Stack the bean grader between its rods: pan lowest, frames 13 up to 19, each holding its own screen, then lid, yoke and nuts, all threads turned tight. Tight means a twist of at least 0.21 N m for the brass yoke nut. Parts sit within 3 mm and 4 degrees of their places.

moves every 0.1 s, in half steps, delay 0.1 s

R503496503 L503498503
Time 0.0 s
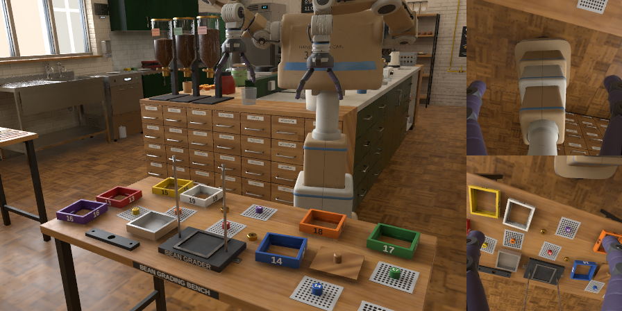C517 R500538625500600500596500473126t500426646i500574647e477454673 L574551594500600500404500527126t500575646i500426647e626472599

hold
L500500500500496502500
R504498501 L494504501501490506500
L488510499502484511500
L482516498503478513500
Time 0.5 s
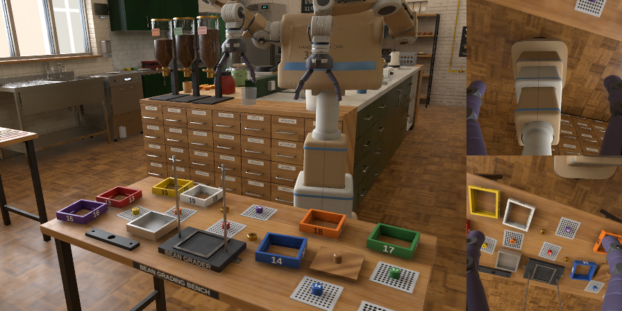C517 R500538625500600500596500473126t500426646i500574647e477454673 L572552594497600500402497522126t500575646i500426647e627473598

L474520498504470517500e507520485
L467520499507462522500e512522482
L462522497511454525500e517532477
L455522498514448528500e518542475
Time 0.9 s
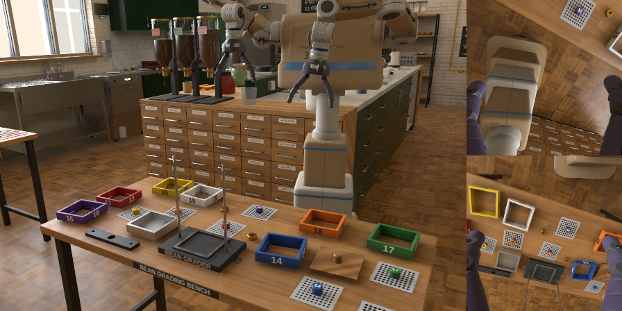C517 R500538625500600500596500473126t500426646i500574647e477454673 L565557593484599502401484497126t500575646i500426647e629477595

L451520497520440531500e522544474
L448518496525430534500e527548473
L448516492533424536500e533552473
L449512488541418538500e537560474
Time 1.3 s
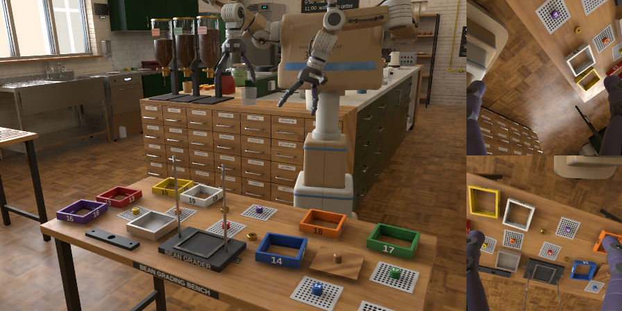C517 R500538625500600500596500473126t500426646i500574647e477454673 L553562592460592504420468449126t500575646i500426647e633486589

L453506483546412539500e536568477
L456502476556404541500e544572479
L464498467564400543500e547576484
L478498460572398545500e548574488
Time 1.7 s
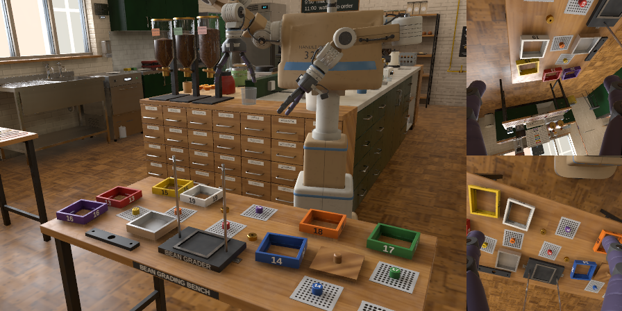C517 R500538625500600500596500473126t500426646i500574647e477454673 L542563587435576500479482404126t500575646i500426647e641499585

L491498451580394547500e553576494
L507502442585396548500e551576499
L523504434589396551500e554578506
L541510429588396553500e555576512
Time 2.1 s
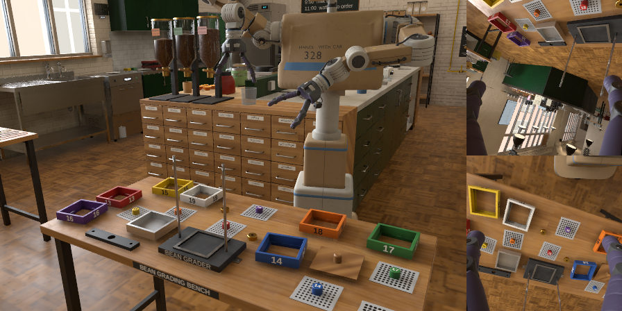C517 R500538625500600500596500473126t500426646i500574647e477454673 L540563575419556480548543424126t500575646i500426647e651514583

L560522427592394556500e556574517
L576530429589398559500e555566521
L591538435587398561500e553562527
L606546440582398562500e553558530
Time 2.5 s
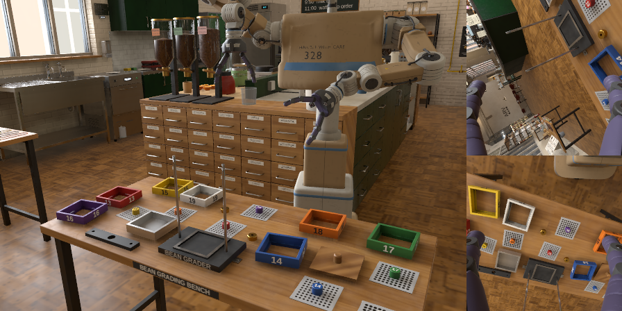C517 R500538625500600500596500473126t500426646i500574647e477454673 L553568559425545452545588514126t500575646i500426647e663529586

L613552452575402560500e550552532
L617556463569406557500e546546531
L619558474561408555500e542540532
L619558484552412551500e538534531
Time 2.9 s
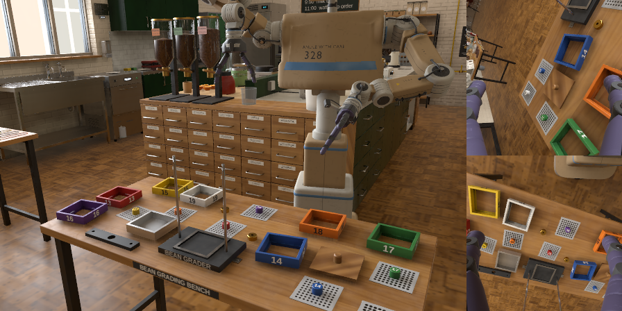C517 R500538625500600500596500473126t500426646i500574647e477454673 L578580548448550431475568569126t500575646i500426647e675540593

L618556494546414549500e538528531
L612554505539420544500e535524528
L602548511532428538500e529520525
L587540514525436532500e523516524
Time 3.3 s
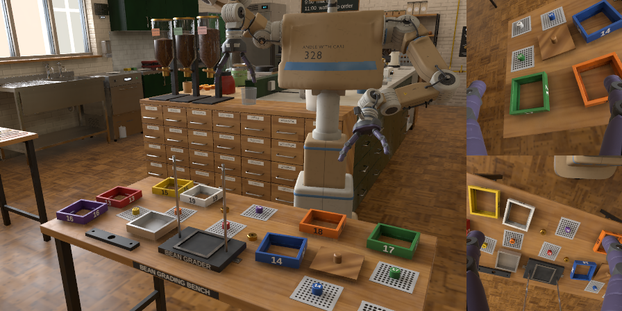C517 R500538625500600500596500473126t500426646i500574647e477454673 L603593548473561425419527552126t500575646i500426647e684547600

L577536515521444525500e518512520
L563528519516454520500e515510516
L550520515511464515500e511508513
L534514512508474510500e508506510
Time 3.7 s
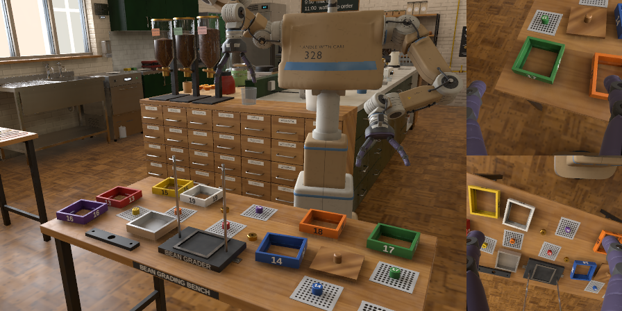C517 R500538625500600500596500473126t500426646i500574647e477454673 L619601551489568427402504519126t500575646i500426647e689549605

L521506507505484507500
hold
hold
hold
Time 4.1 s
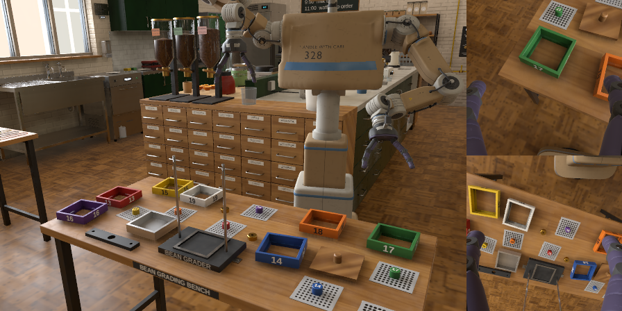C517 R500538625500600500596500473126t500426646i500574647e477454673 L622602552493570429400499509126t500575646i500426647e691550606

hold
L501498504
L501496504
L501494504
hold
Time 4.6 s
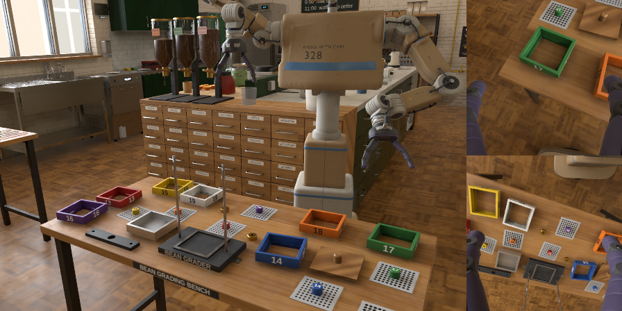C517 R500538625500600500596500473126t500426646i500574647e477454673 L622602552493570428400500509126t500575646i500426647e691550606

hold
hold
R500498500498502500500
R495500493493508496500
R489502483487516493500
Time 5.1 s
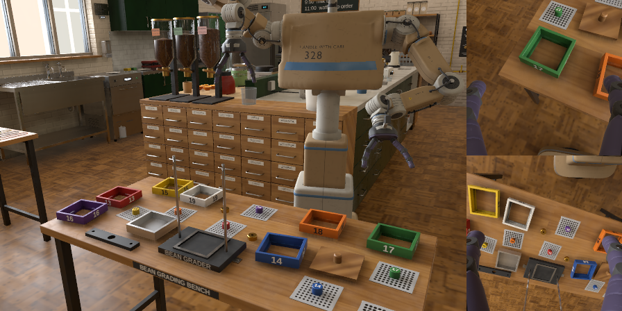C517 R500538625501600499596499472126t500426646i500574647e477454673 L622602552493570428400500509126t500575646i500426647e691549606

R480504471480524489500e478522526
R472506461471532483500e473530539
R462506450464542477500e464544551
R451508444461552473500e461560555
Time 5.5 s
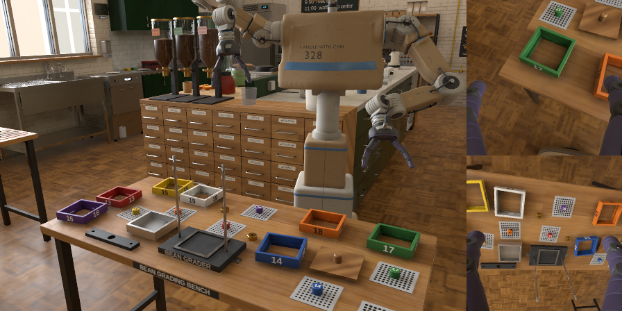C517 R495540617509598482588483455126t500426646i500574647e472459679 L622602552493570428400500509126t500575646i500426647e691549606

R440510439458562470500e460576561
R430512439455570465500e463590565
R421516441452576458500e468606567 L503498503
R413526449453582454500e478620563
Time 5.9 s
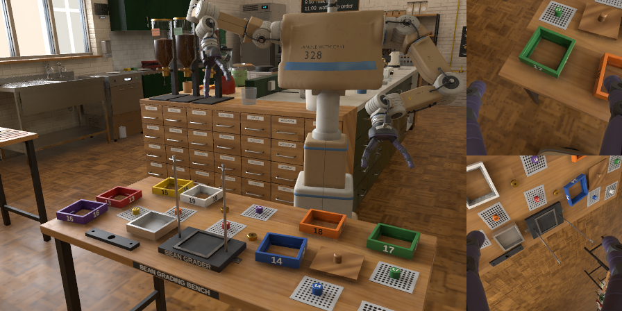C517 R481543602515584447551447432126t500426646i500574647e464475692 L622602552493570428400500509126t500575646i500426647e691549606

R409538459456586451500
R411552467459588446500e502634546 Le498502500
R420572480464590443500e515640534
R440586486469588440500e528646523
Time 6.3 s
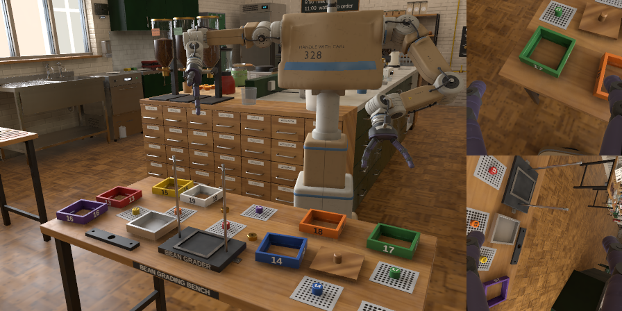C517 R462552593500560420482421441126t500425646i500574647e461501703 L622602553493569428400500509126t500575646i500426647e691549606

R458604495473586438500e539642509
R482610498475580437500e548630497
R505606497476578433500e556620486
R523598497478576434500e562606479
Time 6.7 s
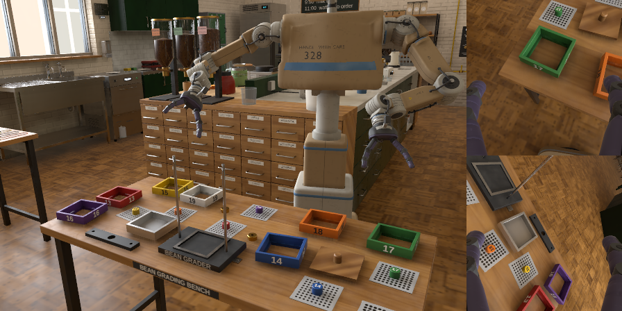C517 R453574591475551417422439485126t500425646i500574647e468529706 L622602553493570428400500509126t500575646i500426647e691549606

R537592498482570436500e563592473
R548584499485560441500e560578473
R553572500487550450500e553564473
R551554499490540461500e545548475
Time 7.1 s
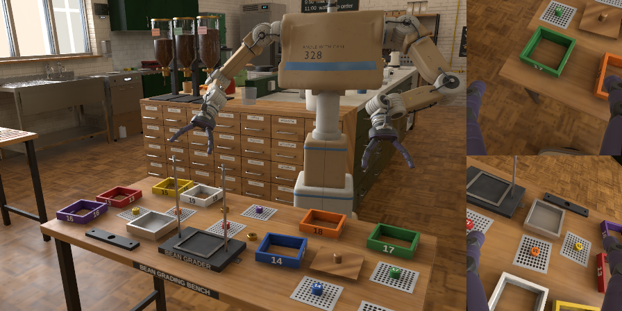C517 R460594590462556426407481533126t500425646i500574647e481549701 L622602553493570428400500509126t500575646i500426647e691549606

R543538502496530472500e536534477
R531524501498520481500e526522483
R516510500498510491500e512510491
R508502502
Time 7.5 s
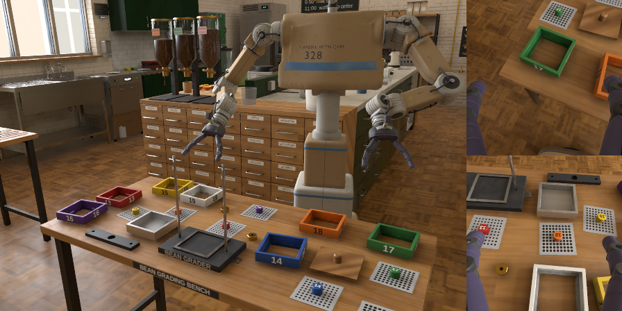C517 R468602590460561432414500551126t500425646i500574647e489556697 L623602552493570428400500509126t500575646i500426647e691549605

R502498502500500500500
hold
hold
R502500500e513512499 L502500502e494512507
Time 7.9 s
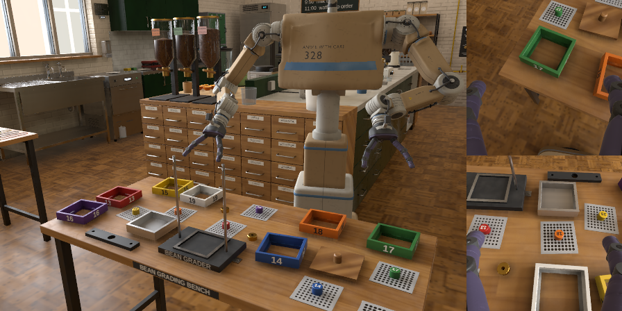C517 R468603590460562432414500551126t500425646i500574647e489557697 L623602553493570428400500509126t500575646i500426647e691549605

R504510501e543544500 L502512502e488534518
R502526502e566572499 L502530502e484560527
R502542502e576584493 L502544502e478576534
R502552502e575580486 L502552500e474584543
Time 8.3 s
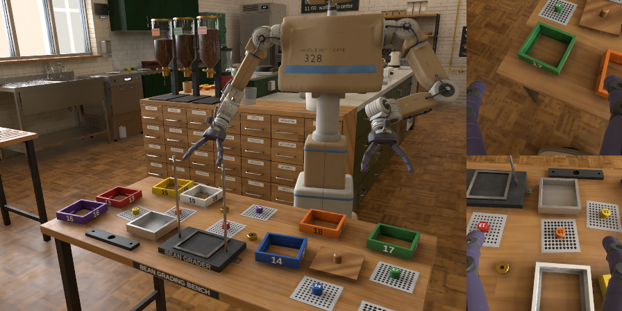C517 R468607590460562432414500551126t500425646i500574647e497565697 L622607553493570429400500509126t500575646i500426647e689556609

R502546502e563570486 L502548500e474578541
R502538502e551560485 L502538500e476568534
R502538502e552558481 L500538502e473570539
R500534500e552556477 L500536502e464572549
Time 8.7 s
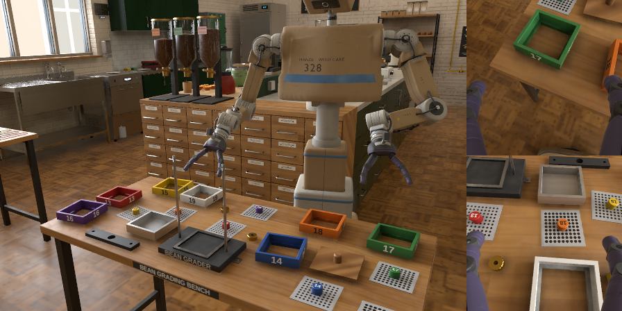C517 R468618590460562432414500551126t500425646i500574647e511580695 L622617553493570429400500510126t500575646i500426647e684573618

R502522500e553554473 L502524500e456572549
R502508500e547534476 L504510501e456552549
Re524510485 Le473522531
hold
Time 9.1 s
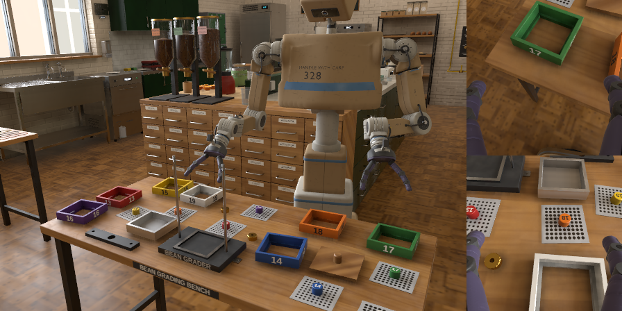C517 R468622590460562432414500551126t500425646i500574647e522591691 L623622553493570429400499510126t500575646i500426647e677587628

hold
R502498502
B501500500
B505497500
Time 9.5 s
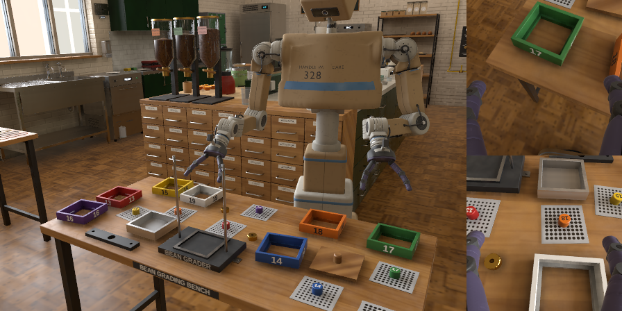C517 R468622590460562432414500551126t500425646i500574647e522590690 L623622553493570429400500509126t500575646i500426647e675587630

B513493500
B522489500
B530486499
B536483499
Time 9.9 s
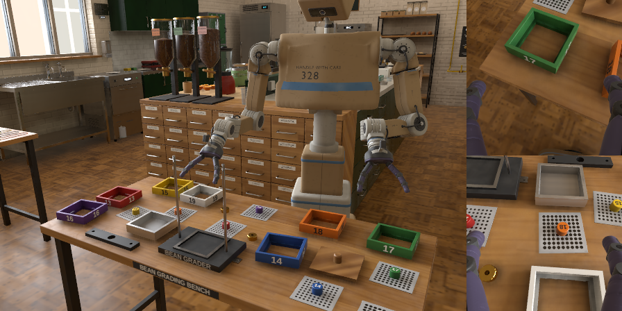C517 R463622584459561432414500551126t500425646i500574647e518590686 L618622547493569428400500509126t500575646i500426647e671587625

B541479499
B544478500
B547477500
B546478499
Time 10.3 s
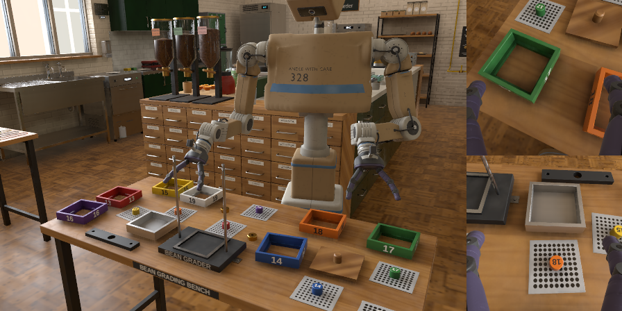C517 R450622570459562432414500551126t500425646i500574647e506590672 L604622532493570429400500510126t500575646i500426647e659587611

B545478499
B541480499
B533483500
B527487500
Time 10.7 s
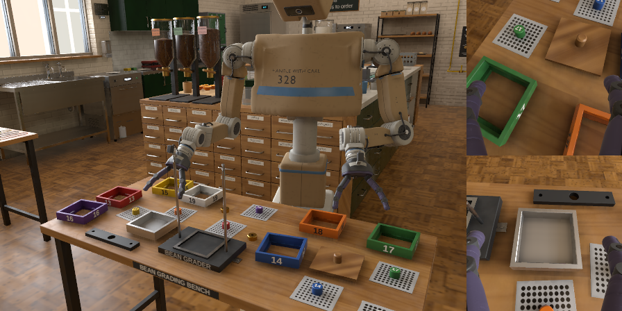C517 R436623555459562433414500552126t500425646i500574647e492590657 L590622516493570429400500510126t500575646i500426647e645587595

B519491500
B510495499
hold
hold
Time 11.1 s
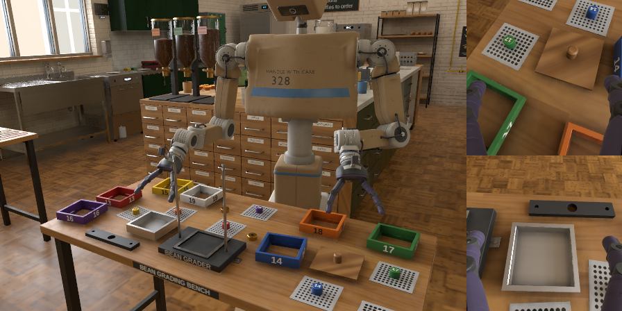C517 R431622549459562433414500552126t500425646i500574647e486591650 L585622511493570429400500510126t500575646i500426647e639587588

hold
hold
hold
hold
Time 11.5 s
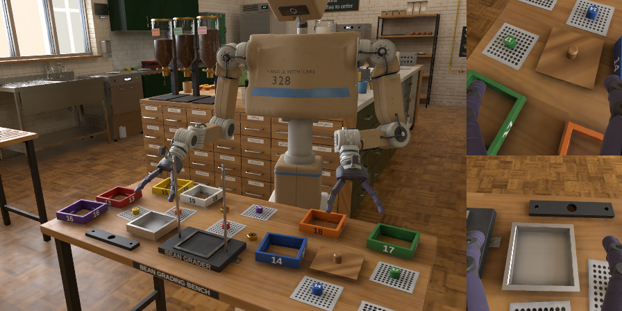C517 R431622550459562433414500552126t500425646i500574647e486590650 L585622511493570429400500510126t500575646i500426647e638587588

hold
Re491498502
Re464494514
Re435486524
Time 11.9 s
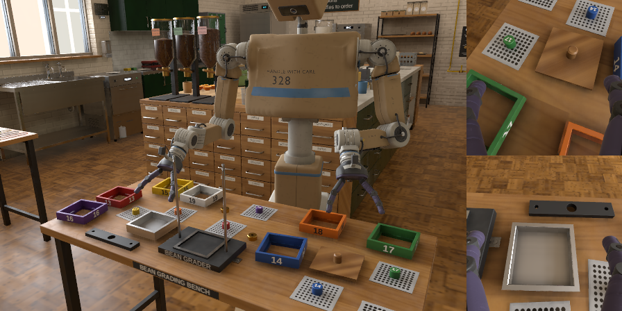C517 R431622550459561433415500552126t500425646i500574647e485590650 L585622511493570429400500510126t500575646i500426647e638587588

Re422478525
Re419472521
R502496500e419466514
R502496500e422462509
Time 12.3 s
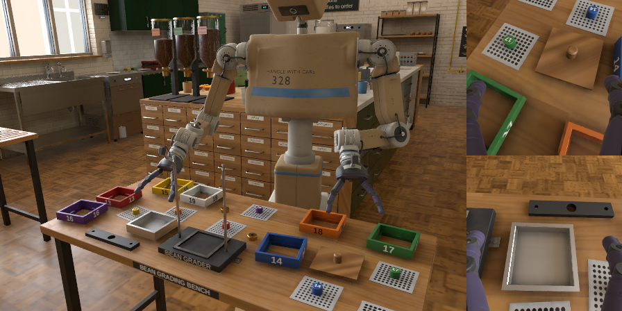C517 R431622550459561433415500552126t500425646i500574647e470586656 L585622511493570428400500510126t500575646i500426647e638587588

Re426460502
Re443466499
hold
hold
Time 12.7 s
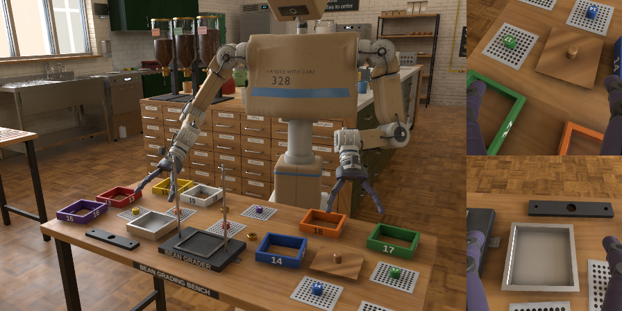C517 R431622550459561433415500552126t500425646i500574647e455578657 L585622511493570429400500510126t500575646i500426647e638587588

hold
Le504496491
Le522484468
Le535474446
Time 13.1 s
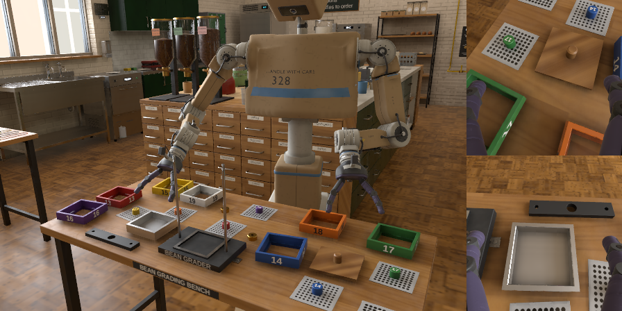C517 R431622550459562433415500552126t500425646i500574647e454578657 L585622512493570428400500510126t500575646i500426647e639587588

L502498500e536468441
Le533464444
Le531464452
Le528466457
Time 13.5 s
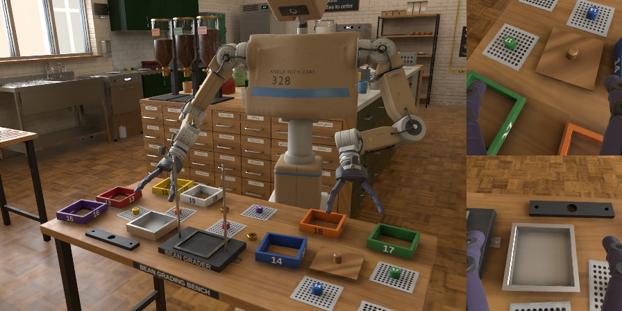C517 R431622549459562433414500552126t500425646i500574647e454578657 L585622511493569428400500510126t500575646i500426647e646580575

R502498502 Le524468466
hold
hold
L501498506
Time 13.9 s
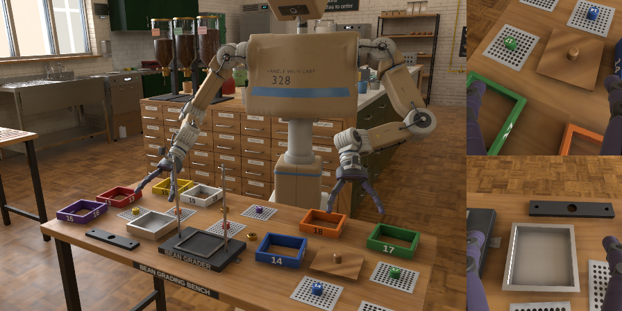C517 R431622549459562433414500552126t500425646i500574647e454578657 L585622511493569428400500510126t500575646i500426647e650573568

hold
hold
R502508500 L502514500
R502522500 L504530499500498500500
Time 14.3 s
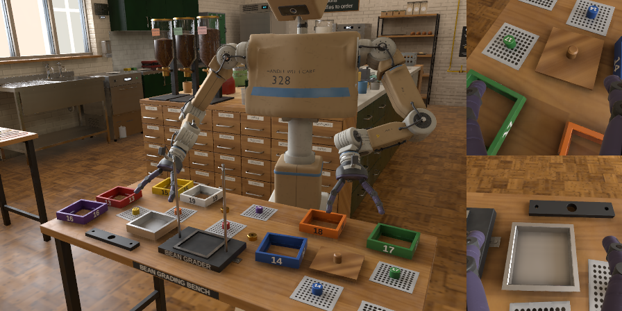C517 R431623550459562433414500552126t500425646i500574647e454578657 L585622511493569428400500510126t500575646i500426647e651574568

R502540500 L506534501e496514516
R504558501 L504530501e499510512
R503564503 L504518501
R503564503
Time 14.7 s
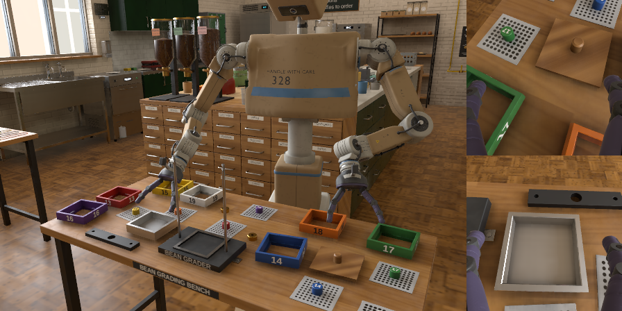C517 R431633549459562433414500552126t500425646i500574647e457580655 L586630511494570429400500509126t500575646i500426647e650577572

R502552502e513510480
R502534500
R502522502
R502512502
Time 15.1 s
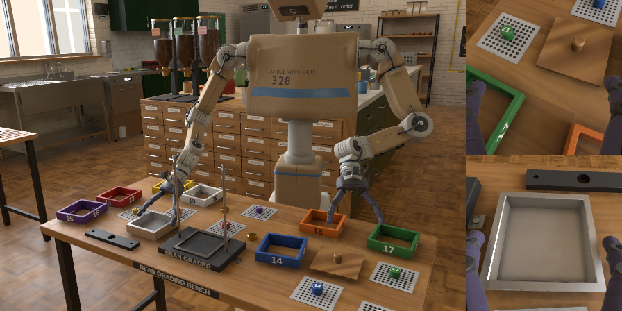C517 R431644549459562433414500552126t500425646i500574647e460582652 L586630511494570429400500509126t500575646i500426647e650577572

R502504502
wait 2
Rt500505500i500494500
Rt500509501i500494501
Rt500513504i500480505
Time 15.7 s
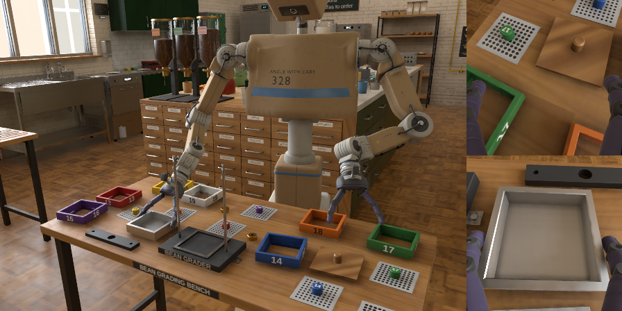C517 R431645550459562433414500552126t500428646i500571647e461582651 L586630511494570429400500509126t500575646i500426647e650577572

Rt500502501i500497501
Rt500513503i500477504
Rt500527504i500458503
R502494500t500536503i500446499
R502480500
R506462501i500446498
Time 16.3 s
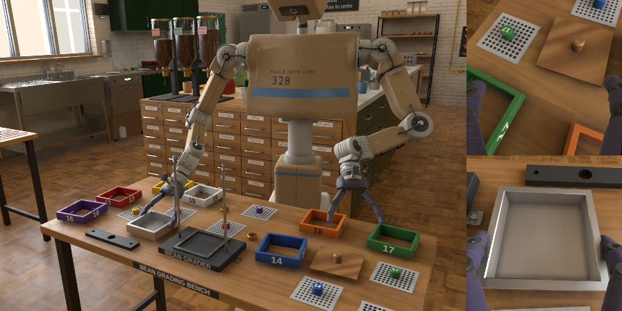C517 R431645550459562433414500552118t500432647i500567648e461582651 L586630511494570429400500509126t500575646i500426647e650577572

R515446505t500534502
R528438511
R547442517e497496524
R565458521e510502521
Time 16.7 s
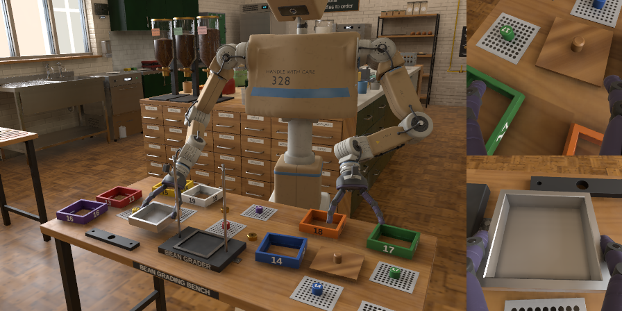C517 R434636551459562433414500552117t500433647i500567648e460581656 L586630511494570429400500509126t500575646i500426647e650577572

R585474521e530514513
R598488518e547524500
R606496504e562530481
R605498487e574532462
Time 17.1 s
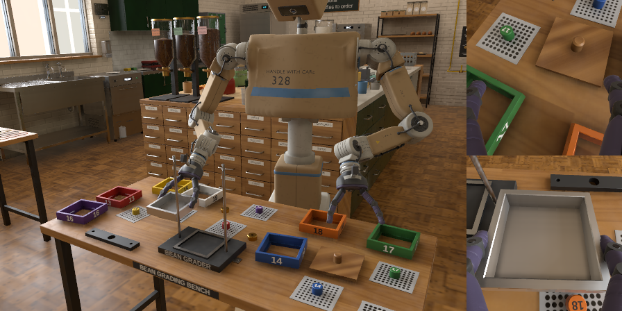C517 R451631555459562433414500552117t500433647i500567648e465584659 L586630511494570428400500509126t500575646i500426647e650577572

R601500470e580530446
R598500457e580526436
R589498451e577516433
R581498449e570506434
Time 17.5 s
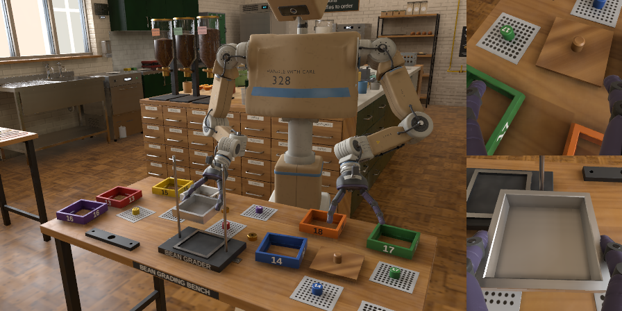C517 R472631549459562433414500552117t500433647i500567648e481590649 L586630511493570429400500509126t500575646i500426647e650577572

R565496449
R546496451
R518496457
R497496458
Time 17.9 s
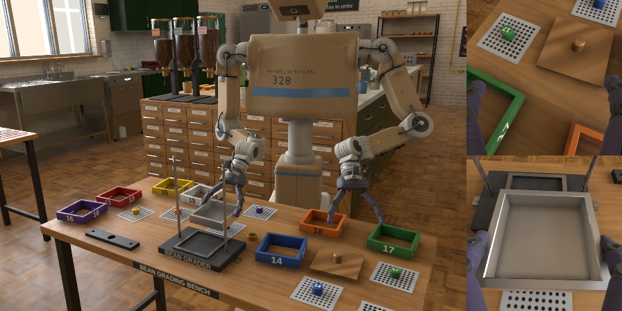C517 R486632538459562433415499552117t500433647i500566648e494590637 L586630511493570429400500509126t500575646i500426647e650577572

R479500456
R471502455
R472500461
R480500473
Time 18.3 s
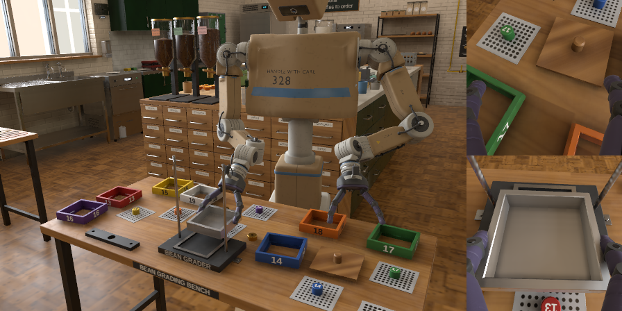C517 R483633528459562433415499552117t500432647i500566648e495588629 L586630511493570429400500509126t500575646i500426647e650577572

R491498488
hold
hold
R500496502
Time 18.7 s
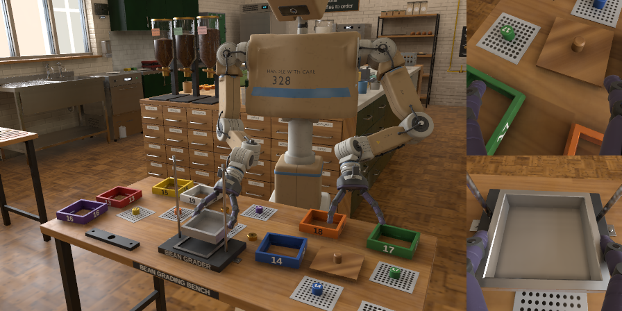C517 R480633524459562433415500552117t500432647i500566648e494587626 L586630511493570429400500509126t500575646i500426647e650577572

R500496502
hold
hold
R499494504 L498496502
R499492504e490500498
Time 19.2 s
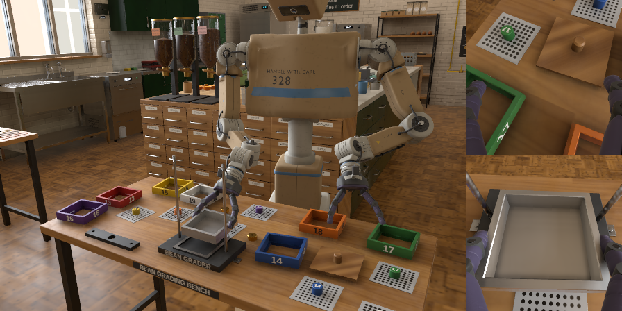C517 R480634524459562433414500552117t500432647i500566648e494587626 L586630511493570429400500509126t500575646i500426647e650577572

hold
L499496504
hold
hold
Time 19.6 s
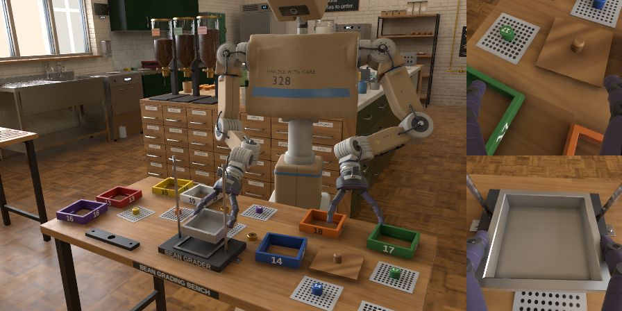C517 R480633524459562433414500552117t500432647i500566648e493587626 L586630511493570429400500509126t500575646i500426647e650577572

R492500490495500503500
R483506476491500504500
R479506466490500506500
R477506466490498506500
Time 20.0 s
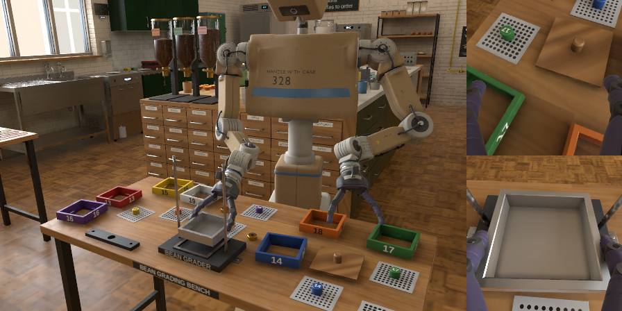C517 R478635520458558431415500552117t500433647i500566648e493587624 L586630511493570429400500509126t500575646i500426647e650577572

R483510476493498505500
R491514488495500503500
R497514495
R498512500498500500500
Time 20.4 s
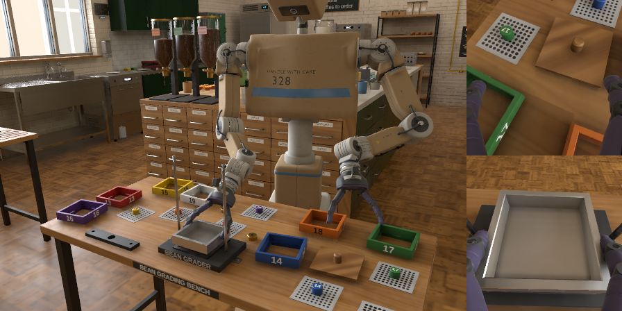C517 R475638515456554428414499552117t500432647i500566648e494585619 L586630511493570429400500509126t500575646i500426647e650577572

R501506504
R503502507
R501500504
R500500502t500526503i500460502
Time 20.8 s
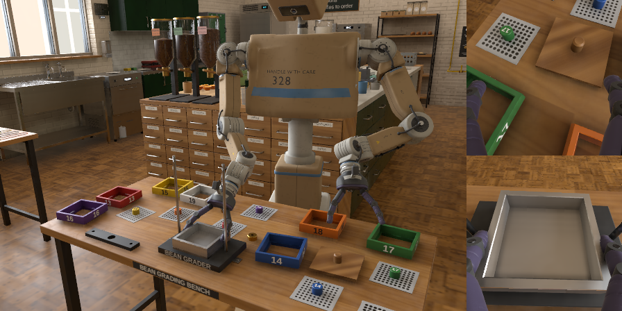C517 R475640515456554428414500552117t500433647i500567648e495584618 L586630511493570429400500509126t500575646i500426647e650577572

Rt500509502i500486503
R500500502t500499500i500501500
Rt500497500i500503501
Rt500495500i500502501
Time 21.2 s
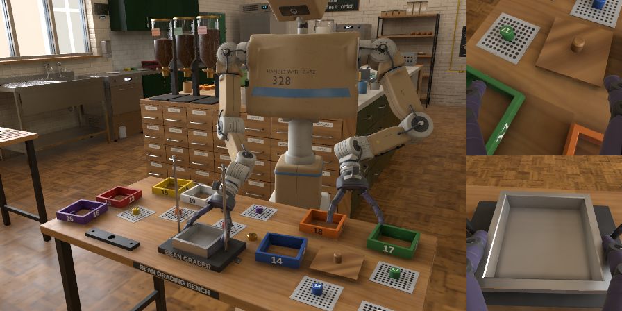C517 R475640515456554428414500552122t500431646i500569647e495584618 L586630511493570429400500509126t500575646i500426647e650577572

hold
hold
hold
R501494504i500498501
R505486515
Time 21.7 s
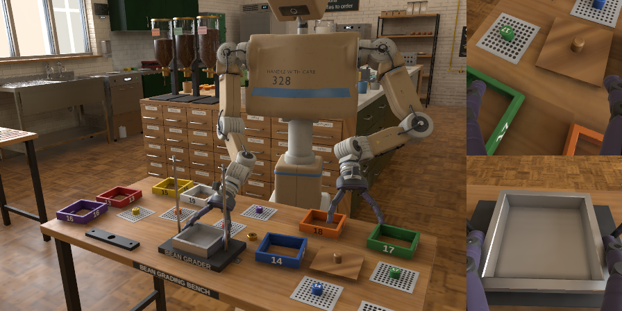C517 R475640515456554428414500552126t500426646i500572648e495584618 L586630511493570429400500509126t500575646i500426647e650577572

R510474529
R507462551t500499500i500500499e480518553
R501454570i500502499e468520567
R491452586500498502500i500503499
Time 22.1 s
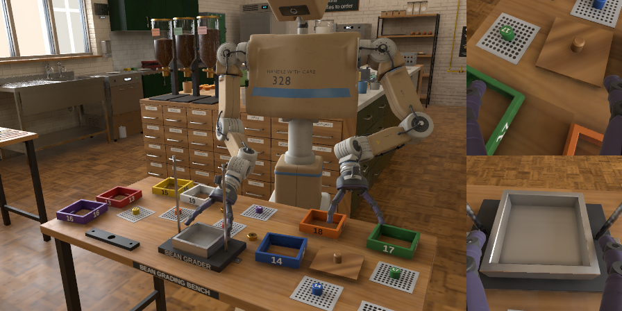C517 R476636521457554428414500552126t500426646i500570648e492587625 L586630510493570429400500509126t500575646i500426647e650577572

R480454596i500503499
R467458599i500502499
R454466596
R440478591500500502500e431482587
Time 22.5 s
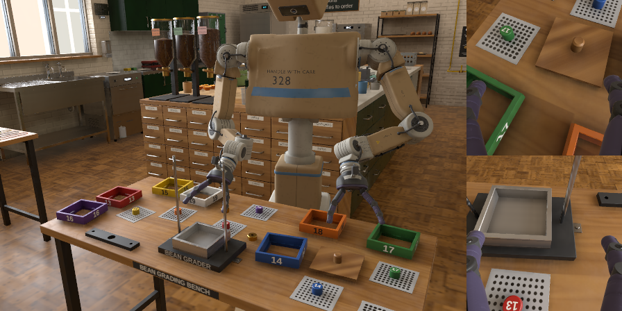C517 R472626540458554427414500550126t500425646i500573647e484590644 L586630511493570428400500509126t500575646i500426647e650577572

R429488586500498502500
R419496578
R412502570498498500500
R410508564
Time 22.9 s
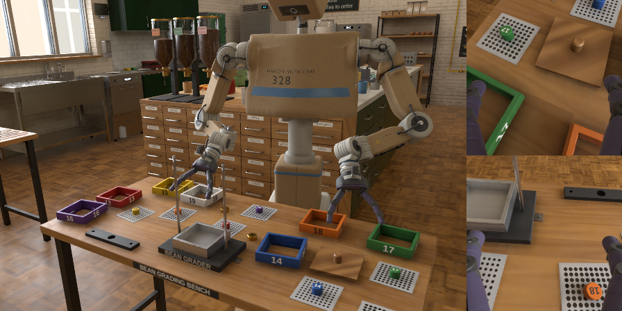C517 R458624558458554427413499549126t500425646i500574647e468584663 L585630511493570428400500509126t500575646i500426647e650577572

R408512561e417430549
R408512561500498502500
R410510562
R412510564500498500500
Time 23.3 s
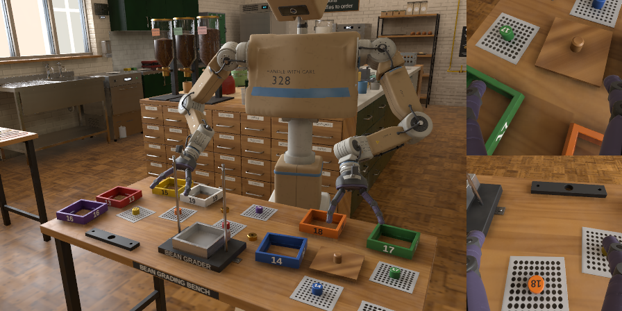C517 R438626571459553426412500548126t500425646i500574647e450569674 L585630511493570429400500509126t500575646i500426647e650577572

R412508564500498500500
R412508564e460438513
R411506566500498502500e468444507
R413506568e476454507
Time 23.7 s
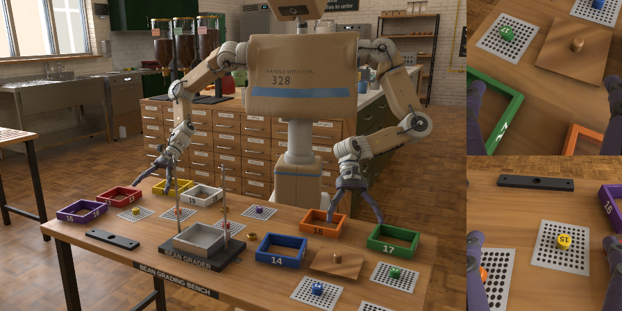C517 R418629584460553425412500547126t500425646i500574647e440555679 L585630511493570428400500509126t500575646i500426647e650577572

R415504569
R417506567500500500500
R421508566500498500500e506498512
R431510558e519516517
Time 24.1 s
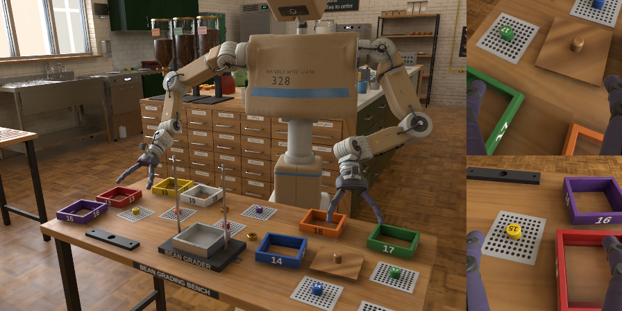C517 R399631599461553424411500545126t500425646i500574647e437547680 L585630511494570429400500509126t500575646i500426647e650577572

R443510551e522524513
R460510540e519526506
R473508529e514522501
R487502513e508514500
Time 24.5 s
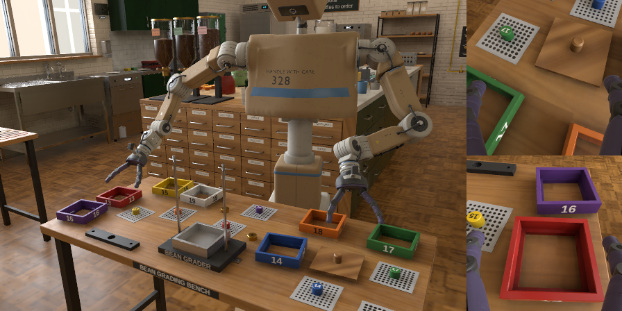C517 R386634609462553424410500545126t500425646i500574647e440551683 L585630511494570428400500509126t500575646i500426647e650577572

Re504506501
hold
hold
hold
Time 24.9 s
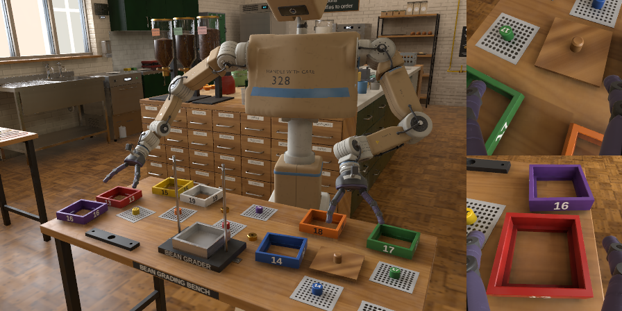C517 R384635611462553424411500545126t500425646i500574647e442553683 L585630511494570429400500509126t500575646i500426647e650577572

hold
R504496501
R504496499
hold
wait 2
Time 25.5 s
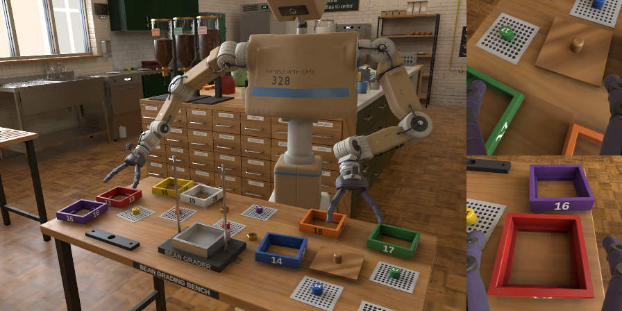C517 R385635611462553424411500545126t500425646i500574647e442553683 L585630511494570428400500509126t500575646i500426647e650577572

R503506503
R503516503
R503526503
R503530503
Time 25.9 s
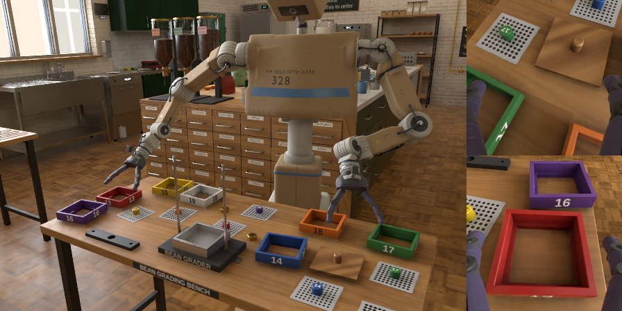C517 R385637611462553424411500545126t500425646i500574647e442555683 L585630511494570428400500509126t500575646i500426647e650577572

R503528503
R504526501
R502518500
R502510500
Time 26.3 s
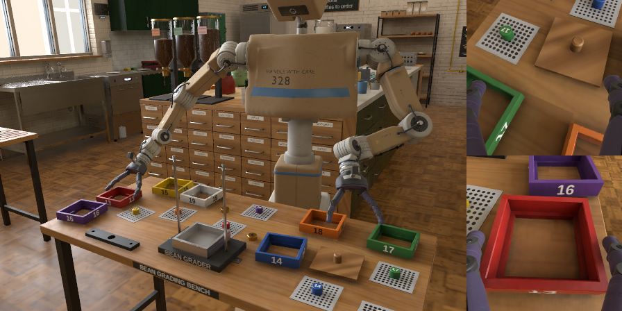C517 R385644611462552424411500545126t500425646i500574647e445561679 L585630511494570429400500509126t500575646i500426647e650577572

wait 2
Rt500506500i500494500
Rt500508501i500496501
Rt500506502i500490503
Rt500499500i500499501
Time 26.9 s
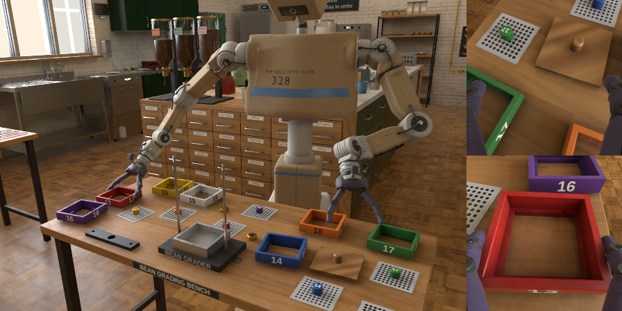C517 R385645611462553424411500545123t500431647i500570647e446563678 L585630511494570428400500509126t500575646i500426647e650577572

Rt500504501i500488503
Rt500513503i500479504
R504494501t500517504i500473504
R506480499
R510462494t500516503i500474503
R524448483
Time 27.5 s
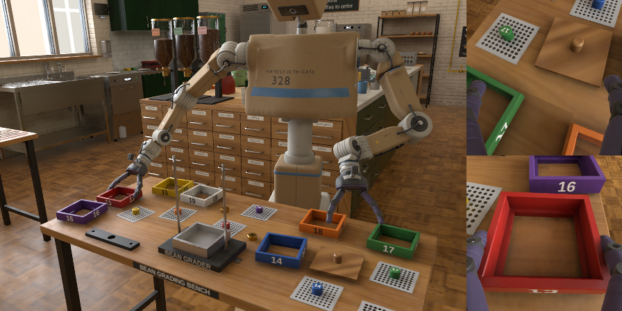C517 R385644611462553424411500545119t500431647i500567648e445562679 L585630511494570429400500509126t500575646i500426647e650577572

R544440469e495460540
R564444455e506472536
R574452447500500502500e505484522
R582462439
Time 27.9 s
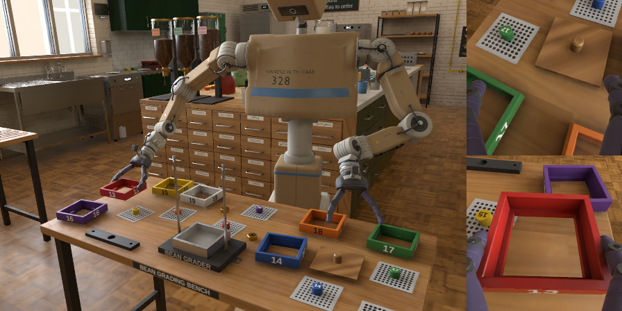C517 R394634605461553425411500545119t500432647i500567647e444553687 L585630511494570428400500509126t500575646i500426647e650577572

R584470437498502500500
R588476438
R588480440
R588482436498500500500e525546481
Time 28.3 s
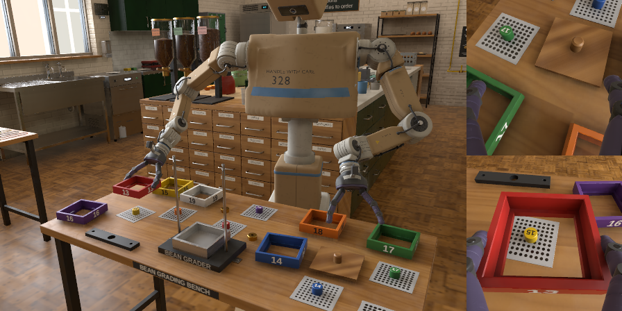C517 R411627592460553425412499547119t500432647i500567647e447556688 L585630511494570429400500509126t500575646i500426647e650577572

R588484436e531554474
R588486436500500500500e540562468
R590486438500502500500e552568463
R590486438e561570456
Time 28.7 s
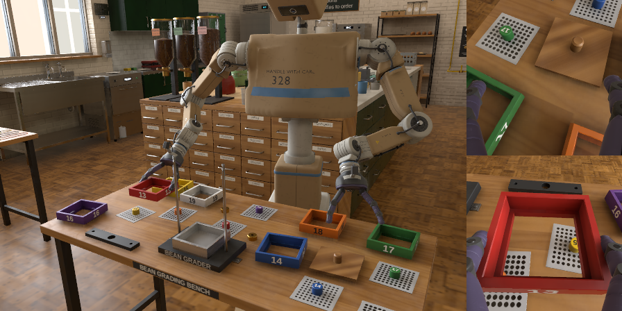C517 R430625578459553425412499548119t500432647i500567647e454567684 L585630511494570429400500509126t500575646i500426647e650577572

R589488440e567566450
R592488439498502500500e577564440
R591490441
R589492442
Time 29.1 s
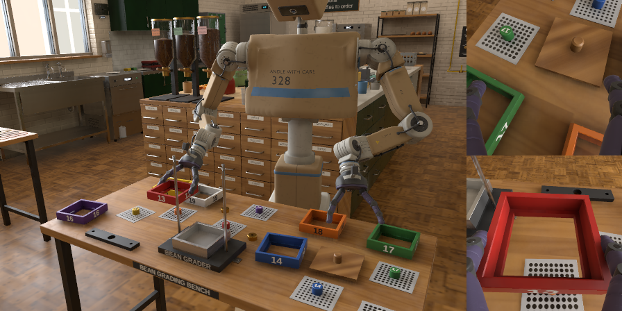C517 R449623565458553426413500549119t500432647i500567647e469582673 L585630511494570428400500509126t500575646i500426647e650577572

R593494443500502500500
R593494443
R591496443500502500500e585518425
R588496440e575508421
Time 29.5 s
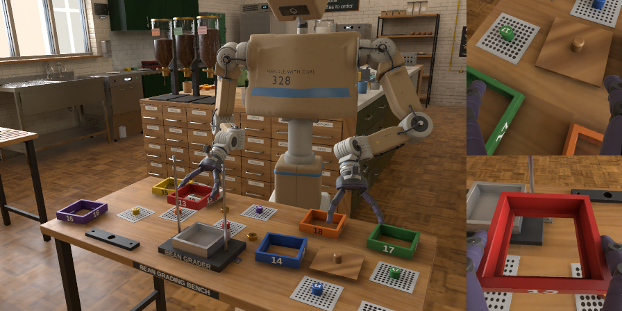C517 R468622552457553427414500550119t500432647i500567647e488590659 L586630511494570429400500509126t500575646i500426647e650577572

R575498441500502500500e566500425
R556496441e551494430
R533496444e531492435
R506498446e511492443
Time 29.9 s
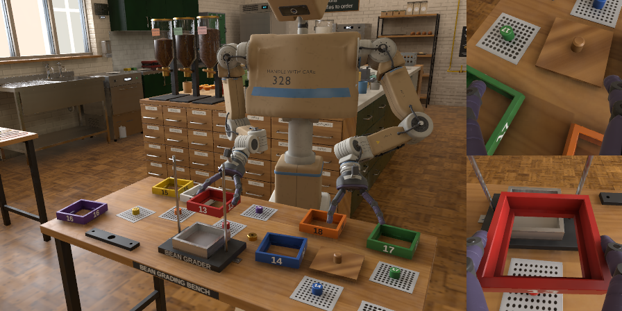C517 R484622539456553427414499552119t500432647i500567647e503591643 L586630511493570429400500509126t500575646i500426647e650577572

R481498448e494492447
R469500448e485490449
R465502447e481488448
R470504458e485490458
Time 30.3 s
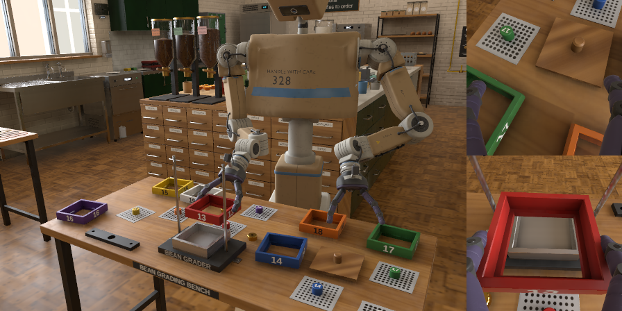C517 R483622526456553427414499552119t500432647i500567647e503589632 L586630511493570429400500509126t500575646i500426647e650577572

R478502472e488492471
R489500487e494496482
Re496498491
R500498502500500500500
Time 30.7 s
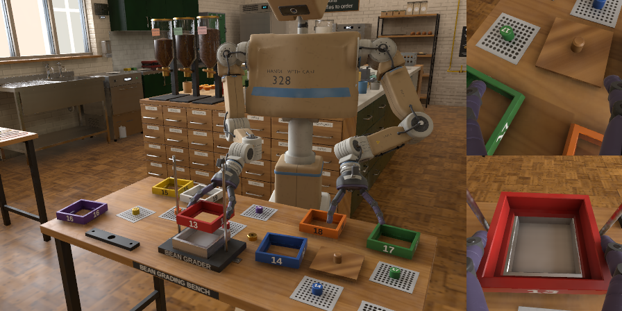C517 R478623519456553427414500552119t500432647i500567647e501587626 L586630511493570429400500509126t500575646i500426647e650577572

hold
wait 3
R499498504
R497498505
hold
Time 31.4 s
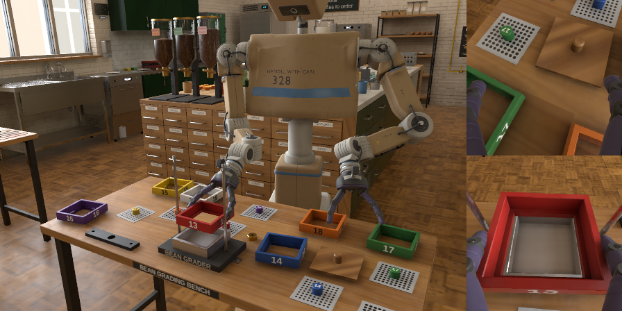C517 R478624519456553427414499552119t500432647i500567647e501587626 L586630511493570429400500509126t500575646i500426647e650577572

hold
hold
R497502495
R492508488498502502500
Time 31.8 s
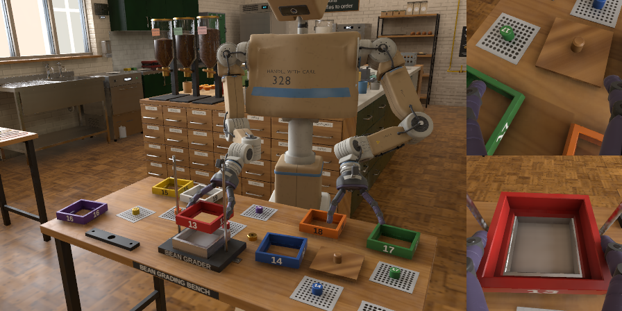C517 R478624519456553427414499552119t500432647i500567647e501587626 L586630511493570429400500509126t500575646i500426647e650577572

R488516483
R488522483498500502500
R490522490
R495518495498500500500
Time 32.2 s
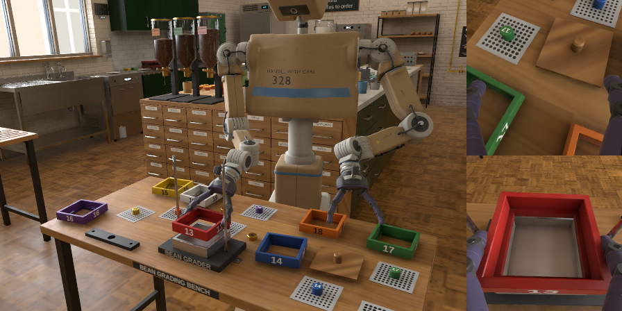C517 R475628515455551427415499552119t500432647i500567647e501586622 L586630511493570429400500509126t500575646i500426647e650577572

R498516498
R500514500
R499508504
R501504506
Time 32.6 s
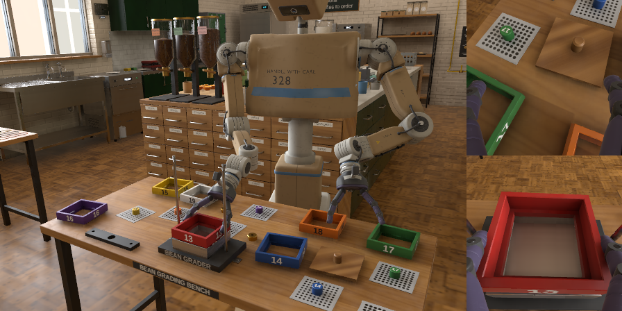C517 R475632514455551427415500552119t500432647i500567647e501585621 L586630511493570429400500509126t500575646i500426647e650577572

hold
R500500502t500512503i500481504
Rt500504501i500494502
Rt500499500i500501500
Rt500497500i500503500
Rt500496500i500503500
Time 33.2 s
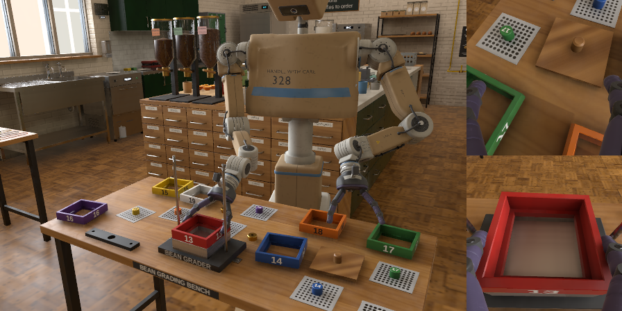C517 R475633515455551427415500552124t500429647i500570647e501585621 L586630511493570429400500509126t500575646i500426647e650577572

R500498502
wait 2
R501496504
R508486512
R516476522500498500500
R529470533500494500500t500499500i500501500e498514536
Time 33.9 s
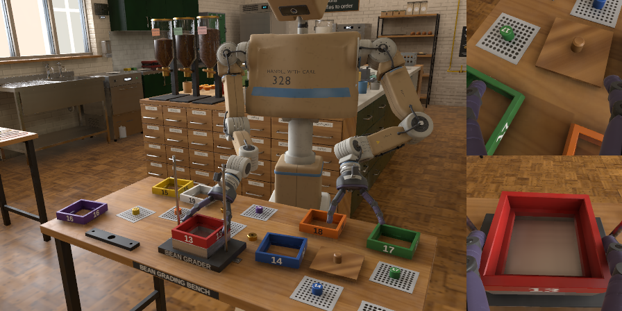C517 R476632516455551427415500552126t500427647i500572647e501586622 L586630511493570429400500509126t500575646i500426647e650577572

R541468536502488498500t500504499i500495499
R548474533505478497500t500511499i500489499
R555480529507470497500i500489499
R554486523507466497500t500510500i500489500
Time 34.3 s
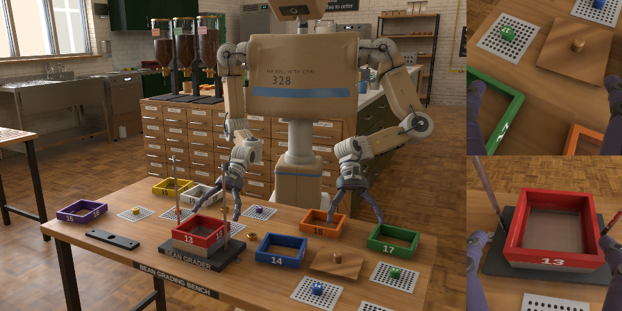C517 R484627522463553424410500544119t500431646i500567647e500589631 L586630511493570429400500509126t500575646i500426647e650577572

R552490516507466497500t500508500i500488500
R550492515509466498500i500487500
R549492517509466498500t500506500i500488500
R551492518509466498500t500506500i500488500e476502515
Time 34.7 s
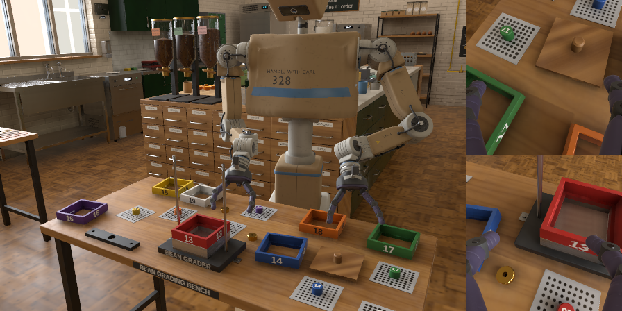C517 R496625526483558421402499521093t500443646i500552647e496590639 L586630511493570429400500509126t500575646i500426647e650577572

R555490519511468498500t500507500i500488500e480500508
R565488519513470499500t500508500i500488500
R575488521513474499500t500509500i500488500
R585488523513484499500t500509500i500488500
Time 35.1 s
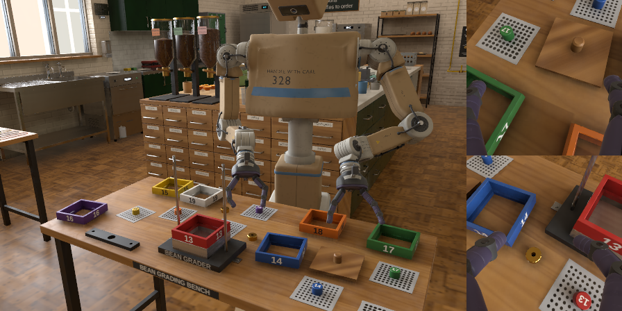C517 R509623530501564424400499498071t500451646i500539646e493591641 L586630511493570429400500509126t500575646i500426647e650577572

R589490524512494501500t500508500i500495500
R579496522510500500500t500510500i500495500
R565504521508500502500t500512500e516496473
R548508515504500501500t500505500i500499500e513496480
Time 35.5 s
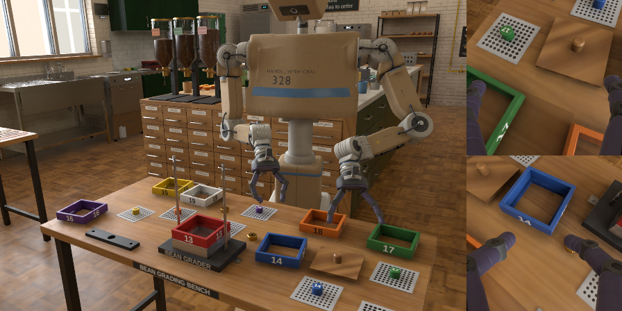C517 R527622535506571429400500491051t500462646i500529647e498590637 L586630511493570429400500509126t500575646i500426647e650577572

R530508511t500503499i500492498
R515502505t500504500i500499500
Rt500506499i500493499
Rt500512497i500487496
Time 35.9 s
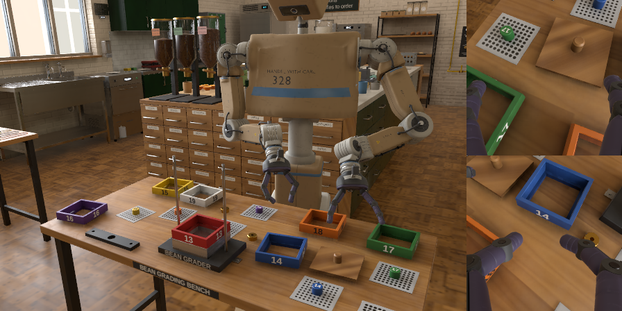C517 R534624537506572431400499491039t500469646i500524646e501590635 L586630511493570429400500509126t500575646i500426647e650577572

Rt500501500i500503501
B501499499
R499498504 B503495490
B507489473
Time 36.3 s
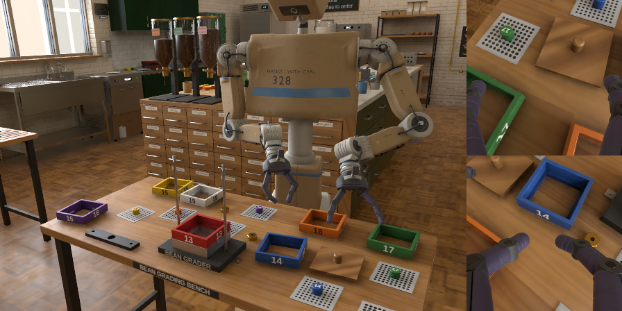C517 R534624537506572431400499491032t500474645i500523646e500590635 L586630511493570429400500509126t500575646i500426647e650577572

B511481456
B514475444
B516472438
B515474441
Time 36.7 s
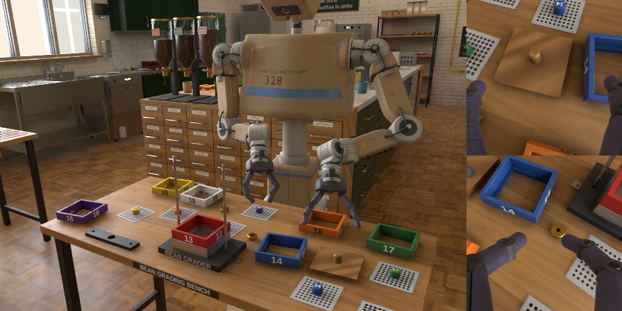C517 R514624540497572431400499503038t500473646i500527647e492590641 L562630507485570430402500521126t500575646i500426647e633577560

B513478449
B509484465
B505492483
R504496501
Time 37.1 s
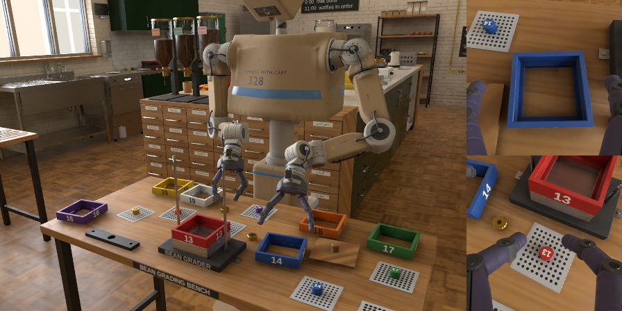C517 R490624546488572432402500517038t500473646i500527647e484590649 L533630506475570433406500535126t500575646i500426647e611577549

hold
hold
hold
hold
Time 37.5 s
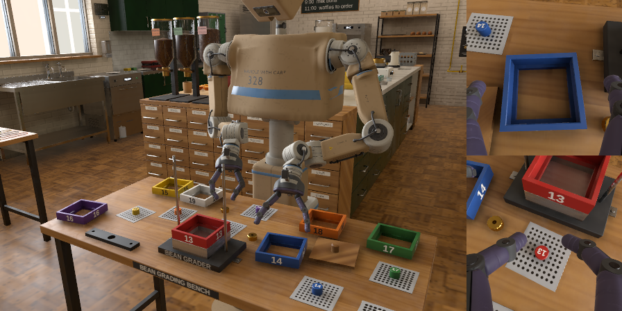C517 R489624546487572432402499518038t500473646i500527647e483590649 L532630506474570433407500536126t500575646i500426647e610577548

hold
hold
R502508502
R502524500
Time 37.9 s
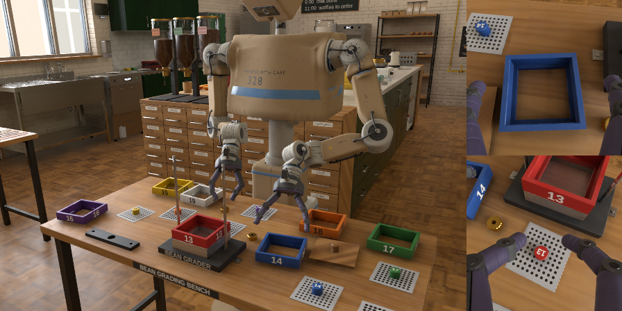C517 R489624546487572432402499518038t500473646i500527647e483590649 L531630506474570433407500536126t500575646i500426647e610577548

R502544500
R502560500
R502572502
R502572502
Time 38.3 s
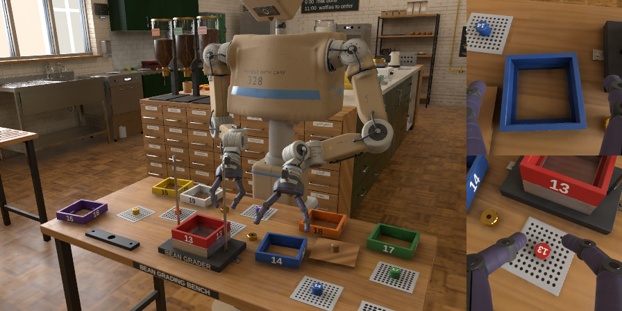C517 R490633546487572432402499518038t500473646i500527647e486590651 L532630506474570433407500535126t500575646i500426647e610577548

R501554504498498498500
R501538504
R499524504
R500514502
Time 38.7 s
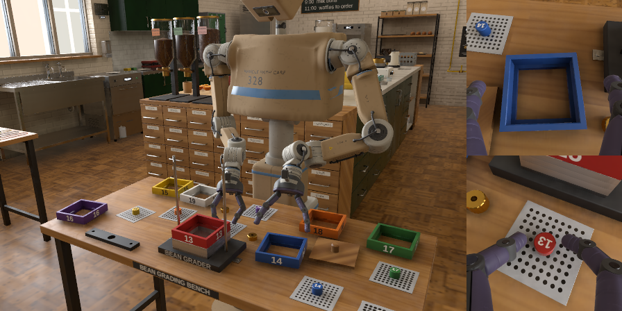C517 R490646546488572432402500518038t500473646i500527647e487590651 L532630506474570433407500535126t500575646i500426647e610577548

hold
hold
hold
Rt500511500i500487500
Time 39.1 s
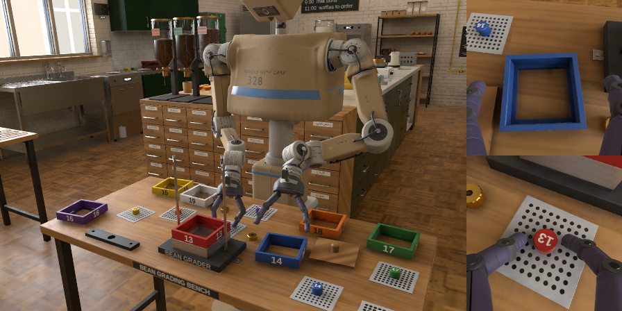C517 R490648546488572431402500518038t500473646i500527647e488590650 L532630506474570433407500535126t500575646i500426647e610577548

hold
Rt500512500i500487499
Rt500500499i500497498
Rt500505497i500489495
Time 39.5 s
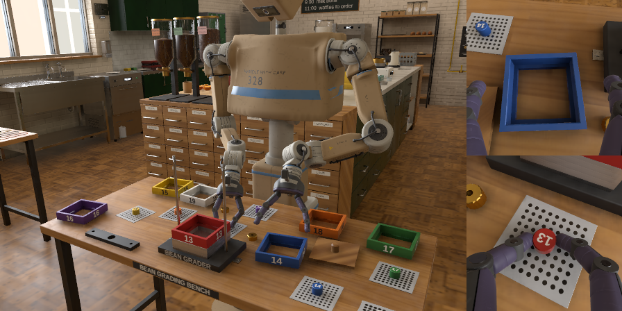C517 R490648546488572431402500517022t500481647i500519648e488590650 L532630506474570433407500535126t500575646i500426647e610577548

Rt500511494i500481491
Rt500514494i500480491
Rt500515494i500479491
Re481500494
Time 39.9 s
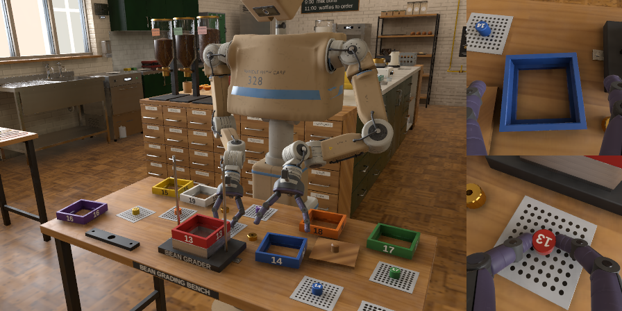C517 R490648546488572431402500517020t500481645i500518646e488590650 L532630506474570433407500535126t500575646i500426647e610577548

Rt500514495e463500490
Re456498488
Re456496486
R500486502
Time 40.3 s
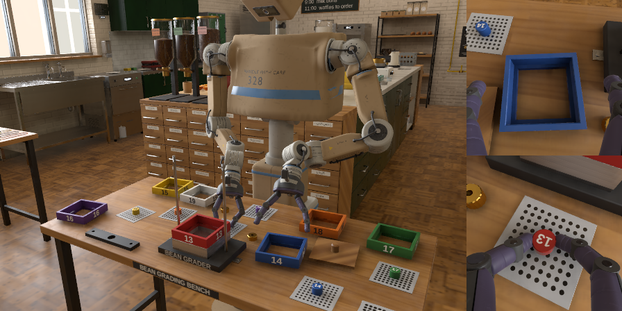C517 R490648546488572431402500518020t500481645i500518646e482590649 L531630506474570433407500536126t500575646i500426647e610577548

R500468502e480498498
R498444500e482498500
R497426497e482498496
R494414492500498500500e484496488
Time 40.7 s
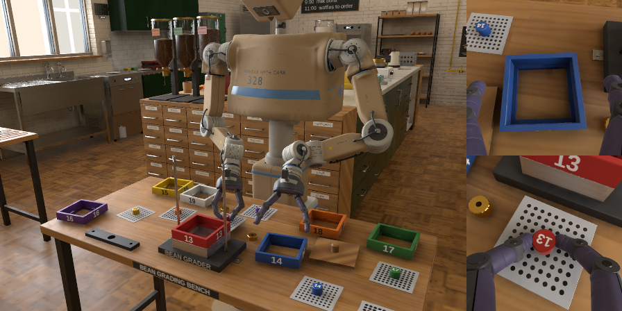C517 R490640545488572431402500517020t500481645i500518646e476589648 L532630506474570433407500536126t500575646i500426647e610577548

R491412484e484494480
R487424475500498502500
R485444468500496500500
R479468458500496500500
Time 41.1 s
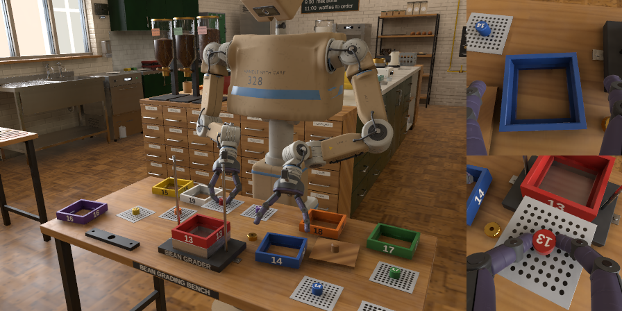C517 R488623541489572431401500516020t500481645i500518646e473588645 L531630506474570433407500535126t500575646i500426647e610577548

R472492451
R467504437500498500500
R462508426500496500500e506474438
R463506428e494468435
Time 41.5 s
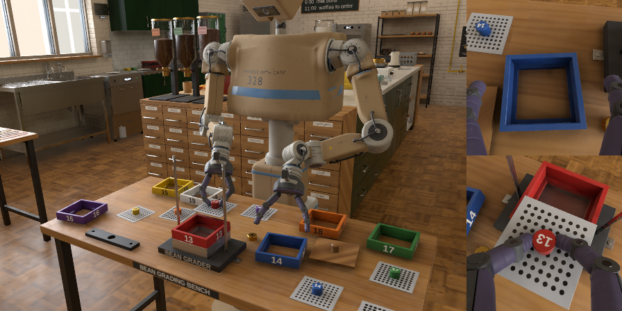C517 R482623528490572432401499514020t500481645i500518646e476586637 L532630506474570433407500535126t500575646i500426647e610577548

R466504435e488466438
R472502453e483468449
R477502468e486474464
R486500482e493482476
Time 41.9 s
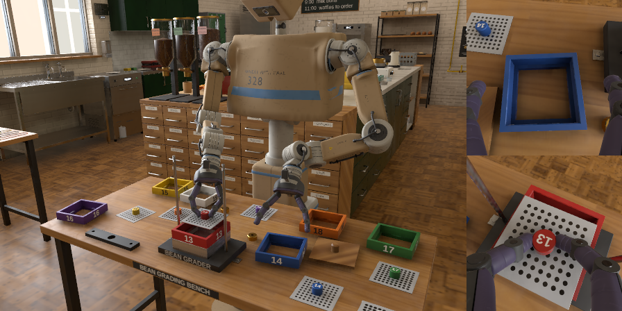C517 R475624515491572431401499513020t500481645i500518646e474579624 L532630506474570433407500535126t500575646i500426647e610577548

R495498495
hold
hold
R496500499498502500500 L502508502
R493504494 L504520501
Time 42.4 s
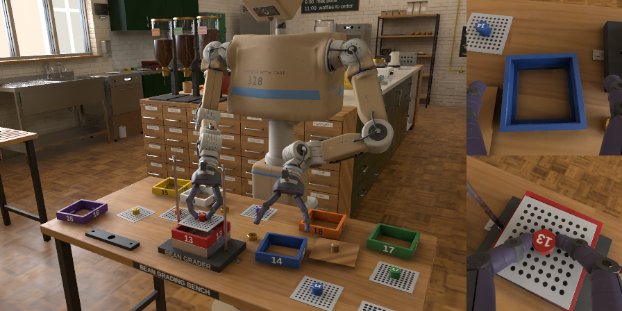C517 R474625513491572431401499513020t500481645i500518646e473577622 L532630506474570433407500535126t500575646i500426647e610577548

R495506495498502500500 L506528501
R497508497 L506532501
R498512502 L503532503
R499516504e496492491 L502530502
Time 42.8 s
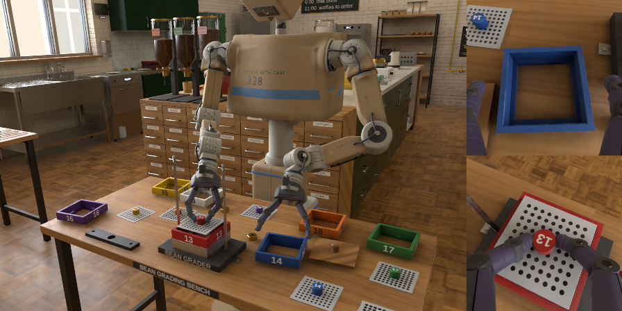C517 R473627512490571431401500514020t500481645i500518646e473576620 L533636506475570433406500535126t500575646i500426647e610579551

R500520502e494490488 L501528504
R500524502e497490487 L501528504
R500520502 L500522502
R499514504 L500512502
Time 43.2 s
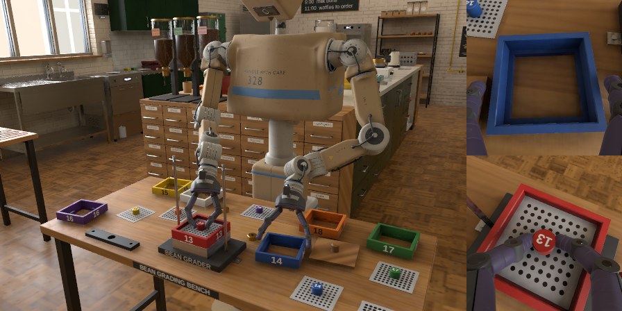C517 R473632512490571431401500514020t500481645i500518646e473575619 L533643506475570433406500535126t500575646i500426647e609581554

R499506504 L499504504
hold
hold
Rt500511496i500484494 Lt500495500i500506500
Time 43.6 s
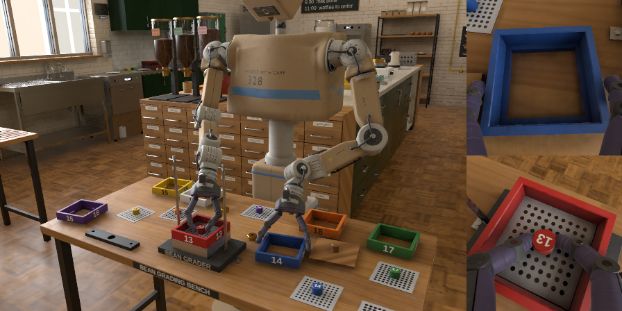C517 R473634512490571431401500514020t500481645i500518646e473574618 L533645506474570433407500535126t500574646i500426647e608581555

Rt500504499i500495499 Lt500492501i500504501
Rt500499500i500501500 Lt500493502i500510503
Rt500497500i500502500 Lt500498500i500502500
Rt500498500 Lt500497501i500510502
Lt500489503i500519504
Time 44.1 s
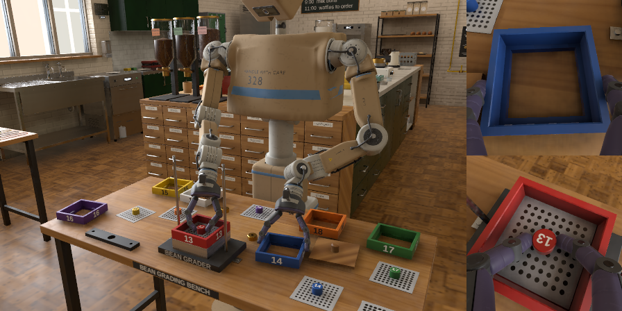C517 R473634512490571431401500514025t500479645i500520646e473574618 L533645506474570433407500535122t500569647i500431647e608581555

R501494504 L500494502t500483504i500527505
R499482512 L500480502i500525504
R496468526t500501500 L499460504t500483503i500526503e504490482
R491460549 L493436511e504484472
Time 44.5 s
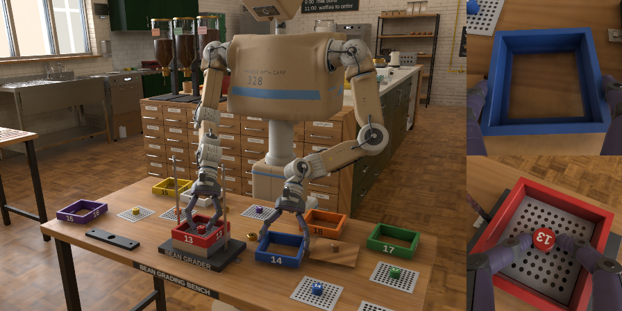C517 R473632513490571431401500514025t500478645i500520646e473575620 L533643506474570433407500536119t500568647i500433648e609581555

R484466572t500500501i500501500 L485420519498504500500t500483503e501480469
R475480591500494500500t500499500i500502500 L479420528498516500500e508480473
R468494604500486500500t500498500 L474424535500528500500e520484482
R465504607500480500500 L471440538500534500500e527494498
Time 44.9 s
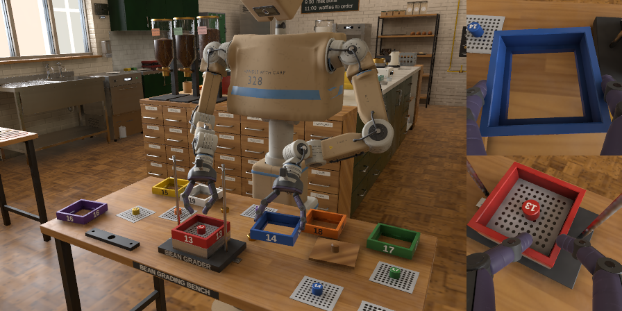C517 R469626529492571430401500511026t500479646i500521646e467583635 L529628510469569435410500543119t500568647i500432647e610577548

R465512609498476500500t500493500i500506500e465514599 L469454538500536500500e528504513
R463516610498474500500t500482500i500518500 L464464539500538500500
R463518608500474500500t500472500i500529500 L458470540500538500500
R466520605500480498500t500465500i500536500 L444476547500532502500
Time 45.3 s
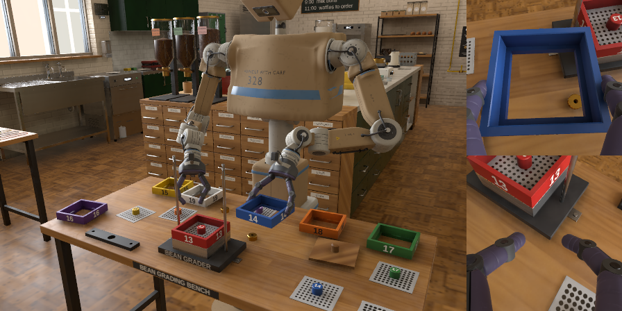C517 R461629552503571429400499494048t500467646i500531647e459587657 L522619518453570446424500565119t500568647i500432647e616577550

R465520607500486498500t500464500i500534500 L430480556500524502500e455514510
R467520607498496498500t500475500i500526500 L417484559500506500500e414498482
R468522605498506500500i500515499 L413492556500486500500e377478464
R467522607498516500500 L419496549500472500500e357466470
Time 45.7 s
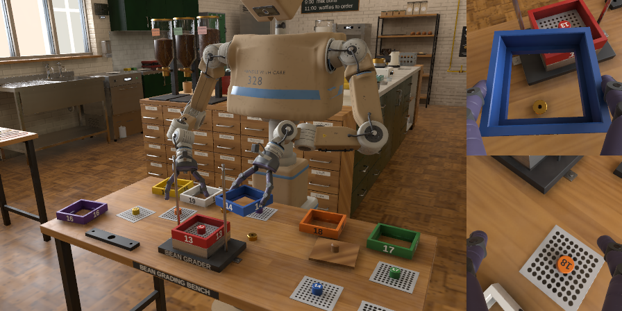C517 R454633574509570429401500488126t500426646i500571647e453584677 L505615529448570451432500573119t500568647i500432647e606579551

R470520606498526500500 L428496537500468500500e362466495
R473514601500532500500 L436494520500470500500
R473510599500536502500 L441494505500476500500
R475502599498538502500 L449496480500484500500
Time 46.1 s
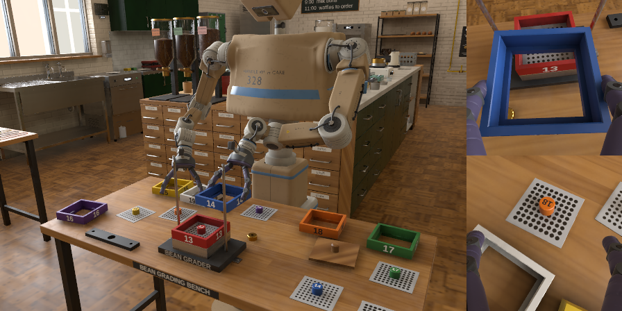C517 R446637596495570429400500507126t500425646i500574647e459578699 L490615535460569440417500556119t500568647i500433647e578572548

R475494599498538502500 L458498460500492500500
R474484597500536502500 L465502447
R472478598500532500500 L468504441
R475482584500522500500e519448550 L476504452
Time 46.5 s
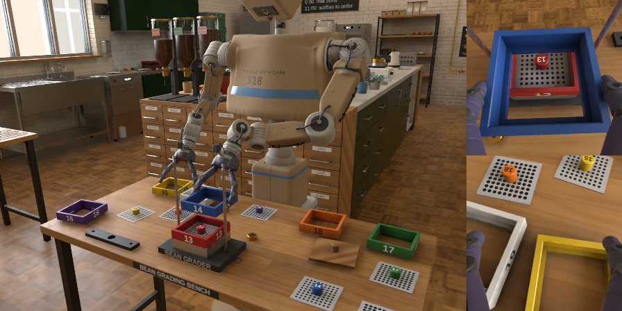C517 R440636618477569432405500533126t500425646i500574647e471569715 L480616526464569438414501551119t500568647i500432647e568572556

R479490573500512502500 L485504468
R483500558500506502500 L494502482
R489506541
R498502520 L504498499
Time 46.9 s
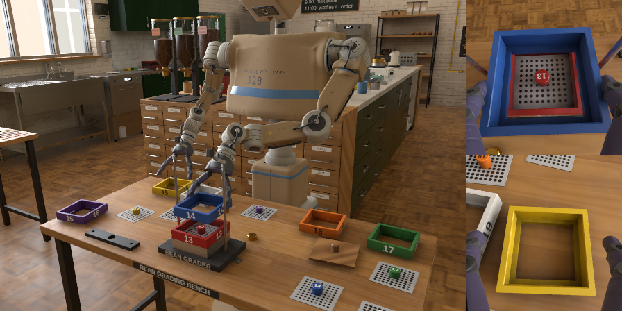C517 R435635632472569434408500540126t500425646i500574647e474559724 L476617520463569438414501552119t500568647i500432647e565572558

hold
R502498500
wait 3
L504498499
R504498499
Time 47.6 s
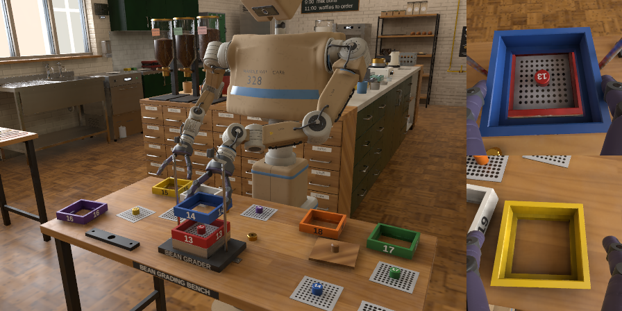C517 R434635633471569434408500540126t500425646i500574647e474558725 L477617520463569438414501552119t500568647i500432647e565572558

L504496499
R504496501
L502496500
hold
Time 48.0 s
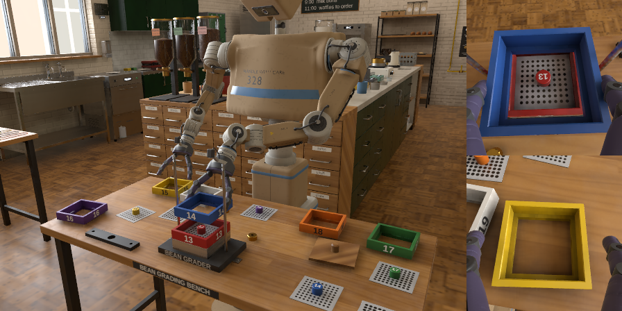C517 R434635633471569434408500540126t500425646i500574647e474558725 L477617519463569438414501552119t500568647i500432647e565572558

R495494495 L501500496
R483490486498496502500 L498504489500500502500
R465482474495490503500 L495512485499500504500
R449476462493484503500 L493522484497500503500
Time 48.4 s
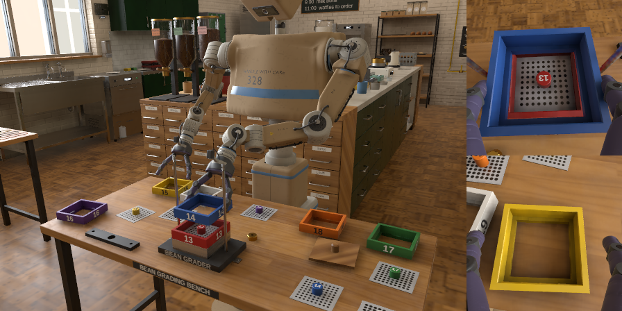C517 R433635632472569433408500539126t500425646i500574647e472558724 L476618518463569438414500552119t500568647i500432647e565572558

R438472455493478503500 L495524487497500503500
R435470452491476502500 L498520491
R436474455491478502500 L503516495500500502500
R444484459493484503500 L503514497
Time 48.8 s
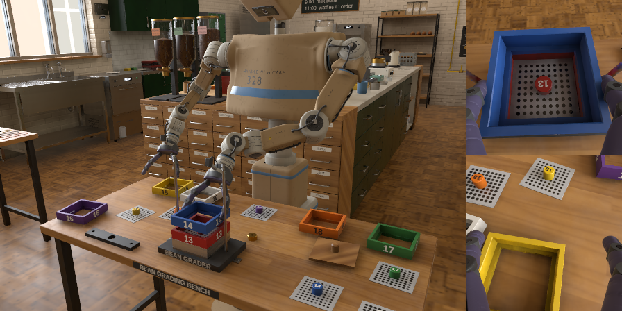C517 R420630622481564426403500525126t500425646i500574647e456558719 L475623515462568437414499552119t500568647i500432647e563572560

R456498467496490501500 L502510500e496498499
R467504474 L505506505
R481506485500498500500 L505502503
R495502495 L502500500
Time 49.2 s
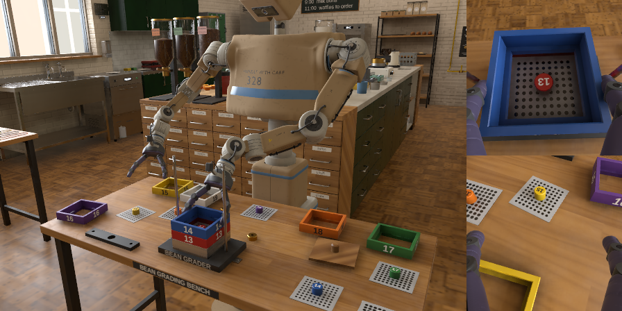C517 R410629614487561422401500517126t500425646i500574647e446560711 L475626515461567437414499552119t500568647i500432647e563572560

Lt500492502i500514503
L502498498t500501500i500500501
Lt500502500i500498500
Lt500504500i500496500
R502496500
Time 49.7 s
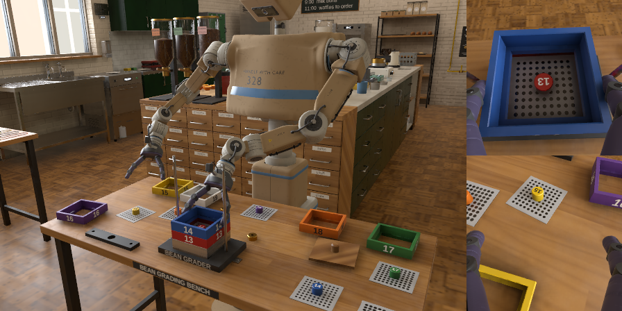C517 R409630614487562422401500517126t500425646i500574647e445560710 L475626515461567437414499552124t500570647i500430647e563572561

hold
Lt500501500
Lt500501500i500499500
R502496500 L507490506
L517478514498500500500t500501500
L536468514
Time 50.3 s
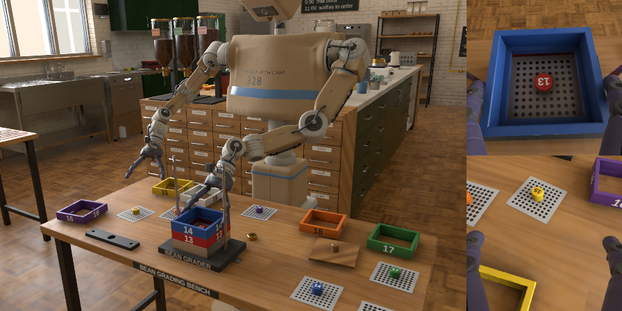C517 R409630614487562422401500517126t500425646i500574647e445560710 L475626515461567437414499552126t500574647i500427647e563572560

L556460505500500500500
L574458488502502500500t500488500i500511500
L587462469502504498500i500512500
L595468454500504498500t500490499i500511499e594510466
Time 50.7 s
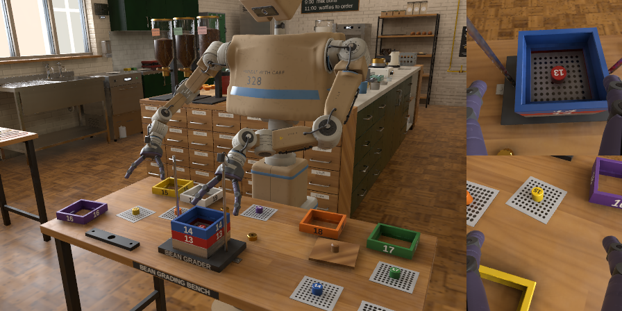C517 R409630614487562422401500517126t500425646i500574647e445560710 L485618516461567438415499553126t500572647i500429647e575575554

L596476446500504498500t500493499i500510499e596514483
L599484443502504498500t500494499i500511499e595520505
L600494441502504498500t500494500i500512500
L597502444500506498500t500494500i500512500
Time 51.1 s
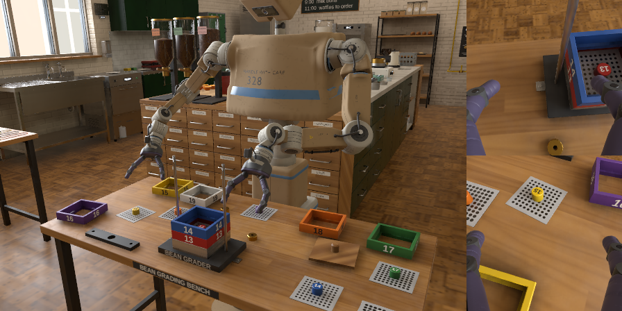C517 R409630613487562422401500517126t500425646i500574647e445560710 L506613506459569440417499556098t500559646i500444646e596579551

L597512444500506498500t500493500i500513500e562520541
L599520443500506498500t500492500i500512500e556512533
L597528444502506498500t500492500i500512500e549504519
L594536448502506500500t500492500i500512500e548496507
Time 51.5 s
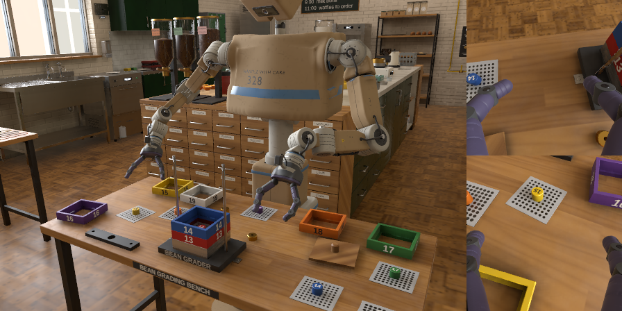C517 R409630614487562422401500517126t500425646i500574647e445560710 L526616494457570443420500559075t500550646i500459646e611583559

L590542449502504500500t500492500i500511500e546490496
L587546450502504498500t500492500i500505500e543484491
L587548452502506498500t500489500i500504500e538482486
L580546457t500488500e530482486
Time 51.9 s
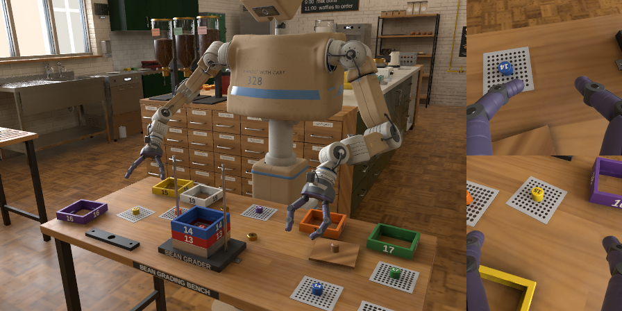C517 R409630614487562422401500517126t500425646i500574647e445560710 L545625483456571445422499562054t500541646i500471646e621581559

L568540462500502498500t500499500i500503500e522484486
L556530470500502498500t500496499i500511498
L540520478t500497499i500503499
L523510487t500489498i500510497
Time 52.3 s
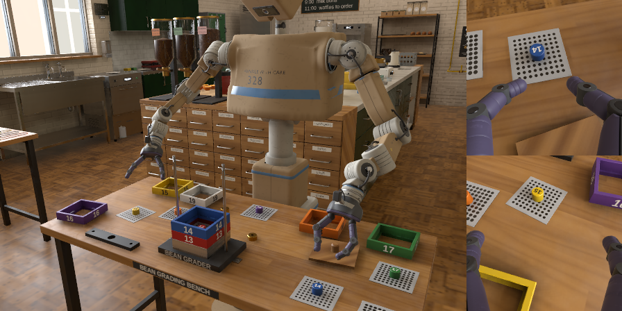C517 R409629613487562422401500517126t500425646i500574647e445560710 L560634475455572447424499565043t500533646i500474646e626578557

L512502494t500499500i500498501
Lt500499501i500495502
Li500493502
hold
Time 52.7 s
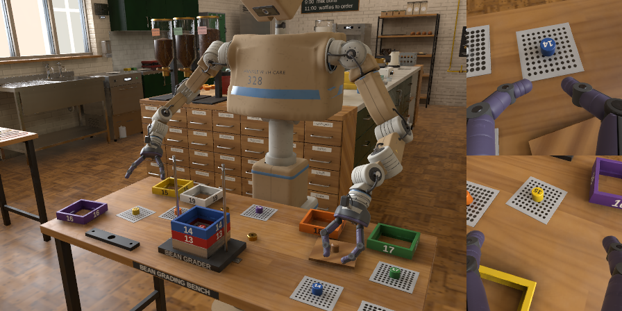C517 R409629613487562422401500517126t500425646i500574647e445560710 L563636473455572448424499565034t500528645i500478646e626577556

hold
hold
L500498502
hold
L500498502
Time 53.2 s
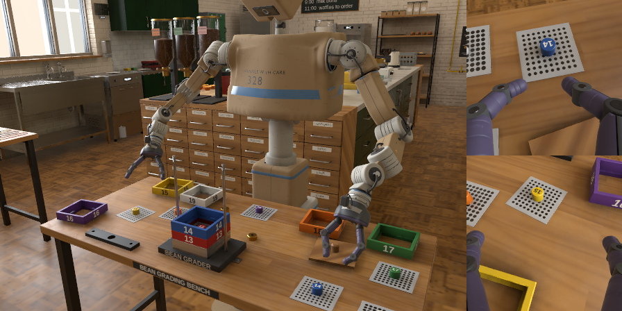C517 R409629613487562422401500517126t500425646i500574647e445560710 L563636473455572447424499565037t500527646i500473647e626577556

hold
hold
B500501499
B499508489
B497521473
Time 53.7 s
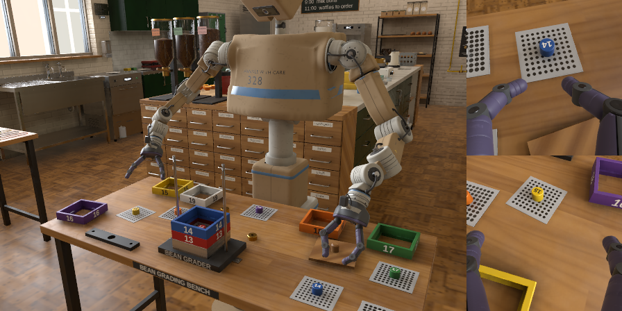C517 R409630614487562422401500517126t500425646i500574647e445560710 L562636473455572448424500565038t500527646i500473647e626577556

B496536456
B495545446
B495548441
B495545445
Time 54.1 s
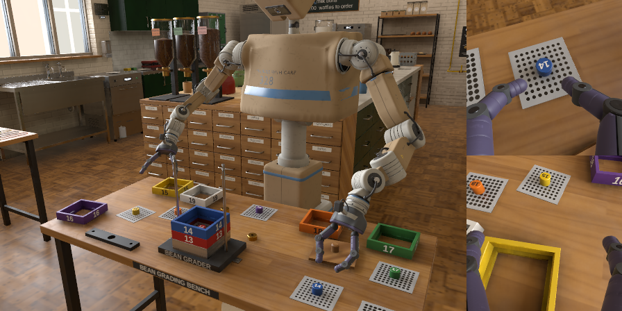C517 R423629625476562425405500530126t500425646i500574647e467560715 L555636464448572454433499575038t500527646i500473647e629577541

B496536455
B497524471
hold
hold
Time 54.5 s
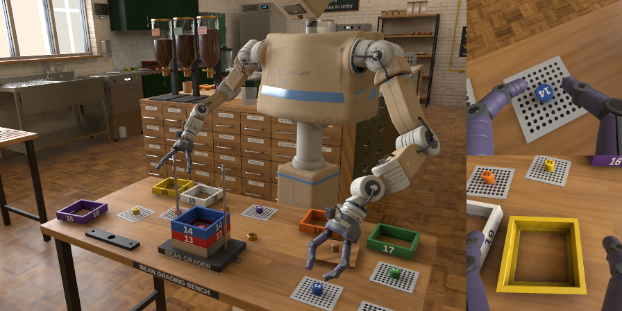C517 R434629633468562428409500541126t500425646i500574647e492560718 L548636458443572461442499582038t500527646i500473647e630577524

hold
hold
hold
hold
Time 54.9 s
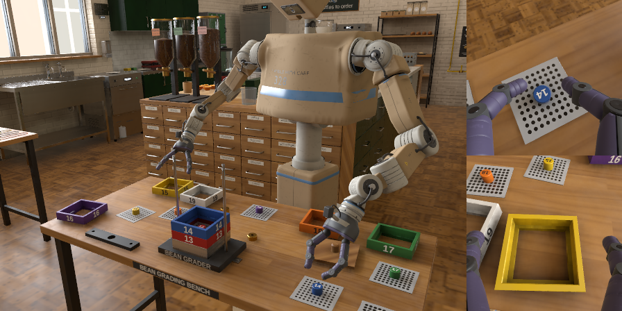C517 R434630633468562428409500541126t500425646i500574647e493560718 L548636459443572460442499582038t500527646i500473647e630577523

hold
hold
L502508500
L504520499
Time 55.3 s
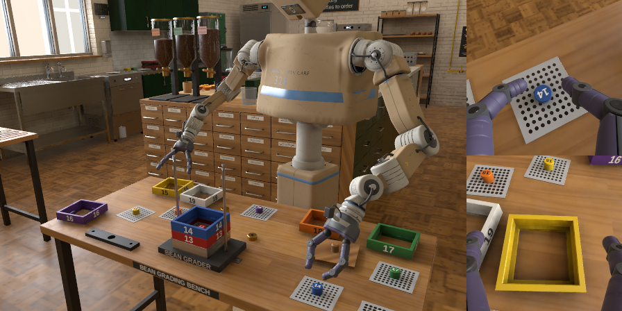C517 R434630633468562428409500541126t500425646i500574647e493560718 L548636459443572460442499582038t500527646i500473647e630577523

L504530499
L504534499498500500500
L504534501
L504528501
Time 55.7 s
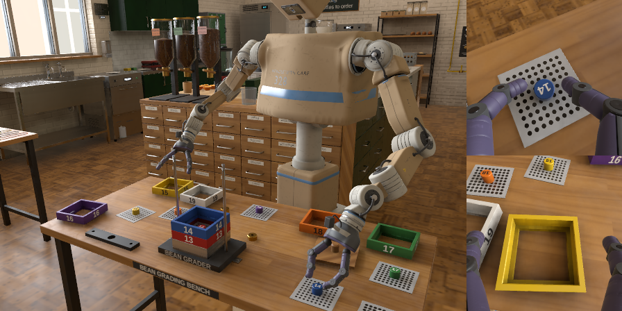C517 R434629633468562428409500541126t500425646i500574647e493560718 L549644458443572460442500582038t500527646i500473647e628578524

L502522500
L502512502
L502506502
L502500500
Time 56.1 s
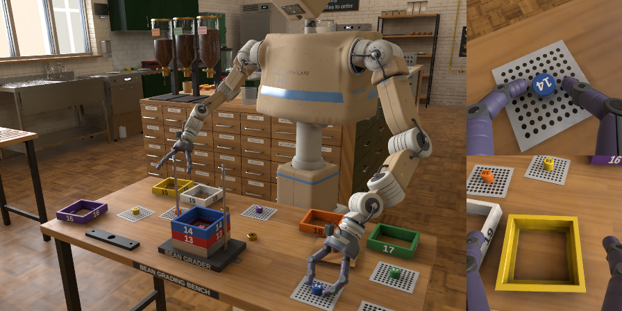C517 R434630633468562428409500541126t500425646i500574647e493560718 L549648459443572460442500582038t500527646i500473647e626579525

hold
Lt500494500i500506500
Lt500488500i500512500
Lt500488500i500512500
Lt500497500i500502500
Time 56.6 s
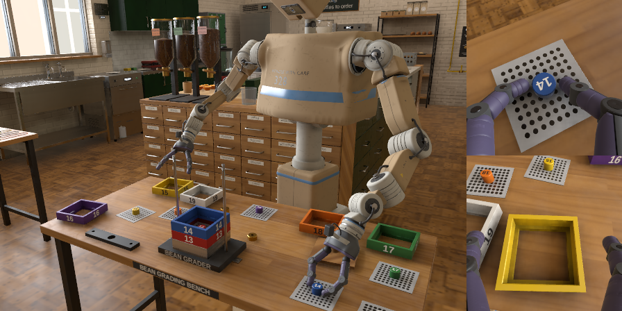C517 R434630633468562428409500541126t500425646i500574647e493560718 L549648458444572460442500582028t500522646i500478647e626579525

Lt500496498i500507497
Lt500490495i500516493
L502494500t500485493i500523490
L502480502
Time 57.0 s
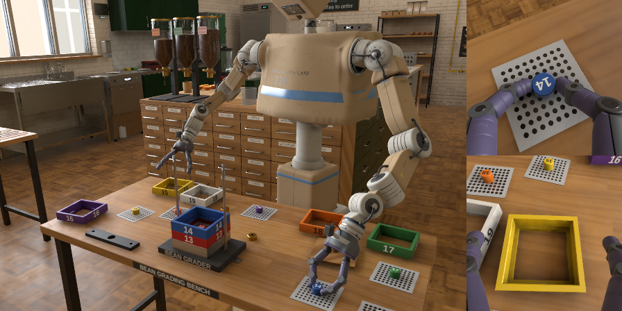C517 R434630633468562428409500541126t500425646i500574647e493560718 L549648458444572460442500582021t500518646i500481647e626579525

L500462508t500486494i500523490
L495442521
L492428535t500486495
L487428557e532500513
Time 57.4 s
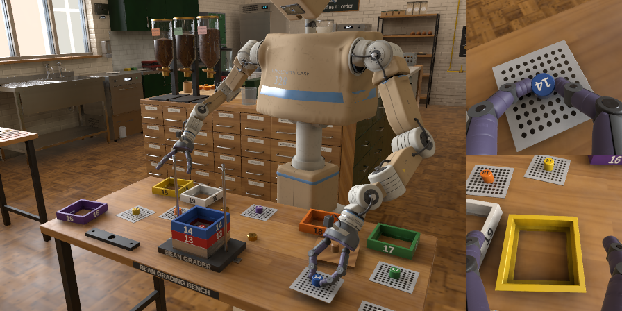C517 R434629633468562428409500541126t500425646i500574647e493560718 L548641460444572460442500582020t500517645i500481646e629579526

L481432574
L476440587
L470450594
L462456596
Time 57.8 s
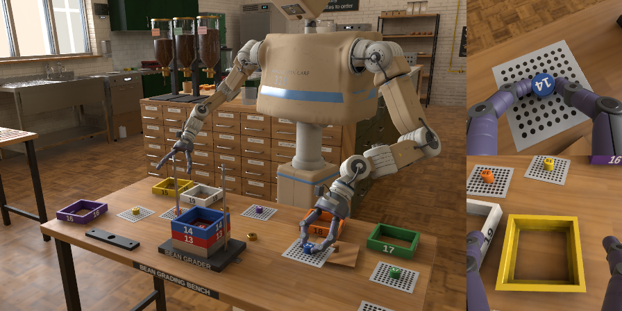C517 R434629633468562428409500541126t500425646i500574647e493560718 L544627475444572459442501581020t500517646i500481646e635580530

L454464592
L445472588e468518523
L434476583e459512507
L425480579e447504488
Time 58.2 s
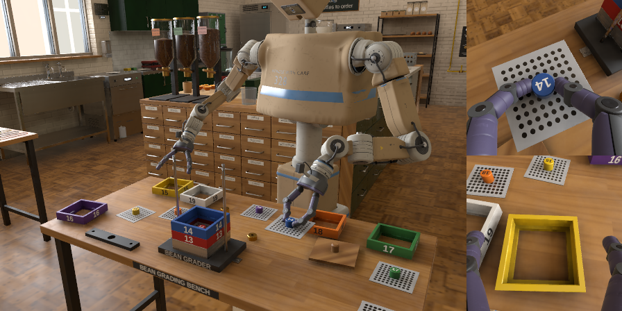C517 R434630633468562428409500541126t500425646i500574647e493560718 L534619494444572460442500582020t500517646i500481646e631584537

L422486574e435496471
L419492568e422490464
L414494564e407486469
L411494560e401486486
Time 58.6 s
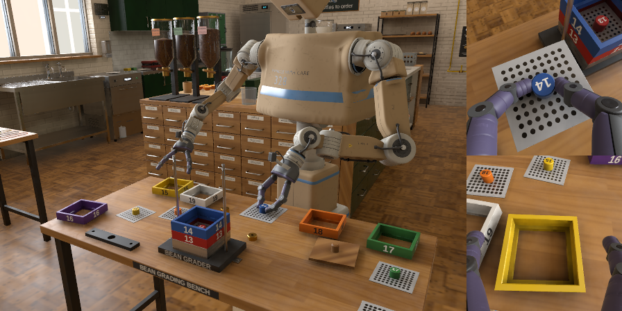C517 R434630633468562428409500541126t500425646i500574647e493560718 L517617510444572460442500582020t500517646i500481646e617584532

L411496556e402486508
L408496553502502502500e402488525
L412496546
L423496534
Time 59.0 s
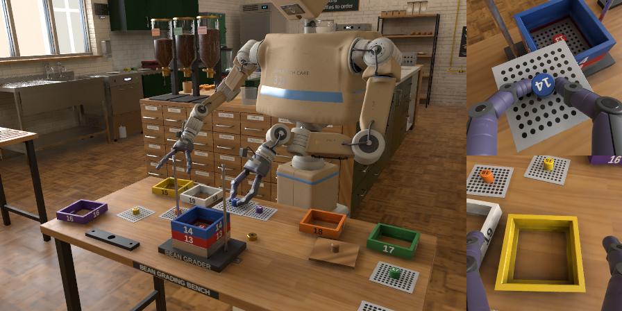C517 R434630633468562428409500541126t500425646i500574647e493560718 L496616522443572460442500582020t500517646i500481646e595581532

L434496518
L452498493
L463498473
L471502456
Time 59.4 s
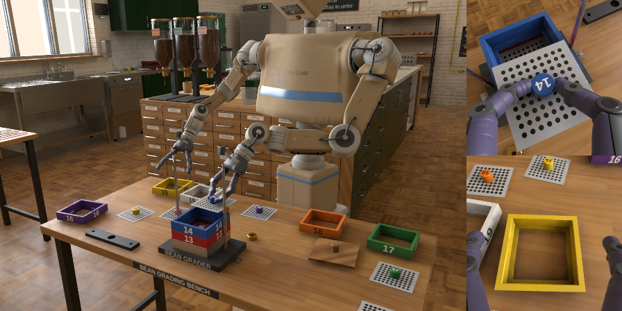C517 R434630633468562428409500541126t500425646i500574647e493560718 L481616525443572460442500582020t500517646i500481646e581578538

L473504449
L477504456
L485504468
L494500482
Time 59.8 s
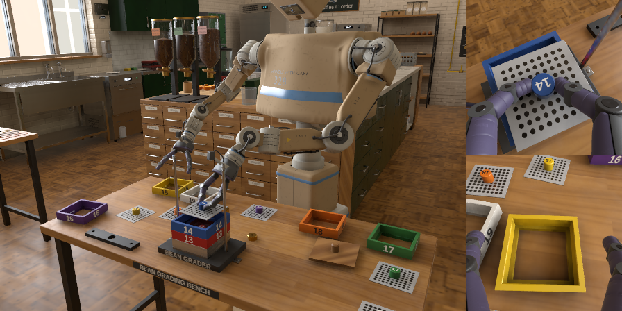C517 R434630633468562428409500541126t500425646i500574647e493560718 L475617515443572460443500582020t500517646i500481646e576575540

hold
hold
hold
L504498499
hold
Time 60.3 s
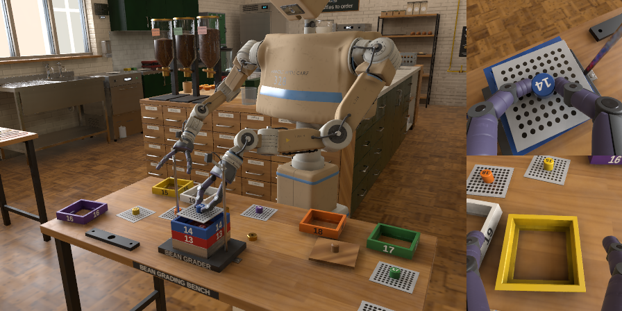C517 R434630633468562428409500541126t500425646i500574647e493560718 L473618513443572460443500582020t500517646i500481646e575574539

L504498499
L507498497
L507496497
hold
hold
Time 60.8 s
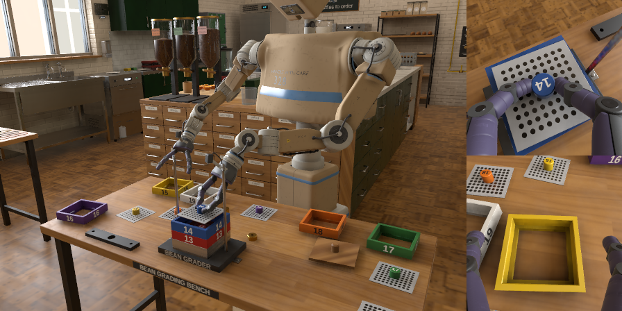C517 R434630633468562428409500541126t500425646i500574647e493560718 L474618513443572460443500582020t500517646i500481646e576574539

R502498500
R504508501 L500500498498496500500
R504520499 L499504496498492500500
R504528499 L499506496498492500500
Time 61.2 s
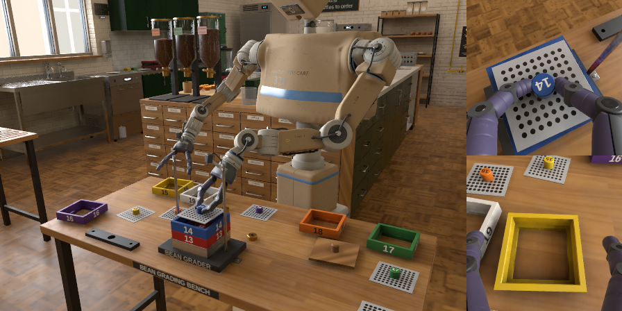C517 R434631633468562428409500541126t500425646i500574647e493561718 L474618512444572459441500581020t500517646i500481646e575574539

R504532499 L500508498
R506532499 L502512500500498500500
R504532499 L502516500
R504532499 L502520500e491494502
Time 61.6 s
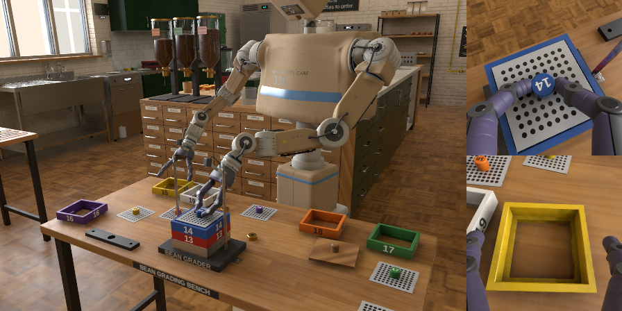C517 R434639633468561428409500541126t500425646i500574647e494565715 L473621512445572457439501579020t500517646i500481646e573573540

R502528500 L502522500e494494501
R502520500 L504520499
R504512501 L504516501
hold
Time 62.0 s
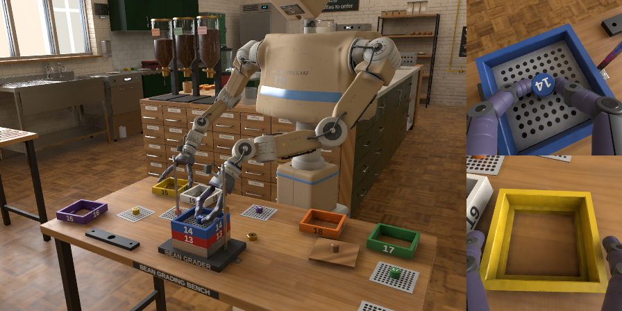C517 R434645633468561428409500541126t500425646i500574647e494568711 L473626512445572457439501579020t500517646i500481646e572572541

R502498500
hold
Rt500511500i500489500 Lt500493497i500512496
Rt500505501i500494502 Lt500500501i500501500
Rt500502500i500497500 Lt500502500i500498500
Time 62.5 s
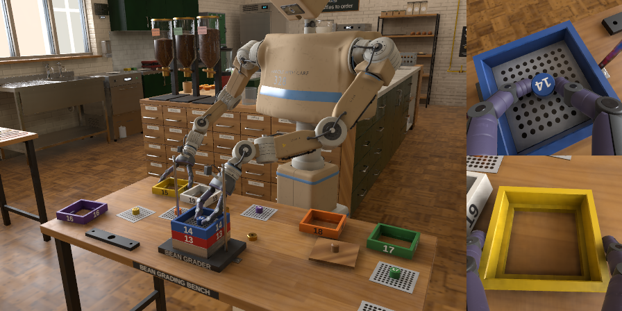C517 R434645633468562428409500541122t500430647i500569647e494569711 L473627512445572457439501579020t500518646i500481646e572572541

Rt500502501i500495502 Lt500503500i500497500
Rt500510503i500484504
Rt500517503i500474504
R502488498t500517504i500474504 L505488503t500502500
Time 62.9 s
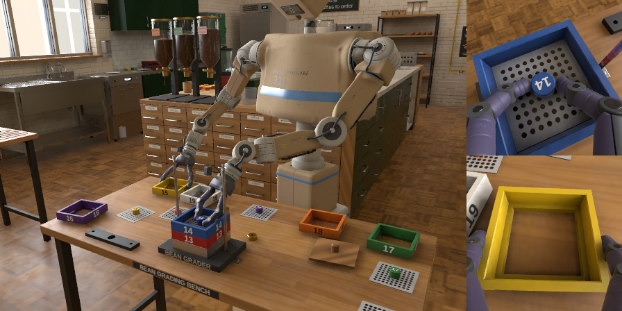C517 R434645633468562428409500541121t500431647i500568648e494569711 L473627512445572457439501579026t500521646i500478646e572573541

R503472495t500517503i500474503 L512474509
R508452481t500516503 L524464520
R514440464 L539462536500502500500
R519434443500500502500 L551470555500506500500
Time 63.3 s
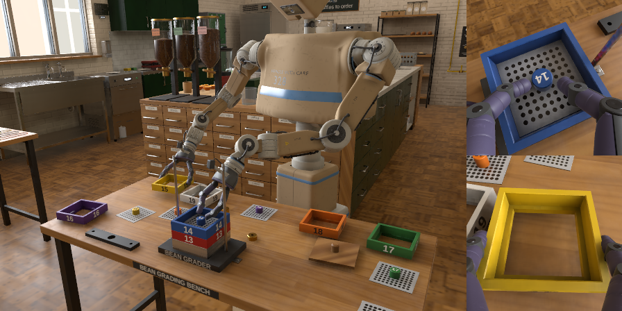C517 R435639630468562428409500541119t500432647i500567647e494567713 L476622515445572457439501579028t500522646i500478646e575574540

R525436426 L562486570500510500500e555524484
R528442414500502500500 L569500577500512500500t500505500i500495500
R530450406 L572512580500514500500
R532456405498502500500 L572518582500516500500i500496500
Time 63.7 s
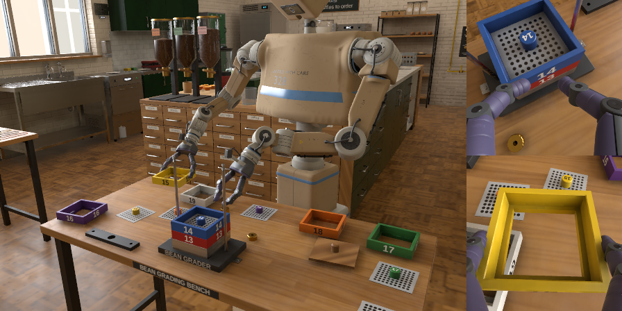C517 R440626614467562429409500542119t500432647i500567647e494568711 L489620531442572461445500584032t500525646i500476646e587580537

R532460403498502500500e491538442 L572520580500518500500e536502475
R533462401498504500500e491542430 L573524576500518498500e527496471
R535464401500504502500e497544421 L572526570500516498500
R537466402500504502500e503542415 L567528556500512500500
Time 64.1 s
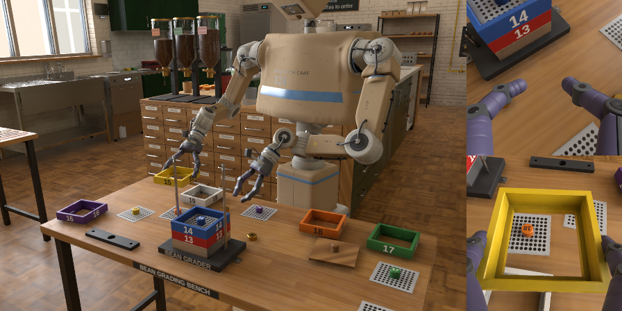C517 R447619593465561429410500544119t500432647i500567647e492577698 L504625547437572469456501590038t500527646i500473647e595580531

R539466400 L562530541500510500500
R543470403500502500500 L553532528500508498500
R548472406500504500500 L548534521500506498500
R554472408500504500500e514518411 L543532520500504500500
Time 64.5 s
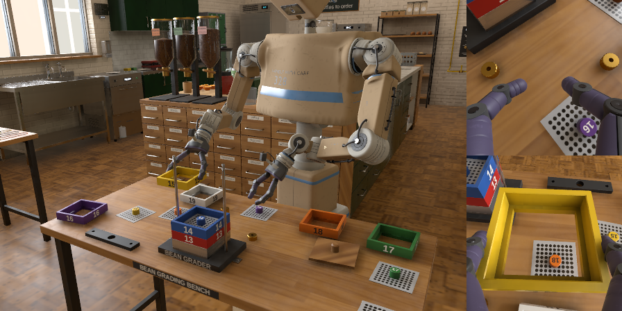C517 R455613572463561430411499546119t500432647i500567647e494585679 L516632556436572474463500593038t500527646i500473647e597580528

R560474409500504500500e503508415 L534524520
R566480417498504500500e494498417 L521512515
R577486425498504500500 L510502509
R583490433500504502500
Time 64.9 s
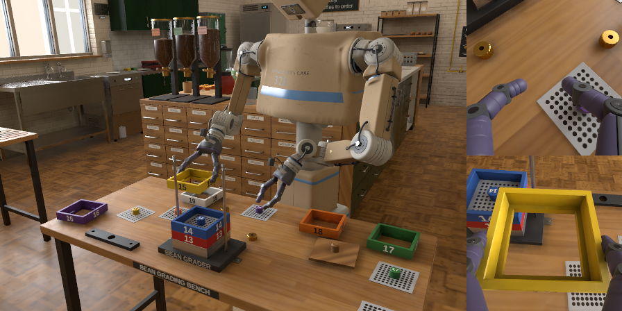C517 R468609553462561431413500549119t500432647i500567647e496588661 L522636559435572475464500593038t500527646i500473647e600581530

R584494437500504502500
R571496440500504500500e515484415
R550496442e519484426
R522496441500502500500 L502498502
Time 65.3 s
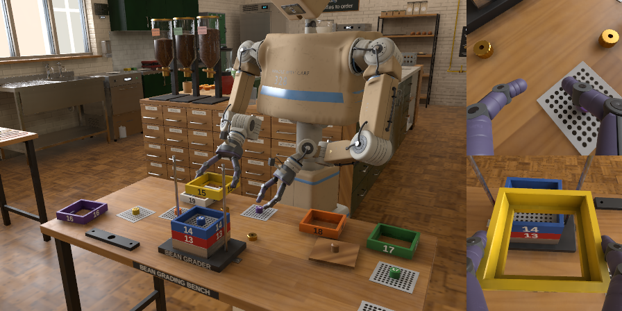C517 R484608539460561432414500551119t500432647i500567647e498585643 L522636559435572475464500593038t500527646i500473647e600581530

R494498443
R476498443e510482457
R468500443e493476459
R468502450e484474463
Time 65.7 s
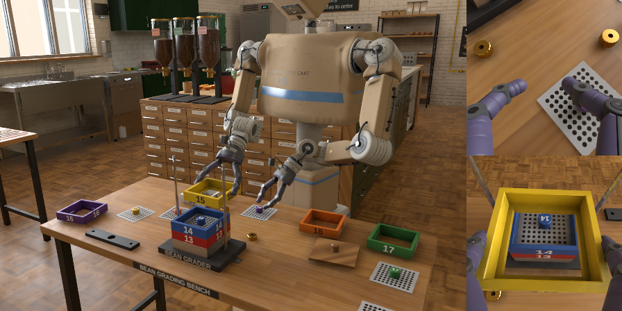C517 R482608526459561433414499552119t500432647i500567647e501581632 L522636559435572475464500593038t500527646i500473647e600581531

R475504464e488478471
R484502480e494488482
R493500494
R498496502
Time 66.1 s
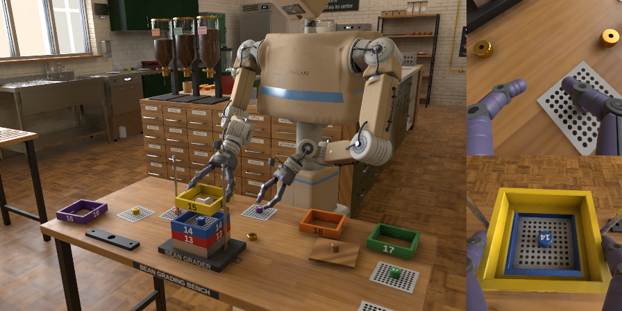C517 R478610518459561433414499552119t500432647i500567647e499577625 L522636559435572475464500593038t500527646i500473647e600581531

hold
hold
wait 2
R499496504 L499496506
hold
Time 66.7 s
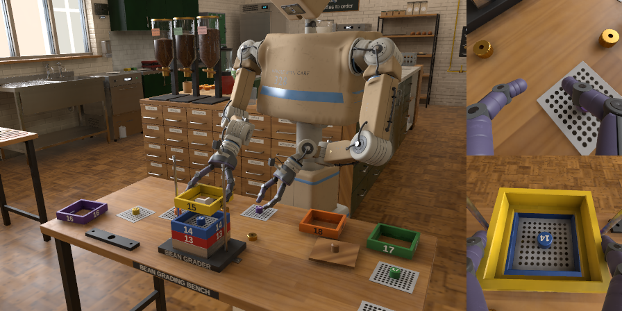C517 R478610519459561432414500551119t500432647i500567647e499577625 L522636559435572475464500593038t500527646i500473647e600581531

hold
hold
R497502497
R492508490498502502500e494492488
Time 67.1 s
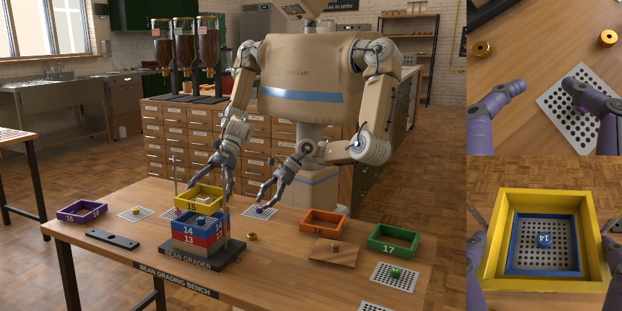C517 R477610519459561432414500551119t500432647i500567647e499577625 L521636559435572475464500593038t500527646i500473647e599581531

R489518485496502501500e491488488
R489526487e497490487
R494524490e500492490
R499518496e499494494
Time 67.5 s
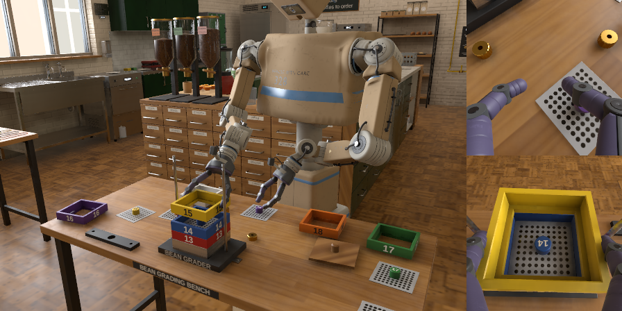C517 R475614516458560432415500552119t500432647i500567647e498575623 L521636559435572475464500593038t500527646i500473647e599581531

R498514500498500502500e497494495
R498512502e497494495
R499508504e496498499
R503504507
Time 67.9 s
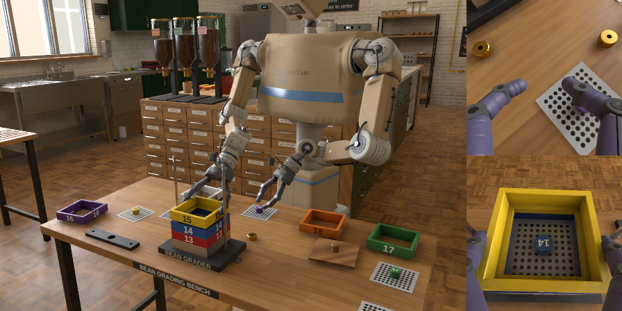C517 R474618514458559431415500552119t500432647i500567647e498574622 L521636559435572475464500593038t500527646i500473647e599581531

R503502505
R500500500t500512503i500481504
Rt500504501i500494502
Rt500499500i500501500
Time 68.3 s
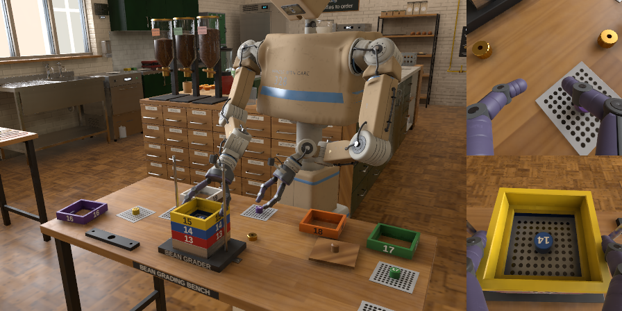C517 R475619515458559431415500552119t500432647i500567647e498574622 L521636559435572475464500593038t500527646i500473647e599582531

Rt500497500i500503500
Rt500496500i500503500
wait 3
R501496504
R507486516t500499500i500501500
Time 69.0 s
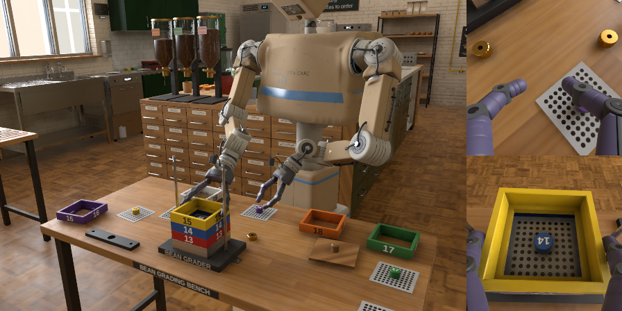C517 R475619515458559431415500552126t500427647i500572647e498574622 L521636559435572475464500593038t500527646i500473647e599582531

R512478529
R513472550502500500500i500501500
R511472570502502500500i500501500
R502478589502504498500
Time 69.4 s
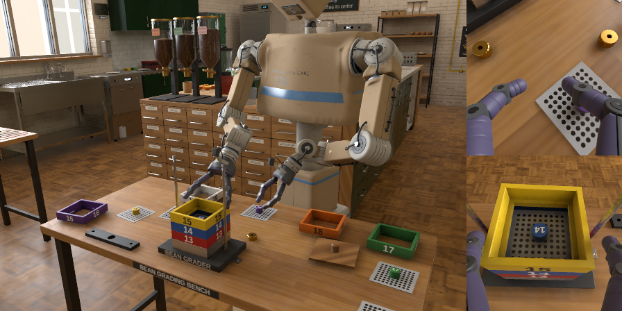C517 R477615522458560432415500552126t500426647i500573647e496577628 L521636559435572475464500593038t500527646i500473647e599582531

R494488599502506498500t500505500i500495500e460516575
R479500602504506499500t500512500i500488500e459510579
R466512595505506497500t500511499e468508579
R451522581505508497500t500509499i500490499
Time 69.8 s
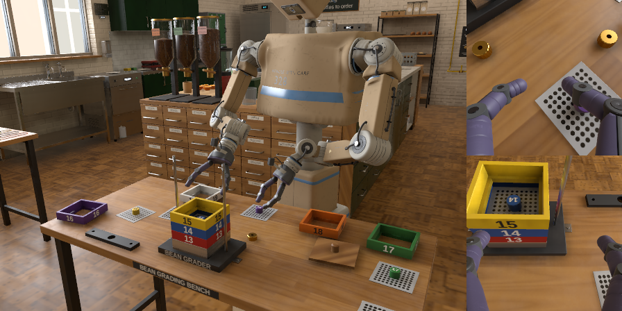C517 R474614543457562434416500555115t500434647i500565647e488581644 L521636559435572475464500593038t500527646i500473647e599581531

R438532572505508497500t500507499i500490499
R432534566505508497500t500506500i500489500
R431534570505508497500t500506500i500488500e492498564
R434530575505508497500t500506500i500488500e488494563
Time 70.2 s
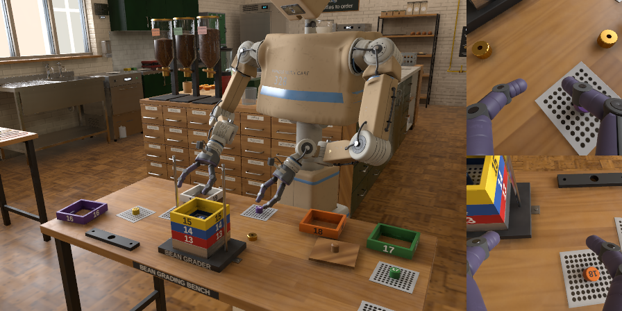C517 R460621558455565439420500560094t500443646i500553647e485583659 L521636559435572475464500593038t500527646i500473647e599581531

R439526580505508497500t500507500i500488500e492492564
R442522585505508497500t500508500i500488500e493488566
R444520586505508497500t500508500i500488500e492484564
R445520588505508497500t500508500i500488500e490480561
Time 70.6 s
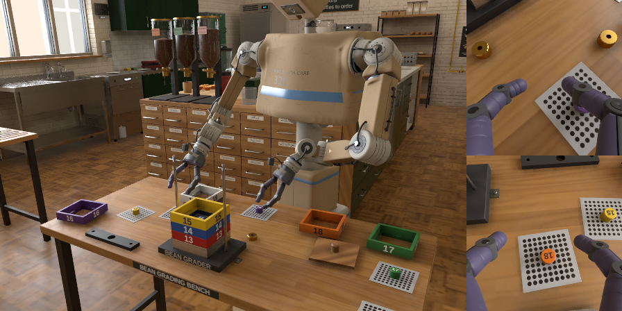C517 R446627576453568444423500564071t500452646i500539647e483581674 L521636560435572475464500593038t500527646i500473647e599581531

R448518585503508497500t500508500i500490500e489478557
R448518585503506497500t500508500i500495500e488474555
R451520579505506497500t500511500i500496500e489474549
R457518570t500512500
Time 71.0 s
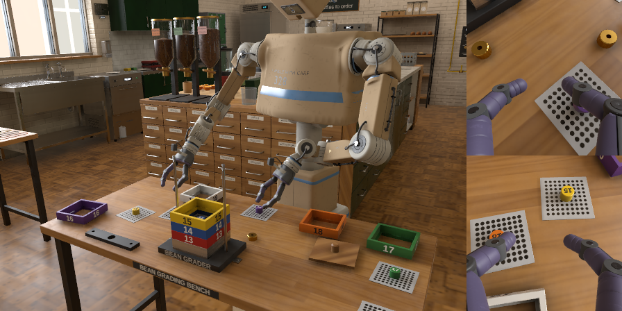C517 R434632594452571448427500568051t500462646i500529647e481576687 L521636560435572475464500593038t500527646i500473647e599581531

R466516560502504498500t500502500i500494499
R475512546t500505499i500488497
R485510531i500497499
R492504517t500509498i500493498
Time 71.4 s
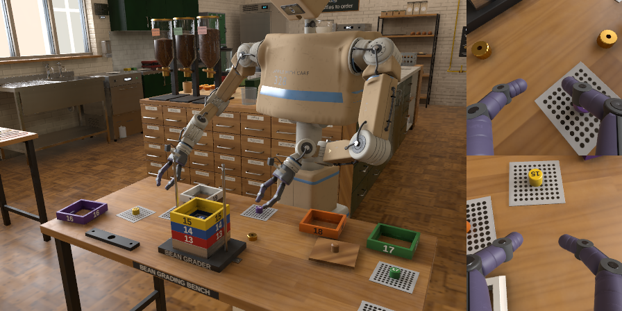C517 R427636606452572450428500570035t500469646i500521645e479572694 L521636560435572475464500593038t500527646i500473647e599581531

Rt500502501i500507502
hold
R502496498
Rt500499500
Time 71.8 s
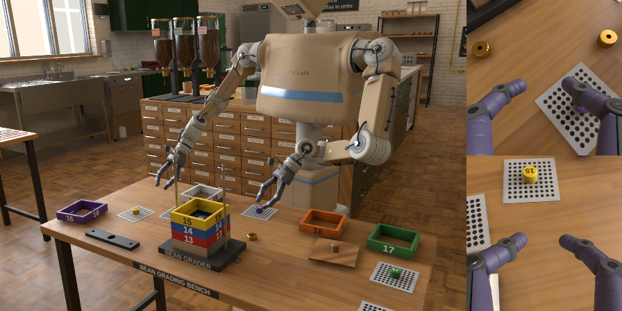C517 R426636607451572450428500570036t500473646i500525647e479571695 L521636560435572475464500593038t500527646i500473647e599581531

Ri500501500 B499495506
B497486518
B495476531
B494466542
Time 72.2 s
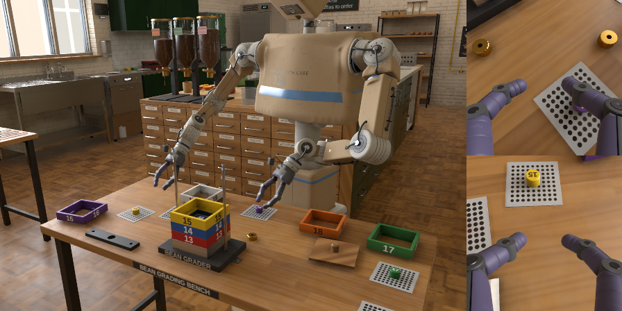C517 R425636605453572449426499567038t500472646i500527647e476571695 L521636561436572473461500592038t500527646i500473647e600581534

B493458552
B492452560
B491448565
B491445568
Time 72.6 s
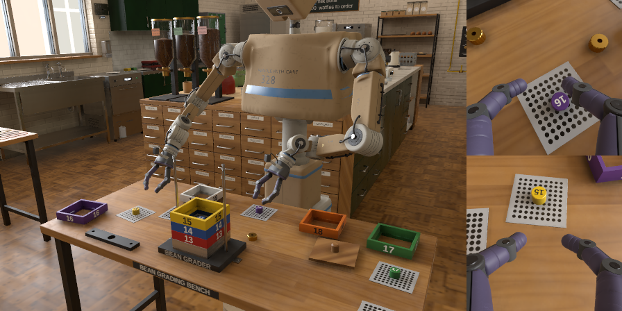C517 R417636597462572442416500554038t500472646i500527647e456572694 L520636569441572463447500585038t500527646i500473647e602581553

B491444568
B491446567
B492451561
B493457553
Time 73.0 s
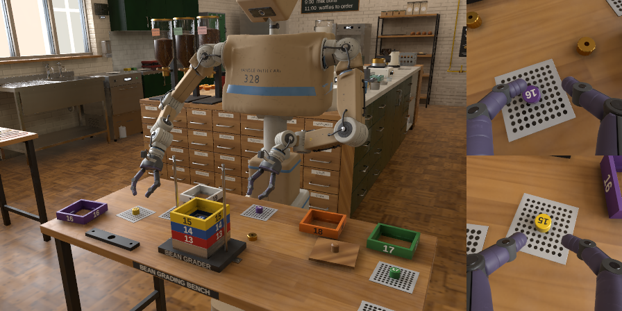C517 R410636586474572435407500537038t500472646i500527647e428572688 L516636579450572452431501572038t500527646i500473647e600581579

B494465544
B495474532
B496483520
hold
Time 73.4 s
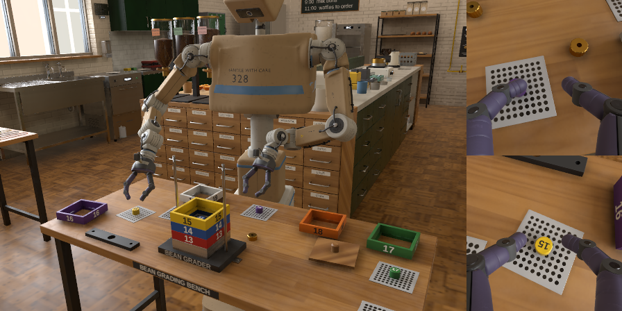C517 R407636578482572433403500525038t500472646i500527647e411572681 L513636584456572446423500563038t500527646i500473647e596581596

hold
hold
hold
hold
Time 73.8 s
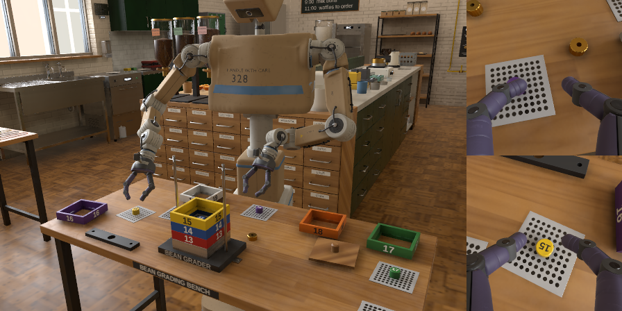C517 R407636578483572433403500525038t500472646i500527647e409572681 L513636584456572446422500563038t500527646i500473647e595581598

hold
hold
hold
R502508500
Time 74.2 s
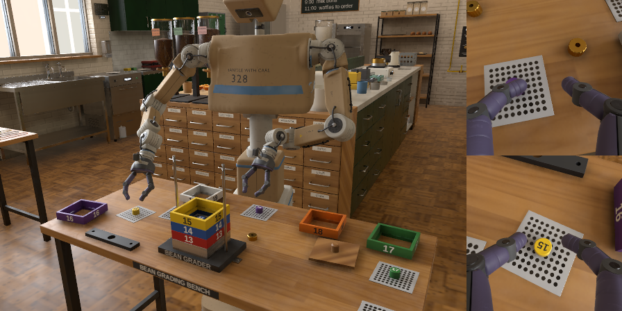C517 R407636578483572433403500525038t500472646i500527647e409571681 L513636584456572446422500563038t500527646i500473647e595581598

R502520498
R502530498500498500500
R502532498
R502532500
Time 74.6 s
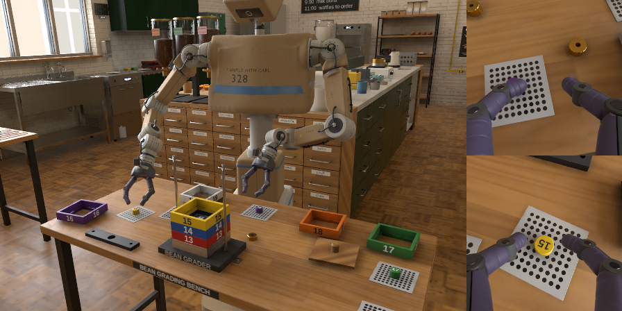C517 R407642578483572433403500524038t500472646i500527647e411573680 L513636584456572446422500563038t500527646i500473647e595581598

R502528500
R502520500
R502512502
hold
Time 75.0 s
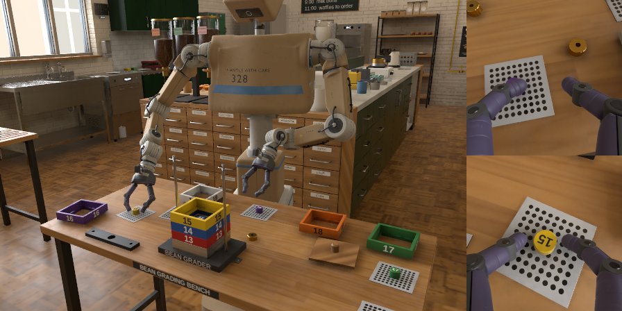C517 R407648577483572433403500524038t500472646i500527647e414576678 L513636584456572446422500563038t500527646i500473647e595581598

hold
hold
Rt500512500i500488500
hold
Rt500512500i500487500
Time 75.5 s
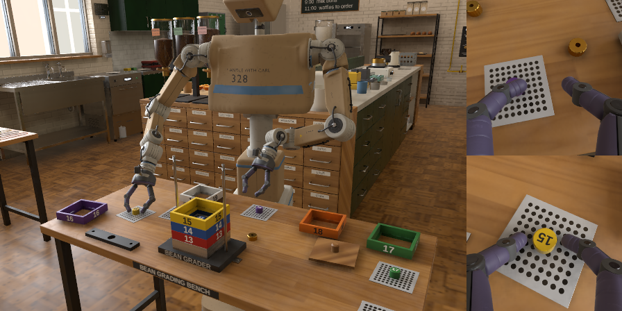C517 R407648577483572433403500524034t500475646i500525647e414576678 L513636584456572446422500563038t500527646i500473647e595581598

Rt500501499i500496498
Rt500506497i500488495
Rt500512494i500480491
Rt500515493i500478490
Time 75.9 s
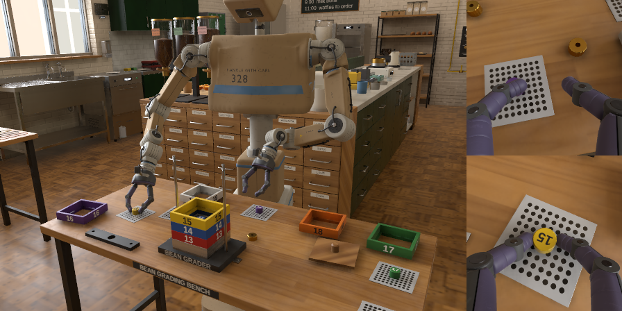C517 R407648578483572433403500524022t500480646i500519647e414576678 L513636584456572446422500563038t500527646i500473647e595581598

Rt500516494i500478491
R504486501
R506470499
R514450493
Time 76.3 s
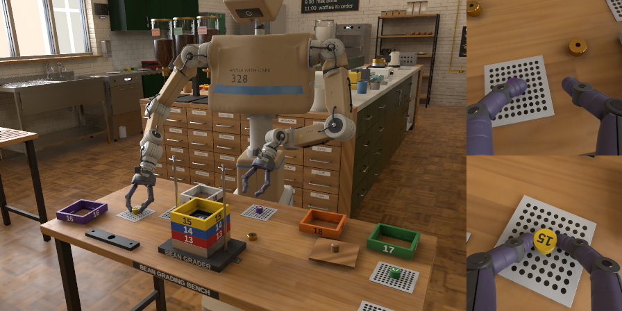C517 R407647577483572433403500524020t500482645i500518646e414576678 L513636584456572446422500563038t500527646i500473647e595581598

R528432484e484488496
R545424473e489494485
R562424463500498500500e502504472
R571432457500496500500e516514458
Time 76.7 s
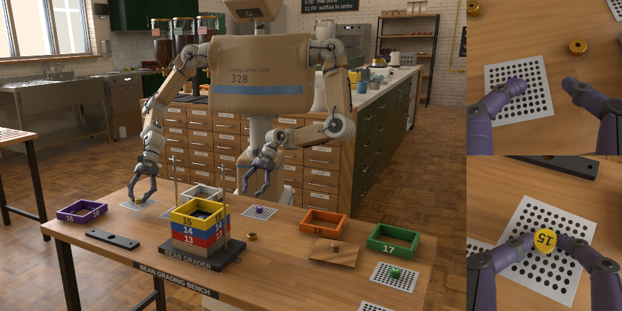C517 R413635574483572433403500524020t500482645i500518646e411574678 L513636584456572446422500563038t500527646i500473647e595581598

R581438453500496500500e526520449
R585444450500496500500e534522440
R586450448500496500500e537520435
R590452447500494500500e543516428
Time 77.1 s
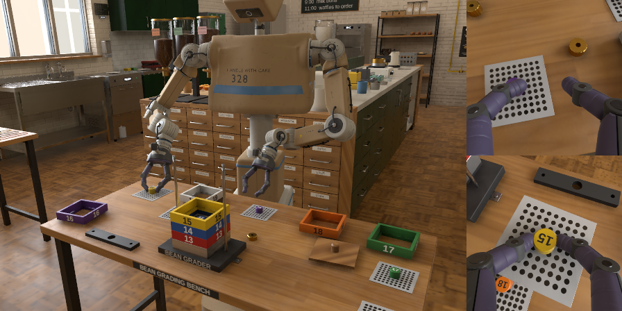C517 R429622564485572432402500522020t500482645i500518646e416578668 L513636584456572446422500563038t500527646i500473647e595581598

R590456447500494500500
R590462447500496500500
R592466447500496500500
R592472447500494500500
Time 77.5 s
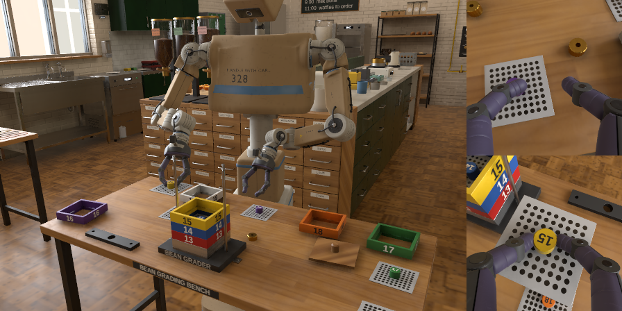C517 R448613552487572432402500518020t500482645i500518646e426580652 L513636584456572446422500563038t500527646i500473647e595581598

R592480445
R593486443498496500500e545474420
R591492445498496500500e550470425
R578494444500496500500
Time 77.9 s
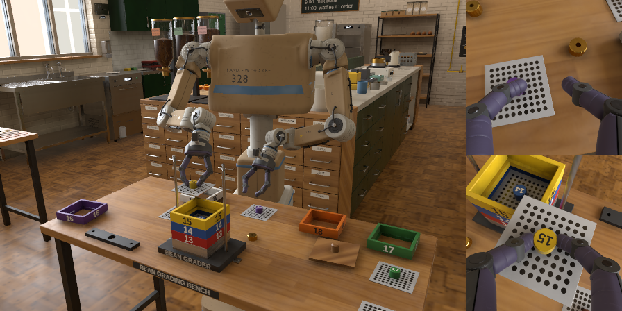C517 R468609540489572432401499515020t500482645i500518647e436576636 L513636584456572446422500563038t500527646i500473647e595581598

R562496444500496500500
R534496448
R507498452498498498500
R482500453
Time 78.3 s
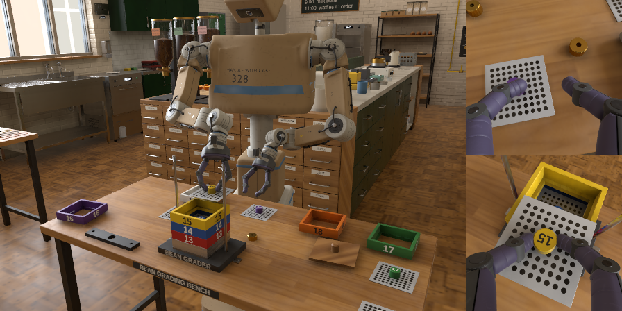C517 R481609528490572431401499513020t500482645i500518647e448570624 L513636584456572446422500563038t500527646i500473647e595581598

R466502449
R466504451
R474504463
R482502480
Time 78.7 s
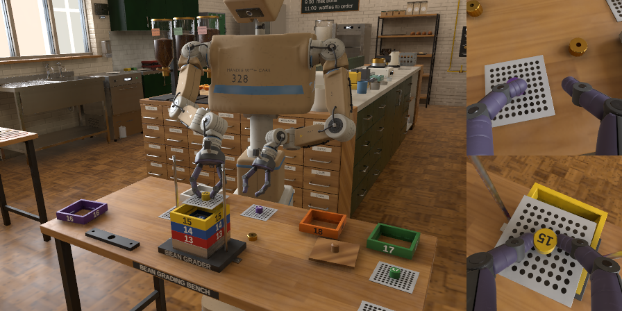C517 R476610516491572431401500513020t500482645i500518647e452565618 L513636584456572446422500563038t500527646i500473647e595581598

R489500493
hold
hold
hold
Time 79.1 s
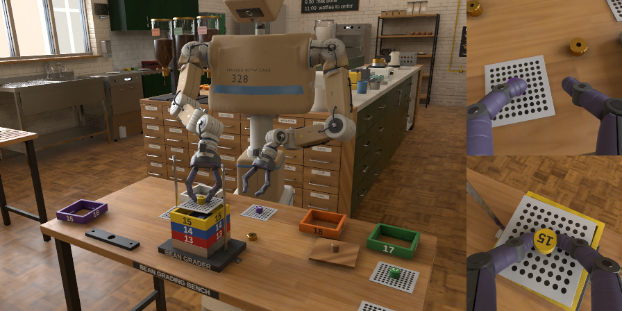C517 R474611513491572431401500512020t500482645i500518647e452563616 L513636584456572446422500563038t500527646i500473647e595581598

R498500500500504502500
R495504497500506502500
R495506497500506502500
R496508501500506502500
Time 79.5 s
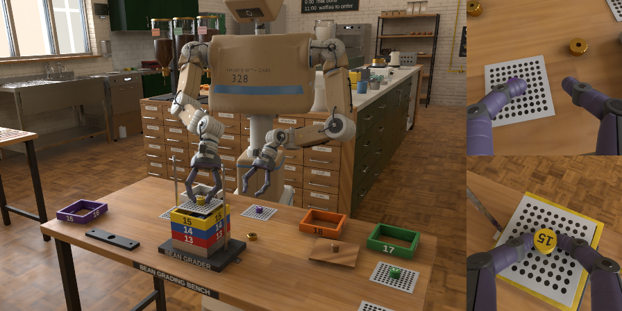C517 R473611512489572431401499515020t500482645i500518647e454563616 L513636584456572446422500563038t500527646i500473647e595581598

R498512502
R500516502
R502520502
R502522502
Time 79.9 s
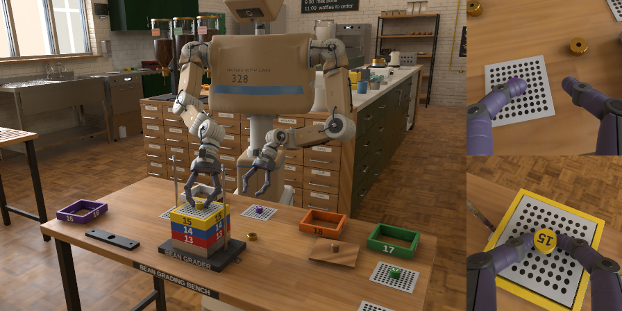C517 R473615512487572431402498517020t500482645i500518647e456562615 L513636584456572446422500563038t500527646i500473647e595581598

R501520504
R501514504t500511496i500482493
R499506504t500504499i500494498
Rt500499500i500501500
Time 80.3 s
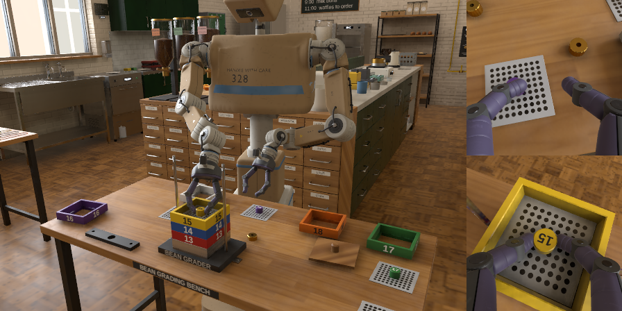C517 R473620512487572431402498517020t500482645i500519647e458562615 L513636584456572446422500563038t500527646i500473647e595581598

Rt500497500i500503500
Rt500497500
Ri500502500
R501494504
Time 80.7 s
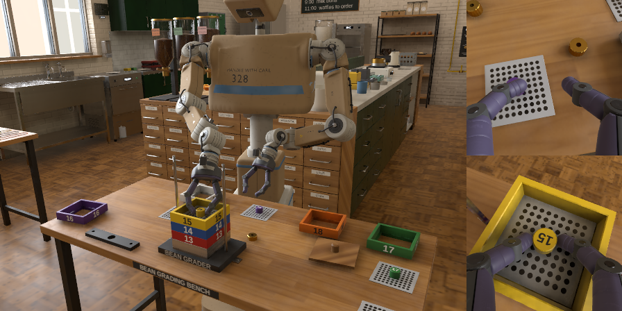C517 R473620512487572431402498517026t500479646i500521647e458562615 L513636584456572446422500563038t500527646i500473647e595581598

R502482511500500498500t500499500e484502500
R499466520t500499500
R498456536t500499500
R495454556t500499500
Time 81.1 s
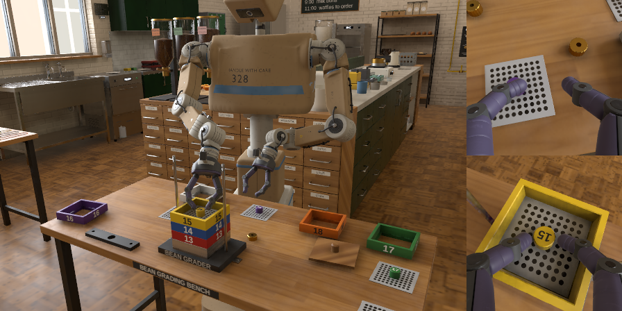C517 R473616515487572432401499517028t500478646i500522647e454563616 L513636584456572446423500563038t500527646i500473647e595581598

R488464579498502500500
R481482592498504500500
R466498595498504502500e432532563
R451512591498506502500t500494500i500506500e426520565
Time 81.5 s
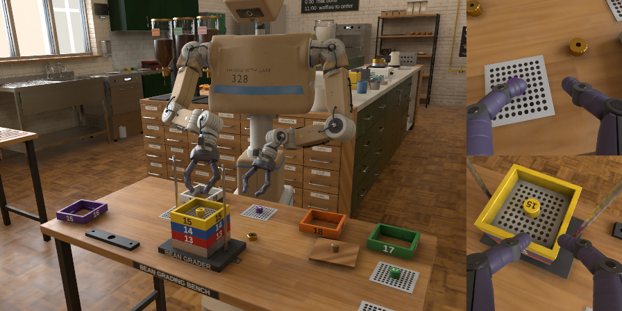C517 R470610531487571431402500518029t500477646i500522647e442572627 L513636584456572446423500563038t500527646i500473647e595581598

R434522583498506502500t500482500i500518500e427514569
R424528573498506500500t500471500i500529500e431506570
R416530563498506502500t500464500i500536500
R412528552496506501500t500466500i500536499
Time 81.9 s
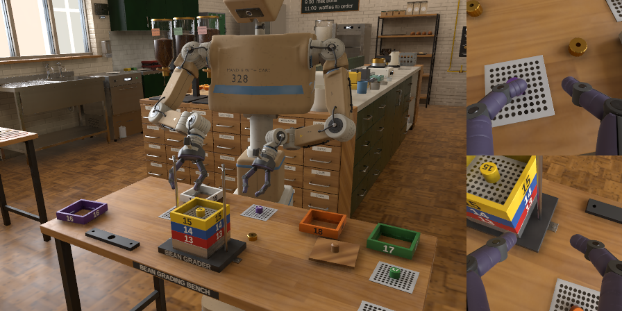C517 R455615548484569430403500522070t500455646i500542648e426575642 L513636584456572446422500563038t500527646i500473647e595581598

R408526545496506501500t500478500i500526499
R405522540498506502500t500491500e451486561
R405520538498506502500t500495499e455480555
R404518536496506501500t500496499e457478552
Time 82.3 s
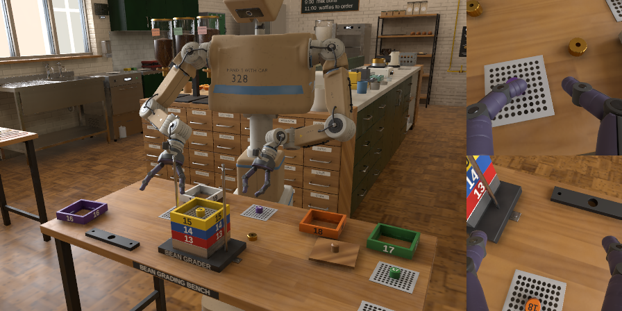C517 R435621557480567429404499527126t500428647i500574647e414573656 L513636584456572446422500563038t500527646i500473647e595581598

R402516535496506501500t500498500e461474546
R402516533498504502500e464472541
R401514531498504502500t500501500e469470536
R399514530496506501500e472472533
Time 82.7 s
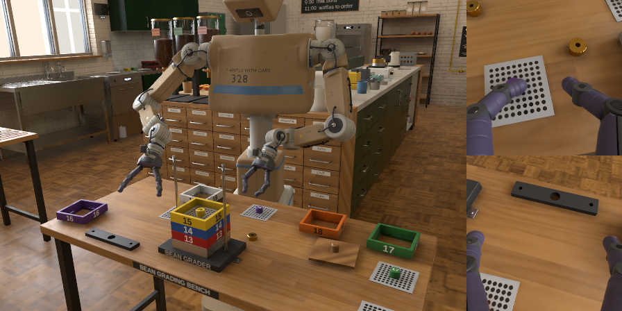C517 R413625564477566428405500530126t500425646i500574647e405568666 L513636584456572446423500563038t500527646i500473647e595581598

R399512530495506503500e475472527
R399512530495506503500
R401512531
R403514529498504502500
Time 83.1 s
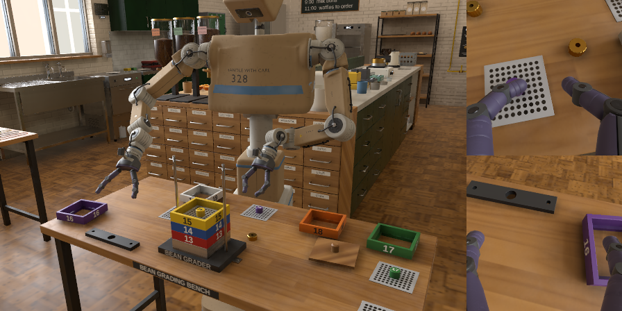C517 R391629570473563427406500534126t500425646i500574647e400562673 L513636584456572446422500563038t500527646i500473647e595581598

R401514531498506502500
R409514531
R418512528498504502500e503506503
R435510524e510514500
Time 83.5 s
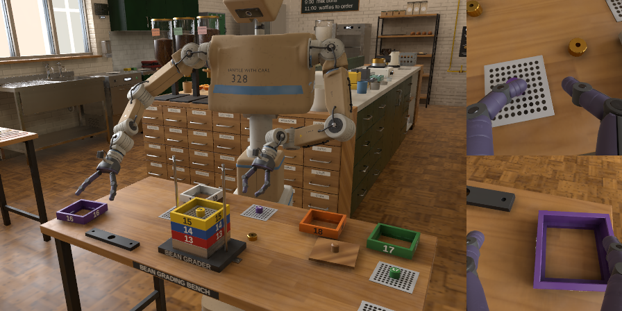C517 R370632575471562427407500536126t500425646i500574647e398559675 L513636584456572446422500563038t500527646i500473647e595581598

R454512522
R467508517
R484502509
R497498503
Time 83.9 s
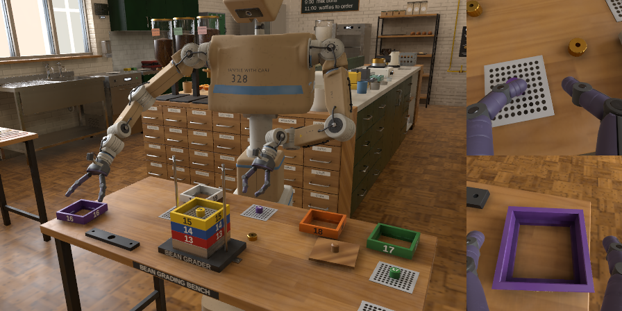C517 R360635579471561427407500537126t500425646i500574647e399561675 L513636584456572446422500563038t500527646i500473647e595581598

hold
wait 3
R504496501
hold
R504496501
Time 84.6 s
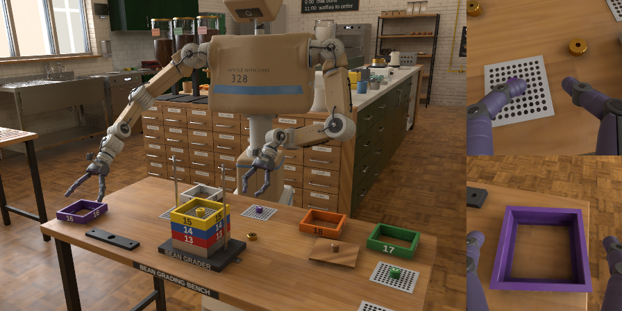C517 R360635579470561427407500537126t500425646i500574647e399561674 L513636584456572446422500563038t500527646i500473647e595581598

hold
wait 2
R504504501
R504514501
R502524500
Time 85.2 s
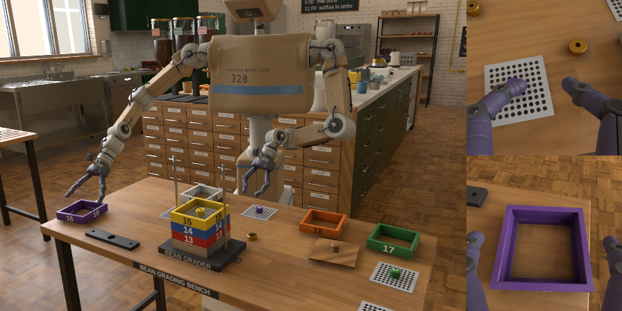C517 R360636579470561427407500537126t500425646i500574647e400561674 L513636584456572446422500563038t500527646i500473647e595581598

R502528500
R502526500
R502524502
R503518503
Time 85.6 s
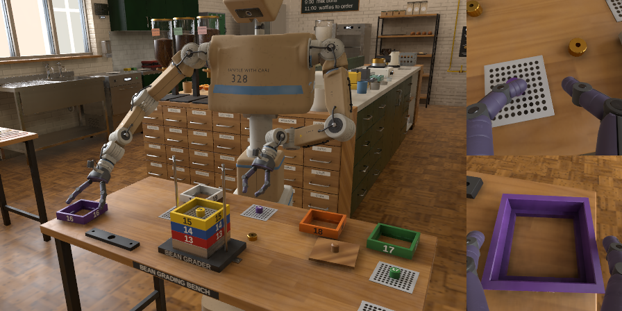C517 R360643579471561427407500537126t500425646i500574647e403565671 L513636584456572446422500563038t500527646i500473647e595581598

R504508501
hold
hold
R502496502t500506500i500494500
Rt500508501i500496501
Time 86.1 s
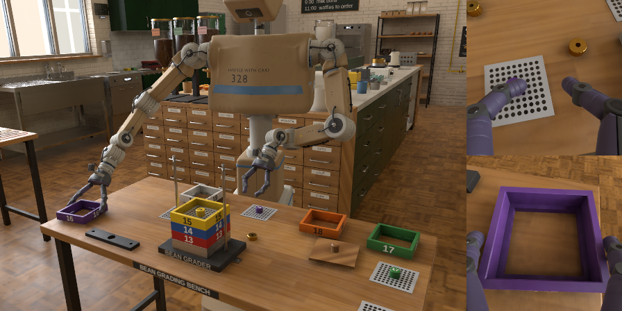C517 R360645579470561427407500537126t500425646i500574647e404567669 L513636584456572446422500563038t500527646i500473647e595581598

Rt500507502i500490503
Rt500501500i500499500
Rt500504501i500491502
Rt500512503i500481504
R502494500t500517504i500473505
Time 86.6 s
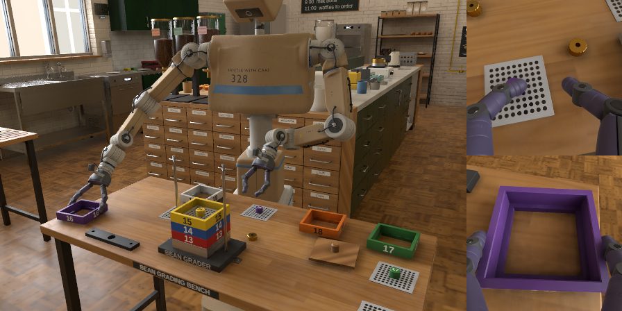C517 R360645579470561427407500537121t500431646i500569647e404567669 L513636584456572446422500563038t500527646i500473647e595581598

R504480501
R504462501t500517503i500474504
R508442500
R519428498
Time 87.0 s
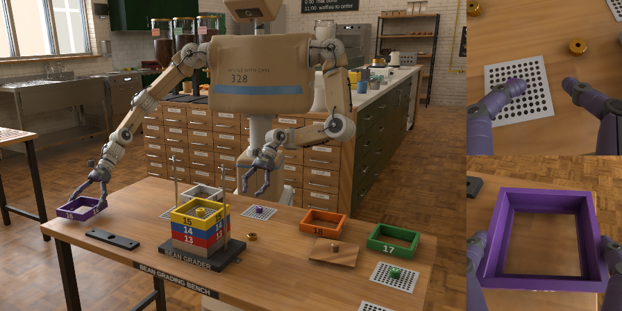C517 R360641579470561427407500538119t500432647i500567648e403565671 L513636584456572446422500563038t500527646i500473647e595581598

R534426495
R549430493500498500500e476464525
R566436488500496500500e481468520
R577444487500494500500e489478514
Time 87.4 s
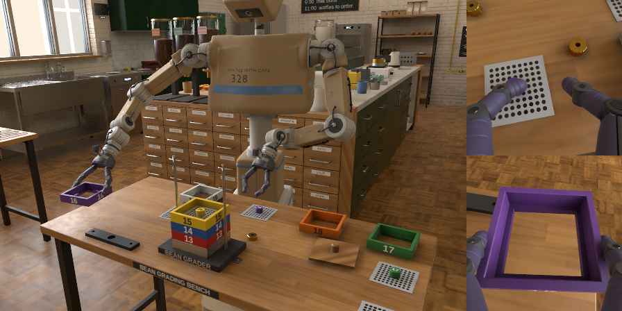C517 R368626578470562427407499537119t500432647i500567648e397558679 L513636584456572446422500563038t500527646i500473647e595581598

R583444486498492500500e492484508
R587444487498492500500
R587446485500494500500
R586446485500494500500
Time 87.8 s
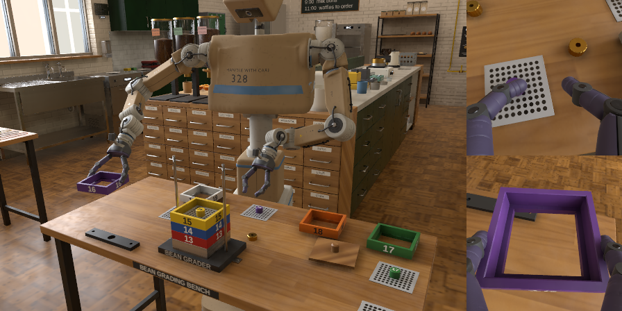C517 R386615575474561426406499533119t500432647i500567648e395554681 L513636584456572446422500563038t500527646i500473647e595581598

R587446485500494500500
R583454486500494500500
R574466488
R566482490e511522478
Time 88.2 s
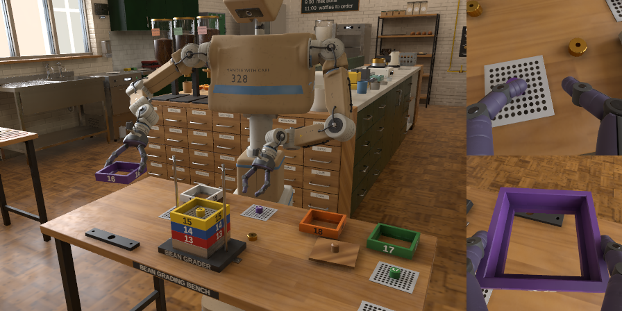C517 R404605572476561425404499529119t500432647i500567648e396555679 L513636584456572446422500563038t500527646i500473647e595581598

R551496491498498500500
R536504494
R519502498
R508498502
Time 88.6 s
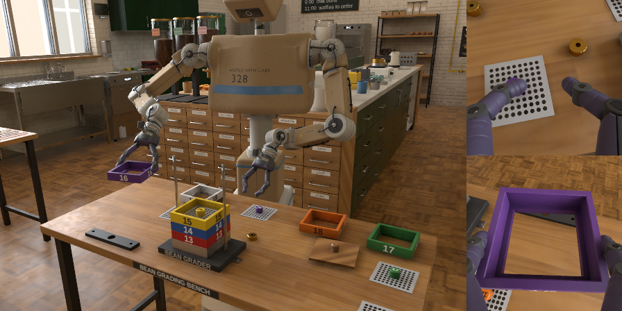C517 R413605570477561424404499528119t500432647i500567648e399560676 L513636584456572446422500563038t500527646i500473647e595581598

hold
hold
B500501499
B501508490
B504520473
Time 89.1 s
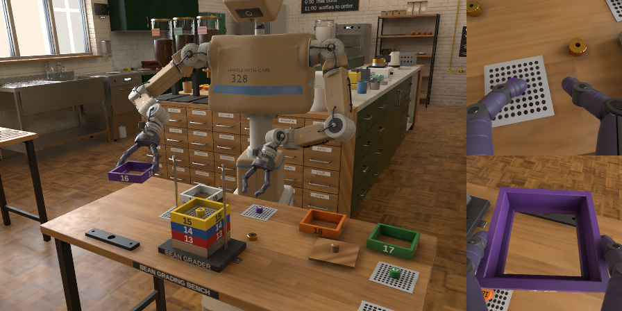C517 R413605570477561424404499528119t500432647i500567648e399561676 L513636584456572446423500563038t500527646i500473647e595581598

B507533455
B508541445
B509545439
B509544441
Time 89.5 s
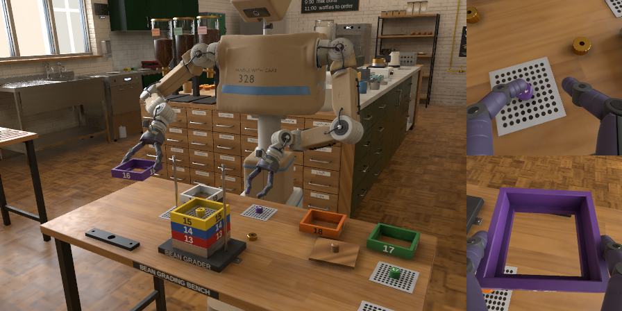C517 R415605578469561427408499539119t500432647i500567648e413561684 L516636580450572451430500572038t500527646i500473647e599581584

B507535453
B505524468
B502511485
hold
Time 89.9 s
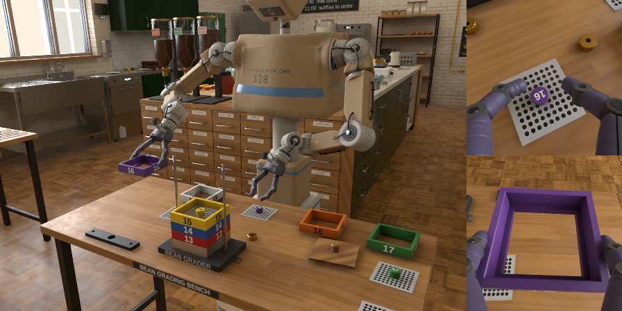C517 R419605587458561433415499552119t500432647i500567648e431561693 L518636575444572459441500581038t500527646i500473647e601581568

hold
hold
hold
hold
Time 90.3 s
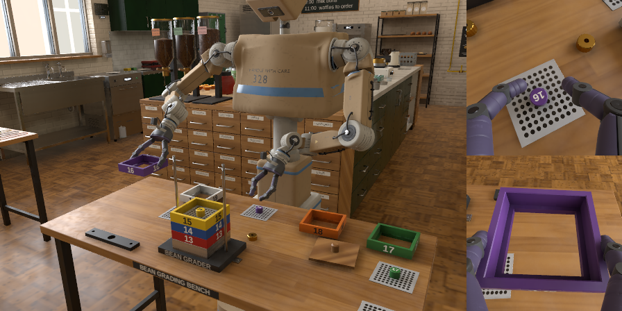C517 R418605588458561433415499553119t500432647i500567648e432561693 L518636575444572459442501581038t500527646i500473647e601581567

hold
hold
B500501500
B500509500
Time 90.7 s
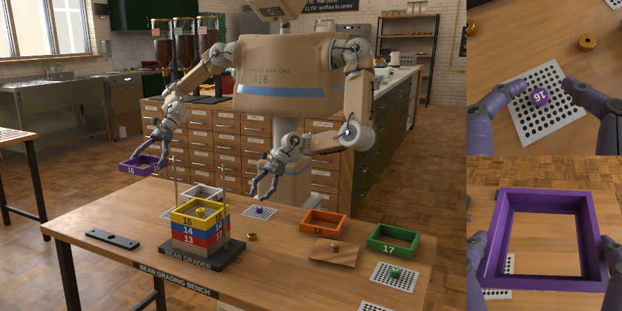C517 R418605587458561433415499552119t500432647i500567648e432561693 L518636575444572459442500581038t500527646i500473647e601581567

B500523500
B500537501
B500548501
B500555501
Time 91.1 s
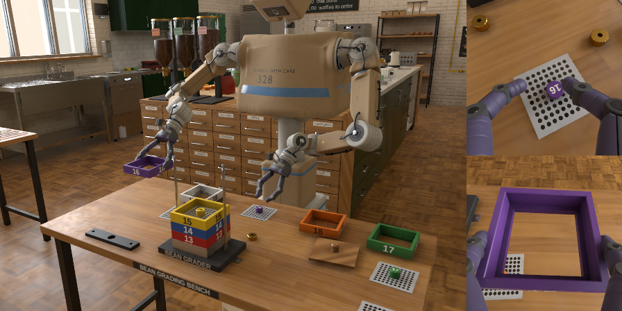C517 R426605583459561433415500552119t500432647i500567648e440561688 L526636570444572459442501581038t500527646i500473647e609581562

B500558501
B500555501
B500551501
B500541500
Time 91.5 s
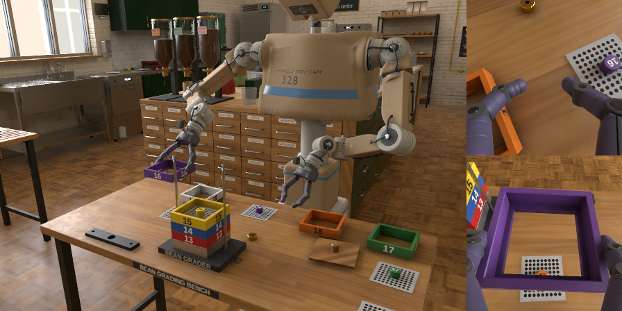C517 R447605570458561433415499552119t500432647i500567648e460561676 L547636558444572459441500581038t500527646i500473647e629581550

B500526500
B500513500
hold
hold
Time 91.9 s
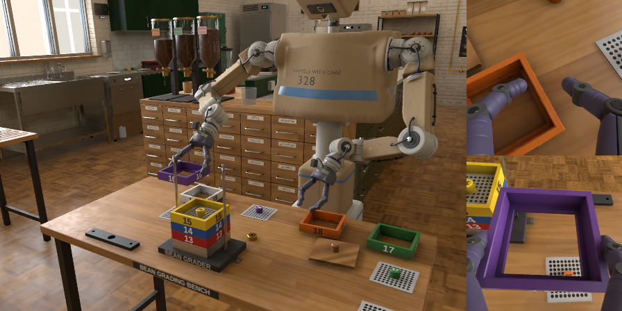C517 R458605563458561433415499552119t500432647i500567648e470560669 L557636551443572459441500581038t500527646i500473647e640581544

hold
hold
R512494484 L508496481t500506500i500494500
R521494470 L509496461500502502500t500518500i500482500
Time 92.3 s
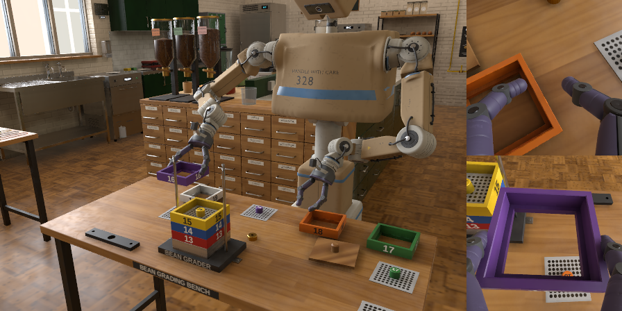C517 R457605564458561433415499552119t500432647i500567648e471561669 L557636552444572459441500581038t500527646i500473647e640581544

R539492456500500500500e526546457 L516494438499510504500t500529500i500471500
R557490449e537552447 L527494424499518504500t500537500i500463500
R574488445e531542437 L546492422499526506500t500529501i500468500e598442438
R585486443e517524424 L563492428499532506500t500516500i500479499e600430441
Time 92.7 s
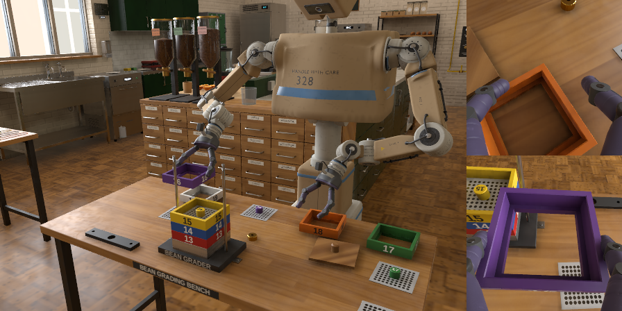C517 R465604555459561433415500552119t500432647i500567648e476569661 L560636539440571462447501585092t500556647i500447648e652577536

R583486443e503504413 L583492449499526506500t500507499e597434461
R574488443e499490405 L595492468499514506500t500504499
R558488442e509494414 L601492480499496506500t500503499
R535490444e525508436 L596492485499478506500t500501500
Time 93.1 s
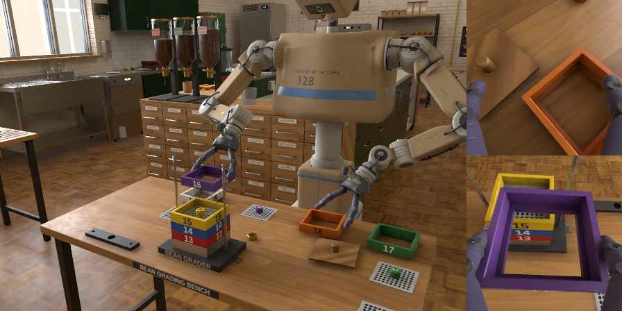C517 R482602542459561433415499552119t500432647i500567648e477571642 L576634528432567471461500592126t500574646i500426647e673564529

R506494446e536520459 L581494488497468505500
R482496445e540524468 L567494486497464505500
R469502446e537518472 L556496486497462503500
R465504447e530510468 L556496486495460503500
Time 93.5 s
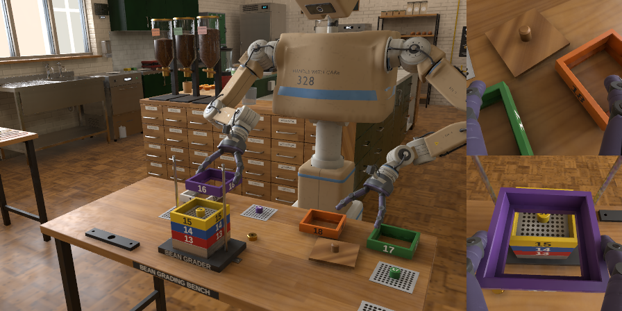C517 R484601529458561433415499552119t500432647i500567648e484573631 L594633524436565458444499583126t500575646i500426647e684562535

R470504458e521502472 L559496485496460501500
R478504472e511498478 L561498483496462501500
R489500487e505498489 L562502479496468501500
Re503500497 L563508477496476501500
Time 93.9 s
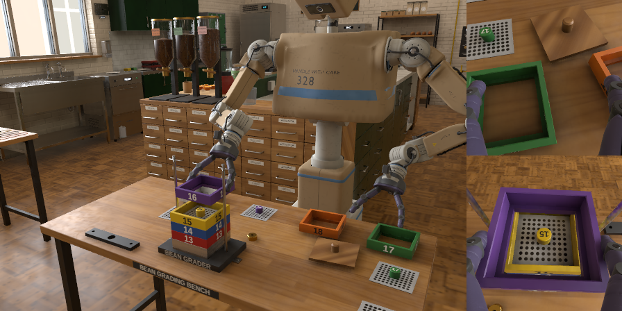C517 R478603520458561433415499552119t500432647i500567648e488574625 L606633520449563441424499565126t500575646i500426647e687566541

L552510479498486502500
L536510486
L518504492
hold
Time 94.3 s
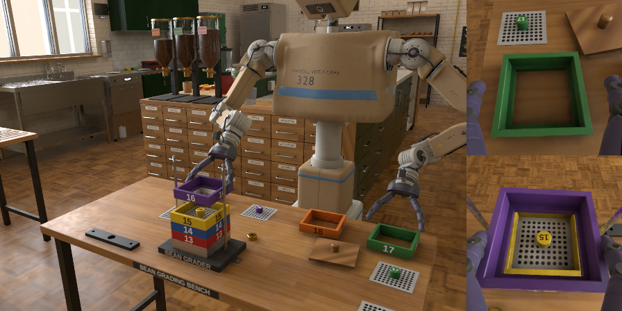C517 R478603519459561433415499552119t500432647i500567648e489574625 L618635516455562435417499556126t500575646i500426647e691564543

L500498502
hold
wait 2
R497498503
hold
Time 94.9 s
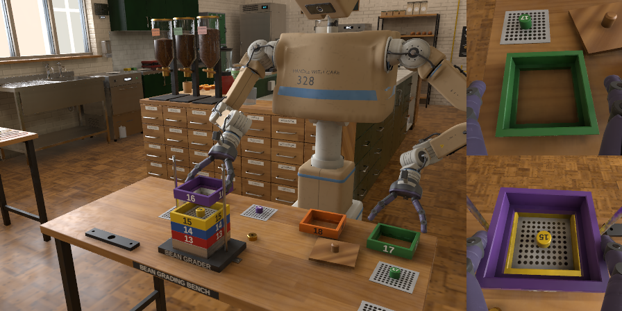C517 R478603519459561433415499552119t500432647i500567648e489574625 L618635515456562435417500556126t500575646i500426647e691564543

hold
hold
R497502497498498500500
R492508490
R489516485498498502500
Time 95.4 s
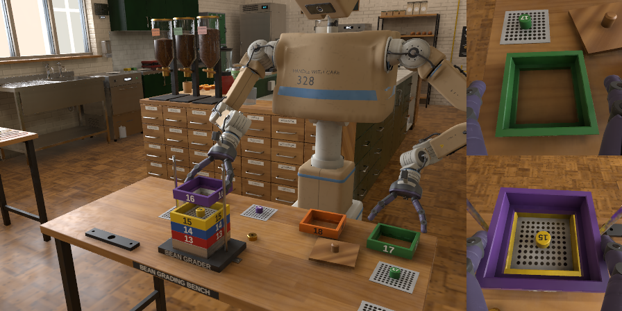C517 R477603519459561432414500552119t500432647i500567648e489574625 L618635515456562435417500556126t500575646i500426647e691564543

R489520485
R492522492496500501500
R497520497
R498516500
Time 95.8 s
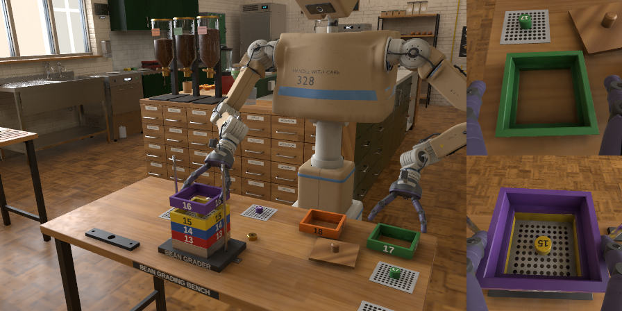C517 R475608515459560431414500551119t500432647i500567648e490574623 L618635515456562435417500556126t500575646i500426647e691564543

R498512500
R502508502e497498497
R503504507
R501502506
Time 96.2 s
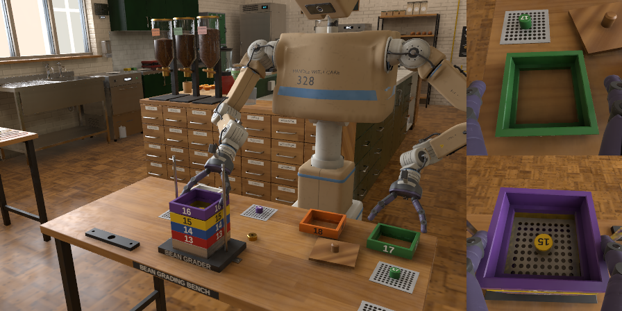C517 R475611515459559431414500551119t500432647i500567648e490574623 L618635515456562435417500556126t500575646i500426647e691564543

R500500502t500513502i500481503
Rt500504501i500494502
Rt500499500i500501500
R500498502t500497500i500502500
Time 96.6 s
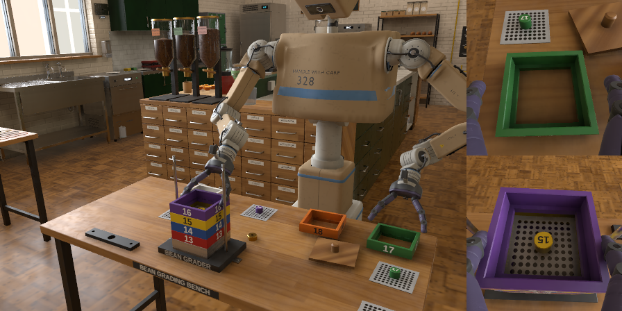C517 R475612515459559431414500551122t500431646i500569647e490574623 L618635515456562435417500556126t500575646i500426647e691564543

Rt500497501i500501501
hold
Rt500499500
hold
R501496504
R507486514
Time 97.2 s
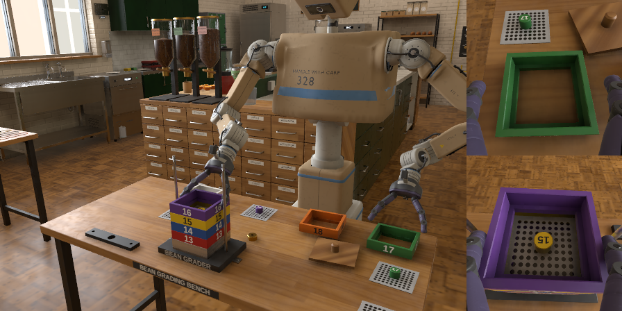C517 R475612515459559431414500551126t500428647i500571648e490574623 L618635515456562435417500556126t500575646i500426647e691564543

R516474528500498500500
R525460543502494500500
R533452553502488498500t500503500i500497499
R536460557503478497500t500511499i500491498e495516556
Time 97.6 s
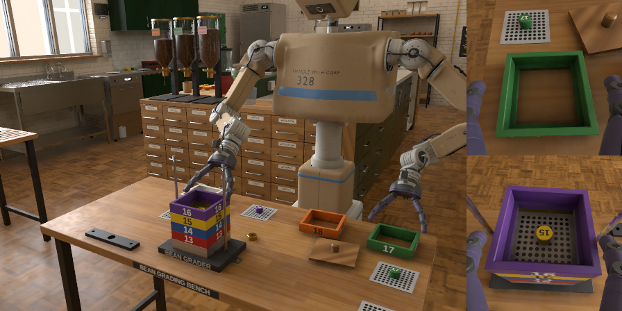C517 R478607520460559430413500549126t500428647i500571648e488575628 L618635515456562435417500556126t500575646i500426647e691564543

R537472556504468499500t500511499
R532490550504464499500t500510499i500492498
R528506547502464498500t500507500i500490499
R527520543504464499500t500506500i500488500
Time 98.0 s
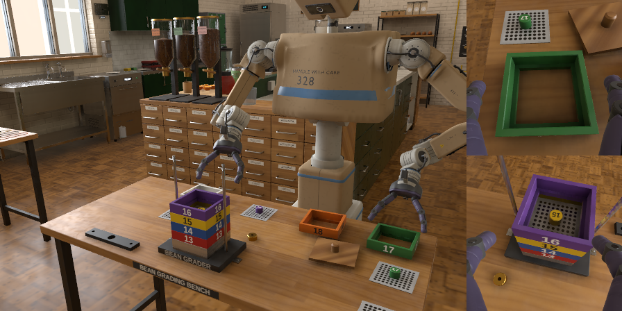C517 R486602531476562425405500530105t500439646i500561647e489579640 L618635515456562435417500556126t500575646i500426647e691564543

R529530544504462499500t500506500i500487500
R531538546505462497500t500506500i500487500
R534544551507464497500t500507500i500488500
R540552558509472498500t500507500i500488500
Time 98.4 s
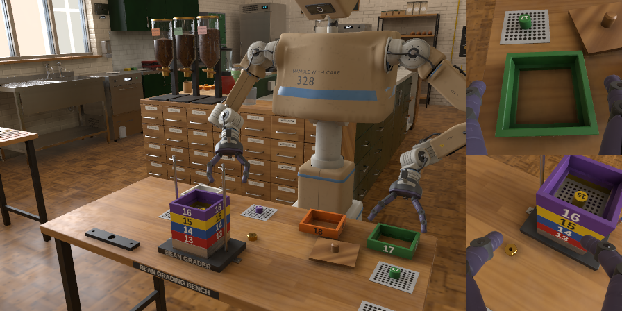C517 R493608540496564423400499504083t500447646i500547646e488580649 L618635515456562435417500556126t500575646i500426647e691564543

R550560567508482500500t500508500i500488500e508500557
R555560572508500500500t500508500i500488500
R558558571506518499500t500508500i500495500
R560556571506526499500t500511500i500495500
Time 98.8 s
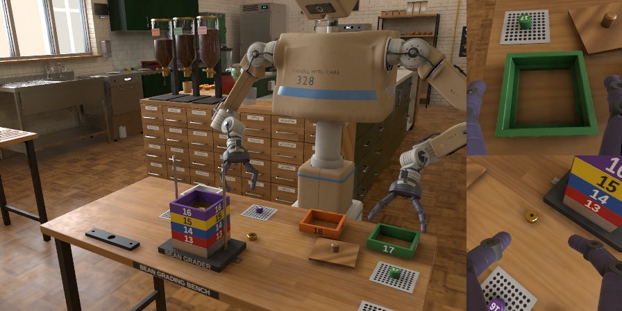C517 R503620554506568427400500492060t500456646i500533646e490580661 L618635515456562435417500556126t500575646i500426647e691564543

R558552571506528501500t500512500i500496500
R548544566506520501500t500504500i500499500
R538538558504510501500t500503499i500491498
R530528542t500504500i500499500
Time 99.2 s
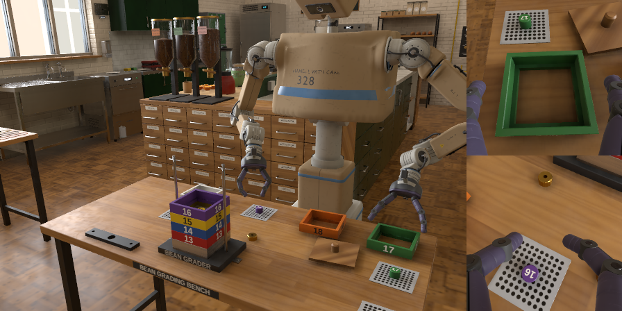C517 R515631568494572430400500509043t500468646i500528646e508584676 L618635515456562435417500556126t500575646i500426647e691564543

R520518529t500506499i500493499
R512508517t500512498i500487497
Rt500501501i500502501
Rt500498501
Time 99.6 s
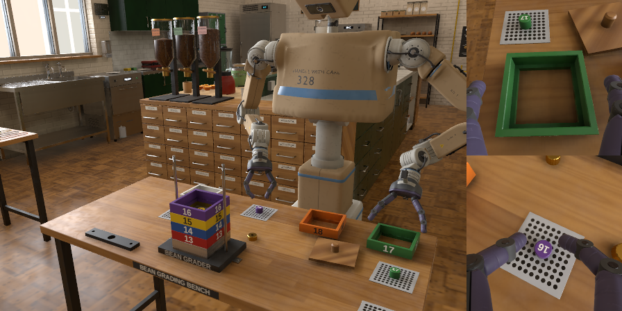C517 R519636575493572431401500510030t500474645i500521645e514583681 L618635515456562435417500556126t500575646i500426647e691564543

hold
hold
Ri500502500
R500504502
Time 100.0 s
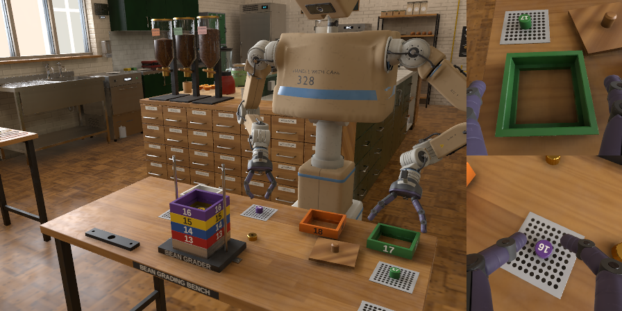C517 R519636575493572431401500510037t500472646i500526647e514583681 L618635515456562435417500556126t500575646i500426647e691564543

R500516502500502500500
R500526502e500504492
R500532502
R500534502
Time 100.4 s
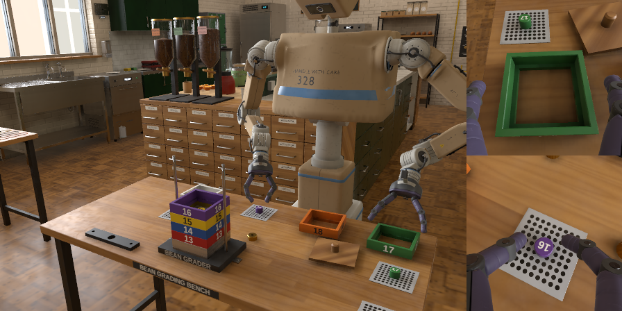C517 R519640575492572431401500511038t500472646i500527647e514584681 L618635515456562435417500556126t500575646i500426647e691564543

R500534502
R500528502
R500518502
R500508502
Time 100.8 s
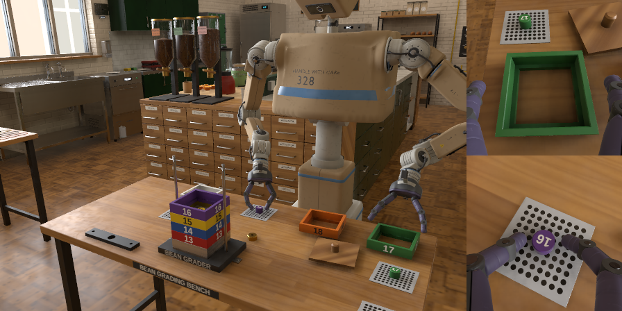C517 R519647575492572431401500511038t500472646i500527647e515585679 L618635515456562435417500556126t500575646i500426647e691564543

hold
hold
Rt500506500i500494500
Rt500512500i500488500
Rt500512500i500488500
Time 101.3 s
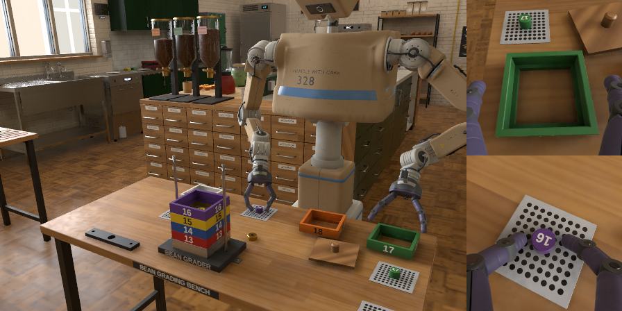C517 R519648575492572431401500511036t500473646i500526647e515585679 L618635515456562435417500556126t500575646i500426647e691564543

Rt500503500i500498500
Rt500504498i500492497
Rt500509496i500484493
R500496502t500515494i500477490
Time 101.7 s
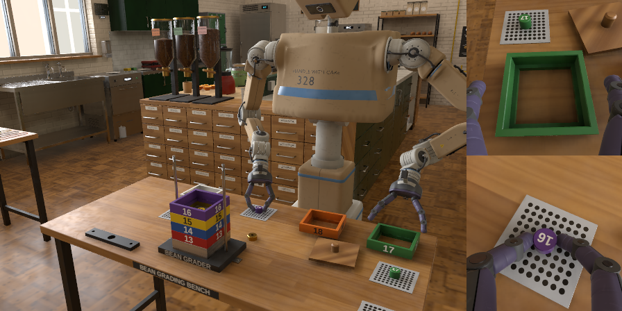C517 R519648575492572431401500511023t500481646i500520647e515585679 L618635515456562435417500556126t500575646i500426647e691564543

R500480500t500514494
R498462500t500515494i500478491
R489442495
R478426489
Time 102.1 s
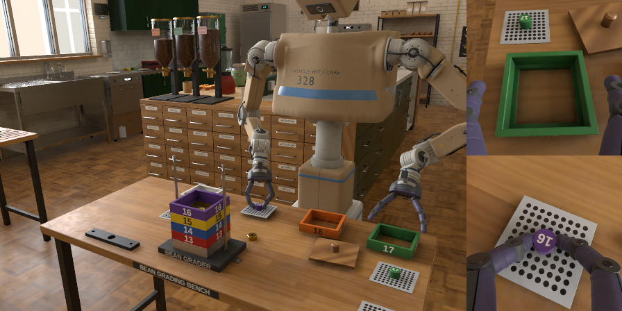C517 R519645574492572431401500511020t500482645i500518646e515584680 L618635515456562435417500556126t500575646i500426647e691564543

R463418481
R453416473e442494476
R442420466e423490462
R433424460e412484445
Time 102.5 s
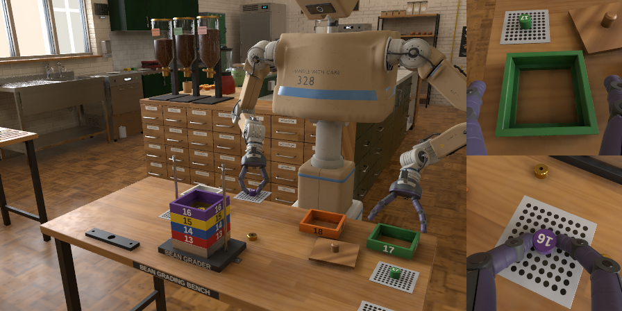C517 R512628570492572431401500511020t500482645i500518646e507583678 L618635515456562435417500556126t500575646i500426647e691564543

R430430457500500500500e411478431
R430434457e414472417
R431438453502502500500e422468408
R434444448
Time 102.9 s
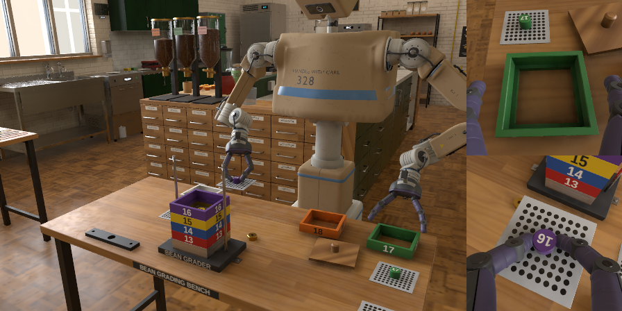C517 R498613561491571430401499512020t500482645i500518646e489579664 L618635515456562435417500556126t500575646i500426647e691564543

R441454433
R450466421
R463480412
R467486402e515494407
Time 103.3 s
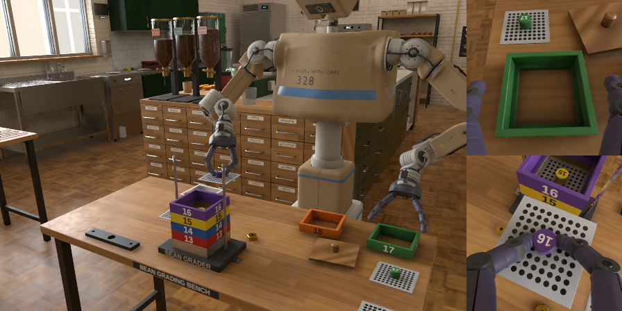C517 R485604547491572431401499512020t500482645i500518646e480573645 L618635515456562435417500556126t500575646i500426647e691564543

R471492403e521492415
R474498406e514482421
R475500420e506476436
R475502437e504476448
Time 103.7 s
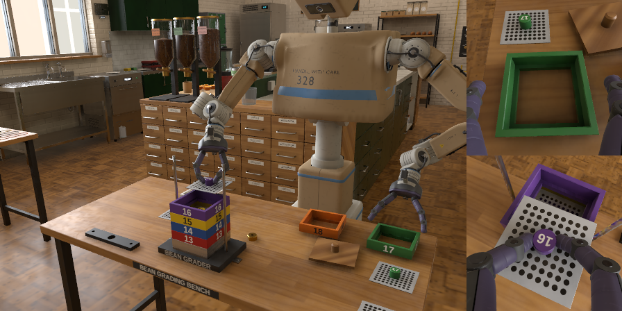C517 R478602525491572432401500512020t500482645i500518646e483570627 L618635515456562435417500556126t500575646i500426647e691564543

R479502456e502478464
R484502470
R491500486
R497500497
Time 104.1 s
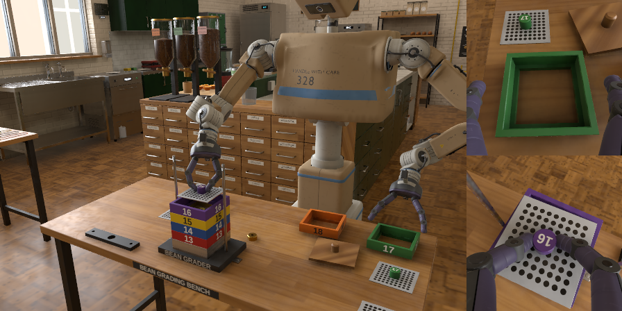C517 R474603514491572432401499512020t500482645i500518646e483565618 L618635515456562435417500556126t500575646i500426647e691564543

hold
hold
R498500500498504500500
R497504497498508498500 L500498502
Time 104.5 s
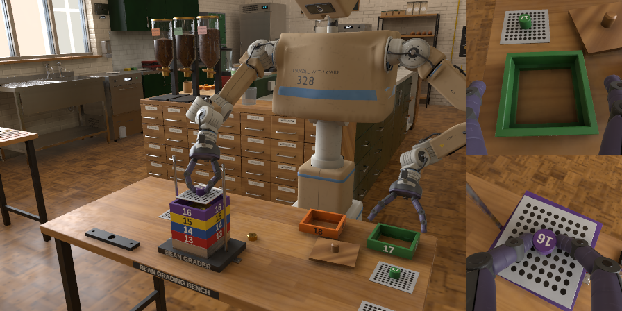C517 R474604513491572431401499512020t500482645i500518646e483565617 L618635515456562435417500556126t500575646i500426647e691564543

R498508498 L500506502
R498510500500504500500 L500516502
R500514502 L499524504
R500518502 L499528504
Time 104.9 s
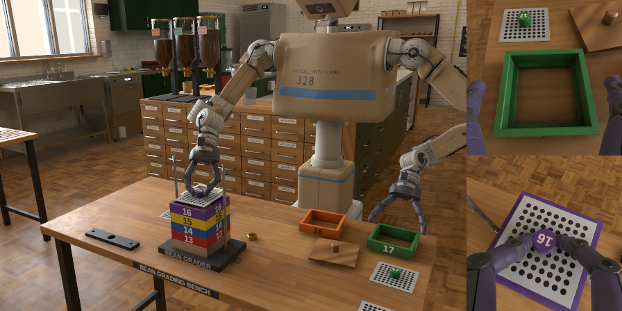C517 R473606512489572432401500516020t500482645i500518646e484566617 L618637515456562435417500556126t500575646i500426647e690564543

R500520502 L500526502
R500522502 L502524502
R502520502 L502518502
R501516504 L500510502
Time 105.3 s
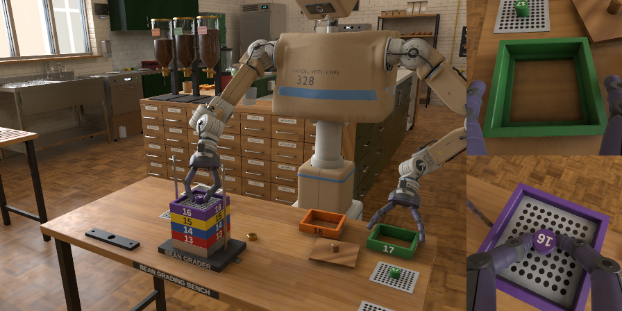C517 R473611512489572432401500517020t500482645i500518646e485567617 L618644515456561435417500556126t500575646i500426647e688567545

R502506502 L500502502
R500500502
hold
Rt500511496i500483494 L500498502t500494500i500506500
Rt500504499i500494499 Lt500492501i500504501
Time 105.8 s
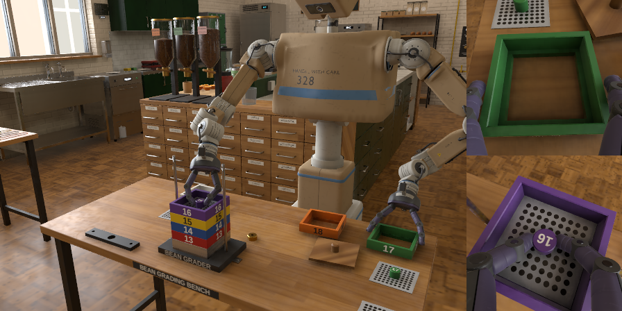C517 R473613512488572431401500517020t500482645i500518646e486567617 L618645515456562435417500556126t500575646i500426647e688568545

Rt500499500i500501500 Lt500494502i500510503
Rt500497500i500503500 Lt500501500i500501500
Lt500497501i500510502
Lt500488502i500518503
R501496504 L500494502t500482503i500526504
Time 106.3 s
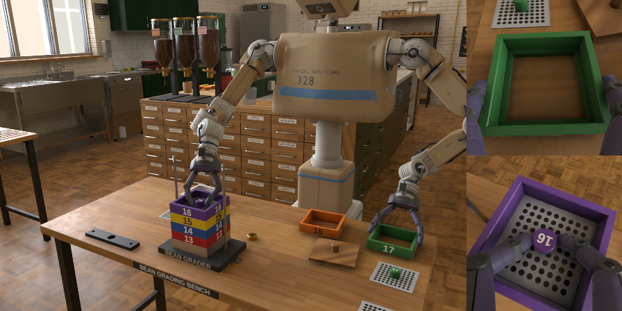C517 R473613512488572432401500517025t500479645i500521646e486568617 L618645515456562435417500556122t500570647i500432647e688568545

R502482511t500499500 L500480502
R504466519 L500462500t500483503i500526504
R511458533500504500500 L499442496
R520460548500506500500t500499500i500501500 L494426488
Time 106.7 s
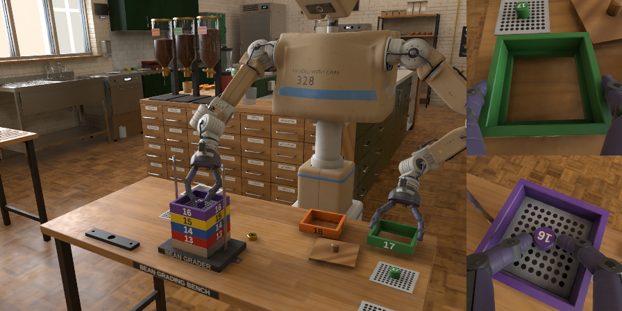C517 R473609514488572431401500517026t500478645i500521646e485568619 L618640515456562435417500556119t500568647i500432648e689566544

R531476562500512500500 L489424477e513466472
R537492572500516500500t500494500i500505500e525544553 L482428463e506466466
R535508573500518500500i500505500e542550557 L475432449498498500500e502464466
R528520568500520500500e536540559 L469434438e498458463
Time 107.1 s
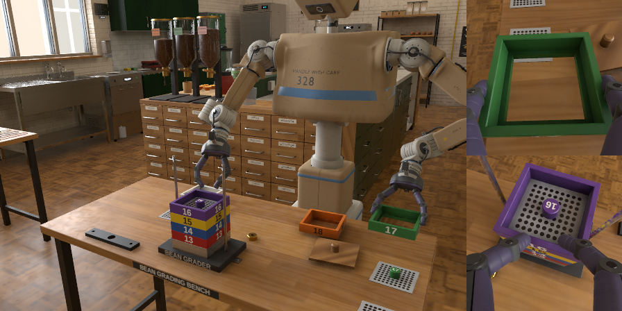C517 R480605528481571433404500526032t500475646i500524646e487575629 L615625508456562435417500556119t500568647i500432648e693559539

R516530555500518500500 L467432429500496502500
R503536540500516500500 L467434429
R499546541500516500500 L465432428500498500500
R499552549500516500500 L470438436500498500500
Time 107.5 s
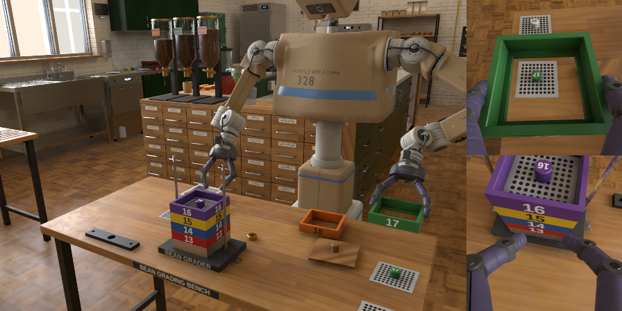C517 R482612538473572436408500539038t500472645i500527646e491580640 L608612493458561433416500554119t500568647i500432648e692550531

R501544549500514500500 L477456448500498500500
R505530542498510500500 L482478461e490494490
R508522539498508500500 L481488465e492526506
R506520536 L486498470e491536512
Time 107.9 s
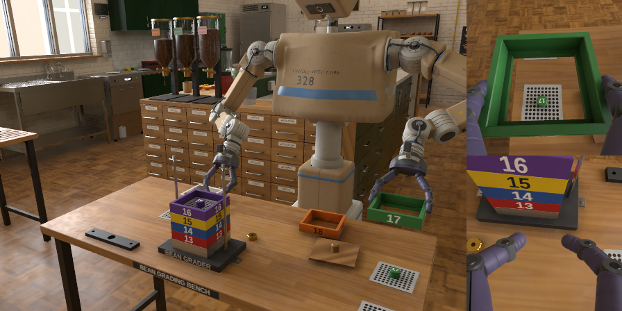C517 R482621548468572438412500547038t500472645i500527646e487579649 L603604481458561432415500552119t500568647i500432648e691543526

R507514530 L491506475e488528508
R504506517 L495502487500500500500
L498498498
hold
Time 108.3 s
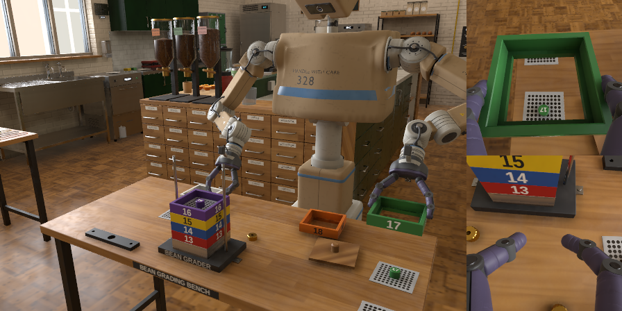C517 R483624552467572439412500548038t500472645i500527646e485577654 L602605476459561433415500552119t500568647i500432648e689549528

hold
B500497500
B500486500
B500472501
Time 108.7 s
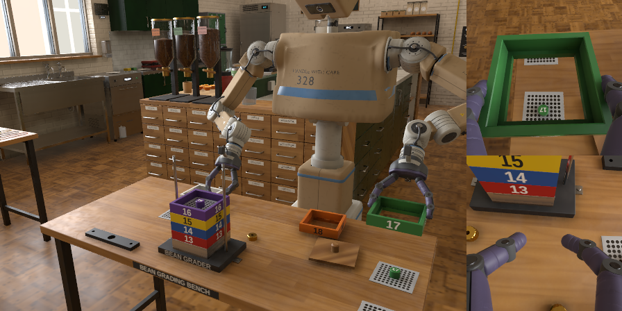C517 R483624553467572439412500548038t500472645i500527646e484577654 L601605476458561433415500552119t500568647i500432648e689549528

R492500506500500500500 B500458501
R494500507 B500449501
B499443501
L502498500500498500500 B499442501
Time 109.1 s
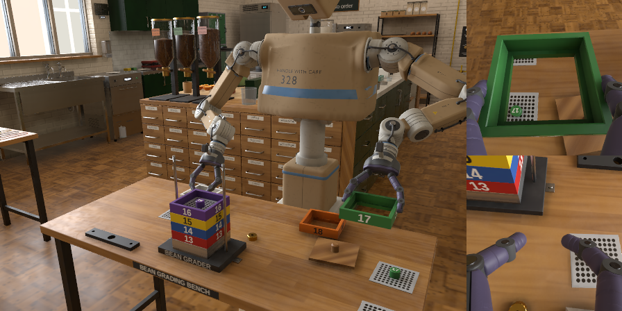C517 R466624563467572439412500548038t500472645i500527646e470577663 L584605487459561433415500552119t500568647i500432648e675549537

B500445501
B500455501
B500467501
B500480500
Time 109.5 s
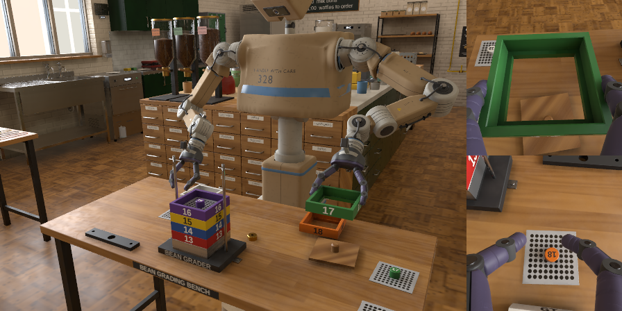C517 R448625574467572439412500547038t500472645i500527646e451577674 L566605498460562432414500551119t500568647i500432648e656549549

hold
hold
hold
hold
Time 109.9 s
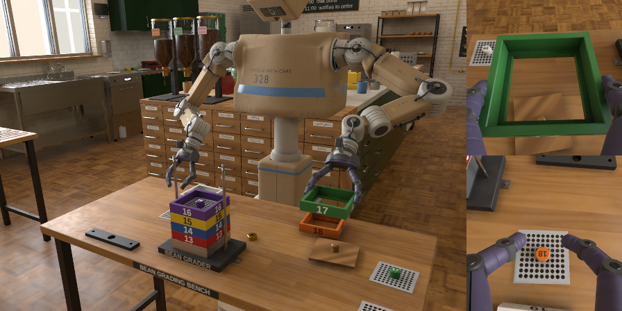C517 R446624575467572439412500547038t500472645i500527646e446577676 L565605499460562432414500551119t500568647i500432648e652549552

hold
L483494511
L465490519
L445488526e458550503
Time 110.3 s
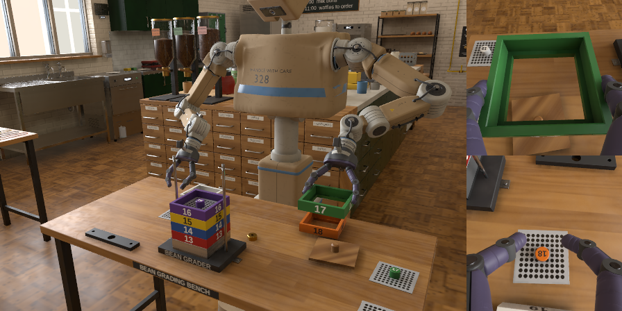C517 R446624575467572439412500547038t500472645i500527646e446577676 L562605500460562432414500551119t500568647i500432648e651549552

L433486534e448566511
L423484542e432574517
L412480546e419570514
L409482547e408546498
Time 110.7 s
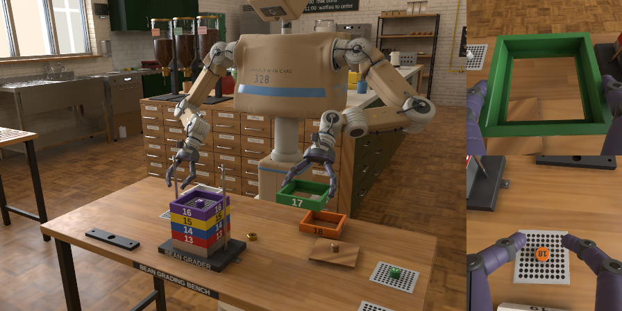C517 R446624575467572439412500547038t500472645i500527646e447577676 L547602507460562433414500551119t500568647i500432648e640562553

L407482549e402510472
L406482552
L408482553
L410484553
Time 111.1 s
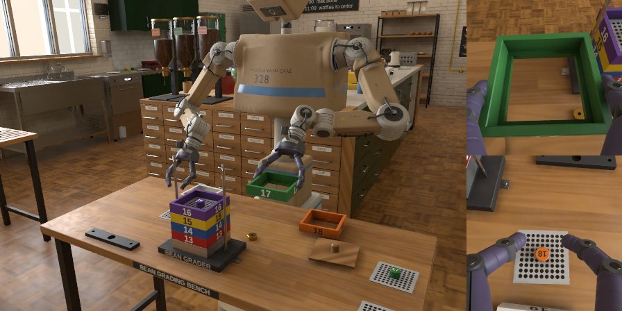C517 R446624575467572439412500547038t500472645i500527646e447577676 L527599517460562432414500551119t500568647i500432648e620566548

L411486556
L411486558
L411486556
L411484549
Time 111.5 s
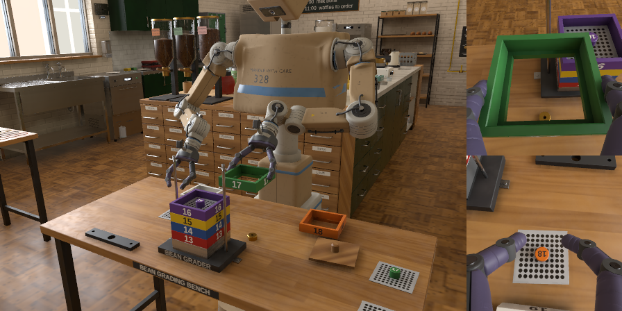C517 R446624575467572439412500547038t500472645i500527646e446577676 L507597528460561432414500551119t500568647i500432648e597563546

L415486538500502500500
L425488522
L438490502
L452494479
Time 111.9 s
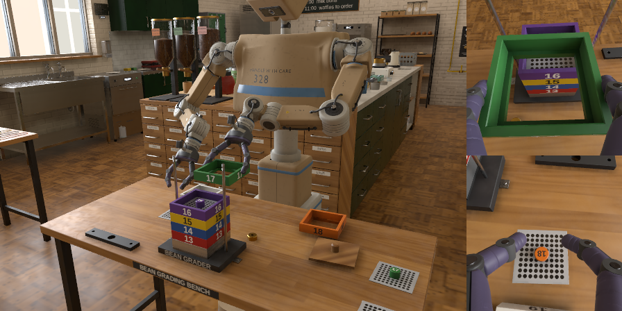C517 R445624575467572439412500547038t500472645i500527646e446577676 L489595534460562432414501551119t500568647i500432648e578563554

R504496499 L462498459
L469500446
L472502444
L478504454
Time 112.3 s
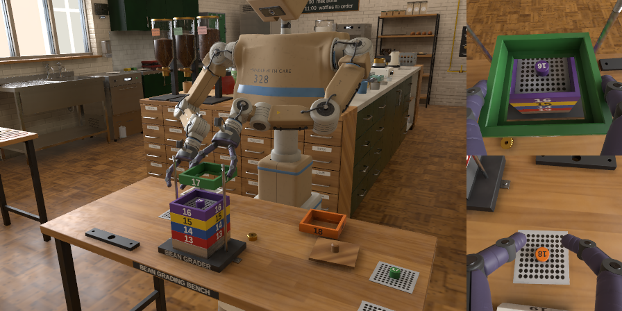C517 R446624575467572439412500547038t500472645i500527646e447577676 L480595525460562432414501551119t500568647i500432648e571563559

L485504468
L496500483
hold
hold
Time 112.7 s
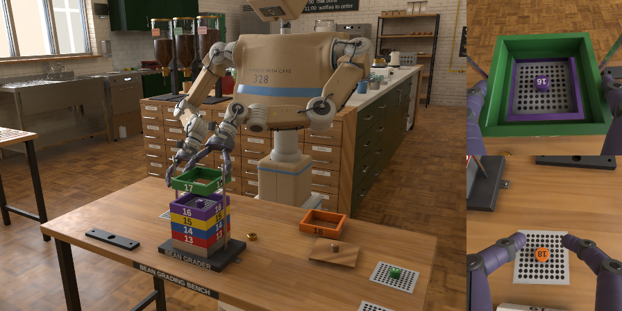C517 R445624575467572439412500547038t500472645i500527646e447577676 L476596520460562432414501552119t500568647i500432648e568562561

hold
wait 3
L504496499
hold
hold
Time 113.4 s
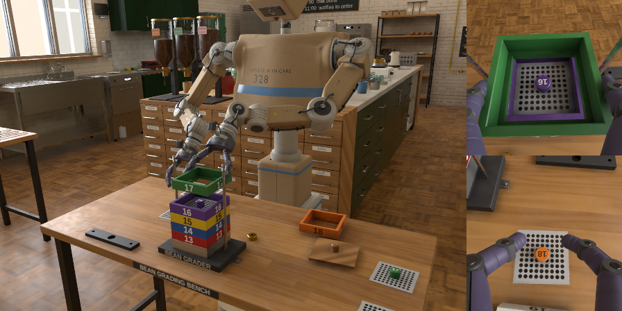C517 R445624575467572439412500547038t500472645i500527646e447577676 L477596519459561432414500552119t500568647i500432648e568562561

hold
L499502494500500502500
L497508487497500503500
L496516483
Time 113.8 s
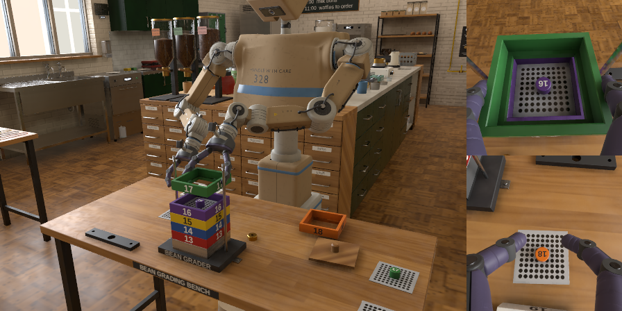C517 R446624575467572439412500547038t500472645i500527646e447577676 L476597518459561432414500552119t500568647i500432648e568562561

L496524483497500503500
L498524489
L499520494498500502500
L501514496
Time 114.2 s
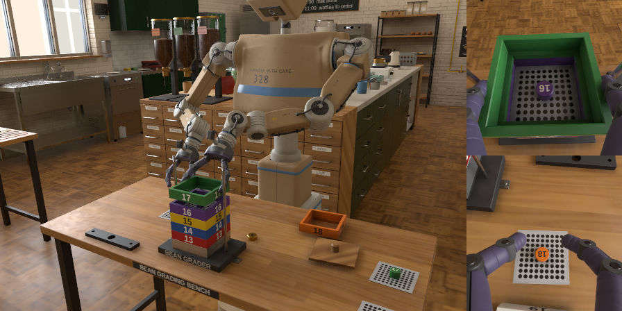C517 R445624575467572439412500547038t500472645i500527646e447577676 L475602515458559431414499551119t500568647i500432648e567562563

L502512498
L505508503
L505504505
hold
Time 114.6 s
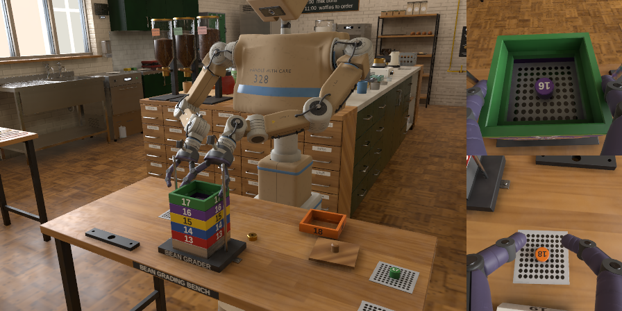C517 R445624575467572439412500547038t500472645i500527646e447577676 L475605515458559431414500551119t500568647i500432648e566562564

L502500500t500487502i500519503
Lt500496501i500506502
Lt500501500i500499500
Lt500504500i500497500
Li500498501
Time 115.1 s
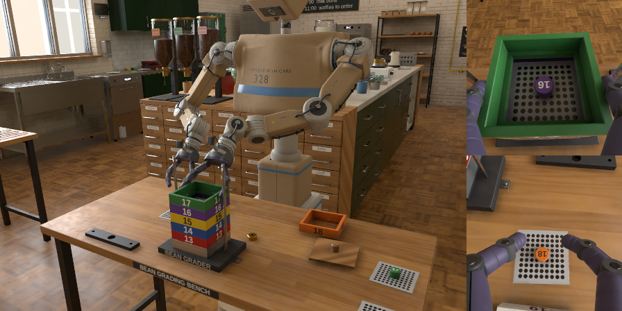C517 R446624575467572439412500547038t500472645i500527646e447577676 L475605515458559431414500551124t500570646i500429647e566562564

Lt500503501
hold
hold
L504494501t500499500
L512486509i500502501
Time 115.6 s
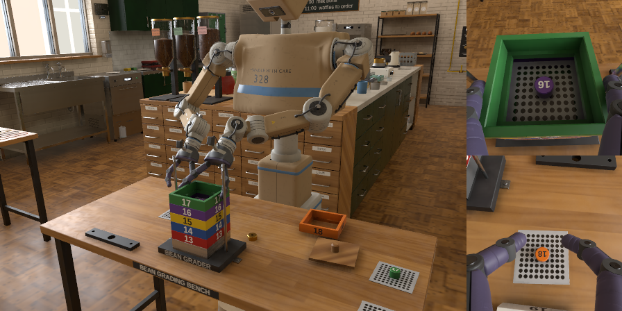C517 R446624575467572439412500547038t500472645i500527646e447577676 L475606515458559431414500552126t500574647i500427647e566562564

L522476519
L541470528t500501500i500500499e539510472
L561470530t500502499i500498499
L581480521500502500500
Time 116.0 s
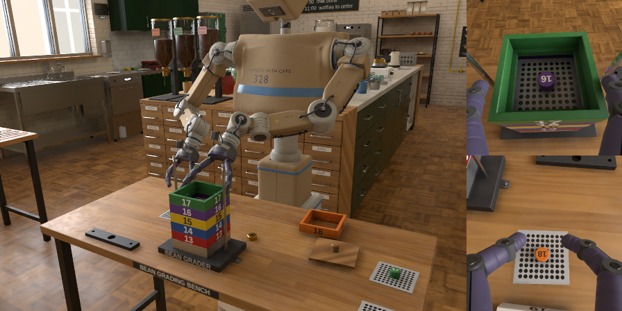C517 R445624575467572439412500547038t500472645i500527646e447577676 L479602518458559431414500552126t500573647i500429648e571564561

L593496507500504498500t500496499i500503499
L596516491500504498500t500488500i500511500
L593534478502504498500t500488500
L587548469502504500500t500490499i500510499e592518492
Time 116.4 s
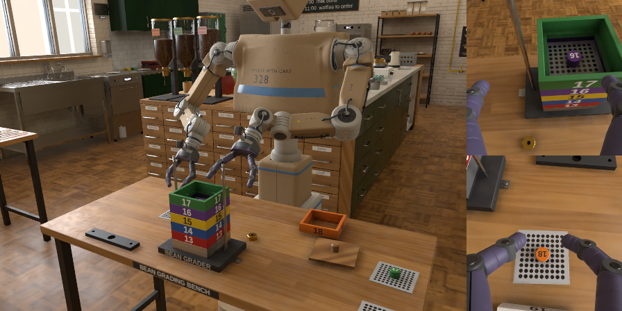C517 R446624575467572439412500547038t500472645i500527646e447577676 L497601520456559432416500554120t500569646i500432647e590567553

L585556462500504500500t500493499i500510499e589512496
L584550457500506500500t500495500i500510500e590510502
L588542456500506498500t500495500i500511500e591506506
L592534457500506498500t500494500i500512500e591494504
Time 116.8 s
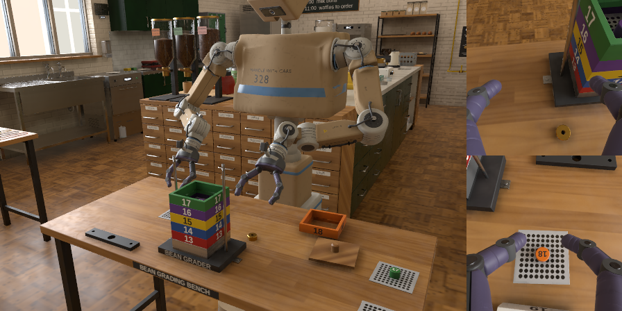C517 R446624575467572439412500547038t500472645i500527646e447577676 L515612513454560434418500557096t500557646i500445647e609571552

L594530458500506500500t500493500i500511500e586484501
R502498502 L596528458502508500500t500492500i500511500e584476499
L594524458502508500500t500492500i500512500e578472499
L594520458502506498500t500492500i500512500e568468499
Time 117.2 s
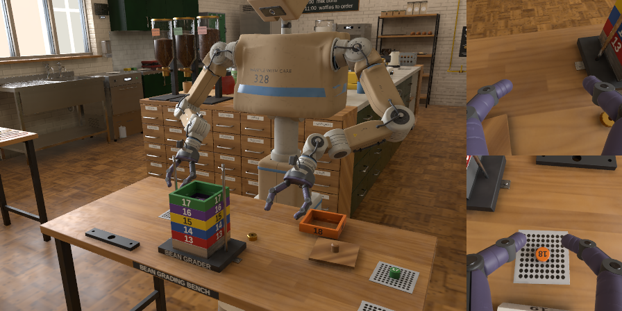C517 R446624575467572439412500547038t500472645i500527646e447577676 L535619503451561437421500561075t500550646i500458647e628568553

L594520458500506498500t500492500i500512500e562464500
L594518458500506500500t500492500i500505500e555462500
L598520459500506500500t500489500i500505500
L595518460502506498500t500488500
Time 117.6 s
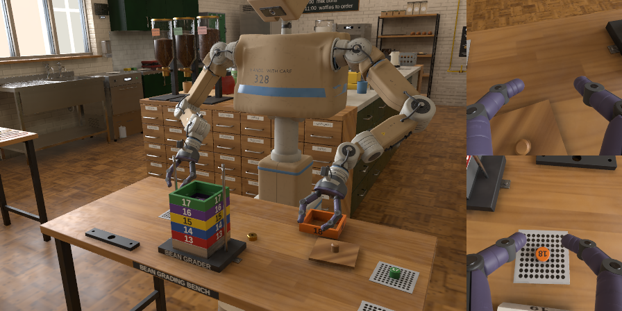C517 R446624575467572439412500547038t500472645i500527646e447577676 L555624494449561440424500565053t500540646i500471647e643560553

L596518458502506498500t500498500i500506499
L594518458500506500500t500495499i500512497
L593518460500506500500t500498500i500503499
L593518462500506498500t500491499i500507498
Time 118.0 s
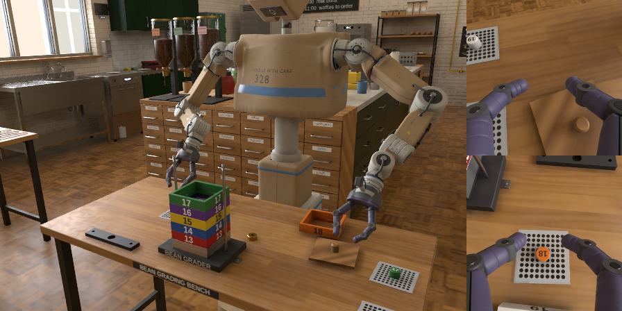C517 R446624575467572439412500547038t500472645i500527646e447577676 L576629485446562443427499568039t500532646i500476646e651554554

L587518462t500498501i500493502
L577516468500502500500
L565514476500502500500
L547512482t500501500i500497500
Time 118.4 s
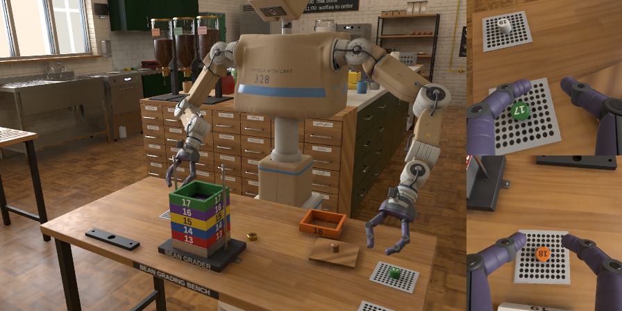C517 R446624575467572439412500547038t500472645i500527646e447577676 L594634477445563445429499570034t500527646i500476646e652553555

L531510489
L515504495
hold
L500496502
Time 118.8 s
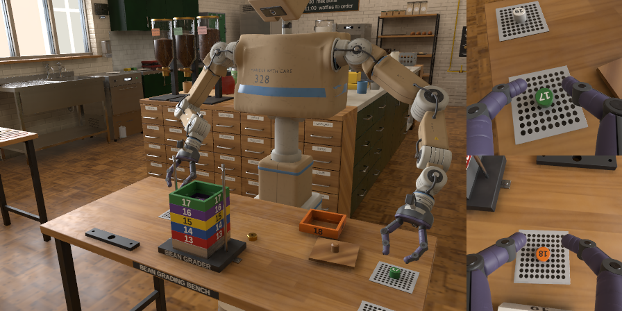C517 R446624575467572439412500547038t500472645i500527646e447577676 L602636474444563445429499571038t500527646i500473646e651554555

hold
hold
L500506502
L500518502
L500528502498500498500
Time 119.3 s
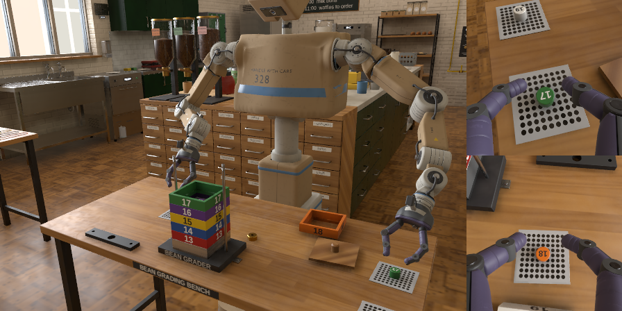C517 R446624575467572439412500547038t500472645i500527646e447577676 L602638474445563445429499571038t500528646i500473646e650555554

L500532502
L500532502
L499528504
L499520504
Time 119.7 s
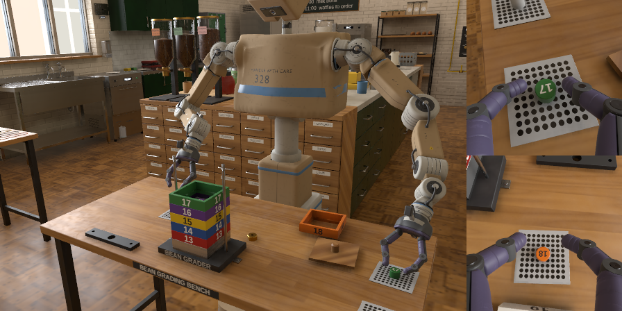C517 R446624575467572439412500547038t500472645i500527646e447577676 L602645473445563445429500571038t500528646i500473646e644560554

L499514504
hold
hold
hold
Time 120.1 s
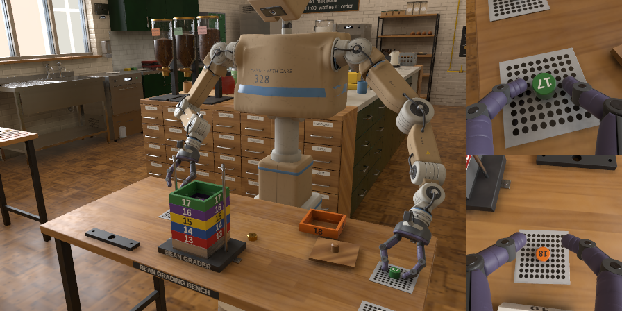C517 R446624575467572439412500547038t500472645i500527646e447577676 L602648474445563445429500571038t500528646i500473646e640563554

Lt500494500i500506500
Lt500488500i500512500
L500496502t500488500
Lt500495500i500505500
Lt500496498i500507497
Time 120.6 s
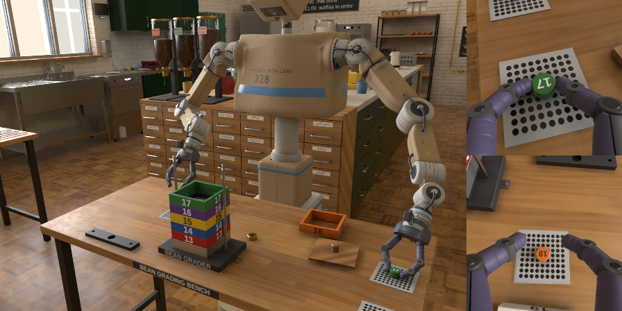C517 R446624575467572439412500547038t500472645i500527646e447577676 L602648474445563445429500571022t500519647i500480647e640563554

Lt500490495i500516493
Lt500485493i500523490
Li500521491
L500492502t500485494i500522491
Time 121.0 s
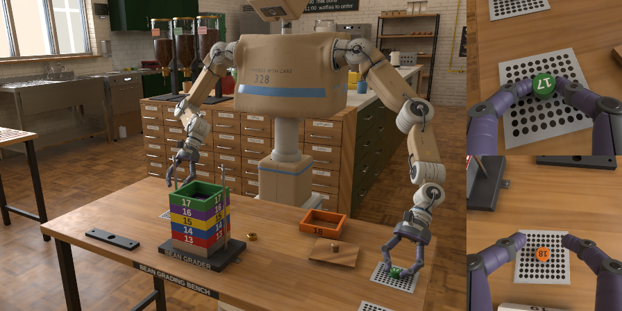C517 R446624575467572439412500547038t500472645i500527646e447577676 L602648474445563445429500571020t500518646i500482646e640563554

L497478503
L492460506
L479442512
L463428518
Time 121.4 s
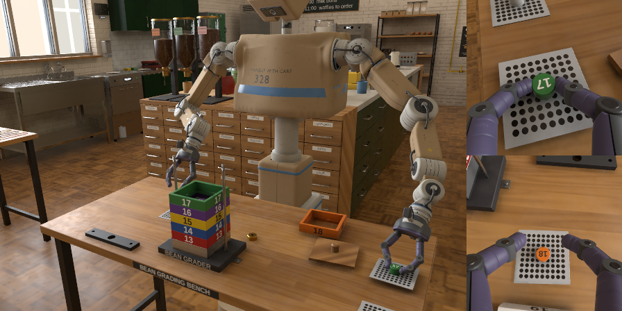C517 R446624575467572439412500547038t500472645i500527646e447577676 L602644474446563445429501570019t500518646i500482646e645560555

L445422524
L432424530
L421424533e514468491
L416430536e505476489
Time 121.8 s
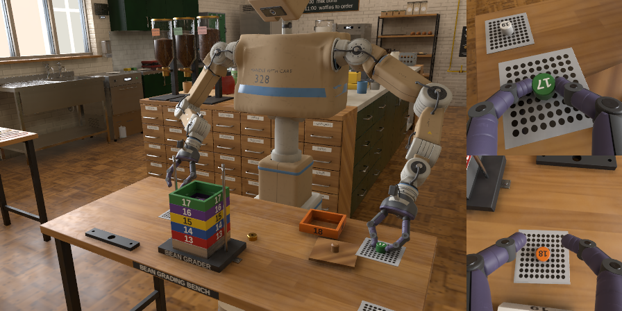C517 R446624575467572439412500547038t500472645i500527646e447577676 L591630478446563444429501570019t500518646i500482646e654551555

L414436536500500502500e493490486
L410438537
L409442539500498500500
L409446539
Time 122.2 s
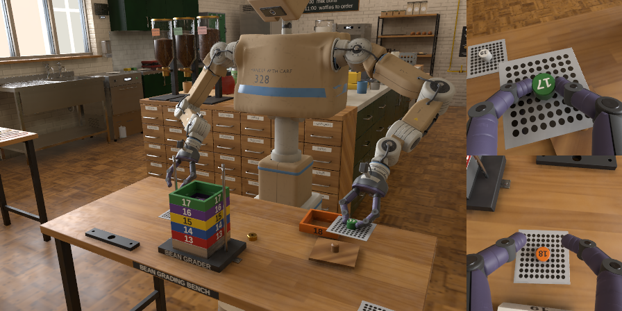C517 R446624575467572439412500547038t500472645i500527646e447577676 L573616485446563444429501570019t500518646i500482646e654548553

L409448539
L409450541
L406454544
L407460547500498500500e427546489
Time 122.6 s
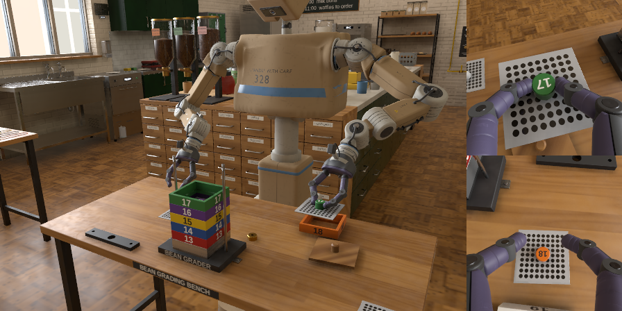C517 R446624575467572439412500547038t500472645i500527646e446577676 L553606493446563444428501569019t500518646i500482646e645552549

L405464550e413564505
L409470549e404570517
L406472552e397568528
L406478552500498500500e396560534
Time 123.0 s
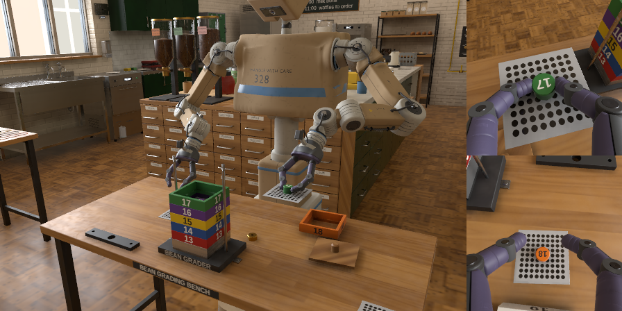C517 R446624575467572439412500547038t500472645i500527646e446577676 L533598503447563443427501569019t500518646i500482646e628564549

L408486555e404544534
L409490557e414524526
L409492557500498502500e419506512
L409494555e420488498
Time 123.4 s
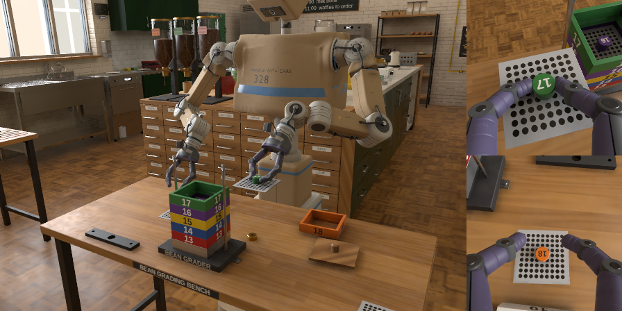C517 R446624575467572439412500547038t500472645i500527646e446577676 L512596514448564443427501568019t500518646i500482646e607574556

L408498553
L412496544
L421496533
L432496519500500500500
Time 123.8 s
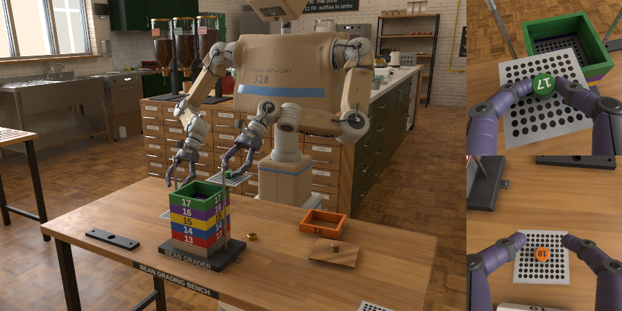C517 R446624575467572439412500547038t500472645i500527646e446577676 L492595524448563443426500567019t500518646i500482646e590570556

L449498497
L463498475
L469500456500500502500e467478499
L471502448e468472497
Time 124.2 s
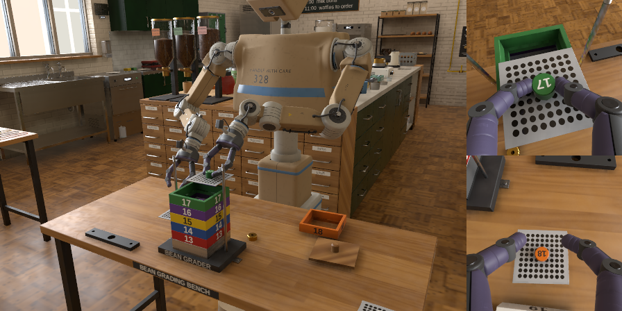C517 R445624575467572439412500547038t500472645i500527646e446577676 L480596524449564442426501567019t500518646i500482646e578566558

L478504454
L485502466
L494500482
L502498492
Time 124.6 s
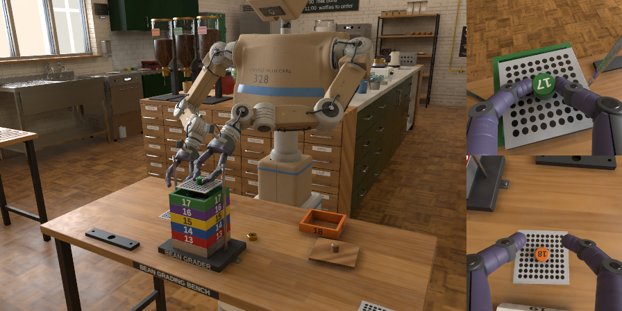C517 R445624575467572439412500547038t500472645i500527646e446577676 L474597515448563442426501567019t500518646i500482646e572561558

hold
hold
L505500497
L504504493
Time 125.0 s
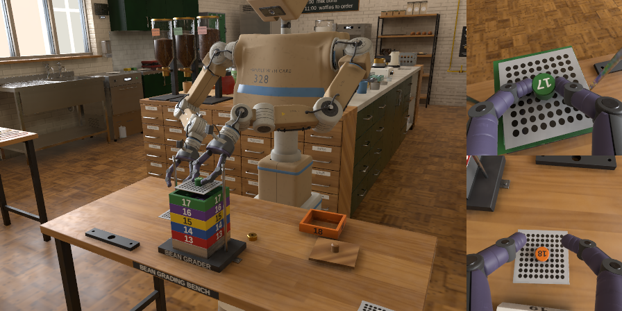C517 R446624575467572439412500547038t500472645i500527646e446577676 L473597514448563442426500567019t500518646i500482646e571561558

L504506491500502500500
L503508495
L505514497
L504518501
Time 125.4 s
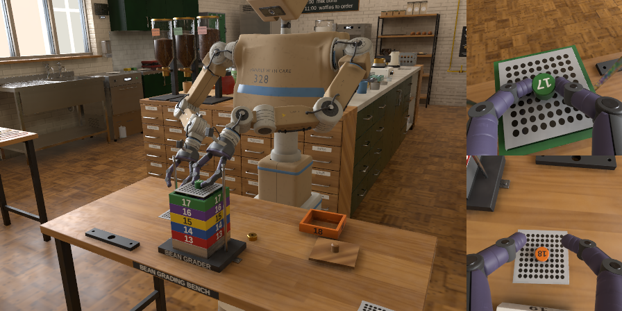C517 R445624575467572439412500547038t500472645i500527646e446577676 L473599512448563443427501568019t500518646i500482646e571561558

L502520500
L502522500
L502520500
L504514501t500489496i500517494
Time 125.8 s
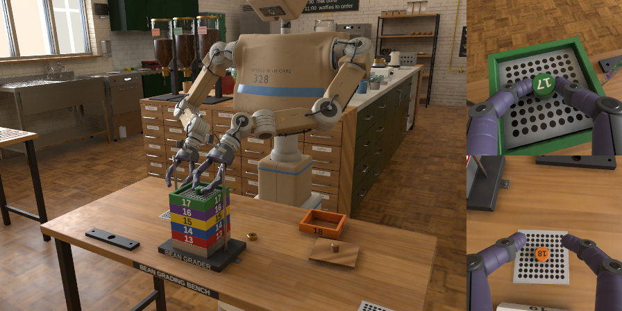C517 R446624575467572439412500547038t500472645i500527646e446577676 L473604512448563443427501568019t500518646i500482646e571562559

L504506501t500496499i500506499
Lt500501500i500499500
Lt500503500i500497500
hold
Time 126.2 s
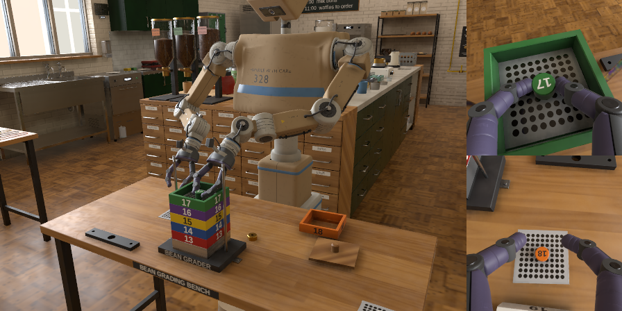C517 R446624575467572439412500547038t500472645i500527646e446577676 L473606512448563443427500568021t500519646i500481647e571562560

hold
L503494503
L509480506t500501500
L516464510t500502500i500499500
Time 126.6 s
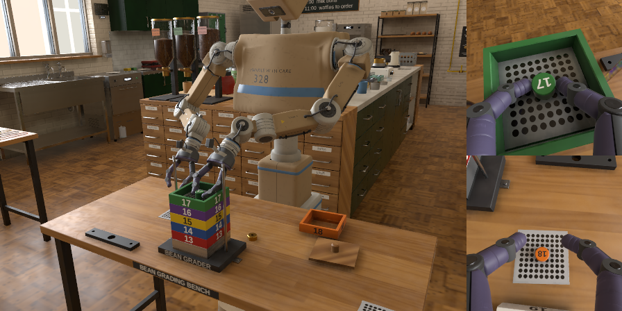C517 R446624575467572439412500547038t500472645i500527646e446577676 L473606512448563443427500568026t500521646i500479646e571562560

L529450517e531508482
L544446522500502502500e544514479
L564452525500506502500
L579466524500510500500
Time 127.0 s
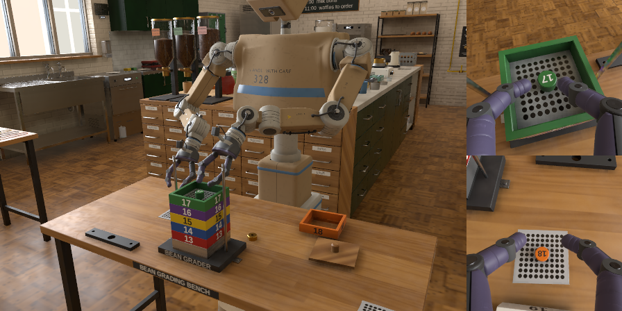C517 R445624575467572439412500547038t500472645i500527646e446577676 L479597515447563443427500568028t500523646i500478646e578565556

L592488527500516500500
L599510527500522500500t500506500i500493500e598552522
L599530527500526500500t500518500i500482500e602544527
L599542527500526500500t500529500i500471500e606532528
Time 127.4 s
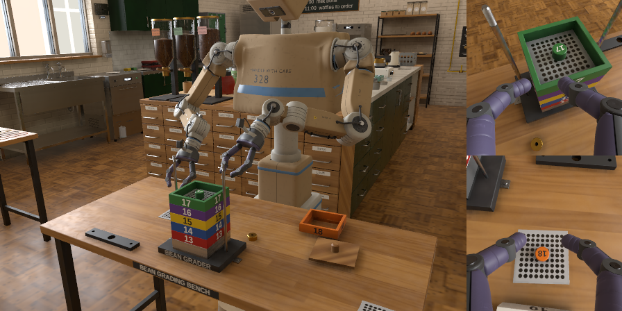C517 R446624575467572439412500547038t500472645i500527646e446577676 L496594521440562449435500576031t500524646i500477646e596574558

L594548528500522500500t500536500i500464500
L590552527500514500500t500534500i500463500
L588554528500504500500t500521500
L587552530500494500500
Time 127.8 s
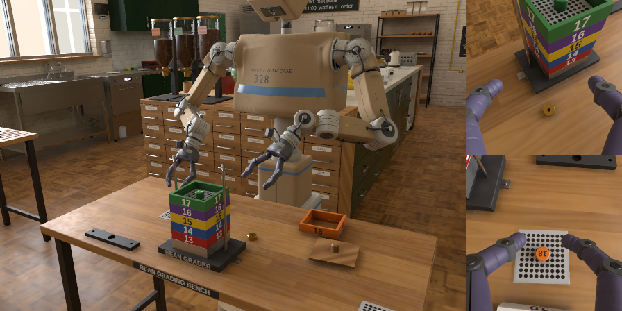C517 R446624575467572439412500547038t500472645i500527646e447577676 L517604527433562459448500585107t500563647i500440648e620579564

L586550530500482502500t500505499
L586548530500472502500t500504499
L584544529500466500500t500502500
L578540528498464500500
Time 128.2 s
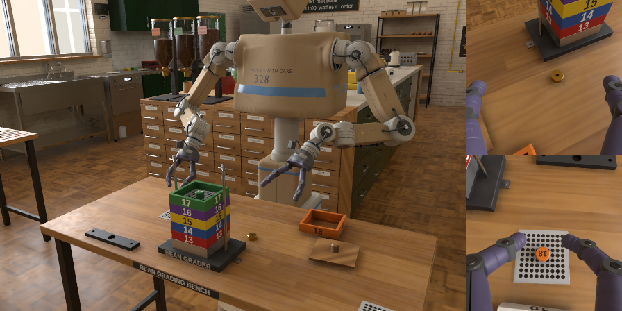C517 R446624575467572439412500547038t500472645i500527646e447577676 L535616533437562452439499579126t500575646i500426647e638580577

L574540525498462500500
L576542526498462500500
L580542526498464498500e505506575
L584542529498468498500
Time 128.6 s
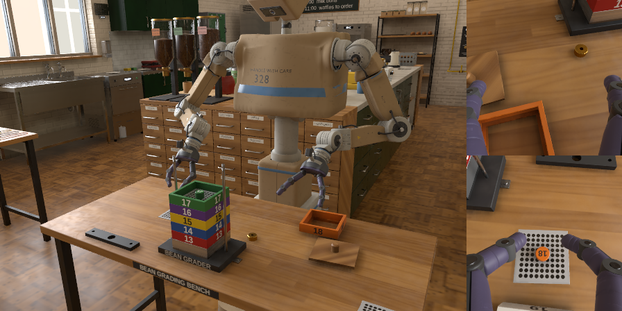C517 R446624575467572439412500547038t500472645i500527646e447577676 L551624539451562438421499561126t500575646i500426647e642583596

L574538525498476500500
L565532521498484500500
L548522515
L532516511
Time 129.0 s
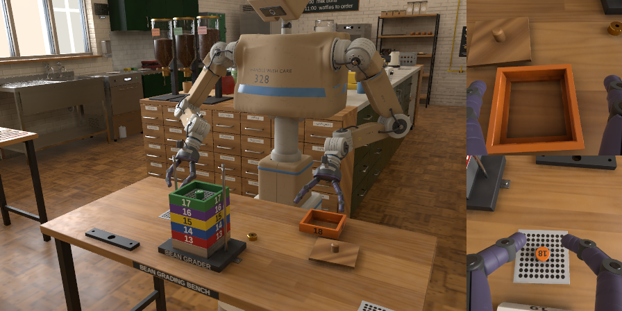C517 R446624575467572439412500547038t500472645i500527646e447577676 L568632544463562430412500547126t500575646i500426647e647581605

L517508506
hold
hold
hold
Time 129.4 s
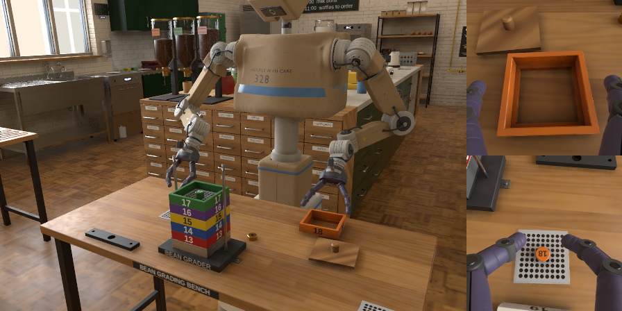C517 R446624575467572439412500547038t500472645i500527646e447577676 L572635545464561430411500546126t500575646i500426647e650579606

hold
hold
L500498502
hold
L500498502
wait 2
L500508502
L500518502
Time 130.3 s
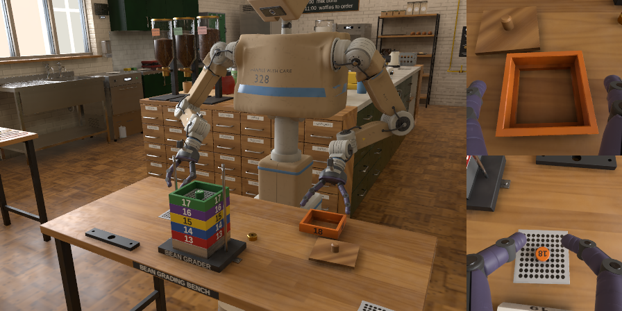C517 R446624575467572439412500547038t500472645i500527646e447577676 L572635545464562430411500546126t500575646i500426647e649579606

L500526500
L502530500
L502528500
L502524502
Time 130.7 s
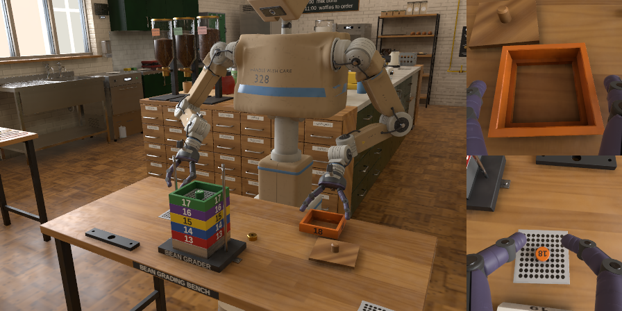C517 R446624575467572439412500547038t500472645i500527646e447577676 L572641545464561430411500546126t500575646i500426647e648580606

L502518502
L502512502
hold
hold
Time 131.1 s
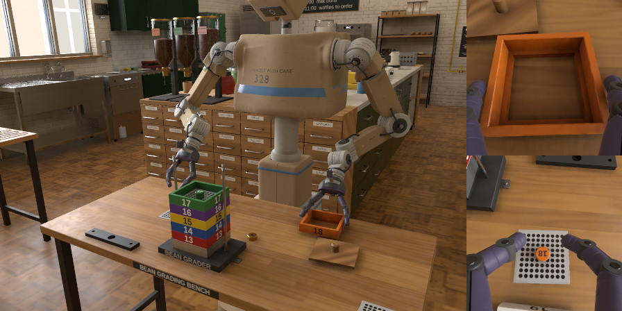C517 R446624575467572439412500547038t500472645i500527646e447577676 L572645545464561430411500546126t500575646i500426647e647581606

hold
Lt500489500i500511500
Lt500495501i500506502
Lt500498499i500502499
Lt500498501i500505502
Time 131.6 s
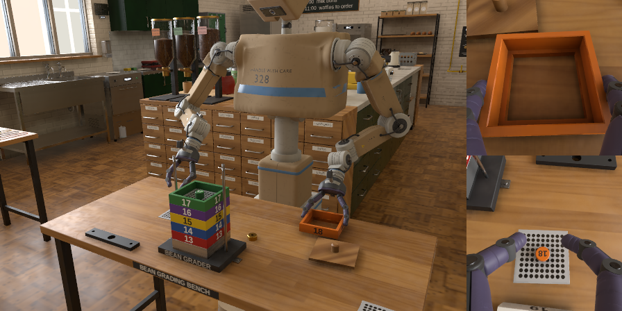C517 R446624575467572439412500547038t500472645i500527646e447577676 L572645545464562430411500546122t500569647i500431647e647581606

Lt500491503i500517504
Lt500484504i500526505
L500488500t500484504
L496472499t500483503i500525503e506496491
L489450495
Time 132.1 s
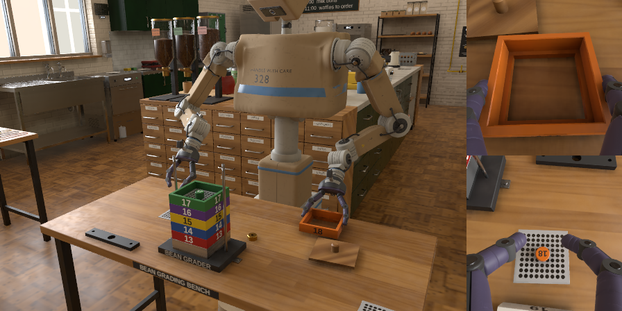C517 R446624575467572439412500547038t500472645i500527646e447577676 L572644545464562430411500546119t500569647i500433648e647581606

L477432491
L463418481500504502500i500526504
L450416474500512502500
L439416470500522500500
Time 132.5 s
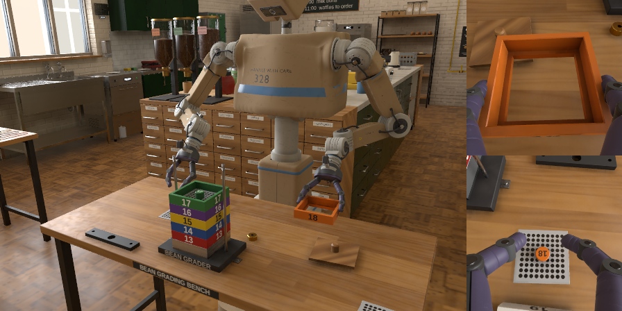C517 R446624575467572439412500547038t500472645i500527646e447577676 L565629542462562431412499548119t500568647i500433647e646581605

L432418466500530500500
L428422465500536502500
L428426465500538502500e512458357
L428430465500534502500e501440342
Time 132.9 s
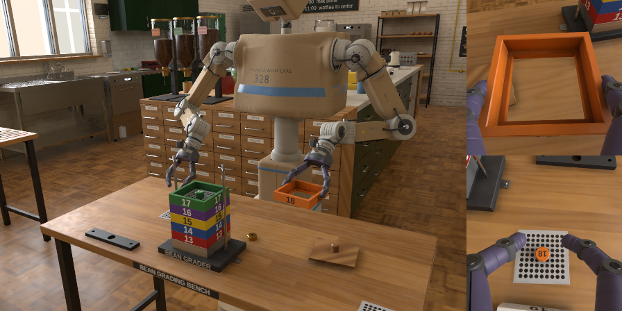C517 R446624575467572439412500547038t500472645i500527646e447577676 L550613535447561441425499567119t500568647i500433647e644581590

L427434467500530500500
L425436471502522500500
L421440476502512498500e403488422
L413444486502500498500e368522466
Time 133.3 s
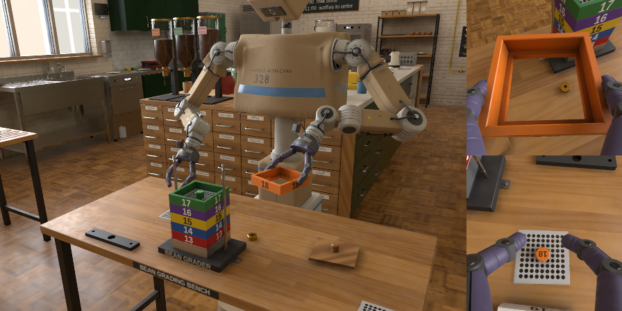C517 R446624575467572439412500547038t500472645i500527646e447577676 L533599527438561451438500579119t500568647i500433647e638571562

L403446494502488500500e341542505
L399456510502478500500e352526511
L397468530502472500500e373484483
L400482543502470498500e384450459
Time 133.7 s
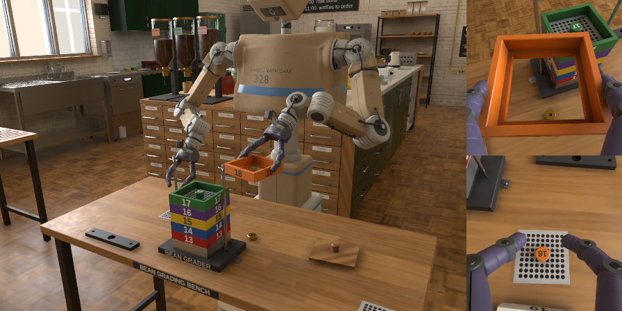C517 R446624575467572439412500547038t500472645i500527646e446577676 L512589527443561445430499572119t500568647i500433647e609576559

L403492550500468498500e377436466
L413498540500472500500
L425500524500480500500
L437498498500488500500
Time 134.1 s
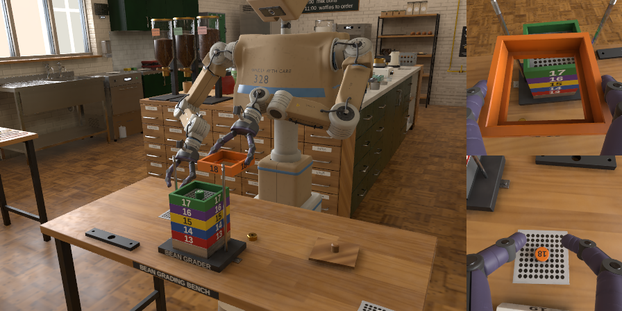C517 R445624575467572439412500547038t500472645i500527646e446577676 L492587534457562434417500555119t500568647i500433647e584565553

L453500471500494502500
L464502453e475490511
L466504443e478498516
L471506446e478498516
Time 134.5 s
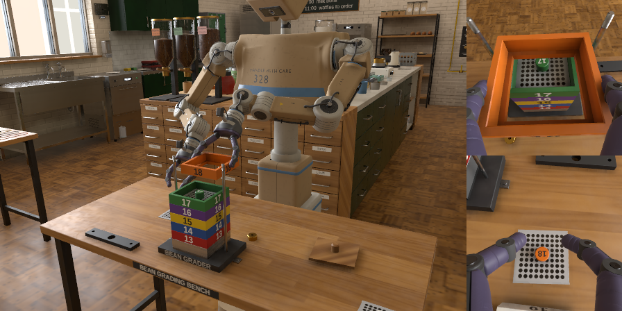C517 R446624575467572439412500547038t500472645i500527646e446577676 L481587527460562433414500551119t500568647i500433647e572560556

L479506458e480498514
L490502473
L499502487
hold
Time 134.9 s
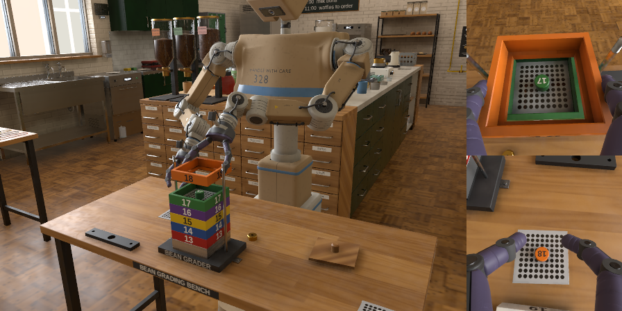C517 R445624575467572439412500547038t500472645i500527646e446577676 L477589520459562433414500552119t500568647i500433647e568560559

hold
hold
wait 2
L506496499
hold
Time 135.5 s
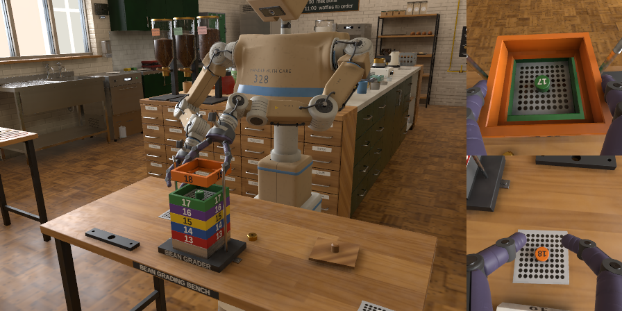C517 R445624575467572439412500547038t500472645i500527646e446577676 L477589519459561433414499552119t500568647i500433647e569560559

L506496501
hold
hold
L500502492498498500500
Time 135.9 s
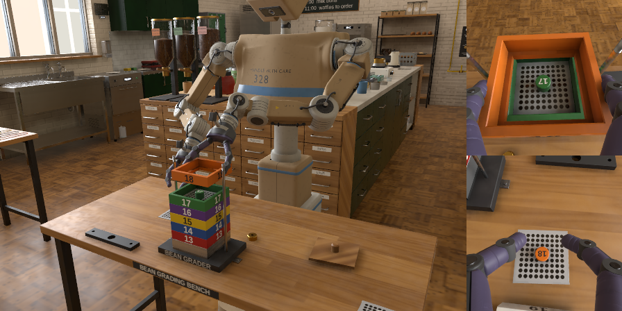C517 R446624575467572439412500547038t500472645i500527646e446577676 L477589519459561433414499552119t500568647i500433647e569560559

R504498501 L497508485
R504508501 L494516482496500501500
R504522501 L493524484495500503500
R504544501 L496522489
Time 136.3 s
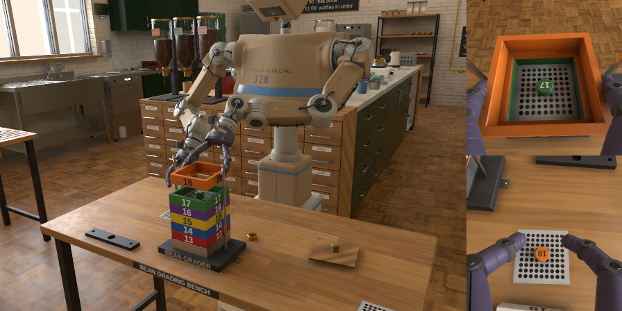C517 R446625575467572439412500547038t500472645i500527646e447577676 L476591516460560431414501551119t500568647i500433647e568559559

R506560501 L499518494
R506568501 L503516497
R504570501e516512485 L502514498e497510514
R504556501e512508484 L504508501
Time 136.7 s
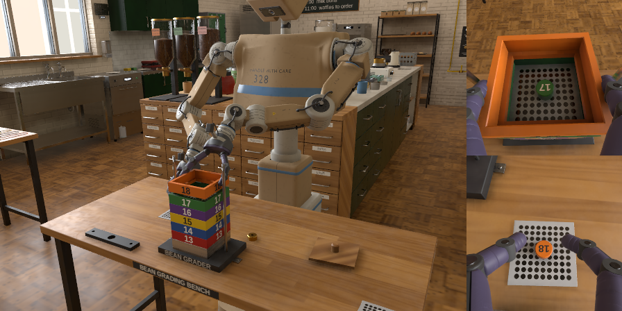C517 R446637575467572439412500547038t500472645i500527646e450579675 L475596514459559430414500551119t500568647i500433647e567560560

R502536502 L505504505
R504520501 L503500503
R504514501 L502500498
hold
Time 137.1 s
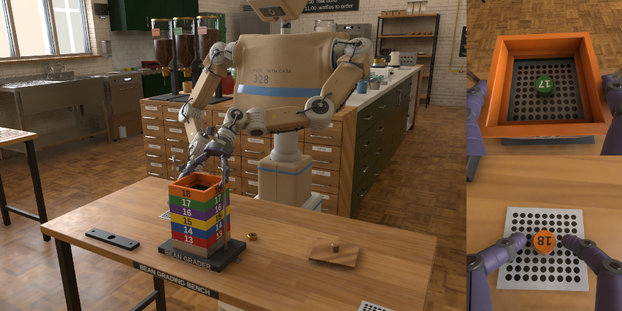C517 R446647575467572439412500547038t500472645i500527646e452581673 L475598515459559431414500551119t500568647i500433647e567561562

hold
hold
Rt500511500i500489500 Lt500492502i500513503
Lt500499500i500500501
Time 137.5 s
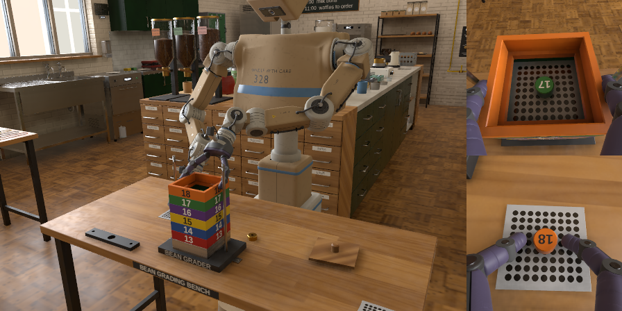C517 R446648575467572439412500547038t500472645i500527646e453581672 L475598514459559431414500551119t500568647i500433647e567561562

Rt500511500i500488500 Lt500502500i500498500
Rt500499500i500499499 Lt500504500i500497500
Rt500504498i500491496
R502498500t500510495i500483492
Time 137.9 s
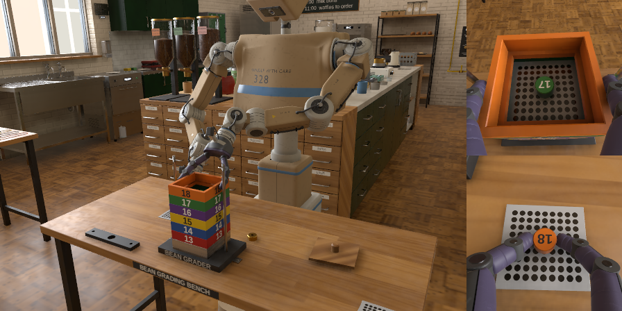C517 R446648575467572439412500547024t500480646i500520647e453581672 L475598514459559431414500551126t500572646i500429647e566561562

Rt500514494i500480491
Ri500481492
R502488500t500514495i500480492 L509490506
R502476500 L519480517
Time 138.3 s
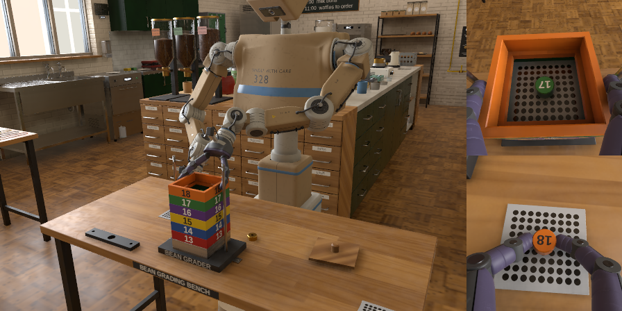C517 R446648575467572439412500547020t500481645i500518645e453581672 L475598514459559431414500551126t500573647i500428647e566561562

R502460500 L534468520t500501500i500499500
R502446500 L557458519i500498500
R504440501 L578460508500496500500t500489499i500511499
R504440501e481488504 L596466491500494500500i500511499
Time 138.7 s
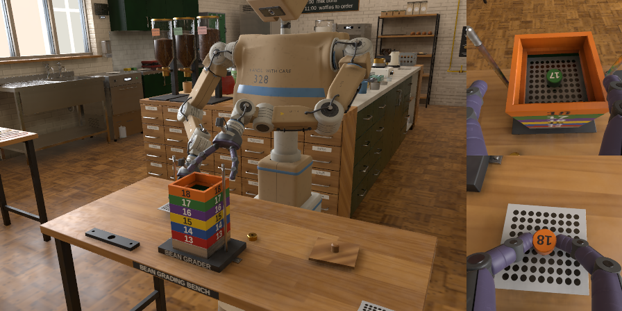C517 R446639575467572439412500547020t500481645i500518645e451580674 L484591518459559431414500551126t500574647i500427647e574563557

R502448500 L605478479500494498500t500490499i500510499
R502464500 L607494473500492498500t500492499i500510499
R502478500 L607510473500490498500t500493500i500512500
L607520473500490500500t500494500i500512500
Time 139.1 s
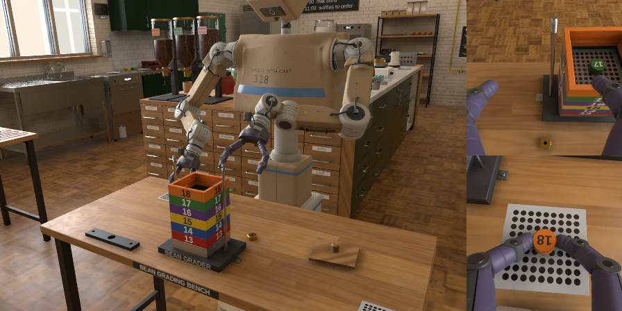C517 R446630575467572439412500547020t500481645i500518645e447578675 L505589514462559429412500547100t500559646i500442647e591565550

L607530473502490498500t500494500i500512500
L605534473502490498500t500493500i500512500
L602536474500490498500t500493500i500512500
L602538476500490498500t500492500i500512500
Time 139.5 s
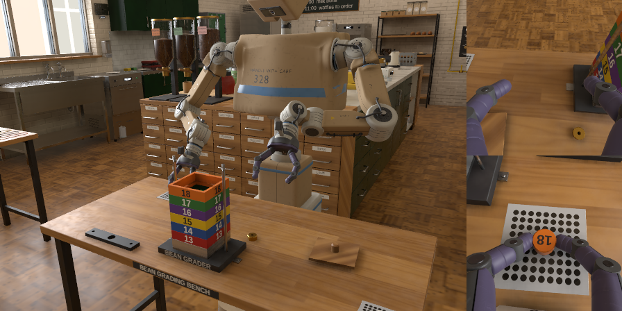C517 R446630575467572439412500547020t500481645i500518645e447578676 L528596508468561427409500541077t500551646i500457647e611566548

L600538476500490500500t500492500i500512500e589496516
L602538474500492500500t500492500i500511500e587496524
L602536474500492498500t500492500i500505500e582500535
L602536476502490498500t500488500i500504500e576508546
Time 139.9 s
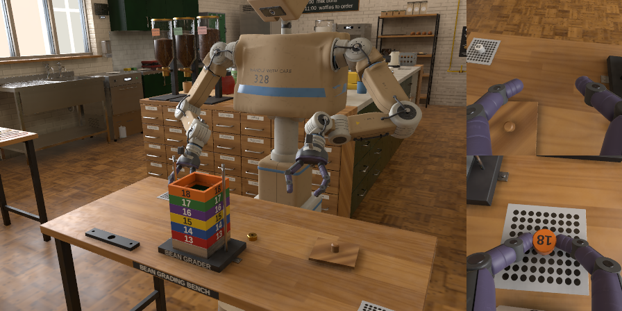C517 R446630575467572439412500547020t500481645i500518645e447578676 L550604502472561426406500535055t500541646i500470647e630565551

L600534476502490500500t500488500e572502545
L600532476500492500500t500499500i500504499e566494542
L602530474500492500500t500496499i500511498e564486541
L600530476500492500500t500498500i500503500e555486539
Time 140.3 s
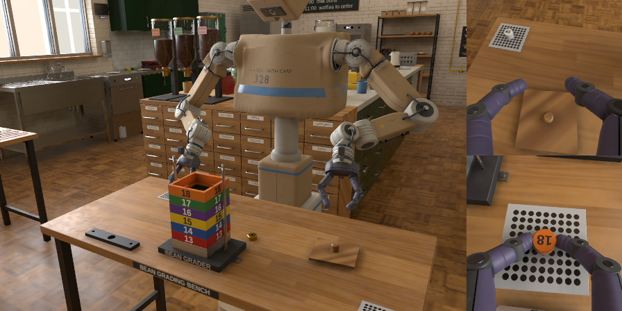C517 R446630575467572439412500547020t500481645i500518645e447578676 L572612497477562425404500529042t500532646i500473646e647565561

L602532474500492498500t500490499i500509498e549484538
L598530475500492498500t500499500i500497500e540490540
L593528478t500499501i500495501e531496542
L580526483500496500500t500502501e523500536
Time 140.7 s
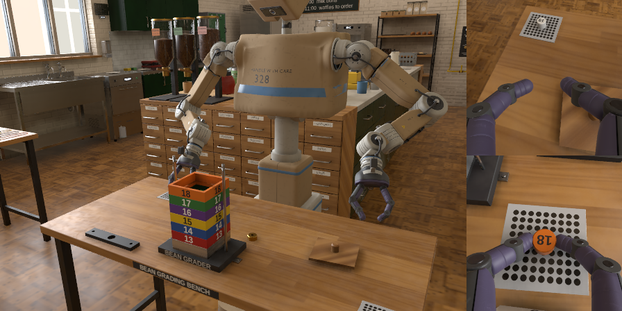C517 R446630575467572439412500547020t500481645i500518645e447578675 L593619491482563425403500524031t500527645i500479645e658561569

L563522486500496500500e515500524
L543516489e506506518
L528508494e501508515
hold
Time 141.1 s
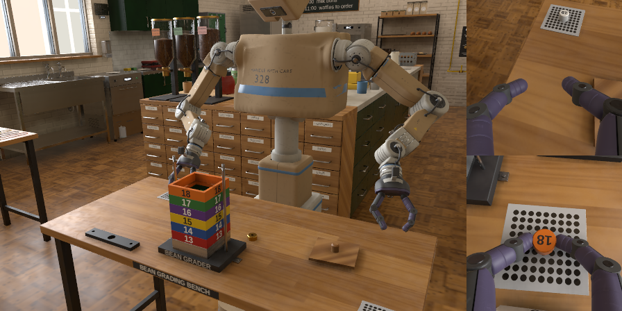C517 R446630575467572439412500547020t500481645i500518645e447578675 L606624488483563424402500522038t500528646i500474647e662561575

hold
hold
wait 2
L497496503
R499498504 L495496505
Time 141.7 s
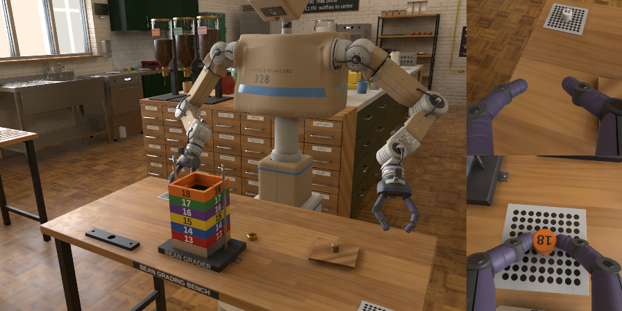C517 R446630575467572439412500547020t500481645i500518645e447578675 L606624488483563424402500522038t500528646i500474647e662562576

Rt500515494i500481493
hold
hold
B500501499
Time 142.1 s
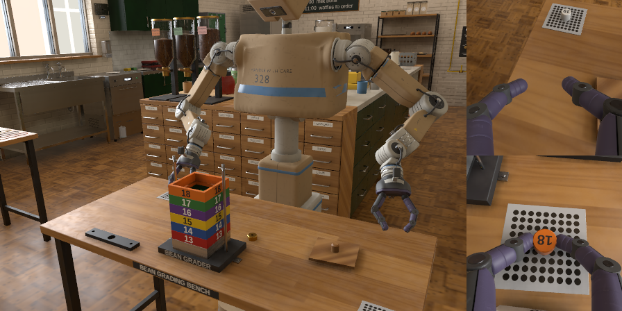C517 R446630575467572439412500547020t500482645i500518646e447578676 L606624488483563424402500522038t500528646i500474647e662562576

B499506493
B499516484
B499527474
B498536464
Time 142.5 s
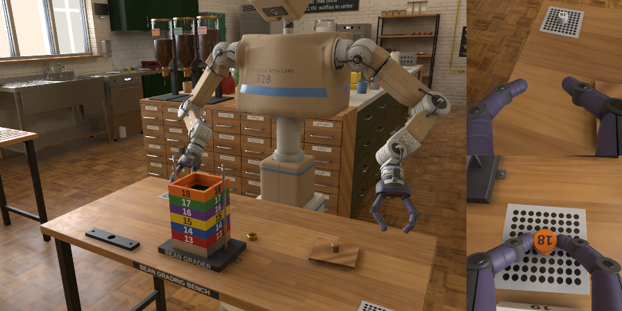C517 R448630577465572440414500550020t500482645i500518646e451578677 L604624485481563425403500525038t500528646i500474647e663562573

R505496497 B498544455
B498552448
B498558443
B498561440
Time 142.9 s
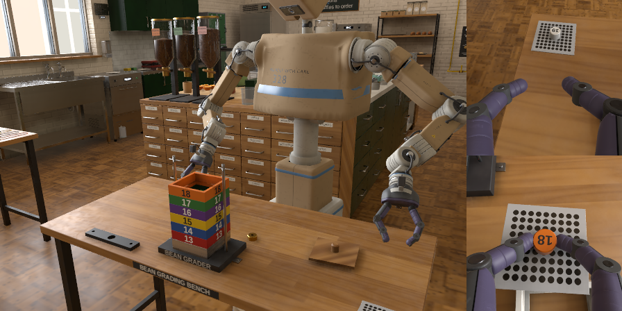C517 R457630581457572445421500562020t500482645i500519646e472578680 L599624469471563428408500538038t500528646i500474647e669562550

B498563438
B498563438
B498559441
B498556444
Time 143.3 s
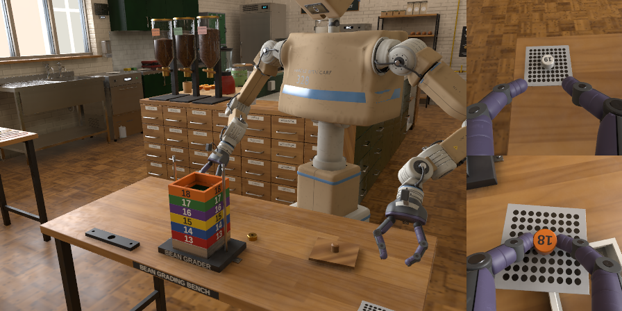C517 R470630586448572454434500575020t500482645i500519646e502578680 L590624449458563435416500554038t500528646i500474647e673562517

B498549452
B498543458
B498533467
B499523477
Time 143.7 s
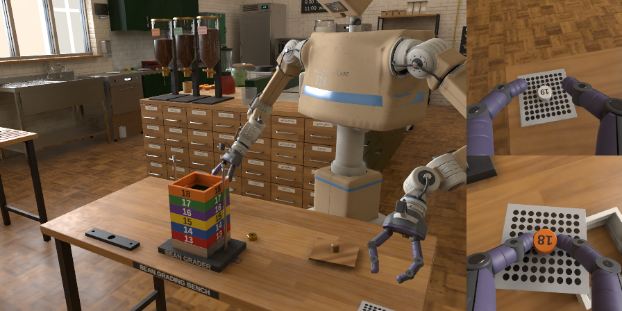C517 R480630587442572462445500583020t500482645i500519646e527578676 L580624436449563441424500565038t500528646i500474647e671562490

B499513488
hold
hold
hold
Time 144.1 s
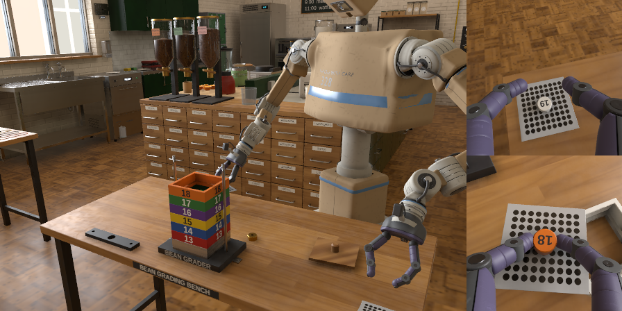C517 R483630588441572463447500585020t500482645i500519646e534578675 L578624433447563443427500568038t500528646i500474647e670562481

hold
hold
hold
hold
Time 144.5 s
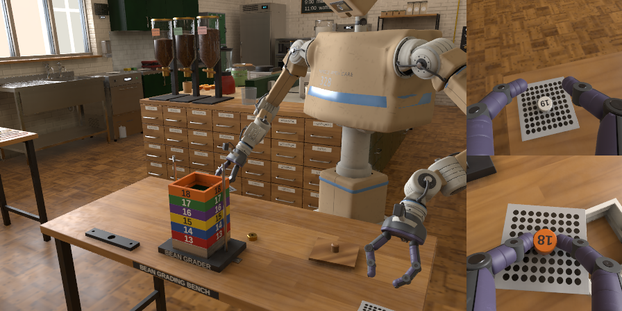C517 R483630588441572463447500585020t500482645i500519646e534578674 L578624433447563443426500568038t500528646i500474647e670562482

hold
R492486492500498500500
R480472481500496500500
R468458470500494500500
R463450463500490500500
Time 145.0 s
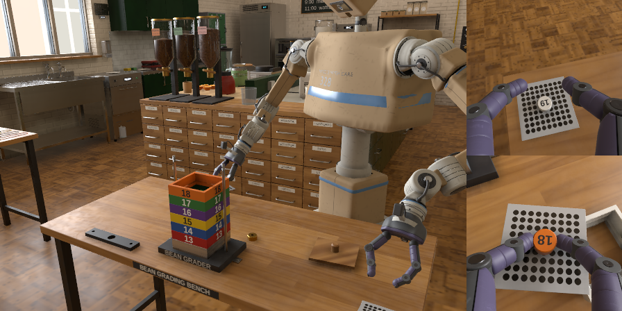C517 R481627585441572463446500584020t500482645i500519646e533578673 L578624433447563443426500568038t500528646i500474647e670562482

R460436452500486500500e481502447
R461428446500484500500e478500434
R470420444498484500500e480498424
R483418447498482498500e491500414
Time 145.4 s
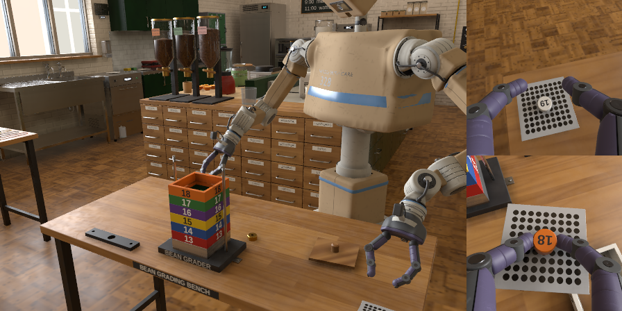C517 R472615575445572457439499579020t500482645i500519646e530578662 L578624433447563443426500568038t500528646i500474647e670562482

R507422452500482498500e509506406
R528430459502482500500
R537434453500482500500
R538442443500484500500e525490401
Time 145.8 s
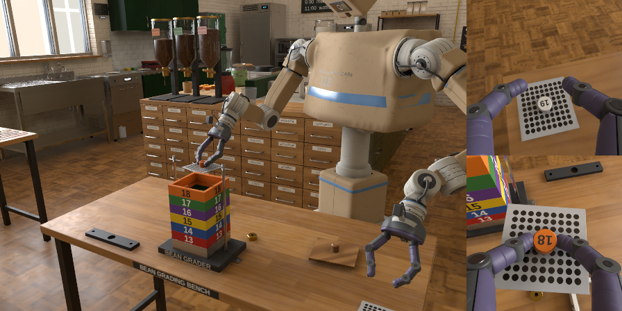C517 R473599564451572450429500570020t500482645i500519646e531579643 L578624433447563443426500568038t500528646i500474647e670562482

R529456425502482500500
R518468410502482500500
R506480401500482500500
R496490401498484500500
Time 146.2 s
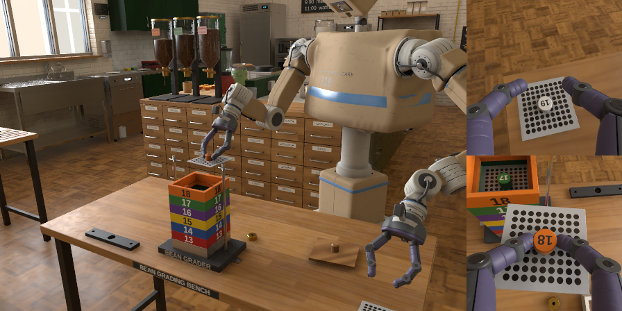C517 R479589548458572445420500560020t500482645i500519646e532575627 L578624433447563443426500568038t500528646i500474647e670562482

R489496403498488500500
R488498409498490500500
R485500421
R482500434
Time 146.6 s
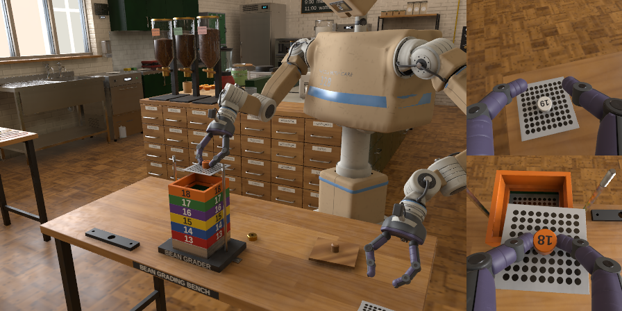C517 R478589526464573441415501552020t500482645i500519646e524563617 L578624433447563443426500568038t500528646i500474647e670562482

R481502457499500504500e485448466
R483502474e489456475
R490500490
hold
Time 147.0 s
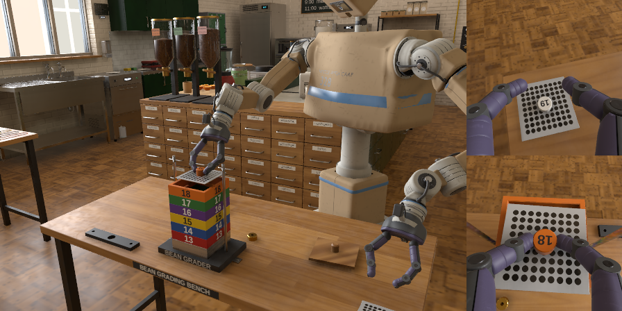C517 R474590514464572441414500551020t500482645i500519646e522552609 L578624433447563443426500568038t500528646i500474647e670562482

R499496504
hold
hold
R500500500498498500500
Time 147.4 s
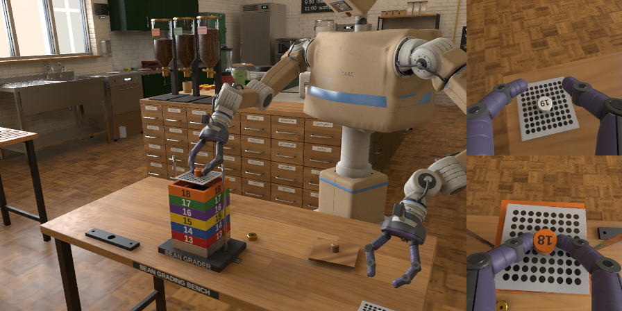C517 R474590513464572441414499551020t500482645i500519646e522551609 L578624433447563443426500568038t500528646i500474647e670562482

R499504496498496500500
R499508496500496500500
R500508498
R502512500
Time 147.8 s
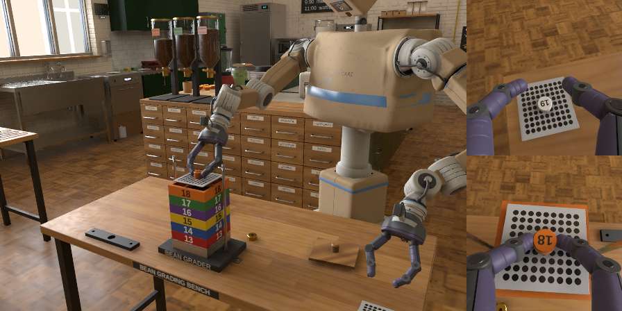C517 R473591512466572440413500550020t500482645i500519646e522550608 L578624433447563443426500568038t500528646i500474647e670562482

R503516503
R503520505
R501520504
R501520504
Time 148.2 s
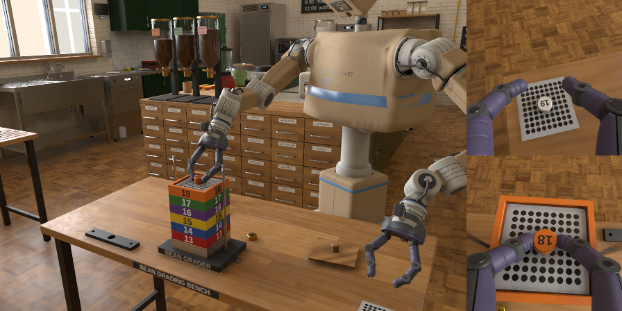C517 R473595511466572440413500549020t500482645i500519646e522550607 L578624433447563443426500568038t500528646i500474647e670562482

R503516505t500511496i500485495
R503508505t500504499i500495499
Rt500499500i500501500
Rt500498500i500502500
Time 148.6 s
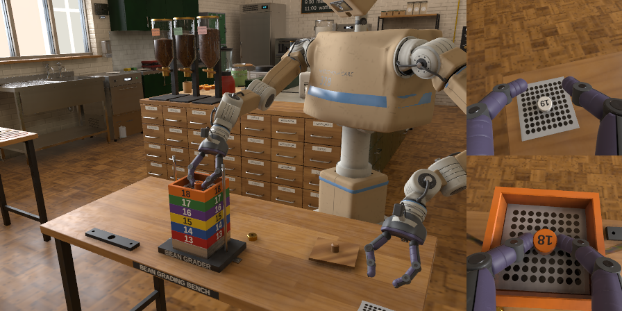C517 R473599511466572439413500549021t500481645i500519646e523551607 L578624433447563443426500568038t500528646i500474647e670562482

hold
hold
R503494505
R506480512498498500500
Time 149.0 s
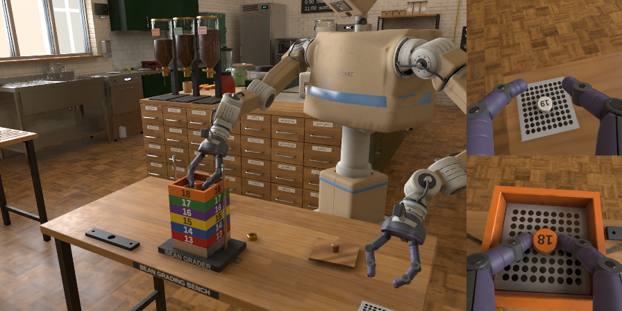C517 R473599511466572440413500549025t500479645i500521646e523551607 L578624433447563443426500568038t500528646i500474647e670562482

R505466522
R505456540
R507456561t500499500
R501468584498502502500i500501500e488544561
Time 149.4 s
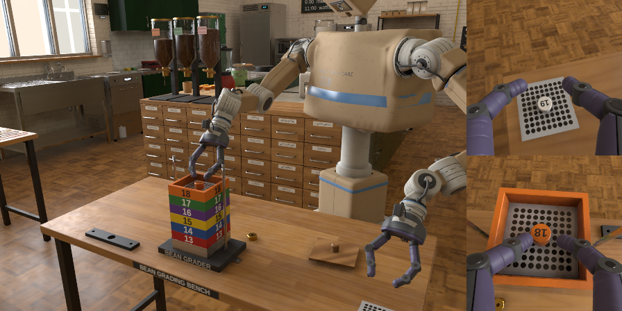C517 R474592517466571439413500549025t500479645i500521646e522555612 L578624433447563443426500568038t500528646i500474647e670562482

R497486602t500493501i500507501
R494504607498502502500t500481501i500519501
R493514605498502502500t500470500i500529500
R494524607498502502500t500464500i500536500
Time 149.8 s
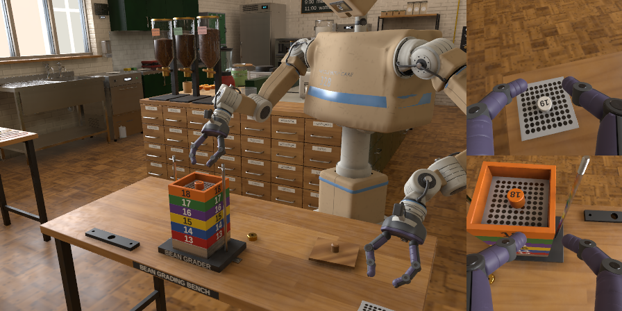C517 R473591538464569438414500550048t500467646i500531647e521566627 L578624433447563443426500568038t500528646i500474647e670562482

R494532605496502501500t500464500i500536500e514538581
R493540603496502501500t500475499i500526499
R494544599496502501500t500488499
R494548597496502501500t500497499i500505499
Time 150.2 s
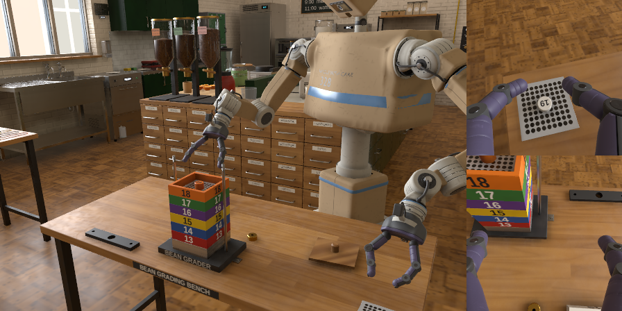C517 R471598560462567437414500552126t500427646i500571647e525576644 L578624433447563443426500568038t500528646i500474647e670562482

R493554593496502501500t500499500
R494558589497502503500
R494562589497504503500
R497568587495504503500
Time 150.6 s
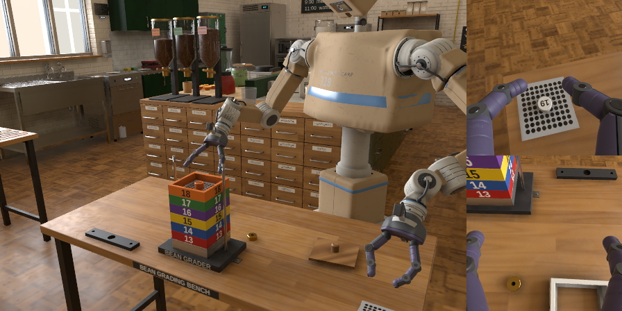C517 R470611579460565435415500553126t500425646i500574646e533581662 L578624433447563443426500568038t500528646i500474647e670562482

R495570585
R495568583495502503500
R496564579
R497554569498502502500
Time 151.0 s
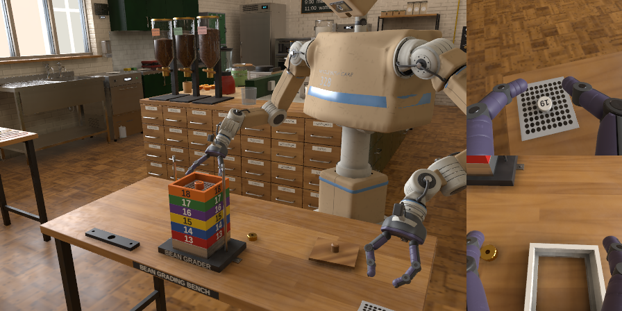C517 R469626597458562434416501554126t500425646i500574647e542582675 L578624433447563443426500568038t500528646i500474647e670562482

R496542561
R498530547
R500520535
R500508518
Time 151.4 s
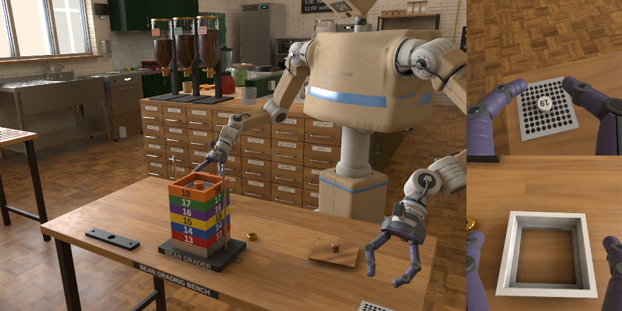C517 R467635608457562434416501555126t500425646i500574647e545581681 L578624433447563443426500568038t500528646i500474647e670562482

hold
hold
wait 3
R502496498
hold
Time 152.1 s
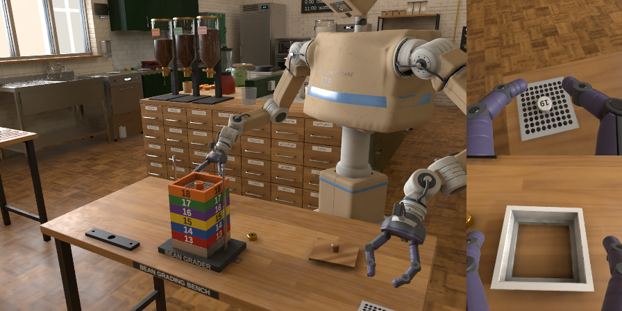C517 R467635610457562434416501555126t500425646i500574647e545580682 L578624433447563443426500568038t500528646i500474647e670562482

hold
hold
R502508502500500502500
R502518502
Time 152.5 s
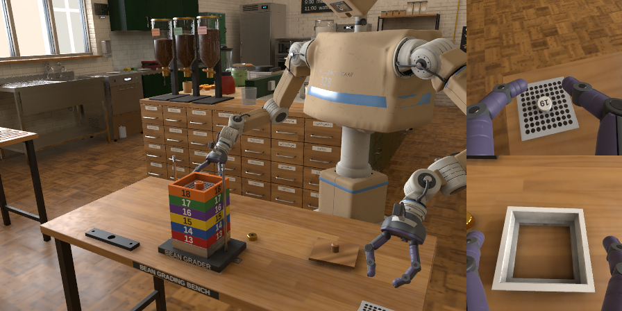C517 R467635609457562434416500555126t500425646i500574647e545580682 L578624433447563443426500568038t500528646i500474647e670562482

R502526502500500502500
R500530502
R500530502
R502524500
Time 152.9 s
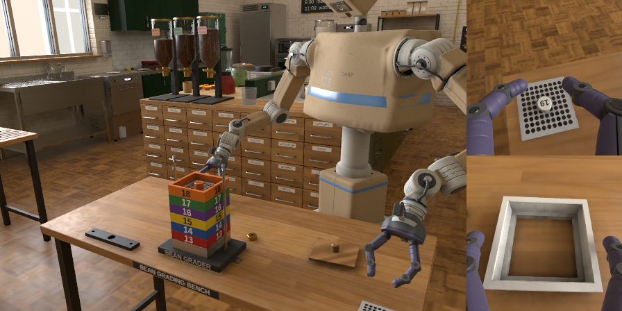C517 R467642610456561434416500555126t500425646i500574647e545581680 L578624433447563443426500568038t500528646i500474647e670562482

R502518500
R502510502
R502504502
hold
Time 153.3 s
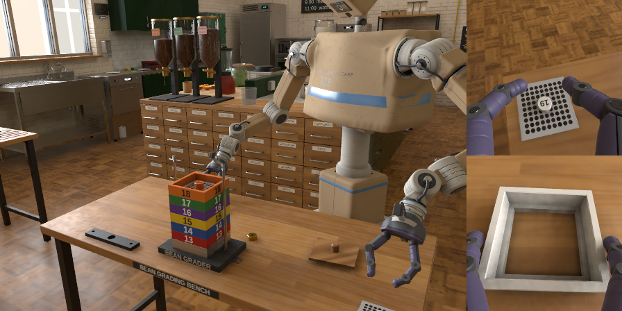C517 R467645610456561434416500555126t500425646i500574647e545582678 L578624433447563443426500568038t500528646i500474647e670562482

hold
Rt500506500i500494500
Rt500508501i500496501
Rt500507502i500490503
Rt500502500i500498500
Rt500504501i500490502
Rt500511503i500481504
R500494500t500517504i500473505
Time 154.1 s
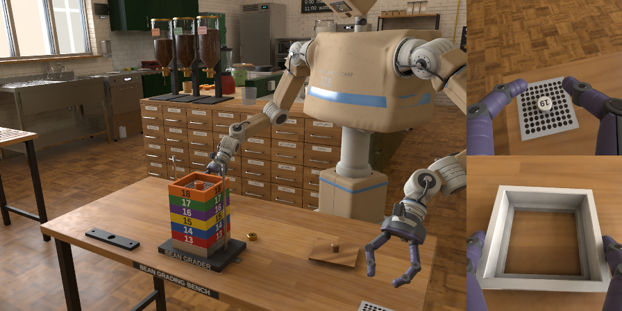C517 R467646610456561434416500555121t500431646i500569647e545582678 L578624433447563443426500568038t500528646i500474647e670562482

R500478498
R499460496t500517503i500474504
R497440485e497492514
R496422470t500517503e490490510
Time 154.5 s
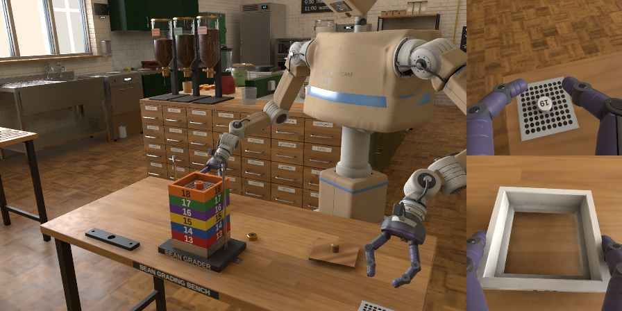C517 R467640609456561434417500555119t500432647i500567648e545582679 L578624433447563443426500568038t500528646i500474647e670562482

R492410455
R488406446
R488408436
R489412432500498500500
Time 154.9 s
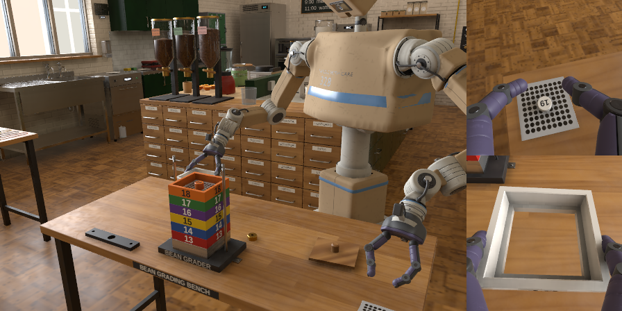C517 R465622598456561434417499555119t500432647i500568648e542580678 L578624433447563443426500568038t500528646i500474647e670562482

R485414429
R488418427
R489416422500498500500
R492420420
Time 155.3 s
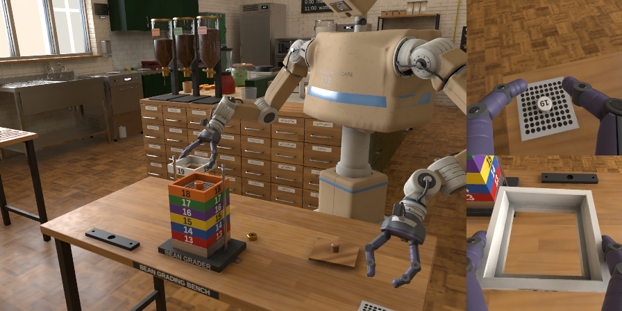C517 R462604583456561434416499555119t500432647i500568648e532578668 L578624433447563443426500568038t500528646i500474647e670562482

R496422419498498500500
R506426421
R519430418500498500500
R533440419500498500500
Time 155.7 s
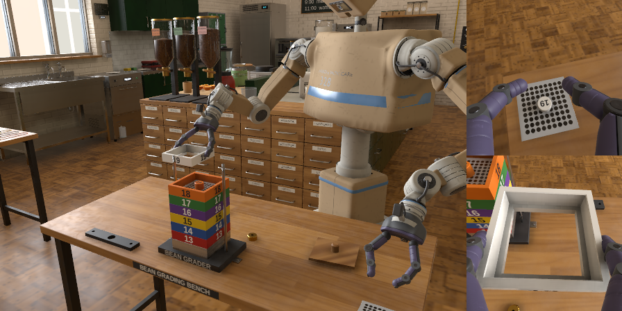C517 R462589565457561433416500554119t500432647i500568648e522573653 L578624433447563443426500568038t500528646i500474647e670562482

R550452423
R567468431500498500500
R578482436
R580492438
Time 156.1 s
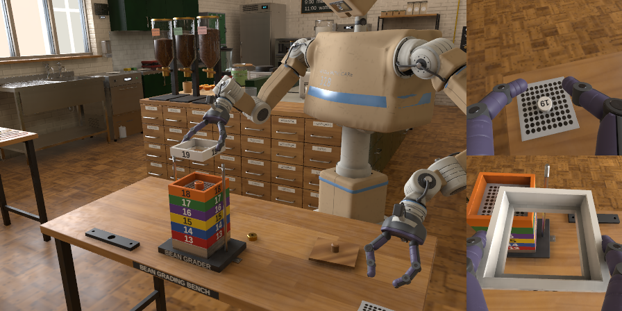C517 R474580548458561433415499553119t500432647i500568648e521570638 L578624433447563443426500568038t500528646i500474647e670562482

R563498440e529512462
R542498442
R511498443498498500500
R486496444498498502500
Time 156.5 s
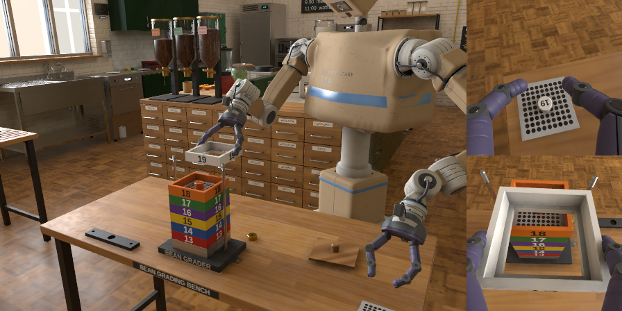C517 R486580534459562433415500552119t500432647i500567648e527572629 L578624433447563443426500568038t500528646i500474647e670562482

R469498446
R465500445
R469502454
R478502472
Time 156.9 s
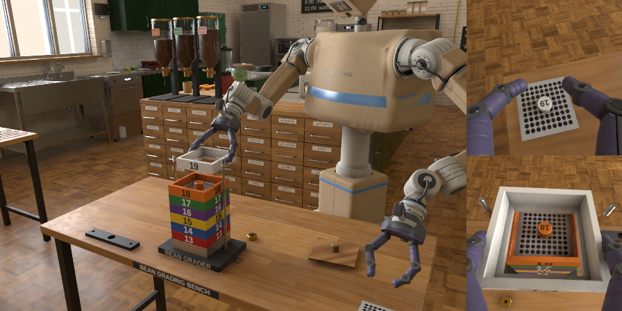C517 R480581521459562433415499552119t500432647i500568648e522565622 L578624433447563443426500568038t500528646i500474647e670562482

R488498489
hold
hold
hold
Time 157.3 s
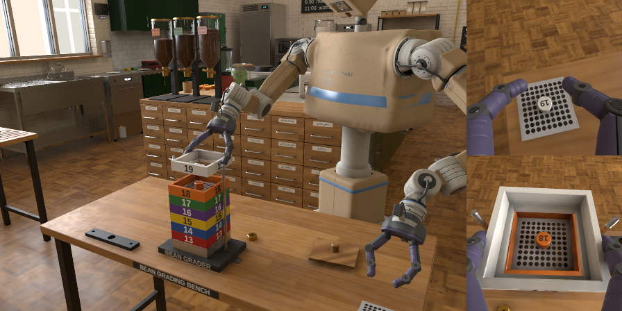C517 R477582519459561432415500552119t500432647i500568648e521562620 L578624433447563443426500568038t500528646i500474647e670562482

hold
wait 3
R496502499
R494508492 L502498502
R491516488498500502500 L502508500
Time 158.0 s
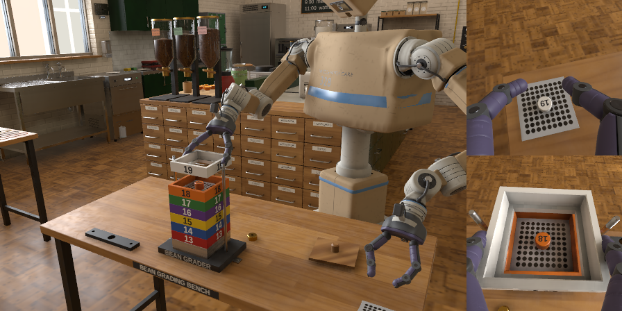C517 R477583518459561432414500552119t500432647i500568648e521561620 L578624433447563443426500568038t500528646i500474647e670562482

R491524488 L502522500
R492524492 L502542500
R497520497498500502500 L502560500
R500516500 L502570502
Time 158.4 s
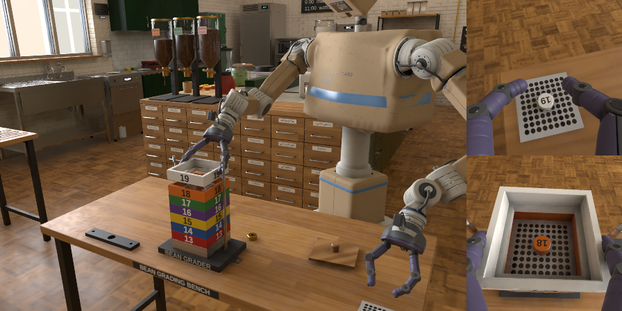C517 R475588515458560432415500552119t500432647i500568648e521560618 L578632432447563443426500568038t500528646i500474647e669565484

R500514502 L502568502
R501508504e496494499 L502554502500502500500
R505502507e495496503 L502534502
R503500507e498498500 L502522502
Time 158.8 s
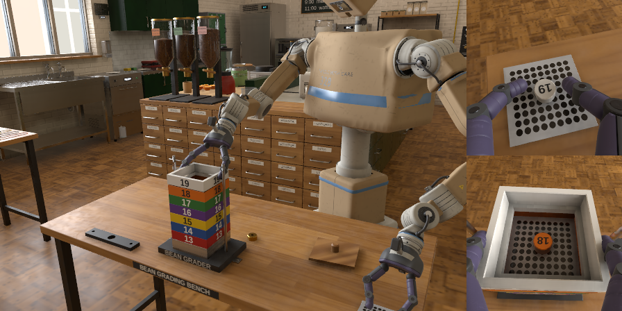C517 R475591515458559431414499552119t500432647i500567648e522561618 L578645432447563444427500568038t500528646i500474647e663572489

R501500504 L502512502
R500498502 L502504502
hold
hold
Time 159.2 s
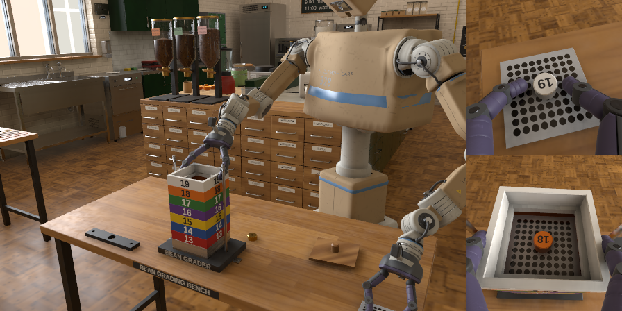C517 R475591515458560431414500552119t500432647i500567648e521561619 L578648432447563444427500568038t500528646i500474647e661574490

Rt500513502i500481503 Lt500494500i500506500
Rt500504501i500494502 Lt500488500i500512500
Rt500499500i500501500 Lt500487500i500512500
Rt500497500i500503500 Lt500498499i500503499
Rt500497501 Lt500496497i500508496
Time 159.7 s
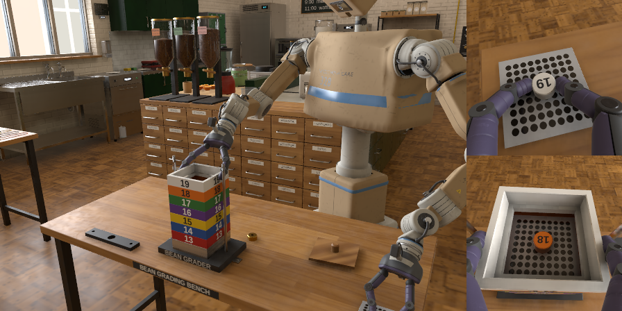C517 R475591515458560431414500552123t500430646i500569647e521561619 L578648432447563444427500568022t500519647i500480648e661574490

Lt500490495i500517492
Lt500485494i500521491
Li500519492
R503496505 L502494502i500520492
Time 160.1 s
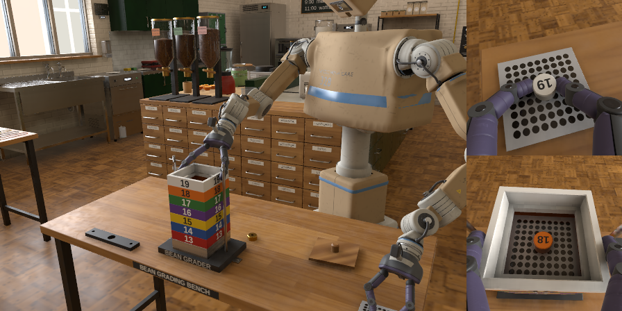C517 R475591515458560431414499552126t500427647i500571647e521561619 L578648432447563444427500568020t500519645i500482645e661574490

R507486516 L501480504
R512474529 L499460504e514484485
R516460547500496498500t500499499 L496440507e522474476
R514450563502490498500t500504499i500496499 L491424512498502500500e522468474
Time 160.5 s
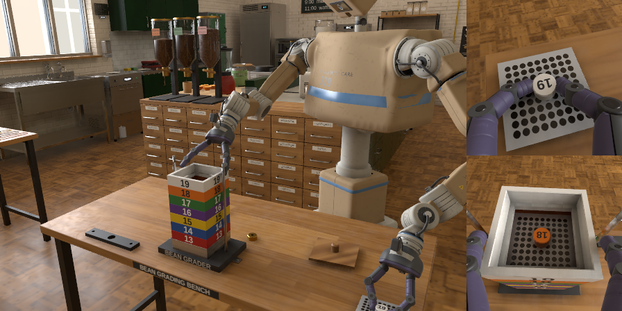C517 R476588519458560431414499552126t500427647i500571647e521563621 L578643433447563444427500568020t500519645i500482645e663572489

R505442579505484497500t500510499i500490499 L481418522500508500500
R494444591505480497500t500511499i500490499e480490524 L470424532500514500500
R488454600507476497500t500510499i500489499e467478527 L459426544500520502500
R485464603507474495500t500507500i500488500e451462544 L451428552500524502500
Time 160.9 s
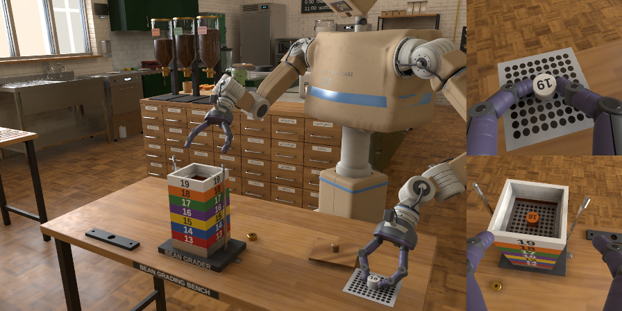C517 R477577536467561428409499541107t500437646i500561647e519565629 L573627438443563447432500573020t500519645i500483645e668565483

R484480607509472496500t500506500i500488500e442454573 L446428555500526500500
R485498611510472494500t500506500i500487500e445450598 L446426557500526500500
R485516611510470494500t500506500i500488500e459456608 L446428557500526500500
R486530608509470496500t500507500i500488500e474460607 L448434556500524500500
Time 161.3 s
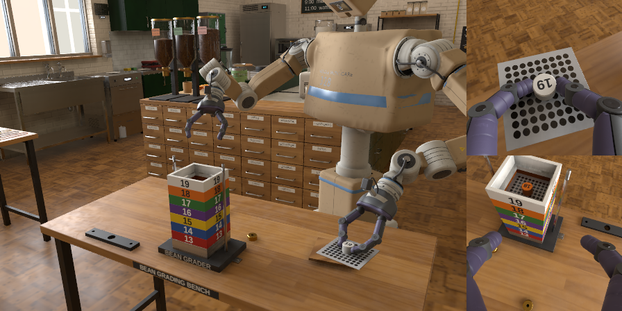C517 R473575558482566427403499523084t500446646i500547646e509557644 L561612450434563458447500585020t500519645i500483645e666561478

R488542598507474497500t500508500i500495500e485464595 L454454551500518500500
R488546590505478497500t500509500i500495500e494466583 L457474546502512500500
R490542578505482497500t500509500i500497500e498468565 L465490537
R491536568504486499500t500508500e499472551 L475500527
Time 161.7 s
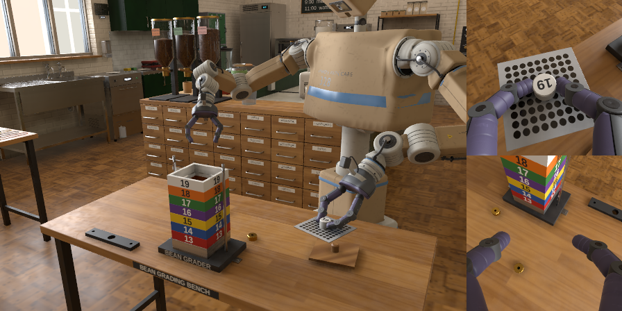C517 R470585578496570429400499505067t500455646i500539647e505550665 L550604460430563466457500590020t500519645i500483645e659561476

R494526552t500499500i500496500e502484535 L490504516500502500500
R498516536t500504500i500489499 L499500506
R501506521t500503500i500497500
R503500507t500511499i500490498
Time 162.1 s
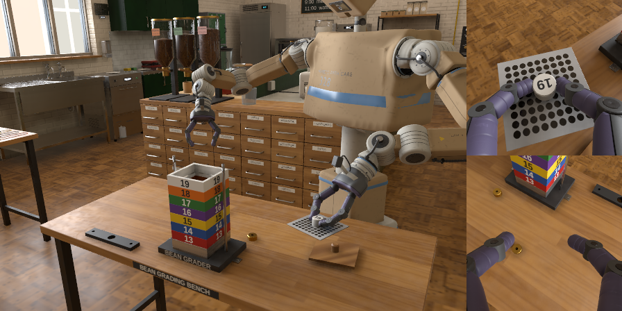C517 R469590588499571430400499501055t500460646i500532646e506547674 L548605463430563467458500591020t500519645i500483645e656564477

Rt500502500i500505500
hold
hold
Ri500504501
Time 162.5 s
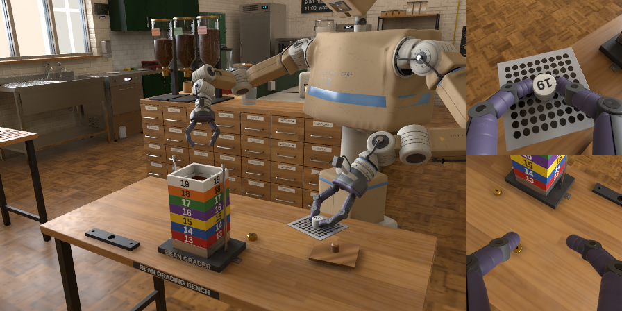C517 R469590588499571430400500501053t500464646i500533646e506547675 L548605463430563467458500591020t500519645i500483645e656564477

hold
R504496499 L504498499
hold
hold
R502498500
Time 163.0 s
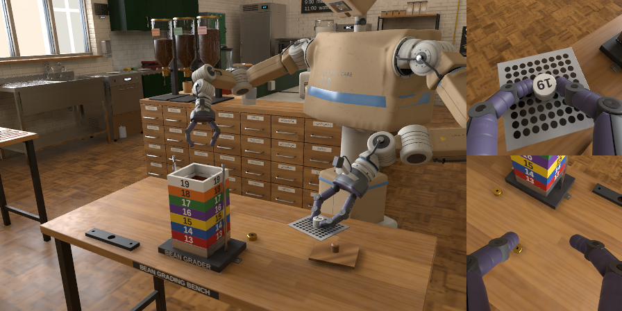C517 R469590588499571430400500501056t500464646i500536647e506547675 L548605463430563467458500591020t500519645i500483645e656564477

hold
B500499502
B500493508
B500483516
B501474526
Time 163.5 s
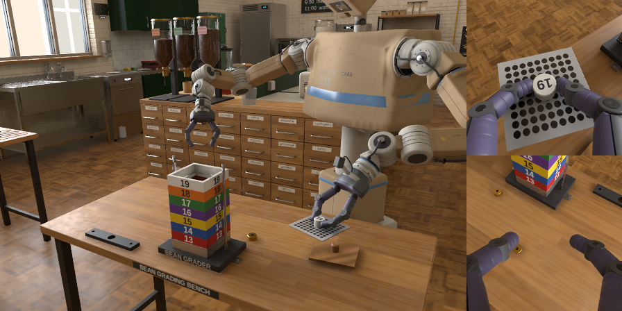C517 R469590587500571430400499499056t500464646i500536647e505547675 L549605463430563466457500590020t500519645i500483645e657564478

B501465536
B502458543
B502450550
B503443558
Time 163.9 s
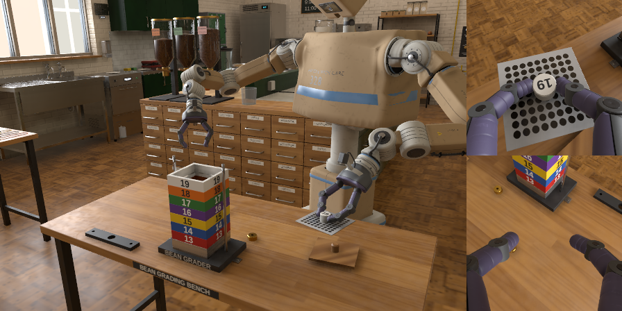C517 R463590585507571430401500490056t500464646i500536647e490547676 L555605470434563460448500585020t500519645i500483645e661564496

B504439563
B504434568
B504431571
B505430571
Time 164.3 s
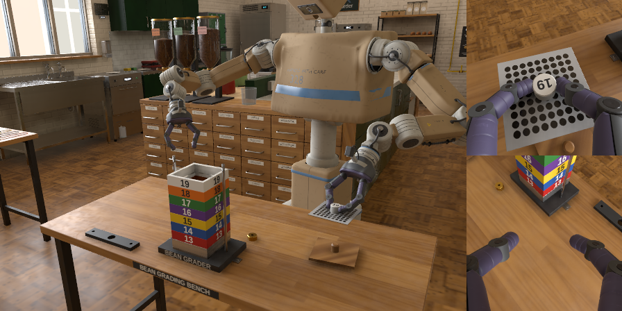C517 R452590580520571432404500471056t500464646i500536647e462547674 L564605483442563448433500574020t500519645i500483645e663564528

B505429571
B504431571
B504433569
B504438563
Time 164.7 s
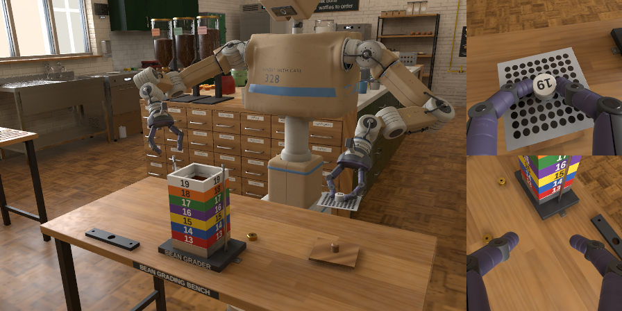C517 R441590571534571438412500452056t500464646i500536647e431547665 L571605501455563437419500558020t500519645i500483645e658564566

B503444557
B502450551
B502457544
B502464536
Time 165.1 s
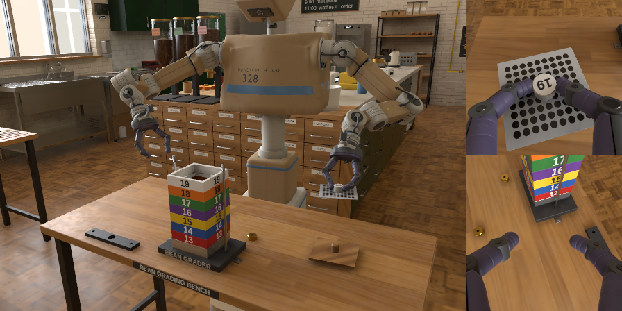C517 R433590563544571445422500437056t500464646i500536647e408547654 L573605516466563430410500543020t500519645i500483645e649564595

Lt500485494i500519493 B501474527
B500483518
B500492507
L506498501
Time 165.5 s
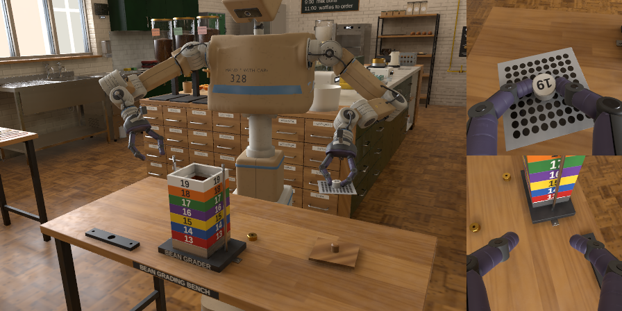C517 R430590558549571449428500431056t500464646i500536647e397547646 L574605524473563427407500536020t500518645i500482646e642564609

hold
hold
hold
hold
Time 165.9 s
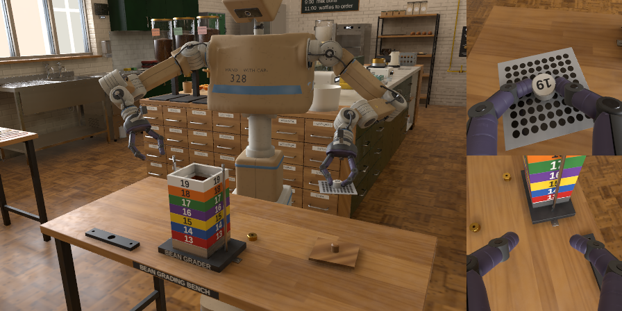C517 R430590558549571449428500431056t500464646i500536647e396547647 L574605524473563427406500535020t500518645i500482646e642564609

hold
hold
L480488498500502500500
L458480495500504500500
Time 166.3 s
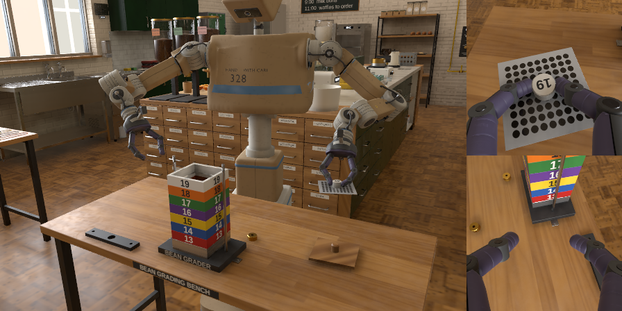C517 R430590558549571449428500431056t500464646i500536647e396547647 L574605524473563427407500535020t500518645i500482646e642564609

L445474491500504500500
L439472490500506500500e438536474
L427468489500508500500e413552476
L416464489500510500500e391554475
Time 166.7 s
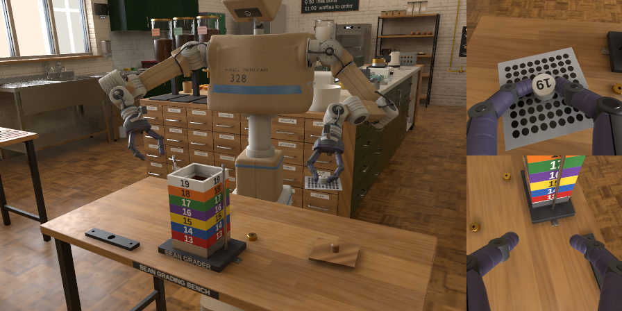C517 R430590558548571449428500431056t500464646i500536647e396547647 L561600521470563429408500539020t500518645i500482646e633569604

L407460487500510500500e377546474
L404458488500512500500e372534475
L406460491500512500500e382520479
L405462495500512500500e401500473
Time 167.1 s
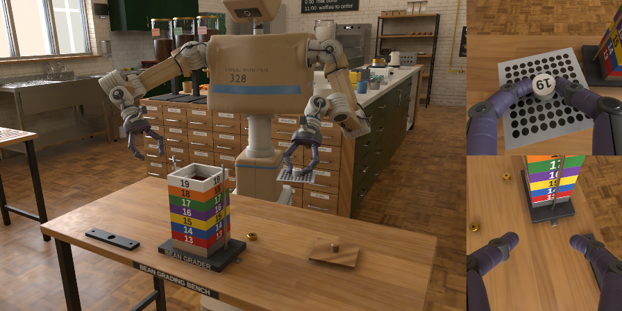C517 R430590558549571449428500431056t500464646i500536647e396547647 L541592518464563431412500547020t500518645i500482646e608579598

L404464497500512500500
L403464501500514500500
L405466505500514500500
L403470511500512502500
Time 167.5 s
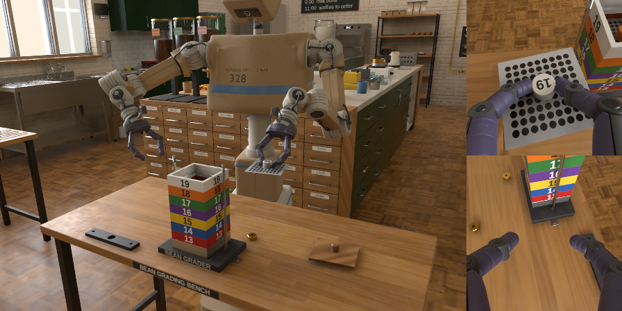C517 R430590558549571449428500431056t500464646i500536647e396547647 L519585517458564436417500555020t500518645i500482646e590577592

L404476523500512502500e459472472
L412484535500512502500
L415490542500512502500
L417494541500510500500
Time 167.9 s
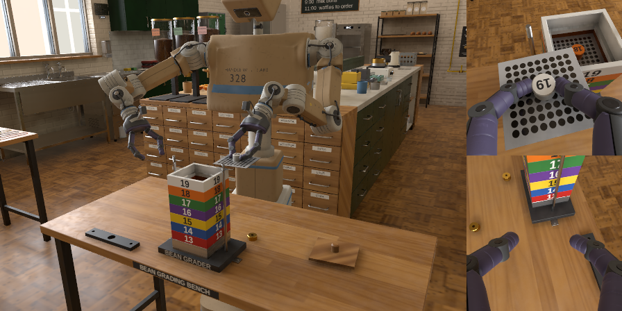C517 R430590558549571449428500431056t500464646i500536647e396547647 L498582522452563440422500562020t500518645i500482646e579572587

L428496529500508500500
L440496513500506502500
L453498489500504502500e477466476
L466498470
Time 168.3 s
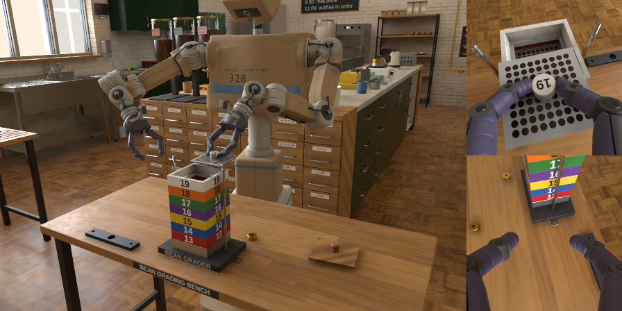C517 R430590558549571449428500431056t500464646i500536647e396547647 L482582526449563442425500566020t500518645i500482646e571567585

L471500456500502502500
L472502453
L479502458
L486500470
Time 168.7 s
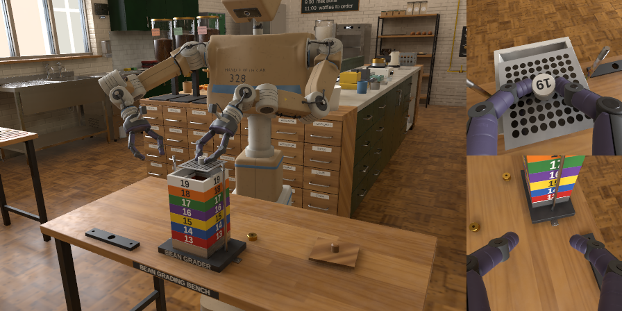C517 R430590558549571449428500431056t500464646i500536647e396547647 L475583517448563443426500567020t500518645i500482646e565559580

L495498485
hold
hold
hold
L504498501
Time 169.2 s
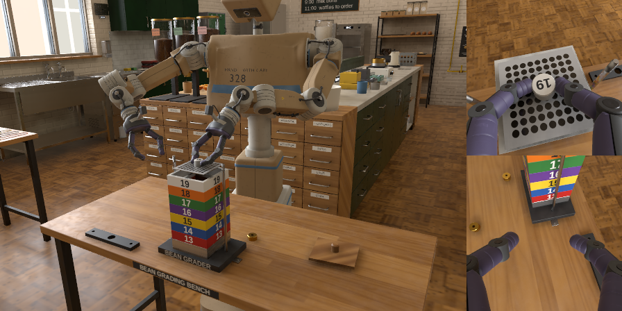C517 R430590558549571449428500431056t500464646i500536647e396547647 L474583513448563442426500567020t500518645i500482646e563556579

hold
L502498500498500500500
L501500496498502498500
L501504494
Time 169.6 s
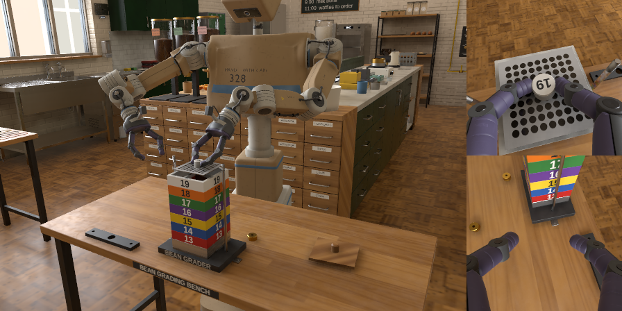C517 R430590558549571449428500431056t500464646i500536647e396547647 L474583513448563442426500567020t500518645i500482646e563556579

L501508496
L502510498
L504514501
L503520503
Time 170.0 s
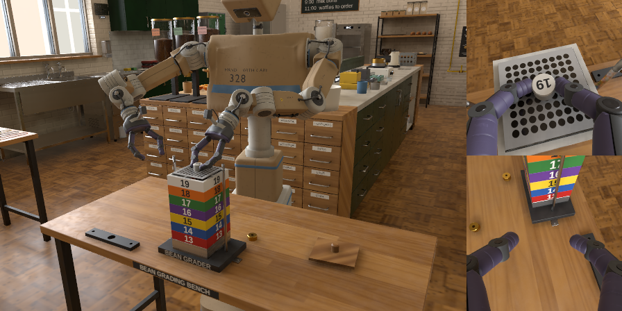C517 R430590558549571449428500431056t500464646i500536647e396547647 L473586512448563443426501568020t500518645i500482646e562555579

L504522501
L503522503
L502518502
L503512503500500498500t500493498i500511497
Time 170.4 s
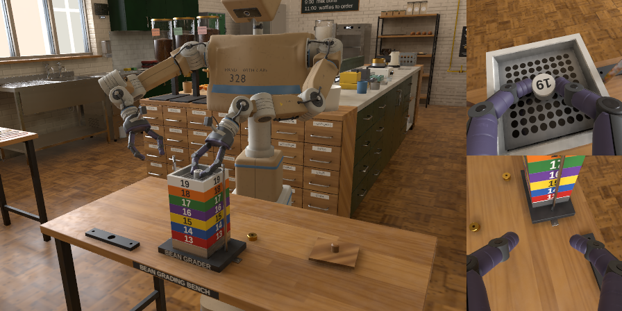C517 R430590558549571449428500431056t500464646i500536647e396547647 L473591512448563443426501568020t500518645i500482646e562556580

Lt500501500i500501500
Lt500502500i500498500
Lt500502500i500498500
hold
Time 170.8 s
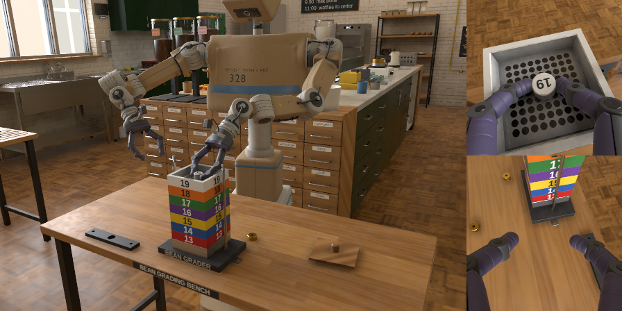C517 R430590558549571449428500431056t500464646i500536647e396547647 L473592512449564443426501568024t500520646i500480646e561556580

hold
L505488503
L512474509500500502500e510496490
L523460516e523504491
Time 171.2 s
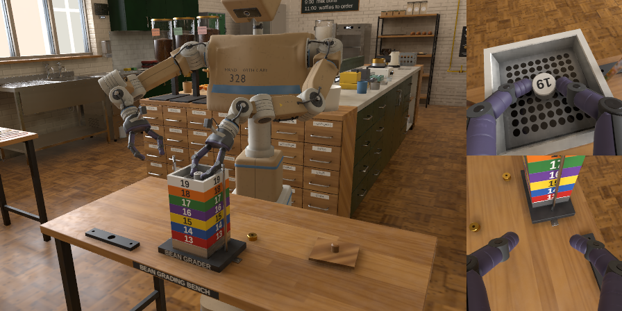C517 R430590558549571449428500431056t500464646i500536647e396547647 L473591512448564443426501568025t500521646i500479646e562556580

L538452521502500502500
L560458524t500501500i500499500
L580472526t500502500
L590492520500498500500t500505500i500495500
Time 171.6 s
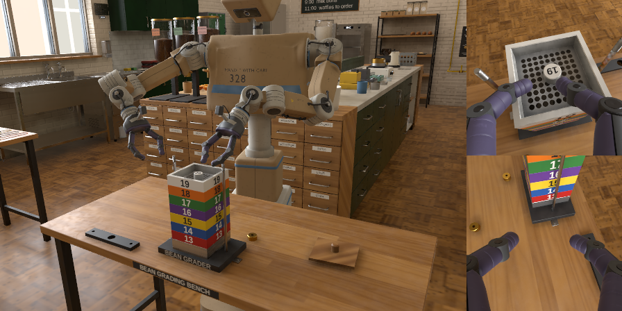C517 R430590558549571449428500431056t500464646i500536647e396547647 L483583517448563443426500568026t500521646i500479646e569561580

L594512511t500505500e560538516
L595528497500498500500
L590542482500498500500
L584552472500498500500
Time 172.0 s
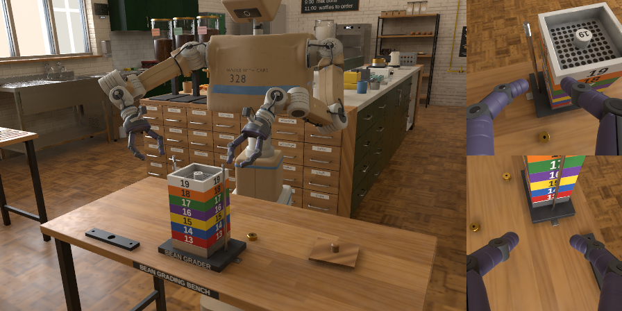C517 R430590558549571449428500431056t500464646i500536647e396547647 L502587518448563442425500567035t500526646i500475646e583570584

L582558465500496500500
L576558464e560504507
L575560466e555500509
L580560471498496502500e552504514
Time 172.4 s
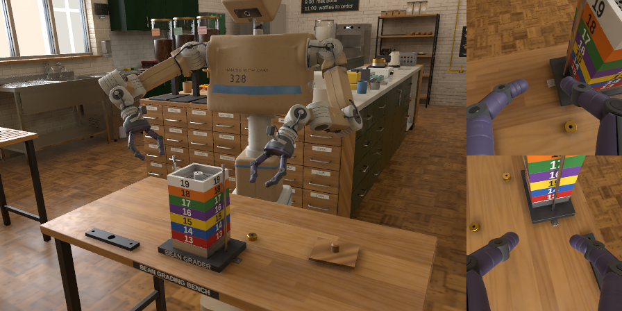C517 R430590558549571449428500431056t500464646i500536647e396547647 L519600510449563441424500565036t500526646i500474646e596573587

L581558475
L583560480
L586560485500498500500
L587558489500496500500
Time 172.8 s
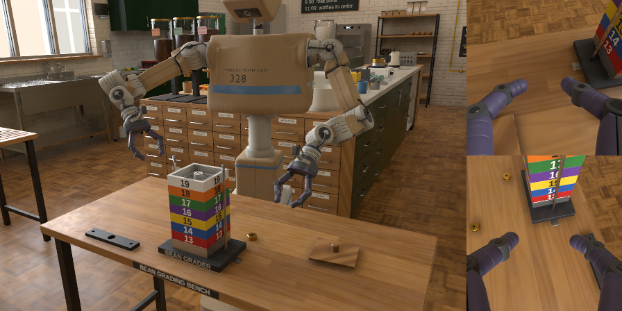C517 R430590558549571449428500431056t500464646i500536647e396547647 L536613505450562440423500564036t500526646i500474646e607574591

L588556493
L585554497498498502500
L585554497
L579548495500498500500e524492503
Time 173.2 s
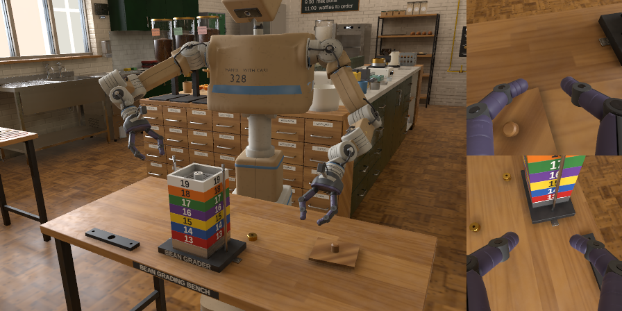C517 R430590558549571449428500431056t500464646i500536647e396547647 L555626503451562438422500562036t500526646i500474646e615574595

L566538497500498500500e517490498
L554530496
L540518497
L525510499
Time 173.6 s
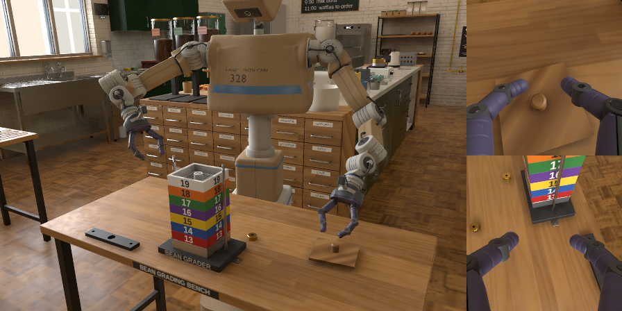C517 R430590558549571449428500431056t500464646i500536647e396547647 L568634502451561438421500562036t500526646i500474646e620573596

hold
hold
hold
hold
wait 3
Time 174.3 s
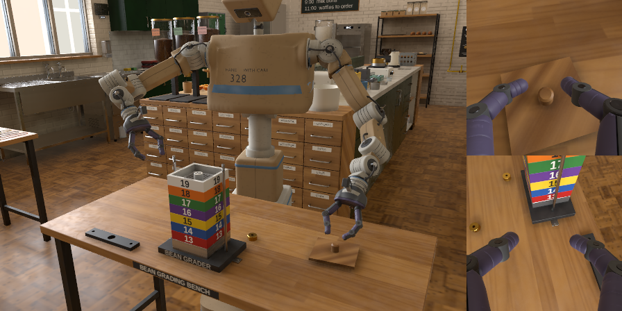C517 R430590558549571449428500431056t500464646i500536647e396547647 L570635502451562438421500562036t500526646i500474646e620572596

L500506502500498500500
L499516504
L499524504
L502528502
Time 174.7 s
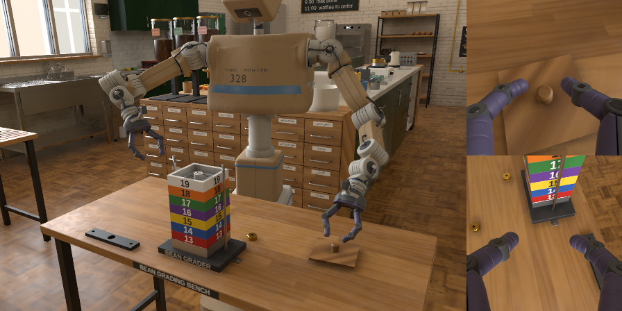C517 R430590558549571449428500431056t500464646i500536647e396547647 L570638502452562438421500561036t500526646i500474646e619573596

L500528502
L499524504
L502516502
L502508502
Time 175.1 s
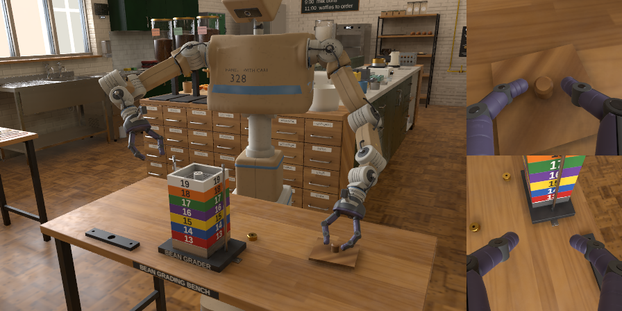C517 R430590558549571449428500431056t500464646i500536647e396547647 L570644502452562438421500561036t500526646i500474646e615574594

L502502502
hold
hold
Lt500496500i500505500
hold
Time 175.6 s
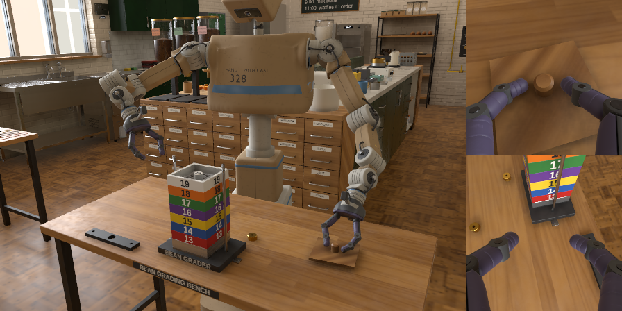C517 R430590558549571449428500431056t500464646i500536647e396547647 L570645502452562438421500561035t500526646i500474646e614574594

hold
Lt500496500i500505500
Li500505500
Lt500496500
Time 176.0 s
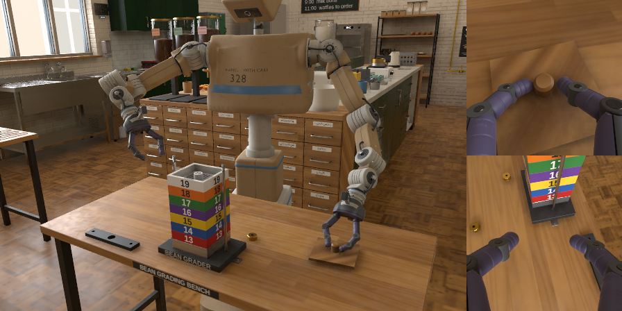C517 R430590558549571449428500431056t500464646i500536647e396547647 L570645502452562438421500561024t500521646i500480646e614574594

Lt500496500i500505500
Lt500496501i500499500
Lt500501501i500501500
Lt500496498i500509497
Lt500490496i500519493
Lt500485494i500523490
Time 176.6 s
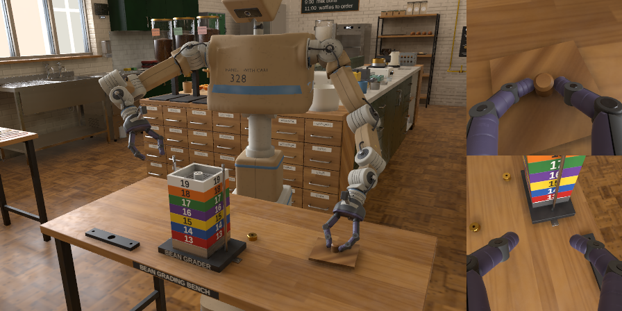C517 R430590558549571449428500431056t500464646i500536647e396547647 L570645502452562438421500561019t500518646i500483647e614574594

L500494502t500486494
L497478503t500485494i500522491
L493458503
L485436505i500522490
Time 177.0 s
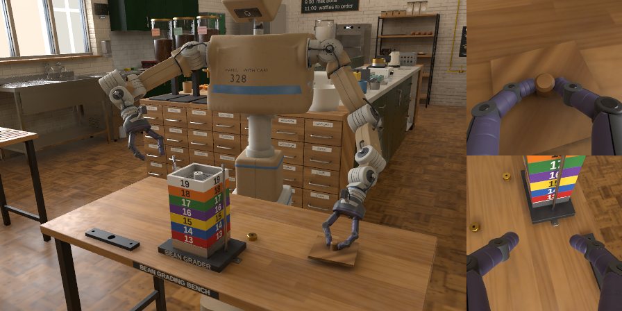C517 R430590558549571449428500431056t500464646i500536647e396547647 L570643502452562438421500561016t500517646i500485646e615574594

L471422510
L457410511e520492501
L444408512500502502500
L436408512500504502500
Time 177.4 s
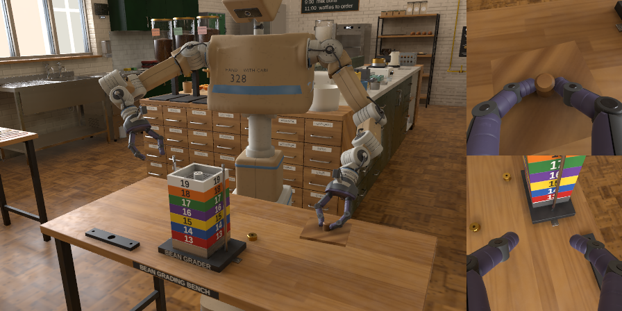C517 R430590558549571449428500431056t500464646i500536647e396547647 L562626503452562437421500561016t500517646i500485646e620573597

L433412514500506500500
L429412515
L425414516500504502500
L424420518500506502500
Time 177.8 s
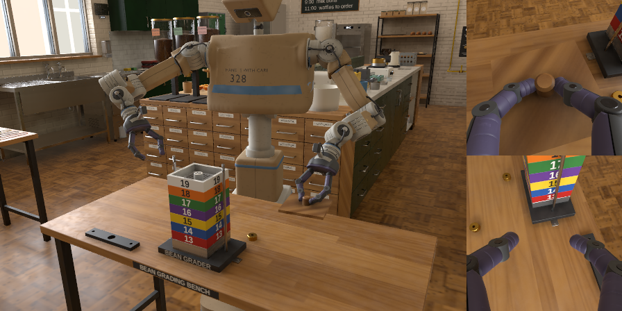C517 R430590558549571449428500431056t500464646i500536647e396547647 L547608506451562439422500563015t500517646i500485646e618572594

L422420519500506500500
L419422521500506500500e444480457
L419426521e440478458
L416430526502504500500e428480463
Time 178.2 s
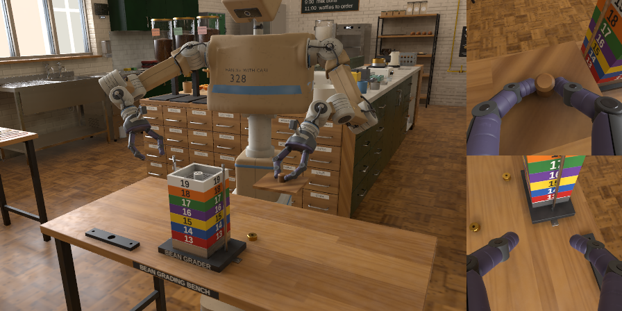C517 R430590558549571449428500431056t500464646i500536647e396547647 L530592509448561440425500566015t500517646i500485646e609570586

L415436530500506500500e409492477
L410442535500506500500e392502496
L409454541e386508513
L409468549500504500500e402510525
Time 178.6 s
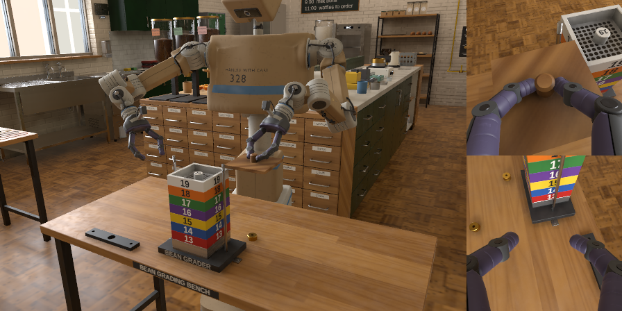C517 R430590558549571449428500431056t500464646i500536647e396547647 L511579516446561442427500569015t500517646i500485646e590568582

L408482555
L416490553500502500500
L428494545500502500500
L443496532
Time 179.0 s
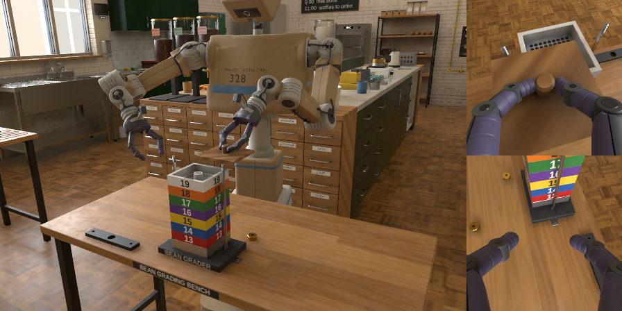C517 R430590558549571449428500431056t500464646i500536647e396547647 L491576526445562444428500570015t500517646i500485646e574569586

L455498516
L467500492
L474502471
L483504465
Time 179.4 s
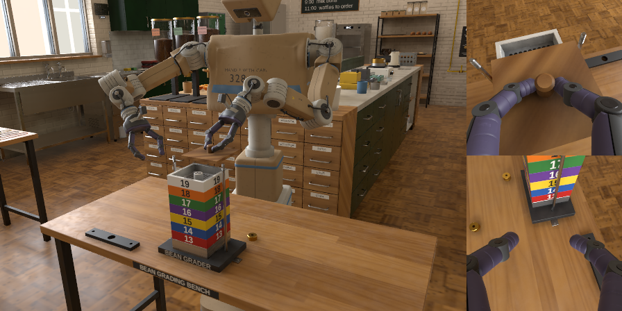C517 R430590558549571449428500431056t500464646i500536647e396547647 L481577527445562444429501570015t500517646i500485646e569566584

L486502470
L495498485
L501496496
hold
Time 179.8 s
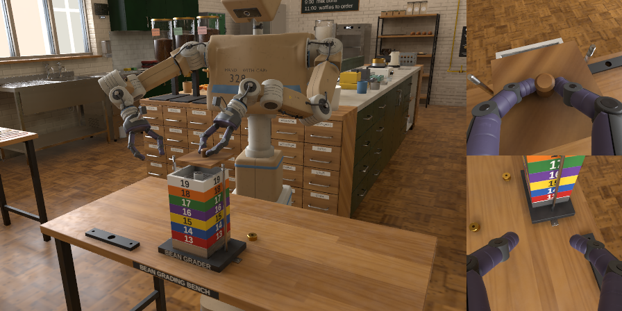C517 R430590558549571449428500431056t500464646i500536647e396547647 L478578521445562444429500570015t500517646i500485646e568561581

hold
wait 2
L506498501
hold
hold
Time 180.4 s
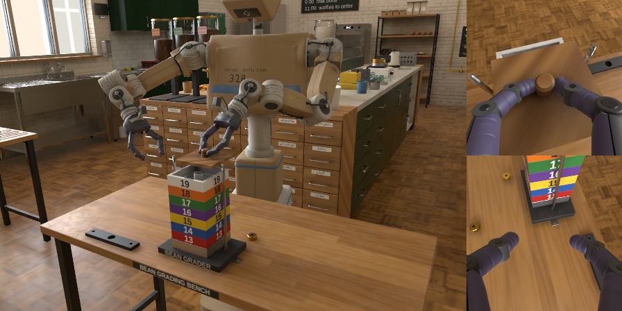C517 R430590558549571449428500431056t500464646i500536647e396547647 L479578521445562444429500570015t500517646i500485646e568562581

hold
hold
L503496503500502502500 B500498502
L501496504 B500496504
L499496504500502500500 B501495507
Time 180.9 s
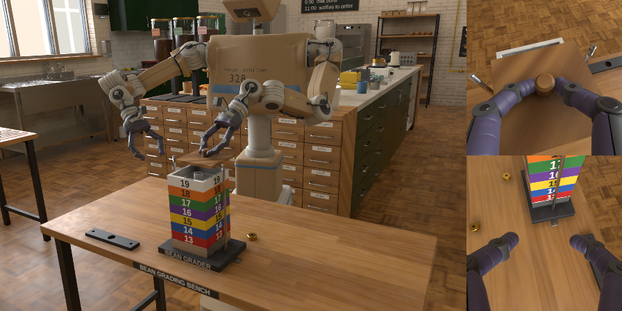C517 R430590558549571449428500430056t500464646i500536647e396547647 L479578521444561444429500571015t500517646i500485646e568562581

L499496506500504500500e497490493 B501493509
L501496504500504500500 B501491510
L501496506500506500500 B501490512
L498496508500506500500 B501489514
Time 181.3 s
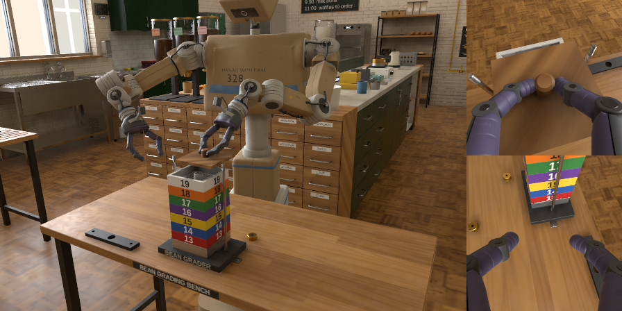C517 R430590556550571451430500429056t500464646i500536647e393547644 L478578521445561444429500570015t500517646i500485646e567561582

L498498508500506500500 B501487515
L498496508500506500500 B501486517
L496496507500508500500 B501485519
L496496507500508500500 B502485519
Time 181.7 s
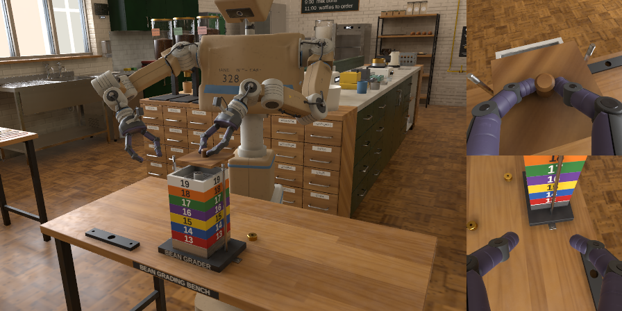C517 R429590553553571453434500425056t500464646i500536647e389547639 L478578522445562444429500570015t500517646i500485646e565561586

L498498508500508500500 B502484519
L499498506500508500500 B502484519
L498496508500508500500 B502483520
L496494509500508502500 B501483520
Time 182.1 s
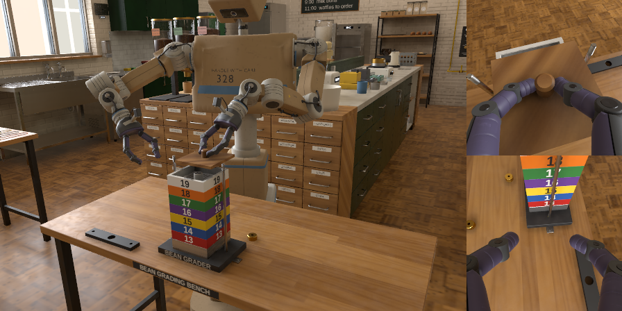C517 R429590548555571456438500422056t500464646i500536647e384547632 L478578521445562444429500571015t500517646i500485646e562561589

L496496509500508502500 B501484520
L498496510500508500500 B502485519
L500496508500508500500 B502485519
L498498508500506500500 B501486517
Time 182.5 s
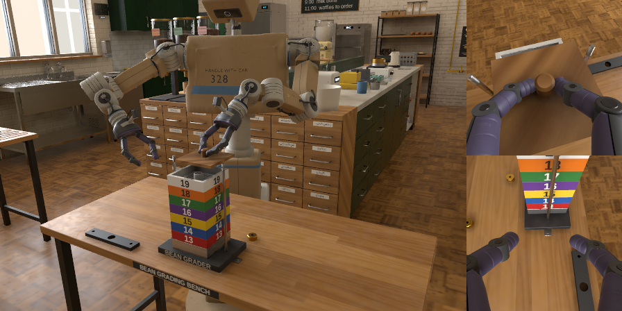C517 R429590544558571459443500418056t500464646i500536647e379547625 L478578521444561444429500571015t500517646i500485646e559561592

L496498507500506500500 B501487516
L498496508500506500500 B501488514
L499496506500506500500 B501489513
L499496506 B501491511
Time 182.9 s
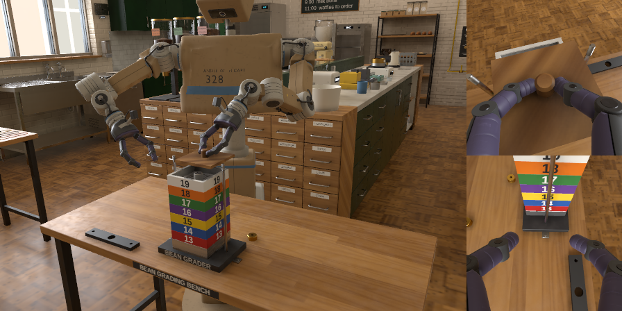C517 R429590541559571462447500415056t500464646i500536647e375547619 L478578522445561444429500571015t500517646i500485646e557561595

L499494506500504500500 B501493509
B501494507
L503496505 B500496505
B500498503
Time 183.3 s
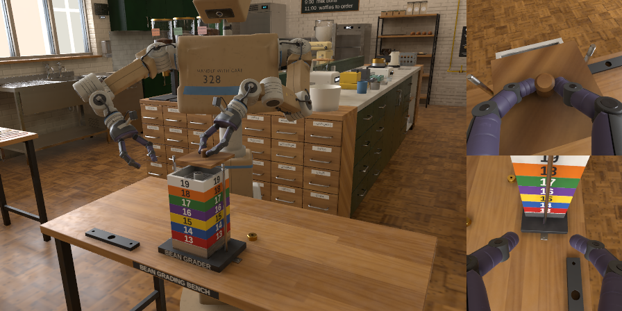C517 R429590539560571464449500414056t500464646i500536647e373547615 L478578521445562444429500570015t500517646i500485646e555560596

hold
hold
hold
hold
R494482501502500502500 L494500488
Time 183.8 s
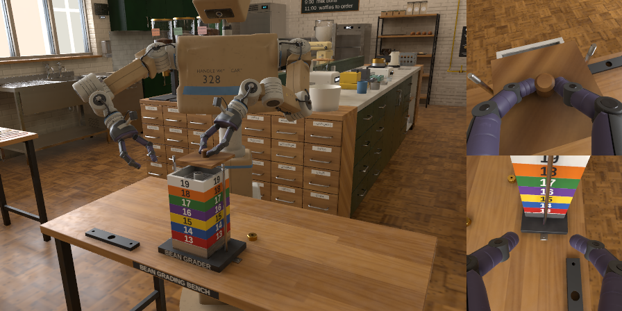C517 R429590539560571464449500414056t500464646i500536647e373547615 L479578521445562444429500570015t500517646i500485646e555560597

R484468496505500505500e496462481 L487504475
R477460493508500512500e499442467 L483504465
R473458492510500519500e507432459 L483504465498502500500
R473456492514500522500e518430457 L489506477
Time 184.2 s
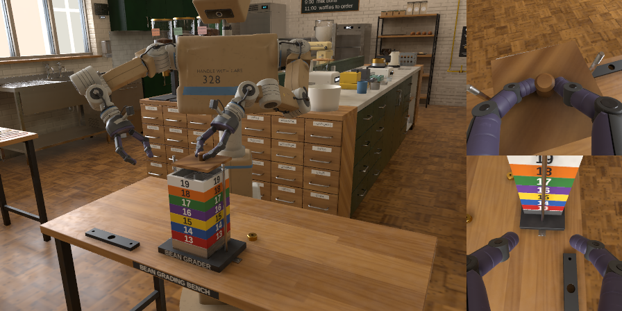C517 R426585537557575466449500414056t500464646i500536647e372540612 L476579516445562444429500570015t500517646i500485646e552556594

R469458491514500522500e525428454 L496512489
R463466490511500517500e523436464 L499514496
R459482489506500512500e517454479 L500514500
R453504489498500500500e498476498 L503508505
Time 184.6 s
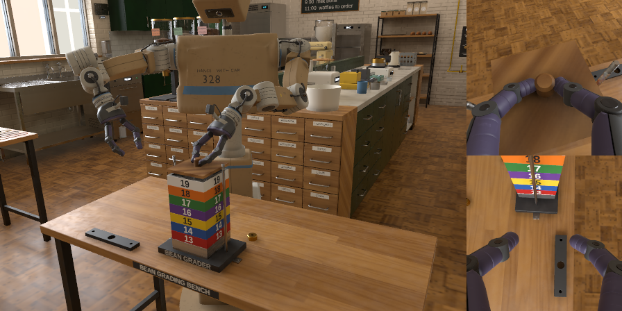C517 R418578535546584473449501414056t500464646i500536647e375526604 L474582512445562444429501571015t500517646i500485646e550553593

R453524489491500488500e483496512 L505504507
R457536490486500478500e481512520
R463542492485500476500e488524516 L502498502t500489496i500517493
R461542491486500480500 Lt500496499i500506498
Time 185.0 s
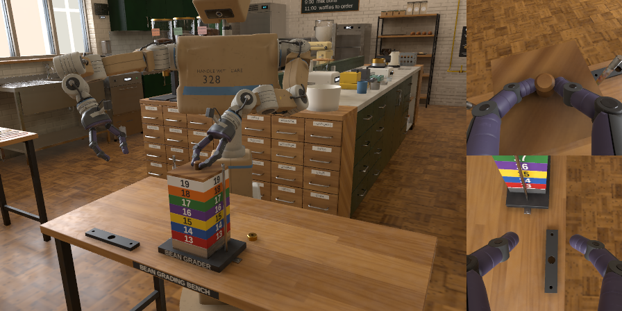C517 R408582531552580470449501414056t500464646i500536647e372524607 L474584512445561444429501571015t500517646i500485646e550554594

R461536491491500486500 Lt500501500i500499500
R467528492494502492500 Lt500503500i500497500
R477516495 Lt500505500i500495500
R488506499 L503498503t500506500i500493500
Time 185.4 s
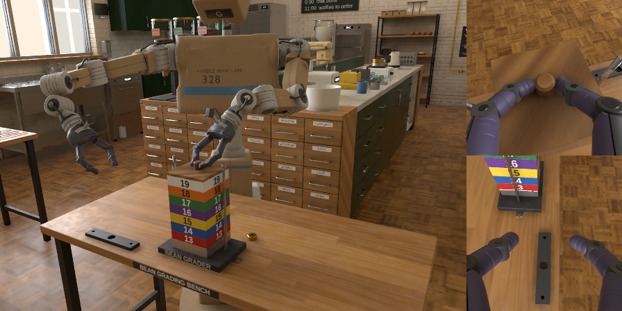C517 R400591528561571465449500414056t500464646i500536647e374528605 L474584512445561444429501571019t500519646i500483647e550554594

Lt500504500i500495500
Lt500501500
L503494505
L509484514
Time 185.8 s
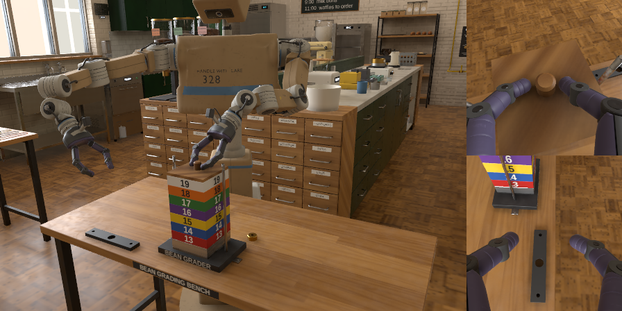C517 R397592528561571464449500414056t500464646i500536647e376527604 L474584512445561444429501571030t500524646i500477647e550554594

L519474525502500502500
L533468544504502501500
L541468563505506497500
L550474577505516495500e527518508
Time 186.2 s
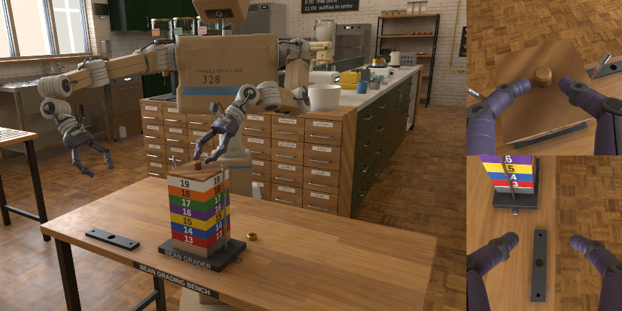C517 R397592528561571464449500414056t500464646i500536647e376527604 L477580517444562445430500571030t500524646i500477647e554558595

L554482586506526493500t500506500i500494500e528508502
L557490583506532491500t500507500i500493500e541490489
L559496575507536489500e578464473
L565498556509536490500e602442468
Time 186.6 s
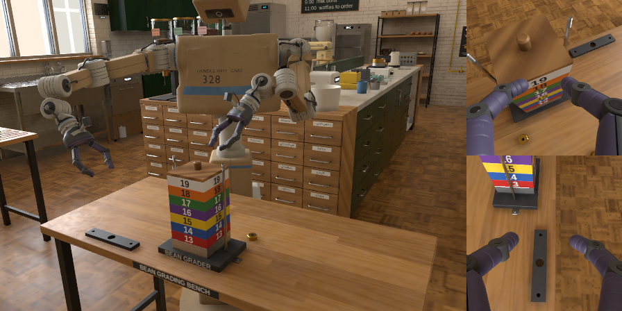C517 R398592528561571464449500414056t500464646i500536647e376527604 L488576534439565455442501581038t500528646i500473647e561561597

L579500541510536490500e605432473
L589498514509536488500e589424477
L592496490507532487500e568414479
L595494468507526487500e552406481
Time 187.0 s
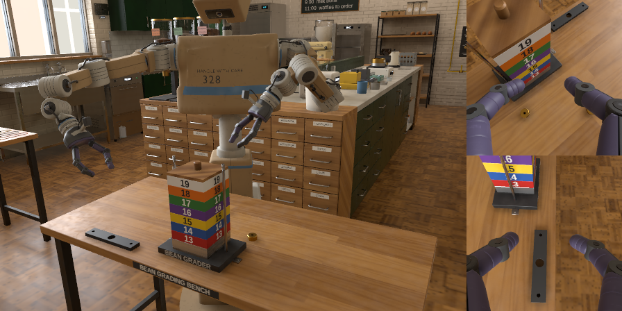C517 R398592528561571464449500414056t500464646i500536647e376527604 L503577543436572474464501593044t500530646i500470647e582549592

L602494460507520487500e538404484
L604496466505508485500e532418493
L608494475504496484500e538430503
L609494490504486484500e548444515
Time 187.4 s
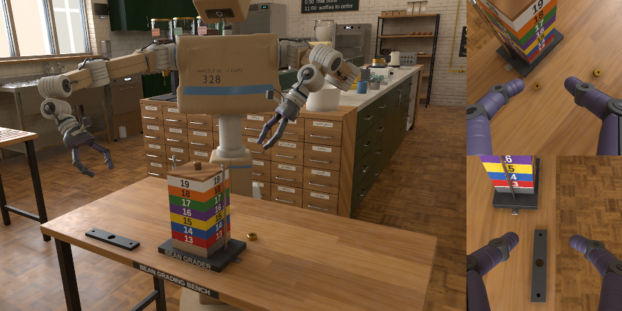C517 R398592528561571464449500414056t500464646i500536647e376527604 L524577535441579486477500597044t500530646i500470647e593531590

L608496504503480486500e556456523
L609498515505476487500e561460537
L608498522505474487500e560460542
L604500528505476489500e556472541
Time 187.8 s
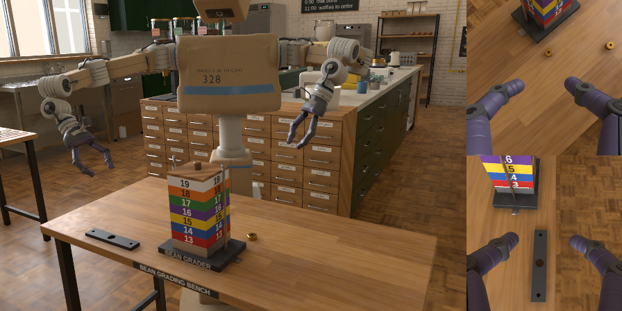C517 R398592528561571464449500414056t500464646i500536647e376527604 L547577535451585481464500593044t500530646i500470647e606521596

L597502526504482491500e543486534
L587506524504490493500e530484529
Re508500492 L571508520503496495500e522486521
L554508514503498497500
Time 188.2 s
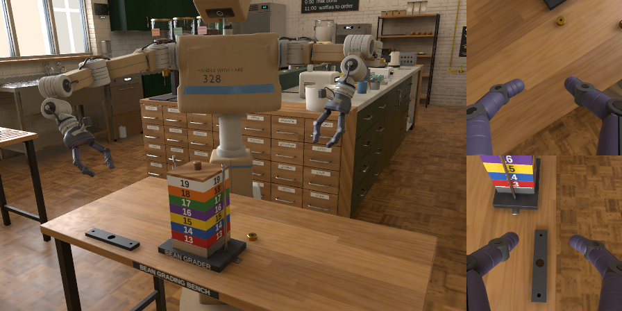C517 R398592528561571464449500414056t500464646i500536647e376526603 L568578540460589477451500587044t500530646i500470647e617516605

L538510513
L519500506
hold
hold
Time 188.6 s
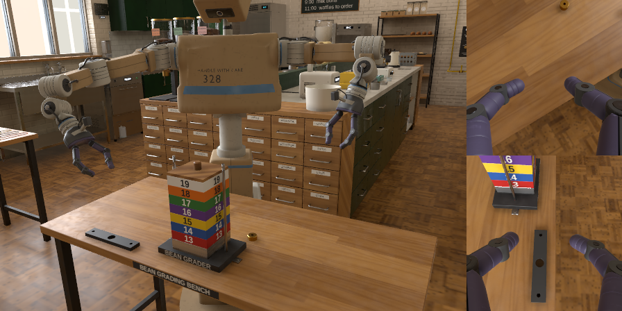C517 R398592528561571464449500414056t500464646i500536647e376527603 L577580542461590478451500587044t500530646i500470647e620516609

hold
hold
hold
R505496507 L497496503
hold
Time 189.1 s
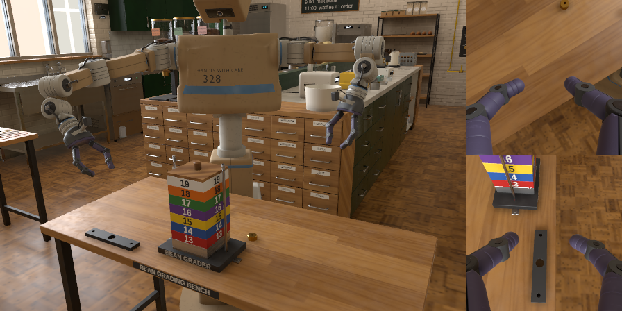C517 R398592528561571464449500414056t500464646i500536647e376527603 L577580542461590478451500587044t500530646i500470647e620516609

hold
hold
R501500506e508502494 L500502502e495506495
R503510507e510514490 L500510502e494524492
R503524505e515526487 L500524502e492544490
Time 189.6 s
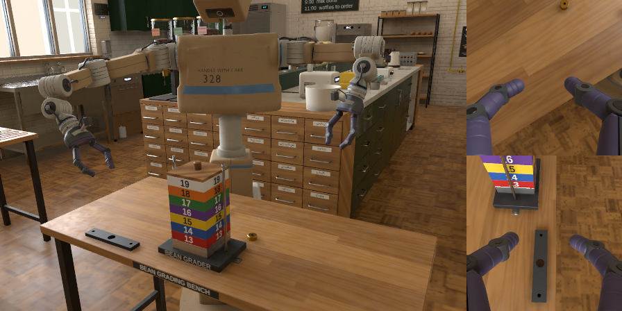C517 R398592528561571464449500414056t500464646i500536647e376527604 L577580542461590478451500587044t500530646i500470647e620516609

R503536505e518534484 L501538504e492554490
R503536505e514536485 L501538504e494550490
R503534505e510536490 L499534504e494546492
R503530507e508534492 L499530504e494542492
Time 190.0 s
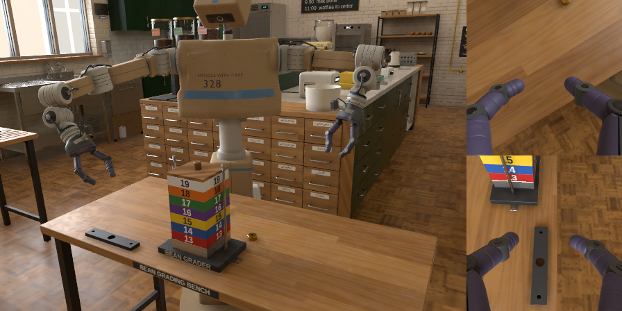C517 R398599528561571464449500414056t500464646i500536647e378534602 L577587542461590478451500587044t500530646i500470647e620526608

R503526507e508530492 L500528502e494540492
R503528507e506530493 L500528502e494538490
R503524505e503530495 L500526502e494536492
R503526505e506530493 L500528502e496538491
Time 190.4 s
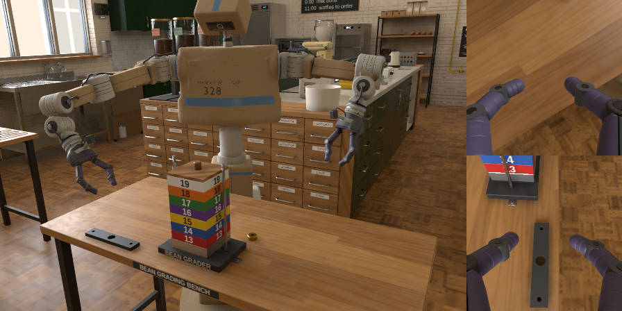C517 R398606528561571464449500414056t500464646i500536647e379541601 L577594542461590478451500587044t500530646i500470647e619535607

R503528507e504532493 L501528504e495536493
R503530507e506532493 L501530504e497534493
R503524505e503530495 L499526504e497530493
R503526505e503532495 L500528502e495532493
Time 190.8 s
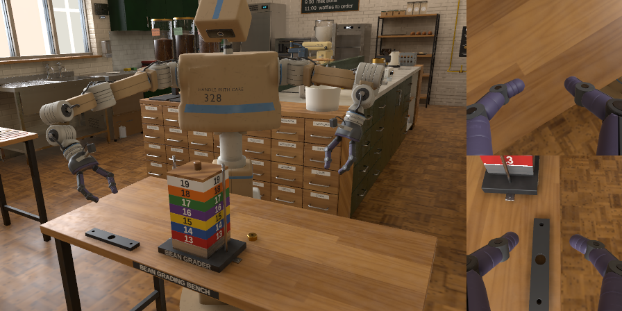C517 R398613528561571464449500414056t500464646i500536647e379548601 L577601542461590478451500587044t500530646i500470647e619543607

R503530507e503534495 L500530502e495532493
R503528507e503532495 L500528502e497530493
R503526505e503532495 L501528504e497530493
R503528505e503534495 L501530504e497534493
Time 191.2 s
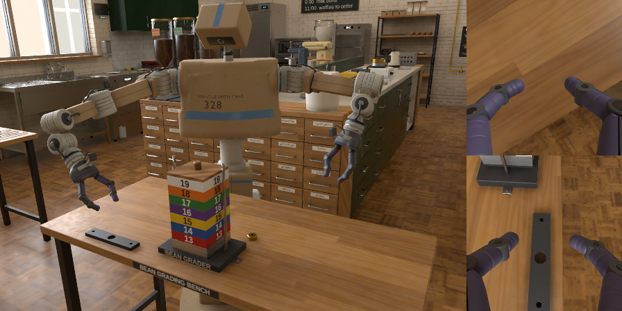C517 R398620528561571464449500414056t500464646i500536647e379555601 L577608542461590478451500587044t500530646i500470647e619549607

R503528505e503534495 L500528502e497534493
R503522507e501532496 L500522502e498530491
R503508505e498524498 L500512502e497522493
Re501512496
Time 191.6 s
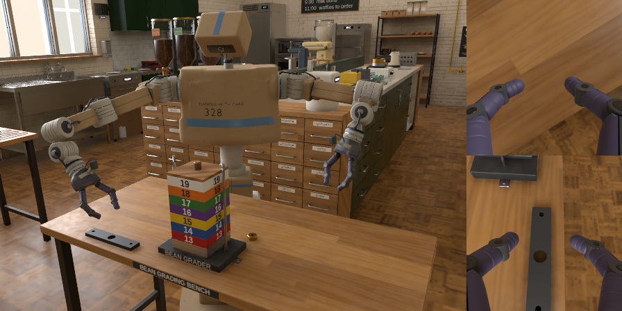C517 R398626528561571464449500414056t500464646i500536647e379563600 L577614542461590478451500587044t500530646i500470647e620557607

L499498504
hold
hold
R503500507
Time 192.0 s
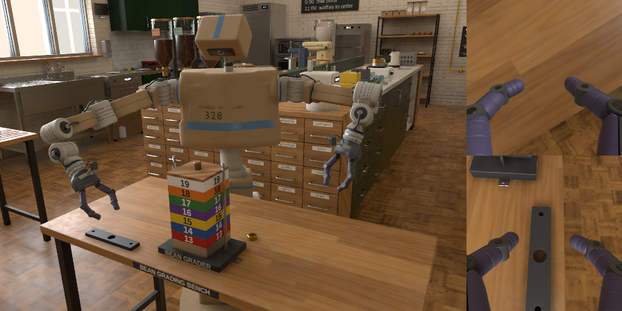C517 R398626528561571464449500414056t500464646i500536647e378564600 L577614542461590478451500587044t500530646i500470647e620558607

R504510509e502508498
R504522511e500514502
R504542511500498500500e501518504
R502558511e508522500
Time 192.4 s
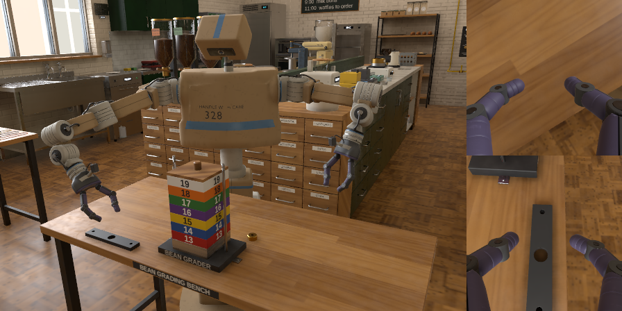C517 R398629528561571464449500414056t500464646i500536647e378566601 L577615542461590478451500587044t500530646i500470647e620558607

R504566509e523526489
R503566507
R501552506
R501534504
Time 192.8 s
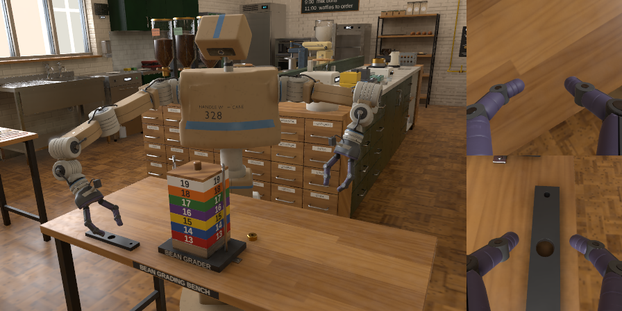C517 R398643530561571465450500413056t500464646i500536647e382571600 L577615542461590478451500587044t500530646i500470647e620558607

R502522502
R502514502
R501506504
hold
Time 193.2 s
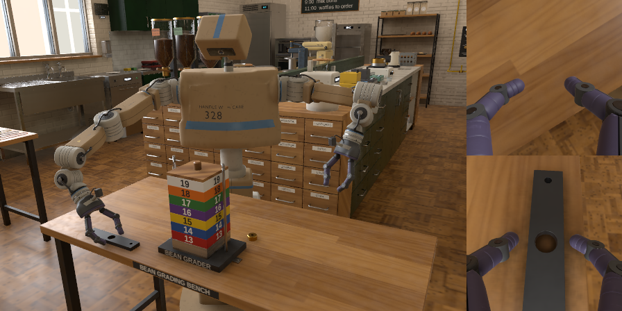C517 R398649530561571465450500413056t500464646i500536647e385574598 L577615542461590478451500587044t500530646i500470647e620558607

hold
Rt500506500i500494500
Rt500512500i500488500
Rt500512500 L500496502
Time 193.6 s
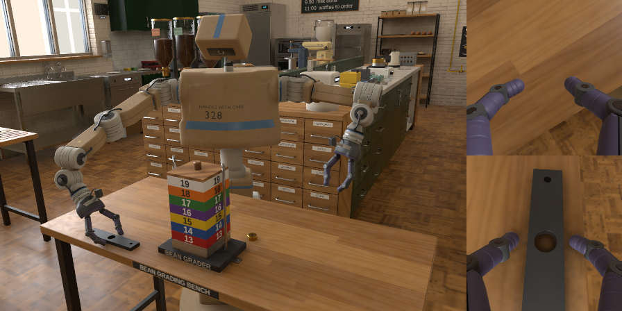C517 R398649529561571464450500413053t500466646i500535647e385574598 L577615542461590478451500587044t500530646i500470647e620558607

Rt500512500i500488500
Rt500503499i500494499
Rt500508497i500486496
Rt500513495i500478492
Rt500514495i500478492
R501496506t500516495i500477492
R501482506
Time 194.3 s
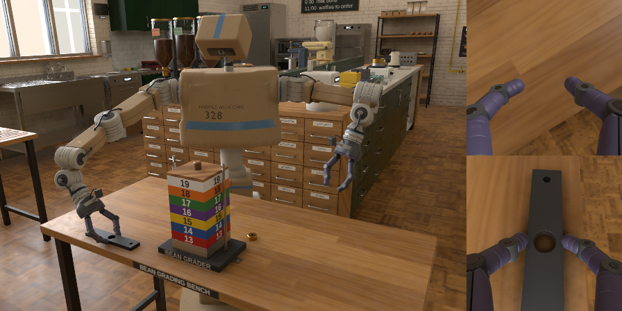C517 R398649529561571464450500414034t500475646i500526646e385574598 L577615542461590478451500587044t500530646i500470647e620558607

R501462504
R501434506t500514496i500479494
R499414512t500515495i500477492e450470530
R494404517e436468545
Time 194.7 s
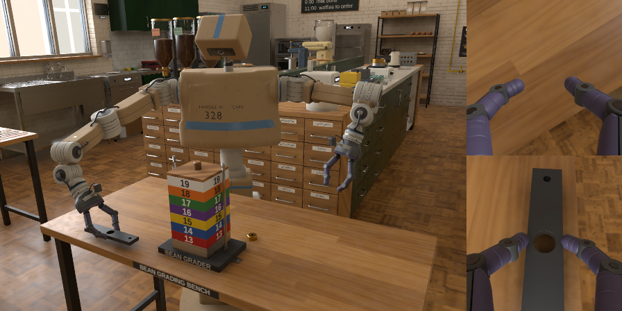C517 R398643529561571464449500414034t500475646i500526646e382571600 L577615542461590478451500587044t500530646i500470647e620558607

R492406525
R499422531
R507440534
R523462542
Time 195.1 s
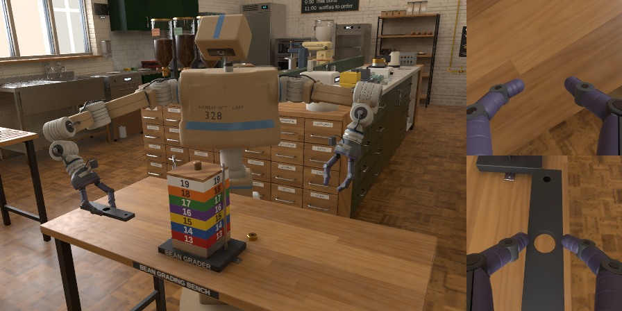C517 R396625533560571464449500414034t500475646i500526646e369566610 L577614542461590478451500587044t500530646i500470647e620558607

R537480552
R553488563
R564494570
R561502567
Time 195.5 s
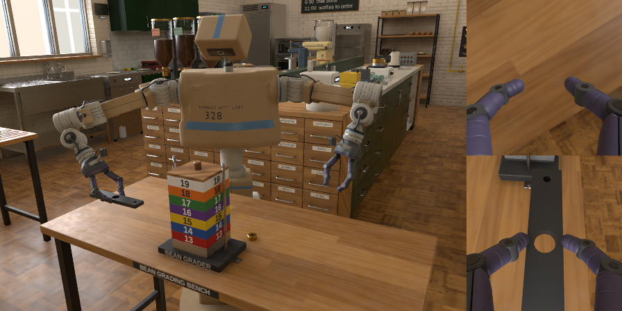C517 R403620543560571464449500414034t500475646i500526646e361569623 L577614542461590478451500587044t500530646i500470647e620558607

R550506561
R534508547
R523508534
R512504517
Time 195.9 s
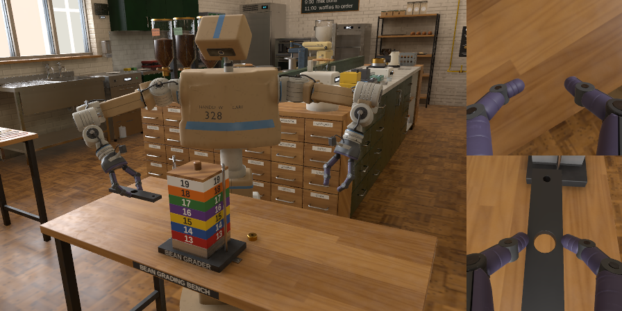C517 R414622556560571464449500414034t500475646i500526646e356569634 L577614542461590478451500587044t500530646i500470647e620558607

hold
hold
hold
hold
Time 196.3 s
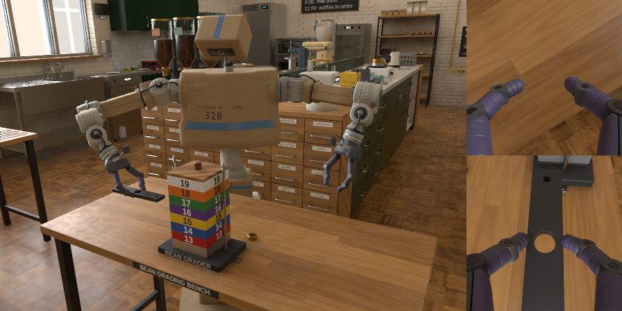C517 R415623558561571464450500414034t500475646i500526646e356569635 L577615542461590478451500587044t500530646i500470647e620558606

hold
R500496500
R498496500
hold
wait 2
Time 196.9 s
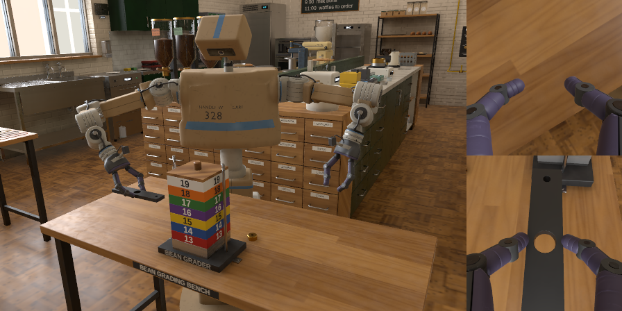C517 R415622557561571465450500414034t500475646i500526646e356570635 L577615542461590478451500587044t500530646i500470647e620558607

R502494502 L502494502
R502486502e503496497 L502486502e497488497
R500474502e505486495 L500474502e497474497
R499462504e505476495 L499462504e495462497
R502452502e505470495 L499454504e495458497
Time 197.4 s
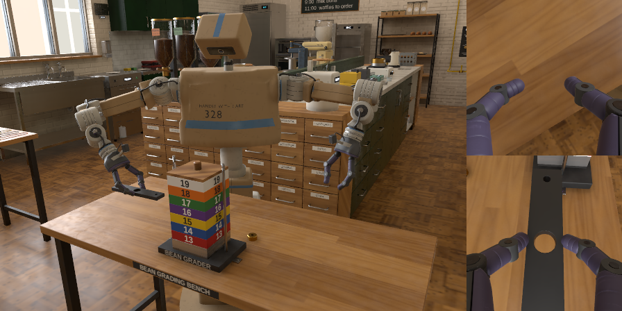C517 R415620557561571464450500414034t500475646i500526646e356568635 L577612542461590478451500587044t500530646i500470647e620555607

R502448502e506470493 L501450504e493458494
R500448502e505468495 L500450502e493458494
R500450502e505466495 L500454502e495456497
R502456502e505464495 L502458502e495458497
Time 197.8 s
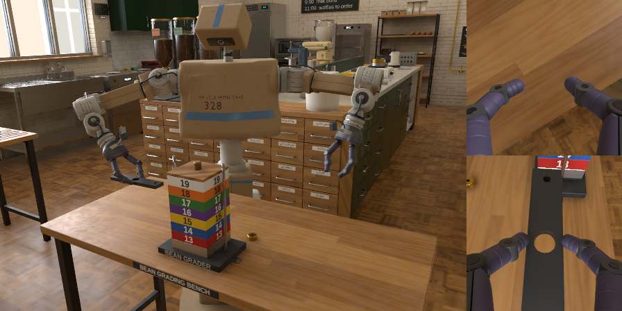C517 R415610557561571464450500414034t500475646i500526646e357561635 L577602542461590478451500587044t500530646i500470647e619546607

R502456502e505464495 L502456502e495458497
R502456502e505464497 L502456502e495458497
R499454504e505464497 L499456504e497456497
R500448502e503460495 L499452504e495454497
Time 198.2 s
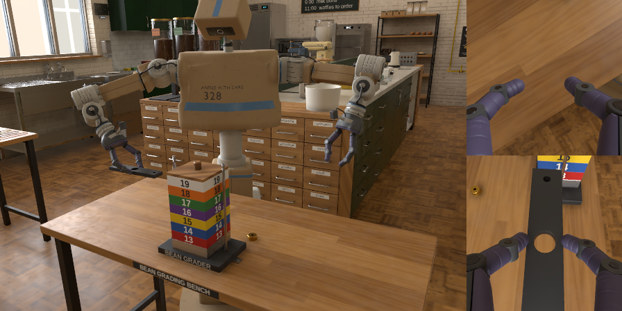C517 R415601557561571464450500414034t500475646i500526646e357553634 L577593542461590478451500587044t500530646i500470647e619537607

R502456502e503464495 L502456502e495458497
R502458502e505466495 L502456502e495460495
R499454504e505466495 L500456502e495458497
R499452504e505464495 L500454502e495456497
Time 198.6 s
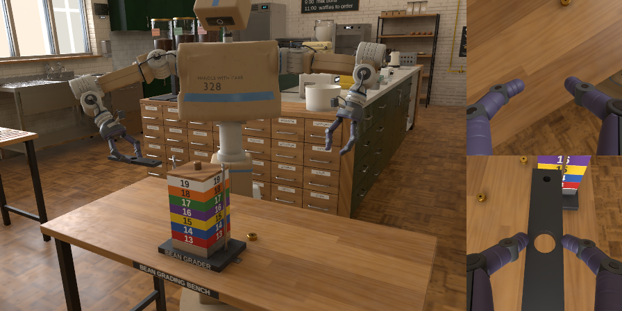C517 R415592557561571464450500414034t500475646i500526646e358544634 L577583542461590478451500587044t500530646i500470647e619527607

R502452502e505462495 L499454504e495456497
R502454502e505462495 L501456504e495456497
R502456502e505462495 L502458502e497456497
R501464504e505466495 L502466502e497460497
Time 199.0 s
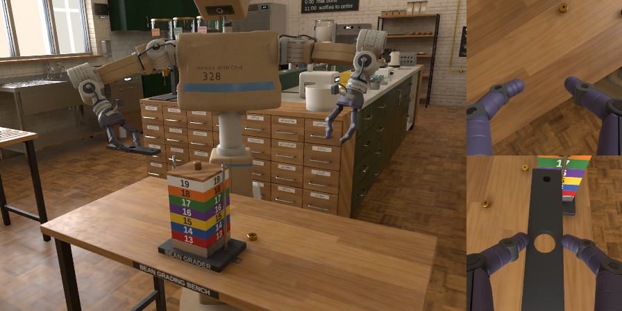C517 R415582557561571464450500414034t500475646i500526646e358536634 L577574542461590478451500587044t500530646i500470647e618518607

R499474504e505478495 L499476504e497472497
R500484502e505494495 L499486504
hold
L502496502
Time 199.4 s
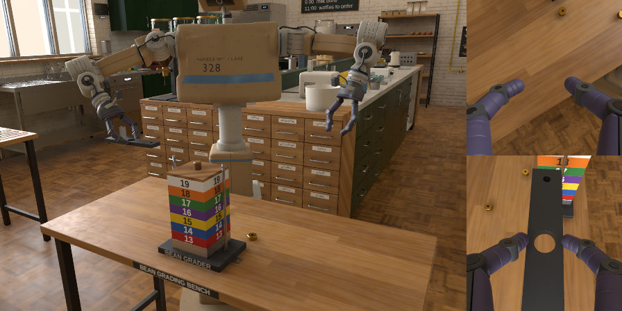C517 R415577557561571464450500414034t500475646i500526646e359531634 L577569542461590478451500587044t500530646i500470647e619512607

hold
hold
R516494500
R534494495
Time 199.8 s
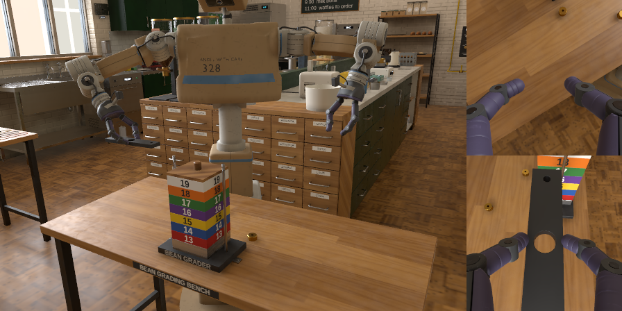C517 R415577557561571464450500414034t500475646i500526646e359531634 L577569542461590478451500587044t500530646i500470647e619512607

R554496490
R569494485
R581492479
R588488473500502500500
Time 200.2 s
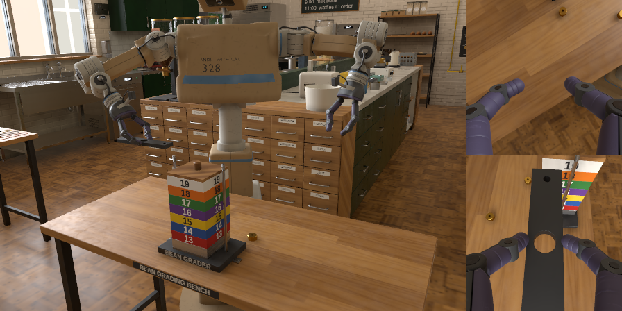C517 R427577554561571465450500413034t500475646i500526646e363535629 L577569542462590478451500587044t500530646i500470647e619512607

R589484461
R585480452
R580478444
R578476444498502500500
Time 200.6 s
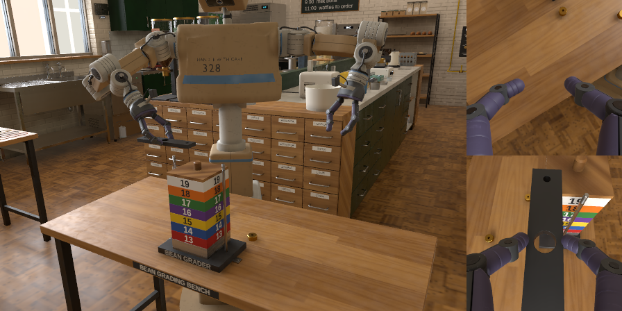C517 R446574545561571465449501414034t500475646i500526646e375539614 L577569542462590478451500587044t500530646i500470647e619512607

R576474444
R574476443 L499496504
R573478443
R566482445
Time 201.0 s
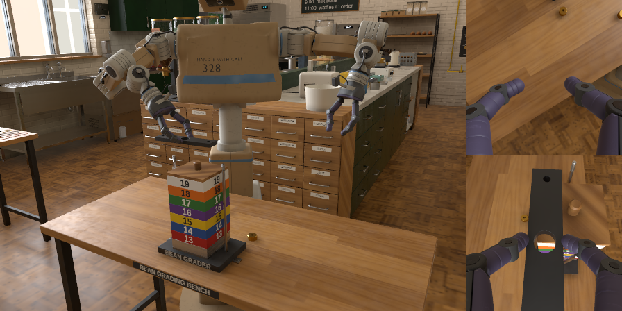C517 R463570531561571464449500414034t500475646i500526646e390536600 L577569542461590478451500587044t500530646i500470647e619512607

R558490454
R545498463
R530508476
R515514489
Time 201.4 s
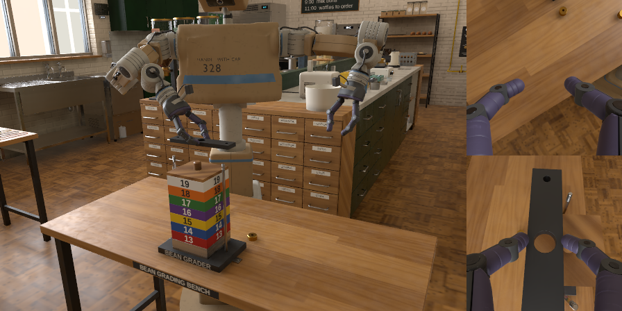C517 R476570521561571464449500414034t500475646i500526646e404530592 L577569542461590478451500587044t500530646i500470647e619512607

R503510497
hold
hold
hold
hold
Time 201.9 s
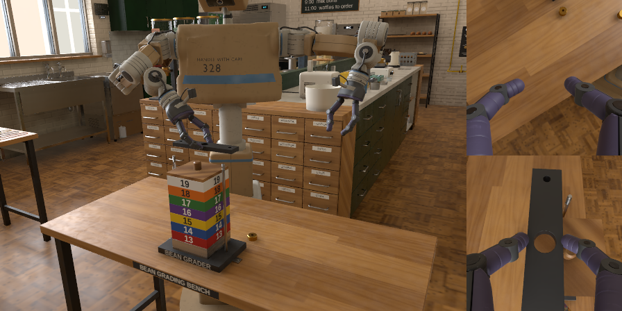C517 R477572520561571464449500414034t500475646i500526646e407531591 L577569542461590478451500587044t500530646i500470647e619512607

hold
R497494505
hold
R497496505
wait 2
R490498490
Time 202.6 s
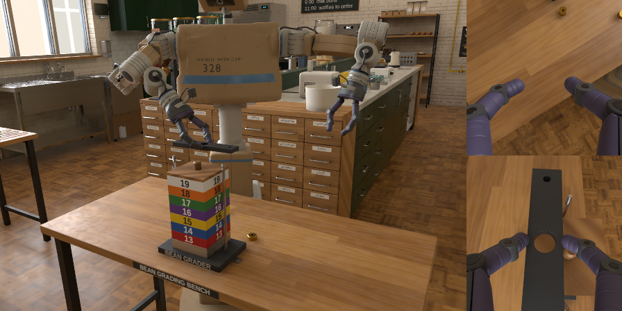C517 R477572520561571463448500414034t500475646i500526646e406531591 L577569542461590478451500587044t500530646i500470647e619512607

R483502476
R480508469500500500500
R480514469502500502500
R483514478
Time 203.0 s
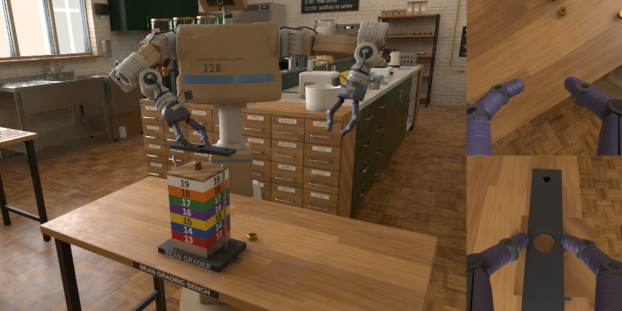C517 R474573516561571464449500414034t500475646i500526646e409528590 L577569542461590478451500587044t500530646i500470647e619512607

R488512491
R494510501
R497508503
R499506506
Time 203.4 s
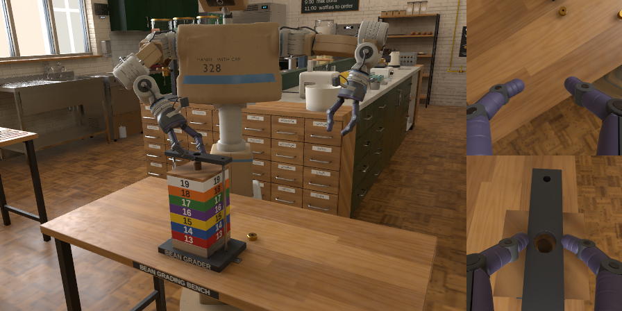C517 R472577511560572464449500414034t500475646i500526646e413525588 L577569542461590478451500587044t500530646i500470647e619512607

R496504507
R496504507
R497506505
hold
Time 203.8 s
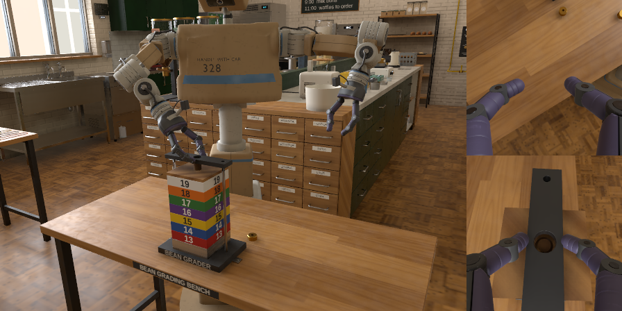C517 R472579512560572464449500414034t500475646i500526646e413526588 L577569542461590478451500587044t500530646i500470647e619512607

R499498506
hold
hold
hold
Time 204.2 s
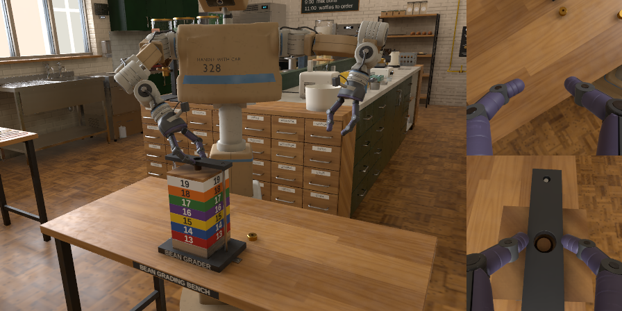C517 R472580511560572464448500414034t500475646i500526646e413526588 L577569542461590478451500587044t500530646i500470647e619512607

hold
hold
R498496508
hold
hold
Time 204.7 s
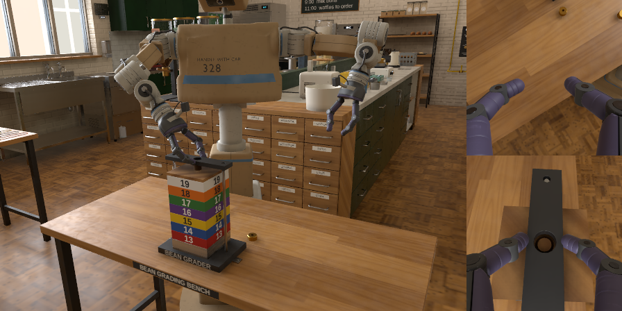C517 R472580512560572464449500414034t500475646i500526646e413526589 L577569542461590478451500587044t500530646i500470647e619512607

hold
R497504505
R497512505
R498516508
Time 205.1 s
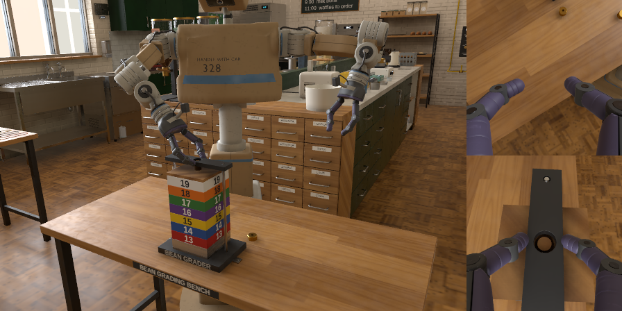C517 R472581512560572464448500414034t500475646i500526646e413527589 L577569542461590478451500587044t500530646i500470647e619512607

R498516508
R499512506
R499506506t500511497i500482495
Rt500504499i500494499
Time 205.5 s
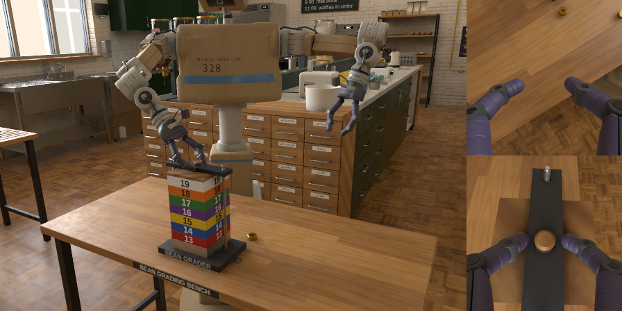C517 R472585512560572464449500414034t500475646i500526646e414528589 L577569542461590478451500587044t500530646i500470647e619512607

Rt500499500i500501500
Rt500497500i500503500
Rt500495500i500505500
Rt500491500i500508500
Rt500491500i500509500
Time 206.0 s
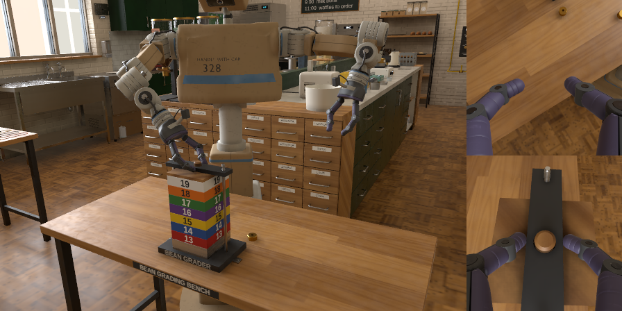C517 R472585512560571464449500414041t500471646i500529646e414528589 L577569542461590478451500587044t500530646i500470647e619512607

Rt500492500i500508500
R497498505t500495500i500507500
R497484505
R499466506t500502500i500497500
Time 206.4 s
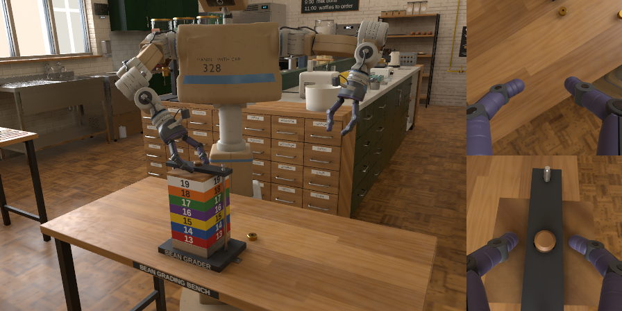C517 R472585512560572464449500414057t500462646i500536646e415528589 L577569542461590478451500587044t500530646i500470647e619512607

R498446508t500509499i500486498
R498432508t500515498i500477496
R498418508t500503500i500497500
R499414506t500495501i500508502
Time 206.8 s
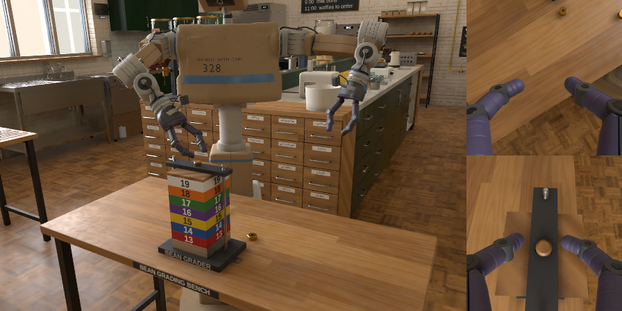C517 R472573512560572464448500414033t500473644i500522644e412525588 L577569542461590478451500587044t500530646i500470647e619512607

R499422506
R499436506t500496501
R499458506
R499480506
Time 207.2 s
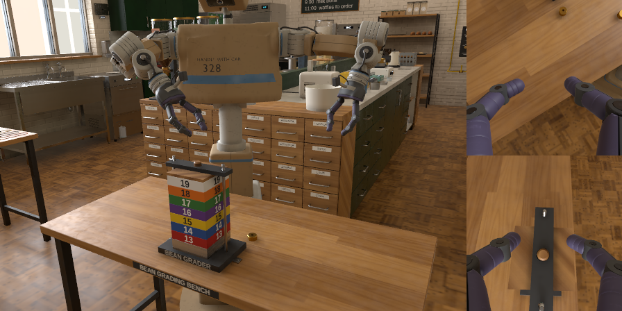C517 R472558512560572464448500414051t500465646i500533647e412517587 L577569542461590478451500587044t500530646i500470647e619512607

hold
hold
hold
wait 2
B500499498
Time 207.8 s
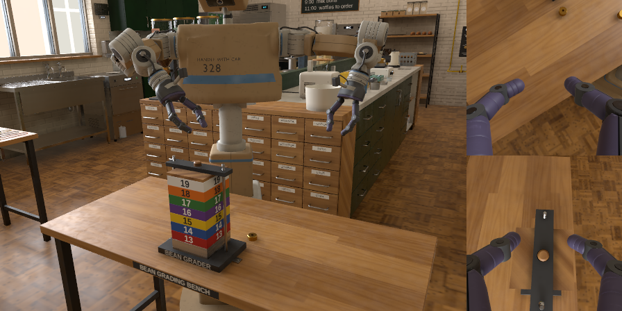C517 R472557512560572464448500414052t500465646i500534647e412515587 L577569542461590478451500587044t500530646i500470647e619512607

B500498490
B499497478
B499496467
B499494456
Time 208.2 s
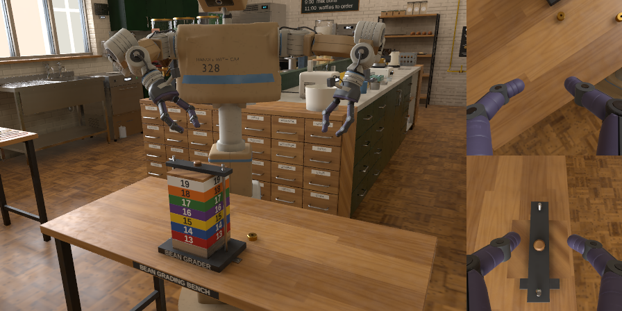C517 R465557513558572461445500417052t500465646i500534647e409515589 L571569539460590480455500589044t500530646i500470647e616512604

B498492446
B497491438
B497490431
B498489426
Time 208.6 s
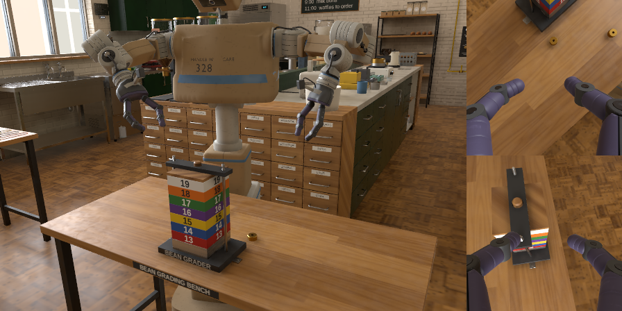C517 R436557521551572452432500427052t500465646i500534647e395515604 L546569529458590487470500595044t500530646i500470647e602512586

B497489423
B497488420
B497489422
B497489422
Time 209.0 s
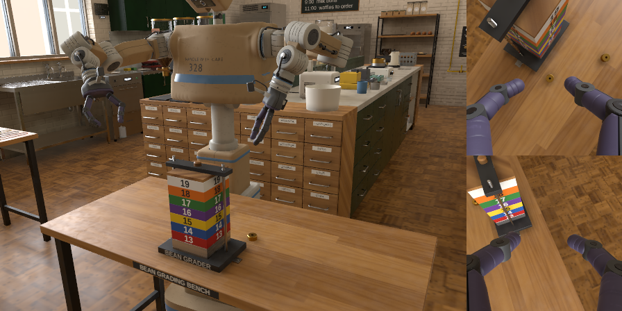C517 R401557540538572442417500445052t500465646i500534647e380515630 L508569522456590497493500600044t500530646i500470647e578512565

B497489427
B498490432
B498491439
B498492447
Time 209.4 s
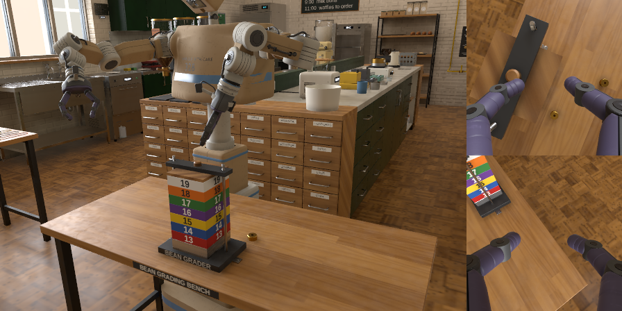C517 R372557564525572435407500464052t500465646i500534647e371515657 L474569523456590507514500599044t500530646i500470647e550512551

B498494457
B499496468
B499497479
B500498491
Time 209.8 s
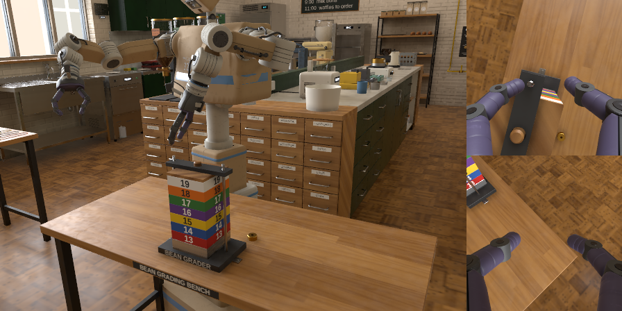C517 R359557580518572432403500475052t500465646i500534647e369515674 L455569528457590512526500597044t500530646i500470647e532512545

hold
hold
hold
hold
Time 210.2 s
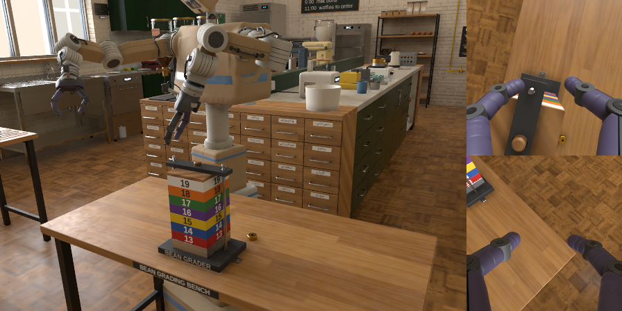C517 R358557581517572432403500476052t500465646i500534647e369515676 L454569528457590512527500596044t500530646i500470647e529512544

hold
hold
L509510516498502498500
L518526531499502496500e518502502
L526538541497504493500e524496501
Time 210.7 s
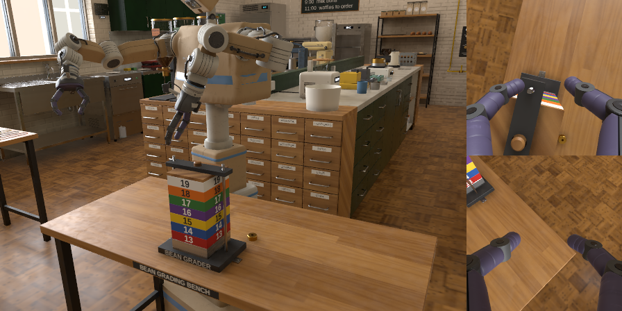C517 R358557581517572432403500476052t500465646i500534647e369515676 L455570529458590512527500596044t500530646i500470647e530512545

L530546550498506491500e524498503
L536556559496508489500e518508502
L541566565495508487500e516516504
L542570567495510485500
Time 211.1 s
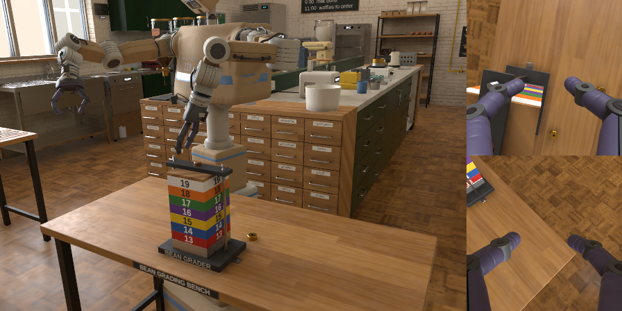C517 R358557581517572432403500476052t500465646i500534647e369515676 L461581538464593511531500595044t500530646i500470647e537512545

L540568567495510485500
L542570569494512482500
L542572569492512482500
L540572567492512482500
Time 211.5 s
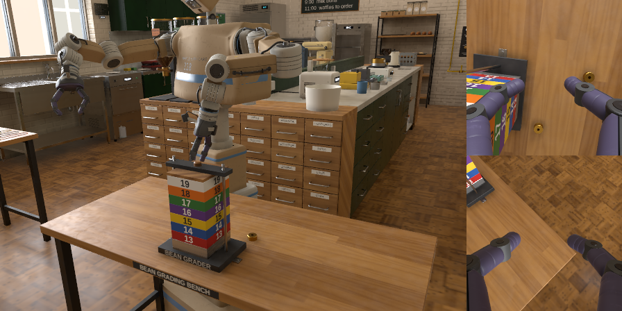C517 R358557581517572432403500476052t500465646i500534647e369515676 L470597552477597510538500592044t500530646i500470647e538518546

L539576564491510484500
L538576560491510484500
L537580556493510484500
L531580544492508488500
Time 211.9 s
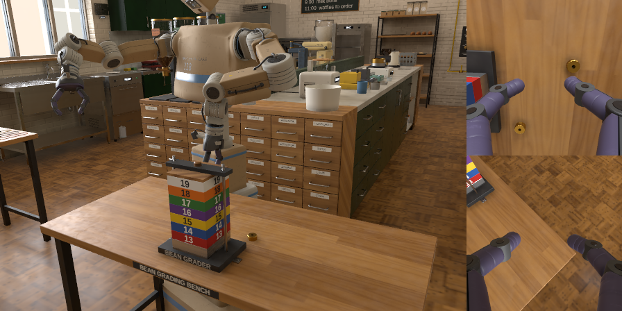C517 R358557581517572432403500476052t500465646i500534647e369515676 L479614565490599505546500589044t500530646i500470647e533527547

L525578534492508490500
L522564528495506493500
L522552528497504495500
L520536527497502497500
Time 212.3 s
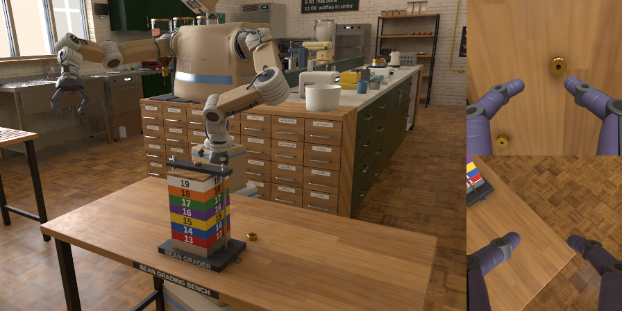C517 R358557581517572432403500476052t500465646i500534647e369515676 L484631573499600501551500586044t500530646i500470647e529537551

L517520526
L511506515
hold
L502498502
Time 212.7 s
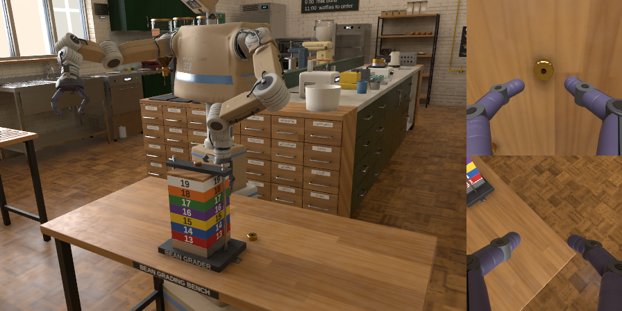C517 R358557581517572432403500476052t500465646i500534647e369515676 L488637577500600500551500586044t500530646i500470647e529541553

hold
L500498502
L500508500
L502520500
L502530498
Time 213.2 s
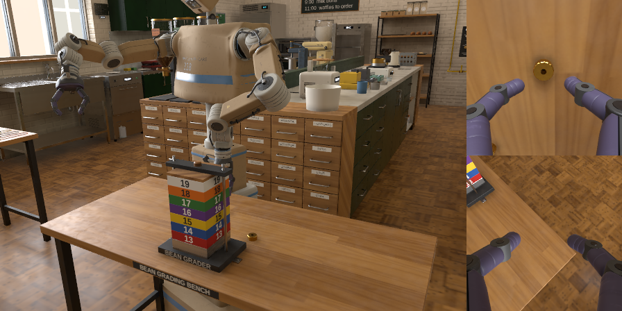C517 R358557581517572432403500476052t500465646i500534647e369515676 L488638577500600500551500586044t500530646i500470647e529542553

L502534498500502500500
L500534502
L502530502
L502520502
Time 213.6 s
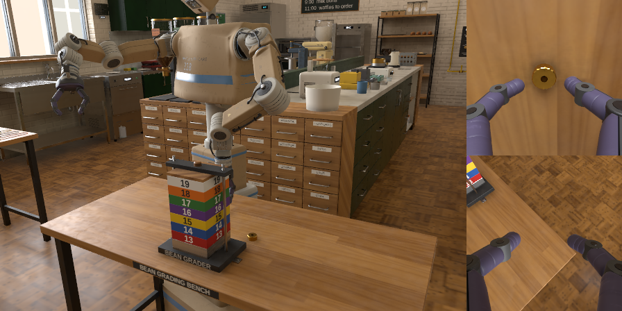C517 R358557581517572432403500476052t500465646i500534647e369515676 L488645577500600500552500585044t500530646i500470647e529545555

L500512502
L500504502
hold
hold
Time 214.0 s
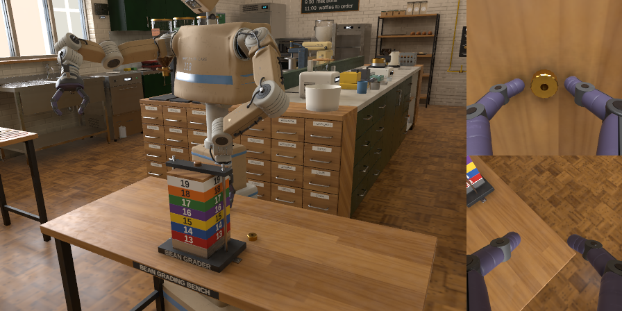C517 R358557581517572432403500476052t500465646i500534647e369515676 L488649577500600500552500585044t500530646i500470647e528547556

Lt500494500i500506500
Lt500488500i500512500
Lt500488500i500512500
Lt500498499i500504499
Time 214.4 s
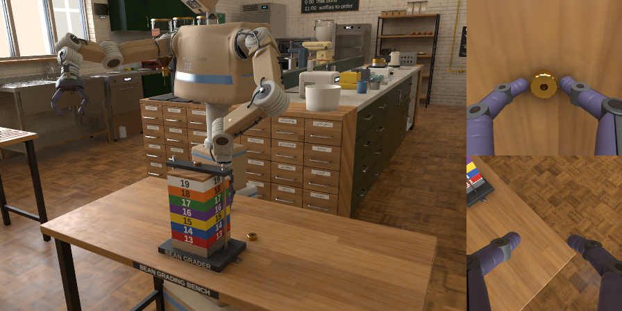C517 R358557581517572432403500476052t500465646i500534647e369515676 L488649577500600500552500585029t500523646i500477647e529547556

Lt500494498i500510497
Lt500488495i500518493
L500494502t500484494i500521491
L500478500i500520492
L498458498i500521492e497478485
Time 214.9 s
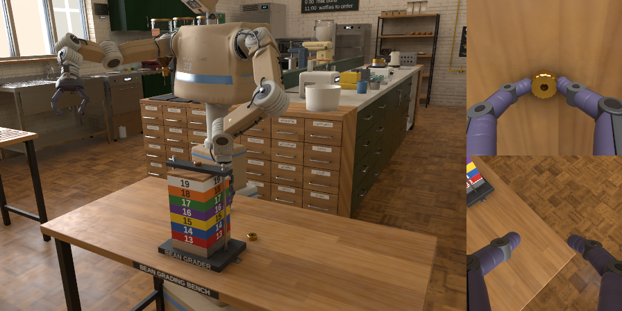C517 R358557581517572432403500476052t500465646i500534647e369515676 L488649577500600500552500585022t500520645i500481646e529547556

L496436491e497464479
L494418482500504500500
L490406471500512500500
L488400462500518498500
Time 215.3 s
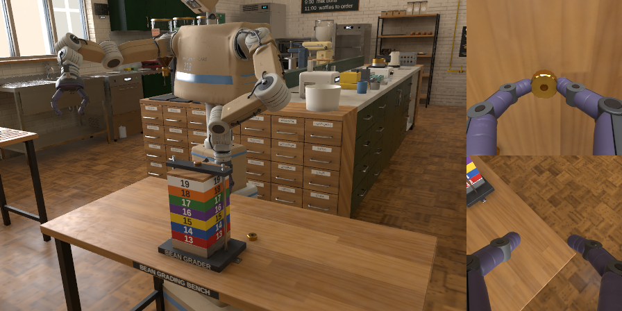C517 R358557581517572432403500476052t500465646i500534647e369515676 L487636574499600500553501585022t500520645i500481646e530540552

L485400456500522498500e490432473
L484400453500526498500e485420474
L483400449500528498500e487406477
L481400447500530498500e488404483
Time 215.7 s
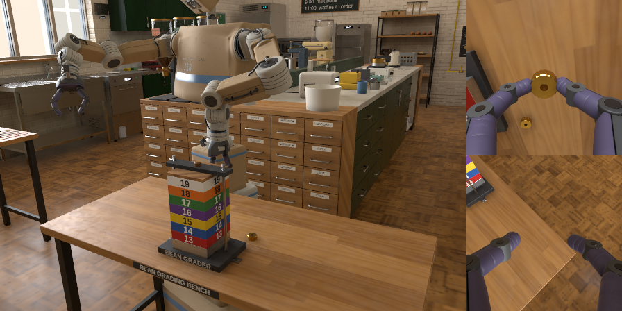C517 R358557581517572432403500476052t500465646i500534647e369515676 L484616565499600500566501575022t500520645i500481646e530526547

L481402447500530498500e486408489
L479404446500532498500e487408495
L480404444500532498500e485410503
L476402443498530500500e482410508
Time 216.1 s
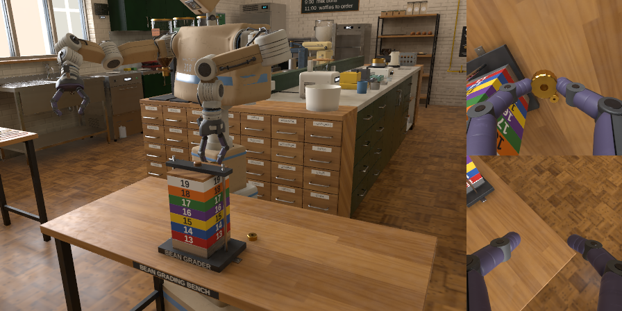C517 R358557581517572432403500476052t500465646i500534647e369515676 L481595553500600500581500559022t500520645i500481646e529506544

L476406445498530500500e477420513
L472408444500528500500e470428516
L464414441500526498500e455436518
L456426443498524498500
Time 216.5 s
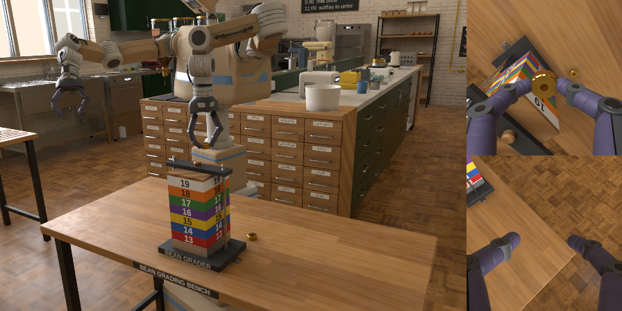C517 R358557581517572432403500476052t500465646i500534647e369515676 L475576540499600500592501539022t500520645i500481646e526488547

L441446445498520500500
L430468449498514500500
L432492458498508500500
L441510470
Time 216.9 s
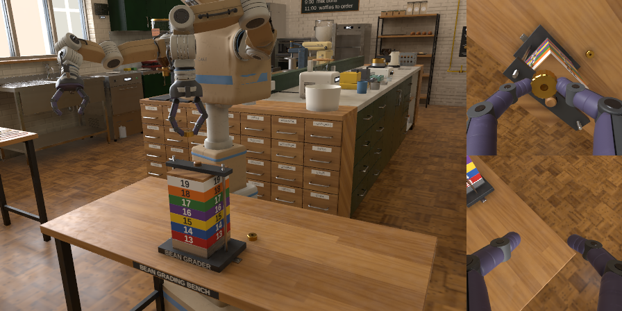C517 R358557581517572432403500476052t500465646i500534647e369515676 L463564527500600501597500525022t500520645i500481646e511481551

L463524483
L483526492
L496518499
hold
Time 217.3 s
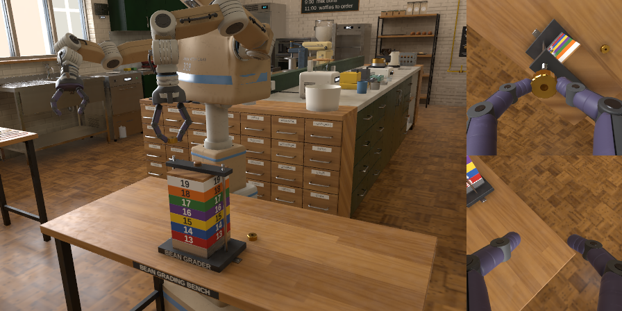C517 R358557581517572432403500476052t500465646i500534647e369515676 L454568522500600501597499524022t500520645i500481646e498485553

hold
hold
hold
hold
L503498507
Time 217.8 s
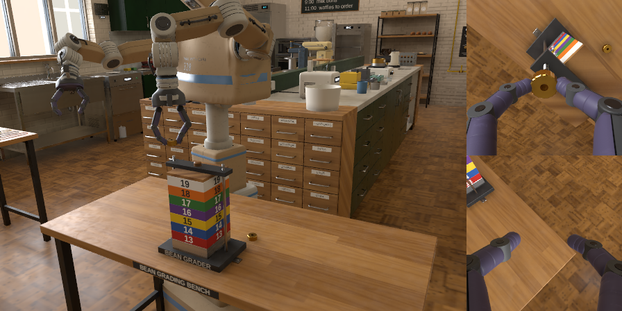C517 R358557581517572432403500476052t500465646i500534647e369515676 L454569522500600500597500524022t500520645i500481646e498486553

hold
hold
hold
L503500505
L503504505
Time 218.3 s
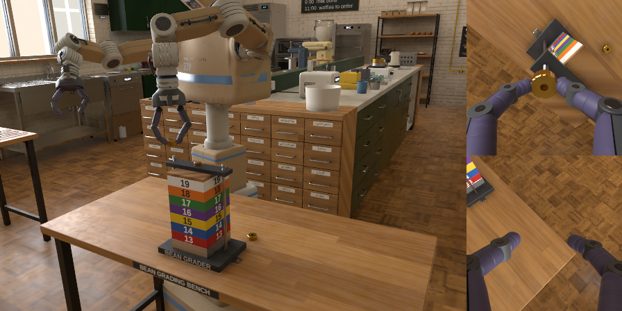C517 R358557581517572432403500476052t500465646i500534647e369515676 L454569522500600500597500524022t500520645i500481646e498486553

L503506505
L503508505
L505508505
L505508505
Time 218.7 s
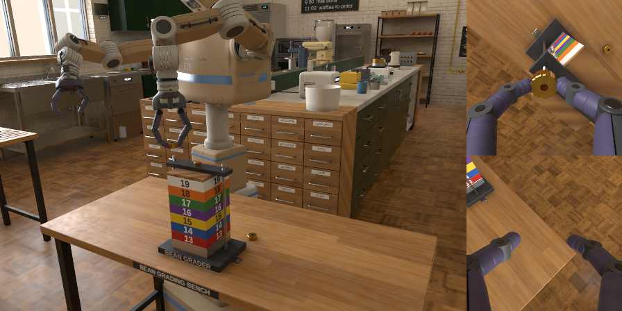C517 R358557581517572432403500476052t500465646i500534647e369515676 L454572522500600500597500524022t500520645i500481646e498487552

L503508503500500502500
L503508503
L503508505
L503508505
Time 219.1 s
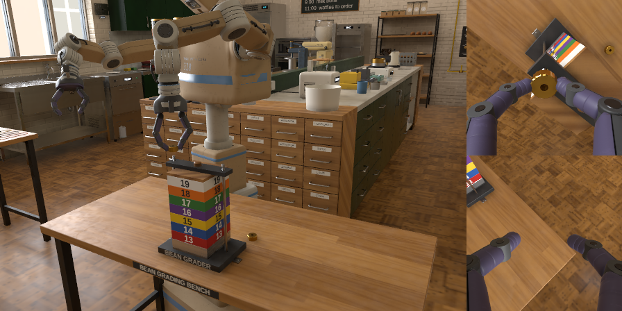C517 R358557581517572432403500476052t500465646i500534647e369515676 L454574522499600500597501524022t500520645i500481646e499488552

L503508505
L501508504
L501508504
L503508505
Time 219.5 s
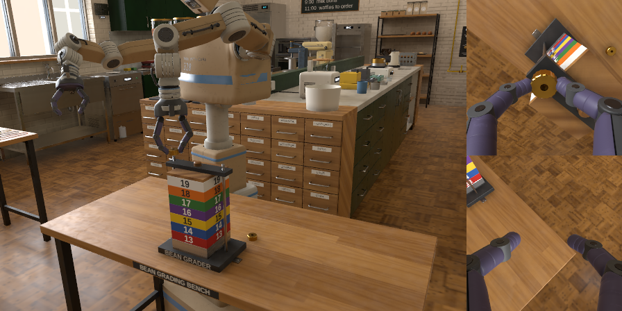C517 R358557581517572432403500476052t500465646i500534647e369515676 L454577522499600500597501524022t500520645i500481646e499490551

L503508503
L503508505
L501508504
L501508504
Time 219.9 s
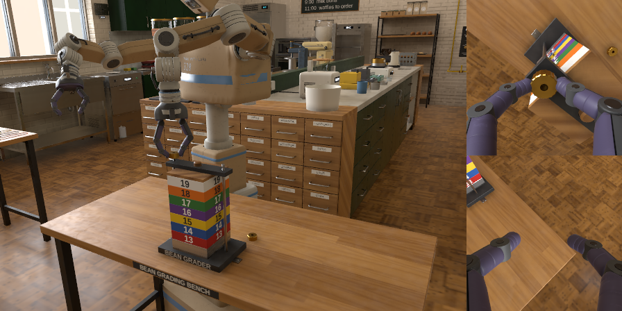C517 R358557581517572432403500476052t500465646i500534647e369515676 L454579522499600500597501524022t500519645i500481646e499491551

L501506504
L503502505
hold
hold
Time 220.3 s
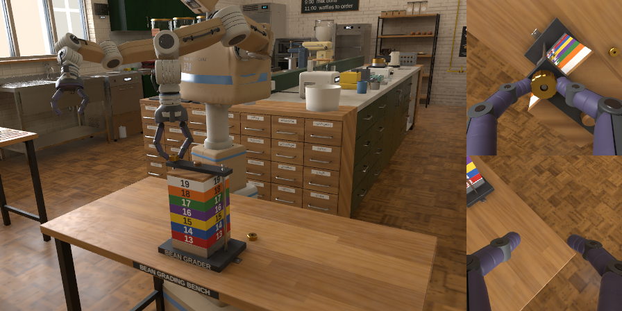C517 R358557581517572432403500476052t500465646i500534647e369515676 L454581522499600500597501524022t500519645i500481646e499492551

L503498505500544500500t500483493i500526488
L503498505498586500500t500474488i500538479
L501498506498602500500t500473487i500540477e487502505
L501498504500604500500t500473487
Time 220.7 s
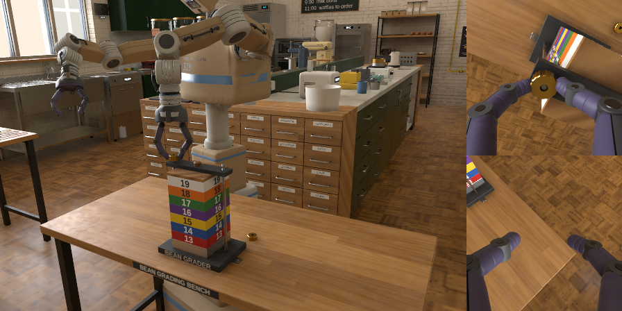C517 R358557581517572432403500476052t500465646i500534647e369515676 L454581522499600500599501484021t500519645i500481646e499491551

L501498504500606500500e487508503
L503498505498606500500
L503498505498606500500e489510502
L503498505498606500500
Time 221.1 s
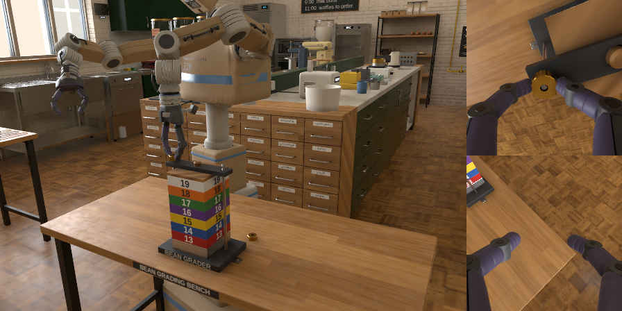C517 R358557581517572432403500476052t500465646i500534647e369515676 L454581522499600500558500419021t500519645i500482646e499491551

L503498505500604500500e489504504
L503498505500604500500e487508503
L503498505498604500500
L503498505498604500500e489506504
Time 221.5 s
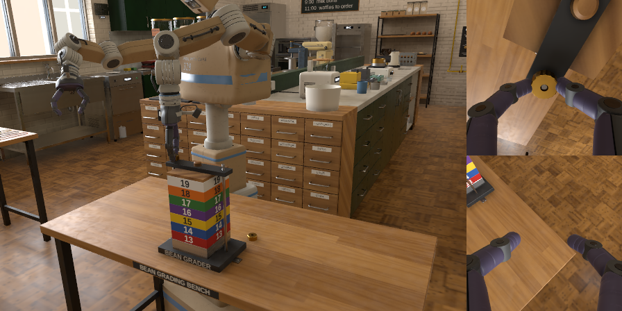C517 R358557581517572432403500476052t500465646i500534647e369515676 L454581522499600500484500401021t500519645i500482646e499491551

L503498505498604500500
L503498505500604500500e487508503
L503498505500608500500
L503498505498606500500e494508501
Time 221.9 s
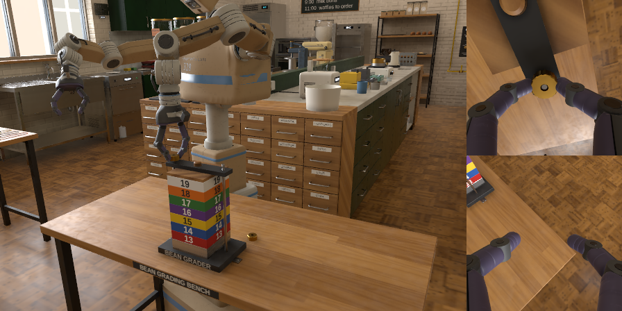C517 R358557581517572432403500476052t500465646i500534647e369515676 L454581522500600500420500441021t500519645i500482646e499491551

L503496505498604500500
L503498505500604500500e489506504
L503498505500606500500e491508502
L503496505500606500500e494510501
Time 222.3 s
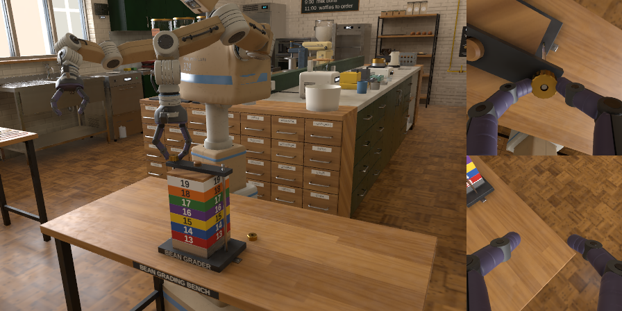C517 R358557581517572432403500476052t500465646i500534647e369515676 L454581522500600500401500514021t500519645i500482646e498491551

L503496505500606500500
L503498505500604500500
L503496505498606502500
L503496505498596502500
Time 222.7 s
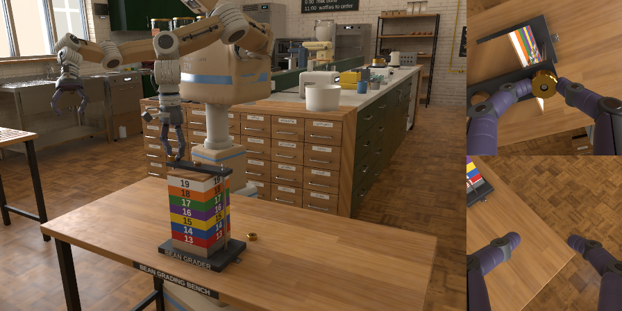C517 R358557581517572432403500476052t500465646i500534647e369515676 L454581522500600500440500580021t500519645i500482646e498490551

L503496505500562500500
hold
hold
hold
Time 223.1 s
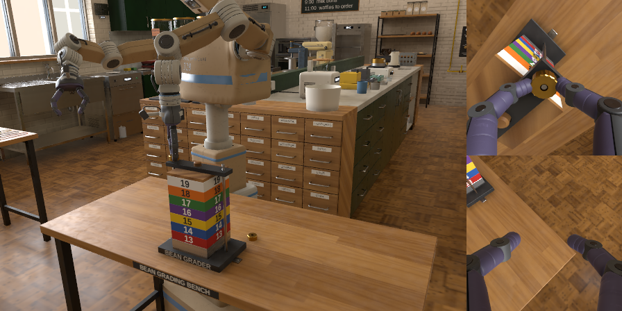C517 R358557581517572432403500476052t500465646i500534647e369515676 L454581522500600500473500596021t500519645i500481646e498488552

L503498505500498500500t500485494i500522491
L503496505500494500500t500500499i500501500
L501496504500484500500t500502500i500498500
L501494504500470500500t500504500i500497500
L501494504500440500500t500504500i500497500
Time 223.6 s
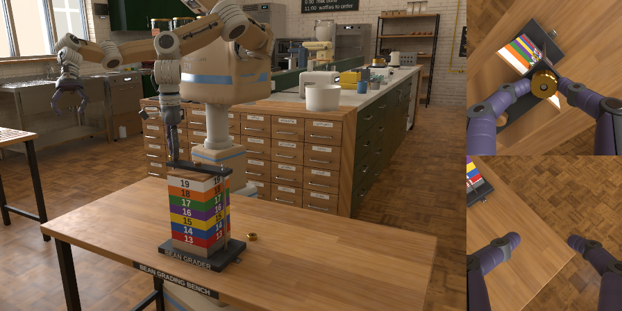C517 R358557581517572432403500476052t500465646i500534647e369515676 L454581522500600500465500594026t500521645i500479646e498488552

L503496503500410500500
L503498503500396500500t500501500
L502498502500394500500i500499500
L501498504500394500500t500501501i500498500
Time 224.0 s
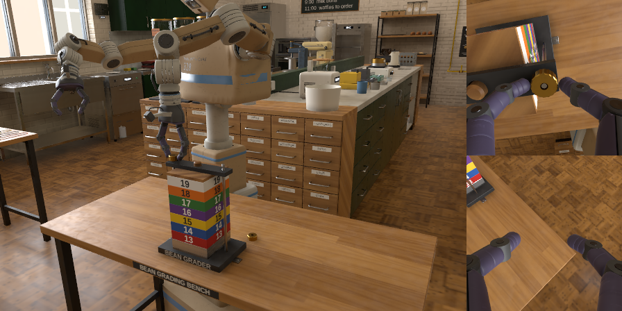C517 R358557581517572432403500476052t500465646i500534647e369515676 L454580522500600500416500554031t500524645i500476646e499491551

L501496504500394500500t500502501
L503496505500394500500
L503498505500396500500i500499500e491510502
L503498505500394500500t500501500
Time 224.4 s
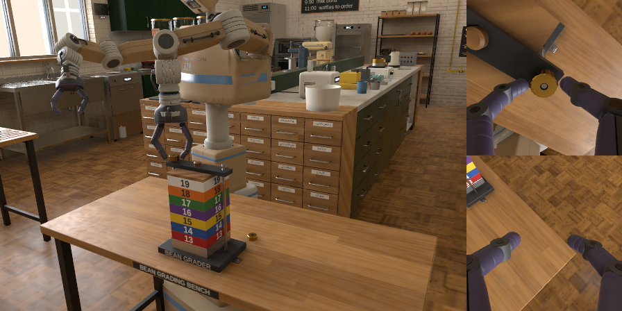C517 R358557581517572432403500476052t500465646i500534647e369515676 L454580522500600500402500478035t500526646i500475646e499495550

L501496504500398500500e489504504
L503496505500394500500e489502504
L501496504500396500500e488496506
L503498505502396500500
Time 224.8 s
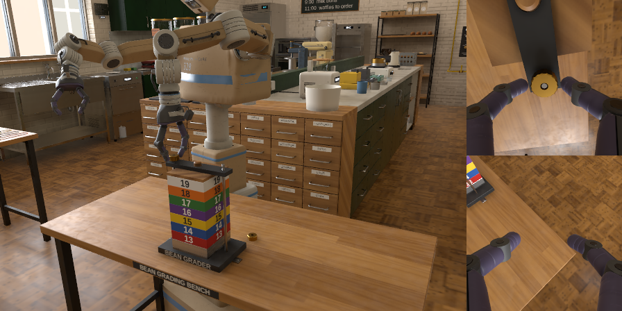C517 R358557581517572432403500476052t500465646i500534647e369515676 L454580522500600500445500416036t500527646i500474647e499495550

L501496504500394500500e489506504
L503498503500394500500e489504504
L503498505500394500500e489504504
L503498505500396500500e491500504
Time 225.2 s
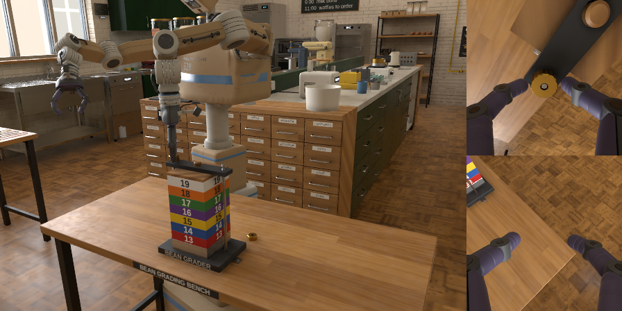C517 R358557581517572432403500476052t500465646i500534647e369515676 L454580522500600500520500402036t500527646i500474647e499495550

L503496505500392500500
L501496504500396500500e489506504
L501498504502394500500e487502505
L501498504502398502500
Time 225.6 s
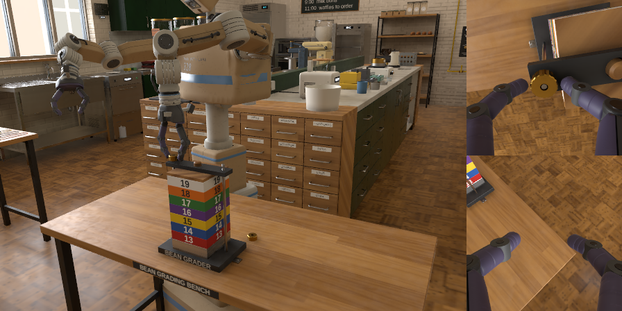C517 R358557581517572432403500476052t500465646i500534647e369515676 L454580522500600500583500445036t500527646i500474647e499495550

L503496505500394500500e493502503
L505496503500394500500e491498504
L501496504500396500500
L501496504500394500500e489504504
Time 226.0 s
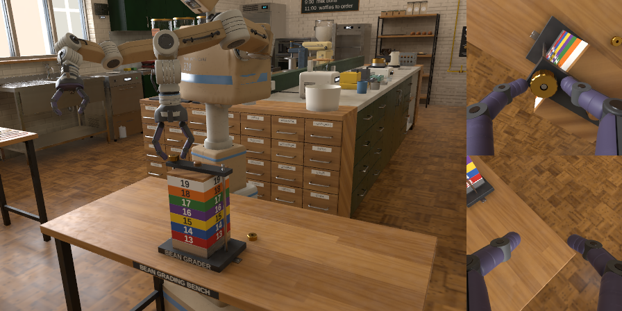C517 R358557581517572432403500476052t500465646i500534647e369515676 L454580522500600500598500520036t500527646i500474647e499495550

L503498505500396500500e491498504
L503498505500396500500
L503498505500396500500e491510502
L501498504500396502500
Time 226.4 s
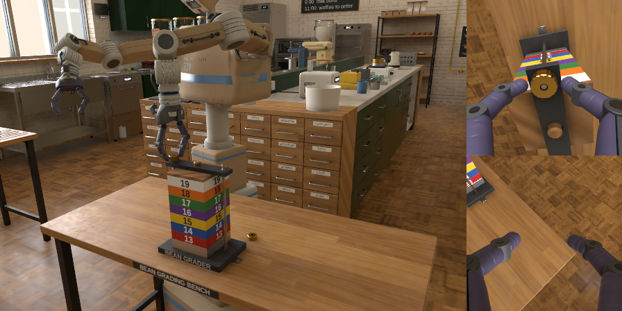C517 R358557581517572432403500476052t500465646i500534647e369515676 L454580522500600500555500583036t500527646i500474647e499495550

L501496504500404502500t500494500i500505500e491508502
L503496503500440500500t500490500
L503496503500486500500t500495500i500505500
L503498505500544500500t500501500i500505500
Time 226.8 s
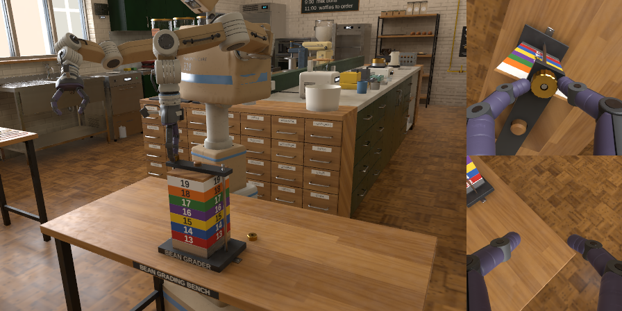C517 R358557581517572432403500476052t500465646i500534647e369515676 L454580522500600500504500600027t500521646i500478647e499496550

L503498503500586500500t500494498i500509498
L501496504500604500500t500481493i500525490e488486508
L501496506500608500500t500472487i500537480
L501496504498606500500t500471485i500539477
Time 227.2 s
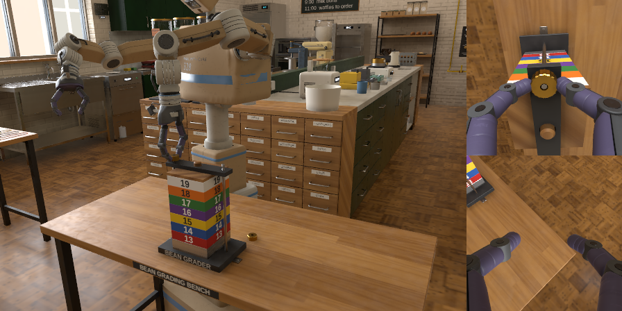C517 R358557581517572432403500476052t500465646i500534647e369515676 L454581522500600500561500579022t500519646i500481646e499494550

L501496504500606500500t500472486i500539478
L501494504500610500500t500473487i500538479
L501494504500608500500t500474487i500537479e491500504
L501494504498606500500t500474488i500537480
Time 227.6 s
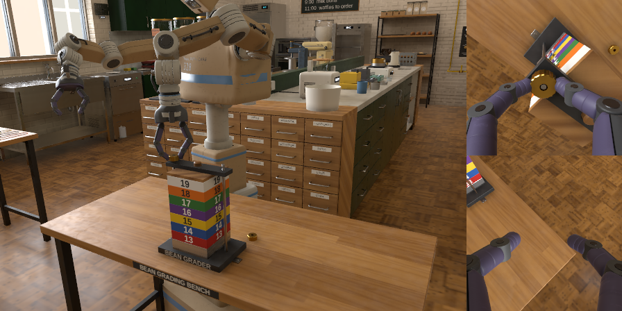C517 R358557581517572432403500476052t500465646i500534647e369515676 L455581522500600500599500512021t500518645i500481646e498491551

L501494504500608500500e489506504
L501494506500606500500t500475488i500536480
L501494506500608500500e493504503
L501494506498610500500
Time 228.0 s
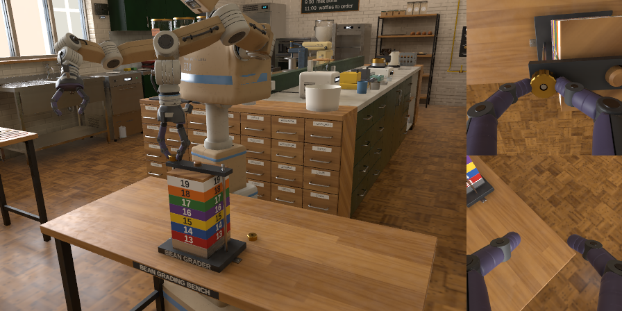C517 R358557581517572432403500476052t500465646i500534647e369515676 L454581522500600500578500438021t500519645i500481646e498491551

L503494507498608500500e491506502
L503494507500608500500
L503494505500608500500e487508503
L503494505498606500500e489510502
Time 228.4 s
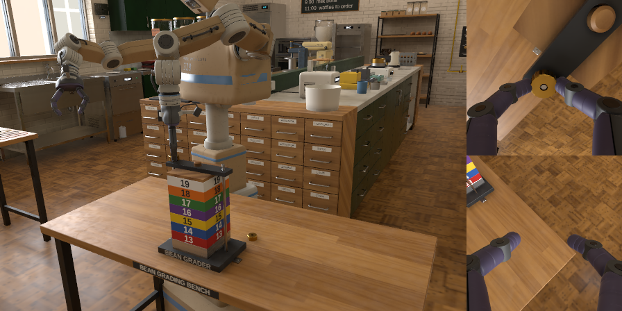C517 R358557581517572432403500476052t500465646i500534647e369515676 L454581522500600500509500400021t500519645i500481646e499491551

L503494505498608500500
L503494505500608500500e489504504
L503494505500608500500
L503494505498608500500e489504504
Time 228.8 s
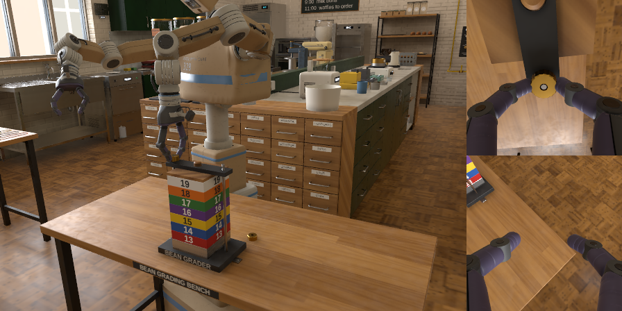C517 R358557581517572432403500476052t500465646i500534647e369515676 L454581522499600500435500424021t500519645i500481646e499491551

L503494505498608500500
L503494505500606500500e491508502
L503494505500608500500
L503494505500610500500e493504503
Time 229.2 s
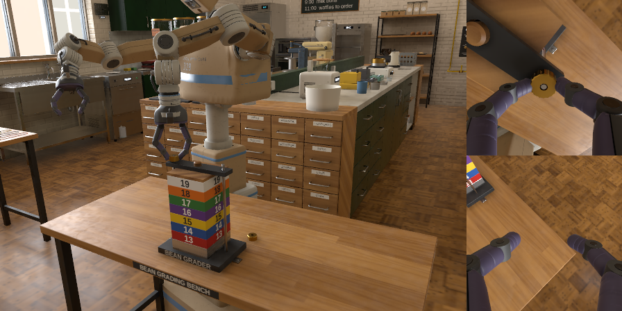C517 R358557581517572432403500476052t500465646i500534647e369515676 L454581522500600500400500493021t500519645i500481646e498491551

L503494505498608500500
L503494505500608500500e491502504
L503494505500608500500e493504503
L503494503500608500500
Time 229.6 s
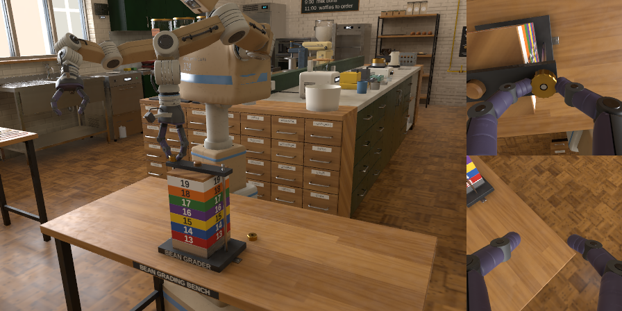C517 R358557581517572432403500476052t500465646i500534647e369515676 L454581522500600500426500567021t500519645i500481646e498491551

L502494502500600500500
L501494504500566500500
hold
Lt500480492i500529487
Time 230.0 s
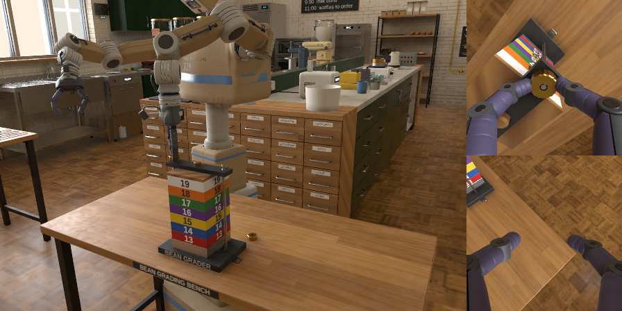C517 R358557581517572432403500476052t500465646i500534647e369515676 L454581522500600500474500597021t500518645i500481646e498489552

Lt500486495i500520492
Lt500488496i500517494
hold
L501492504
hold
L501492504
Lt500486495i500519492
Lt500484494i500522491
Lt500482493i500525489
Lt500491497i500513496
Lt500501500i500500501
L501492504498492502500t500503500i500498500
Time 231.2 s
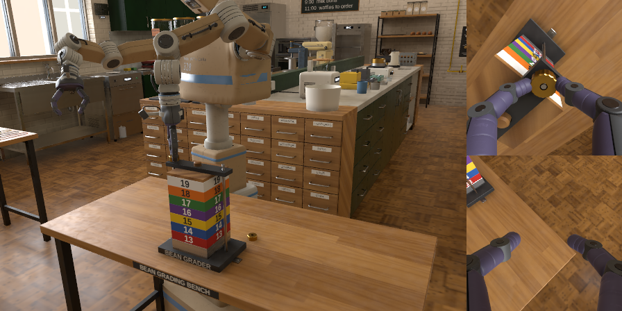C517 R358557581517572432403500476052t500465646i500534647e369515676 L454581522500600500474500597023t500519646i500480647e498489552

L501494504500478500500t500504500i500496500
L503496505500454500500t500506500i500494499
L501498504500424500500
L503498503500404500500i500497500
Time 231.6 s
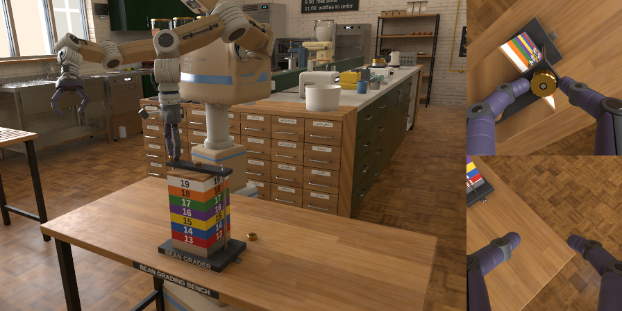C517 R358557581517572432403500476052t500465646i500534647e369515676 L454580522499600500451500587033t500525646i500475647e498489552

L503498503500396500500
L503498505500394500500
L503498505502394500500i500501500
L503498505502394500500e489514502
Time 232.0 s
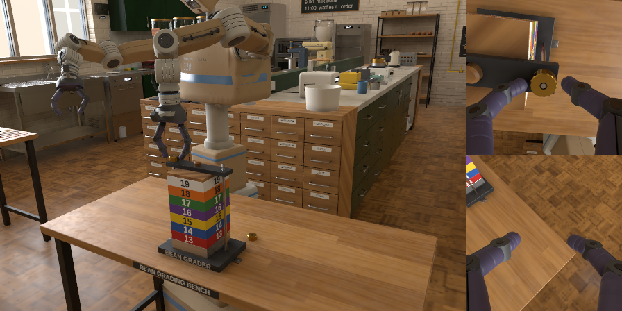C517 R358557581517572432403500476052t500465646i500534647e369515676 L454580522499600500404499528037t500527646i500473647e499493550

L503498505500396500500
L501496504500396500500e487502505
L503496505500394500500
L501496504500396500500e487502505
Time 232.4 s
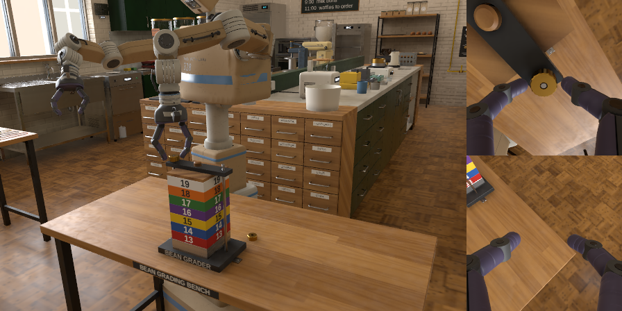C517 R358557581517572432403500476052t500465646i500534647e369515676 L454580522499600500412499452036t500527646i500474647e499495550

L503498505500396500500
L503496505500394500500e487500505
L503496505502394500500
L501496504502394500500e487502505
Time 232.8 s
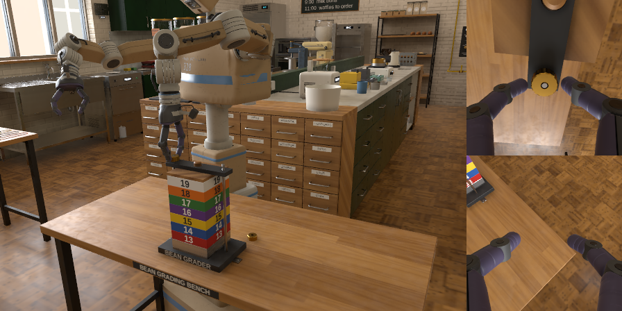C517 R358557581517572432403500476052t500465646i500534647e369515676 L454580522499600500472500404036t500527646i500474647e499495550

L503498503500396500500e487500505
L501496504500396500500
L503496505500394500500e489504504
L503498505500396500500
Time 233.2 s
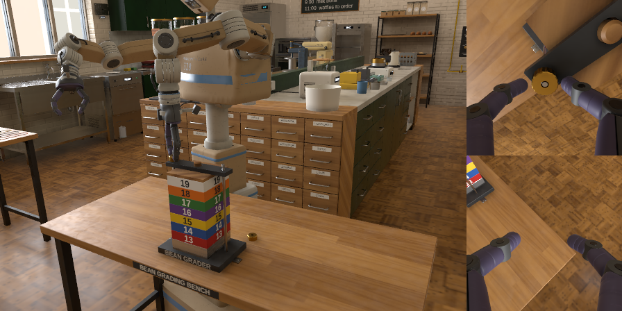C517 R358557581517572432403500476052t500465646i500534647e369515676 L454580522499600500548500412036t500527646i500474647e499495550

L501498504500396500500e491502504
L503498505502394500500e488498506
L503496505502394500500
L501496504500396500500e489504504
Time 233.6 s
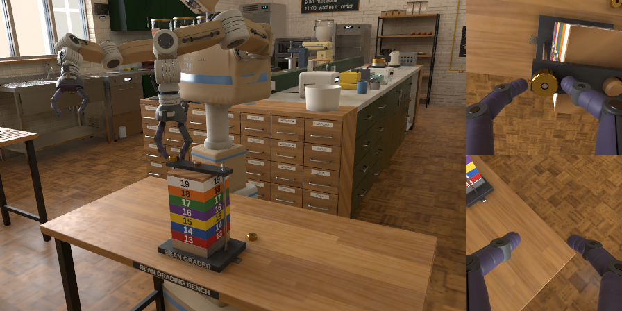C517 R358557581517572432403500476052t500465646i500534647e369515676 L454580522500600500596500471036t500527646i500474647e499495550

L503498505500394500500e491500504
L501496504500394500500e491500504
L503496505500396500500
L503498505500396500500e489504504
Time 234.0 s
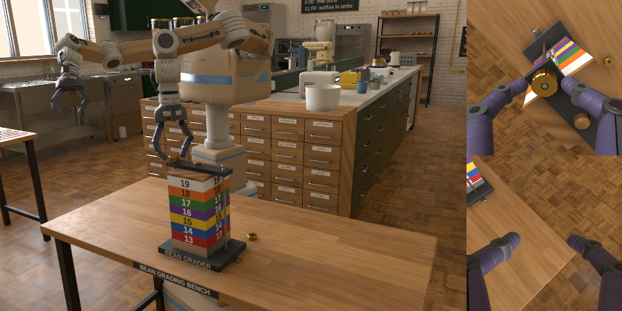C517 R358557581517572432403500476052t500465646i500534647e369515676 L454580522500600500589500546036t500527646i500474647e499495550

L503498503500394500500
L501496504500396502500
L503498505500394502500e494512501
L503498503500416500500t500494500i500506500
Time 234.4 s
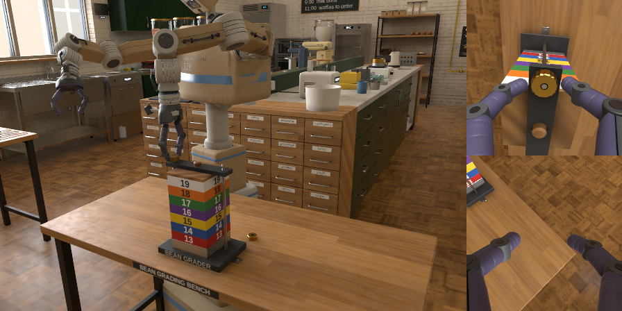C517 R358557581517572432403500476052t500465646i500534647e369515676 L454580522499600500530500596036t500527646i500474647e499496550

hold
L501496506500516500500t500494500i500506500
L501496506500566500500i500506500
L503498505500598500500t500493498i500510497
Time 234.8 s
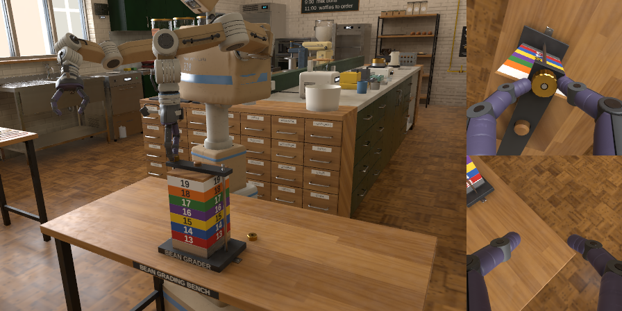C517 R358557581517572432403500476052t500465646i500534647e369515676 L454580522500600500517500599027t500522647i500478647e499497550

L503498503498606500500t500482493i500525489
L503496505500610500500t500473487i500536480
L503496505500608500500t500476488i500534482
L501496504500608500500t500476489
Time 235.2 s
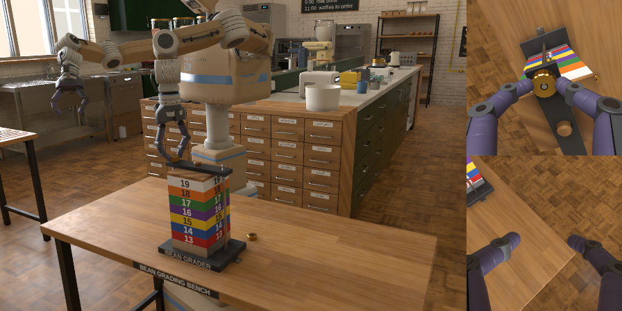C517 R358557581517572432403500476052t500465646i500534647e369515676 L454580522500600500582500557021t500519646i500481646e499494550

L501494504498606500500i500533483
L501494504498606502500
L501494504500608500500e491500504
L501494504500608500500
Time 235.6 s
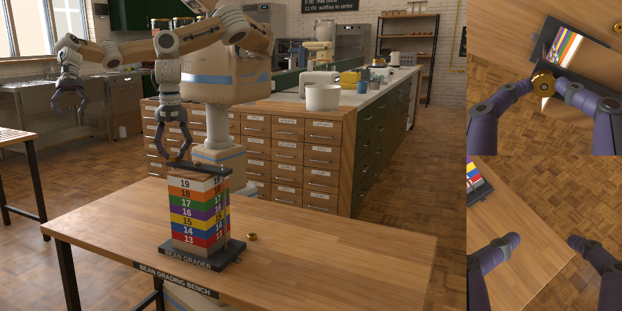C517 R358557581517572432403500476052t500465646i500534647e369515676 L454580522499600500598501482021t500519646i500481646e499491551

L501494504500608500500e489504504
L501494504498608500500
L501494504498608500500e489504504
L499494504498608500500
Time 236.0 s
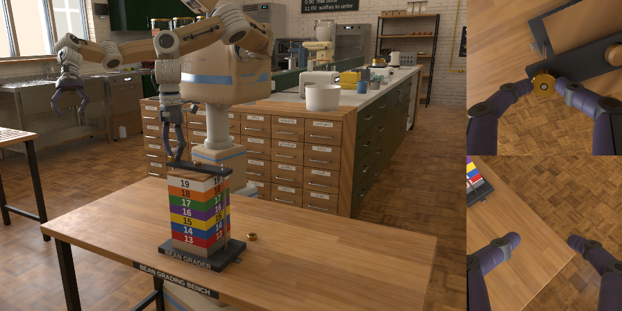C517 R358557581517572432403500476052t500465646i500534647e369515676 L454580522499600500555500417021t500519646i500481646e499491551

L499494504500608500500e489506504
L501494506500608500500
L501494506498608500500e491506502
L501494506498608500500e489510502
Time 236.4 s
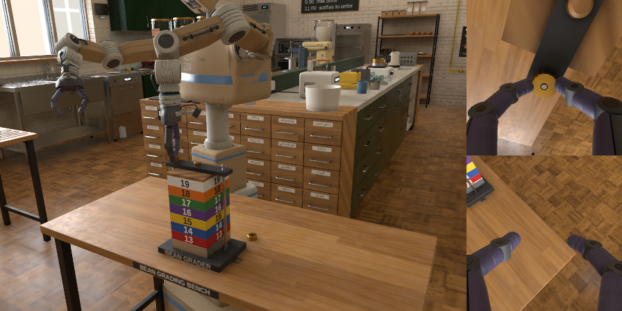C517 R358557581517572432403500476052t500465646i500534647e369515676 L454580522500600500479500402021t500519646i500481646e498491551

L501494506500608500500
L501494506500606500500e487502505
L501494506498608500500e491508502
L501494506500610502500
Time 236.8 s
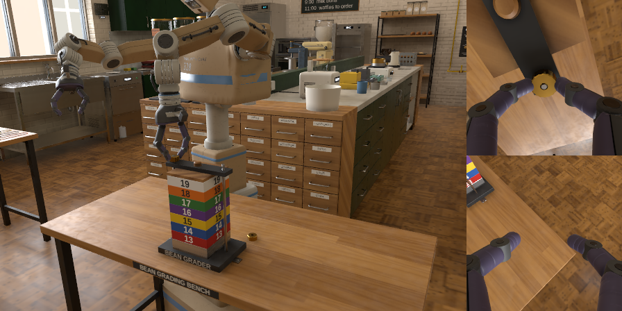C517 R358557581517572432403500476052t500465646i500534647e369515676 L454580522500600500416500446021t500519646i500481646e498491551

L501494506500608500500e493504503
L501494506498608500500
L501494506500606500500e491508502
L501494506500608500500
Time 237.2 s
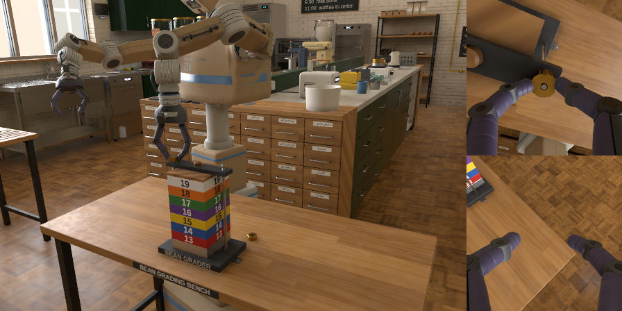C517 R358557581517572432403500476052t500465646i500534647e369515676 L454580522500600500403500524021t500519646i500481646e498491551

L503494505500608500500t500478490e491500504
L503494505500606500500
L503494505500608500500
L503494505500586502500
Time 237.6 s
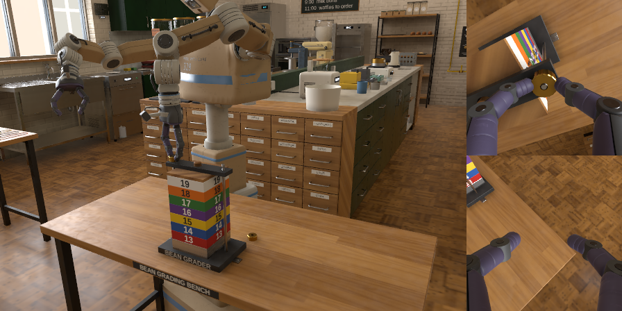C517 R358557581517572432403500476052t500465646i500534647e369515676 L454581522500600500450500586021t500519646i500481646e498490552

L503494505500540502500
L503492505500510500500t500480492i500529486
Lt500487495i500521492
Lt500490496i500516494
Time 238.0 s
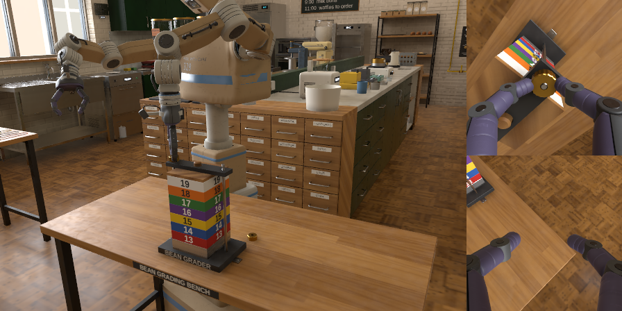C517 R358557581517572432403500476052t500465646i500534647e369515676 L454580522499600500476500597021t500519646i500481646e498488552

Lt500495498i500508497
L501494504500498500500t500499500i500501500
L501494504500490500500t500502500i500498500
L503496505500480500500t500503500i500497500
L503498505500456500500t500506499i500495499
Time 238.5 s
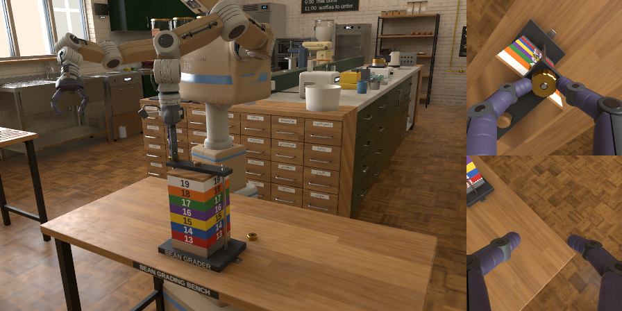C517 R358557581517572432403500476052t500465646i500534647e369515676 L454580522499600500473500596025t500521646i500479647e498488552

L501500504500424500500t500505500i500495499
L502498502500402500500i500497500
L503498503500394500500
L503498505500394500500
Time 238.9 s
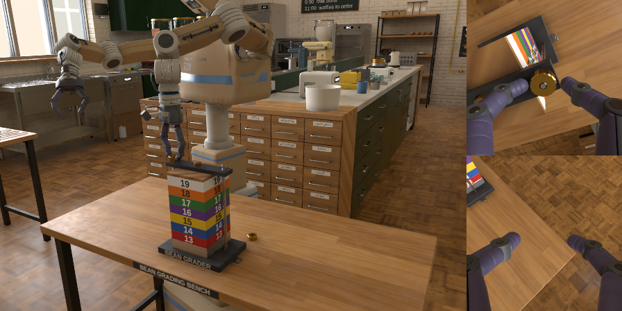C517 R358557581517572432403500476052t500465646i500534647e369515676 L454580522499600500430500572036t500526646i500474646e498491551

L501496504500394500500
L501496504500396500500
L503498505500396500500
L503498505500396500500e489506504
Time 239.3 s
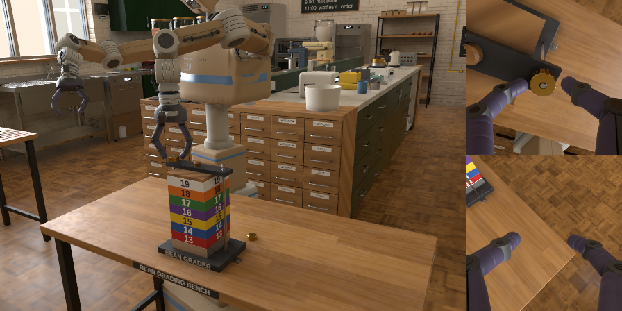C517 R358557581517572432403500476052t500465646i500534647e369515676 L454580522499600500400499501036t500527646i500474647e499494550

L503498505502394500500e484498507
L501496504502394500500
L501496504500396500500e489504504
L503498505500392500500e491498504
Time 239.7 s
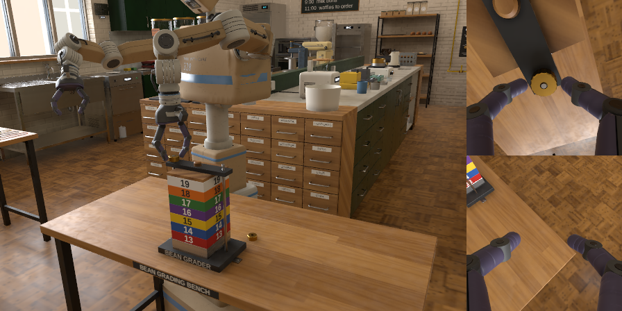C517 R358557581517572432403500476052t500465646i500534647e369515676 L454580522499600500428500431036t500527646i500474647e499495550

L503496505500394500500
L503496505500396500500e487502505
L503498505500396500500
L501496504500396500500e489506504
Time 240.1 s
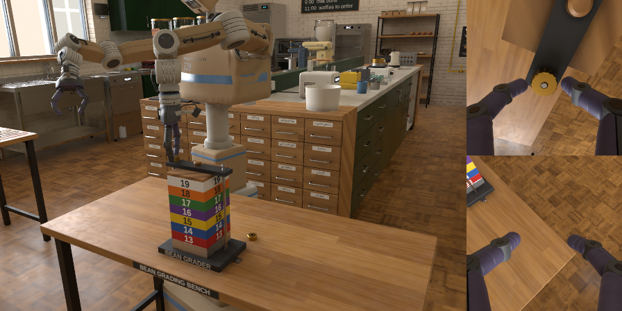C517 R358557581517572432403500476052t500465646i500534647e369515676 L454580522499600500499500400036t500527646i500474647e499495550

L503498505502396500500e487502505
L501498504502394500500e491500504
L503496505500392500500
L503496505500392500500e489504504
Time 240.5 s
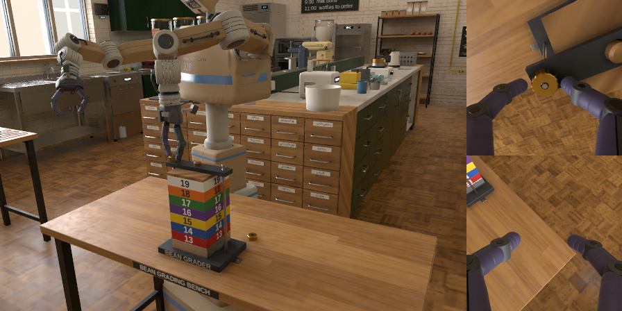C517 R358557581517572432403500476052t500465646i500534647e369515676 L454580522499600500569500427036t500527646i500474647e499495550

L503498503500394500500
L501496504500394500500e487502505
L503498505502394500500e488496506
L501496504500394500500
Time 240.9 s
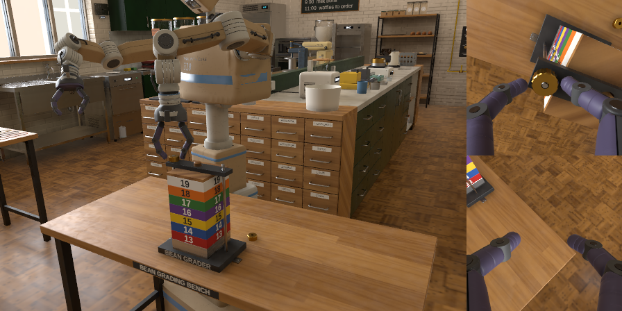C517 R358557581517572432403500476052t500465646i500534647e369515676 L454580522500600500600500497036t500527646i500474647e499495550

L501496504500394500500e493504503
L503498505500396500500
L503496505500396500500e493502503
L503498505500394500500
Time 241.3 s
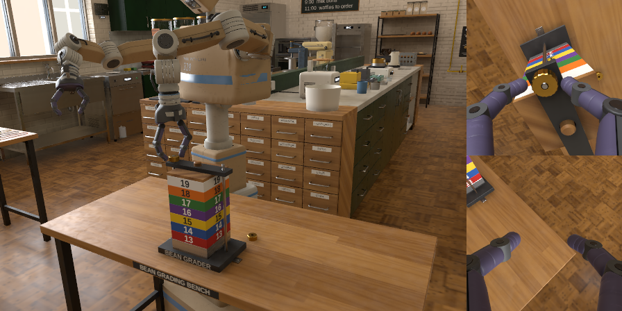C517 R358557581517572432403500476052t500465646i500534647e369515676 L454580522500600500573500569036t500527646i500474647e498495550

L501496504500394502500
L503498505500420500500t500495500i500505500
L503498503500462500500
L503498505500514500500t500495500i500505500
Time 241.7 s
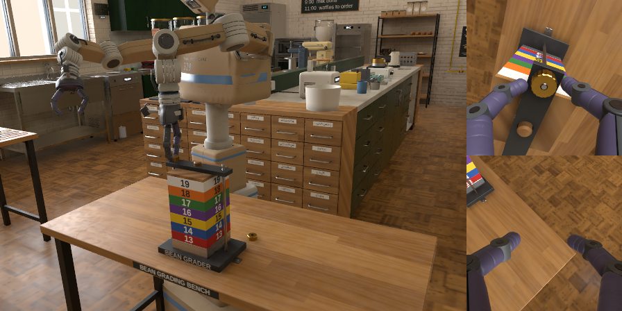C517 R358557581517572432403500476052t500465646i500534647e369515676 L454580522500600500510500600035t500526646i500474647e499497550

L503496505500566500500t500495500i500506500
L501496504500598500500t500499499i500502499e492482506
L501496504498608500500t500488495i500518493
L503496505498606500500t500478490i500531484
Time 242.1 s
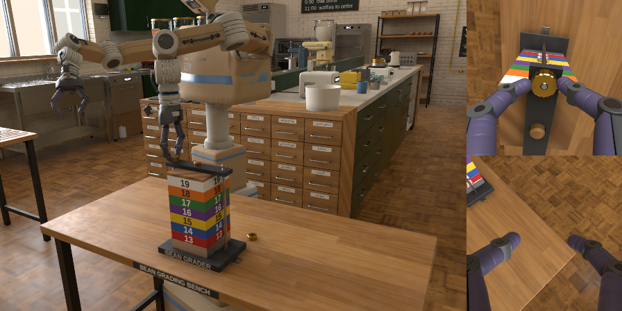C517 R358557581517572432403500476052t500465646i500534647e369515676 L454580522500600500546500589026t500521646i500479647e499495550

L503496505500606500500t500471486i500540477
L501496504500608500500
L501496504500608500500
L501494504500608500500e491500504
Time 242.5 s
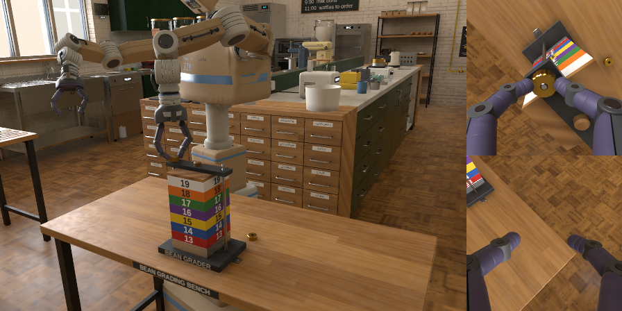C517 R358557581517572432403500476052t500465646i500534647e369515676 L454580522500600500596500529021t500519645i500482646e499492551

L501494504500610500500
L501496504500606500500e493504503
L501494504498608500500
L501494504498608500500e489504504
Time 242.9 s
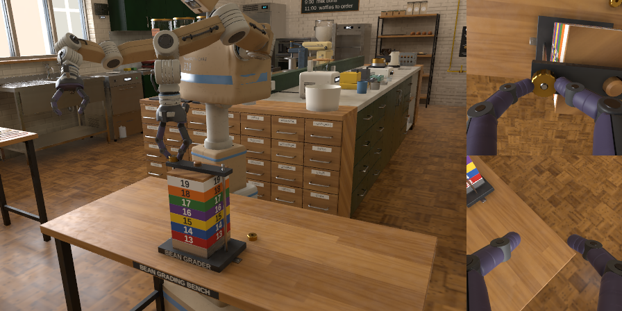C517 R358557581517572432403500476052t500465646i500534647e369515676 L454580522500600500587500451021t500519645i500482646e498491551

L499496504500608500500
L501496504500606500500e491506502
L501494504500608502500e494508501
L499494504500608500500e491510502
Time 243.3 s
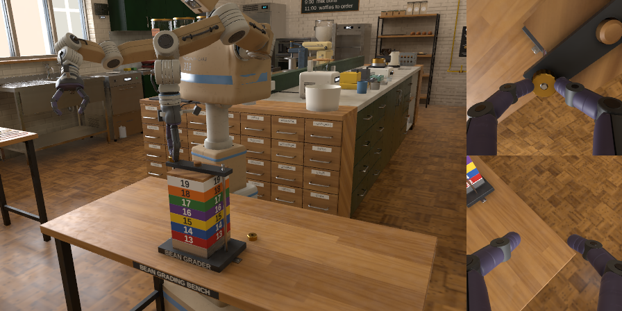C517 R358557581517572432403500476052t500465646i500534647e369515676 L454581522500600500526500404021t500519645i500481646e498491551

L499494506498610500500
L501494506498608500500e491500504
L501494506500606500500
L501494506500608500500e489504504
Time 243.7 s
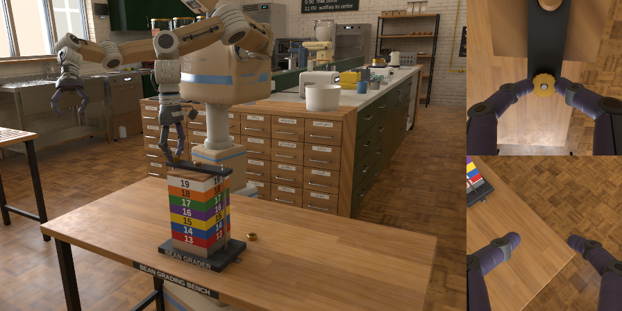C517 R358557581517572432403500476052t500465646i500534647e369515676 L454580522500600500449500414021t500519645i500481646e498491551

L501494506500608500500e491508502
L501494506500608502500e494508501
L501494506500608500500e491508502
L501494506498610500500
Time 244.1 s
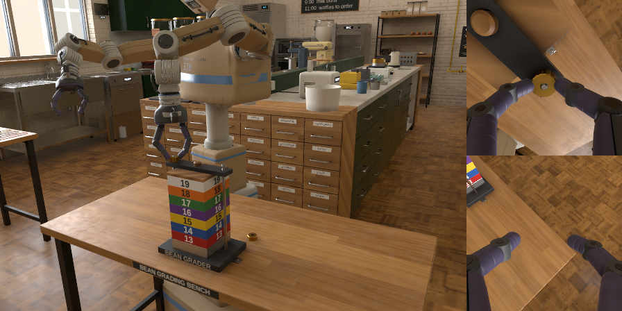C517 R358557581517572432403500476052t500465646i500534647e369515676 L454581522500600500403500476021t500519645i500481646e499491551

L501494506498608500500e491502504
L501494506500608500500
L503494505500606500500e493502503
L503494505500608500500
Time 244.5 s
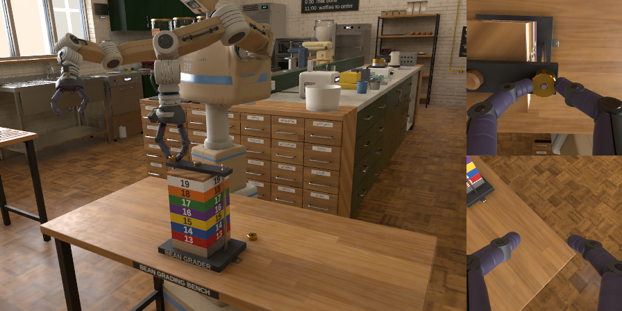C517 R358557581517572432403500476052t500465646i500534647e369515676 L454581522500600500416500554021t500519645i500481646e498491551

L503494505500608500500
L503494505500584500500
L503494505500540500500
hold
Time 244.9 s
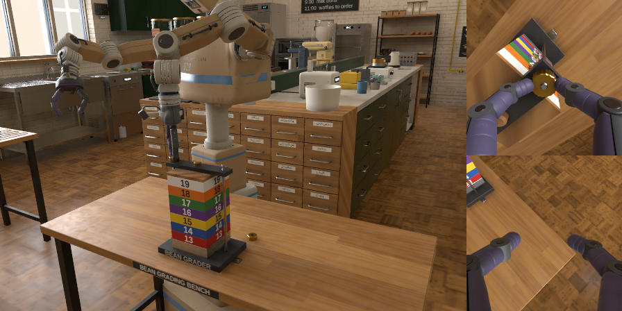C517 R358557581517572432403500476052t500465646i500534647e369515676 L454581522500600500474500596021t500519645i500481646e498489552

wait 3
Lt500486494i500522491
Lt500501500i500501500
Lt500502500i500498500
Lt500504500i500496500
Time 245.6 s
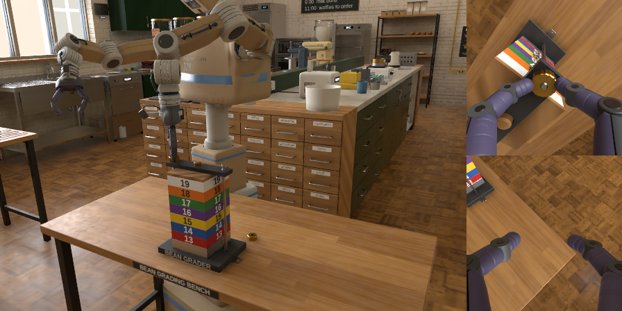C517 R358557581517572432403500476052t500465646i500534647e369515676 L454580522500600500477500597023t500520645i500480646e498489552

Lt500503500i500496500
hold
Lt500502500
Lt500502500i500498500
L501488504
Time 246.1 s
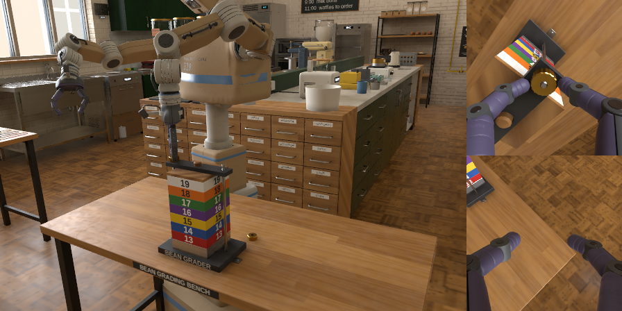C517 R358557581517572432403500476052t500465646i500534647e369515676 L454580522500600500477500597031t500524645i500476646e498488552

L501472504t500502501
L501468504500476500500
L503480505500434500500
L503494503500402500500
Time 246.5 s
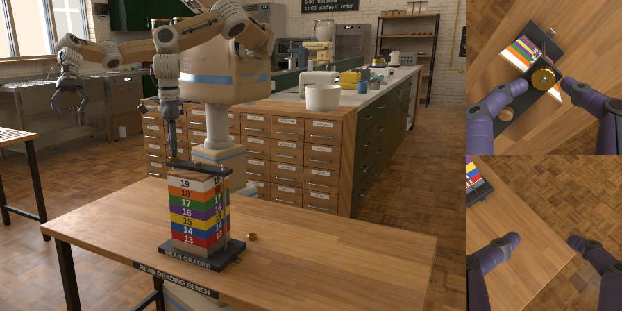C517 R358557581517572432403500476052t500465646i500534647e369515676 L454576522500600500471500596035t500526646i500474646e498486553

L502498502500392500500
L502496502500388500500
L503498505500388500500
L503498505500392500500
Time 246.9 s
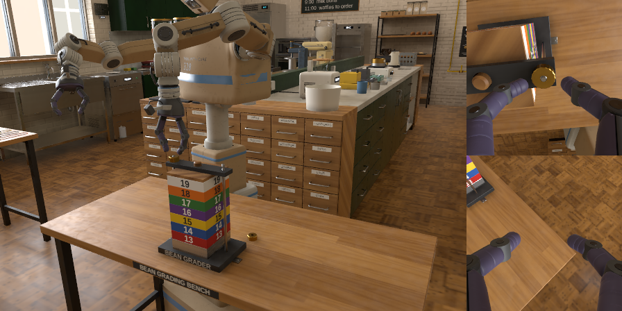C517 R358557581517572432403500476052t500465646i500534647e369515676 L454576522499600500412499548036t500527646i500474646e499490551

L503498505500388500500e487506503
L503498505500390500500
L501496504500388500500e487502505
L501498504502390500500e487504505
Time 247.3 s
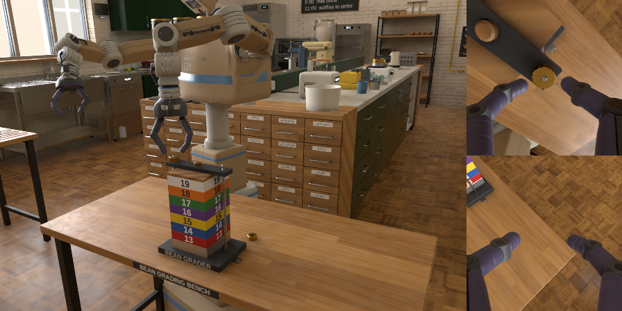C517 R358557581517572432403500476052t500465646i500534647e369515676 L454576522499600500405499470036t500527646i500474646e499492551

L501496504500390500500e487502505
L503496505500388500500e489502504
L503496505500390500500e489502504
L505488507500414500500
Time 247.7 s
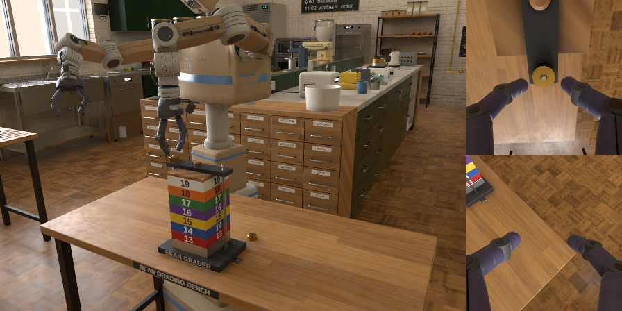C517 R358557581517572432403500476052t500465646i500534647e369515676 L454576522499600500457499410036t500527646i500474646e499491551

L510476510500456500500e503486503
L525462518500484500500e525470499
L545456529500488500500e548458497
L559458536500482500500e564458496
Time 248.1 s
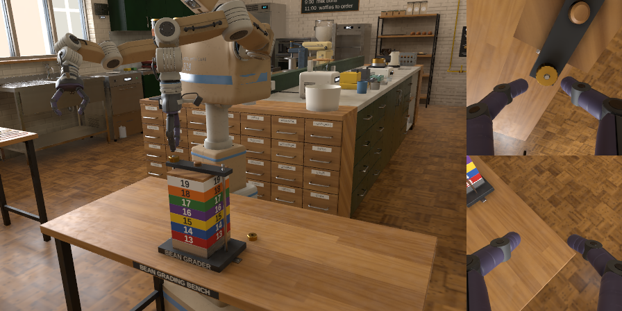C517 R358557581517572432403500476052t500465646i500534647e369515676 L456571523499600499497499400036t500527646i500474646e503488550

L570464543502472500500e571468496
L571476541502466498500t500504500i500496500e568482497
L569486538502464498500e566492497
L564498533502466498500e558496499
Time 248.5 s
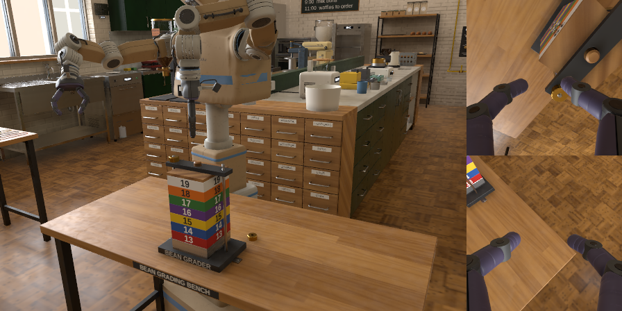C517 R358557581517572432403500476052t500465646i500534647e369515676 L470564531499600499516499401037t500527646i500474646e520480549

L561510528502466498500i500498500e551504499
L557522521502466498500e546516498
L550532515500466500500e538524496
L543538510500464500500
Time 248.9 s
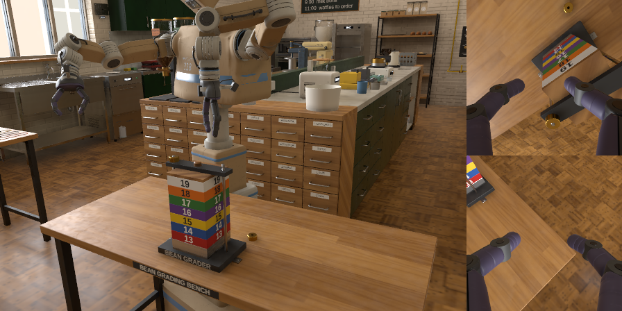C517 R358557581517572432403500476052t500465646i500534647e369515676 L483567537499600499541500409044t500530646i500470647e534482549

L537542506500464500500
L534546504500464498500
L529548500500466498500
L525548499500464500500
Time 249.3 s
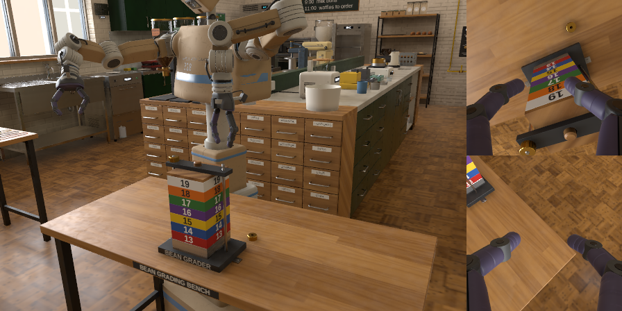C517 R359557581517572432403500476052t500465646i500534647e369515676 L491577538500600499563500423044t500530646i500470647e541488548

L523548497500464502500
L522548495500466502500
L518552494500466500500
L516552493500464500500e501538494
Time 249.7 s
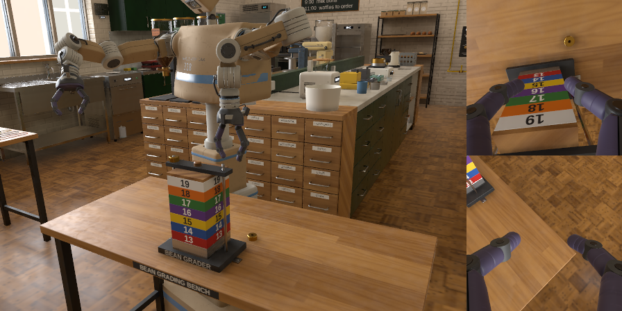C517 R358557581517572432403500476052t500465646i500534647e369515676 L496588536500600500581500442044t500530646i500470647e544495548

L514552493500464500500e503544495
L512552491498464502500e501540496
L513554489498466502500e497540497
L511554488500466502500
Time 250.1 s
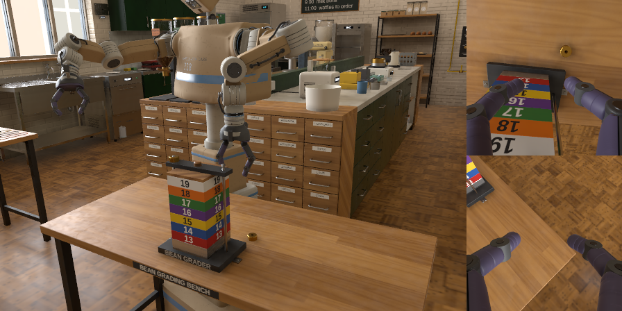C517 R358557581517572432403500476052t500465646i500534647e369515676 L499600534500600500594500466044t500530646i500470647e544503547

L510556490500466500500
L513560489498464500500
L513562487498464500500
L515564487500464502500
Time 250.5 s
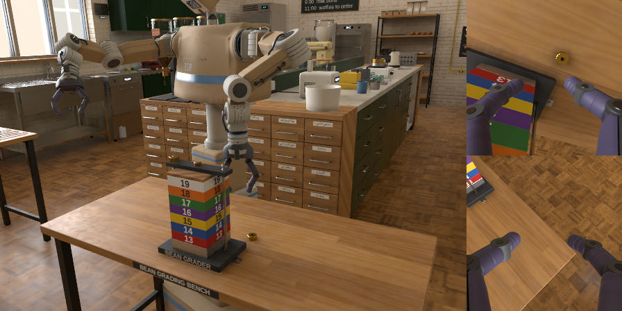C517 R358557581517572432403500476052t500465646i500534647e369515676 L502613531500600500600500491044t500530646i500470647e542510546

L519566488500466502500
L523566487498470502500
L525558489498476502500
L526544496498484502500
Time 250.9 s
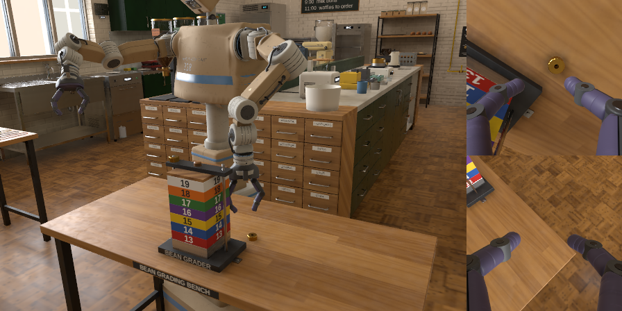C517 R358557581517572432403500476052t500465646i500534647e369515676 L506628527500600500599500516044t500530646i500470647e539518546

L525530498498492500500
L520516501
L510504502
L503498503500500502500
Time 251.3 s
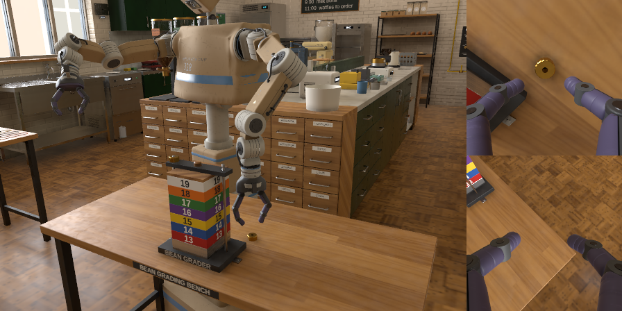C517 R358557581517572432403500476052t500465646i500534647e369515676 L511636526500600500597500524044t500530646i500470647e539523547

hold
hold
L499506504
L498520502
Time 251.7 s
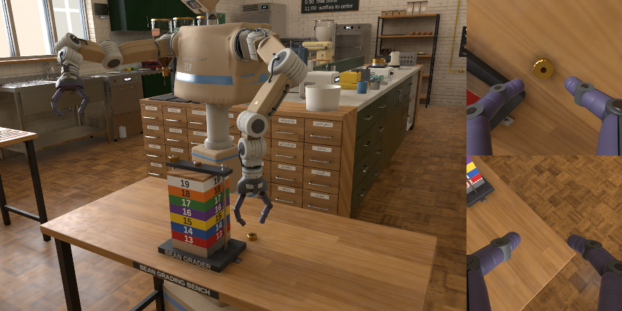C517 R358557581517572432403500476052t500465646i500534647e369515676 L511636526499600500597501524044t500530646i500470647e540523547

L498530502
L498534502
L500534502
L501528504
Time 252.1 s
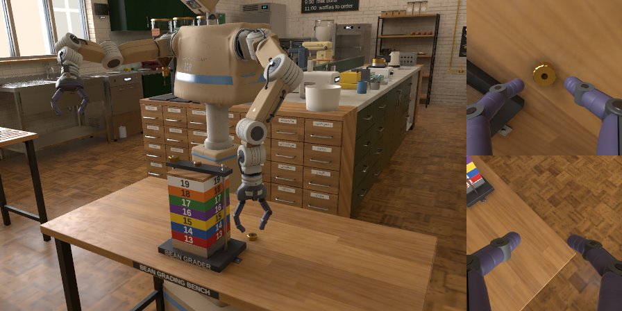C517 R358557581517572432403500476052t500465646i500534647e369515676 L511643526500600500597500524044t500530646i500470647e536528548

L501520504e477516503
L502512502
hold
hold
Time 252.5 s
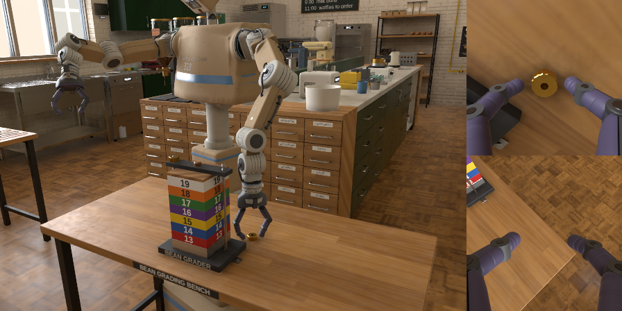C517 R358557581517572432403500476052t500465646i500534647e369515676 L511649526500600500597500524044t500530646i500470647e533531549

L500496502
Lt500493500i500506500
Lt500487500i500512500
Lt500487500i500512500
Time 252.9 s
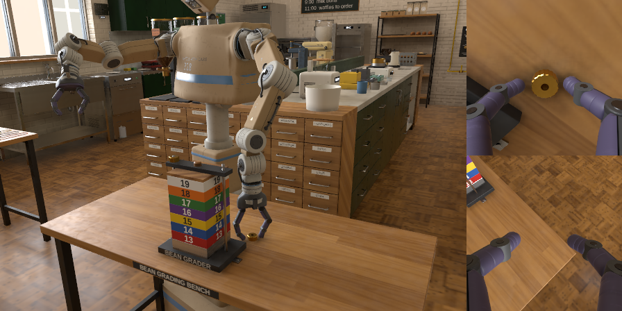C517 R358557581517572432403500476052t500465646i500534647e369515676 L511649526499600500597501524038t500527646i500472647e532531549

L501496504t500498499i500503499
Lt500495497i500508497
Lt500490495i500516493
L500492502t500486494i500520492
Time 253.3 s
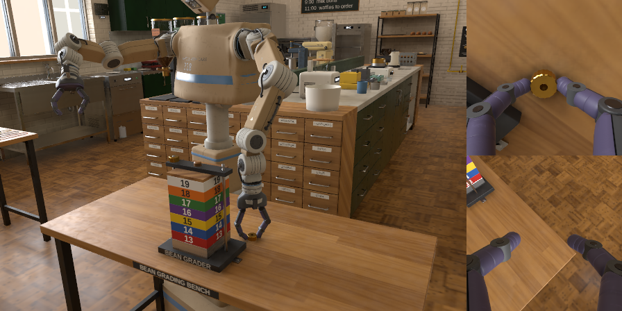C517 R358557581517572432403500476052t500465646i500534647e369515676 L511649526500600500597501524024t500520645i500479646e533531549

L500478502t500487495
L500458502500498500500t500486495i500520493
L499434504
L498412502500494500500
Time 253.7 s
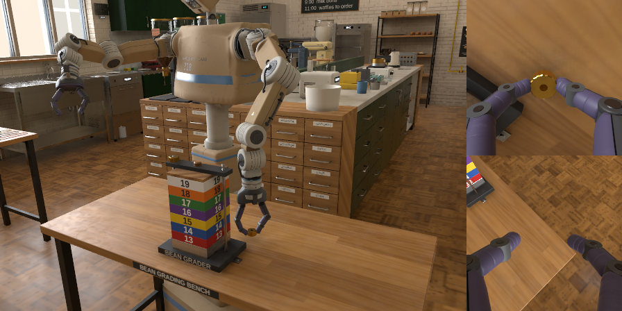C517 R358557581517572432403500476052t500465646i500534647e369515676 L511643526499600500597501525022t500519645i500480645e535528548

L496398501500486500500
L494388501502478500500
L493386503502470498500
L494388509502466498500e522452501
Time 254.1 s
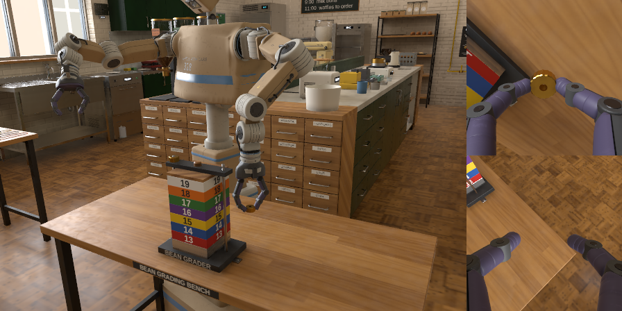C517 R358557581517572432403500476052t500465646i500534647e369515676 L509622526499600499593501536022t500519645i500480646e545516548

L498388516502464498500
L505394524500466498500
L505404522500468498500
L497414512502470498500
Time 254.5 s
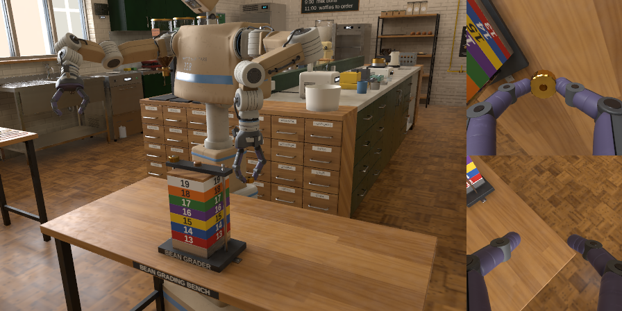C517 R358557581517572432403500476052t500465646i500534647e369515676 L509599529499600499582501558022t500519645i500480646e553507550

L482416488502468498500e479464493
L469418464502468498500e454450485
L459422446502468498500e432442483
L452428434500468500500e415436485
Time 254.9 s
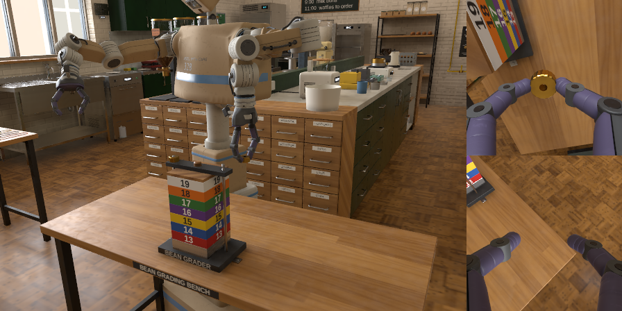C517 R358557581517572432403500476052t500465646i500534647e369515676 L505582524499600500566501575022t500519645i500480646e551500549

L451434427498474500500e404444488
L454444430498482500500
L458458439498490500500
L464472449
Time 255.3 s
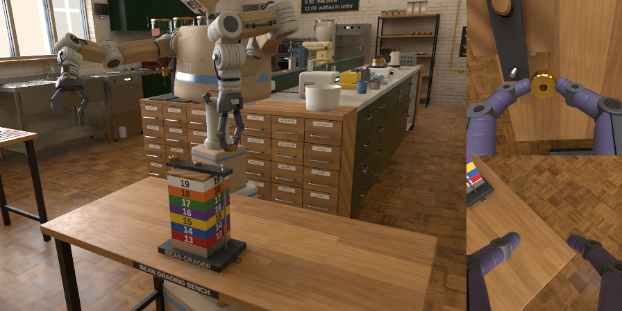C517 R358557581517572432403500476052t500465646i500534647e369515676 L495570508499600500552500585022t500519645i500480646e534489547

L475490466
L484502480
L494504492
hold
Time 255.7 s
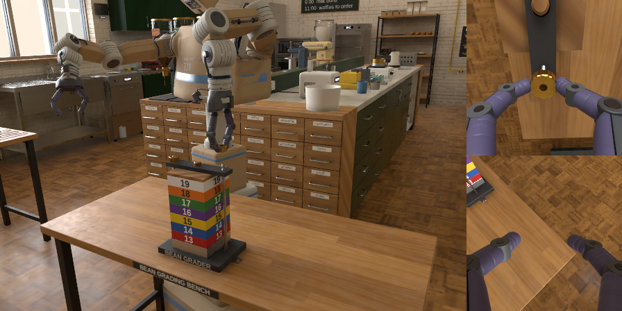C517 R358557581517572432403500476052t500465646i500534647e369515676 L490569500499600500552500586022t500519645i500480646e519489547

hold
hold
hold
hold
L503500507
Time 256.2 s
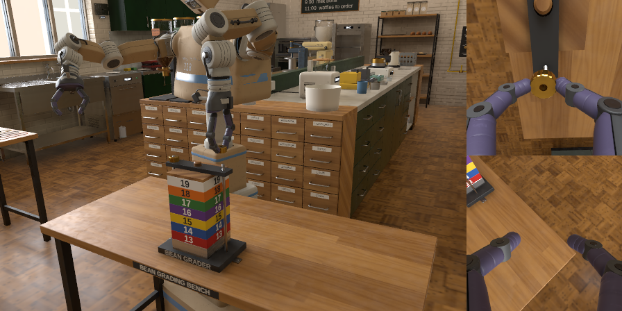C517 R358557581517572432403500476052t500465646i500534647e369515676 L490569500499600500552501586022t500519645i500480646e518490547

hold
hold
hold
L501498506
L503504507
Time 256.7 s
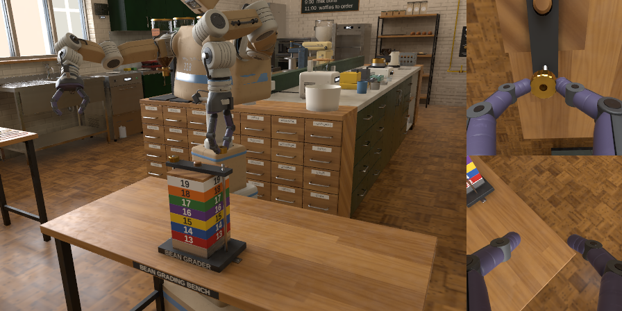C517 R358557581517572432403500476052t500465646i500534647e369515676 L490569500500600500552501586022t500519645i500480646e518490547

L502508509
L502508509
L505506507
L505508507
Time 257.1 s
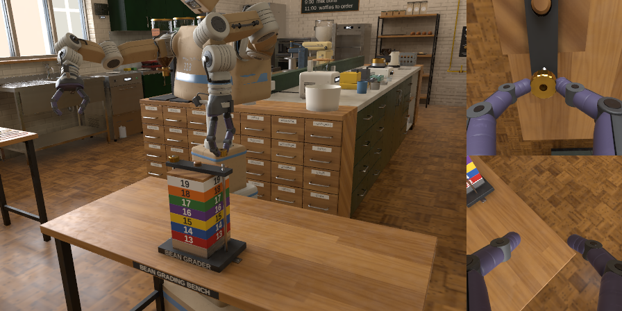C517 R358557581517572432403500476052t500465646i500534647e369515676 L490572501499600500552501586022t500519645i500480646e519491546

L503508507t500488496i500521492
L501508506
L501506506
L503506507
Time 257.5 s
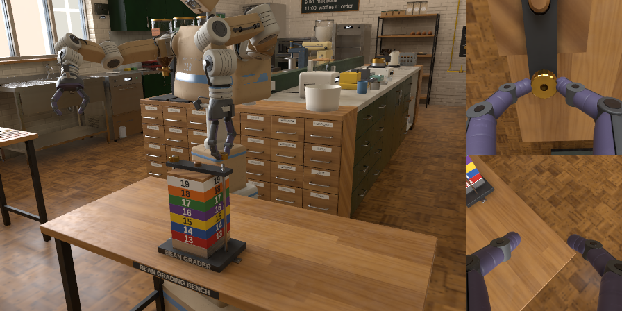C517 R358557581517572432403500476052t500465646i500534647e369515676 L491574501500600500552501586022t500520645i500481646e520492546

L503508505
L501508504
L501508504
L501508506
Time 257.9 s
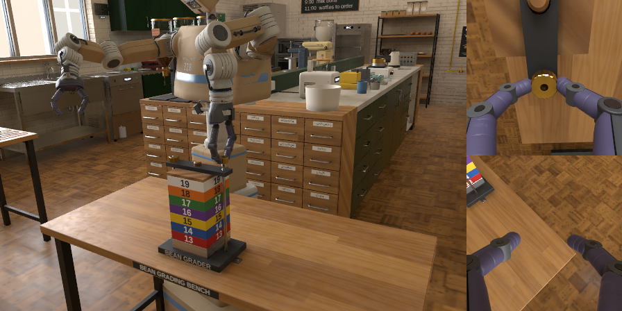C517 R358557581517572432403500476052t500465646i500534647e369515676 L491577501500600500552501586022t500520645i500481646e520493546

L501508506
L501508504
L503512505
L501496504
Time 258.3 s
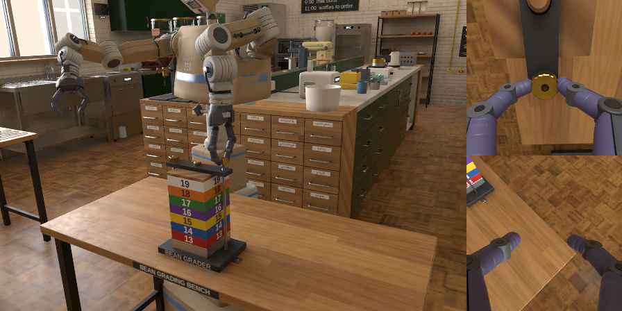C517 R358557581517572432403500476052t500465646i500534647e369515676 L490578501499600499552501586022t500520646i500482645e520494545

Lt500486495i500518493
hold
hold
hold
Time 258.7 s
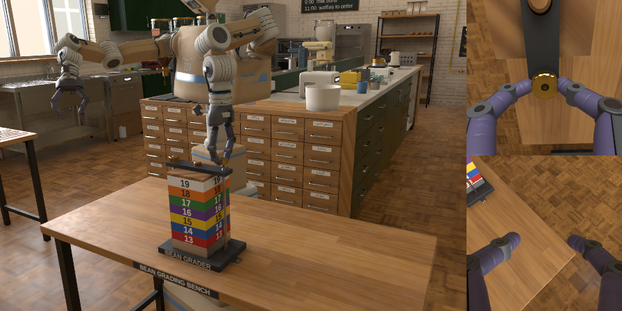C517 R358557581517572432403500476052t500465646i500534647e369515676 L490578501499600500552501586022t500520646i500482645e520494546

hold
hold
L503500507
hold
L503502505
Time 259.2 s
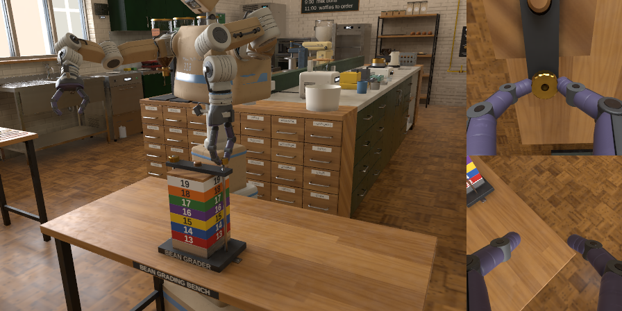C517 R358557581517572432403500476052t500465646i500534647e369515676 L490578501499600499552501586022t500520646i500481645e520494545

hold
L501500506
L503498507
L505498505
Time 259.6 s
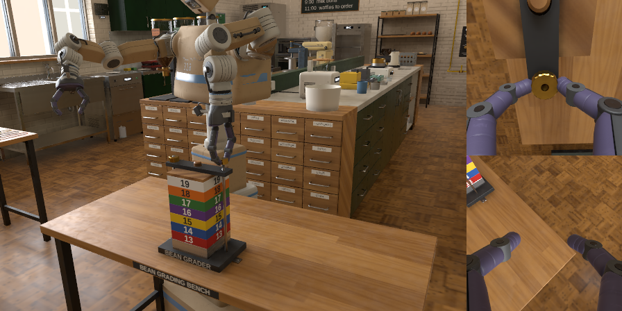C517 R358557581517572432403500476052t500465646i500534647e369515676 L490578501499600499552501586022t500520646i500481645e520494545

hold
L501496504
L499496504
hold
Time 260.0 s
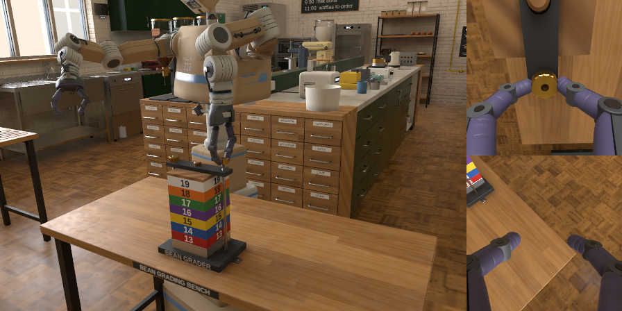C517 R358557581517572432403500476052t500465646i500534647e369515676 L491578501499600499552501586022t500520646i500481645e520494546

L496494507
hold
L498500508
L501502506
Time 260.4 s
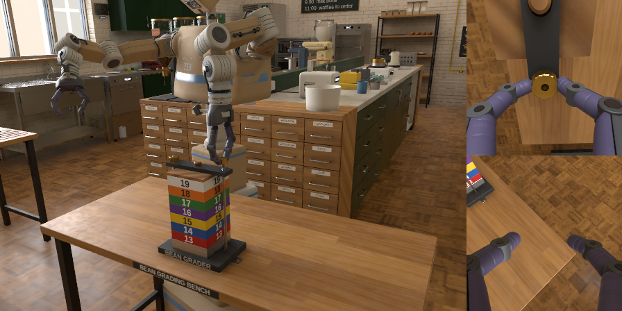C517 R358557581517572432403500476052t500465646i500534647e369515676 L490577501500600500552501586022t500520646i500481645e520494546

L503502505
L503502505
L505502505
L505500505
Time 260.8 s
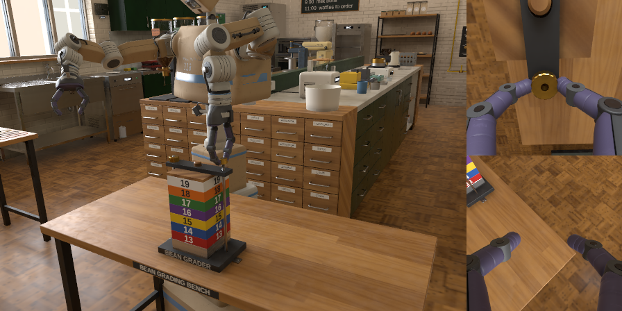C517 R358557581517572432403500476052t500465646i500534647e369515676 L490578501499600499552501586022t500520646i500481645e520494546

L505498505
hold
L503502505
hold
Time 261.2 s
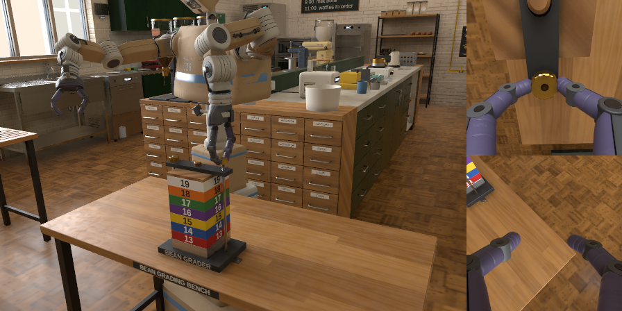C517 R358557581517572432403500476052t500465646i500534647e369515676 L490578501500600499552501585022t500520645i500481645e520494545

L501502504
L503504505t500485495i500518494
L507500506
L505498505
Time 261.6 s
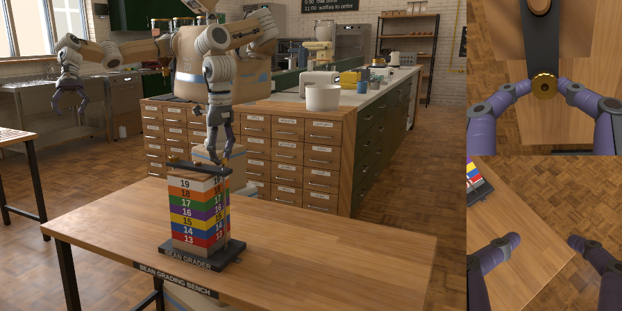C517 R358557581517572432403500476052t500465646i500534647e369515676 L490578501500600499552501586022t500520645i500481645e520495545

L503502503
hold
L501504504
hold
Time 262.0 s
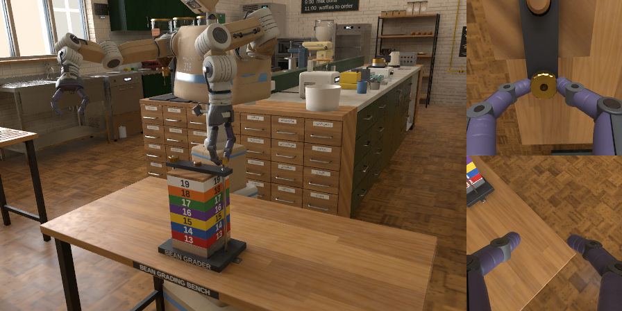C517 R358557581517572432403500476052t500465646i500534647e369515676 L490578501499600499552501585022t500519645i500481645e520495545

L503500503
L508498502
L505500503
hold
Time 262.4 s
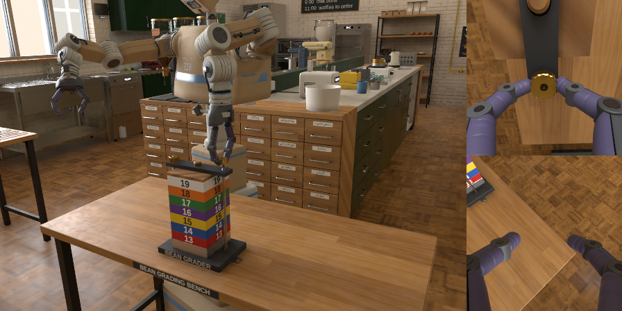C517 R358557581517572432403500476052t500465646i500534647e369515676 L490578501499600499552501585022t500519646i500480646e520494545

L501502504
hold
L503504505
L503502505
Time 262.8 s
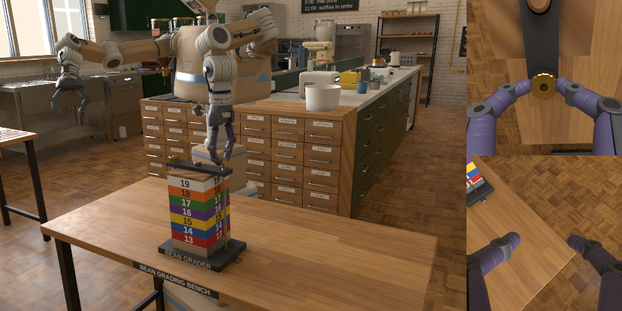C517 R358557581517572432403500476052t500465646i500534647e369515676 L490578501499600499552501586022t500519646i500481645e520495545

L504500501
hold
hold
L501498506500500500500
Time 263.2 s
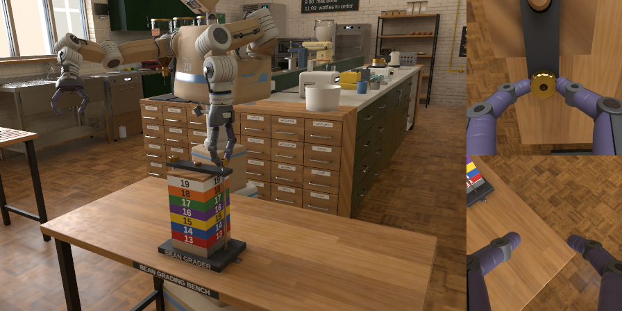C517 R358557581517572432403500476052t500465646i500534647e369515676 L491578500500600500552501586022t500519646i500480646e520495545

L500498508i500520492
L500500508
L501500506
L501502506
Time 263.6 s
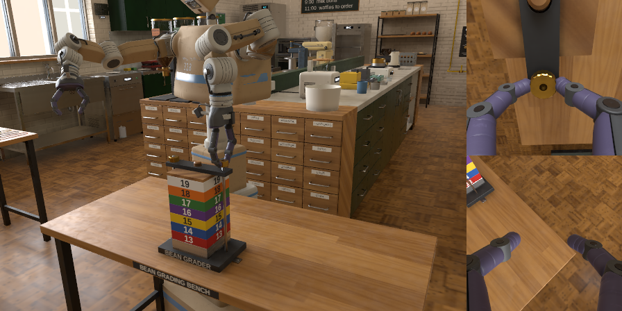C517 R358557581517572432403500476052t500465646i500534647e369515676 L491579500500600500552500586022t500519646i500480646e520495545

L501502506
L501502506
L501502506
L501502506
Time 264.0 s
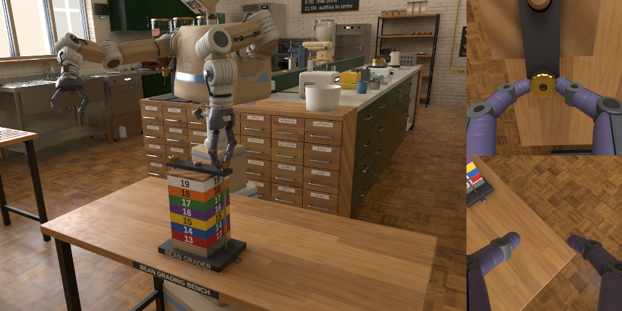C517 R358557581517572432403500476052t500465646i500534647e369515676 L491580500500600500552500586022t500519646i500480646e520496545

L501502506
L501504506
hold
L501504504502500498500
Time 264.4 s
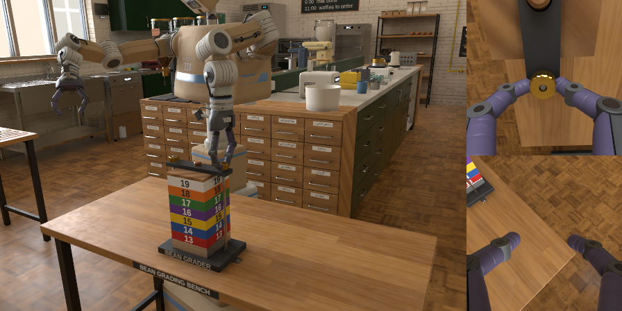C517 R358557581517572432403500476052t500465646i500534647e369515676 L491581500500600500552501586022t500518645i500480646e520496545

hold
hold
L501502504
hold
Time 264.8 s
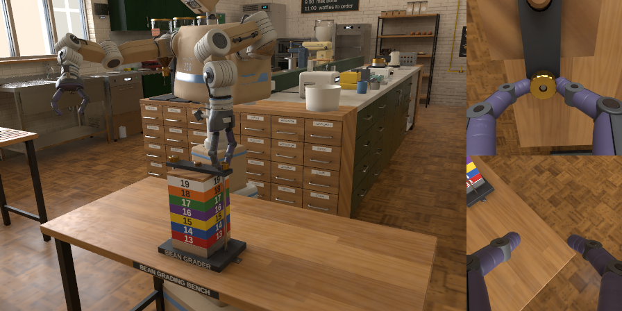C517 R358557581517572432403500476052t500465646i500534647e369515676 L491581500500600501552499586022t500518645i500480646e518497545

L501496504
hold
hold
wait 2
L501498504500546502500
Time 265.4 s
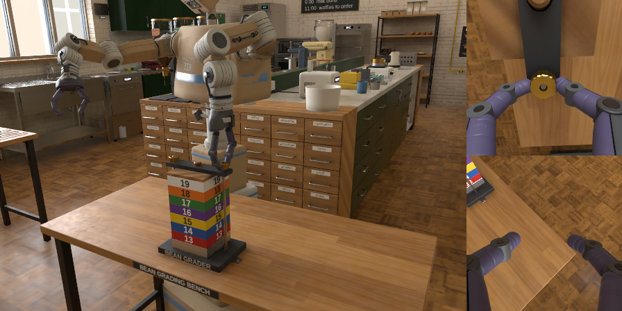C517 R358557581517572432403500476052t500465646i500534647e369515676 L491581500500600501552499586022t500519646i500480646e518497545

L501498504500590502500t500479490i500530485
L501498504500610500500t500474486i500538479
L501498506498612500500t500473486
L499496506498610502500t500473486i500540478e494502501
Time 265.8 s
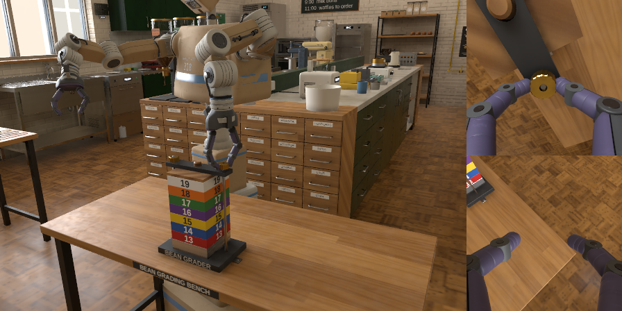C517 R358557581517572432403500476052t500465646i500534647e369515676 L491581500500600501588499548021t500518645i500480645e518495546

L501496506500612502500
L501496506500612500500e485506501
L499496506500610500500
L501496506500608500500e485504501
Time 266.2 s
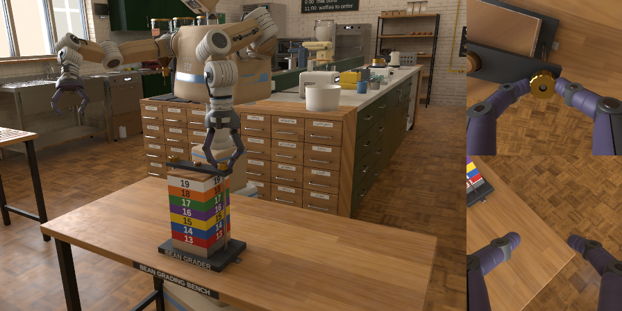C517 R358557581517572432403500476052t500465646i500534647e369515676 L491581500500600500595500467021t500518645i500480645e518494546

L500496508500610500500
L500496508500610500500e490508500
L500496508500612500500e488512499
L503496507500610502500e490510500
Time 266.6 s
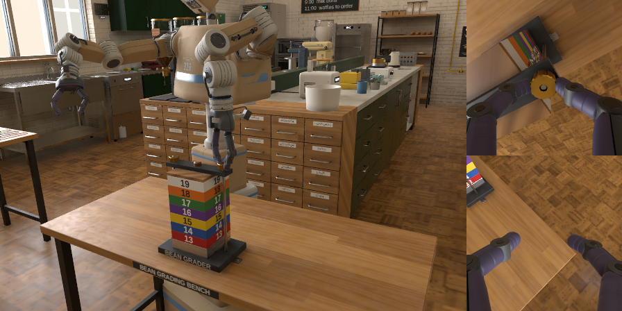C517 R358557581517572432403500476052t500465646i500534647e369515676 L491581500500600501542500409021t500518645i500481645e518494546

L502496509500608502500
L502496509500612500500e487504501
L503496507500610500500e484510500
L503496507500610500500
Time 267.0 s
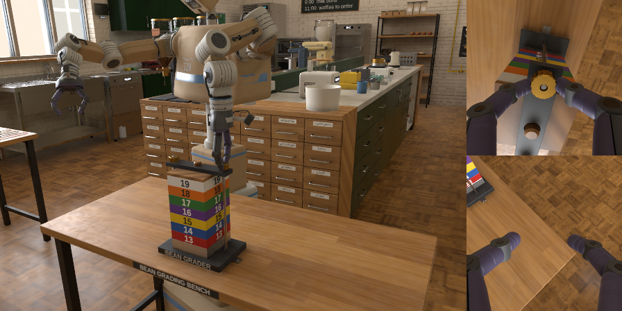C517 R358557581517572432403500476052t500465646i500534647e369515676 L491581500500600500461500408021t500518645i500481645e518494546

L503496507500610500500e487500501
L503496507500610500500e490506500
L503496507500610500500
L503496507500612500500e490506500
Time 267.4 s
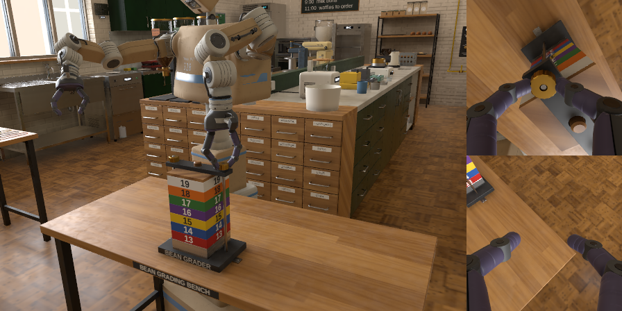C517 R358557581517572432403500476052t500465646i500534647e369515676 L491581500500600501406500465021t500518645i500481646e518494546

L503496507500610502500
L503496505500610502500
L503496505500602500500
L503496505500564500500
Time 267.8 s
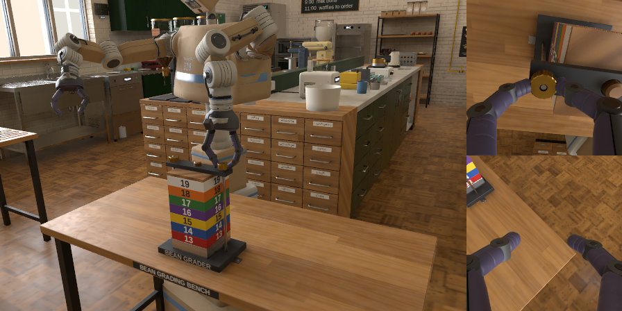C517 R358557581517572432403500476052t500465646i500534647e369515676 L491581500500600501411499545021t500518645i500481646e518493546

L503496505500526500500
hold
hold
Lt500479490i500531485
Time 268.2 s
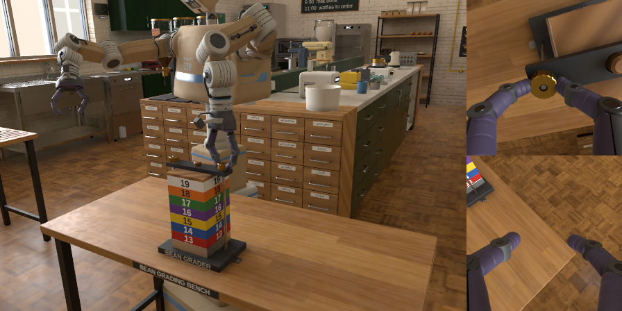C517 R358557581517572432403500476052t500465646i500534647e369515676 L491581500500600501428499569021t500518645i500481646e518492546

L503496505498494500500t500492497i500511496
L502494502498482500500t500501500i500499500
L500492502500468500500t500503500i500497500
L500494502500436502500t500504500i500495500
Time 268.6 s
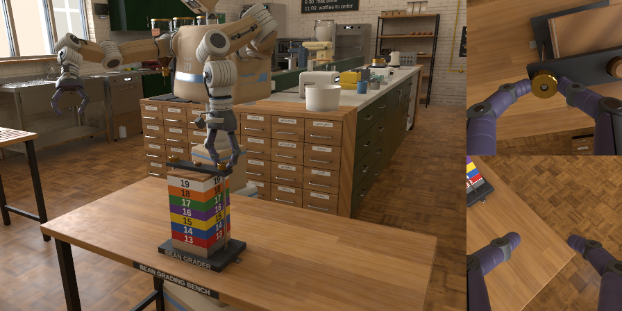C517 R358557581517572432403500476052t500465646i500534647e369515676 L491581500500600500422500562025t500521646i500480646e518492546

L499496504500406500500
L501496504500392500500i500498500
L501496506500388500500
L501496506500386500500t500501500i500499500
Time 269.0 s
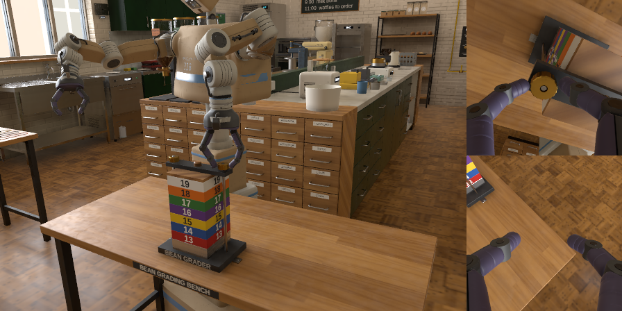C517 R358557581517572432403500476052t500465646i500534647e369515676 L491580500499600500400499500032t500524646i500476646e518495546

L501496506500386500500t500502500
L501496506500390500500i500498501
L503498507500390500500e485506503
L503498507502390500500
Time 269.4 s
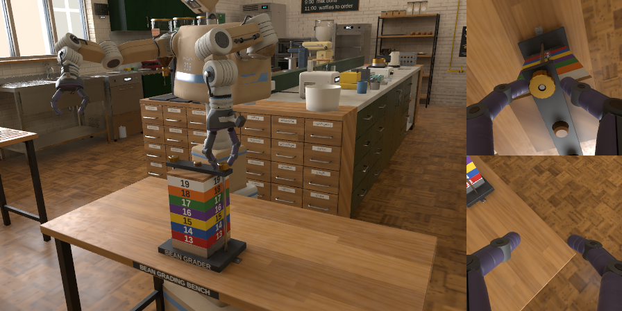C517 R358557581517572432403500476052t500465646i500534647e369515676 L491580499499600500434499425035t500526646i500475646e518498545

L500496508502390500500e483504502
L501496506500388500500e485500503
L501496506500386500500
L503496507500386500500e489502502
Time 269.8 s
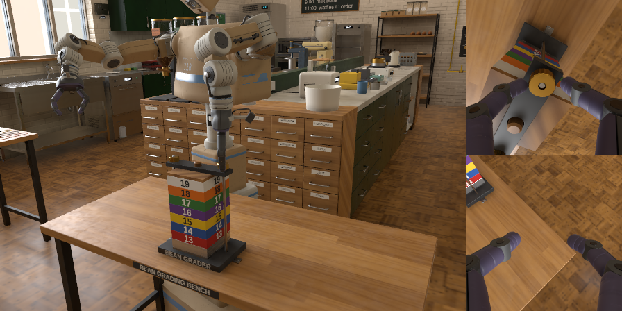C517 R358557581517572432403500476052t500465646i500534647e369515676 L490580499499600500511500401036t500526646i500474647e518498545

L503498507500390500500
L501496506500388500500e485500503
L501496506502390500500
L501496506502388500500e484504500
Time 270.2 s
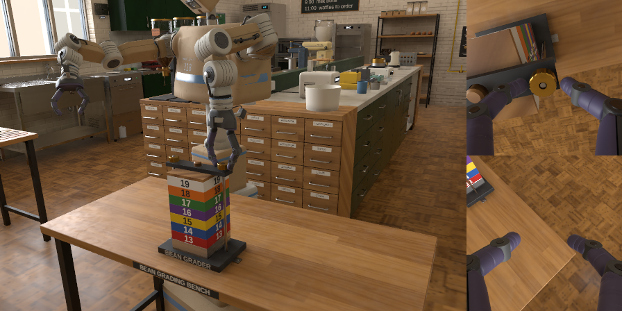C517 R358557581517572432403500476052t500465646i500534647e369515676 L491580500500600500580500439036t500526646i500474647e518498545

L503498507500386500500
L501496506500388500500e489498502
L503496507500388500500
L501494506500388500500e487502501
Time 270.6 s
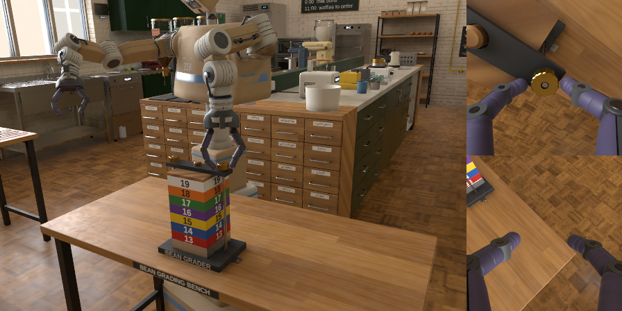C517 R358557581517572432403500476052t500465646i500534647e369515676 L491580500500600500598500519036t500526646i500474647e518498545

L503498507500388500500
L501498506500390500500e490504500
L503498507500390500500
L501494506500388500500e490502500
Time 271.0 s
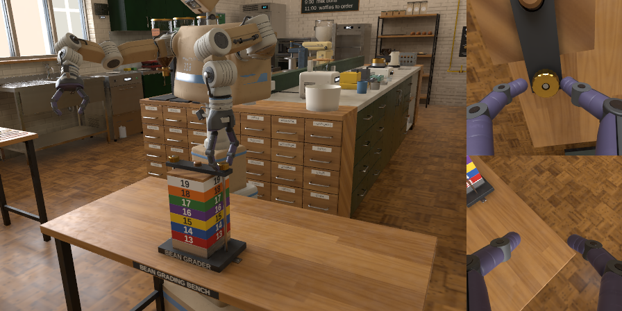C517 R358557581517572432403500476052t500465646i500534647e369515676 L491580500500600500553500585036t500526646i500474647e518498545

L503496507500386500500
L501496506500388502500
L501498506500394500500t500495501i500505500
L503498507500436500500t500491501e487506501
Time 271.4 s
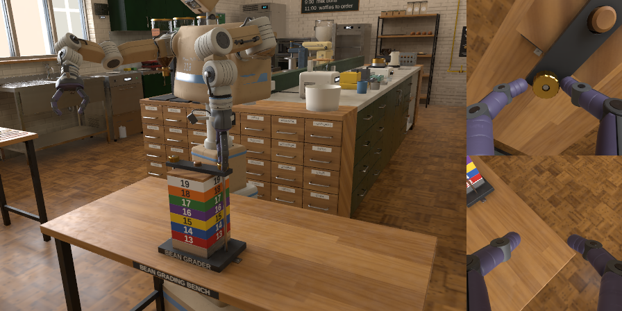C517 R358557581517572432403500476052t500465646i500534647e369515676 L491580500499600500473500596036t500526646i500474647e518500545

L501496506500486500500t500496500i500505500
L503496507500542500500t500502500i500505500
L501498504498584500500t500503499i500505500
L501496504498602500500t500492498i500507498
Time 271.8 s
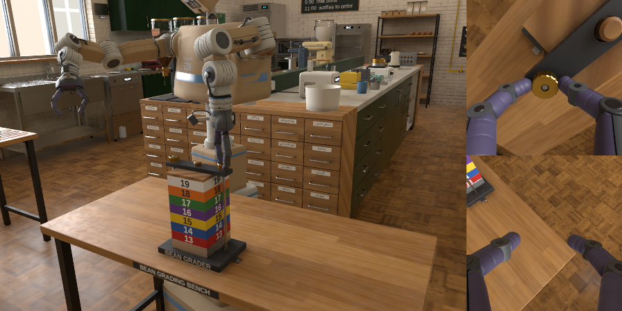C517 R358557581517572432403500476052t500465646i500534647e369515676 L491580500500600500477500597027t500524647i500480647e517500545

L503496507500608500500t500480493i500522490
L500496508500606500500t500470487i500535480e493486503
L501496506500606500500t500469485i500539476e489484504
L501494504500608500500i500538478
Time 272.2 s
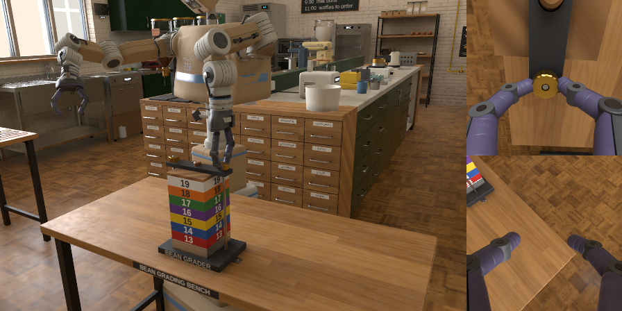C517 R358557581517572432403500476052t500465646i500534647e369515676 L491581500500600500553500585022t500520646i500482646e518497545

L501494504500604500500t500472486i500537478
L501494504498606502500t500472487i500536479
L501494504498606502500t500473487i500536480e494502501
L502494502500606500500t500473488
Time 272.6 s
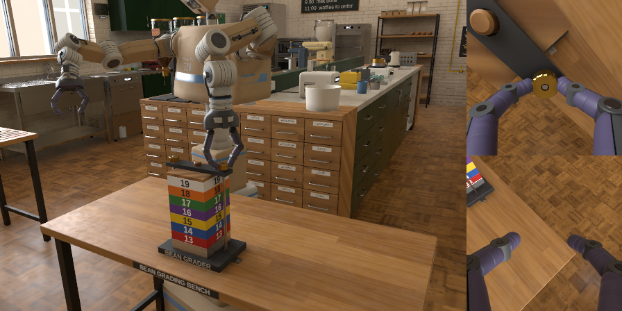C517 R358557581517572432403500476052t500465646i500534647e369515676 L491581500499600500598501522021t500520646i500482646e519494546

L502494502500604500500e484508500
L502494502498606500500t500474488i500535481
L502494502498608500500e492502500
L502494502498606500500t500475489i500534482
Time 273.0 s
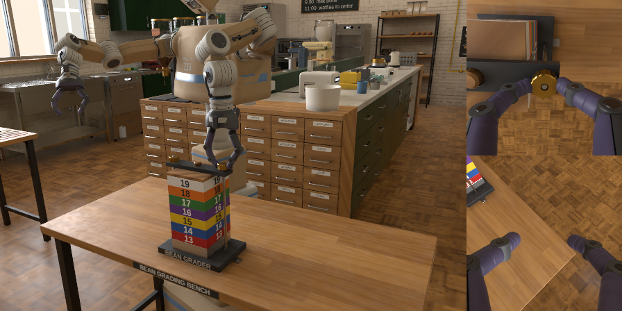C517 R358557581517572432403500476052t500465646i500534647e369515676 L491581500500600500584500446021t500520646i500482646e518494546

L500494502498604500500e490508500
L500494502498606500500
L500494502500608500500t500477490i500533483e485504501
L499494504500608500500e490506500
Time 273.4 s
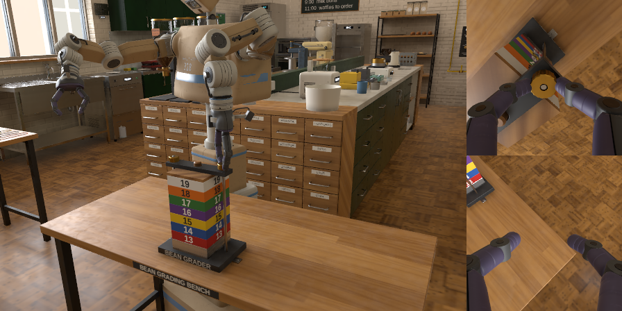C517 R359557581517572432403500476052t500465646i500534647e369515676 L491581500500600500521500402022t500519646i500481646e518495546

L499494504498606502500t500478490
L499494504498606502500e494502501
L499494504498606500500
L499494504498604500500e485506501
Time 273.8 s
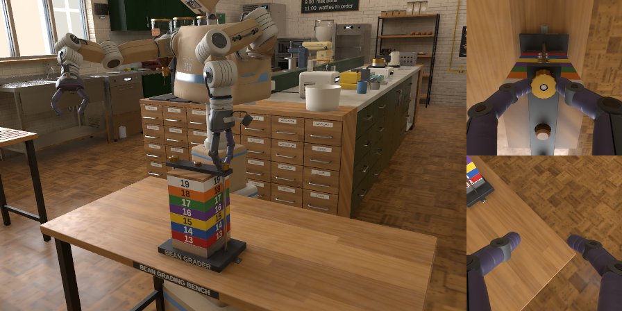C517 R359557581517572432403500476052t500465646i500534647e369515676 L491581500500600500446500416022t500519646i500481646e518494546

L499494504498608500500
L501494504500606502500e492504500
L501494504500606502500
L499494504500606500500e490504500
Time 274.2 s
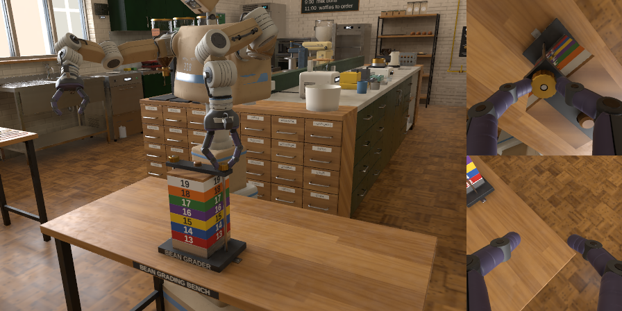C517 R358557581517572432403500476052t500465646i500534647e369515676 L491581500500600500402500480022t500519646i500481646e518494546

L499492504498606500500
L499494504498606502500
L501494504500598502500
L502492502500564500500
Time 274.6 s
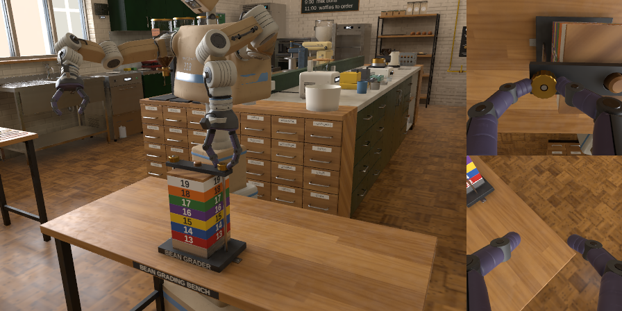C517 R358557581517572432403500476052t500465646i500534647e369515676 L491581500500600500416500555022t500519646i500481646e518493546

L500492502500524500500
hold
hold
L501496504500500500500
hold
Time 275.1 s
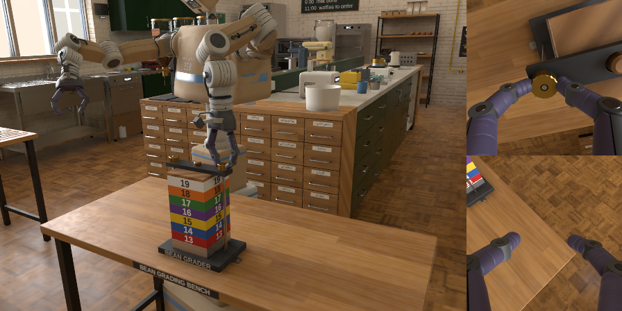C517 R358557581517572432403500476052t500465646i500534647e369515676 L491581500500600500428499570022t500519646i500481646e518492546

hold
hold
L501496504500500500500
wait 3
Lt500479491i500532484
L501494504498498500500t500489496i500516494
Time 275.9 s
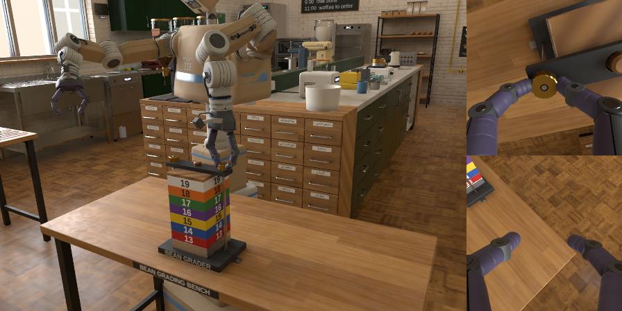C517 R358557581517572432403500476052t500465646i500534647e369515676 L491581500500600501429500570022t500519646i500481646e517492546

L501492504498494502500t500501500i500500501
L501492504500482502500t500502500i500498500e492514498
L499494504500468500500t500504500i500496500
L501496504500440500500t500505499i500494499
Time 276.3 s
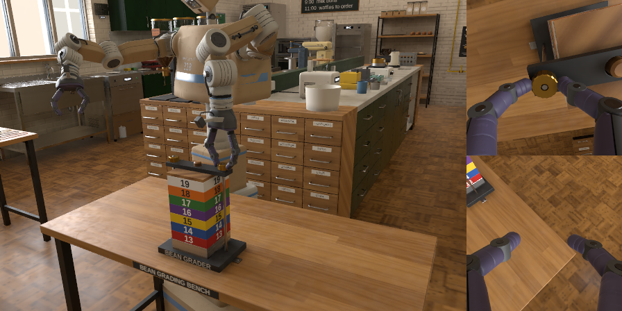C517 R358557581517572432403500476052t500465646i500534647e369515676 L491580500499600500422499563026t500522646i500479647e518493546

L501496506500412500500t500505500
L503498507500398500500t500503500
L503498507500396500500t500501500
L503496507500398500500
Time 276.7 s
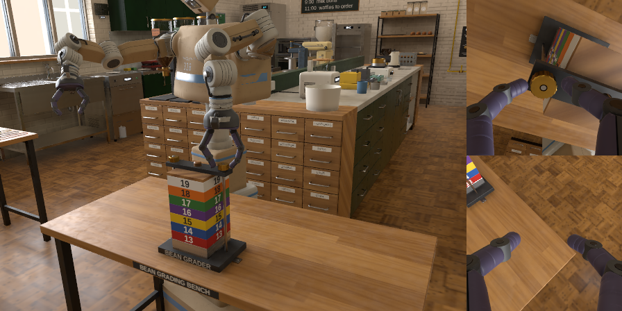C517 R358557581517572432403500476052t500465646i500534647e369515676 L491580500499600500400499504036t500527646i500474646e519495545

L501496506502394500500
L501498506502396500500
L501498506500396500500e485504503
L501496506500396498500
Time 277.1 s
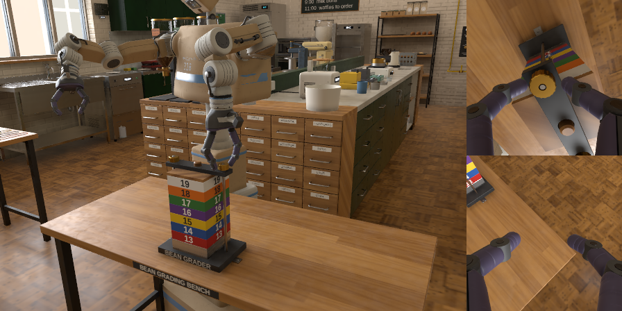C517 R358557581517572432403500476052t500465646i500534647e369515676 L491581500499600500426499433037t500527646i500474646e518499545

L501494506500396500500e485500503
L501498506500398500500e492498500
L503496507500394500500
L503496507500396500500e489502502
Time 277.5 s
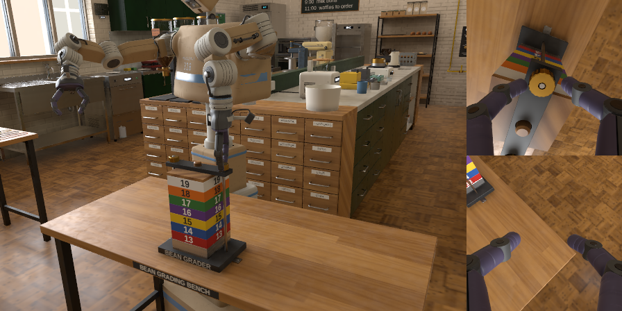C517 R358557581517572432403500476052t500465646i500534647e369515676 L491580500500600500494500400037t500527646i500474646e518498545

L503498507500396500500
L501496506500396500500e487502501
L501496506502396500500
L501496506500396500500e490502500
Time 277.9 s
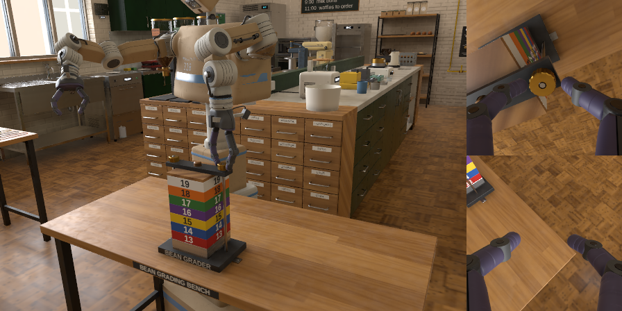C517 R358557581517572432403500476052t500465646i500534647e369515676 L491580499500600500565500424037t500527646i500474646e518498545

L503498507500394500500
L503496507500396500500e487504501
L501498506500396500500e487500501
L499496506500396500500
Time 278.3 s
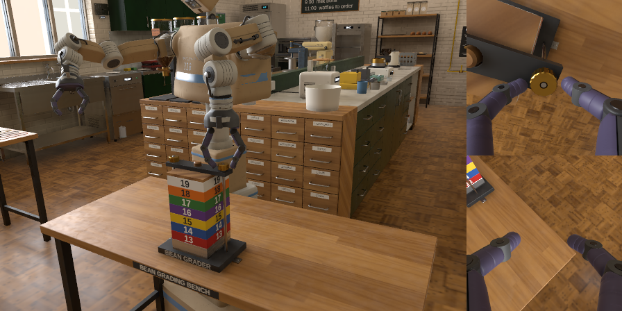C517 R358557581517572432403500476052t500465646i500534647e369515676 L491580500500600500600500491037t500527646i500474646e518498545

L501496506500394500500e490502500
L503496507500394502500
L503496507500396502500e491504502
L503498507502396500500e488504499
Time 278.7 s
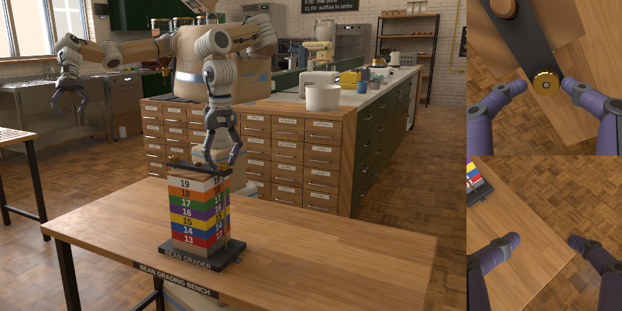C517 R358557581517572432403500476052t500465646i500534647e369515676 L491580500500600500577501564037t500527646i500474646e518498545

L499496506500394500500e487498501
L501496506500396500500
L501496506500396500500e487504501
L503496507500396500500
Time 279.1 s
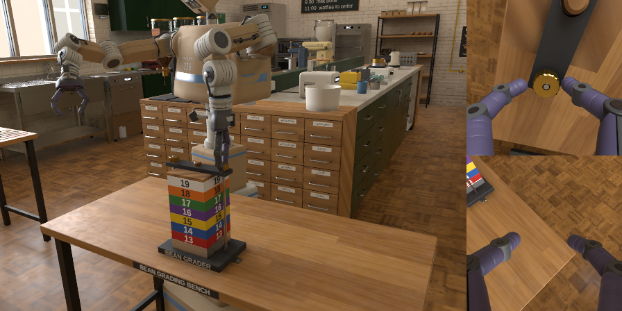C517 R358557581517572432403500476052t500465646i500534647e369515676 L491580500500600500510500600037t500527646i500474646e518498545

L501496506500404500500t500495500i500505500
L503498507500438500500t500498500i500503500
L501496506500486500500t500489497i500517495
L501496506500542500500t500501500i500504500
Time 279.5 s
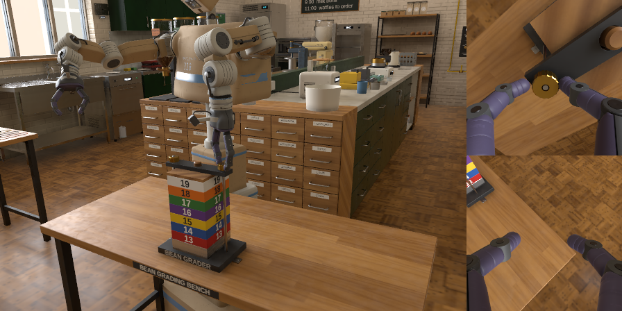C517 R358557581517572432403500476052t500465646i500534647e369515676 L491580500500600500456500590031t500524646i500477646e517499545

L501496506498584500500t500501501i500503501
L503496507498604500500t500491497i500511497
L503496507500606500500t500478492i500528487e493484503
L501496506500608500500t500470486i500539477
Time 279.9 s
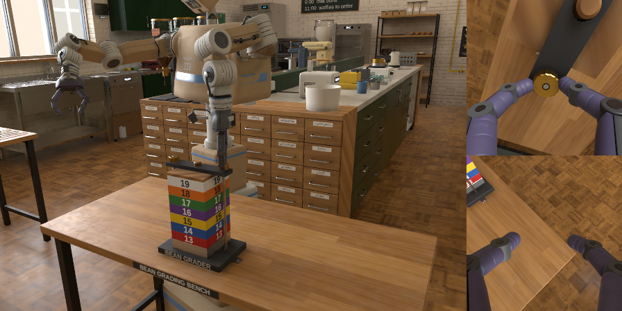C517 R358557581517572432403500476052t500465646i500534647e369515676 L491580500500600500516500599024t500522645i500482646e518498545

L501494506500608500500
L501494504500608500500t500471486i500539477
L501494504500606500500
L501494504498604500500e492502500
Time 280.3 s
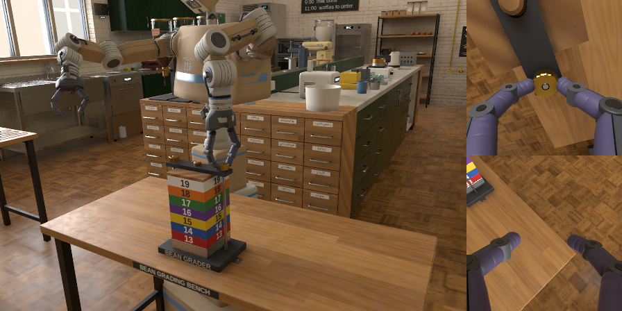C517 R358557581517572432403500476052t500465646i500534647e369515676 L490581500500600500581500558021t500521645i500483645e518495546

L503494505498608502500
L503496503500606500500e490506500
L502494502500608500500
L502494502498608500500e485506501
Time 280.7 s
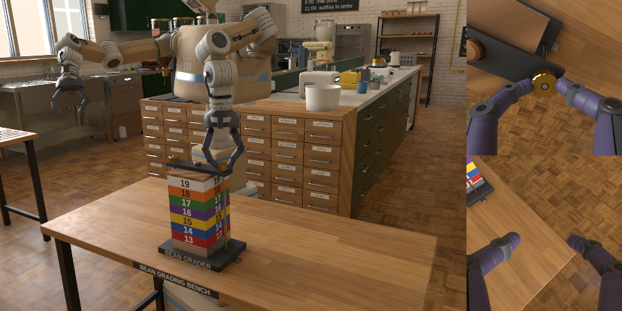C517 R358557581517572432403500476052t500465646i500534647e369515676 L491581500500600500599501483021t500520645i500482646e519494546

L502494502498608500500
L502494502498604500500e487504501
L502494502498608500500
L502494502498606500500e485506501
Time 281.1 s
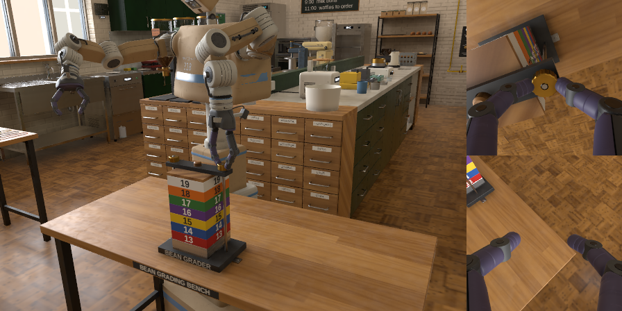C517 R358557581517572432403500476052t500465646i500534647e369515676 L491581500500600500557500418021t500520645i500482646e518494546

L500494502498608500500
L500494502498606500500e485506501
L500494502498604500500
L500494502500606502500e492504500
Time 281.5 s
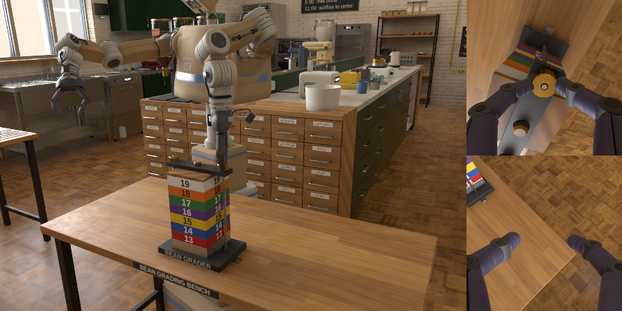C517 R359557581517572432403500476052t500465646i500534647e369515676 L491581500500600500482500402021t500519645i500482646e518494546

L500494502500610502500t500474487
L500494502498608502500e492504500
L500494502498606500500
L500494502498608500500e490506500
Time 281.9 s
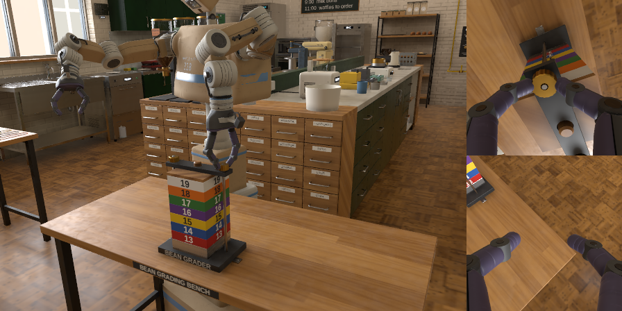C517 R358557581517572432403500476052t500465646i500534647e369515676 L491581500500600501417500444021t500520645i500482646e518494546

L499494504498608502500
L499494504500606502500e492506500
L499494504500608502500
L499494504498608502500
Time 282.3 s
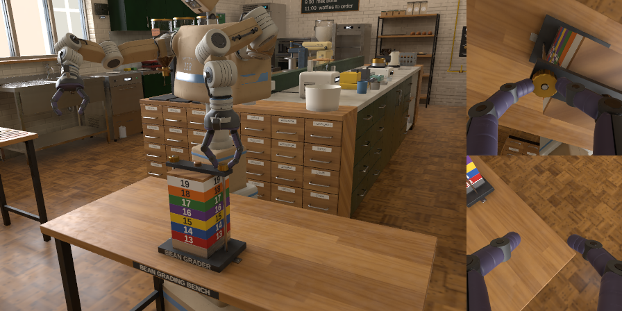C517 R359557581517572432403500476052t500465646i500534647e369515676 L491581500500600501402500520021t500520645i500482646e518494546

L499494504498600500500
L499494504500560500500
L499494504500522502500
hold
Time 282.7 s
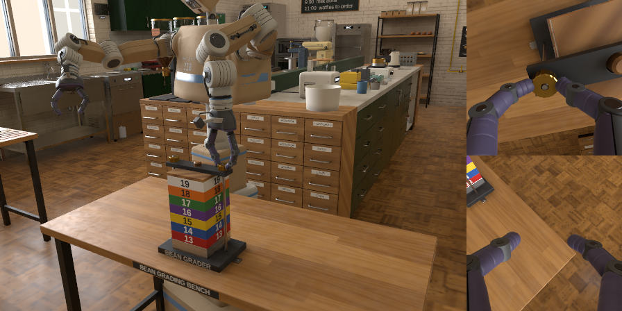C517 R358557581517572432403500476052t500465646i500534647e369515676 L491581500500600500429500570021t500520645i500482646e518492546

hold
L499494504500498500500t500479491i500532484
L499494504500494500500t500493498i500512496
L499494504500484500500t500501500i500499500
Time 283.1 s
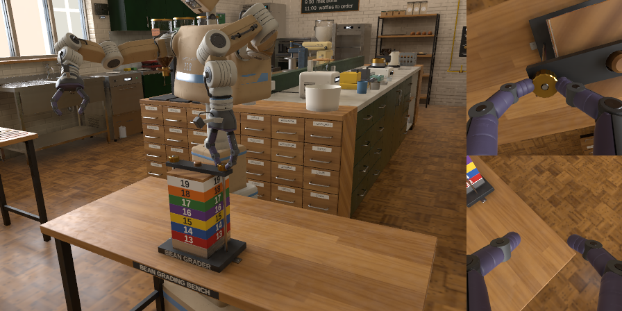C517 R358557581517572432403500476052t500465646i500534647e369515676 L491581500500600500429500570022t500520645i500482646e518492546

L499494504500468500500t500503500i500497500
L499494504500438500500t500504500i500496500
L501496506500410500500
L503498507500398500500t500501500i500498500
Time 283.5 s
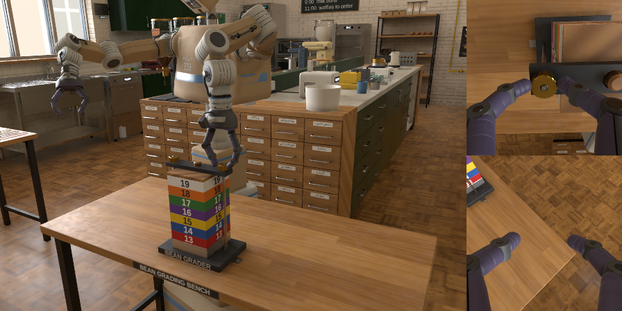C517 R358557581517572432403500476052t500465646i500534647e369515676 L490580499500600500410500543029t500524646i500478646e518493546

L503496507500394500500
L503496507500394500500
L501496506500394500500i500499500
L501498506500394500500t500501500i500498500
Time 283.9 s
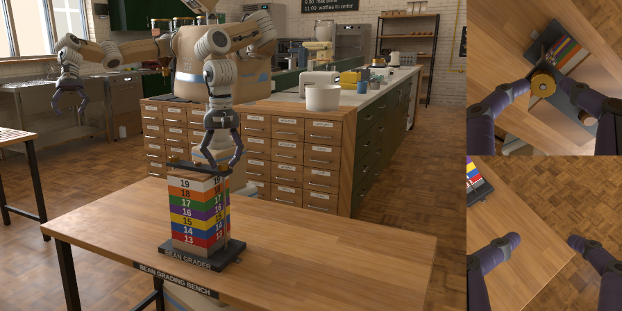C517 R358557581517572432403500476052t500465646i500534647e369515676 L491580500500600500406500467031t500524646i500476646e518496545

L503498507500396500500t500502500e487508501
L503498507500396500500
L501496506500398500500e485506501
L501496506500394500500e483500502
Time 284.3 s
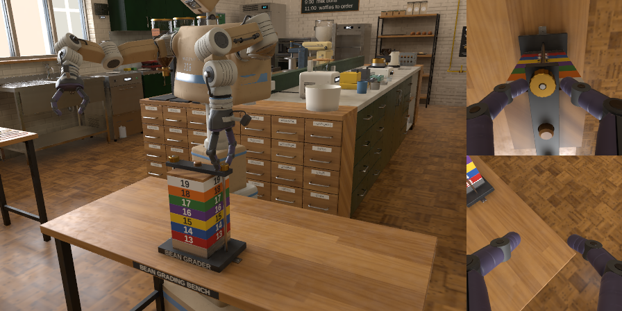C517 R358557581517572432403500476052t500465646i500534647e369515676 L491580500500600500456500410035t500526646i500475646e518498545

L501496506500396500500
L501496506500396500500e487502501
L503498507502396500500
L501496506500394500500e485506501
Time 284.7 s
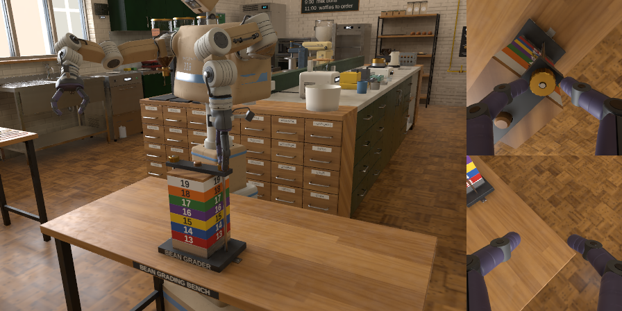C517 R358557581517572432403500476052t500465646i500534647e369515676 L491580500500600500531500405035t500526646i500475646e518498545

L503496507500396500500e489500502
L501496506500394500500
L501496506500396500500e485506501
L503498507500394500500e492502500
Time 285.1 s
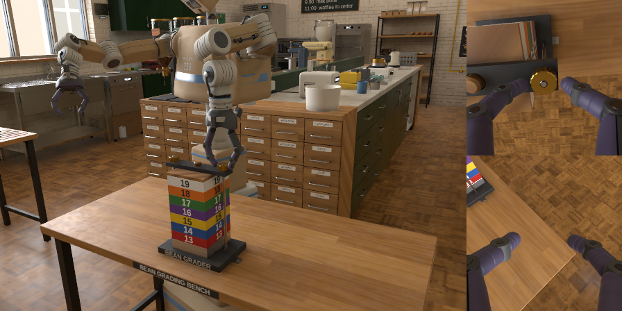C517 R358557581517572432403500476052t500465646i500534647e369515676 L490580500500600500589500454035t500526646i500475646e518498545

L503496507500394502500
L501496506500396502500e489506502
L501496506500394500500e487500501
L501496506500394500500
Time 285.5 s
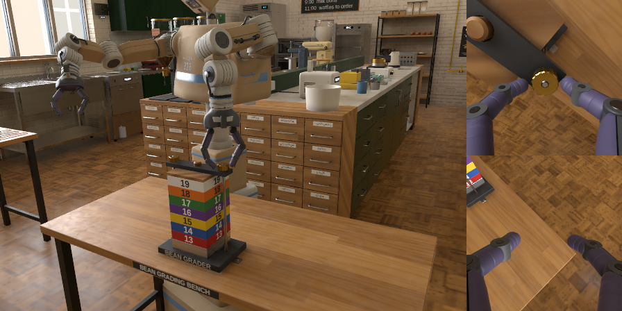C517 R358557581517572432403500476052t500465646i500534647e369515676 L491580500500600500596500529035t500526646i500475646e518498545

L503496507500396500500e487506501
L503498505502394500500e485500501
L501496506500394500500
L501496506500394500500e490506500
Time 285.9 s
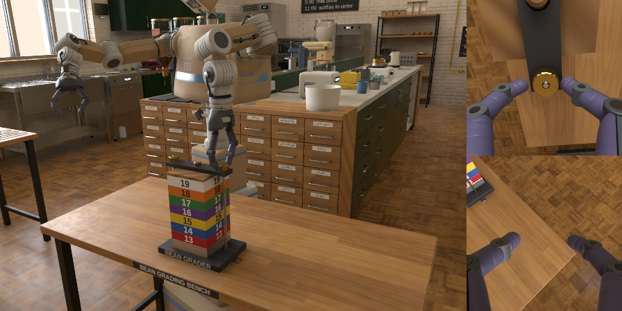C517 R358557581517572432403500476052t500465646i500534647e369515676 L491580500500600500548500588035t500526646i500475646e518498545

L503496507500394500500
L501496504500394500500
L501498506500402500500t500495500i500505500
L502498509500440500500t500490500
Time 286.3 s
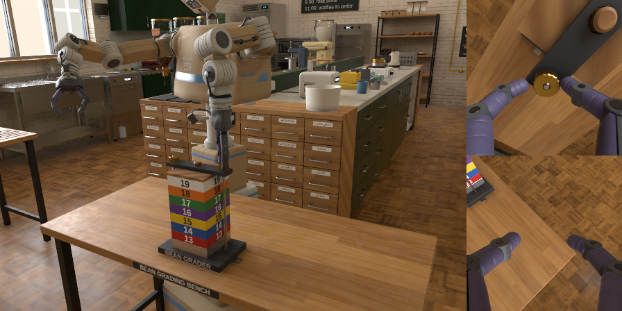C517 R358557581517572432403500476052t500465646i500534647e369515676 L491580499500600500472500596035t500526646i500475646e517499545

L503496507500488500500t500494500
L503496507498542500500t500502500i500505500e495486503
L503498505498586500500i500505500
L503498505500606500500t500498500i500501500
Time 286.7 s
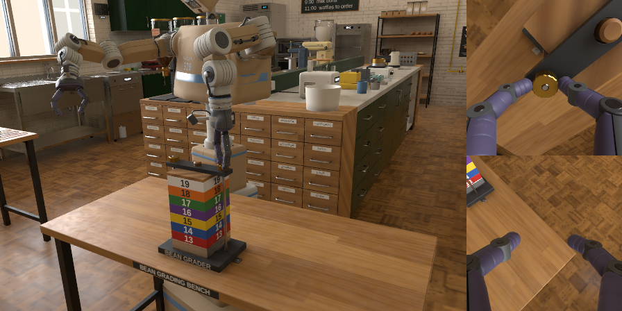C517 R358557581517572432403500476052t500465646i500534647e369515676 L491580500500600500476500597027t500523646i500480647e517499545

L501496506500610500500t500486496i500515494
L501496506500606500500t500475490i500530485
L501496506500606502500t500468484i500540475
L501494504498608502500t500470485i500539476
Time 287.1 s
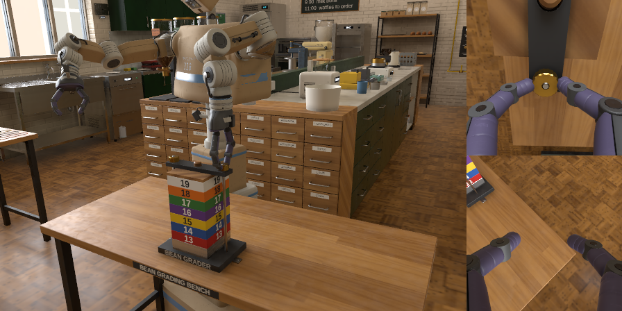C517 R358557581517572432403500476052t500465646i500534647e369515676 L491581500500600500552500585023t500521646i500482646e518497545

L501494504498610500500
L501494504498606500500t500471486i500539477
L501492504500606500500e487502501
L501494504500606500500i500539476e484510500
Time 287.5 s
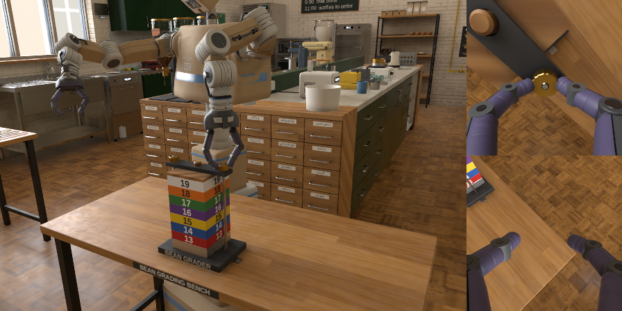C517 R358557581517572432403500476052t500465646i500534647e369515676 L491581500499600500598501521022t500520645i500482646e519494546

L501494504498606500500
L502492502498606500500e487500501
L502494502498608500500e485506501
L502494502498606500500
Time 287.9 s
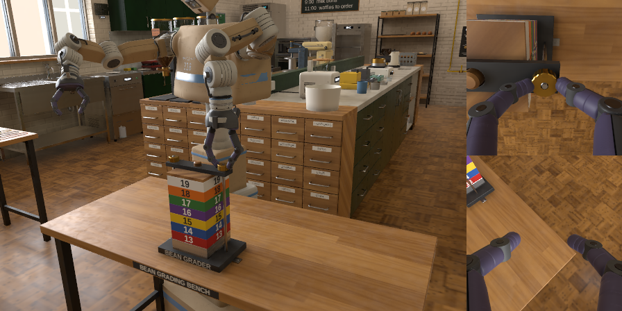C517 R358557581517572432403500476052t500465646i500534647e369515676 L491581500500600500584500446022t500520645i500482646e519494546

L502492502498608500500e487502501
L502492502500608500500i500539478e485506501
L502494502500606500500e485504501
L500492502498606500500e487500501
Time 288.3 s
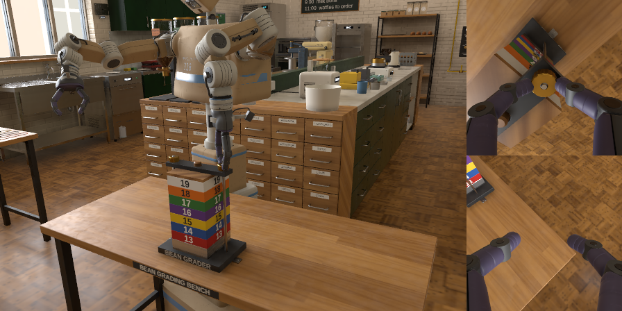C517 R358557581517572432403500476052t500465646i500534647e369515676 L491581500500600501519501402022t500519645i500481646e518495546

L499492504498606502500t500473487e492502500
L501492504498606502500e494502501
L502494502498606500500t500474488i500538479e487500501
L500492502498606500500e487500501
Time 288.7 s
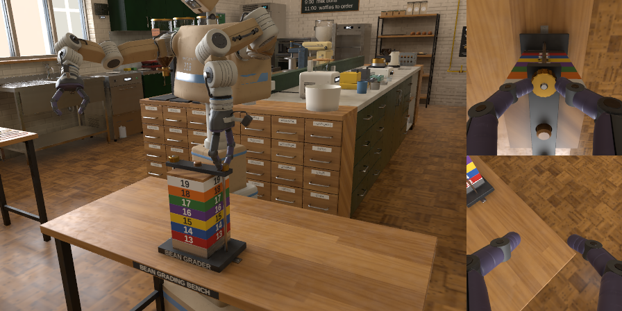C517 R358557581517572432403500476052t500465646i500534647e369515676 L491581500499600501444500417022t500519645i500481646e519494546

L500492502498608502500e492504500
L500494502498608502500t500475489i500537480e492504500
L500492502498608500500e492504500
L500492502498606500500t500476489i500536481e485506501
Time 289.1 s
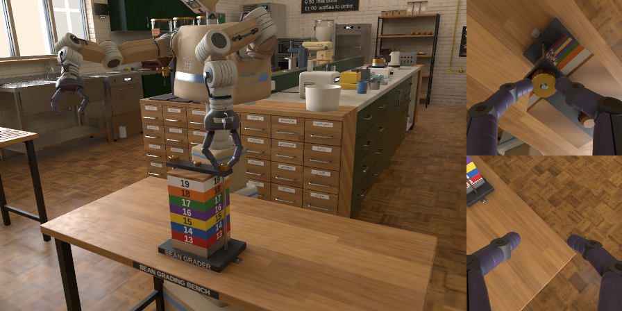C517 R358557581517572432403500476052t500465646i500534647e369515676 L491581500500600500402500482022t500520646i500481646e518494546

L500494502500608502500i500535481
L500492502500608502500
L499492504498600500500
L499492504498564500500
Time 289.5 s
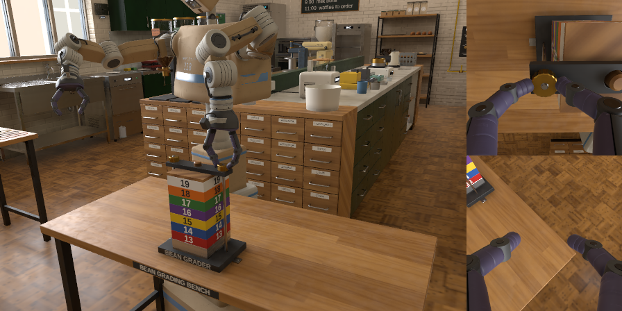C517 R358557581517572432403500476052t500465646i500534647e369515676 L491581500500600500418500557022t500520646i500481646e518493546

L500492502500522502500
hold
hold
L501496504500500500500
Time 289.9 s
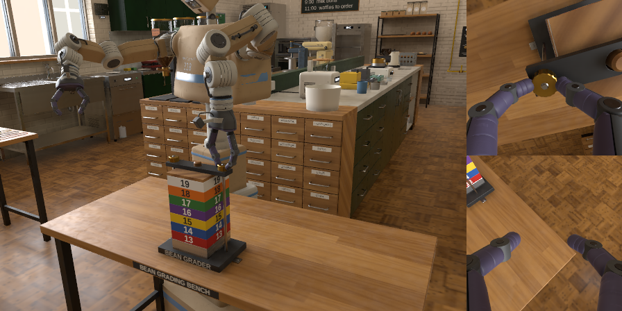C517 R358557581517572432403500476052t500465646i500534647e369515676 L491581500500600500430499572022t500520646i500481646e518492546

hold
hold
hold
L501496504
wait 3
Lt500477490i500533483
L501494504500498500500t500489496i500517494
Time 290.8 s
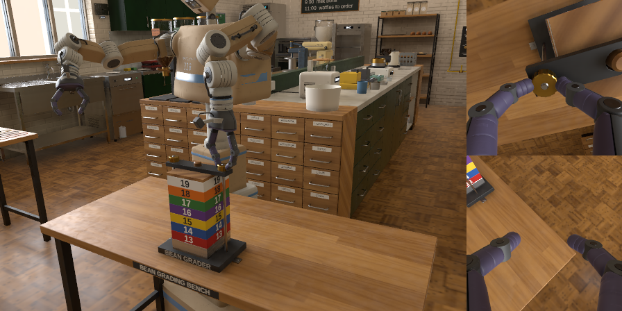C517 R358557581517572432403500476052t500465646i500534647e369515676 L491581500500600500430499572022t500520646i500481646e518492546

L499492504498494500500t500501500i500500501
L499492504498484500500t500502500i500498500
L499494504500470500500t500504500i500496500
L501496504500440500500t500505500i500494499
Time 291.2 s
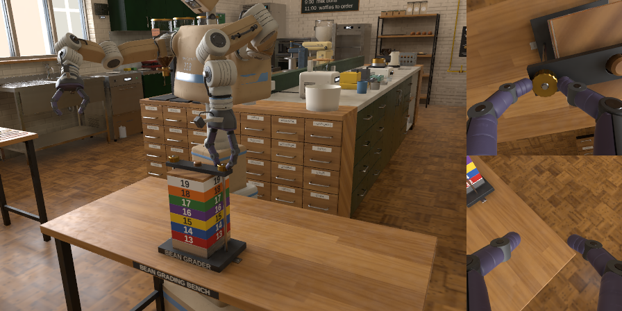C517 R358557581517572432403500476052t500465646i500534647e369515676 L491580500500600500425500566027t500522646i500479647e518492546

L501496506500410500500
L503496507500398500500t500502500
L503496505500396500500
L503498507500396500500
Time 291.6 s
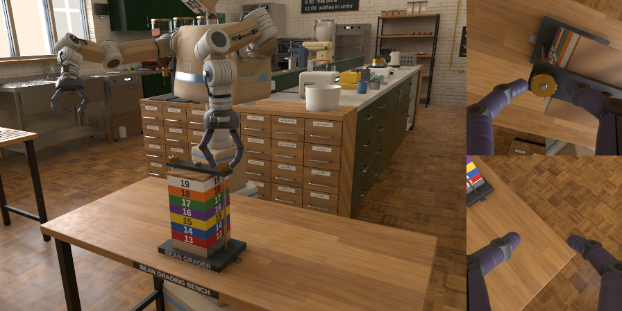C517 R358557581517572432403500476052t500465646i500534647e369515676 L491580500500600500400500507036t500527646i500474646e518495546

L501498506500394500500
L501496506500394500500
L501496506502394500500e486510499
L503496507502396500500
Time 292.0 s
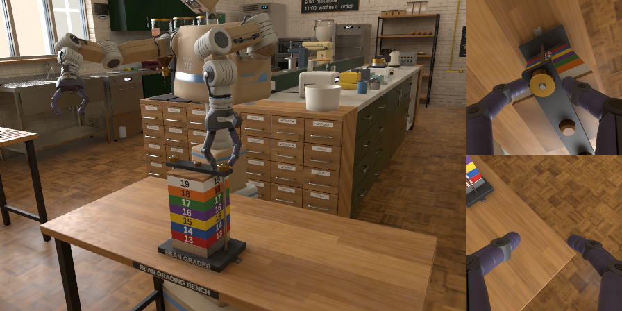C517 R358557581517572432403500476052t500465646i500534647e369515676 L491580500499600500425499434036t500527646i500474646e518498545

L501496506500396500500e487502501
L501498506500398500500
L501496506500396500500e489498502
L503498507500394500500
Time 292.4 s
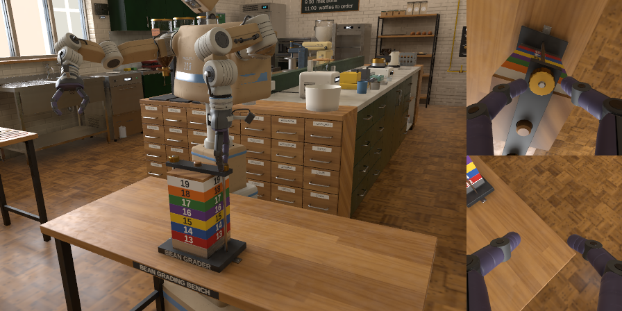C517 R358557581517572432403500476052t500465646i500534647e369515676 L491580500499600500493500400036t500527646i500474646e518498545

L501496506500396500500e487504501
L503496507502396500500e485504501
L501496506500394500500
L500498508500396500500e489502502
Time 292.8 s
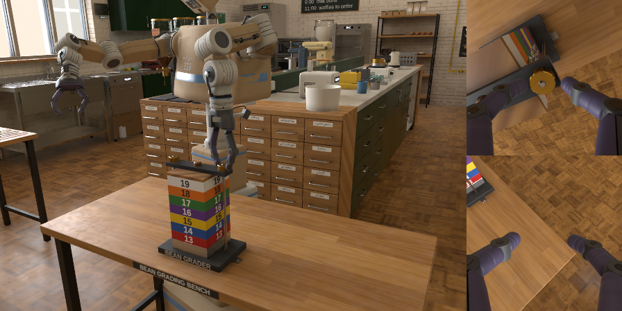C517 R358557581517572432403500476052t500465646i500534647e369515676 L491580499499600500565500424036t500527646i500474646e518498545

L503498507500394500500e487498503
L501494506500396500500
L501496506500396500500e490504500
L503498507500394500500
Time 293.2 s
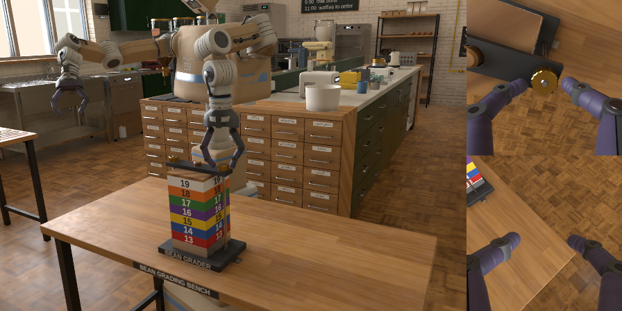C517 R358557581517572432403500476052t500465646i500534647e369515676 L490580500500600500600500491036t500527646i500474646e518498545

L503496505500396500500e487500501
L501496506500396500500
L501496506500396502500e491500502
L501498506500394502500
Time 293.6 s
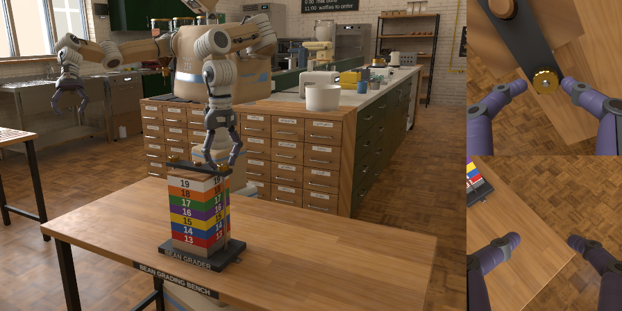C517 R358557581517572432403500476052t500465646i500534647e369515676 L490580500500600500577500564036t500527646i500474646e518498545

L503496507500396500500e487502501
L503496507502396500500
L501496506500396502500e489506502
L501498506500396500500
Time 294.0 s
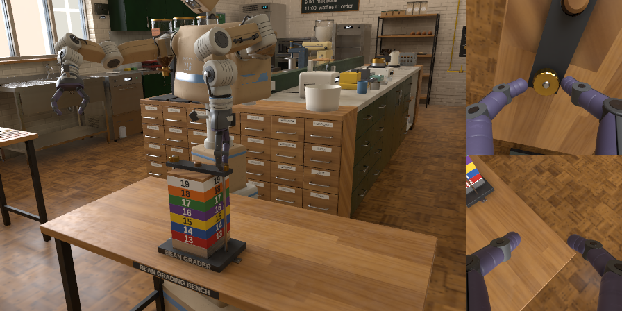C517 R358557581517572432403500476052t500465646i500534647e369515676 L491580500500600500510500600036t500527646i500474646e518498545

L501496506500404500500t500495500i500505500
L500496508500438500500i500510500
L503496507500486500500t500495500
L501496506500544500500t500499500i500504500
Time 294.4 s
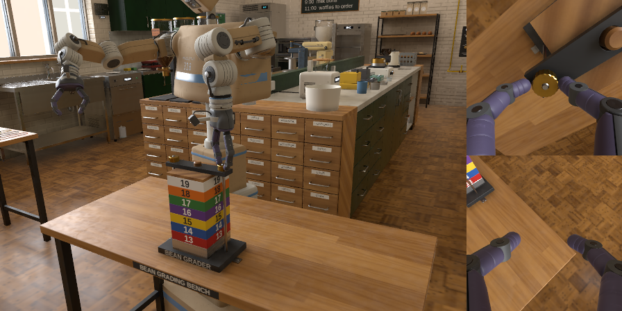C517 R358557581517572432403500476052t500465646i500534647e369515676 L491580500500600500456500590028t500523646i500479646e517500545

L501496506498586500500t500494498i500506498
L501496506498606500500t500482493i500522490e498486502
L503498507500608500500t500473488i500535481
L503496505500608500500t500470485i500539477
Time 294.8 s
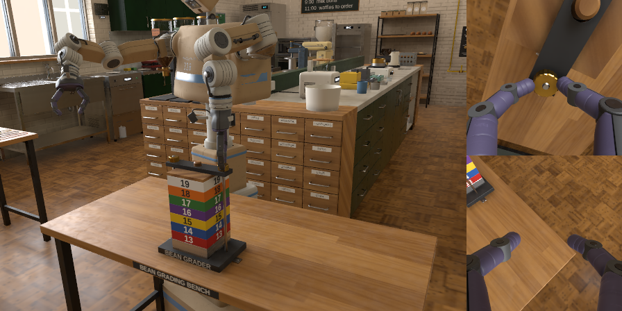C517 R358557581517572432403500476052t500465646i500534647e369515676 L490580500500600500516500599022t500521646i500482646e518498545

L503496505500610500500
L503496505498610500500
L503496503498606500500
L503498503500608500500
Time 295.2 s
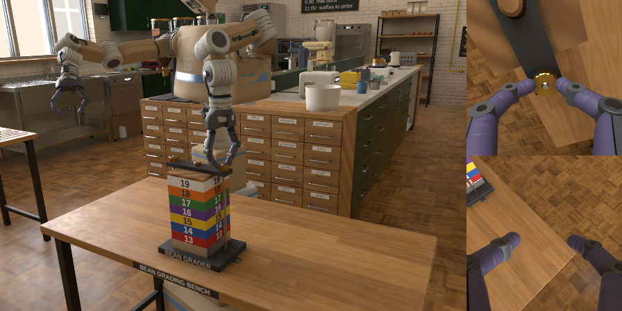C517 R358557581517572432403500476052t500465646i500534647e369515676 L490580500500600500583500556020t500520645i500483645e518495545

L502498502500610500500e487500501
L505504505500610500500t500480490i500532481
L505504503500610500500t500481491i500531482e490508500
L503504503498610498500i500530483
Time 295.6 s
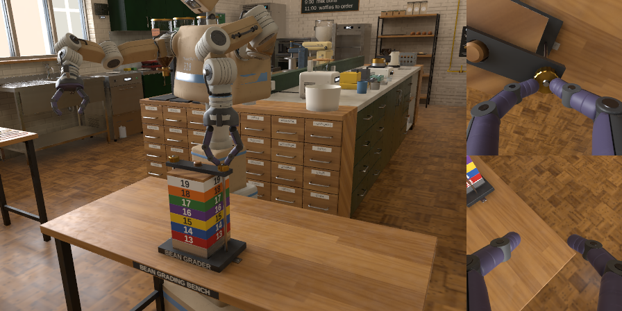C517 R358557581517572432403500476052t500465646i500534647e369515676 L490579500499600500598501479011t500514643i500487644e518493546

L504504501498608500500t500483492i500529484e488510499
L504504501498608500500t500483493i500528485e492514498
L504504499498610500500t500484493i500527486
L502506498498608500500t500485493i500526486e490508500
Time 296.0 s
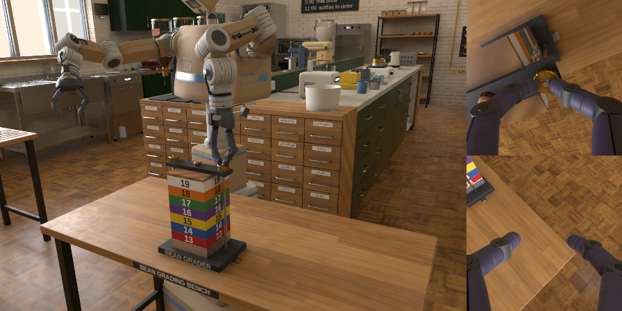C517 R358557581517572432403500476052t500465646i500534647e369515676 L490579500499600500552500415011t500514643i500486645e518494546

L502506498498608500500t500486494i500525487
L502506498498608500500t500487494i500524488e490510500
L500506500498600500500i500523489
L500506500498566500500t500488495
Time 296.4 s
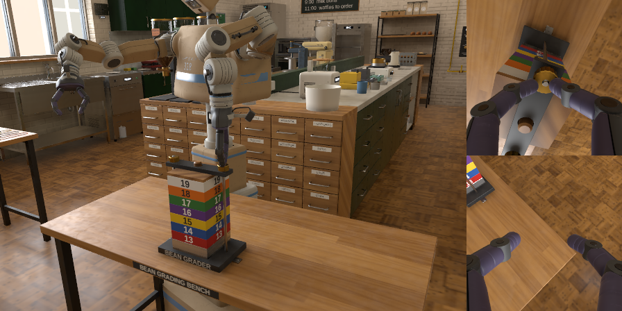C517 R358557581517572432403500476052t500465646i500534647e369515676 L491579500500600500476500403011t500513643i500486645e518494546

Lt500489495i500522489
Li500522490
hold
L500506500500506502500
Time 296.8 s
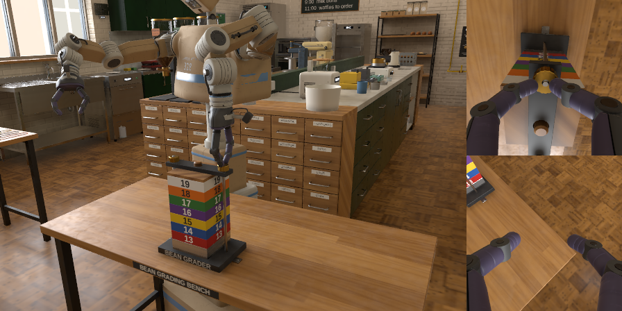C517 R358557581517572432403500476052t500465646i500534647e369515676 L491579500500600500458500409011t500514643i500486645e518493546

L500506500500534502500e494510499
L500506500500564500500
L498506500498578500500e488512499
L498506500498582502500
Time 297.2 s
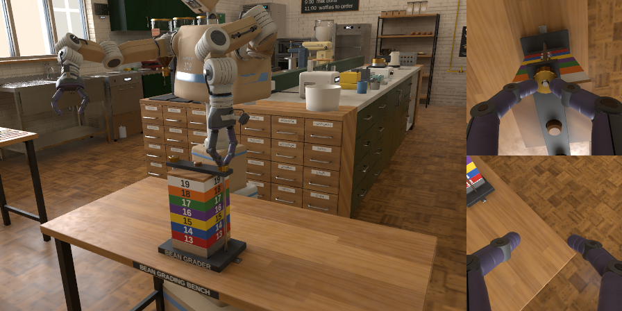C517 R358557581517572432403500476052t500465646i500534647e369515676 L491579500500600501432501427012t500513643i500485645e518493546

L500506500500582502500e496508499
L500504502500578502500
L498504502500560502500e494510499
L498504502498540502500
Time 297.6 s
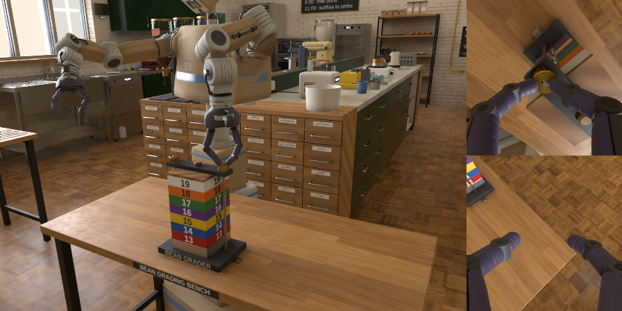C517 R358557581517572432403500476052t500465646i500534647e369515676 L491579500500600500403500475012t500514643i500485645e518493546

L498506502498530502500
L498504502500528500500
L498504502500528500500
L498506502500526502500e496508499
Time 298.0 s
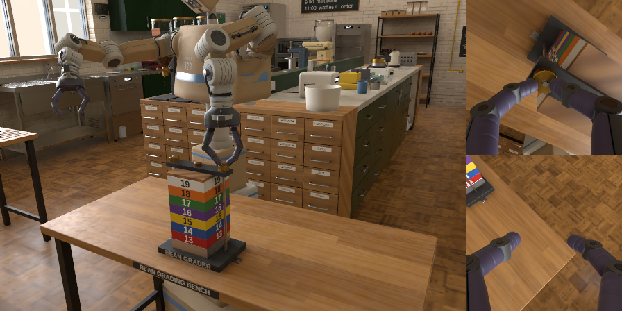C517 R358557581517572432403500476052t500465646i500534647e369515676 L491579500500600500400500497012t500514643i500485645e518494546

L498504502500528502500
L498504502500528502500e494512499
L498504502500528502500
L498504502500526500500
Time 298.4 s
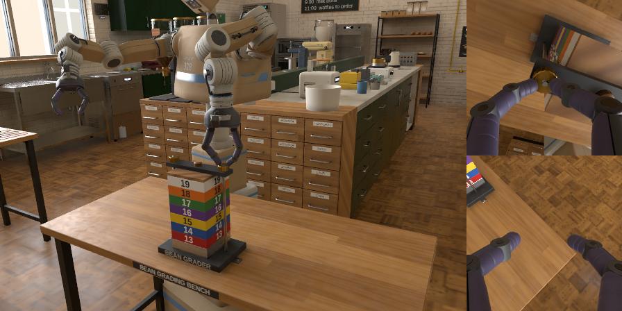C517 R358557581517572432403500476052t500465646i500534647e369515676 L491579500500600500401500516012t500514643i500485645e518494546

L497504503500528500500
L497504503498528502500
L497504503500528502500
L497504503500528502500
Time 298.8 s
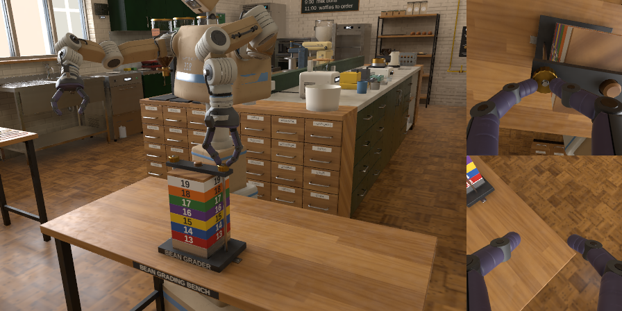C517 R358557581517572432403500476052t500465646i500534647e369515676 L491579500500600500407500536012t500514643i500485645e518493546

L497504503500528500500
L497504503500528500500
L497504503500528500500
L497504503500528502500e494512499
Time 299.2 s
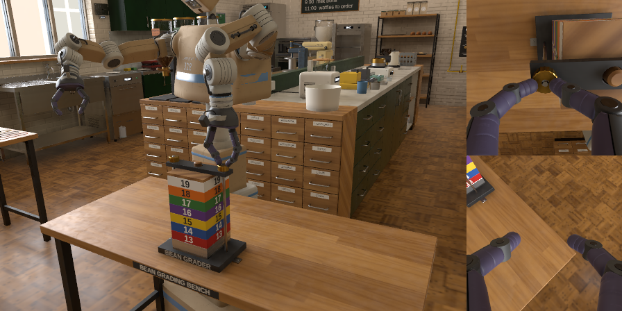C517 R358557581517572432403500476052t500465646i500534647e369515676 L491579500500600500415500553012t500514643i500485645e518492546

L499504504500528502500
L499504504500526502500
L497504503500516500500
hold
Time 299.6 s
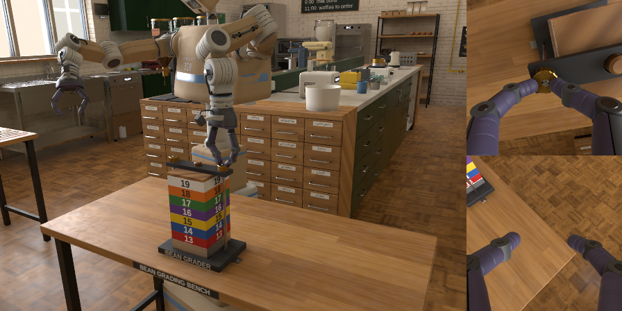C517 R358557581517572432403500476052t500465646i500534647e369515676 L491579500500600500427500568012t500514643i500485645e518493546

hold
L501496504500500500500
hold
hold
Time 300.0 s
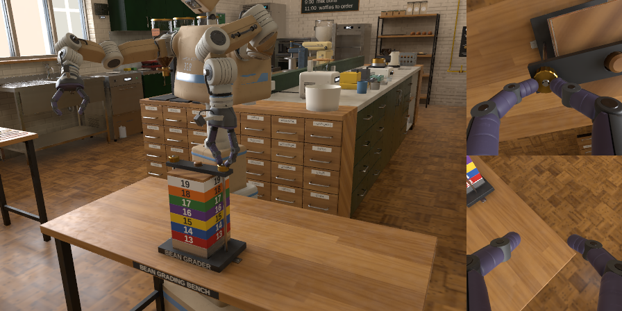C517 R358557581517572432403500476052t500465646i500534647e369515676 L491579500500600500427500568012t500514644i500486645e518493546

hold
hold
Lt500492496i500516492
Lt500502500i500502498
Lt500510502i500490501
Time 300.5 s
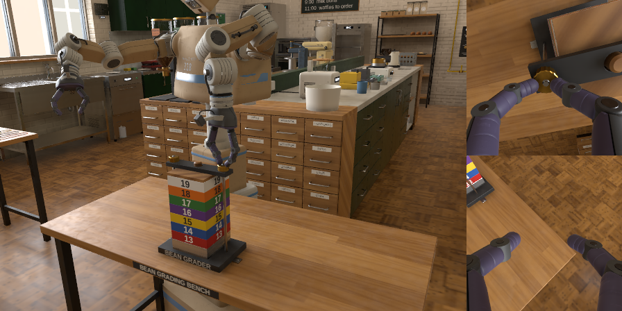C517 R358557581517572432403500476052t500465646i500534647e369515676 L491579500500600500427500568012t500515644i500486645e518492546

Lt500512503i500487502
Lt500513503i500487503
L501498504t500506501i500493501
Lt500501500i500498500
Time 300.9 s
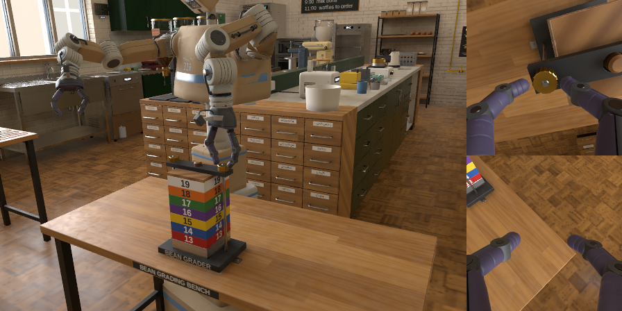C517 R358557581517572432403500476052t500465646i500534647e369515676 L491579500500600500427500569036t500527646i500475647e518492546

hold
L501500506500488500500
L499504506500470500500
L499504506500444500500
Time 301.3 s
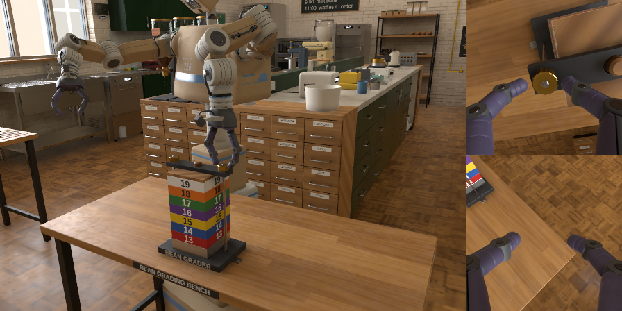C517 R358557581517572432403500476052t500465646i500534647e369515676 L491580500500600500423500564037t500527646i500474647e518493546

L501500506500418502500
L503498505500402500500
L503496505500400500500
L501496506500400500500
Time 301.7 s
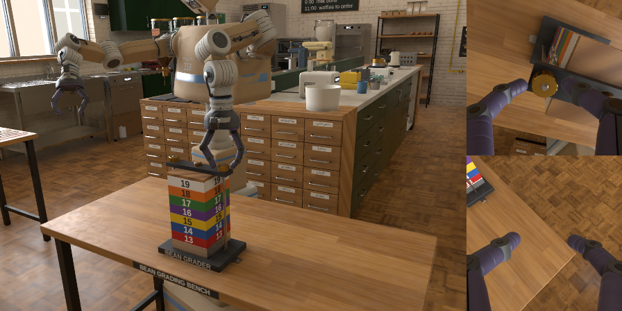C517 R358557581517572432403500476052t500465646i500534647e369515676 L491581500499600500400499507037t500527646i500474647e518496545

L501496506500400500500
L501498506500400498500
L501498506500400498500e488502499
L501498506500400500500
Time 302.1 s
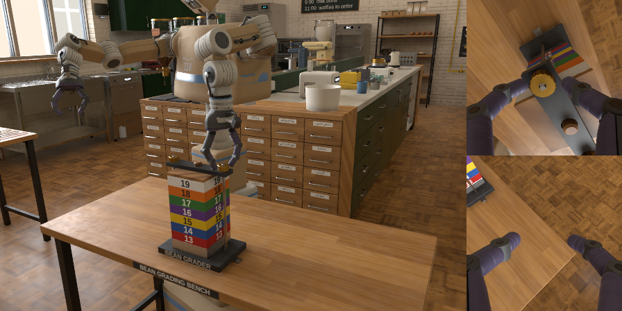C517 R358557581517572432403500476052t500465646i500534647e369515676 L491581499500600500422500437037t500527646i500474647e518499545

L503496507500404500500e489500502
L503496507500432500500
L501496506500472500500
L501496506
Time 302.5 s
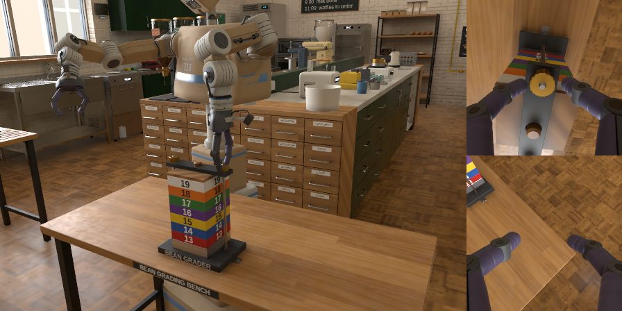C517 R358557581517572432403500476052t500465646i500534647e369515676 L491581499500600500468500405037t500527646i500474647e518498545

Lt500496500i500504500
Lt500494500i500510500
Li500505500
Lt500494500i500499500
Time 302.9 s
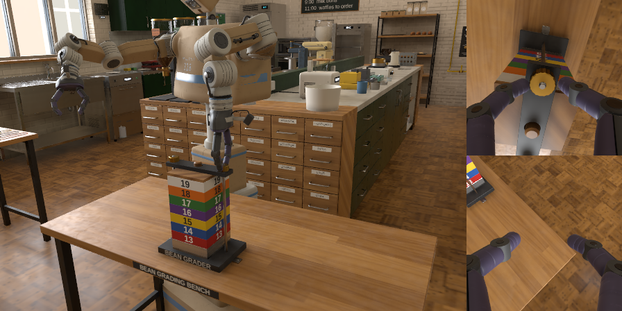C517 R358557581517572432403500476052t500465646i500534647e369515676 L491581500500600500469500405029t500523646i500477647e518498545

Lt500497499i500505498
Lt500486494i500523491
Lt500477489i500538481
Lt500472486i500544475
Lt500473486
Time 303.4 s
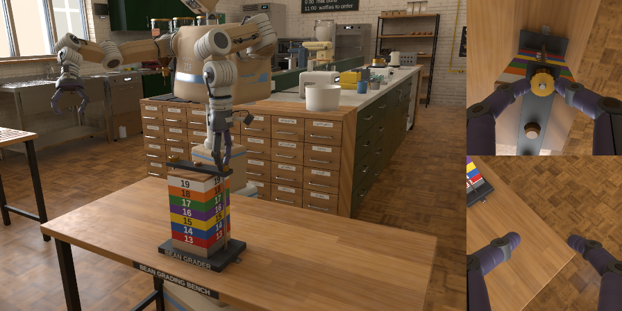C517 R358557581517572432403500476052t500465646i500534647e369515676 L491581500500600500468500405023t500519645i500479646e518498545

hold
Li500542476
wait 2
L501496506500510500500
L501496506500522500500
L501496506500526500500
L501496506500526500500
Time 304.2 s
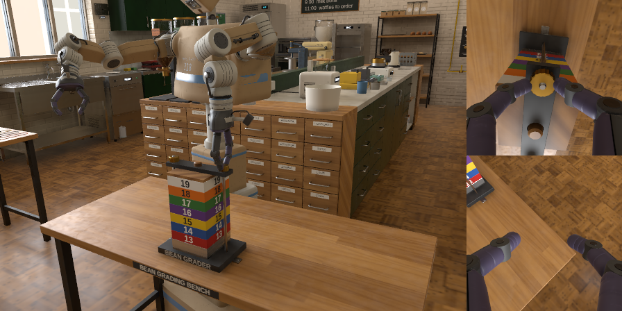C517 R358557581517572432403500476052t500465646i500534647e369515676 L491581500500600500461500408023t500518645i500479646e518498545

L503496507500528500500
L503498505500528500500t500478490i500542476
L502504502500526500500t500481490i500536480
L502504502500526500500
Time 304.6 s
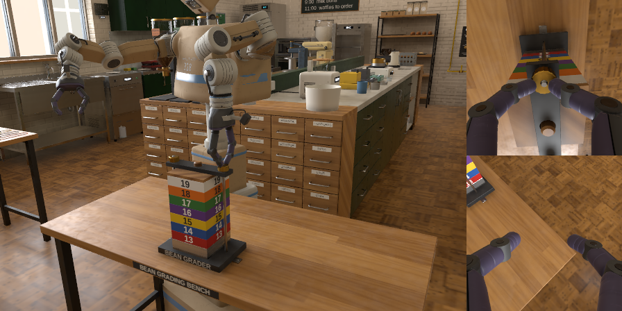C517 R359557581517572432403500476052t500465646i500534647e369515676 L491580500499600500443500418012t500513643i500484645e518497545

L502504502498528500500t500482491i500534481
L502506502498528500500
L502506502500526500500t500483491i500532482
L502506502500526500500t500483492i500532483
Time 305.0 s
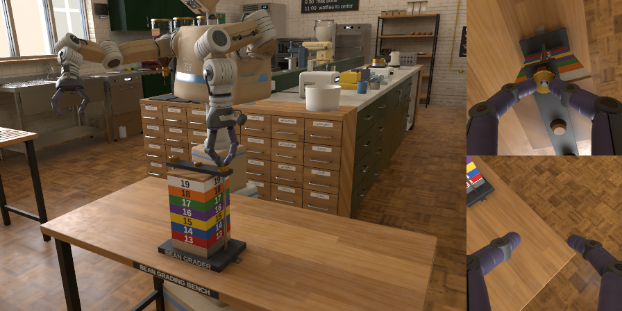C517 R358557581517572432403500476052t500465646i500534647e369515676 L491579500500600500429500430012t500513643i500484645e518496545

L502506502500522500500i500531483
L502506502500514500500
L502506502500510500500
L502506502500510500500
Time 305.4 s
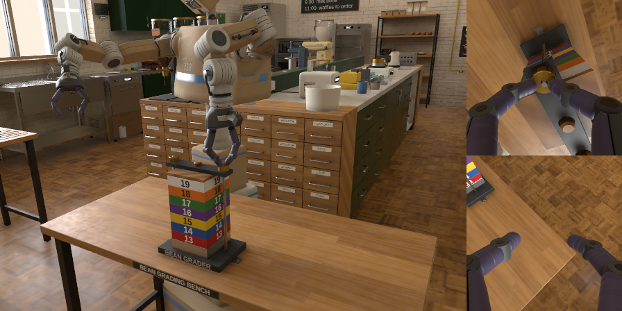C517 R358557581517572432403500476052t500465646i500534647e369515676 L491579500500600500419500441012t500513643i500484645e518495546

L502506502500512500500
L502506502498512500500
L502506502498510500500t500484492i500530484
L502506502500510500500
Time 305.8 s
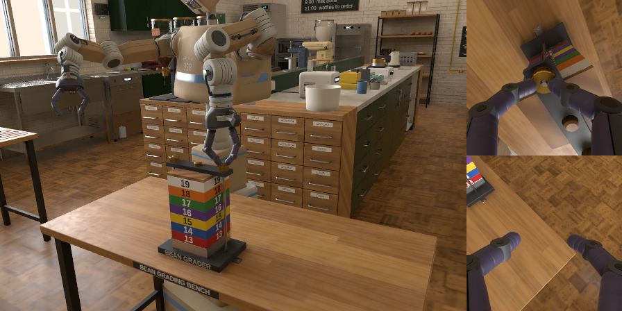C517 R358557581517572432403500476052t500465646i500534647e369515676 L491579500500600500415500447012t500513643i500484645e518495546

L502506502500510500500
L500506502500510500500
L502506502500510500500
L502506502500512502500
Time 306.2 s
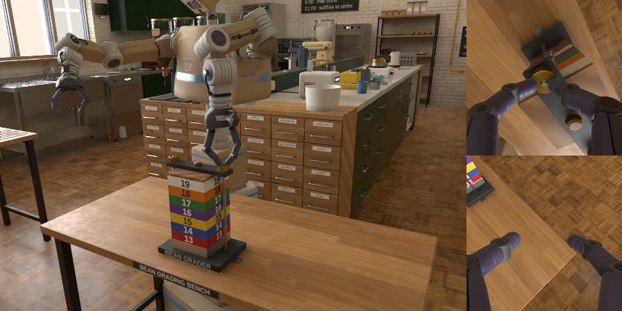C517 R358557581517572432403500476052t500465646i500534647e369515676 L491579500500600500412500452012t500513643i500484645e518495546

L502506502500518502500
L500506502500524500500
L500506502500522500500
L500506502500516500500
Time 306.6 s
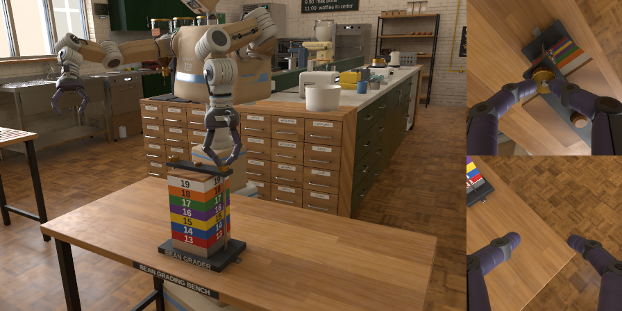C517 R358557581517572432403500476052t500465646i500534647e369515676 L491579500500600500407500462012t500513643i500484645e518494546

L500506502498512500500
L500506502498510500500
L502506502500510500500
L502506502500510500500
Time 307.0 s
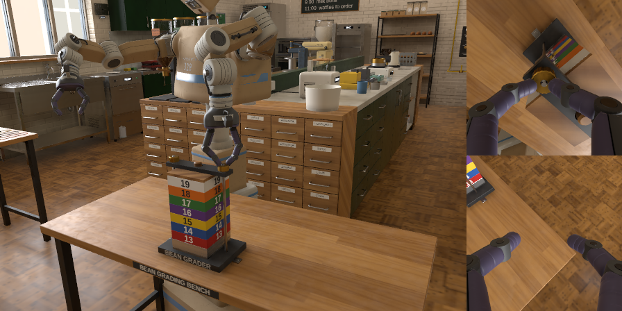C517 R358557581517572432403500476052t500465646i500534647e369515676 L491579500500600500404500471012t500513643i500484645e518494546

L500506502500510500500
L500506502500512502500
L500506502500512502500
L500506502500510500500
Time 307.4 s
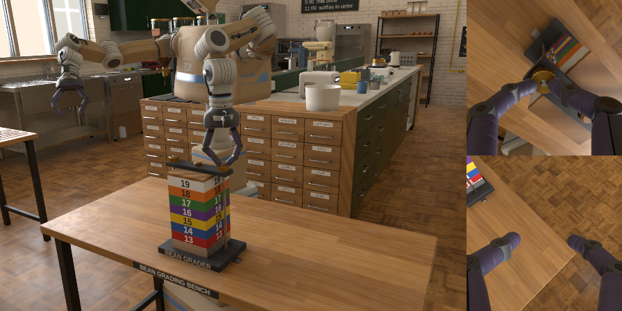C517 R358557581517572432403500476052t500465646i500534647e369515676 L491579500500600500403500477012t500513643i500484645e518494546

L500506502500510500500
L500506502500512500500
L500506502498518500500
L500506502498526500500
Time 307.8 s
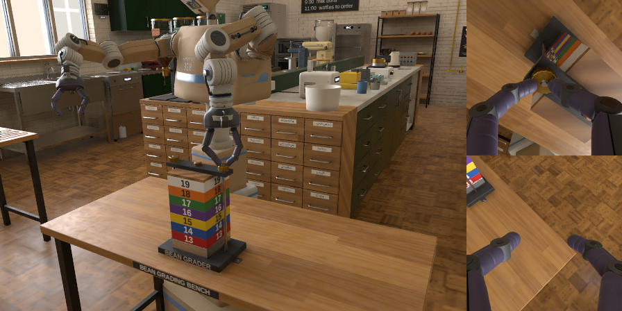C517 R358557581517572432403500476052t500465646i500534647e369515676 L491579500500600500401500483012t500513643i500484645e517494546

L500506502500530502500e494510499
L500506502500530502500
L500506502500528500500
L500506502500528500500e488512499
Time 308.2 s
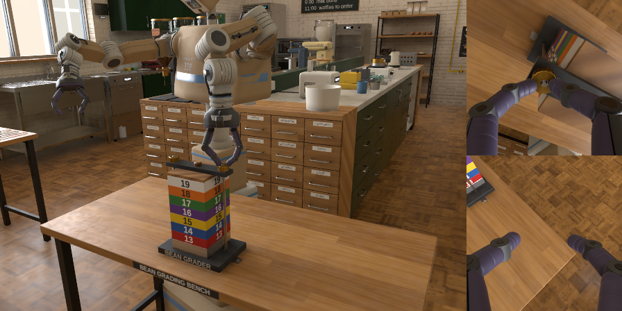C517 R358557581517572432403500476052t500465646i500534647e369515676 L491579500500600500400500502012t500513643i500484645e518494546

L500506502500530500500
L500506502500530502500
L500506502500530502500
L501498504500490500500
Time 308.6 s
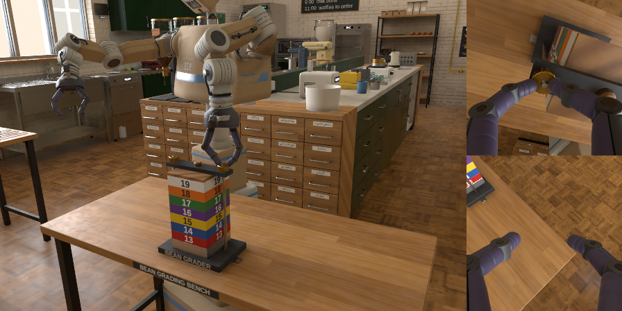C517 R358557581517572432403500476052t500465646i500534647e369515676 L491579500500600500402500521013t500513643i500484645e518494546

hold
hold
hold
hold
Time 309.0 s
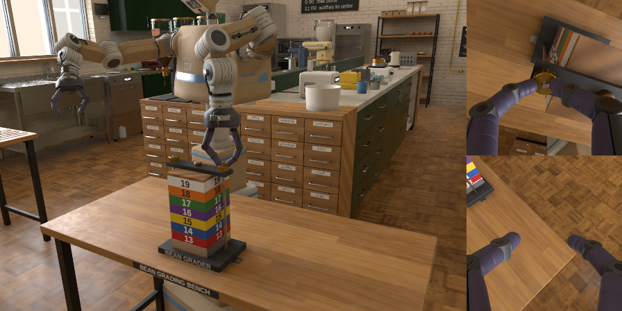C517 R358557581517572432403500476052t500465646i500534647e369515676 L491579499500600500401500517012t500514643i500485645e518494546

L501496506
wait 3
Lt500484492i500529485
Lt500492496i500518492
Lt500505501i500500499
Lt500512503i500490502
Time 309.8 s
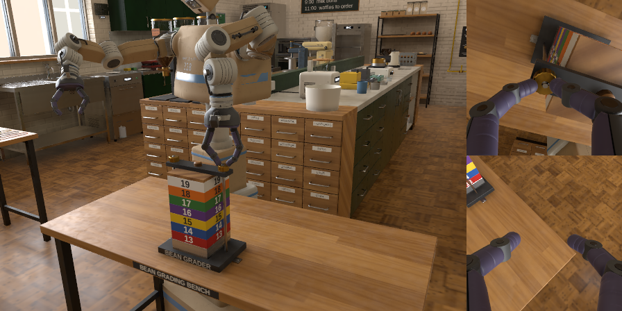C517 R358557581517572432403500476052t500465646i500534647e369515676 L491579499500600500401500517012t500514643i500485645e518494546

Lt500514503i500487502
Lt500511502
Lt500504500i500495501
Lt500500499
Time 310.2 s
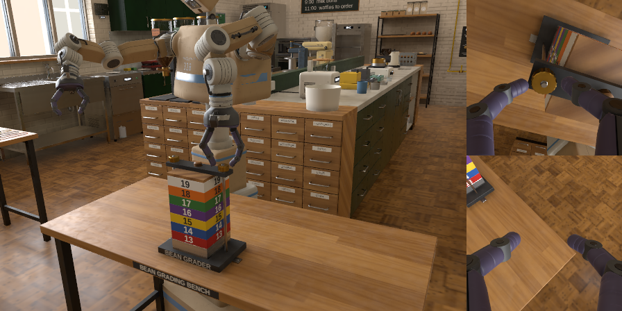C517 R358557581517572432403500476052t500465646i500534647e369515676 L491579500500600500402500517037t500528646i500474646e518493546

L503492505t500499500
L501478506
L495462511500502500500
L486452515500504500500
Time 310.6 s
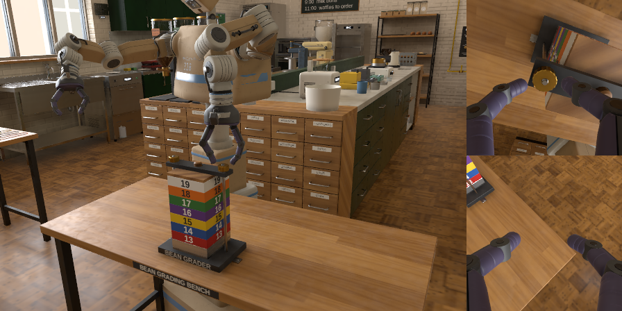C517 R358557581517572432403500476052t500465646i500534647e369515676 L491576500500600500402500517037t500527646i500474647e518493546

L477454521500506498500
L462470530500512498500
L448486541500518500500
L431496550500526500500
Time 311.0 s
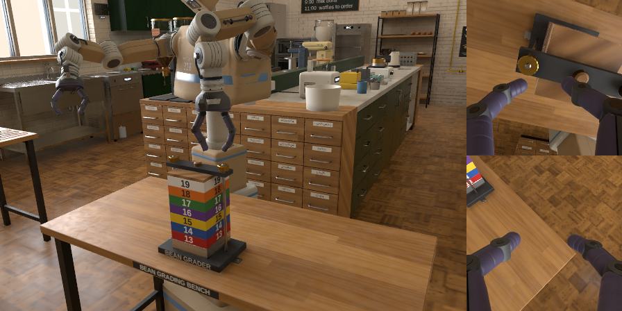C517 R358557581517572432403500476052t500465646i500534647e369515676 L484569504500600500403500524037t500527646i500474647e516488547

L422498556500530500500t500504500i500496500
L417500559500532500500
L419500558500532500500i500497500
L429506551502524500500
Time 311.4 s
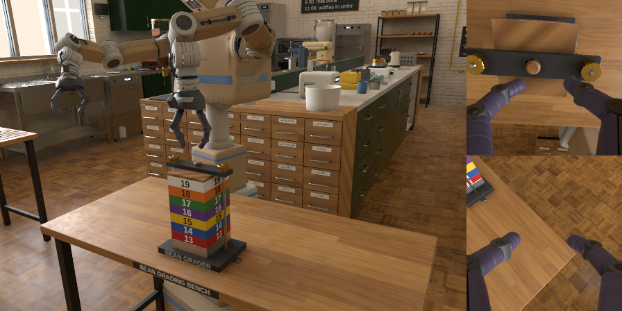C517 R358557581517572432403500476052t500465646i500534647e369515676 L467570515501600500411501545043t500530646i500471647e509486549

L445510543502516502500
L460512532
L475510521
L489504512500500500500
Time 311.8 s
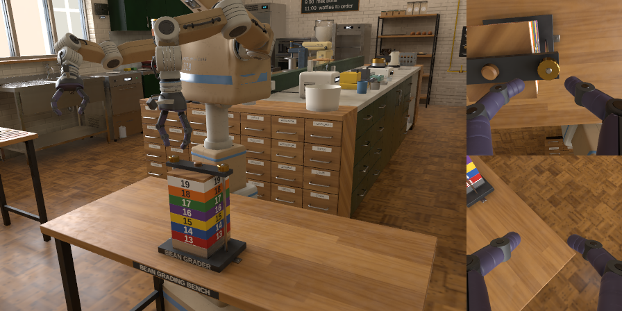C517 R358557581517572432403500476052t500465646i500534647e369515676 L455572522500600500416500554044t500531646i500470647e500487552

hold
hold
hold
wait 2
L504496501
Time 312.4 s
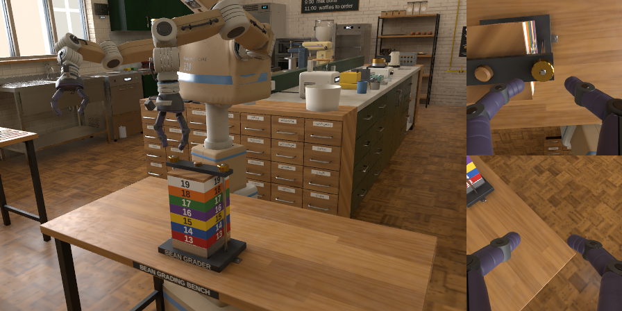C517 R358557581517572432403500476052t500465646i500534647e369515676 L454573523500600500416500554044t500531646i500470647e499487552

hold
hold
L503506503500488500500
L503516503498478500500
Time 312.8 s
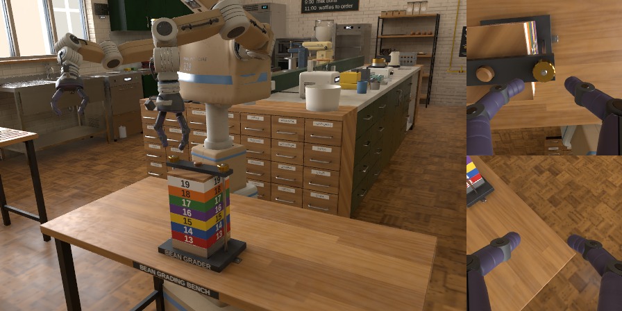C517 R358557581517572432403500476052t500465646i500534647e369515676 L454573522500600500416500554044t500531646i500470647e499487552

L502524502498482500500
L502526502500490502500
L502524502
L503518505500498500500t500496500i500504500
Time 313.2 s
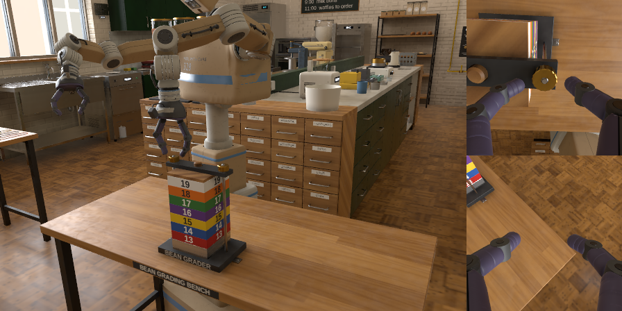C517 R358557581517572432403500476052t500465646i500534647e369515676 L454578522500600500410500544044t500531646i500470647e499491551

L503510505t500493499i500510498
L501504504500492500500t500496500i500503500
L501500504500458500500t500491498i500513497
L503498505500418500500t500501501i500498501
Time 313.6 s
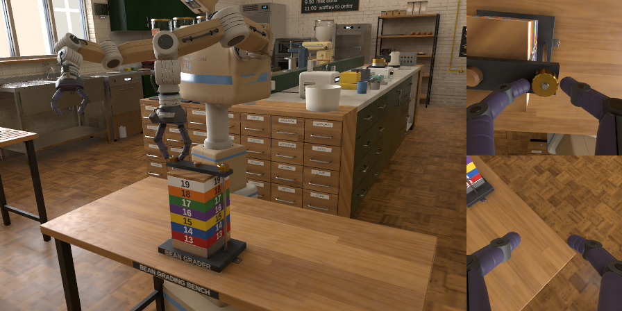C517 R358557581517572432403500476052t500465646i500534647e369515676 L454581522500600500407500537033t500525646i500476646e498493551

L503496505500398500500
L503496505500394500500t500504501i500494501e491508502
L503498505498394500500i500497500
L503498505498396500500e493502503
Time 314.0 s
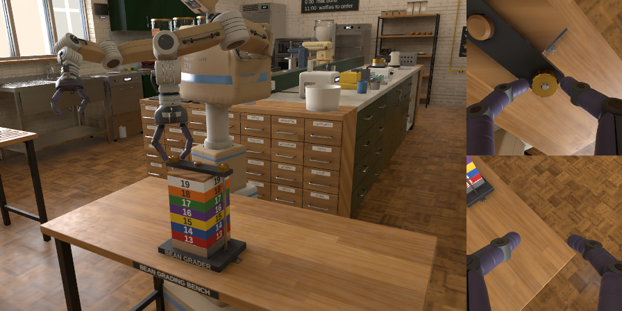C517 R358557581517572432403500476052t500465646i500534647e369515676 L455581522500600500406500465035t500526646i500475647e499495550

L503498505500396500500
L501496504500396500500e491500504
L501498504500394500500
L501496504500396500500e491500504
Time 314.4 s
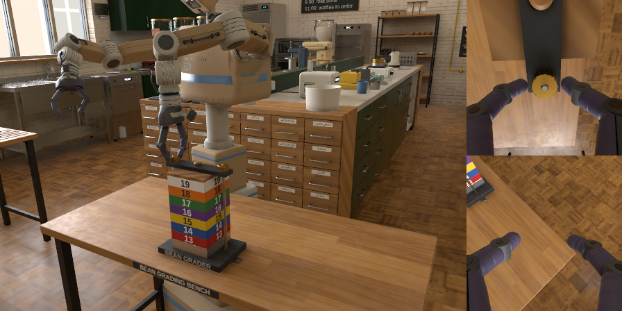C517 R358557581517572432403500476052t500465646i500534647e369515676 L455581522500600500457500410036t500527646i500474646e499495550

L503498505500394500500e491498504
L503496505500396500500
L501496504500394500500e489506504
L503498505500396500500
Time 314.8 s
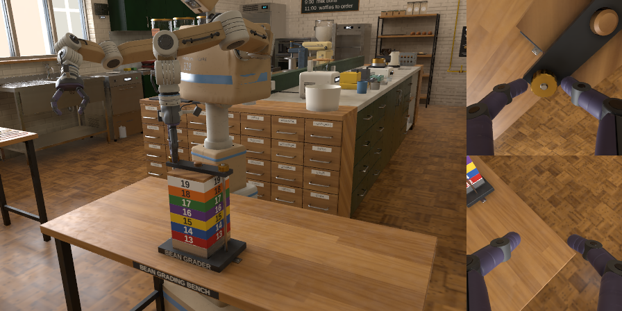C517 R358557581517572432403500476052t500465646i500534647e369515676 L455581522500600500533500406036t500527646i500474646e499495550

L501496504500394502500e493502503
L503498505500392502500e491496504
L503496505500394500500
L503496505500394500500e489506504
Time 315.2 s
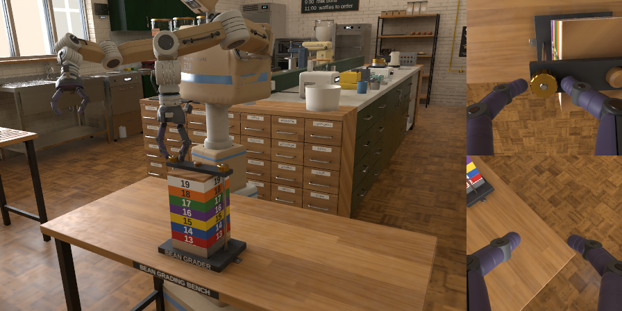C517 R358557581517572432403500476052t500465646i500534647e369515676 L455581522500600500590500457036t500527646i500474646e499495550

L503498505500396500500e491502504
L502496502500396502500e491500504
L501496504500396500500e491500504
L503496505500396500500
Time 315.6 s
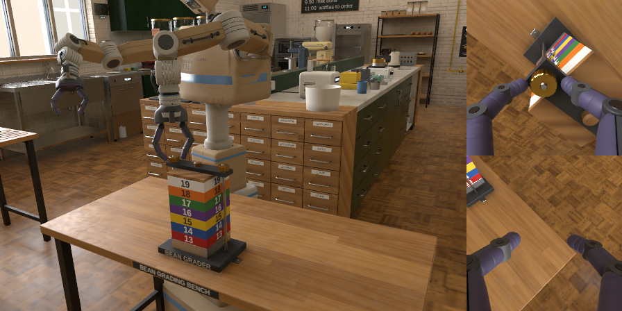C517 R358557581517572432403500476052t500465646i500534647e369515676 L454581522500600500595500532036t500527646i500474646e499495550

L503498505500394500500e491508502
L503498503500394502500e493500503
L501496504500394502500
L503496505500402500500t500494500i500506500
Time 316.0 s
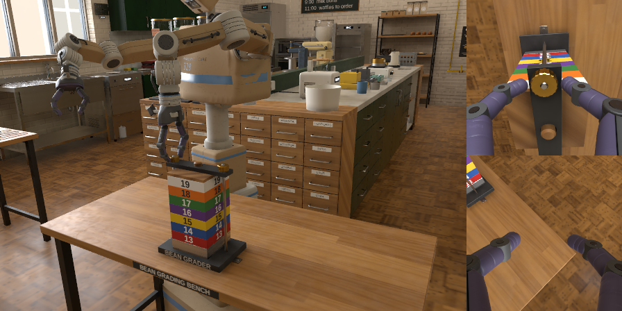C517 R358557581517572432403500476052t500465646i500534647e369515676 L455581522500600500545500589036t500527646i500474646e499495550

L503498505500438500500i500510500
L501498504500486500500t500494500i500505500
L503498505500540500500t500499500i500501500
L503498505500580500500t500488495i500515494
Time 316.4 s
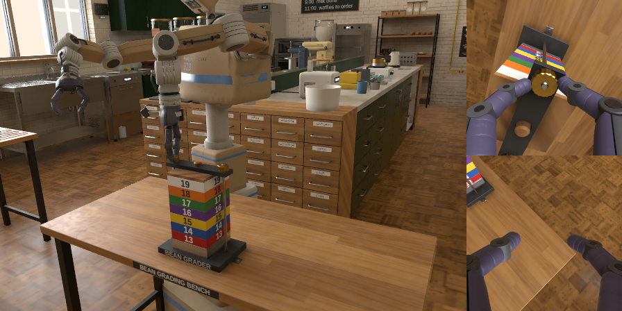C517 R358557581517572432403500476052t500465646i500534647e369515676 L454581522500600500515500599027t500522647i500479647e499497550

L503498505500596500500t500478490i500531485e488484508
L501496504500600500500t500471485i500541476
L501494504500598500500
L501494504500600500500
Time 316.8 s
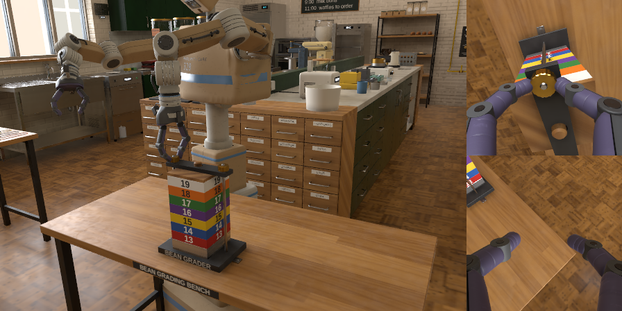C517 R358557581517572432403500476052t500465646i500534647e369515676 L455581522500600500575500566021t500519645i500481646e499494550

L503494505500600500500
L503494505500602500500e491500504
L503494505498600500500
L503494505498600500500e489504504
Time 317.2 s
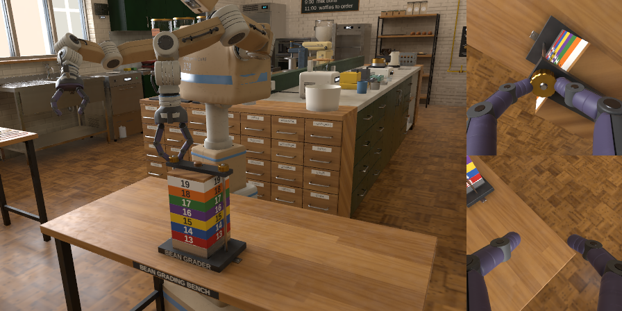C517 R358557581517572432403500476052t500465646i500534647e369515676 L454581522500600500600500498021t500518645i500481646e498492551

L503494507500600500500
L503494505500600500500e489504504
L503494505500600500500e491508502
L503494505498602500500
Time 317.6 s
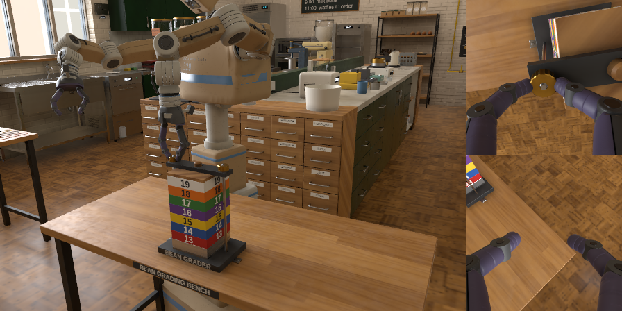C517 R358557581517572432403500476052t500465646i500534647e369515676 L454581522500600500572500431021t500518645i500481646e499491551

L503494505498600498500e487504505
L503494505498602498500
L505494505500600500500e487508503
L505494505500594500500
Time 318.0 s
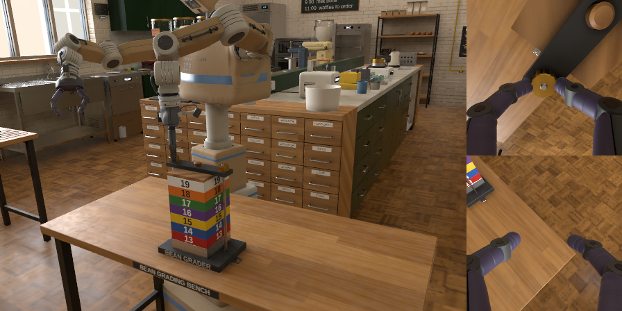C517 R358557581517572432403500476052t500465646i500534647e369515676 L454581522500600500507500400021t500519645i500481646e498491551

L505494505500560500500
L505494505498524500500
hold
hold
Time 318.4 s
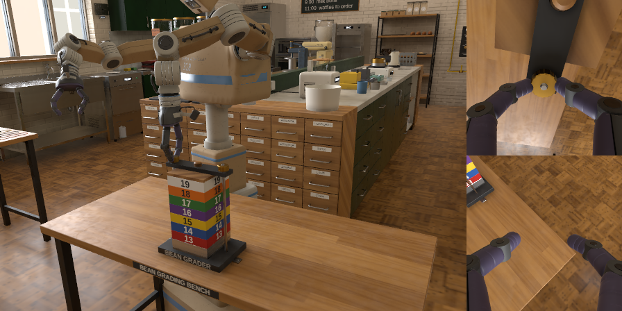C517 R358557581517572432403500476052t500465646i500534647e369515676 L454581522500600500471500404021t500519645i500481646e499491551

L505494505500510500500
L505494505500522500500e487508503
L505494503500526498500
L505494503500526500500
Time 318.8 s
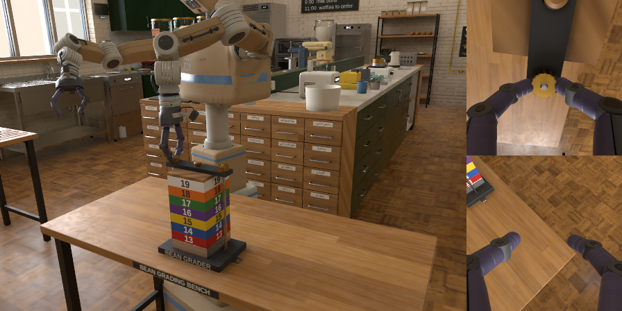C517 R358557581517572432403500476052t500465646i500534647e369515676 L454581522500600500461500408021t500519645i500481646e499491551

L505494505498526500500
L505494505498528500500
L505494503500528500500e489510502
L505494503500528500500
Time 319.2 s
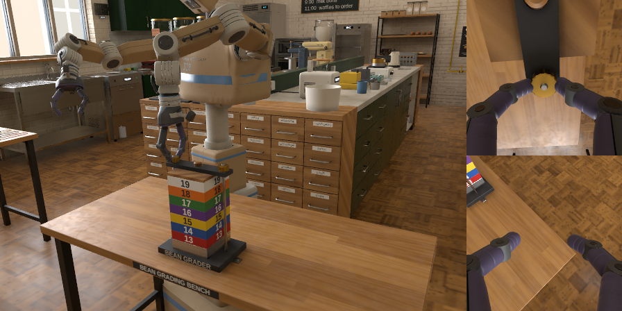C517 R358557581517572432403500476052t500465646i500534647e369515676 L454581522500600500444499417021t500519645i500481646e499491551

L505494503500526500500
L505494503500526500500
L505494503498528500500
L505494503498528500500
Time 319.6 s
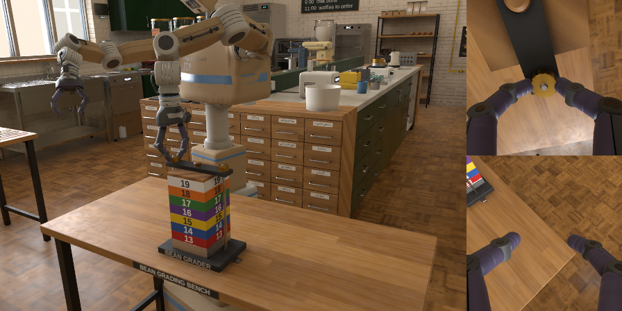C517 R358557581517572432403500476052t500465646i500534647e369515676 L454581522499600500429500430021t500519645i500481646e499491551

L505494503500526500500e487510503
L505494503500528500500
L505492503500526500500
L505492503498528500500
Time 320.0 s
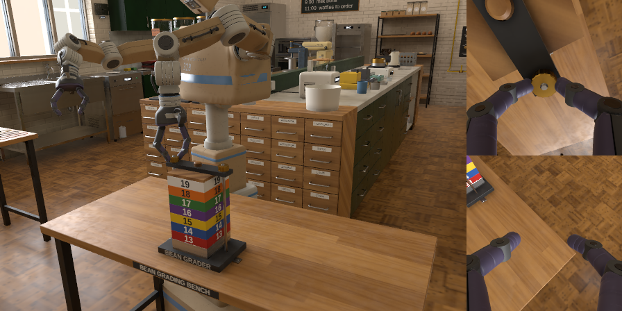C517 R358557581517572432403500476052t500465646i500534647e369515676 L454581522499600500416500446021t500519645i500481646e499492551

L503494503498528500500
L503494503500528500500e487508503
L505492503500526500500
L505494503500526500500e489510502
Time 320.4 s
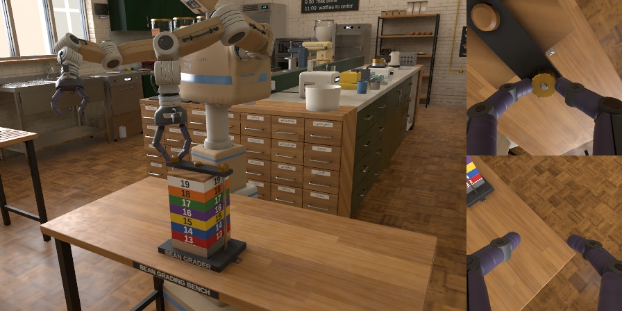C517 R358557581517572432403500476052t500465646i500534647e369515676 L454581522500600500407500463021t500519645i500481646e498491551

L503494503498528500500
L503492503498528500500
L503492503500528500500
L503494503500526500500
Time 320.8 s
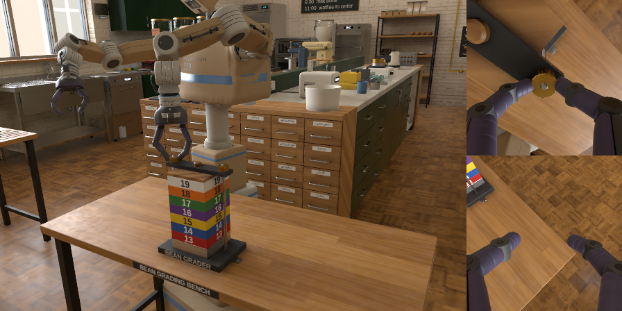C517 R358557581517572432403500476052t500465646i500534647e369515676 L454581522500600500402500482021t500519645i500481646e499492551

L503494503500520500500
L503492503500514500500e491510502
L503496505500494500500e489506504
hold
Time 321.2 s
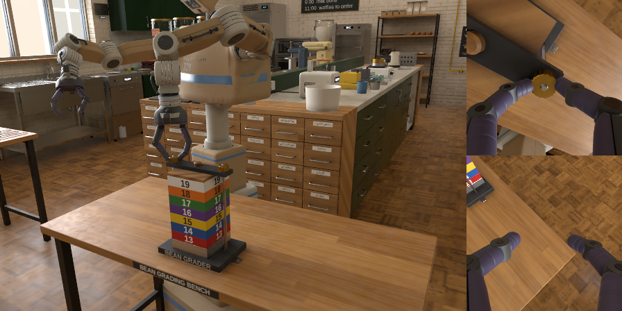C517 R358557581517572432403500476052t500465646i500534647e369515676 L454581522500600500400500493021t500519645i500481645e498492551

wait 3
Lt500486494i500522491
Lt500501500i500501500
Lt500502500i500498500
Lt500503500i500496500
Lt500502500i500496500
L501498504t500502500
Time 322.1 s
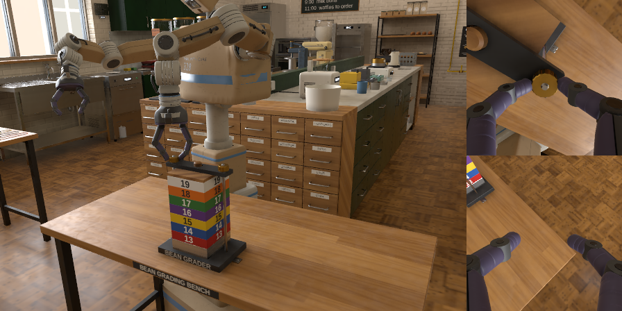C517 R358557581517572432403500476052t500465646i500534647e369515676 L454581522500600500401500489028t500523645i500479646e498491551

hold
Lt500502500i500498500
L501488504
L501476504t500502501i500498501
L501458504
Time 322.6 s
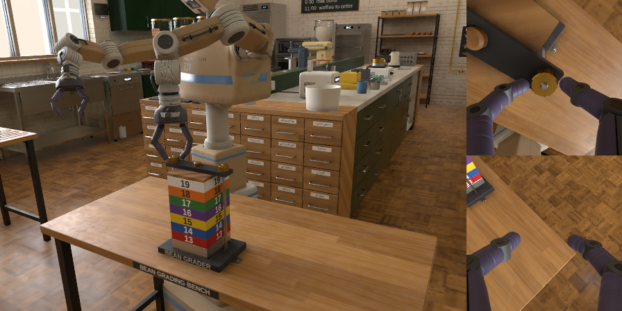C517 R358557581517572432403500476052t500465646i500534647e369515676 L454580522500600500401500489033t500525645i500475646e498491551

L503442505
L503428505
L503420505
L503422505
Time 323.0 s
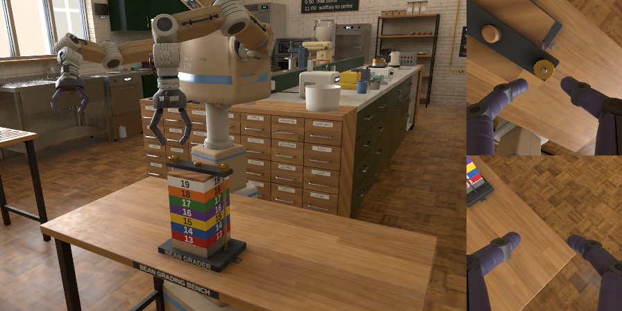C517 R358557581517572432403500476052t500465646i500534647e369515676 L454568522500600500401500489036t500526646i500474647e499485553

L503432505
L503446505
L501462504
L503478505
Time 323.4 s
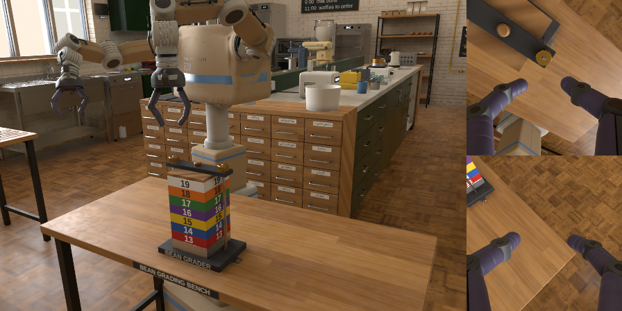C517 R358557581517572432403500476052t500465646i500534647e369515676 L454555522500600500401500489036t500526646i500474647e498477556

hold
hold
hold
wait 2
L503500505
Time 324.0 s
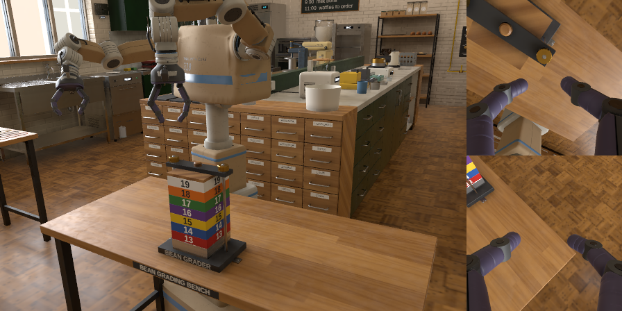C517 R358557581517572432403500476052t500465646i500534647e369515676 L454553522500600500401500489036t500526646i500474647e497476557

hold
hold
hold
hold
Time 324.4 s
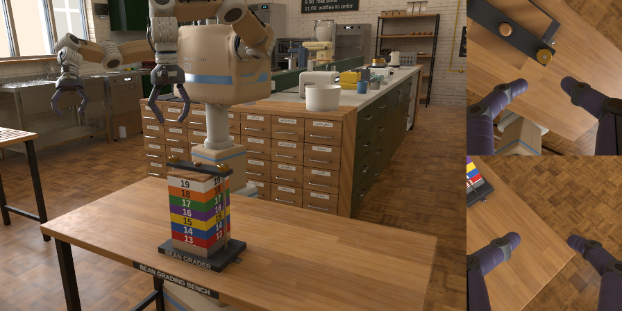C517 R358557581517572432403500476052t500465646i500534647e369515676 L454553522500600500401500489036t500526646i500474647e497476557

hold
hold
hold
hold
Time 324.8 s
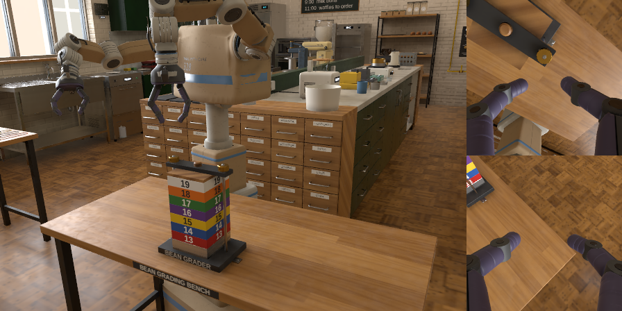C517 R358557581517572432403500476052t500465646i500534647e369515676 L454553522500600500401500489036t500526646i500474647e497476557

hold
hold
hold
hold
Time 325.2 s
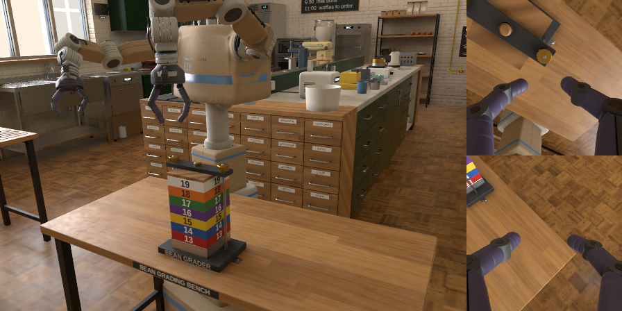C517 R358557581517572432403500476052t500465646i500534647e369515676 L454553522500600500401500489036t500526646i500474647e497476557

done
